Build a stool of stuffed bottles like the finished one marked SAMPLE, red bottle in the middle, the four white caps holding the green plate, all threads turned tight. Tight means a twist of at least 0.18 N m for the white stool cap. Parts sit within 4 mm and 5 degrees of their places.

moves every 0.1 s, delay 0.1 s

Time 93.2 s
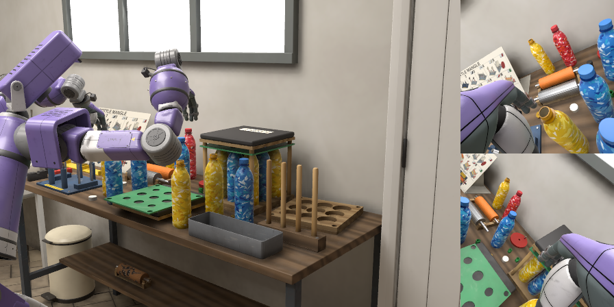C512 R463563680500600500537500593096t515488623i521606624m504606625r487607622e456570608 L378587744500600500464500407096t515512623i521394624m504394625r487393622e297552742

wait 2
Li501500500r500511501
Li502500500m501500500r500542494
Li502500500m502500500r502564467
Lr503552447
Li501500500
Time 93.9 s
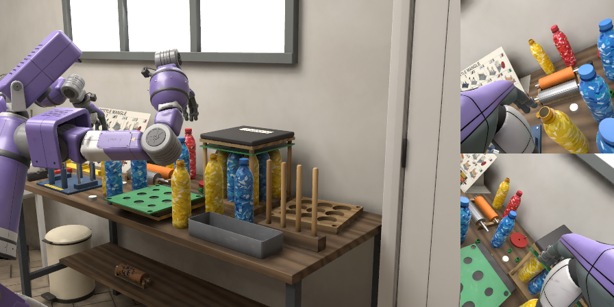C512 R463563680500600500537500593096t515488623i521606624m504606625r487607622e456570608 L378587744500600500464500407096t515512623i523395624m505394625r488436615e297552742

Lr501503475
Lr500500492
Lr500500496
hold
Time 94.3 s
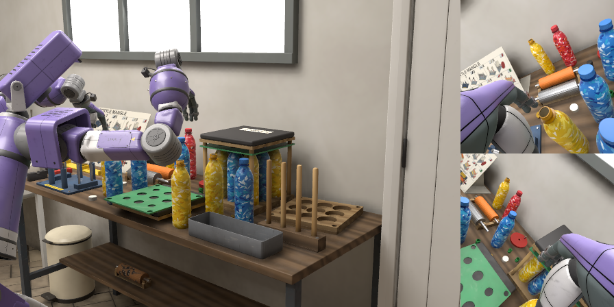C512 R463563680500600500537500593096t515488623i521606624m504606625r487607622e456570608 L378587744500600500464500407096t515512623i524395624m506394625r490460567e297552742

Ri501500500r500489501
Ri502500500m501500500r500458494
Rm502500500r502436467
Rm502500500r503448447
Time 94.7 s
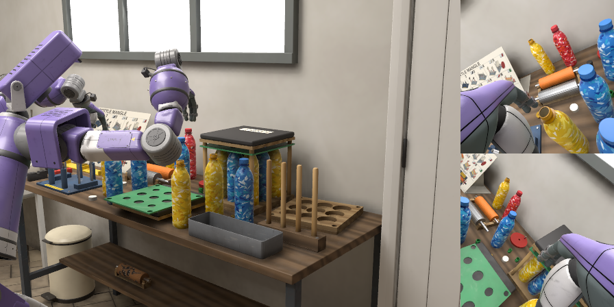C512 R463563680500600500537500593096t515488623i523605624m505606625r488564615e456570608 L378587744500600500464500407096t515512623i524395624m506394625r490460566e297552742

Ri501500500r502476456
Rr501496478
Rr500499493
Rr500500495
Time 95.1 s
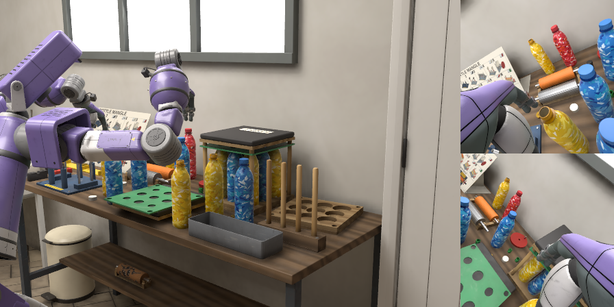C512 R463563680500600500537500593096t515488623i524605624m506606625r490539570e456570608 L378587744500600500464500407096t515512623i524395624m506394625r490460566e297552742

R500498500 L500498500
R500494500e500494499 L500494500e503504501
R500488499e500489499 L500488500e504504502
R500483499e499483498 L500483500e503498501
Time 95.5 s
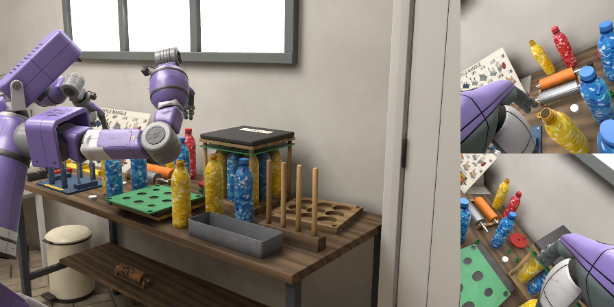C512 R463561680500600500537500593096t515488623i524605624m506606625r490540566e456568608 L378585744500600500464500407096t515512623i524395624m506394625r490460566e298552743

R499479500e499478497 L500478500501500500500e503492499
R499474500501500500500e498472495 L500474499e505488499
R500475500e498474495 L500476499e504488498
R500478500e498475496 L500477499e502487498
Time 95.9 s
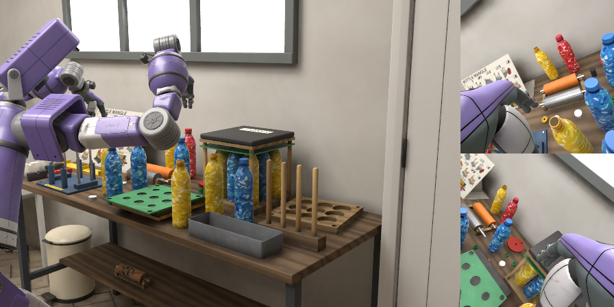C512 R463551680500600501537499593096t515488623i524605624m506606625r490540566e455558607 L378574744500600501464501407096t515512623i524395624m506394625r490460566e300549742

R500477499e498474496 L500476500e501484497
R500479499e498476496 L500479500e501485497
R500480500e498477496 L500481500e500486497
R500481500e498478495 L500481500501500499500e500486496
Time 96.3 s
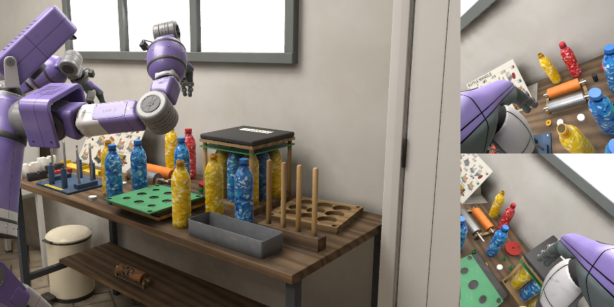C512 R463541680500600501537499593096t515488623i524605624m506606625r490540566e454547605 L378564744500600501464501407096t515512623i524395624m506394625r490460566e301543741

R499479499501500499500e498476494 L500479500e500483495
R499478499e497473493 L500478499e500481494
R500476499e496469492 L500476499e500480493
R500477500e496468491 L500477499e500480493
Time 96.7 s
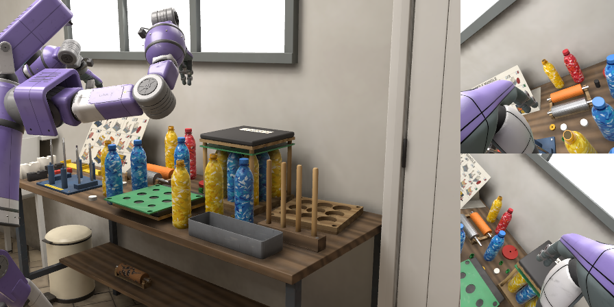C512 R463532679501600502537498593096t515488623i524605624m506606625r490540566e453536602 L378555744501600502464502407096t515512623i524395624m506394625r490460566e301535739

R500479500e495469491 L500478500e499482492
R500479500e495468489 L499479500e499483491
R500478499e493464487 L499478500e498481489
R499481500e492463486 L500481500e498482488
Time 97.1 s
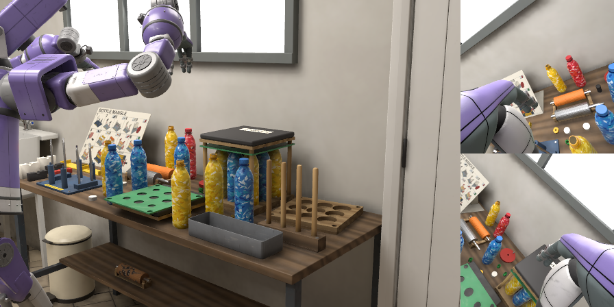C512 R463521679501600502537498593096t515488623i524605624m506606625r490540566e450521598 L378544744501600502464502407096t515512623i524395624m506394625r490460566e300527735

R500481500e490459486 L500481500e499484487
R501482501e489458486 L501483500e500487485
R501488502500500500500e490460488 L501490501e499490484
R501495503499500501500e492469493 L501497502499500501500e500496486
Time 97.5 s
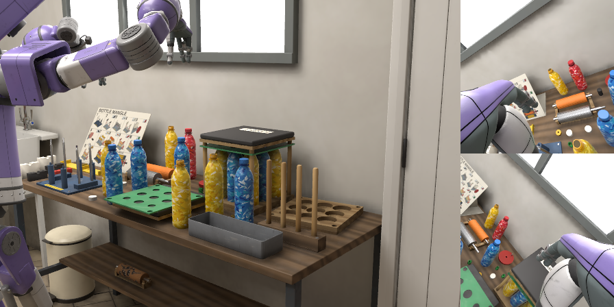C512 R463514679501600501537499593096t515488623i524605624m506606625r490540566e446503592 L378537744501600501464502407096t515512623i524395624m506394625r490460566e300520730

R501501504e496484499 L500503503e502505492
R501504503 L500505502499500500500
R501500501500500500500
L500496499
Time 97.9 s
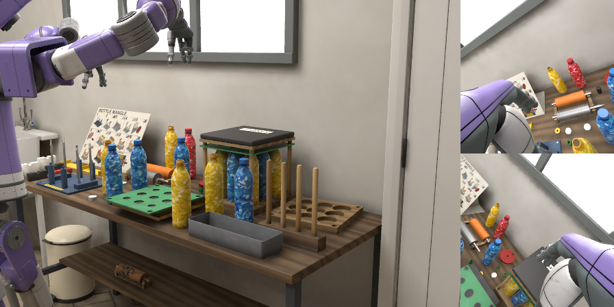C512 R464515681500600499537501593096t515488623i524605624m506606625r490540566e444494590 L378538745500600499463499407096t515512623i524395624m506394625r490460566e300520726

R499496498
hold
R500500499
R502503498500501500500
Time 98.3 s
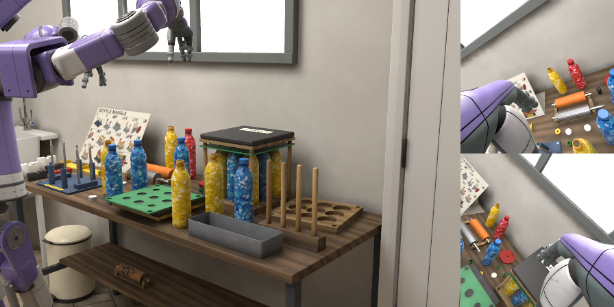C512 R463514680500600499537501593096t515488623i524605624m506606625r490540566e444494590 L378538744500600500463500407096t515512623i524395624m506394625r490460566e300520726

R503507496500502501500e501507496
R503512494501503502500e502511495
R504517494501503503500e503516494
R503521495500503503500e504519496
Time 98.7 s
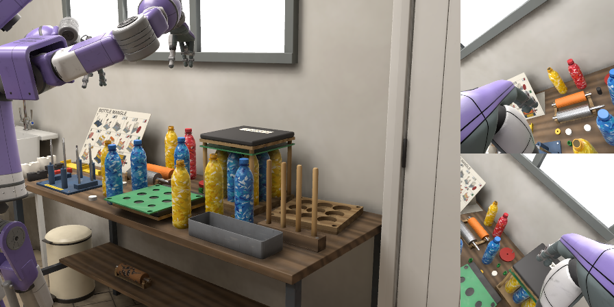C512 R465518679498600500540501592096t515488623i524605624m506606625r490540566e445498589 L378537744500600500463500407096t515512623i524395624m506394625r490460566e300520726

R500526498500503504500e504522496
R496529502500502504500e505525499
R491529506500500504500e505527503
R486529511500499504500e505525508
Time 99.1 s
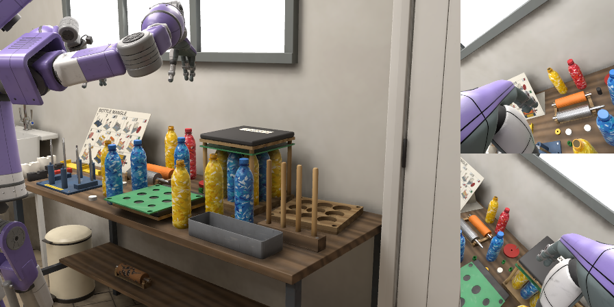C512 R463532679491600501542503590096t515488623i524605624m506606625r490540566e447510588 L378537744501600500463500407096t515512623i524395624m506394625r490460566e300520726

R480529517500498503500
R476525521500496501500e506524518 Le500499500
R471522524500494501500e506521521
R465516528501492499500e506517527
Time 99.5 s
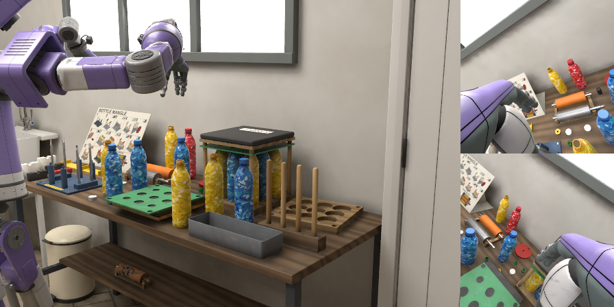C512 R453543688487599500537505593096t515488623i524605624m506606625r490540566e450521595 L378537744500600500463500407096t515512623i524395624m506394625r490460566e300520726

R465512527500492498500e505512527
R466509525500493497500e504507527
R467504522501493496500e503503525 L500499500500500500500
R470503518501493496500e502500522
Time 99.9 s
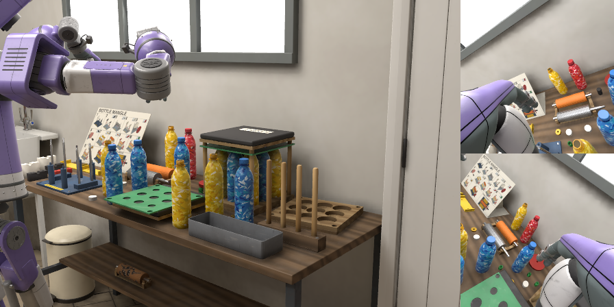C512 R440547698491600499528504596096t515488623i524605624m506606625r490540566e452524605 L378537744500600500463500407096t515512623i524395624m506394625r490460566e300520726

R474501515501493495500e501498520
R479500512501494495500e500497517 L500498499
R483500509501496497500e500497513
R489499506501497498500e500497508
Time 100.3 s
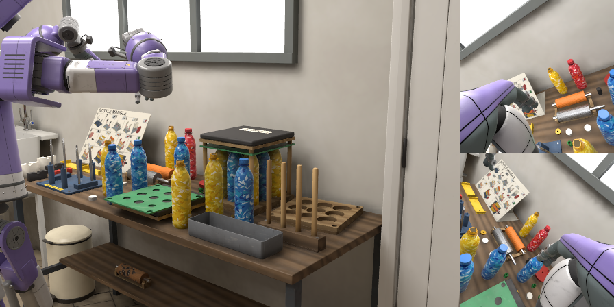C512 R429548704499600499519501598096t515488623i524605624m506606625r490540566e452524614 L378537744500600500464500407096t515512623i524395624m506394625r490460566e300520726

R494500503e500498504
hold
hold
hold
hold
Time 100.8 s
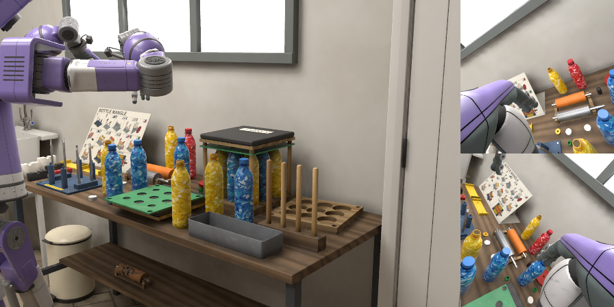C512 R427548706500600500517500599096t515488623i524605624m506606625r490540566e452523616 L378537744500600500463500407096t515512623i524395624m506394625r490460566e300520726

hold
B501498499
B501496498
B502493498
B503490497
B503488496
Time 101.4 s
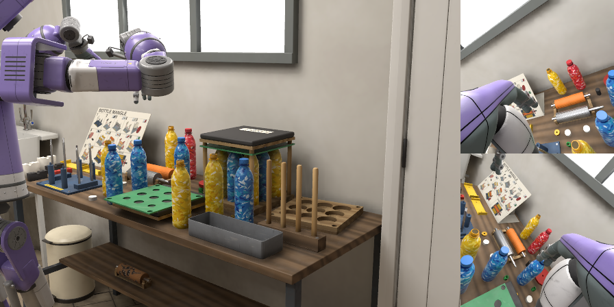C512 R429548705500600500517500598096t515488623i524605624m506606625r490540566e454523615 L380537744500600500463500407096t515512623i524395624m506394625r490460566e302520726

B504486494
B505484494
B505481493
B505480492
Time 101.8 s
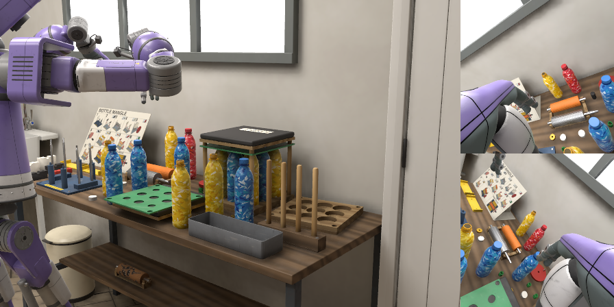C512 R436548703500600500519500598096t515488623i524605624m506606625r490540566e460523613 L388537743500600500462500408096t515512623i524395624m506394625r490460566e310520726

R501500499 B506477491
B507475491
B508473490
B508472489
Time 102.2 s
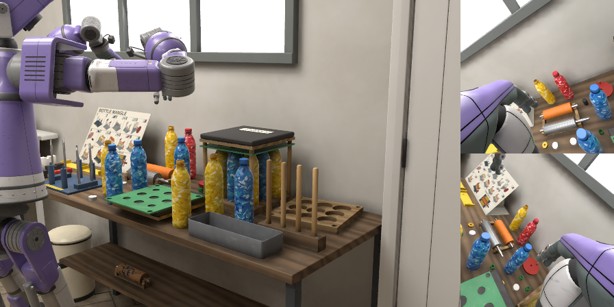C512 R448548699500600500521500598096t515488623i524605624m506606625r490540566e470523608 L401537740500600500459500409096t515512623i524395624m506394625r490460566e323520725

B508470489
B509468488
B510466487
B510465487
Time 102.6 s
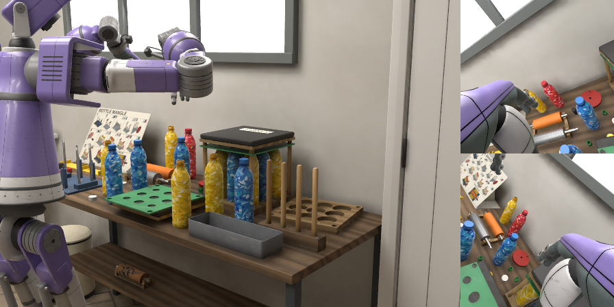C512 R464548693500600500525500597096t515488623i524605624m506606625r490540566e482523602 L419537736500600500456500410096t515512623i524395624m506394625r490460566e340520724

B510464487
B510463486
B510462486
B510462486
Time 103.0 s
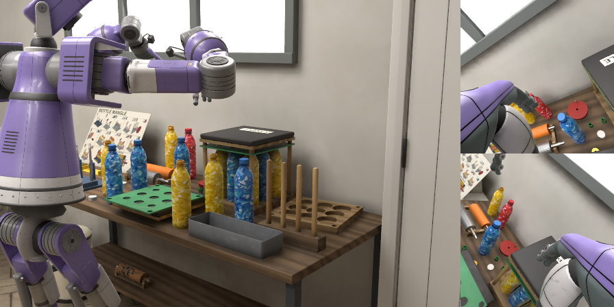C512 R483548686500600500529500596096t515488623i524605624m506606625r490540566e497523594 L439537730500600500452500412096t515512623i524395624m506394625r490460566e360520721

B510461485
B511461485
B511460485
B511460485
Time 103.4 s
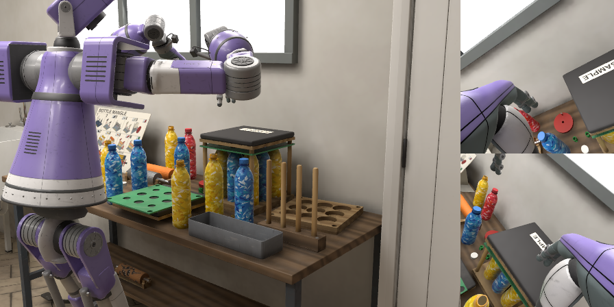C512 R503548677500600500533500594096t515488623i524605624m506606625r490540566e513523584 L461537723500600500449500414096t515512623i524395624m506394625r490460566e381520718

B511460485
B511460485
B511461486
B511461485
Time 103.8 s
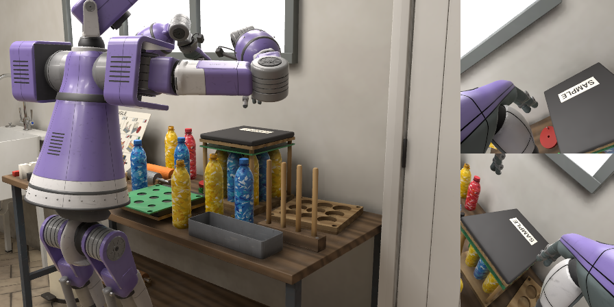C512 R523548666500600500537500593096t515488623i524605624m506606625r490540566e529523574 L484537715500600500445500417096t515512623i524395624m506394625r490460566e403520713

B510462486
B510462486
B510463486
B510465487
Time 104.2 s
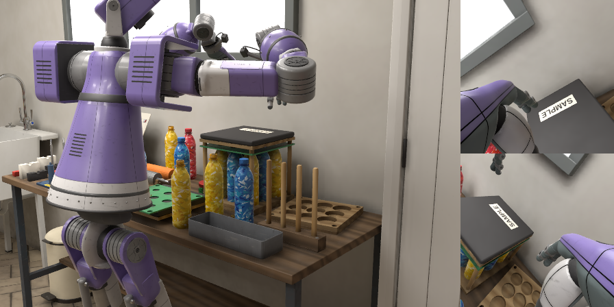C512 R542548656500600500541500591096t515488623i524605624m506606625r490540566e544523563 L505537706500600500441500419096t515512623i524395624m506394625r490460566e425520708

B509466487
B509467488
B509468488
B508471489
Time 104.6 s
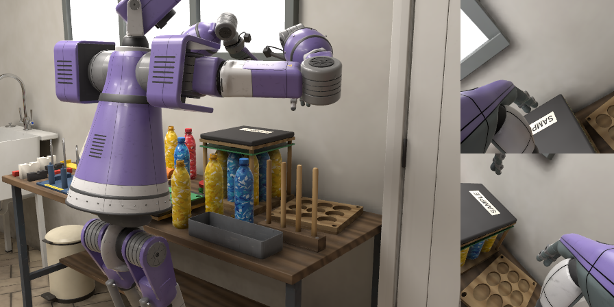C512 R559548646500600500545500589096t515488623i524605624m506606625r490540566e556523552 L523537697500600500438500422096t515512623i524395624m506394625r490460566e443520702

B508472489
B507474490
B507476491
B506478492
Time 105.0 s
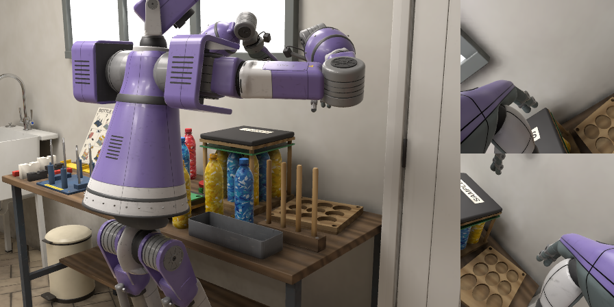C512 R572548637500600500548500588096t515488623i524605624m506606625r490540566e567523544 L538537689500600500435500424096t515512623i524395624m506394625r490460566e458520697

B505480493
B505482493
B505485494
B504487495
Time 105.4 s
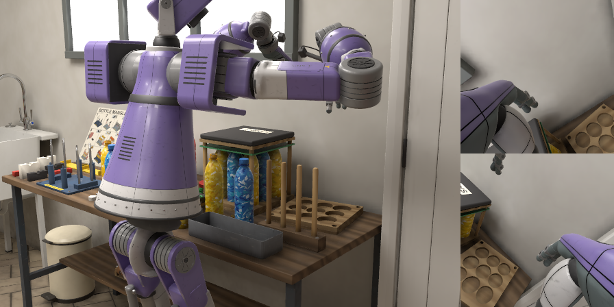C512 R581548630500600500550500587096t515488623i524605624m506606625r490540566e574523537 L549537683500600500434500425096t515512623i524395624m506394625r490460566e469520693

B503489496
B502491497
B502494498
B501497499
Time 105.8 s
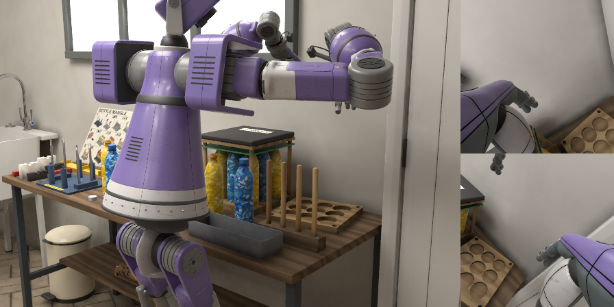C512 R587548626500600500551500586096t515488623i524605624m506606625r490540566e578523533 L555537680500600500433500426096t515512623i524395624m506394625r490460566e475520690

hold
hold
hold
hold
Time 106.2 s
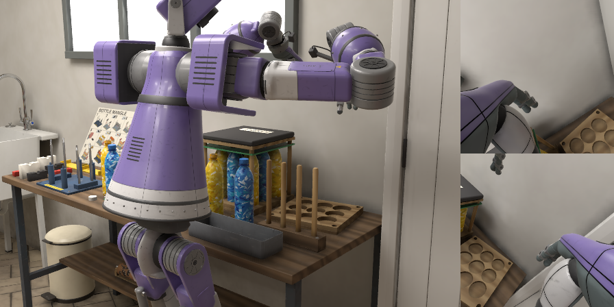C512 R587548626500600500551500586096t515488623i524605624m506606625r490540566e578523533 L555537679500600500432500426096t515512623i524395624m506394625r490460566e476520690

hold
hold
hold
R499505502500498500500t500504501i500493501m500496500
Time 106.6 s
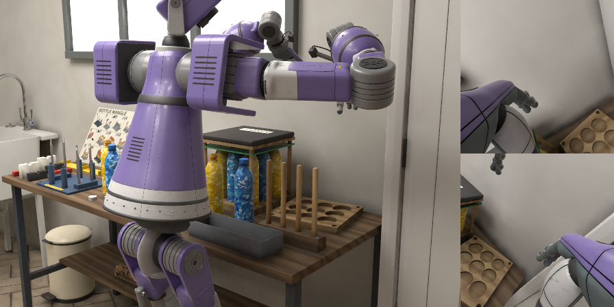C512 R587548625500600500551500586096t515488623i524605624m506606625r490540566e578523533 L555537679500600500432500426096t515512623i524395624m506394625r490460566e476520690

R499513505500495500500t500509501i500488501m500491500
R498524510500490500500t500511501i500486501m500488500
R497534515500486500500t500513500i500488500m500488500
R496544519500482500500t500512500i500489500m500488500
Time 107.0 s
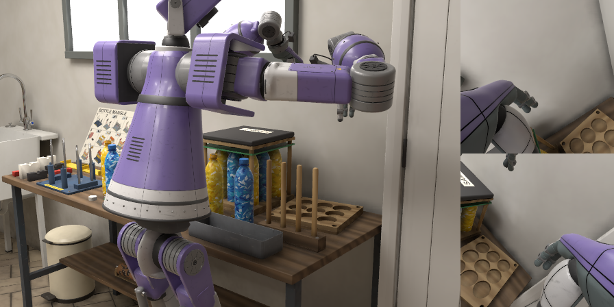C512 R586555629500600500541500591081t515498624i524592626m506596625r490540566e578525533 L555537679500600500432500426096t515512623i524395624m506394625r490460566e476520690

R496552522500479500500t500513500i500489500m500488500
R495557524501477500500t500514500i500489500m500488500
R495557525501477500500t500512500i500488500m500488500
R495555524500477500500t500511500i500488500m500488500e501522526
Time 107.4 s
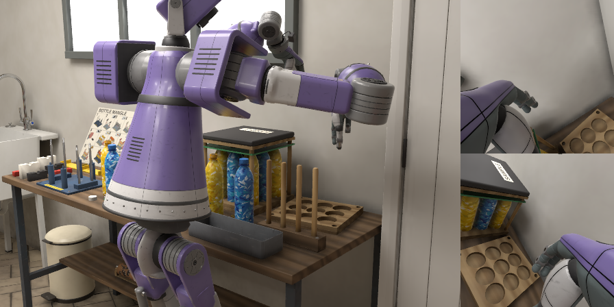C512 R585578638499600500510500599051t515514624i524578626m506581625r490540566e579533539 L555537679500600500432500426096t515512623i524395624m506394625r490460566e476520690

R495557524500477499500t500509500i500487500m500488500e499523530
R496555524501477499500t500509500i500488500m500488500e497526533
R495555523501477500500t500509500i500494500m500489500e494528536
R495548520500480500500t500509500i500496500m500495500
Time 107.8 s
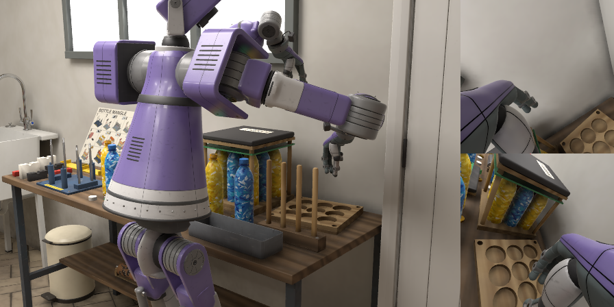C512 R583603649499600500475500597025t515525624i524563626m506566626r490540566e579544553 L555537679500600500432500426096t515512623i524395624m506394625r490460566e476520690

R497537517501484499500t500504500m500496500
R498526511501489499500t500504500
R498517507500493499500t500506498i499496498m500495498r500500499
R500507503t500502500i500500499m500499500
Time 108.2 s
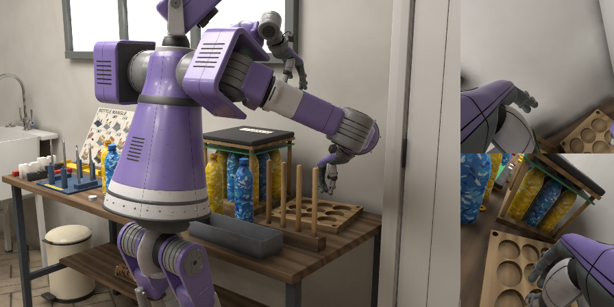C512 R581618655499600500455500589014t515531624i524561626m506561626r490540566e575553566 L555537679500600500432500426096t515512623i524395624m506394625r490460566e476520690

Ri500501500
hold
R500500500r500500501
R500501500
R500505500
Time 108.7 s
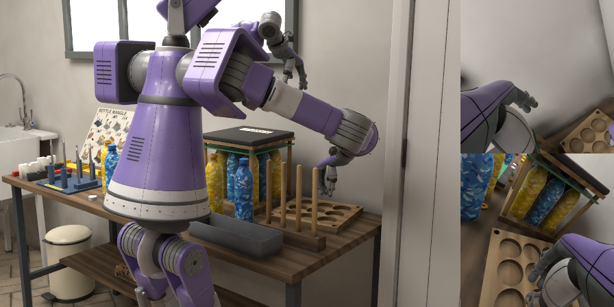C512 R581619656500600500454500589013t515533624i524561625m506560625r490540566e575554568 L555537679500600500432500426096t515512623i524395624m506394625r490460566e476520690

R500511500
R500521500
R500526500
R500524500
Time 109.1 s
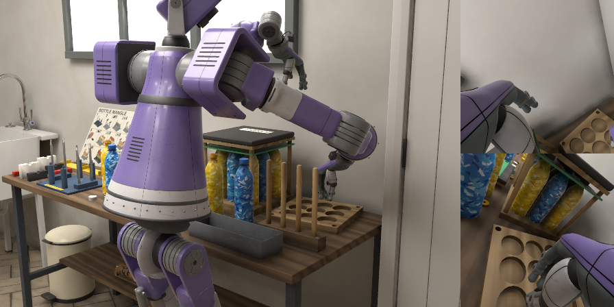C512 R581624656500600500454500589013t515533624i524561625m506560626r490540566e573556569 L555537679500600500432500426096t515512623i524395624m506394625r490460566e476520690

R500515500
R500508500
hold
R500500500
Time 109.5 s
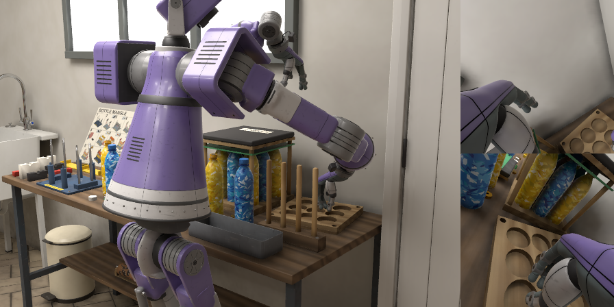C512 R581632656500600500454500589013t515533624i524561625m506560626r490540566e571560571 L555537679500600500432500426096t515512623i524395624m506394625r490460566e476520690

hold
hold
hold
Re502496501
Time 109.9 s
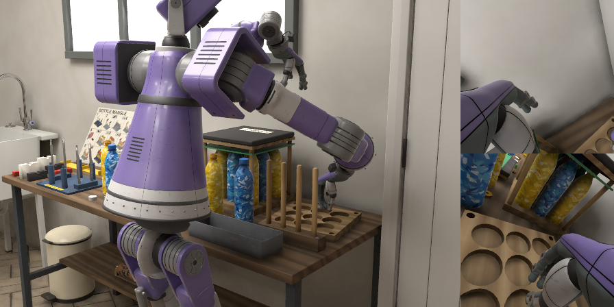C512 R581632656500600500454500589013t515533624i524561625m506560626r490540566e571560571 L555537679500600500432500426096t515512623i524395624m506394625r490460566e476520690

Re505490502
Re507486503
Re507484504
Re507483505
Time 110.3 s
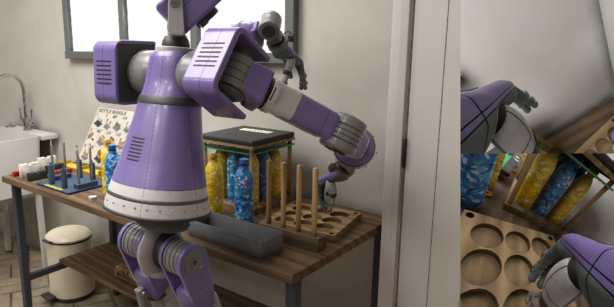C512 R581632656500600500454500589013t515533624i524561625m506560626r490540566e573556572 L555537679500600500432500426096t515512623i524395624m506394625r490460566e476520690

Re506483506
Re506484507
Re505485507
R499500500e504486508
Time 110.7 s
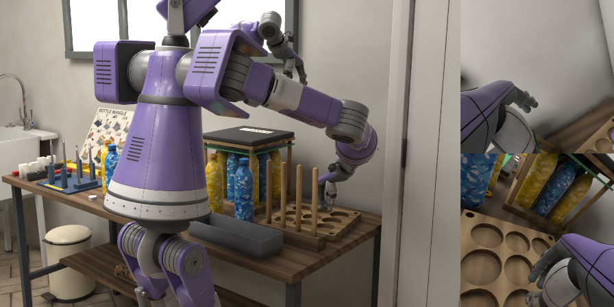C512 R581632656500600500454500589013t515533624i524561625m506560626r490540566e576549574 L555537679500600500432500426096t515512623i524395624m506394625r490460566e476520690

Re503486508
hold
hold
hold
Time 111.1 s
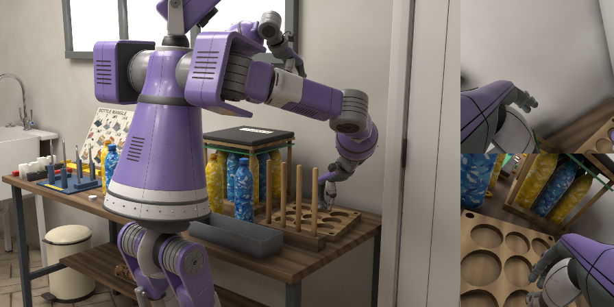C512 R581632656500600500454500589013t515533624i524561625m506560626r490540566e577544577 L555537679500600500432500426096t515512623i524395624m506394625r490460566e476520690

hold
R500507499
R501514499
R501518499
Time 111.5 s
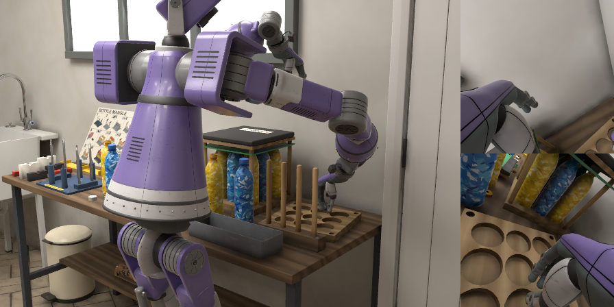C512 R581635656500600500454500589013t515533624i524561625m506560626r490540566e576546577 L555537679500600500432500426096t515512623i524395624m506394625r490460566e476520690

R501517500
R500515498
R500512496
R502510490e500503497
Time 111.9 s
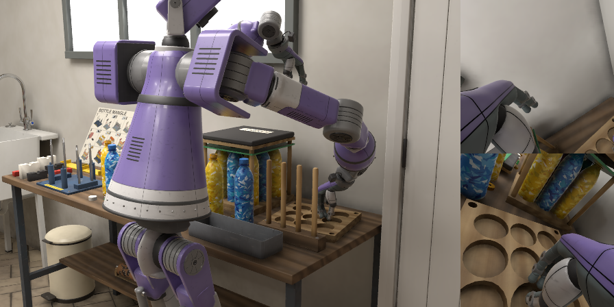C512 R581639656500600501454499589012t515533624i523560625m506560626r490540566e574550579 L555537679500600500432500426096t515512623i524395624m506394625r490460566e476520690

R503510485e503500492
R503510481e504500489
R502511479
R502511478i500493499
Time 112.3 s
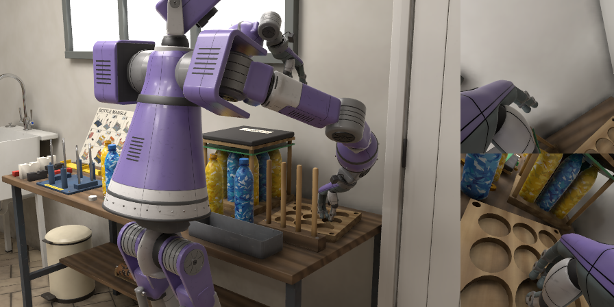C512 R582639652499600502455498589015t515533624i524567626m506560626r490540566e575550576 L555538679500600500433500426096t515512623i524395624m506394625r490460566e476520690

R503511479i500492499
R503500487i500498500
R501500488t503494502i500501500
R500500491t504493502
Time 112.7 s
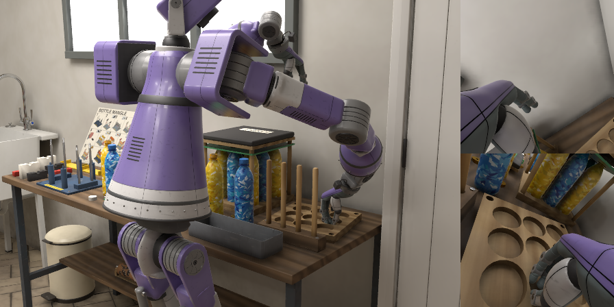C512 R583642645500600500454500589006t512538623i524559625m506560626r490540566e576550570 L555537679500600500432500426096t515512623i524395624m506394625r490460566e476520690

Rt505491502
R500501497t505490502
R500501497t505490502
Rt505491502
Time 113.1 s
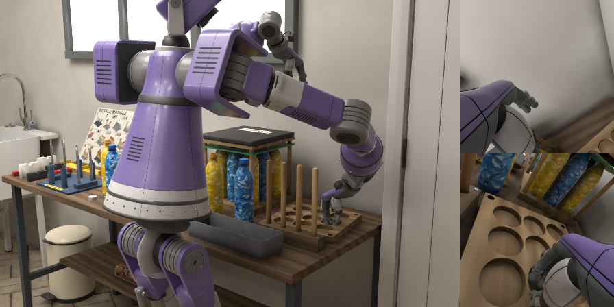C512 R584642644500600500454500589010t514535624i524561625m506560626r490540566e577549569 L555537679500600500432500426096t515512623i524395624m506394625r490460566e476520690

Rt505492502
Rt504492502
hold
hold
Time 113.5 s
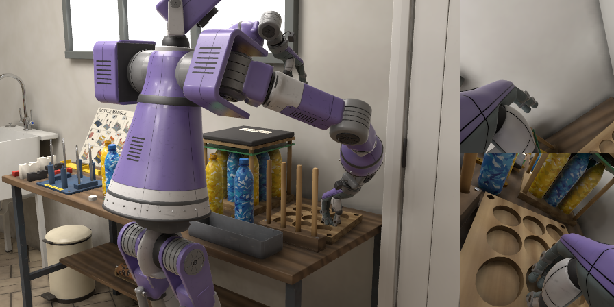C512 R583642644500600500454500589014t516532625i524561625m506560626r490540566e577549569 L555537679500600500432500426096t515512623i524395624m506394625r490460566e476520690

hold
hold
Rt501496501
Rt500497500
Rt499498500
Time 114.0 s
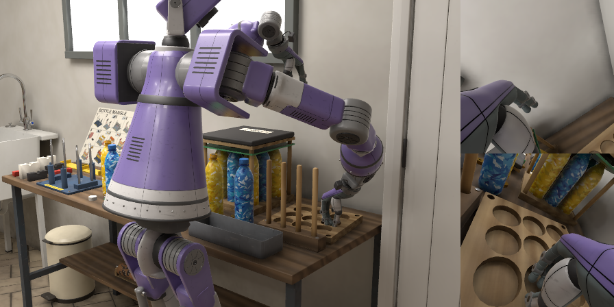C512 R583642644500600500454500589016t518530625i524561625m506560626r490540566e577549569 L555537679500600500432500426096t515512623i524395624m506394625r490460566e476520690

hold
Rt498499500
R501500497t498500500
R501500493t498501500
R502500491t498500500
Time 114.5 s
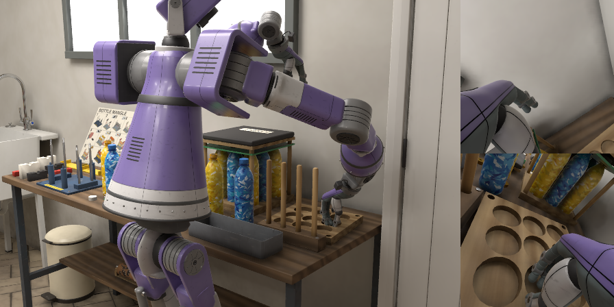C512 R583642643500600500454500589015t517531625i524561625m506560626r490540566e577549568 L555537679500600500432500426096t515512623i524395624m506394625r490460566e476520690

R502501489
R502501488t499496501
R502501488
R503501488t500492502
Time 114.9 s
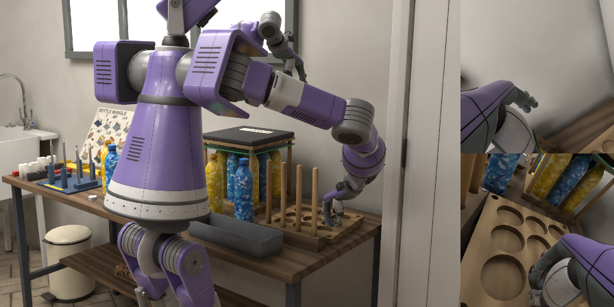C512 R584641639500600500454500589008t514538623i524561625m506560626r490540566e577549565 L555537679500600500432500426096t515512623i524395624m506394625r490460566e476520690

R503501489t501489502
R502501492t501488503
Rt501486503
Rt501485503
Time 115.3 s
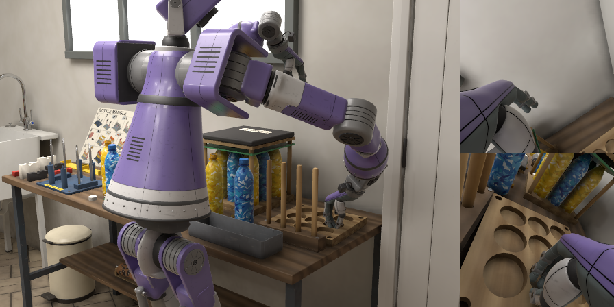C512 R584641636500600500454500589007t514539623i524561625m506560626r490540566e577549562 L555537679500600500432500426096t515512623i524395624m506394625r490460566e476520690

hold
Rt502486503
hold
Rt502488502
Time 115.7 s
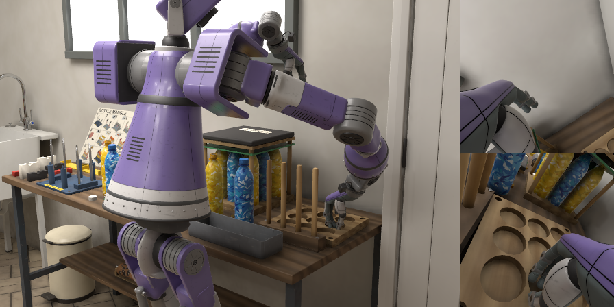C512 R585641636500600500454500589012t514533624i524561625m506560626r490540566e578548562 L555537679500600500432500426096t515512623i524395624m506394625r490460566e476520690

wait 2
Rt502492501
R500502497
R501502494t502493501
R501502490
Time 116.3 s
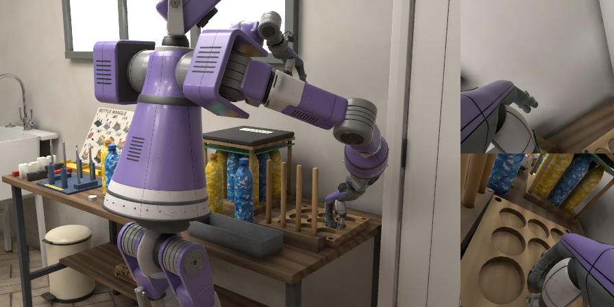C512 R585641636500600500454500589015t515531625i524561625m506560626r490540566e578548562 L555537679500600500432500426096t515512623i524395624m506394625r490460566e476520690

R502502488t502493502
R502502486
R502502486
R502502486
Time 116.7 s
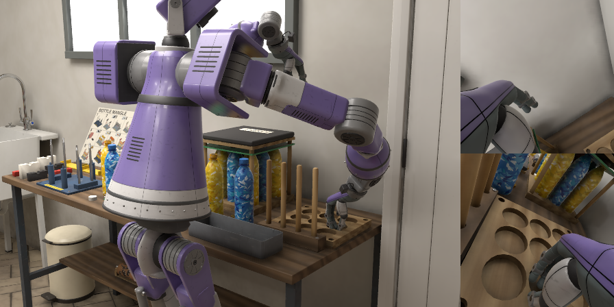C512 R585641632500600500454500589011t514535624i524561625m506560626r490540566e578548558 L555537679500600500432500426096t515512623i524395624m506394625r490460566e476520690

R502502486e501497493
R502502487t503486503e501497494
Rt504484503i500498500e501499495
Rt504483503
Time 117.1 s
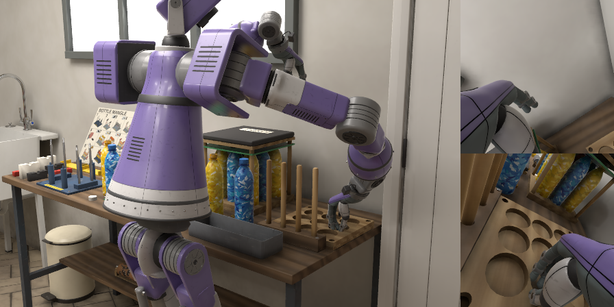C512 R586641630500600501454499589008t514538624i523563626m506560626r490540566e578547557 L555537680500600500433500426096t515512623i524395624m506394625r490460566e476520690

Rt505482503i501496499
R498503492t505481503
hold
Rt506481502i500497499
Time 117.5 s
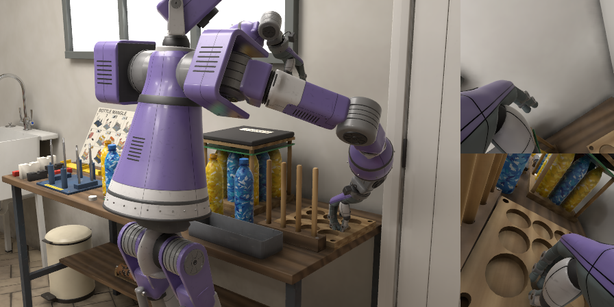C512 R587641630501600501454499589010t514536624i524561626m506560626r490540566e578547556 L556537680500600500433500426096t515512623i524395624m506394625r490460566e476520690

R497503491499499501500t506481502
hold
Rt507481503
hold
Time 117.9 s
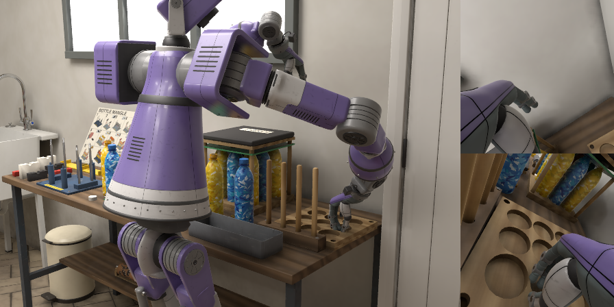C512 R587641630501600501454499589011t514534623i523560625m506560626r490540566e578547556 L556537680500600500432500426096t515512623i524395624m506394625r490460566e476520690

Ri501499500
hold
Rt508482503i502500500
Rt508483502
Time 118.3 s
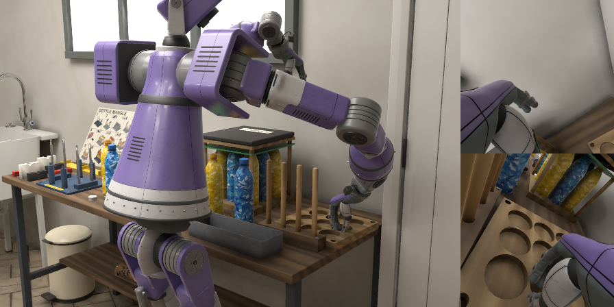C512 R587641630501600501454499589012t514532624i523559625m506560626r490540566e578547556 L556537680500600500432500426096t515512623i524395624m506394625r490460566e476520690

R495503495i502501500
R493503499
R493502503i501502500
R493500506
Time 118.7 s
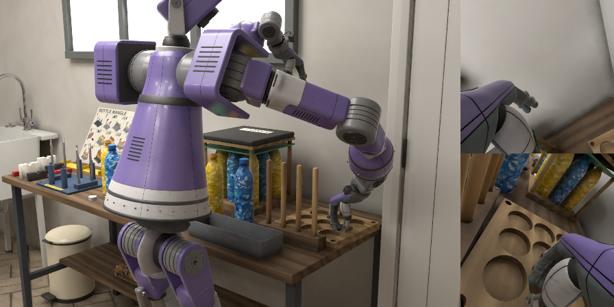C512 R587641631501600501454499589016t515528625i524558625m506560626r490540566e578547557 L556537680500600500432500426096t515512623i524395624m506394625r490460566e476520690

R494493505t503507499i499500500m500498499r500500499
R496483501t502521495i498495499m500494497r500500497
R498481499t503533490i498490497m500490495
R500484501t502528489i498489496m500490495r500500497
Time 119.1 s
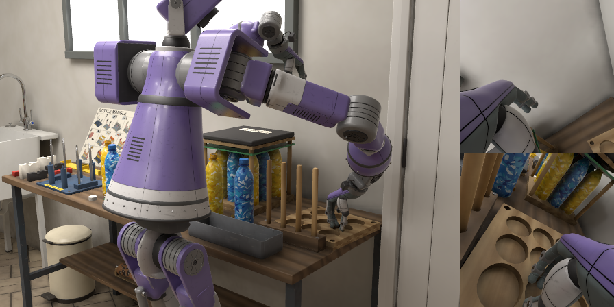C512 R585637633500600500454500589014t516529624i523558625m506558624r490540565e579545558 L555537679500600500432500426096t515512623i524395624m506394625r490460566e476520690

R500492500t498492503i501506502m500506503r500500499e502491500
Rr500500503e501495501
R500499501
Rm500503501
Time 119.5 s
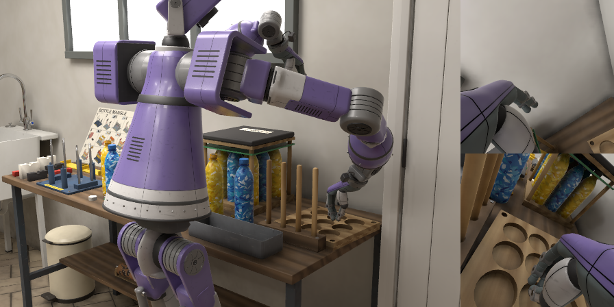C512 R585633633500600500454500589005t515538623i523558625m506558625r490540564e580541557 L555537679500600500432500426096t515512623i524395624m506394625r490460566e476520690

hold
hold
R497501506
R494501513
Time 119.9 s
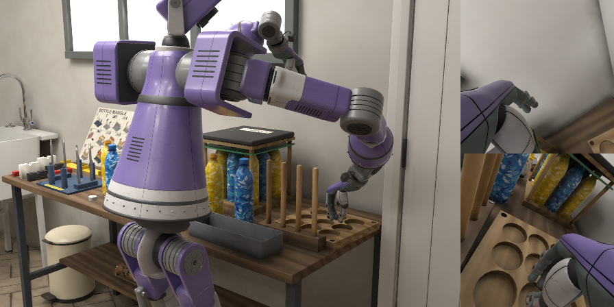C512 R585633633500600500454500589013t515532624i524561626m506561626r490540566e580542557 L555537679500600500432500426096t515512623i524395624m506394625r490460566e476520690

R491500521
R488500528
R487501528
R488503525
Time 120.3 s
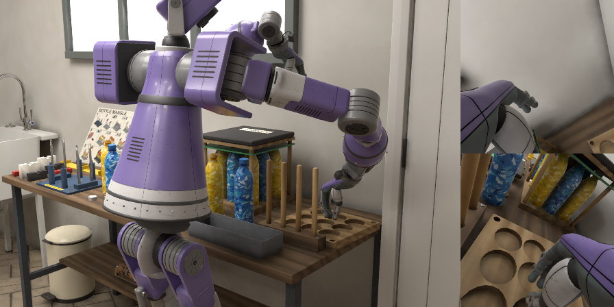C512 R580633643500600500454500589013t515532624i524561626m506561626r490540566e579543566 L555537679500600500432500426096t515512623i524395624m506394625r490460566e476520690

R494510514
R497517506
R499519501e495511508
R500516501
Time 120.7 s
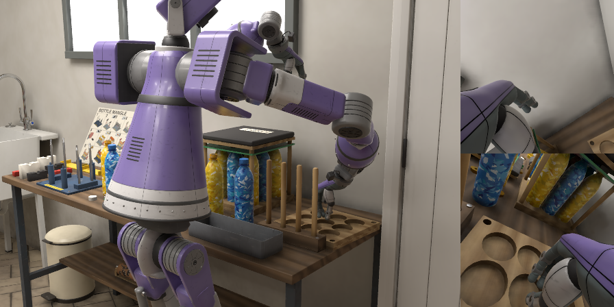C512 R578637649500600500454500589013t515532624i524561626m506561626r490540566e577547571 L555537679500600500432500426096t515512623i524395624m506394625r490460566e476520690

R499510506
R498504512
R498501516
R496501518
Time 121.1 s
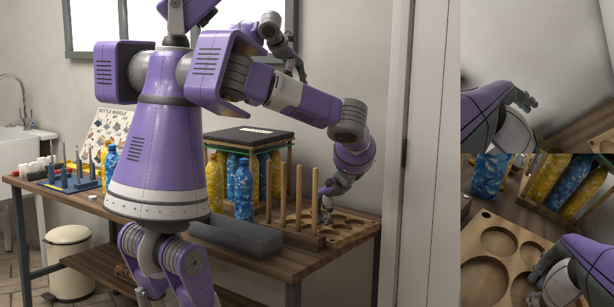C512 R578642651500600500454500589011t515532624i524559625m506559625r490540566e575550575 L555537679500600500432500426096t515512623i524395624m506394625r490460566e476520690

R495502520i501506501m500506502
R495502521i501510502m501509503
R495502522i502512503m501511504
R496502521i502513504m501512505
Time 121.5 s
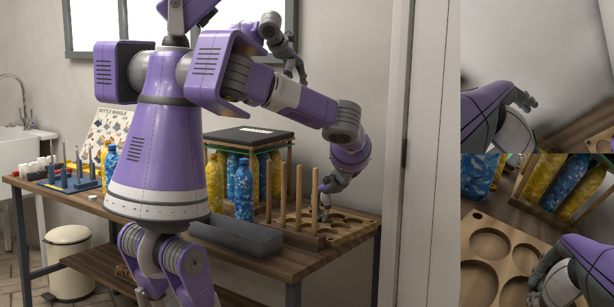C512 R577641658500600500454500589006t515532624i522553622m506554622r490540566e573551581 L555537679500600500432500426096t515512623i524395624m506394625r490460566e476520690

R496503521i502514504m501512505
R496503521i502514504m500512505
R495503521i502514504m500513505
R495503519i502515504
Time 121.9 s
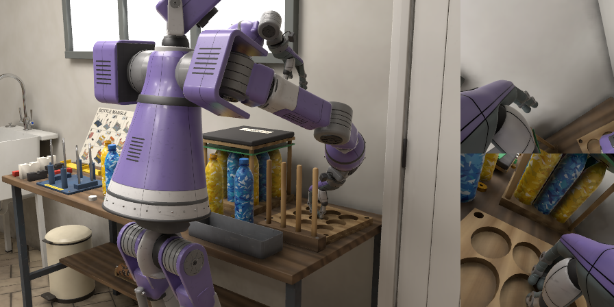C512 R576641666500600500454499589010t515532624i523557624m507558624r490540566e569553589 L555537679500600500432500426096t515512623i524395624m506394625r490460566e476520690

R496504514m500512504
R498504506i502514503
R499503497m500511503
R500500492i502514502
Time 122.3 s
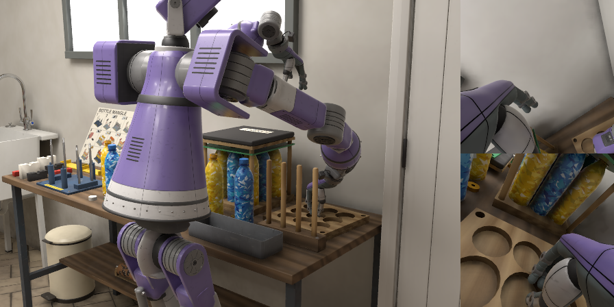C512 R576641670500600501454499589012t515532624i523559625m506561625r490540566e567554593 L555537679500600500432500426096t515512623i524395624m506394625r490460566e476520690

R499490494m500508503e511487491
R498480498m500503502e512480493
R499477500i501501500m500494499
R500483498i499491499m500491497
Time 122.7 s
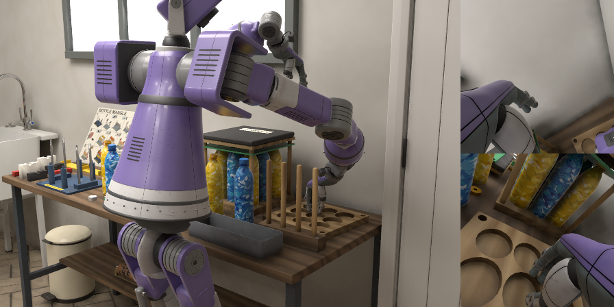C512 R576636669500600501454499589024t515532624i525572627m506571629r490540566e571549589 L555537679500600500433500426096t515512623i524395624m506394625r490460566e476520690

R501492499i499489498m500492497
R501497500
Ri499496499m500498499
hold
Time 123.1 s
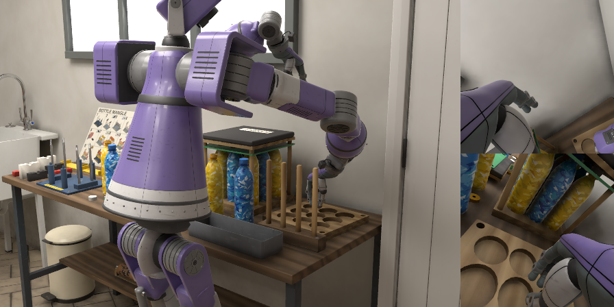C512 R576632668500600500454500589015t515532624i524562626m506562626r490540566e573546587 L555537679500600500432500426096t515512623i524395624m506394625r490460566e476520690

R500499500t500497500i500503500m500503500 L499501500t500497501i500506501m500503500
R500494500t500491500i500509500m500509500 L495505501500503500500t500492501i500511501m500508500
R500485500i500509500m500509500 L489510504500506500500t500488501i500514501m500512500
R499471500 L478519507500511500500t500489500i500512500m500512500
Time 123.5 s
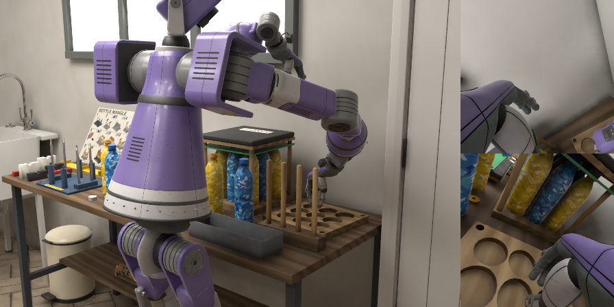C512 R576630668500600500454500589024t515527624i524567625m506566625r490540566e573545587 L554538679500600500430500428091t515507624i524403626m506399625r490460566e475521691

R498458498e513467490 L467529510500517500500t500488500i500511500m500512500
R490450493500499500500m500501500e514458485 L458538513500523500500t500488500i500511500m500512500
R480450487499498500500 L454541514499525500500t500488500i500505500m500512500
R470456479499496500500 L456538512499523501500t500495500i500504500m500505500
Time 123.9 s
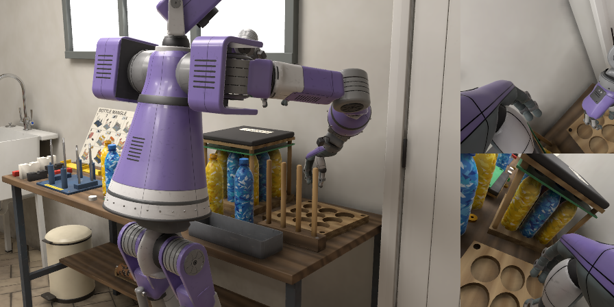C512 R571608665501600500453500588032t515523624i524571626m506571625r490540566e580527580 L536554685501600500411501455058t515490624i524418626m506416625r490460566e449534700

R462463472500495501500 L463533510500520501500t500496500i500502500m500504500
R458468469500495501500e504465477 L475522507500514500500t500496500i500503500m500502500
R457469468499495501500e502469479 L485513505500508500500t501481498i499510499m500510498r500499498
R457469469499494501500e500476478 L494506503t500498500i500502500m500502500r500499500
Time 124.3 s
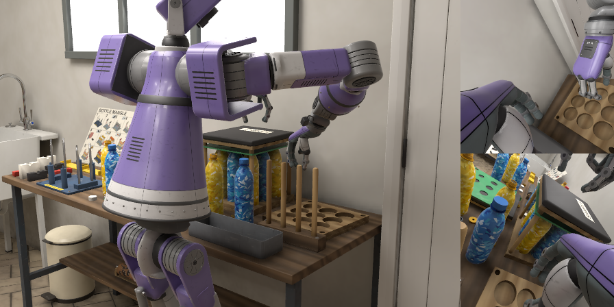C512 R556595654500600501447499585032t515523624i524571626m506571625r490540566e582515571 L525564688501600500403501475050t515486624i524421626m506420625r490460566e433539700

R458470470499494500500e500484478 Lt500503500i500498500m500499500
R462472472499495500500e499490480 L500500500500500500500t499509501r500500501
R466478476499496501500 L500501500
R474485483
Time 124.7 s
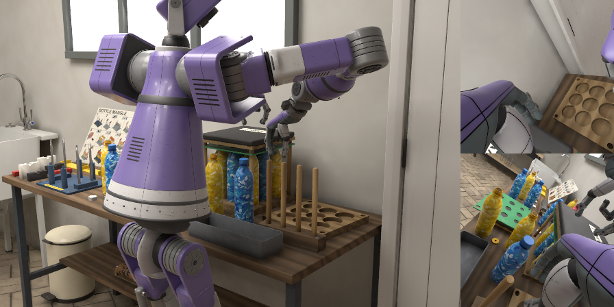C512 R537581641500600501440500580032t515523624i524571626m506571625r490540566e581505560 L524565689501600500403501477050t515485625i523421625m506421625r490459566e430539700

R484496489499498500500
R493506495
R498511499
R500508500
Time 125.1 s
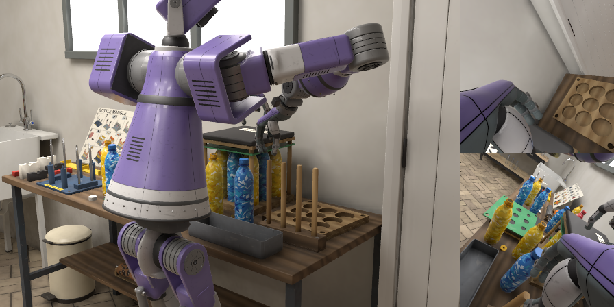C512 R532582638501600500439500579032t515523624i524571626m506571625r490540566e581505560 L524565689500600500403500477050t515486625i523421625m506421625r490459566e430540700

R500503500
hold
hold
R501504500t500503500i500497500m500497500
R501509500t500505500i500495500m500495500
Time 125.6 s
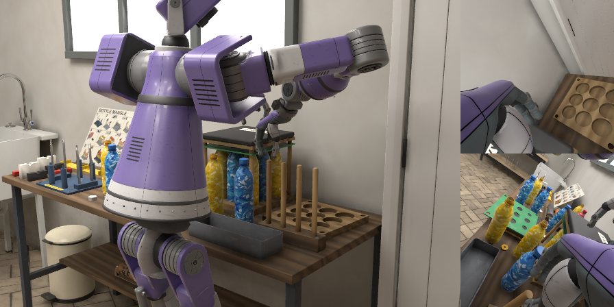C512 R532583638500600500439500579032t515523624i524571626m506571625r490540566e581506560 L524565689500600500403500477050t515486625i523421625m506421625r490459566e430539700

R501512500t500505500i500495500m500495500
R501513500t500505500i500494500m500495500
R501511500t500504500i500494500m500495500e502511500
R500508500t500504500i500494500m500495500e502512499
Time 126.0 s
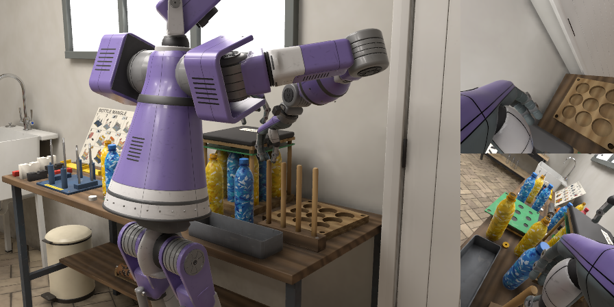C512 R533587638500600500439501579022t515528624i524565626m506565625r490540566e582508561 L524565689500600500403500477050t515486625i523421625m506421625r490459566e430539700

R500504500t500504500i500494500m500495500
Rt500504500i500494500m500495500
Rt500505500i500494500m500495500
Rt500500499i500497500m500497500
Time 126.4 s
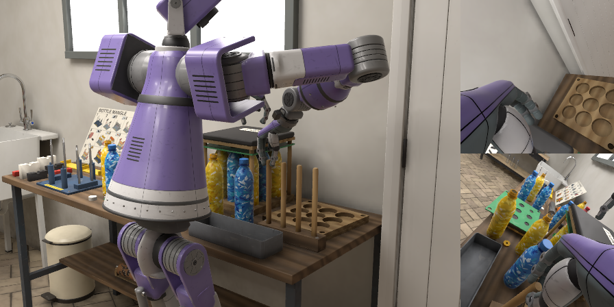C512 R533589638500600500439500579011t515533625i524558626m507559626r490540566e582511561 L524565689500600500403501477050t515486625i523421625m506421625r490459566e430540700

Rt501506498i499497499m500498499r500500499
R500501500t501512496i499496497m499496497r500500497
Rt502517495i498494497m499494497
Rt502515495r500500497
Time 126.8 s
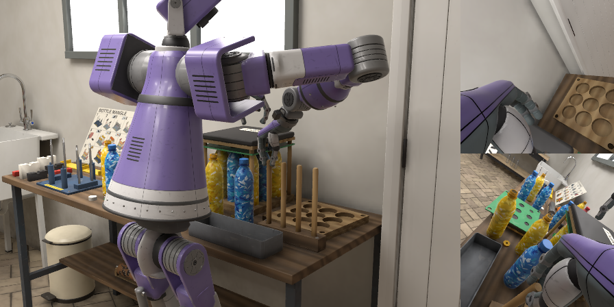C512 R533590638500600500439500579008t515534624i524556625m506558625r490540565e582511561 L524565689500600500403500477050t515486625i523421625m506421625r490459566e430540700

R500499500i498493498m500493497r500500497
R500494500t501513496
R501487500r500500497
R502479501
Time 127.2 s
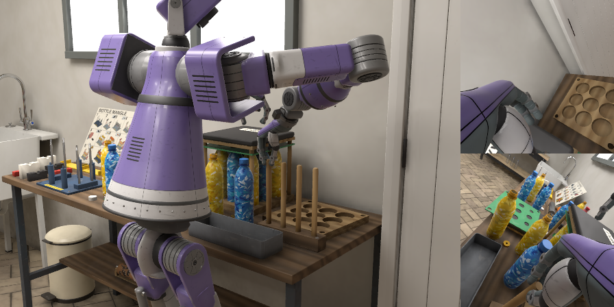C512 R533588638500600500439500579007t515535624i523556626m506558625r490540561e582510560 L524565689500600500403500477050t515486625i523421625m506421625r490459566e430540700

R505475502500501500500r500501497
R513480504500505500500
R522488507500509500500
R534494512500513500500r500501498e499497493
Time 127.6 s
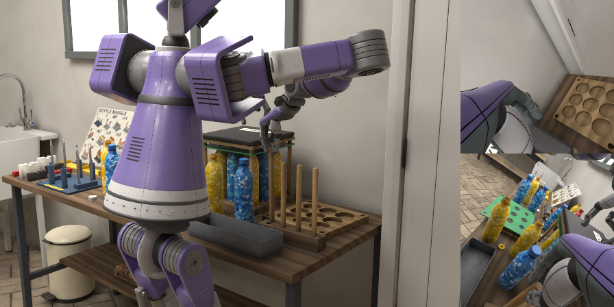C512 R537579639500600500443500582007t515535624i523556626m506558625r490541558e582507556 L524565689500600500403501477050t515486625i523421625m506421625r490459566e430540700

R545498516500517500500e500498493
R552499518500520500500e500500497
R559499520500523500500r500501499e500500501
R563498522500524500500e500499505
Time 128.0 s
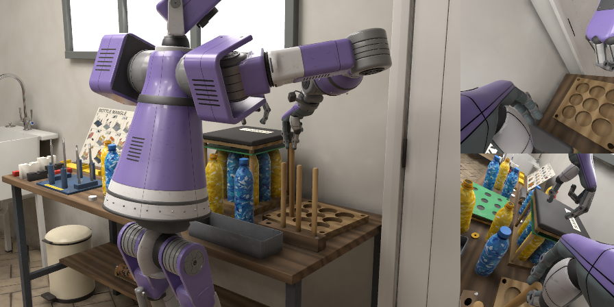C512 R554578645500600500463500593007t515535624i523556626m506558625r490542556e582507555 L524565689500600500403500477050t515486625i523421625m506421625r490459566e430540700

R562499522500524500500e500499511
R563499522500524499500e500499515
R562499522500524499500e499499519
R558499520500522499500e499500522
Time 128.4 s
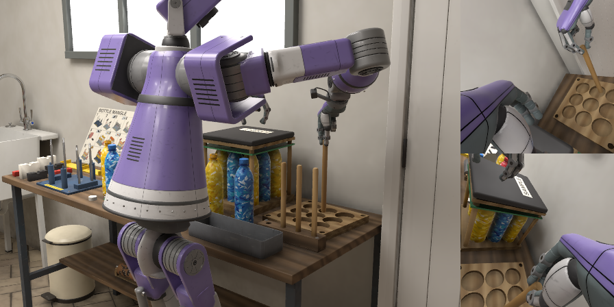C512 R582577654499600500498500600007t515535624i523556626m506558625r490543556e582507559 L524565689500600500403500477050t515486625i523421625m506421625r490459566e430540700

R554499519501520499500e498501524
R546500516500518499500
R535500513500515499500
R523507509500510499500
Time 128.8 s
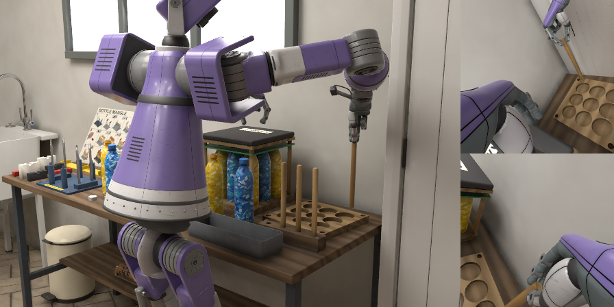C512 R607576662499600500532501595007t515535624i523556626m506558625r490543556e581508571 L524565689500600500403501477050t515486625i523421625m506421625r490459566e430539700

R513512505500505499500
R506514502t500513496
R502514501
R500508501
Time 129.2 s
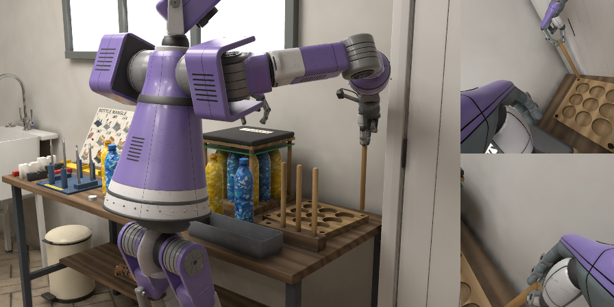C512 R612581664499600500538501592007t515535624i523556626m506558625r490543556e581511574 L524565689500600500403500477050t515486625i523421625m506421625r490459566e430539700

hold
hold
hold
R501501500
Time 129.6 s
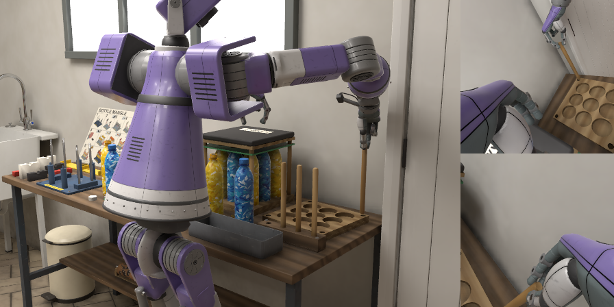C512 R612583664500600500538500592007t514535624i523556626m506558625r490543556e581512575 L524565689500600500403500477050t515486625i523421625m506421625r490459566e430539700

R502502501
R503503502
R503503502
R502504502
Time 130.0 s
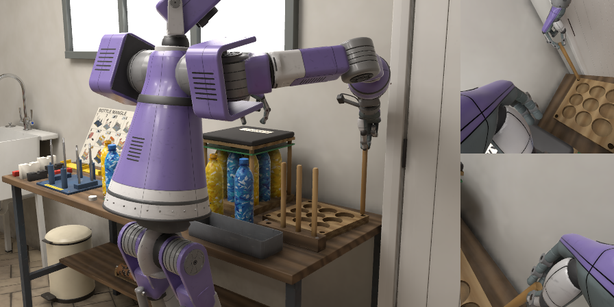C512 R613584665500600500538500593007t514535624i523556626m506558625r490543556e581513576 L524565689500600500403500477050t515486625i523421625m506421625r490459566e430539700

R501504501
R501505500
R501505500
R500505500
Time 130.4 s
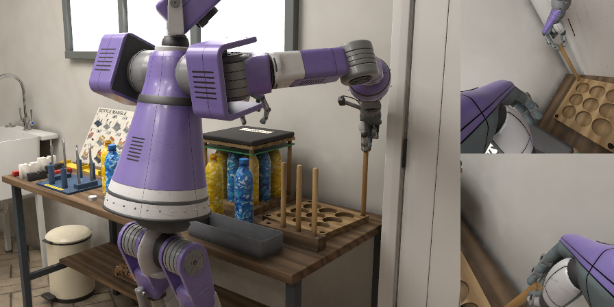C512 R614585665500600500538500592007t514535624i523556626m506558625r490543556e581514576 L524565689500600500403500477050t515486625i523421625m506421625r490459566e430539700

R500505500
R500505500
R500505500
R500504500
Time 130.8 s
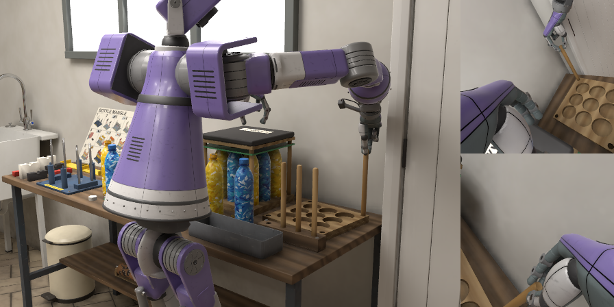C512 R614588665500600500538500592007t514535624i523556626m506558625r490543556e581515577 L524565689500600500403500477050t515486625i523421625m506421625r490459566e430539700

hold
hold
R500500500t500510497i499495498m500495497 L502502493t500495500i500503500m500502500
R500499500t500503499i500498499m500498499 L505504483t500493500i500505500m500505500
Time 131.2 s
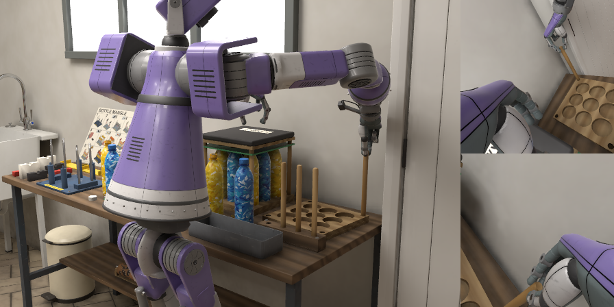C512 R614589665500600500538500592007t514535624i523556626m506558625r490543556e581516577 L524565689500600500403500477050t515486625i523421625m506421625r490459566e430539700

Rt500499500i500501500m500501500 L510506469500499500500
Rt500499500i500501500m500501500 L515508457500498500500t500495500i500505500m500504500
Rt500498500i499502500m500502500 L518511446i500505500m500504500
R500498500t500498500i500503500m500502500 L519512440500498500500t501488498i500506499m500505499r500500499e546511491
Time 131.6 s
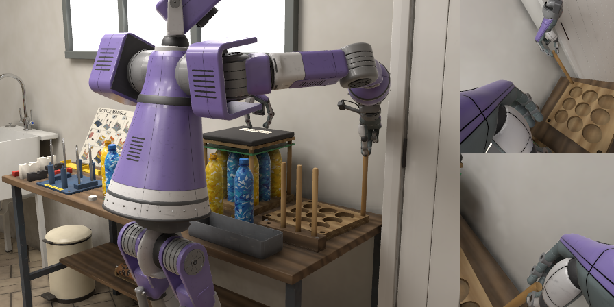C512 R614588665500600500538500592010t514533624i524557626m506560625r490543556e581516577 L528568676500600500403500475038t515479625i523426625m506426625r490459566e438542699

R500493500t500494500i500508500m500506500r500499502 L519512439500498500500t500499500i500502500m500501500r500501500e551511487
R499486499t501490500i500513500m500510500r500499505e500490497 L519512439500498500500m501501500e554512481
R497475497t501485500i500516500m500515500r500499505e500483493 L519512441500498500500e553512475
R494465494t501487500i500515500m500514500r500499506e500479487 L518511444500498500500e549511471
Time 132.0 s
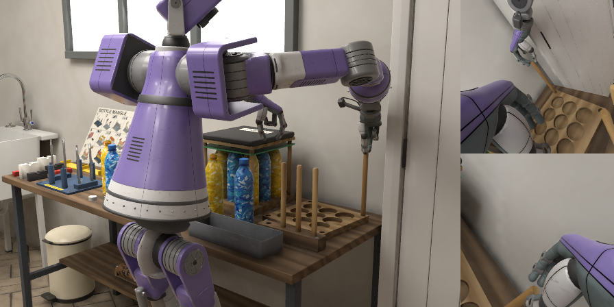C512 R613584665500600500538500592027t514525624i523567626m506568625r490542559e581511575 L537574647500600500404500472032t515476624i523430625m506429625r490460566e466549690

R483472484500502500500r500499505 L514512456e536509474
R472482474500503500500r500499504e502484465 L509512469499499500500e523508481
R465486464500504500500i500501500r500499503e502490454 L504514484
R464488455500505501500e500498446 L501515494
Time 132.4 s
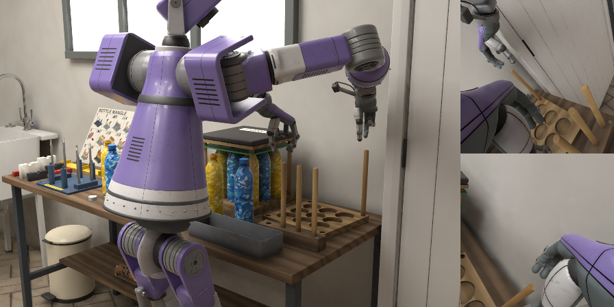C512 R606573659500600500540500592049t515515624i523579626m506579625r490541564e581505566 L542578630500600500405500470032t515477625i523429625m507429625r490460566e476552682

R476487446500505501500r500500501e497507439 L500509499
R492489442499505500500 L500503500
R504492444499505501500
R511491450500504501500
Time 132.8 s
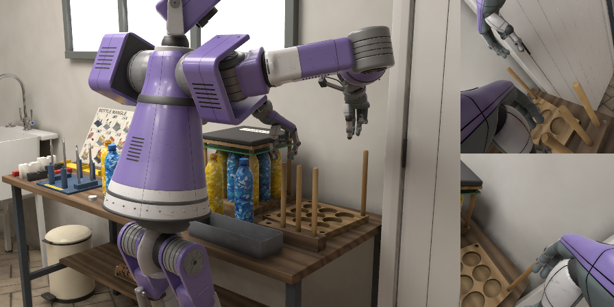C512 R596568633501600501548499588050t515514624i523579626m506579625r490540566e578508535 L542583628500600500405500470032t515477625i523429625m507429625r490460566e476554681

R510494465499502500500
R507497478499502500500
R503499491
hold
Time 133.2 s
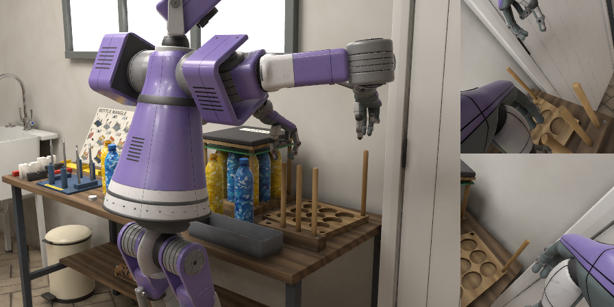C512 R599565620500600501552499586050t515514624i523579626m506579625r490540566e574512525 L542582628500600500405500470032t515477625i523429625m507429625r490460566e476554681

R500500500
hold
hold
hold
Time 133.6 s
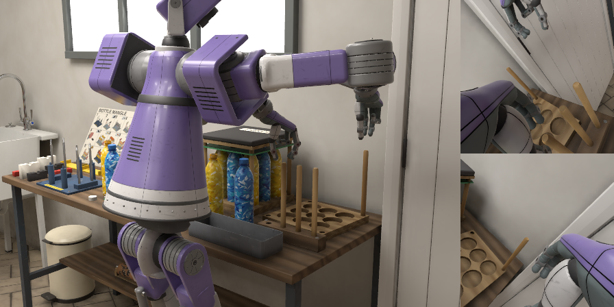C512 R599565620500600500551500586050t515514624i523579626m506579625r490540566e574512525 L542582629500600500405500470032t515477625i523429625m507429625r490460566e476554681

hold
hold
L501505500t500497500i500503500m500502501
L501509500t500494500i500505500m500504501
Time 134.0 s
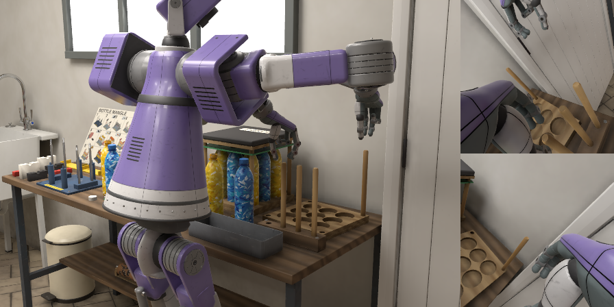C512 R599565620500600500551500586050t515514624i523579626m506579625r490540566e574512525 L542582629500600500405500470032t515477625i523429625m507429625r490460566e476554681

L501512500i500505500m500505500
L501512500t500495500i500505500m500506500
L500512500t500495500i500505500m500506500
L500509500t500495500i500505500m500505500
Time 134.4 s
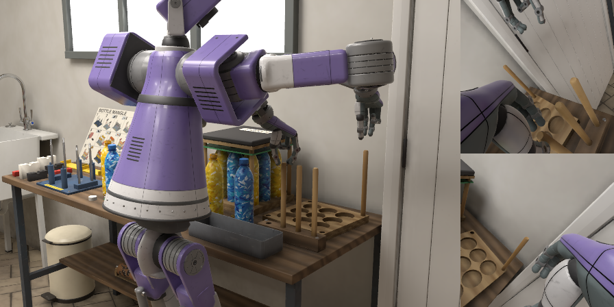C512 R599565620500600500551500586050t515514624i523579626m506579625r490540566e574512525 L543587629500600500405500470022t515471625i523435625m507434625r490460566e475556680

Lt500495500i500505500m500506500
Lt500495500i500505500m500506500
Lt500497500i500506500m500506500
Lt500498499i500502499m499502499
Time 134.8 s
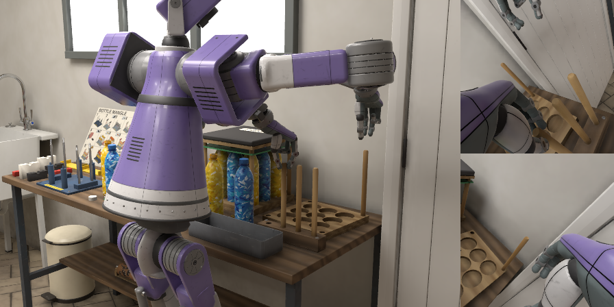C512 R599565620500600500551500586050t515514624i523579626m506579625r490540566e574512525 L543589628500600500405500470011t515466625i524441626m507441626r490460566e474557680

L500501500t500492498i500502499m499503498
Lt501486495i499504498m499505497r500500497
Lt501483494i499506498m500507497
Lr500500497
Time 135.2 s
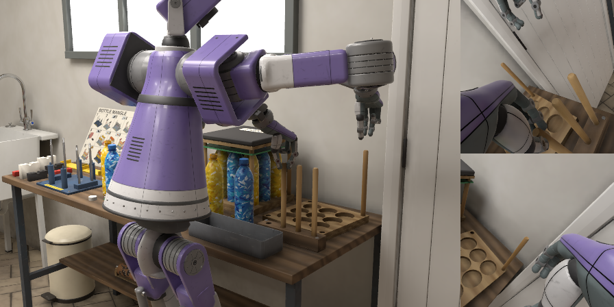C512 R599565620500600500551500586050t515514624i523579626m506579625r490540566e574512525 L543590628500600500405500470008t515465624i524442625m506442626r490460564e474558680

Lt500490497i499505498m500506497r500500497
L500499500r500500497
L500495500r500500497
L500488501r500499497
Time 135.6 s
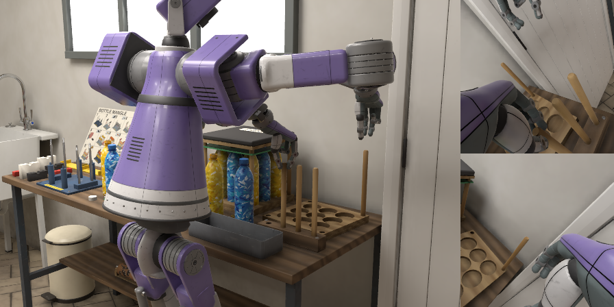C512 R599565620500600500551500586050t515514624i523579626m506579625r490540566e574512525 L543590629500600500405500470008t515465624i524442625m506442626r490460561e474558680

L501480502
L502475504
L506478512500499500500r500499498
L510487523
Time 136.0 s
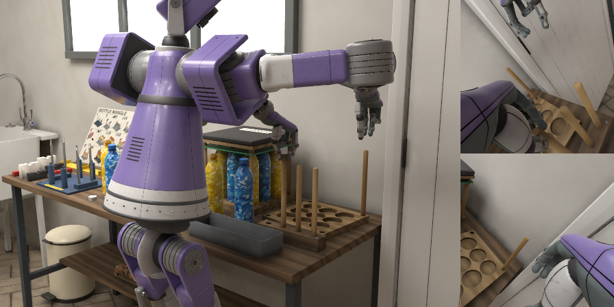C512 R599565620500600500551500586050t515514624i523579626m506579625r490540566e574512525 L543582630500600500405500470008t515465624i524442625m506442625r490459558e476554681

L515494536500498500500e491488513
L519497545500497500500r500499499
L522498551500496500500
L523498555500496500500t501488496r500499499
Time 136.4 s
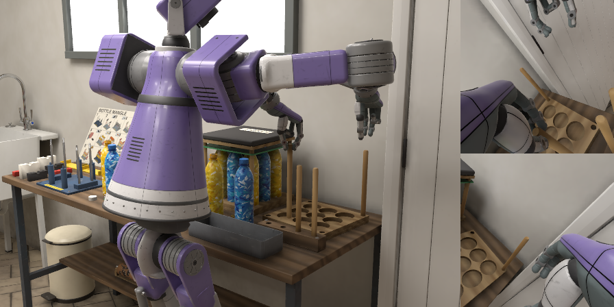C512 R599566620500600500551500586050t515514624i523579626m506579625r490540566e574512525 L550578644500600500406500467008t515465624i524442625m506442625r490458556e473549686

L524499557500496500500t501487496i498506498m500507497
L524499557501496499500t501485495i498507498
L525498558501496499500e502488503
L524499557500496500500m499508497e506487501
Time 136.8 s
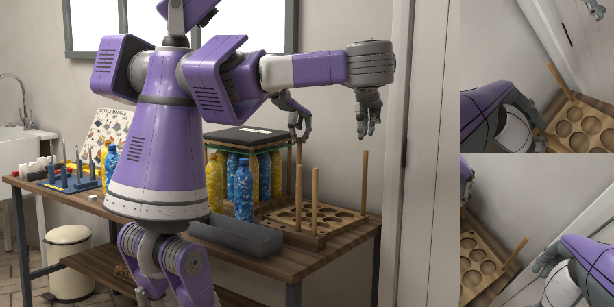C512 R599565620500600500551500586050t515514624i523579626m506579625r490540566e574512525 L560577668500600500408499461008t515465624i524442625m507442625r490457556e470546689

L524498556501496499500t501486495e510488498
L523499553501496499500e514489495
L520499545
L515501535501498500500
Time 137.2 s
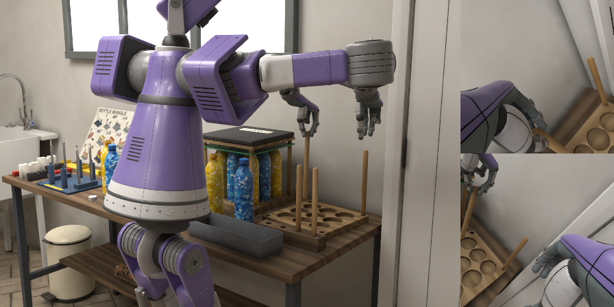C512 R599565620500600500551500586050t515514624i523579626m506579625r490540566e574512525 L571577693499600500410499456008t515464624i523442625m506442626r490457556e475540688

L511506523501498499500
L506512513
L503515505
L501512501t500490497i499505498m500506497
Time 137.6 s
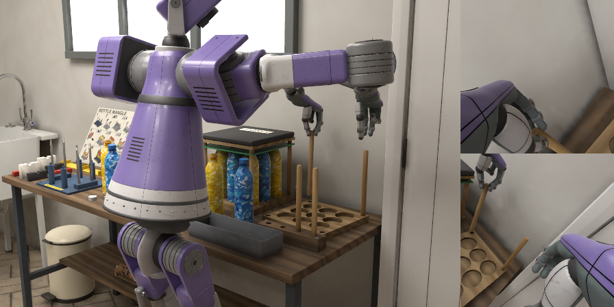C512 R599565620500600500551500586050t515514624i523579626m506579625r490540566e574512525 L576580704500600500411500454008t515464624i523442625m506442626r490457556e480539684

L500508499
hold
Lm500505498
hold
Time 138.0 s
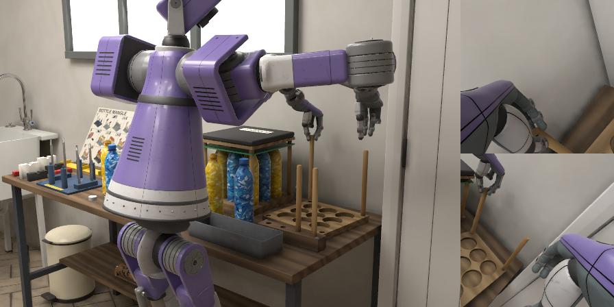C512 R599565620500600500551500586050t515514624i523579626m506579625r490540566e574512525 L576583704500600500411500454008t515465624i524442625m506442626r490457556e480540684

hold
L500501501
L501503503
L501504503
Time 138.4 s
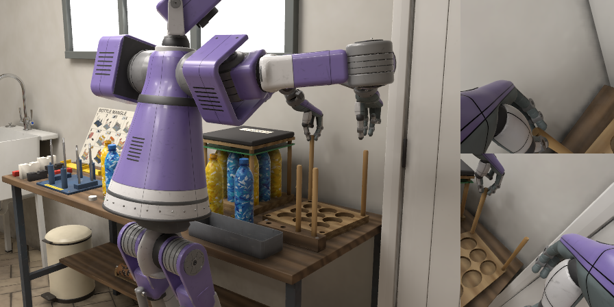C512 R599565620500600500551500586050t515514624i523579626m506579625r490540566e574512525 L576583704500600500411500454008t515465624i524442625m506442626r490457556e480540684

L501503503
L500504502
L500504500
L500505500
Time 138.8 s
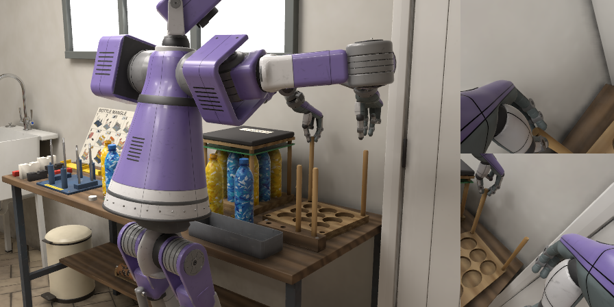C512 R599565620500600500551500586050t515514624i523579626m506579625r490540566e574512525 L576585706500600500411500454008t515465624i524442625m506442626r490457556e480541684

L500505500
L500505500
L500505500
L500505500
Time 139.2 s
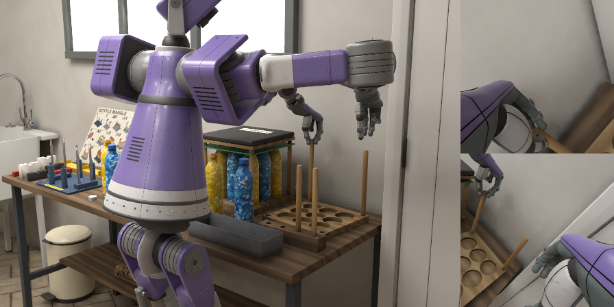C512 R599565620500600500551500586050t515514624i523579626m506579625r490540566e574512525 L576587706500600500411500454008t515465624i524442625m506442626r490457556e480542683

L500504500
L500502500
L500501500
hold
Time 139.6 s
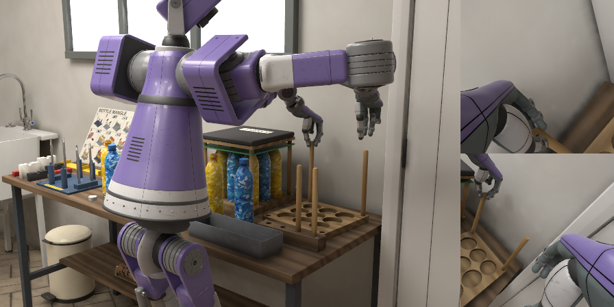C512 R599565620500600500551500586050t515514624i523579626m506579625r490540566e574512525 L576589706500600500411500454008t515465624i524442625m506442626r490457556e480543683

hold
R494501503500498500500t500503500i500499500m500499500 L500499500t500495499i499503499m500503499
R487502506500496500500t500508499i500496499m500496499r500500498 Lt499500500i500501500m500501500
R476504511500493500500t500503500i500499500m500498500r500500499 Lt500501500i500499500m500499500
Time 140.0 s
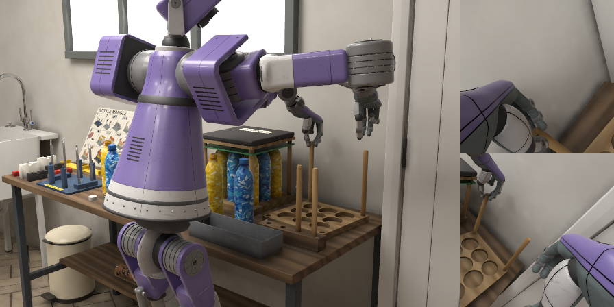C512 R598566621500600500550500587048t515515624i523579626m506579625r490540566e575512525 L576588706500600500411500454009t515465625i523442625m506442626r490457556e480543683

R465506516500490500500t500499500r500500501e504493511 Lt500501500i500498500m500498500
R456508521500487500500r500500501 L500499500t500501500i500497500m500497500
R449509524500486500500m500501500 L500498500t500502500i500497500m500497500
R446511525500485501500 L500494500t500508500i500492500m500492500r500501504
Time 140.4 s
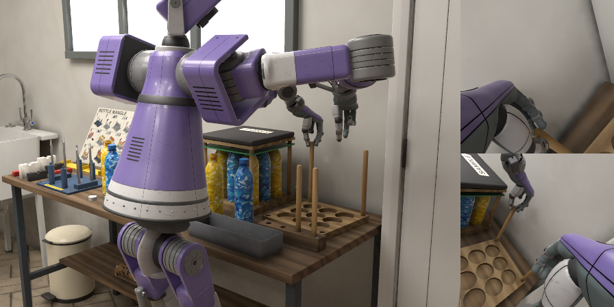C512 R581569629500600500535500594046t515517624i524578626m506577625r490540566e576510530 L576588705500600500411500454013t515467625i524439625m506439626r490457556e480543683

R446510526500484501500e508489536 L499487501t500513499i500487500m500487499r500503506
R446510525500484500500 L497475501t500516499i500483500m500484499r500502508
R445509525500484500500 L493468501t500512500i500488500
R444510526500484501500 L480473504500498501500t500507500r500500504
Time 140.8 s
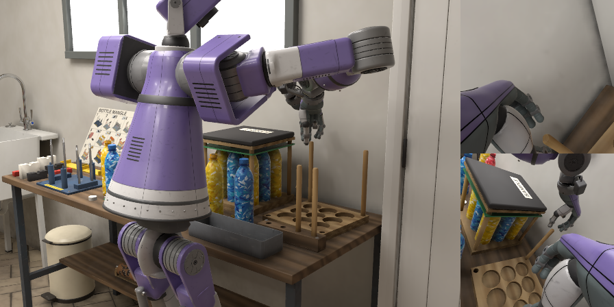C512 R558573640501600500512500599047t515516624i524578626m506578625r490540566e580506545 L576580706501600500411501454042t515481624i524424626m506424625r490460562e480540684

R444510527501484501500e501497552 L466483508500496501500e468497522
R446510526501485500500e497498553 L453492510499494500500r500500502e455503525
R445509525500485500500e493501555 L442495512499493500500e446506524
R449508524500486500500e490503551 L438495512499493500500e443505519
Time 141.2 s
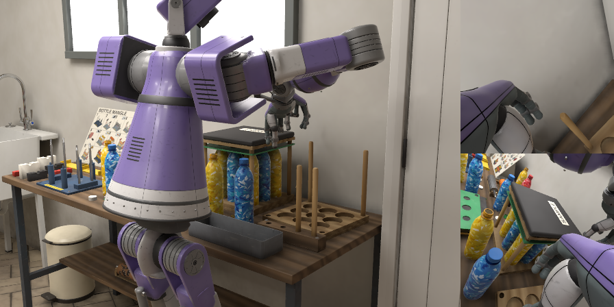C512 R534577652500600500488500599047t515516624i524578626m506578625r490540566e581505568 L559573709500600500415500448050t515485624i524421625m506421625r490460566e467539693

R456508521501487500500e488504544 L438496512499494500500e443502514
R467509515501490501500 L438496512500494501500
R478511510500494501500 L438497512500494501500
R490513505500497500500 L439496512499494501500
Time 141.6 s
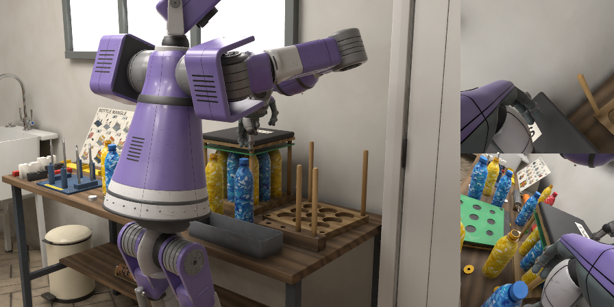C512 R516581660500600500471500596047t515516624i524578626m506578625r490540566e576506588 L532571715501600501420501440050t515486624i524421625m506421625r490460566e442540700

R497513501 L439496512499493501500
R500508500 L438496512499493501500
L438496512499493500500
L437496513500493500500
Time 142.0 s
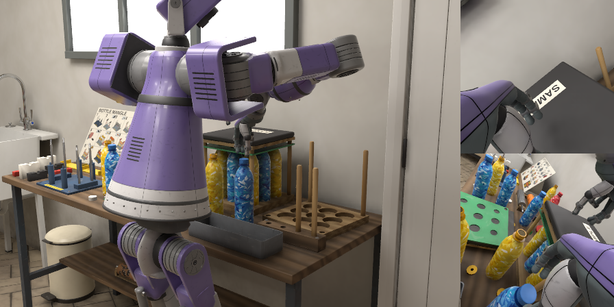C512 R515586661500600500470500595047t515516624i524578626m506578625r490540566e575511591 L502569721500600500428500431050t515486624i524421625m506421625r490460566e410536697

L438496513500494501500
L439496512499494501500
L440496512499493500500
L439495513500493500500
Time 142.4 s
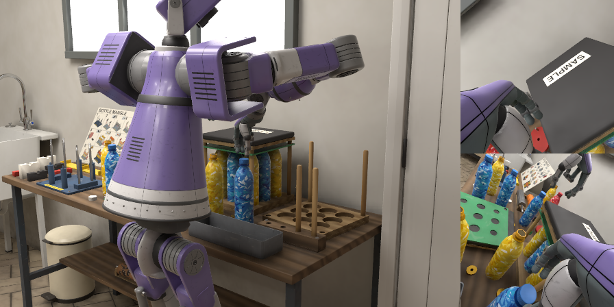C512 R515586661500600500470500595047t515516624i524578626m506578625r490540566e575511591 L478568726500600500434500425050t515486624i524421625m506421625r490460566e392528690

L441495512500494500500
L447496511500495501500e471473469
L456497509499495501500
L468498507499496500500
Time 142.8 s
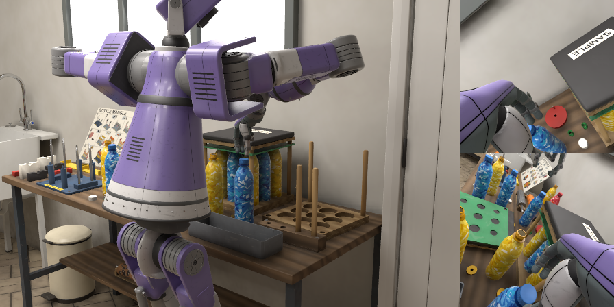C512 R515586661500600500470500595047t515516624i524578626m506578625r490540566e575511591 L454566731500600500441500420050t515486624i524421625m506421625r490460566e375514676

L478498505500497500500
L488500502
hold
hold
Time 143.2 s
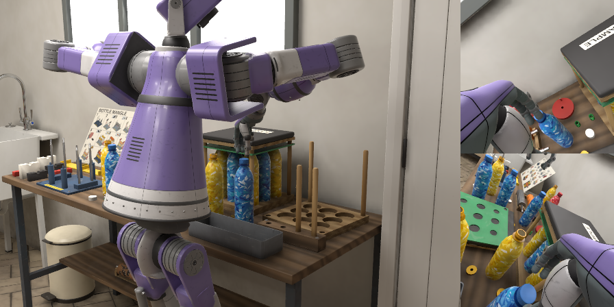C512 R515586661500600500470500595047t515516624i524578626m506578625r490540566e576511591 L446565733500600500444500417050t515486624i524421625m506421625r490460566e371510670

hold
hold
hold
hold
hold
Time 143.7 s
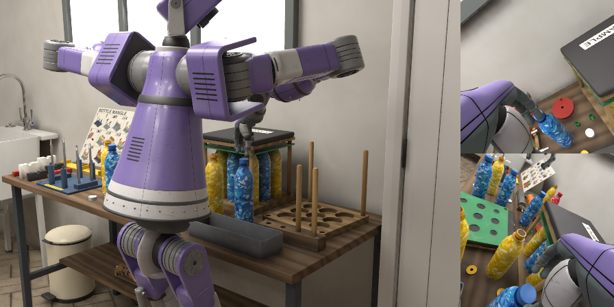C512 R515586661500600500470500595047t515516624i524578626m506578625r490540566e575511591 L446565733500600500444500417050t515486624i524421625m506421625r490460566e371510670

R500505500t500503500i500497500m500497500
R500509501t500508500i500491500m500492500
R500512501t500512500i500488500m500488500
R500513501t500502500i500499500m500499500
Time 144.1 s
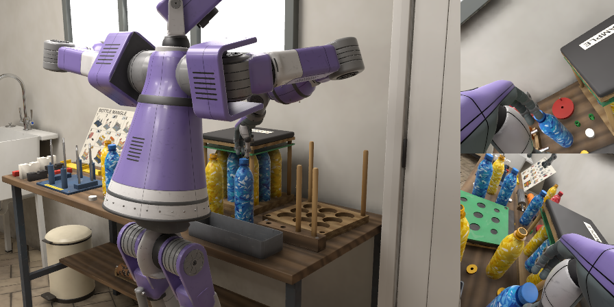C512 R515588661500600500470500595041t515519624i524575626m506575625r490540566e576512592 L446565733500600500444500417050t515486624i524421625m506421625r490460566e371510670

R500511500t500508499i500497499m500496499r500500498
R500508500t500501500i500496500m500496500r501500500e499504501
Rt500503500i500495500m500495500r500500501e499501501
Rt500498500i500499500m500499500r500500501
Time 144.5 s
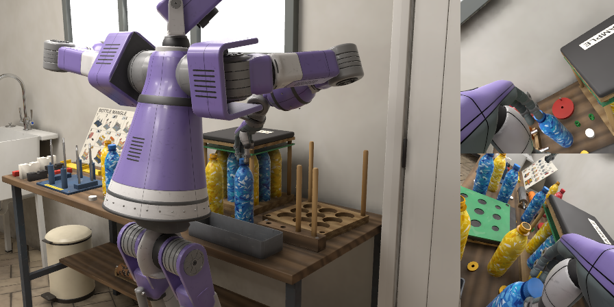C512 R515592661500600500470500595027t515527624i524568625m506568625r490540565e575516592 L446565733500600500444500417050t515486624i524421625m506421625r490460566e371510670

R500502500t501508498i500499499m500499499r500500499
Rt501516496i499495498m500496498r500500497
R500500500t502520494i499493498m500493497
Rt501517495i499492498m500492497r500500497
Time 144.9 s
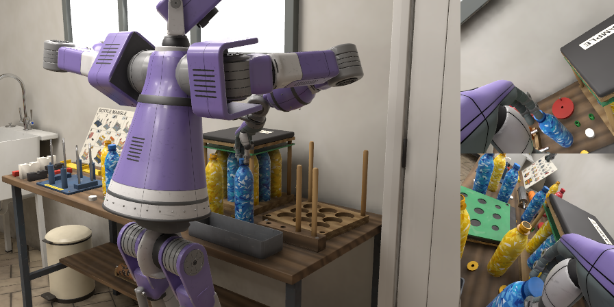C512 R515593661500600500470500595024t515528624i524567625m506567625r490540565e575516593 L446565733500600500444500417050t515486624i524421625m506421625r490460566e371510670

Rt501517495i499490498m500491497r500500497
hold
R500499500r500500497
R500495500
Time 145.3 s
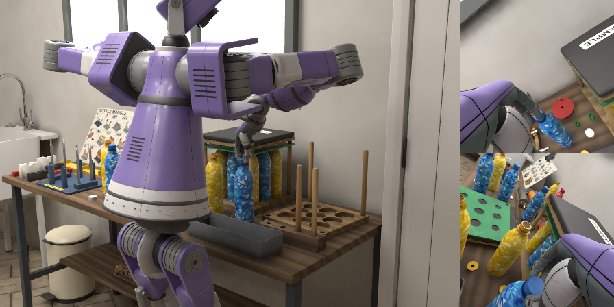C512 R515593661500600500470500595022t515529624i524566625m506567625r490540561e575516593 L446565733500600500444500417050t515486624i524421625m506421625r490460566e371510670

R500489500r500501497
R501479500
R503472501
R509474502500502500500r500501498e500477492
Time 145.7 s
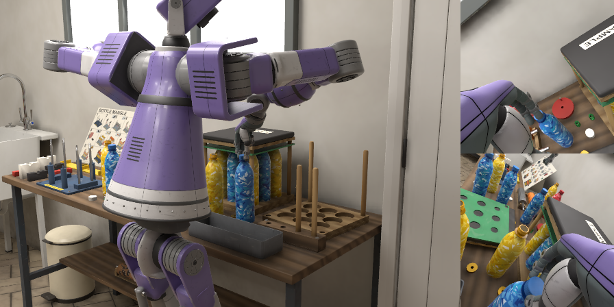C512 R515588661500600500470500595022t515529624i524566625m506567625r490541558e575513592 L446565733500600500444500417050t515486624i524421625m506421625r490460566e371510670

R517482504500505500500e501483490
R529490507500508500500e504491487
R539495510500511500500t502517495r500501499e505496485
R549497512500514500500e506499484
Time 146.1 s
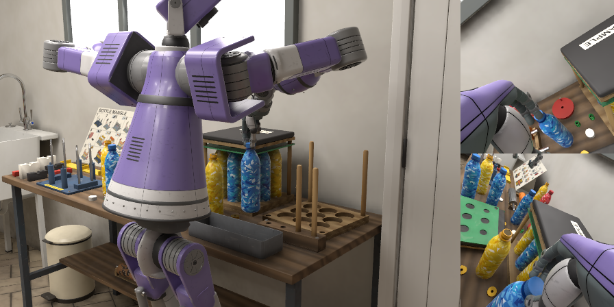C512 R522580663500600500476500597022t515529624i524566625m507567625r490542556e576505587 L446565733500600500444500417050t515486624i524421625m506421625r490460566e371510670

R556496513500516500500e505499484
R559498513500517500500e504500487
R558496514500517500500e502500491
R560497515500517500500e501501495
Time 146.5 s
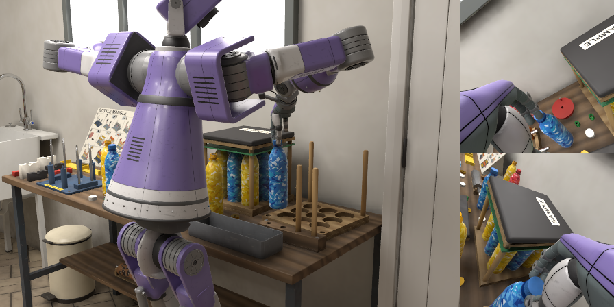C512 R546579668500600500499500600022t516529624i524566625m506567625r490543556e578505581 L446565733500600500444500417050t515486624i524421625m506421625r490460566e371510670

R558498514500516499500e501502500
R556497514500516499500e500502503
R550497512500514499500e499503505
R540496510501512499500e498502506
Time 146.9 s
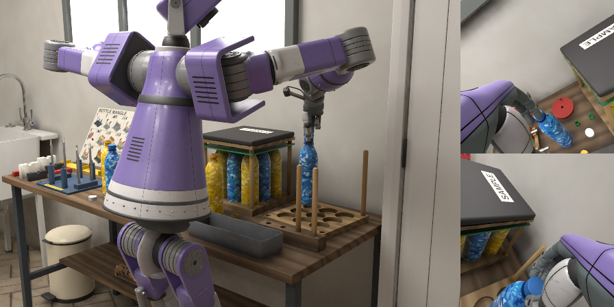C512 R574578675499600500527501596022t516529624i524566625m506567625r490543556e579506581 L446565733500600500444500417050t515486624i524421625m506421625r490460566e371510670

R528501507500510500500e499503506
R519507505500506500500e499505506
R512512503
R506512501
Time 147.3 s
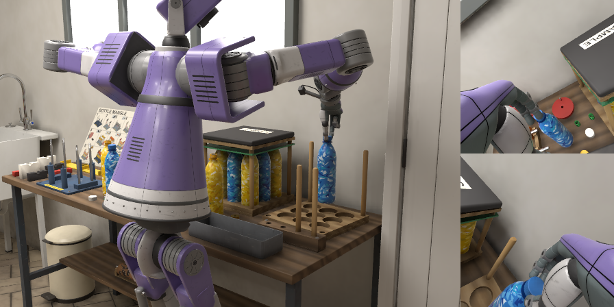C512 R585579677499600500538501593022t516529624i524566625m506567625r490543556e578508583 L446565733500600500444500417050t515486624i524421625m506421625r490460566e371510670

R501512500
R499506500
hold
hold
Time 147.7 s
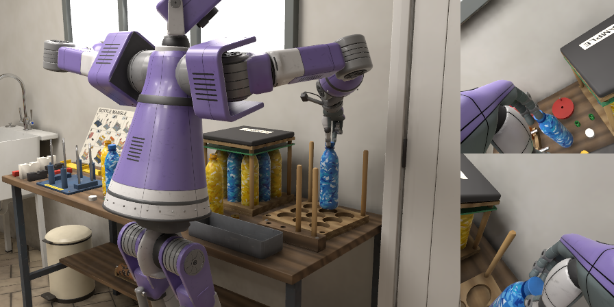C512 R587583677500600500538500593022t516529624i524566625m506567625r490543556e578511584 L446565733500600500444500417050t515486624i524421625m506421625r490460566e371510670

hold
R500501499501500499500
R500502499
R500503499
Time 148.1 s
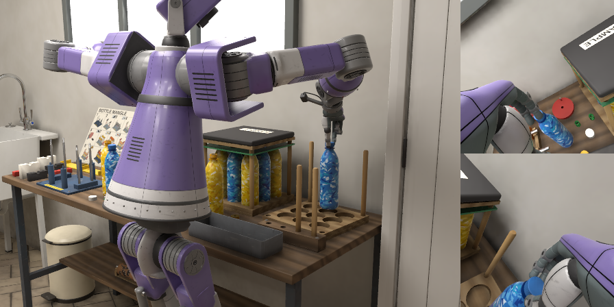C512 R587584677500600501538499593022t516529624i524566625m506567625r490543556e578511583 L446565733500600500444500417050t515486624i524421625m506421625r490460566e371510670

R500504499501500499500
R500506499
R500508500
R500509500
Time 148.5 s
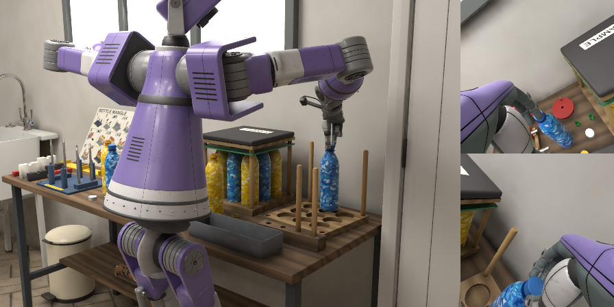C512 R587586677501600502538498593022t516529624i524566625m506567625r490543556e579512583 L446565733500600500444500417050t515486624i524421625m506421625r490460566e371510670

R500509500
R500507500
R500504500
R500502500
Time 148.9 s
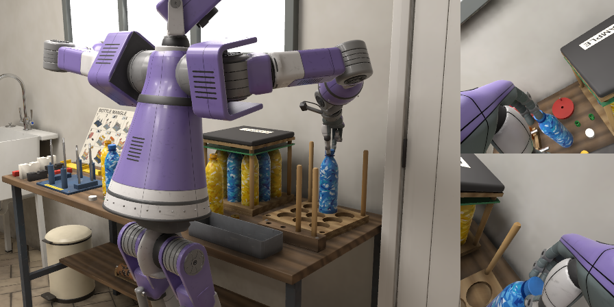C512 R587590677501600502538498593022t516529624i524566625m506567625r490543556e579514583 L446565733500600500444500417050t515486624i524421625m506421625r490460566e371510670

hold
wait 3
Rt500509498i499495499m500496499
Rt500499500i500499500m500499500
R500499500i500501500m500501500
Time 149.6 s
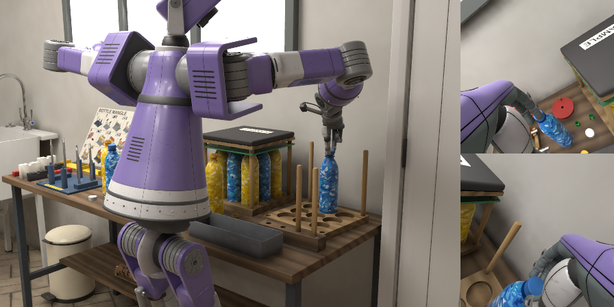C512 R587590677501600502538498593023t515528624i524566625m507567625r490543556e579515584 L446565733500600500444500417050t515486624i524421625m506421625r490460566e371510670

R500498500t500499500i500502500m500502500
R500493500t500499500i500503500m500503500
R499485500t500498500i500503500m500503500
R496472500t500492500i500507500m500507500r500499504e499482497
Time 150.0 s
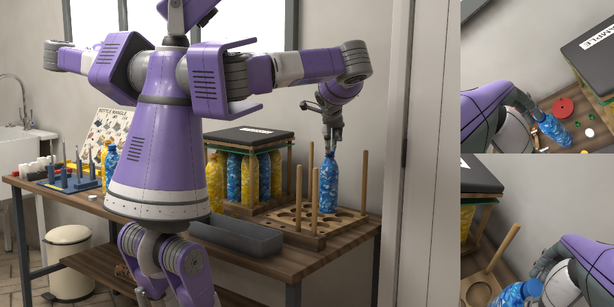C512 R587588677501600502538498593028t515526624i524569626m507570625r490543556e579514583 L446565733500600500444500417050t515486624i524421625m506421625r490460566e371510670

R490463500r500497506
R477467501499495500500m500504500r500498508
R463475502499489500500
R450478503499486500500r500500504 L500500501
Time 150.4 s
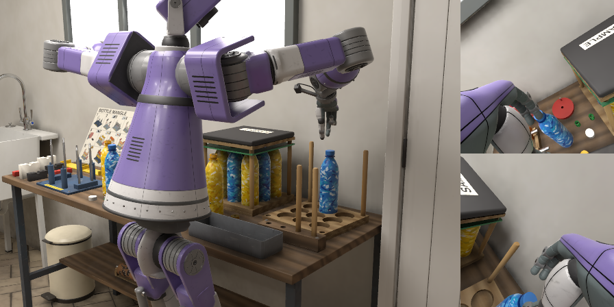C512 R579574677501600501533498594041t515519624i524575626m507576625r490540562e578506582 L446565733500600500444500417050t515486624i524421625m506421625r490460566e371510670

R443479503500485501500e494484507
R438481503500484501500r500500502e492483511
R438485503499484500500
R436491503499484500500
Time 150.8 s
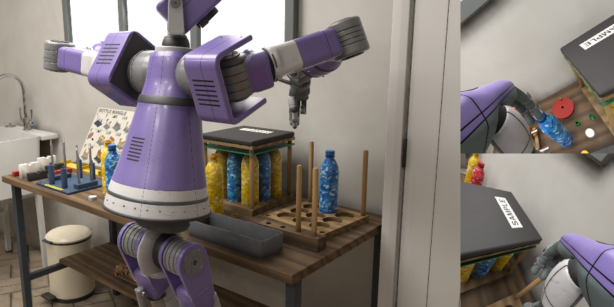C512 R554566679501600502510498599042t515519624i524575626m507576625r490540566e576500584 L446565733500600500444500417050t515486624i524421625m506421625r490460566e371510670

R436498504499484501500
R438507504500484501500e486499527
R436514503500483501500
R439520503500483500500
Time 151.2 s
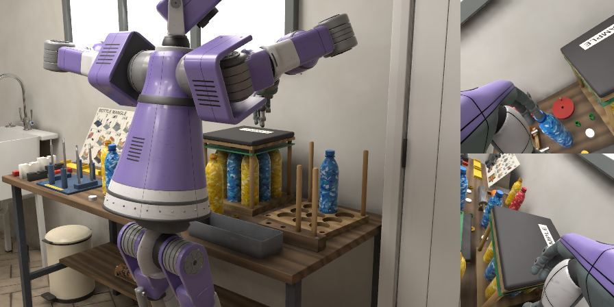C512 R526566681501600501486499599042t515519624i524575626m507576625r490540566e571497594 L446565733500600500444500417050t515486624i524421625m506421625r490460566e371510670

R440524503500484501500
R444525503499485501500e478514533
R447525503500486500500e476514532
R459522502500489500500e480515524
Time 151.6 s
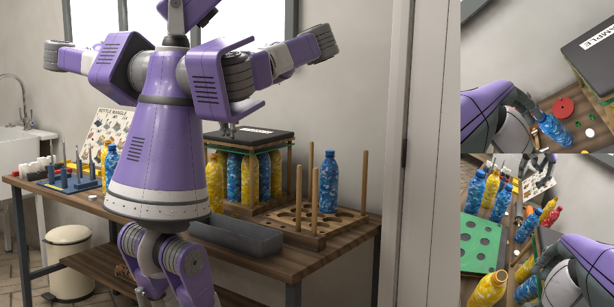C512 R501576682500600500462500593042t515519624i524575626m507576625r490540566e562503609 L446565733500600500444500417050t515486624i524421625m506421625r490460566e371510670

R472519501500493501500e487514516
R486517501
R496517500500499500500
R500509500
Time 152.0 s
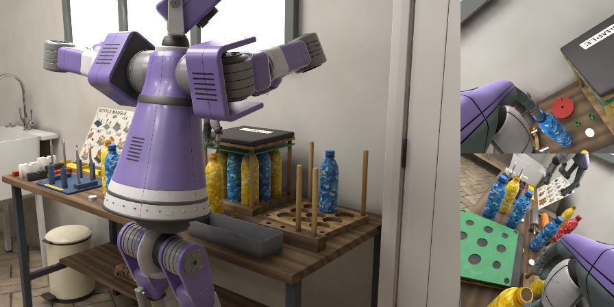C512 R490586683500600500454500589042t515519624i524575626m507576625r490540566e556510618 L446565733500600500444500417050t515486624i524421625m506421625r490460566e371510670

R500503500
hold
hold
R501504501t500502501i500496500m500497500
R501509502t500507501i500491500m500491500
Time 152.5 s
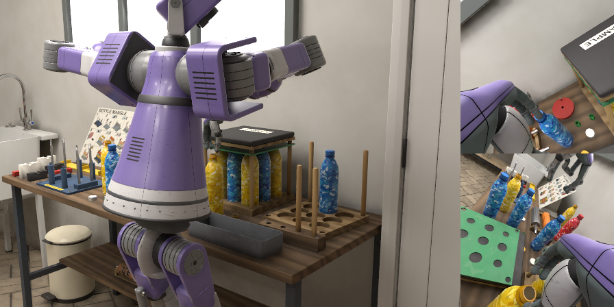C512 R490587683500600500454500589042t515519624i524575626m507576625r490540566e556511618 L446565733500600500444500417050t515486624i524421625m506421625r490460566e371510670

R500512502t500511500i500488500m500488500
R500512502t500503500i499498500m500499500
R500511501t500509498i499495499m500496499r500500499
R500508500t500503500i500497500m500496500r500499500
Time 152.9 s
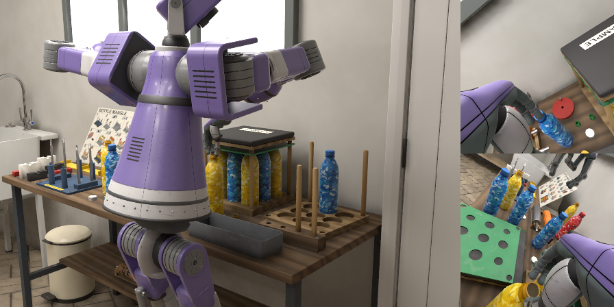C512 R490591684500600500454500589024t515527625i524565626m507566625r490540566e555514619 L446565733500600500444500417050t515486624i524421625m506421625r490460566e371510670

R500504500m500495500r500499500
Rt500499500i500499500m499500500
Rt501508498i499498499m500499499r500501498
Rt501515496i499495498m500496498r500500497
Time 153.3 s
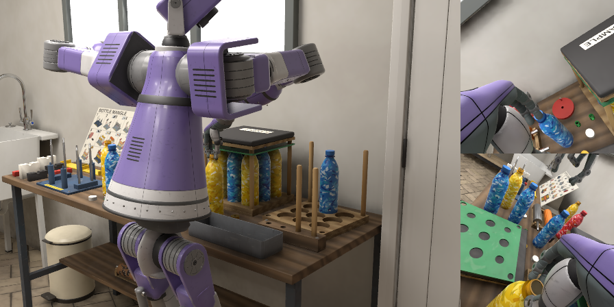C512 R490593684500600500454500589021t515528625i524563626m506564625r490540566e555516619 L446565733500600500444500417050t515486624i524421625m506421625r490460566e371510670

Rt501516495i499494498m500494497r500500497
Rt501513497i499493498m500493498r500500497
Ri499492498r500500497
Rm499492498r500500497
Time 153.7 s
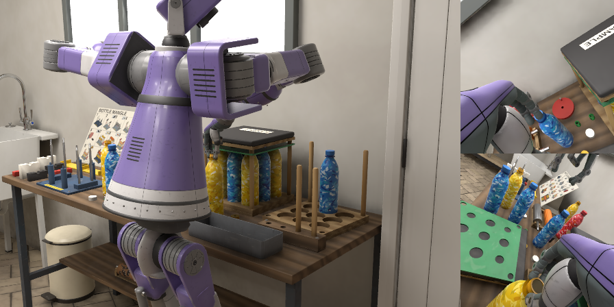C512 R490594684500600500454500589018t516531624i524563625m506565625r490540563e555516619 L446565733500600500444500417050t515486624i524421625m506421625r490460566e371510670

R500499500t501514496r500500497
R500495500
R500488500t501512496i499495498m500495497r500501497
R500475500500501501500t501511497m500495498e501480497
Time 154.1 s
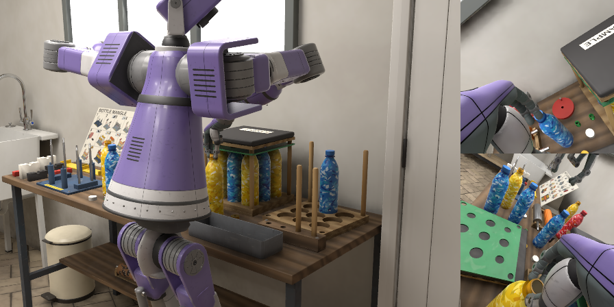C512 R490593684500600500454500589017t515531624i524562625m506564625r490540559e555515619 L446565733500600500444500417050t515486624i524421625m506421625r490460566e371510670

R500462500500502500500t501510497
R500450500500503500500t501512496i499494498m500494497r500501499
R501441499500503500500t501515495i499492498m500492497
R505441496500503500500t501516495r500502499e502464484
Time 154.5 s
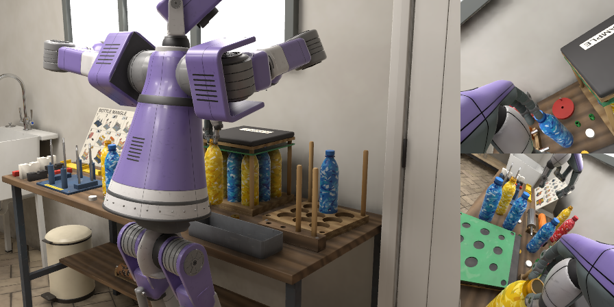C512 R490574684500600500457500590017t515531624i524563625m506564625r490541557e556501615 L446565733500600500444500417050t515486624i524421625m506421625r490460566e371510670

R511446493500503500500t502518494i498491497m500491496e505467480
R520461489499504500500i498491497m500490496
R529474484499506500500
R539491478500508500500m500491497
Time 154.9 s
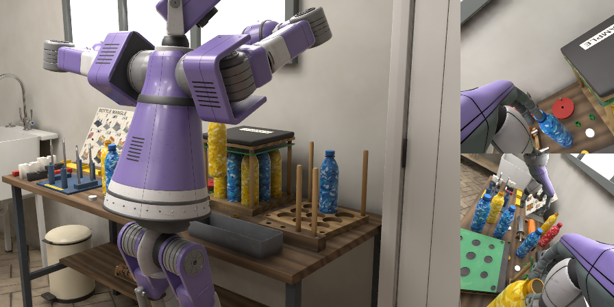C512 R495555681500600500461500592017t515531624i524562625m506564625r490543556e559491608 L446565733500600500444500417050t515486624i524421625m506421625r490460566e371510670

R547503473500509500500e528500460
R552513470499509500500e529505456
R553518470500508500500e527511454
R553519470500508500500t501516495m500492497e524515452
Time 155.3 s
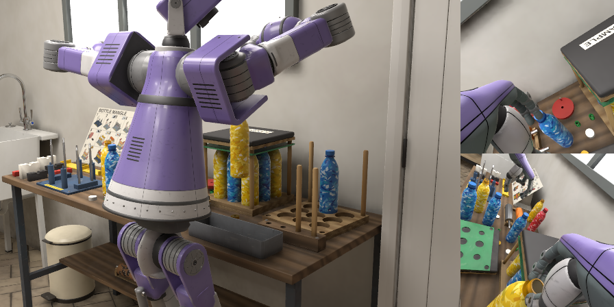C512 R515555669500600500474500596017t516531624i524562625m506564625r490543556e570491591 L446565733500600500444500417050t515486624i524421625m506421625r490460566e371510670

R554520469499509499500i499492498e520517450
R554520469499508499500t501515495e516518450
R553520469499508500500e511517450
R553520469499508500500t501514496i498493498m500493497e508518449
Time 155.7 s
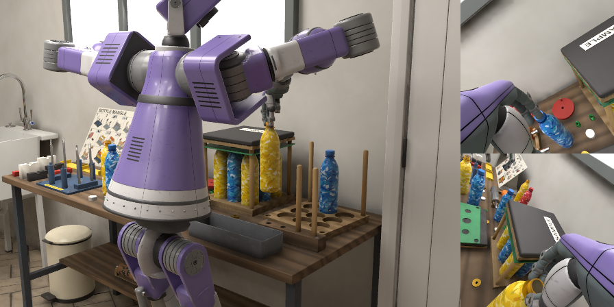C512 R541565654500600500487500599017t515531624i524562625m506564625r490543556e580501563 L446565733500600500444500417050t515486624i524421625m506421625r490460566e371510670

R553518471500508499500t501512496i498494498e503517453
R554519478500510500500t501511497m500494498e500516466
R556518489500511500500i499495498
R556518504499509499500t501512497i499494498
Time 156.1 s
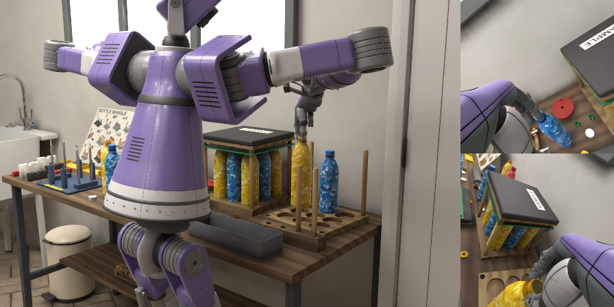C512 R565574642499600501501499600017t515530624i524562625m506564625r490543556e581508547 L446565733500600500444500417050t515486624i524421625m506421625r490460566e371510670

R555517518499508499500
R550514532500508500500t501513496
R543512539501508500500e502503542
R536509538501507499500
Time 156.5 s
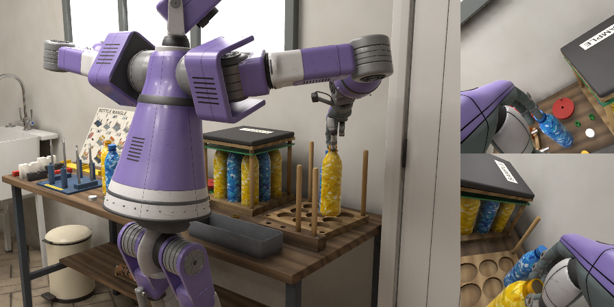C512 R585580649499600499512501599017t515530624i524562625m506564625r490543556e582511554 L446565733500600500444500417050t515486624i524421625m506421625r490460566e371510670

R528506532500505499500
R517504521500504499500
R511502513
R505499506
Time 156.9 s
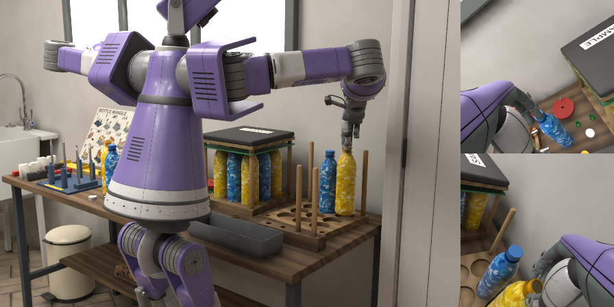C512 R598584662499600499521501598017t515531624i524562625m506564625r490543556e582513568 L446565733500600500444500417050t515486624i524421625m506421625r490460566e371510670

hold
hold
R498501502501500500500
R496502503
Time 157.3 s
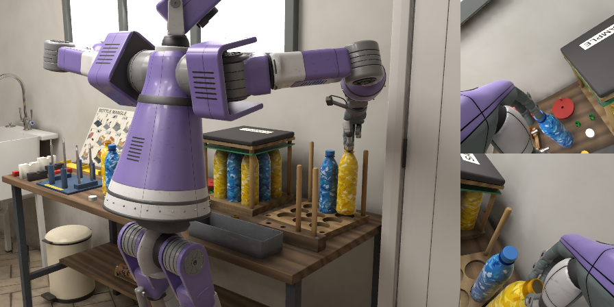C512 R600584663500600500521500598017t515531624i524562625m506564625r490543556e582514570 L446565733500600500444500417050t515486624i524421625m506421625r490460566e371510670

R496503503501500499500
R497504502501500499500
R498506501
R499508501
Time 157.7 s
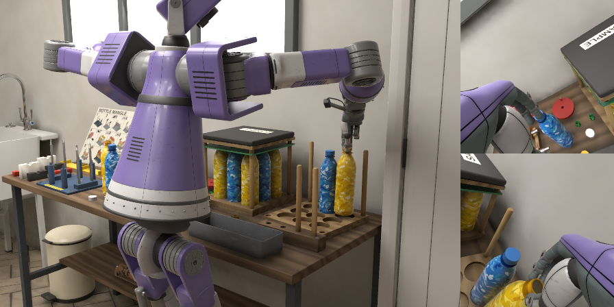C512 R598586664501600501521499598017t515531624i524562625m506564626r490543556e582515571 L446565733500600500444500417050t515486624i524421625m506421625r490460566e371510670

R500508500
R500509500
R500508500
R499505500
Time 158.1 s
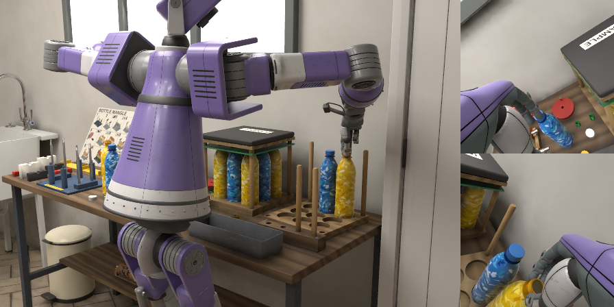C512 R598590664501600501521499598017t515531624i524562625m506564625r490543556e582516571 L446565733500600500444500417050t515486624i524421625m506421625r490460566e371510670

hold
R500500500
hold
hold
Rt501509498i499495499m500495498 L495501501500498500500t500497500i500503500m500502500
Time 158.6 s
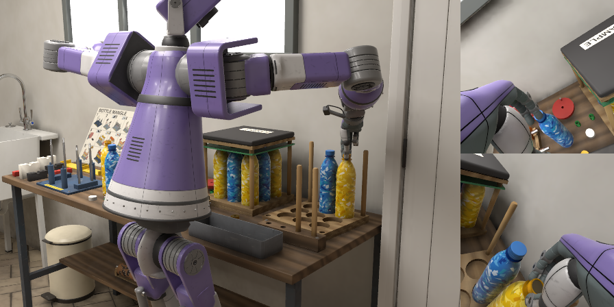C512 R598591665501600501521499598017t515531624i524562625m506564625r490543556e582517572 L446565733500600500444500417050t515486624i524421625m506421625r490460566e371510670

Rt500503499i500498499m500498499 L488503504500496500500i500502500m500501500
Rt500499500i500501500m500501500 L478506507500492500500t501492499i500504499m500503499r500500498
R500498500t500499500i500502500m500502500 L468509511500489500500t500499500i500501500m500501500r500501500
R500493500t500499500i500502500m500502500e500493499 L457512514500485500500t500495500i500503500m500503500r500500499
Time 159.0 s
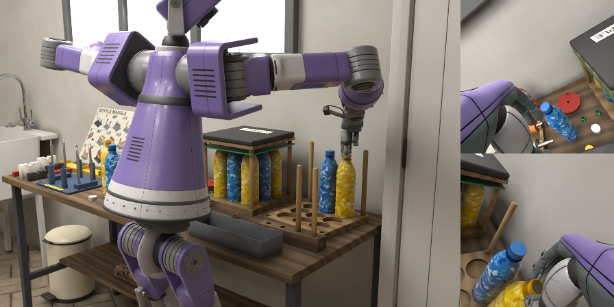C512 R598591665501600501521499598021t515529624i524564625m506565626r490543556e582517571 L437568736500600500453500412042t516480624i524424625m506423625r490460565e369507667

R500487500t500498500i500503500m500503500 L450514517500482500500t499502501i500500501m500501501r500500501
R499476498t500494500i500506500m500505500r500499502 L447514518500481500500
R499468493500501500500t500489500i500511500m500510500r500499505 L446515518500481500500t500503500i500499500e496498492
R497471481500503500500t500488500i500512500m500511500r500497506 L446515517501481501500e497501495
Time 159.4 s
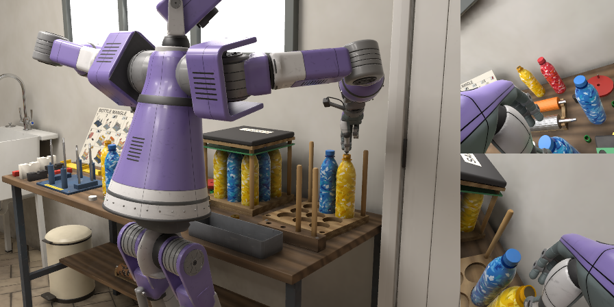C512 R598583664501600502521498598028t515525624i524568625m506569626r490542557e582514570 L417573743500600499476499403042t515481625i524424626m506424625r490460566e367504663

R494479469500504500500i500509500r500498506 L447514517501481501500
R492485456499506501500r500499505 L451513516500482500500
R490487446499507501500t500498500r500500504e496494446 L458512514500484500500
R489488441499508501500e492499440 L468512511500488501500
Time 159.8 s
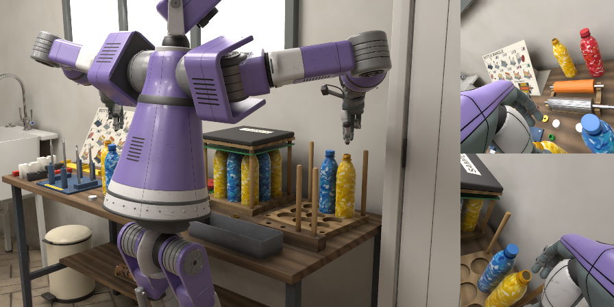C512 R594573645501600501530499595049t515515624i524579625m506579626r490540565e581508549 L393580752501600499507499400044t515482624i524424625m506424625r490460566e367505662

R489489442499508501500e487506439 L480512506501493501500
R489490442499508501500 L491514503
R490489444499507500500 L497513501500499500500
R491492449499506501500 L500509500
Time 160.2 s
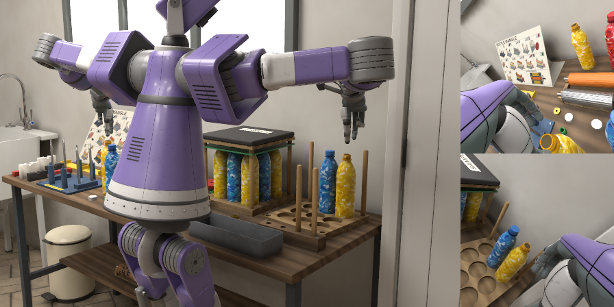C512 R590569623500600501540499592049t515514624i524579625m506579626r490540566e576511529 L387585753500600500513500401044t515482624i524424625m506424625r490460566e367506663

R492491456499506501500
R494494468498504500500
R496496480499503500500
R499499491
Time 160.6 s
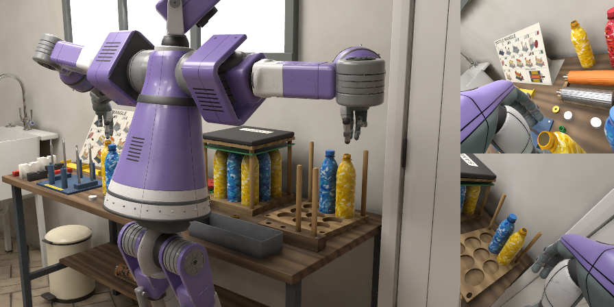C512 R586566606500600501548499588049t515514624i524579625m506579626r490540566e565521510 L387586753500600500513500401044t515482624i524424625m506424625r490460566e367507664

hold
hold
R500500500
L500501500t500497500i500503500m500503500
L498505501t500491500i500509500m500509500
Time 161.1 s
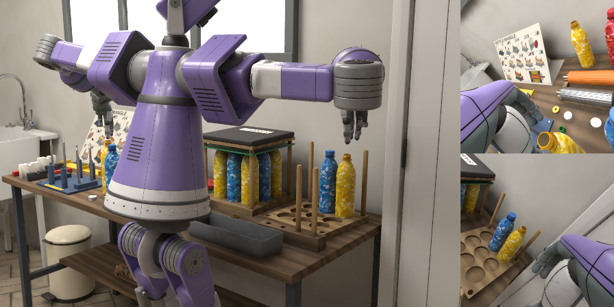C512 R586565605500600500548500588049t515514624i524579625m506579626r490540566e565522509 L387586753500600500513500401044t515482624i524424625m506424625r490460566e367507664

L497509502t500488500i500512500m500512500
L497511501t500498500i500502500m500502500
L498512500t500494499i500503499m500503499r500500499
L499511500t500499500i500503500m500503500r500500501
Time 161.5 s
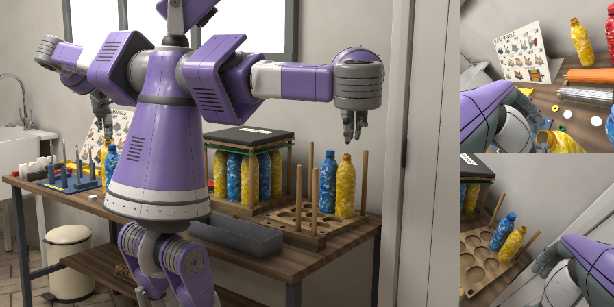C512 R586565605500600500548500588049t515514624i524579625m506579626r490540566e565522509 L386590754500600500513500401027t515474624i524433626m506433626r490460566e368508666

L500509500t500497500m500505500r500500501
L500505500t500497500i500503500
Lt500494499m500502499r500500499
L500501500t501488497i499504499m500504498r500500497
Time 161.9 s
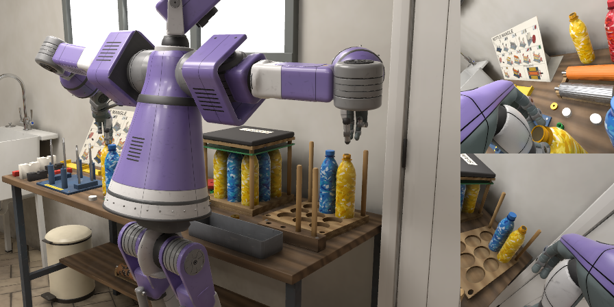C512 R586565605500600500548500588049t515514624i524579625m506579626r490540566e565522509 L386593754500600500513500401021t515472624i524436625m506436625r490460567e368509667

Lt502483495i499506498m500507497
Li499507497m500507497r500500497
Lt501483495i499509497m500509497r500500497
Lr500500497
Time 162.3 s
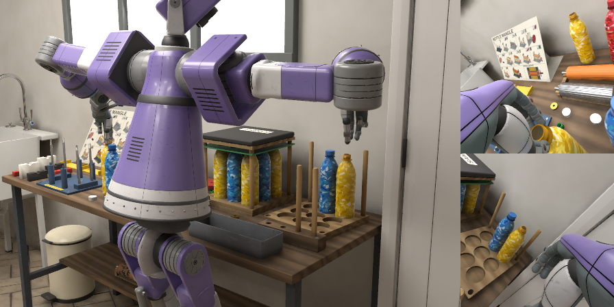C512 R586565605500600500548500588049t515514624i524579625m506579626r490540566e565522509 L386593754500600500513500401018t515469624i524436625m506437625r490460564e369509667

Lr500500497
Lt501482494r500500497
Le498506498
Lr500499497e496510496
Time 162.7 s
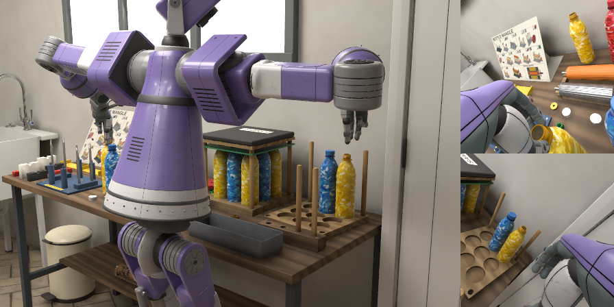C512 R586565605500600500548500588049t515514624i524579625m506579626r490540566e565522509 L386593754500600500513500401018t515470624i524437625m506437625r490460559e368510666

Li498509497m499509496e496511495
Le496511495
Lr500499499e497511497
Le496512495
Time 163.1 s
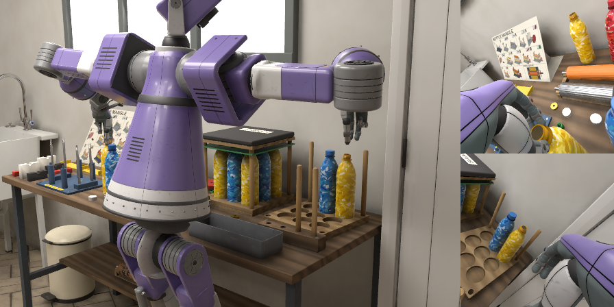C512 R586566605500600500548500588049t515514624i524579625m506579626r490540566e565522509 L386593754500600500513500401018t515469624i524437625m506437625r490459557e367514665

Le497512496
Lr500499499e497512495
L500499500e498511497
L500494500e498506497
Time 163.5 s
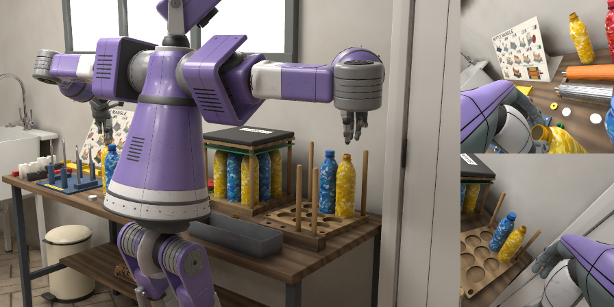C512 R586566605500600500548500588049t515514624i524579625m506579626r490540566e565522509 L386593754500600500513500401017t515469624i523437625m506437625r490458556e365519663

L500486501500501500500
L500473500500502500500
L500461500500503500500
L500449500500504500500
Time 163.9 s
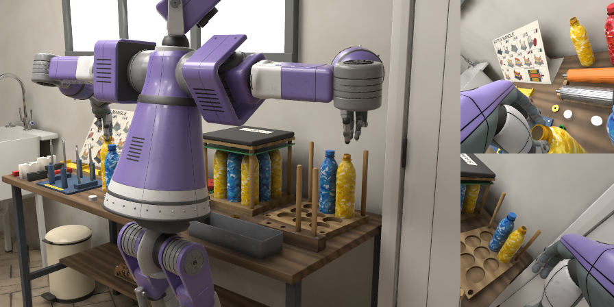C512 R586565605500600500548500588049t515514624i524579625m506579626r490540566e565522509 L386587754500600500512500401018t515469624i523437625m506437625r490457556e364520661

L500440500500504500500e497499494
L500436500500504500500
L502435500500505500500
L508435498500505500500
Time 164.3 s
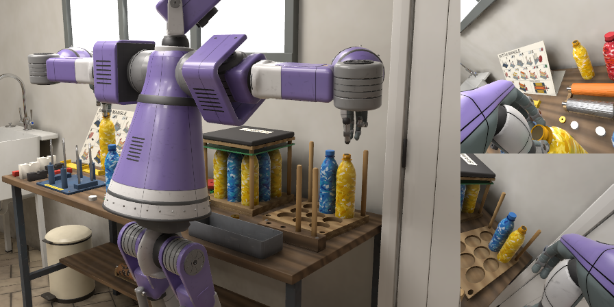C512 R586565605500600500548500588049t515514624i524579625m506579626r490540566e565522509 L386563754500600500506500400018t515469624i523437625m506437625r490457556e363519658

L516439495500506500500
L527446492500508500500
L538451488500511500500e512500521
L547458485500512501500
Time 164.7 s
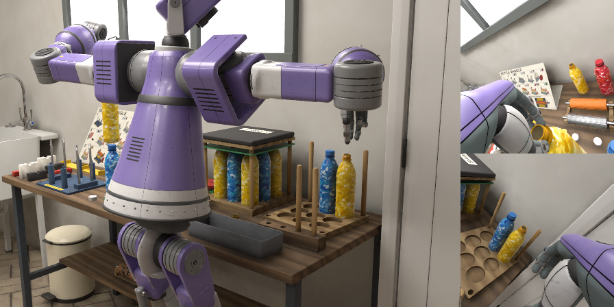C512 R586565605500600500548500588049t515514624i524579625m506579626r490540566e565522509 L392536752500600500496500400018t515469624i523437625m506437625r490457556e366517663

L553463484500512500500
L556469483499511500500
L556475482499510500500
L559481481500511500500
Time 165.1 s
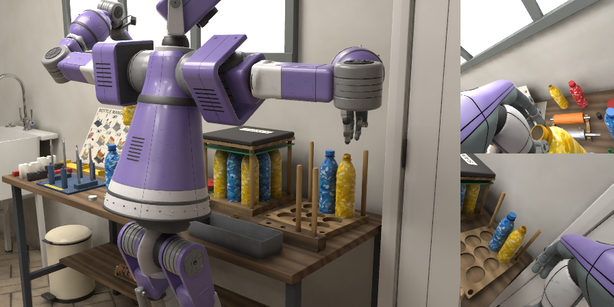C512 R586565605500600500548500588049t515514624i524579625m506579626r490540566e565522509 L414520744500600500479500402018t515469624i523437625m506437625r490457556e373516673

L559488482500512500500
L561495481500513500500
L562499480499513499500
L561501480499512499500e526496520
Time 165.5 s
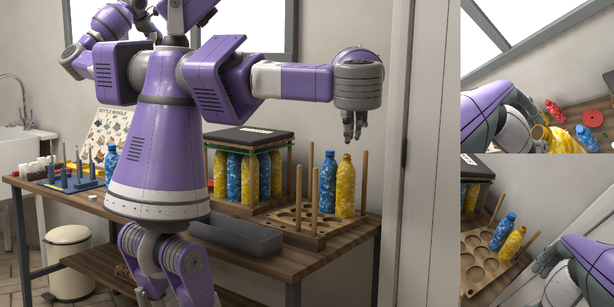C512 R586565605500600500548500588049t515514624i524579625m506579626r490540566e565522509 L441514736499600501461500408017t515469624i523437625m506437625r490457556e383515684

L561502481500512500500e530493520
L561502480500512500500
L563502480500512499500
L563502480500512499500
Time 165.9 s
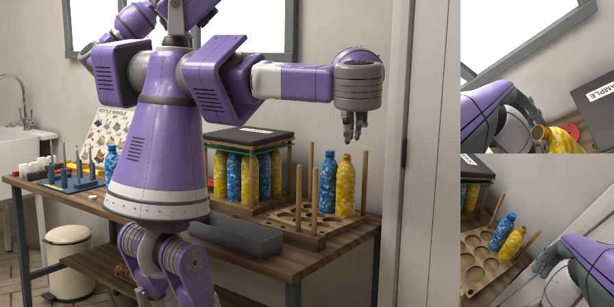C512 R586565605500600500548500588049t515514624i524579625m506579626r490540566e565522509 L467515727499600500445500416017t515469624i523437625m506437625r490457556e397513693

L563502480500512500500
L561502480500511500500
L561502481500511499500
L563502480500512499500e549494506
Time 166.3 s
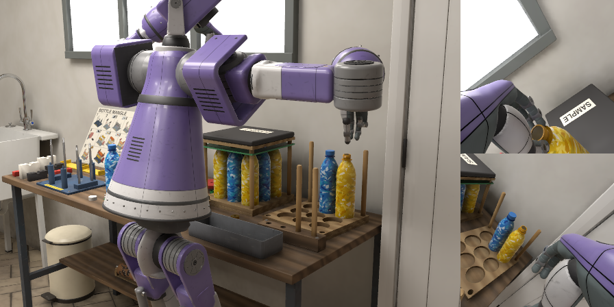C512 R586565605500600500548500588049t515514624i524579625m506579626r490540566e565522509 L494516718499600500431500427017t515469624i523437625m506437625r490457556e417511700

L562502480500512500500e549493503
L560501480500511500500e549494499
L561502480500511499500t500482494m500508497e551496496
L561500480500512499500e550495491
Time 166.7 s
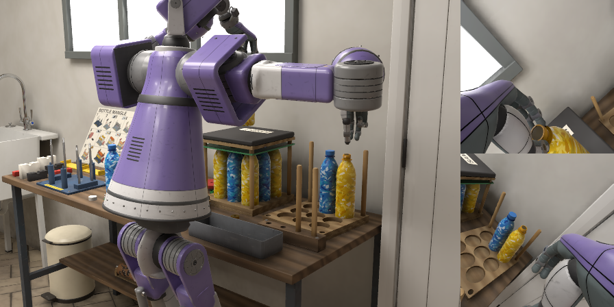C512 R586566605500600500548500588049t515514624i524579625m506579626r490540566e565522509 L522518709499600500420499441017t515469624i523437625m506437625r490457556e439509702

L562503481500512499500e551495488
L561501481501511499500
L559503481501511499500
L555506482500513499500
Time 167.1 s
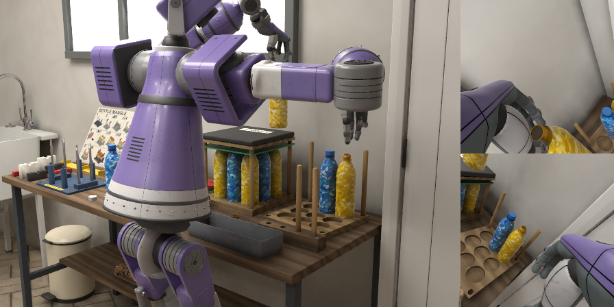C512 R586566605500600500548500588049t515514624i524579625m506579626r490540566e565522509 L552519699499600500409499458018t514469624i523437625m506437625r490457556e468506693

L548513485500513499500
L538526489500509499500
L526537493500505499500
L514551497500505499500
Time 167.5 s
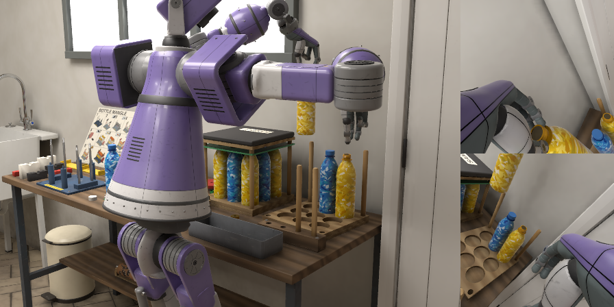C512 R586565605500600500548500588049t515514624i524579625m506579626r490540566e565522509 L572527692499600499404499472018t514469624i523437625m506437625r490457556e481510686

L505560499501505499500e493534508
L500563501500504499500
L500563500500504499500
L500564500500504500500
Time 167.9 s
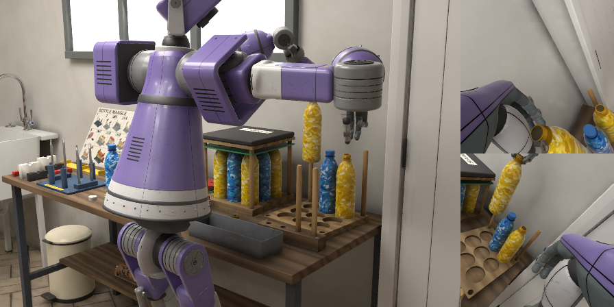C512 R586565605500600500548500588049t515514624i524579625m506579626r490540566e565522509 L574550691500600500402500479018t514469624i523437625m506437625r490457556e479522688

L500559500500505500500
L499550500500504500500
L499540501500503500500
L500526501
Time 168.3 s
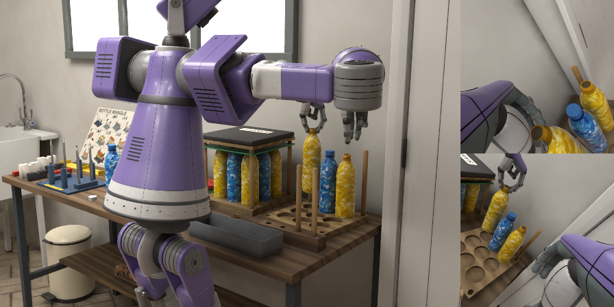C512 R586565605500600500548500588049t515514624i524579625m506579626r490540566e565522509 L574576691500600500401500485017t514469624i523437625m506437625r490457556e476537688

L500516499
L500506499
hold
hold
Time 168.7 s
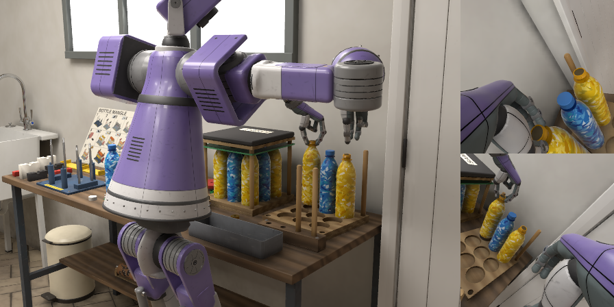C512 R586565605500600500548500588049t515514624i524579625m506579626r490540566e565522509 L574584691500600500401500487017t514469624i523437625m506437625r490457556e476541687

L501500498501500500500
L502501496502500499500
L502502496502501499500t502482494
L501504497502500499500
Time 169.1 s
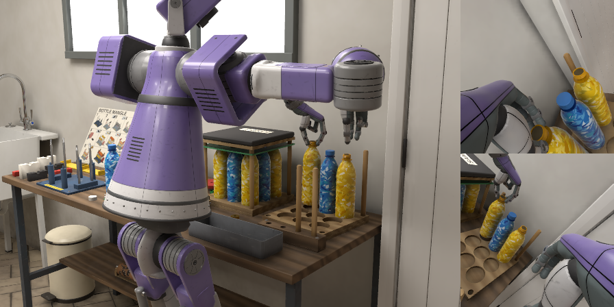C512 R586565605500600500548500588049t515514624i524579625m506579626r490540566e565522509 L574585691500600501401501486017t514469624i523437625m506437625r490457556e476541687

L500506498
L500508499
L500509500
L500509500
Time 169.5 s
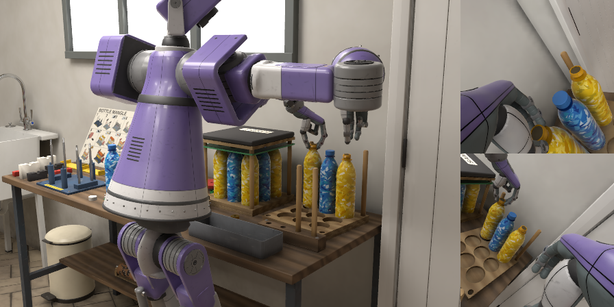C512 R586565605500600500548500588049t515514624i524579625m506579626r490540566e565522509 L575588690501600503401502486017t514469624i523437625m506437625r490457556e476543686

L500507500
L500504500
L500502500
hold
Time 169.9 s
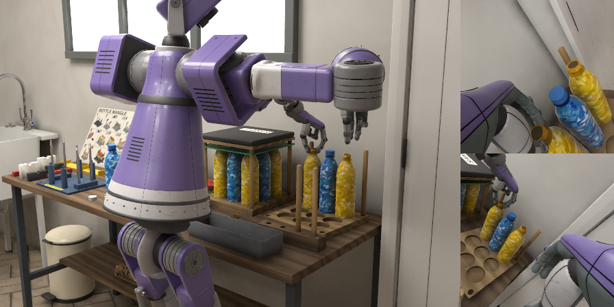C512 R586565605500600500548500588049t515514624i524579625m506579626r490540566e565522509 L575591690501600503401502486017t514469624i523437625m506437625r490457556e476544686

hold
Lt501491498i499505499m500505499
Lt501500500i500500501m500501500
L500499500t500501500i500499500m500499500
L500498500t500501500i500498500m500498500
L500493500t500501499i500498499m500498499
L499485500t500502500i500497500m500497500
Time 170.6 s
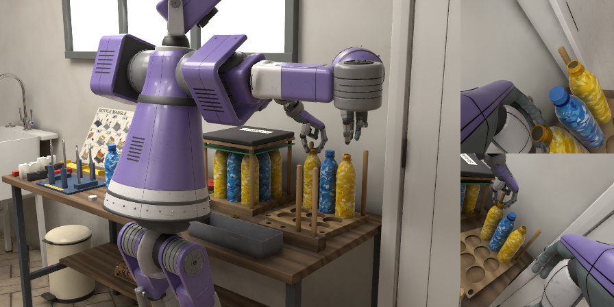C512 R586566605500600500548500588049t515514624i524579625m506579626r490540566e565522509 L575590690501600503401502486022t514472624i524435625m506434625r490457556e476544686

L496473500t500509500i500492500m500490500r500501504
L491466502t500512500i500489500m500488500r500503506
L478470505500496500500t500510500i500491500r500502508e481486516
L464479508499491500500m501496500
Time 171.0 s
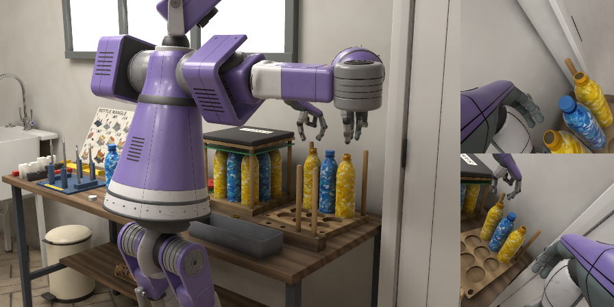C512 R586565605500600500548500588049t515514624i524579625m506579626r490540566e565522509 L572578690502600503401502486041t514480624i524426625m506425625r490459560e474540688

L451486510499488500500i500498500r500500504
L441487512500486500500
L438488513499486501500r500500502
L437488513499486501500
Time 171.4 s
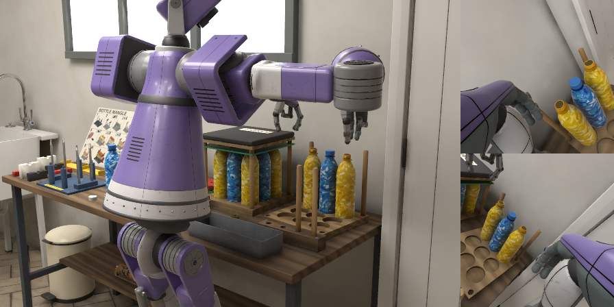C512 R586565605500600500548500588049t515514624i524579625m506579626r490540566e565522509 L546571696501600503406502465047t514484624i524422625m507422625r490460565e449538699

L438489512499486501500e445492508
L438489513499486501500e444489504
L437488513499486500500
L437490513499486501500
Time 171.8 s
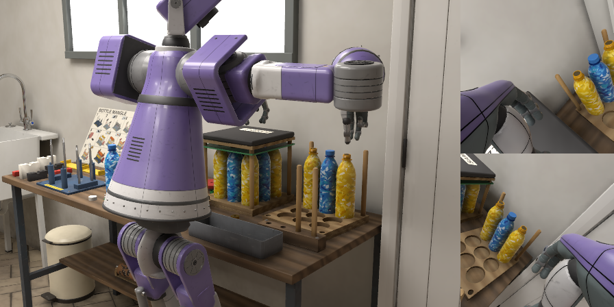C512 R586565605500600500548500588049t515514624i524579625m506579626r490540566e565522509 L522566701501600503414502448047t514484624i524422625m507422625r490460566e431535701

L437493513499486501500
L437495513499486501500
L436497513499486500500
L436500513499486500500
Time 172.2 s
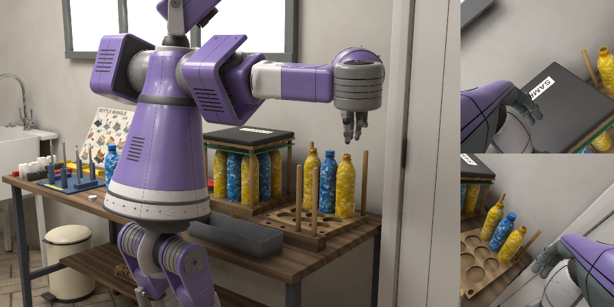C512 R586566605500600500548500588049t515514624i524579625m506579626r490540566e565522509 L495563707501600502427502432047t514484624i524422625m507422625r490460566e405530697

L436502513499486501500
L437504513500486501500
L438507513500486500500
L437510513499486500500e462474454
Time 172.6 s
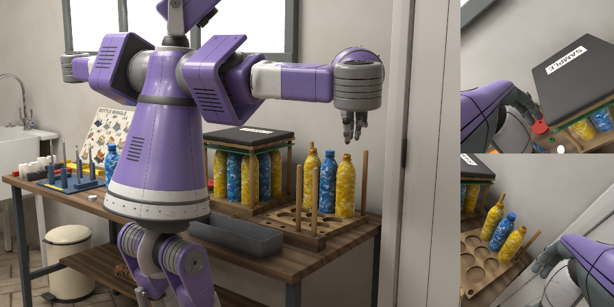C512 R586565605500600500548500588049t515514624i524579625m506579626r490540566e565522509 L467565713500600502443502418047t514484624i524422625m507422625r490460566e380520682

L438512513499486500500e469477455
L439513513500486500500
L438515512500486501500
L439514512499486501500
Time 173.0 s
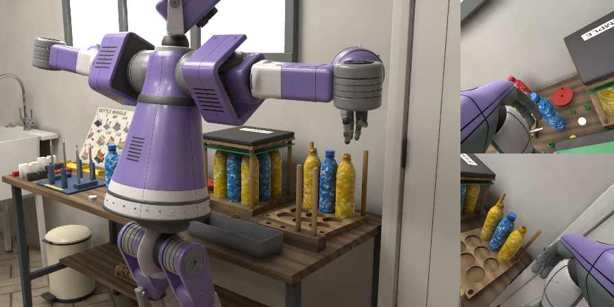C512 R586565605500600500548500588049t515514624i524579625m506579626r490540566e565522509 L440570719500600501462501407047t514484624i524422625m507422625r490460566e366508662

L438515513499486500500
L440515513500486500500e493493475
L441514512500487500500e495497480
L447513511500488500500
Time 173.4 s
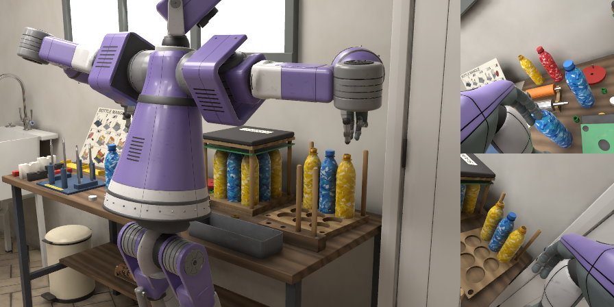C512 R586566605500600500548500588049t515514624i524579625m506579626r490540566e565522509 L410577725500600500485500401047t514484624i524422625m507422625r490460566e361502647

L458512508500490501500
L471513505500493501500
L486514503
L496514502
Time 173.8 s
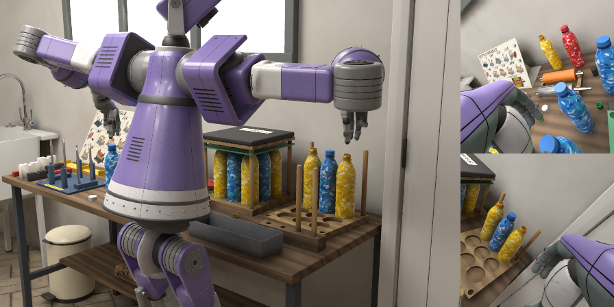C512 R586565605500600500548500588049t515514624i524579625m506579626r490540566e565522509 L396582728500600500495500400047t514484624i524422625m507422625r490460566e360501645

L500509501
L500504500
hold
hold
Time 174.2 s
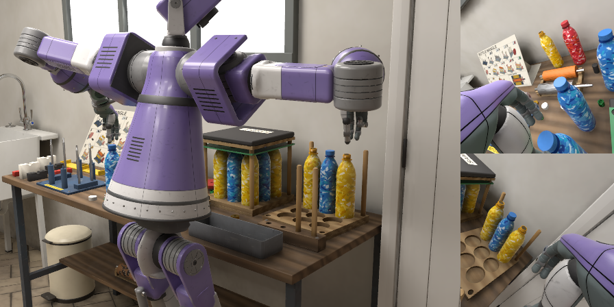C512 R586565605500600500548500588049t515514624i524579625m506579626r490540566e565522509 L396586728500600500495500400047t514484624i524422625m507422625r490460566e360503646

L500503500t501498500i500502500m500503500
L499508501t501492500i500508500m500508500
L499512501t501489500i500511500m500512500
L499513500t500492500i500508500m500504500
L499510500t500496500i500501500m500502499r500500499
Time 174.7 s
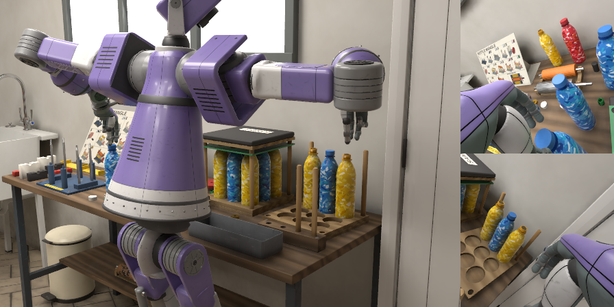C512 R586565605500600500548500588049t515514624i524579625m506579626r490540566e565522509 L396589728500600500495500400034t515478624i524429625m507430625r490460566e360504647

L500508500t500502500i500501500m500502500r500501500
L500505500t500498500i500503500m500504500
Lt500497500
Lt500499500
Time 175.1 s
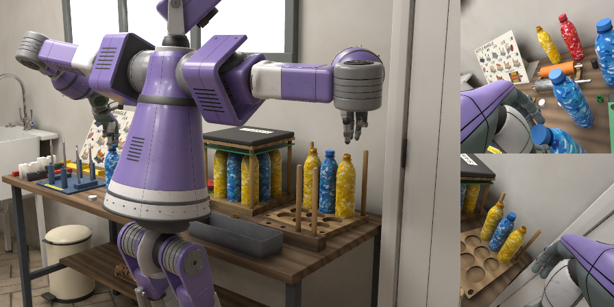C512 R586565605500600500548500588049t515514624i524579625m506579626r490540566e565522509 L395593728500600500495500400028t515476624i524433625m507433625r490460566e360506648

Lt500494499m500503499r500499499
Lt501487496i499505498m499507497r500500497
Lt502481494i499508497m499509496
Lt501482495r500500497
Lt501482495i499509498m500510497r500500497
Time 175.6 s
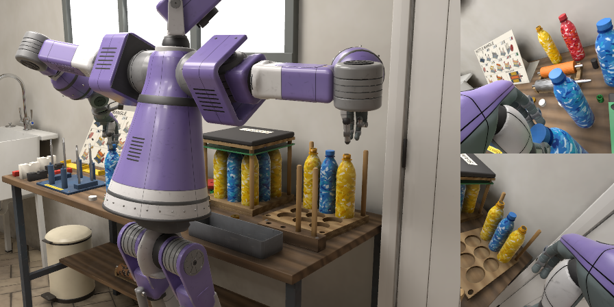C512 R586565605500600500548500588049t515514624i524579625m506579626r490540566e565522509 L395593728500600500495500400023t516472623i524435625m506435625r490460563e360506648

Lr500500497
Lr500500497e497510495
Lm500510496r500499497e494518491
Le494520491
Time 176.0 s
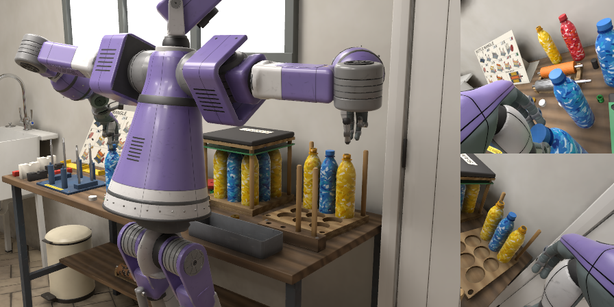C512 R586566605500600500548500588049t515514624i524579625m506579626r490540566e565522509 L396593728500600500495500400023t516473624i524435625m506435625r490460560e360508648

Le495521491
Lr500499498e496522491
Le497522492
Le498522492
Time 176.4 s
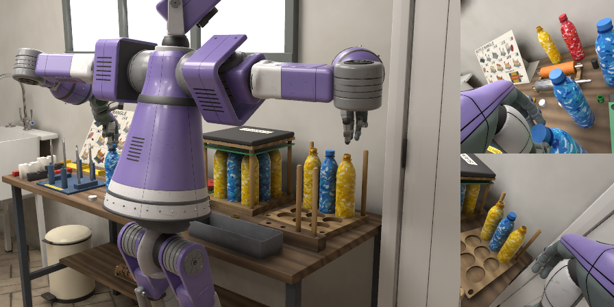C512 R586566605500600500548500588049t515514624i524579625m506579626r490540566e565522509 L395593728500600500495500400023t516473624i524436625m506435625r490459557e358517644

Lr500499499e499524492
L500497500e500517494
L500491500e500502497
L500481500500501500500
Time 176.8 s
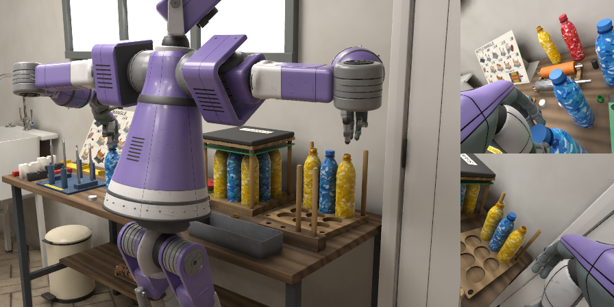C512 R586566605500600500548500588049t515514624i524579625m506579626r490540566e565522509 L395591728500600500495500400023t516473624i524436625m506435625r490458556e357525640

L500469500500503500500
L500455500500504500500
L500444500500504500500e499491495
L501438500500505500500e499494498
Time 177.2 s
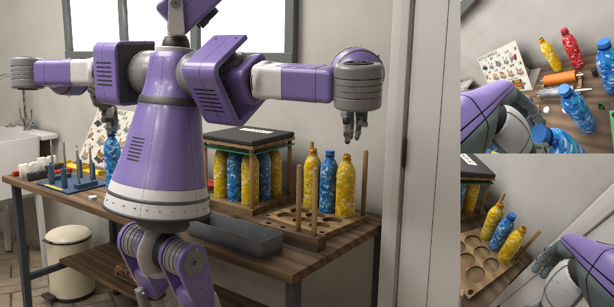C512 R586565605500600500548500588049t515514624i524579625m506579626r490540566e565522509 L395573728500600500490500400023t516473624i524436625m506435625r490457556e356521638

L502434500500506500500e500493503
L506434497500506500500e501491508
L514438493499505500500e503492513
L523446489500506500500
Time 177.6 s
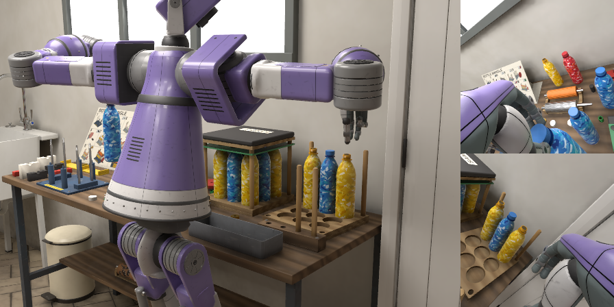C512 R586565605500600500548500588049t515514624i524579625m506579626r490540566e565522509 L397548727500600500483500401023t516473624i524436625m506435625r490457556e357518639

L534458484500509500500
L543469479500512500500
L550483475499516500500
L555494473499518500500e506502521
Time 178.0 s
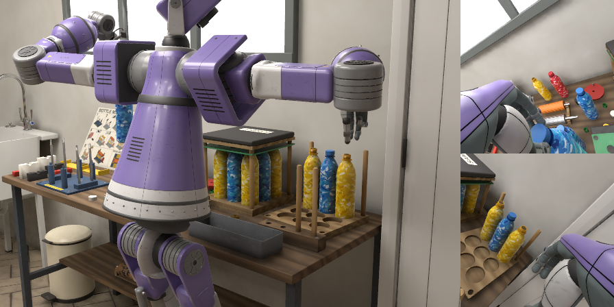C512 R586565605500600500548500588049t515514624i524579625m506579626r490540566e565522509 L413531719499600500468500405023t516473624i524436625m506435625r490457556e358516646

L558502472500516500500e507503523
L558505472500514499500e510500526
L558507471499513499500e514499532
L560507470499513499500e521499540
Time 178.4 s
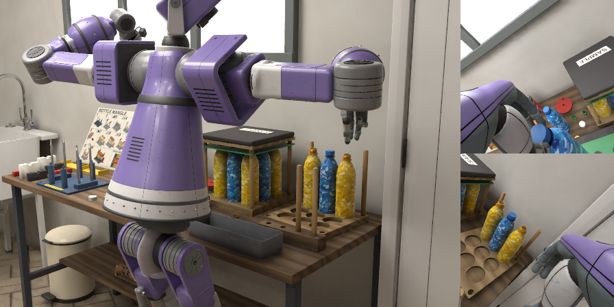C512 R586565605500600500548500588049t515514624i524579625m506579626r490540566e565522509 L438532706499600500446500416023t516473624i524436625m506435625r490457556e362516656

L560507470500514500500e528500546
L560506471500514500500
L559505471499513499500t500482495r500499500
L558506470499513499500
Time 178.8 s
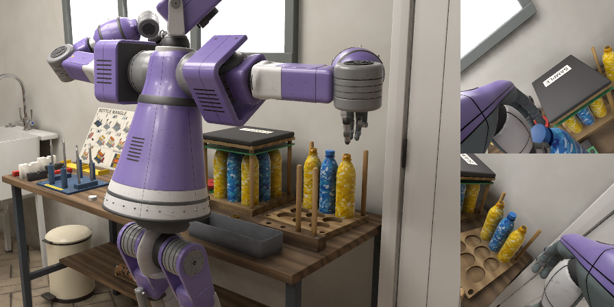C512 R586565605500600500548500588049t515514624i524579625m506579626r490540566e565522509 L464535693499600500430500428023t516473624i524436625m506435625r490457556e374516676

L558506471500514499500e562505546
L559506471500514500500e566500539
L560506470500513500500e571498532
L558506470500513499500e570500522
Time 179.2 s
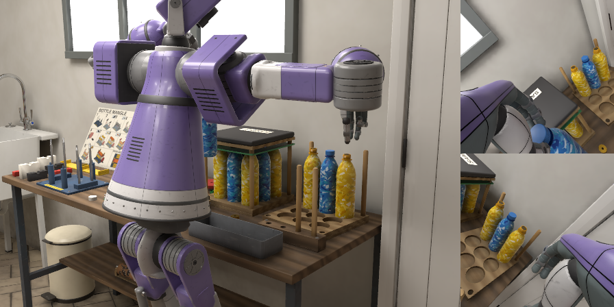C512 R586565605500600500548500588049t515514624i524579625m506579626r490540566e565522509 L492538678499600500416500445023t515473624i524436625m506435625r490457556e410517699

L559507470500514499500e570502515
L559506470500514499500e569502508
L559506470500514500500e566502501
L558505472500515499500e560503495
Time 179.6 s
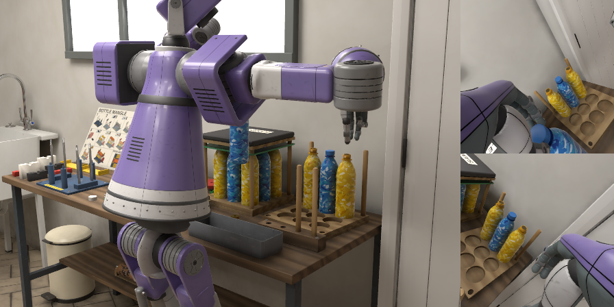C512 R586566605500600500548500588049t515514624i524579625m506579626r490540566e565522509 L515541667499600500408499462023t515473624i524436625m506435625r490457556e433517703

L558505475500517499500e553504491
L559507479500516499500e550506488
L563506483500513499500e550504484
L565506488499511499500e548503480
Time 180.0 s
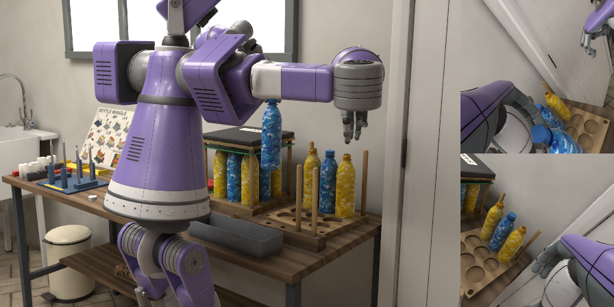C512 R586565605500600500548500588049t515514624i524579625m506579626r490540566e565522509 L540544656499600500401499484023t515473624i524436625m506435625r490457556e458519698

L566505492500511499500
L563507496500512498500
L559512499500513498500
L550520501500512499500
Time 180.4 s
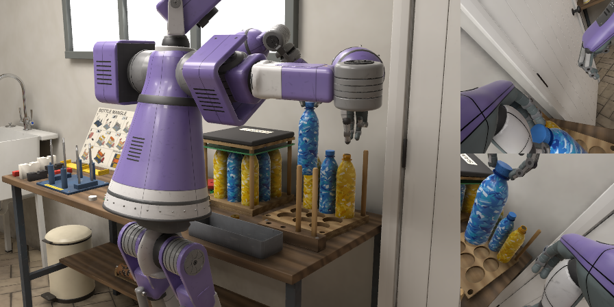C512 R586565605500600500548500588049t515514624i524579625m506579626r490540566e565522509 L568547652499600500400499501023t515473624i524436625m506435625r490457556e479520688

L539529502500510499500
L526541502500508498500
L513552503500506498500
L505555503500505499500e498528498
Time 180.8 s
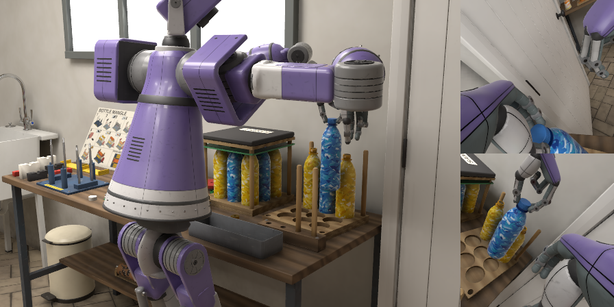C512 R586566605500600500548500588049t515514624i524579625m506579626r490540566e565522509 L583562651499600500401499516023t515473624i524436625m506435625r490457556e490526678

L501549502500504499500
L500535502500503499500
L500522501
L500512500
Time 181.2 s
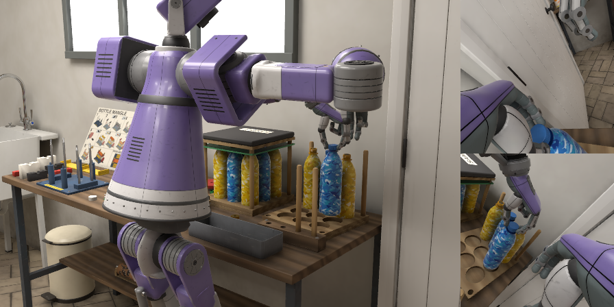C512 R586565605500600500548500588049t515514624i524579625m506579626r490540566e565522509 L584582652500600500402500521023t515473624i524436625m506435625r490457556e489538677

hold
hold
hold
hold
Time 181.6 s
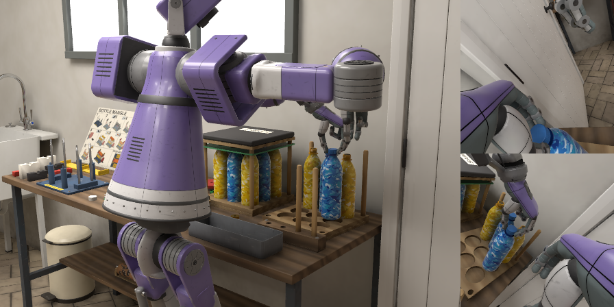C512 R586565605500600500548500588049t515514624i524579625m506579626r490540566e565522509 L584583652500600500402500521023t515473624i524436625m506435625r490457556e489539677

L501500503
L503501504501500500500
L503503503
L503504503501501499500
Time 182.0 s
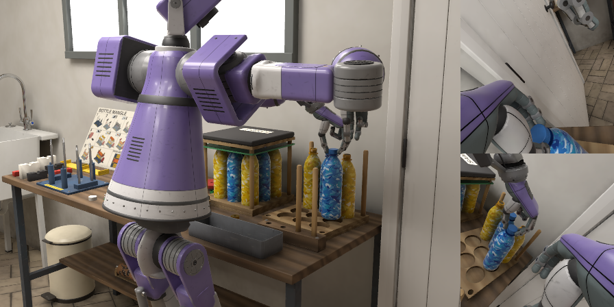C512 R586565605500600500548500588049t515514624i524579625m506579626r490540566e565522509 L585584653500600501402500521023t515473624i524436625m506435625r490457556e489539676

L502506502
L500508500
L499509499
L500509500
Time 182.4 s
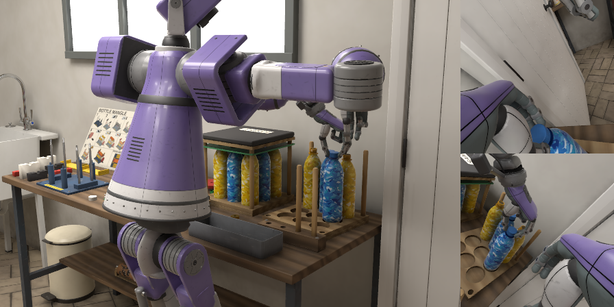C512 R586565605500600500548500588049t515514624i524579625m506579626r490540566e565522509 L585587653501600501402501522023t515473624i524436625m506435625r490457556e489540676

L500507500
L500505500
L500502500
hold
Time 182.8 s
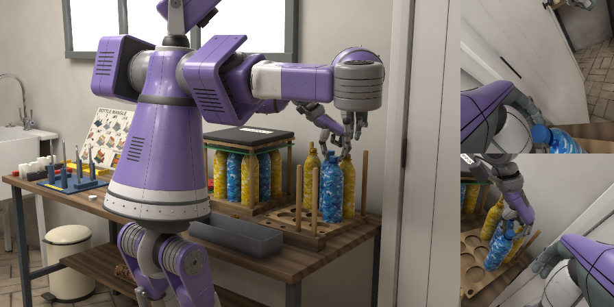C512 R586565605500600500548500588049t515514624i524579625m506579626r490540566e565522509 L585590653501600501402501522023t515473624i524436625m506435625r490457556e489542675

hold
Lt501491498i499504499m500505498
Lt501500500i500501500m500501500
L500499500t500501500i500499500m500499500
L500498500t500501500i500498500m500498500
L500492500t500501500i500497500m500497500
L499484500t500502500i500497500m500497500
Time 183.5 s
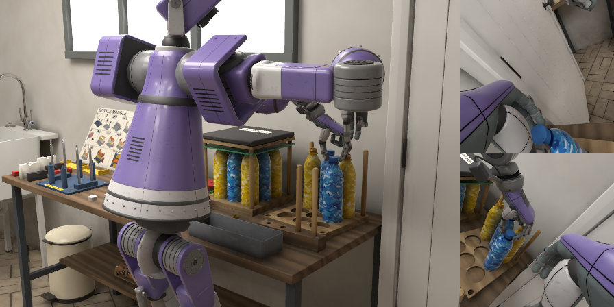C512 R586565605500600500548500588049t515514624i524579625m506579626r490540566e565522509 L585590653501600501402501522027t515475624i524434625m506433625r490457556e489542675

L497473503t500508500i500491500m500490500r500502504
L492466506500499500500t500508500i500490500m500490500r500501505e495481511
L482471515500494500500m500493500r500501505e484484520
L470482523500490501500t500503500r500501505e473492526
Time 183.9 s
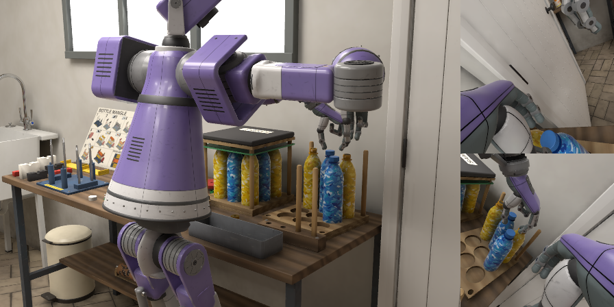C512 R586565605500600500548500588049t515514624i524579625m506579626r490540566e565522509 L584579655501600501402501521041t515481624i524426625m507425626r490458559e488537678

L458487533499487501500r500501504e461497532
L452486538499485500500r500501504e453496532
L449487541500484500500
L448488541500484500500
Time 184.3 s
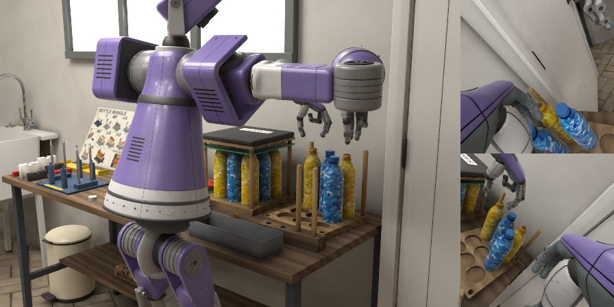C512 R586566605500600500548500588049t515514624i524579625m506579626r490540566e565522509 L567572668501600501400501503047t515484624i524423625m507422626r490459564e472534691

L449489540500485501500
L449488541500485501500
L449488541499485501500e449491511
L450489540499485501500e449490507
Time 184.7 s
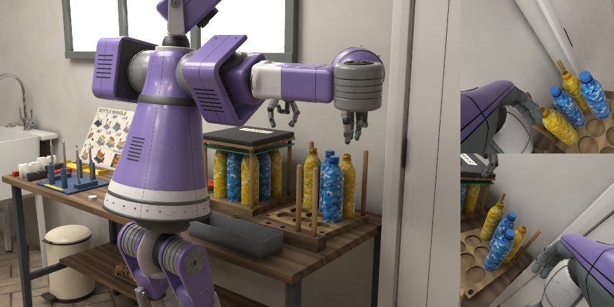C512 R586565605500600500548500588049t515514624i524579625m506579626r490540566e565522509 L545566686501600501402501479047t515484624i524423625m507422626r490459566e449533700

L450490540500485501500e450491503
L449491540500484500500
L449492540500484500500
L449494540500485501500
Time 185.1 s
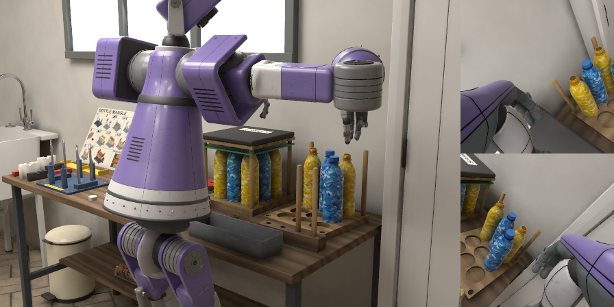C512 R586566605500600500548500588049t515514624i524579625m506579626r490540566e565522509 L523562704501600501410501457047t515484624i524423625m507422626r490459566e427529702

L448497541500485501500
L448500541500484501500
L448502542500484500500
L449504541500485500500
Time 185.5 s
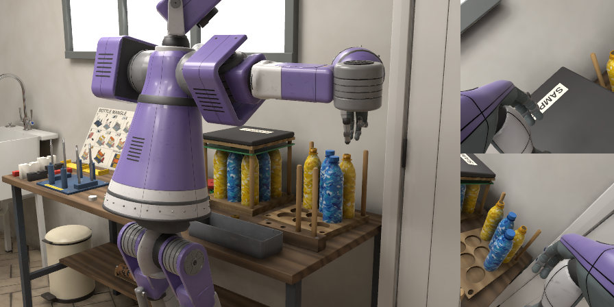C512 R586565605500600500548500588049t515514624i524579625m506579626r490540566e565522509 L497561724500600501424501435047t515484624i524423625m507422626r490459566e403526696

L449506540500484500500
L448508541500484500500
L449510540500485501500
L449511540500485501500
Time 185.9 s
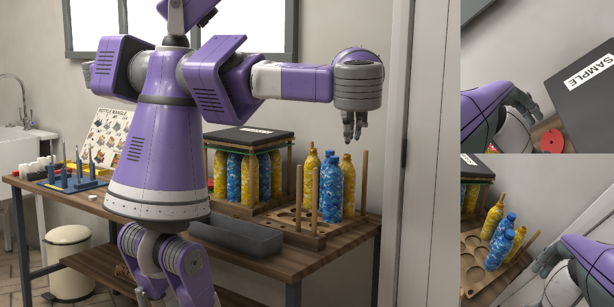C512 R586565605500600500548500588049t515514624i524579625m506579626r490540566e565522509 L478563740501600500439501421047t515484624i524423625m507422626r490459566e394525692

L450512539500485500500
L451512539500484500500
L450512540501484500500
L449513541501485501500
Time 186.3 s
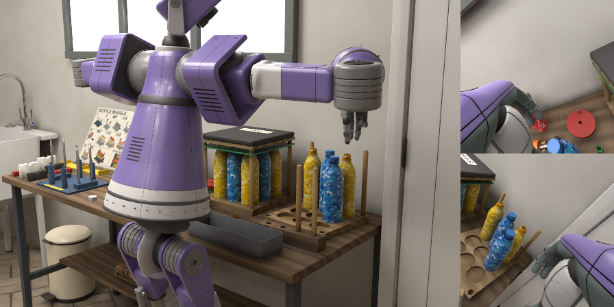C512 R586565605500600500548500588049t515514624i524579625m506579626r490540566e565522509 L453569760500600500462500407047t515484624i524423625m507422626r490459566e387524687

L449513540500485501500
L452512538500485500500e506501504
L456511535501486500500e509501507
L463509531501488500500
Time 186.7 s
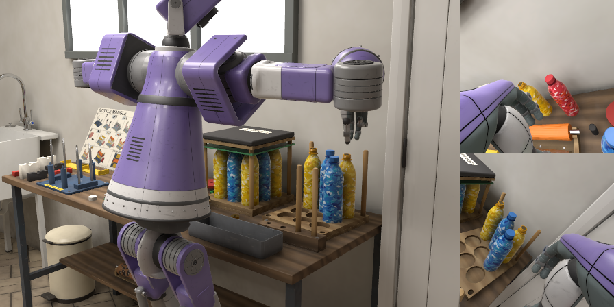C512 R586565605500600500548500588049t515514624i524579625m506579626r490540566e565522509 L433574775500600499482499402047t515484624i524423625m507422626r490459566e388524688

L473507522501492500500
L484504514501495501500
L494502506
L499500502
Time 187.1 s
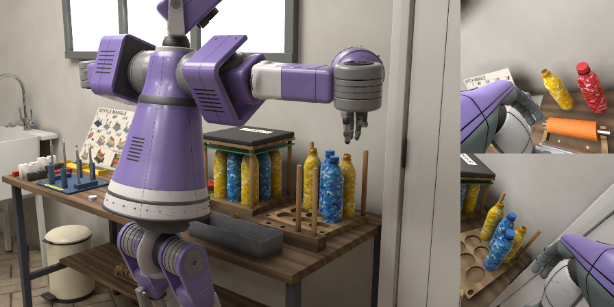C512 R586565605500600500548500588049t515514624i524579625m506579626r490540566e565522509 L420577785500600500495500400047t515484624i524423625m507422626r490459566e393526691

L500499500500500500500
hold
hold
B499504495
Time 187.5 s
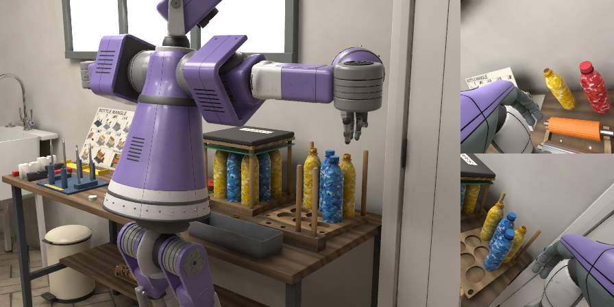C512 R586565605500600500548500588049t515514624i524579625m506579626r490540566e565522509 L420577786500600500496500400047t515484624i524423625m507422626r490459566e393526691

B498509487
L499501501 B497516479
B495522471
B494528464
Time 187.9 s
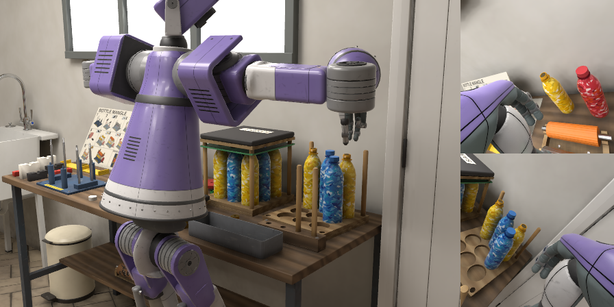C512 R584566603500600500551500586049t515514624i524579625m506579626r490540566e559522508 L424576789500600500492500400047t515484624i524423625m507422626r490459566e393526696

B494531459
B493534455
B493534454
B493534454
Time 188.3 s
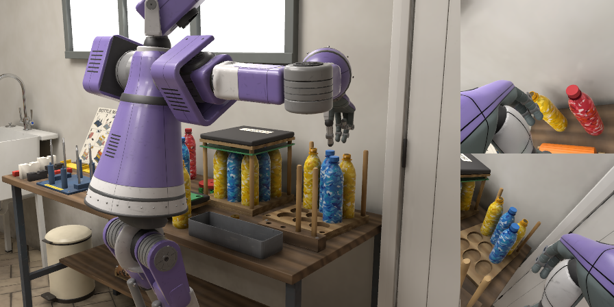C512 R572565596500600500561500579049t515514624i524579625m506579626r490540566e536522505 L437577800500600500480500402047t515484624i524423625m507422626r490459566e395526711

B494533456
B495529461
B495525466
B496520473
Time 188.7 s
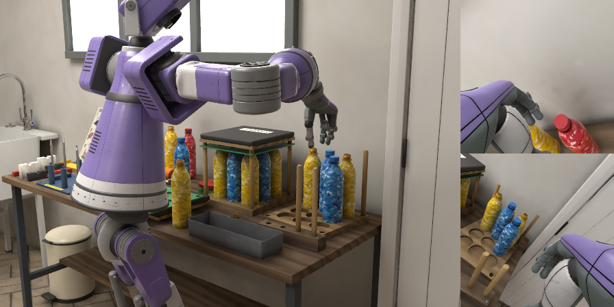C512 R560565590500600500571499571049t515514624i524579625m506579626r490540566e512522504 L452577811500600500467500406047t515484624i524423625m507422626r490459566e400526728

B497513482
B498507490
hold
hold
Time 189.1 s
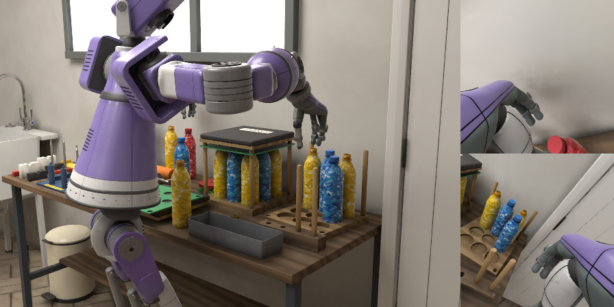C512 R554565588500600500575500566049t515514624i524579625m506579626r490540566e501522505 L460577815500600500461500408047t515484624i524423625m507422626r490459566e403526735

hold
hold
hold
hold
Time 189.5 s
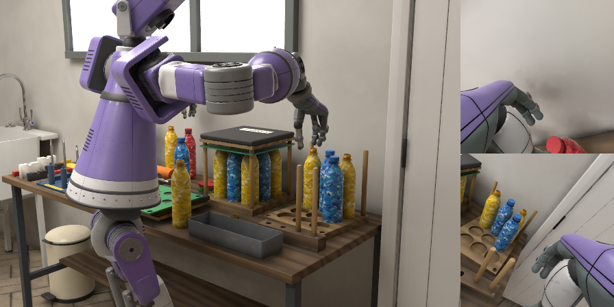C512 R554565588500600500575500566049t515514624i524579625m506579626r490540566e501522505 L461577814500600500461500408047t515484624i524423625m507422626r490459566e403526735

hold
L500506500
L500513501
L500521503
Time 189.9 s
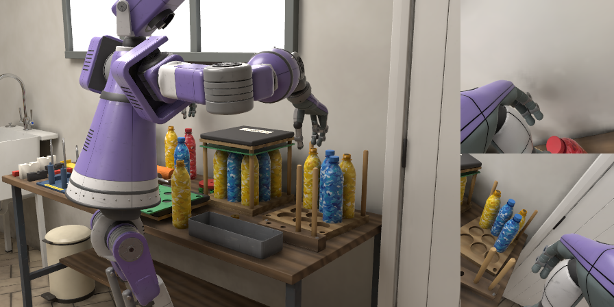C512 R554565588500600500575500566049t515514624i524579625m506579626r490540566e501522505 L460578815500600500461500408047t515484624i524423625m507422626r490459566e403526735

L500526503
L500524502
L499518501
L500515500
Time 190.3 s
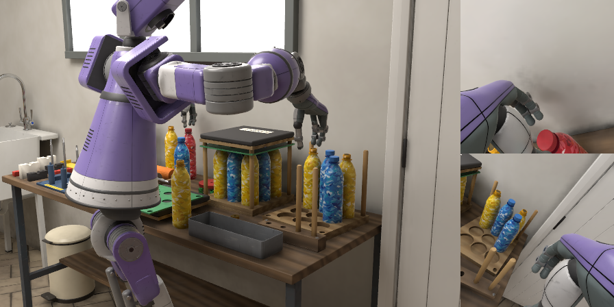C512 R554565588500600500575500566049t515514624i524579625m506579626r490540566e501522505 L460588816500600500461500408047t515484624i524423625m507422626r490459566e405529735

L500512500
L500507500
hold
hold
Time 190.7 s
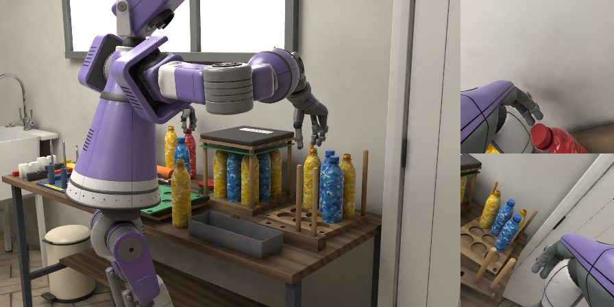C512 R554565588500600500575500566049t515514624i524579625m506579626r490540566e501522505 L460593816500600500461500408047t515484624i524423625m507422626r490459566e406531735

Lt500497500i500503500m500503500
L500500500t500492500i500508500m500509500
Lt500488500i500512500m500512500
Lt500498500i500501500m500501500
Lt501492498i499503499m500504498r500500499
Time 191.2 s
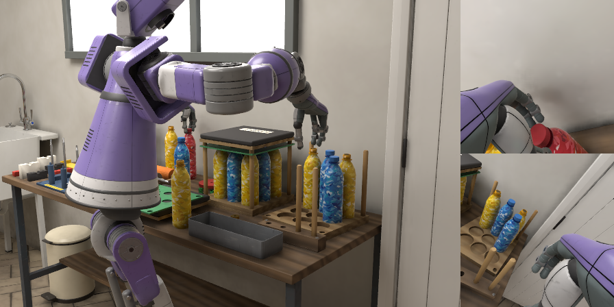C512 R554565588500600500575500566049t515514624i524579625m506579626r490540566e501522505 L460593816500600500461500408033t515477624i524430625m507430626r490459566e406531735

Lt500498500i500503500m500503500r500501500
Li500504500
Lt499504501i500503501m500499501
Lt500495499i499501500m500501499
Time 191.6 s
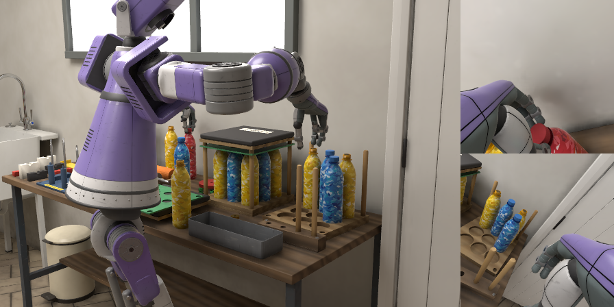C512 R554565588500600500575500566049t515514624i524579625m506579626r490540566e501522505 L460593816500600500461500408027t515474624i524433625m507433626r490460566e406531735

Lt501487497i499504499m500505498r500499498
Lt501483496i499506498m499508497r500500497
Lt501489497i499505498m499506498
Lt501488497i499507498m499508498r500500497
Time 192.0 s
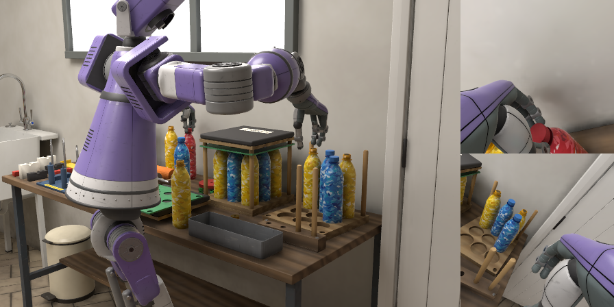C512 R554565588500600500575500566049t515514624i524579625m506579626r490540566e501522505 L460593816500600500461500408024t515472624i523434625m506433625r490460564e406531735

Lr500500497
hold
Lt501487497r500500497
hold
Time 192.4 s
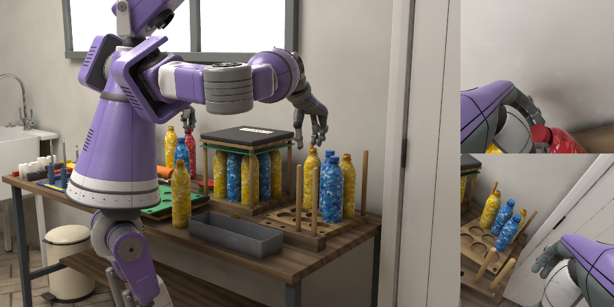C512 R554565588500600500575500566049t515514624i524579625m506579626r490540566e501522505 L460593816500600500461500408023t515473624i523434625m506434625r490460560e406531735

hold
L500494500t500485496i500507498m500507497r500499498
L500486500500501500500m500508497
L500473500500502500500t500484496i499508498
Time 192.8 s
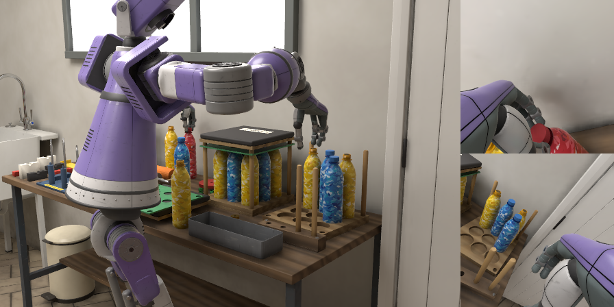C512 R554565588500600500575500566049t515514624i524579625m506579626r490540566e501522505 L460591816500600500461500408023t515472624i524434625m506434625r490459558e405531735

L500461500500502500500t501483495m500509497r500499499
L500448500500503500500t501482494i498509497m500510496
L500440499500504500500r500499499
L502434497500504500500t501483495i499509498r500499499
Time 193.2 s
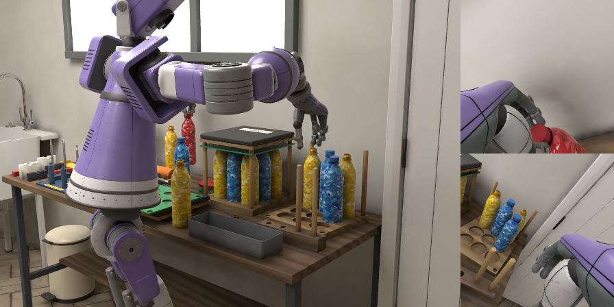C512 R554565588500600500575500566049t515514624i524579625m506579626r490540566e501522505 L460572816500600500458500409023t515472624i523435625m506434625r490458556e403526735

L505435493500504500500t501482495m500509496
L512437485500504500500
L518442476500505500500e508484502
L525451467499508500500e506486500
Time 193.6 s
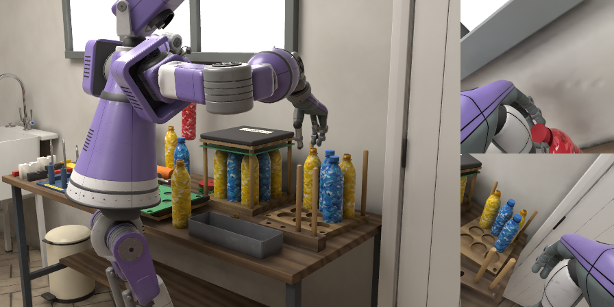C512 R554565588500600500575500566049t515514624i524579625m506579626r490540566e501522505 L464545811500600500452500412023t515472624i524435625m506435625r490457556e405520736

L531459459499512500500t501484495i499507497m500508497
L536470453500512501500t501485496i499507498
L538478450500511500500
L539482449499511500500t501483495i499508498
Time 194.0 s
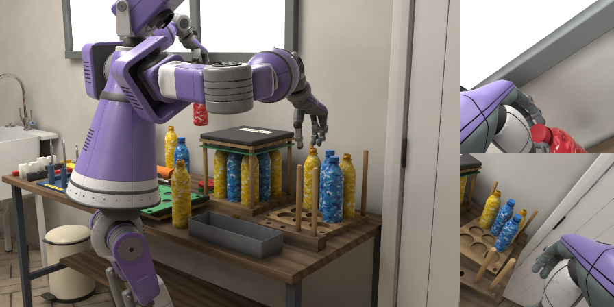C512 R554565588500600500575500566049t515514624i524579625m506579626r490540566e501522505 L477529793500600501439500421023t515472624i524435625m506435625r490457556e408516736

L540483448499510500500t501482495m500509497
L540484448499510500500e520493501
L540484448499510500500t501483495
L539486448500510500500
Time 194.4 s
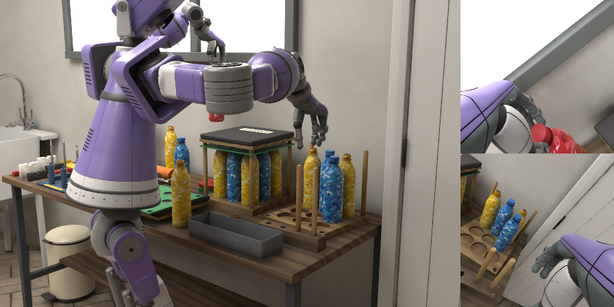C512 R554566588500600500575500566049t515514624i524579625m506579626r490540566e501522505 L496521767499600500426500433023t514472624i524435625m506434625r490457556e417513736

L539487448500510500500t501485496i498507498m500508497
L540490447499510500500t501486496
L541493447499511500500e533492494
L540496448499510500500
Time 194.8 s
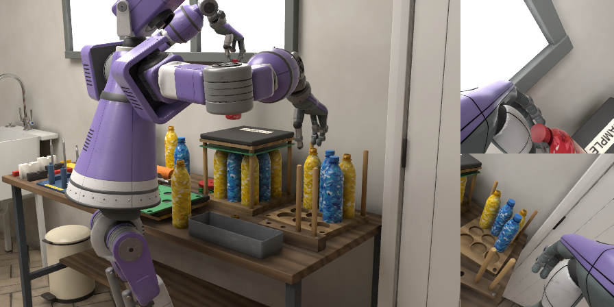C512 R554565588500600500575500566049t515514624i524579625m506579626r490540566e501522505 L511517747499600500418500443023t514472624i523435625m506434625r490457556e428511735

L540497446500510499500t501485496
L539502448500510500500
L539503448500510500500
L540506447499510500500e537496484
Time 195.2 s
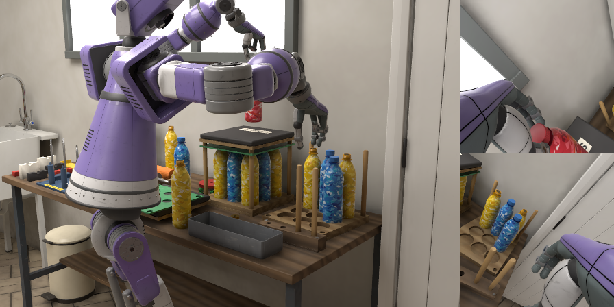C512 R554566588500600500575500566049t515514624i524579625m506579626r490540566e501522505 L529516723499600500410499457023t514472624i523435625m506434625r490457556e444509731

L540508447499510499500e536497482
L538509449500510499500e536499479
L539509447500510499500e537499474
L539511449500510500500e536500472
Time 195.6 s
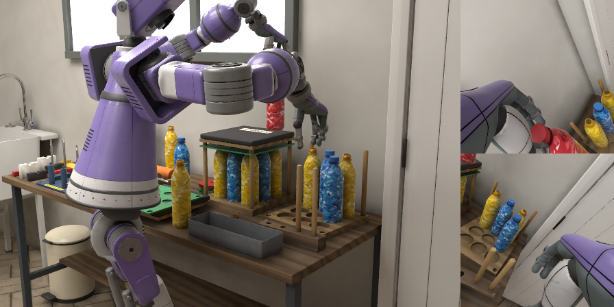C512 R554565588500600500575500566049t515514624i524579625m506579626r490540566e501522505 L546520700500600500404500471023t514472624i523435625m506434625r490457556e461508722

L539513449500510500500e535502470
L537520451500512499500e532507470
L533527455500513499500e526512473
L528541462500510499500e521520477
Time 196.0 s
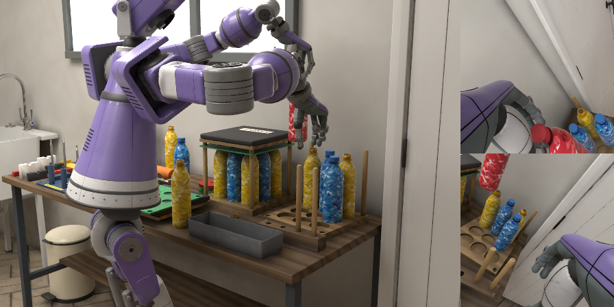C512 R554565588500600500575499566049t515514624i524579625m506579626r490540566e501522505 L564529675499600500400499490023t514472624i523435625m506434625r490457556e479510706

L523552471500506499500e515527484
L514558483500505499500e506531494
L507565491499504500500e500536501
L502564497499504499500e496535504
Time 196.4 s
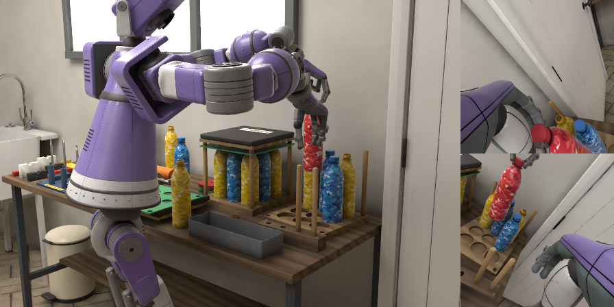C512 R554566588500600500575500566049t515514624i524579625m506579626r490540566e501522505 L571555666499600500400499498023t514472624i523435625m506434625r490457556e483523702

L500561500500504499500
L499554501500503500500
L499545501500502500500
L500529500500502500500
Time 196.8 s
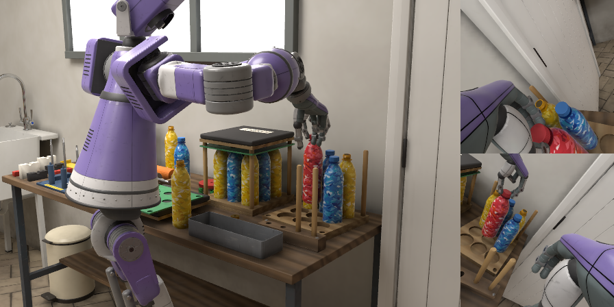C512 R554565588500600500575500566049t515514624i524579625m506579626r490540566e501522505 L571579666500600500400500503023t514472624i523435625m506434625r490457556e480536702

L500516500
L500507500
hold
hold
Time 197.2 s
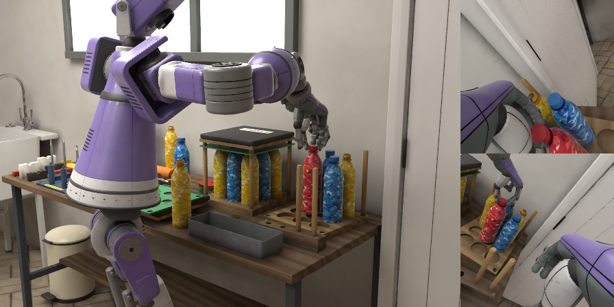C512 R554565588500600500575500566049t515514624i524579625m506579626r490540566e501522505 L571584666499600500400499504023t514472624i523435625m506434625r490457556e480539702

hold
hold
L503500500500500499500
L506501500
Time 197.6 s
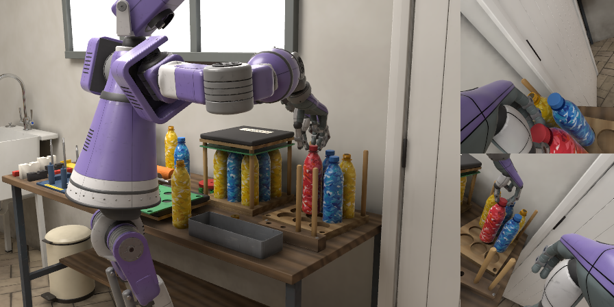C512 R554565588500600500575500566049t515514624i524579625m506579626r490540566e501522505 L571583666500600500400500504023t514472624i523435625m506434625r490457556e480539702

L506503500501500499500
L505504500
L503506500
L501508500
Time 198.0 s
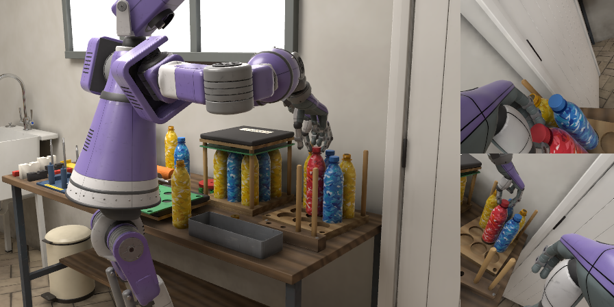C512 R554565588500600500575500566049t515514624i524579625m506579626r490540566e501522505 L574585666501600501400501504023t514472624i523435625m506434625r490457556e481539700

L500510500
L500509500
L500507500
L500505500
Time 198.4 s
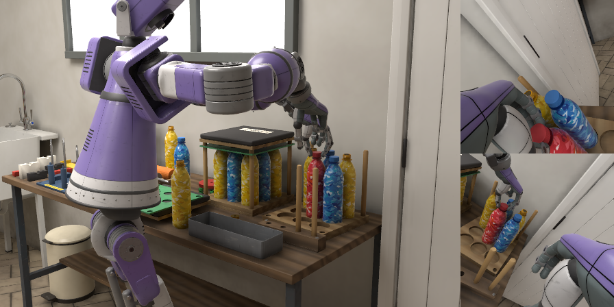C512 R554565588500600500575500566049t515514624i524579625m506579626r490540566e501522505 L574589666501600501400501504023t514472624i523435625m506434625r490457556e481541699

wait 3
Lt501492498i499504499m500504498
Lt500501500i500501500m500501500
L500499500i500499500m500499500
L500498500t500501500i500498500m500498500
L500493500t500501500i500497500m500497500
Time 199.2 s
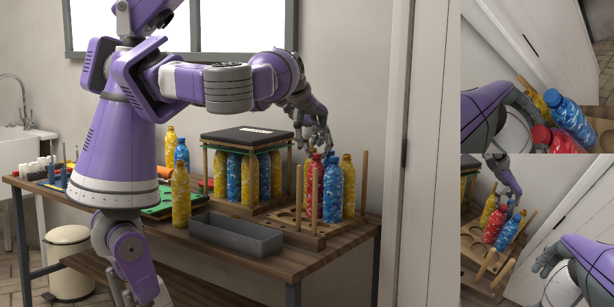C512 R554565588500600500575500566049t515514624i524579625m506579626r490540566e501522505 L574590666501600501400501504026t514475624i523434625m506434626r490457556e481542699

L499486500t500502500i500497500m500497500e500490505
L497474502t500508500i500492500m500492500r500501504
L493466506t500509500i500491500m500491500r500503506
L484469513499497500500r500502508
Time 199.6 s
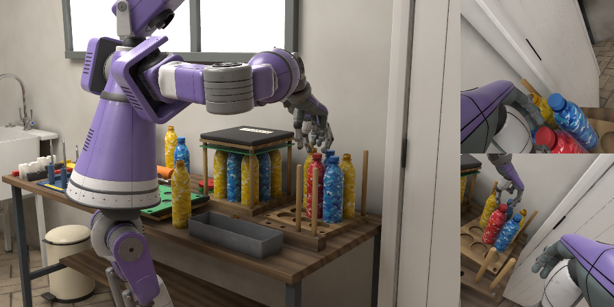C512 R554566588500600500575500566049t515514624i524579625m506579626r490540566e501522505 L573584666501600501400501504033t514477624i523430625m506429626r490457556e481538701

L472478522499493500500t501504500
L462484530500491500500r500500504
L455485537500490501500e463494538
L452486539500490501500r500500502e458493536
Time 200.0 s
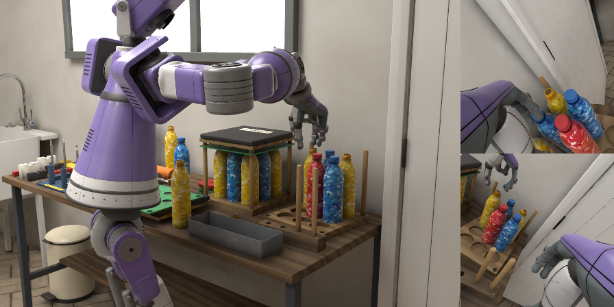C512 R554566588500600500575500566049t515514624i524579625m506579626r490540566e501522505 L562573675502600501400502496047t515484624i523423625m506422626r490460564e473535712

L451486539500490501500e456493532
L451487539499490501500e453493529
L450490539499490501500
L451491539500489501500
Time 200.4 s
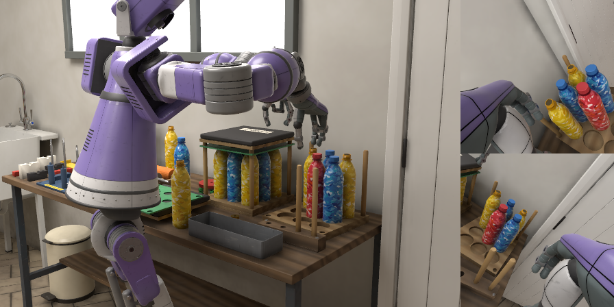C512 R554566588500600500575500566049t515514624i524579625m506579626r490540566e501522505 L541567692502600500402502481047t515484624i523422625m506422626r490460566e453532727

L451494539500489501500
L450497540500490501500
L451500539500490501500
L450503540499489501500
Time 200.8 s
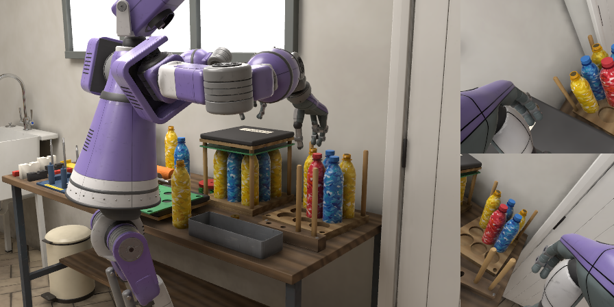C512 R554565588500600500575500566049t515514624i524579625m506579626r490540566e501522505 L520564709502600501406502466047t515484624i523422625m506422626r490460566e430530735

L451506539499489501500
L451509539500489501500
L452512538500490501500
L453515538500490501500
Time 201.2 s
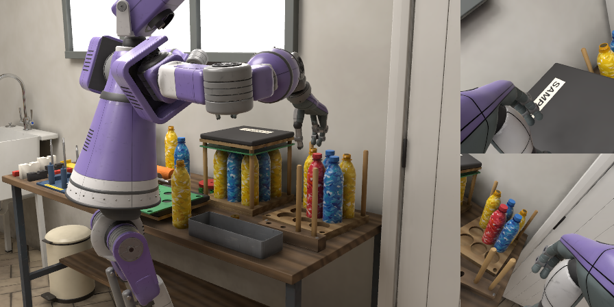C512 R554565588500600500575500566049t515514624i524579625m506579626r490540566e501522505 L498566727501600500413501450047t515484624i523422625m506422626r490460566e404526735

L454516537500490500500
L453517538500490500500
L453518538500490501500e462485481
L455517535500490501500
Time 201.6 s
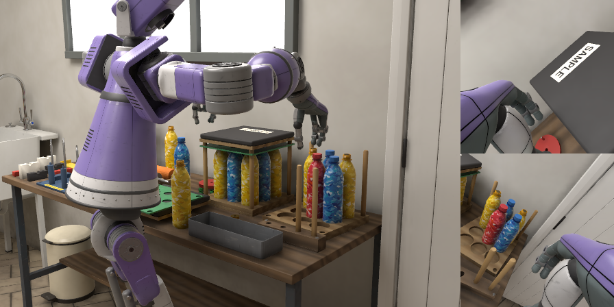C512 R554565588500600500575500566049t515514624i524579625m506579626r490540566e501522505 L478573744501600500422500438047t515484624i523422625m506422626r490460566e383518728

L457516534500490500500
L467516526500493500500
L477515519500495500500
L489515510
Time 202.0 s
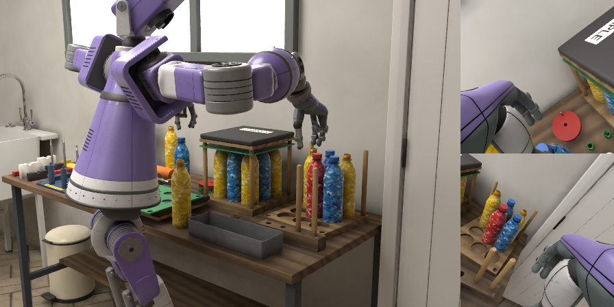C512 R554565588500600500575500566049t515514624i524579625m506579626r490540566e501522505 L460580758500600500431500428047t515484624i523422625m506422626r490460566e372513722

L497514503
L500509500
L500503500
hold
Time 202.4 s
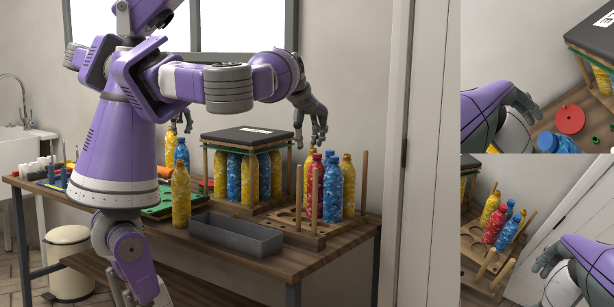C512 R554566588500600500575500566049t515514624i524579625m506579626r490540566e501522505 L457586761500600500432500426047t515484624i523422625m506422626r490460566e372513722

hold
L500504500t500494500i500506500m500506500
L499509501t500489500i500511500m500512500
L499512502t500488500i500512500m500512500
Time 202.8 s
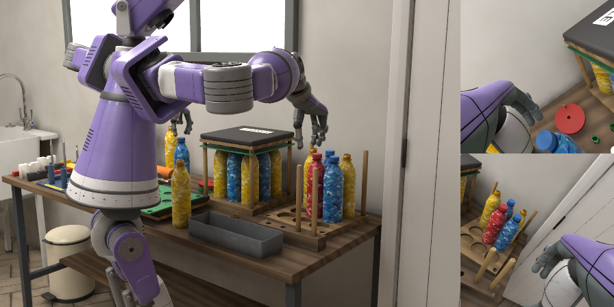C512 R554565588500600500575500566049t515514624i524579625m506579626r490540566e501522505 L457588761500600500432500426038t515480624i523428626m506427626r490460566e372513722

L500512501t500497500i500501500m500502500
L500510500t500491498i500504499m500504498r500500498
L500509500t500499499m500503499r500501500
Lt501491498i500507499m500507498r500500498
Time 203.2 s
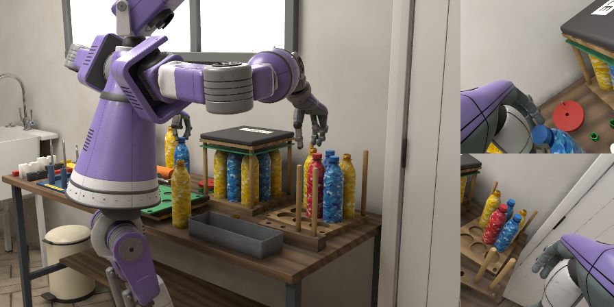C512 R554565588500600500575500566049t515514624i524579625m506579626r490540566e501522505 L457592761500600500432500426025t515473624i524433625m506433625r490460565e374514723

L500502500t501485496i499509498m500509497r500500497
Lt502481495i499509498m500509497
Lr500500497
Lr500500497
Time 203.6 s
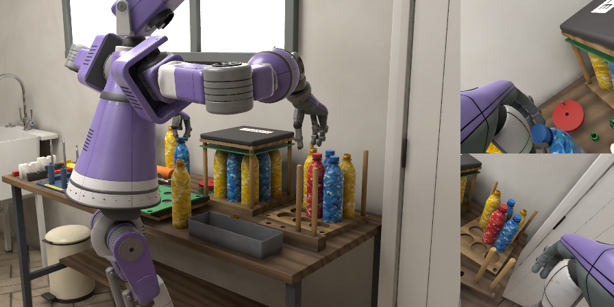C512 R554565588500600500575500566049t515514624i524579625m506579626r490540566e501522505 L457593761500600500432500426023t515472624i524435625m506435625r490460562e374514723

Lm500509497
Lr500499497
hold
L500500500
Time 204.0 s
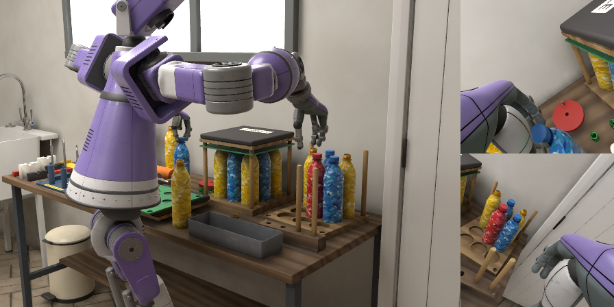C512 R554565588500600500575500566049t515514624i524579625m506579626r490540566e501522505 L457593761500600500432500426023t515472624i524435625m506435625r490459559e374514723

L500495500r500499498
L500488500
L500474500500501500500
L500462500500502500500r500499499
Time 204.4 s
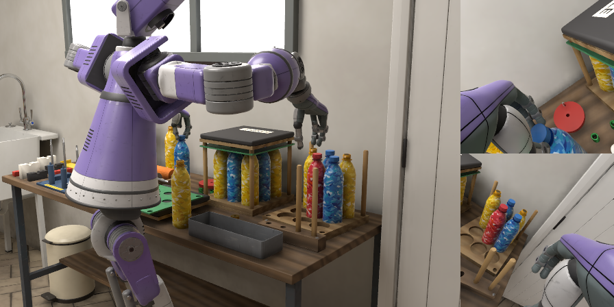C512 R554565588500600500575500566049t515514624i524579625m506579626r490540566e501522505 L457589761500600500432500427023t515472624i524435625m506435625r490458557e373514722

L500448500500503500500e489495491
L501440500500503500500
L502434498500504500500
L505436496500504500500
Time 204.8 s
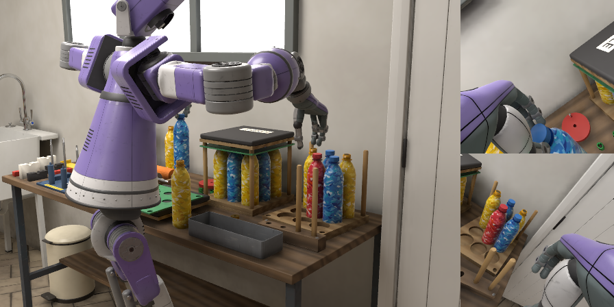C512 R554565588500600500575500566049t515514624i524579625m506579626r490540566e501522505 L457566761500600500429500429023t515472624i524435625m506435625r490457556e369511719

L512436491500505500500
L520440485500507500500
L528445479500508501500
L535451474500508500500
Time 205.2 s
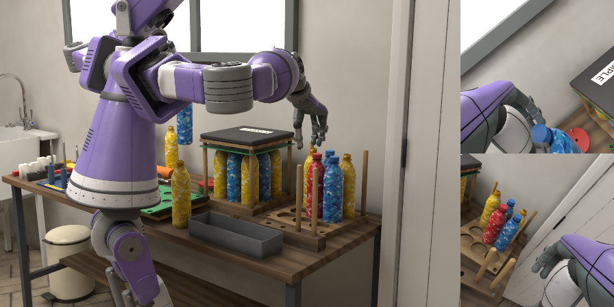C512 R554565588500600500575500566049t515514624i524579625m506579626r490540566e501522505 L463539756500600500423501436023t515472624i524435625m506435625r490457556e373512722

L540460469499508500500
L543467466500508500500e566513526
L548476463500509500500e567506519
L550485461500510500500
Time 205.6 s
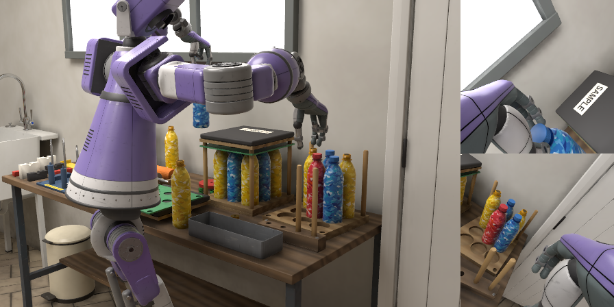C512 R554566588500600500575500566049t515514624i524579625m506579626r490540566e501522505 L481522742500600500416500446023t515472624i524435625m506435625r490457556e396518734

L552491459500510500500
L552499459500509501500
L551499460500509500500
L552499459500509499500
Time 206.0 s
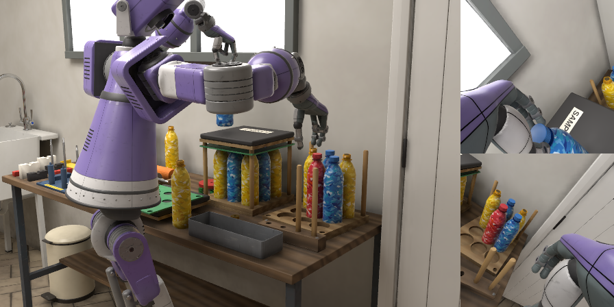C512 R554566588500600500575500566049t515514624i524579625m506579626r490540566e501522505 L503519724499600500409499459023t515472624i524435625m506435625r490457556e424519736

L552499459500509499500t503482495i498509497
L551499459500509500500e549492483
L550499460500509500500
L550500460500509499500
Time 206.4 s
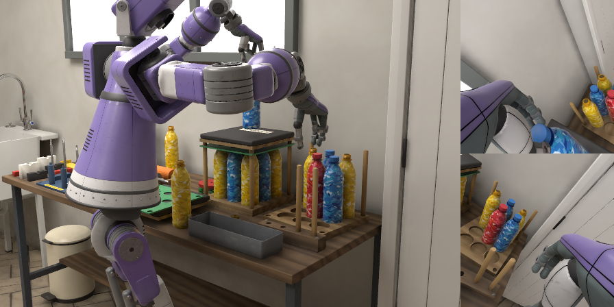C512 R554565588500600500575500566049t515514624i524579625m506579626r490540566e501522505 L526519706499600500404499472023t516472624i524435625m506435625r490457556e448516730

L551505460500510499500
L549511462500511499500
L545522465500510499500
L538534470500509499500t500482494m500508497
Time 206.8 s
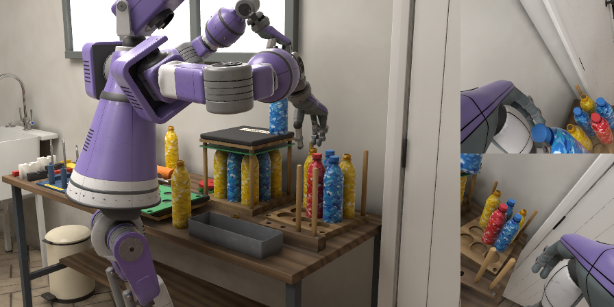C512 R554565588500600500575500566049t515514624i524579625m506579626r490540566e501522505 L548523688499600500401499487023t517472624i524435625m506435625r490457556e468515718

L529547478500507499500
L520556486500505499500e504529496
L511565493500504499500e496534502
L503565498499503499500e490537505
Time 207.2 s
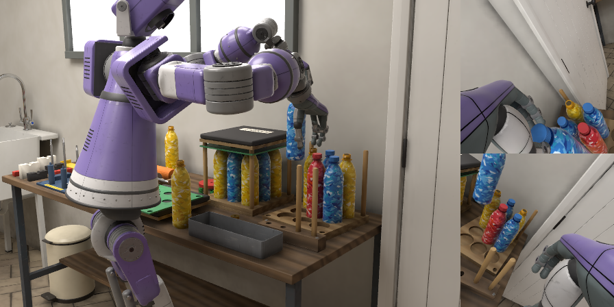C512 R554566588500600500575500566049t515514624i524579625m506579626r490540566e501522505 L559544679499600501400499497023t516472624i524435625m506435625r490457556e475524711

L500566499499503500500e488537504
L500562500500503500500e489533502
L499552500500503499500e490527501
L499541500500503499500
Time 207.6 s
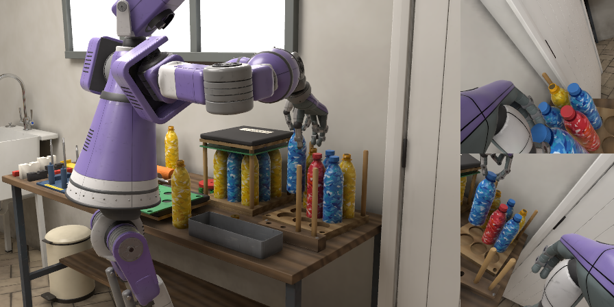C512 R554566588500600500575500566049t515514624i524579625m506579626r490540566e501522505 L560575678500600500400500502023t516472624i524435625m506435625r490457556e470542713

L499528501
L500519500
L500507500
hold
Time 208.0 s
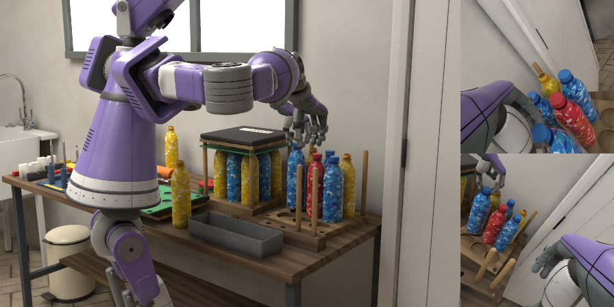C512 R554565588500600500575500566049t515514624i524579625m506579626r490540566e501522505 L560584678500600500400500504023t516472624i524435625m506435625r490457556e468546712

hold
hold
L504500501
L507501501
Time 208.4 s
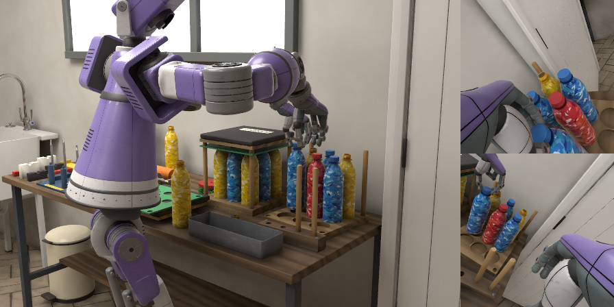C512 R554565588500600500575500566049t515514624i524579625m506579626r490540566e501522505 L560584678500600500400500504023t516472624i524435625m506435625r490457556e468546712

L507503500
L505504500501500499500
L503506500
L501507500
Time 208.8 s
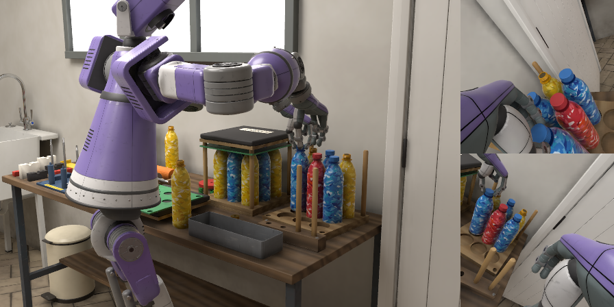C512 R554565588500600500575500566049t515514624i524579625m506579626r490540566e501522505 L562585679501600501400501504023t516472624i524435625m506435625r490457556e470547710

L500509500
L499509500
L499507500
L500505500
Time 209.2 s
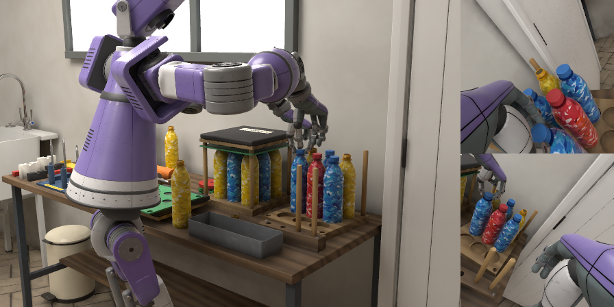C512 R554565588500600500575500566049t515514624i524579625m506579626r490540566e501522505 L562590679501600501400501504023t516472624i524435625m506435625r490457556e469549710

hold
L500501500
hold
hold
R497501504500498500500t500502500i500499500m500499500 Lt500491498i499505499m500504499
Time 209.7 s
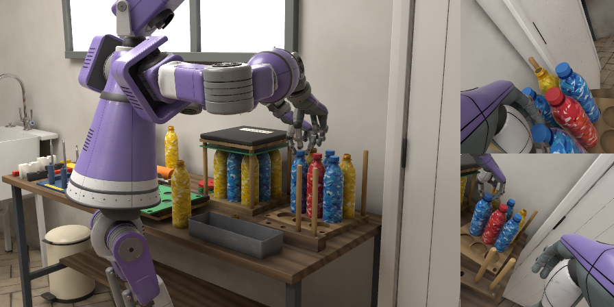C512 R554565588500600500575500566049t515514624i524579625m506579626r490540566e501522505 L562590679501600501400501504023t516472624i524435625m506435625r490457556e469549710

R492502510500495500500t500507500i499497500m500496499r500500499 L500500500t501500500i500500501m500501500
R485503520500490500500t500503500i500498500m500497500r500500501 Lt500501500i500499500m500499500
R478504529500485500500t500505500i500497500m500497500r499500500 L500498500t500501500i500498500m500498500
R471506538500481500500t500499500i500499500m500499500r500500501 L500493500t500501500m500498500
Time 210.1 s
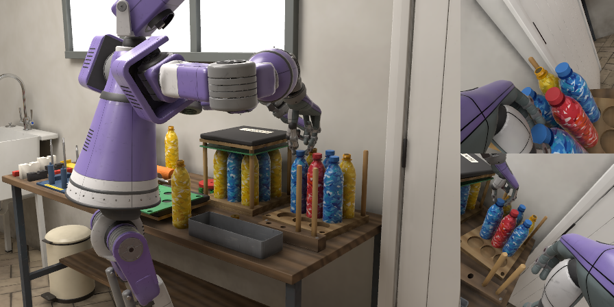C512 R549567594500600500567500574043t515519624i524577625m506576625r490540566e503521506 L562590679501600501400501504026t516474624i524434626m506434625r490457556e469549710

R467507544500478500500 L500486500t500502500i500497500m500497500
R463508547500476500500 L498475502t500509500i500492500m500490500r500501504
R461509548500475500500m500501500e534479535 L493467505t500510500i500489500m500489500r500502506
R460508546501475501500e532479539 L482471511500499500500r500503507
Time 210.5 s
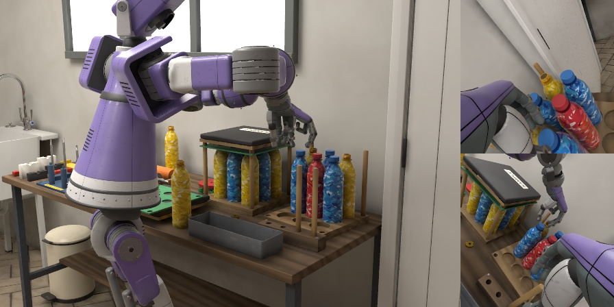C512 R534570614501600500538500592042t515518624i523576625m506575625r490540566e515515515 L562582679501600501400501504037t516479624i524428626m506427626r490458558e470547711

R458508544501475501500e531483544 L469479518500497500500r500501505
R454509542500475500500e530487549 L457485525499496501500r500500504
R452509539500474500500e527491553 L450489529499495501500t499501501
R449507537501474500500e522493555 L447488531500495500500r500500502e450492530
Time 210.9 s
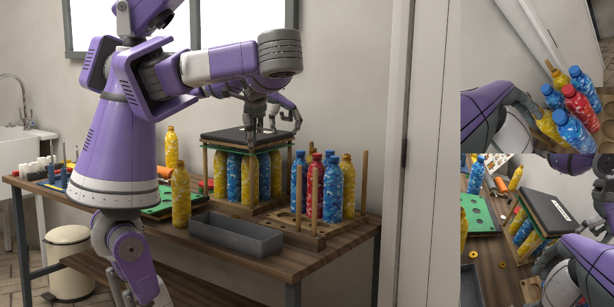C512 R513574635501600499495501600043t515518624i523576625m506576625r490540566e532506541 L544572690501600501400501498049t515485624i524421625m506421626r490459565e454543724

R449508533501475501500e518496557 L447490530500495501500
R447508529501475501500e513498559 L447489530499495501500
R446508527500475500500 L446489531499495501500
R445508525500475500500 L446488532499494501500
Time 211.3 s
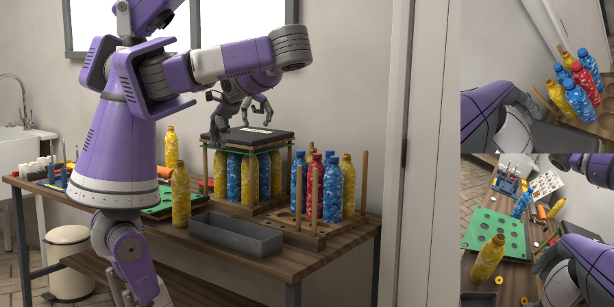C512 R493577647500600500463500593043t515518624i523576625m506576625r490540566e538504561 L524568702501600501400501491050t515485625i524421625m506421626r490460566e437540732

R445508524501476500500 L447489531499494501500
R451507521501479500500 L447489531500495501500
R459506517500482501500e490502549 L448489531500495501500
R471507512500487501500e491502535 L451489528499495501500
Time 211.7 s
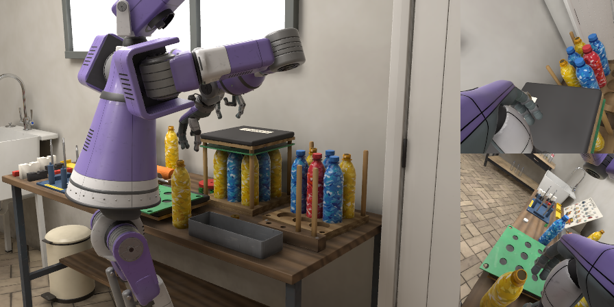C512 R470581657501600500434500575043t515518624i523576625m506576625r490540566e537506588 L500563716501600501401501483050t515485625i524421625m506421626r490460566e410531735

R483509507501493500500 L458492524499496501500
R493512503501497500500 L470499517500497501500
R499513501 L482506511
R501509500 L492512505
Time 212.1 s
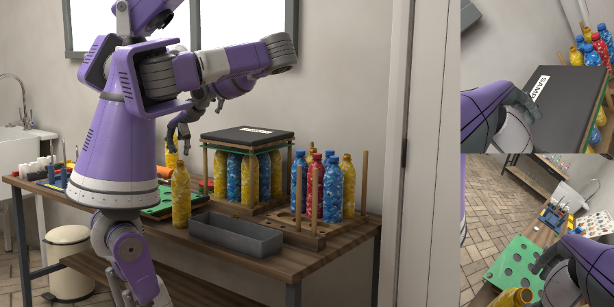C512 R463585660500600500426500567043t515518624i523576625m506576625r490540566e534508600 L484561725500600500403500477050t515485625i524421625m506421626r490460566e387519731

L497514502
L499509501
L500503500
hold
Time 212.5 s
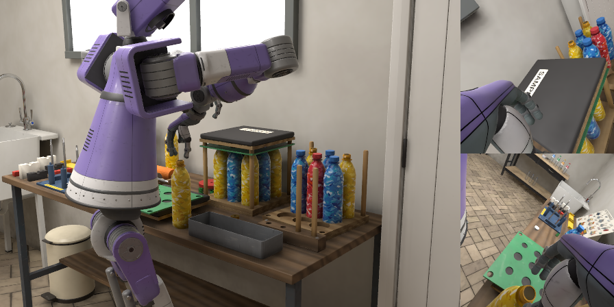C512 R464587660500600501426500568043t515518624i523576625m506576625r490540566e535510600 L483565726500600500403500477050t515485625i524421625m506421626r490460566e384518729

hold
R500504501t500505500i500495500m500495500
R500509502t500511500i500489500m500489500
R500512502t500512500i500488500m500488500
R499513501t500502500i500499500m500499500
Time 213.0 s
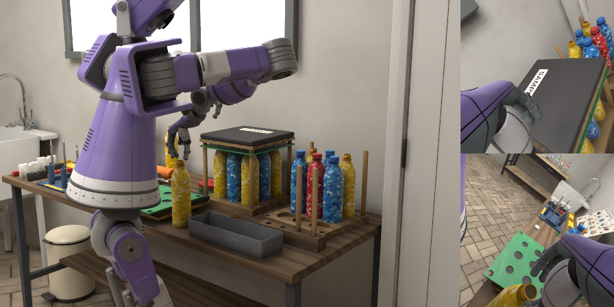C512 R464589661500600501426500568029t515524624i524569625m506569625r490540566e535512601 L483565726500600500403500477050t515485625i524421625m506421626r490460566e385518729

R499511500t501508498i500496499m500497499r500500498
R500508500t500499500i500499500m501500500r500500499
R500504500t501507498i500494499m500494499r500500499
R500502500t501512497i499493499m500493498r500500497
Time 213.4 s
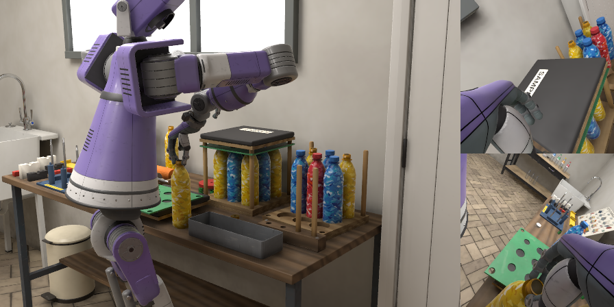C512 R464593661500600500426500568021t515529624i524565625m506566625r490540565e535516601 L483565726500600500403500477050t515485625i524421625m506421626r490460566e385518729

Rt502519494i499491497m499491496
Rm500492497r500500497
Ri499491497m500491497r500500497
Rt501517495
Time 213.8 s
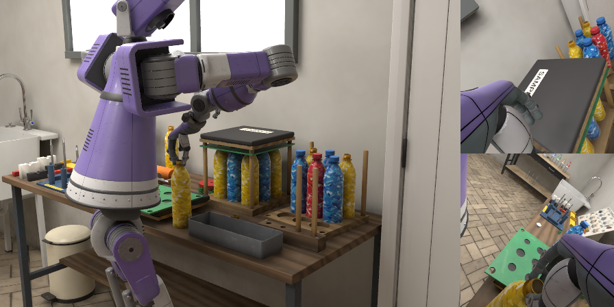C512 R464594661500600501426500568017t516531623i524563625m506564624r490540562e535516601 L483565726500600500403500477050t515485625i524421625m506421626r490460566e385518729

Rr500500497
Ri498492498r500501497
R500499500
R500495500
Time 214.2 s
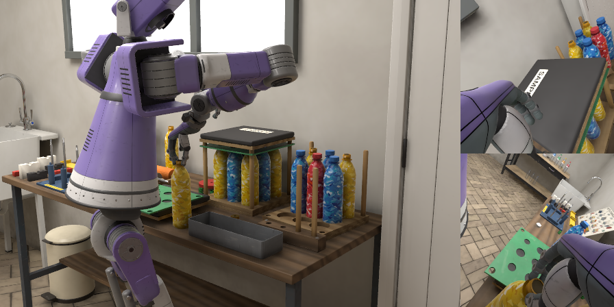C512 R464593661500600501426500568017t516531624i524562625m506564625r490541558e535516601 L483565726500600500403500477050t515485625i524421625m506421626r490460566e385518729

R500489500r500501498
R500477500
R501465500
R505455499
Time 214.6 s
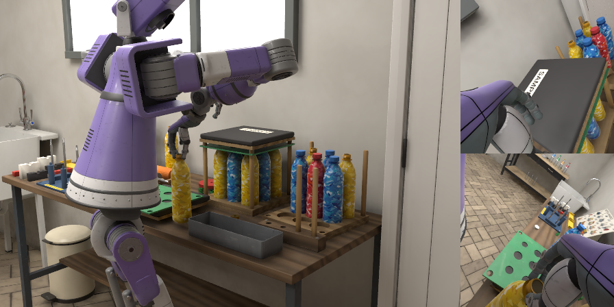C512 R464586661500600501426500568017t516531624i524563625m506564625r490542556e535512601 L483565726500600500403500477050t515485625i524421625m506421626r490460566e385518729

R512449498499502500500e499463478
R524452495499506500500e502470466
R536457493500510500500e505481457
R546466492500512501500e506493452
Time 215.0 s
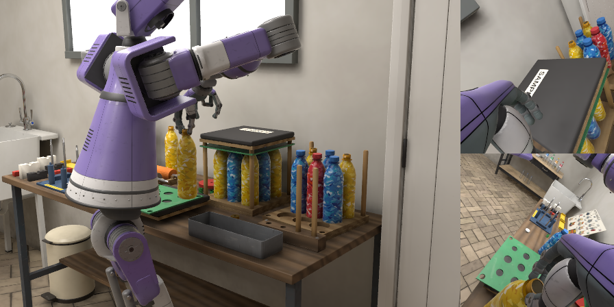C512 R472565659501600500431500572017t516531624i524563625m506564625r490542556e535498591 L483565726500600500403500477050t515485625i524421625m506421626r490460566e385518729

R550477491500512500500
R553490491500513500500t500516495m499492497r500501500
R556503490499514500500
R556513490499514500500e501513468
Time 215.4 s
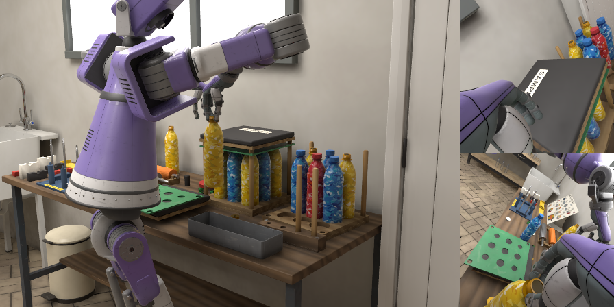C512 R494558655500600501446499584017t515531624i524563625m506564625r490543556e537498570 L483565726500600500403500477050t515485625i524421625m506421626r490460566e385518729

R557517490500514499500e500513472
R558519490500513499500e500515476
R557520490500513500500e499516480 L500500500
R558520490500513500500e499515484
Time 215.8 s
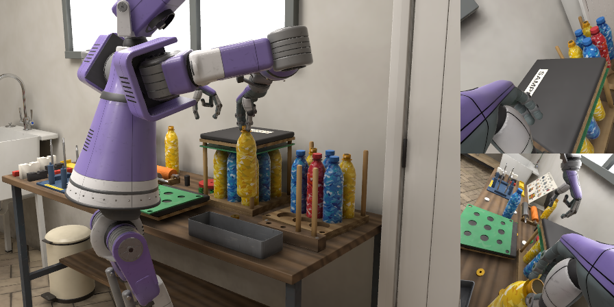C512 R522567650499600500467499594017t515531624i523562625m506564625r490543556e537507555 L483565726500600500403500477050t515485625i524421625m506421626r490460566e385518729

R558520490500513499500e499514488
R557520490500513499500e500514493
R559519490500513499500e500512496
R556520490499513500500e501513501
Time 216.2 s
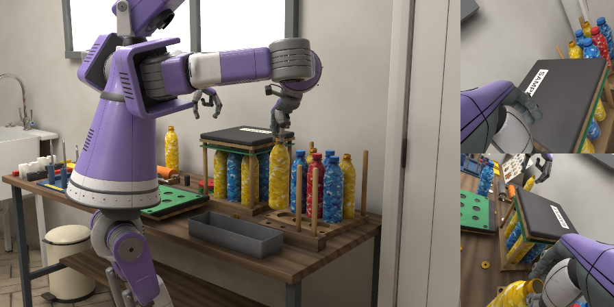C512 R545575645500600500484500599017t515531624i523562625m506564625r490543556e537511551 L483565726500600500403500477050t515485625i524421625m506421626r490460566e385518729

R553518491500512499500e502512503
R544514493500510499500e502510505
R532512495500507500500e502508506
R523506497500505499500
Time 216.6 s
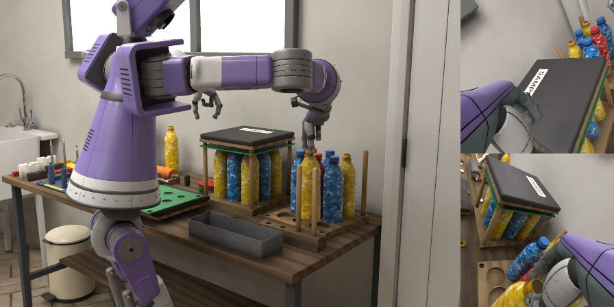C512 R566582641499600500500500600017t515531624i523562625m506564625r490543556e537517552 L483565726500600500403500477050t515485625i524421625m506421626r490460566e385518729

R514505497500504499500
R507501499
hold
hold
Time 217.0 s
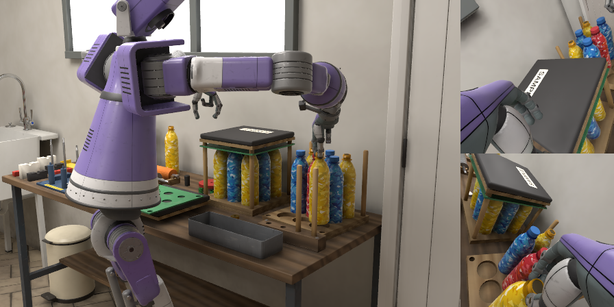C512 R571584640500600500505500600017t515531624i523562625m506564625r490543556e538519553 L483565726500600500403500477050t515485625i524421625m506421626r490460566e385518729

hold
R501501502
R503502503501500501500
R503504503502500501500
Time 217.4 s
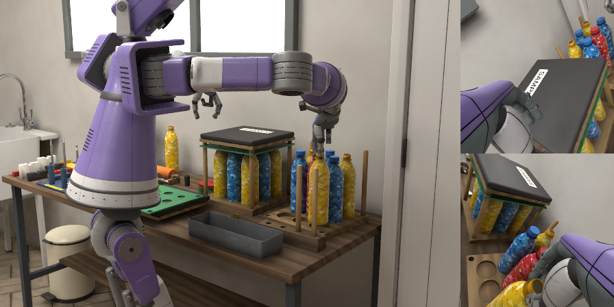C512 R572584641500600500504500600017t515531624i523562625m506564625r490543556e538519554 L483565726500600500403500477050t515485625i524421625m506421626r490460566e385518729

R503505502
R501506501
R500507500
R500508500
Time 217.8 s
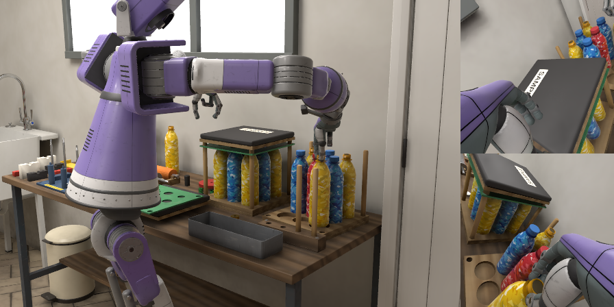C512 R572588641499600502505498600017t515531624i523562625m506564625r490543556e538521555 L483565726500600500403500477050t515485625i524421625m506421626r490460566e385518729

R500509500
R500507500
R500505500
R500502500
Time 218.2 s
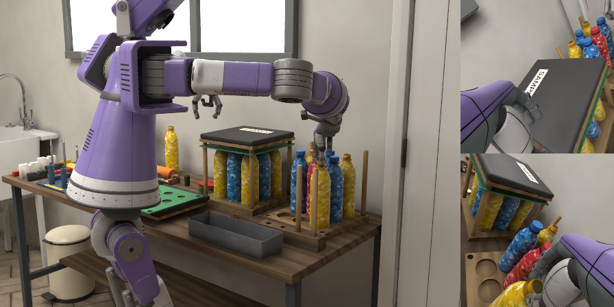C512 R573591641499600502504498600017t515531624i523562625m506564625r490543556e538523555 L483565726500600500403500477050t515485625i524421625m506421626r490460566e385518729

hold
hold
R500500500500500501500t501508498i499496499m500495498 L494502502500498500500t500497500i500502500m500502500
Rt501500500i500500501m500499500 L486503505500496500500t501491499i500504500m500504499r500500498
R500499500t500499500i500501500m500501500 L473506509500493500500t500499500i500501500m500501500r500501500
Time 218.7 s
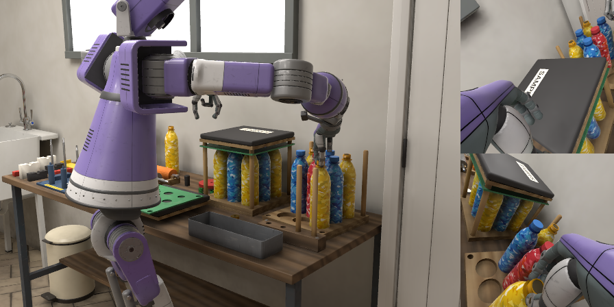C512 R573591641499600502505498600017t515531624i523562625m506564625r490543556e538523555 L482566726500600500403500476049t515485625i524421625m506421626r490460566e384517729

R499498500t500499500i500502500m500502500 L461509513500490500500e466475476
R499493500t500499500i500502500m500503500 L452511516500488500500t500504500r500500501
R500485499t500498500i500503500m500503500 L445512518500486500500
R500473496t500491500i500509500m500508500r500499504e499485493 L442513519500485500500
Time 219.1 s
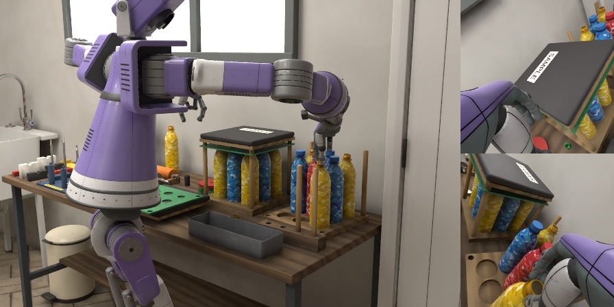C512 R572590641498600502504498600022t515529624i524565626m505566625r490543556e538523555 L466569732500600500407500463046t515483625i524423626m506422625r490460566e370507719

R500466491500501500500t500486500i500514500m500512500r500499505e497480488 L442513519500485500500
R500471484500508500500m501510500r500499505 L442513520500485500500
R500479475499516500500r500499505 L442513520500485500500e481487467
R500486461499523500500r500499505 L445513519500486501500e486491473
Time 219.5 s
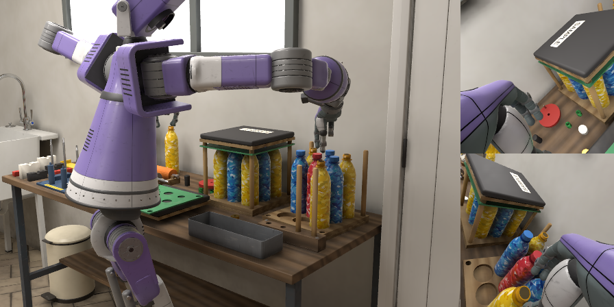C512 R572576636499600502513498599047t515516624i524578626m506578625r490542561e535514546 L438576742500600500420500440047t515484625i524422626m506422626r490460566e356494698

R500485451499528500500m500501500r500499504 L450511517500487501500e491493479
R500485443499532500500 L461512513500490501500e494497486
R500484443499532500500 L474512508500493500500
R500487450499529501500 L487514505
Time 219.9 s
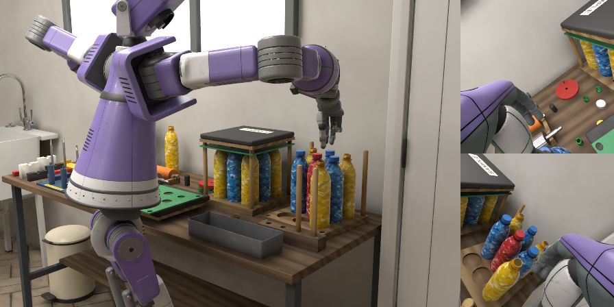C512 R572571617500600501548499588050t515514624i524579626m506579625r490541565e527510531 L420580748500600500430500428047t515484625i524422626m506422626r490460566e353492692

R500489460499523501500 L496513503
R500493473499516500500 L501509501
R501495484499509500500
R501498492499504500500
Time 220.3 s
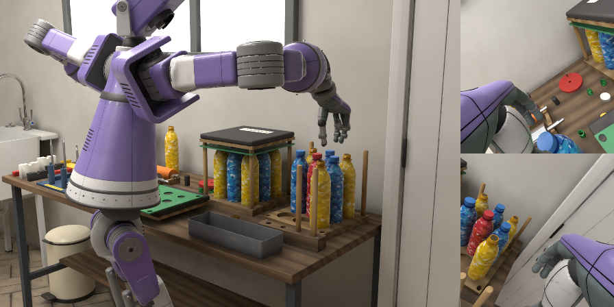C512 R572566599500600501575499566050t515514624i524579626m506579625r490541566e517513518 L416586749500600500432500426047t515484625i524422626m506422626r490460566e352496693

hold
hold
R500500501500500501500
hold
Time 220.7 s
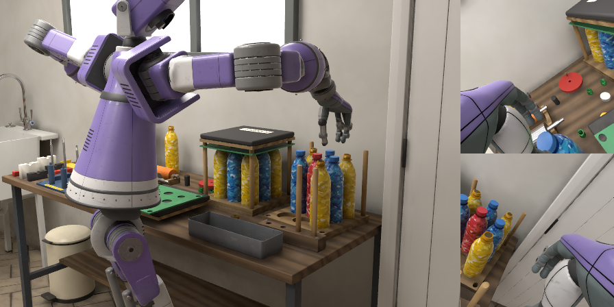C512 R572565597500600500578500563050t515514624i524579626m506579625r490541566e516513517 L416586749500600500432500426047t515484625i524422626m506422626r490460566e352496693

hold
L499504501t500497500i500503500m500503500
L498509501t500491500i500509500m500509500
R499500500 L498512501t500488500i500512500m500512500
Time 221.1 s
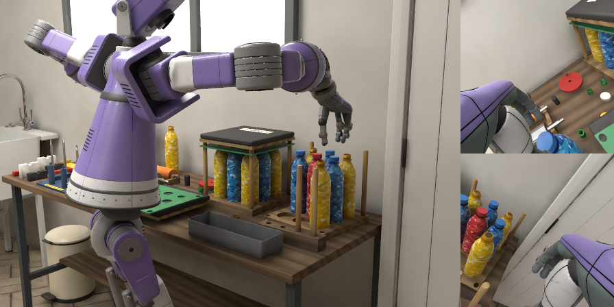C512 R572565597500600500578500563050t515514624i524579626m506579625r490541566e516513517 L416587750500600500432500426044t515483625i524424626m506423626r490460566e352497693

L499513501t500496499i500502499m500502499
L500511501t500490498i499505499m500504498r500500498
L500508500t500501500i500501500m500501500r499500500
L500505500t500494499i500506500m500506500r500500499
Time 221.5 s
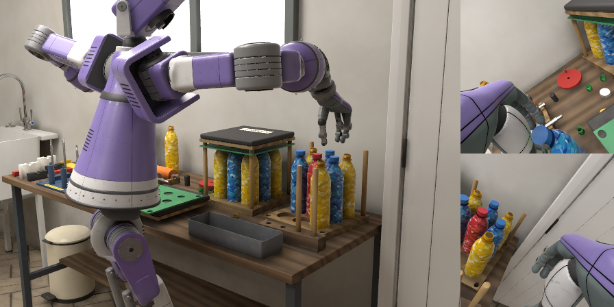C512 R572565597500600500578500563050t515514624i524579626m506579625r490541566e516513517 L416592750500600500432500426029t515474624i524431625m506430625r490460566e351500695

Lt501488497i499508498m500508498r500500497
Lt502481495i499509498m500509497
Lr500500497
Lt502481494i499508498r500500497
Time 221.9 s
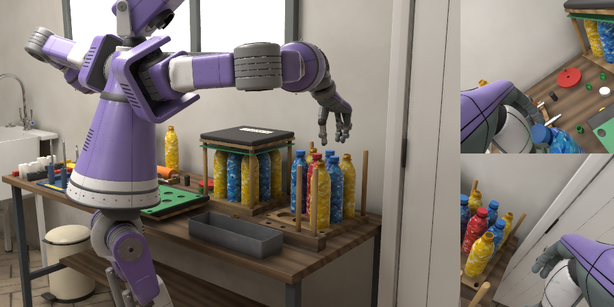C512 R572565597500600500578500563050t515514624i524579626m506579625r490541566e516513517 L416593750500600500432500426024t515473624i523435625m506434625r490460563e351502695

Li499509497m499508497
Lr500499497
Lm500509497r500499497
hold
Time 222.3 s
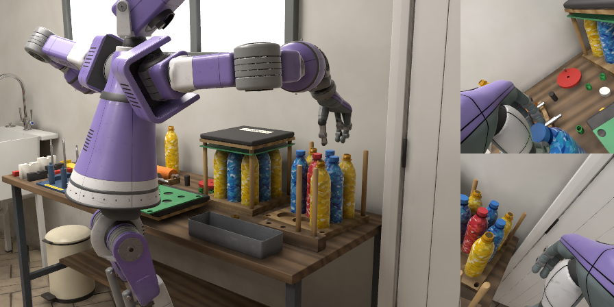C512 R572565597500600500578500563050t515514624i524579626m506579625r490541566e516513517 L416593750500600500432500426023t515471624i524434625m506434625r490459560e351502695

Le495510496
Lr500499498e491519491
R500500500 Le490524489
Le491526489
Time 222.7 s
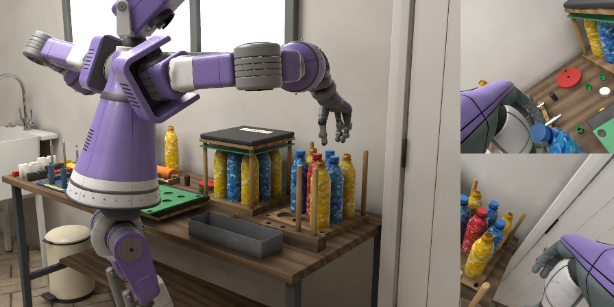C512 R572566597500600500578500563050t515514624i524579626m506579625r490541566e516513517 L416593750500600500432500426023t515472624i524434625m506434625r490458557e348508692

Le491528489
Le493529489
Le495530489
Le496531489
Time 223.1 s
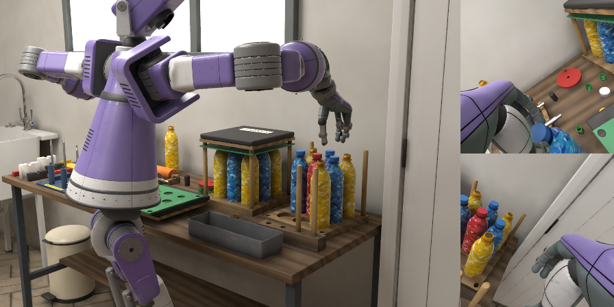C512 R572565597500600500578500563050t515514624i524579626m506579625r490541566e516513517 L416593750500600500432500426023t515471624i524434625m506434625r490458556e345518688

Le498533489
L500498500e500525492
L500492500
L500482500500501500500
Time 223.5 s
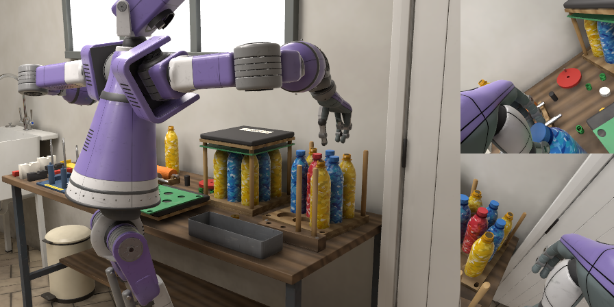C512 R572565597500600500578500563050t515514624i524579626m506579625r490541566e516513517 L415592750500600500432500426023t515472624i524434625m506434625r490458556e344531683

L500470500
L500458500500502500500
L500445500500503500500e499484500
L501438500500503500500e500492503
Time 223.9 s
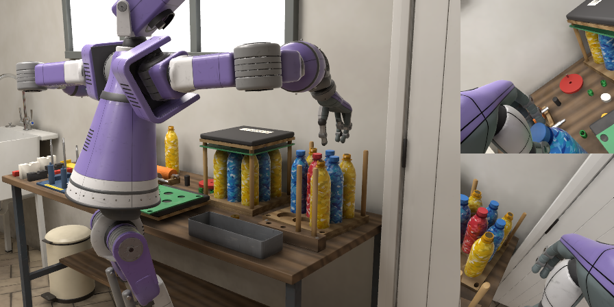C512 R572565597500600500578500563050t515514624i524579626m506579625r490541566e516513517 L415580750500600500431500428023t515472624i524434625m506434625r490458556e343526683

L501435500500503500500e502494507
L502435499500503500500e504490512
L506434496500503500500e506486516
L512437491500503500500e508484520
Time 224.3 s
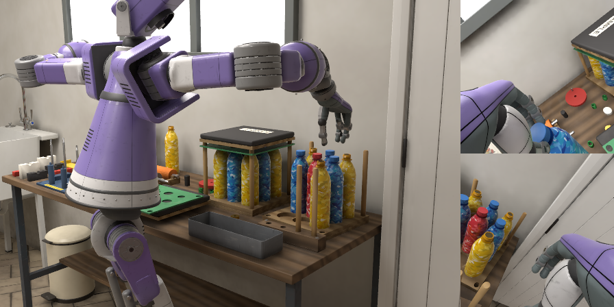C512 R572566597500600500578500563050t515514624i524579626m506579625r490541566e516513517 L416552750500600500428500431023t515472624i524434625m506434625r490458556e344522685

L521445484499503500500
L530454476499505500500
L539468469500508500500
L545483464500510500500
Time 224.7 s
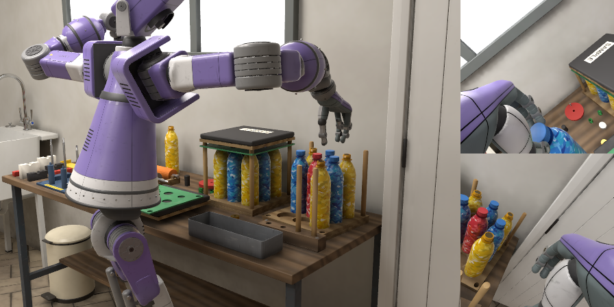C512 R572565597500600500578500563050t515514624i524579626m506579625r490541566e516513517 L424528742500600500424500435023t515472624i524434625m506434625r490458556e348514695

L549495460500510500500e521494531
L551504459499509500500t502483495i498509498m499510496r500499500e526496535
L551509458499508499500e534497539
L549510460500507499500e543501543
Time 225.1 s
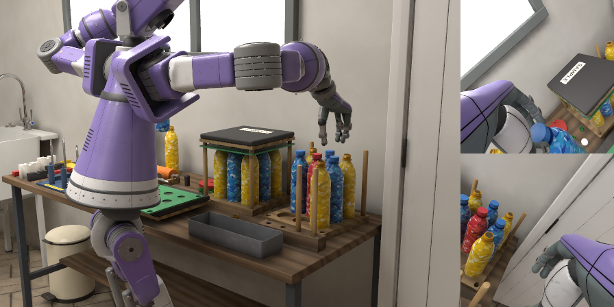C512 R572565597500600500578500563050t515514624i524579626m506579625r490541566e516513517 L445525725499600500415499447023t515472624i524434625m506434625r490458556e358510708

L548511461500508499500e560510549
L547512462499508500500
L548510461499507499500e593526544
L550510460499507500500e600521531
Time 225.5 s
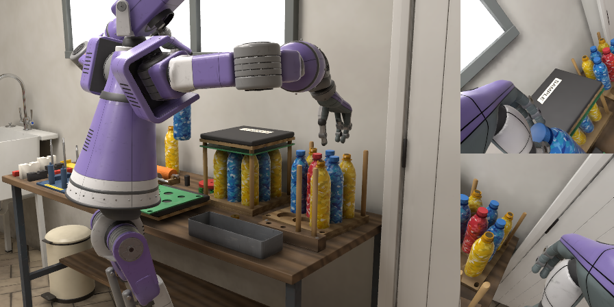C512 R572565597500600500578500563050t515514624i524579626m506579625r490541566e516513517 L466529708499600500410500457023t516472624i524434625m506434625r490457556e384515729

L550510459500508500500e594511514
L551510456500508499500e581497502
L551511457500508499500e571491494
L551511457500508500500e565490489
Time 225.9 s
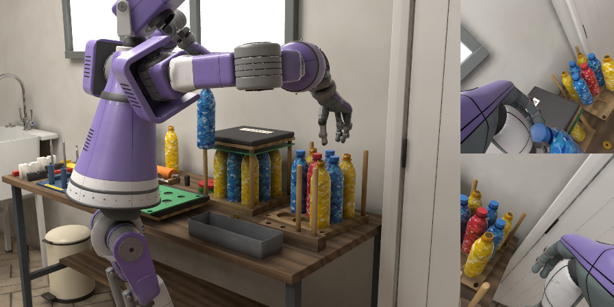C512 R572565597500600500578500563050t515514624i524579626m506579625r490541566e516513517 L487534690500600500406500466023t516472624i524434625m506434625r490457556e424520736

L550512459500508500500e559492483
L551511460500508499500e555497479
L554512463499509499500e552504476
L557511466499509499500e547506474
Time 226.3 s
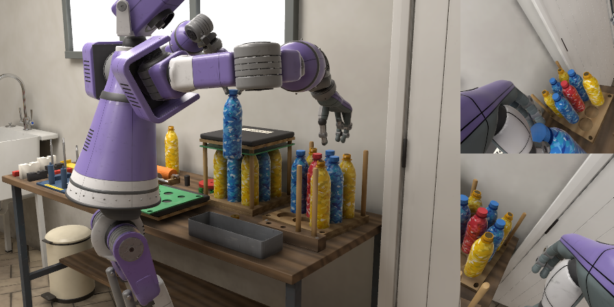C512 R572565597500600500578500563050t515514624i524579626m506579625r490541566e516513517 L509539672499600501403499477023t516472624i524434625m506434625r490457556e451516729

L560511472499508499500
L561512479500507499500
L561514485500507499500
L560518489499508499500
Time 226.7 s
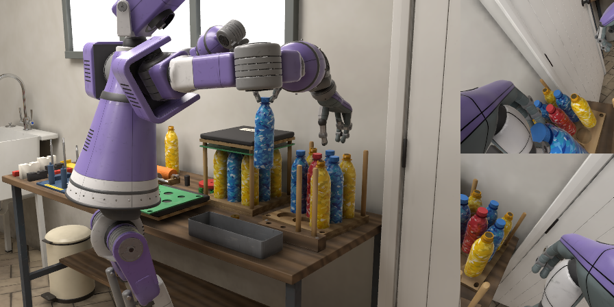C512 R572565597500600500578500563050t515514624i524579626m506579625r490541566e516513517 L534544659499600500401499489023t516472624i524434625m506434625r490457556e470519716

L548527493499507499500t500482495
L535538496500506499500
L521549499500505498500
L510556501499503498500
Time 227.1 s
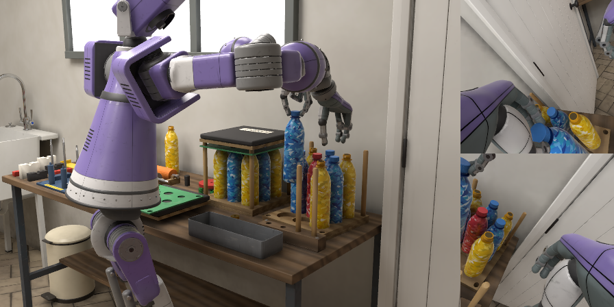C512 R572565597500600500578500563050t515514624i524579626m506579625r490541566e516513517 L556556654498600500400498499023t515472624i524434625m506434625r490457556e479525706

L504554502499503499500
L501545501
L500529501500501499500
L499518501
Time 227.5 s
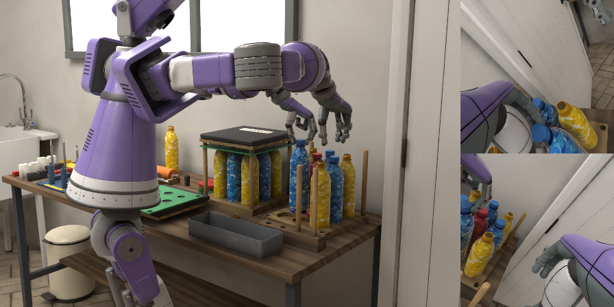C512 R572565597500600500578500563050t515514624i524579626m506579625r490541566e516513517 L558578654500600500400500504023t515472624i524434625m506434625r490457556e478538705

L500508501
hold
hold
hold
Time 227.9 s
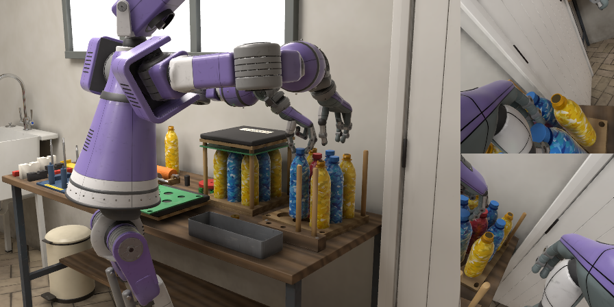C512 R572565597500600500578500563050t515514624i524579626m506579625r490541566e516513517 L558584654500600500400500504023t515472624i524434625m506434625r490457556e477541705

L503500500
L506501500
L506502500
L505504501
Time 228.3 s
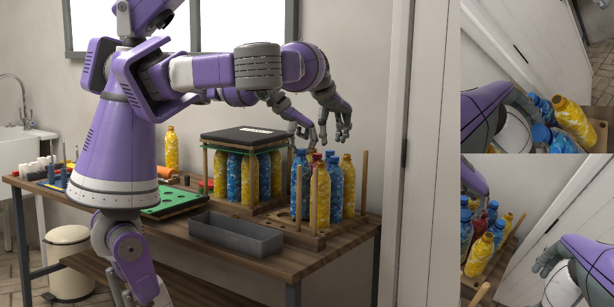C512 R572565597500600500578500563050t515514624i524579626m506579625r490541566e516513517 L560584654500600500400500504023t515472624i524434625m506434625r490457556e478541704

L503506500
L501508500
L500509500
L500509500
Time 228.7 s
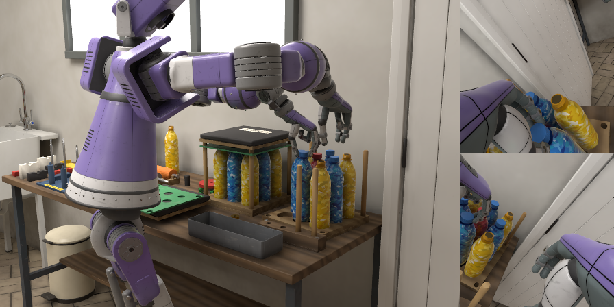C512 R572565597500600500578500563050t515514624i524579626m506579625r490541566e516513517 L561587655500600500400500504023t515472624i524434625m506434625r490457556e478542703

L500507499
L499505500
L500502500
L500500500
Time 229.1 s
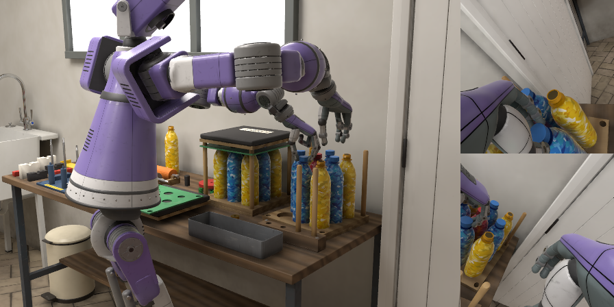C512 R572565597500600500578500563050t515514624i524579626m506579625r490541566e516513517 L561590654500600500400500504023t515472624i524434625m506434625r490457556e477544703

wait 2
Lt501486496i499507498m500507497
Lt500495499i500502499m500503499
L500499500t500501500i500499500m500499500
L500497500t500501500i500499500m500499500
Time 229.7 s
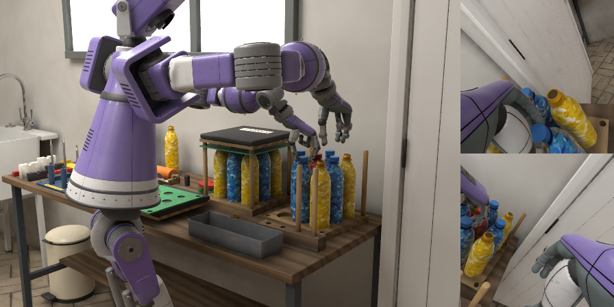C512 R572565597500600500578500563050t515514624i524579626m506579625r490541566e516513517 L561590654500600500400500504024t515473624i524434625m506434625r490457556e477544703

L500492500t500502500i500498500m500498500
L500485501t500502500i500497500m500498500
L498475503t500505500i500494500m500494500r500501502e501484506
L495467507t500507500i500493500m500493500r500501505
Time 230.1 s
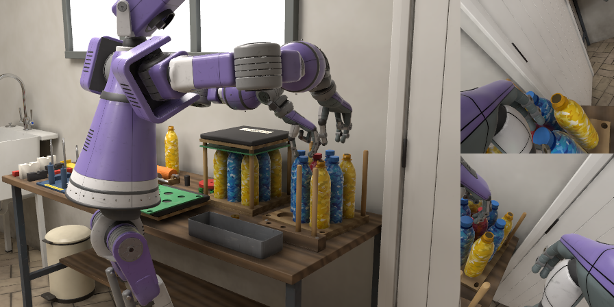C512 R572565597500600500578500563050t515514624i524579626m506579625r490541566e516513517 L561586655500600500400500504029t515475624i524431625m506431625r490457556e478543703

L489471519500496500500i500494500r500503507
L481482532500492500500m501497500r500502507
L474487544500490500500
L469489551500489501500r500500503e465494533
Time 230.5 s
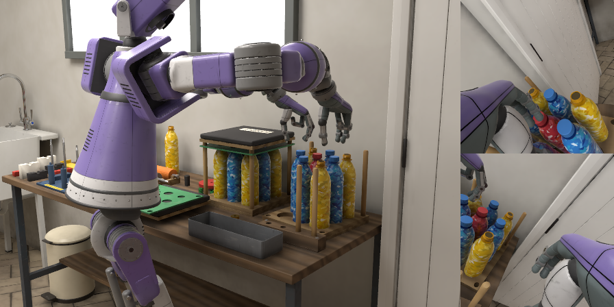C512 R572565597500600500578500563050t515514624i524579626m506579625r490541566e516513517 L555574665501600500400501496042t514481624i524424625m506425625r490460564e474537711

L467491555500489501500e460493533
L468491555500489500500e458493529
L467490555500488501500e457493525
L467490554500488501500e457492521
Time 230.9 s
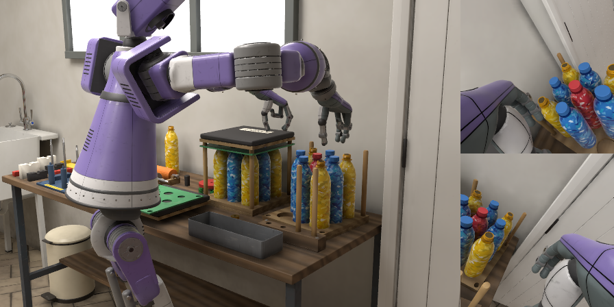C512 R572565597500600500578500563050t515514624i524579626m506579625r490541566e516513517 L539570692501600500403501477043t514482624i524424625m507425625r490460566e452533727

L467491555500488501500e456492519
L468491554500489501500e458492515
L468490554500489500500e458492512
L468490554500488500500e459491509
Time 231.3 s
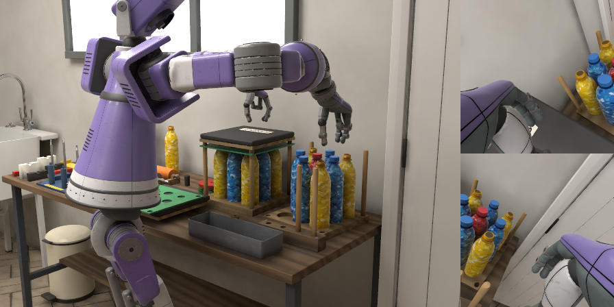C512 R572565597500600500578500563050t515514624i524579626m506579625r490541566e516513517 L527566713500600500407500462043t514482624i524424625m507425625r490460566e437531733

L468491554500488501500e462491506
L468490555500488500500
L468496554500488500500
L468503553501487501500
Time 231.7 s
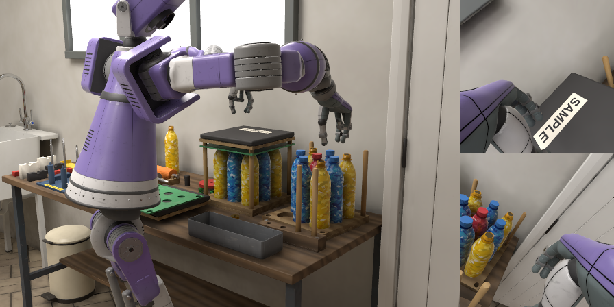C512 R572565597500600500578500563050t515514624i524579626m506579625r490541566e516513517 L511562741501600500417500444043t514482624i524424625m507425625r490460566e416527736

L469513551501487501500
L470523551500488500500
L473530546500490500500
L475534542500490500500
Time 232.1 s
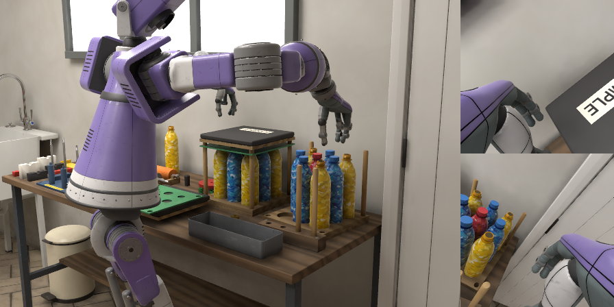C512 R572565597500600500578500563050t515514624i524579626m506579625r490541566e516513517 L499569760500600499427500431043t514482624i524424625m507425625r490460566e407527736

L480534533501491500500
L487529522501494500500
L493524511
L498519503
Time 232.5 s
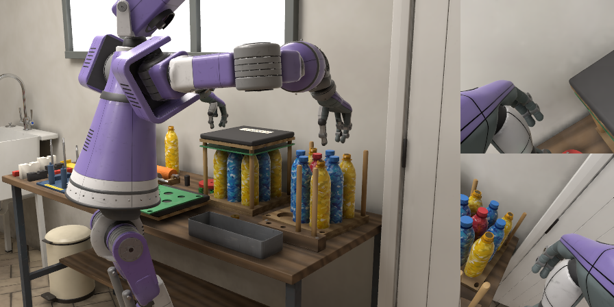C512 R572565597500600500578500563050t515514624i524579626m506579625r490541566e516513517 L492583773500600500435500424043t514482624i524424625m507425625r490460566e403528735

L500510500
hold
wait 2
B499503500
B496510500
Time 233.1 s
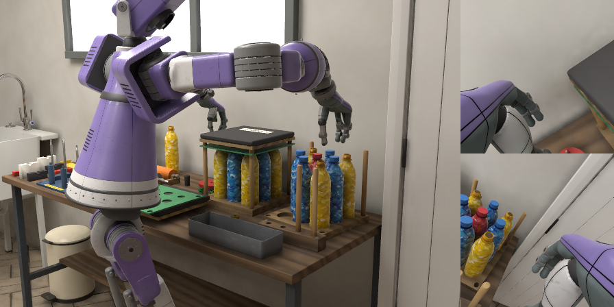C512 R572565597500600500578500563050t515514624i524579626m506579625r490541566e516513517 L492587773500600500435500424043t515482624i524424625m507425625r490460566e403530735

B493517500
B491523501
B489528501
B488531501
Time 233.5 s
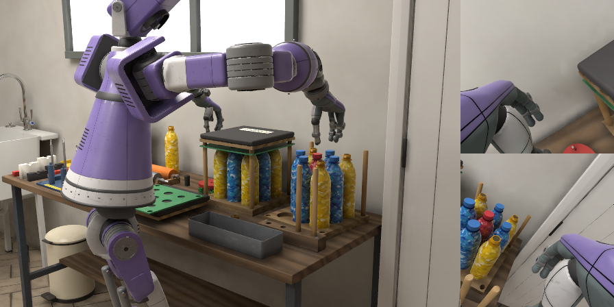C512 R567565602500600500578500563050t515514624i524579626m506579625r490541566e511513521 L486586778500600500435500424043t515482624i524424625m507425625r490460566e398530739

B487532501
B487533501
B488532500
B488530500
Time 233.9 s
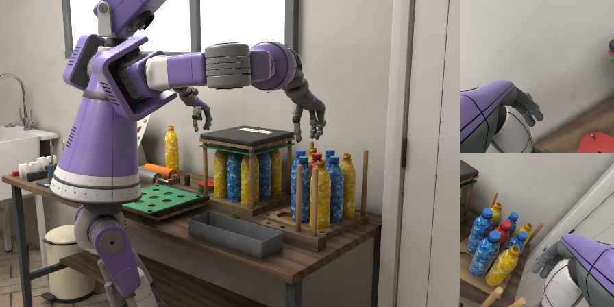C512 R555565612500600500577500563050t515514624i524579626m506579625r490541566e500513531 L474587788500600500436500424043t514482624i524424625m507425625r490460566e386530749

B490526501
B492521501
B494514500
B497507500
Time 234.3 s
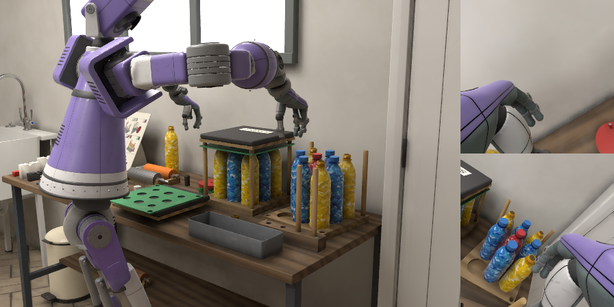C512 R545565621500600500577500563050t515514624i524579626m506579625r490541566e490513540 L464587797500600500436500423043t514482624i524424625m507425625r490460566e376530757

hold
hold
hold
hold
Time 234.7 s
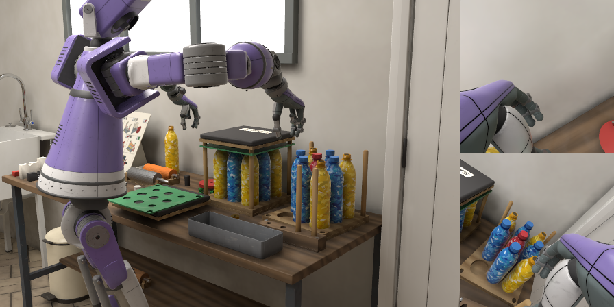C512 R544565622500600500577500563050t515514624i524579626m506579625r490541566e489513541 L463586797500600500436500423043t515482624i524424625m507425625r490460566e375530759

hold
L496499506500499500500
L492498514500497500500
L485497526500494500500
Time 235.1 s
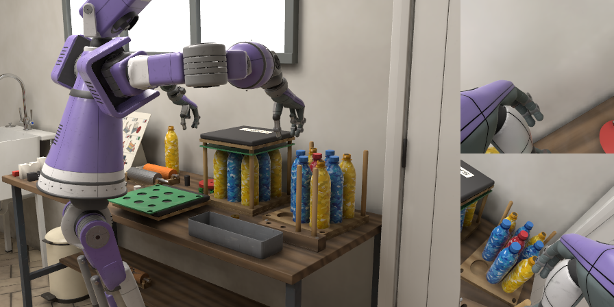C512 R544565622500600500577500563050t515514624i524579626m506579625r490541566e489513541 L462586799500600500437500423043t515482624i524424625m507425625r490460566e374529758

L477496538500492500500
L471494548500490500500
L469493552500488500500
L469493553500488500500
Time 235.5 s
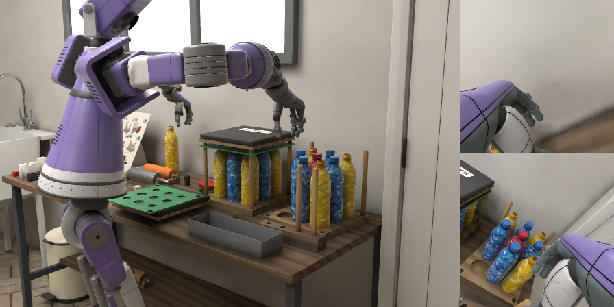C512 R544565622500600500577500563050t515514624i524579626m506579625r490541566e489513541 L454585814500600500445500416043t515482624i524424625m507425625r490460566e374529758

L472495547500490500500
L479498536501492500500
L486503524501494500500
L493509512
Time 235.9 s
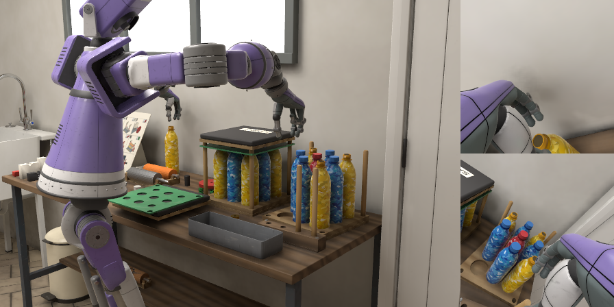C512 R544565622500600500577500563050t515514624i524579626m506579625r490541566e489513541 L442583834500600499459499409043t515482624i524424625m507425625r490460566e378530759

L498513504
L500509500
hold
hold
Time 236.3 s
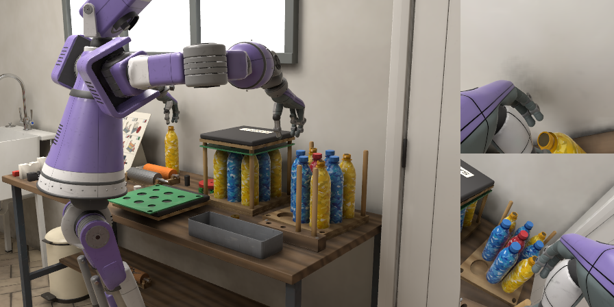C512 R544565622500600500577500563050t515514624i524579626m506579625r490541566e489513541 L440587837500600500461500408043t515482624i524424625m507425625r490460566e380532759

L499504502t500498500i500503500m500502500
L498509503t500492500i500508500m500508500
L498513503t500488500i500512500m500512500
L499513502t501499500i500501500m500501500
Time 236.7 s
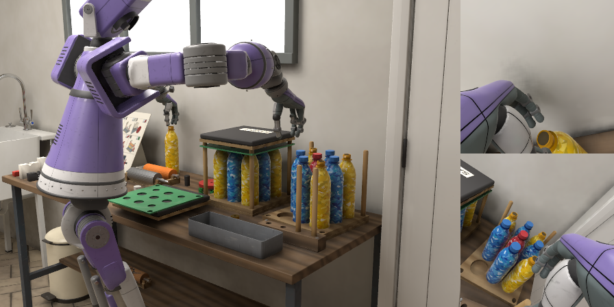C512 R544565622500600500577500563050t515514624i524579626m506579625r490541566e489513541 L439589838500600500461500408034t515477624i524429625m507429625r490460566e381532759

L500511501t501493499i499503499m500503499r500500499
L500508500t500498500i500504500m500504500r500500501
L500505500i500504500m500504500
Lt500498501i500503501m500504501r500500501
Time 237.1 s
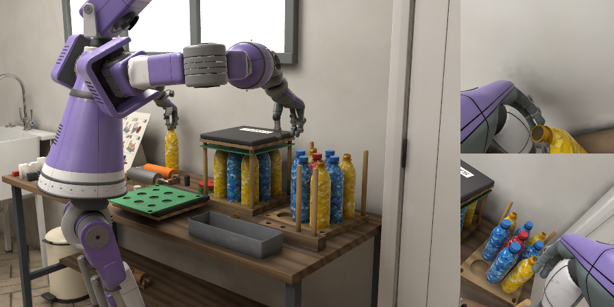C512 R544565622500600500577500563050t515514624i524579626m506579625r490541566e489513541 L439593838500600500461500408022t515472624i524435625m507435625r490460566e382534759

Lt500496499i500501499m500501499r500500499
Lt501488496i499504498m499504498r500500497
Lt502481493i499507497m499507496
Lr500500497
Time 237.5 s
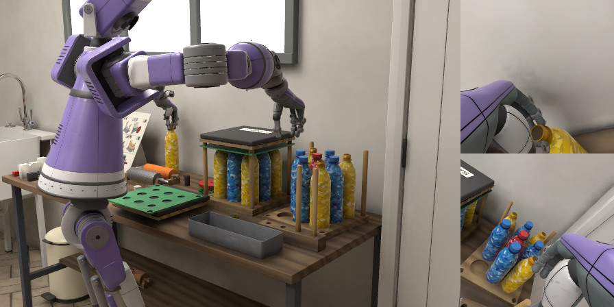C512 R544565622500600500577500563050t515514624i524579626m506579625r490541566e489513541 L439594839500600500461500408019t515470624i524436625m506436624r490460564e382534759

Lt501484495i499509498m500508497r500500497
hold
L500499500r500500497
L500495500r500499497
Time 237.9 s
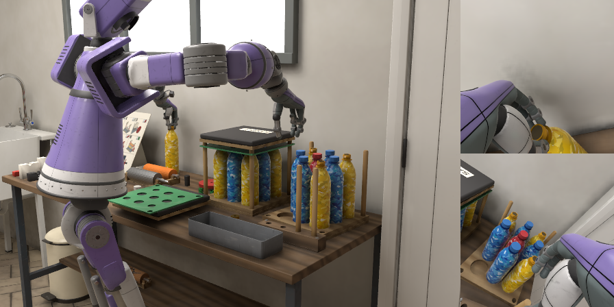C512 R544565622500600500577500563050t515514624i524579626m506579625r490541566e489513541 L439594838500600500461500408018t515469623i524437625m506436624r490460561e382534759

L500487500
L500474500500501500500r500499497
L500462500500502500500e495484501
L501450499500503500500
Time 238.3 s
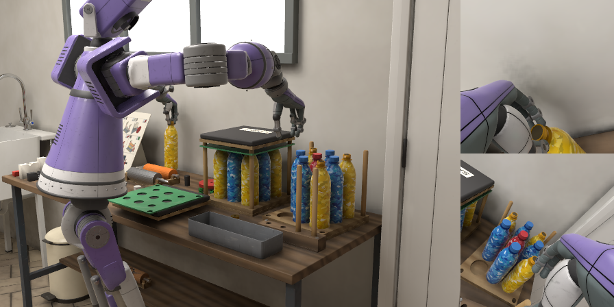C512 R544565622500600500577500563050t515514624i524579626m506579625r490541566e489513541 L439586839500600500460500408018t515469623i524437625m506436624r490458558e381532759

L503442496500504500500r500499499
L508444486500504500500
L515449476500505500500
L522457466500507500500
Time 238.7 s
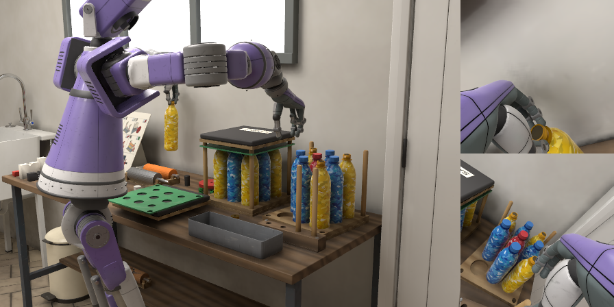C512 R544565622500600500577500563050t515514624i524579626m506579625r490541566e489513541 L442562834500600500455500411018t515469623i524437625m506436624r490457556e379525760

L528465457500510500500
L531473452499511501500
L532475450499510500500
L533476448499509500500
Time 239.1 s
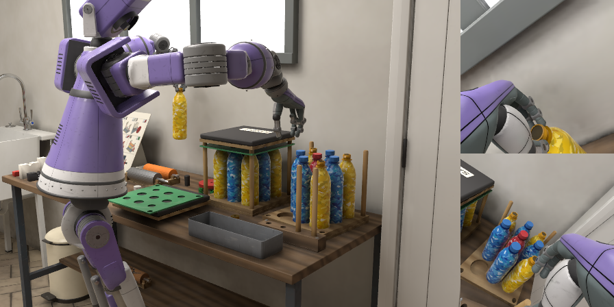C512 R544565622500600500577500563050t515514624i524579626m506579625r490541566e489513541 L454548815500600501443500418018t515469623i524437625m506436624r490457556e377522759

L534477449499509500500e513494502
L534477448499509500500
L533476448499509500500
L533476450499510500500
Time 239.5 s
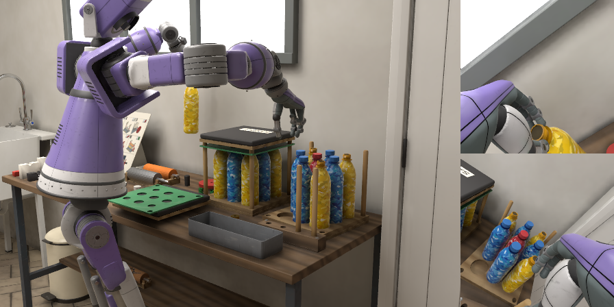C512 R544565622500600500577500563050t515514624i524579626m506579625r490541566e489513541 L468537793500600500432500426018t515469623i524437625m506436624r490457556e383520760

L534476449500510500500
L532477450500509500500
L533476448499509500500e536488496
L533479448499509500500e537487494
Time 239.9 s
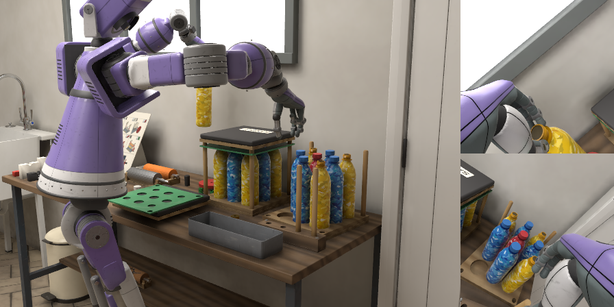C512 R544565622500600500577500563050t515514624i524579626m506579625r490541566e489513541 L482527770500600500423500437018t515469623i524437625m506436624r490457556e396518760

L534481447500510500500e539487492
L534487448500509500500
L534489447500509500500
L534494446500509500500
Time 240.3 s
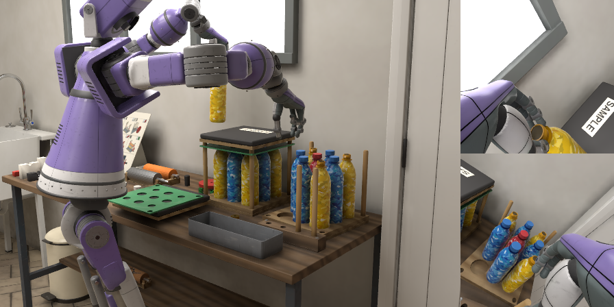C512 R544565622500600500577500563050t515514624i524579626m506579625r490541566e489513541 L496520747500600500415500448018t515469623i524437625m506436624r490457556e413512757

L535498445499509500500
L535499446499509500500e538493478
L535499445500509500500e537492475
L534500445500509499500e536493472
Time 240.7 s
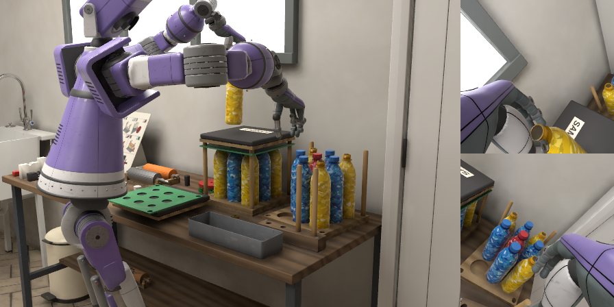C512 R544565622500600500577500563050t515514624i524579626m506579625r490541566e489513541 L511519723499600500408499461018t515469623i524437625m506436624r490457556e431509748

L535501444500510499500e536494469
L535499445500510500500e535493465
L534500447500509500500e533493462
L535499445500509499500t500485496i498509497e531493458
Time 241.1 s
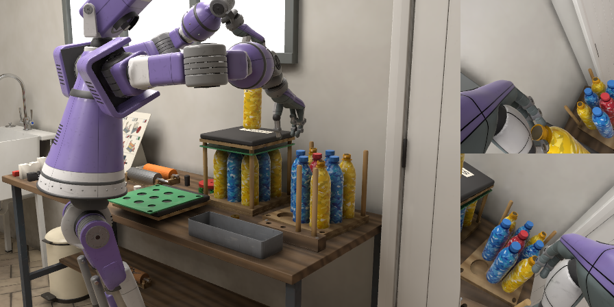C512 R544566622500600500577500563050t515514624i524579626m506579625r490541566e489513541 L526519699499600500403499474018t515469623i524437625m506436624r490457556e447506734

L534500446500509499500e527493456
L532505450500509499500e523497457
L528512457500509499500e516498464
L522525466499508499500e509499477
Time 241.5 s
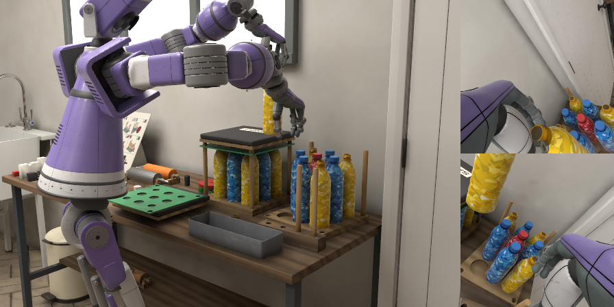C512 R544565622500600500577500563050t515514624i524579626m506579625r490541566e489513541 L541521676499600500401499488018t514469624i523437625m506437624r490457556e459503714

L515536477499505499500e504501491
L508549489500504499500e502515504
L503559497500504500500e501529512
L501563501499503500500e500535514
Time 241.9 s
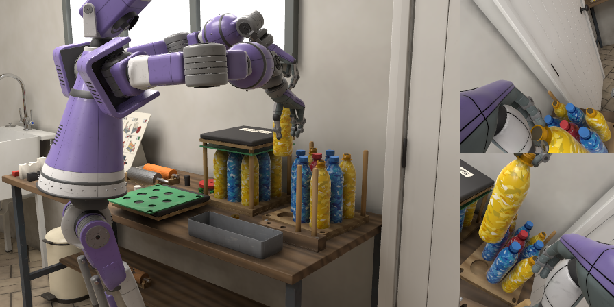C512 R544565622500600500577500563050t515514624i524579626m506579625r490541566e489513541 L546539666500600501400500496018t514469624i523437625m506437624r490457556e462505708

L500564501499503500500e499535512
L499563500500504500500e498534508
L499561500500504500500e498533504
L500549500500503499500e498527502
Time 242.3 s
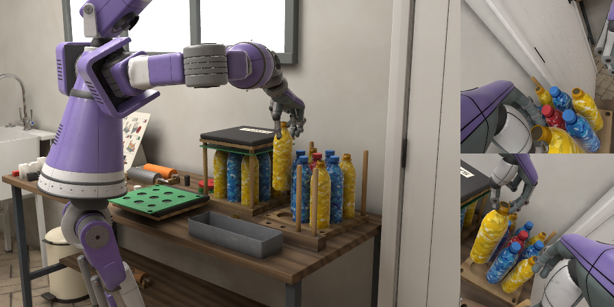C512 R544565622500600500577500563050t515514624i524579626m506579625r490541566e489513541 L546567667499600500400499501018t514469624i523437625m506437624r490457556e462521713

L500541501500502500500e498522500
L499528501e499515499
L499517500500501500500t502484495e499509499
L500507500
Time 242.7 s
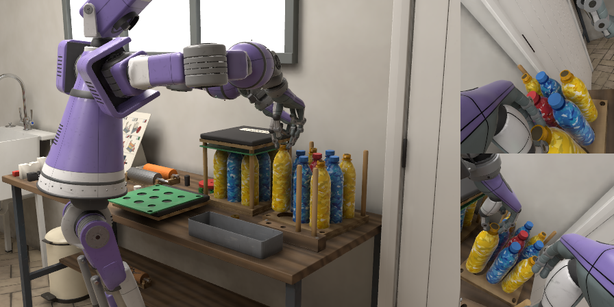C512 R544565622500600500577500563050t515514624i524579626m506579625r490541566e489513541 L546583667499600500400499504018t514469624i523437625m506437624r490457556e461530713

hold
hold
hold
hold
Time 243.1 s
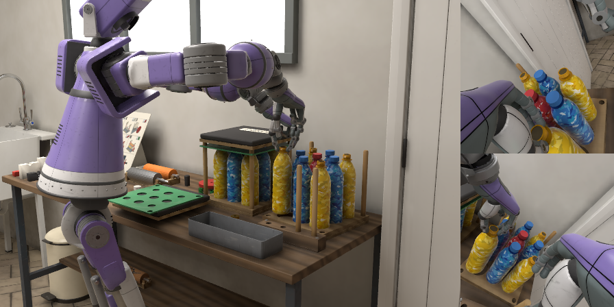C512 R544565622500600500577500563050t515514624i524579626m506579625r490541566e489513541 L546585667500600500400500505018t514469624i523437625m506437624r490457556e461532713

hold
L500498499
hold
hold
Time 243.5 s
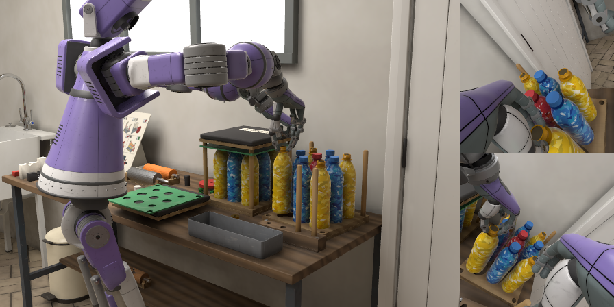C512 R544565622500600500577500563050t515514624i524579626m506579625r490541566e489513541 L546584667500600500400500505018t514469624i523437625m506437624r490457556e461531713

hold
L504500501499500499500
L507502501
L507504501
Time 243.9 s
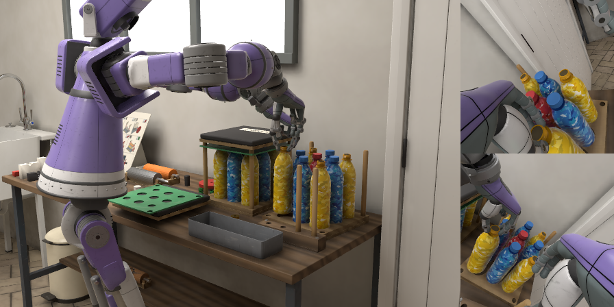C512 R544565622500600500577500563050t515514624i524579626m506579625r490541566e489513541 L548584667500600499400500505018t514469624i523437625m506437624r490457556e461532712

L505505500499500499500
L503506500
L501507500
L500509500
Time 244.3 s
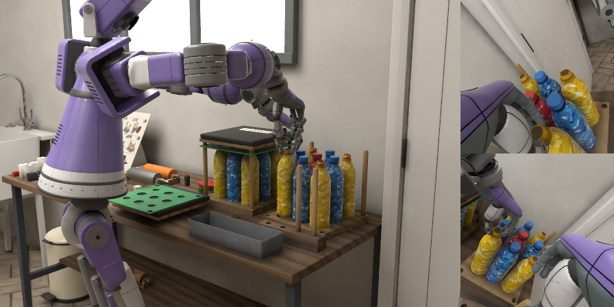C512 R544565622500600500577500563050t515514624i524579626m506579625r490541566e489513541 L549587667501600498400501505018t514469624i523437625m506437624r490457556e462533711

L500509500
L500507500
L499505500
hold
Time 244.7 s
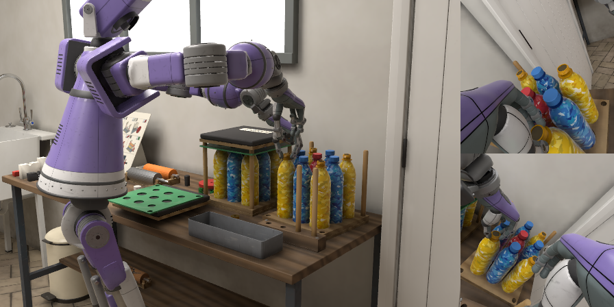C512 R544565622500600500577500563050t515514624i524579626m506579625r490541566e489513541 L549591667501600498400501505018t514469624i523437625m506437624r490457556e461536710

hold
L500500500
hold
R500501500t500503501i500497500m500497500 Lt502488496i499507498m500506498
R502504499500502500500t500505501i500495500m500495500 Lt501496499i500502499m500502499
R506508498500504500500t500505500i500494500m500495500 Lt500501500i500499500m500499500
R511516497500508500500t500505500i500494500m500495500 L500499500t500501500i500498500
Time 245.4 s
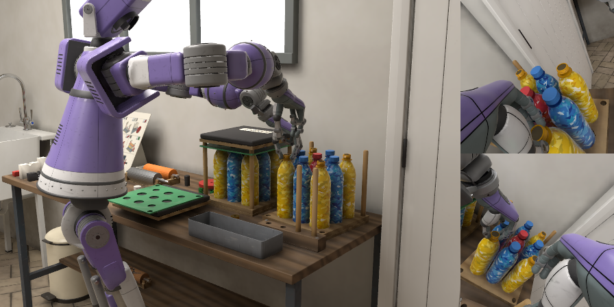C512 R545566622500600500578500562045t515516625i524577626m506577625r490541566e489513541 L549591667501600498400501505018t515470624i523437625m506437624r490457556e461536710

R515524496500512500500t500502500i500498500m500499500 L500498500t500502500i500498500m500498500
R515528495500512500500t500508499i500496499m500496499r500500499 L500493500t500502500i500498500m500498500
R512527496500509499500t500501500i500499500m500499500r500500501 L500486501t500506500i500495500m500494500r500501501
R507521498500505499500t500507498i500495499m500496499r500500499 L499475503t500511500i500489500m500488500r500501505
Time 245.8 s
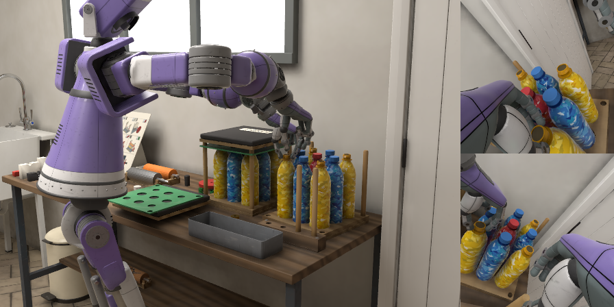C512 R550576620499600500587501550036t515521625i524572626m506573625r490541565e492514544 L549590667501600498400501505023t514472624i524434625m506434624r490457556e461535710

R502515499t500499500i500501500m500499500r500500501 L496467507t500512500i500488500m500488500r500502506e499480511
R500507500i500501500 L488471518m500492500r500502506
L479479531500500501500m500497501r500501505
L473486541500500501500t501502500m500499501
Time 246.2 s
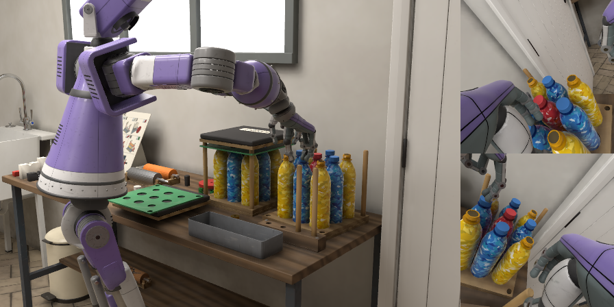C512 R552583619500600500589500546031t515524624i524570625m506570625r490541566e493516545 L547578671502600499400502504047t514484624i524422625m506422624r490460562e460529716

L468487549r500500502
L467489551501500501500r500500501e465493543
R500500500 L467489551r500500501e462491540
L466489552e459493537
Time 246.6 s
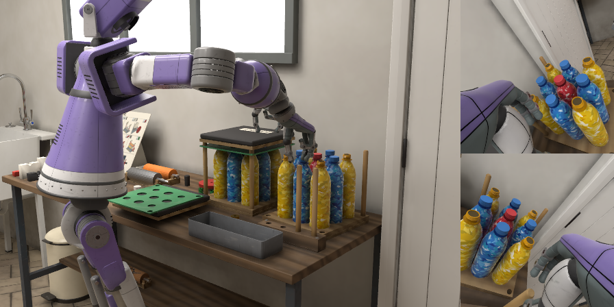C512 R552582620500600500589500546032t515523624i524571625m506570625r490541566e493516545 L532571694501600500400501504050t515486624i524421625m506421625r490460565e443525740

L466490551e458495532
L469490548500499501500
L474492540
L481495528
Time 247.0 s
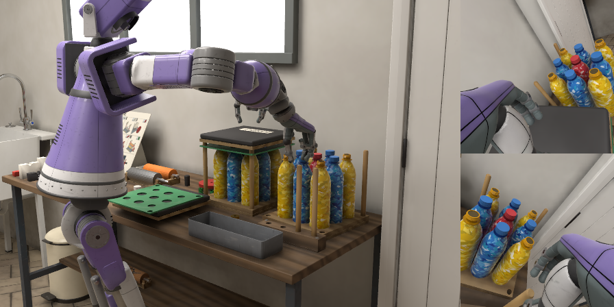C512 R552582620500600500589500546032t515523624i524571625m506570625r490541566e493516545 L520567713501600500400501504050t515486624i524421625m506421625r490460566e429524750

L489497518
L495499508
hold
L500500500
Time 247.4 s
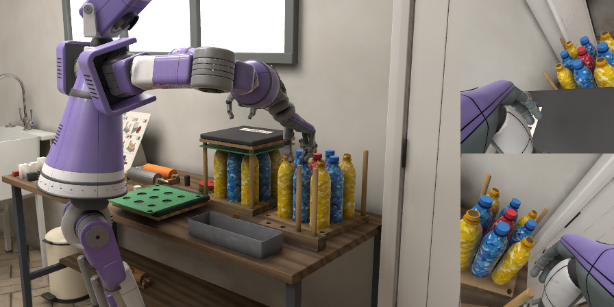C512 R552583620500600500589500546032t515523624i524571625m506570625r490541566e493516545 L514565722500600499400500503050t515486624i524421625m506421625r490460566e421523754

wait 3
R501504499t500504500i500495500m500496500
R501509499
R501512500t500504500i500495500m500496500
R500513500t500504500i500495500m500496500
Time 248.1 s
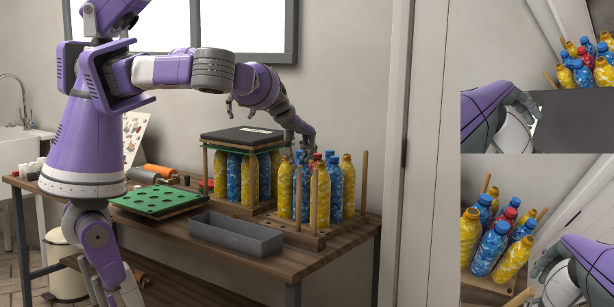C512 R552584619500600500589500546026t515526624i524567625m506568625r490541566e493516545 L514565722500600500400500503050t515486624i524421625m506421625r490460566e421523754

R500511500i500495500m500496500
R500509500t500503500i500495500m500496500
Rt500504500i500495500m500496500
Ri500495500m500496500
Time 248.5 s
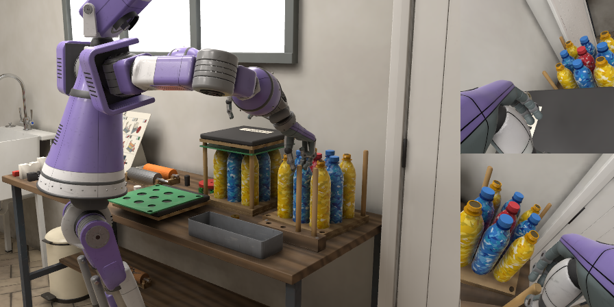C512 R552589619500600500589500546018t515530624i524562625m506563625r490541566e494518546 L514565722500600500400500503050t515486624i524421625m506421625r490460566e421523754

Rt500504500i500495500m500496500
Rt500504500i500495500m500496500
Rt500499500i500495500m500501500
Rt500501500i500495500m500499500
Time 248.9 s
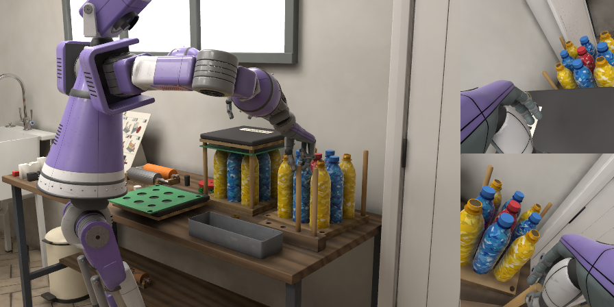C512 R552589619500600500589500546009t516533625i524556626m506559626r490541566e494518546 L514565722500600500400500503050t515486624i524421625m506421625r490460566e421523754

Rt500506498i499498499m500497499r500500499
Rt501512497i499497498m500494498r500500497
Ri499497498
Ri499496498m500494498r500500497
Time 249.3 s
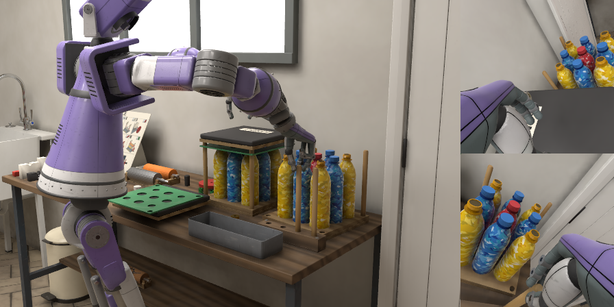C512 R552589619500600500589500546007t515533624i524553625m506559625r490541565e494518546 L514565722500600500400500503050t515486624i524421625m506421625r490460566e421523754

Rt500509497r500500497
hold
Rm499493497r500500497
hold
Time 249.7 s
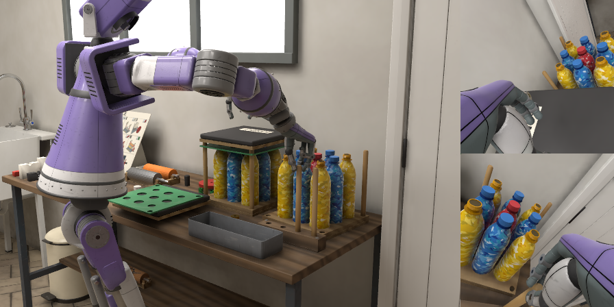C512 R552589619500600500589500546007t516534624i523553625m507559626r490541561e494518546 L514565722500600500400500503050t515486624i524421625m506421625r490460566e421523754

R500495500r500501497
R500489500
R499481502e498492498
R498475504r500501498
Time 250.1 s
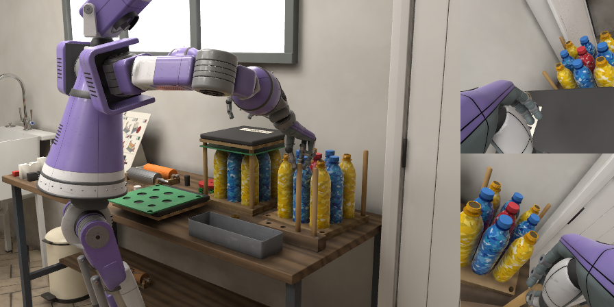C512 R552587619500600500589500546006t516534624i523553625m506559625r490542558e494517546 L514565722500600500400500503050t515486624i524421625m506421625r490460566e421523754

R496478511500497500500
R492486519500493500500
R487494531500490501500
R483497542500487501500 L500500500
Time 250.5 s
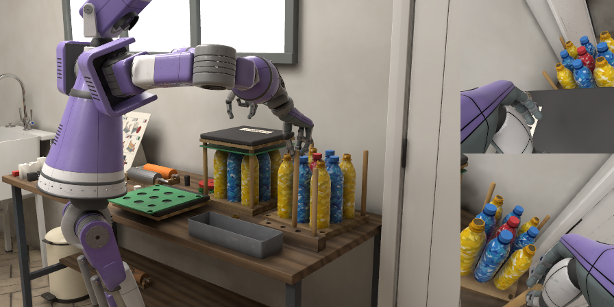C512 R551579624500600500586500550006t516534624i523552625m506559625r490542556e494514547 L514565722500600500400500503050t515486624i524421625m506421625r490460566e421523754

R480498551500484500500e519490529
R478498555500483500500t499510497i500498499r500501499e520488535
R477497556500483500500e519490538
R478498553501484500500e516493537
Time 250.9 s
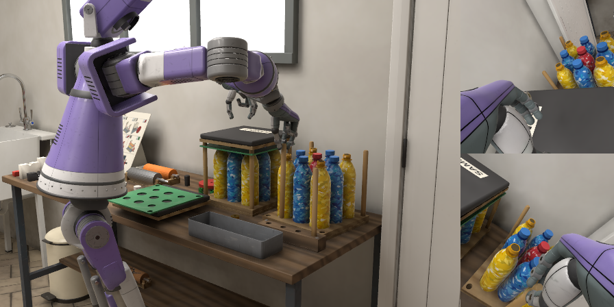C512 R542577645500600500573500569006t516534624i523552625m506559625r490543556e502510559 L514565722500600500400500503050t515486624i524421625m506421625r490460566e421524754

R482499542501486500500
R486500533500489500500m500492497
R491505522500493500500t499511497m500492496
R494511513501496500500
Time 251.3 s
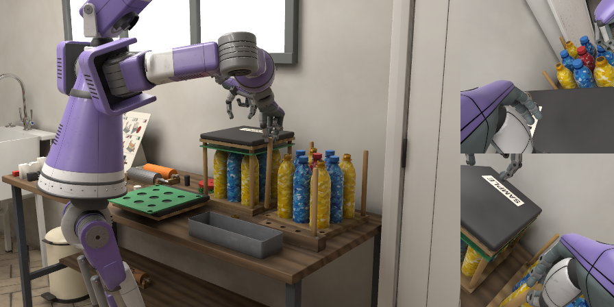C512 R535577664500600500557500582006t515534624i524552624m506559626r490543555e508508573 L514565722500600500400500503050t515486624i524421625m506421625r490460566e421523754

R497513506t499512497
R500512502m500491496
R500508500t500512496i499497500
R500503499
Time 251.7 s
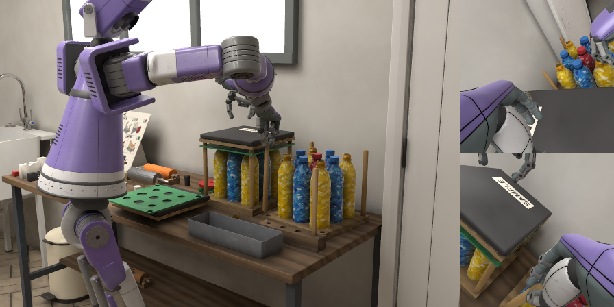C512 R533582668500600500554500584006t515535624i524552624m506559625r490543555e510511577 L514565722500600500400500503050t515486624i524421625m506421625r490460566e421523754

Ri499497499
Rt500512496m500490495
R500500500t500513496
hold
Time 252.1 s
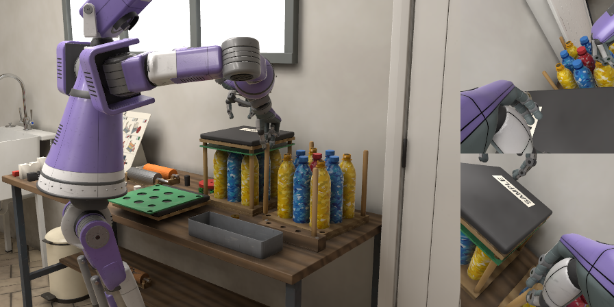C512 R533583668500600500554500584005t515535624i524552625m506559626r490543555e510511577 L514565722500600500400500503050t515486624i524421625m506421625r490460566e421523754

R501500500
R503501501
R504502501
R504503501
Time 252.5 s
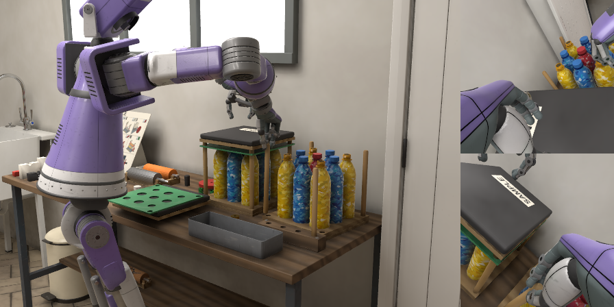C512 R534583668500600500554500584006t515535624i524552625m507559625r490543555e510511577 L514565722500600500400500503050t515486624i524421625m506421625r490460566e421523754

R504503501
R504502500
R504502500
R502504500
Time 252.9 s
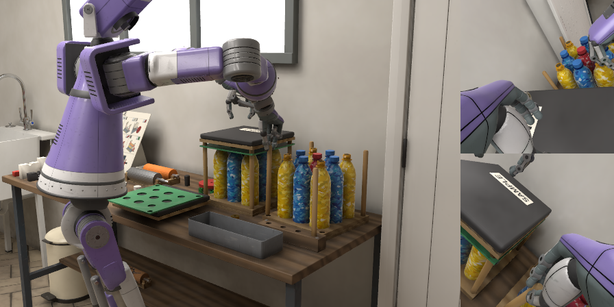C512 R535584668500600500554500584006t515535624i524552625m507559625r490543555e510512578 L514565722500600500400500503050t515486624i524421625m506421625r490460566e421523754

R500505500
R500505500i499498500m499489495
R500504500
R500505500
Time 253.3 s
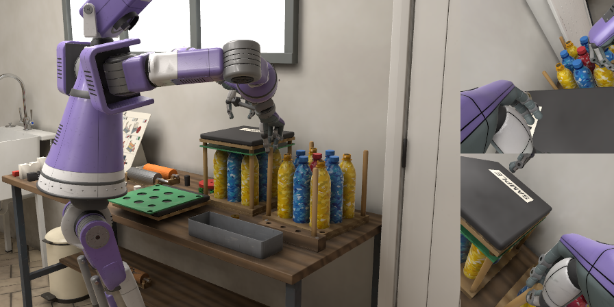C512 R536586668500600500554500584006t515535624i524552625m507559625r490543555e510513578 L514565722500600500400500503050t515486624i524421625m506421625r490460566e421523754

R500505500e500499503
R500505500t500511496i500499499m499490495
R500503500t499509497m499491496
R500503500
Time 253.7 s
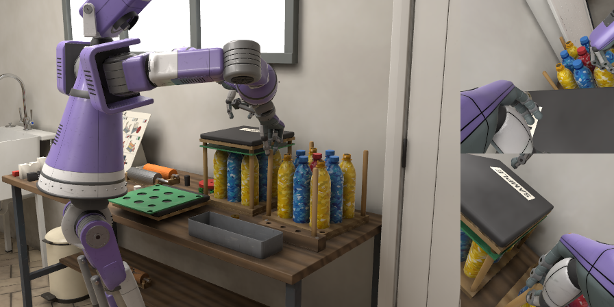C512 R536588669500600500554500584006t515535624i523552625m507559625r490543555e510513579 L514565722500600500400500503050t515486624i524421625m506421625r490460566e421523754

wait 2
R500500500t500508498m500493497
R500499500t500503499i500499500m500497499
Rt500499500i500501500m500501500
Rt500499500m500501500
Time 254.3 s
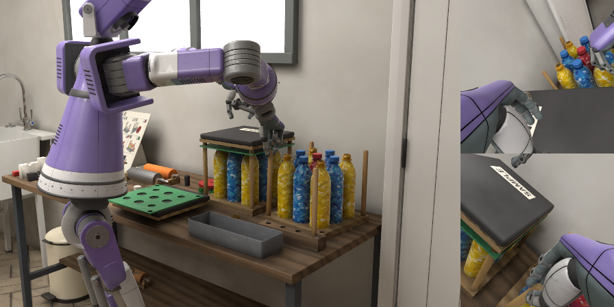C512 R536588669500600500554500584007t515534624i524552625m506560626r490543555e510513579 L514565722500600500400500503050t515486624i524421625m506421625r490460566e421523754

Rt500498500i500503500m500502500
R500498500t500498500i500503500m500502500
R500493500t500495500i500507500m500505500r500499501
R500487499t500490500i500514501m500510500r500498505
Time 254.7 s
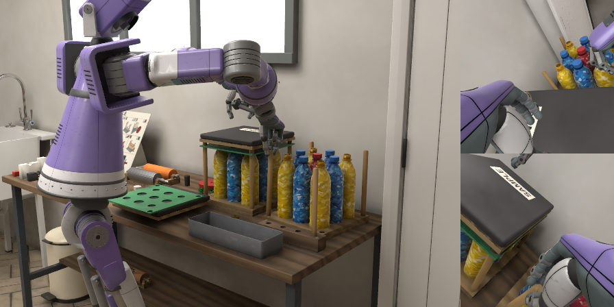C512 R536588669500600500554500584012t515532624i524555625m506562626r490543555e510513579 L514565722500600500400500503050t515486624i524421625m506421625r490460566e421523754

R501477497t500492500i500514501m500508500r500497507
R503470494i500510500r500498508
R507475485499504500500
R512487475499508500500r500500504
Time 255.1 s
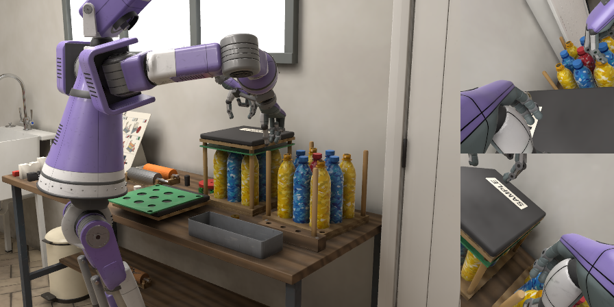C512 R538576665500600500556500583032t515523624i524570625m506571626r490540564e508508574 L514565722500600500400500503050t515486624i524421625m506421625r490460566e421523754

R518495462500510500500e490499471
R523501451500512500500e487503466
R525503446500514500500e484506464
R526502444500515500500e483508466
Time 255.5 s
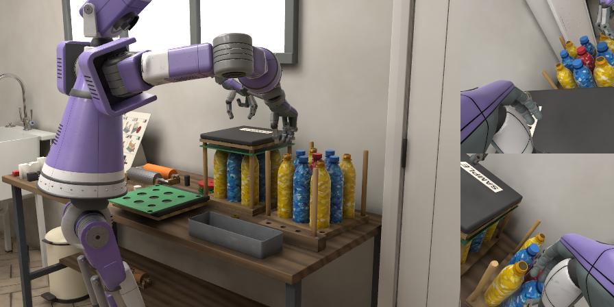C512 R545576648500600500568500574033t515523624i524570625m506571626r490540566e505509564 L514565722500600500400500503050t515486624i524421625m506421625r490460566e421523754

R527502444500515500500e482508468
R526504444499515500500e483508473
R525502447499513500500
R522503454500512500500
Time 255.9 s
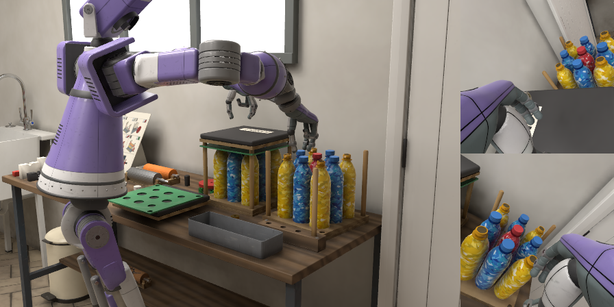C512 R558577621500600500584500555033t515523624i524570625m506571626r490540566e495513547 L514565722500600500400500503050t515486624i524421625m506421625r490460566e421523754

R516506466500509500500
R511508478499506500500
R506511489
R502513497
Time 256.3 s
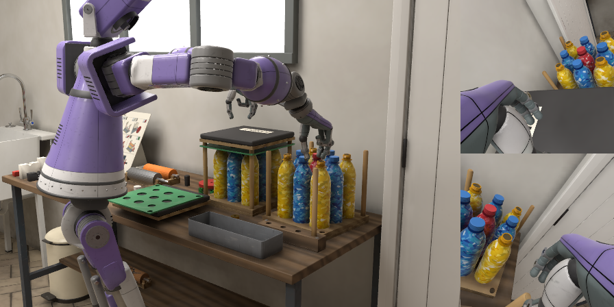C512 R562580610500600500589500546033t515523624i524570625m506571626r490540566e492515544 L514565722500600500400500503050t515486624i524421625m506421625r490460566e421523754

R500509500
hold
hold
hold
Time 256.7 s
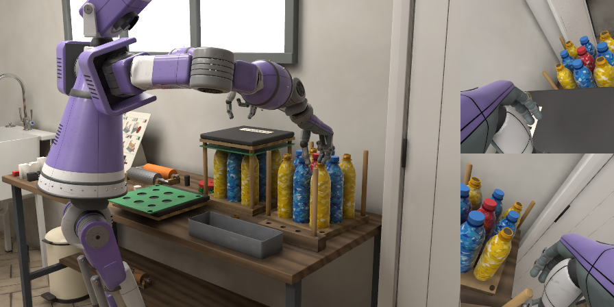C512 R563583610500600500589501546033t515523624i524570625m506571626r490540566e493516545 L514565722500600500400500503050t515486624i524421625m506421625r490460566e421523754

hold
hold
R500504500t500505500i500496500m500494499
R500509499
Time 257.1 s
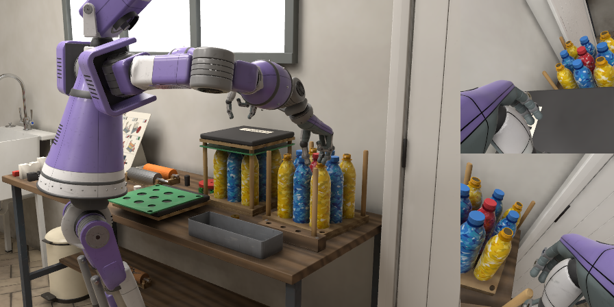C512 R563583610500600500589500546033t515523624i524570625m506571626r490540566e493516545 L514565722500600500400500503050t515486624i524421625m506421625r490460566e421523754

R501512499t500505500i500496500m500494500
R501512500t500504500i500496500m500495500
R500511501t500504500i500496500m500495500
R500509500t500504500i500496500m500495500
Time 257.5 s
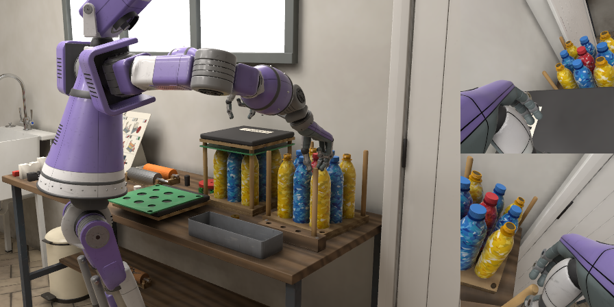C512 R563588610500600499589501546019t515530624i524564625m506562625r490540566e494517545 L514565722500600500400500503050t515486624i524421625m506421625r490460566e421523754

R500505500t500504500i500496500m500495500
Rt500504500i500496500m500495500
Rt500504500i500496500m500495500
Ri500495500m500495500
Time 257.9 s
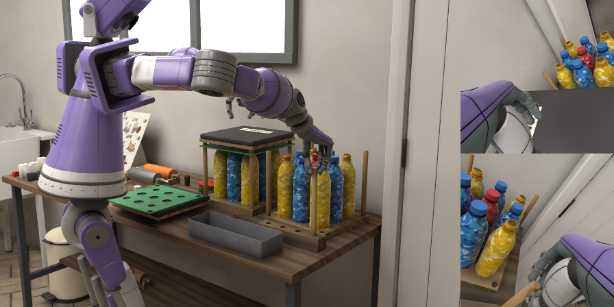C512 R563590610500600499589501546010t515533625i524560625m506557626r490540566e494518546 L514565722500600500400500503050t515486624i524421625m506421625r490460566e421523754

Rt500503499i499499500m500499499
Rt500509497i499497499m500498498r500500498
Rt501514495i498495498m500496497r500500497
Rt501515495i499493497m499494497
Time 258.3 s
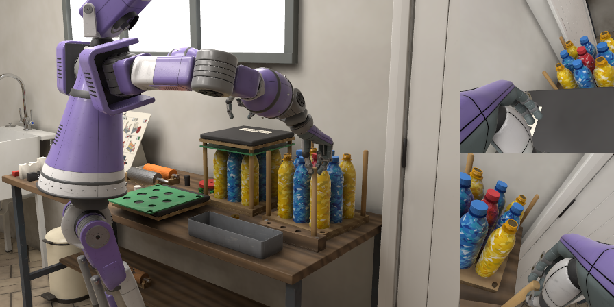C512 R563590610500600499589501546008t515535624i524560626m506556625r490540564e494518546 L514565722500600500400500503050t515486624i524421625m506421625r490460566e421523754

R500499500i499492497m499493497r500500497
R500494500r500500497
R500488500i498491497m500496498
R501480502m500498500r500500497
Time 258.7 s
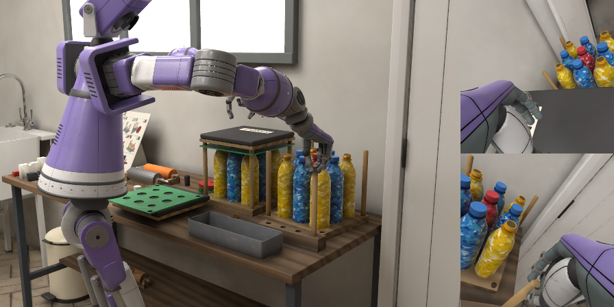C512 R563588610500600500589500546005t515536624i525560625m506552624r490540561e494517545 L514565722500600500400500503050t515486624i524421625m506421625r490460566e421523754

R502476505
R507483512
R512495520r500501498
R516503527
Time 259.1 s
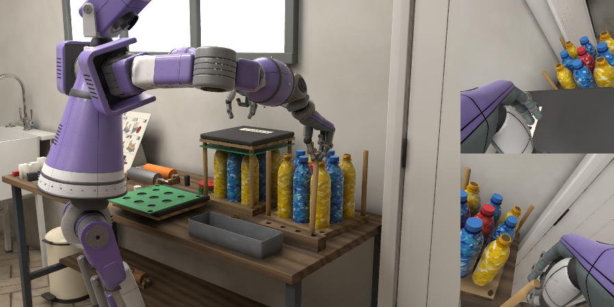C512 R566580615500600500589501546005t515536624i524560625m505552624r490541558e496515549 L514565722500600500400500503050t515486624i524421625m506421625r490460566e421523754

R518507530e520495530
R514506523i498490497m500499499r500501498e515496524
R508503513e508499514
R503501506501500499500e503500506
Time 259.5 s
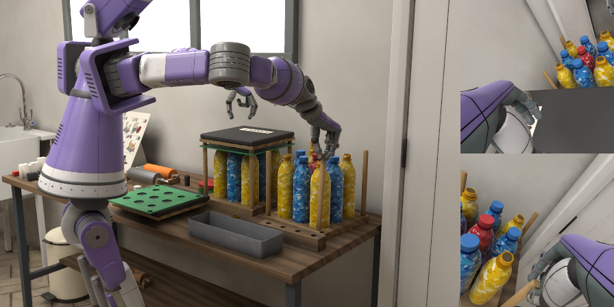C512 R572583624499600499589501546005t515536624i524560626m505553624r490542556e502514558 L514566722500600500400500503050t515486624i524421625m506421625r490460566e422524754

hold
hold
hold
R500501500501500499500
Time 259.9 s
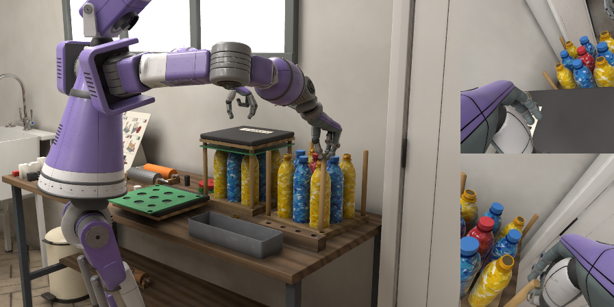C512 R572583625500600500589500546005t515537624i524560626m505553624r490542556e503514559 L514565722500600500400500503050t515486624i524421625m506421625r490460566e421523754

R500501501502500498500
R499501502503500498500
R499501502503500498500
Ri497489496r500501500
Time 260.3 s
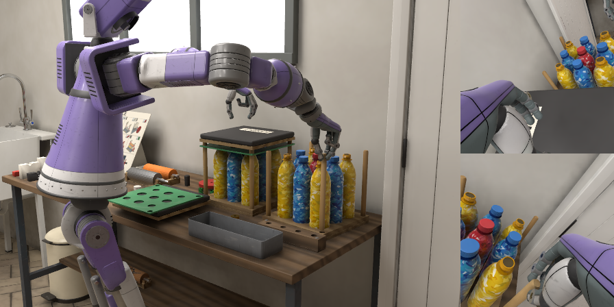C512 R572583626503600503589496546005t515537624i524560626m505553624r490542556e503514558 L514565722500600500400500503050t515486624i524421625m506421625r490460566e421523754

hold
hold
R501501500
R501503500
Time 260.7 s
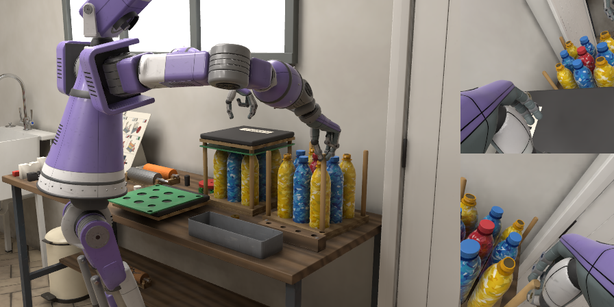C512 R572583626503600504588495546005t515536624i523560626m505553624r490543556e502515558 L514565722500600500400500503050t515486624i524421625m506421625r490460566e421523754

R501504500m501500500
R501505500
R500505500
R500505500
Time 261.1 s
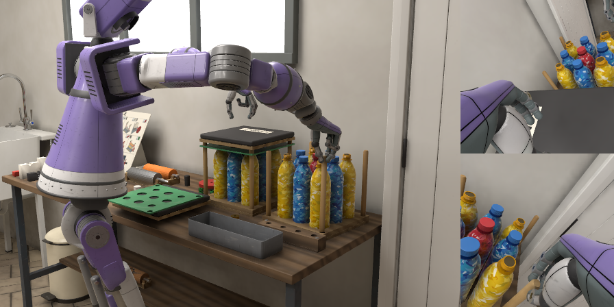C512 R572586626503600504588495546005t515536624i523561626m506553624r490543556e503516559 L514565722500600500400500503050t515486624i524421625m506421625r490460566e421523754

R500505500
R500505500
R500505500
R500505500
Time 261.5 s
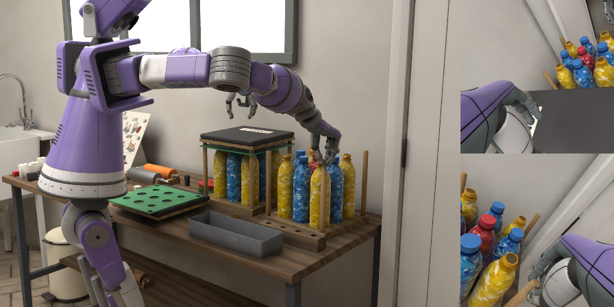C512 R572587626503600504588495546005t515536624i523561626m506553624r490543556e503516559 L514565722500600500400500503050t515486624i524421625m506421625r490460566e421523754

R500504500
hold
hold
R500499500t500509497i499492497 L500493500t500503500i500497500m500497500
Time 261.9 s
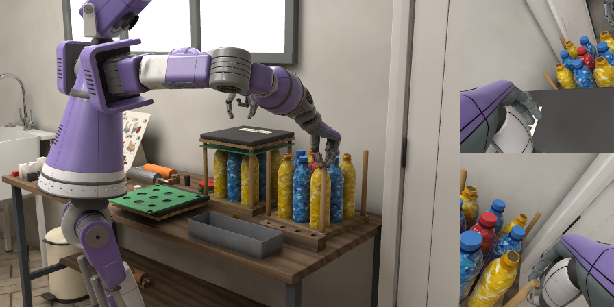C512 R572589626503600504588495546005t515536624i523561626m506553624r490543556e503517559 L514565722500600500400500503050t515486624i524421625m506421625r490460566e421523754

Rt500503499i500497499 L499486501t500508500i500491500m500492500
Rt500499500i500501500m500501500 L496486503501498500500t500513500i500486500m500486500
R500499500i499501500m500501500 L491490507501495501500t500512500i500488500m500488500
Rt500498500i499502500m500502500 L483497515502489501500t500508500
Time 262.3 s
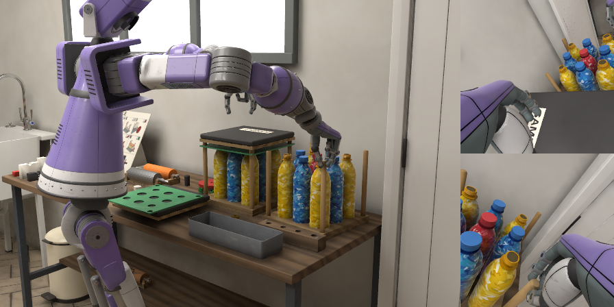C512 R572589626503600504588495546008t515535624i524562626m506554624r490543556e503517559 L513561723500600501400500501070t515495624i524410625m506410626r490460566e421522754

R500498500t500498500i499502500m500503500 L474504523503483500500e476496509
R500492500t500494500i500505500m500508500r500499502 L464509530503478500500e468498510
R499484501t500489501i500509500m500515501r500499505 L458511535504474501500e464500509
R497473504t500484500i500513499m500519501r500497506 L456511537504473502500
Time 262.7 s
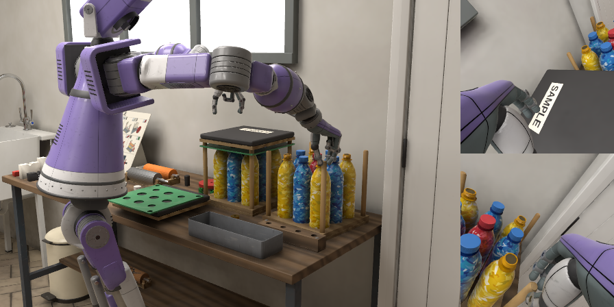C512 R573586626503600504589495546016t515531624i523566626m506559624r490543557e503516559 L500562734499600504403500474080t515501624i524406625m506406625r490460566e411520758

R493467508t500481500i500516499m500520501r500498507 L456512538504472502500
R484474522499500500500t500481500i500517500m500519501r500499505 L462510533504476501500
R475485536497499499500t500481500i500518500m500519500r500500504e506488514 L470508526504481501500
R467492547497498499500e510487523 L479506518502487501500
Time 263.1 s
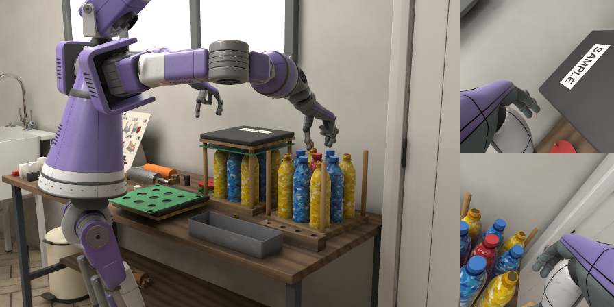C512 R567575633504600503588495546060t515510624i523585626m506584626r490540564e502512558 L483567749495599509420502440080t515501624i524406625m506406625r490460566e397522760

R463495552497498499500e512489530 L488503511501492501500
R460495555497498499500m500503500e513490537 L494501505501496501500
R460495555497498499500e512490542
R461496554497498499500e510490547
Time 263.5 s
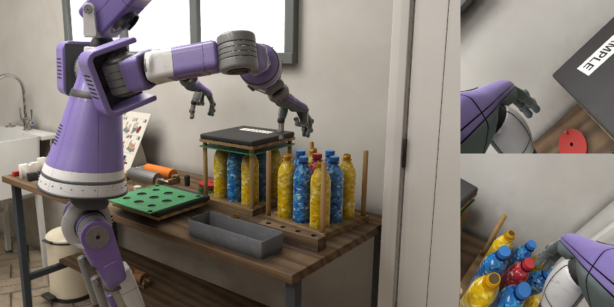C512 R551572656506600498587496549079t515500624i523594625m506594625r490540566e507507571 L478568753493599510427502431080t515501624i524406625m506406625r490460566e392522760

R460496555497498500500e508490551
R460496554497498500500e504491554
R461495553497498499500e500492555
R464494550498498499500e495493554
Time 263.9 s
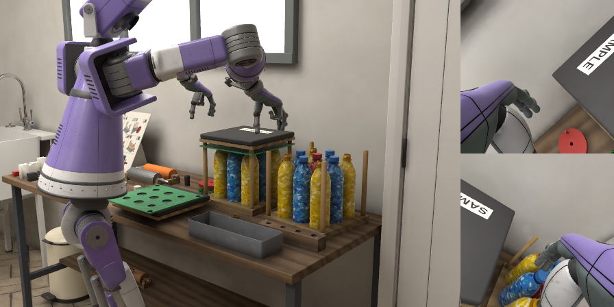C512 R534570680507600494585497552080t515499624i523594625m506594625r490540566e511503593 L478568753493599510427502432080t515501624i524406625m506406625r490460566e393522760

R468497544498498499500e493496549 L500501500
R477497532e493497535
R485499520
R494498509500500500500
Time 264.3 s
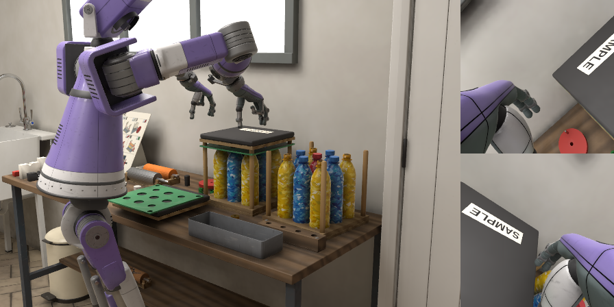C512 R522568698508599491584498554080t515499624i523594625m506594625r490540566e508501616 L478568754493599510427502432080t515501624i524406625m506406625r490460566e393522761

hold
hold
hold
hold
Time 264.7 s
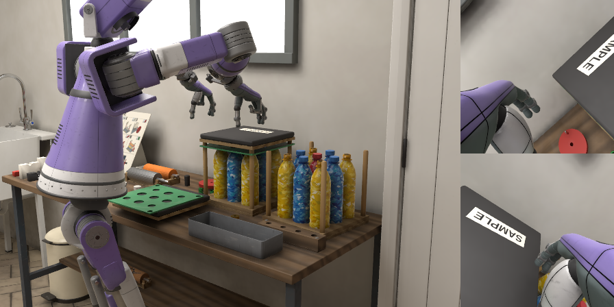C512 R521568698508599491584498554080t515499624i523594625m506594625r490540566e508501617 L478568753493599510427502432080t515501624i524406625m506406625r490460566e393522761

hold
R500500499 L500501500
hold
hold
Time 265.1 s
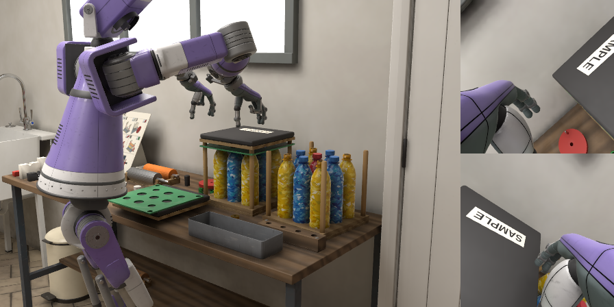C512 R521568698508599491584498554080t515499624i523594625m506594625r490540566e508501616 L478568753493599510427502432080t515501624i524406625m506406625r490460566e393522761

hold
hold
B497499501
B489498504
B476496509
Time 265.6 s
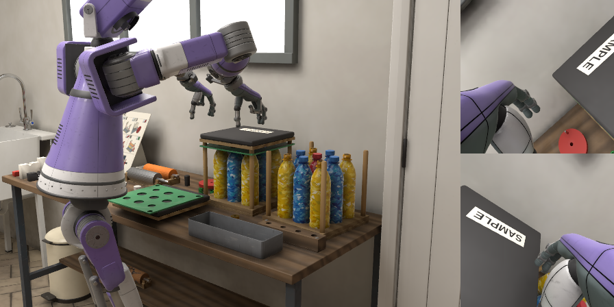C512 R521568698508599491584498554080t515499624i523594625m506594625r490540566e508501616 L478569753493599510427502432080t515501624i524406625m506406625r490460566e392522760

B463495514
B453493517
R497498498 B446491520
B441490522
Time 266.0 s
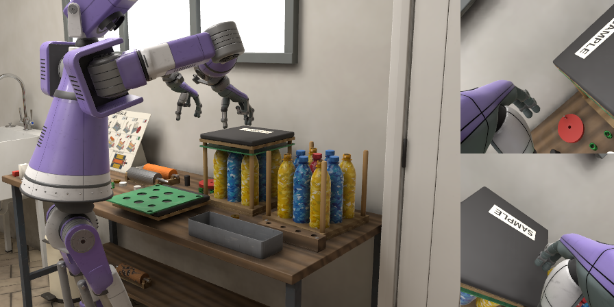C512 R504568692509599491582498557080t515499624i523594625m506594625r490540566e492501609 L458568746493599510430502428080t515501624i524406625m506406625r490460566e369522746

B438490523
L500500500 B437490523
B441491522
B446491520
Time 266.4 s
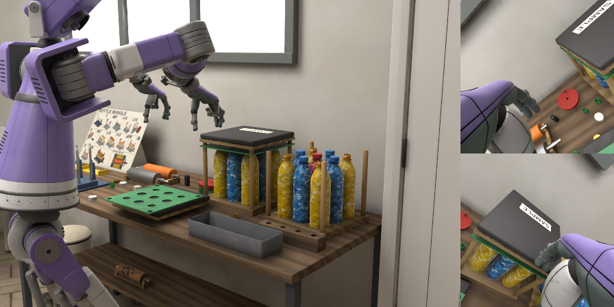C512 R478568681509599492578498563080t515499624i523594625m506594625r490540566e472501598 L429568732492599510436502424080t515501624i524406625m506406625r490460566e340522726

B455493516
B465495513
B476496509
B489498505
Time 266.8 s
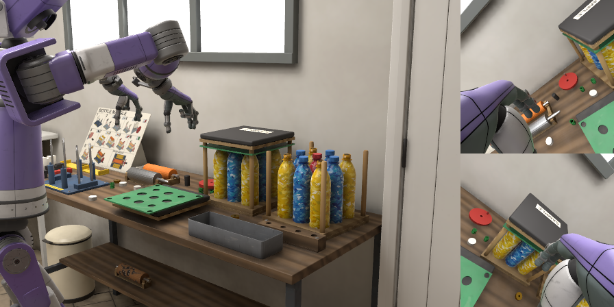C512 R462568673510599493575497566080t515499624i523594625m506594625r490540566e462501591 L410568721492599509439502421080t515501624i524406625m506406625r490460566e325522715

hold
hold
hold
hold
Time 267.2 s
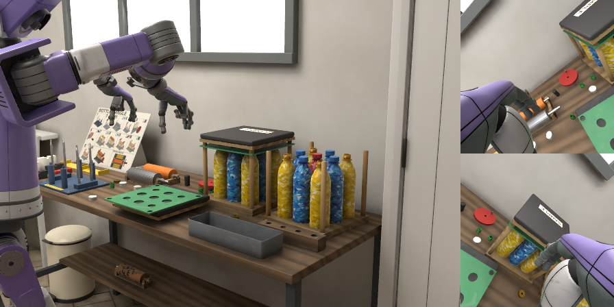C512 R461569673510599493574498567080t515499624i523594625m506594625r490540566e461501590 L408569721491599509440502420080t515501624i524406625m506406625r490460566e323522713

hold
hold
hold
R500508501 L500508501
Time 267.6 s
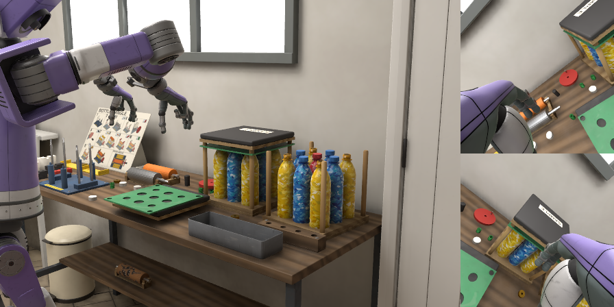C512 R460568673510599493574498567080t515499624i523594625m506594625r490540566e460501590 L408568720492599509440502420080t515501624i524406625m506406625r490460566e322522713

R500518500 L500518500
R500533500 L500533499
R500547500e501525508 L500547500
R500558500e500531510 L501557501
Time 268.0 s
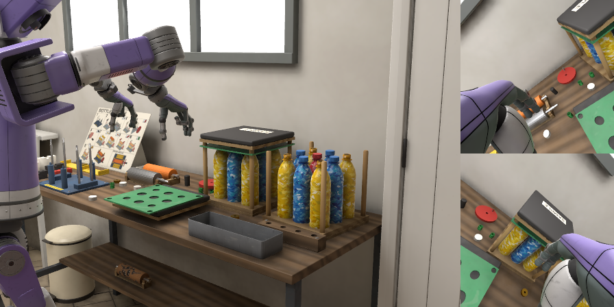C512 R460576673510599493574498567080t515499624i523594625m506594625r490540566e461505591 L408576720491599509440502420080t515501624i524406625m506406625r490460566e323525713

R499563500e498537511 L500563500
R499566500e497541511 L499567499
R499563501e495547507 L500564500
R499560500e494552502 L500560500
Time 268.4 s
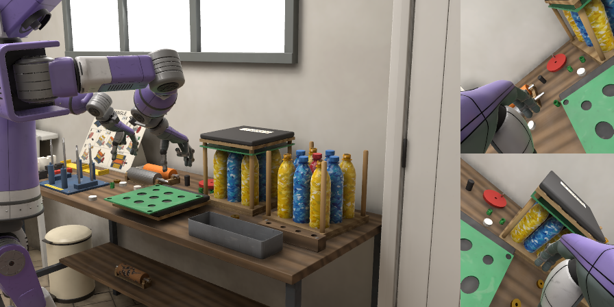C512 R460603673510599492574498567080t515499624i523594625m506594625r490540566e460521596 L408603720491599509440502420080t515501624i524406625m506406625r490460566e325535712

R500554500e492551498 L500553499
R500539500e492537498 L500539499
R500522499 L500522500
R500510500 L499510500
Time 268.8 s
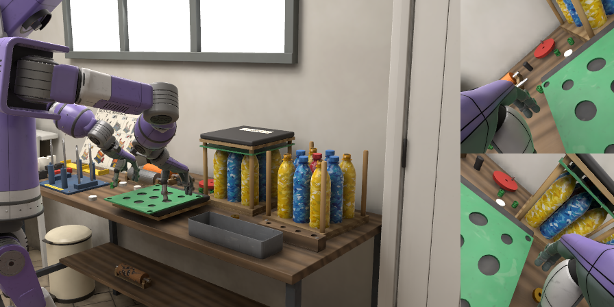C512 R460626673510599492574498567080t515499624i523594625m506594625r490540566e457541597 L408626720491599509440502420080t515501624i524406625m506406625r490460566e330544710

hold
L500500500
hold
L500501500
R500503500 L501504500
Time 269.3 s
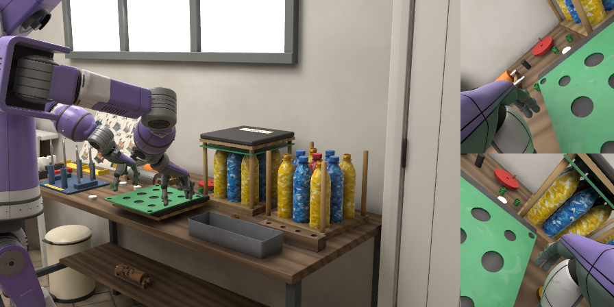C512 R460628673510599493574498567080t515499624i523594625m506594625r490540566e456543597 L408628720492599509440502420080t515501624i524406625m506406625r490460566e331546709

R500508500 L501508500
R500512499 L501511501
R501514499 L500513501
R500512500 L500512500
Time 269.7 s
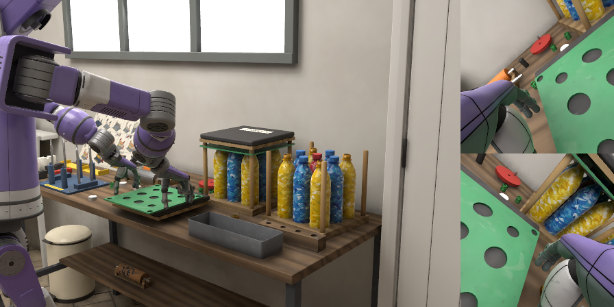C512 R460632672510599492574498567080t515499624i523594625m506594625r490540566e455545597 L408632720492599509440502420080t515501624i524406625m506406625r490460566e332547709

R499509501 L500509499
R498504502 L502504498
R497502503 L503502497
R496500504 L505500496
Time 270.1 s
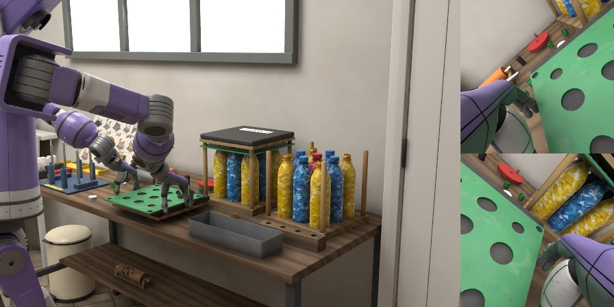C512 R459636673510599492574498567080t514499624i523594625m506594625r490540566e453548598 L408636720491599509440502420080t514501624i524406625m506406625r490460566e333550708

R494500505 L506500495
R493500506i501500500 L507500494e507499500
R492500506t505500500 L507500493t504500501i502499501
L507499494t506501501
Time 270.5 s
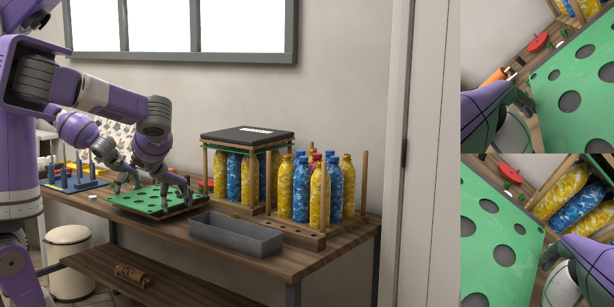C512 R458636674511599492575497567079t510500624i521595625m506594625r490540566e453548599 L409636719491599510440502420079t510500624i521406625m506406625r490460566e334550708

R493498505t509499501 Lt509501501
R493495505t510499501i504499500 L505496494t510501500
R494492505501499502500t511498501e502493502 L505492494499501499500t507499501m500501500r500500499
R494488504504499505500t512499501i505499501e507491496 L505488496496501495500r500500498
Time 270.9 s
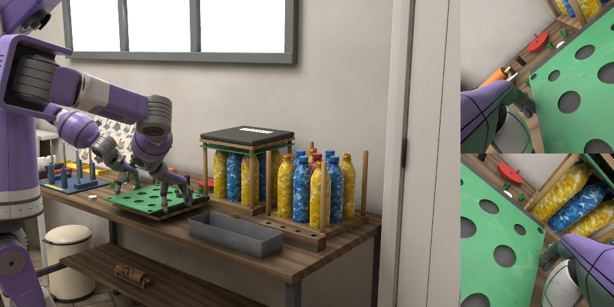C512 R459634674510599492575498566079t510500624i521594625m506594625r490540566e453547599 L409634719491599509441502419080t509500624i521404626m506406625r490460566e334549708

R494486503508499508500t513499501i505499501e511492487 L505486496493502491500t506499501i503501500
R495486503509499510500t513499500i506499500 L504486496491502490500r500499498
R495489503509499510500t509499500i504500500 L504489496491501490500
R495493503506499507500t504501500i502500500m500499500r500500499 L504494495494501493500
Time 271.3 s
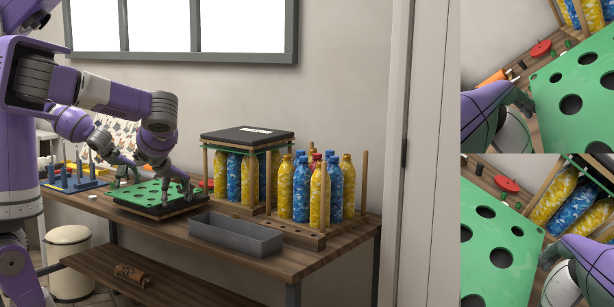C512 R459630674500600502575499566080t513499625i523594625m506594625r490540566e457545594 L409630719502600500440501420079t508499625i520404625m506407625r490459564e329546709

Rt502502501i501499501m500498500r500500498
Ri501498500r500500497 L505498495
hold
hold
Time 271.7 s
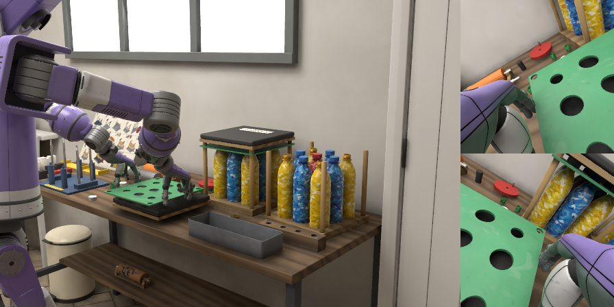C512 R459629674496600505575500566079t510500625i521595625m506593625r490540564e459545591 L410629719505600497441500420079t509499625i521404625m506407625r490459563e326545709

R495495502 L506495495
R497491501 L508491493
R501484499 L512483491
R505476496 L515476488499502500500
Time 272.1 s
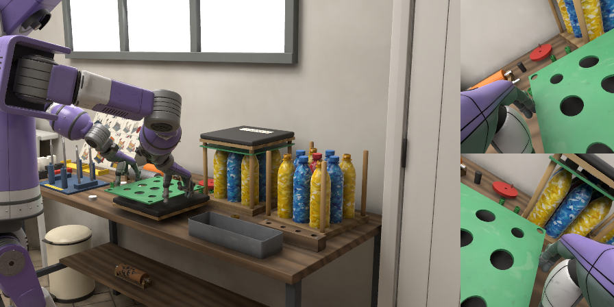C512 R459627673496600505575500566078t510500625i521595625m506593625r490540563e459544590 L411627718505600497441501420079t509499625i521404625m506407625r490459563e326545709

R508467493501500500500e512476488 L519467486
R512460490 L523460484500502499500
R514456488500500501500 L525455482500503499500e516485505
R516451487 L527450481e520482505
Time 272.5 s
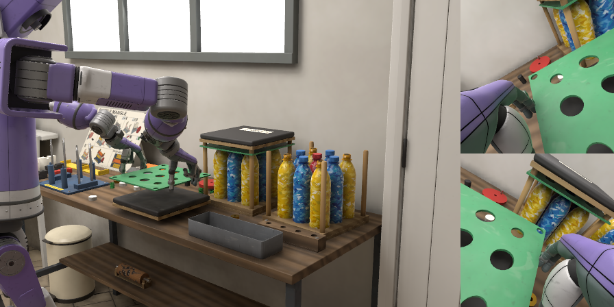C512 R466612669496600506576499565078t509500625i521595625m506593625r490540563e464535584 L417613714505600497440501420079t509499625i521404625m506407625r490459563e329541711

R516451487500500501500 L527450481499503500500e522483504
R517449487 L528450481e524484502
R518451487501500501500 L529451481e527484501
R521453488501500501500 L532452483500503500500e531483500
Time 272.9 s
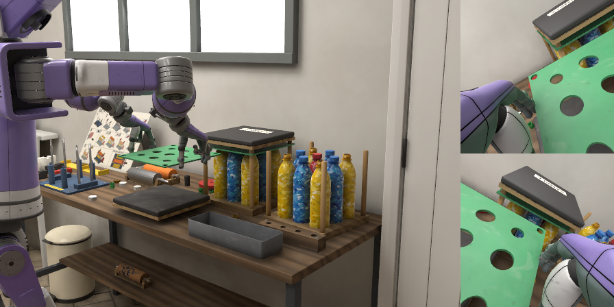C512 R475592661496600505577500564078t509500625i521595625m506593625r490540563e469522573 L428592707505600496438500421079t509499625i521404625m506407625r490459563e336534712

R527461491500500501500 L538460485e537485497
R534467495500500500500 L545467489500503499500
R541475499501500500500 L552476494500503499500
R545486503501501500500 L556485497499503500500
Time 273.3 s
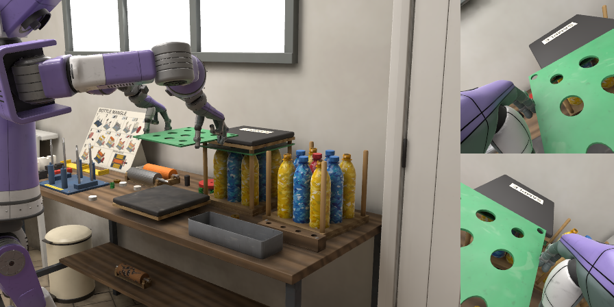C512 R492576656496600506579500562078t509500625i520595625m506593625r490540563e469513564 L447576704505600496436500423079t509499625i521404625m506407625r490459563e356527710

R545493505 L555492499500503500500
R541496507500500500500 L551495500500503499500
R533498507 L543497500e536496482
R525498507501500500500e498502514 L534498499e529496483
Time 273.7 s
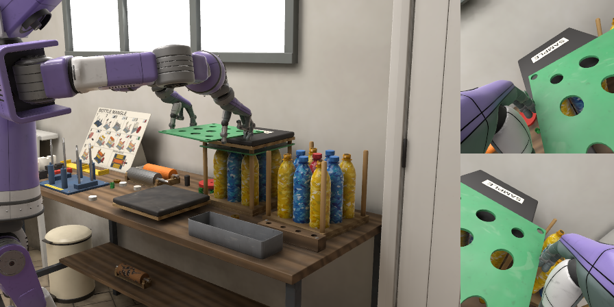C512 R510574657495600505580501560078t509500625i520595625m506593625r490540563e469514568 L465574705504600495434499425079t509499625i521404625m506407625r490459563e370527704

R516498506 L524498497
R508496506 L516497497500502498500
R501499505 L509499496500502499500
L505499495
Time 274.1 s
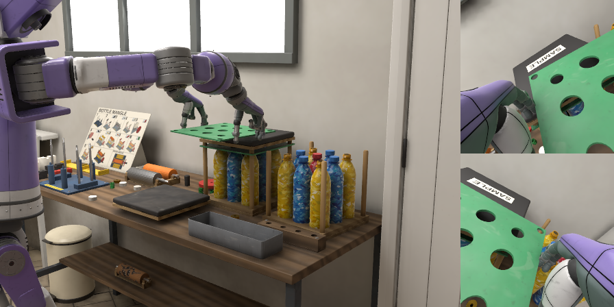C512 R517574657495600505581501559078t510500625i521595625m506593625r490540563e468516572 L473574706504600495434499425079t509499625i521404625m506407625r490459563e379526698

hold
hold
hold
B502498500
B506493500
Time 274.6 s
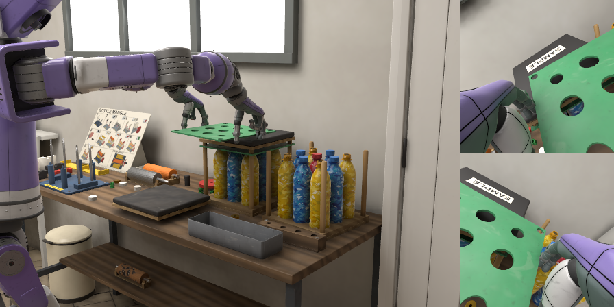C512 R518574657495600505581501559078t510500625i521595625m506593625r490540563e468516572 L473574706504600496434500425079t509499625i521404625m506407625r490459563e379526698

B510488500
B513484500
B516479500
B519476500
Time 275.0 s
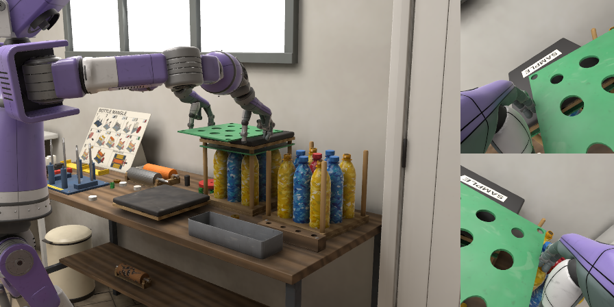C512 R525574655495600505581501559078t510500625i521595625m506593625r490540563e474516571 L481574704504600496434500425079t509499625i521404625m506407625r490459563e385526697

B522472500
L504498495 B525469500
B527467500
B528465500
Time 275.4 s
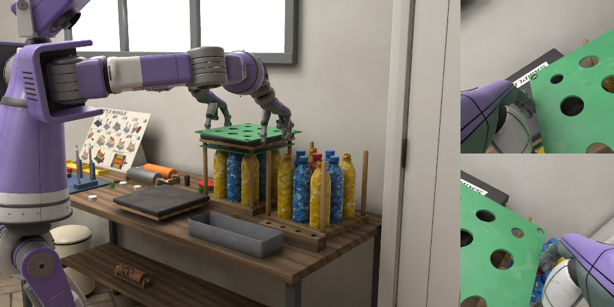C512 R540574651495600505581501559078t510500625i521595625m506593625r490540563e489516567 L496574701504600496434500425079t509499625i521404625m506407625r490459563e400526693

B529463500
B530463500
B529464500
B528465500
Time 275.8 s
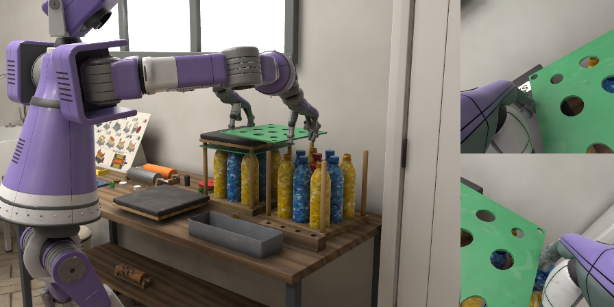C512 R561574646495600505581501559078t510500625i521595625m506593625r490540563e509516562 L517574695504600496434500425079t509499625i521404625m506407625r490459563e420526688

B527466500
B527467500
B524469500
B522473500
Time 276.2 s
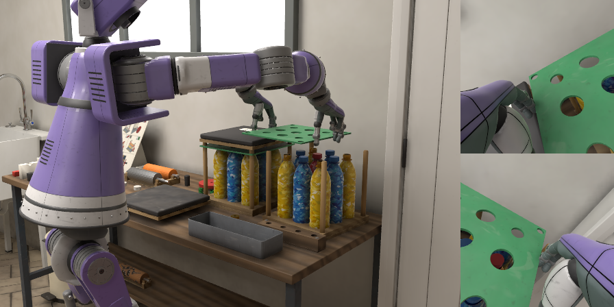C512 R579574642495600505581501559078t510500625i521595625m506593625r490540563e528516558 L535574691504600496434500425079t509499625i521404625m506407625r490459563e439526683

B519477500
B516480500
B512484500
B508490500
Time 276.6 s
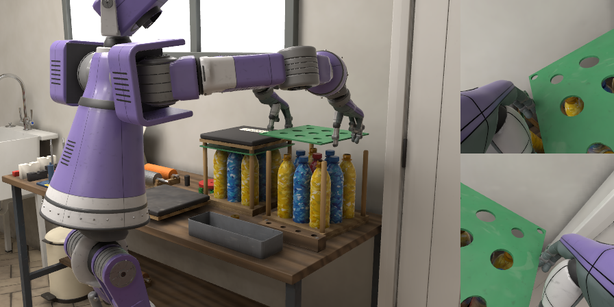C512 R591574639495600505581501559078t510500625i521595625m506593625r490540563e541516554 L547574688504600496434500425079t509499625i521404625m506407625r490459563e452526680

B504495500
hold
hold
hold
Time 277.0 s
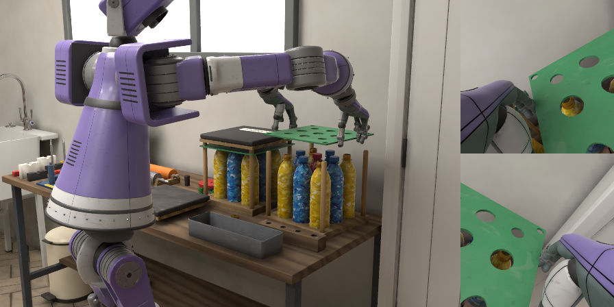C512 R594574638495600505581501559078t510500625i521595625m506593625r490540563e545516554 L550574687504600496434500425079t509499625i521404625m506407625r490459563e456526679

hold
hold
hold
hold
R495503505 L503503495500501499500
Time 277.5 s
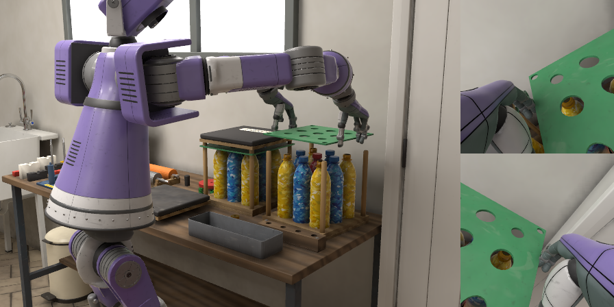C512 R594574638495600505581501559078t510500625i521595625m506593625r490540563e545516554 L550574687504600496434500425079t509499625i521404625m506407625r490459563e455526679

R495509505 L503509495
R495518505501498500500 L502517495
R495522506 L502522495
R495520506 L502520495
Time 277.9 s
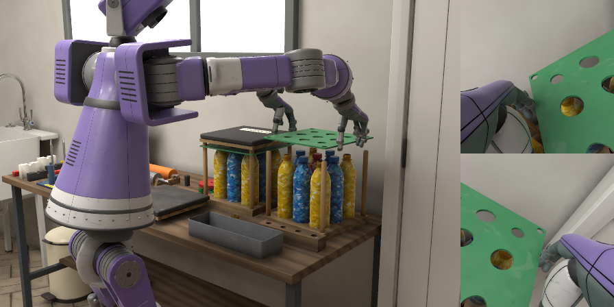C512 R594578638496600505581500559078t510500625i520595625m506593625r490540563e545518554 L549578687504600496434500425079t509499625i521404625m506407625r490459563e455528679

R495513506 L502513496500501499500
hold
R495501505 L503501495
hold
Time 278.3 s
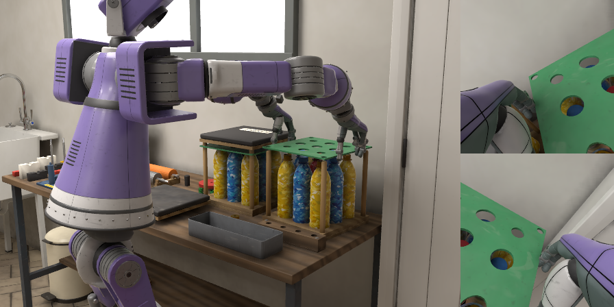C512 R593585639495600505580500559078t510500625i521595625m506593625r490540563e545522555 L549585688505600496434500425079t509499625i521404625m506407625r490459563e455532679

hold
R496499504 L503500494
L503500494
R495501504 L503502495
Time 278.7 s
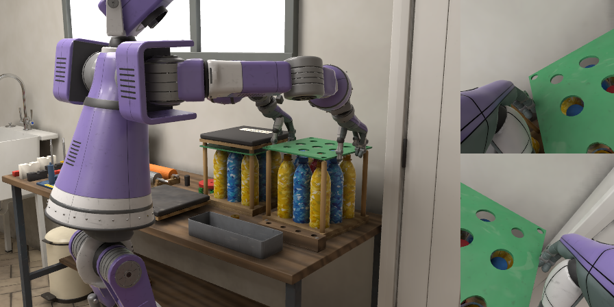C512 R594585639496600505580500559078t510500625i521595625m506593625r490540563e545522555 L549585688505600496434500425079t509499625i521404625m506407625r490459563e455532679

R496503504 L504503495
R496504505 L504504495
R496505505 L503505495
R495506505 L503506495
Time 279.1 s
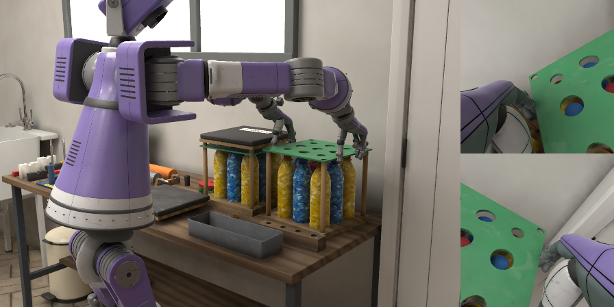C512 R594588639496600506580500559078t510500625i521595625m506593625r490540563e544523555 L549588688505600496434500425079t509499625i521404625m506407625r490459563e455534678

R495506504 L503506495
R495506504 L503506495
R496506505 L503506495
R496506505 L503506495
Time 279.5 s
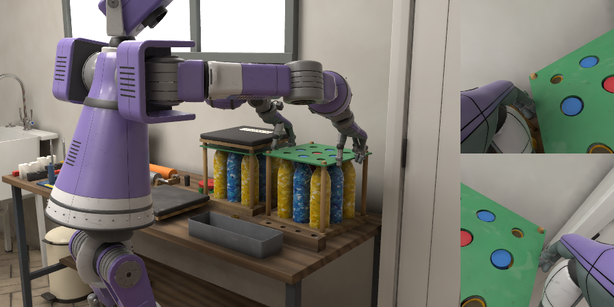C512 R593591639496600505580500559078t510500625i521595625m506593625r490540563e544524555 L549591688505600496434500425079t509499625i521404625m506407625r490459563e455535678

R495506505 L503506495
R495507505 L503506495
R496507505 L504506495
hold
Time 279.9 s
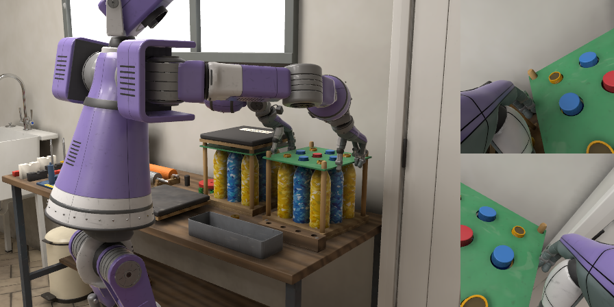C512 R594594639496600505580500559078t510500625i521595625m506593625r490540563e544527556 L549594688505600496434500425079t509499625i521404625m506407625r490459563e455537678

L503500495
R495500504
hold
Rt505501500i502498501 Li502501500r500500499
R498500502t505499500i502500501m500502500 L501500497t506501500i502500500m500499500r500501500
R501500500t505497500i502502501m500504500r500500502e500496500 L498500500t506504500i502498500m500497500r500501502
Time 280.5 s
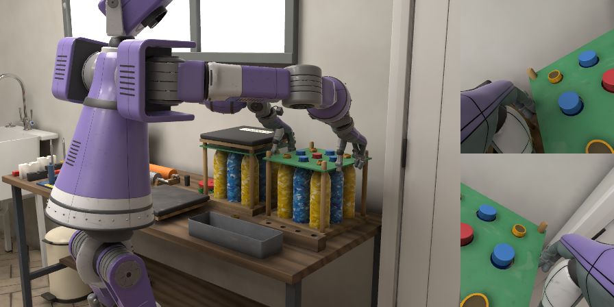C512 R593594639496600506580500559078t510501625i521595625m506593625r490540563e544527556 L549594688505600496434500425079t509499625i521404625m506407625r490459563e455537677

R503500497t505495500i502503500m500505500r500500503e501496498 L496500503t506506500m500495500r500501503
R503498496t504495500i503503500m500504500e501498497 L496498504i502498500e495496505
R503492497t503496500 L497492503t503504500e497492504
R502482498500500499500t501498500i501500500 L499482501t501501500
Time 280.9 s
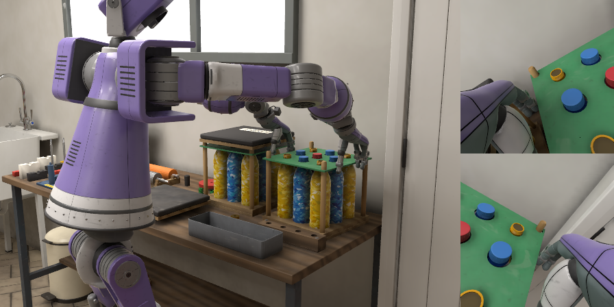C512 R594595637495600506580500560086t515496625i523598626m506597626r490540565e544526555 L548594689505600496433500426087t515504625i523402625m506403625r490460565e453537679

R500472499t500500499 L499472501
R500463500t499501500 L499464501
R500461500 L500460500
R500464499 L500465500
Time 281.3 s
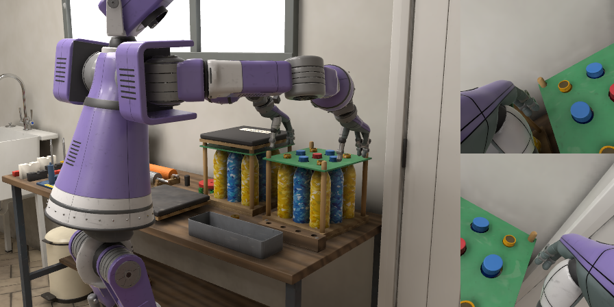C512 R595583637496600506580499560087t515495624i524598626m506598626r490540566e545520553 L547583689505600496433501426088t515505625i524402625m506402625r490460566e453531681

R500475499 L500475500
R501483500 L500483500
R500493500 L500493500
hold
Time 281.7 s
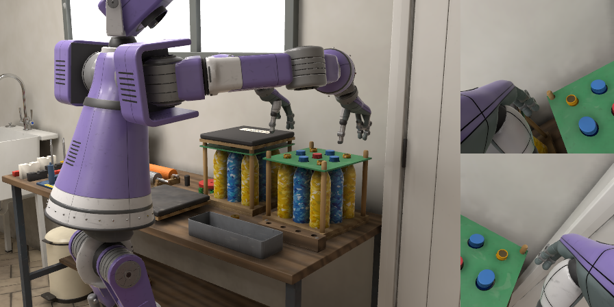C512 R595571637496600506580500560087t515495625i524598626m506598626r490540566e545516552 L547571689505600496433500426088t515505625i524402625m506402625r490460566e453526681

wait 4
R500500501
hold
hold
hold
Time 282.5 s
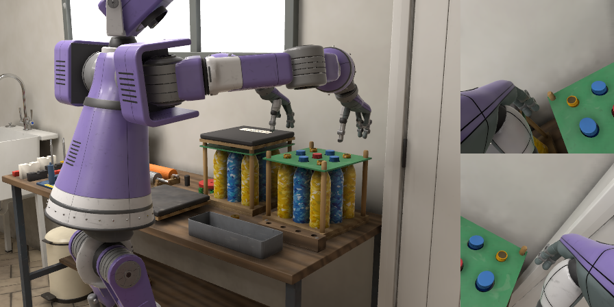C512 R595570637496600506580500560087t515495625i524598626m506598626r490540566e545515552 L547571689505600496433500426088t515505625i524402625m506402625r490460566e453526681

R500499493t500504500i500496500m500495500 L500493500t500495500i500506500m500505500e500493501
R501499483t500510500i500490500m500489500e502494484 L499484500t500489500i500512500m500511500e499489501
R502497468499499499500t500510500i500490500m500488500 L496475501t499489500i500512500m500512500e497487502
R502495456t500510500i500490500m500488500 L491472502t499490500i500512500m500512500e492486504
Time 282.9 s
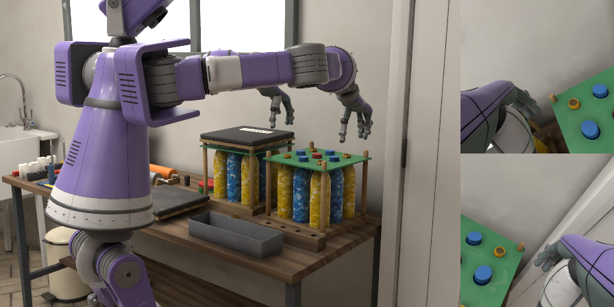C512 R595570632496600506580499561074t515502625i524591626m506591626r490540566e545514548 L547566689505600496433500426073t516498625i523411625m506409625r490460566e453523682

R503496446498499499500t500509500i500490500m500495500 L479484505500498500500t500490500i500510500m500511500
R504495440498499499500t500508500i500497500m500495500 L466495509500496500500t500490500i500505500m500505500
R503494438498498499500t500502500i500496500m500496500 L452506514499494501500t500498500i500504500m500505500
R503493440498498499500t500502500 L444510516500494501500t500499500i500503500
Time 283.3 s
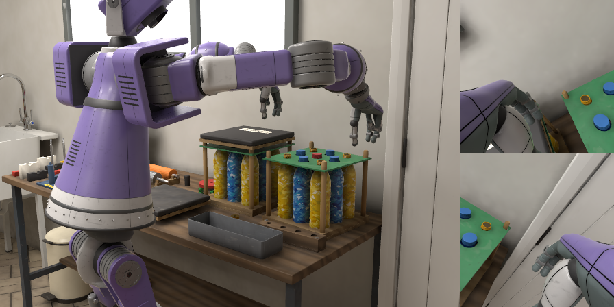C512 R596568608498600503579499562055t515512625i524582626m506582626r490540566e544513527 L536560692506600496436501423051t515486625i523421625m506420626r490460566e445520686

R503495442498499499500t500500499i500499500m500499500 L439513517500494501500i500502500
R502496451498499500500t500506499i500497499m500497499r500500499 L439513516500494501500t500498500e444503513
R502497466498499500500t500499500i500499500m500499500r500500501 L440512517500493501500t500492499i500504500m500504499r500500499e444501508
R502498478t500501500i500499500 L439513517499493501500t500499500i501500500m500501500r500500501e443502503
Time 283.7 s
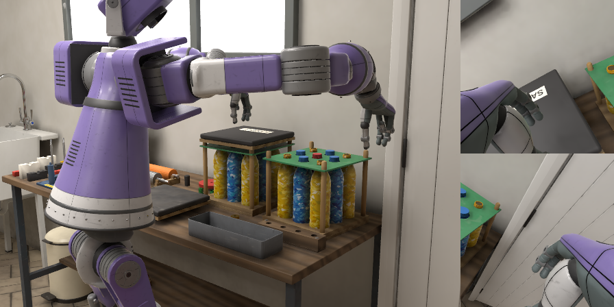C512 R597566584500600501577500563049t515515624i524579625m506579625r490540565e539514507 L510565700505600497444501417048t515486625i523423625m506423625r490460566e422523694

R501498490t500499500m500501500r500500501 L439513517499494501500t500499500i500499500m500499500e443502499
L439515517500494502500r500500501e444502494
L441516516500494502500e446501490
R500499501 L442516516500494501500
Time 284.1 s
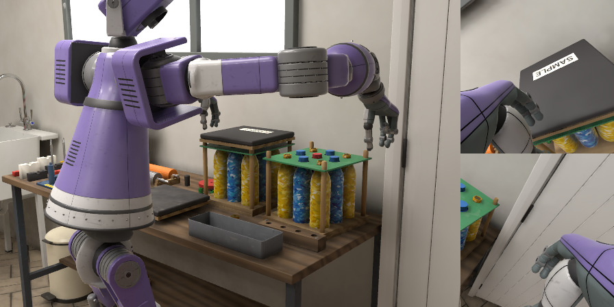C512 R597565581500600500577500564050t515514624i524579626m506579625r490540566e537515503 L483571707505600498452500412046t515484625i524423625m506423625r490460566e396524694

L441522516499494501500
L442521516500493501500
L443524516500493501500
L443527516500493501500
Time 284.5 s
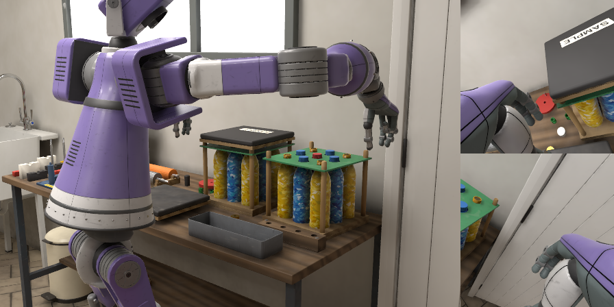C512 R597565581500600500577500564050t515514624i524579626m506579625r490540566e537515503 L455582715504600498462499407046t515484625i523423625m506423625r490460566e369522683

L445527515500494501500
L445530515500493501500
L447531515500493501500
L448532514501494501500e482496483
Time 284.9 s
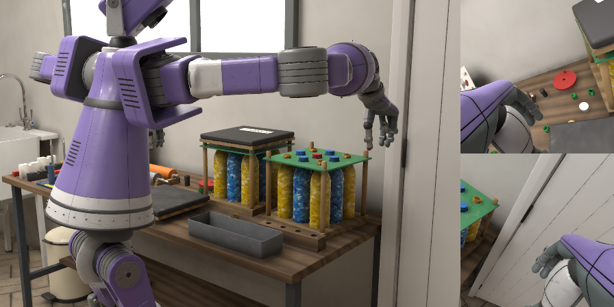C512 R597565581500600500577500564050t515514624i524579626m506579625r490540566e537515503 L430595722502600498472499404046t515484625i523423625m506423625r490460566e356519674

L448533514501494501500
L448534514500493500500
L448534514500493500500
L448534515500494501500
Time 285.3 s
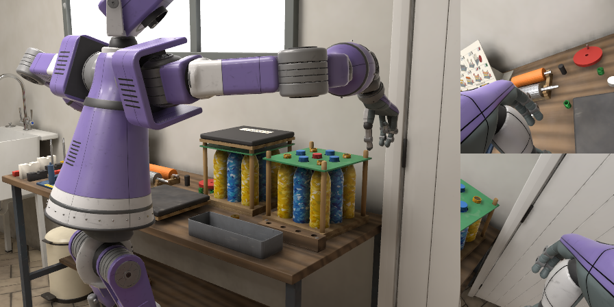C512 R597565581500600500577500564050t515514624i524579626m506579625r490540566e537515503 L410608728502600499480499402046t515484625i523423625m506423625r490460566e352518670

L449533514500494501500
L449533514501493501500
L449533514501493501500
L453531513501494501500
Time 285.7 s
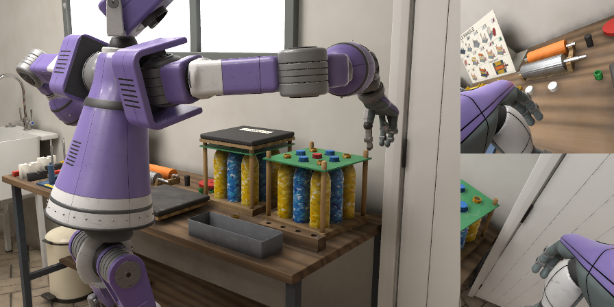C512 R597565581500600500577500564050t515514624i524579626m506579625r490540566e537515503 L388623734501600499489499401046t515484625i523423625m506423625r490460566e352519670

L461528511500495501500
L472524508500496500500
L484521504e514510512
L495517501e516507512
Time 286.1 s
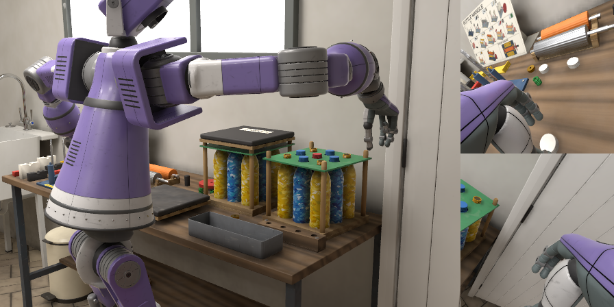C512 R597565581500600500577500564050t515514624i524579626m506579625r490540566e537515503 L372635739501600499496499400046t515484625i523423625m506423625r490460566e356525674

Re500496501 L500510499500500501500
hold
hold
L499501500
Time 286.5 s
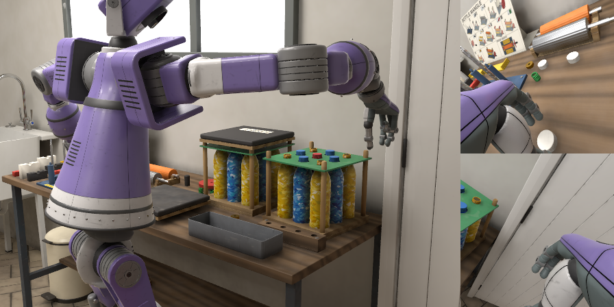C512 R598565581500600500577500564050t515514624i524579626m506579625r490540566e537514503 L372638739500600500496500400046t515484625i523423625m506423625r490460566e361527678

hold
hold
L499504501t500496500i500503500m500503500
L499508501t500491500i500508500m500508500
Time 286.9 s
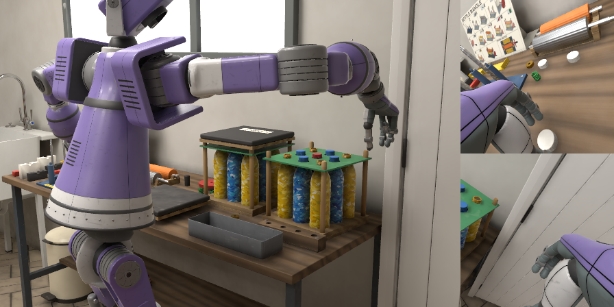C512 R597565581500600500577500564050t515514624i524579626m506579625r490540566e537514503 L372639739500600500496500400045t515483625i523423625m506423625r490460566e362527678

L499511502t500488500i500512500m500512500
L500512501t500495499i500502500m500502500r500500499
L501511500t500499500i500501500m500501500
L500509500t500500499i500501500m500501500
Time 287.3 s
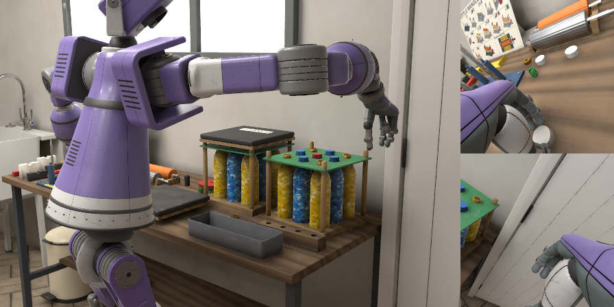C512 R597565581500600500577500564050t515514624i524579626m506579625r490540566e537514503 L372643740500600499496500400028t515474624i524431626m506431625r490460566e366529682

Lt501492499i500507499m500506499
Lt501490498m500506498r500499498
L500501499t501489498i499506499m500505498r500500497
Lt501489497i499506498m500506498r500500497
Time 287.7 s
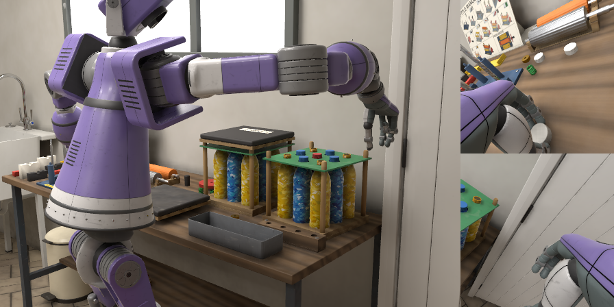C512 R597565581500600500577500564050t515514624i524579626m506579625r490540566e537514503 L372645740500600500496500400025t515473624i524433625m506433625r490459564e368531682

Lt501488497i499507498r500500497
Lt501487496m500507498r500500497
Lt501486496i499508498
Lt501485496r500499498
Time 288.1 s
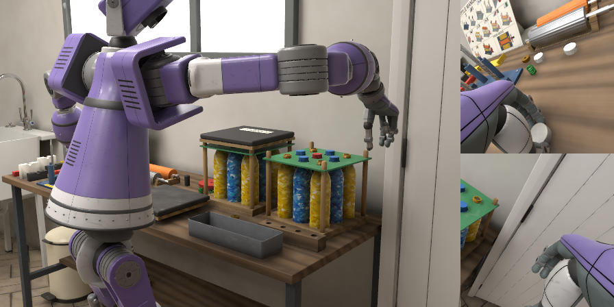C512 R597565581500600500577500564050t515514624i524579626m506579625r490540566e537514503 L372645739500600500496500400024t515472624i524433625m506433625r490460560e368531682

L500499500t501484496i499509498m500508498r500499498
L500495500t501483495m500509497r500499498
L501490501t502482495i498510498r500499498
L508485499501498500500
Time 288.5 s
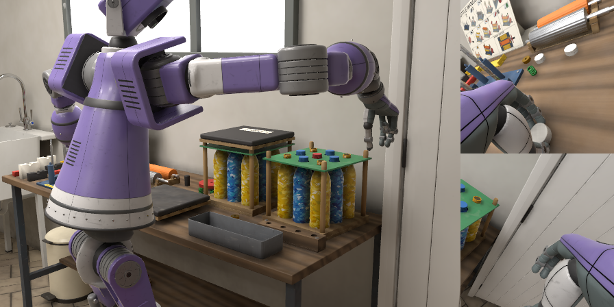C512 R597565581500600500577500564050t515514624i524579626m506579625r490540566e537514503 L371643739500600500496500400024t515472624i524434625m507433625r490459558e367530682

L516482497501495500500
L526479494500493500500t502481494r500499498e486487492
L534475492499491500500e490486494
L542470490499489500500e492489494
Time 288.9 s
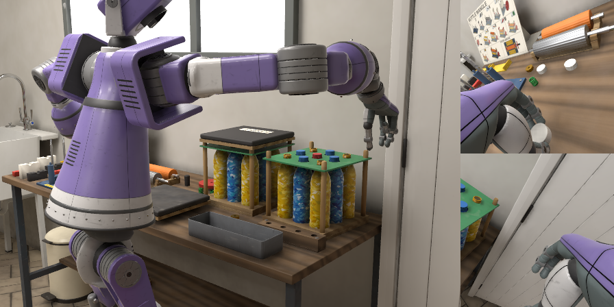C512 R597565581500600500577500564050t515514624i524579626m506579625r490540566e537514503 L381634738501600501505501400024t515472624i524434626m507433625r490457556e361525678

L547468490499488500500
L551464490500487500500
L549467488499487500500
L550465490500487500500
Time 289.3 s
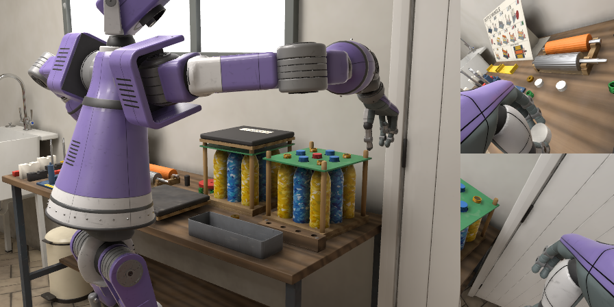C512 R597566581500600500577500564050t515514624i524579626m506579625r490540566e536513504 L401620733500600500523500403024t515472624i524433626m507433625r490457556e359522677

L551465490500487500500
L551464489500487500500
L549465490500487500500
L551464490499486500500
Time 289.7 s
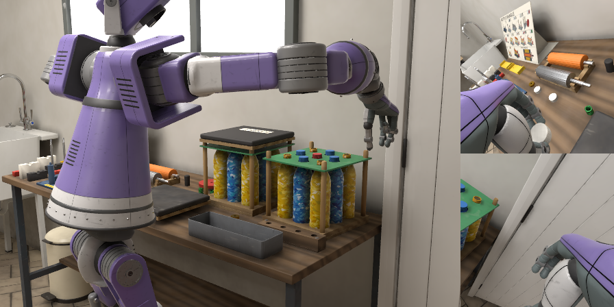C512 R597565581500600500577500564050t515514624i524579626m506579625r490540566e536513504 L426602727501600500544500410024t515472624i524433626m507433625r490457556e370524684

L551465490499486501500
L551465490500487501500
L550465490500487500500
L549465490500487500500e553496515
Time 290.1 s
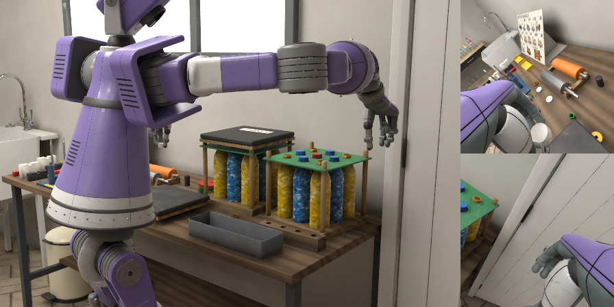C512 R597565581500600500577500564050t515514624i524579626m506579625r490540566e536513504 L445589723500600500559500420024t515472624i524433626m507433625r490457556e384526690

L550465489500487500500e557492512
L551466489500486501500e559484507
L552465490500485500500e561469500
L551475489500486500500e562468493
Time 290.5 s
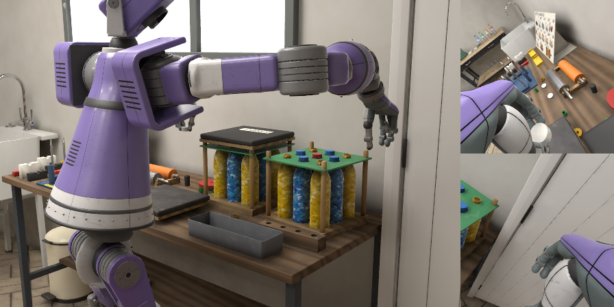C512 R597565581500600500577500564050t515514624i524579626m506579625r490540566e537514503 L467573718500600500575500434024t515472624i524433626m507433625r490457556e409522695

L555482488500487500500e565474486
L555495488500488500500e566483480
L555504489500489500500e566489473
L547507491501491500500t503482495i499511497e557495471
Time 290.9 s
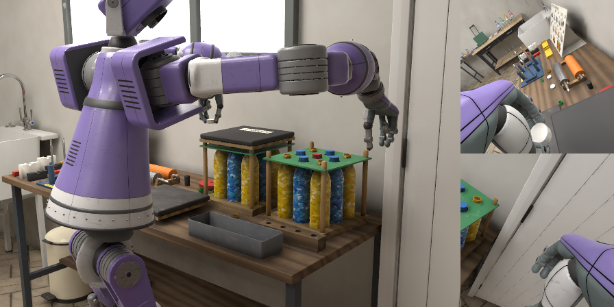C512 R597566581500600500577500564050t515514624i524579626m506579625r490540566e537514503 L494568712500600499588500452024t515472624i524433626m507433625r490457556e444510686

L536506493501492499500e544502474
L523505495500494499500
L513503497
L506501499500499500500
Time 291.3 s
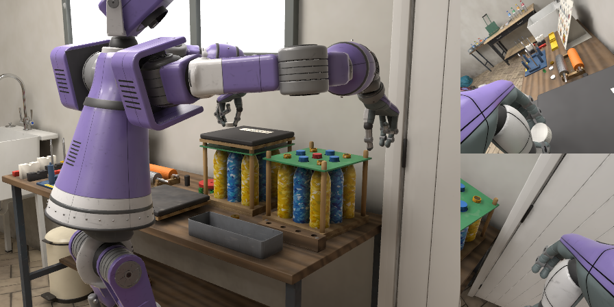C512 R598565581500600500577500564050t515514624i524579626m506579625r490540566e537514503 L505570709500600500591500460024t516472624i524434626m507433625r490457556e457511678

L502501500
L500500501501500500500
L500500501
Lt502483495i498509497 B501500499
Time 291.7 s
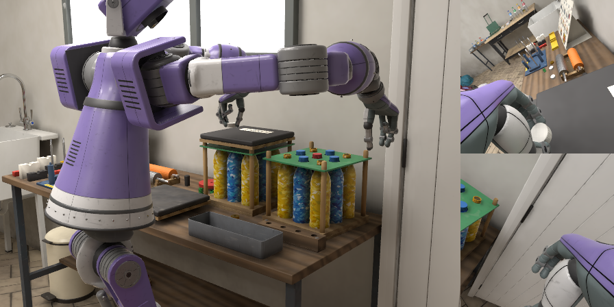C512 R597565581500600500577500564050t515514624i524579626m506579625r490540566e537514503 L506570709500600500592500460024t516472624i524434626m507433625r490457556e459512676

B506500491
Lm499508497 B515499475
Lt502482495i498510497m499509497 B525497458
B534495446
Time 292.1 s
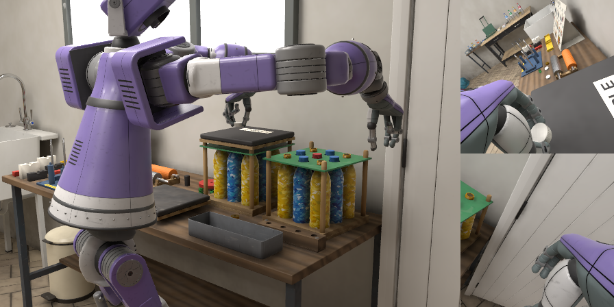C512 R600565575500600500580500560050t515514624i524579626m506579625r490540566e536514502 L515570708500600500589500455024t516472624i524433625m506433625r490457556e465512677

B539494437
B540494436
Lt502481494 B539495437
B534496445
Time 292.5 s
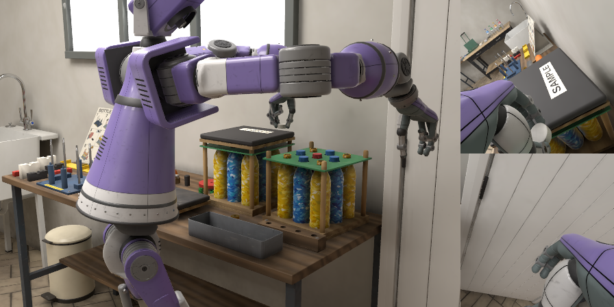C512 R613565552500600500590500544050t515514624i524579626m506579625r490540566e536514492 L554570699500600500580500439024t516472624i524434625m506434625r490457556e497512677

B525497458
B515498474
L497499499
hold
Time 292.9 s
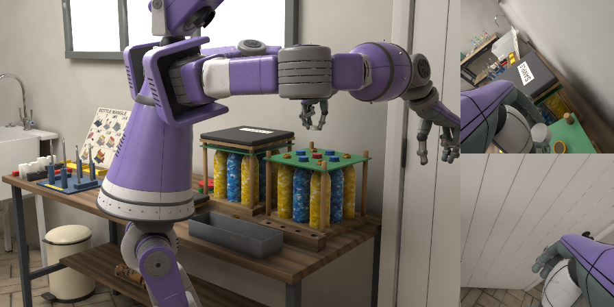C512 R618566538500600500594500533050t515514624i524579626m506579625r490540566e534514486 L576571690500600500572501431024t516472624i524434625m506434625r490457556e520512674

hold
hold
hold
hold
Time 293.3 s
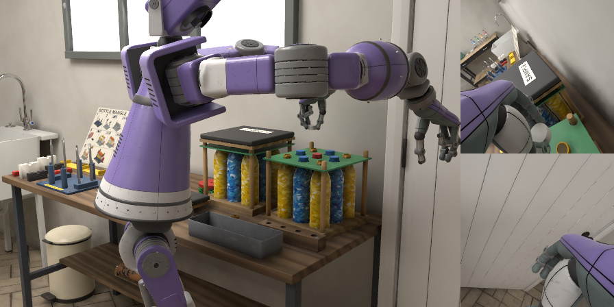C512 R617565538500600500594500534050t515514624i524579626m506579625r490540566e534514486 L574571690500600500573500431024t516472624i524434625m506434625r490457556e519512674

hold
L499499500
hold
hold
L500504500
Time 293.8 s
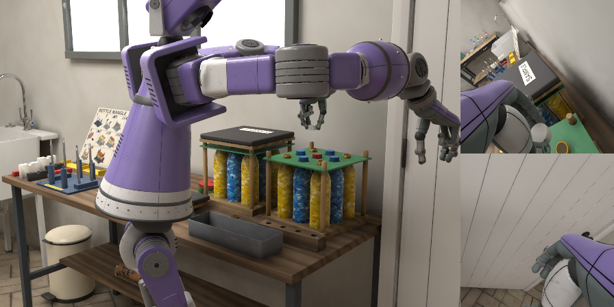C512 R617565538500600500594500534050t515514624i524579626m506579625r490540566e534514486 L575570690500600500573500431024t516472624i524434625m506434625r490457556e519512675

L500508500
L501515500t501482495
L501519500
L501517500
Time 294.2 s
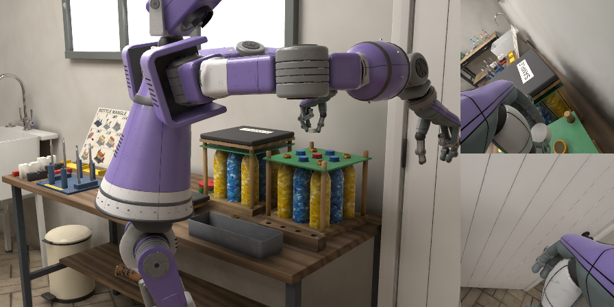C512 R617565538500600500594500534050t515514624i524579626m506579625r490540566e534514486 L575574690500600500573500431024t516472624i524434625m506434625r490457556e520514674

L501510500
hold
L500502500
L500500500
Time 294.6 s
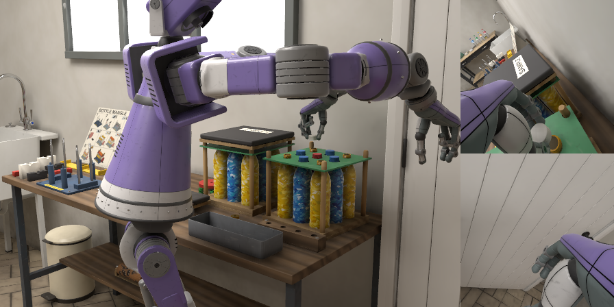C512 R617565538500600500594500534050t515514624i524579626m506579625r490540566e534514486 L575579690500600500573500431024t515472624i524434625m506434625r490457556e520517674

hold
L500500500
L501503500
L501506500
L502508500
L502510500
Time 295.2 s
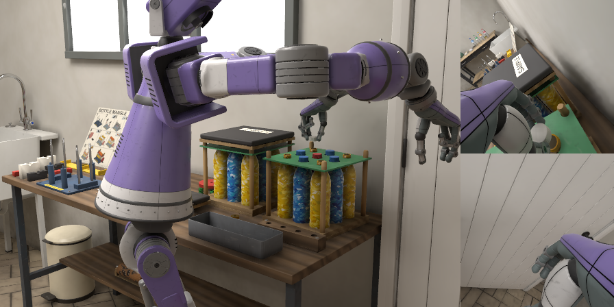C512 R617565538500600500594500534050t515514624i524579626m506579625r490540566e534514486 L575581690500600500573500431024t515472624i524434625m506434625r490457556e521518673

L501512500
L500513500
L500510500
L500507500
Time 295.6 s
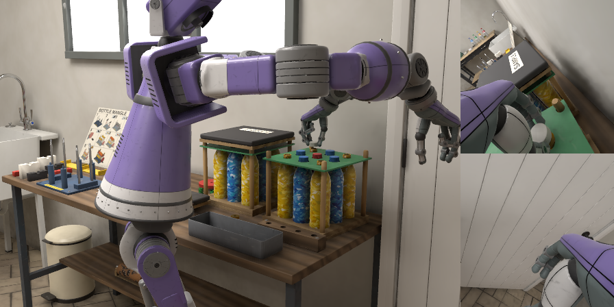C512 R617565538500600500594500534050t515514624i524579626m506579625r490540566e534514486 L576585690500600500573500431024t515472624i524434625m506434625r490457556e521521672

L500506500
L500505500
hold
Lt501480494i499511497m500510496
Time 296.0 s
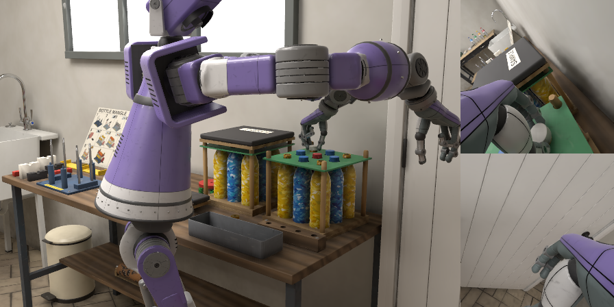C512 R617565538500600500594500534050t515514624i524579626m506579625r490540566e534514486 L576588690500600500573500431024t515472624i524434625m506434625r490457556e522523671

hold
hold
L499500500500510500500
L499501500500522500500e489486520
L499501501500536500500
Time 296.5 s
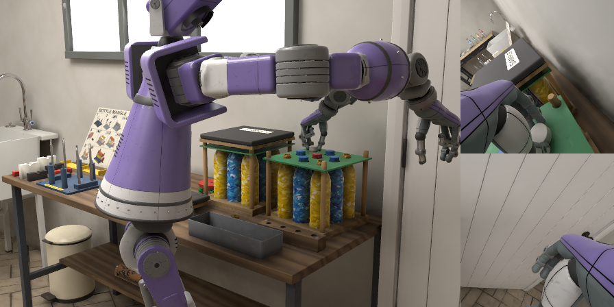C512 R617565538500600500594500534050t515514624i524579626m506579625r490540566e534514486 L576589690500600501569501427023t515472624i524434625m506434625r490457556e521522673

L499501501500548500500
L499501501499555500500e469480537
L499502501499557501500
L499502500500557501500e463488533
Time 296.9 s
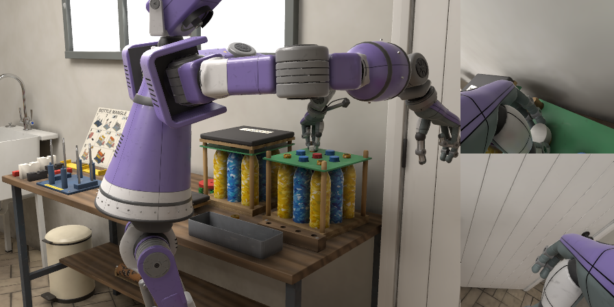C512 R617565538500600500594500534050t515514624i524579626m506579625r490540566e534514486 L576589690500600501508501400023t515472624i524434625m506434625r490457556e510514687

L500501500500557500500
L500502499499557500500
L499502500499557500500
L500501501499549500500
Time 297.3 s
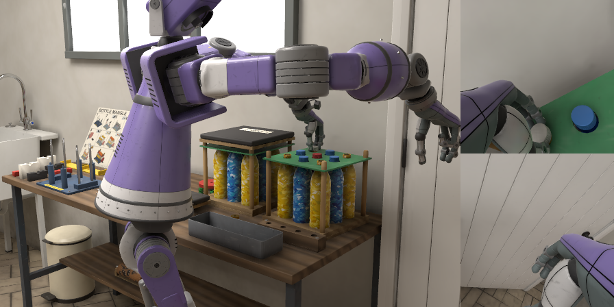C512 R617565538500600500594500534050t515514624i524579626m506579625r490540566e534514486 L575589690500600501429500429023t515472624i524434625m506434625r490457556e494511701

L500502501499541500500
L500502500500536500500
L500502501500534500500
L501502502499531500500e496511503
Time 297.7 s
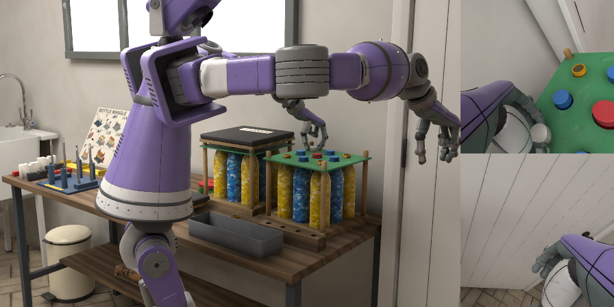C512 R617565538500600500594500534050t515514624i524579626m506579625r490540566e534514486 L575589690500600501401500488023t515472624i524434625m506434625r490457556e484512706

L501501501499529500500m500509497e497522503
L501501501500530500500e498530502
L501501500500533500500e504534498
L500501500500537501500e513535493
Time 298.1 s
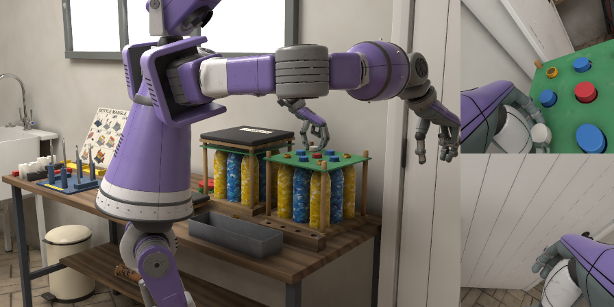C512 R617565538500600500594500534050t515514624i524579626m506579625r490540566e534514486 L575589690500600501406500533023t515472624i524434625m506434625r490457556e483520708

L500501500500541501500e523532486
L500502500499543500500
L500502500500544500500
L500502499501538500500t502481494i498510497m500508497
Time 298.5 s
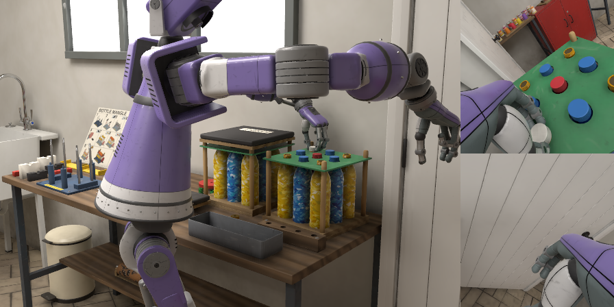C512 R617565538500600500594500534050t515514624i524579626m506579625r490540566e534514486 L575589691500600500440500580023t515472624i524434625m506434625r490457556e492533702

L500501499500520501500
hold
L500501501501501501500
hold
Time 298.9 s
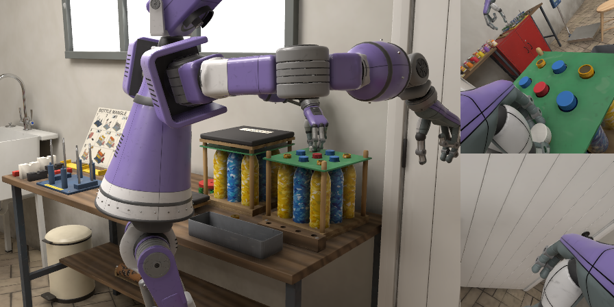C512 R617565538500600500594500534050t515514624i524579626m506579625r490540566e534514486 L575589690501600499471501596023t515472624i524434625m506434625r490457556e503533694

Lt502480494m500509497
L501500500t501488497i499506499m500505499
L500498500t500498500i500501500m500501500
L500497501501496500500t500501500i500499500m500499500
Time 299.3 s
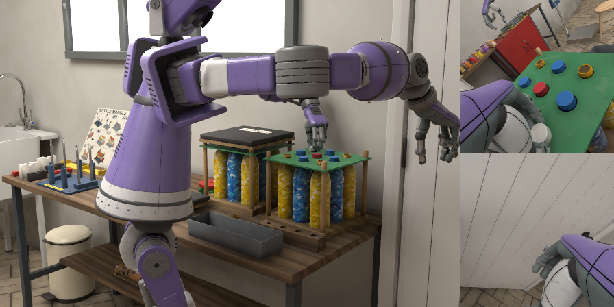C512 R617565538500600500594500534050t515514624i524579626m506579625r490540566e534514486 L575589690500600499472501596024t515473624i524434625m506434625r490457556e503533694

L500497501500487500500t500501500i500499500m500499500
L500498500500475500500t500501499i500498499m500498499
L500499500501461500500t500502500i500497500m500498500
L499500500500453500500t500503500i500496500m500496500e456492526
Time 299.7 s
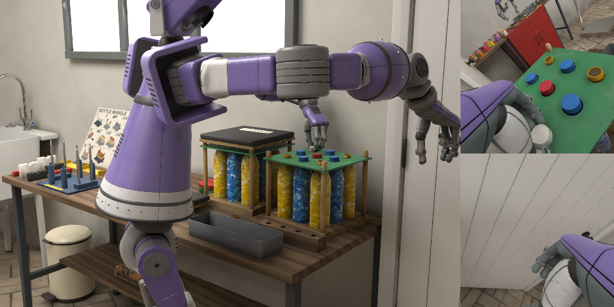C512 R617565538500600500594500534050t515514624i524579626m506579625r490540566e534514486 L575588690500600500454500589028t515475624i524432625m506432625r490457556e497533699

L499500500499454499500i500498500m500497500
L500500500499460499500i500499500r500501504
L501501499500462499500r500501505
L500501499500463500500i500499500r500501506
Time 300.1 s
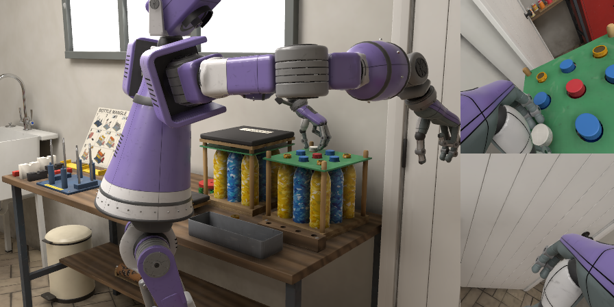C512 R617565538500600500594500534050t515514624i524579626m506579625r490540566e534514486 L575588691500600500406500535034t515478624i524429625m506428625r490458557e480528708

L499500499499463500500r500501505
L500500500499461500500r500501505
L501500501500457500500r500501504
L501500501500452500500
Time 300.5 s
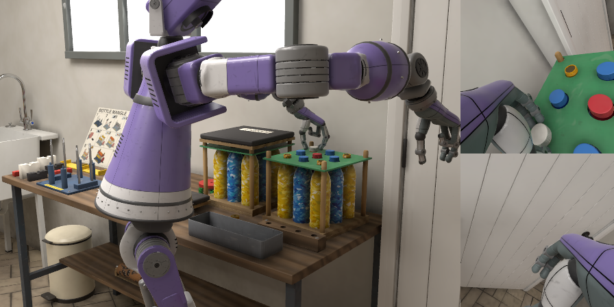C512 R617565538500600500594500534050t515514624i524579626m506579625r490540566e534514486 L575588690499600500401499487035t515478624i524428625m506428625r490459563e480527708

L501500500500447500500
L501500500501444500500e538504480
L501500500501442500500
L501500500501441500500
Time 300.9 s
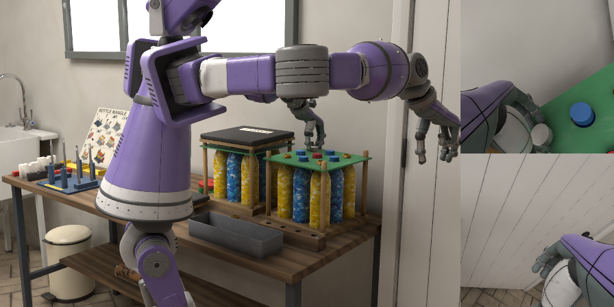C512 R617565538500600500594500534050t515514624i524579626m506579625r490540566e534514486 L575588690500600499437500422035t515478624i524428625m506428625r490459566e491529703

L500501500500443501500e543507465
L500500499500442501500
L499500499500444501500e538501459
L498502498499449501500e534495459
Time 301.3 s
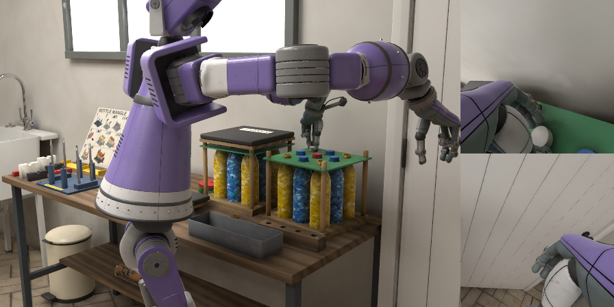C512 R617565538500600500594500534050t515514624i524579626m506579625r490540566e534514486 L576588691501600500531500405035t515478624i524428625m506428625r490459566e513532684

L500499499500458501500
L500500499500475501500
L499501499
hold
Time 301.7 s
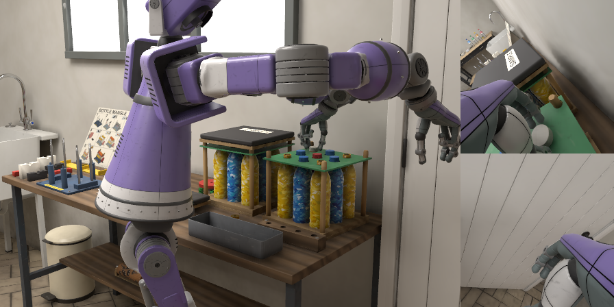C512 R617565538500600500594500534050t515514624i524579626m506579625r490540566e534514486 L575588690500600500572500431035t515478624i524428625m506428625r490459566e520531673

hold
hold
L501500500t500499500m500501500
L501501500t500495500i500504500m500505500
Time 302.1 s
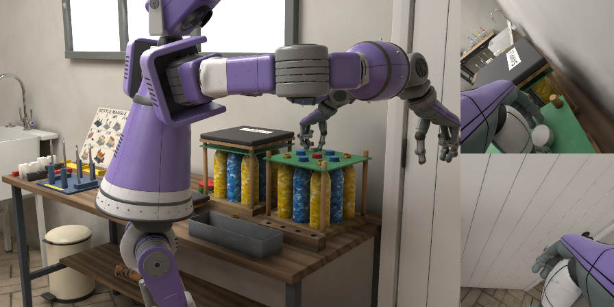C512 R617565538500600500594500534050t515514624i524579626m506579625r490540566e534514486 L575588690500600500573500431035t515478624i524428625m506428625r490459566e520531673

L501500500
L500500500500502500500t500495500i500504500m500505500
L500500500500510500500t501500500m500501500
L500502501500520500500t501493498i499502499m500503499r500500499
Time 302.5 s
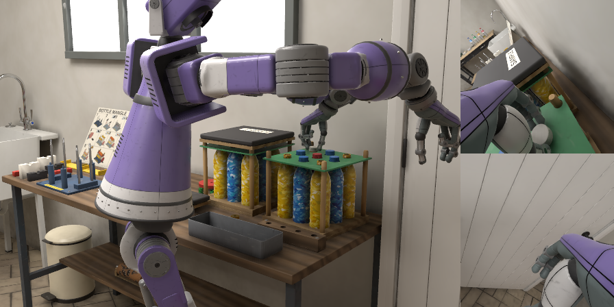C512 R617565538500600500594500534050t515514624i524579626m506579625r490540566e534514486 L576588690500600500572500430027t515474625i524432625m506432625r490459566e520531673

L500503501500536499500t501485496i499506499m500506498r500500497e478495534
L500503501500550500500t501480494i499508498m500509497
L499503501500557500500t500482495r500500497
L500502500499558500500t500481495i499508498m500510497r500500497e462491539
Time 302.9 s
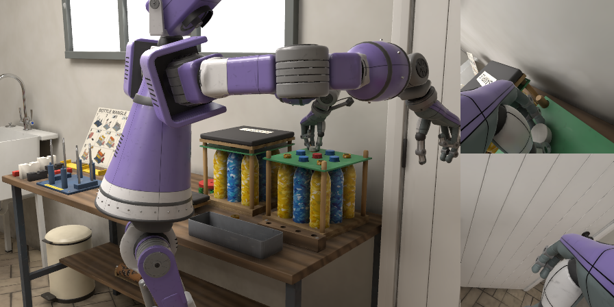C512 R617565538500600500594500534050t515514624i524579626m506579625r490540566e534514486 L576589690500600500528500404024t516472624i524433625m506433625r490459563e511530686

L500502500499557500500
L500503500500559500500r500500497
L500502500500559500500e458494526
L500503501499556500500r500499497
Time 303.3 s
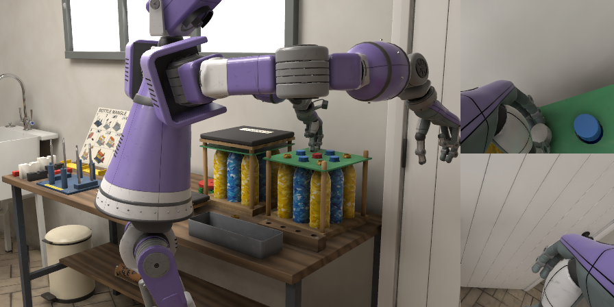C512 R617565538500600500594500534050t515514624i524579626m506579625r490540566e534514486 L576589690500600500435500424024t515472624i524434625m506433625r490459560e490526704

L500503501499550500500
L500503501500544500500e482494508
L500503501500541500500r500499498
L501503501499538500500
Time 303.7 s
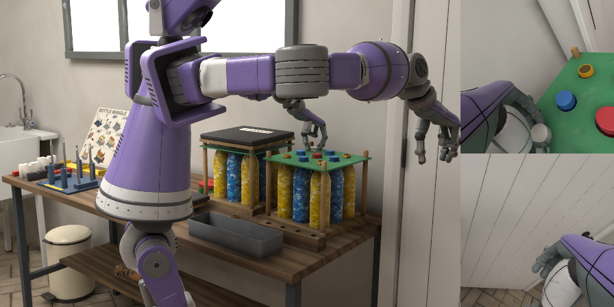C512 R617565538500600500594500534050t515514624i524579626m506579625r490540566e534514486 L575589690500600501401500487024t515472624i524434625m506433625r490458557e481523708

L501502501499536500500
L501502501499535500500
L502502501500538500500e513520493
L502502501500541500500e520529488
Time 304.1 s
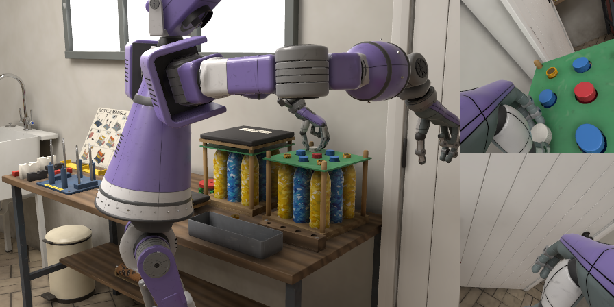C512 R617565538500600500594500534050t515514624i524579626m506579625r490540566e534514486 L575589690500600501409500541024t515472624i524434625m506433625r490458556e483528707

L501502500499543500500e529528482
L500503500499544501500
L500503500500545501500
L501502499500532501500
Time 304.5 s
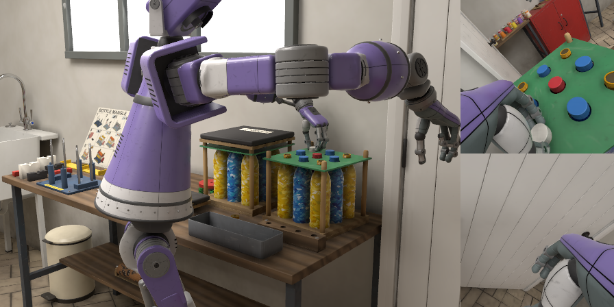C512 R617565538500600500594500534050t515514624i524579626m506579625r490540566e534514486 L575589691500600500445500584024t515472624i524434625m507433625r490458556e493535701

L500502499499516501500
L500502500
hold
Lt500483494r500499500
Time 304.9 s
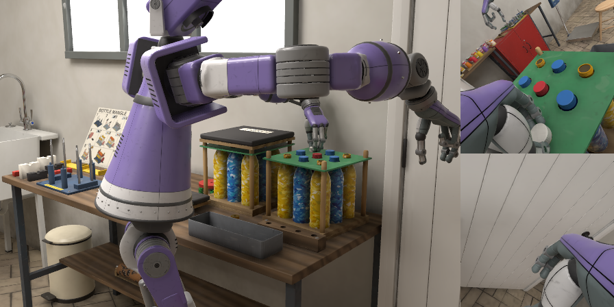C512 R617565538500600500594500534050t515514624i524579626m506579625r490540566e534514486 L576589690501600500472500596024t515472624i524434625m507433625r490458556e504534693

L500501499t500492498i499504499m500505498
L500499499t500501500i500499500m500500501r500501500
L500498500500494500500m500499500r500501500
L500499500500484500500t500501500i500498500m500498500
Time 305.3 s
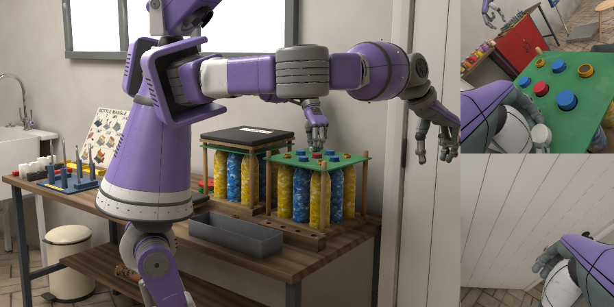C512 R617565538500600500594500534050t515514624i524579626m506579625r490540566e534514486 L576589690500600500471500596026t515474624i524433625m507433626r490458556e502535694

L500500500500471500500t500501500i500498500m500498499
L500500500500457500500t500502500i500496500m500496500e456499528
L499500500500452500500t500503500
L499499499499455499500i500499500
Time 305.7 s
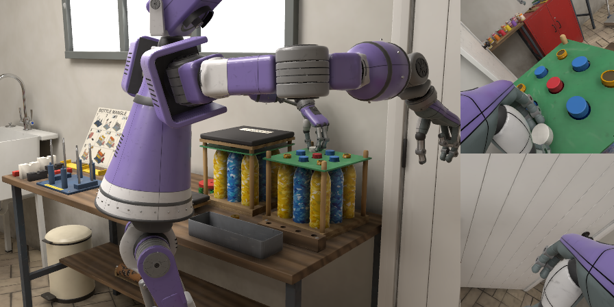C512 R617565538500600500594500534050t515514624i524579626m506579625r490540566e534514486 L575589691499600501429499570031t515476624i524430625m507430625r490458556e486534705

L500500499499458499500r500501504
L501500499499460499500r500502506
L500500499499461499500i500499500r500501508
L500500500499461500500r500501506
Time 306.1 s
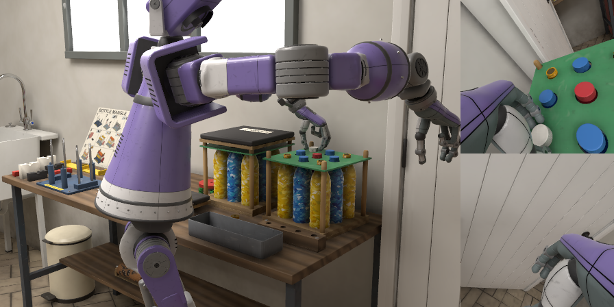C512 R617565538500600500594500534050t515514624i524579626m506579625r490540566e534514486 L575589690500600501402500521034t515478624i524429625m507428625r490459559e480532708

L500501501500457500500r500500504
L501501500500453500500
L502500500500447500500r500500501
L501500501500445500500
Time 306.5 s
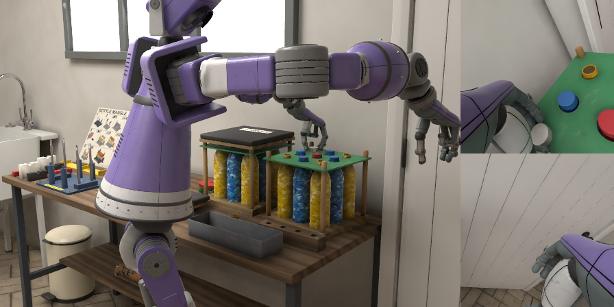C512 R617565538500600500594500534050t515514624i524579626m506579625r490540566e534514486 L575589690500600500409500458035t515478624i524428625m507428625r490460565e482533707

L501500500500444500500e540505476
L500500500501443501500
L500500500501444501500
L499502499500444501500
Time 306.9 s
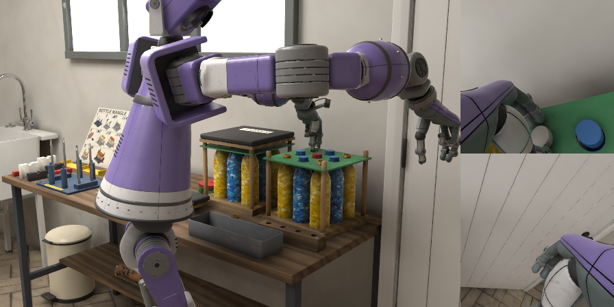C512 R617565538500600500594500534050t515514624i524579626m506579625r490540566e534514486 L576588691501600500470500405035t515478624i524428625m507428625r490460566e498535697

L499501498500457501500e531502470
L499501498500481501500
L499500500500496501500
hold
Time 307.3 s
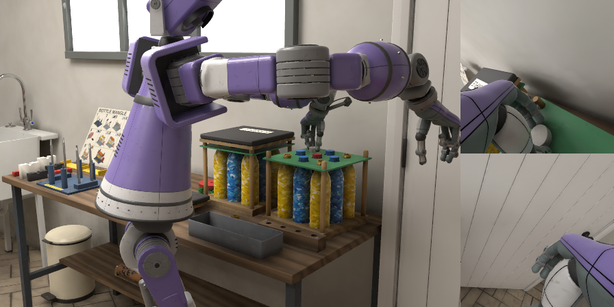C512 R617566538500600500594500534050t515514624i524579626m506579625r490540566e534514486 L576588690501600500528500404035t515478624i524428625m507428625r490460566e510537686

hold
hold
Lt500497500i500502500m500504500
Lt500495500i500504500m500505500
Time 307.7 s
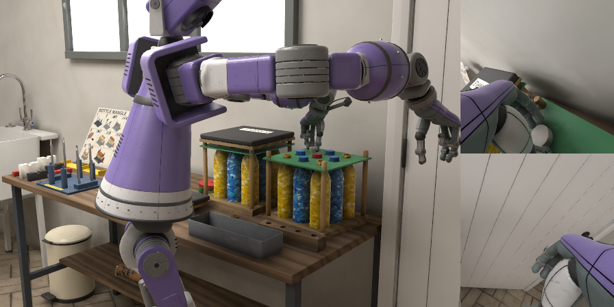C512 R617565538500600500594500534050t515514624i524579626m506579625r490540566e534514486 L576588690500600500528500404035t515478624i524428625m507428625r490460566e510537686

L500501500t500495500m500506500
Lt500495500i500504500m500505500
Lt500501500i500504501m500501500
Li500504500
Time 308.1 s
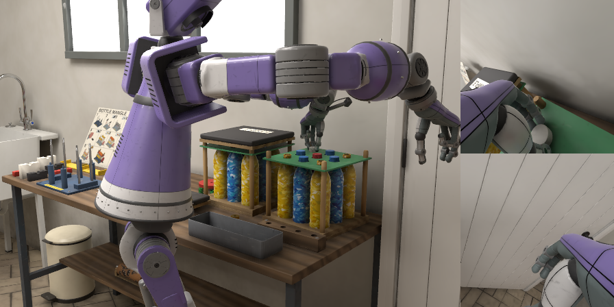C512 R617565538500600500594500534050t515514624i524579626m506579625r490540566e534514486 L576589690500600500528500404027t515474625i524432625m507433626r490460566e510537685

Lt501492498i499502499m500505498
Lt502479494i499506497m499510496r500499498
Lt502476493i498507498m499511496r500500497
Li499508498
Lt501480494m500511496r500500497
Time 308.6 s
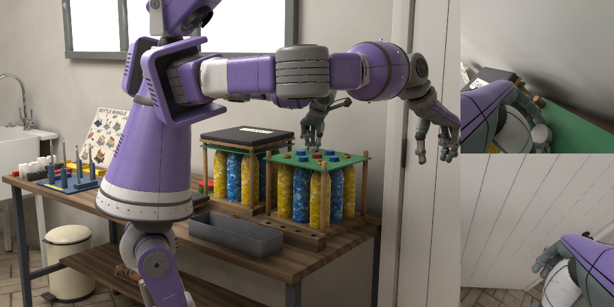C512 R617565538500600500594500534050t515514624i524579626m506579625r490540566e534514486 L576589690500600500528500404024t515472624i524434625m506434625r490459564e510537685

Lr500500497
L500499500500502500500
L500500500500509500500r500499497
L500502500500520500500
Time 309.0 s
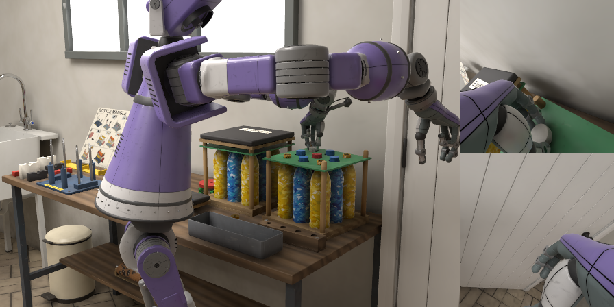C512 R617565538500600500594500534050t515514624i524579626m506579625r490540566e534514486 L576589690500600500525500403024t515472624i524434625m506434625r490460560e509537687

L500503500500535500500
L500503501500547500500r500499497
L499503500500552500500t501477492i498510497m500512495e462493531
L499503500499549500500t502474491i498511497m500513495
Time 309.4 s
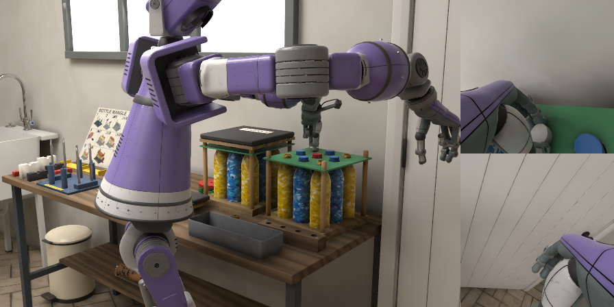C512 R617565538500600500594500534050t515514624i524579626m506579625r490540566e534514486 L576589690500600501479501402024t515472624i524434625m506434625r490458558e501537695

L500503500499536500500t502471489i498513496m499515494r500499499
L500503500500524500500
L500502500500518500500
L500502500499517500500t502472490
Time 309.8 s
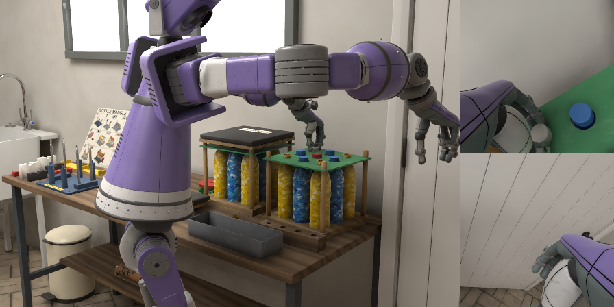C512 R617565538500600500594500534050t515514624i524579626m506579625r490540566e534514486 L576589690500600501429501429023t515472624i524434625m505434625r490457556e489534703

L500502500499517500500
L500503501500520500500
L500503500500532501500e485494508
L500503500499541501500t501473490i498512496m501514495e486489508
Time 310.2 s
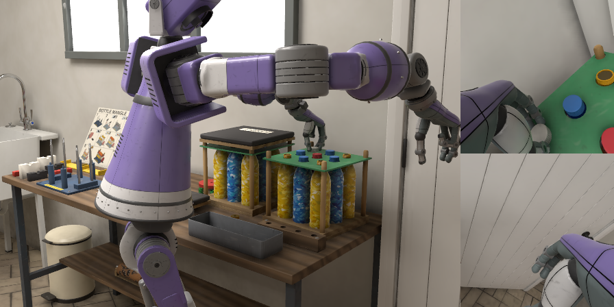C512 R617565538500600500594500534050t515514624i524579626m506579625r490540566e534514486 L575589690501600501413501451023t515472624i524434625m505434625r490457556e483534706

L501503501499528500500
hold
L500502500500502500500
hold
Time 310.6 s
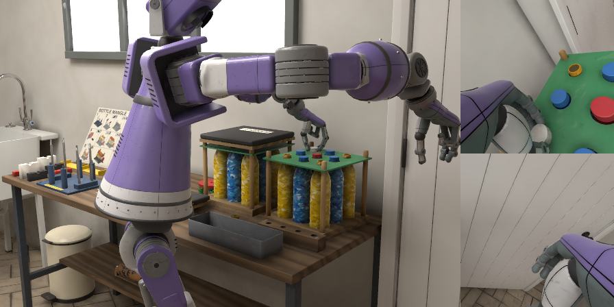C512 R617565538500600500594500534050t515514624i524579626m506579625r490540566e534514486 L576589690500600500401500489023t515472624i524434625m506434625r490457556e480531708

hold
L500503500499510501500
L500503500499521501500t502474491m499514495
L501503501500522500500
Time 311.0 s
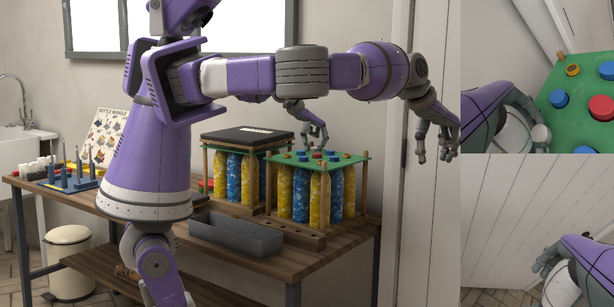C512 R617565538500600500594500534050t515514624i524579626m506579625r490540566e534514486 L575589690500600500400500496023t515472624i524434625m507434625r490457556e479531708

L501502501500520500500
L500502500500516500500
L500503500500513500500
L500503500499512501500
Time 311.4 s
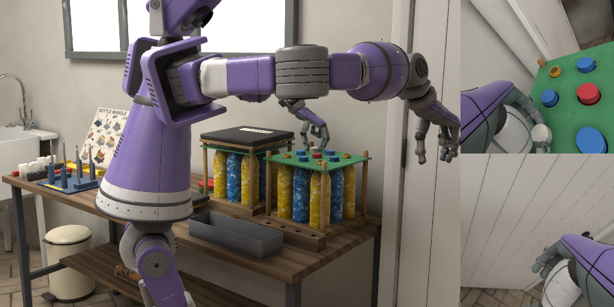C512 R617565538500600500594500534050t515514624i524579626m506579625r490540566e534514486 L575589690501600501403501525023t516472624i523434625m506435625r490457556e480531708

L500502500499512501500
L501502500500512500500t500474491m500513495
L501502500500512500500
L500502500500512501500
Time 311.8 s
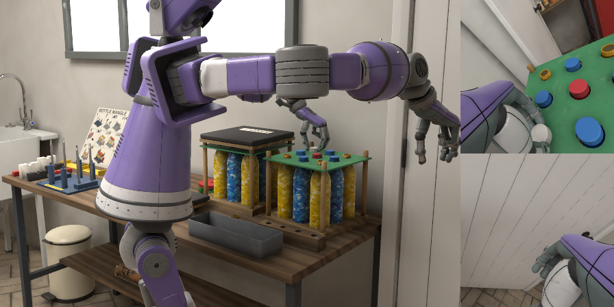C512 R617565538500600500594500534050t515514624i524579626m506579625r490540566e534514486 L575589690501600500409501542023t516472624i523434625m506435625r490457556e481533707

L500502499500511501500e508500496
L501502499500511500500
L501502500499511500500
L500502500499512501500t499477492i499510497m500511495
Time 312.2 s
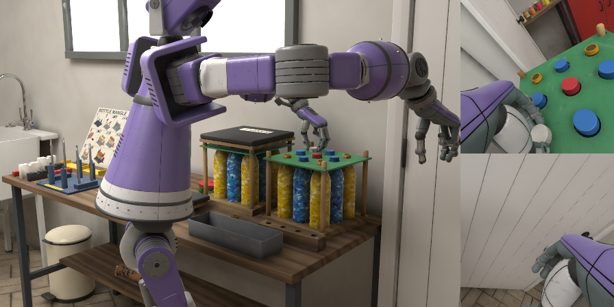C512 R617565538500600500594500534050t515514624i524579626m506579625r490540566e534514486 L576589690501600501418500557023t515472624i523434625m506435625r490457556e484533706

L500502500500512501500t499474491i499511497m500513495
L501502500500512500500
L501502500500512500500t500473490i498512497
L500502499500512501500i498512496
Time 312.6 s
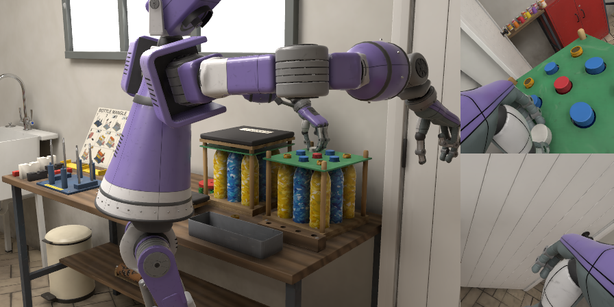C512 R617565538500600500594500534050t515514624i524579626m506579625r490540566e534514486 L576589690501600500429500570023t515472624i524434625m506434625r490457556e488534704

L500502499500512501500
L501502499500512500500
L501502500500512500500
L500502499500512501500
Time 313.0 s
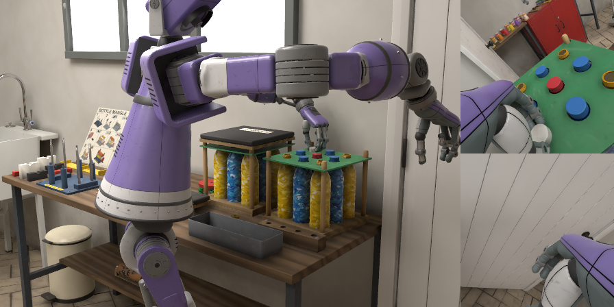C512 R617565538500600500594500534050t515514624i524579626m506579625r490540566e534514486 L576589690501600500442500582023t516472624i523434625m506435625r490457556e492535701

L500502499500512501500t497472489i499513496
L500502499500509500500
L500502499500506500500
L500502499500505501500
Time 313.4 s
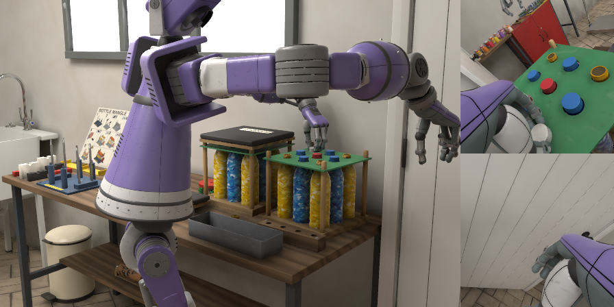C512 R617565538500600500594500534050t515514624i524579626m506579625r490540566e534514486 L576589690501600500455500590023t517472624i524434625m505434625r490457556e497535698

L500502499500505501500t495472489m500514494
L501501499500504500500
L501501499500505500500
L500501499500505501500
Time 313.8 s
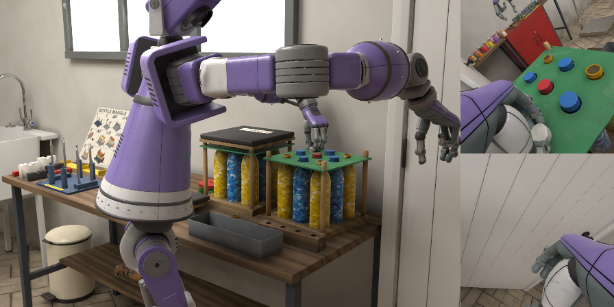C512 R617565538500600500594500534050t515514624i524579626m506579625r490540566e534514486 L575589690501600500461500592023t517472624i524434625m505434625r490457556e499535696

L500501499500504501500
L500501499500504500500t497473490
L500501499500504500500
L500501499500505500500
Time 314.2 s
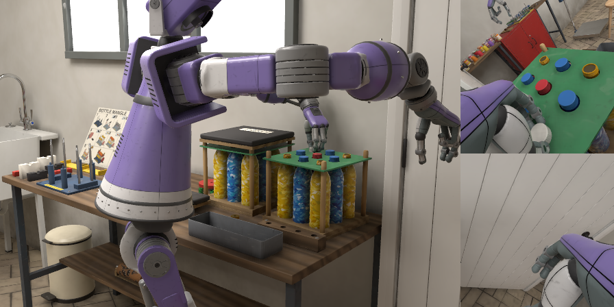C512 R617565538500600500594500534050t515514624i524579626m506579625r490540566e534514486 L576590690500600500466500594022t515472624i524434625m505435625r490457556e501535695

L500501499500505500500
Lt496474490m501512495
hold
hold
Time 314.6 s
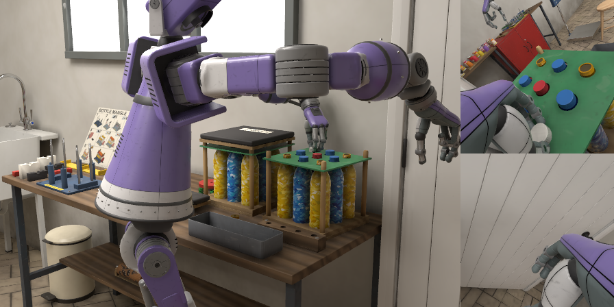C512 R617565538500600500594500534050t515514624i524579626m506579625r490540566e534514486 L576590690501600500471500596022t516472624i524434625m505435625r490457556e503535693

L500499499t497487496i499506498m500506498
L500497499500499501500t500499500i500500501m499500500
L500497500500492501500t500501500i500499500m499499500
L500498500500481500500t500501500i500498500m500498500e476498520
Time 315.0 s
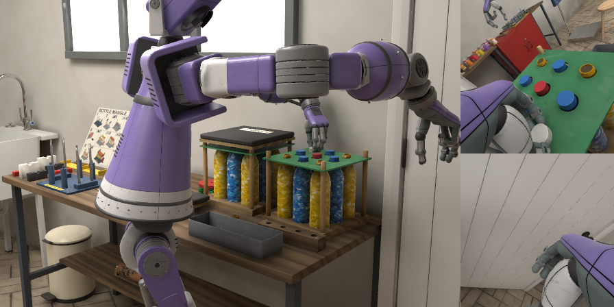C512 R617565538500600500594500534050t515514624i524579626m506579625r490540566e534514486 L576589690500600500469500595025t516474624i524433625m505434625r490457556e503535693

L500499500500466500500t500501499i500498499m500498499
L499500501500453500500t500501500i500497500m500497500
L499500500500452499500t500504500i500495500m501496500r500502504
L499500499500458499500r500501505
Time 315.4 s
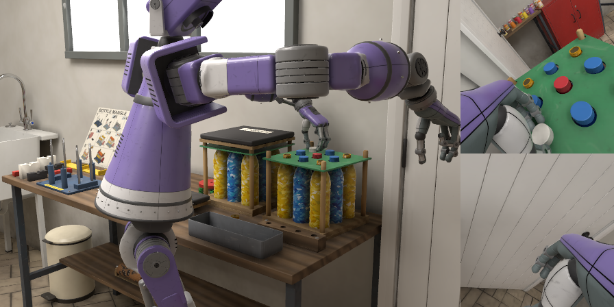C512 R617565538500600500594500534050t515514624i524579626m506579625r490540566e534514486 L575589691499600501419499558031t515476624i524430625m505431625r490457556e485533706

L500500499500459499500t500502500m501497500r500501505e481487510
L500500499499460500500i499500500r500501506
L500500499499461500500r500501505e494506501
L501500500500470499500r500501504
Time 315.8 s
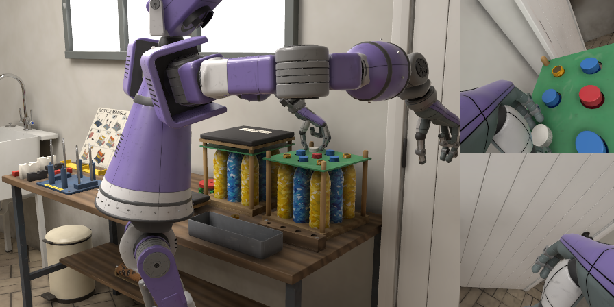C512 R617565538500600500594500534050t515514624i524579626m506579625r490540566e534514486 L575589690499600500400499503036t515478624i524427625m506428625r490459564e479531708

L501500501500484499500
hold
Lr500500501
hold
Lt500495500i500504500m500504500
Li500509500
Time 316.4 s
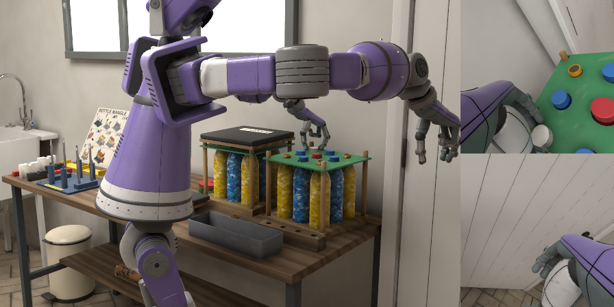C512 R617565538500600500594500534050t515514624i524579626m506579625r490540566e534514486 L576589690500600500401500489036t515478624i523428625m506428625r490460566e479532708

L500501501i500503500m500504500
Lt500501500i500503500m500504500
Li500498500m500504500
Lt500495499i500502500m500501500
Lt501483496i499507499m500505498r500500497
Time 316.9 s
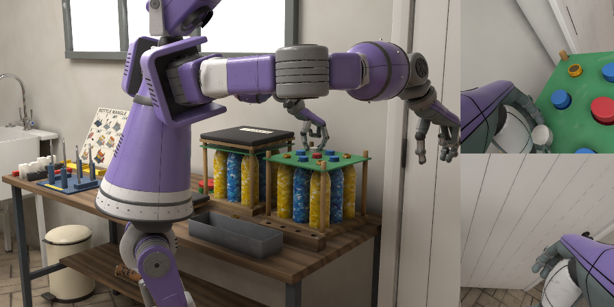C512 R617565538500600500594500534050t515514624i524579626m506579625r490540566e534514486 L576589690500600500401500489028t515476624i524432625m506434625r490460566e479532708

Lt502478494i499510498m500507497
Lt501483495i499507498r500500497
L500499500t501482495i499509497m500508497r500500497
L500500500500503500500i499510497r500500497
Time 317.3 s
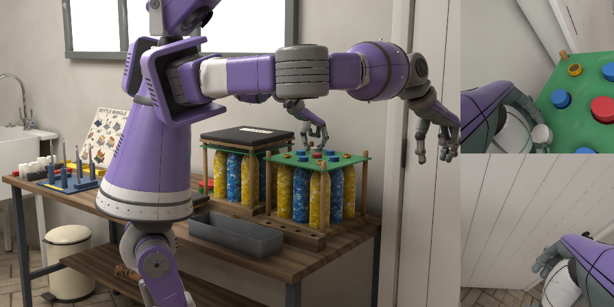C512 R617565538500600500594500534050t515514624i524579626m506579625r490540566e534514486 L575589690500600500401500489024t515472624i524433625m506434625r490460563e479532708

L501501500500508500500t502480494i498512497m500510496
L500501500500511500500t502479493r500499497
L500502499500512500500t501476492i498513496m500510496
L500503499500512500500t501473491i498514496m500511496r500499497
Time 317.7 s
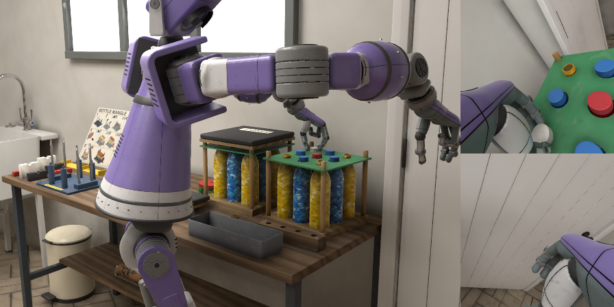C512 R617565538500600500594500534050t515514624i524579626m506579625r490540566e534514486 L575589691500600500400500501023t517473624i523434625m506435624r490459559e479532708

L500502499500512500500t500472490i499515495m500512495r500499497
L500502499499511500500t499472490
L500502499500508500500t497472490m500511496r500499499
L500502499500505500500
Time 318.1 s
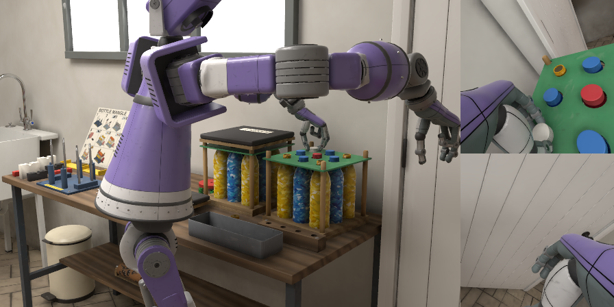C512 R617565538500600500594500534050t515514624i524579626m506579625r490540566e534514486 L576589691501600500401501517023t520472624i524434625m506436624r490458556e479533708

L500501498500505500500
L500502498500505501500
L500502498500505501500t495472489m500510496
L499502498500505500500
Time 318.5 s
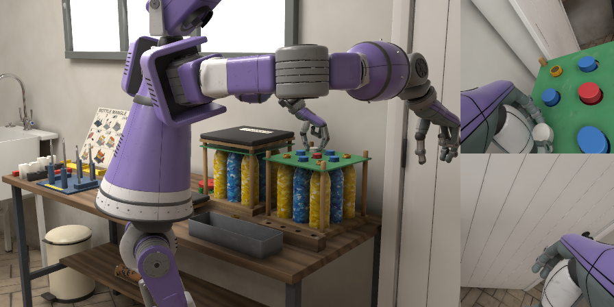C512 R617565538500600500594500534050t515514624i524579626m506579625r490540566e534514486 L576589691500600500403500523023t520473624i524434625m506437624r490457556e479533708

L500500500500498500500t494472489m500509496
hold
Lt493473490m500510496
hold
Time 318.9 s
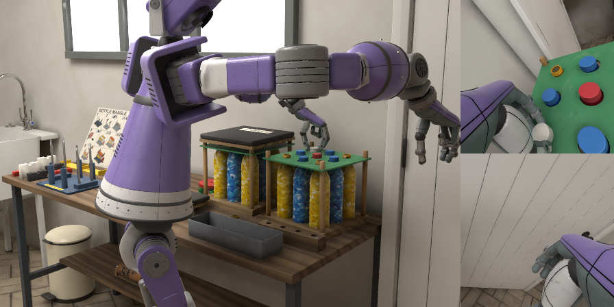C512 R617565538500600500594500534050t515514624i524579626m506579625r490540566e534514486 L576589691501600500402500522023t518472624i524434625m506436624r490457556e479533708

hold
Lt494474490m500510496e500504499
Lt493475491i498514496m500509496e500513498
Le499519496
Le500520495
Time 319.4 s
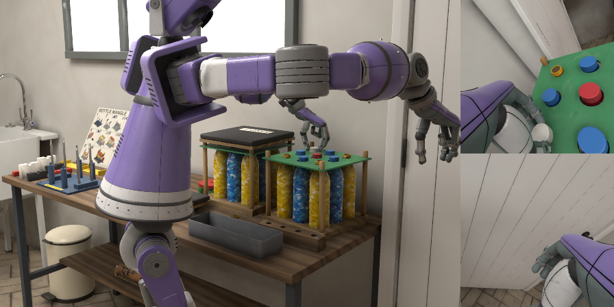C512 R617565538500600500594500534050t515514624i524579626m506579625r490540566e534514486 L576589691500600500402500521023t517472624i524434625m505436624r490457556e479535708

Lt493476492i498513496m501509497e500520494
L500501499500501500500e501521494
Le501522493
Lt500478492m500507497e502523491
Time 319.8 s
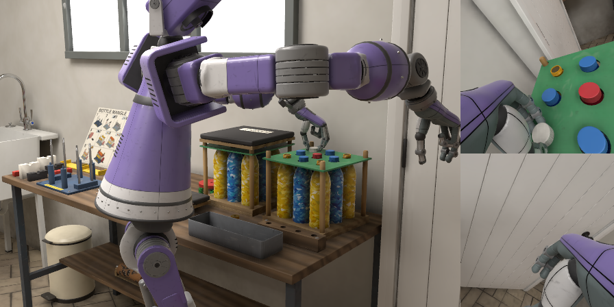C512 R617566538500600500594500534050t515514624i524579626m506579625r490540566e534514486 L576589691501600500402501522022t510471624i524434625m506436624r490457556e479547704

L501500499t502480493e503522489
Lt502481494i498512497m500506498e504522487
Lt503480493i498512496e505523486
Lt503477493i498513496m500507498e506523485
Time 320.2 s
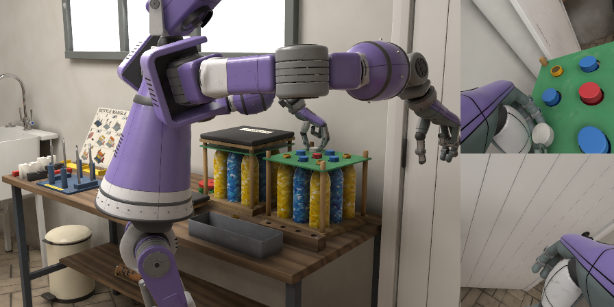C512 R617565538500600500594500534050t515514624i524579626m506579625r490540566e534514486 L576589691501600500402501522022t511472624i524434625m506437624r490457556e480554701

Le508522483
Lt502486496i498508498m500504498e507518484
L500499499t500498500i500501500m500501500
Lt500501500i500499500m500499500
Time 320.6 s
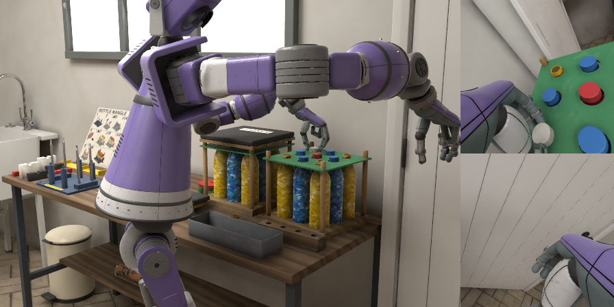C512 R617565538500600500594500534050t515514624i524579626m506579625r490540566e534514486 L576589691501600500402501522022t511472624i524434625m506437624r490457556e482563694

Lt500501500i500499500m500498500
L500496499t500501500i500498500m500498500
L500490499t500502500i500497500m500497500
L499481501t501507500i500493500m500492500r500501503
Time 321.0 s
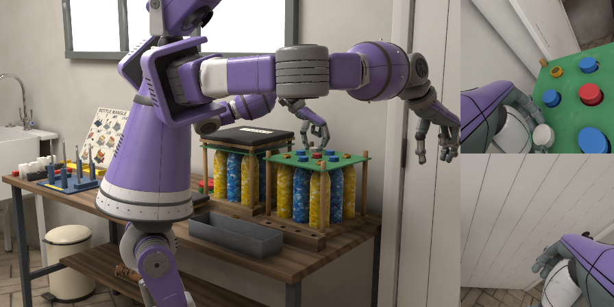C512 R617565538500600500594500534050t515514624i524579626m506579625r490540566e534514486 L576588691500600500403500522027t511475624i525431625m506434625r490457556e483563694

L496470503t502510500i499492500m500489500r500501505
L487465507t503508500r500501505
L472471513500498500500t502504500r500501505
L458480520500496500500t502501500r500501505
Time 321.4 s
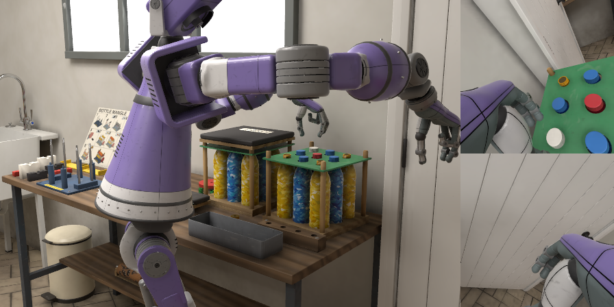C512 R617565538500600500594500534050t515514624i524579626m506579625r490540566e534514486 L572575693501600501402501522045t514483624i524423625m506423625r490458561e483559697

L450484525499496500500r500501504
L445485527499496501500e450492516
L442485528500496501500e446488514
L443486528500496501500e445485510
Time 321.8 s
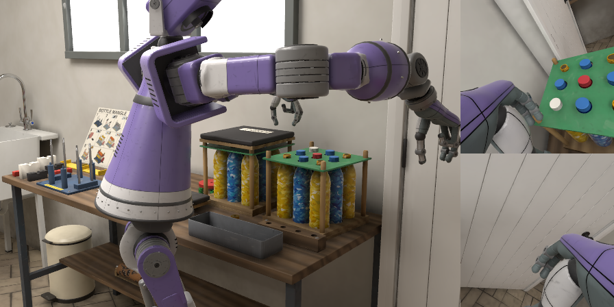C512 R617565538500600500594500534050t515514624i524579626m506579625r490540566e534514486 L549568704501600500401501515046t515484624i524423625m506423625r490460566e464556704

L443485528499496501500e447487505
L442485529499496501500e455495498
L443486528500496501500e467507492
L443485528500495501500
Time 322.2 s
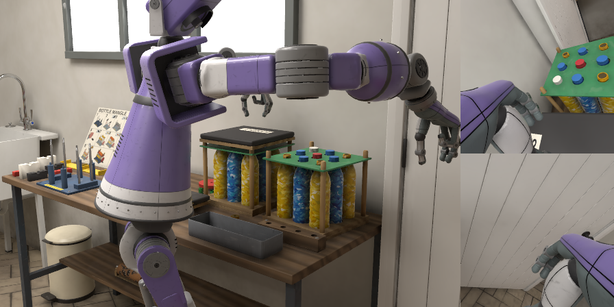C512 R617565538500600500594500534050t515514624i524579626m506579625r490540566e534514486 L524561717501600500400501509046t515484624i524423625m506423625r490460566e442552707

L443487528499495501500
L442491529500495501500e477505491
L440500530500495501500e469501489
L443512528500495501500e464500485
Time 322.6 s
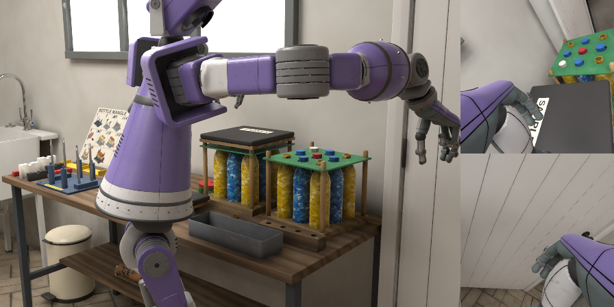C512 R617566538500600500594500534050t515514624i524579626m506579625r490540566e534514486 L496557730501600500400501501046t515484624i524423625m506423625r490460566e427557701

L448526526500495501500e469507481
L454539523500496501500
L463550518500496501500
L473557513500496501500
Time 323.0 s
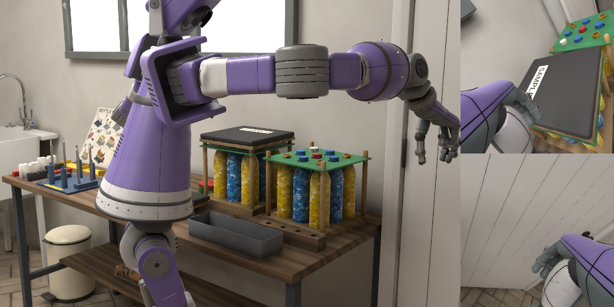C512 R617566538500600500594500534050t515514624i524579626m506579625r490540566e534514486 L478569740501600500400501496046t515484624i524423625m506423625r490460566e419560694

L485562507500497501500
L493565503500498501500
L498567501500498501500
L500566500
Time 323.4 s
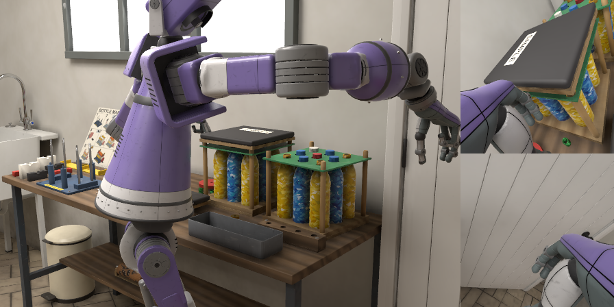C512 R617565538500600500594500534050t515514624i524579626m506579625r490540566e534514486 L472597742500600499400500492046t515484624i524423625m506423625r490460566e416570684

L500564500501498500500
L500563500
L501557499501498500500
L501549499
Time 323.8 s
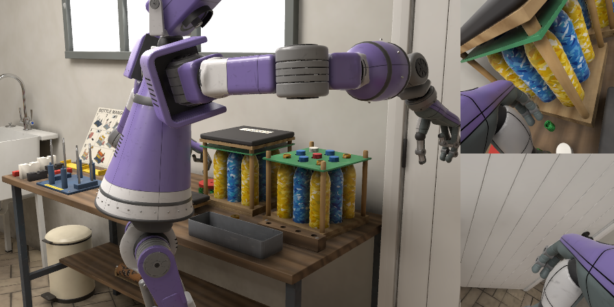C512 R617565538500600500594500534050t515514624i524579626m506579625r490540566e534514486 L472625742500600499401500489046t515484624i524423625m506423625r490460566e419578677

L500532500
L500519500
L500508500
hold
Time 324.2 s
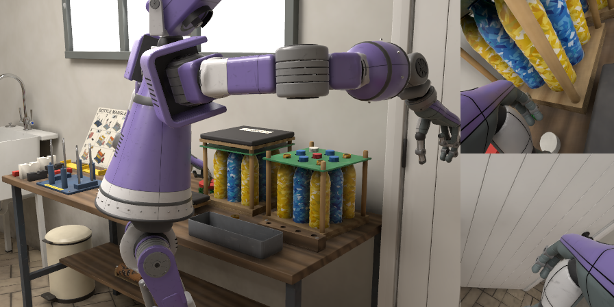C512 R617565538500600500594500534050t515514624i524579626m506579625r490540566e534514486 L472638742500600500401500488046t515484624i524423625m506423625r490460566e422582675

hold
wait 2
L499504500t500495500i500505500m500504500
L498509499t500490500i500510500m500509500
L498512499t500488500i500511500m500511500
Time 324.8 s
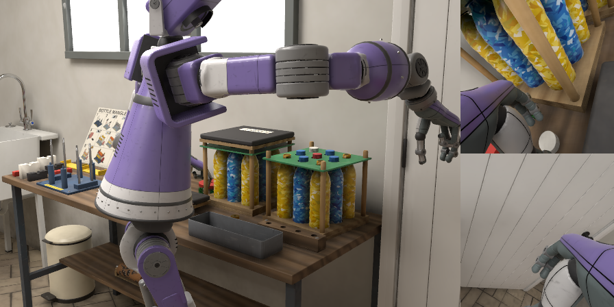C512 R617565538500600500594500534050t515514624i524579626m506579625r490540566e534514486 L472640742500600500401500488038t515480624i524427625m506426625r490460566e423582675

L499512500t500497500i500501500m500501500
L500510500t501491498i499504499m500504499r500500498
L500508500t500498500i500503500m500503500r500500501
L500505500t500497500i500503500m500502500r500500501
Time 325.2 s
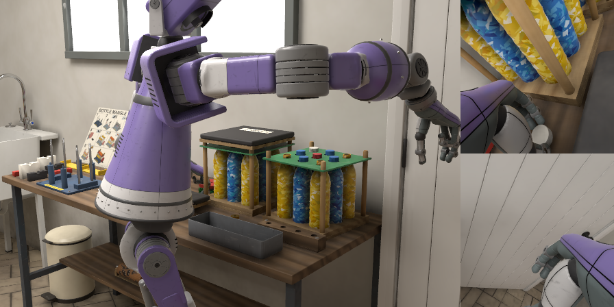C512 R617565538500600500594500534050t515514624i524579626m506579625r490540566e534514486 L471644742500600500401500488026t515473624i523432625m506431625r490460565e424583675

Lt501491498i500506499m500504499r500500499
Lt502481494i499508497m500507497r500500497
Lt502481494i499508497
Lt502481494i498510497m500509497r500500497
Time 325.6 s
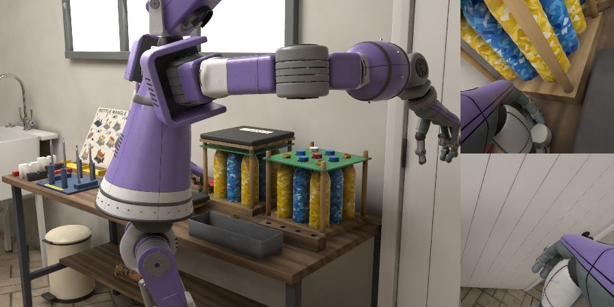C512 R617565538500600500594500534050t515514624i524579626m506579625r490540566e534514486 L471644742500600500401500488024t515472624i524434625m506433625r490460564e425583675

Lt501482495r500500497
hold
Lr500500497
hold
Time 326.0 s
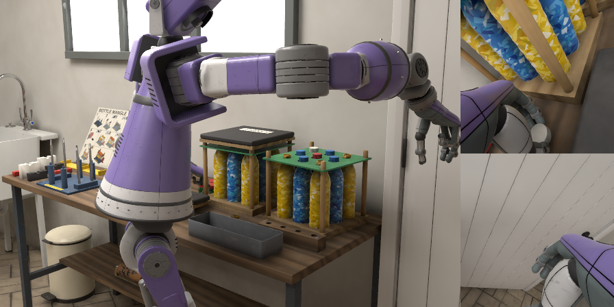C512 R617565538500600500594500534050t515514624i524579626m506579625r490540566e534514486 L471645742500600500401500488024t515472624i524434625m506433625r490460561e425583675

Le509506497
Lr500499498e519512494
Le522512493
L500498500e519509495
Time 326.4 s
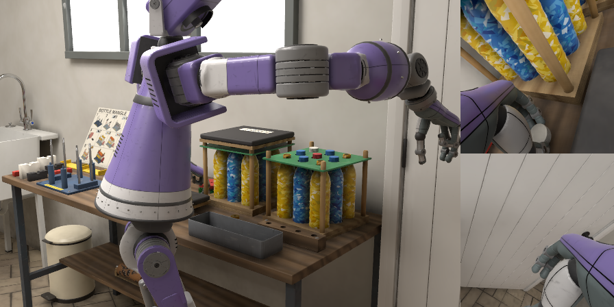C512 R617565538500600500594500534050t515514624i524579626m506579625r490540566e534514486 L471644742500600500401500488024t515472624i524434625m506433625r490459558e428585673

L500493500500499500500r500499498e510505497
L500486500500498500500
L500474500500497500500
L500463500500496500500
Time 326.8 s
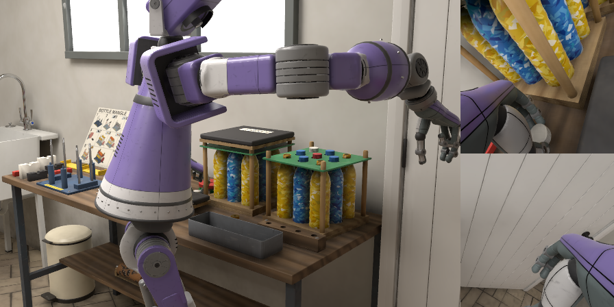C512 R617565538500600500594500534050t515514624i524579626m506579625r490540566e534514486 L471640742500600500401500486024t515472624i524434625m506433625r490458556e433588671

L500451500500496500500
L500443500499495500500
L500437501499494500500e496493510
L500437500499494500500
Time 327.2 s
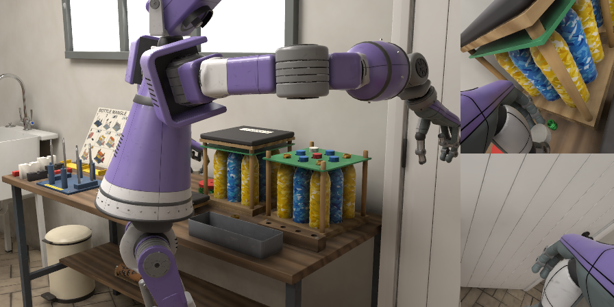C512 R617565538500600500594500534050t515514624i524579626m506579625r490540566e534514486 L471617742500600500402500479024t515472624i524434625m506433625r490458556e429586671

L500436500500494500500
L503436499500493500500e487481521
L511439494499491500500e480475522
L520442488499490500500e480472522
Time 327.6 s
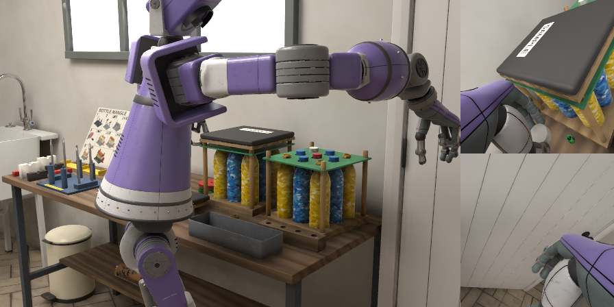C512 R617566538500600500594500534050t515514624i524579626m506579625r490540566e534514486 L472589742500600500405500468024t515472624i524434625m506433625r490458556e426581679

L530449483499488500500e489476521
L539456478500486499500e494475522
L545466473500485499500e503477523
L549474470499485499500
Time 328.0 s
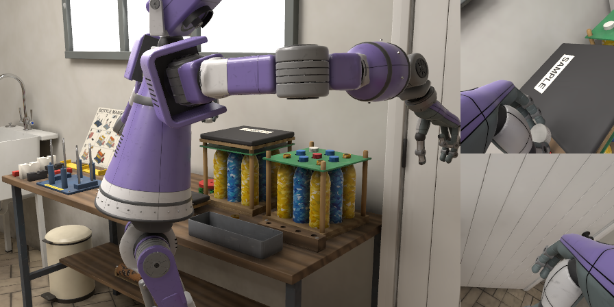C512 R617565538500600500594500534050t515514624i524579626m506579625r490540566e534514486 L487568733499600501413500451024t515472624i524434625m506433625r490458556e421569689

L552484469499484499500
L552492470499484499500
L548501472499485499500e526476523
L545505473500486499500e529473522
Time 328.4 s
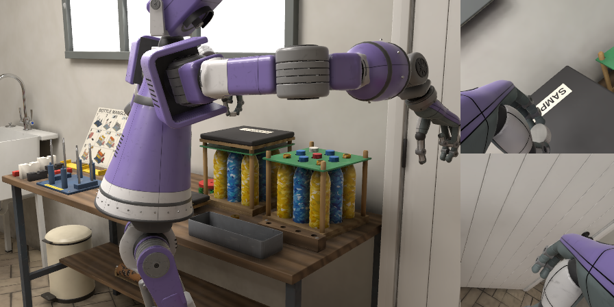C512 R617565538500600500594500534050t515514624i524579626m506579625r490540566e534514486 L509562720499600500426499432024t515472624i524434625m506433625r490458556e429558700

L542506475500487499500e530470521
L537508479499489499500
L533507482499490499500
L538508479499489499500
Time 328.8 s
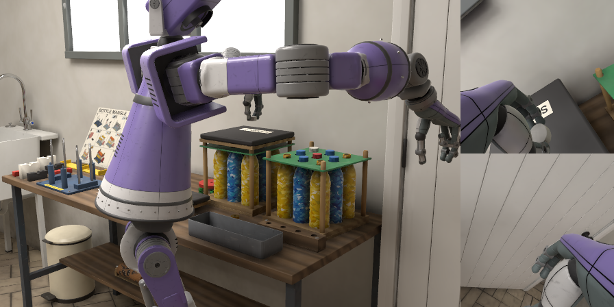C512 R617565538500600500594500534050t515514624i524579626m506579625r490540566e534514486 L526565709499600500440500420024t515472624i524434625m506433625r490458556e442546709

L548510472499487499500e569518491
L554510467500486500500e571503489
L553509467501486500500e565484491
L551508469500487499500e559472490
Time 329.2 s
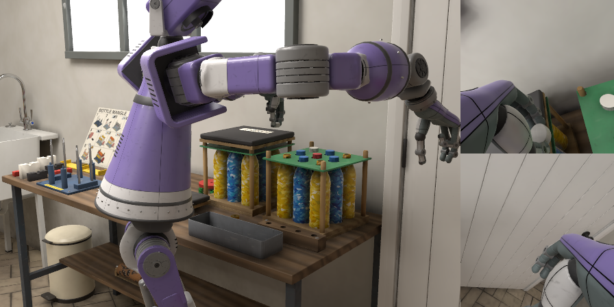C512 R617565538500600500594500534050t515514624i524579626m506579625r490540566e534514486 L546569697500600499457499410024t515472624i524434625m506433625r490458556e470551706

L552510469500486500500e560472483
L554509468500485500500e561476472
L555510466500485499500e559478464
L554511466500485499500e556476458
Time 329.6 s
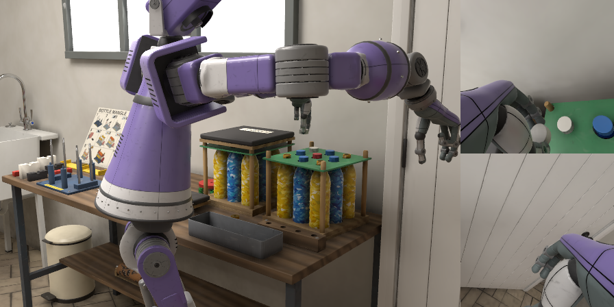C512 R617565538500600500594500534050t515514624i524579626m506579625r490540566e534514486 L569573683499600499479499402024t515472624i524434625m506433625r490458556e496540697

L551511469500485499500e551476451
L546508473500487499500e543484446
L537506478500490499500e532493449
L528507482500493500500
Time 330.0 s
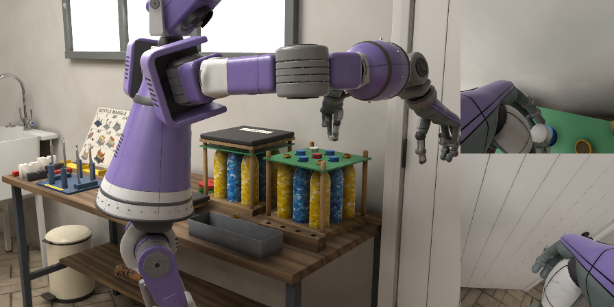C512 R617565538500600500594500534050t515514624i524579626m506579625r490540566e534514486 L590577670500600500500500400024t515472624i524434625m506433625r490458556e519530676

L520506487500495500500
L512504492499497499500
L505503497
hold
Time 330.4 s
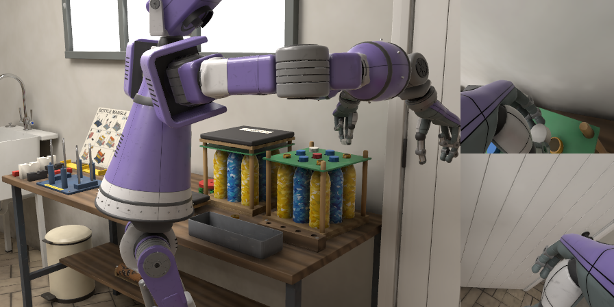C512 R617565538500600500594500534050t515514624i524579626m506579625r490540566e534514486 L598578665500600500507500400024t515472624i524434625m506433625r490458556e526529659

L500501500
hold
hold
L500504499
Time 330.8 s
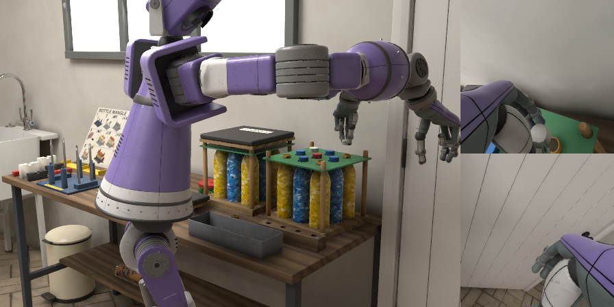C512 R617565538500600500594500534050t515514624i524579626m506579625r490540566e534514486 L598579665500600499507499400024t515472624i524434625m506433625r490458556e526529659

L501507498
L501509498
L501510498
L501513499
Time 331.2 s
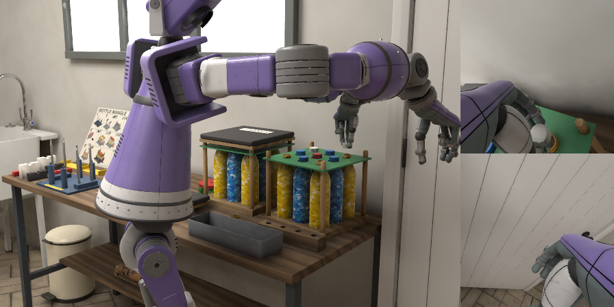C512 R617565538500600500594500534050t515514624i524579626m506579625r490540566e534514486 L598582664500600499507499400024t515472624i524434625m506433625r490458556e526530658

L501514500
L500511500
L500508499
L500505500
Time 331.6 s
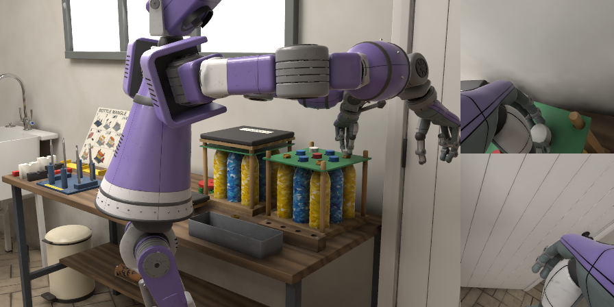C512 R617565538500600500594500534050t515514624i524579626m506579625r490540566e534514486 L599587664500600499507499400024t515472624i524434625m506433625r490458556e527533656

L500504500
L500503500
Lt502484495i499508498r500499500
hold
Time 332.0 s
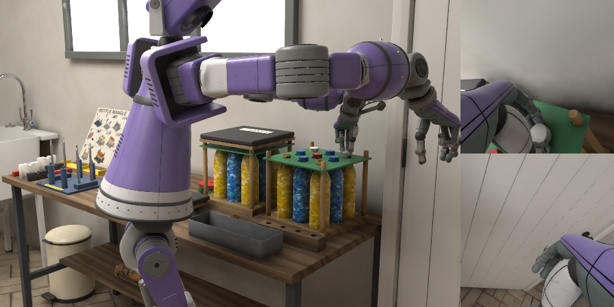C512 R617565538500600500594500534050t515514624i524579626m506579625r490540566e534514486 L599588664500600499507499400024t515472624i524434625m506433625r490458556e526534656

hold
L500501500500509500500
L500502500500520500500
L499502501500535500500t502483495i499509498e482502544
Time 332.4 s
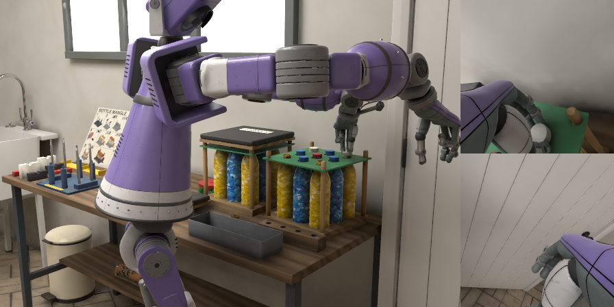C512 R617565538500600500594500534050t515514624i524579626m506579625r490540566e534514486 L598588664500600500492500400024t516472624i524434625m506433625r490457556e524535662

L499502501500548500500t502482495i499510498m499510497
L499502501500553500500m499509497
L499503500500555500500t501481494e469498545
L500503500500555501500
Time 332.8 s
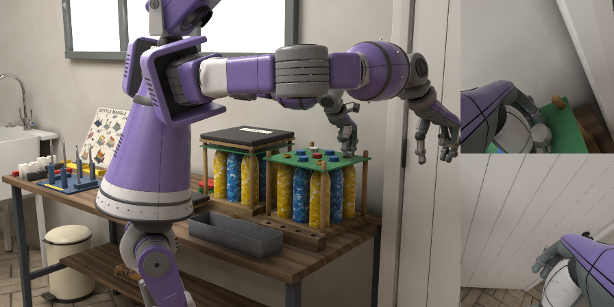C512 R617565538500600500594500534050t515514624i524579626m506579625r490540566e534514486 L598589664500600500434500425023t517472624i524434625m505434624r490457556e516535679

L500502500500555501500
L500502500499550500500
L500502500499546500500e488494513
L500502500499543499500t499481494
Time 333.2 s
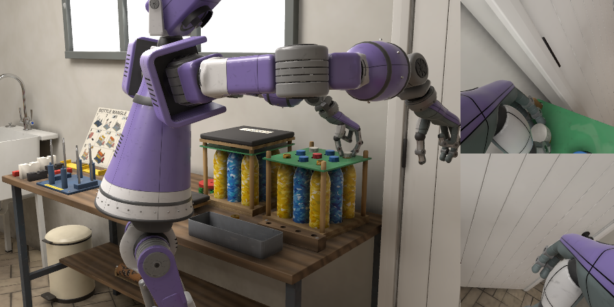C512 R617565538500600500594500534050t515514624i524579626m506579625r490540566e534514486 L598589664499600500400499502023t517472624i524434625m505434624r490457556e504533692

L501502501500541500500
L501502501500540500500
L501502500500540500500
L501502500500540500500
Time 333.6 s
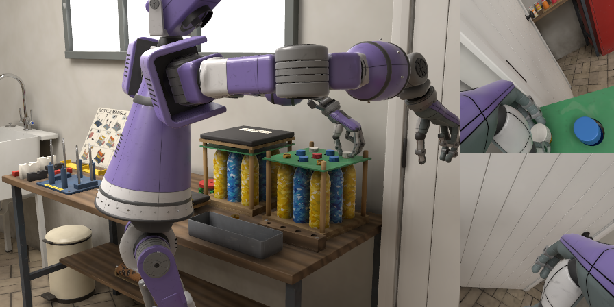C512 R617565538500600500594500534050t515514624i524579626m506579625r490540566e534514486 L598589665500600501414500552023t516472624i524434625m505434624r490457556e505535691

L501502500499538500500
L501502499499524500500
hold
L500501499
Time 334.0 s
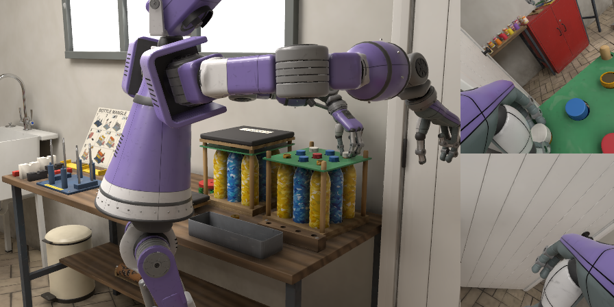C512 R617565538500600500594500534050t515514624i524579626m506579625r490540566e534514486 L598589665500600500444501583023t516472624i524435625m505434624r490457556e515536680

hold
Lt499481494i498509497
Lt499486496i498507498m501506498
L501499499t500495499i500502500m500502500
L501498500500499500500t501500500i501499500m500499500
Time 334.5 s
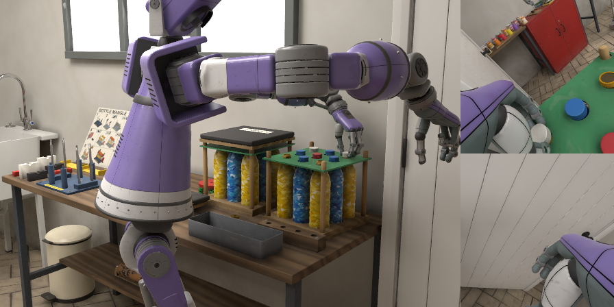C512 R617565538500600500594500534050t515514624i524579626m506579625r490540566e534514486 L598589665500600500444500583023t516473624i524435625m505434624r490457556e515536680

L501498500500491500500t500501500i501498500m499499500
L500499500500481500500t500501500i500498500m500498500
L499499500500471500500t500501500i500497500m500497500e479496526
L499500500500464500500t500502500i500497500m500496500
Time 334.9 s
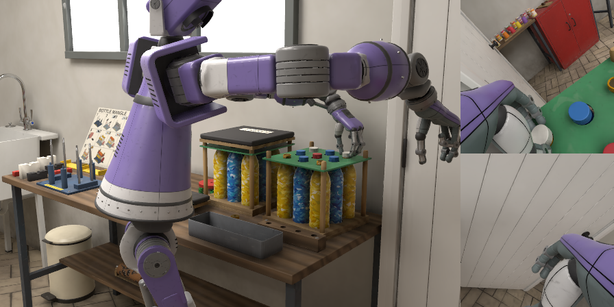C512 R617565538500600500594500534050t515514624i524579626m506579625r490540566e534514486 L598588665500600500429500570028t516476624i525433626m505432625r490457556e509535687

L500500500500461500500m500498500
L500501498499461500500i499497500r500501503
L500500499499461500500m501499500r500501505
L500500499500459500500t499501500r500501505
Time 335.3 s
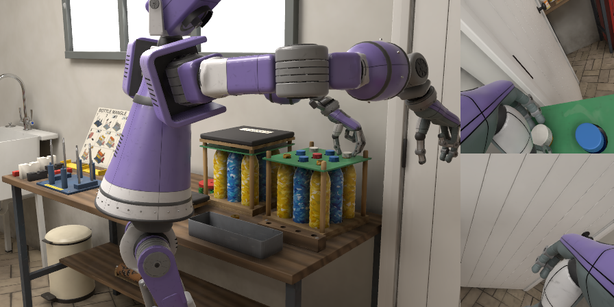C512 R617565538500600500594500534050t515514624i524579626m506579625r490540566e534514486 L598588664500600501404499527033t516477624i525430626m505429625r490457556e504532693

L501500500500454500500r500501506
L501500500500450499500r500501505
L501500500500447500500r500501504
L501500500500446500500
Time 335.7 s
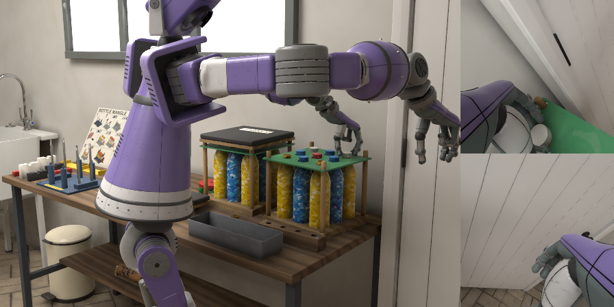C512 R617565538500600500594500534050t515514624i524579626m506579625r490540566e534514486 L598588664500600500408500461035t515478624i524428626m506428625r490459564e508531689

L500500500500445500500r500501501
L499501500501447501500
L499501500500452501500e528500450
L500501499500455501500
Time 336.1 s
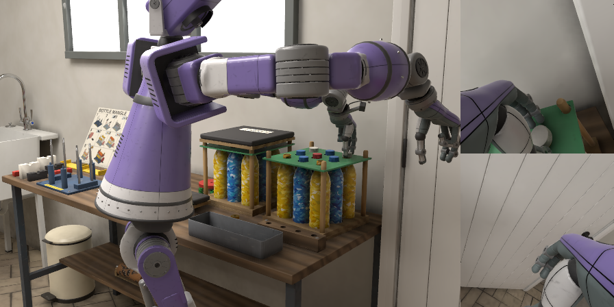C512 R617565538500600500594500534050t515514624i524579626m506579625r490540566e534514486 L598588665501600500463500407035t515478624i524428626m506428625r490460566e520534673

L499500499500470501500
hold
hold
L499501500500500500500
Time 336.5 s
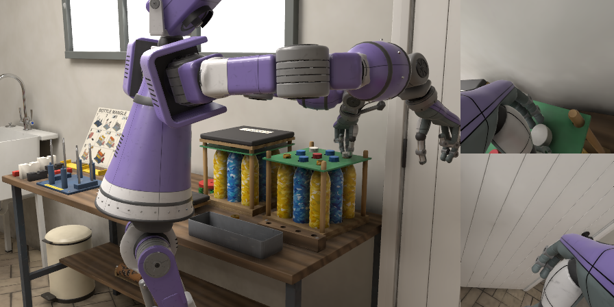C512 R617565538500600500594500534050t515514624i524579626m506579625r490540566e534514486 L598588664500600500507500400035t515478624i524428626m506428625r490460566e526533657

hold
Lt500498500i500502500m500501501
Lt500495500i500506500m500504501
hold
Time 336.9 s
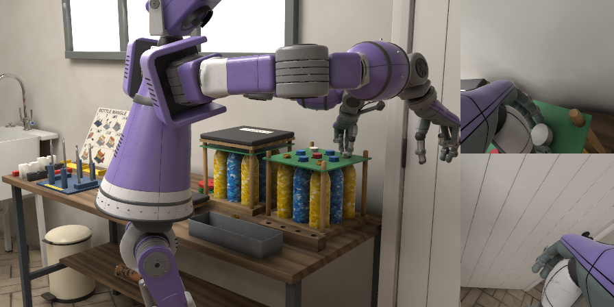C512 R617565538500600500594500534050t515514624i524579626m506579625r490540566e534514486 L598588664500600500507500400035t515478624i524428626m506428625r490460566e526533657

Lt500496500i500505500m500506500
Li500502499m500501499
Lt501493498i499504498m500503498r500499498
Lt501487496i499506498m500505497r500500497
Lt501487496i499507498
L501500500t501487496i499508498m500506498r500500497
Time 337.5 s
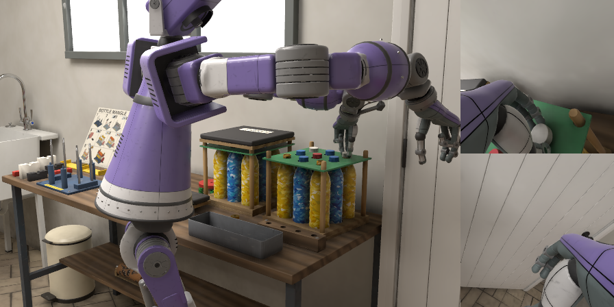C512 R617565538500600500594500534050t515514624i524579626m506579625r490540566e534514486 L598588664500600500507500400025t515473624i524433625m506433625r490459564e526533657

Lt501488497r500500497
L500499500
L500500500500507500500r500500497
L500501500500517500500
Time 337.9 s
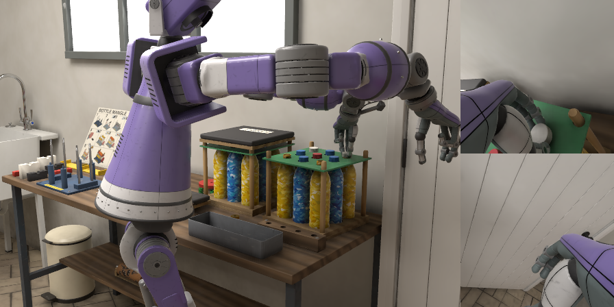C512 R617565538500600500594500534050t515514624i524579626m506579625r490540566e534514486 L598588664500600500507500400024t515472624i524433625m506433625r490460561e526533657

L500502500500532500500
L500503500500545500500m500505499r500499498e477499550
L500503500500553500500t501487497
L500503499499553501500t501485496i499508498m500506498
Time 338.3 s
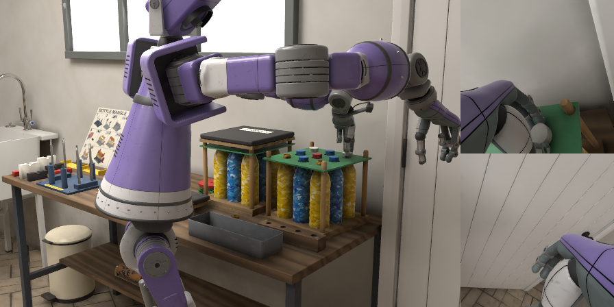C512 R617565538500600500594500534050t515514624i524579626m506579625r490540566e534514486 L598589665500600500453500412024t515472624i524433625m506434625r490459558e517533678

L500503499499555501500t501483495i499509498m500507498r500499499e471497538
L500503499499554500500t501482495i499510498m500508498
L500502499499549500500t502482495r500499499
L500502500499545500500r500499499e487495513
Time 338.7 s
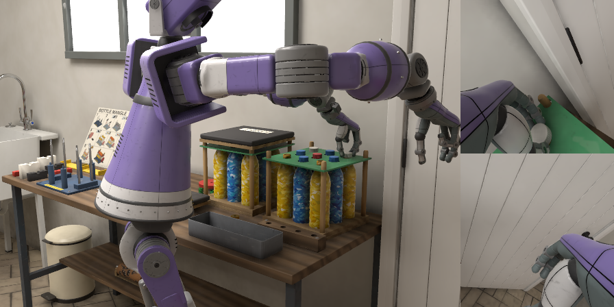C512 R617565538500600500594500534050t515514624i524579626m506579625r490540566e534514486 L598589664500600501407500464024t515472624i524434625m506434625r490458557e508532689

L500503500499541500500
L501503500499539500500
L501503500500538501500
L501502500500539501500
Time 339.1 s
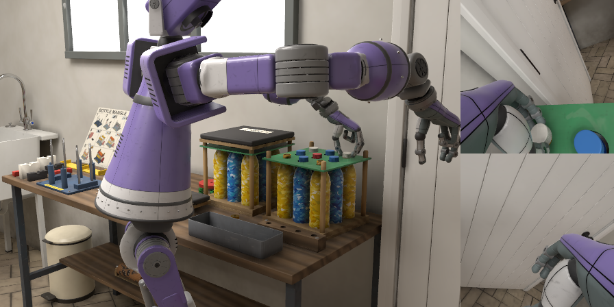C512 R617565538500600500594500534050t515514624i524579626m506579625r490540566e534514486 L598589665500600500404500527023t515472624i524434625m506434625r490457556e504532693

L500502499499540501500
L500502499499540501500
L500502498499529500500
hold
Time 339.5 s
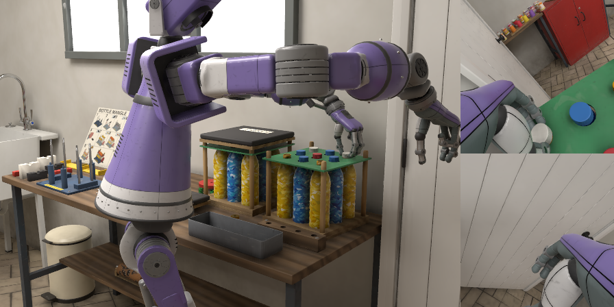C512 R617565538500600500594500534050t515514624i524579626m506579625r490540566e534514486 L598589665500600501436500577024t516473624i524434625m506434625r490457556e512535683

L499502499500502501500
hold
L500502499t501483495i498508498m500506498
L500501499500500501500t500492498i499504499m500503499
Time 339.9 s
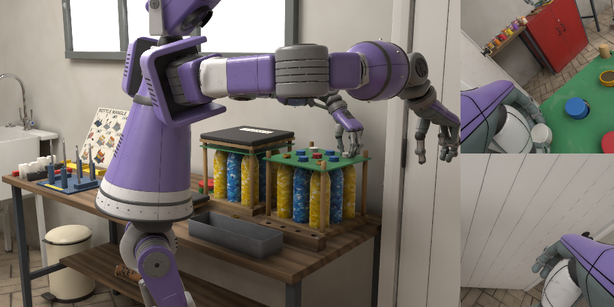C512 R617565538500600500594500534050t515514624i524579626m506579625r490540566e534514486 L598589665501600500444500583024t516473624i524434625m506435625r490457556e515535680

L500499499t500501500i500499500m500499500
L500498499500494501500
R500500500 L500499499500484500500t500501500i500498500m500498500
L499500500500474500500t500501500i500498500m500498500e479497526
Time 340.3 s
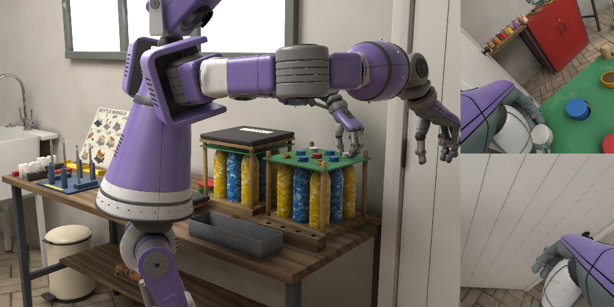C512 R617565538500600500594500534050t515514624i524579626m506579625r490540566e534514486 L598589664500600500442500581027t515475624i524433625m506434625r490457556e514535681

L499500500500466500500t500502500i500496500m500496500
L500500500500463500500t501503500
L500500499499462500500t500501500r500500501
L500500499499462500500t500501500i500499500m500498500r500502505
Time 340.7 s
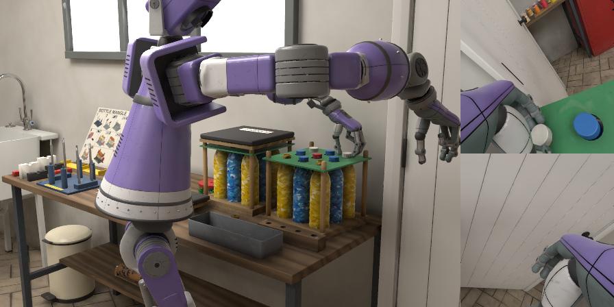C512 R617565538500600500594500534050t515514624i524579626m506579625r490540566e534514486 L598589665500600501408499540033t516478624i524429625m506430625r490457556e505531692

L500500499499460500500i500499500r500503506
L500500500500457500500r500503507
L501500500500454499500r500501505
L501499499500450499500r500500504
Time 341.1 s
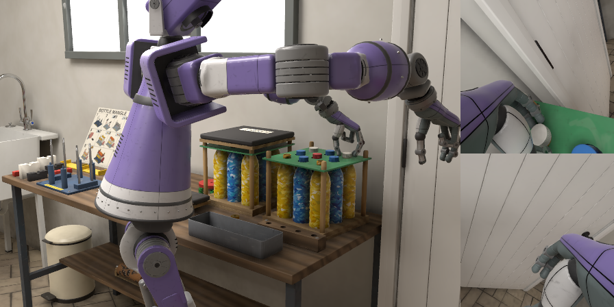C512 R617565538500600500594500534050t515514624i524579626m506579625r490540566e534514486 L598589664499600500401499488035t515478624i524428625m506428625r490460562e506529692

L501500500500446500500
L501500500500446500500
L500500500500446500500e531502455
L499500500501449501500
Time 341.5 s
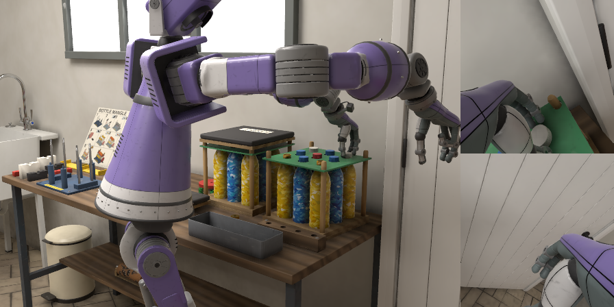C512 R617565538500600500594500534050t515514624i524579626m506579625r490540566e534514486 L598588664501600499438500422035t515478624i524428625m506428625r490460565e515531680

L500500499501454501500
L499502498500462501500
L499501499500479501500
hold
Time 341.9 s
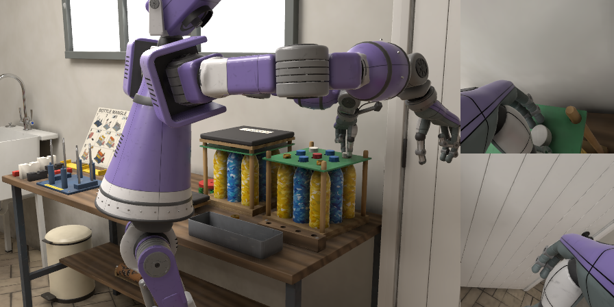C512 R617566538500600500594500534050t515514624i524579626m506579625r490540566e534514486 L599588664500600500501500400035t515478624i524428625m506428625r490460565e526532659

L499501500500499500500
hold
hold
Lt500497500i500504500m500504500
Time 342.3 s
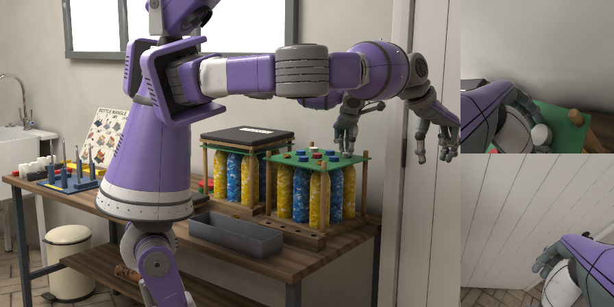C512 R617565538500600500594500534050t515514624i524579626m506579625r490540566e534514486 L598588664500600500507500400035t515478624i524428625m506428625r490460565e527532656

Lt500496500i500505500m500505500
L499501501t500496500i500505500
Lt499496500i500504500m500499500
Lt499500500i499501500m500501500
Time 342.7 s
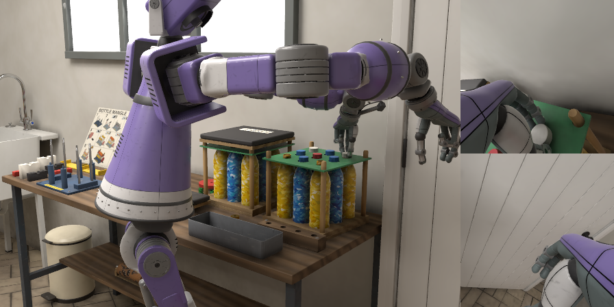C512 R617565538500600500594500534050t515514624i524579626m506579625r490540566e534514486 L598589664500600500507500400028t516475624i524432625m506432625r490460565e527532656

Lt500492498i499504499m500504499r500500499
Lt501485496i498508498m500508498r500500497
Lt502481494i499510497m499509496
Lt501483495m499508497r500500497
L500499500t501488497i499508498m500507498r500500497
L500499500500503500500
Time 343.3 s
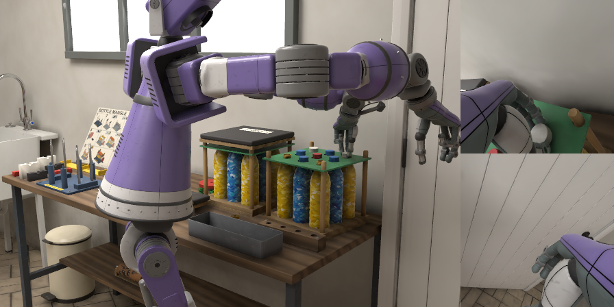C512 R617565538500600500594500534050t515514624i524579626m506579625r490540566e534514486 L598589664500600500507500400024t516472624i524434625m506434625r490460562e527532656

L500500500500511500500m500506498r500500497
L500502500500523500500r500499497
L500503500500538500500e481497547
L500503500499548500500t500487497r500499498
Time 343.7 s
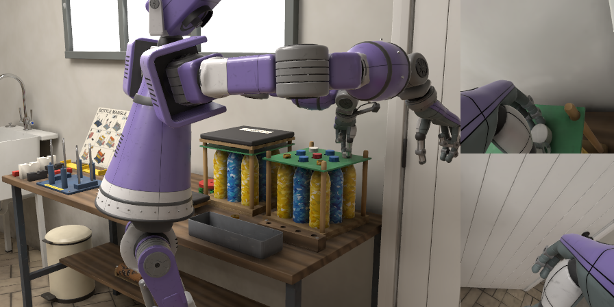C512 R617565538500600500594500534050t515514624i524579626m506579625r490540566e534514486 L598589664500600501482501402024t516473624i524434625m506434625r490459558e524532664

L499503500499553501500t500485496i499509498m500507498r500499498
L500503500500554501500t500483495i499510497m500508497e470497542
L500503500499556500500t501481494r500499499
L499503500499552500500r500499499
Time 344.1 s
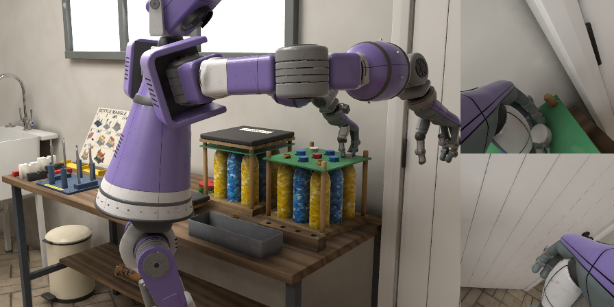C512 R617566538500600500594500534050t515514624i524579626m506579625r490540566e534514486 L598589664500600500412500453024t515473624i524435625m506434625r490458556e510530688

L499503500499548500500e482496518
L500503500499543501500t502482495m500509497
L501503501500540500500
L501503501500537500500
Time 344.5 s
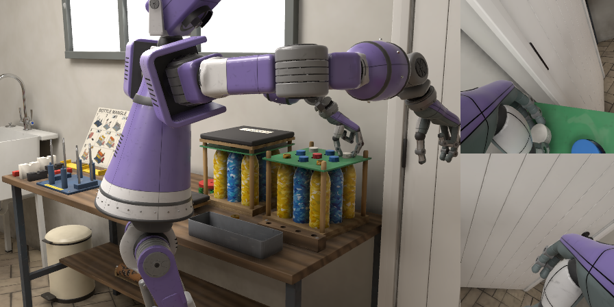C512 R617565538500600500594500534050t515514624i524579626m506579625r490540566e534514486 L598589664499600501401499511024t515472624i524434625m506434625r490457555e505529693

L501503501499537500500
L501502501499538501500
L501502500500539501500
L501503499500538500500
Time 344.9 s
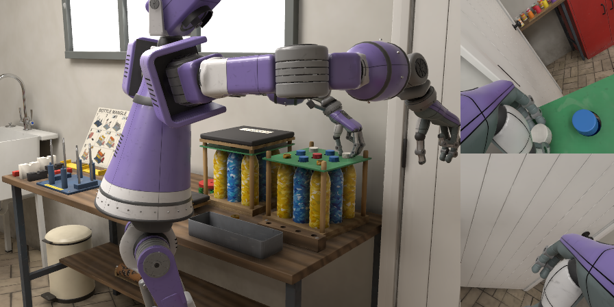C512 R617565538500600500594500534050t515514624i524579626m506579625r490540566e534514486 L598589665499600501422499563024t515473624i524434625m506434625r490457555e507533689

L500502499499526500500
hold
hold
hold
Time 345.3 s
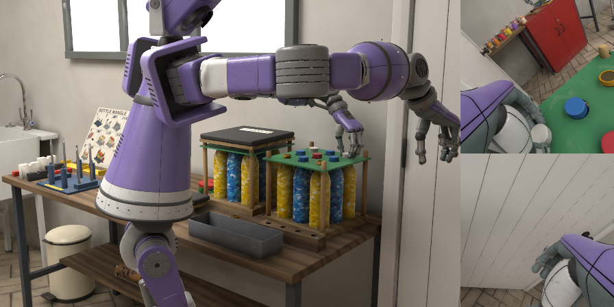C512 R617565538500600500594500534050t515514624i524579626m506579625r490540566e534514486 L598589665500600500444500583024t516473624i524435625m506434625r490457555e515535680

L500500499t501485496i498508498m500506498
L500498499500498500500t500494499i499503500m500502500
L500498500500491500500t500501500i500499500m500499500
L500499500500482500500t500501500e485496520
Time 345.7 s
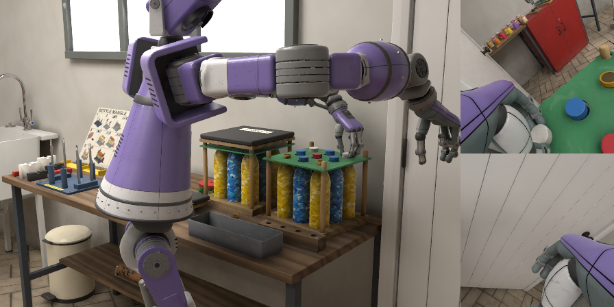C512 R617565538500600500594500534050t515514624i524579626m506579625r490540566e534514486 L598589665500600501440500580026t515474624i524434625m506433625r490457555e513535682

L500500500500472500500t501501500i500498500m500499500
L500500500500464500500t501502500i500497500m500498500
L499500500499462500500t501502500i500497500m500497500
L500500499499462500500
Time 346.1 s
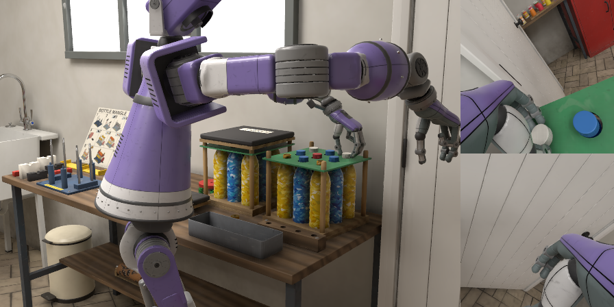C512 R617565538500600500594500534050t515514624i524579626m506579625r490540566e534514486 L598589665500600501413499549030t516476624i524431625m506432625r490457555e507532690

L500500499499462500500i500498500m500498500r500501503
L500500499499460500500t500501500r500501505
L500500500500457499500t499501500m500499500r500501506
L501500500500453499500m500499500r500501506
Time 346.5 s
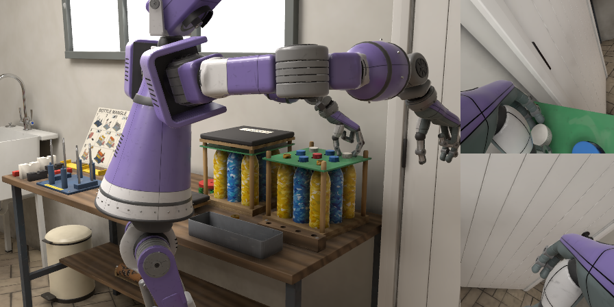C512 R617565538500600500594500534050t515514624i524579626m506579625r490540566e534514486 L598589665499600500400499492033t516477624i524429625m506429625r490458559e505527693

L502499500500449500500r500501505
L501500500500447500500r500501504
L500500499500446500500e530502461
L500501499500446501500
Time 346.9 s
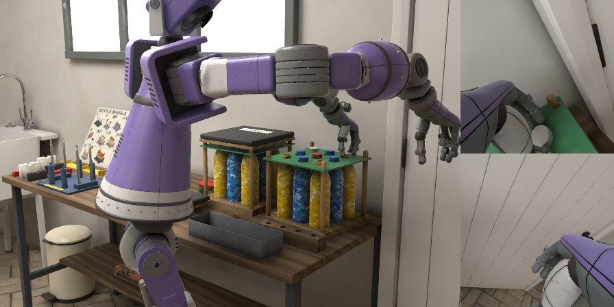C512 R617565538500600500594500534050t515514624i524579626m506579625r490540566e534514486 L598589665501600499433500425034t515478624i524429625m506428625r490460565e513528684

L500500500501451501500
L499502499501456501500
L499501499500466501500
L498501499500482501500
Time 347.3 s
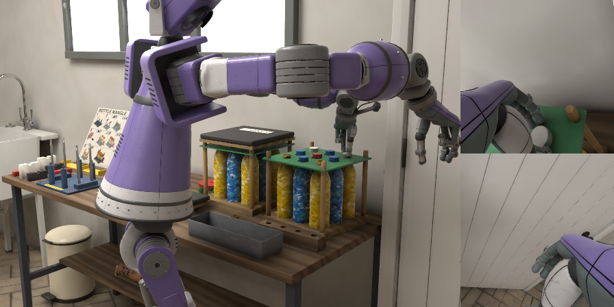C512 R617565538500600500594500534050t515514624i524579626m506579625r490540566e534514486 L599588665501600500497500400034t515478624i524429625m506428625r490460566e525530663

hold
hold
hold
Lt500495500i500505500m500504500
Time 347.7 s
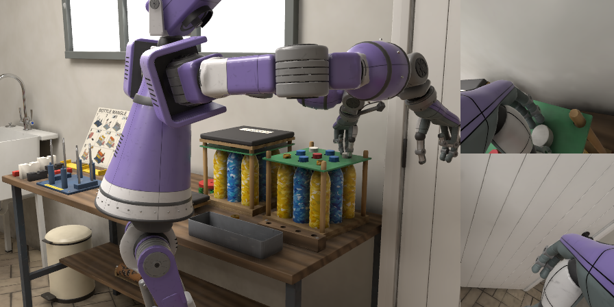C512 R617565538500600500594500534050t515514624i524579626m506579625r490540566e534514486 L598589665500600500507500400034t515478624i524429625m506428625r490460566e527531657

hold
L500501499i500505500m500504500
Lt500501500i499501500m500505500
Lt500496499i499503499m500502499
Lt501484496i498508498m500506498r500500498
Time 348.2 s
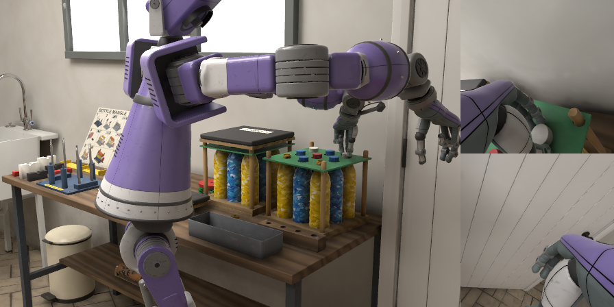C512 R617565538500600500594500534050t515514624i524579626m506579625r490540566e534514486 L598589665500600500507500400027t515475624i524433625m506433625r490460566e527531656

Lt502478493i499510497m500508496r500500497
Lt502480494i499510497m500508497
Lt503481494i499511497m500509497r500500497
Lr500500497
L500500500500504500500
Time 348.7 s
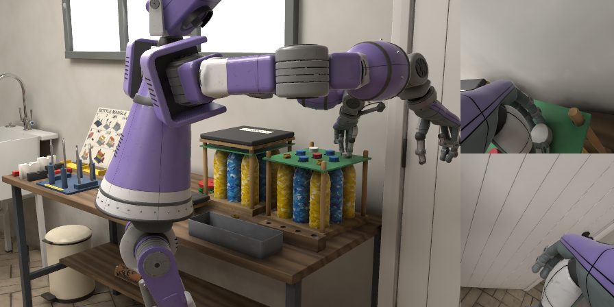C512 R617565538500600500594500534050t515514624i524579626m506579625r490540566e534514486 L598589664500600500507500400024t515472624i524433625m506434625r490460562e527531656

L500501500500511500500r500500497
L500502501500522500500e490496531
L501503501499535500500
L500503500499544500500t501478493i498513496m500510496r500499498
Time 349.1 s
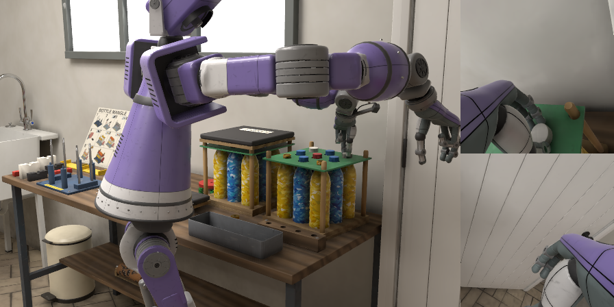C512 R617565538500600500594500534050t515514624i524579626m506579625r490540566e534514486 L598589664500600501482501402024t516472624i524433625m506434625r490460559e524530664

L500503500499548500500t501476492i498514496m500511496e474495545
L500503500499547500500t501473490i497515495m499512495
L500503499500548500500r500499499
L500502499500543500500
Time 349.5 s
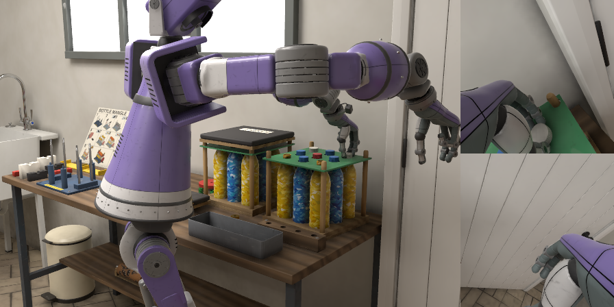C512 R617565538500600500594500534050t515514624i524579626m506579625r490540566e534514486 L598589665500600500423500436023t516472624i524434625m506434624r490459557e514528683

L500502500499536500500r500499499e484498518
L501502500499528500500
L501502500500522500500
L500502500500519501500
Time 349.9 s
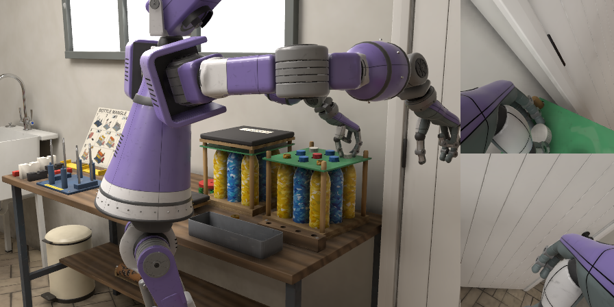C512 R617565538500600500594500534050t515514624i524579626m506579625r490540566e534514486 L598589664500600500402500482023t515472624i523434625m505434624r490458556e507527691

L500502500499514501500
L501502500499512500500
L501502500500512500500
L500502500500512500500
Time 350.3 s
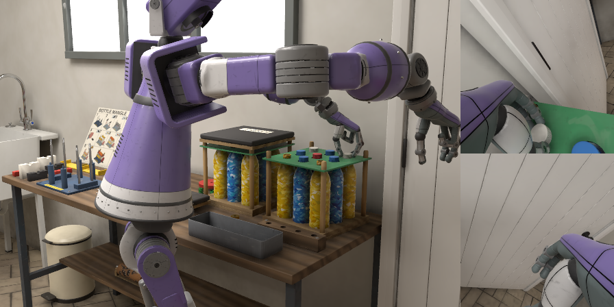C512 R617565538500600500594500534050t515514624i524579626m506579625r490540566e534514486 L598589664500600500400500504023t515472624i523434625m505434624r490458556e505528693

L500502500500511500500
L501502500500511500500
L501502500500512501500
L501502500500512501500
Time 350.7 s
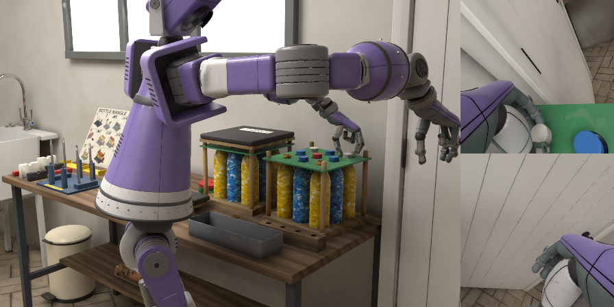C512 R617565538500600500594500534050t515514624i524579626m506579625r490540566e534514486 L598589664501600500402500521023t515472624i523434625m505434624r490458556e504529693

L500502499500512500500
L500502499499512500500t499473490i499515496m501511496r500499500
L500502500499511501500
L501502499500510501500
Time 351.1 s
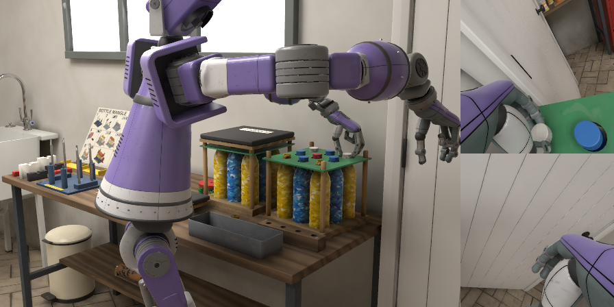C512 R617565538500600500594500534050t515514624i524579626m506579625r490540566e534514486 L598589665500600500408500539023t517472624i524434625m505435624r490457556e505531692

L500502498500508500500
L500501498500506500500
L500501499500505501500t495473490m500509497
L500501498500504501500
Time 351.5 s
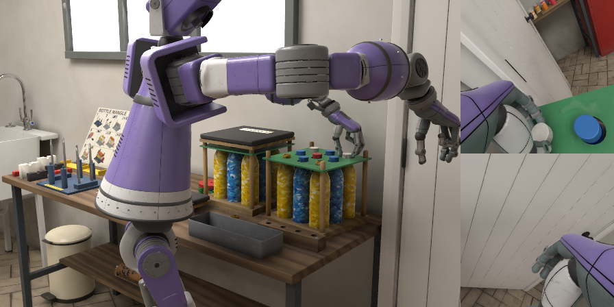C512 R617565538500600500594500534050t515514624i524579626m506579625r490540566e534514486 L598589665500600500412500547022t519472624i524434625m505436624r490457556e506532692

L500500500500499500500
hold
L500500499500500500500
hold
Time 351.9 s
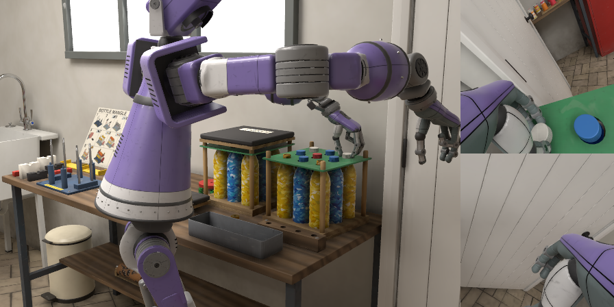C512 R617565538500600500594500534050t515514624i524579626m506579625r490540566e534514486 L598589665501600500411501546022t517472624i524434625m505436624r490457556e506532692

Lt494473490
hold
L500500499500506500500
L500500499500512500500
L500500499500515500500t494475490
L500500498500514500500
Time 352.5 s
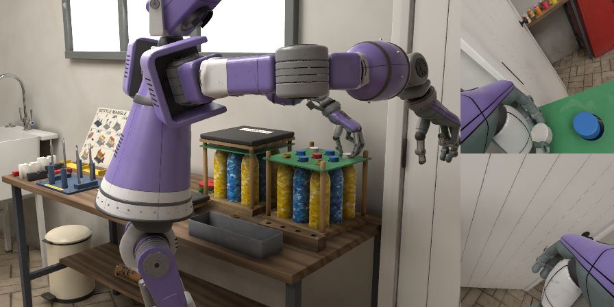C512 R617565538500600500594500534050t515514624i524579626m506579625r490540566e534514486 L598589665501600500417501556022t515472624i524434625m505435624r490457556e507534690

L500500498500509500500t495476491i498514495m501508497
hold
hold
L500500499500505501500t496475491
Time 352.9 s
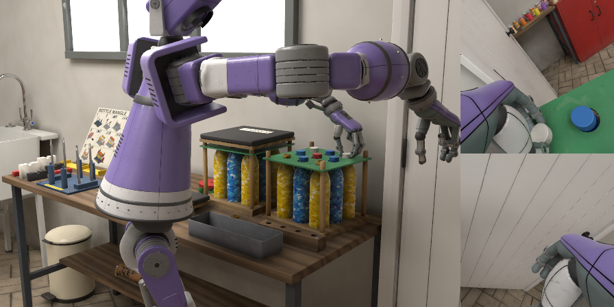C512 R617565538500600500594500534050t515514624i524579626m506579625r490540566e534514486 L598589665501600500423501564023t515472624i525434625m505435624r490457556e508534689

L500500499500510501500t496473490i497514495m501509496
L500500499500511500500
L500500499500510500500
L500500499500507500500
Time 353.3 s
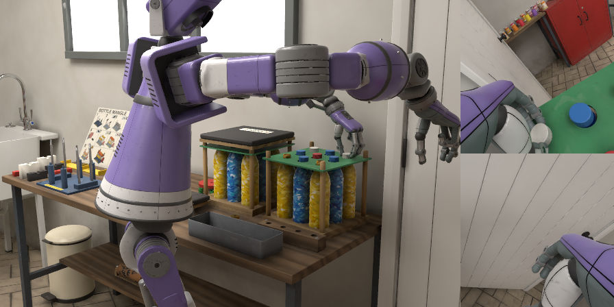C512 R617565538500600500594500534050t515514624i524579626m506579625r490540566e534514486 L598589665500600500430500572023t513472624i524434625m506435624r490457556e510535686

Lt499473490
hold
hold
L500500499500504500500
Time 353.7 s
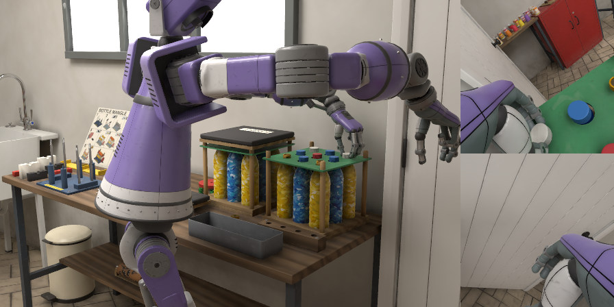C512 R617565538500600500594500534050t515514624i524579626m506579625r490540566e534514486 L598589665500600500434500575023t513472624i524434625m506435624r490457556e511535684

L500500499500508500500
L500500499500509500500
L500500499500509500500
hold
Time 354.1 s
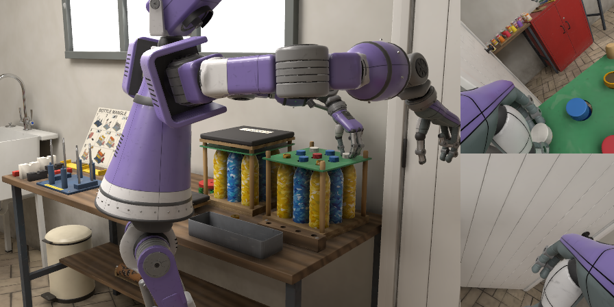C512 R617565538500600500594500534050t515514624i524579626m506579625r490540566e534514486 L598589665501600500442501581023t514472624i524434625m506435624r490457556e514535682

Lt501474490i498516495m500509497
hold
hold
hold
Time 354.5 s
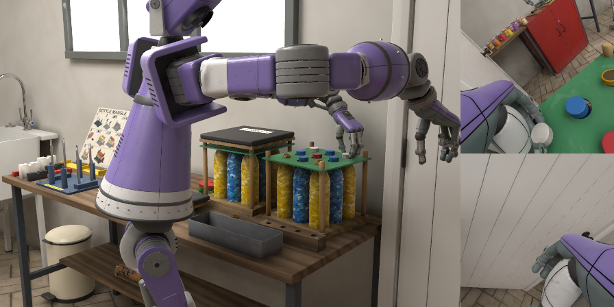C512 R617565538500600500594500534050t515514624i524579626m506579625r490540566e534514486 L598590665501600499444501583022t511471623i524434625m506436624r490457556e515535680

Lt503474491m500508497
L499499499t501486496i499508498m500504499
L499498499501501501500t499500500i500501500m500501500
L500498499501496501500t500501500i500499500m500499500
L500499499500487501500t500501500i500498500m500498500
L499499501500476501500t500500499i500497500m500497500e481496525
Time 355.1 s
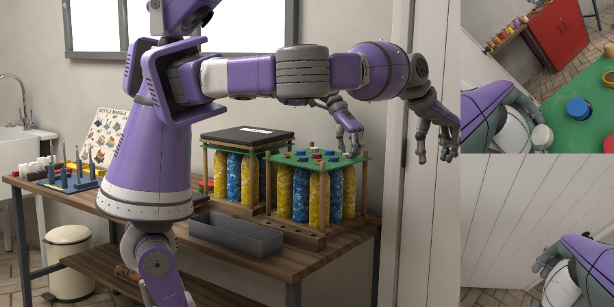C512 R617565538500600500594500534050t515514624i524579626m506579625r490540566e534514486 L599589664500600500441500580026t511475624i524433625m505435624r490457556e515535680

L499499501500467500500t500501499i500497500m500497500
L499500500500463500500t501503500i500497500m500497500
L499500499500462500500t501502500i500499500
L500500499500462499500t501502500e492492508
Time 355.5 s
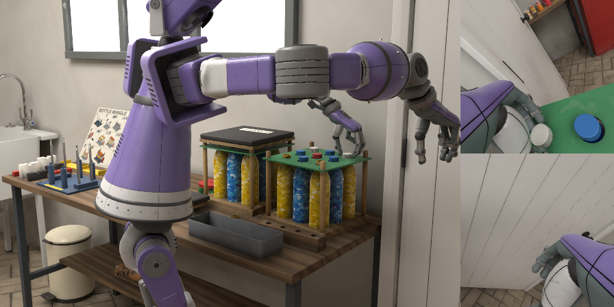C512 R617565538500600500594500534050t515514624i524579626m506579625r490540566e534514486 L598589665499600501410499543031t511476623i524429625m505431624r490457556e507532691

L500500499499462500500t502501500m500498500r500502504e496505502
L500501500499457500500t503501501i500499500m501498501r500501505e502517494
L501501501500452500500r500501505
L502498501501464499500m501499501r500501505
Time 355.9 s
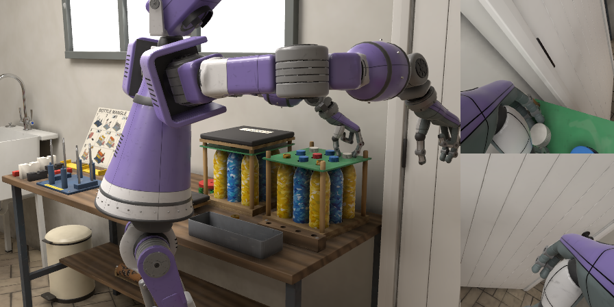C512 R617565538500600500594500534050t515514624i524579626m506579625r490540566e534514486 L598589664499600499402499483034t513478624i524429625m506429625r490458560e505533692

L501499500501484499500t501500500m500499500r500501505
Lr500501504
hold
Lt501499500m500501500r500501501
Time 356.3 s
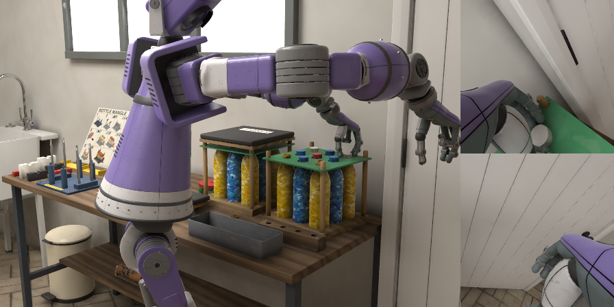C512 R617565538500600500594500534050t515514624i524579626m506579625r490540566e534514486 L598589664500600500408500460035t515478624i524429625m506428625r490459565e508535689

Lt500496500i499504500m500505500
L500500500
Lt500496500i500504500m500505500
Lt500499500i500504500m500504500
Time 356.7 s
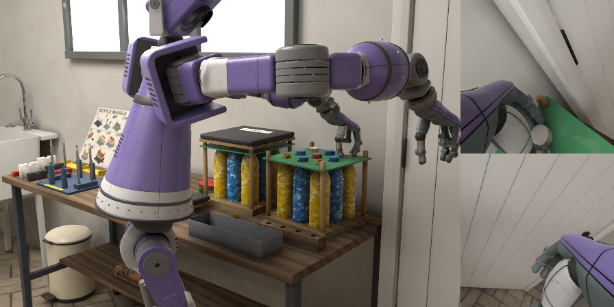C512 R617565538500600500594500534050t515514624i524579626m506579625r490540566e534514486 L598589664500600500408500461028t515475624i524432625m506432625r490460566e508535689

L500500501500503500500t500499500i500501500m500501500
L500501500500508500500t501487497i499505499m500506498r500500498
L500503500500511500500t502476492i499509497m499511495r500500497
L500503501500512500500t502476492i499510497
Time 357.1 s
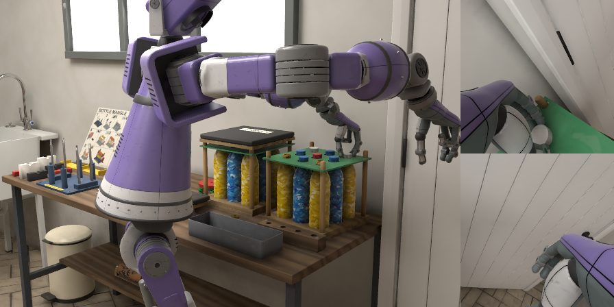C512 R617565538500600500594500534050t515514624i524579626m506579625r490540566e534514486 L598589664500600500405500468025t516474624i523434625m506434625r490460565e507535689

L500502501500513500500t500480494i499508497m500509496r500500497
L500502500500513501500t499478493i498510497m500510496r500500497
L500502500499512501500t499476492i498511497m500512496
L500502500499512500500t499474490i498512496m500512495r500500497
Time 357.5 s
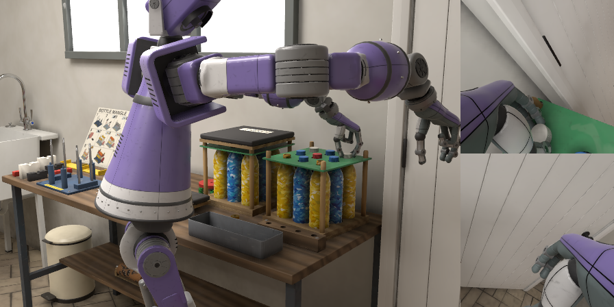C512 R617565538500600500594500534050t515514624i524579626m506579625r490540566e534514486 L598589664500600500401500486024t517473624i523434625m505434625r490460561e505535691

L500502500500512500500
L500502500500513500500t498474490r500499497
L500501500500513500500
L500501499500512500500
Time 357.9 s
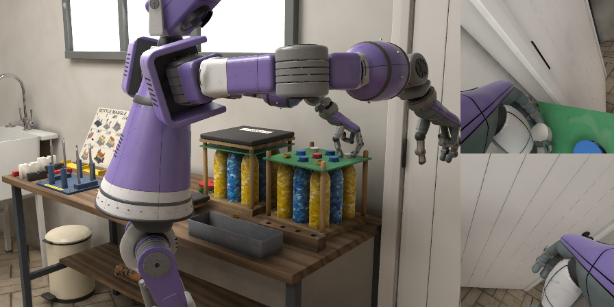C512 R617565538500600500594500534050t515514624i524579626m506579625r490540566e534514486 L598590665500600500400500507023t519472623i523433625m505435624r490459558e504535692

L500501499500510500500t494475491i499514496r500499499
L500501499500507500500
L500501499500505500500
L500501499500505501500t493475490m501510496r500499499
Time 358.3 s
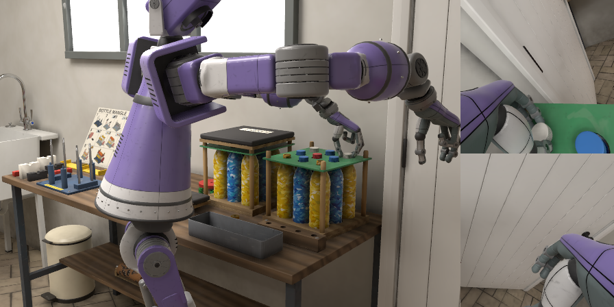C512 R617565538500600500594500534050t515514624i524579626m506579625r490540566e534514486 L598590665500600500401500516022t520472624i523433625m505436624r490458557e504536693

L500501498499505501500
L500501498500505500500t492475490
L500500500500499500500
Lt491475490
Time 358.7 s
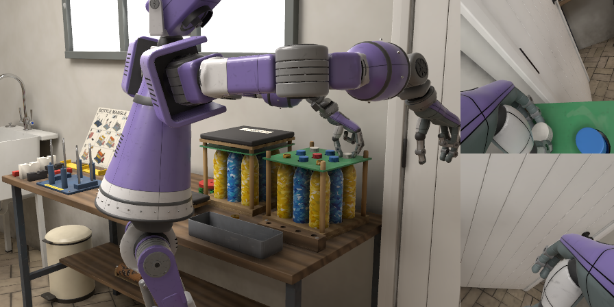C512 R617565538500600500594500534050t515514624i524579626m506579625r490540566e534514486 L598590665500600500402500521023t518472624i523433625m506436624r490457556e504536692

hold
hold
hold
hold
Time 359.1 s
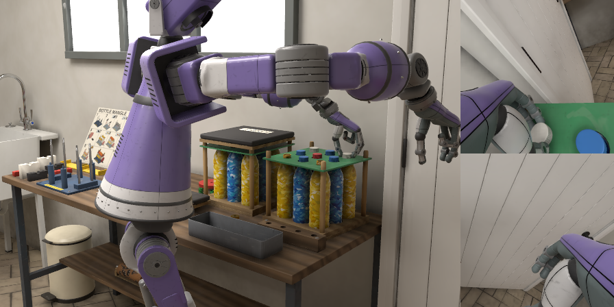C512 R617565538500600500594500534050t515514624i524579626m506579625r490540566e534514486 L598590665500600500402500519023t512472623i524434625m506435624r490457556e504536692

Lt500478493i499510497m500510497r500499500
Lt502475492i498511497m500512496
hold
Lt501484495i499507498m500507497
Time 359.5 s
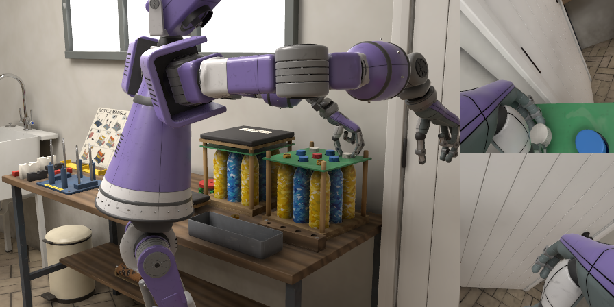C512 R617565538500600500594500534050t515514624i524579626m506579625r490540566e534514486 L598590665500600500402500519023t510472623i524435625m507434625r490457556e504536692

L500500500t500497499i500501499m500501499
L500499500t500501500i500499500m500499500r500501500
Lt500501500i500498500m500499500
L500496500t500502499i500498500m500498500
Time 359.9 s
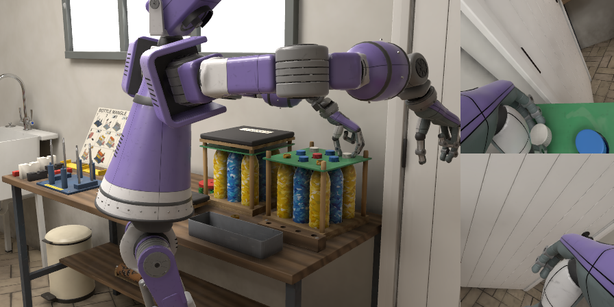C512 R617565538500600500594500534050t515514624i524579626m506579625r490540566e534514486 L598589665500600500402500519026t510474624i524433625m507433625r490457556e504536692

L500490500t500502499i500498500m500498500
L499482501t501508500i500493500m500493500r500501503
L495471502t503509501i499491501m500492501r500501505
L488468506500498500500r500502507
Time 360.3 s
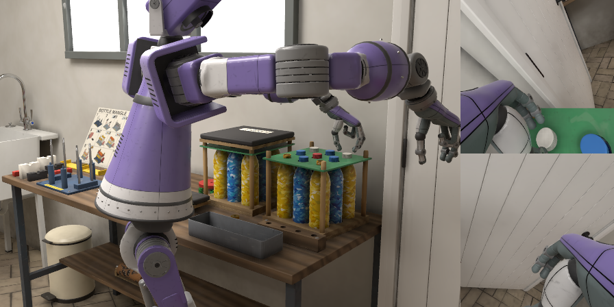C512 R617565538500600500594500534050t515514624i524579626m506579625r490540566e534514486 L597582665500600500402500519039t511480623i524426625m507426625r490458558e503532694

L477476513500494500500t503503501r500502506
L464487521500490501500m499498500r500501505
L452492527500487501500e456491528
L444493531500485500500t501500500
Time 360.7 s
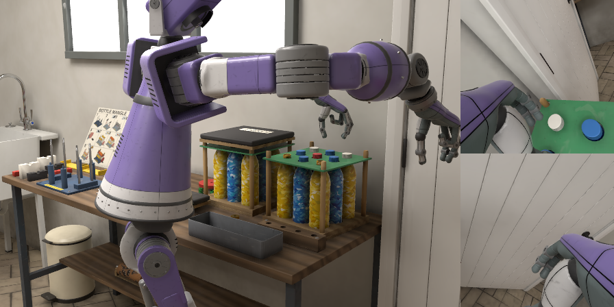C512 R617566538500600500594500534050t515514624i524579626m506579625r490540566e534514486 L586574672500600500400500508046t514484624i524423626m506423625r490460565e495529701

L443494531500486500500r500500501
L443495532500486501500
L443494532499485501500
L442494532500485501500
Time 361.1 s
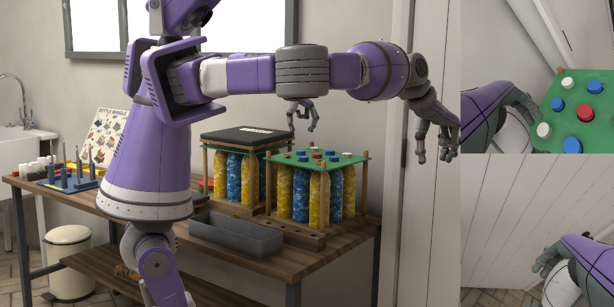C512 R617565538500600500594500534050t515514624i524579626m506579625r490540566e534514486 L561571686500600501401501486046t515484624i524423626m506422625r490460566e470526711

L442494532500486501500
L443494532500486501500
L443494532499485501500
L442494532499485501500
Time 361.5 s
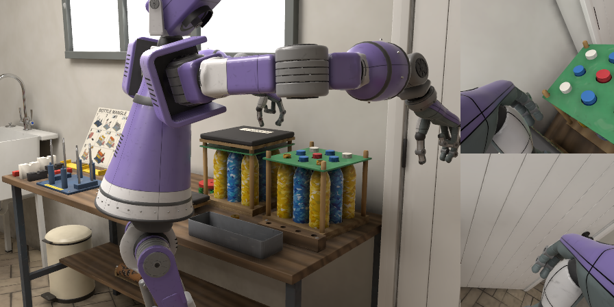C512 R617565538500600500594500534050t515514624i524579626m506579625r490540566e534514486 L533568702500600500408500462046t515484624i524423626m506422625r490460566e437521712

L442494533500485501500
L444494532500486501500e445491477
L443494532500485500500e449494473
L444496531500485500500e455495471
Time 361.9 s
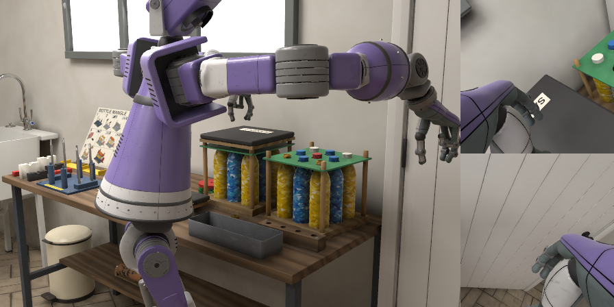C512 R617566538500600500594500534050t515514624i524579626m506579625r490540566e534514486 L510566715500600500417500444046t515484624i524423626m506422625r490460566e417517705

L445499531500483501500e459494470
L444506531500482501500e465495469
L446513530500485500500e469496470
L447521530500488500500e475498473
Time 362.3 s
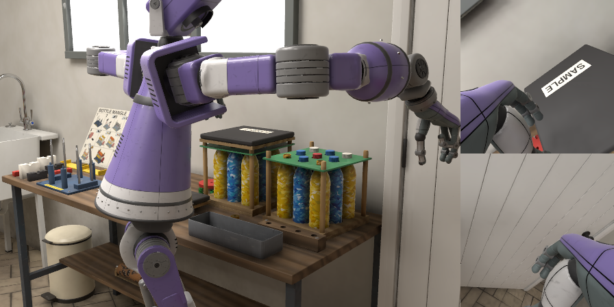C512 R617566538500600500594500534050t515514624i524579626m506579625r490540566e534514486 L486567729500600500434500425046t515484624i524423626m506422625r490460566e398515692

L450529529500487501500e482501479
L454537526501486501500e488505485
L461545522501486500500e493510492
L470552517500487500500e499516499
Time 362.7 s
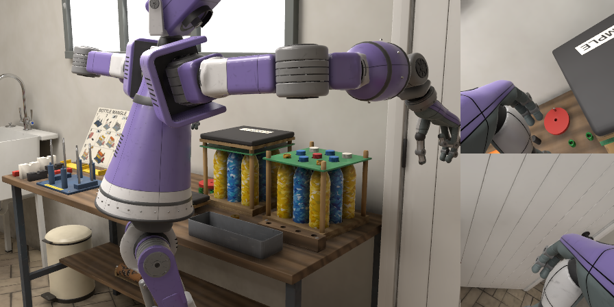C512 R617565538500600500594500534050t515514624i524579626m506579625r490540566e534514486 L465581741500600500450500414046t515484624i524423626m506422625r490460566e390515683

L480560511500490500500e504523505
L491561506501493500500e507528509
L497558503501495501500e509531510
L500547500500496501500
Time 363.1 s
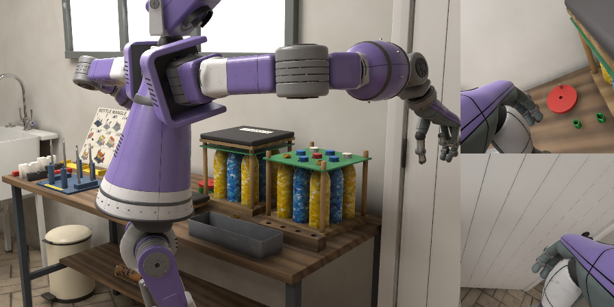C512 R617565538500600500594500534050t515514624i524579626m506579625r490540566e534514486 L457607745500600500462500407046t515484624i524423626m506422625r490460566e391524684

L501533499500497500500
L501519500
L500508500
hold
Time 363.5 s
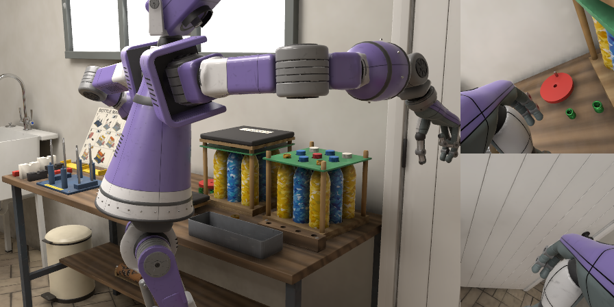C512 R617565538500600500594500534050t515514624i524579626m506579625r490540566e534514486 L457619745500600500465500406046t515484624i524423626m506422625r490460566e394533687

hold
hold
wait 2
B500500508
B501499525
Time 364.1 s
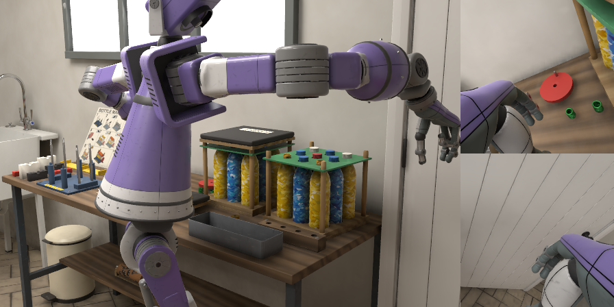C512 R617565538500600500594500534050t515514624i524579626m506579625r490540566e534514486 L457619745500600500466500406046t515484624i524423626m506422625r490460566e394533687

B502499542
B503499550
B503499548
B502499536
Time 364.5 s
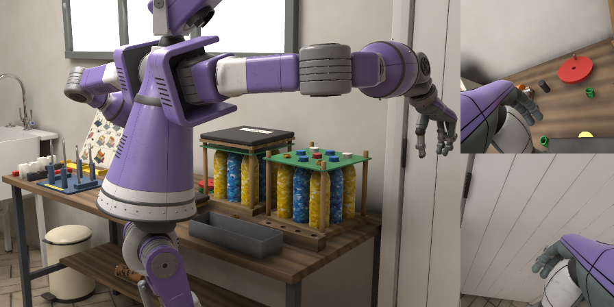C512 R624565558500600500589500545050t515514624i524579626m506579625r490540566e545514494 L438619743500600500478500403046t515484624i524423626m506422625r490460566e385533678

B501500519
hold
hold
hold
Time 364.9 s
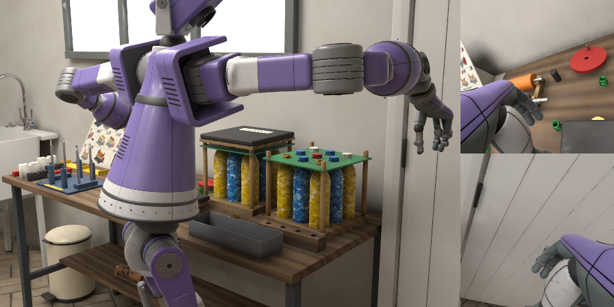C512 R625565566500600500587500550050t515514624i524579626m506579625r490540566e553514500 L431619741500600500483500402046t515484624i524423626m506422625r490460566e379533672

hold
hold
hold
L496501506500498500500
L491502513500495500500
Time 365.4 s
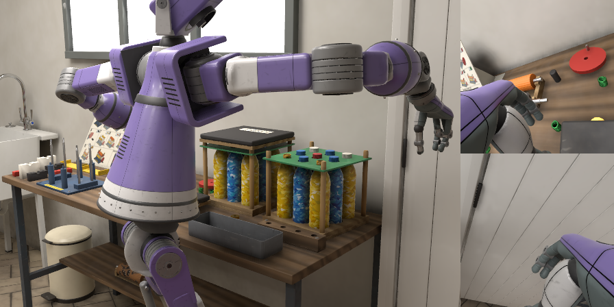C512 R625565566500600500587500550050t515514624i524579626m506579625r490540566e552514500 L430620742500600500484500401046t515484624i524423626m506422625r490460566e380533673

L484504524500490500500
L477506534500485500500
L470508544500481500500
L467509549500479500500e522507526
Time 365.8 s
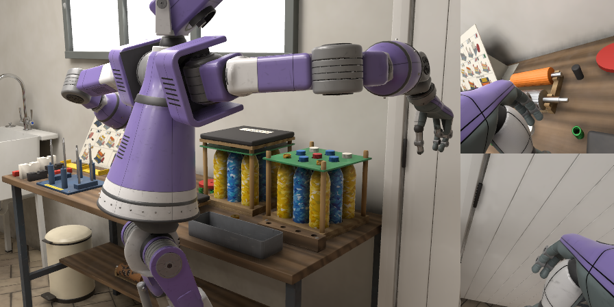C512 R625565566500600500587500550050t515514624i524579626m506579625r490540566e552514500 L423622754500600500501500400046t515484624i524423626m506422625r490460566e382534677

L472508542500480500500
L478507532501483501500e527492530
L482505523502488501500e533472536
L492509512e536471533
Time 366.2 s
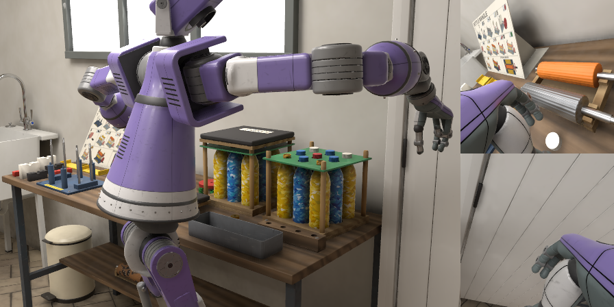C512 R625566566500600500587500550050t515514624i524579626m506579625r490540566e552514500 L411625771500600500528500404046t515484624i524423626m506422625r490460566e393534689

L499515504e533485525
L499516502499500500500
L498513503
L498514503
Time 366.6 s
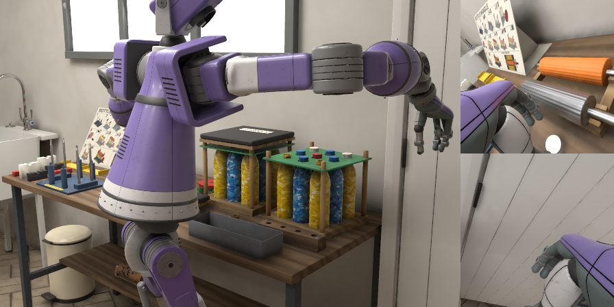C512 R625565566500600500587500550050t515514624i524579626m506579625r490540566e552514500 L410631774500600500530500405046t515484624i524423626m506422625r490460566e407527701

L499516501
L500516500
L500509500
hold
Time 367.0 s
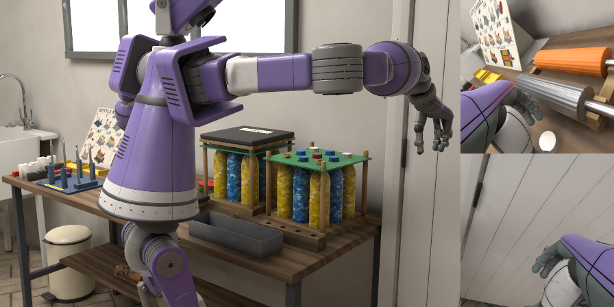C512 R625565566500600500587500550050t515514624i524579626m506579625r490540566e552514500 L410637774500600500530500405046t515484624i524423626m506422625r490460566e417530705

hold
hold
L499504501t500496500i500504500m500504500
L498509502t500491500i500510500m500510500
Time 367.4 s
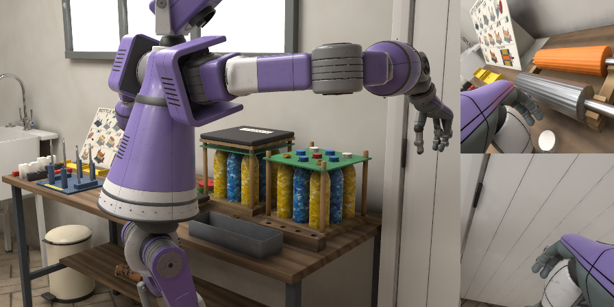C512 R625565566500600500587500550050t515514624i524579626m506579625r490540566e552514500 L409638774500600500530500405046t515484624i524423626m506422625r490460566e418531705

L499512501t500488500i500512500m500512500
L500513500t500497500i500502500m500501500
L500511500t501491499i500504499m500504499r500500498
L500508500t500499500i500502500m500503500r499500500
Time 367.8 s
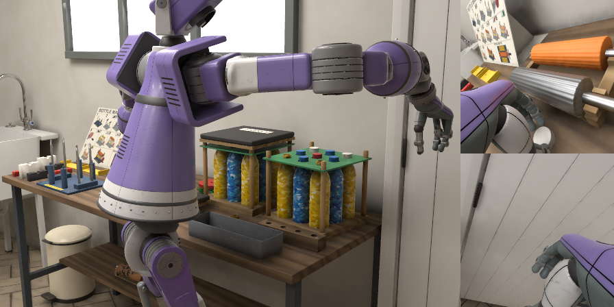C512 R625565566500600500587500550050t515514624i524579626m506579625r490540566e552514500 L409643774500600500530500405029t515475624i524432626m506431625r490460566e421536705

L500504500t500497500
Lt500496499i499503499m500501499
Lt501487497i499506498m500504498r501500497
L500501500t502480494i499508497m500507496
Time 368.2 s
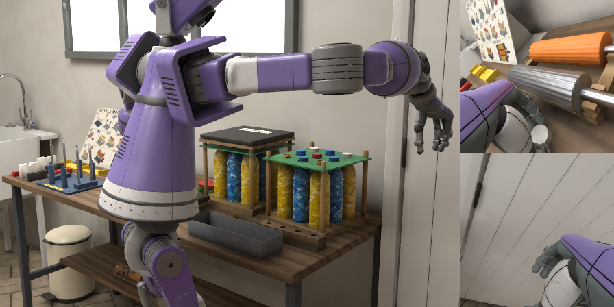C512 R625565566500600500587500550050t515514624i524579626m506579625r490540566e552514500 L409644774500600500530500405026t515474624i524434625m506433625r489460566e422538705

Lt502482494
Lt502481494i499510497m500509497r500500497
hold
Lt501483495r500500497
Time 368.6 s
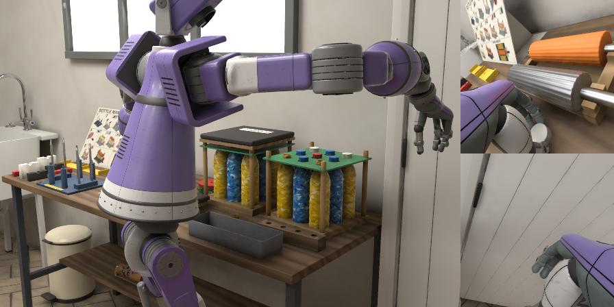C512 R625565566500600500587500550050t515514624i524579626m506579625r490540566e552514500 L409644774500600500530500405023t515471624i524434625m506433625r490460562e422538705

L500499500r500499497
L500494501
L500487501e490487500
L500474500t502482495r500499498e477474496
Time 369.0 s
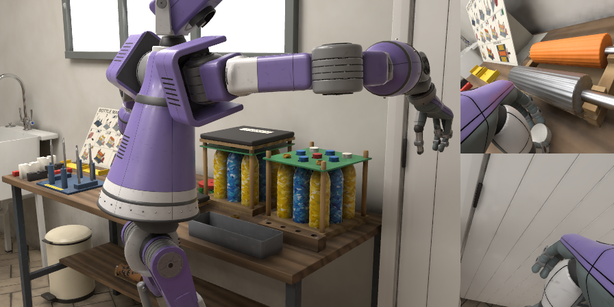C512 R625565566500600500587500550050t515514624i524579626m506579625r490540566e552514500 L409643775500600500530500405023t515472624i524434625m506433625r490459558e422537705

L499463499
Re500501500 L499451498e457466482
L501443498499500500500r500499499
L505436496
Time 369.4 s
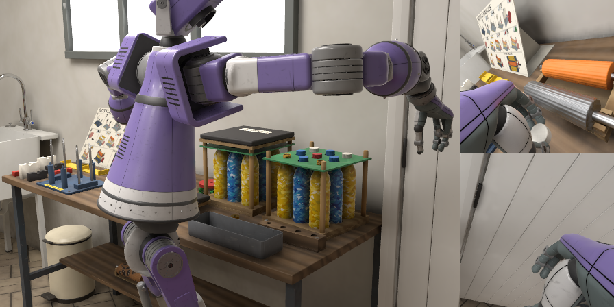C512 R625565566500600500587500550050t515514624i524579626m506579625r490540566e552514500 L409621774500600500531500405023t515472624i524434625m506433625r490458556e403521698

L513436491500500500500
L523442483
L532452475499499500500
L540463469
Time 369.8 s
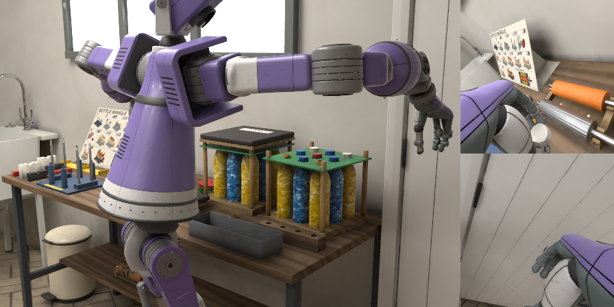C512 R625565566500600500587500550050t515514624i524579626m506579625r490540566e552514500 L416599768500600500531500405023t515472624i524434625m506433625r490457556e392513690

L546472464500499500500e492495491
L548479462500498500500e498500498
L550481462e504502504
L551482461499499500500
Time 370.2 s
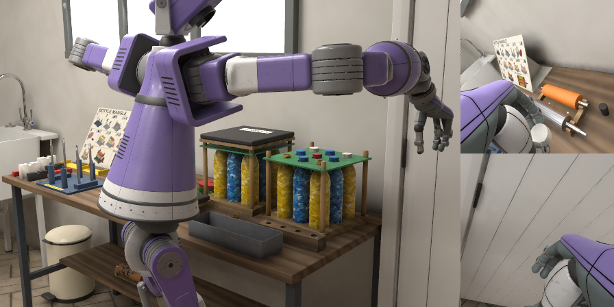C512 R625566566500600500587500550050t515514624i524579626m506579625r490540566e552514500 L439585750500600500534500406023t515472624i524434625m506433625r490457556e389510686

L551482461499499500500
L551483461500498500500
L551484461
L552484460499499500500
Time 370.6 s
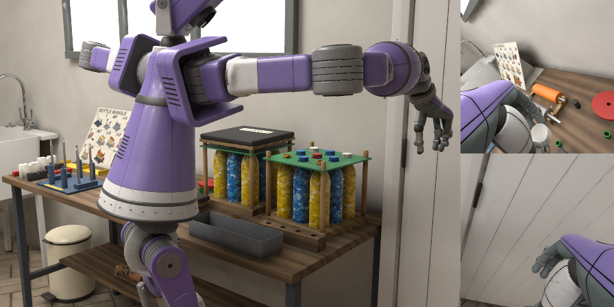C512 R625565566500600500587500550050t515514624i524579626m506579625r490540566e552514500 L457578735500600501536501407023t515472624i524434625m506433625r490457556e394511690

L552485461499499500500
L553487460500498500500
L551489461499498500500
L536494473e545509518
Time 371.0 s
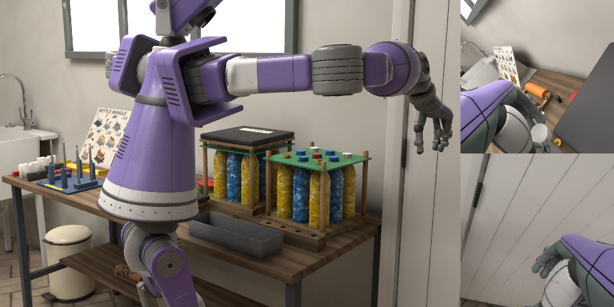C512 R625565566500600500587500550050t515514624i524579626m506579625r490540566e552514500 L479571717500600501537501407023t515472624i524434625m506433625r490457556e411519703

L519498486e523494509
L511498492e515489505
L509499493e512492504
L510498494e512494503
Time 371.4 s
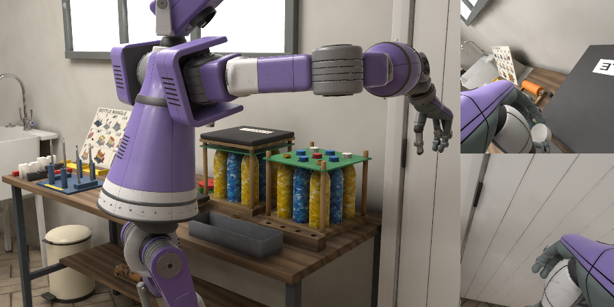C512 R625566566500600500587500550050t515514624i524579626m506579625r490540566e552514500 L487570711500600500538500407023t515472624i524434625m506433625r490457556e425520708

L510499493e513494503
L509498493e514494502
L509498493500499500500e515494502
L509499493e514494502
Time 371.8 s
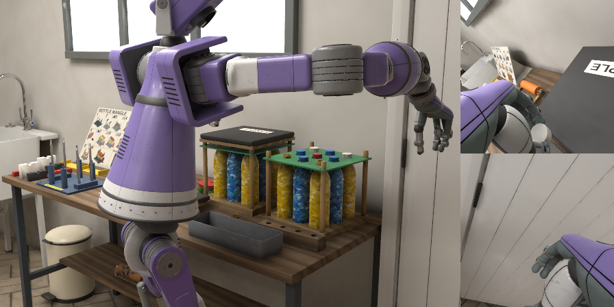C512 R625565566500600500587500550050t515514624i524579626m506579625r490540566e552514500 L491569708500600500538500408023t515472624i524434625m506433625r490457556e430517709

L509499493e513495502
L509499493e514495501
L522498482e534485501
L540497468e559470498
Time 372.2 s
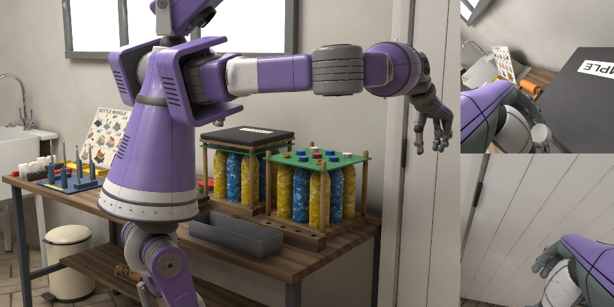C512 R625565566500600500587500550050t515514624i524579626m506579625r490540566e552514500 L498568702500600500539500408023t515472624i524434625m506433625r490457556e441512710

L551498460500499500500e575460489
L553499459500498500500e575464480
L551502460500498500500e571471472
L550504460e565483468
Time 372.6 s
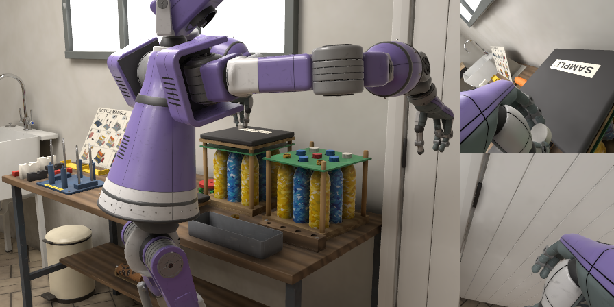C512 R626566566500600500587500550050t515514624i524579626m506579625r490540566e552514500 L518568687499600500541500409023t515472624i524434625m506433625r490457556e466500705

L551503459500499499500e560493465
L552505458e557494458
L552505459499499500500e552498455
L552505459e547507455
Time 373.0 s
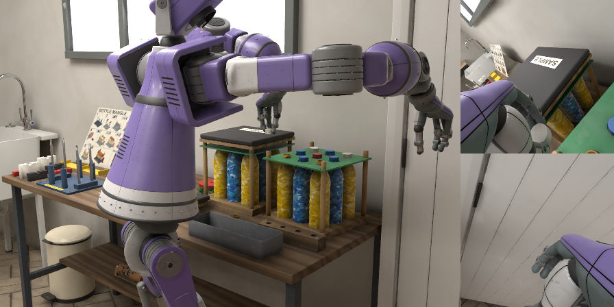C512 R625565566500600500587500550050t515514624i524579626m506579625r490540566e552514500 L540570669499600500542501409023t515472624i524434625m506433625r490457556e493495689

L551506459500499499500e543514454
L549505460500499499500e537517452
L546504463e531521453
L540503469500500499500e524528461
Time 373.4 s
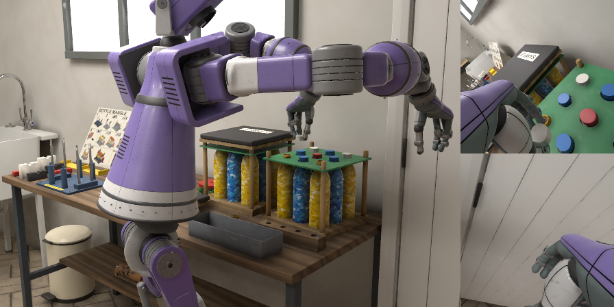C512 R625565566500600500587500550050t515514624i524579626m506579625r490540566e552514500 L562572651499600500544500410023t515472624i524434625m506433625r490457556e512500668

L529508478e517531472
L517513488e510527483
L508514495500500499500e505520492
L502515499e503516499
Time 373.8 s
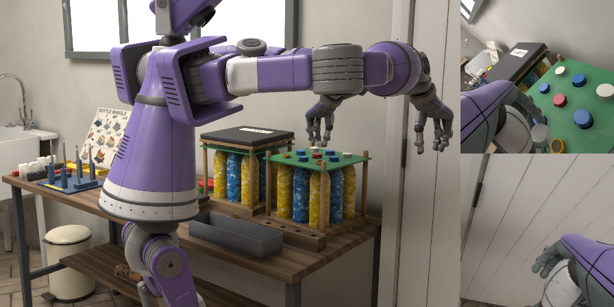C512 R625565566500600500587500550050t515514624i524579626m506579625r490540566e552514500 L573576642499600500545500411023t515472624i524434625m506433625r490457556e520512654

L500510500
hold
hold
hold
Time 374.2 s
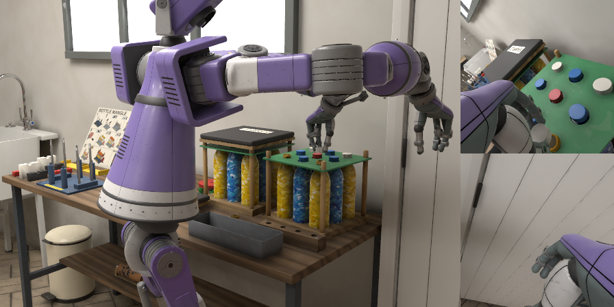C512 R625565566500600500587500550050t515514624i524579626m506579625r490540566e552514500 L573579642500600500545500411023t515472624i524434625m506433625r490457556e521516653

L500503501
L501506501e501508500
L501508501t503481494e501511500
L500510500e500512501
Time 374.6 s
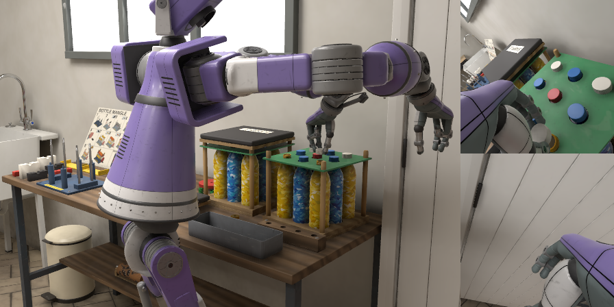C512 R625565566500600500587500550050t515514624i524579626m506579625r490540566e552514500 L573581642500600500545500411023t515472624i524434625m506433625r490457556e521517653

L499511500e500512500
L499512500e500512500
L500511501e500510500
L500509500e501509500
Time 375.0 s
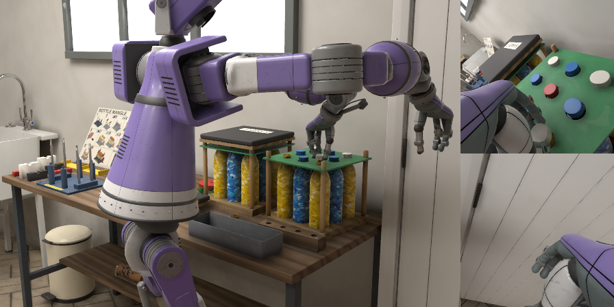C512 R625565566500600500587500550050t515514624i524579626m506579625r490540566e552514500 L573586642500600500545500411023t516472624i524434625m506433625r490457556e520522654

L501505500e500508500
L500504500e500507500
Le500504500
L500501500
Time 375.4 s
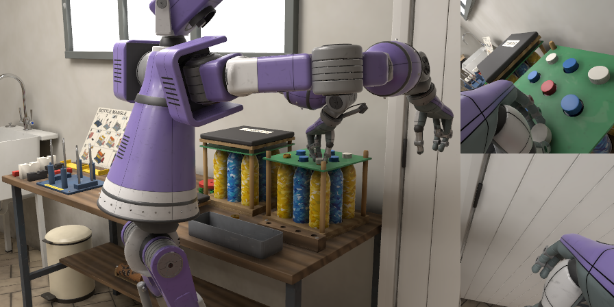C512 R625565566500600500587500550050t515514624i524579626m506579625r490540566e552514500 L573588642500600500545500411023t516472624i524434625m506433625r490457556e520526654

hold
hold
L500502500500509500500
L499503501500521500500
L499503501500536500500
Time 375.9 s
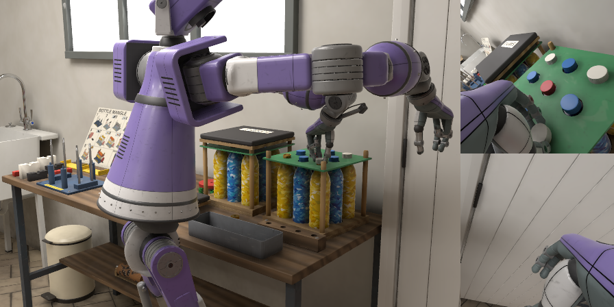C512 R625565566500600500587500550050t515514624i524579626m506579625r490540566e552514500 L573588642500600500540500408023t516472624i524434625m506433625r490457556e520526655

L500503501500548500500t500481494
L500503501500554500500
L499503501500556501500
L499503501500556501500
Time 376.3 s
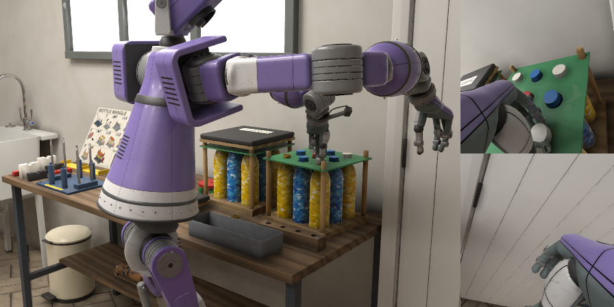C512 R625565566500600500587500550050t515514624i524579626m506579625r490540566e552514500 L573589642500600500467500406023t516472624i524434625m506434624r490457556e512520673

L500503501500557500500
L500503501499557500500
L499503500499555501500e470493532
L499503500500553501500
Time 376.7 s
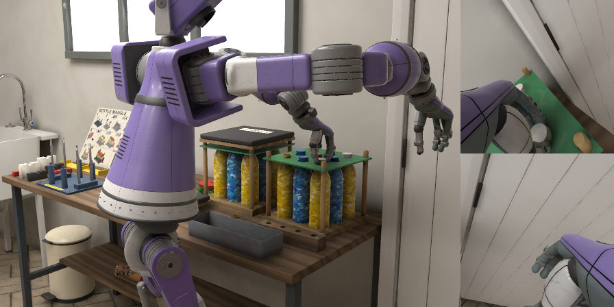C512 R625565566500600500587500550050t515514624i524579626m506579625r490540566e552514500 L573589642500600500412500453023t516472624i524434625m506434624r490457556e503518685

L499503500500551500500
L500503501499543500500e488491510
L500503501499535500500
L500503501500531500500
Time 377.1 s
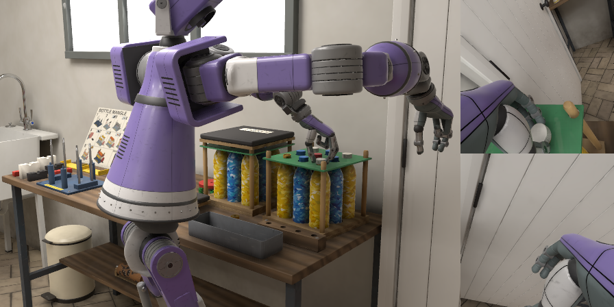C512 R625565566500600500587500550050t515514624i524579626m506579625r490540566e552514500 L572589642499600500405499530023t516472624i524434625m506434624r490457556e494513693

L501502501500530500500
L501502501500532500500e499531502
L501503501500534500500e500544499
L500503500499536500500e506544492
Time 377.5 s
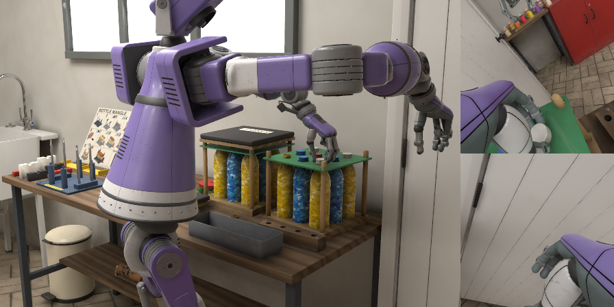C512 R625565566500600500587500550050t515514624i524579626m506579625r490540566e552514500 L573589642500600501424499565023t516472624i524434625m506434625r490457556e494519694

L500503500499542501500e516539481
L500503500500550501500
L500503500500555500500
L500503499500555500500
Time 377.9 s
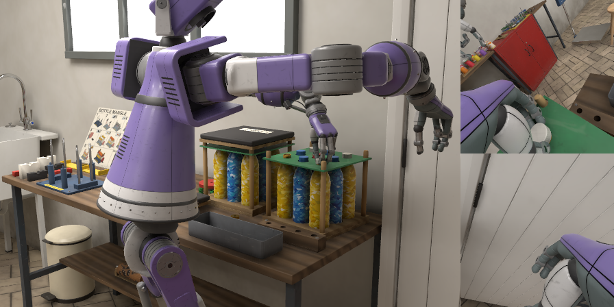C512 R625565566500600500587500550050t515514624i524579626m506579625r490540566e552514500 L573589642500600500477500597023t516472624i524434625m506434625r490457556e501534686

L500502499500538501500
L500502499500515501500
Lt499481494i498510498
hold
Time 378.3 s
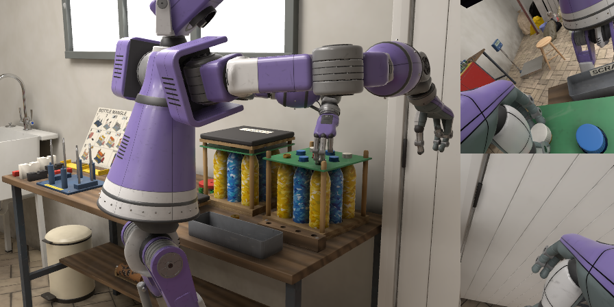C512 R625565566500600500587500550050t515514624i524579626m506579625r490540566e552514500 L573589642500600500531500595023t516472624i524434625m506434625r490457556e512534671

L500502500t500484495i498509498m501506498
L500501500t501493498i499504499m500503499
L500499500t501500500i501500500m499500500
L500498500500492500500t501501500i501499500m499499500
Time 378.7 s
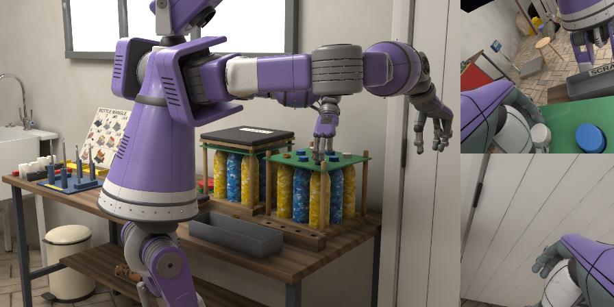C512 R625565566500600500587500550050t515514624i524579626m506579625r490540566e552514500 L572589642500600500531500595024t515472624i524434625m506433625r490457556e512534671

L500499500500482500500t501501500i500498500m500498500
L500500500500468500500t501501500i500497500m500498500e475501533
L500500501500454500500t501502500i500497500m500497500
L499499501500450500500m500499500
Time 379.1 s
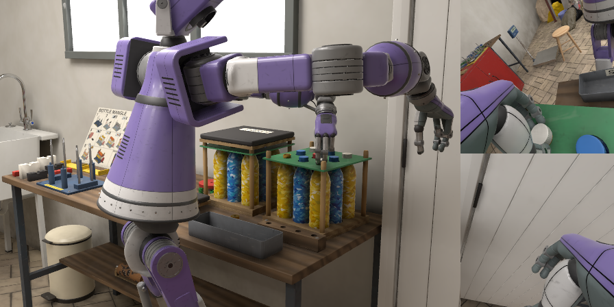C512 R625565566500600500587500550050t515514624i524579626m506579625r490540566e552514500 L573589642500600501504499600029t515475624i524431625m506431625r490457556e506535679

L499501500500452500500t500502500m500499500
L501500499500455499500t499502500i499499500r500502505e477485523
L500500499499458499500m501499500r500503506
L499500500499462500500r500502508
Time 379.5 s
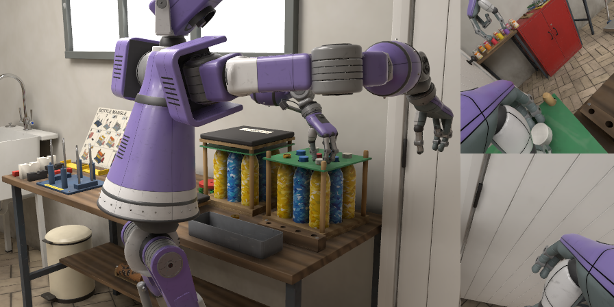C512 R625565566500600500587500550050t515514624i524579626m506579625r490540566e552514500 L573589642499600501437498577032t516477624i525429625m506429625r490458557e494531693

L499500500499462500500i500499500e495495504
L500500499500461500500t500501500r500500504
L501500500500460500500
L502500500500455499500
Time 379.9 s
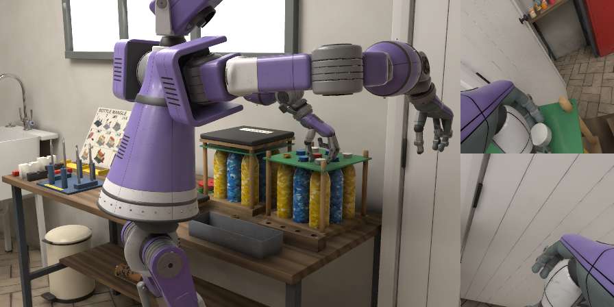C512 R625565566500600500587500550050t515514624i524579626m506579625r490540566e552514500 L572588642499600500403499523035t515478624i524428625m506429625r490460565e492529695

L501500500500448499500
L501500500500445500500e529508474
L501500500501444500500
L501500500501443500500
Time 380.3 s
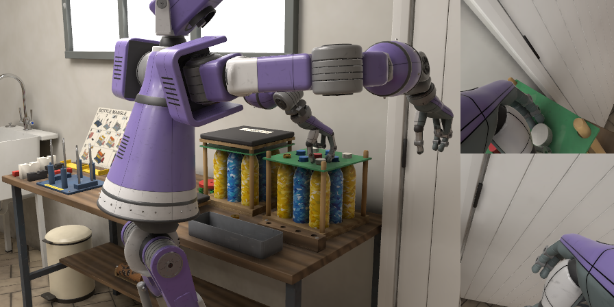C512 R625565566500600500587500550050t515514624i524579626m506579625r490540566e552514500 L572588642500600499409499459035t515478624i524428625m506429625r490460566e499532688

L500500499501444501500e531506459
L499501499501445501500e530491457
L499501500501444501500e528479456
L500499500501443501500e525478456
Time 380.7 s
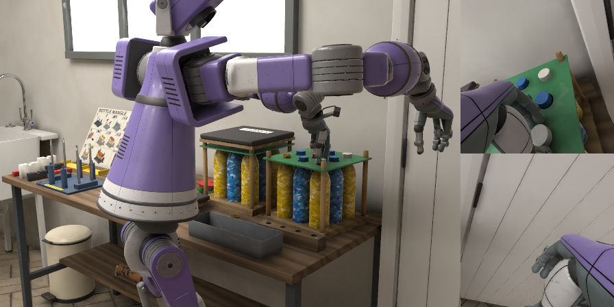C512 R625565566500600500587500550050t515514624i524579626m506579625r490540566e552514500 L573589642500600499469499405035t515478624i524428625m506429625r490460566e512533672

L500499500500446500500e519493458
L500499499500461500500
L500499500500484500500
hold
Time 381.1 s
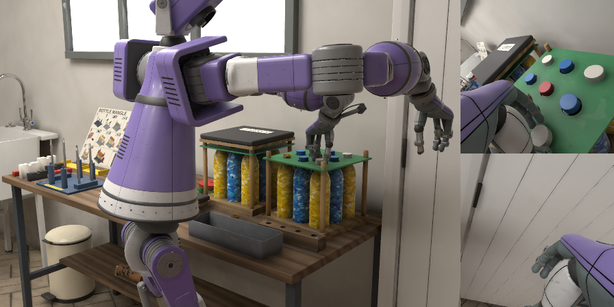C512 R625565566500600500587500550050t515514624i524579626m506579625r490540566e552514500 L573588642500600500542500409035t515478624i524428625m506429625r490460566e520529655

L500500501500500500500
hold
Li500501500
Lt500496500i500505500m500504500
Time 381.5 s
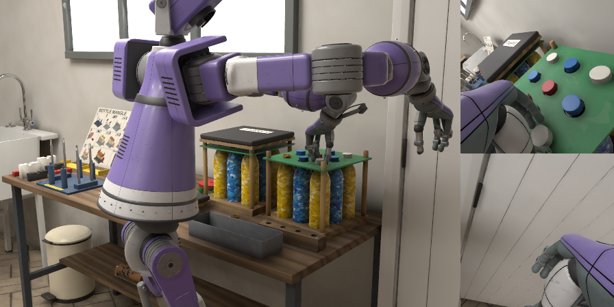C512 R625565566500600500587500550050t515514624i524579626m506579625r490540566e552514500 L573588642499600500545500411035t515478624i524428625m507429625r490460566e520529654

hold
Li500505500m500504500
Lt500500501i500503500m500504500
Lt500495499i499503499m500502499
Lt501487497i499505498m500504498r500500497
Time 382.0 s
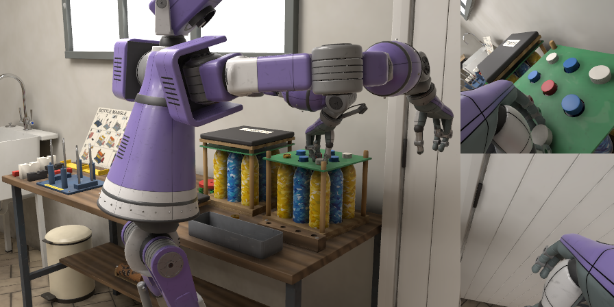C512 R625565566500600500587500550050t515514624i524579626m506579625r490540566e552514500 L573588642500600500545500411028t515476625i524434626m506433625r490460566e520529654

Lt502480494i499508497m499507497
Lr500500497
Lt501482495i499510498m500509498r500500497
Lr500500497
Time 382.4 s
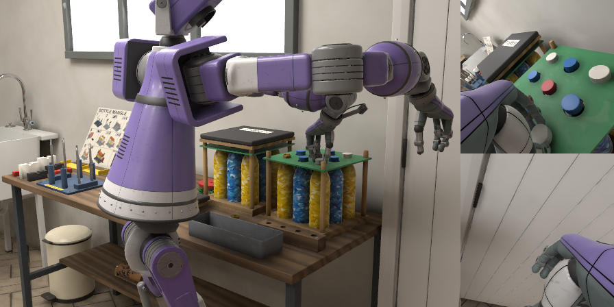C512 R625565566500600500587500550050t515514624i524579626m506579625r490540566e552514500 L573589642500600500545500411024t516473624i524434625m506434624r490460563e520529654

L500500500500507500500m500508497
L500501500500516500500t501482495r500499497
L501502500500530500500e494486521
L501503500500545500500e490477531
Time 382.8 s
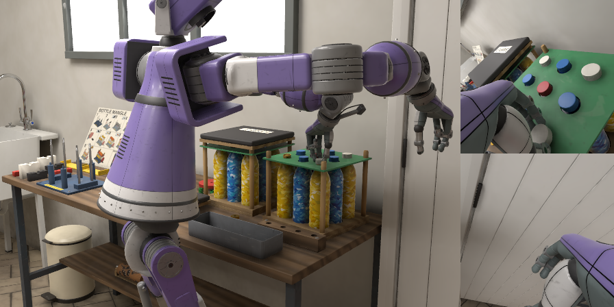C512 R625565566500600500587500550050t515514624i524579626m506579625r490540566e552514500 L573589642500600500529500404024t515473624i524435625m506434624r490459559e519529657

L500503500500553500500r500499498
L499503500499555500500
L499503500499554501500
L500503501499556501500m500507498r500499499
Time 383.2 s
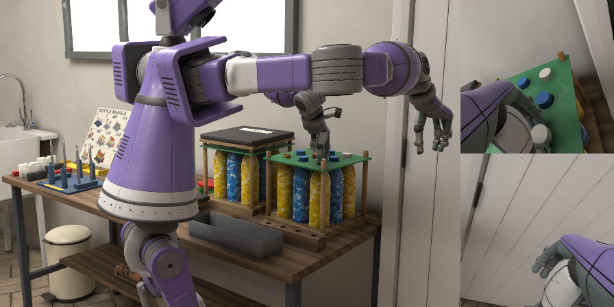C512 R625565566500600500587500550050t515514624i524579626m506579625r490540566e552514500 L573589642500600500452500412024t515473624i524435625m506435624r490458557e513520671

L500503500499555500500e470492537
L500503500499554500500
L500503501500553500500
L500503501499550501500e479493518
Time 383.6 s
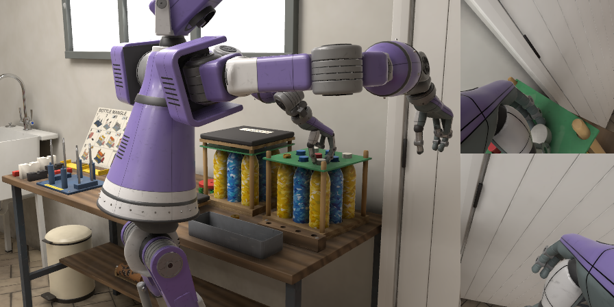C512 R625565566500600500587500550050t515514624i524579626m506579625r490540566e552514500 L573589642500600500403500476024t515473624i524435625m506434624r490457556e501517687

L500503501499546501500
L500503501499537500500
L500503501499531500500
L501503501500529500500
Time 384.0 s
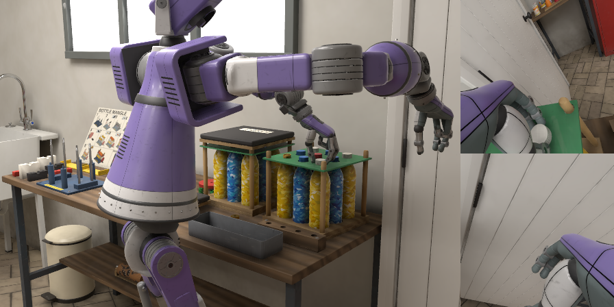C512 R625566566500600500587500550050t515514624i524579626m506579625r490540566e552514500 L572589642500600500408500539024t515473624i524435625m506434624r490457556e494513693

L501503501500531500500e500525502
L501503501500532501500e501540501
L501502501500533501500e505544495
L501502501499540501500e513541485
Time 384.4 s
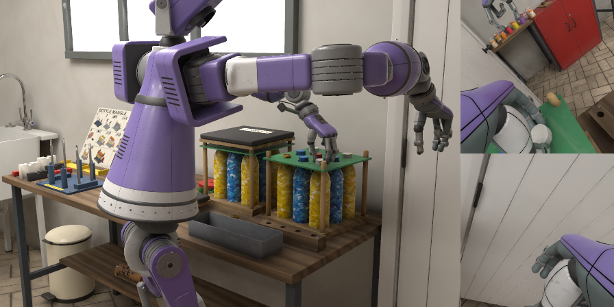C512 R625566566500600500587500550050t515514624i524579626m506579625r490540566e552514500 L573589642500600501435499576024t515473624i524435625m506434624r490457556e494522694

L500503501499549501500
L500503500500553501500
L501503500500555501500
L500502500500543501500
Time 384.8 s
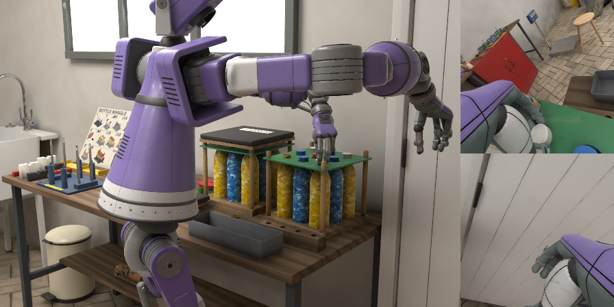C512 R625565566500600500587500550050t515514624i524579626m506579625r490540566e552514500 L573589642501600501503499600024t515473624i524435625m506434624r490457556e504534683

L499502499500520501500
hold
hold
L500502500500500501500
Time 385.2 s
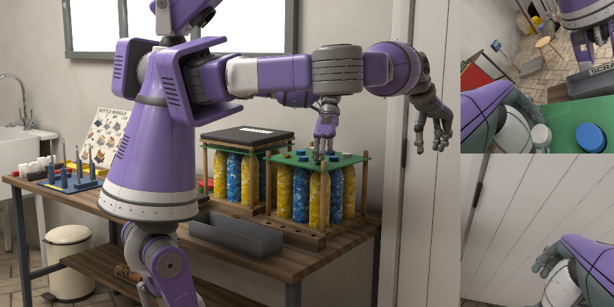C512 R625565566500600500587500550050t515514624i524579626m506579625r490540566e552514500 L573589642500600500531500595024t515473624i524435625m506434625r490457556e512534671

hold
hold
L500500500t500491498i499505499m500504499
L500498500500498500500t499500500i500501500m500501500
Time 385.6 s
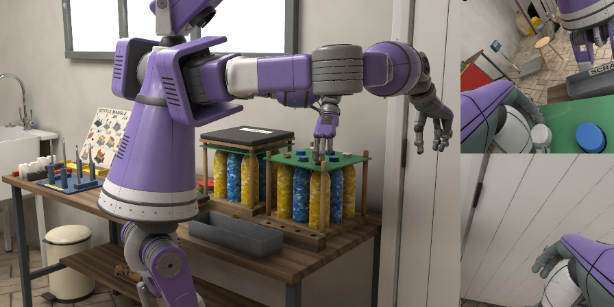C512 R625565566500600500587500550050t515514624i524579626m506579625r490540566e552514500 L573589642500600500531500595024t515473624i524435625m506434625r490457556e513534670

L500498500500491500500t500501500i500499500m500499500
L500499500500480500500t500501500i500498500m500498500e485499522
L500500501500465500500t501501500i500497500m500498500
L500500501500454500500t501502500i500497500m500497500
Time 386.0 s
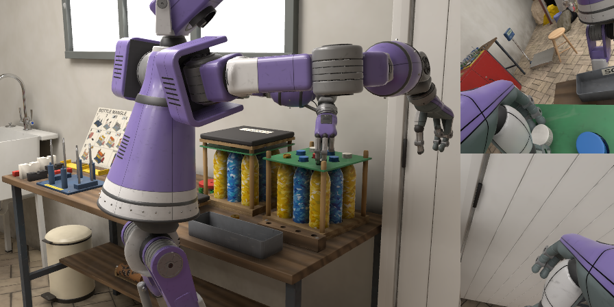C512 R625565566500600500587500550050t515514624i524579626m506579625r490540566e552514500 L573589642500600501510499600028t515476624i524433626m506433625r490457556e509533676

L499501500499450500500t500503500i500497500e465496539
L500500500499452500500t500501500e472483531
L500500500499455500500t500501500i500498500m500499500r500501503
L500500499500462500500m500499500r500502506
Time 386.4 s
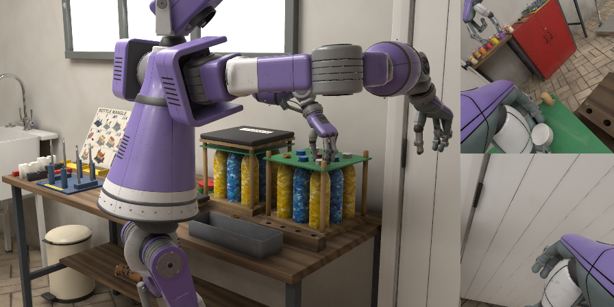C512 R625565566500600500587500550050t515514624i524579626m506579625r490540566e552514500 L573589643499600501442499581033t515478624i524429626m506430625r490457556e496530692

L499500499500464500500i499499500m500498500r500503507
L499501499499464500500r500501506e494497504
L500501499499462500500r500500504e495519501
L501500500500459499500e500528496
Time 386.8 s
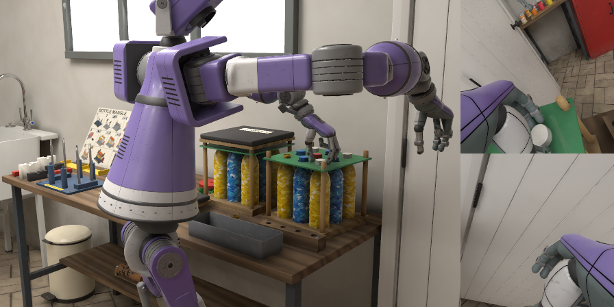C512 R625565566500600500587500550050t515514624i524579626m506579625r490540566e552514500 L572589642499600500408499539035t515478624i524428626m506428625r490460564e492524695

L501499501501453499500
L501500501500448500500r500500501
L502500500500445500500
L501500500501448500500e531508469
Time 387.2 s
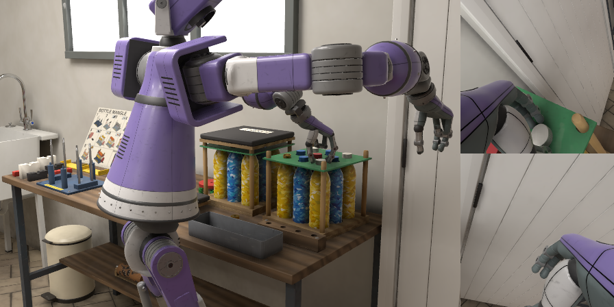C512 R625565566500600500587500550050t515514624i524579626m506579625r490540566e552514500 L573589642499600499405499468035t515478624i523428626m506428625r490460566e495533691

L500500500501466500500
L500500500501486500500
hold
hold
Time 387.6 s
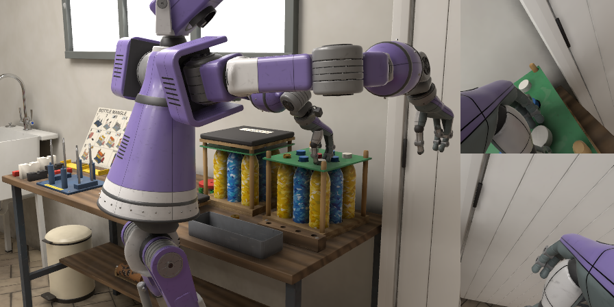C512 R625565566500600500587500550050t515514624i524579626m506579625r490540566e552514500 L573588642500600500426500433035t515478624i523428626m506428625r490460566e503536683

hold
hold
Lt500496500i500506499m500504500
hold
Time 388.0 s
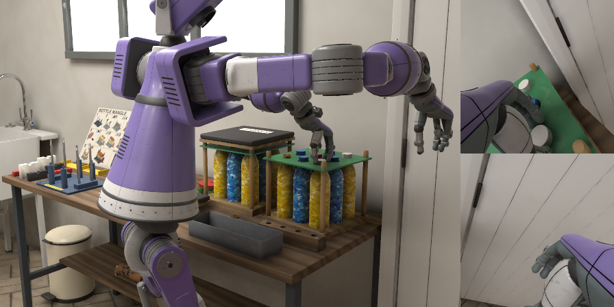C512 R625565566500600500587500550050t515514624i524579626m506579625r490540566e552514500 L573589642500600500425500433035t515478624i523428626m506428625r490460566e504536682

L500501501t500496500i500505500m500504500
Lt500501500i500504500m500504500
Lt499500500i500499500m500499500
Lt500491498i500503499m500503499r500500499
Lt501480495i499507498m500507497r500500497
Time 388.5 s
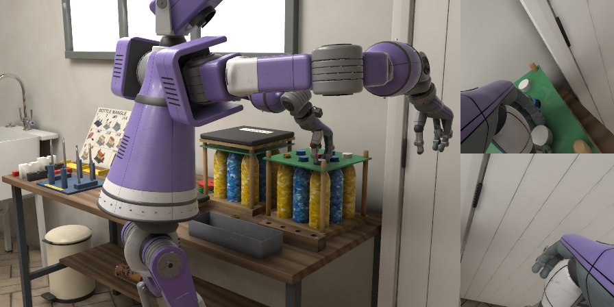C512 R625565566500600500587500550050t515514624i524579626m506579625r490540566e552514500 L573589642500600500425500433029t515476624i524433625m506433625r490460566e504536682

Lt502473491i498512496m500512495
Li498512496r500500497
L500499500t502474491i498514496m499513495r500500497
L500499500500504500500
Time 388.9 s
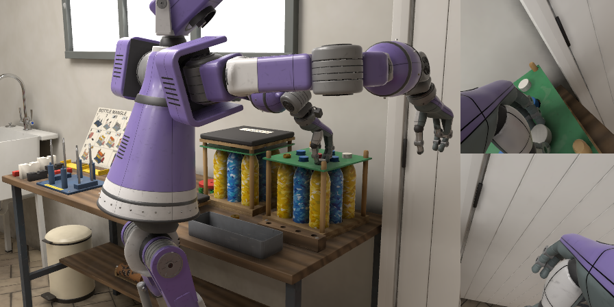C512 R625565566500600500587500550050t515514624i524579626m506579625r490540566e552514500 L573589642500600500425500433024t516472624i523434625m507434624r490460563e504536682

L500500500500511500500t502474491r500500497
L500502500500522500500t502473490r500500497
L500503500500535500500e480494521
L499503501500545500500r500499497
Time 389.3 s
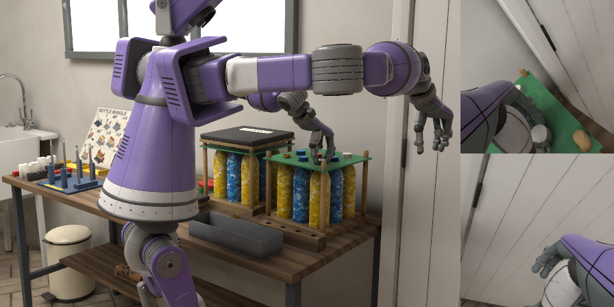C512 R625565566500600500587500550050t515514624i524579626m506579625r490540566e552514500 L573589642500600500408500461023t516472624i523435625m505434624r490460559e499534688

L499503501500548501500
L500503501500546501500e483491516
L500503501499543500500t501473490r500499499e490487510
L500502501499540500500
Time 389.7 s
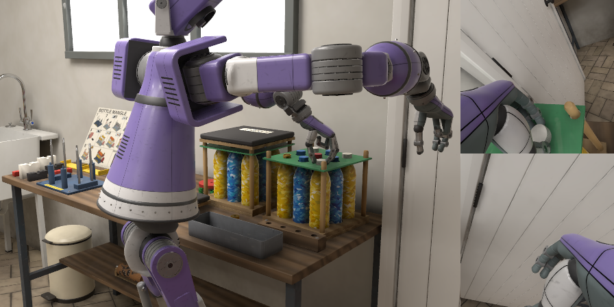C512 R625566566500600500587500550050t515514624i524579626m506579625r490540566e552514500 L573589642500600501404499529023t516472624i523435625m505434624r490458556e491530695

L500502501499534500500
L500502501499529500500
L500502501500523500500
L500502500500519500500
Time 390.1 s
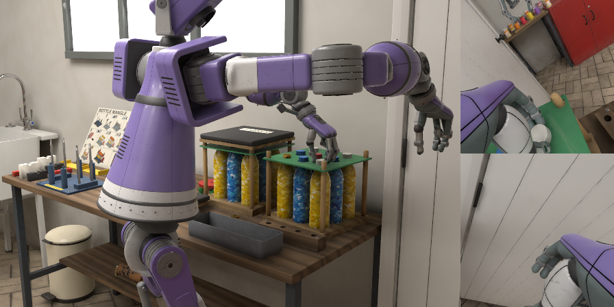C512 R625565566500600500587500550050t515514624i524579626m506579625r490540566e552514500 L573589642500600500423500564023t516472624i523435625m505434624r490458556e491530695

L500502500500516501500
L500502500500514501500t500473490i498514495r500499500e506503495
L500502500500512500500
L500502500500512500500
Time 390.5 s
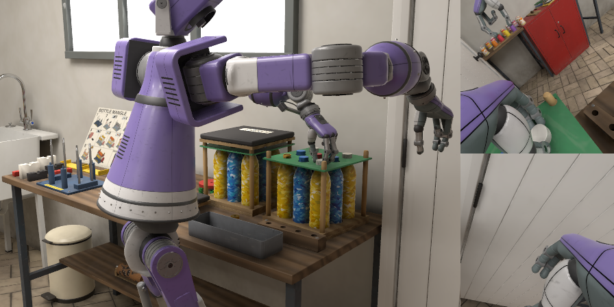C512 R625565566500600500587500550050t515514624i524579626m506579625r490540566e552514500 L573589642500600500440500580023t516472624i523435625m505434624r490457556e493532693

L500502500500512501500
L500502499500512501500
L500502499500512500500t498473491
L500501499500512500500
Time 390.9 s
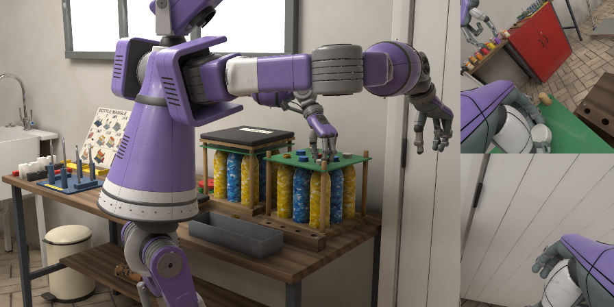C512 R625565566500600500587500550050t515514624i524579626m506579625r490540566e552514500 L573589642500600500455500589023t517472624i523435625m505435624r490457556e496533691

L499501499500512501500
L500502500500512501500
L500502500500512500500t500476491i499512496m501511496
L500501500500511500500t501473490i498513496m501512496
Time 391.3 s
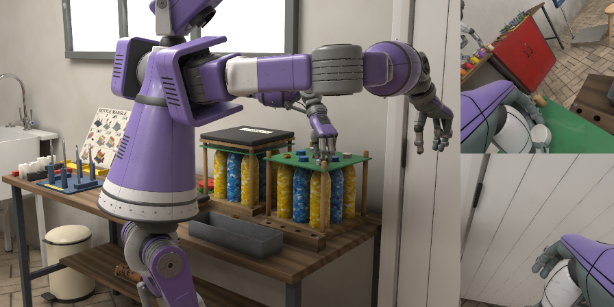C512 R625565566500600500587500550050t515514624i524579626m506579625r490540566e552514500 L573589642500600500472500596023t514473624i523435625m505434624r490457556e499535688

L500501500500511501500
L500502500500512501500
L500502500500512500500
L500501499501512500500
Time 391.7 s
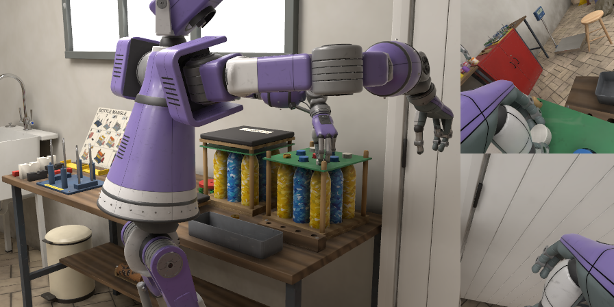C512 R625565566500600500587500550050t515514624i524579626m506579625r490540566e552514500 L573589642500600499489501599023t514472624i523435625m507434625r490457556e502536684

L500501499501512500500e510496490
L500501500500511500500
L500501500500511500500
L499501500501511501500
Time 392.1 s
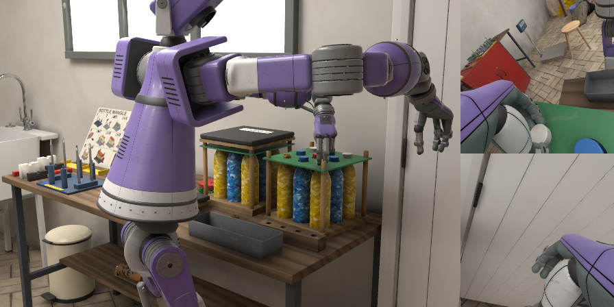C512 R625565566500600500587500550050t515514624i524579626m506579625r490540566e552514500 L573589642500600499506501600023t514472624i523435625m507434625r490457556e506535680

L500501500501512501500
L500502500500512500500t503473490m499513495
L500501500500512500500
L500501500500511500500
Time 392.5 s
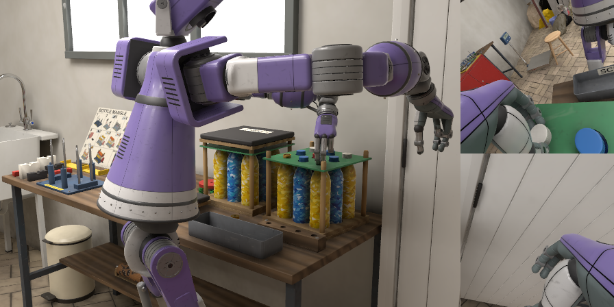C512 R625565566500600500587500550050t515514624i524579626m506579625r490540566e552514500 L573589642500600499523500597023t514472624i523435625m506434625r490457556e510534674

L500501499501507500500
hold
hold
hold
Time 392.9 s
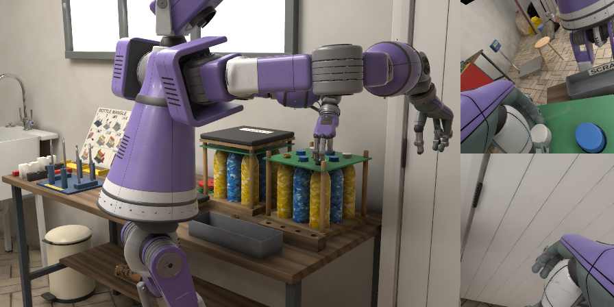C512 R625565566500600500587500550050t515514624i524579626m506579625r490540566e552514500 L573589642500600500532500595023t514472624i523435625m506434625r490457556e512534671

L500499500t501486496i499507498m500507498
L500498500500498500500t500501500i500501500m500501500
L501498500500490500500i500499500m500499500
L500498500500480500500t500501500i500498500m500498500
L500499501500465500500t500501500i500498500m500498500e473500536
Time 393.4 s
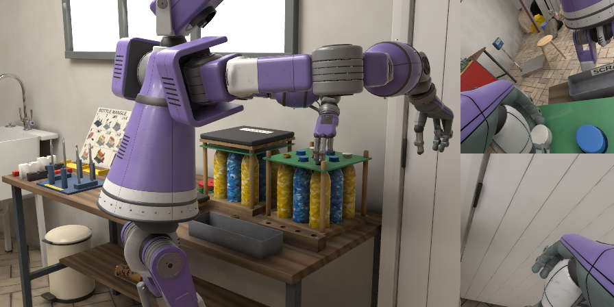C512 R625565566500600500587500550050t515514624i524579626m506579625r490540566e552514500 L573589642500600500521500598027t514475624i524433625m506433625r490457556e509535676

L500500501500453500500t500502500i500497500m500497500
L499500501500450500500t500503500i500496500m500497500
L499501500499452499500e470490530
L500500499499456499500
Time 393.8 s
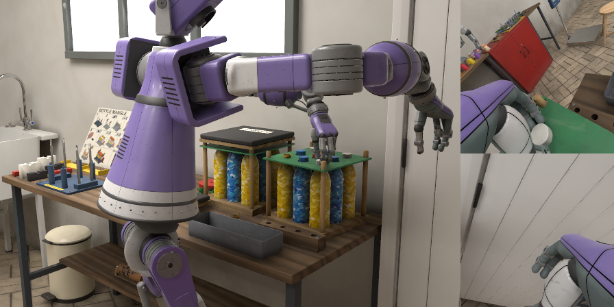C512 R625565566500600500587500550050t515514624i524579626m506579625r490540566e552514500 L573589643499600501463498593032t514477624i524430625m506430625r490457556e498534689

L500500499499459500500t501501500i500501500r500502504
L500500499499462500500i500501500r500501505e491493508
L500499500499475499500r500501505
Li500499500m501499500r500501506
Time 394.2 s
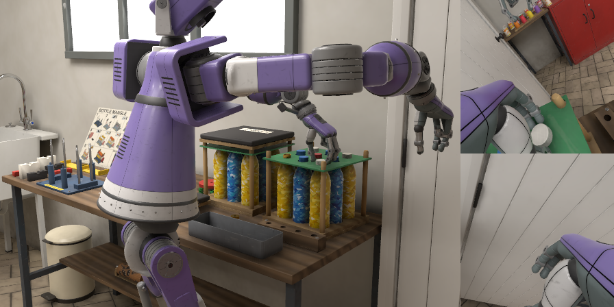C512 R625565566500600500587500550050t515514624i524579626m506579625r490540566e552514500 L573589642499600501416499555034t515478624i524429625m506429625r490458559e491528695

L500500501500498500500
Lr500501504
hold
Lt500499500i500501500m500501500
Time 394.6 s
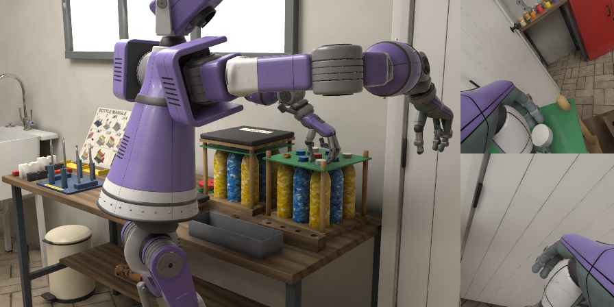C512 R625565566500600500587500550050t515514624i524579626m506579625r490540566e552514500 L573589642500600500412500547035t515478624i524428625m507428625r490459565e491528696

Lt500495500i500504500m500505500
L501501500
Lt500496500i500504500m500505500
Lt500499500i500504500m500504500
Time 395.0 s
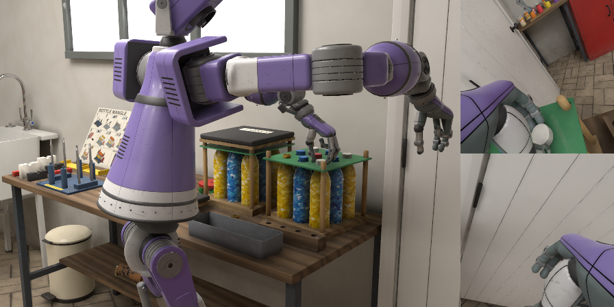C512 R625565566500600500587500550050t515514624i524579626m506579625r490540566e552514500 L573589642500600500412500547028t515475624i524431625m507432625r490460566e491528696

Lt500501500i500504500m499500500
Lt501491498m500503499r500500499
Lt502479495i499507498m499508497r500500497
Lt502475493i498509497m500511496
Lt502480494m500509496r500500497
Lt502479493i498512496m500511496r500500497
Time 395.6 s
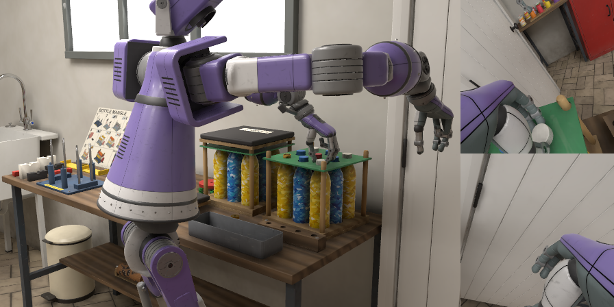C512 R625565566500600500587500550050t515514624i524579626m506579625r490540566e552514500 L573589642500600500412500547024t515472624i524433625m506434625r490460563e491528696

L500500499500504500500i499512497
L500501499500509500500t502478493r500500497
L500502500500512500500i499512497r500500497
L500503500500513500500t502476492i498513496m500511496
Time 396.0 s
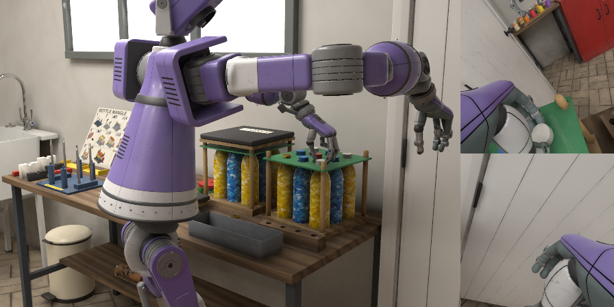C512 R625565566500600500587500550050t515514624i524579626m506579625r490540566e552514500 L573589642500600500416500555023t515472624i524433625m506435625r490459560e491528695

L500503500500513500500t502473490i498515495m500513495r500499498
L499503500500512500500t501471489r500499498
L499503500500512501500
L499503500500513501500t499471489m499513495r500499499
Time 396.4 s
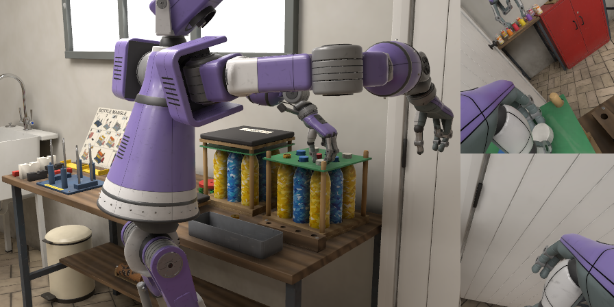C512 R625565566500600500587500550050t515514624i524579626m506579625r490540566e552514500 L573589642501600500428500569023t518472624i524433625m506435625r490459557e492530695

L499503499500513500500t498472489
L499502499500513500500
L499502499500513501500
L499502499501513501500t496473490i498516495m501511496r499499499
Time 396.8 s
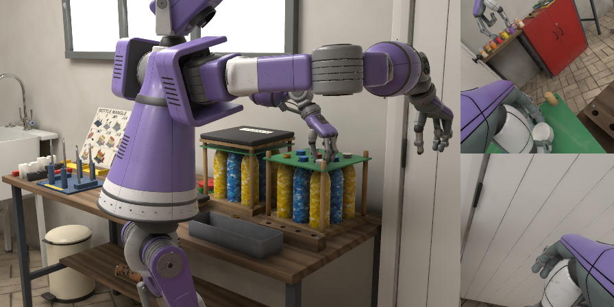C512 R625566566500600500587500550050t515514624i524579626m506579625r490540566e552514500 L573589642500600499442501581022t520471624i524433625m505437624r490458556e493533693

L498502499501510501500
L500500500500499500500t493474490m501509496
hold
L499500500500499500500
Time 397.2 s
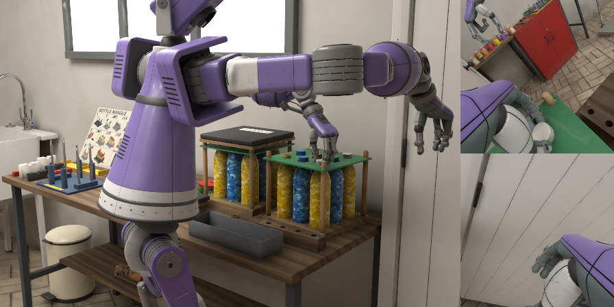C512 R625565566500600500587500550050t515514624i524579626m506579625r490540566e552514500 L573589642500600500446500584023t515471624i525433625m506435625r489457555e495534692

hold
Li497515496m500513495
Lt501476491i497514496
L500500500500505500500t501477492i497513496m500512496
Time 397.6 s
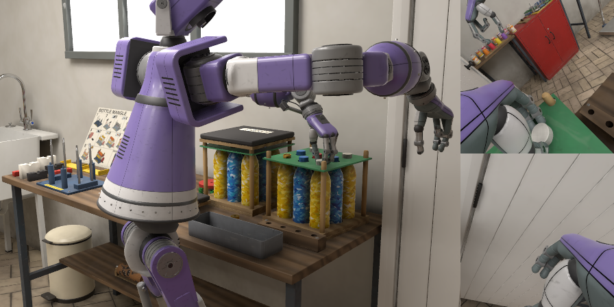C512 R625565566500600500587500550050t515514624i524579626m506579625r490540566e552514500 L573589642500600500447500585023t514471624i525434625m506435625r489457555e495534692

L500500500500510500500t501478493m499511496
L499500500500513500500i498512496
L499500500500514500500t500478493m500510496
L499500500500510500500
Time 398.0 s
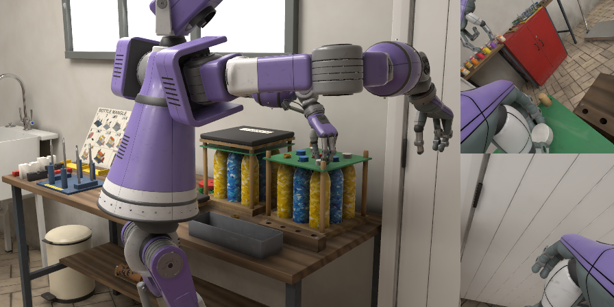C512 R625565566500600500587500550050t515514624i524579626m506579625r490540566e552514500 L573589642501600500460501592023t514472624i524434625m506435625r489457555e496535690

Lt500477492m500510496
Lt500474491i498513496m500511496
Lt500473490i498514495m500512495
Lt501472489i498515495
L500500500500505500500
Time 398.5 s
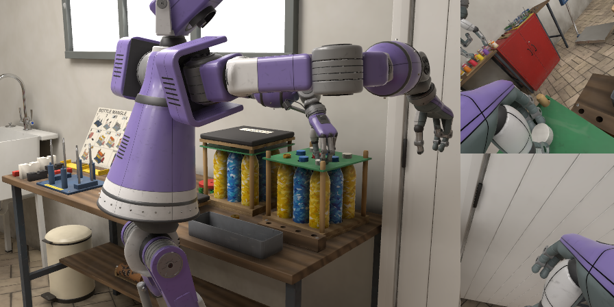C512 R625565566500600500587500550050t515514624i524579626m506579625r490540566e552514500 L573589642501600499465501594023t515472624i525434625m506435625r489457555e498536689

L500500500500510500500
L500500499500513500500
L499500499500514500500
L499500499500510500500t499473490
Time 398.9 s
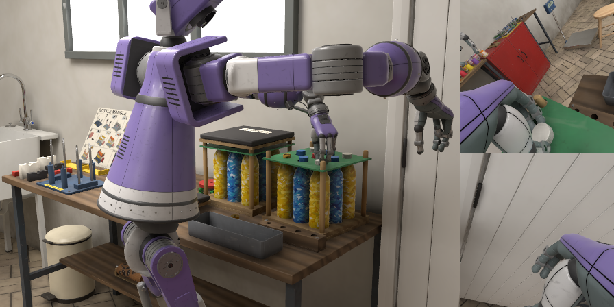C512 R625565566500600500587500550050t515514624i524579626m506579625r490540566e552514500 L573589642501600499479501598022t517472624i525433625m506436625r489457555e500536686

hold
L499500500501502501500t497474491i497515496m500511496
hold
Lt496475492i497514496m500510497
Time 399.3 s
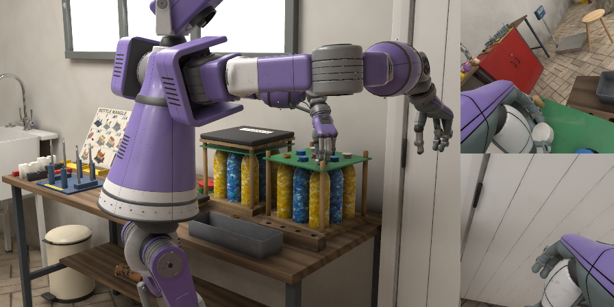C512 R625565566500600500587500550050t515514624i524579626m506579625r490540566e552514500 L573589642500600500486500599023t517472624i524433625m506436625r489457555e502536684

Lt496477492i498513496m500509497
L499500500500505500500t495479493m500508497
L499500500500510500500t495480493i499512496m500507497
L499501500500513500500
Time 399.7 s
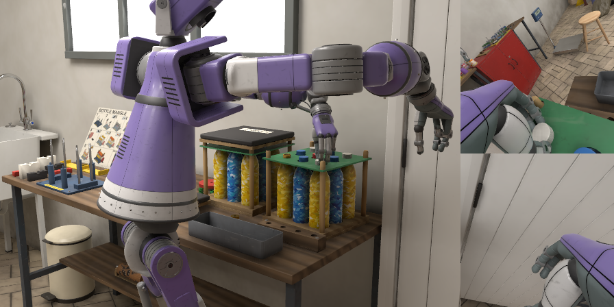C512 R625565566500600500587500550050t515514624i524579626m506579625r490540566e552514500 L573589642500600500492500600023t517472624i524433625m506436625r489457555e504536682

L499500500500514500500t495479493i499513496m500508497e511496488
L499500500500511500500t495475491i498515496m500510497
Lt500473490i498517495m500510496
Lt502474491m500509497
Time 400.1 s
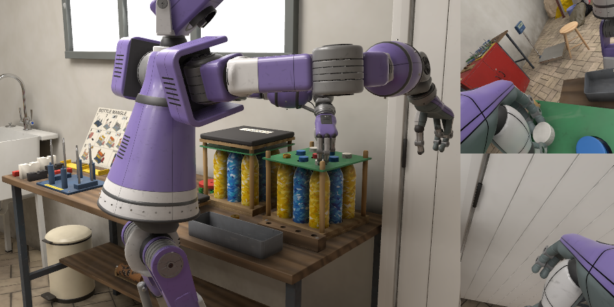C512 R626566566500600500587500550050t515514624i524579626m506579625r490540566e552514500 L573589642501600499506501600020t511470623i524433625m506438624r489457555e507535679

Lt506478493i498516495m500507497
Lt509485495i498512496m500504498
L499500500500500500500t510488497i498510497m500503499
hold
Lt510487496m500502499
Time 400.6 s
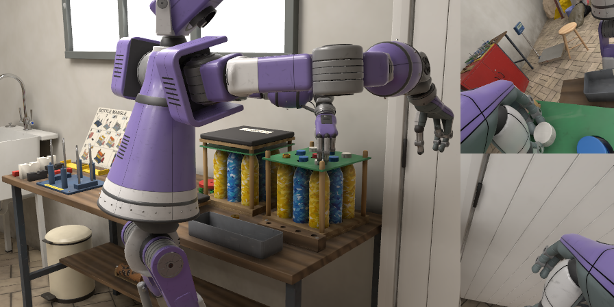C512 R625566566500600500587500550050t515514624i524579626m506579625r490540566e552514500 L574589642501600499507501600017t508468623i524433625m506439624r489457555e507535678

Lt510486496
hold
L498500501t505493499i499505499m500501500
L497500502501500501500t499500500i500501500m500500501
L497500502501496501500t500501500i500499500m500499500
L497500501501488501500t500501500i500498500m500499500
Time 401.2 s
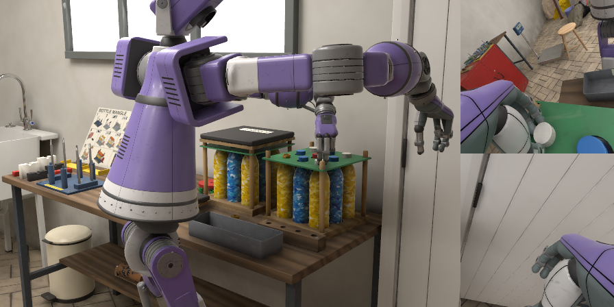C512 R625566566500600500587500550050t515514624i524579626m506579625r490540566e552514500 L573589642500600500507500600020t507470623i524433625m506438625r489457555e507535678

L498500501500477500500t502501500i500498500m500498499
L498500502500465500500t502502500i500497500m500498500
L498500501500457500500t505506501i500496500m500493500r500502504e471494530
L499500501500454500500t507507501i500498500m500493500r501503506
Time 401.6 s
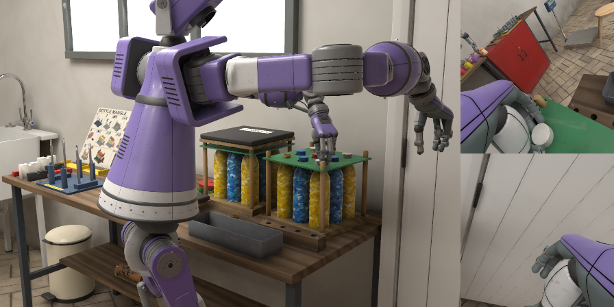C512 R625565566500600500587500550050t515514624i524579626m506579625r490540566e552514500 L573589642500600501467499594027t508473623i524430625m506433625r489457555e500536686

L500500501500456499500m501493500r501502508
L500500499499458499500t503502500m500497500e485493513
L501498498498465499500t501500500m500501500r500500504e490504507
L500499499499482499500m500502500r500500503
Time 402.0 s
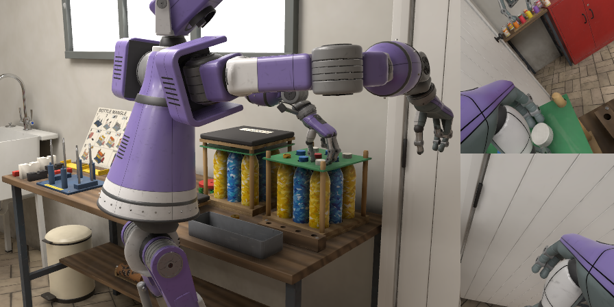C512 R625566566500600500587500550050t515514624i524579626m506579625r490540566e552514500 L573589642500600501417499556037t514479624i524428625m506426625r490459564e491531695

hold
L501499501500499500500
L501500500t501500500
hold
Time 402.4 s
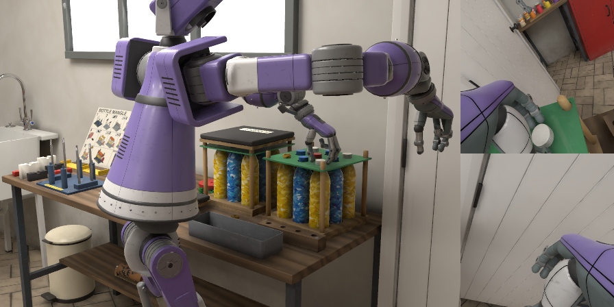C512 R625565566500600500587500550050t515514624i524579626m506579625r490540566e552514500 L573589642500600500412500547035t514479624i524428625m506428625r490460566e490533696

Lt501496500i500505500m500504500
L499501500m500505500
Lt500496500i500505500
Lt500496500i500504500m500505500
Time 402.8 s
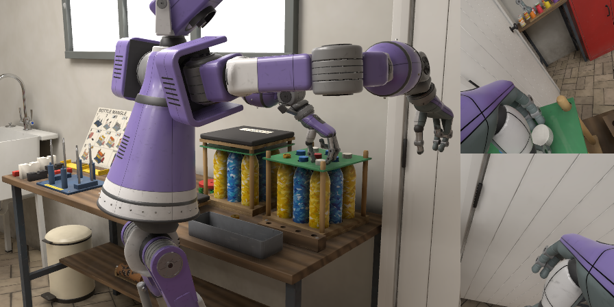C512 R625565566500600500587500550050t515514624i524579626m506579625r490540566e552514500 L573589642500600500412500547029t515476624i524432625m506432625r490460566e490533695

L500500500500502500500t500499500i500502500m500501500
L500501500500507500500t501488497i499507498m500505498r500500498
L500502500500511500500t502477493i498512496m499510496r500500497
L500503500500512500500t502472490i498514495m499512495
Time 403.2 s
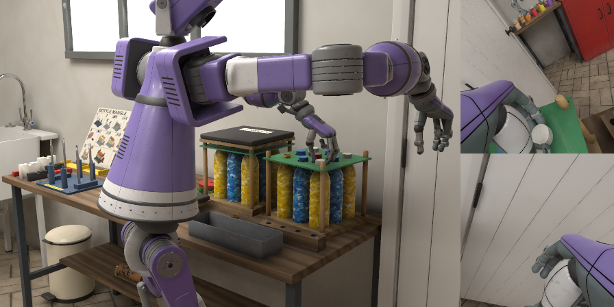C512 R625565566500600500587500550050t515514624i524579626m506579625r490540566e552514500 L573589642500600500417500555024t516473624i524434625m506435625r490459564e490533695

L500503500500512500500r500500497
L500502500500512500500t501472490i498515495m500512495r500500497
L500502499500513500500t499473490i498516495
L500502499500513501500r500500497
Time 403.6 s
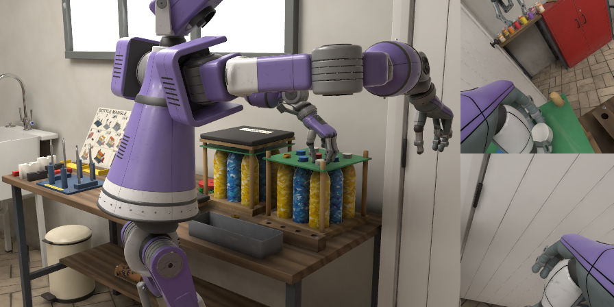C512 R625565566500600500587500550050t515514624i524579626m506579625r490540566e552514500 L573590642501600500426500568023t519472624i524434625m505436624r490459561e491534695

L499502499500512501500
L499502499500509500500t495472490m501510496r500499497
L499502498500506500500
L498502498500505501500
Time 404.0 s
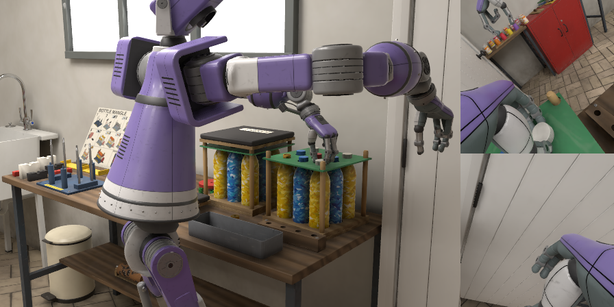C512 R625566566500600500587500550050t515514624i524579626m506579625r490540566e552514500 L573590643501600500437501578022t519473624i524434625m506438624r490459558e492536693

L498502498500505501500t495474491i497516495m500508497r500499498
L500500500500499500500
hold
Lt494475491m500507497r500499500
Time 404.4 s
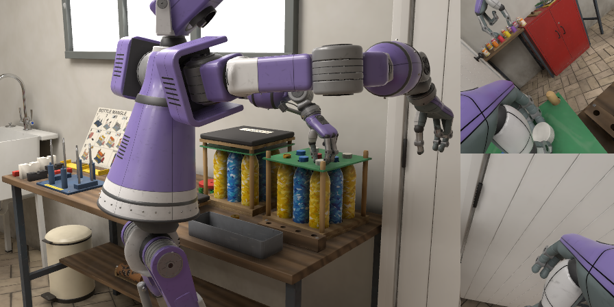C512 R625566566500600500587500550050t515514624i524579626m506579625r490540566e552514500 L573590643501600499437501578022t518473624i523433625m506438624r490458556e493536693

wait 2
Lt496481494i499512497m500505498
L500499500t499493498i500504499m500502499
Lt501501500i500499500m500499500
L500497499t500501500i500499500m500499500
L500492499t500502500i500498500m500498500
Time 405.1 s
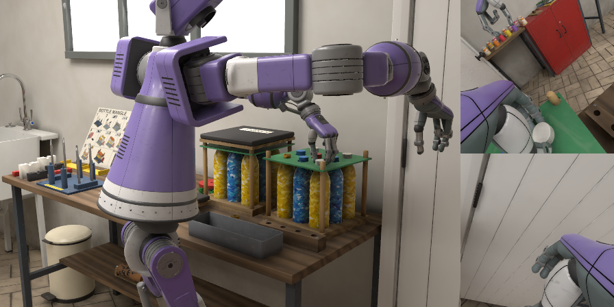C512 R625565566500600500587500550050t515514624i524579626m506579625r490540566e552514500 L573589643501600500437501578025t518474624i524432626m505437624r490457556e493536693

L499485500t500502500i500498500m500498500
L497475502t499505500i500495500m500493500r500501501
L493468505t498509500i500491500m500488501r500502505
L484473511500495500500t498507500i500494500m501489501r500503507
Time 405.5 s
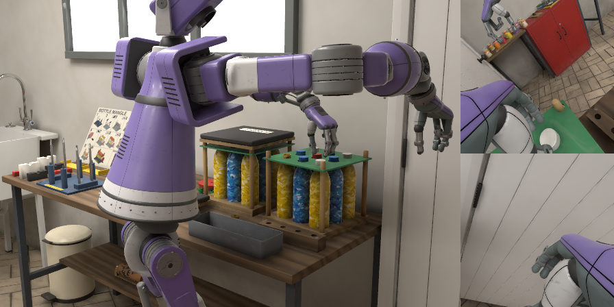C512 R625565566500600500587500550050t515514624i524579626m506579625r490540566e552514500 L572581643501600500438501578033t517478624i524428626m505432625r490457557e492533694

L473484518500490500500i500496500r500502506e470486521
L461490527500486500500t499501500r500501505
L453492532500484500500
L449495534499483501500r500500502
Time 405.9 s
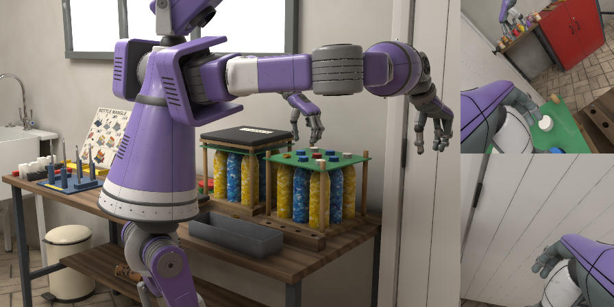C512 R625565566500600500587500550050t515514624i524579626m506579625r490540566e552514500 L559574653501600500426501567046t516484624i524423626m506423625r490460564e479527703

L447494536499482501500
L447494536500482501500
L447494536500482501500r500500501
L448494535500483501500
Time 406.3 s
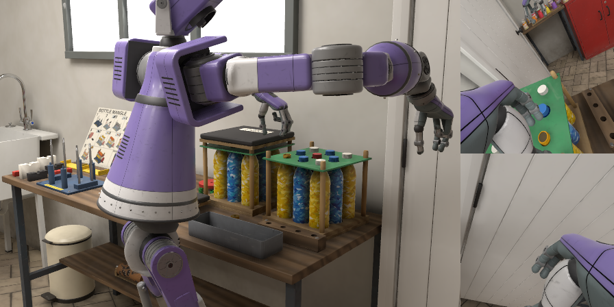C512 R625565566500600500587500550050t515514624i524579626m506579625r490540566e552514500 L536571668501600500410501544046t515484624i524423626m506423625r490460565e450525710

L447494536500483501500
L448493536500483501500
L448493536500482501500
L447494536500482501500e438494471
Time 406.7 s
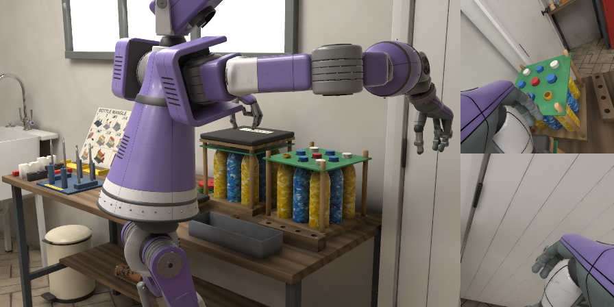C512 R625565566500600500587500550050t515514624i524579626m506579625r490540566e552514500 L513568684501600500402501519046t515484624i524423626m506423625r490460566e420521706

L447494536500482500500e443495465
L447494536500482500500e450496462
L448496535500482501500
L449498535500481501500
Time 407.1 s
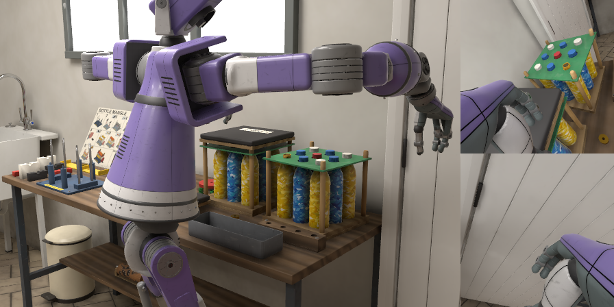C512 R625566566500600500587500550050t515514624i524579626m506579625r490540566e552514500 L490565700501600500400501492046t515484624i524423626m506423625r490460566e394519692

L450504534500480501500
L451513534500481501500e475500466
L452521533500484500500e482503471
L454529532500484500500e486503476
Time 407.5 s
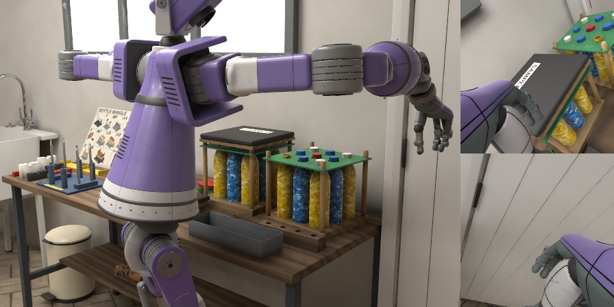C512 R625566566500600500587500550050t515514624i524579626m506579625r490540566e552514500 L468569715501600500407500464046t515484624i524423626m506423625r490460566e380517676

L457536530500483501500e490502483
L464545525500483501500e495504491
L471552519501484501500e499507498
L482557512501488500500e503511506
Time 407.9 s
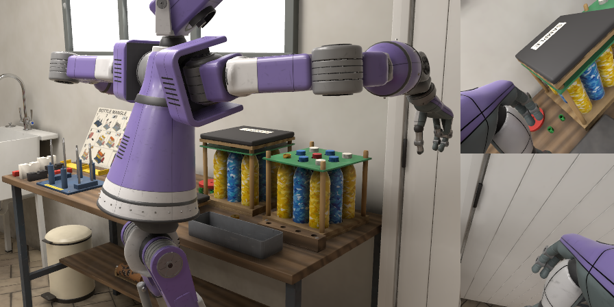C512 R625565566500600500587500550050t515514624i524579626m506579625r490540566e552514500 L451586727501600499419500442046t515484624i524423626m506423625r490460566e376519668

L491560507501492500500e507517512
L498557503500494500500e508523513
L501550500500494500500e508527509
L501536500e505524504
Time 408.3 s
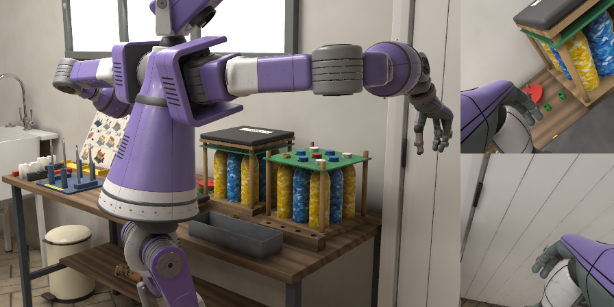C512 R625565566500600500587500550050t515514624i524579626m506579625r490540566e552514500 L447614730501600500428500431046t515484624i524423626m506423625r490460566e379529673

L501521500501498501500e503516501
L501509500
L500503499
hold
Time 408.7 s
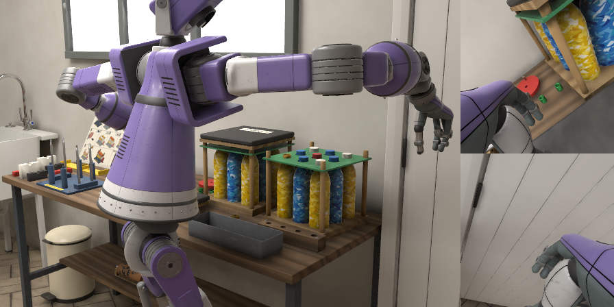C512 R625565566500600500587500550050t515514624i524579626m506579625r490540566e552514500 L447620730500600500429500430046t515484624i524423626m506423625r490460566e380533673

hold
hold
B499504500
B496510500
B493517500
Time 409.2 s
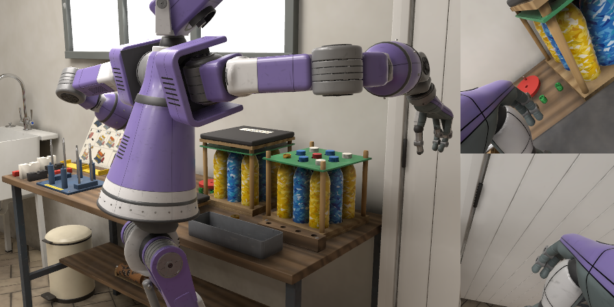C512 R625566566500600500587500550050t515514624i524579626m506579625r490540566e552514500 L447620730500600501429500430046t515484624i524423626m506423625r490460566e379534673

B491523500
B490528500
B488531499
B487533499
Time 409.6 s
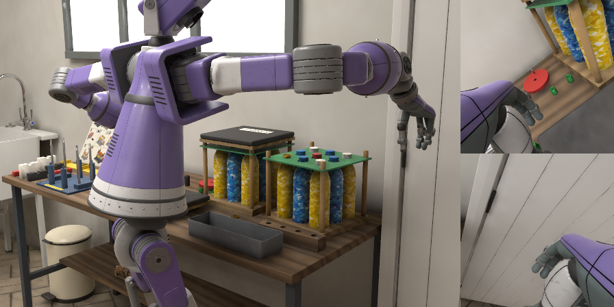C512 R615565575500600500587500550050t515514624i524579626m506579625r490540566e541514509 L436620739500600500429500430046t515484624i524423626m506423625r490460566e369534683

B487533500
B488532500
B489529500
B490525500
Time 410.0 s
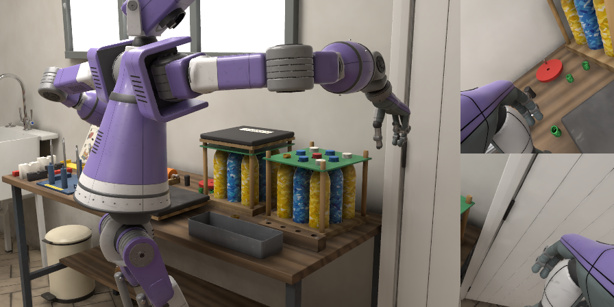C512 R604565584500600500587500550050t515514624i524579626m506579625r490540566e532514517 L426620748500600500429500430046t515484624i524423626m506423625r490460566e360534690

B492520500
B495514499
B498507500
hold
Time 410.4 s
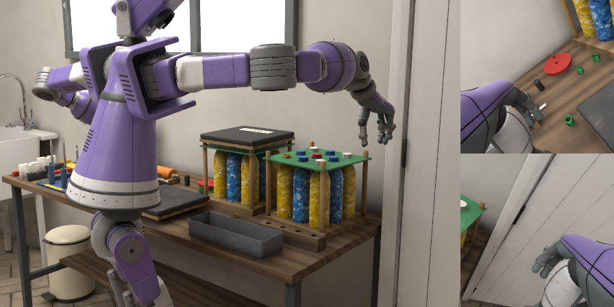C512 R597565590500600500587500550050t515514624i524579626m506579625r490540566e525514523 L420620754500600500429500430046t515484624i524423626m506423625r490460566e353534697

hold
hold
hold
hold
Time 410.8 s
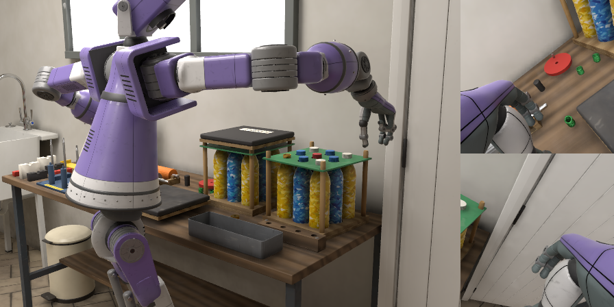C512 R598565589500600500587500550050t515514624i524579626m506579625r490540566e525514524 L420620754500600501429500430046t515484624i524423626m506423625r490460566e352534697

hold
hold
L496499505500498500500
L490498512500494500500
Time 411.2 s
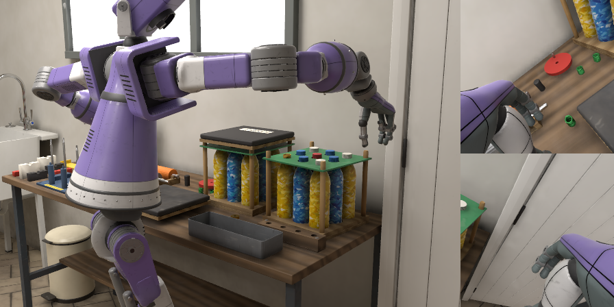C512 R598565590500600500587500550050t515514624i524579626m506579625r490540566e525514524 L419620755500600501430500429046t515484624i524423626m506423625r490460566e352533697

L482497522500489500500
L473496532500485500500
L466494542500481500500e503503504
L461494548500477500500e505506506
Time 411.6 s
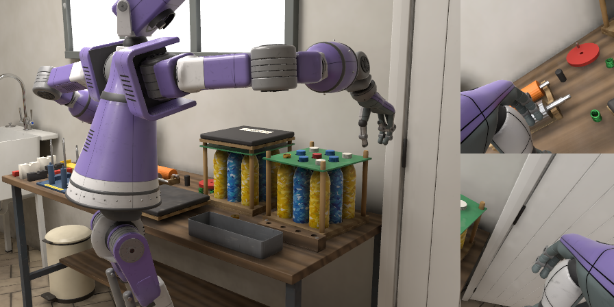C512 R598565590500600500587500550050t515514624i524579626m506579625r490540566e525514524 L410618765500600500443500418046t515484624i524423626m506423625r490460566e353533698

L462495547500476500500e508507510
L466499542500479500500e510507512
L475509532501485501500
L482520522501490501500
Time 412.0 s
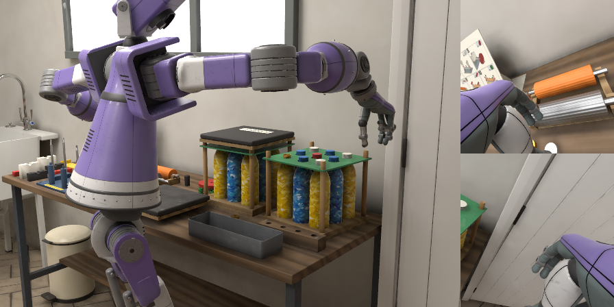C512 R598565590500600500587500550050t515514624i524579626m506579625r490540566e525514524 L394618786500600500474500403046t515484624i524423626m506423625r490460566e357536703

L491526512
L496527504e510514507
L498525502e507531495
Re500500500 L499525501e508548484
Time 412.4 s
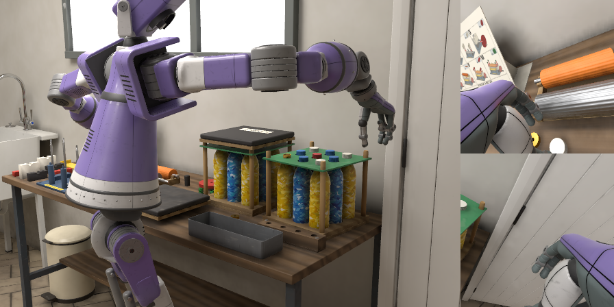C512 R598565590500600500587500550050t515514624i524579626m506579625r490540566e525514524 L391628789500600500478500402046t515484624i524423626m506423625r490460566e361540707

L501524500e511546484
L501520499e511533488
L501509500
hold
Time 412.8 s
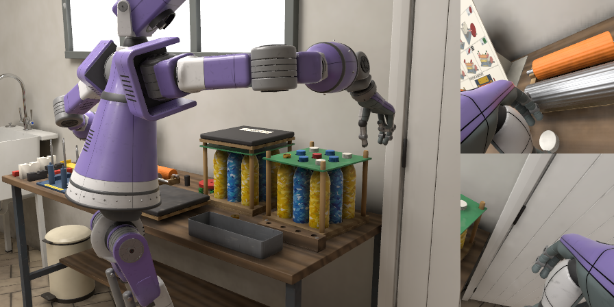C512 R598565590500600500587500550050t515514624i524579626m506579625r490540566e525514524 L392637789500600500478500402046t515484624i524423626m506423625r490460566e365557701

hold
hold
hold
L500504501t500499500i500502500m500501500e504507499
L499508502t500493500i500507500m500507500e507511498
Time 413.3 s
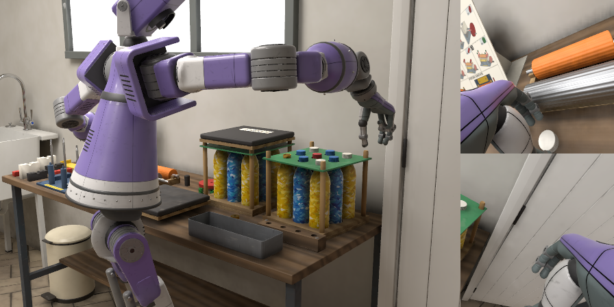C512 R598565590500600500587500550050t515514624i524579626m506579625r490540566e525514524 L392638789500600500478500402046t515484624i524423626m506423625r490460566e366559701

L499511502t500488500i500512500m500512500e510515498
L500513501t500498500i500502500m500502500e511515498
L501512500t500494499i500504499m500503499r500500499e509512498
L500509500t499500500i500504500m500503500r500499500e506507498
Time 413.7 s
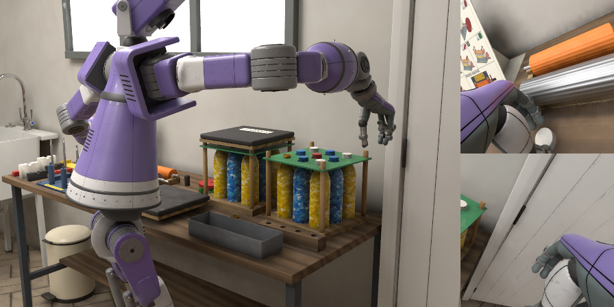C512 R598565590500600500587500550050t515514624i524579626m506579625r490540566e525514524 L391642790500600500478500402029t515475624i524431626m506432626r490460566e370564700

Lt500497500e503504499
L500501500t500497500m500504500
Lt501494499i500501499m500501499r500500499
Lt501486497i499504498m500504498r500500497
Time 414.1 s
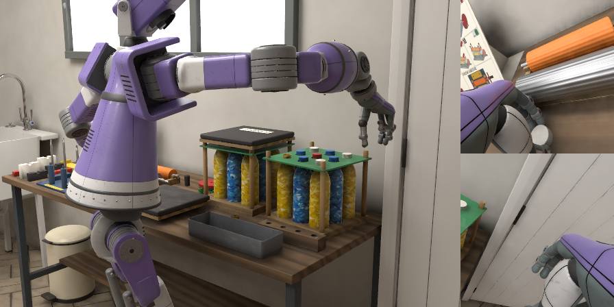C512 R598566590500600500587500550050t515514624i524579626m506579625r490540566e525514524 L391644790500600500478500402027t515475624i524434626m506434626r490459566e371566700

Lt502480494i499508497m499507496
L500500500t502482495m499508497r500500497
Lt501482495i499511498m500510497r500500497
Li498511497
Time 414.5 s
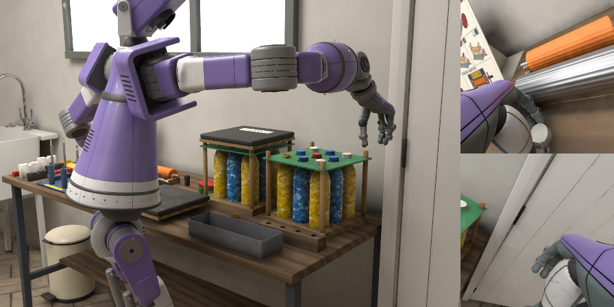C512 R598565590500600500587500550050t515514624i524579626m506579625r490540566e525514524 L391644790500600500478500402024t516472624i524434625m506434625r490459563e371566700

L500499500r500500497
L500494500i498510497r500500497
L500488500500499500500
L500477500r500499497
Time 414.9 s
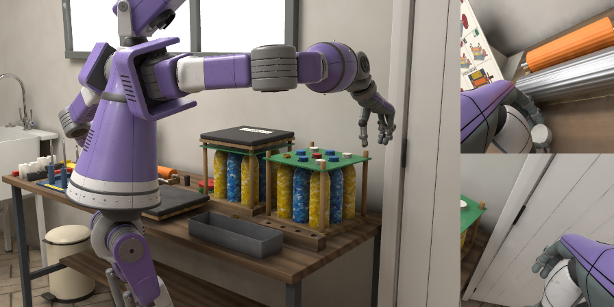C512 R598565590500600500587500550050t515514624i524579626m506579625r490540566e525514524 L391643790500600500478500402024t515473624i524435625m507434625r490459559e370565699

L500465500500499500500
L502453499500498500500
L504445497500498500500t502481494m499508497r500499499
L512443492500498500500e484484492
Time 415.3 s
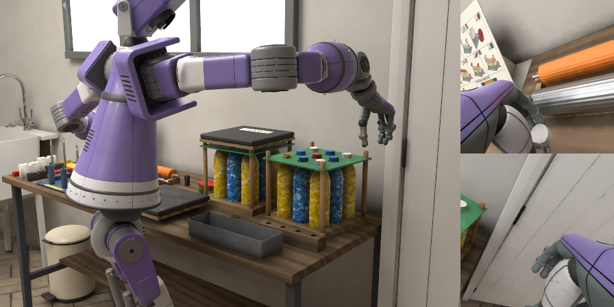C512 R598565590500600500587500550050t515514624i524579626m506579625r490540566e525514524 L392629790500600500480500402024t515473624i524435625m507434625r490458557e364560698

L521448485499497500500e488490491
L531457476499495500500e493496493
L540467470499494500500e496501493
L544473466499494500500e501504498
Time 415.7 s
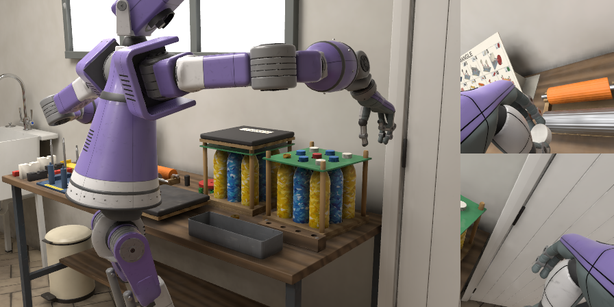C512 R598565590500600500587500550050t515514624i524579626m506579625r490540566e524514524 L400606783500600501485501401023t515472624i524435625m506434625r490457556e358555694

L547475465500494499500e505504504
L548477464499494500500e508501512
L548477465499494500500e512497520
L549476464499495500500e516494527
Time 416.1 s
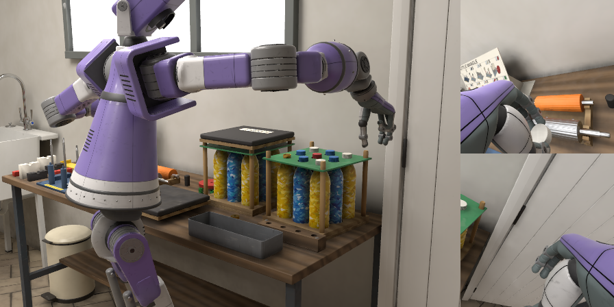C512 R598566590500600500587500550050t515514624i524579626m506579625r490540566e525514524 L420594768500600501495501400023t515472624i524435625m506434625r490457556e360556695

L549476464499495499500e518475538
L549475464499494499500e521453549
L548477464499494500500e532437555
L547480465499494501500e546435552
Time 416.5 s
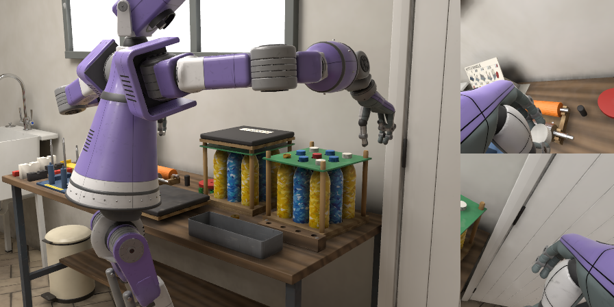C512 R598565590500600500587500550050t515514624i524579626m506579625r490540566e525514524 L441583752501600501504501400023t515472624i524435625m506434625r490457556e367545711

L549480464499495500500
L550482463499494500500e569447535
L550485462499494500500e578457525
L552488461498495500500e581463514
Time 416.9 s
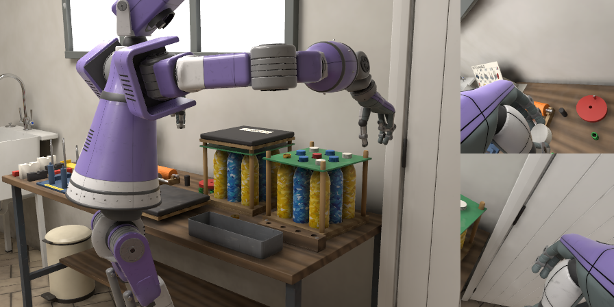C512 R598566590500600500587500550050t515514624i524579626m506579625r490540566e525514524 L464574734500600501514501401023t515472624i524435625m506434625r490457556e401515733

L551486462499494500500e580465503
L550490463499494500500e578472494
L550492462499495500500e573480486
L550494462500495500500e571479477
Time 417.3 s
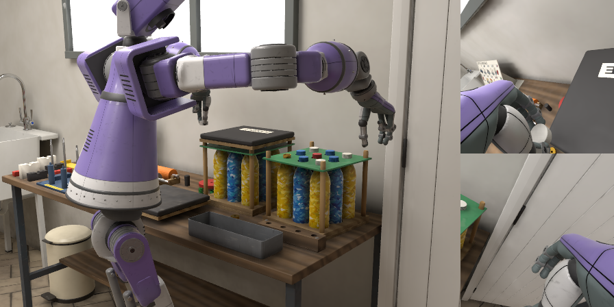C512 R598565590500600500587500550050t515514624i524579626m506579625r490540566e525514524 L484569719500600500521500402023t515472624i524435625m506434625r490457556e428504732

L551495462500495499500e565480470
L551498461499494500500e563483463
L551498461499494500500e557488459
L552499461500495499500e553493456
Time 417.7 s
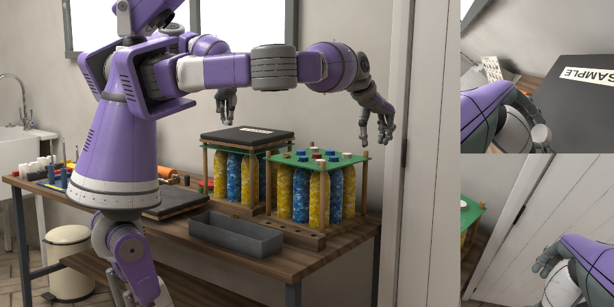C512 R598565590500600500587500550050t515514624i524579626m506579625r490540566e525514524 L505567702499600500530500405023t515472624i524435625m506434625r490457556e457496719

L550499462500495499500e547496453
L550500462500495499500e544503450
L551498463500495499500
L548498464500495499500e534522452
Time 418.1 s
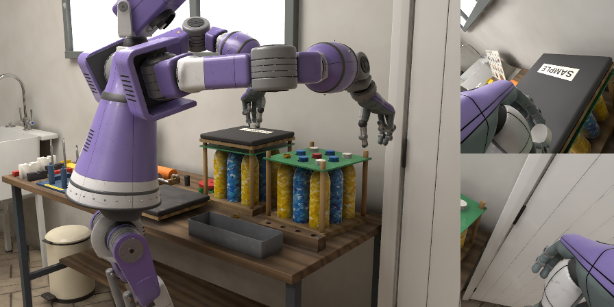C512 R598565590500600500587500550050t515514624i524579626m506579625r490540566e525514524 L528567684500600500538500407023t515472624i524435625m506434625r490457556e479495698

L544500467500496499500e530531456
L535504475500497499500e522534463
L523512484500497499500e515532472
L514520491e509530483
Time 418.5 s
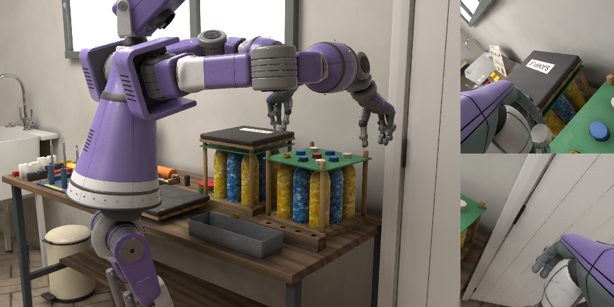C512 R598566589500600500587500550050t515514624i524579626m506579625r490540566e525514524 L546568670499600500544500410023t515472624i524435625m506434625r490457556e492507679

L506528497e505530494
L502524500e502523500
L500514501e501513502
L499507501
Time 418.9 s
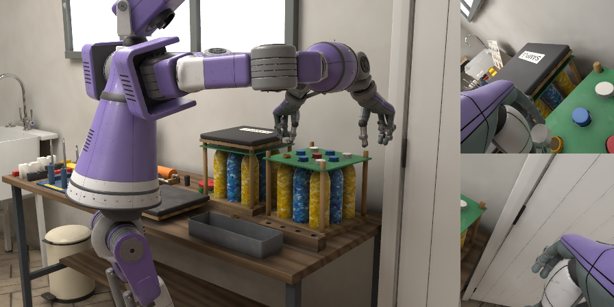C512 R598565590500600500587500550050t515514624i524579626m506579625r490540566e525514524 L550578667500600500546500411023t515472624i524435625m506434625r490457556e494520674

hold
hold
Lt501482495
L500501500
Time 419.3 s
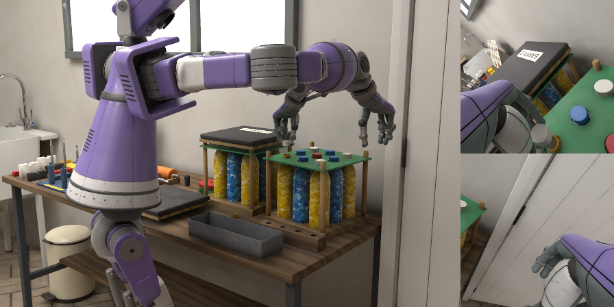C512 R598565590500600500587500550050t515514624i524579626m506579625r490540566e525514524 L550579667500600500545500411023t515472624i524435625m506434625r490457556e494520674

L501503500
L501506500
L500508500
L500510501
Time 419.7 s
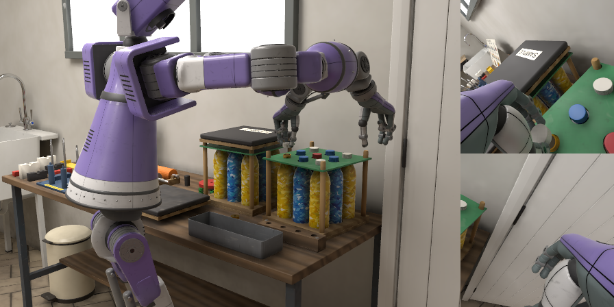C512 R598565590500600500587500550050t515514624i524579626m506579625r490540566e525514524 L550581667500600500545500411023t515473624i524435625m506434625r490457556e494521674

L500512501
L500513500
L500510500e500511498
L500508500e500510498
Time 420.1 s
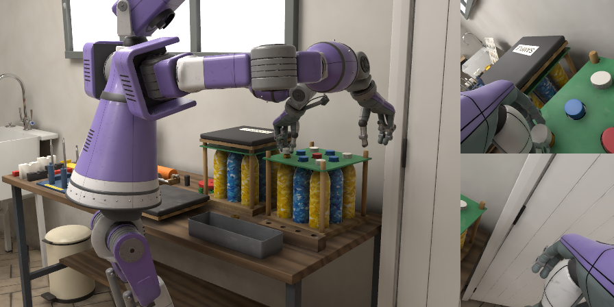C512 R598565590500600500587500550050t515514624i524579626m506579625r490540566e525514524 L550586667500600500545500411023t515473624i524435625m506434625r490457556e494524673

L500506500e500506499
L500505499e501504499
L500502500
L500500500
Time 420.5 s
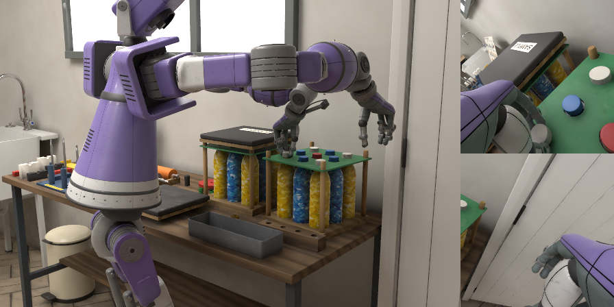C512 R598566590500600500587500550050t515514624i524579626m506579625r490540566e525514524 L550588667500600500546500411023t515473624i524435625m506434625r490457556e494527673

hold
hold
L500501500500509501500
L499502500500520501500
L499502500500534500500e491498532
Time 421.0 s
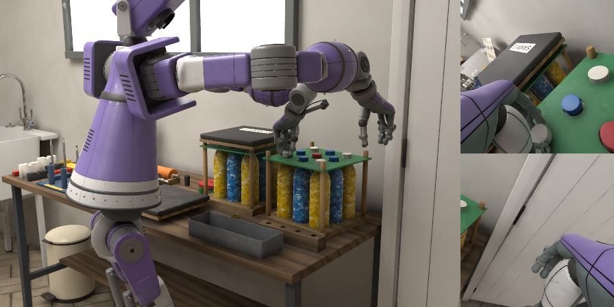C512 R598565590500600500587500550050t515514624i524579626m506579625r490540566e525514524 L550588667500600500540500409023t515473624i524435625m506434625r490457556e494527674

L500502501500547500500e487491541
L500502501500553500500
L500502500500553500500
L500502500499554500500
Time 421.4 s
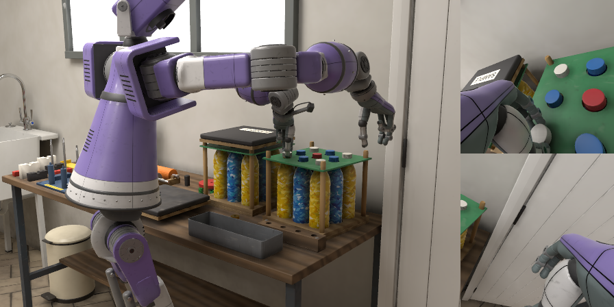C512 R598566590500600500587500550050t515514624i524579626m506579625r490540566e525514524 L550589667500600501479501402023t515473624i524435625m506435625r490457556e489523690

L500502501499554501500
L499502501500554501500e471493537
L500502500500554500500
L500502500499552500500e474494527
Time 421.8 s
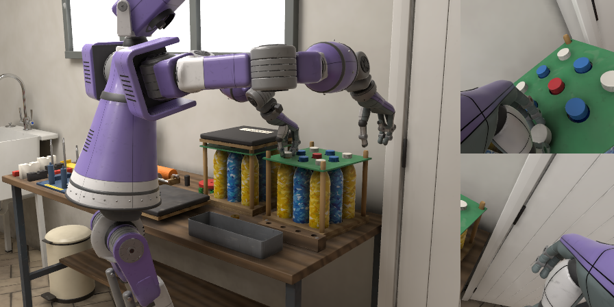C512 R598565590500600500587500550050t515514624i524579626m506579625r490540566e525514524 L550589667499600501415500448023t515473624i524435625m506435625r490457556e478520707

L499502501499550500500
L500502501499543500500
L500502501499536500500
L500502501500534500500
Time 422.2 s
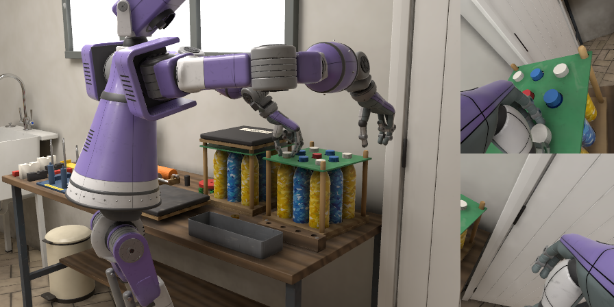C512 R598565590500600500587500550050t515514624i524579626m506579625r490540566e525514524 L550589667500600500402500518023t515473624i524435625m506435625r490457556e469517716

L501502501500532500500
L501502501500532500500
L501502500500534500500e503535495
L501502500500536501500t500481494m501507498e509538488
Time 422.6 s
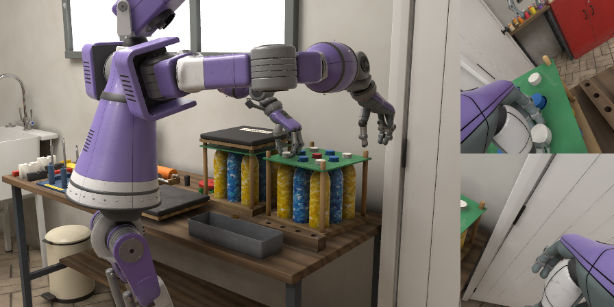C512 R598565590500600500587500550050t515514624i524579626m506579625r490540566e525514524 L550589667500600501422500563023t515473624i524435625m506435625r490457556e469521716

L500502501499542501500
L500502500499546501500
L501502500500547501500
L501502500500544500500
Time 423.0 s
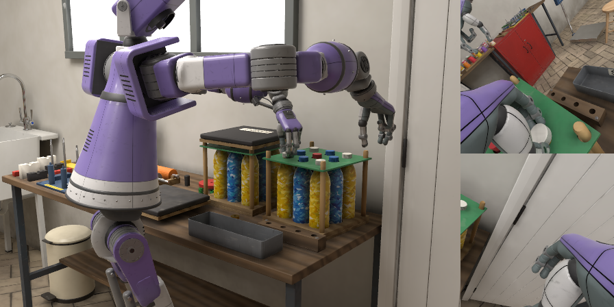C512 R598565590500600500587500550050t515514624i524579626m506579625r490540566e525514524 L550589668500600500473500596023t515473624i524435625m507434625r490457556e476533708

L500502499500532500500
L500501499500514501500
hold
hold
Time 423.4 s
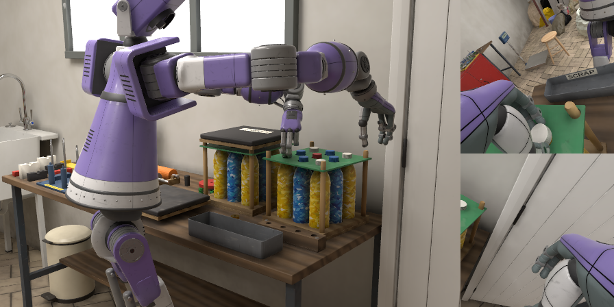C512 R598565590500600500587500550050t515514624i524579626m506579625r490540566e525514524 L550589667500600500518500598023t515473624i524435625m507434625r490457556e486533693

L500499500t501483495m500507498
L500498500500499500500t500492498i499504499m500503499
L500498500500491500500t500501500i500499500m500500499
L500498500500480500500t500501500i500499500m500499500e484499527
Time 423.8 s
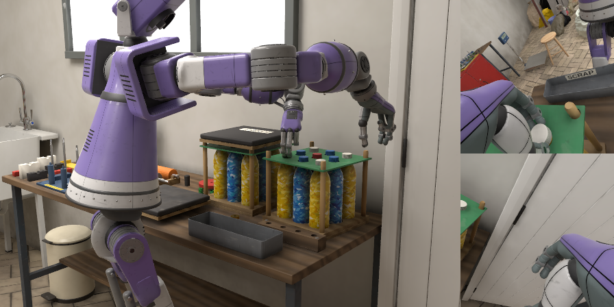C512 R598565590500600500587500550050t515514624i524579626m506579625r490540566e525514524 L550589667500600500517500598024t515473624i524434625m507434625r490457556e486533693

L500499500500466500500t500501500i500498500m500499500
L499500500500454500500t501501500i500498500m500498500
L499500500500452500500t501503500i500496500m500496500e467491538
L500500500500455499500e476479527
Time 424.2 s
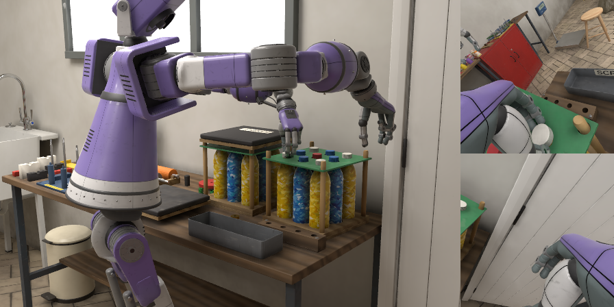C512 R598565590500600500587500550050t515514624i524579626m506579625r490540566e525514524 L550588667499600501470499595029t514475624i524432625m507432625r490457556e475533708

L500500500499459499500r500500501
L499500500499464500500r500502505e490476510
L500500500499467500500r500501505e498473503
L500500500499466500500r500501505
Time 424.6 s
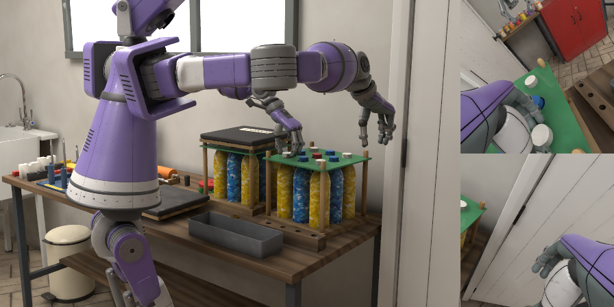C512 R598565590500600500587500550050t515514624i524579626m506579625r490540566e525514524 L550588668499600501420499561035t515478624i524429626m507428626r490458558e468523717

L499501499499466500500r500501505
L500500499500465500500r500501505
L501499500500462500500e511500490
L502499500500455499500
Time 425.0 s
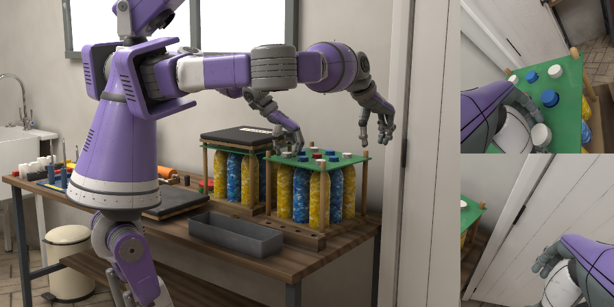C512 R598565590500600500587500550050t515514624i524579626m506579625r490540566e525514524 L549588667499600500401499514035t515478624i524428626m507428626r490460564e469518716

L502500500500449499500e524504477
L501501500500447500500
L501500500501447500500
L500499500501446500500e528509460
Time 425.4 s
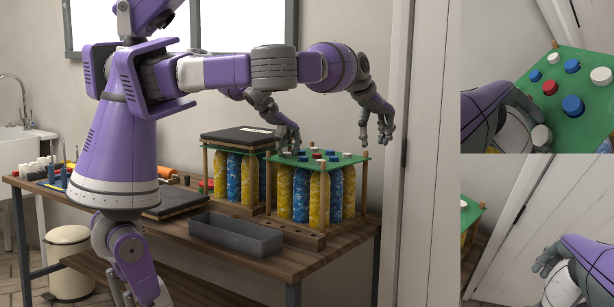C512 R598566590500600500587500550050t515514624i524579626m506579625r490540566e525514524 L550588667500600499417500445035t515478624i524428626m507428626r490460566e478519707

L499501499500445501500
L500500499500445501500
L499502499500445501500e521514456
L499501499500447501500
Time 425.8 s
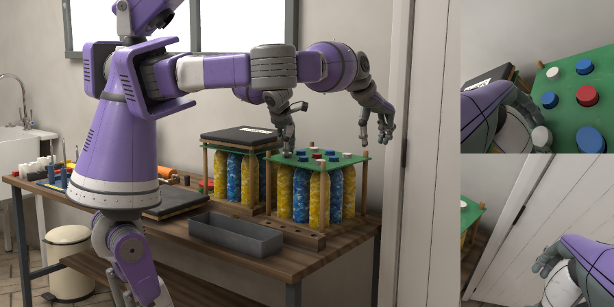C512 R598565590500600500587500550050t515514624i524579626m506579625r490540566e525514524 L550588668500600500484500401035t515478624i524428626m507428626r490460566e489525689

L499500499500454500500
L499500499500475500500
L499501500500493500500
hold
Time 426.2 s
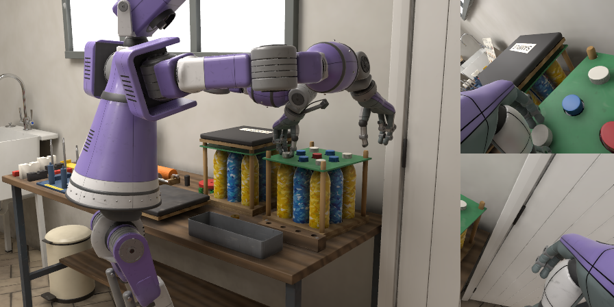C512 R598565589500600500587500550050t515514624i524579626m506579625r490540566e525514524 L550588667500600500545500411035t515478624i524428626m507428626r490460566e494529674

hold
Lt500497500i500504500m500504500
Lt500496500i500506500m500506500
L501500501t500496500
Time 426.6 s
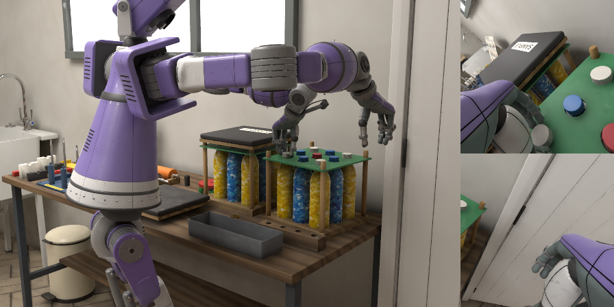C512 R598565590500600500587500550050t515514624i524579626m506579625r490540566e525514524 L550588667500600500546500411032t515477624i524430626m507430626r490460566e494529674

Lt500496500i500504500m500504500
Li499502499m499502499
Lt501488497i499505498m499506497r500500498
Lt502481494i499509497m499509496r500500497
Lt502481494
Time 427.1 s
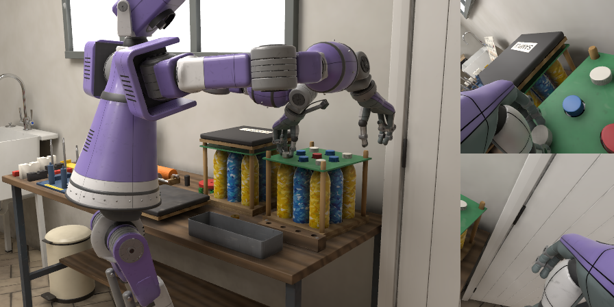C512 R598565590500600500587500550050t515514624i524579626m506579625r490540566e525514524 L550588667500600500546500411026t515475624i524434625m506434625r490460566e494529674

Lt502481495i499510498m500510497r500500497
Lr500500497
L500500500500502500500
L500501500500510501500m500510496r500500497
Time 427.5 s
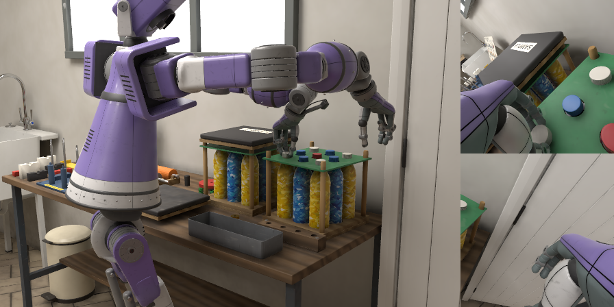C512 R598565590500600500587500550050t515514624i524579626m506579625r490540566e525514524 L550588667500600500545500411024t515473624i524435625m506434625r490460561e494529674

L500502500501522500500
L500503500500537500500t502484495i498508497m500509496r500499497e490490531
L500504501500548500500m500508497
L500503501500552500500t501483495r500499498
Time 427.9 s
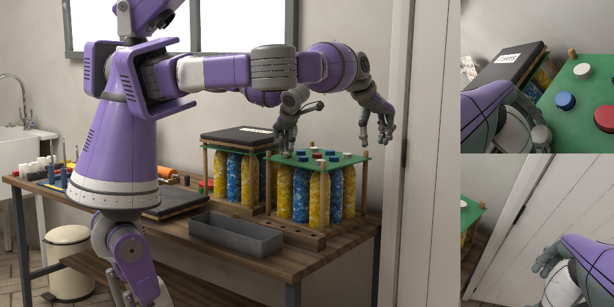C512 R598565589500600500587500550050t515514624i524579626m506579625r490540566e525514524 L550588667500600500513500401024t515473624i524435625m506435625r490459559e492527682

L500503500500554501500t501481495i499509498r500499498e480486542
L500503500500554501500
L500503500499554501500r499499499e473489539
L500503500499553501500t500481494m500508497
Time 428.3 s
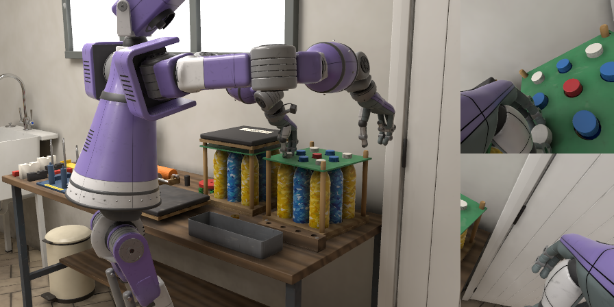C512 R598566590500600500587500550050t515514624i524579626m506579625r490540566e525514524 L550589667500600501438501421024t516473624i524435625m506435625r490458556e483521700

L500503500499554500500i498509497r500499500e471494532
L499503500499553500500
L499503501500551500500e482490517
L500503501499542500500
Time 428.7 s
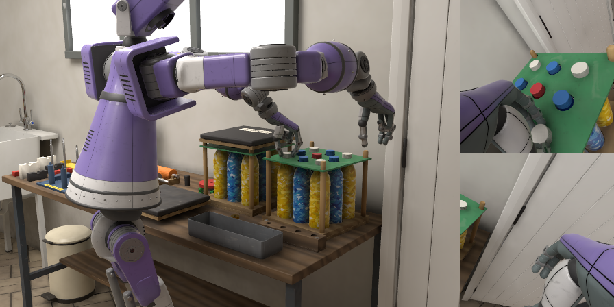C512 R598565590500600500587500550050t515514624i524579626m506579625r490540566e525514524 L550589667499600500400500490023t516473624i524435625m506435625r490457556e472518713

L501503501499535501500
L501502501500532500500
L501502501500532500500
L501502501499532500500e500533501
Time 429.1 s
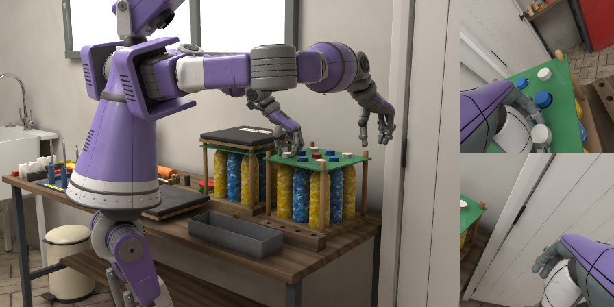C512 R598565590500600500587500550050t515514624i524579626m506579625r490540566e525514524 L550589667500600501411499546023t516473624i524435625m506435625r490457556e469516716

L501502500499532501500e502542496
L501502501500537501500t499482495e510543486
L501503501500545501500
L500503500499550501500
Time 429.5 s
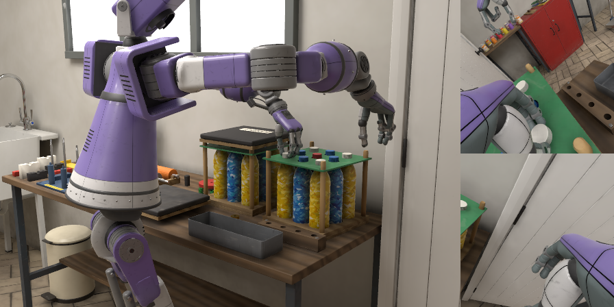C512 R598565590500600500587500550050t515514624i524579626m506579625r490540566e525514524 L550589668500600501444499583024t516473624i524435625m506435625r490457556e471531713

L500503500499548501500
L500503500499542501500
L500502499500524500500
L500502499500508500500
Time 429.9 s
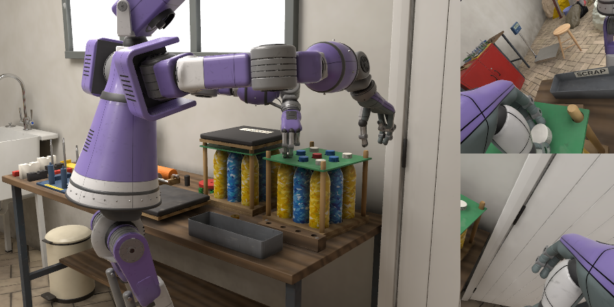C512 R598565590500600500587500550050t515514624i524579626m506579625r490540566e525514524 L550589668500600500511500599023t516473624i524435625m506435625r490457556e485534695

hold
hold
L500500500t499487497i499507499m500506499
L500498500501498501500t500496500i500502500m500502500
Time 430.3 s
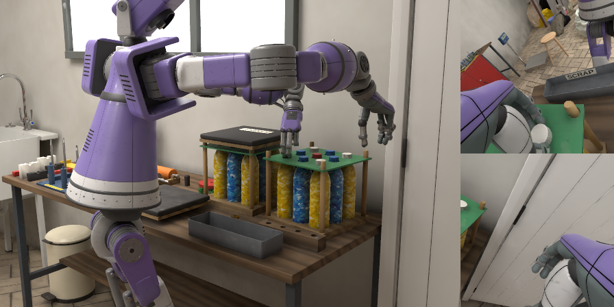C512 R598565590500600500587500550050t515514624i524579626m506579625r490540566e525514524 L550589668501600500518500598024t515473624i524435625m506435625r490457556e486534692

L500499500500491501500t500501500i500499500m500499500
L500500500500482500500i500499499m500499499
L500500500500467500500t500502499i500498499m500498499e473502538
L500500500500455500500t501502500i500498500m500498500
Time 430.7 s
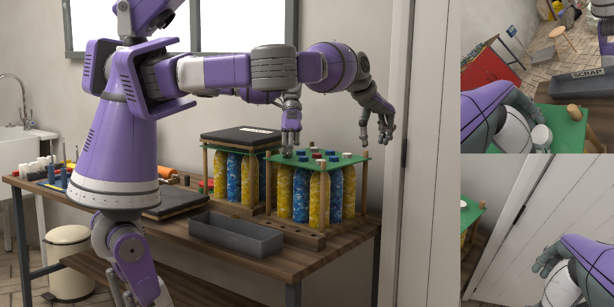C512 R598565590500600500587500550050t515514624i524579626m506579625r490540566e525514524 L550589667500600501504499600027t515475624i525433625m507433625r490457556e483534698

L499500500499452500500t501503500i499497500
L499500500499454499500t500501500m500498500
L500500500499458499500i500499500e481483521
L500500499499461500500i500498500m500498500r500502504
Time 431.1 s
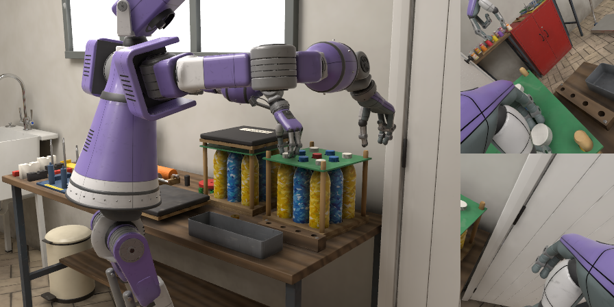C512 R598565590500600500587500550050t515514624i524579626m506579625r490540566e525514524 L550589668500600501440499580032t516477624i524430625m507431625r490457556e470533714

L500500499499462500500t500501500r500501505e493489507
L500500500500462500500r500501505
L499501500500461500500r500501506
L501500500500459500500m500499500
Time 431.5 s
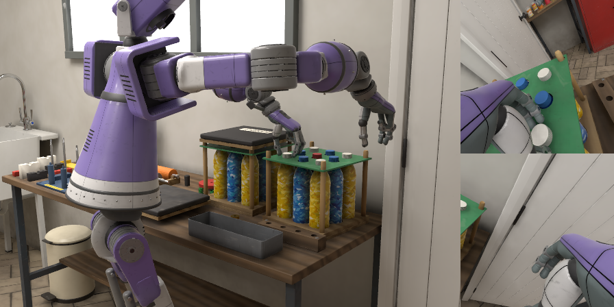C512 R598565590500600500587500550050t515514624i524579626m506579625r490540566e525514524 L550589668499600501406499534034t515478624i524428625m507429625r490458560e467527718

L502499500500453499500r500501504
L501499500500449499500
L501500500500448500500e527506472
L501500500500448500500
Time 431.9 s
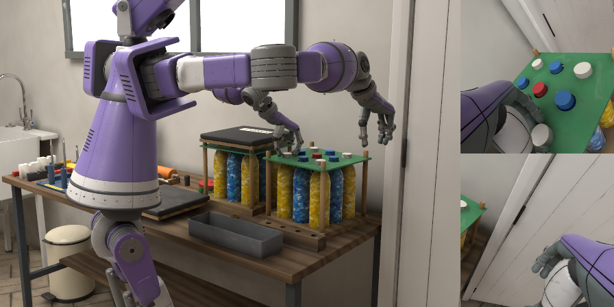C512 R598565590500600500587500550050t515514624i524579626m506579625r490540566e525514524 L550589668500600500405500468035t515478624i524428625m507428625r490460565e472530712

L500500500501447500500
L499501499501455501500e524507465
L499501499501476501500
hold
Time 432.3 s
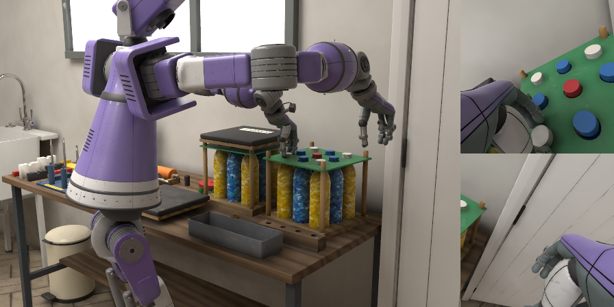C512 R598566590500600500587500550050t515514624i524579626m506579625r490540566e525514524 L550588667500600500455500411035t515478624i524428625m507428625r490460566e484533696

hold
hold
Lt500497500i500504500m500504500
hold
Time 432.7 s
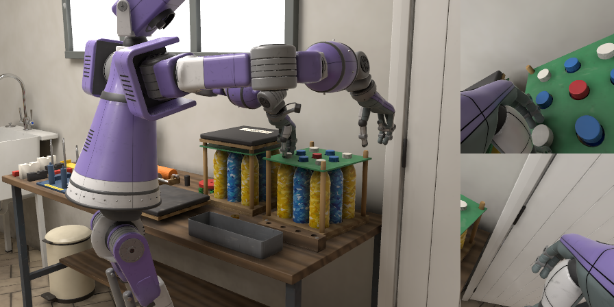C512 R598565590500600500587500550050t515514624i524579626m506579625r490540566e525514524 L550589668500600500457500410035t515478624i524428625m507428625r490460566e484533696

L500501500t500497500i500504500m500504500
Lt500497500i500504500m500505500
Li500504500
Lt500494499i499503499m500503499
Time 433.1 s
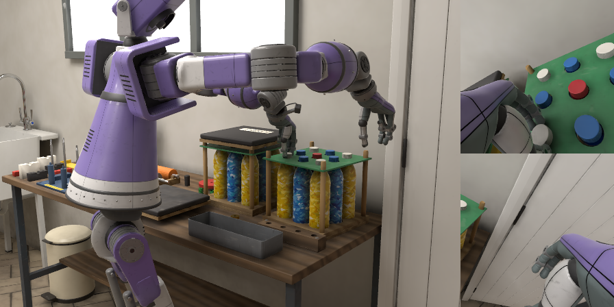C512 R598565590500600500587500550050t515514624i524579626m506579625r490540566e525514524 L550589667500600500457500410028t515475624i524433625m507432625r490460566e484533696

Lt501483496i499507498m499507497r500500497
Lt502472491i498512496m499511495
Lm499512495r500500497
Lt502472490i498514496m500514495r500500497
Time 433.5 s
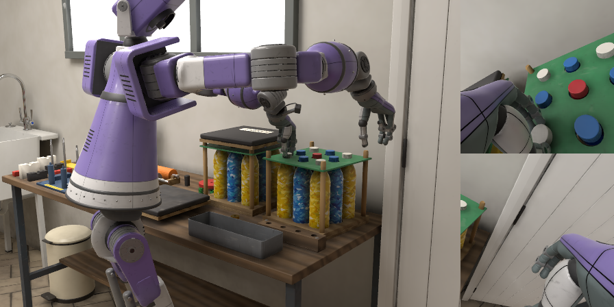C512 R598565590500600500587500550050t515514624i524579626m506579625r490540566e525514524 L550589667500600500457500410024t516473624i524434625m506434625r490460563e484533696

L500500501500503500500i498515496
L500501501500512500500r500500497
L500502500500525500500r500499497
L500503500500542500500e479493531
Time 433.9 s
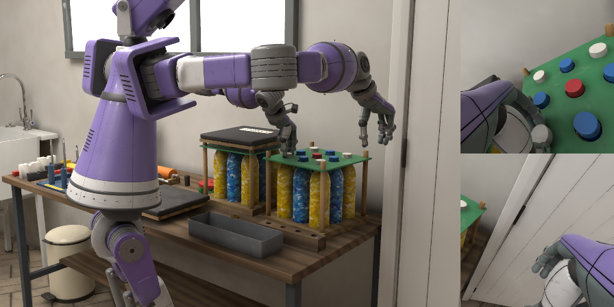C512 R598565590500600500587500550050t515514624i524579626m506579625r490540566e525514524 L550589667500600500446500416023t515473624i524435625m506435625r490459560e483533698

L500504501500554500500r500499497
L499504500499557501500t503473491i498513496m499513495e469493535
L499503500499556501500e472492528
L500503500500550500500t502475491r500499499e480490519
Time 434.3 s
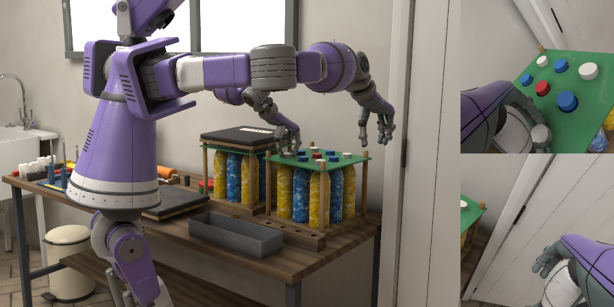C512 R598565590500600500587500550050t515514624i524579626m506579625r490540566e525514524 L550589667499600500401499489023t515473624i524435625m506435625r490458557e470528715

L500504500500544500500
L500503501499533500500i498512496m500511495e494493505
L500503501499516500500
Lm500512495
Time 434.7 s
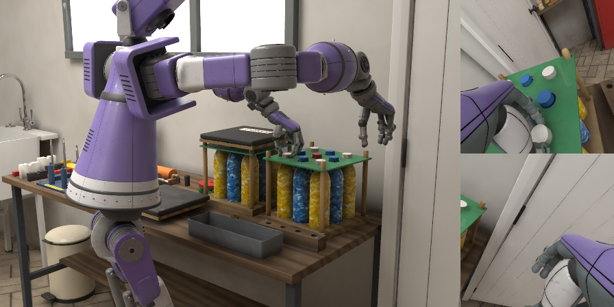C512 R598565590500600500587500550050t515514624i524579626m506579625r490540566e525514524 L550589667500600500406500534023t515473624i523435625m505435625r490457556e467525717

L500503500t502474491i498514496
Lt502473491m500513495
L500503500500506500500t502473490
L500503500500516501500
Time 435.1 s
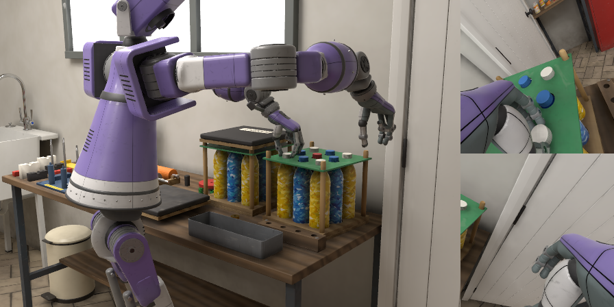C512 R598565590500600500587500550050t515514624i524579626m506579625r490540566e525514524 L550589667500600500408500538023t515473624i523435625m505435625r490457556e467525717

L500503500500522501500
L500503500500521500500
L500503500500518500500
L500503500500515500500t501474491m501512495
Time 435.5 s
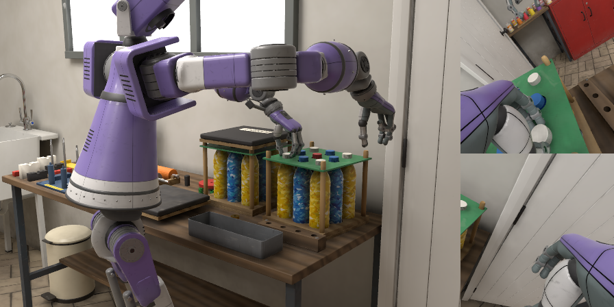C512 R598565590500600500587500550050t515514624i524579626m506579625r490540566e525514524 L550589668500600500421500561023t516472624i523434625m505435625r490457556e467527717

L500503500500513500500
L500503500500512501500
L500503499500511501500t501475491i499513495
L500503499500512500500
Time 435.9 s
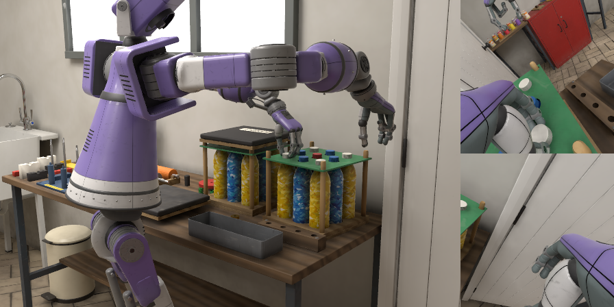C512 R598565590500600500587500550050t515514624i524579626m506579625r490540566e525514524 L550589667500600500436500577023t515473624i524435625m507434625r490457556e469531715

L499503500500512500500t501476492i498512496m499512495
L499503500500512501500t502474491i498513496
L500502499500512501500t502473491m499513495e507502493
L500502499500512500500t502473490i498514496
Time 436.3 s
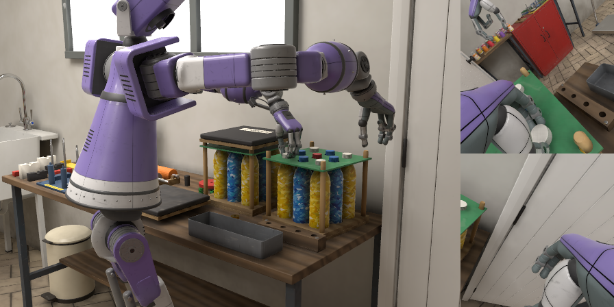C512 R598565590500600500587500550050t515514624i524579626m506579625r490540566e525514524 L550589668500600500449500586023t515473624i524435625m506435625r490457556e471532713

L500502500500512500500
L500502500500512501500
L500503499500512501500
L500503499500512500500
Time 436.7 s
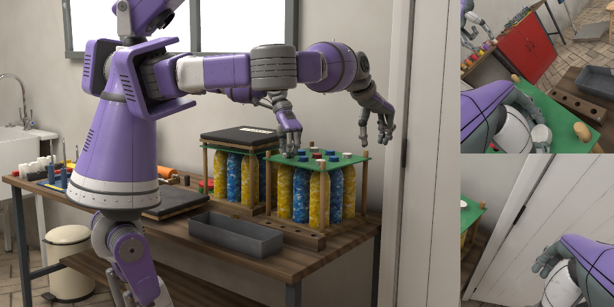C512 R598565590500600500587500550050t515514624i524579626m506579625r490540566e525514524 L550589668500600500464500593023t516472624i524434625m506435625r490457556e474533710

L499502499500512500500
L499503499500512501500
L500503499500513501500
L499503499500513500500
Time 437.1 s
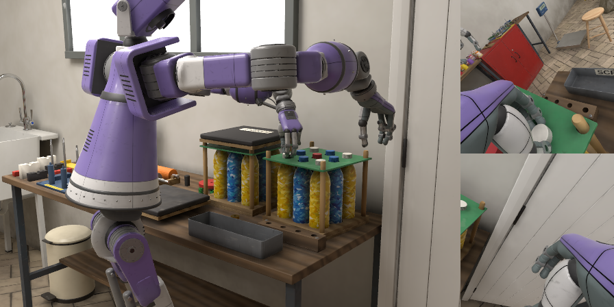C512 R598565590500600500587500550050t515514624i524579626m506579625r490540566e525514524 L550589668500600500481500598023t518472624i524435625m505435625r490457556e477534706

L499503499500512500500t497473490
L499502499500512501500
L499502499500511501500
L499502499500508501500t496474490
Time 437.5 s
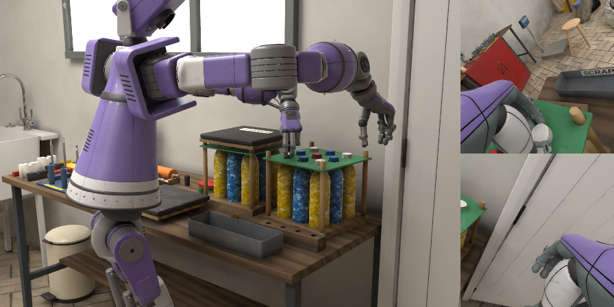C512 R598565590500600500587500550050t515514624i524579626m506579625r490540566e525514524 L550589668500600500499500600023t518472624i524434625m505436625r490457556e482534700

L499502499500505501500
L499502499500505500500
L498502499500505500500
L498502499500505501500t496474490
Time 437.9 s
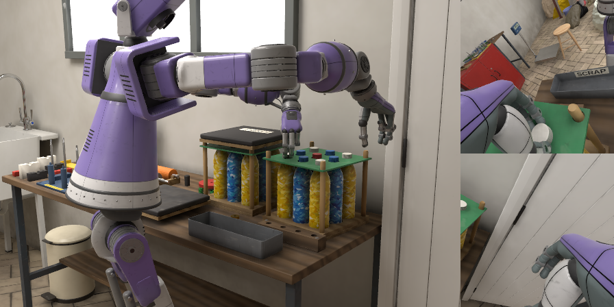C512 R598565590500600500587500550050t515514624i524579626m506579625r490540566e525514524 L550589668500600500505500600023t517472624i524434625m505436625r490457556e483534698

L499502499500506501500
L499501499500510500500
L498501500501509500500t495473490m501510496
L498501499501505501500
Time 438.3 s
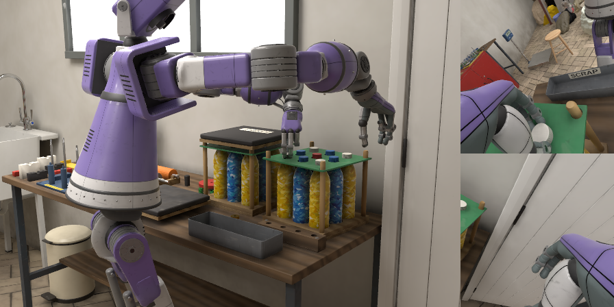C512 R598565590500600500587500550050t515514624i524579626m506579625r490540566e525514524 L550589667500600500515500599022t517473624i524434625m505437624r490457556e485534694

L500500500500500500500
hold
hold
Lt494474490i498515495m500510496
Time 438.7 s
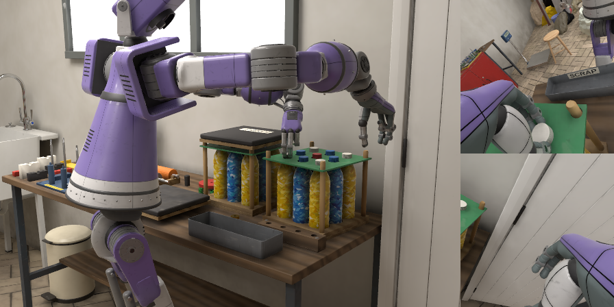C512 R598565590500600500587500550050t515514624i524579626m506579625r490540566e525514524 L550589668501600500515500599023t517473624i524434625m506436625r490457556e486534693

hold
Lt495475491i498514495m500509496
L498499500t497488496i499507498m500504498
L497498499t501500500i499500500m501500500
L497498499500495501500t500501500i500499500m500499500
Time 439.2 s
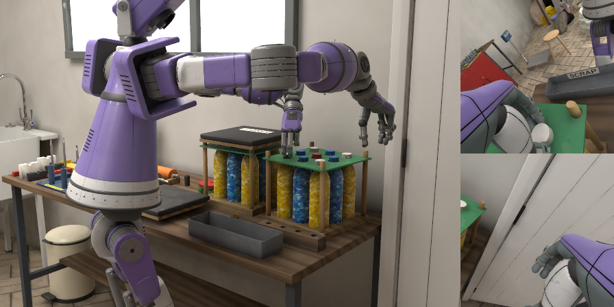C512 R598565590500600500587500550050t515514624i524579626m506579625r490540566e525514524 L550589668501600500515500599024t516473624i524434625m506436625r490457556e486534694

L498498499500486501500t500501500i500498500m500498500
L499499500500473500500t500501500i500497500m500498500
L499500500500458500500t501502500i500496500m500497500e467501542
L499500500500452500500t500503500i500496500m500495500r500501504
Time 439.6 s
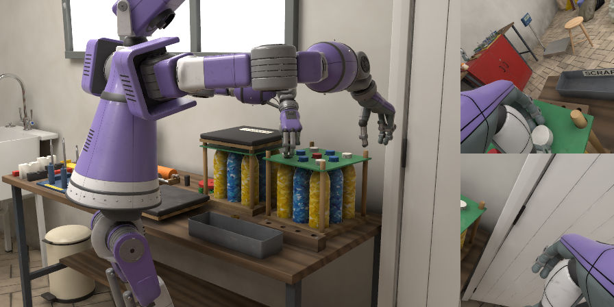C512 R598565590500600500587500550050t515514624i524579626m506579625r490540566e525514524 L550589667500600501476499597030t516476624i524431625m506432625r490457556e476535707

L499499500500453499500t499502500r500502506
L500500500499456499500m500497500r500503507
L500500499499459499500r500501505
L500500499499460500500r500500504e490497508
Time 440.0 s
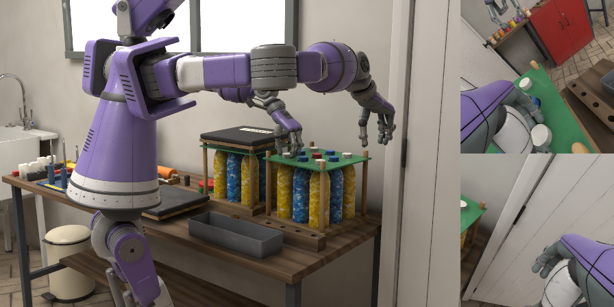C512 R598565590500600500587500550050t515514624i524579626m506579625r490540566e525514524 L550589668500600501425499567035t516478624i524428625m506428625r490460562e468532716

L500499500499468500500e494510503
L500500500499483499500r500500502
hold
L501499500500499500500
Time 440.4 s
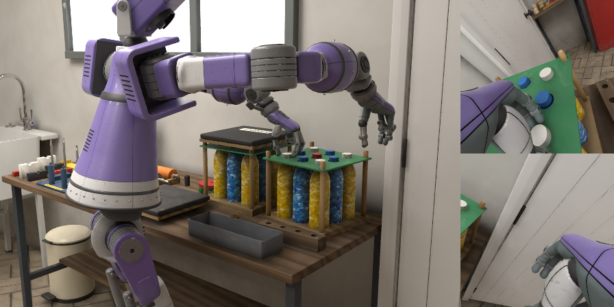C512 R598565590500600500587500550050t515514624i524579626m506579625r490540566e525514524 L549589667500600500407500536036t515479624i524428625m506428625r490460566e465533718

hold
hold
L500501501t500496500i500505500m500504500
L501501501
Lt500496500i500505500m500504500
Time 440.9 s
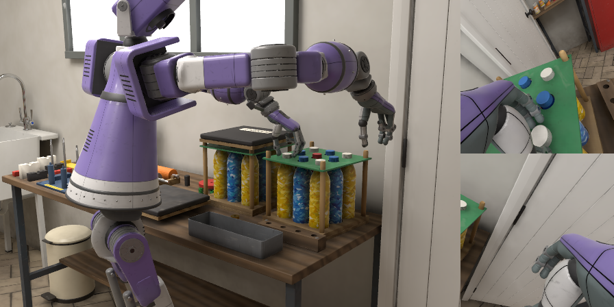C512 R598565590500600500587500550050t515514624i524579626m506579625r490540566e525514524 L550589667500600500406500535034t515478624i524429625m506429625r490460566e465532718

L500500500500501500500t499497500i500505500m500504500
L500500500500505500500t499501500i500501500m500499500
L500501500500510500500t501490498i499505499m500504499r500500499
L500503500500512500500t502479494i498510497m500509496r500500497
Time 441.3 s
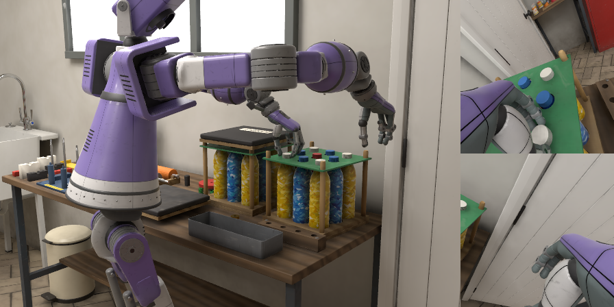C512 R598565590500600500587500550050t515514624i524579626m506579625r490540566e525514524 L550589667500600500408500538027t515475624i524434626m506433625r490460566e465533718

L500503500500512500500t503472490i498514495m499513494
L500502500500513500500m499512495r500500497
L500502499500513500500t501472490i498515495m500513495r500500497
L500502500500512500500t499473491m500512496
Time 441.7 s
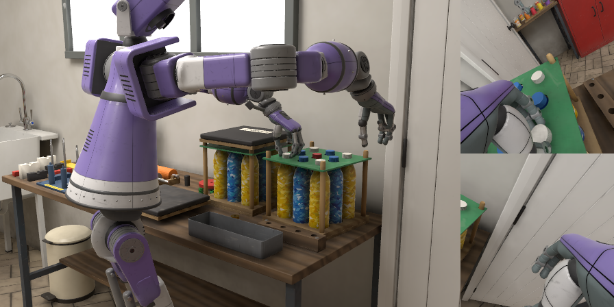C512 R598565590500600500587500550050t515514624i524579626m506579625r490540566e525514524 L550589668500600500418500557023t518472624i524435625m505435624r490460563e466534717

L500501500500512501500r500500497
L500501499500513501500t497473490r500499497
L500502499500512500500
L500502499500513500500t494473490m501511496r500499497
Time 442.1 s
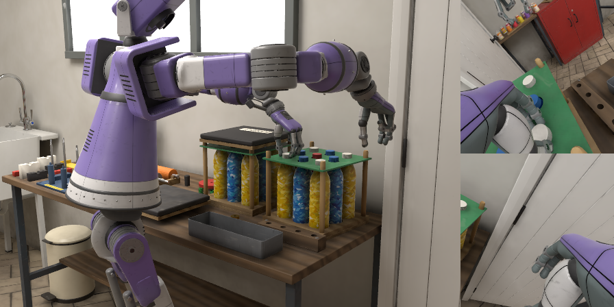C512 R598565590500600500587500550050t515514624i524579626m506579625r490540566e525514524 L550589668500600500429500571022t521472624i523435625m505436624r490459559e467535715

L500501499500513500500
L499501499500509500500
L499501499500506500500t493473490m501510496r500499499
L499501499500505500500
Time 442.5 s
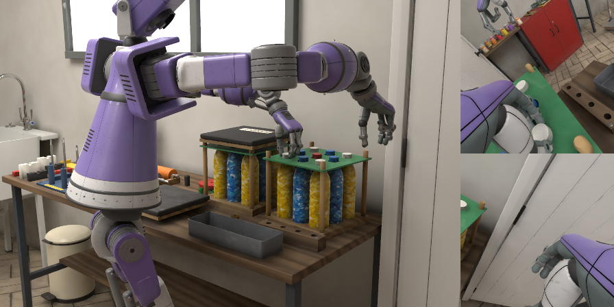C512 R598566590500600500587500550050t515514624i524579626m506579625r490540566e525514524 L550589668500600500440500580022t520472624i523434625m505436624r490458556e469536714

L499501499500505500500
L500500500500500500500t491473489r500499500
hold
hold
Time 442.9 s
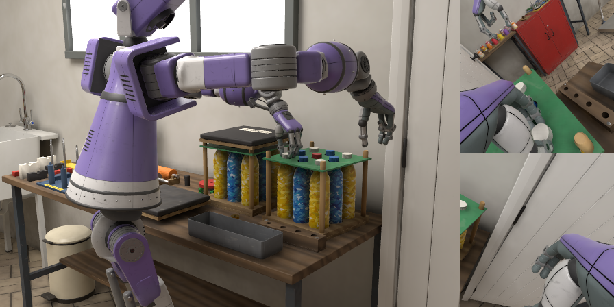C512 R598565590500600500587500550050t515514624i524579626m506579625r490540566e525514524 L550589668501600500442500582022t520472624i523434625m505436624r490457556e469537713

Lt491473489
hold
Rt500499500i500502500m500502500 Lt494477492i499513496m500508497
R497500505t500493500i500507500m500507500 Lt496490498i500505499m500504499
R492501511t500487500i500513500m500513500 L500499500t501500500i500499500m500499500
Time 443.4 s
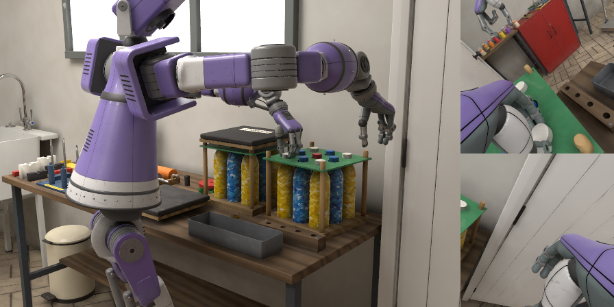C512 R598565590500600500587500550051t515514624i524580626m506580625r490540566e525514524 L550589668501600500441500581023t519472624i523434625m505436624r490457556e469537714

R485502522500499500500t500487500i500513500m500513500 Lt500501500
R479502533501499501500t500491500 L500498500t500501500i499498500m500498500
R473502542501499501500 L500494500t499502500i500498500m500498500
R468502548501498501500e511494518 L500488500t499504500i500496500m500496500
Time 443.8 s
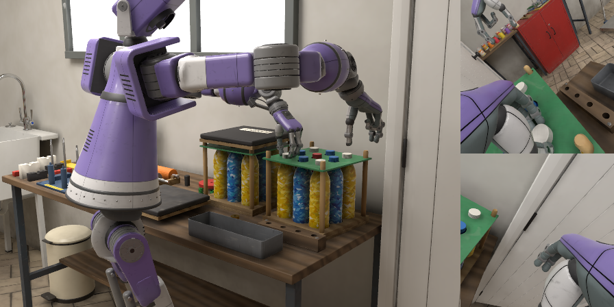C512 R589566604499600501586500551079t515500624i524594626m506594625r490540566e527514528 L550588668501600500442500581028t520475624i523432625m505433625r490457556e469536714

R466503550501498501500e513493523 L498477502t497511500i500490500m501489500r500502504
R466503551501498501500e514494527 L496468505500499500500t497514500i500486500m501485501r500503506
R466504551502498501500e515496531 L493471509500494500500t497517500i500483500m501482501r500503507
R466503551e514496535 L489481513499488500500t498517500i501482500m500482500r500501506
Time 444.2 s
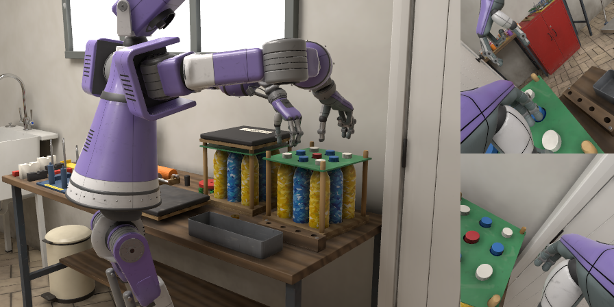C512 R576567623498600502585500553080t515499624i524594626m506594625r490540566e532511536 L549578669501600500441500580051t517486624i523420625m506421625r490459561e468532715

R466503551501499501500e514497539 L483490521499481501500i500488500r500500504
R467501551501498501500e511496542 L477491530499475500500i500494500
R466505551501498501500e510498545 L469494538498469500500r500500501
R466502551502498500500e507498547 L464489544498464500500
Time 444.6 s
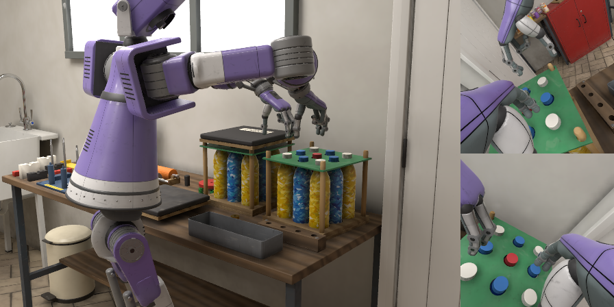C512 R560568649497600504584500555080t515499624i524594626m506594625r490540566e539509558 L539572682501600499414502552080t515501624i523405626m506406625r490460565e451526727

R469503545e504500544 L461492546497462501500
R474501539501499501500e501500539 L462490547497461500500
R481501529501499501500e499500529 L462489548498461501500
R488502518501499500500 L462491547498461501500
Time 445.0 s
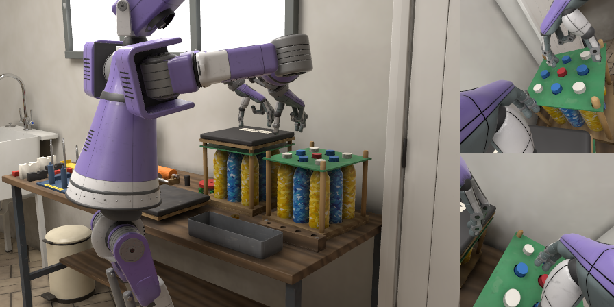C512 R549569665496600505583500556080t515499624i524594626m506594625r490540566e540509573 L524569701503600496400503503081t515501624i523405626m506406625r490460566e432523733

R494500510 L463490545498462500500
L467492540498467501500
L474494532498473501500
L480496525499477501500
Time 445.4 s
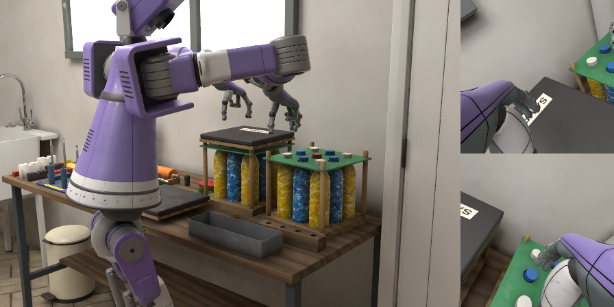C512 R547570669496600506582500557080t515499624i524594626m506594625r490540566e540510578 L509565720505600495413502451081t515501624i523405626m506406625r490460566e415521735

L488501516499486501500
L493507510500493501500
L496513505
L498515501
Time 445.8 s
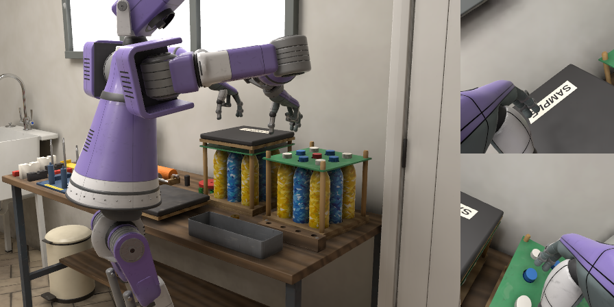C512 R547570669496600506582500557080t515499624i524594626m506594625r490540566e540510578 L504566726505600495423500436081t515501624i523405626m506406625r490460566e410521734

L500510500500500500500
L500504500
hold
hold
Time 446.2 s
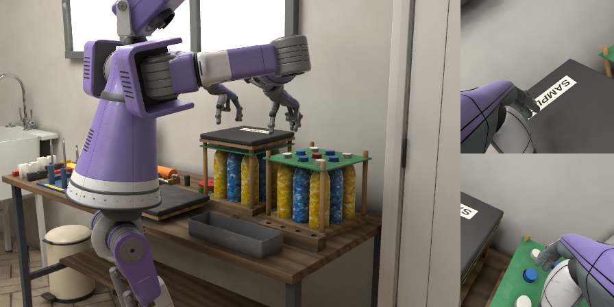C512 R547570669496600506582500557080t515499624i524594626m506594625r490540566e540510578 L503570726505600495423500436081t515501624i523405626m506406625r490460566e409523734

hold
B496502502
B487506505
B475511510
B464516514
B455521517
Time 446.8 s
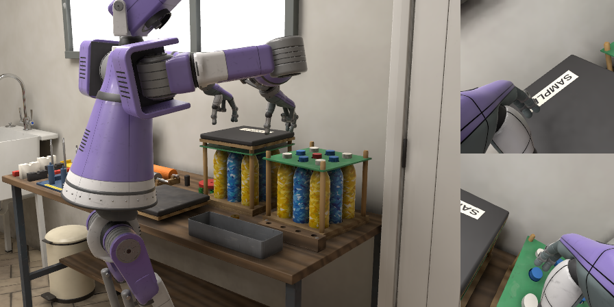C512 R541570670496600506581500558080t515499624i524594626m506594625r490540566e535510579 L497570727504600495424500434081t515501624i523405626m506406625r490460566e401523733

B450523520
B445525522
B442526523
B441526523
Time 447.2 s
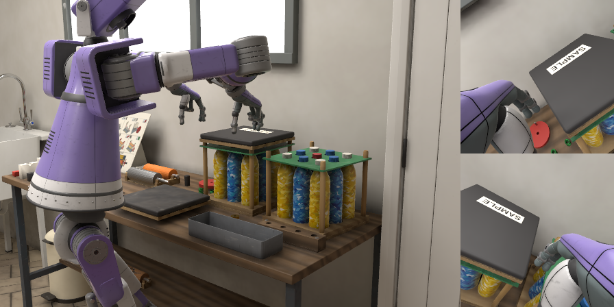C512 R513570675496600506578500563080t515499624i524594626m506594625r490540566e513510583 L466570729505600495428500430081t515501624i523405626m506406625r490460566e371523729

B445525522
B450523520
B456520517
B464516514
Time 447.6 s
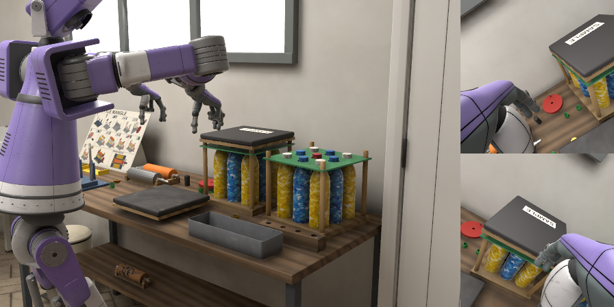C512 R481569677496600505573499568080t515499624i524594626m506594625r490540566e488509586 L430569728506600496433501425081t515501624i523405626m506406625r490460566e336522722

B474512511
B486507506
hold
hold
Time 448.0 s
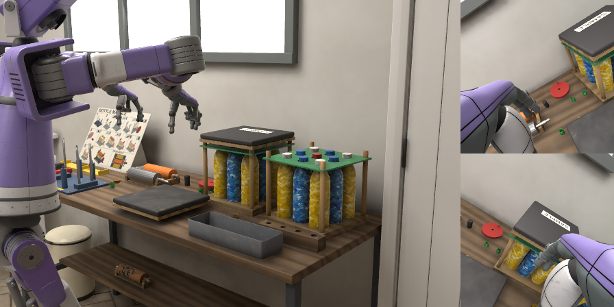C512 R465569678496600505571499570080t515499624i524594626m506594625r490540566e475509587 L412569727506600496436501423081t515501624i523405626m506406625r490460566e319522718

hold
hold
hold
hold
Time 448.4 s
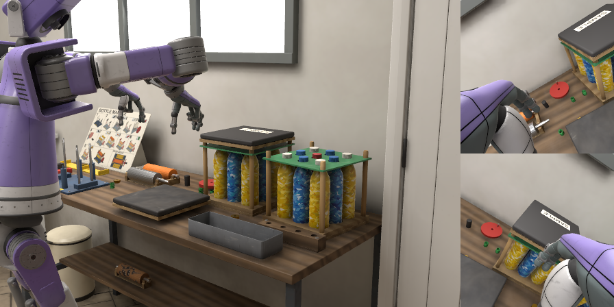C512 R467570678495600505571500570080t515499624i524594626m506594625r490540566e476510587 L414570727505600496436500423081t515501624i523405626m506406625r490460566e320523718

hold
hold
hold
hold
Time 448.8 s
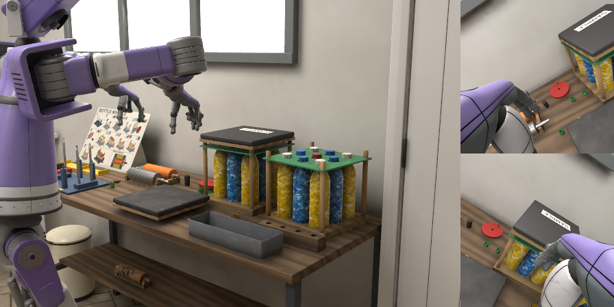C512 R467570678495600505571500570080t515499624i524594626m506594625r490540566e476510587 L414570727505600496436500423081t515501624i523405626m506406625r490460566e320523718

Li498500500m498510500r500505499
Lm497509501
Li498500500m497509501
Lm500512498r500503501
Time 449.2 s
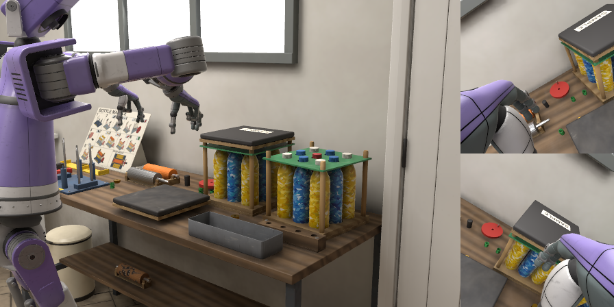C512 R467570678495600505571500570080t515499624i524594626m506594625r490540566e476510587 L414570727506600496436500423077t515501624i522405626m504413625r490464565e320523718

Lm501512498r501502502
Lm501512497
Lm501512497r500501501
Lm500511496
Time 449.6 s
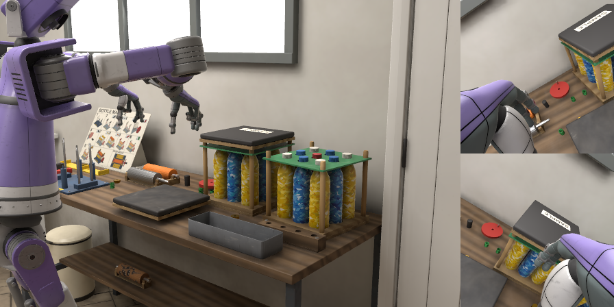C512 R467570678495600505571500570080t515499624i524594626m506594625r490540566e476510587 L414570727506600496436500423071t515501624i521405626m504426624r491467567e320523718

Lm500511496
Lm500511495
Lm501510495
Lm501510494
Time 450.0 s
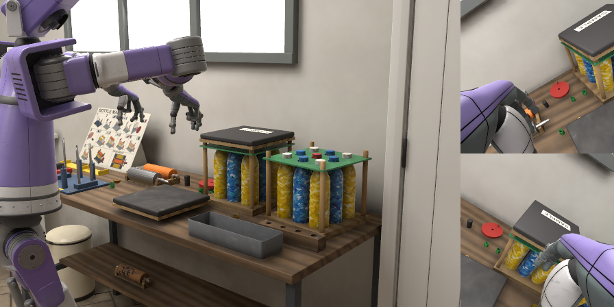C512 R467570678495600505571500570080t515499624i524594626m506594625r490540566e476510587 L414570727506600496436500423062t516501624i521405626m504442618r490467567e320523718

Ri497500500m498494500r500497499 Lt499500500m500509494
Rm497494500 Lm500509493
Rm497497502 Lm500509493
Rm499493499r500497499 Lm501508493
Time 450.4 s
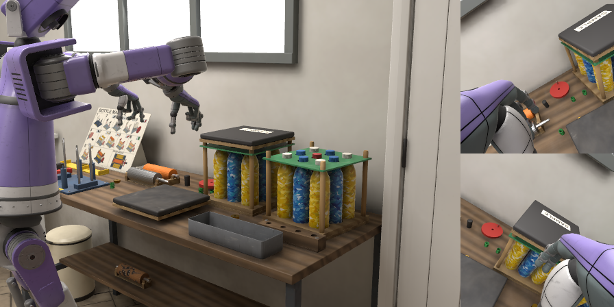C512 R467570678495600505571500570078t515499624i522594626m505590625r490538566e476510587 L414570727506600496436500423057t515501624i521405626m505452611r490467567e320523718

Rm500493499 Lm500508492
Rm501493499 Lm500507492
Rm501494499r500498500 Lm500507492
Rm501494499r500499501 Lm500506491
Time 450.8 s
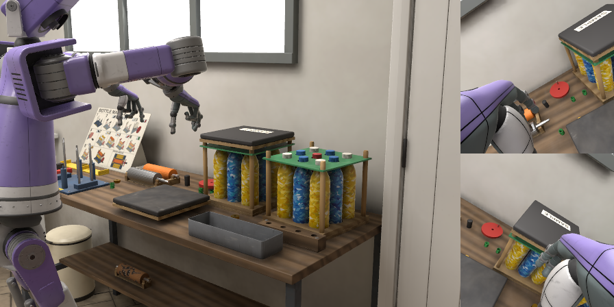C512 R467570678495600505571500570074t515499624i521594626m504583625r490535565e476510587 L414570727506600496436500423052t515501624i521405626m505463601r490467567e320523718

Rm500494499r500499501 Lm500506491
Rm500494499r500499501 Lm500504492
Rm500494498r500499501 Lm500502493
Rm500494498
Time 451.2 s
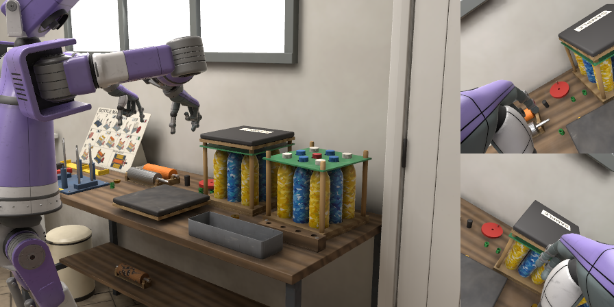C512 R467570678495600505571500570070t515499624i521594626m504576624r490534566e476510587 L414570727506600496436500423049t515501624i521405626m505470590r490467567e320523718

Rm500494498 Lm500500496
R500501500m500494498 L500501500m500499496
R500508500m500494498 L500508500m500499496
R500518500m500494498 L500518500m500499497
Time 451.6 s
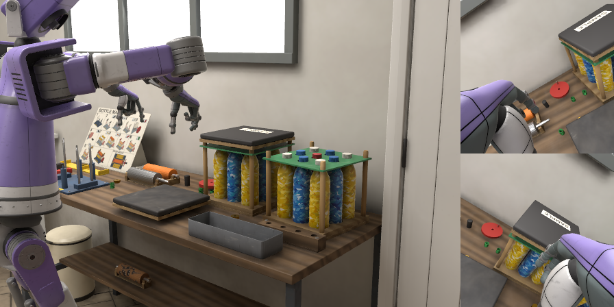C512 R467570678495600505571499570066t515499624i521594626m504567621r490533567e476510587 L414570727506600496436501423049t515501624i521405626m505470583r490467567e320523718

R500533500m500494498 L500533500m500499497
R500547501m500494497 L499547500m500499497
R500557501m500495497e499531508 L499557500m500499497
R500564500m500495497e497534509 L499564500m500499497
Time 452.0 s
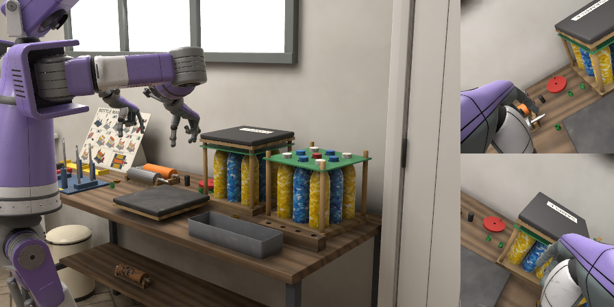C512 R467583678495600505571500570063t515499624i521594626m504561618r490533567e476518588 L414583727505600496436500423049t515501624i521405626m505469580r490467567e320526718

R499564501m500495497e494537508 L499565500m500498497
R499563500m500495497e492538508 L499563500m500498497
R500559500m500495497e490536508 L499559499m500498497
R500554500m501495497e490534507 L498554499m500498497
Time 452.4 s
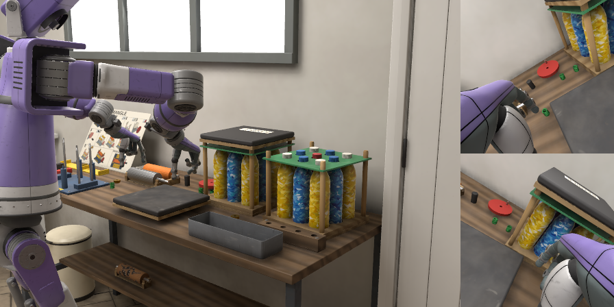C512 R466615678495600505571500570059t515499624i521594626m504554614r490533567e473537593 L413615727505600496436500423050t515501624i521405626m505466576r490467567e326539718

R500539500m501495497e491525505 L499539500m500498497
R499523500m500495496 L500522500
R500509500m500495496 L500509500
Rm500496496
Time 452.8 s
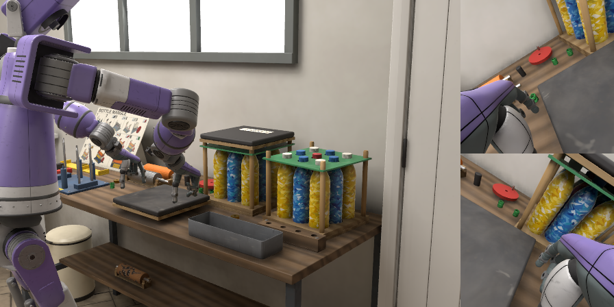C512 R466629678495600505571500570056t515499624i521594626m505547610r490533567e470545595 L413629727505600496436500423051t515501624i521405626m505464572r490467567e329544717

R501500500m501496496
Rm500496496
R500501500m500495495 L500501501
R499505501m500495495 L500506501
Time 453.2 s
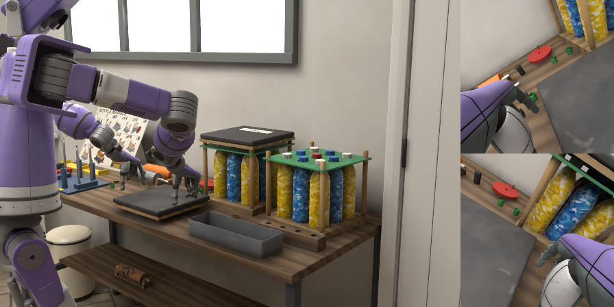C512 R466630678496600505571500570054t515499624i521594626m505543605r490533567e470545595 L413630727506600496436500423051t515501624i521405626m505464572r490467567e329544717

R499511501m500496495 L499512501
R498516501m500496495 L499516501500499500500
R499518501m500496495 L499518500
R500516500m500496495 L499516500
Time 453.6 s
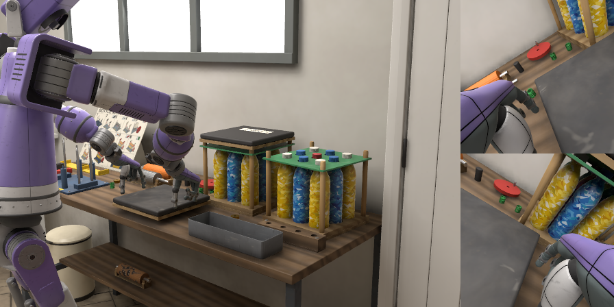C512 R466634678495600505571500570051t515499624i521594626m505537599r490533567e468548596 L413634727505600496436500423051t515501624i521405626m505464572r490467567e330546716

R499512500m500496495 L500512500e505504499
R498507501m500497494 L502507499
R498503502m500497494 L503502498
R498500503m500497494 L503500498
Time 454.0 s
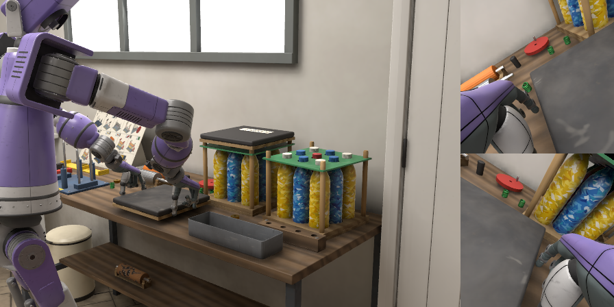C512 R465640679495600505571500570049t515499624i521594626m505533593r490533567e466552597 L413640727506600496436500423051t515501624i521405626m505464572r490467567e332549716

R497500503m500498495 L503500497
R495500505m500499496e498499506 L505500495
R492500507i501501499m500500497e497499509 L507500493
R490500508i502501499m500500497 L509500492t501500500
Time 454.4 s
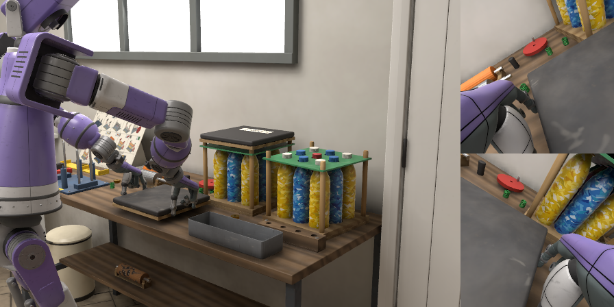C512 R464640680496600505572499570048t513499624i519594626m505530585r490533567e465552599 L414640726505600496437501422051t513501624i520405626m505464572r490467567e334550715

R489499509t505499500i504502499 L510499491t504500500i503500500
R489499508t510498501i504502500m500501498 L509499491t509501500i504500500
R490498507i504502501m500501498 L508498492t511501500i504499499
R489495506501498501500t513498501i504499501m500501498 L508495491t513501501
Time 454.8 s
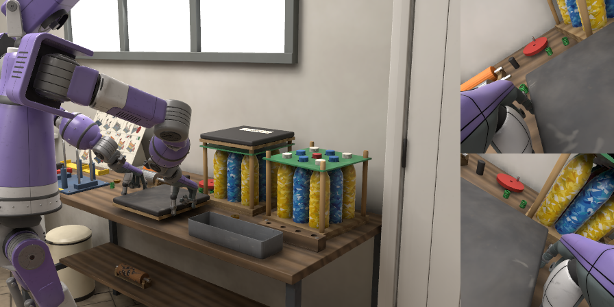C512 R464640681496600505572500569048t509500624i517595625m505530582r490533567e465552600 L415640725505600497438500422050t510500624i517405625m505464572r490467567e334550715

R489492506t514499500m500501497 L509492491t514502501
R490487506 L509487492
R490485506 L508485492
R490485507 L508485492
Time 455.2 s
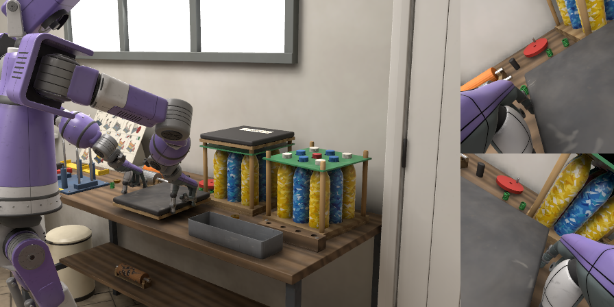C512 R464637681496600505572500569049t510499624i517595625m505532580r490533567e466551599 L415638725505600496438500422051t511500624i517405624m505464572r490467567e334549716

R489488507 L508488492
R490492506 L509491492
L509495492
hold
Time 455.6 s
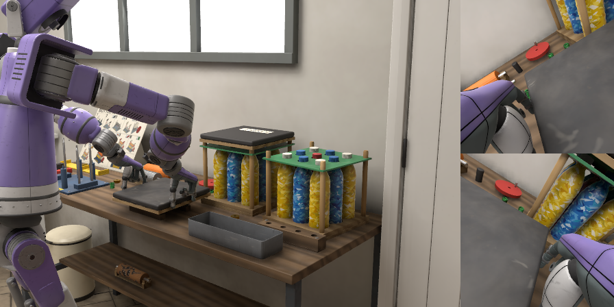C512 R464633681496600505572499569049t510499624i517595625m505532579r490533567e467549598 L415633725504600496437500422051t511500625i517405624m505464572r490467567e332547716

hold
R492493504 L511493490
R494489500 L514489486
R498484495501499501500e507487495 L518483482499503499500
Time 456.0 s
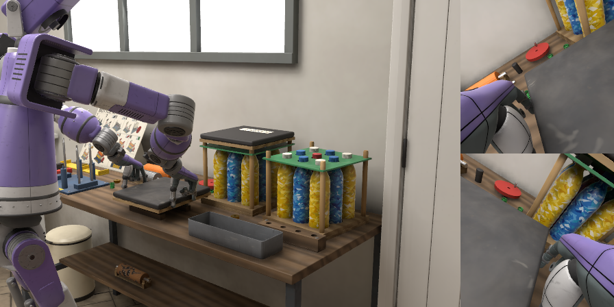C512 R465631680496600505572499569049t510499624i517595625m505532579r490533567e468547597 L416632724505600496437500422051t511500625i517405624m505464572r490467567e333547717

R501479491 L522479479
R506472487500500501500 L527472474e517494503
R510466482 L530465469499503499500e522493504
R513461478500500502500 L533460466500504499500e525493504
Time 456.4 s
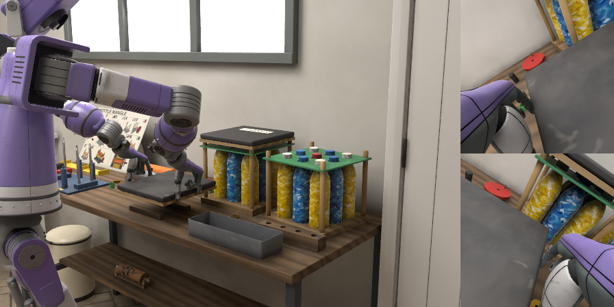C512 R471621672497600505574499567049t510499624i517595625m505532579r490533567e474539588 L423621717504600496436499423051t510500625i517405624m505464572r490467567e337544718

R515459475500500502500 L535458464500504499500e530494503
R516456476501500501500 L536456464499503499500e533492501
R515458476500500501500 L535457464499503499500e536491500
R515457476500500501500 L535456464499504499500
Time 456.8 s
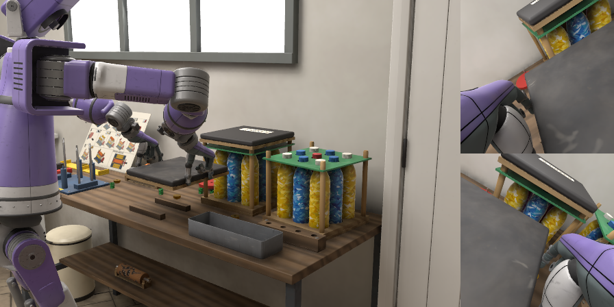C512 R482604658496600505576500565049t510499624i517595625m505532579r490533567e479526571 L436604705504600495434499425051t510500624i517405624m505464572r490467567e349540719

R515458475500500501500 L534457463499504500500
R516457476500500501500 L534456464500504500500
R516457476500500501500e496476468 L534457464
R515460478500500501500e494478472 L532459465500503499500
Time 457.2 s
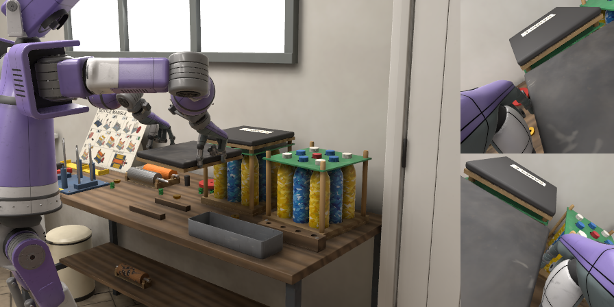C512 R492587645495600504578501563049t510499624i516595625m505532579r490533567e478517554 L447587692503600495431498427051t509500624i516405624m505464572r490467567e364536717

R513463480500500501500 L530461467499503499500
R509469486 L525469472499503499500t511501500
R505476490 L521476476500503499500t512501500
R501482496500499500500 L516482481t512501501e522488492
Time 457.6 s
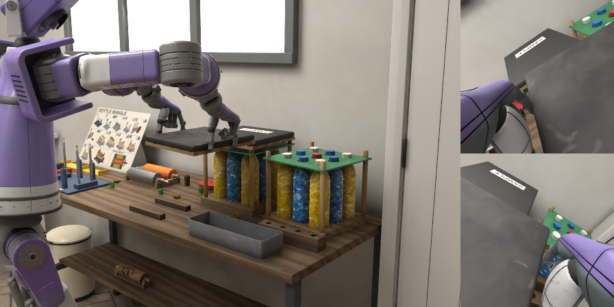C512 R499574635494600504579502561049t510499624i516595625m505532579r490533567e475512543 L456574683503600494430498429051t508500624i516405624m505464572r490467567e375531713

R499486500 L512486484500502499500
R496491503t509500501i505499501m500501498 L509491488
Rt513500501
R492497507t514500501m500501498
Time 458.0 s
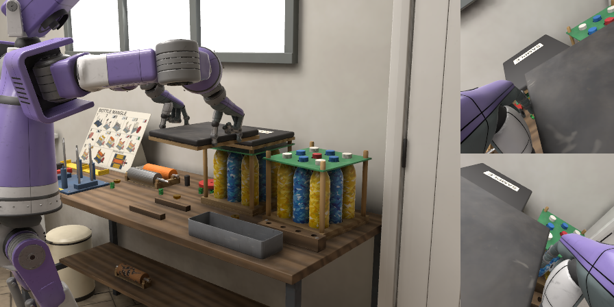C512 R501571633494600504580502561049t509500624i515596625m505533577r490533567e474511541 L458571681503600494430498429051t508500624i516404624m505464572r490467567e378528712

Rm500501498
hold
Rt515500500m500501498 B502497500
B505493500
L506498491 B508487500
B511482500
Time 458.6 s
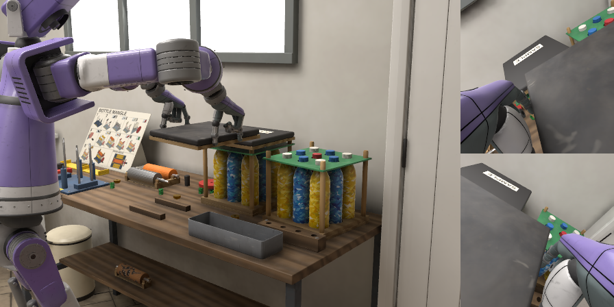C512 R503571632495600504579502561050t510500624i515596625m505534575r490533567e477511540 L460571681503600494430498429051t508500624i516404624m505464572r490467567e382528711

B514478500
B516474500
B518470500
B520468499
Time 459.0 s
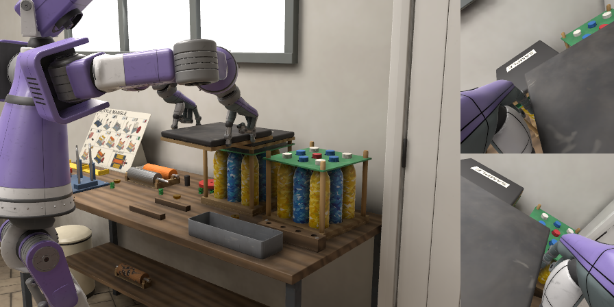C512 R513571628495600504579502561050t510500624i515596625m505534575r490533567e486511537 L470571677503600494430498429051t508500624i516404624m505464572r490467567e390528708

B522465499
B523464500
B523464500
B522465500
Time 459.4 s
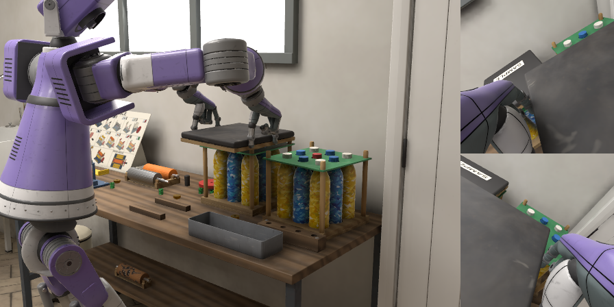C512 R529571622494600504580502561050t510500624i515596625m505534575r490533567e503511531 L487571671503600494430497429051t508500624i516404624m505464572r490467567e407528702

B522465500
B520467500
B519469499
B517473499
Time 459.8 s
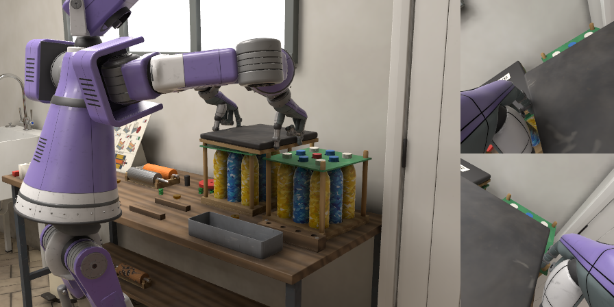C512 R546571616494600504580502561050t510500624i515596625m505534575r490533567e519511524 L504571664503600494430497429051t508500624i516404624m505464572r490467567e424528695

B515476500
B512481500
B509485500
B506491500
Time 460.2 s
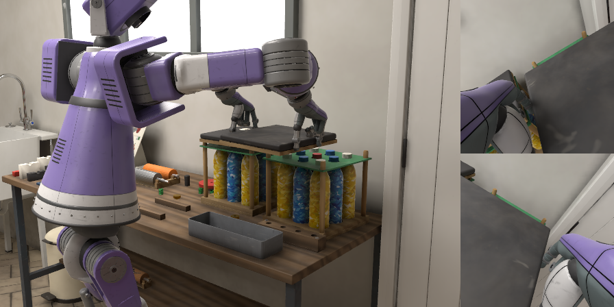C512 R558571611494600504580502560050t510500624i515596625m505534575r490533567e531511520 L516571660503600494429497429051t508500624i516404624m505464572r490467567e436528691

hold
hold
hold
hold
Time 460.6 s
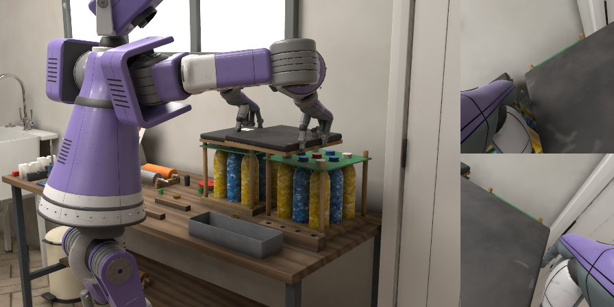C512 R561571610494600504580502560050t510500624i515596625m505534575r490533567e534511519 L518571659503600494429497429051t508500624i516404624m505464572r490467567e439528690

hold
hold
hold
hold
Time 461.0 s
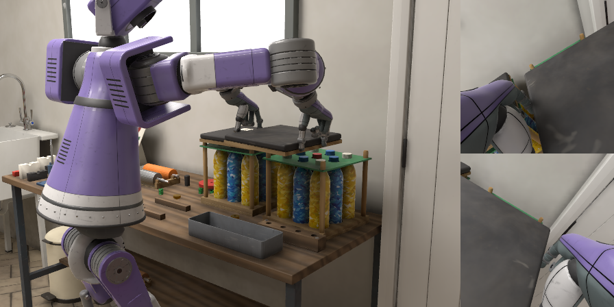C512 R561571610494600504580502560050t510500624i515596625m505534575r490533567e534511519 L518571659503600494429497429051t508500624i516404624m505464572r490467567e438528690

R495498510 L507498494
R499500513 L511499498
R505502519 L517501503
R510503524 L523503508
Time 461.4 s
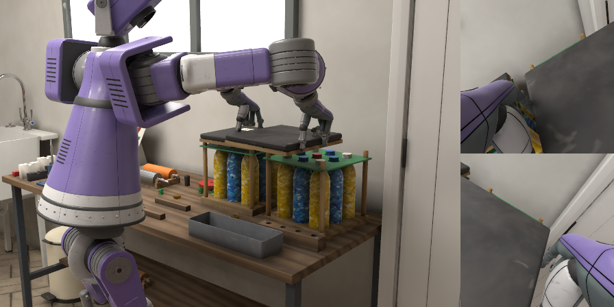C512 R562572611494600504580502560050t510500624i515596625m505534575r490533567e534511520 L519572660503600494429497429051t508500625i516404624m505464572r490467567e439528690

R516504530 L529504514
R521505534500498501500 L533505518500502499500
R523507536e506501541 L535506520
R524507537e504502542 L536506520500501499500
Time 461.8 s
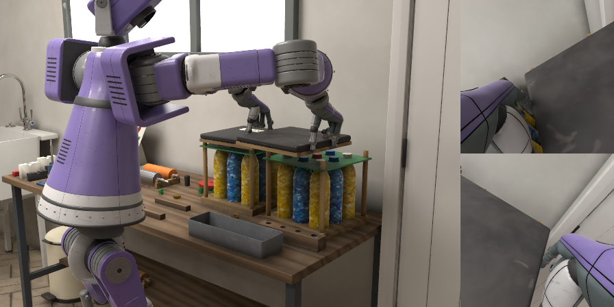C512 R572575620494600503579503561050t510500624i515596625m505534575r490533567e537513531 L529575669502600493429497429051t508500625i516404624m505464572r490467567e442530688

R523506537501498500500 L535506519
R522506536 L534506519501501499500
R518504533501498500500 L530504515
R514503528 L526503510
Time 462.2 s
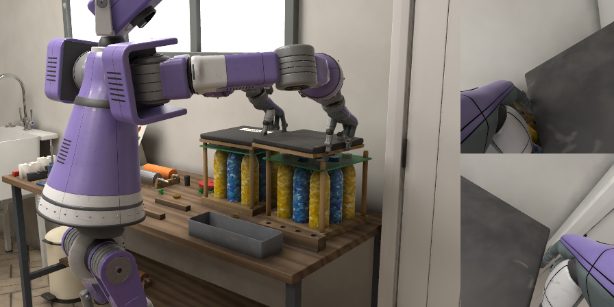C512 R585579632493600503579504561050t511500624i516595625m505534575r490533567e538516548 L542578681501600493430496429051t508500625i516404624m505464572r490467567e449531682

R507502522 L519501504
R501501517 L514500499e511496491
R497500513 L510500495
R494501510 L507501492
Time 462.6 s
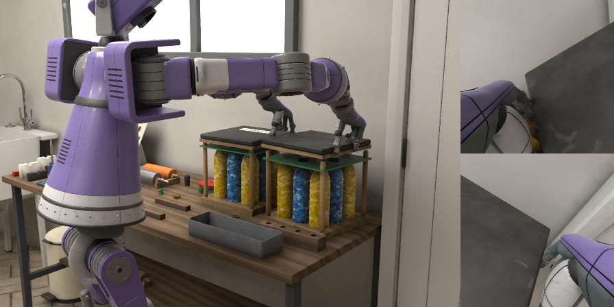C512 R592581638493600503579504561050t511500624i516595625m505534575r490533567e537519558 L549580687501600493430496429051t508500625i516404624m505464572r490467567e455531678

R493503509 L506502491
R492503509 L506503490
R492503509 L506503490
R492503509 L506503490
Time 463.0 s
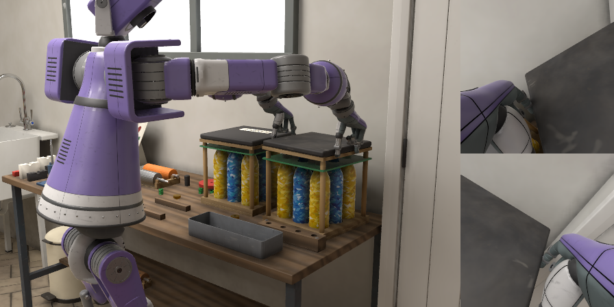C512 R592583639493600503579503561050t511500624i516595625m505534575r490533567e537521559 L549583688501600494430496429051t508500625i516404624m505464572r490467567e455532677

R493503509 L506503490
R493503509 L506503490
R493502509 L506502491
R492502509 L506501491
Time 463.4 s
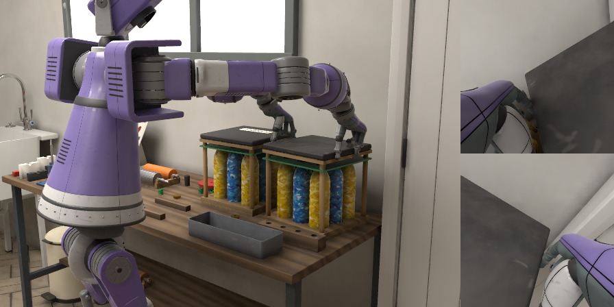C512 R592585638493600503579504562050t511500624i516595625m505534575r490533567e537522559 L549585687501600493430496429051t508500625i516404624m505464572r490467567e455533677

hold
hold
hold
R496500505t502500500i502499500m500501499 L502499494t504500500i502500500
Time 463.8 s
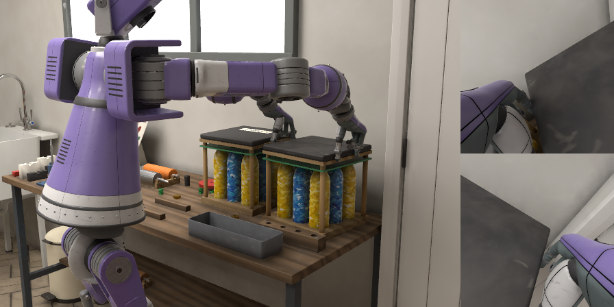C512 R592586639493600503579503561050t511500624i516596625m505534575r490533567e537522559 L549586688502600494430497429051t508500625i516404624m505464572r490467567e455533677

R499500501t500501500i500499500m500500499 L499499498t500499500i501500500
R502500497t500499500i500501500m500500501 L496499502t499501500i500499500
R505498494t500498500i500503500m500501502e501497498 L494498505t499503500i500498500m500499501
R505491495t500497500i500503500m500502502e501493498 L495491505500500500500t499504500i499497500m500498501
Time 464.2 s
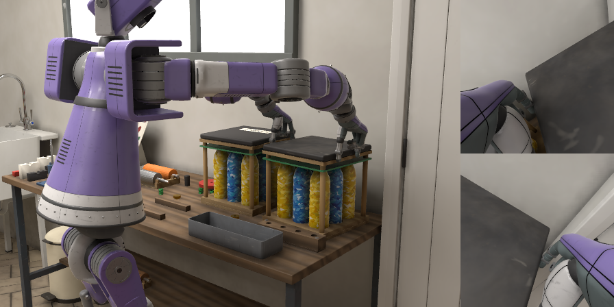C512 R593586638493600504578503562050t511499624i516596625m505534575r490533567e537523559 L548585688502600493429497430052t509500625i517403624m505464572r490467567e454533678

R502482498t502493500i503508499m500512527r500503500e500490497 L498482503t503509499i503494501m500489528r500497500
R500471499t503493500i505508499m500533542r500504500e500485496 L499470501t505509498i505496501m500469544r500496500
R499461498t503496500i506505500m499542541r500505501 L498461499t506506499i506500501m500462542r500495501
R493461492t502500501i505500501m499540523r500504500 L492461494t504501500i504504501m499455526r500496500
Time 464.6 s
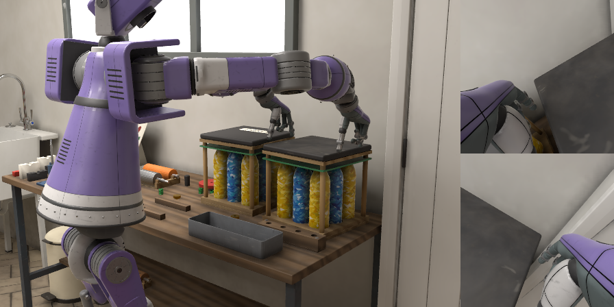C512 R594576637493600504578503562072t513492624i520605624m504553609r490536567e538518558 L547576689503600493429497430072t512509624i520397625m505447608r490464567e452530680

R485466486t501503500i503497501m502530508 L485466487t502498501m502467511r500497499
R477476478t501504500i501496501m501522504 L476477478t501497501i501502500m501478504e483488513
R469484471i501496500m501514502 L468485471t501496501m501489501e478491516
R464490467i500496500 L464490468t500496500m500495500r500499500
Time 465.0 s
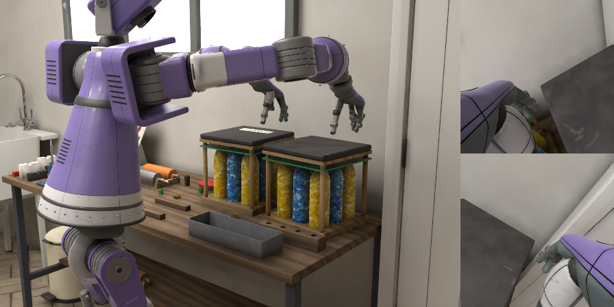C512 R586563629493600504578503562087t515495624i523602625m506593625r490540566e538510547 L539563682503600493429497430090t515508624i523402625m506406625r490460566e448523685

R463494467m501503500e494493456 L464494468m500497500
R466494470i500499500e492493460 L466494470t500499500
R472495474 L471495474
R480498481r500501500 L480498481
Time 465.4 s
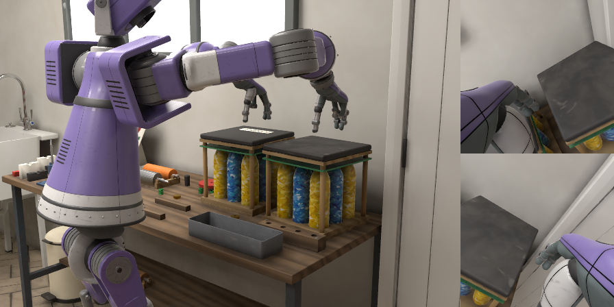C512 R571560616493600504578502562087t515496624i523598625m507598625r490540566e535507527 L523560669503600494429498430088t515505624i523402625m506402625r490460566e439522690

R488497489 L488497489
R494499496 L495499495
R498500499
hold
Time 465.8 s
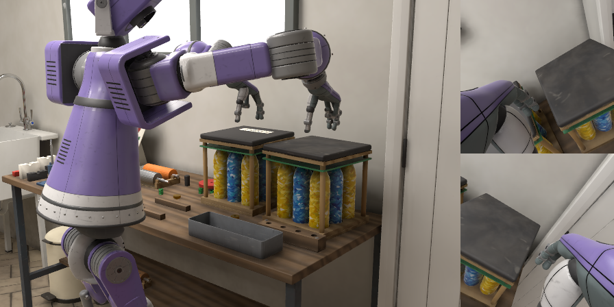C512 R566559612493600504578503562087t515496624i523598625m507598625r490540566e534507521 L519559665503600493429497430088t515505625i523402625m506402625r490460566e437522691

hold
hold
hold
hold
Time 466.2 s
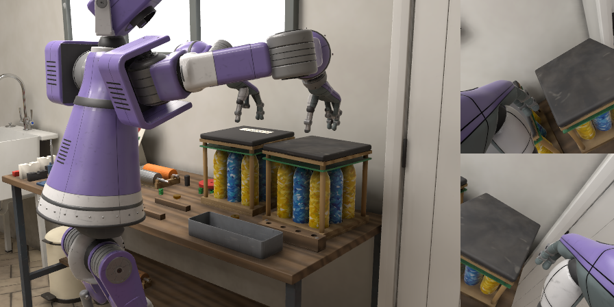C512 R566559612493600504578503562087t515496624i523598625m507598625r490540566e534507521 L519559665502600493429497430088t515505625i523402625m506402625r490460566e437522691

hold
hold
hold
hold
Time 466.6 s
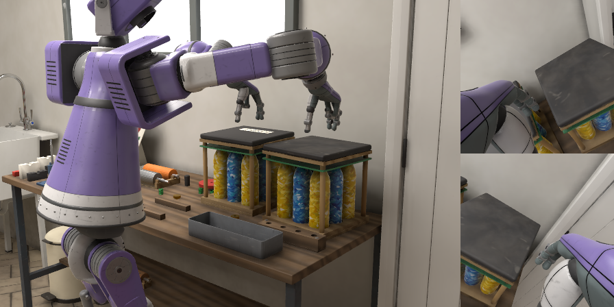C512 R566559612493600504578503562087t515496624i523598625m507598625r490540566e534507521 L519559665502600493429497430088t515505625i523402625m506402625r490460566e437522691

done
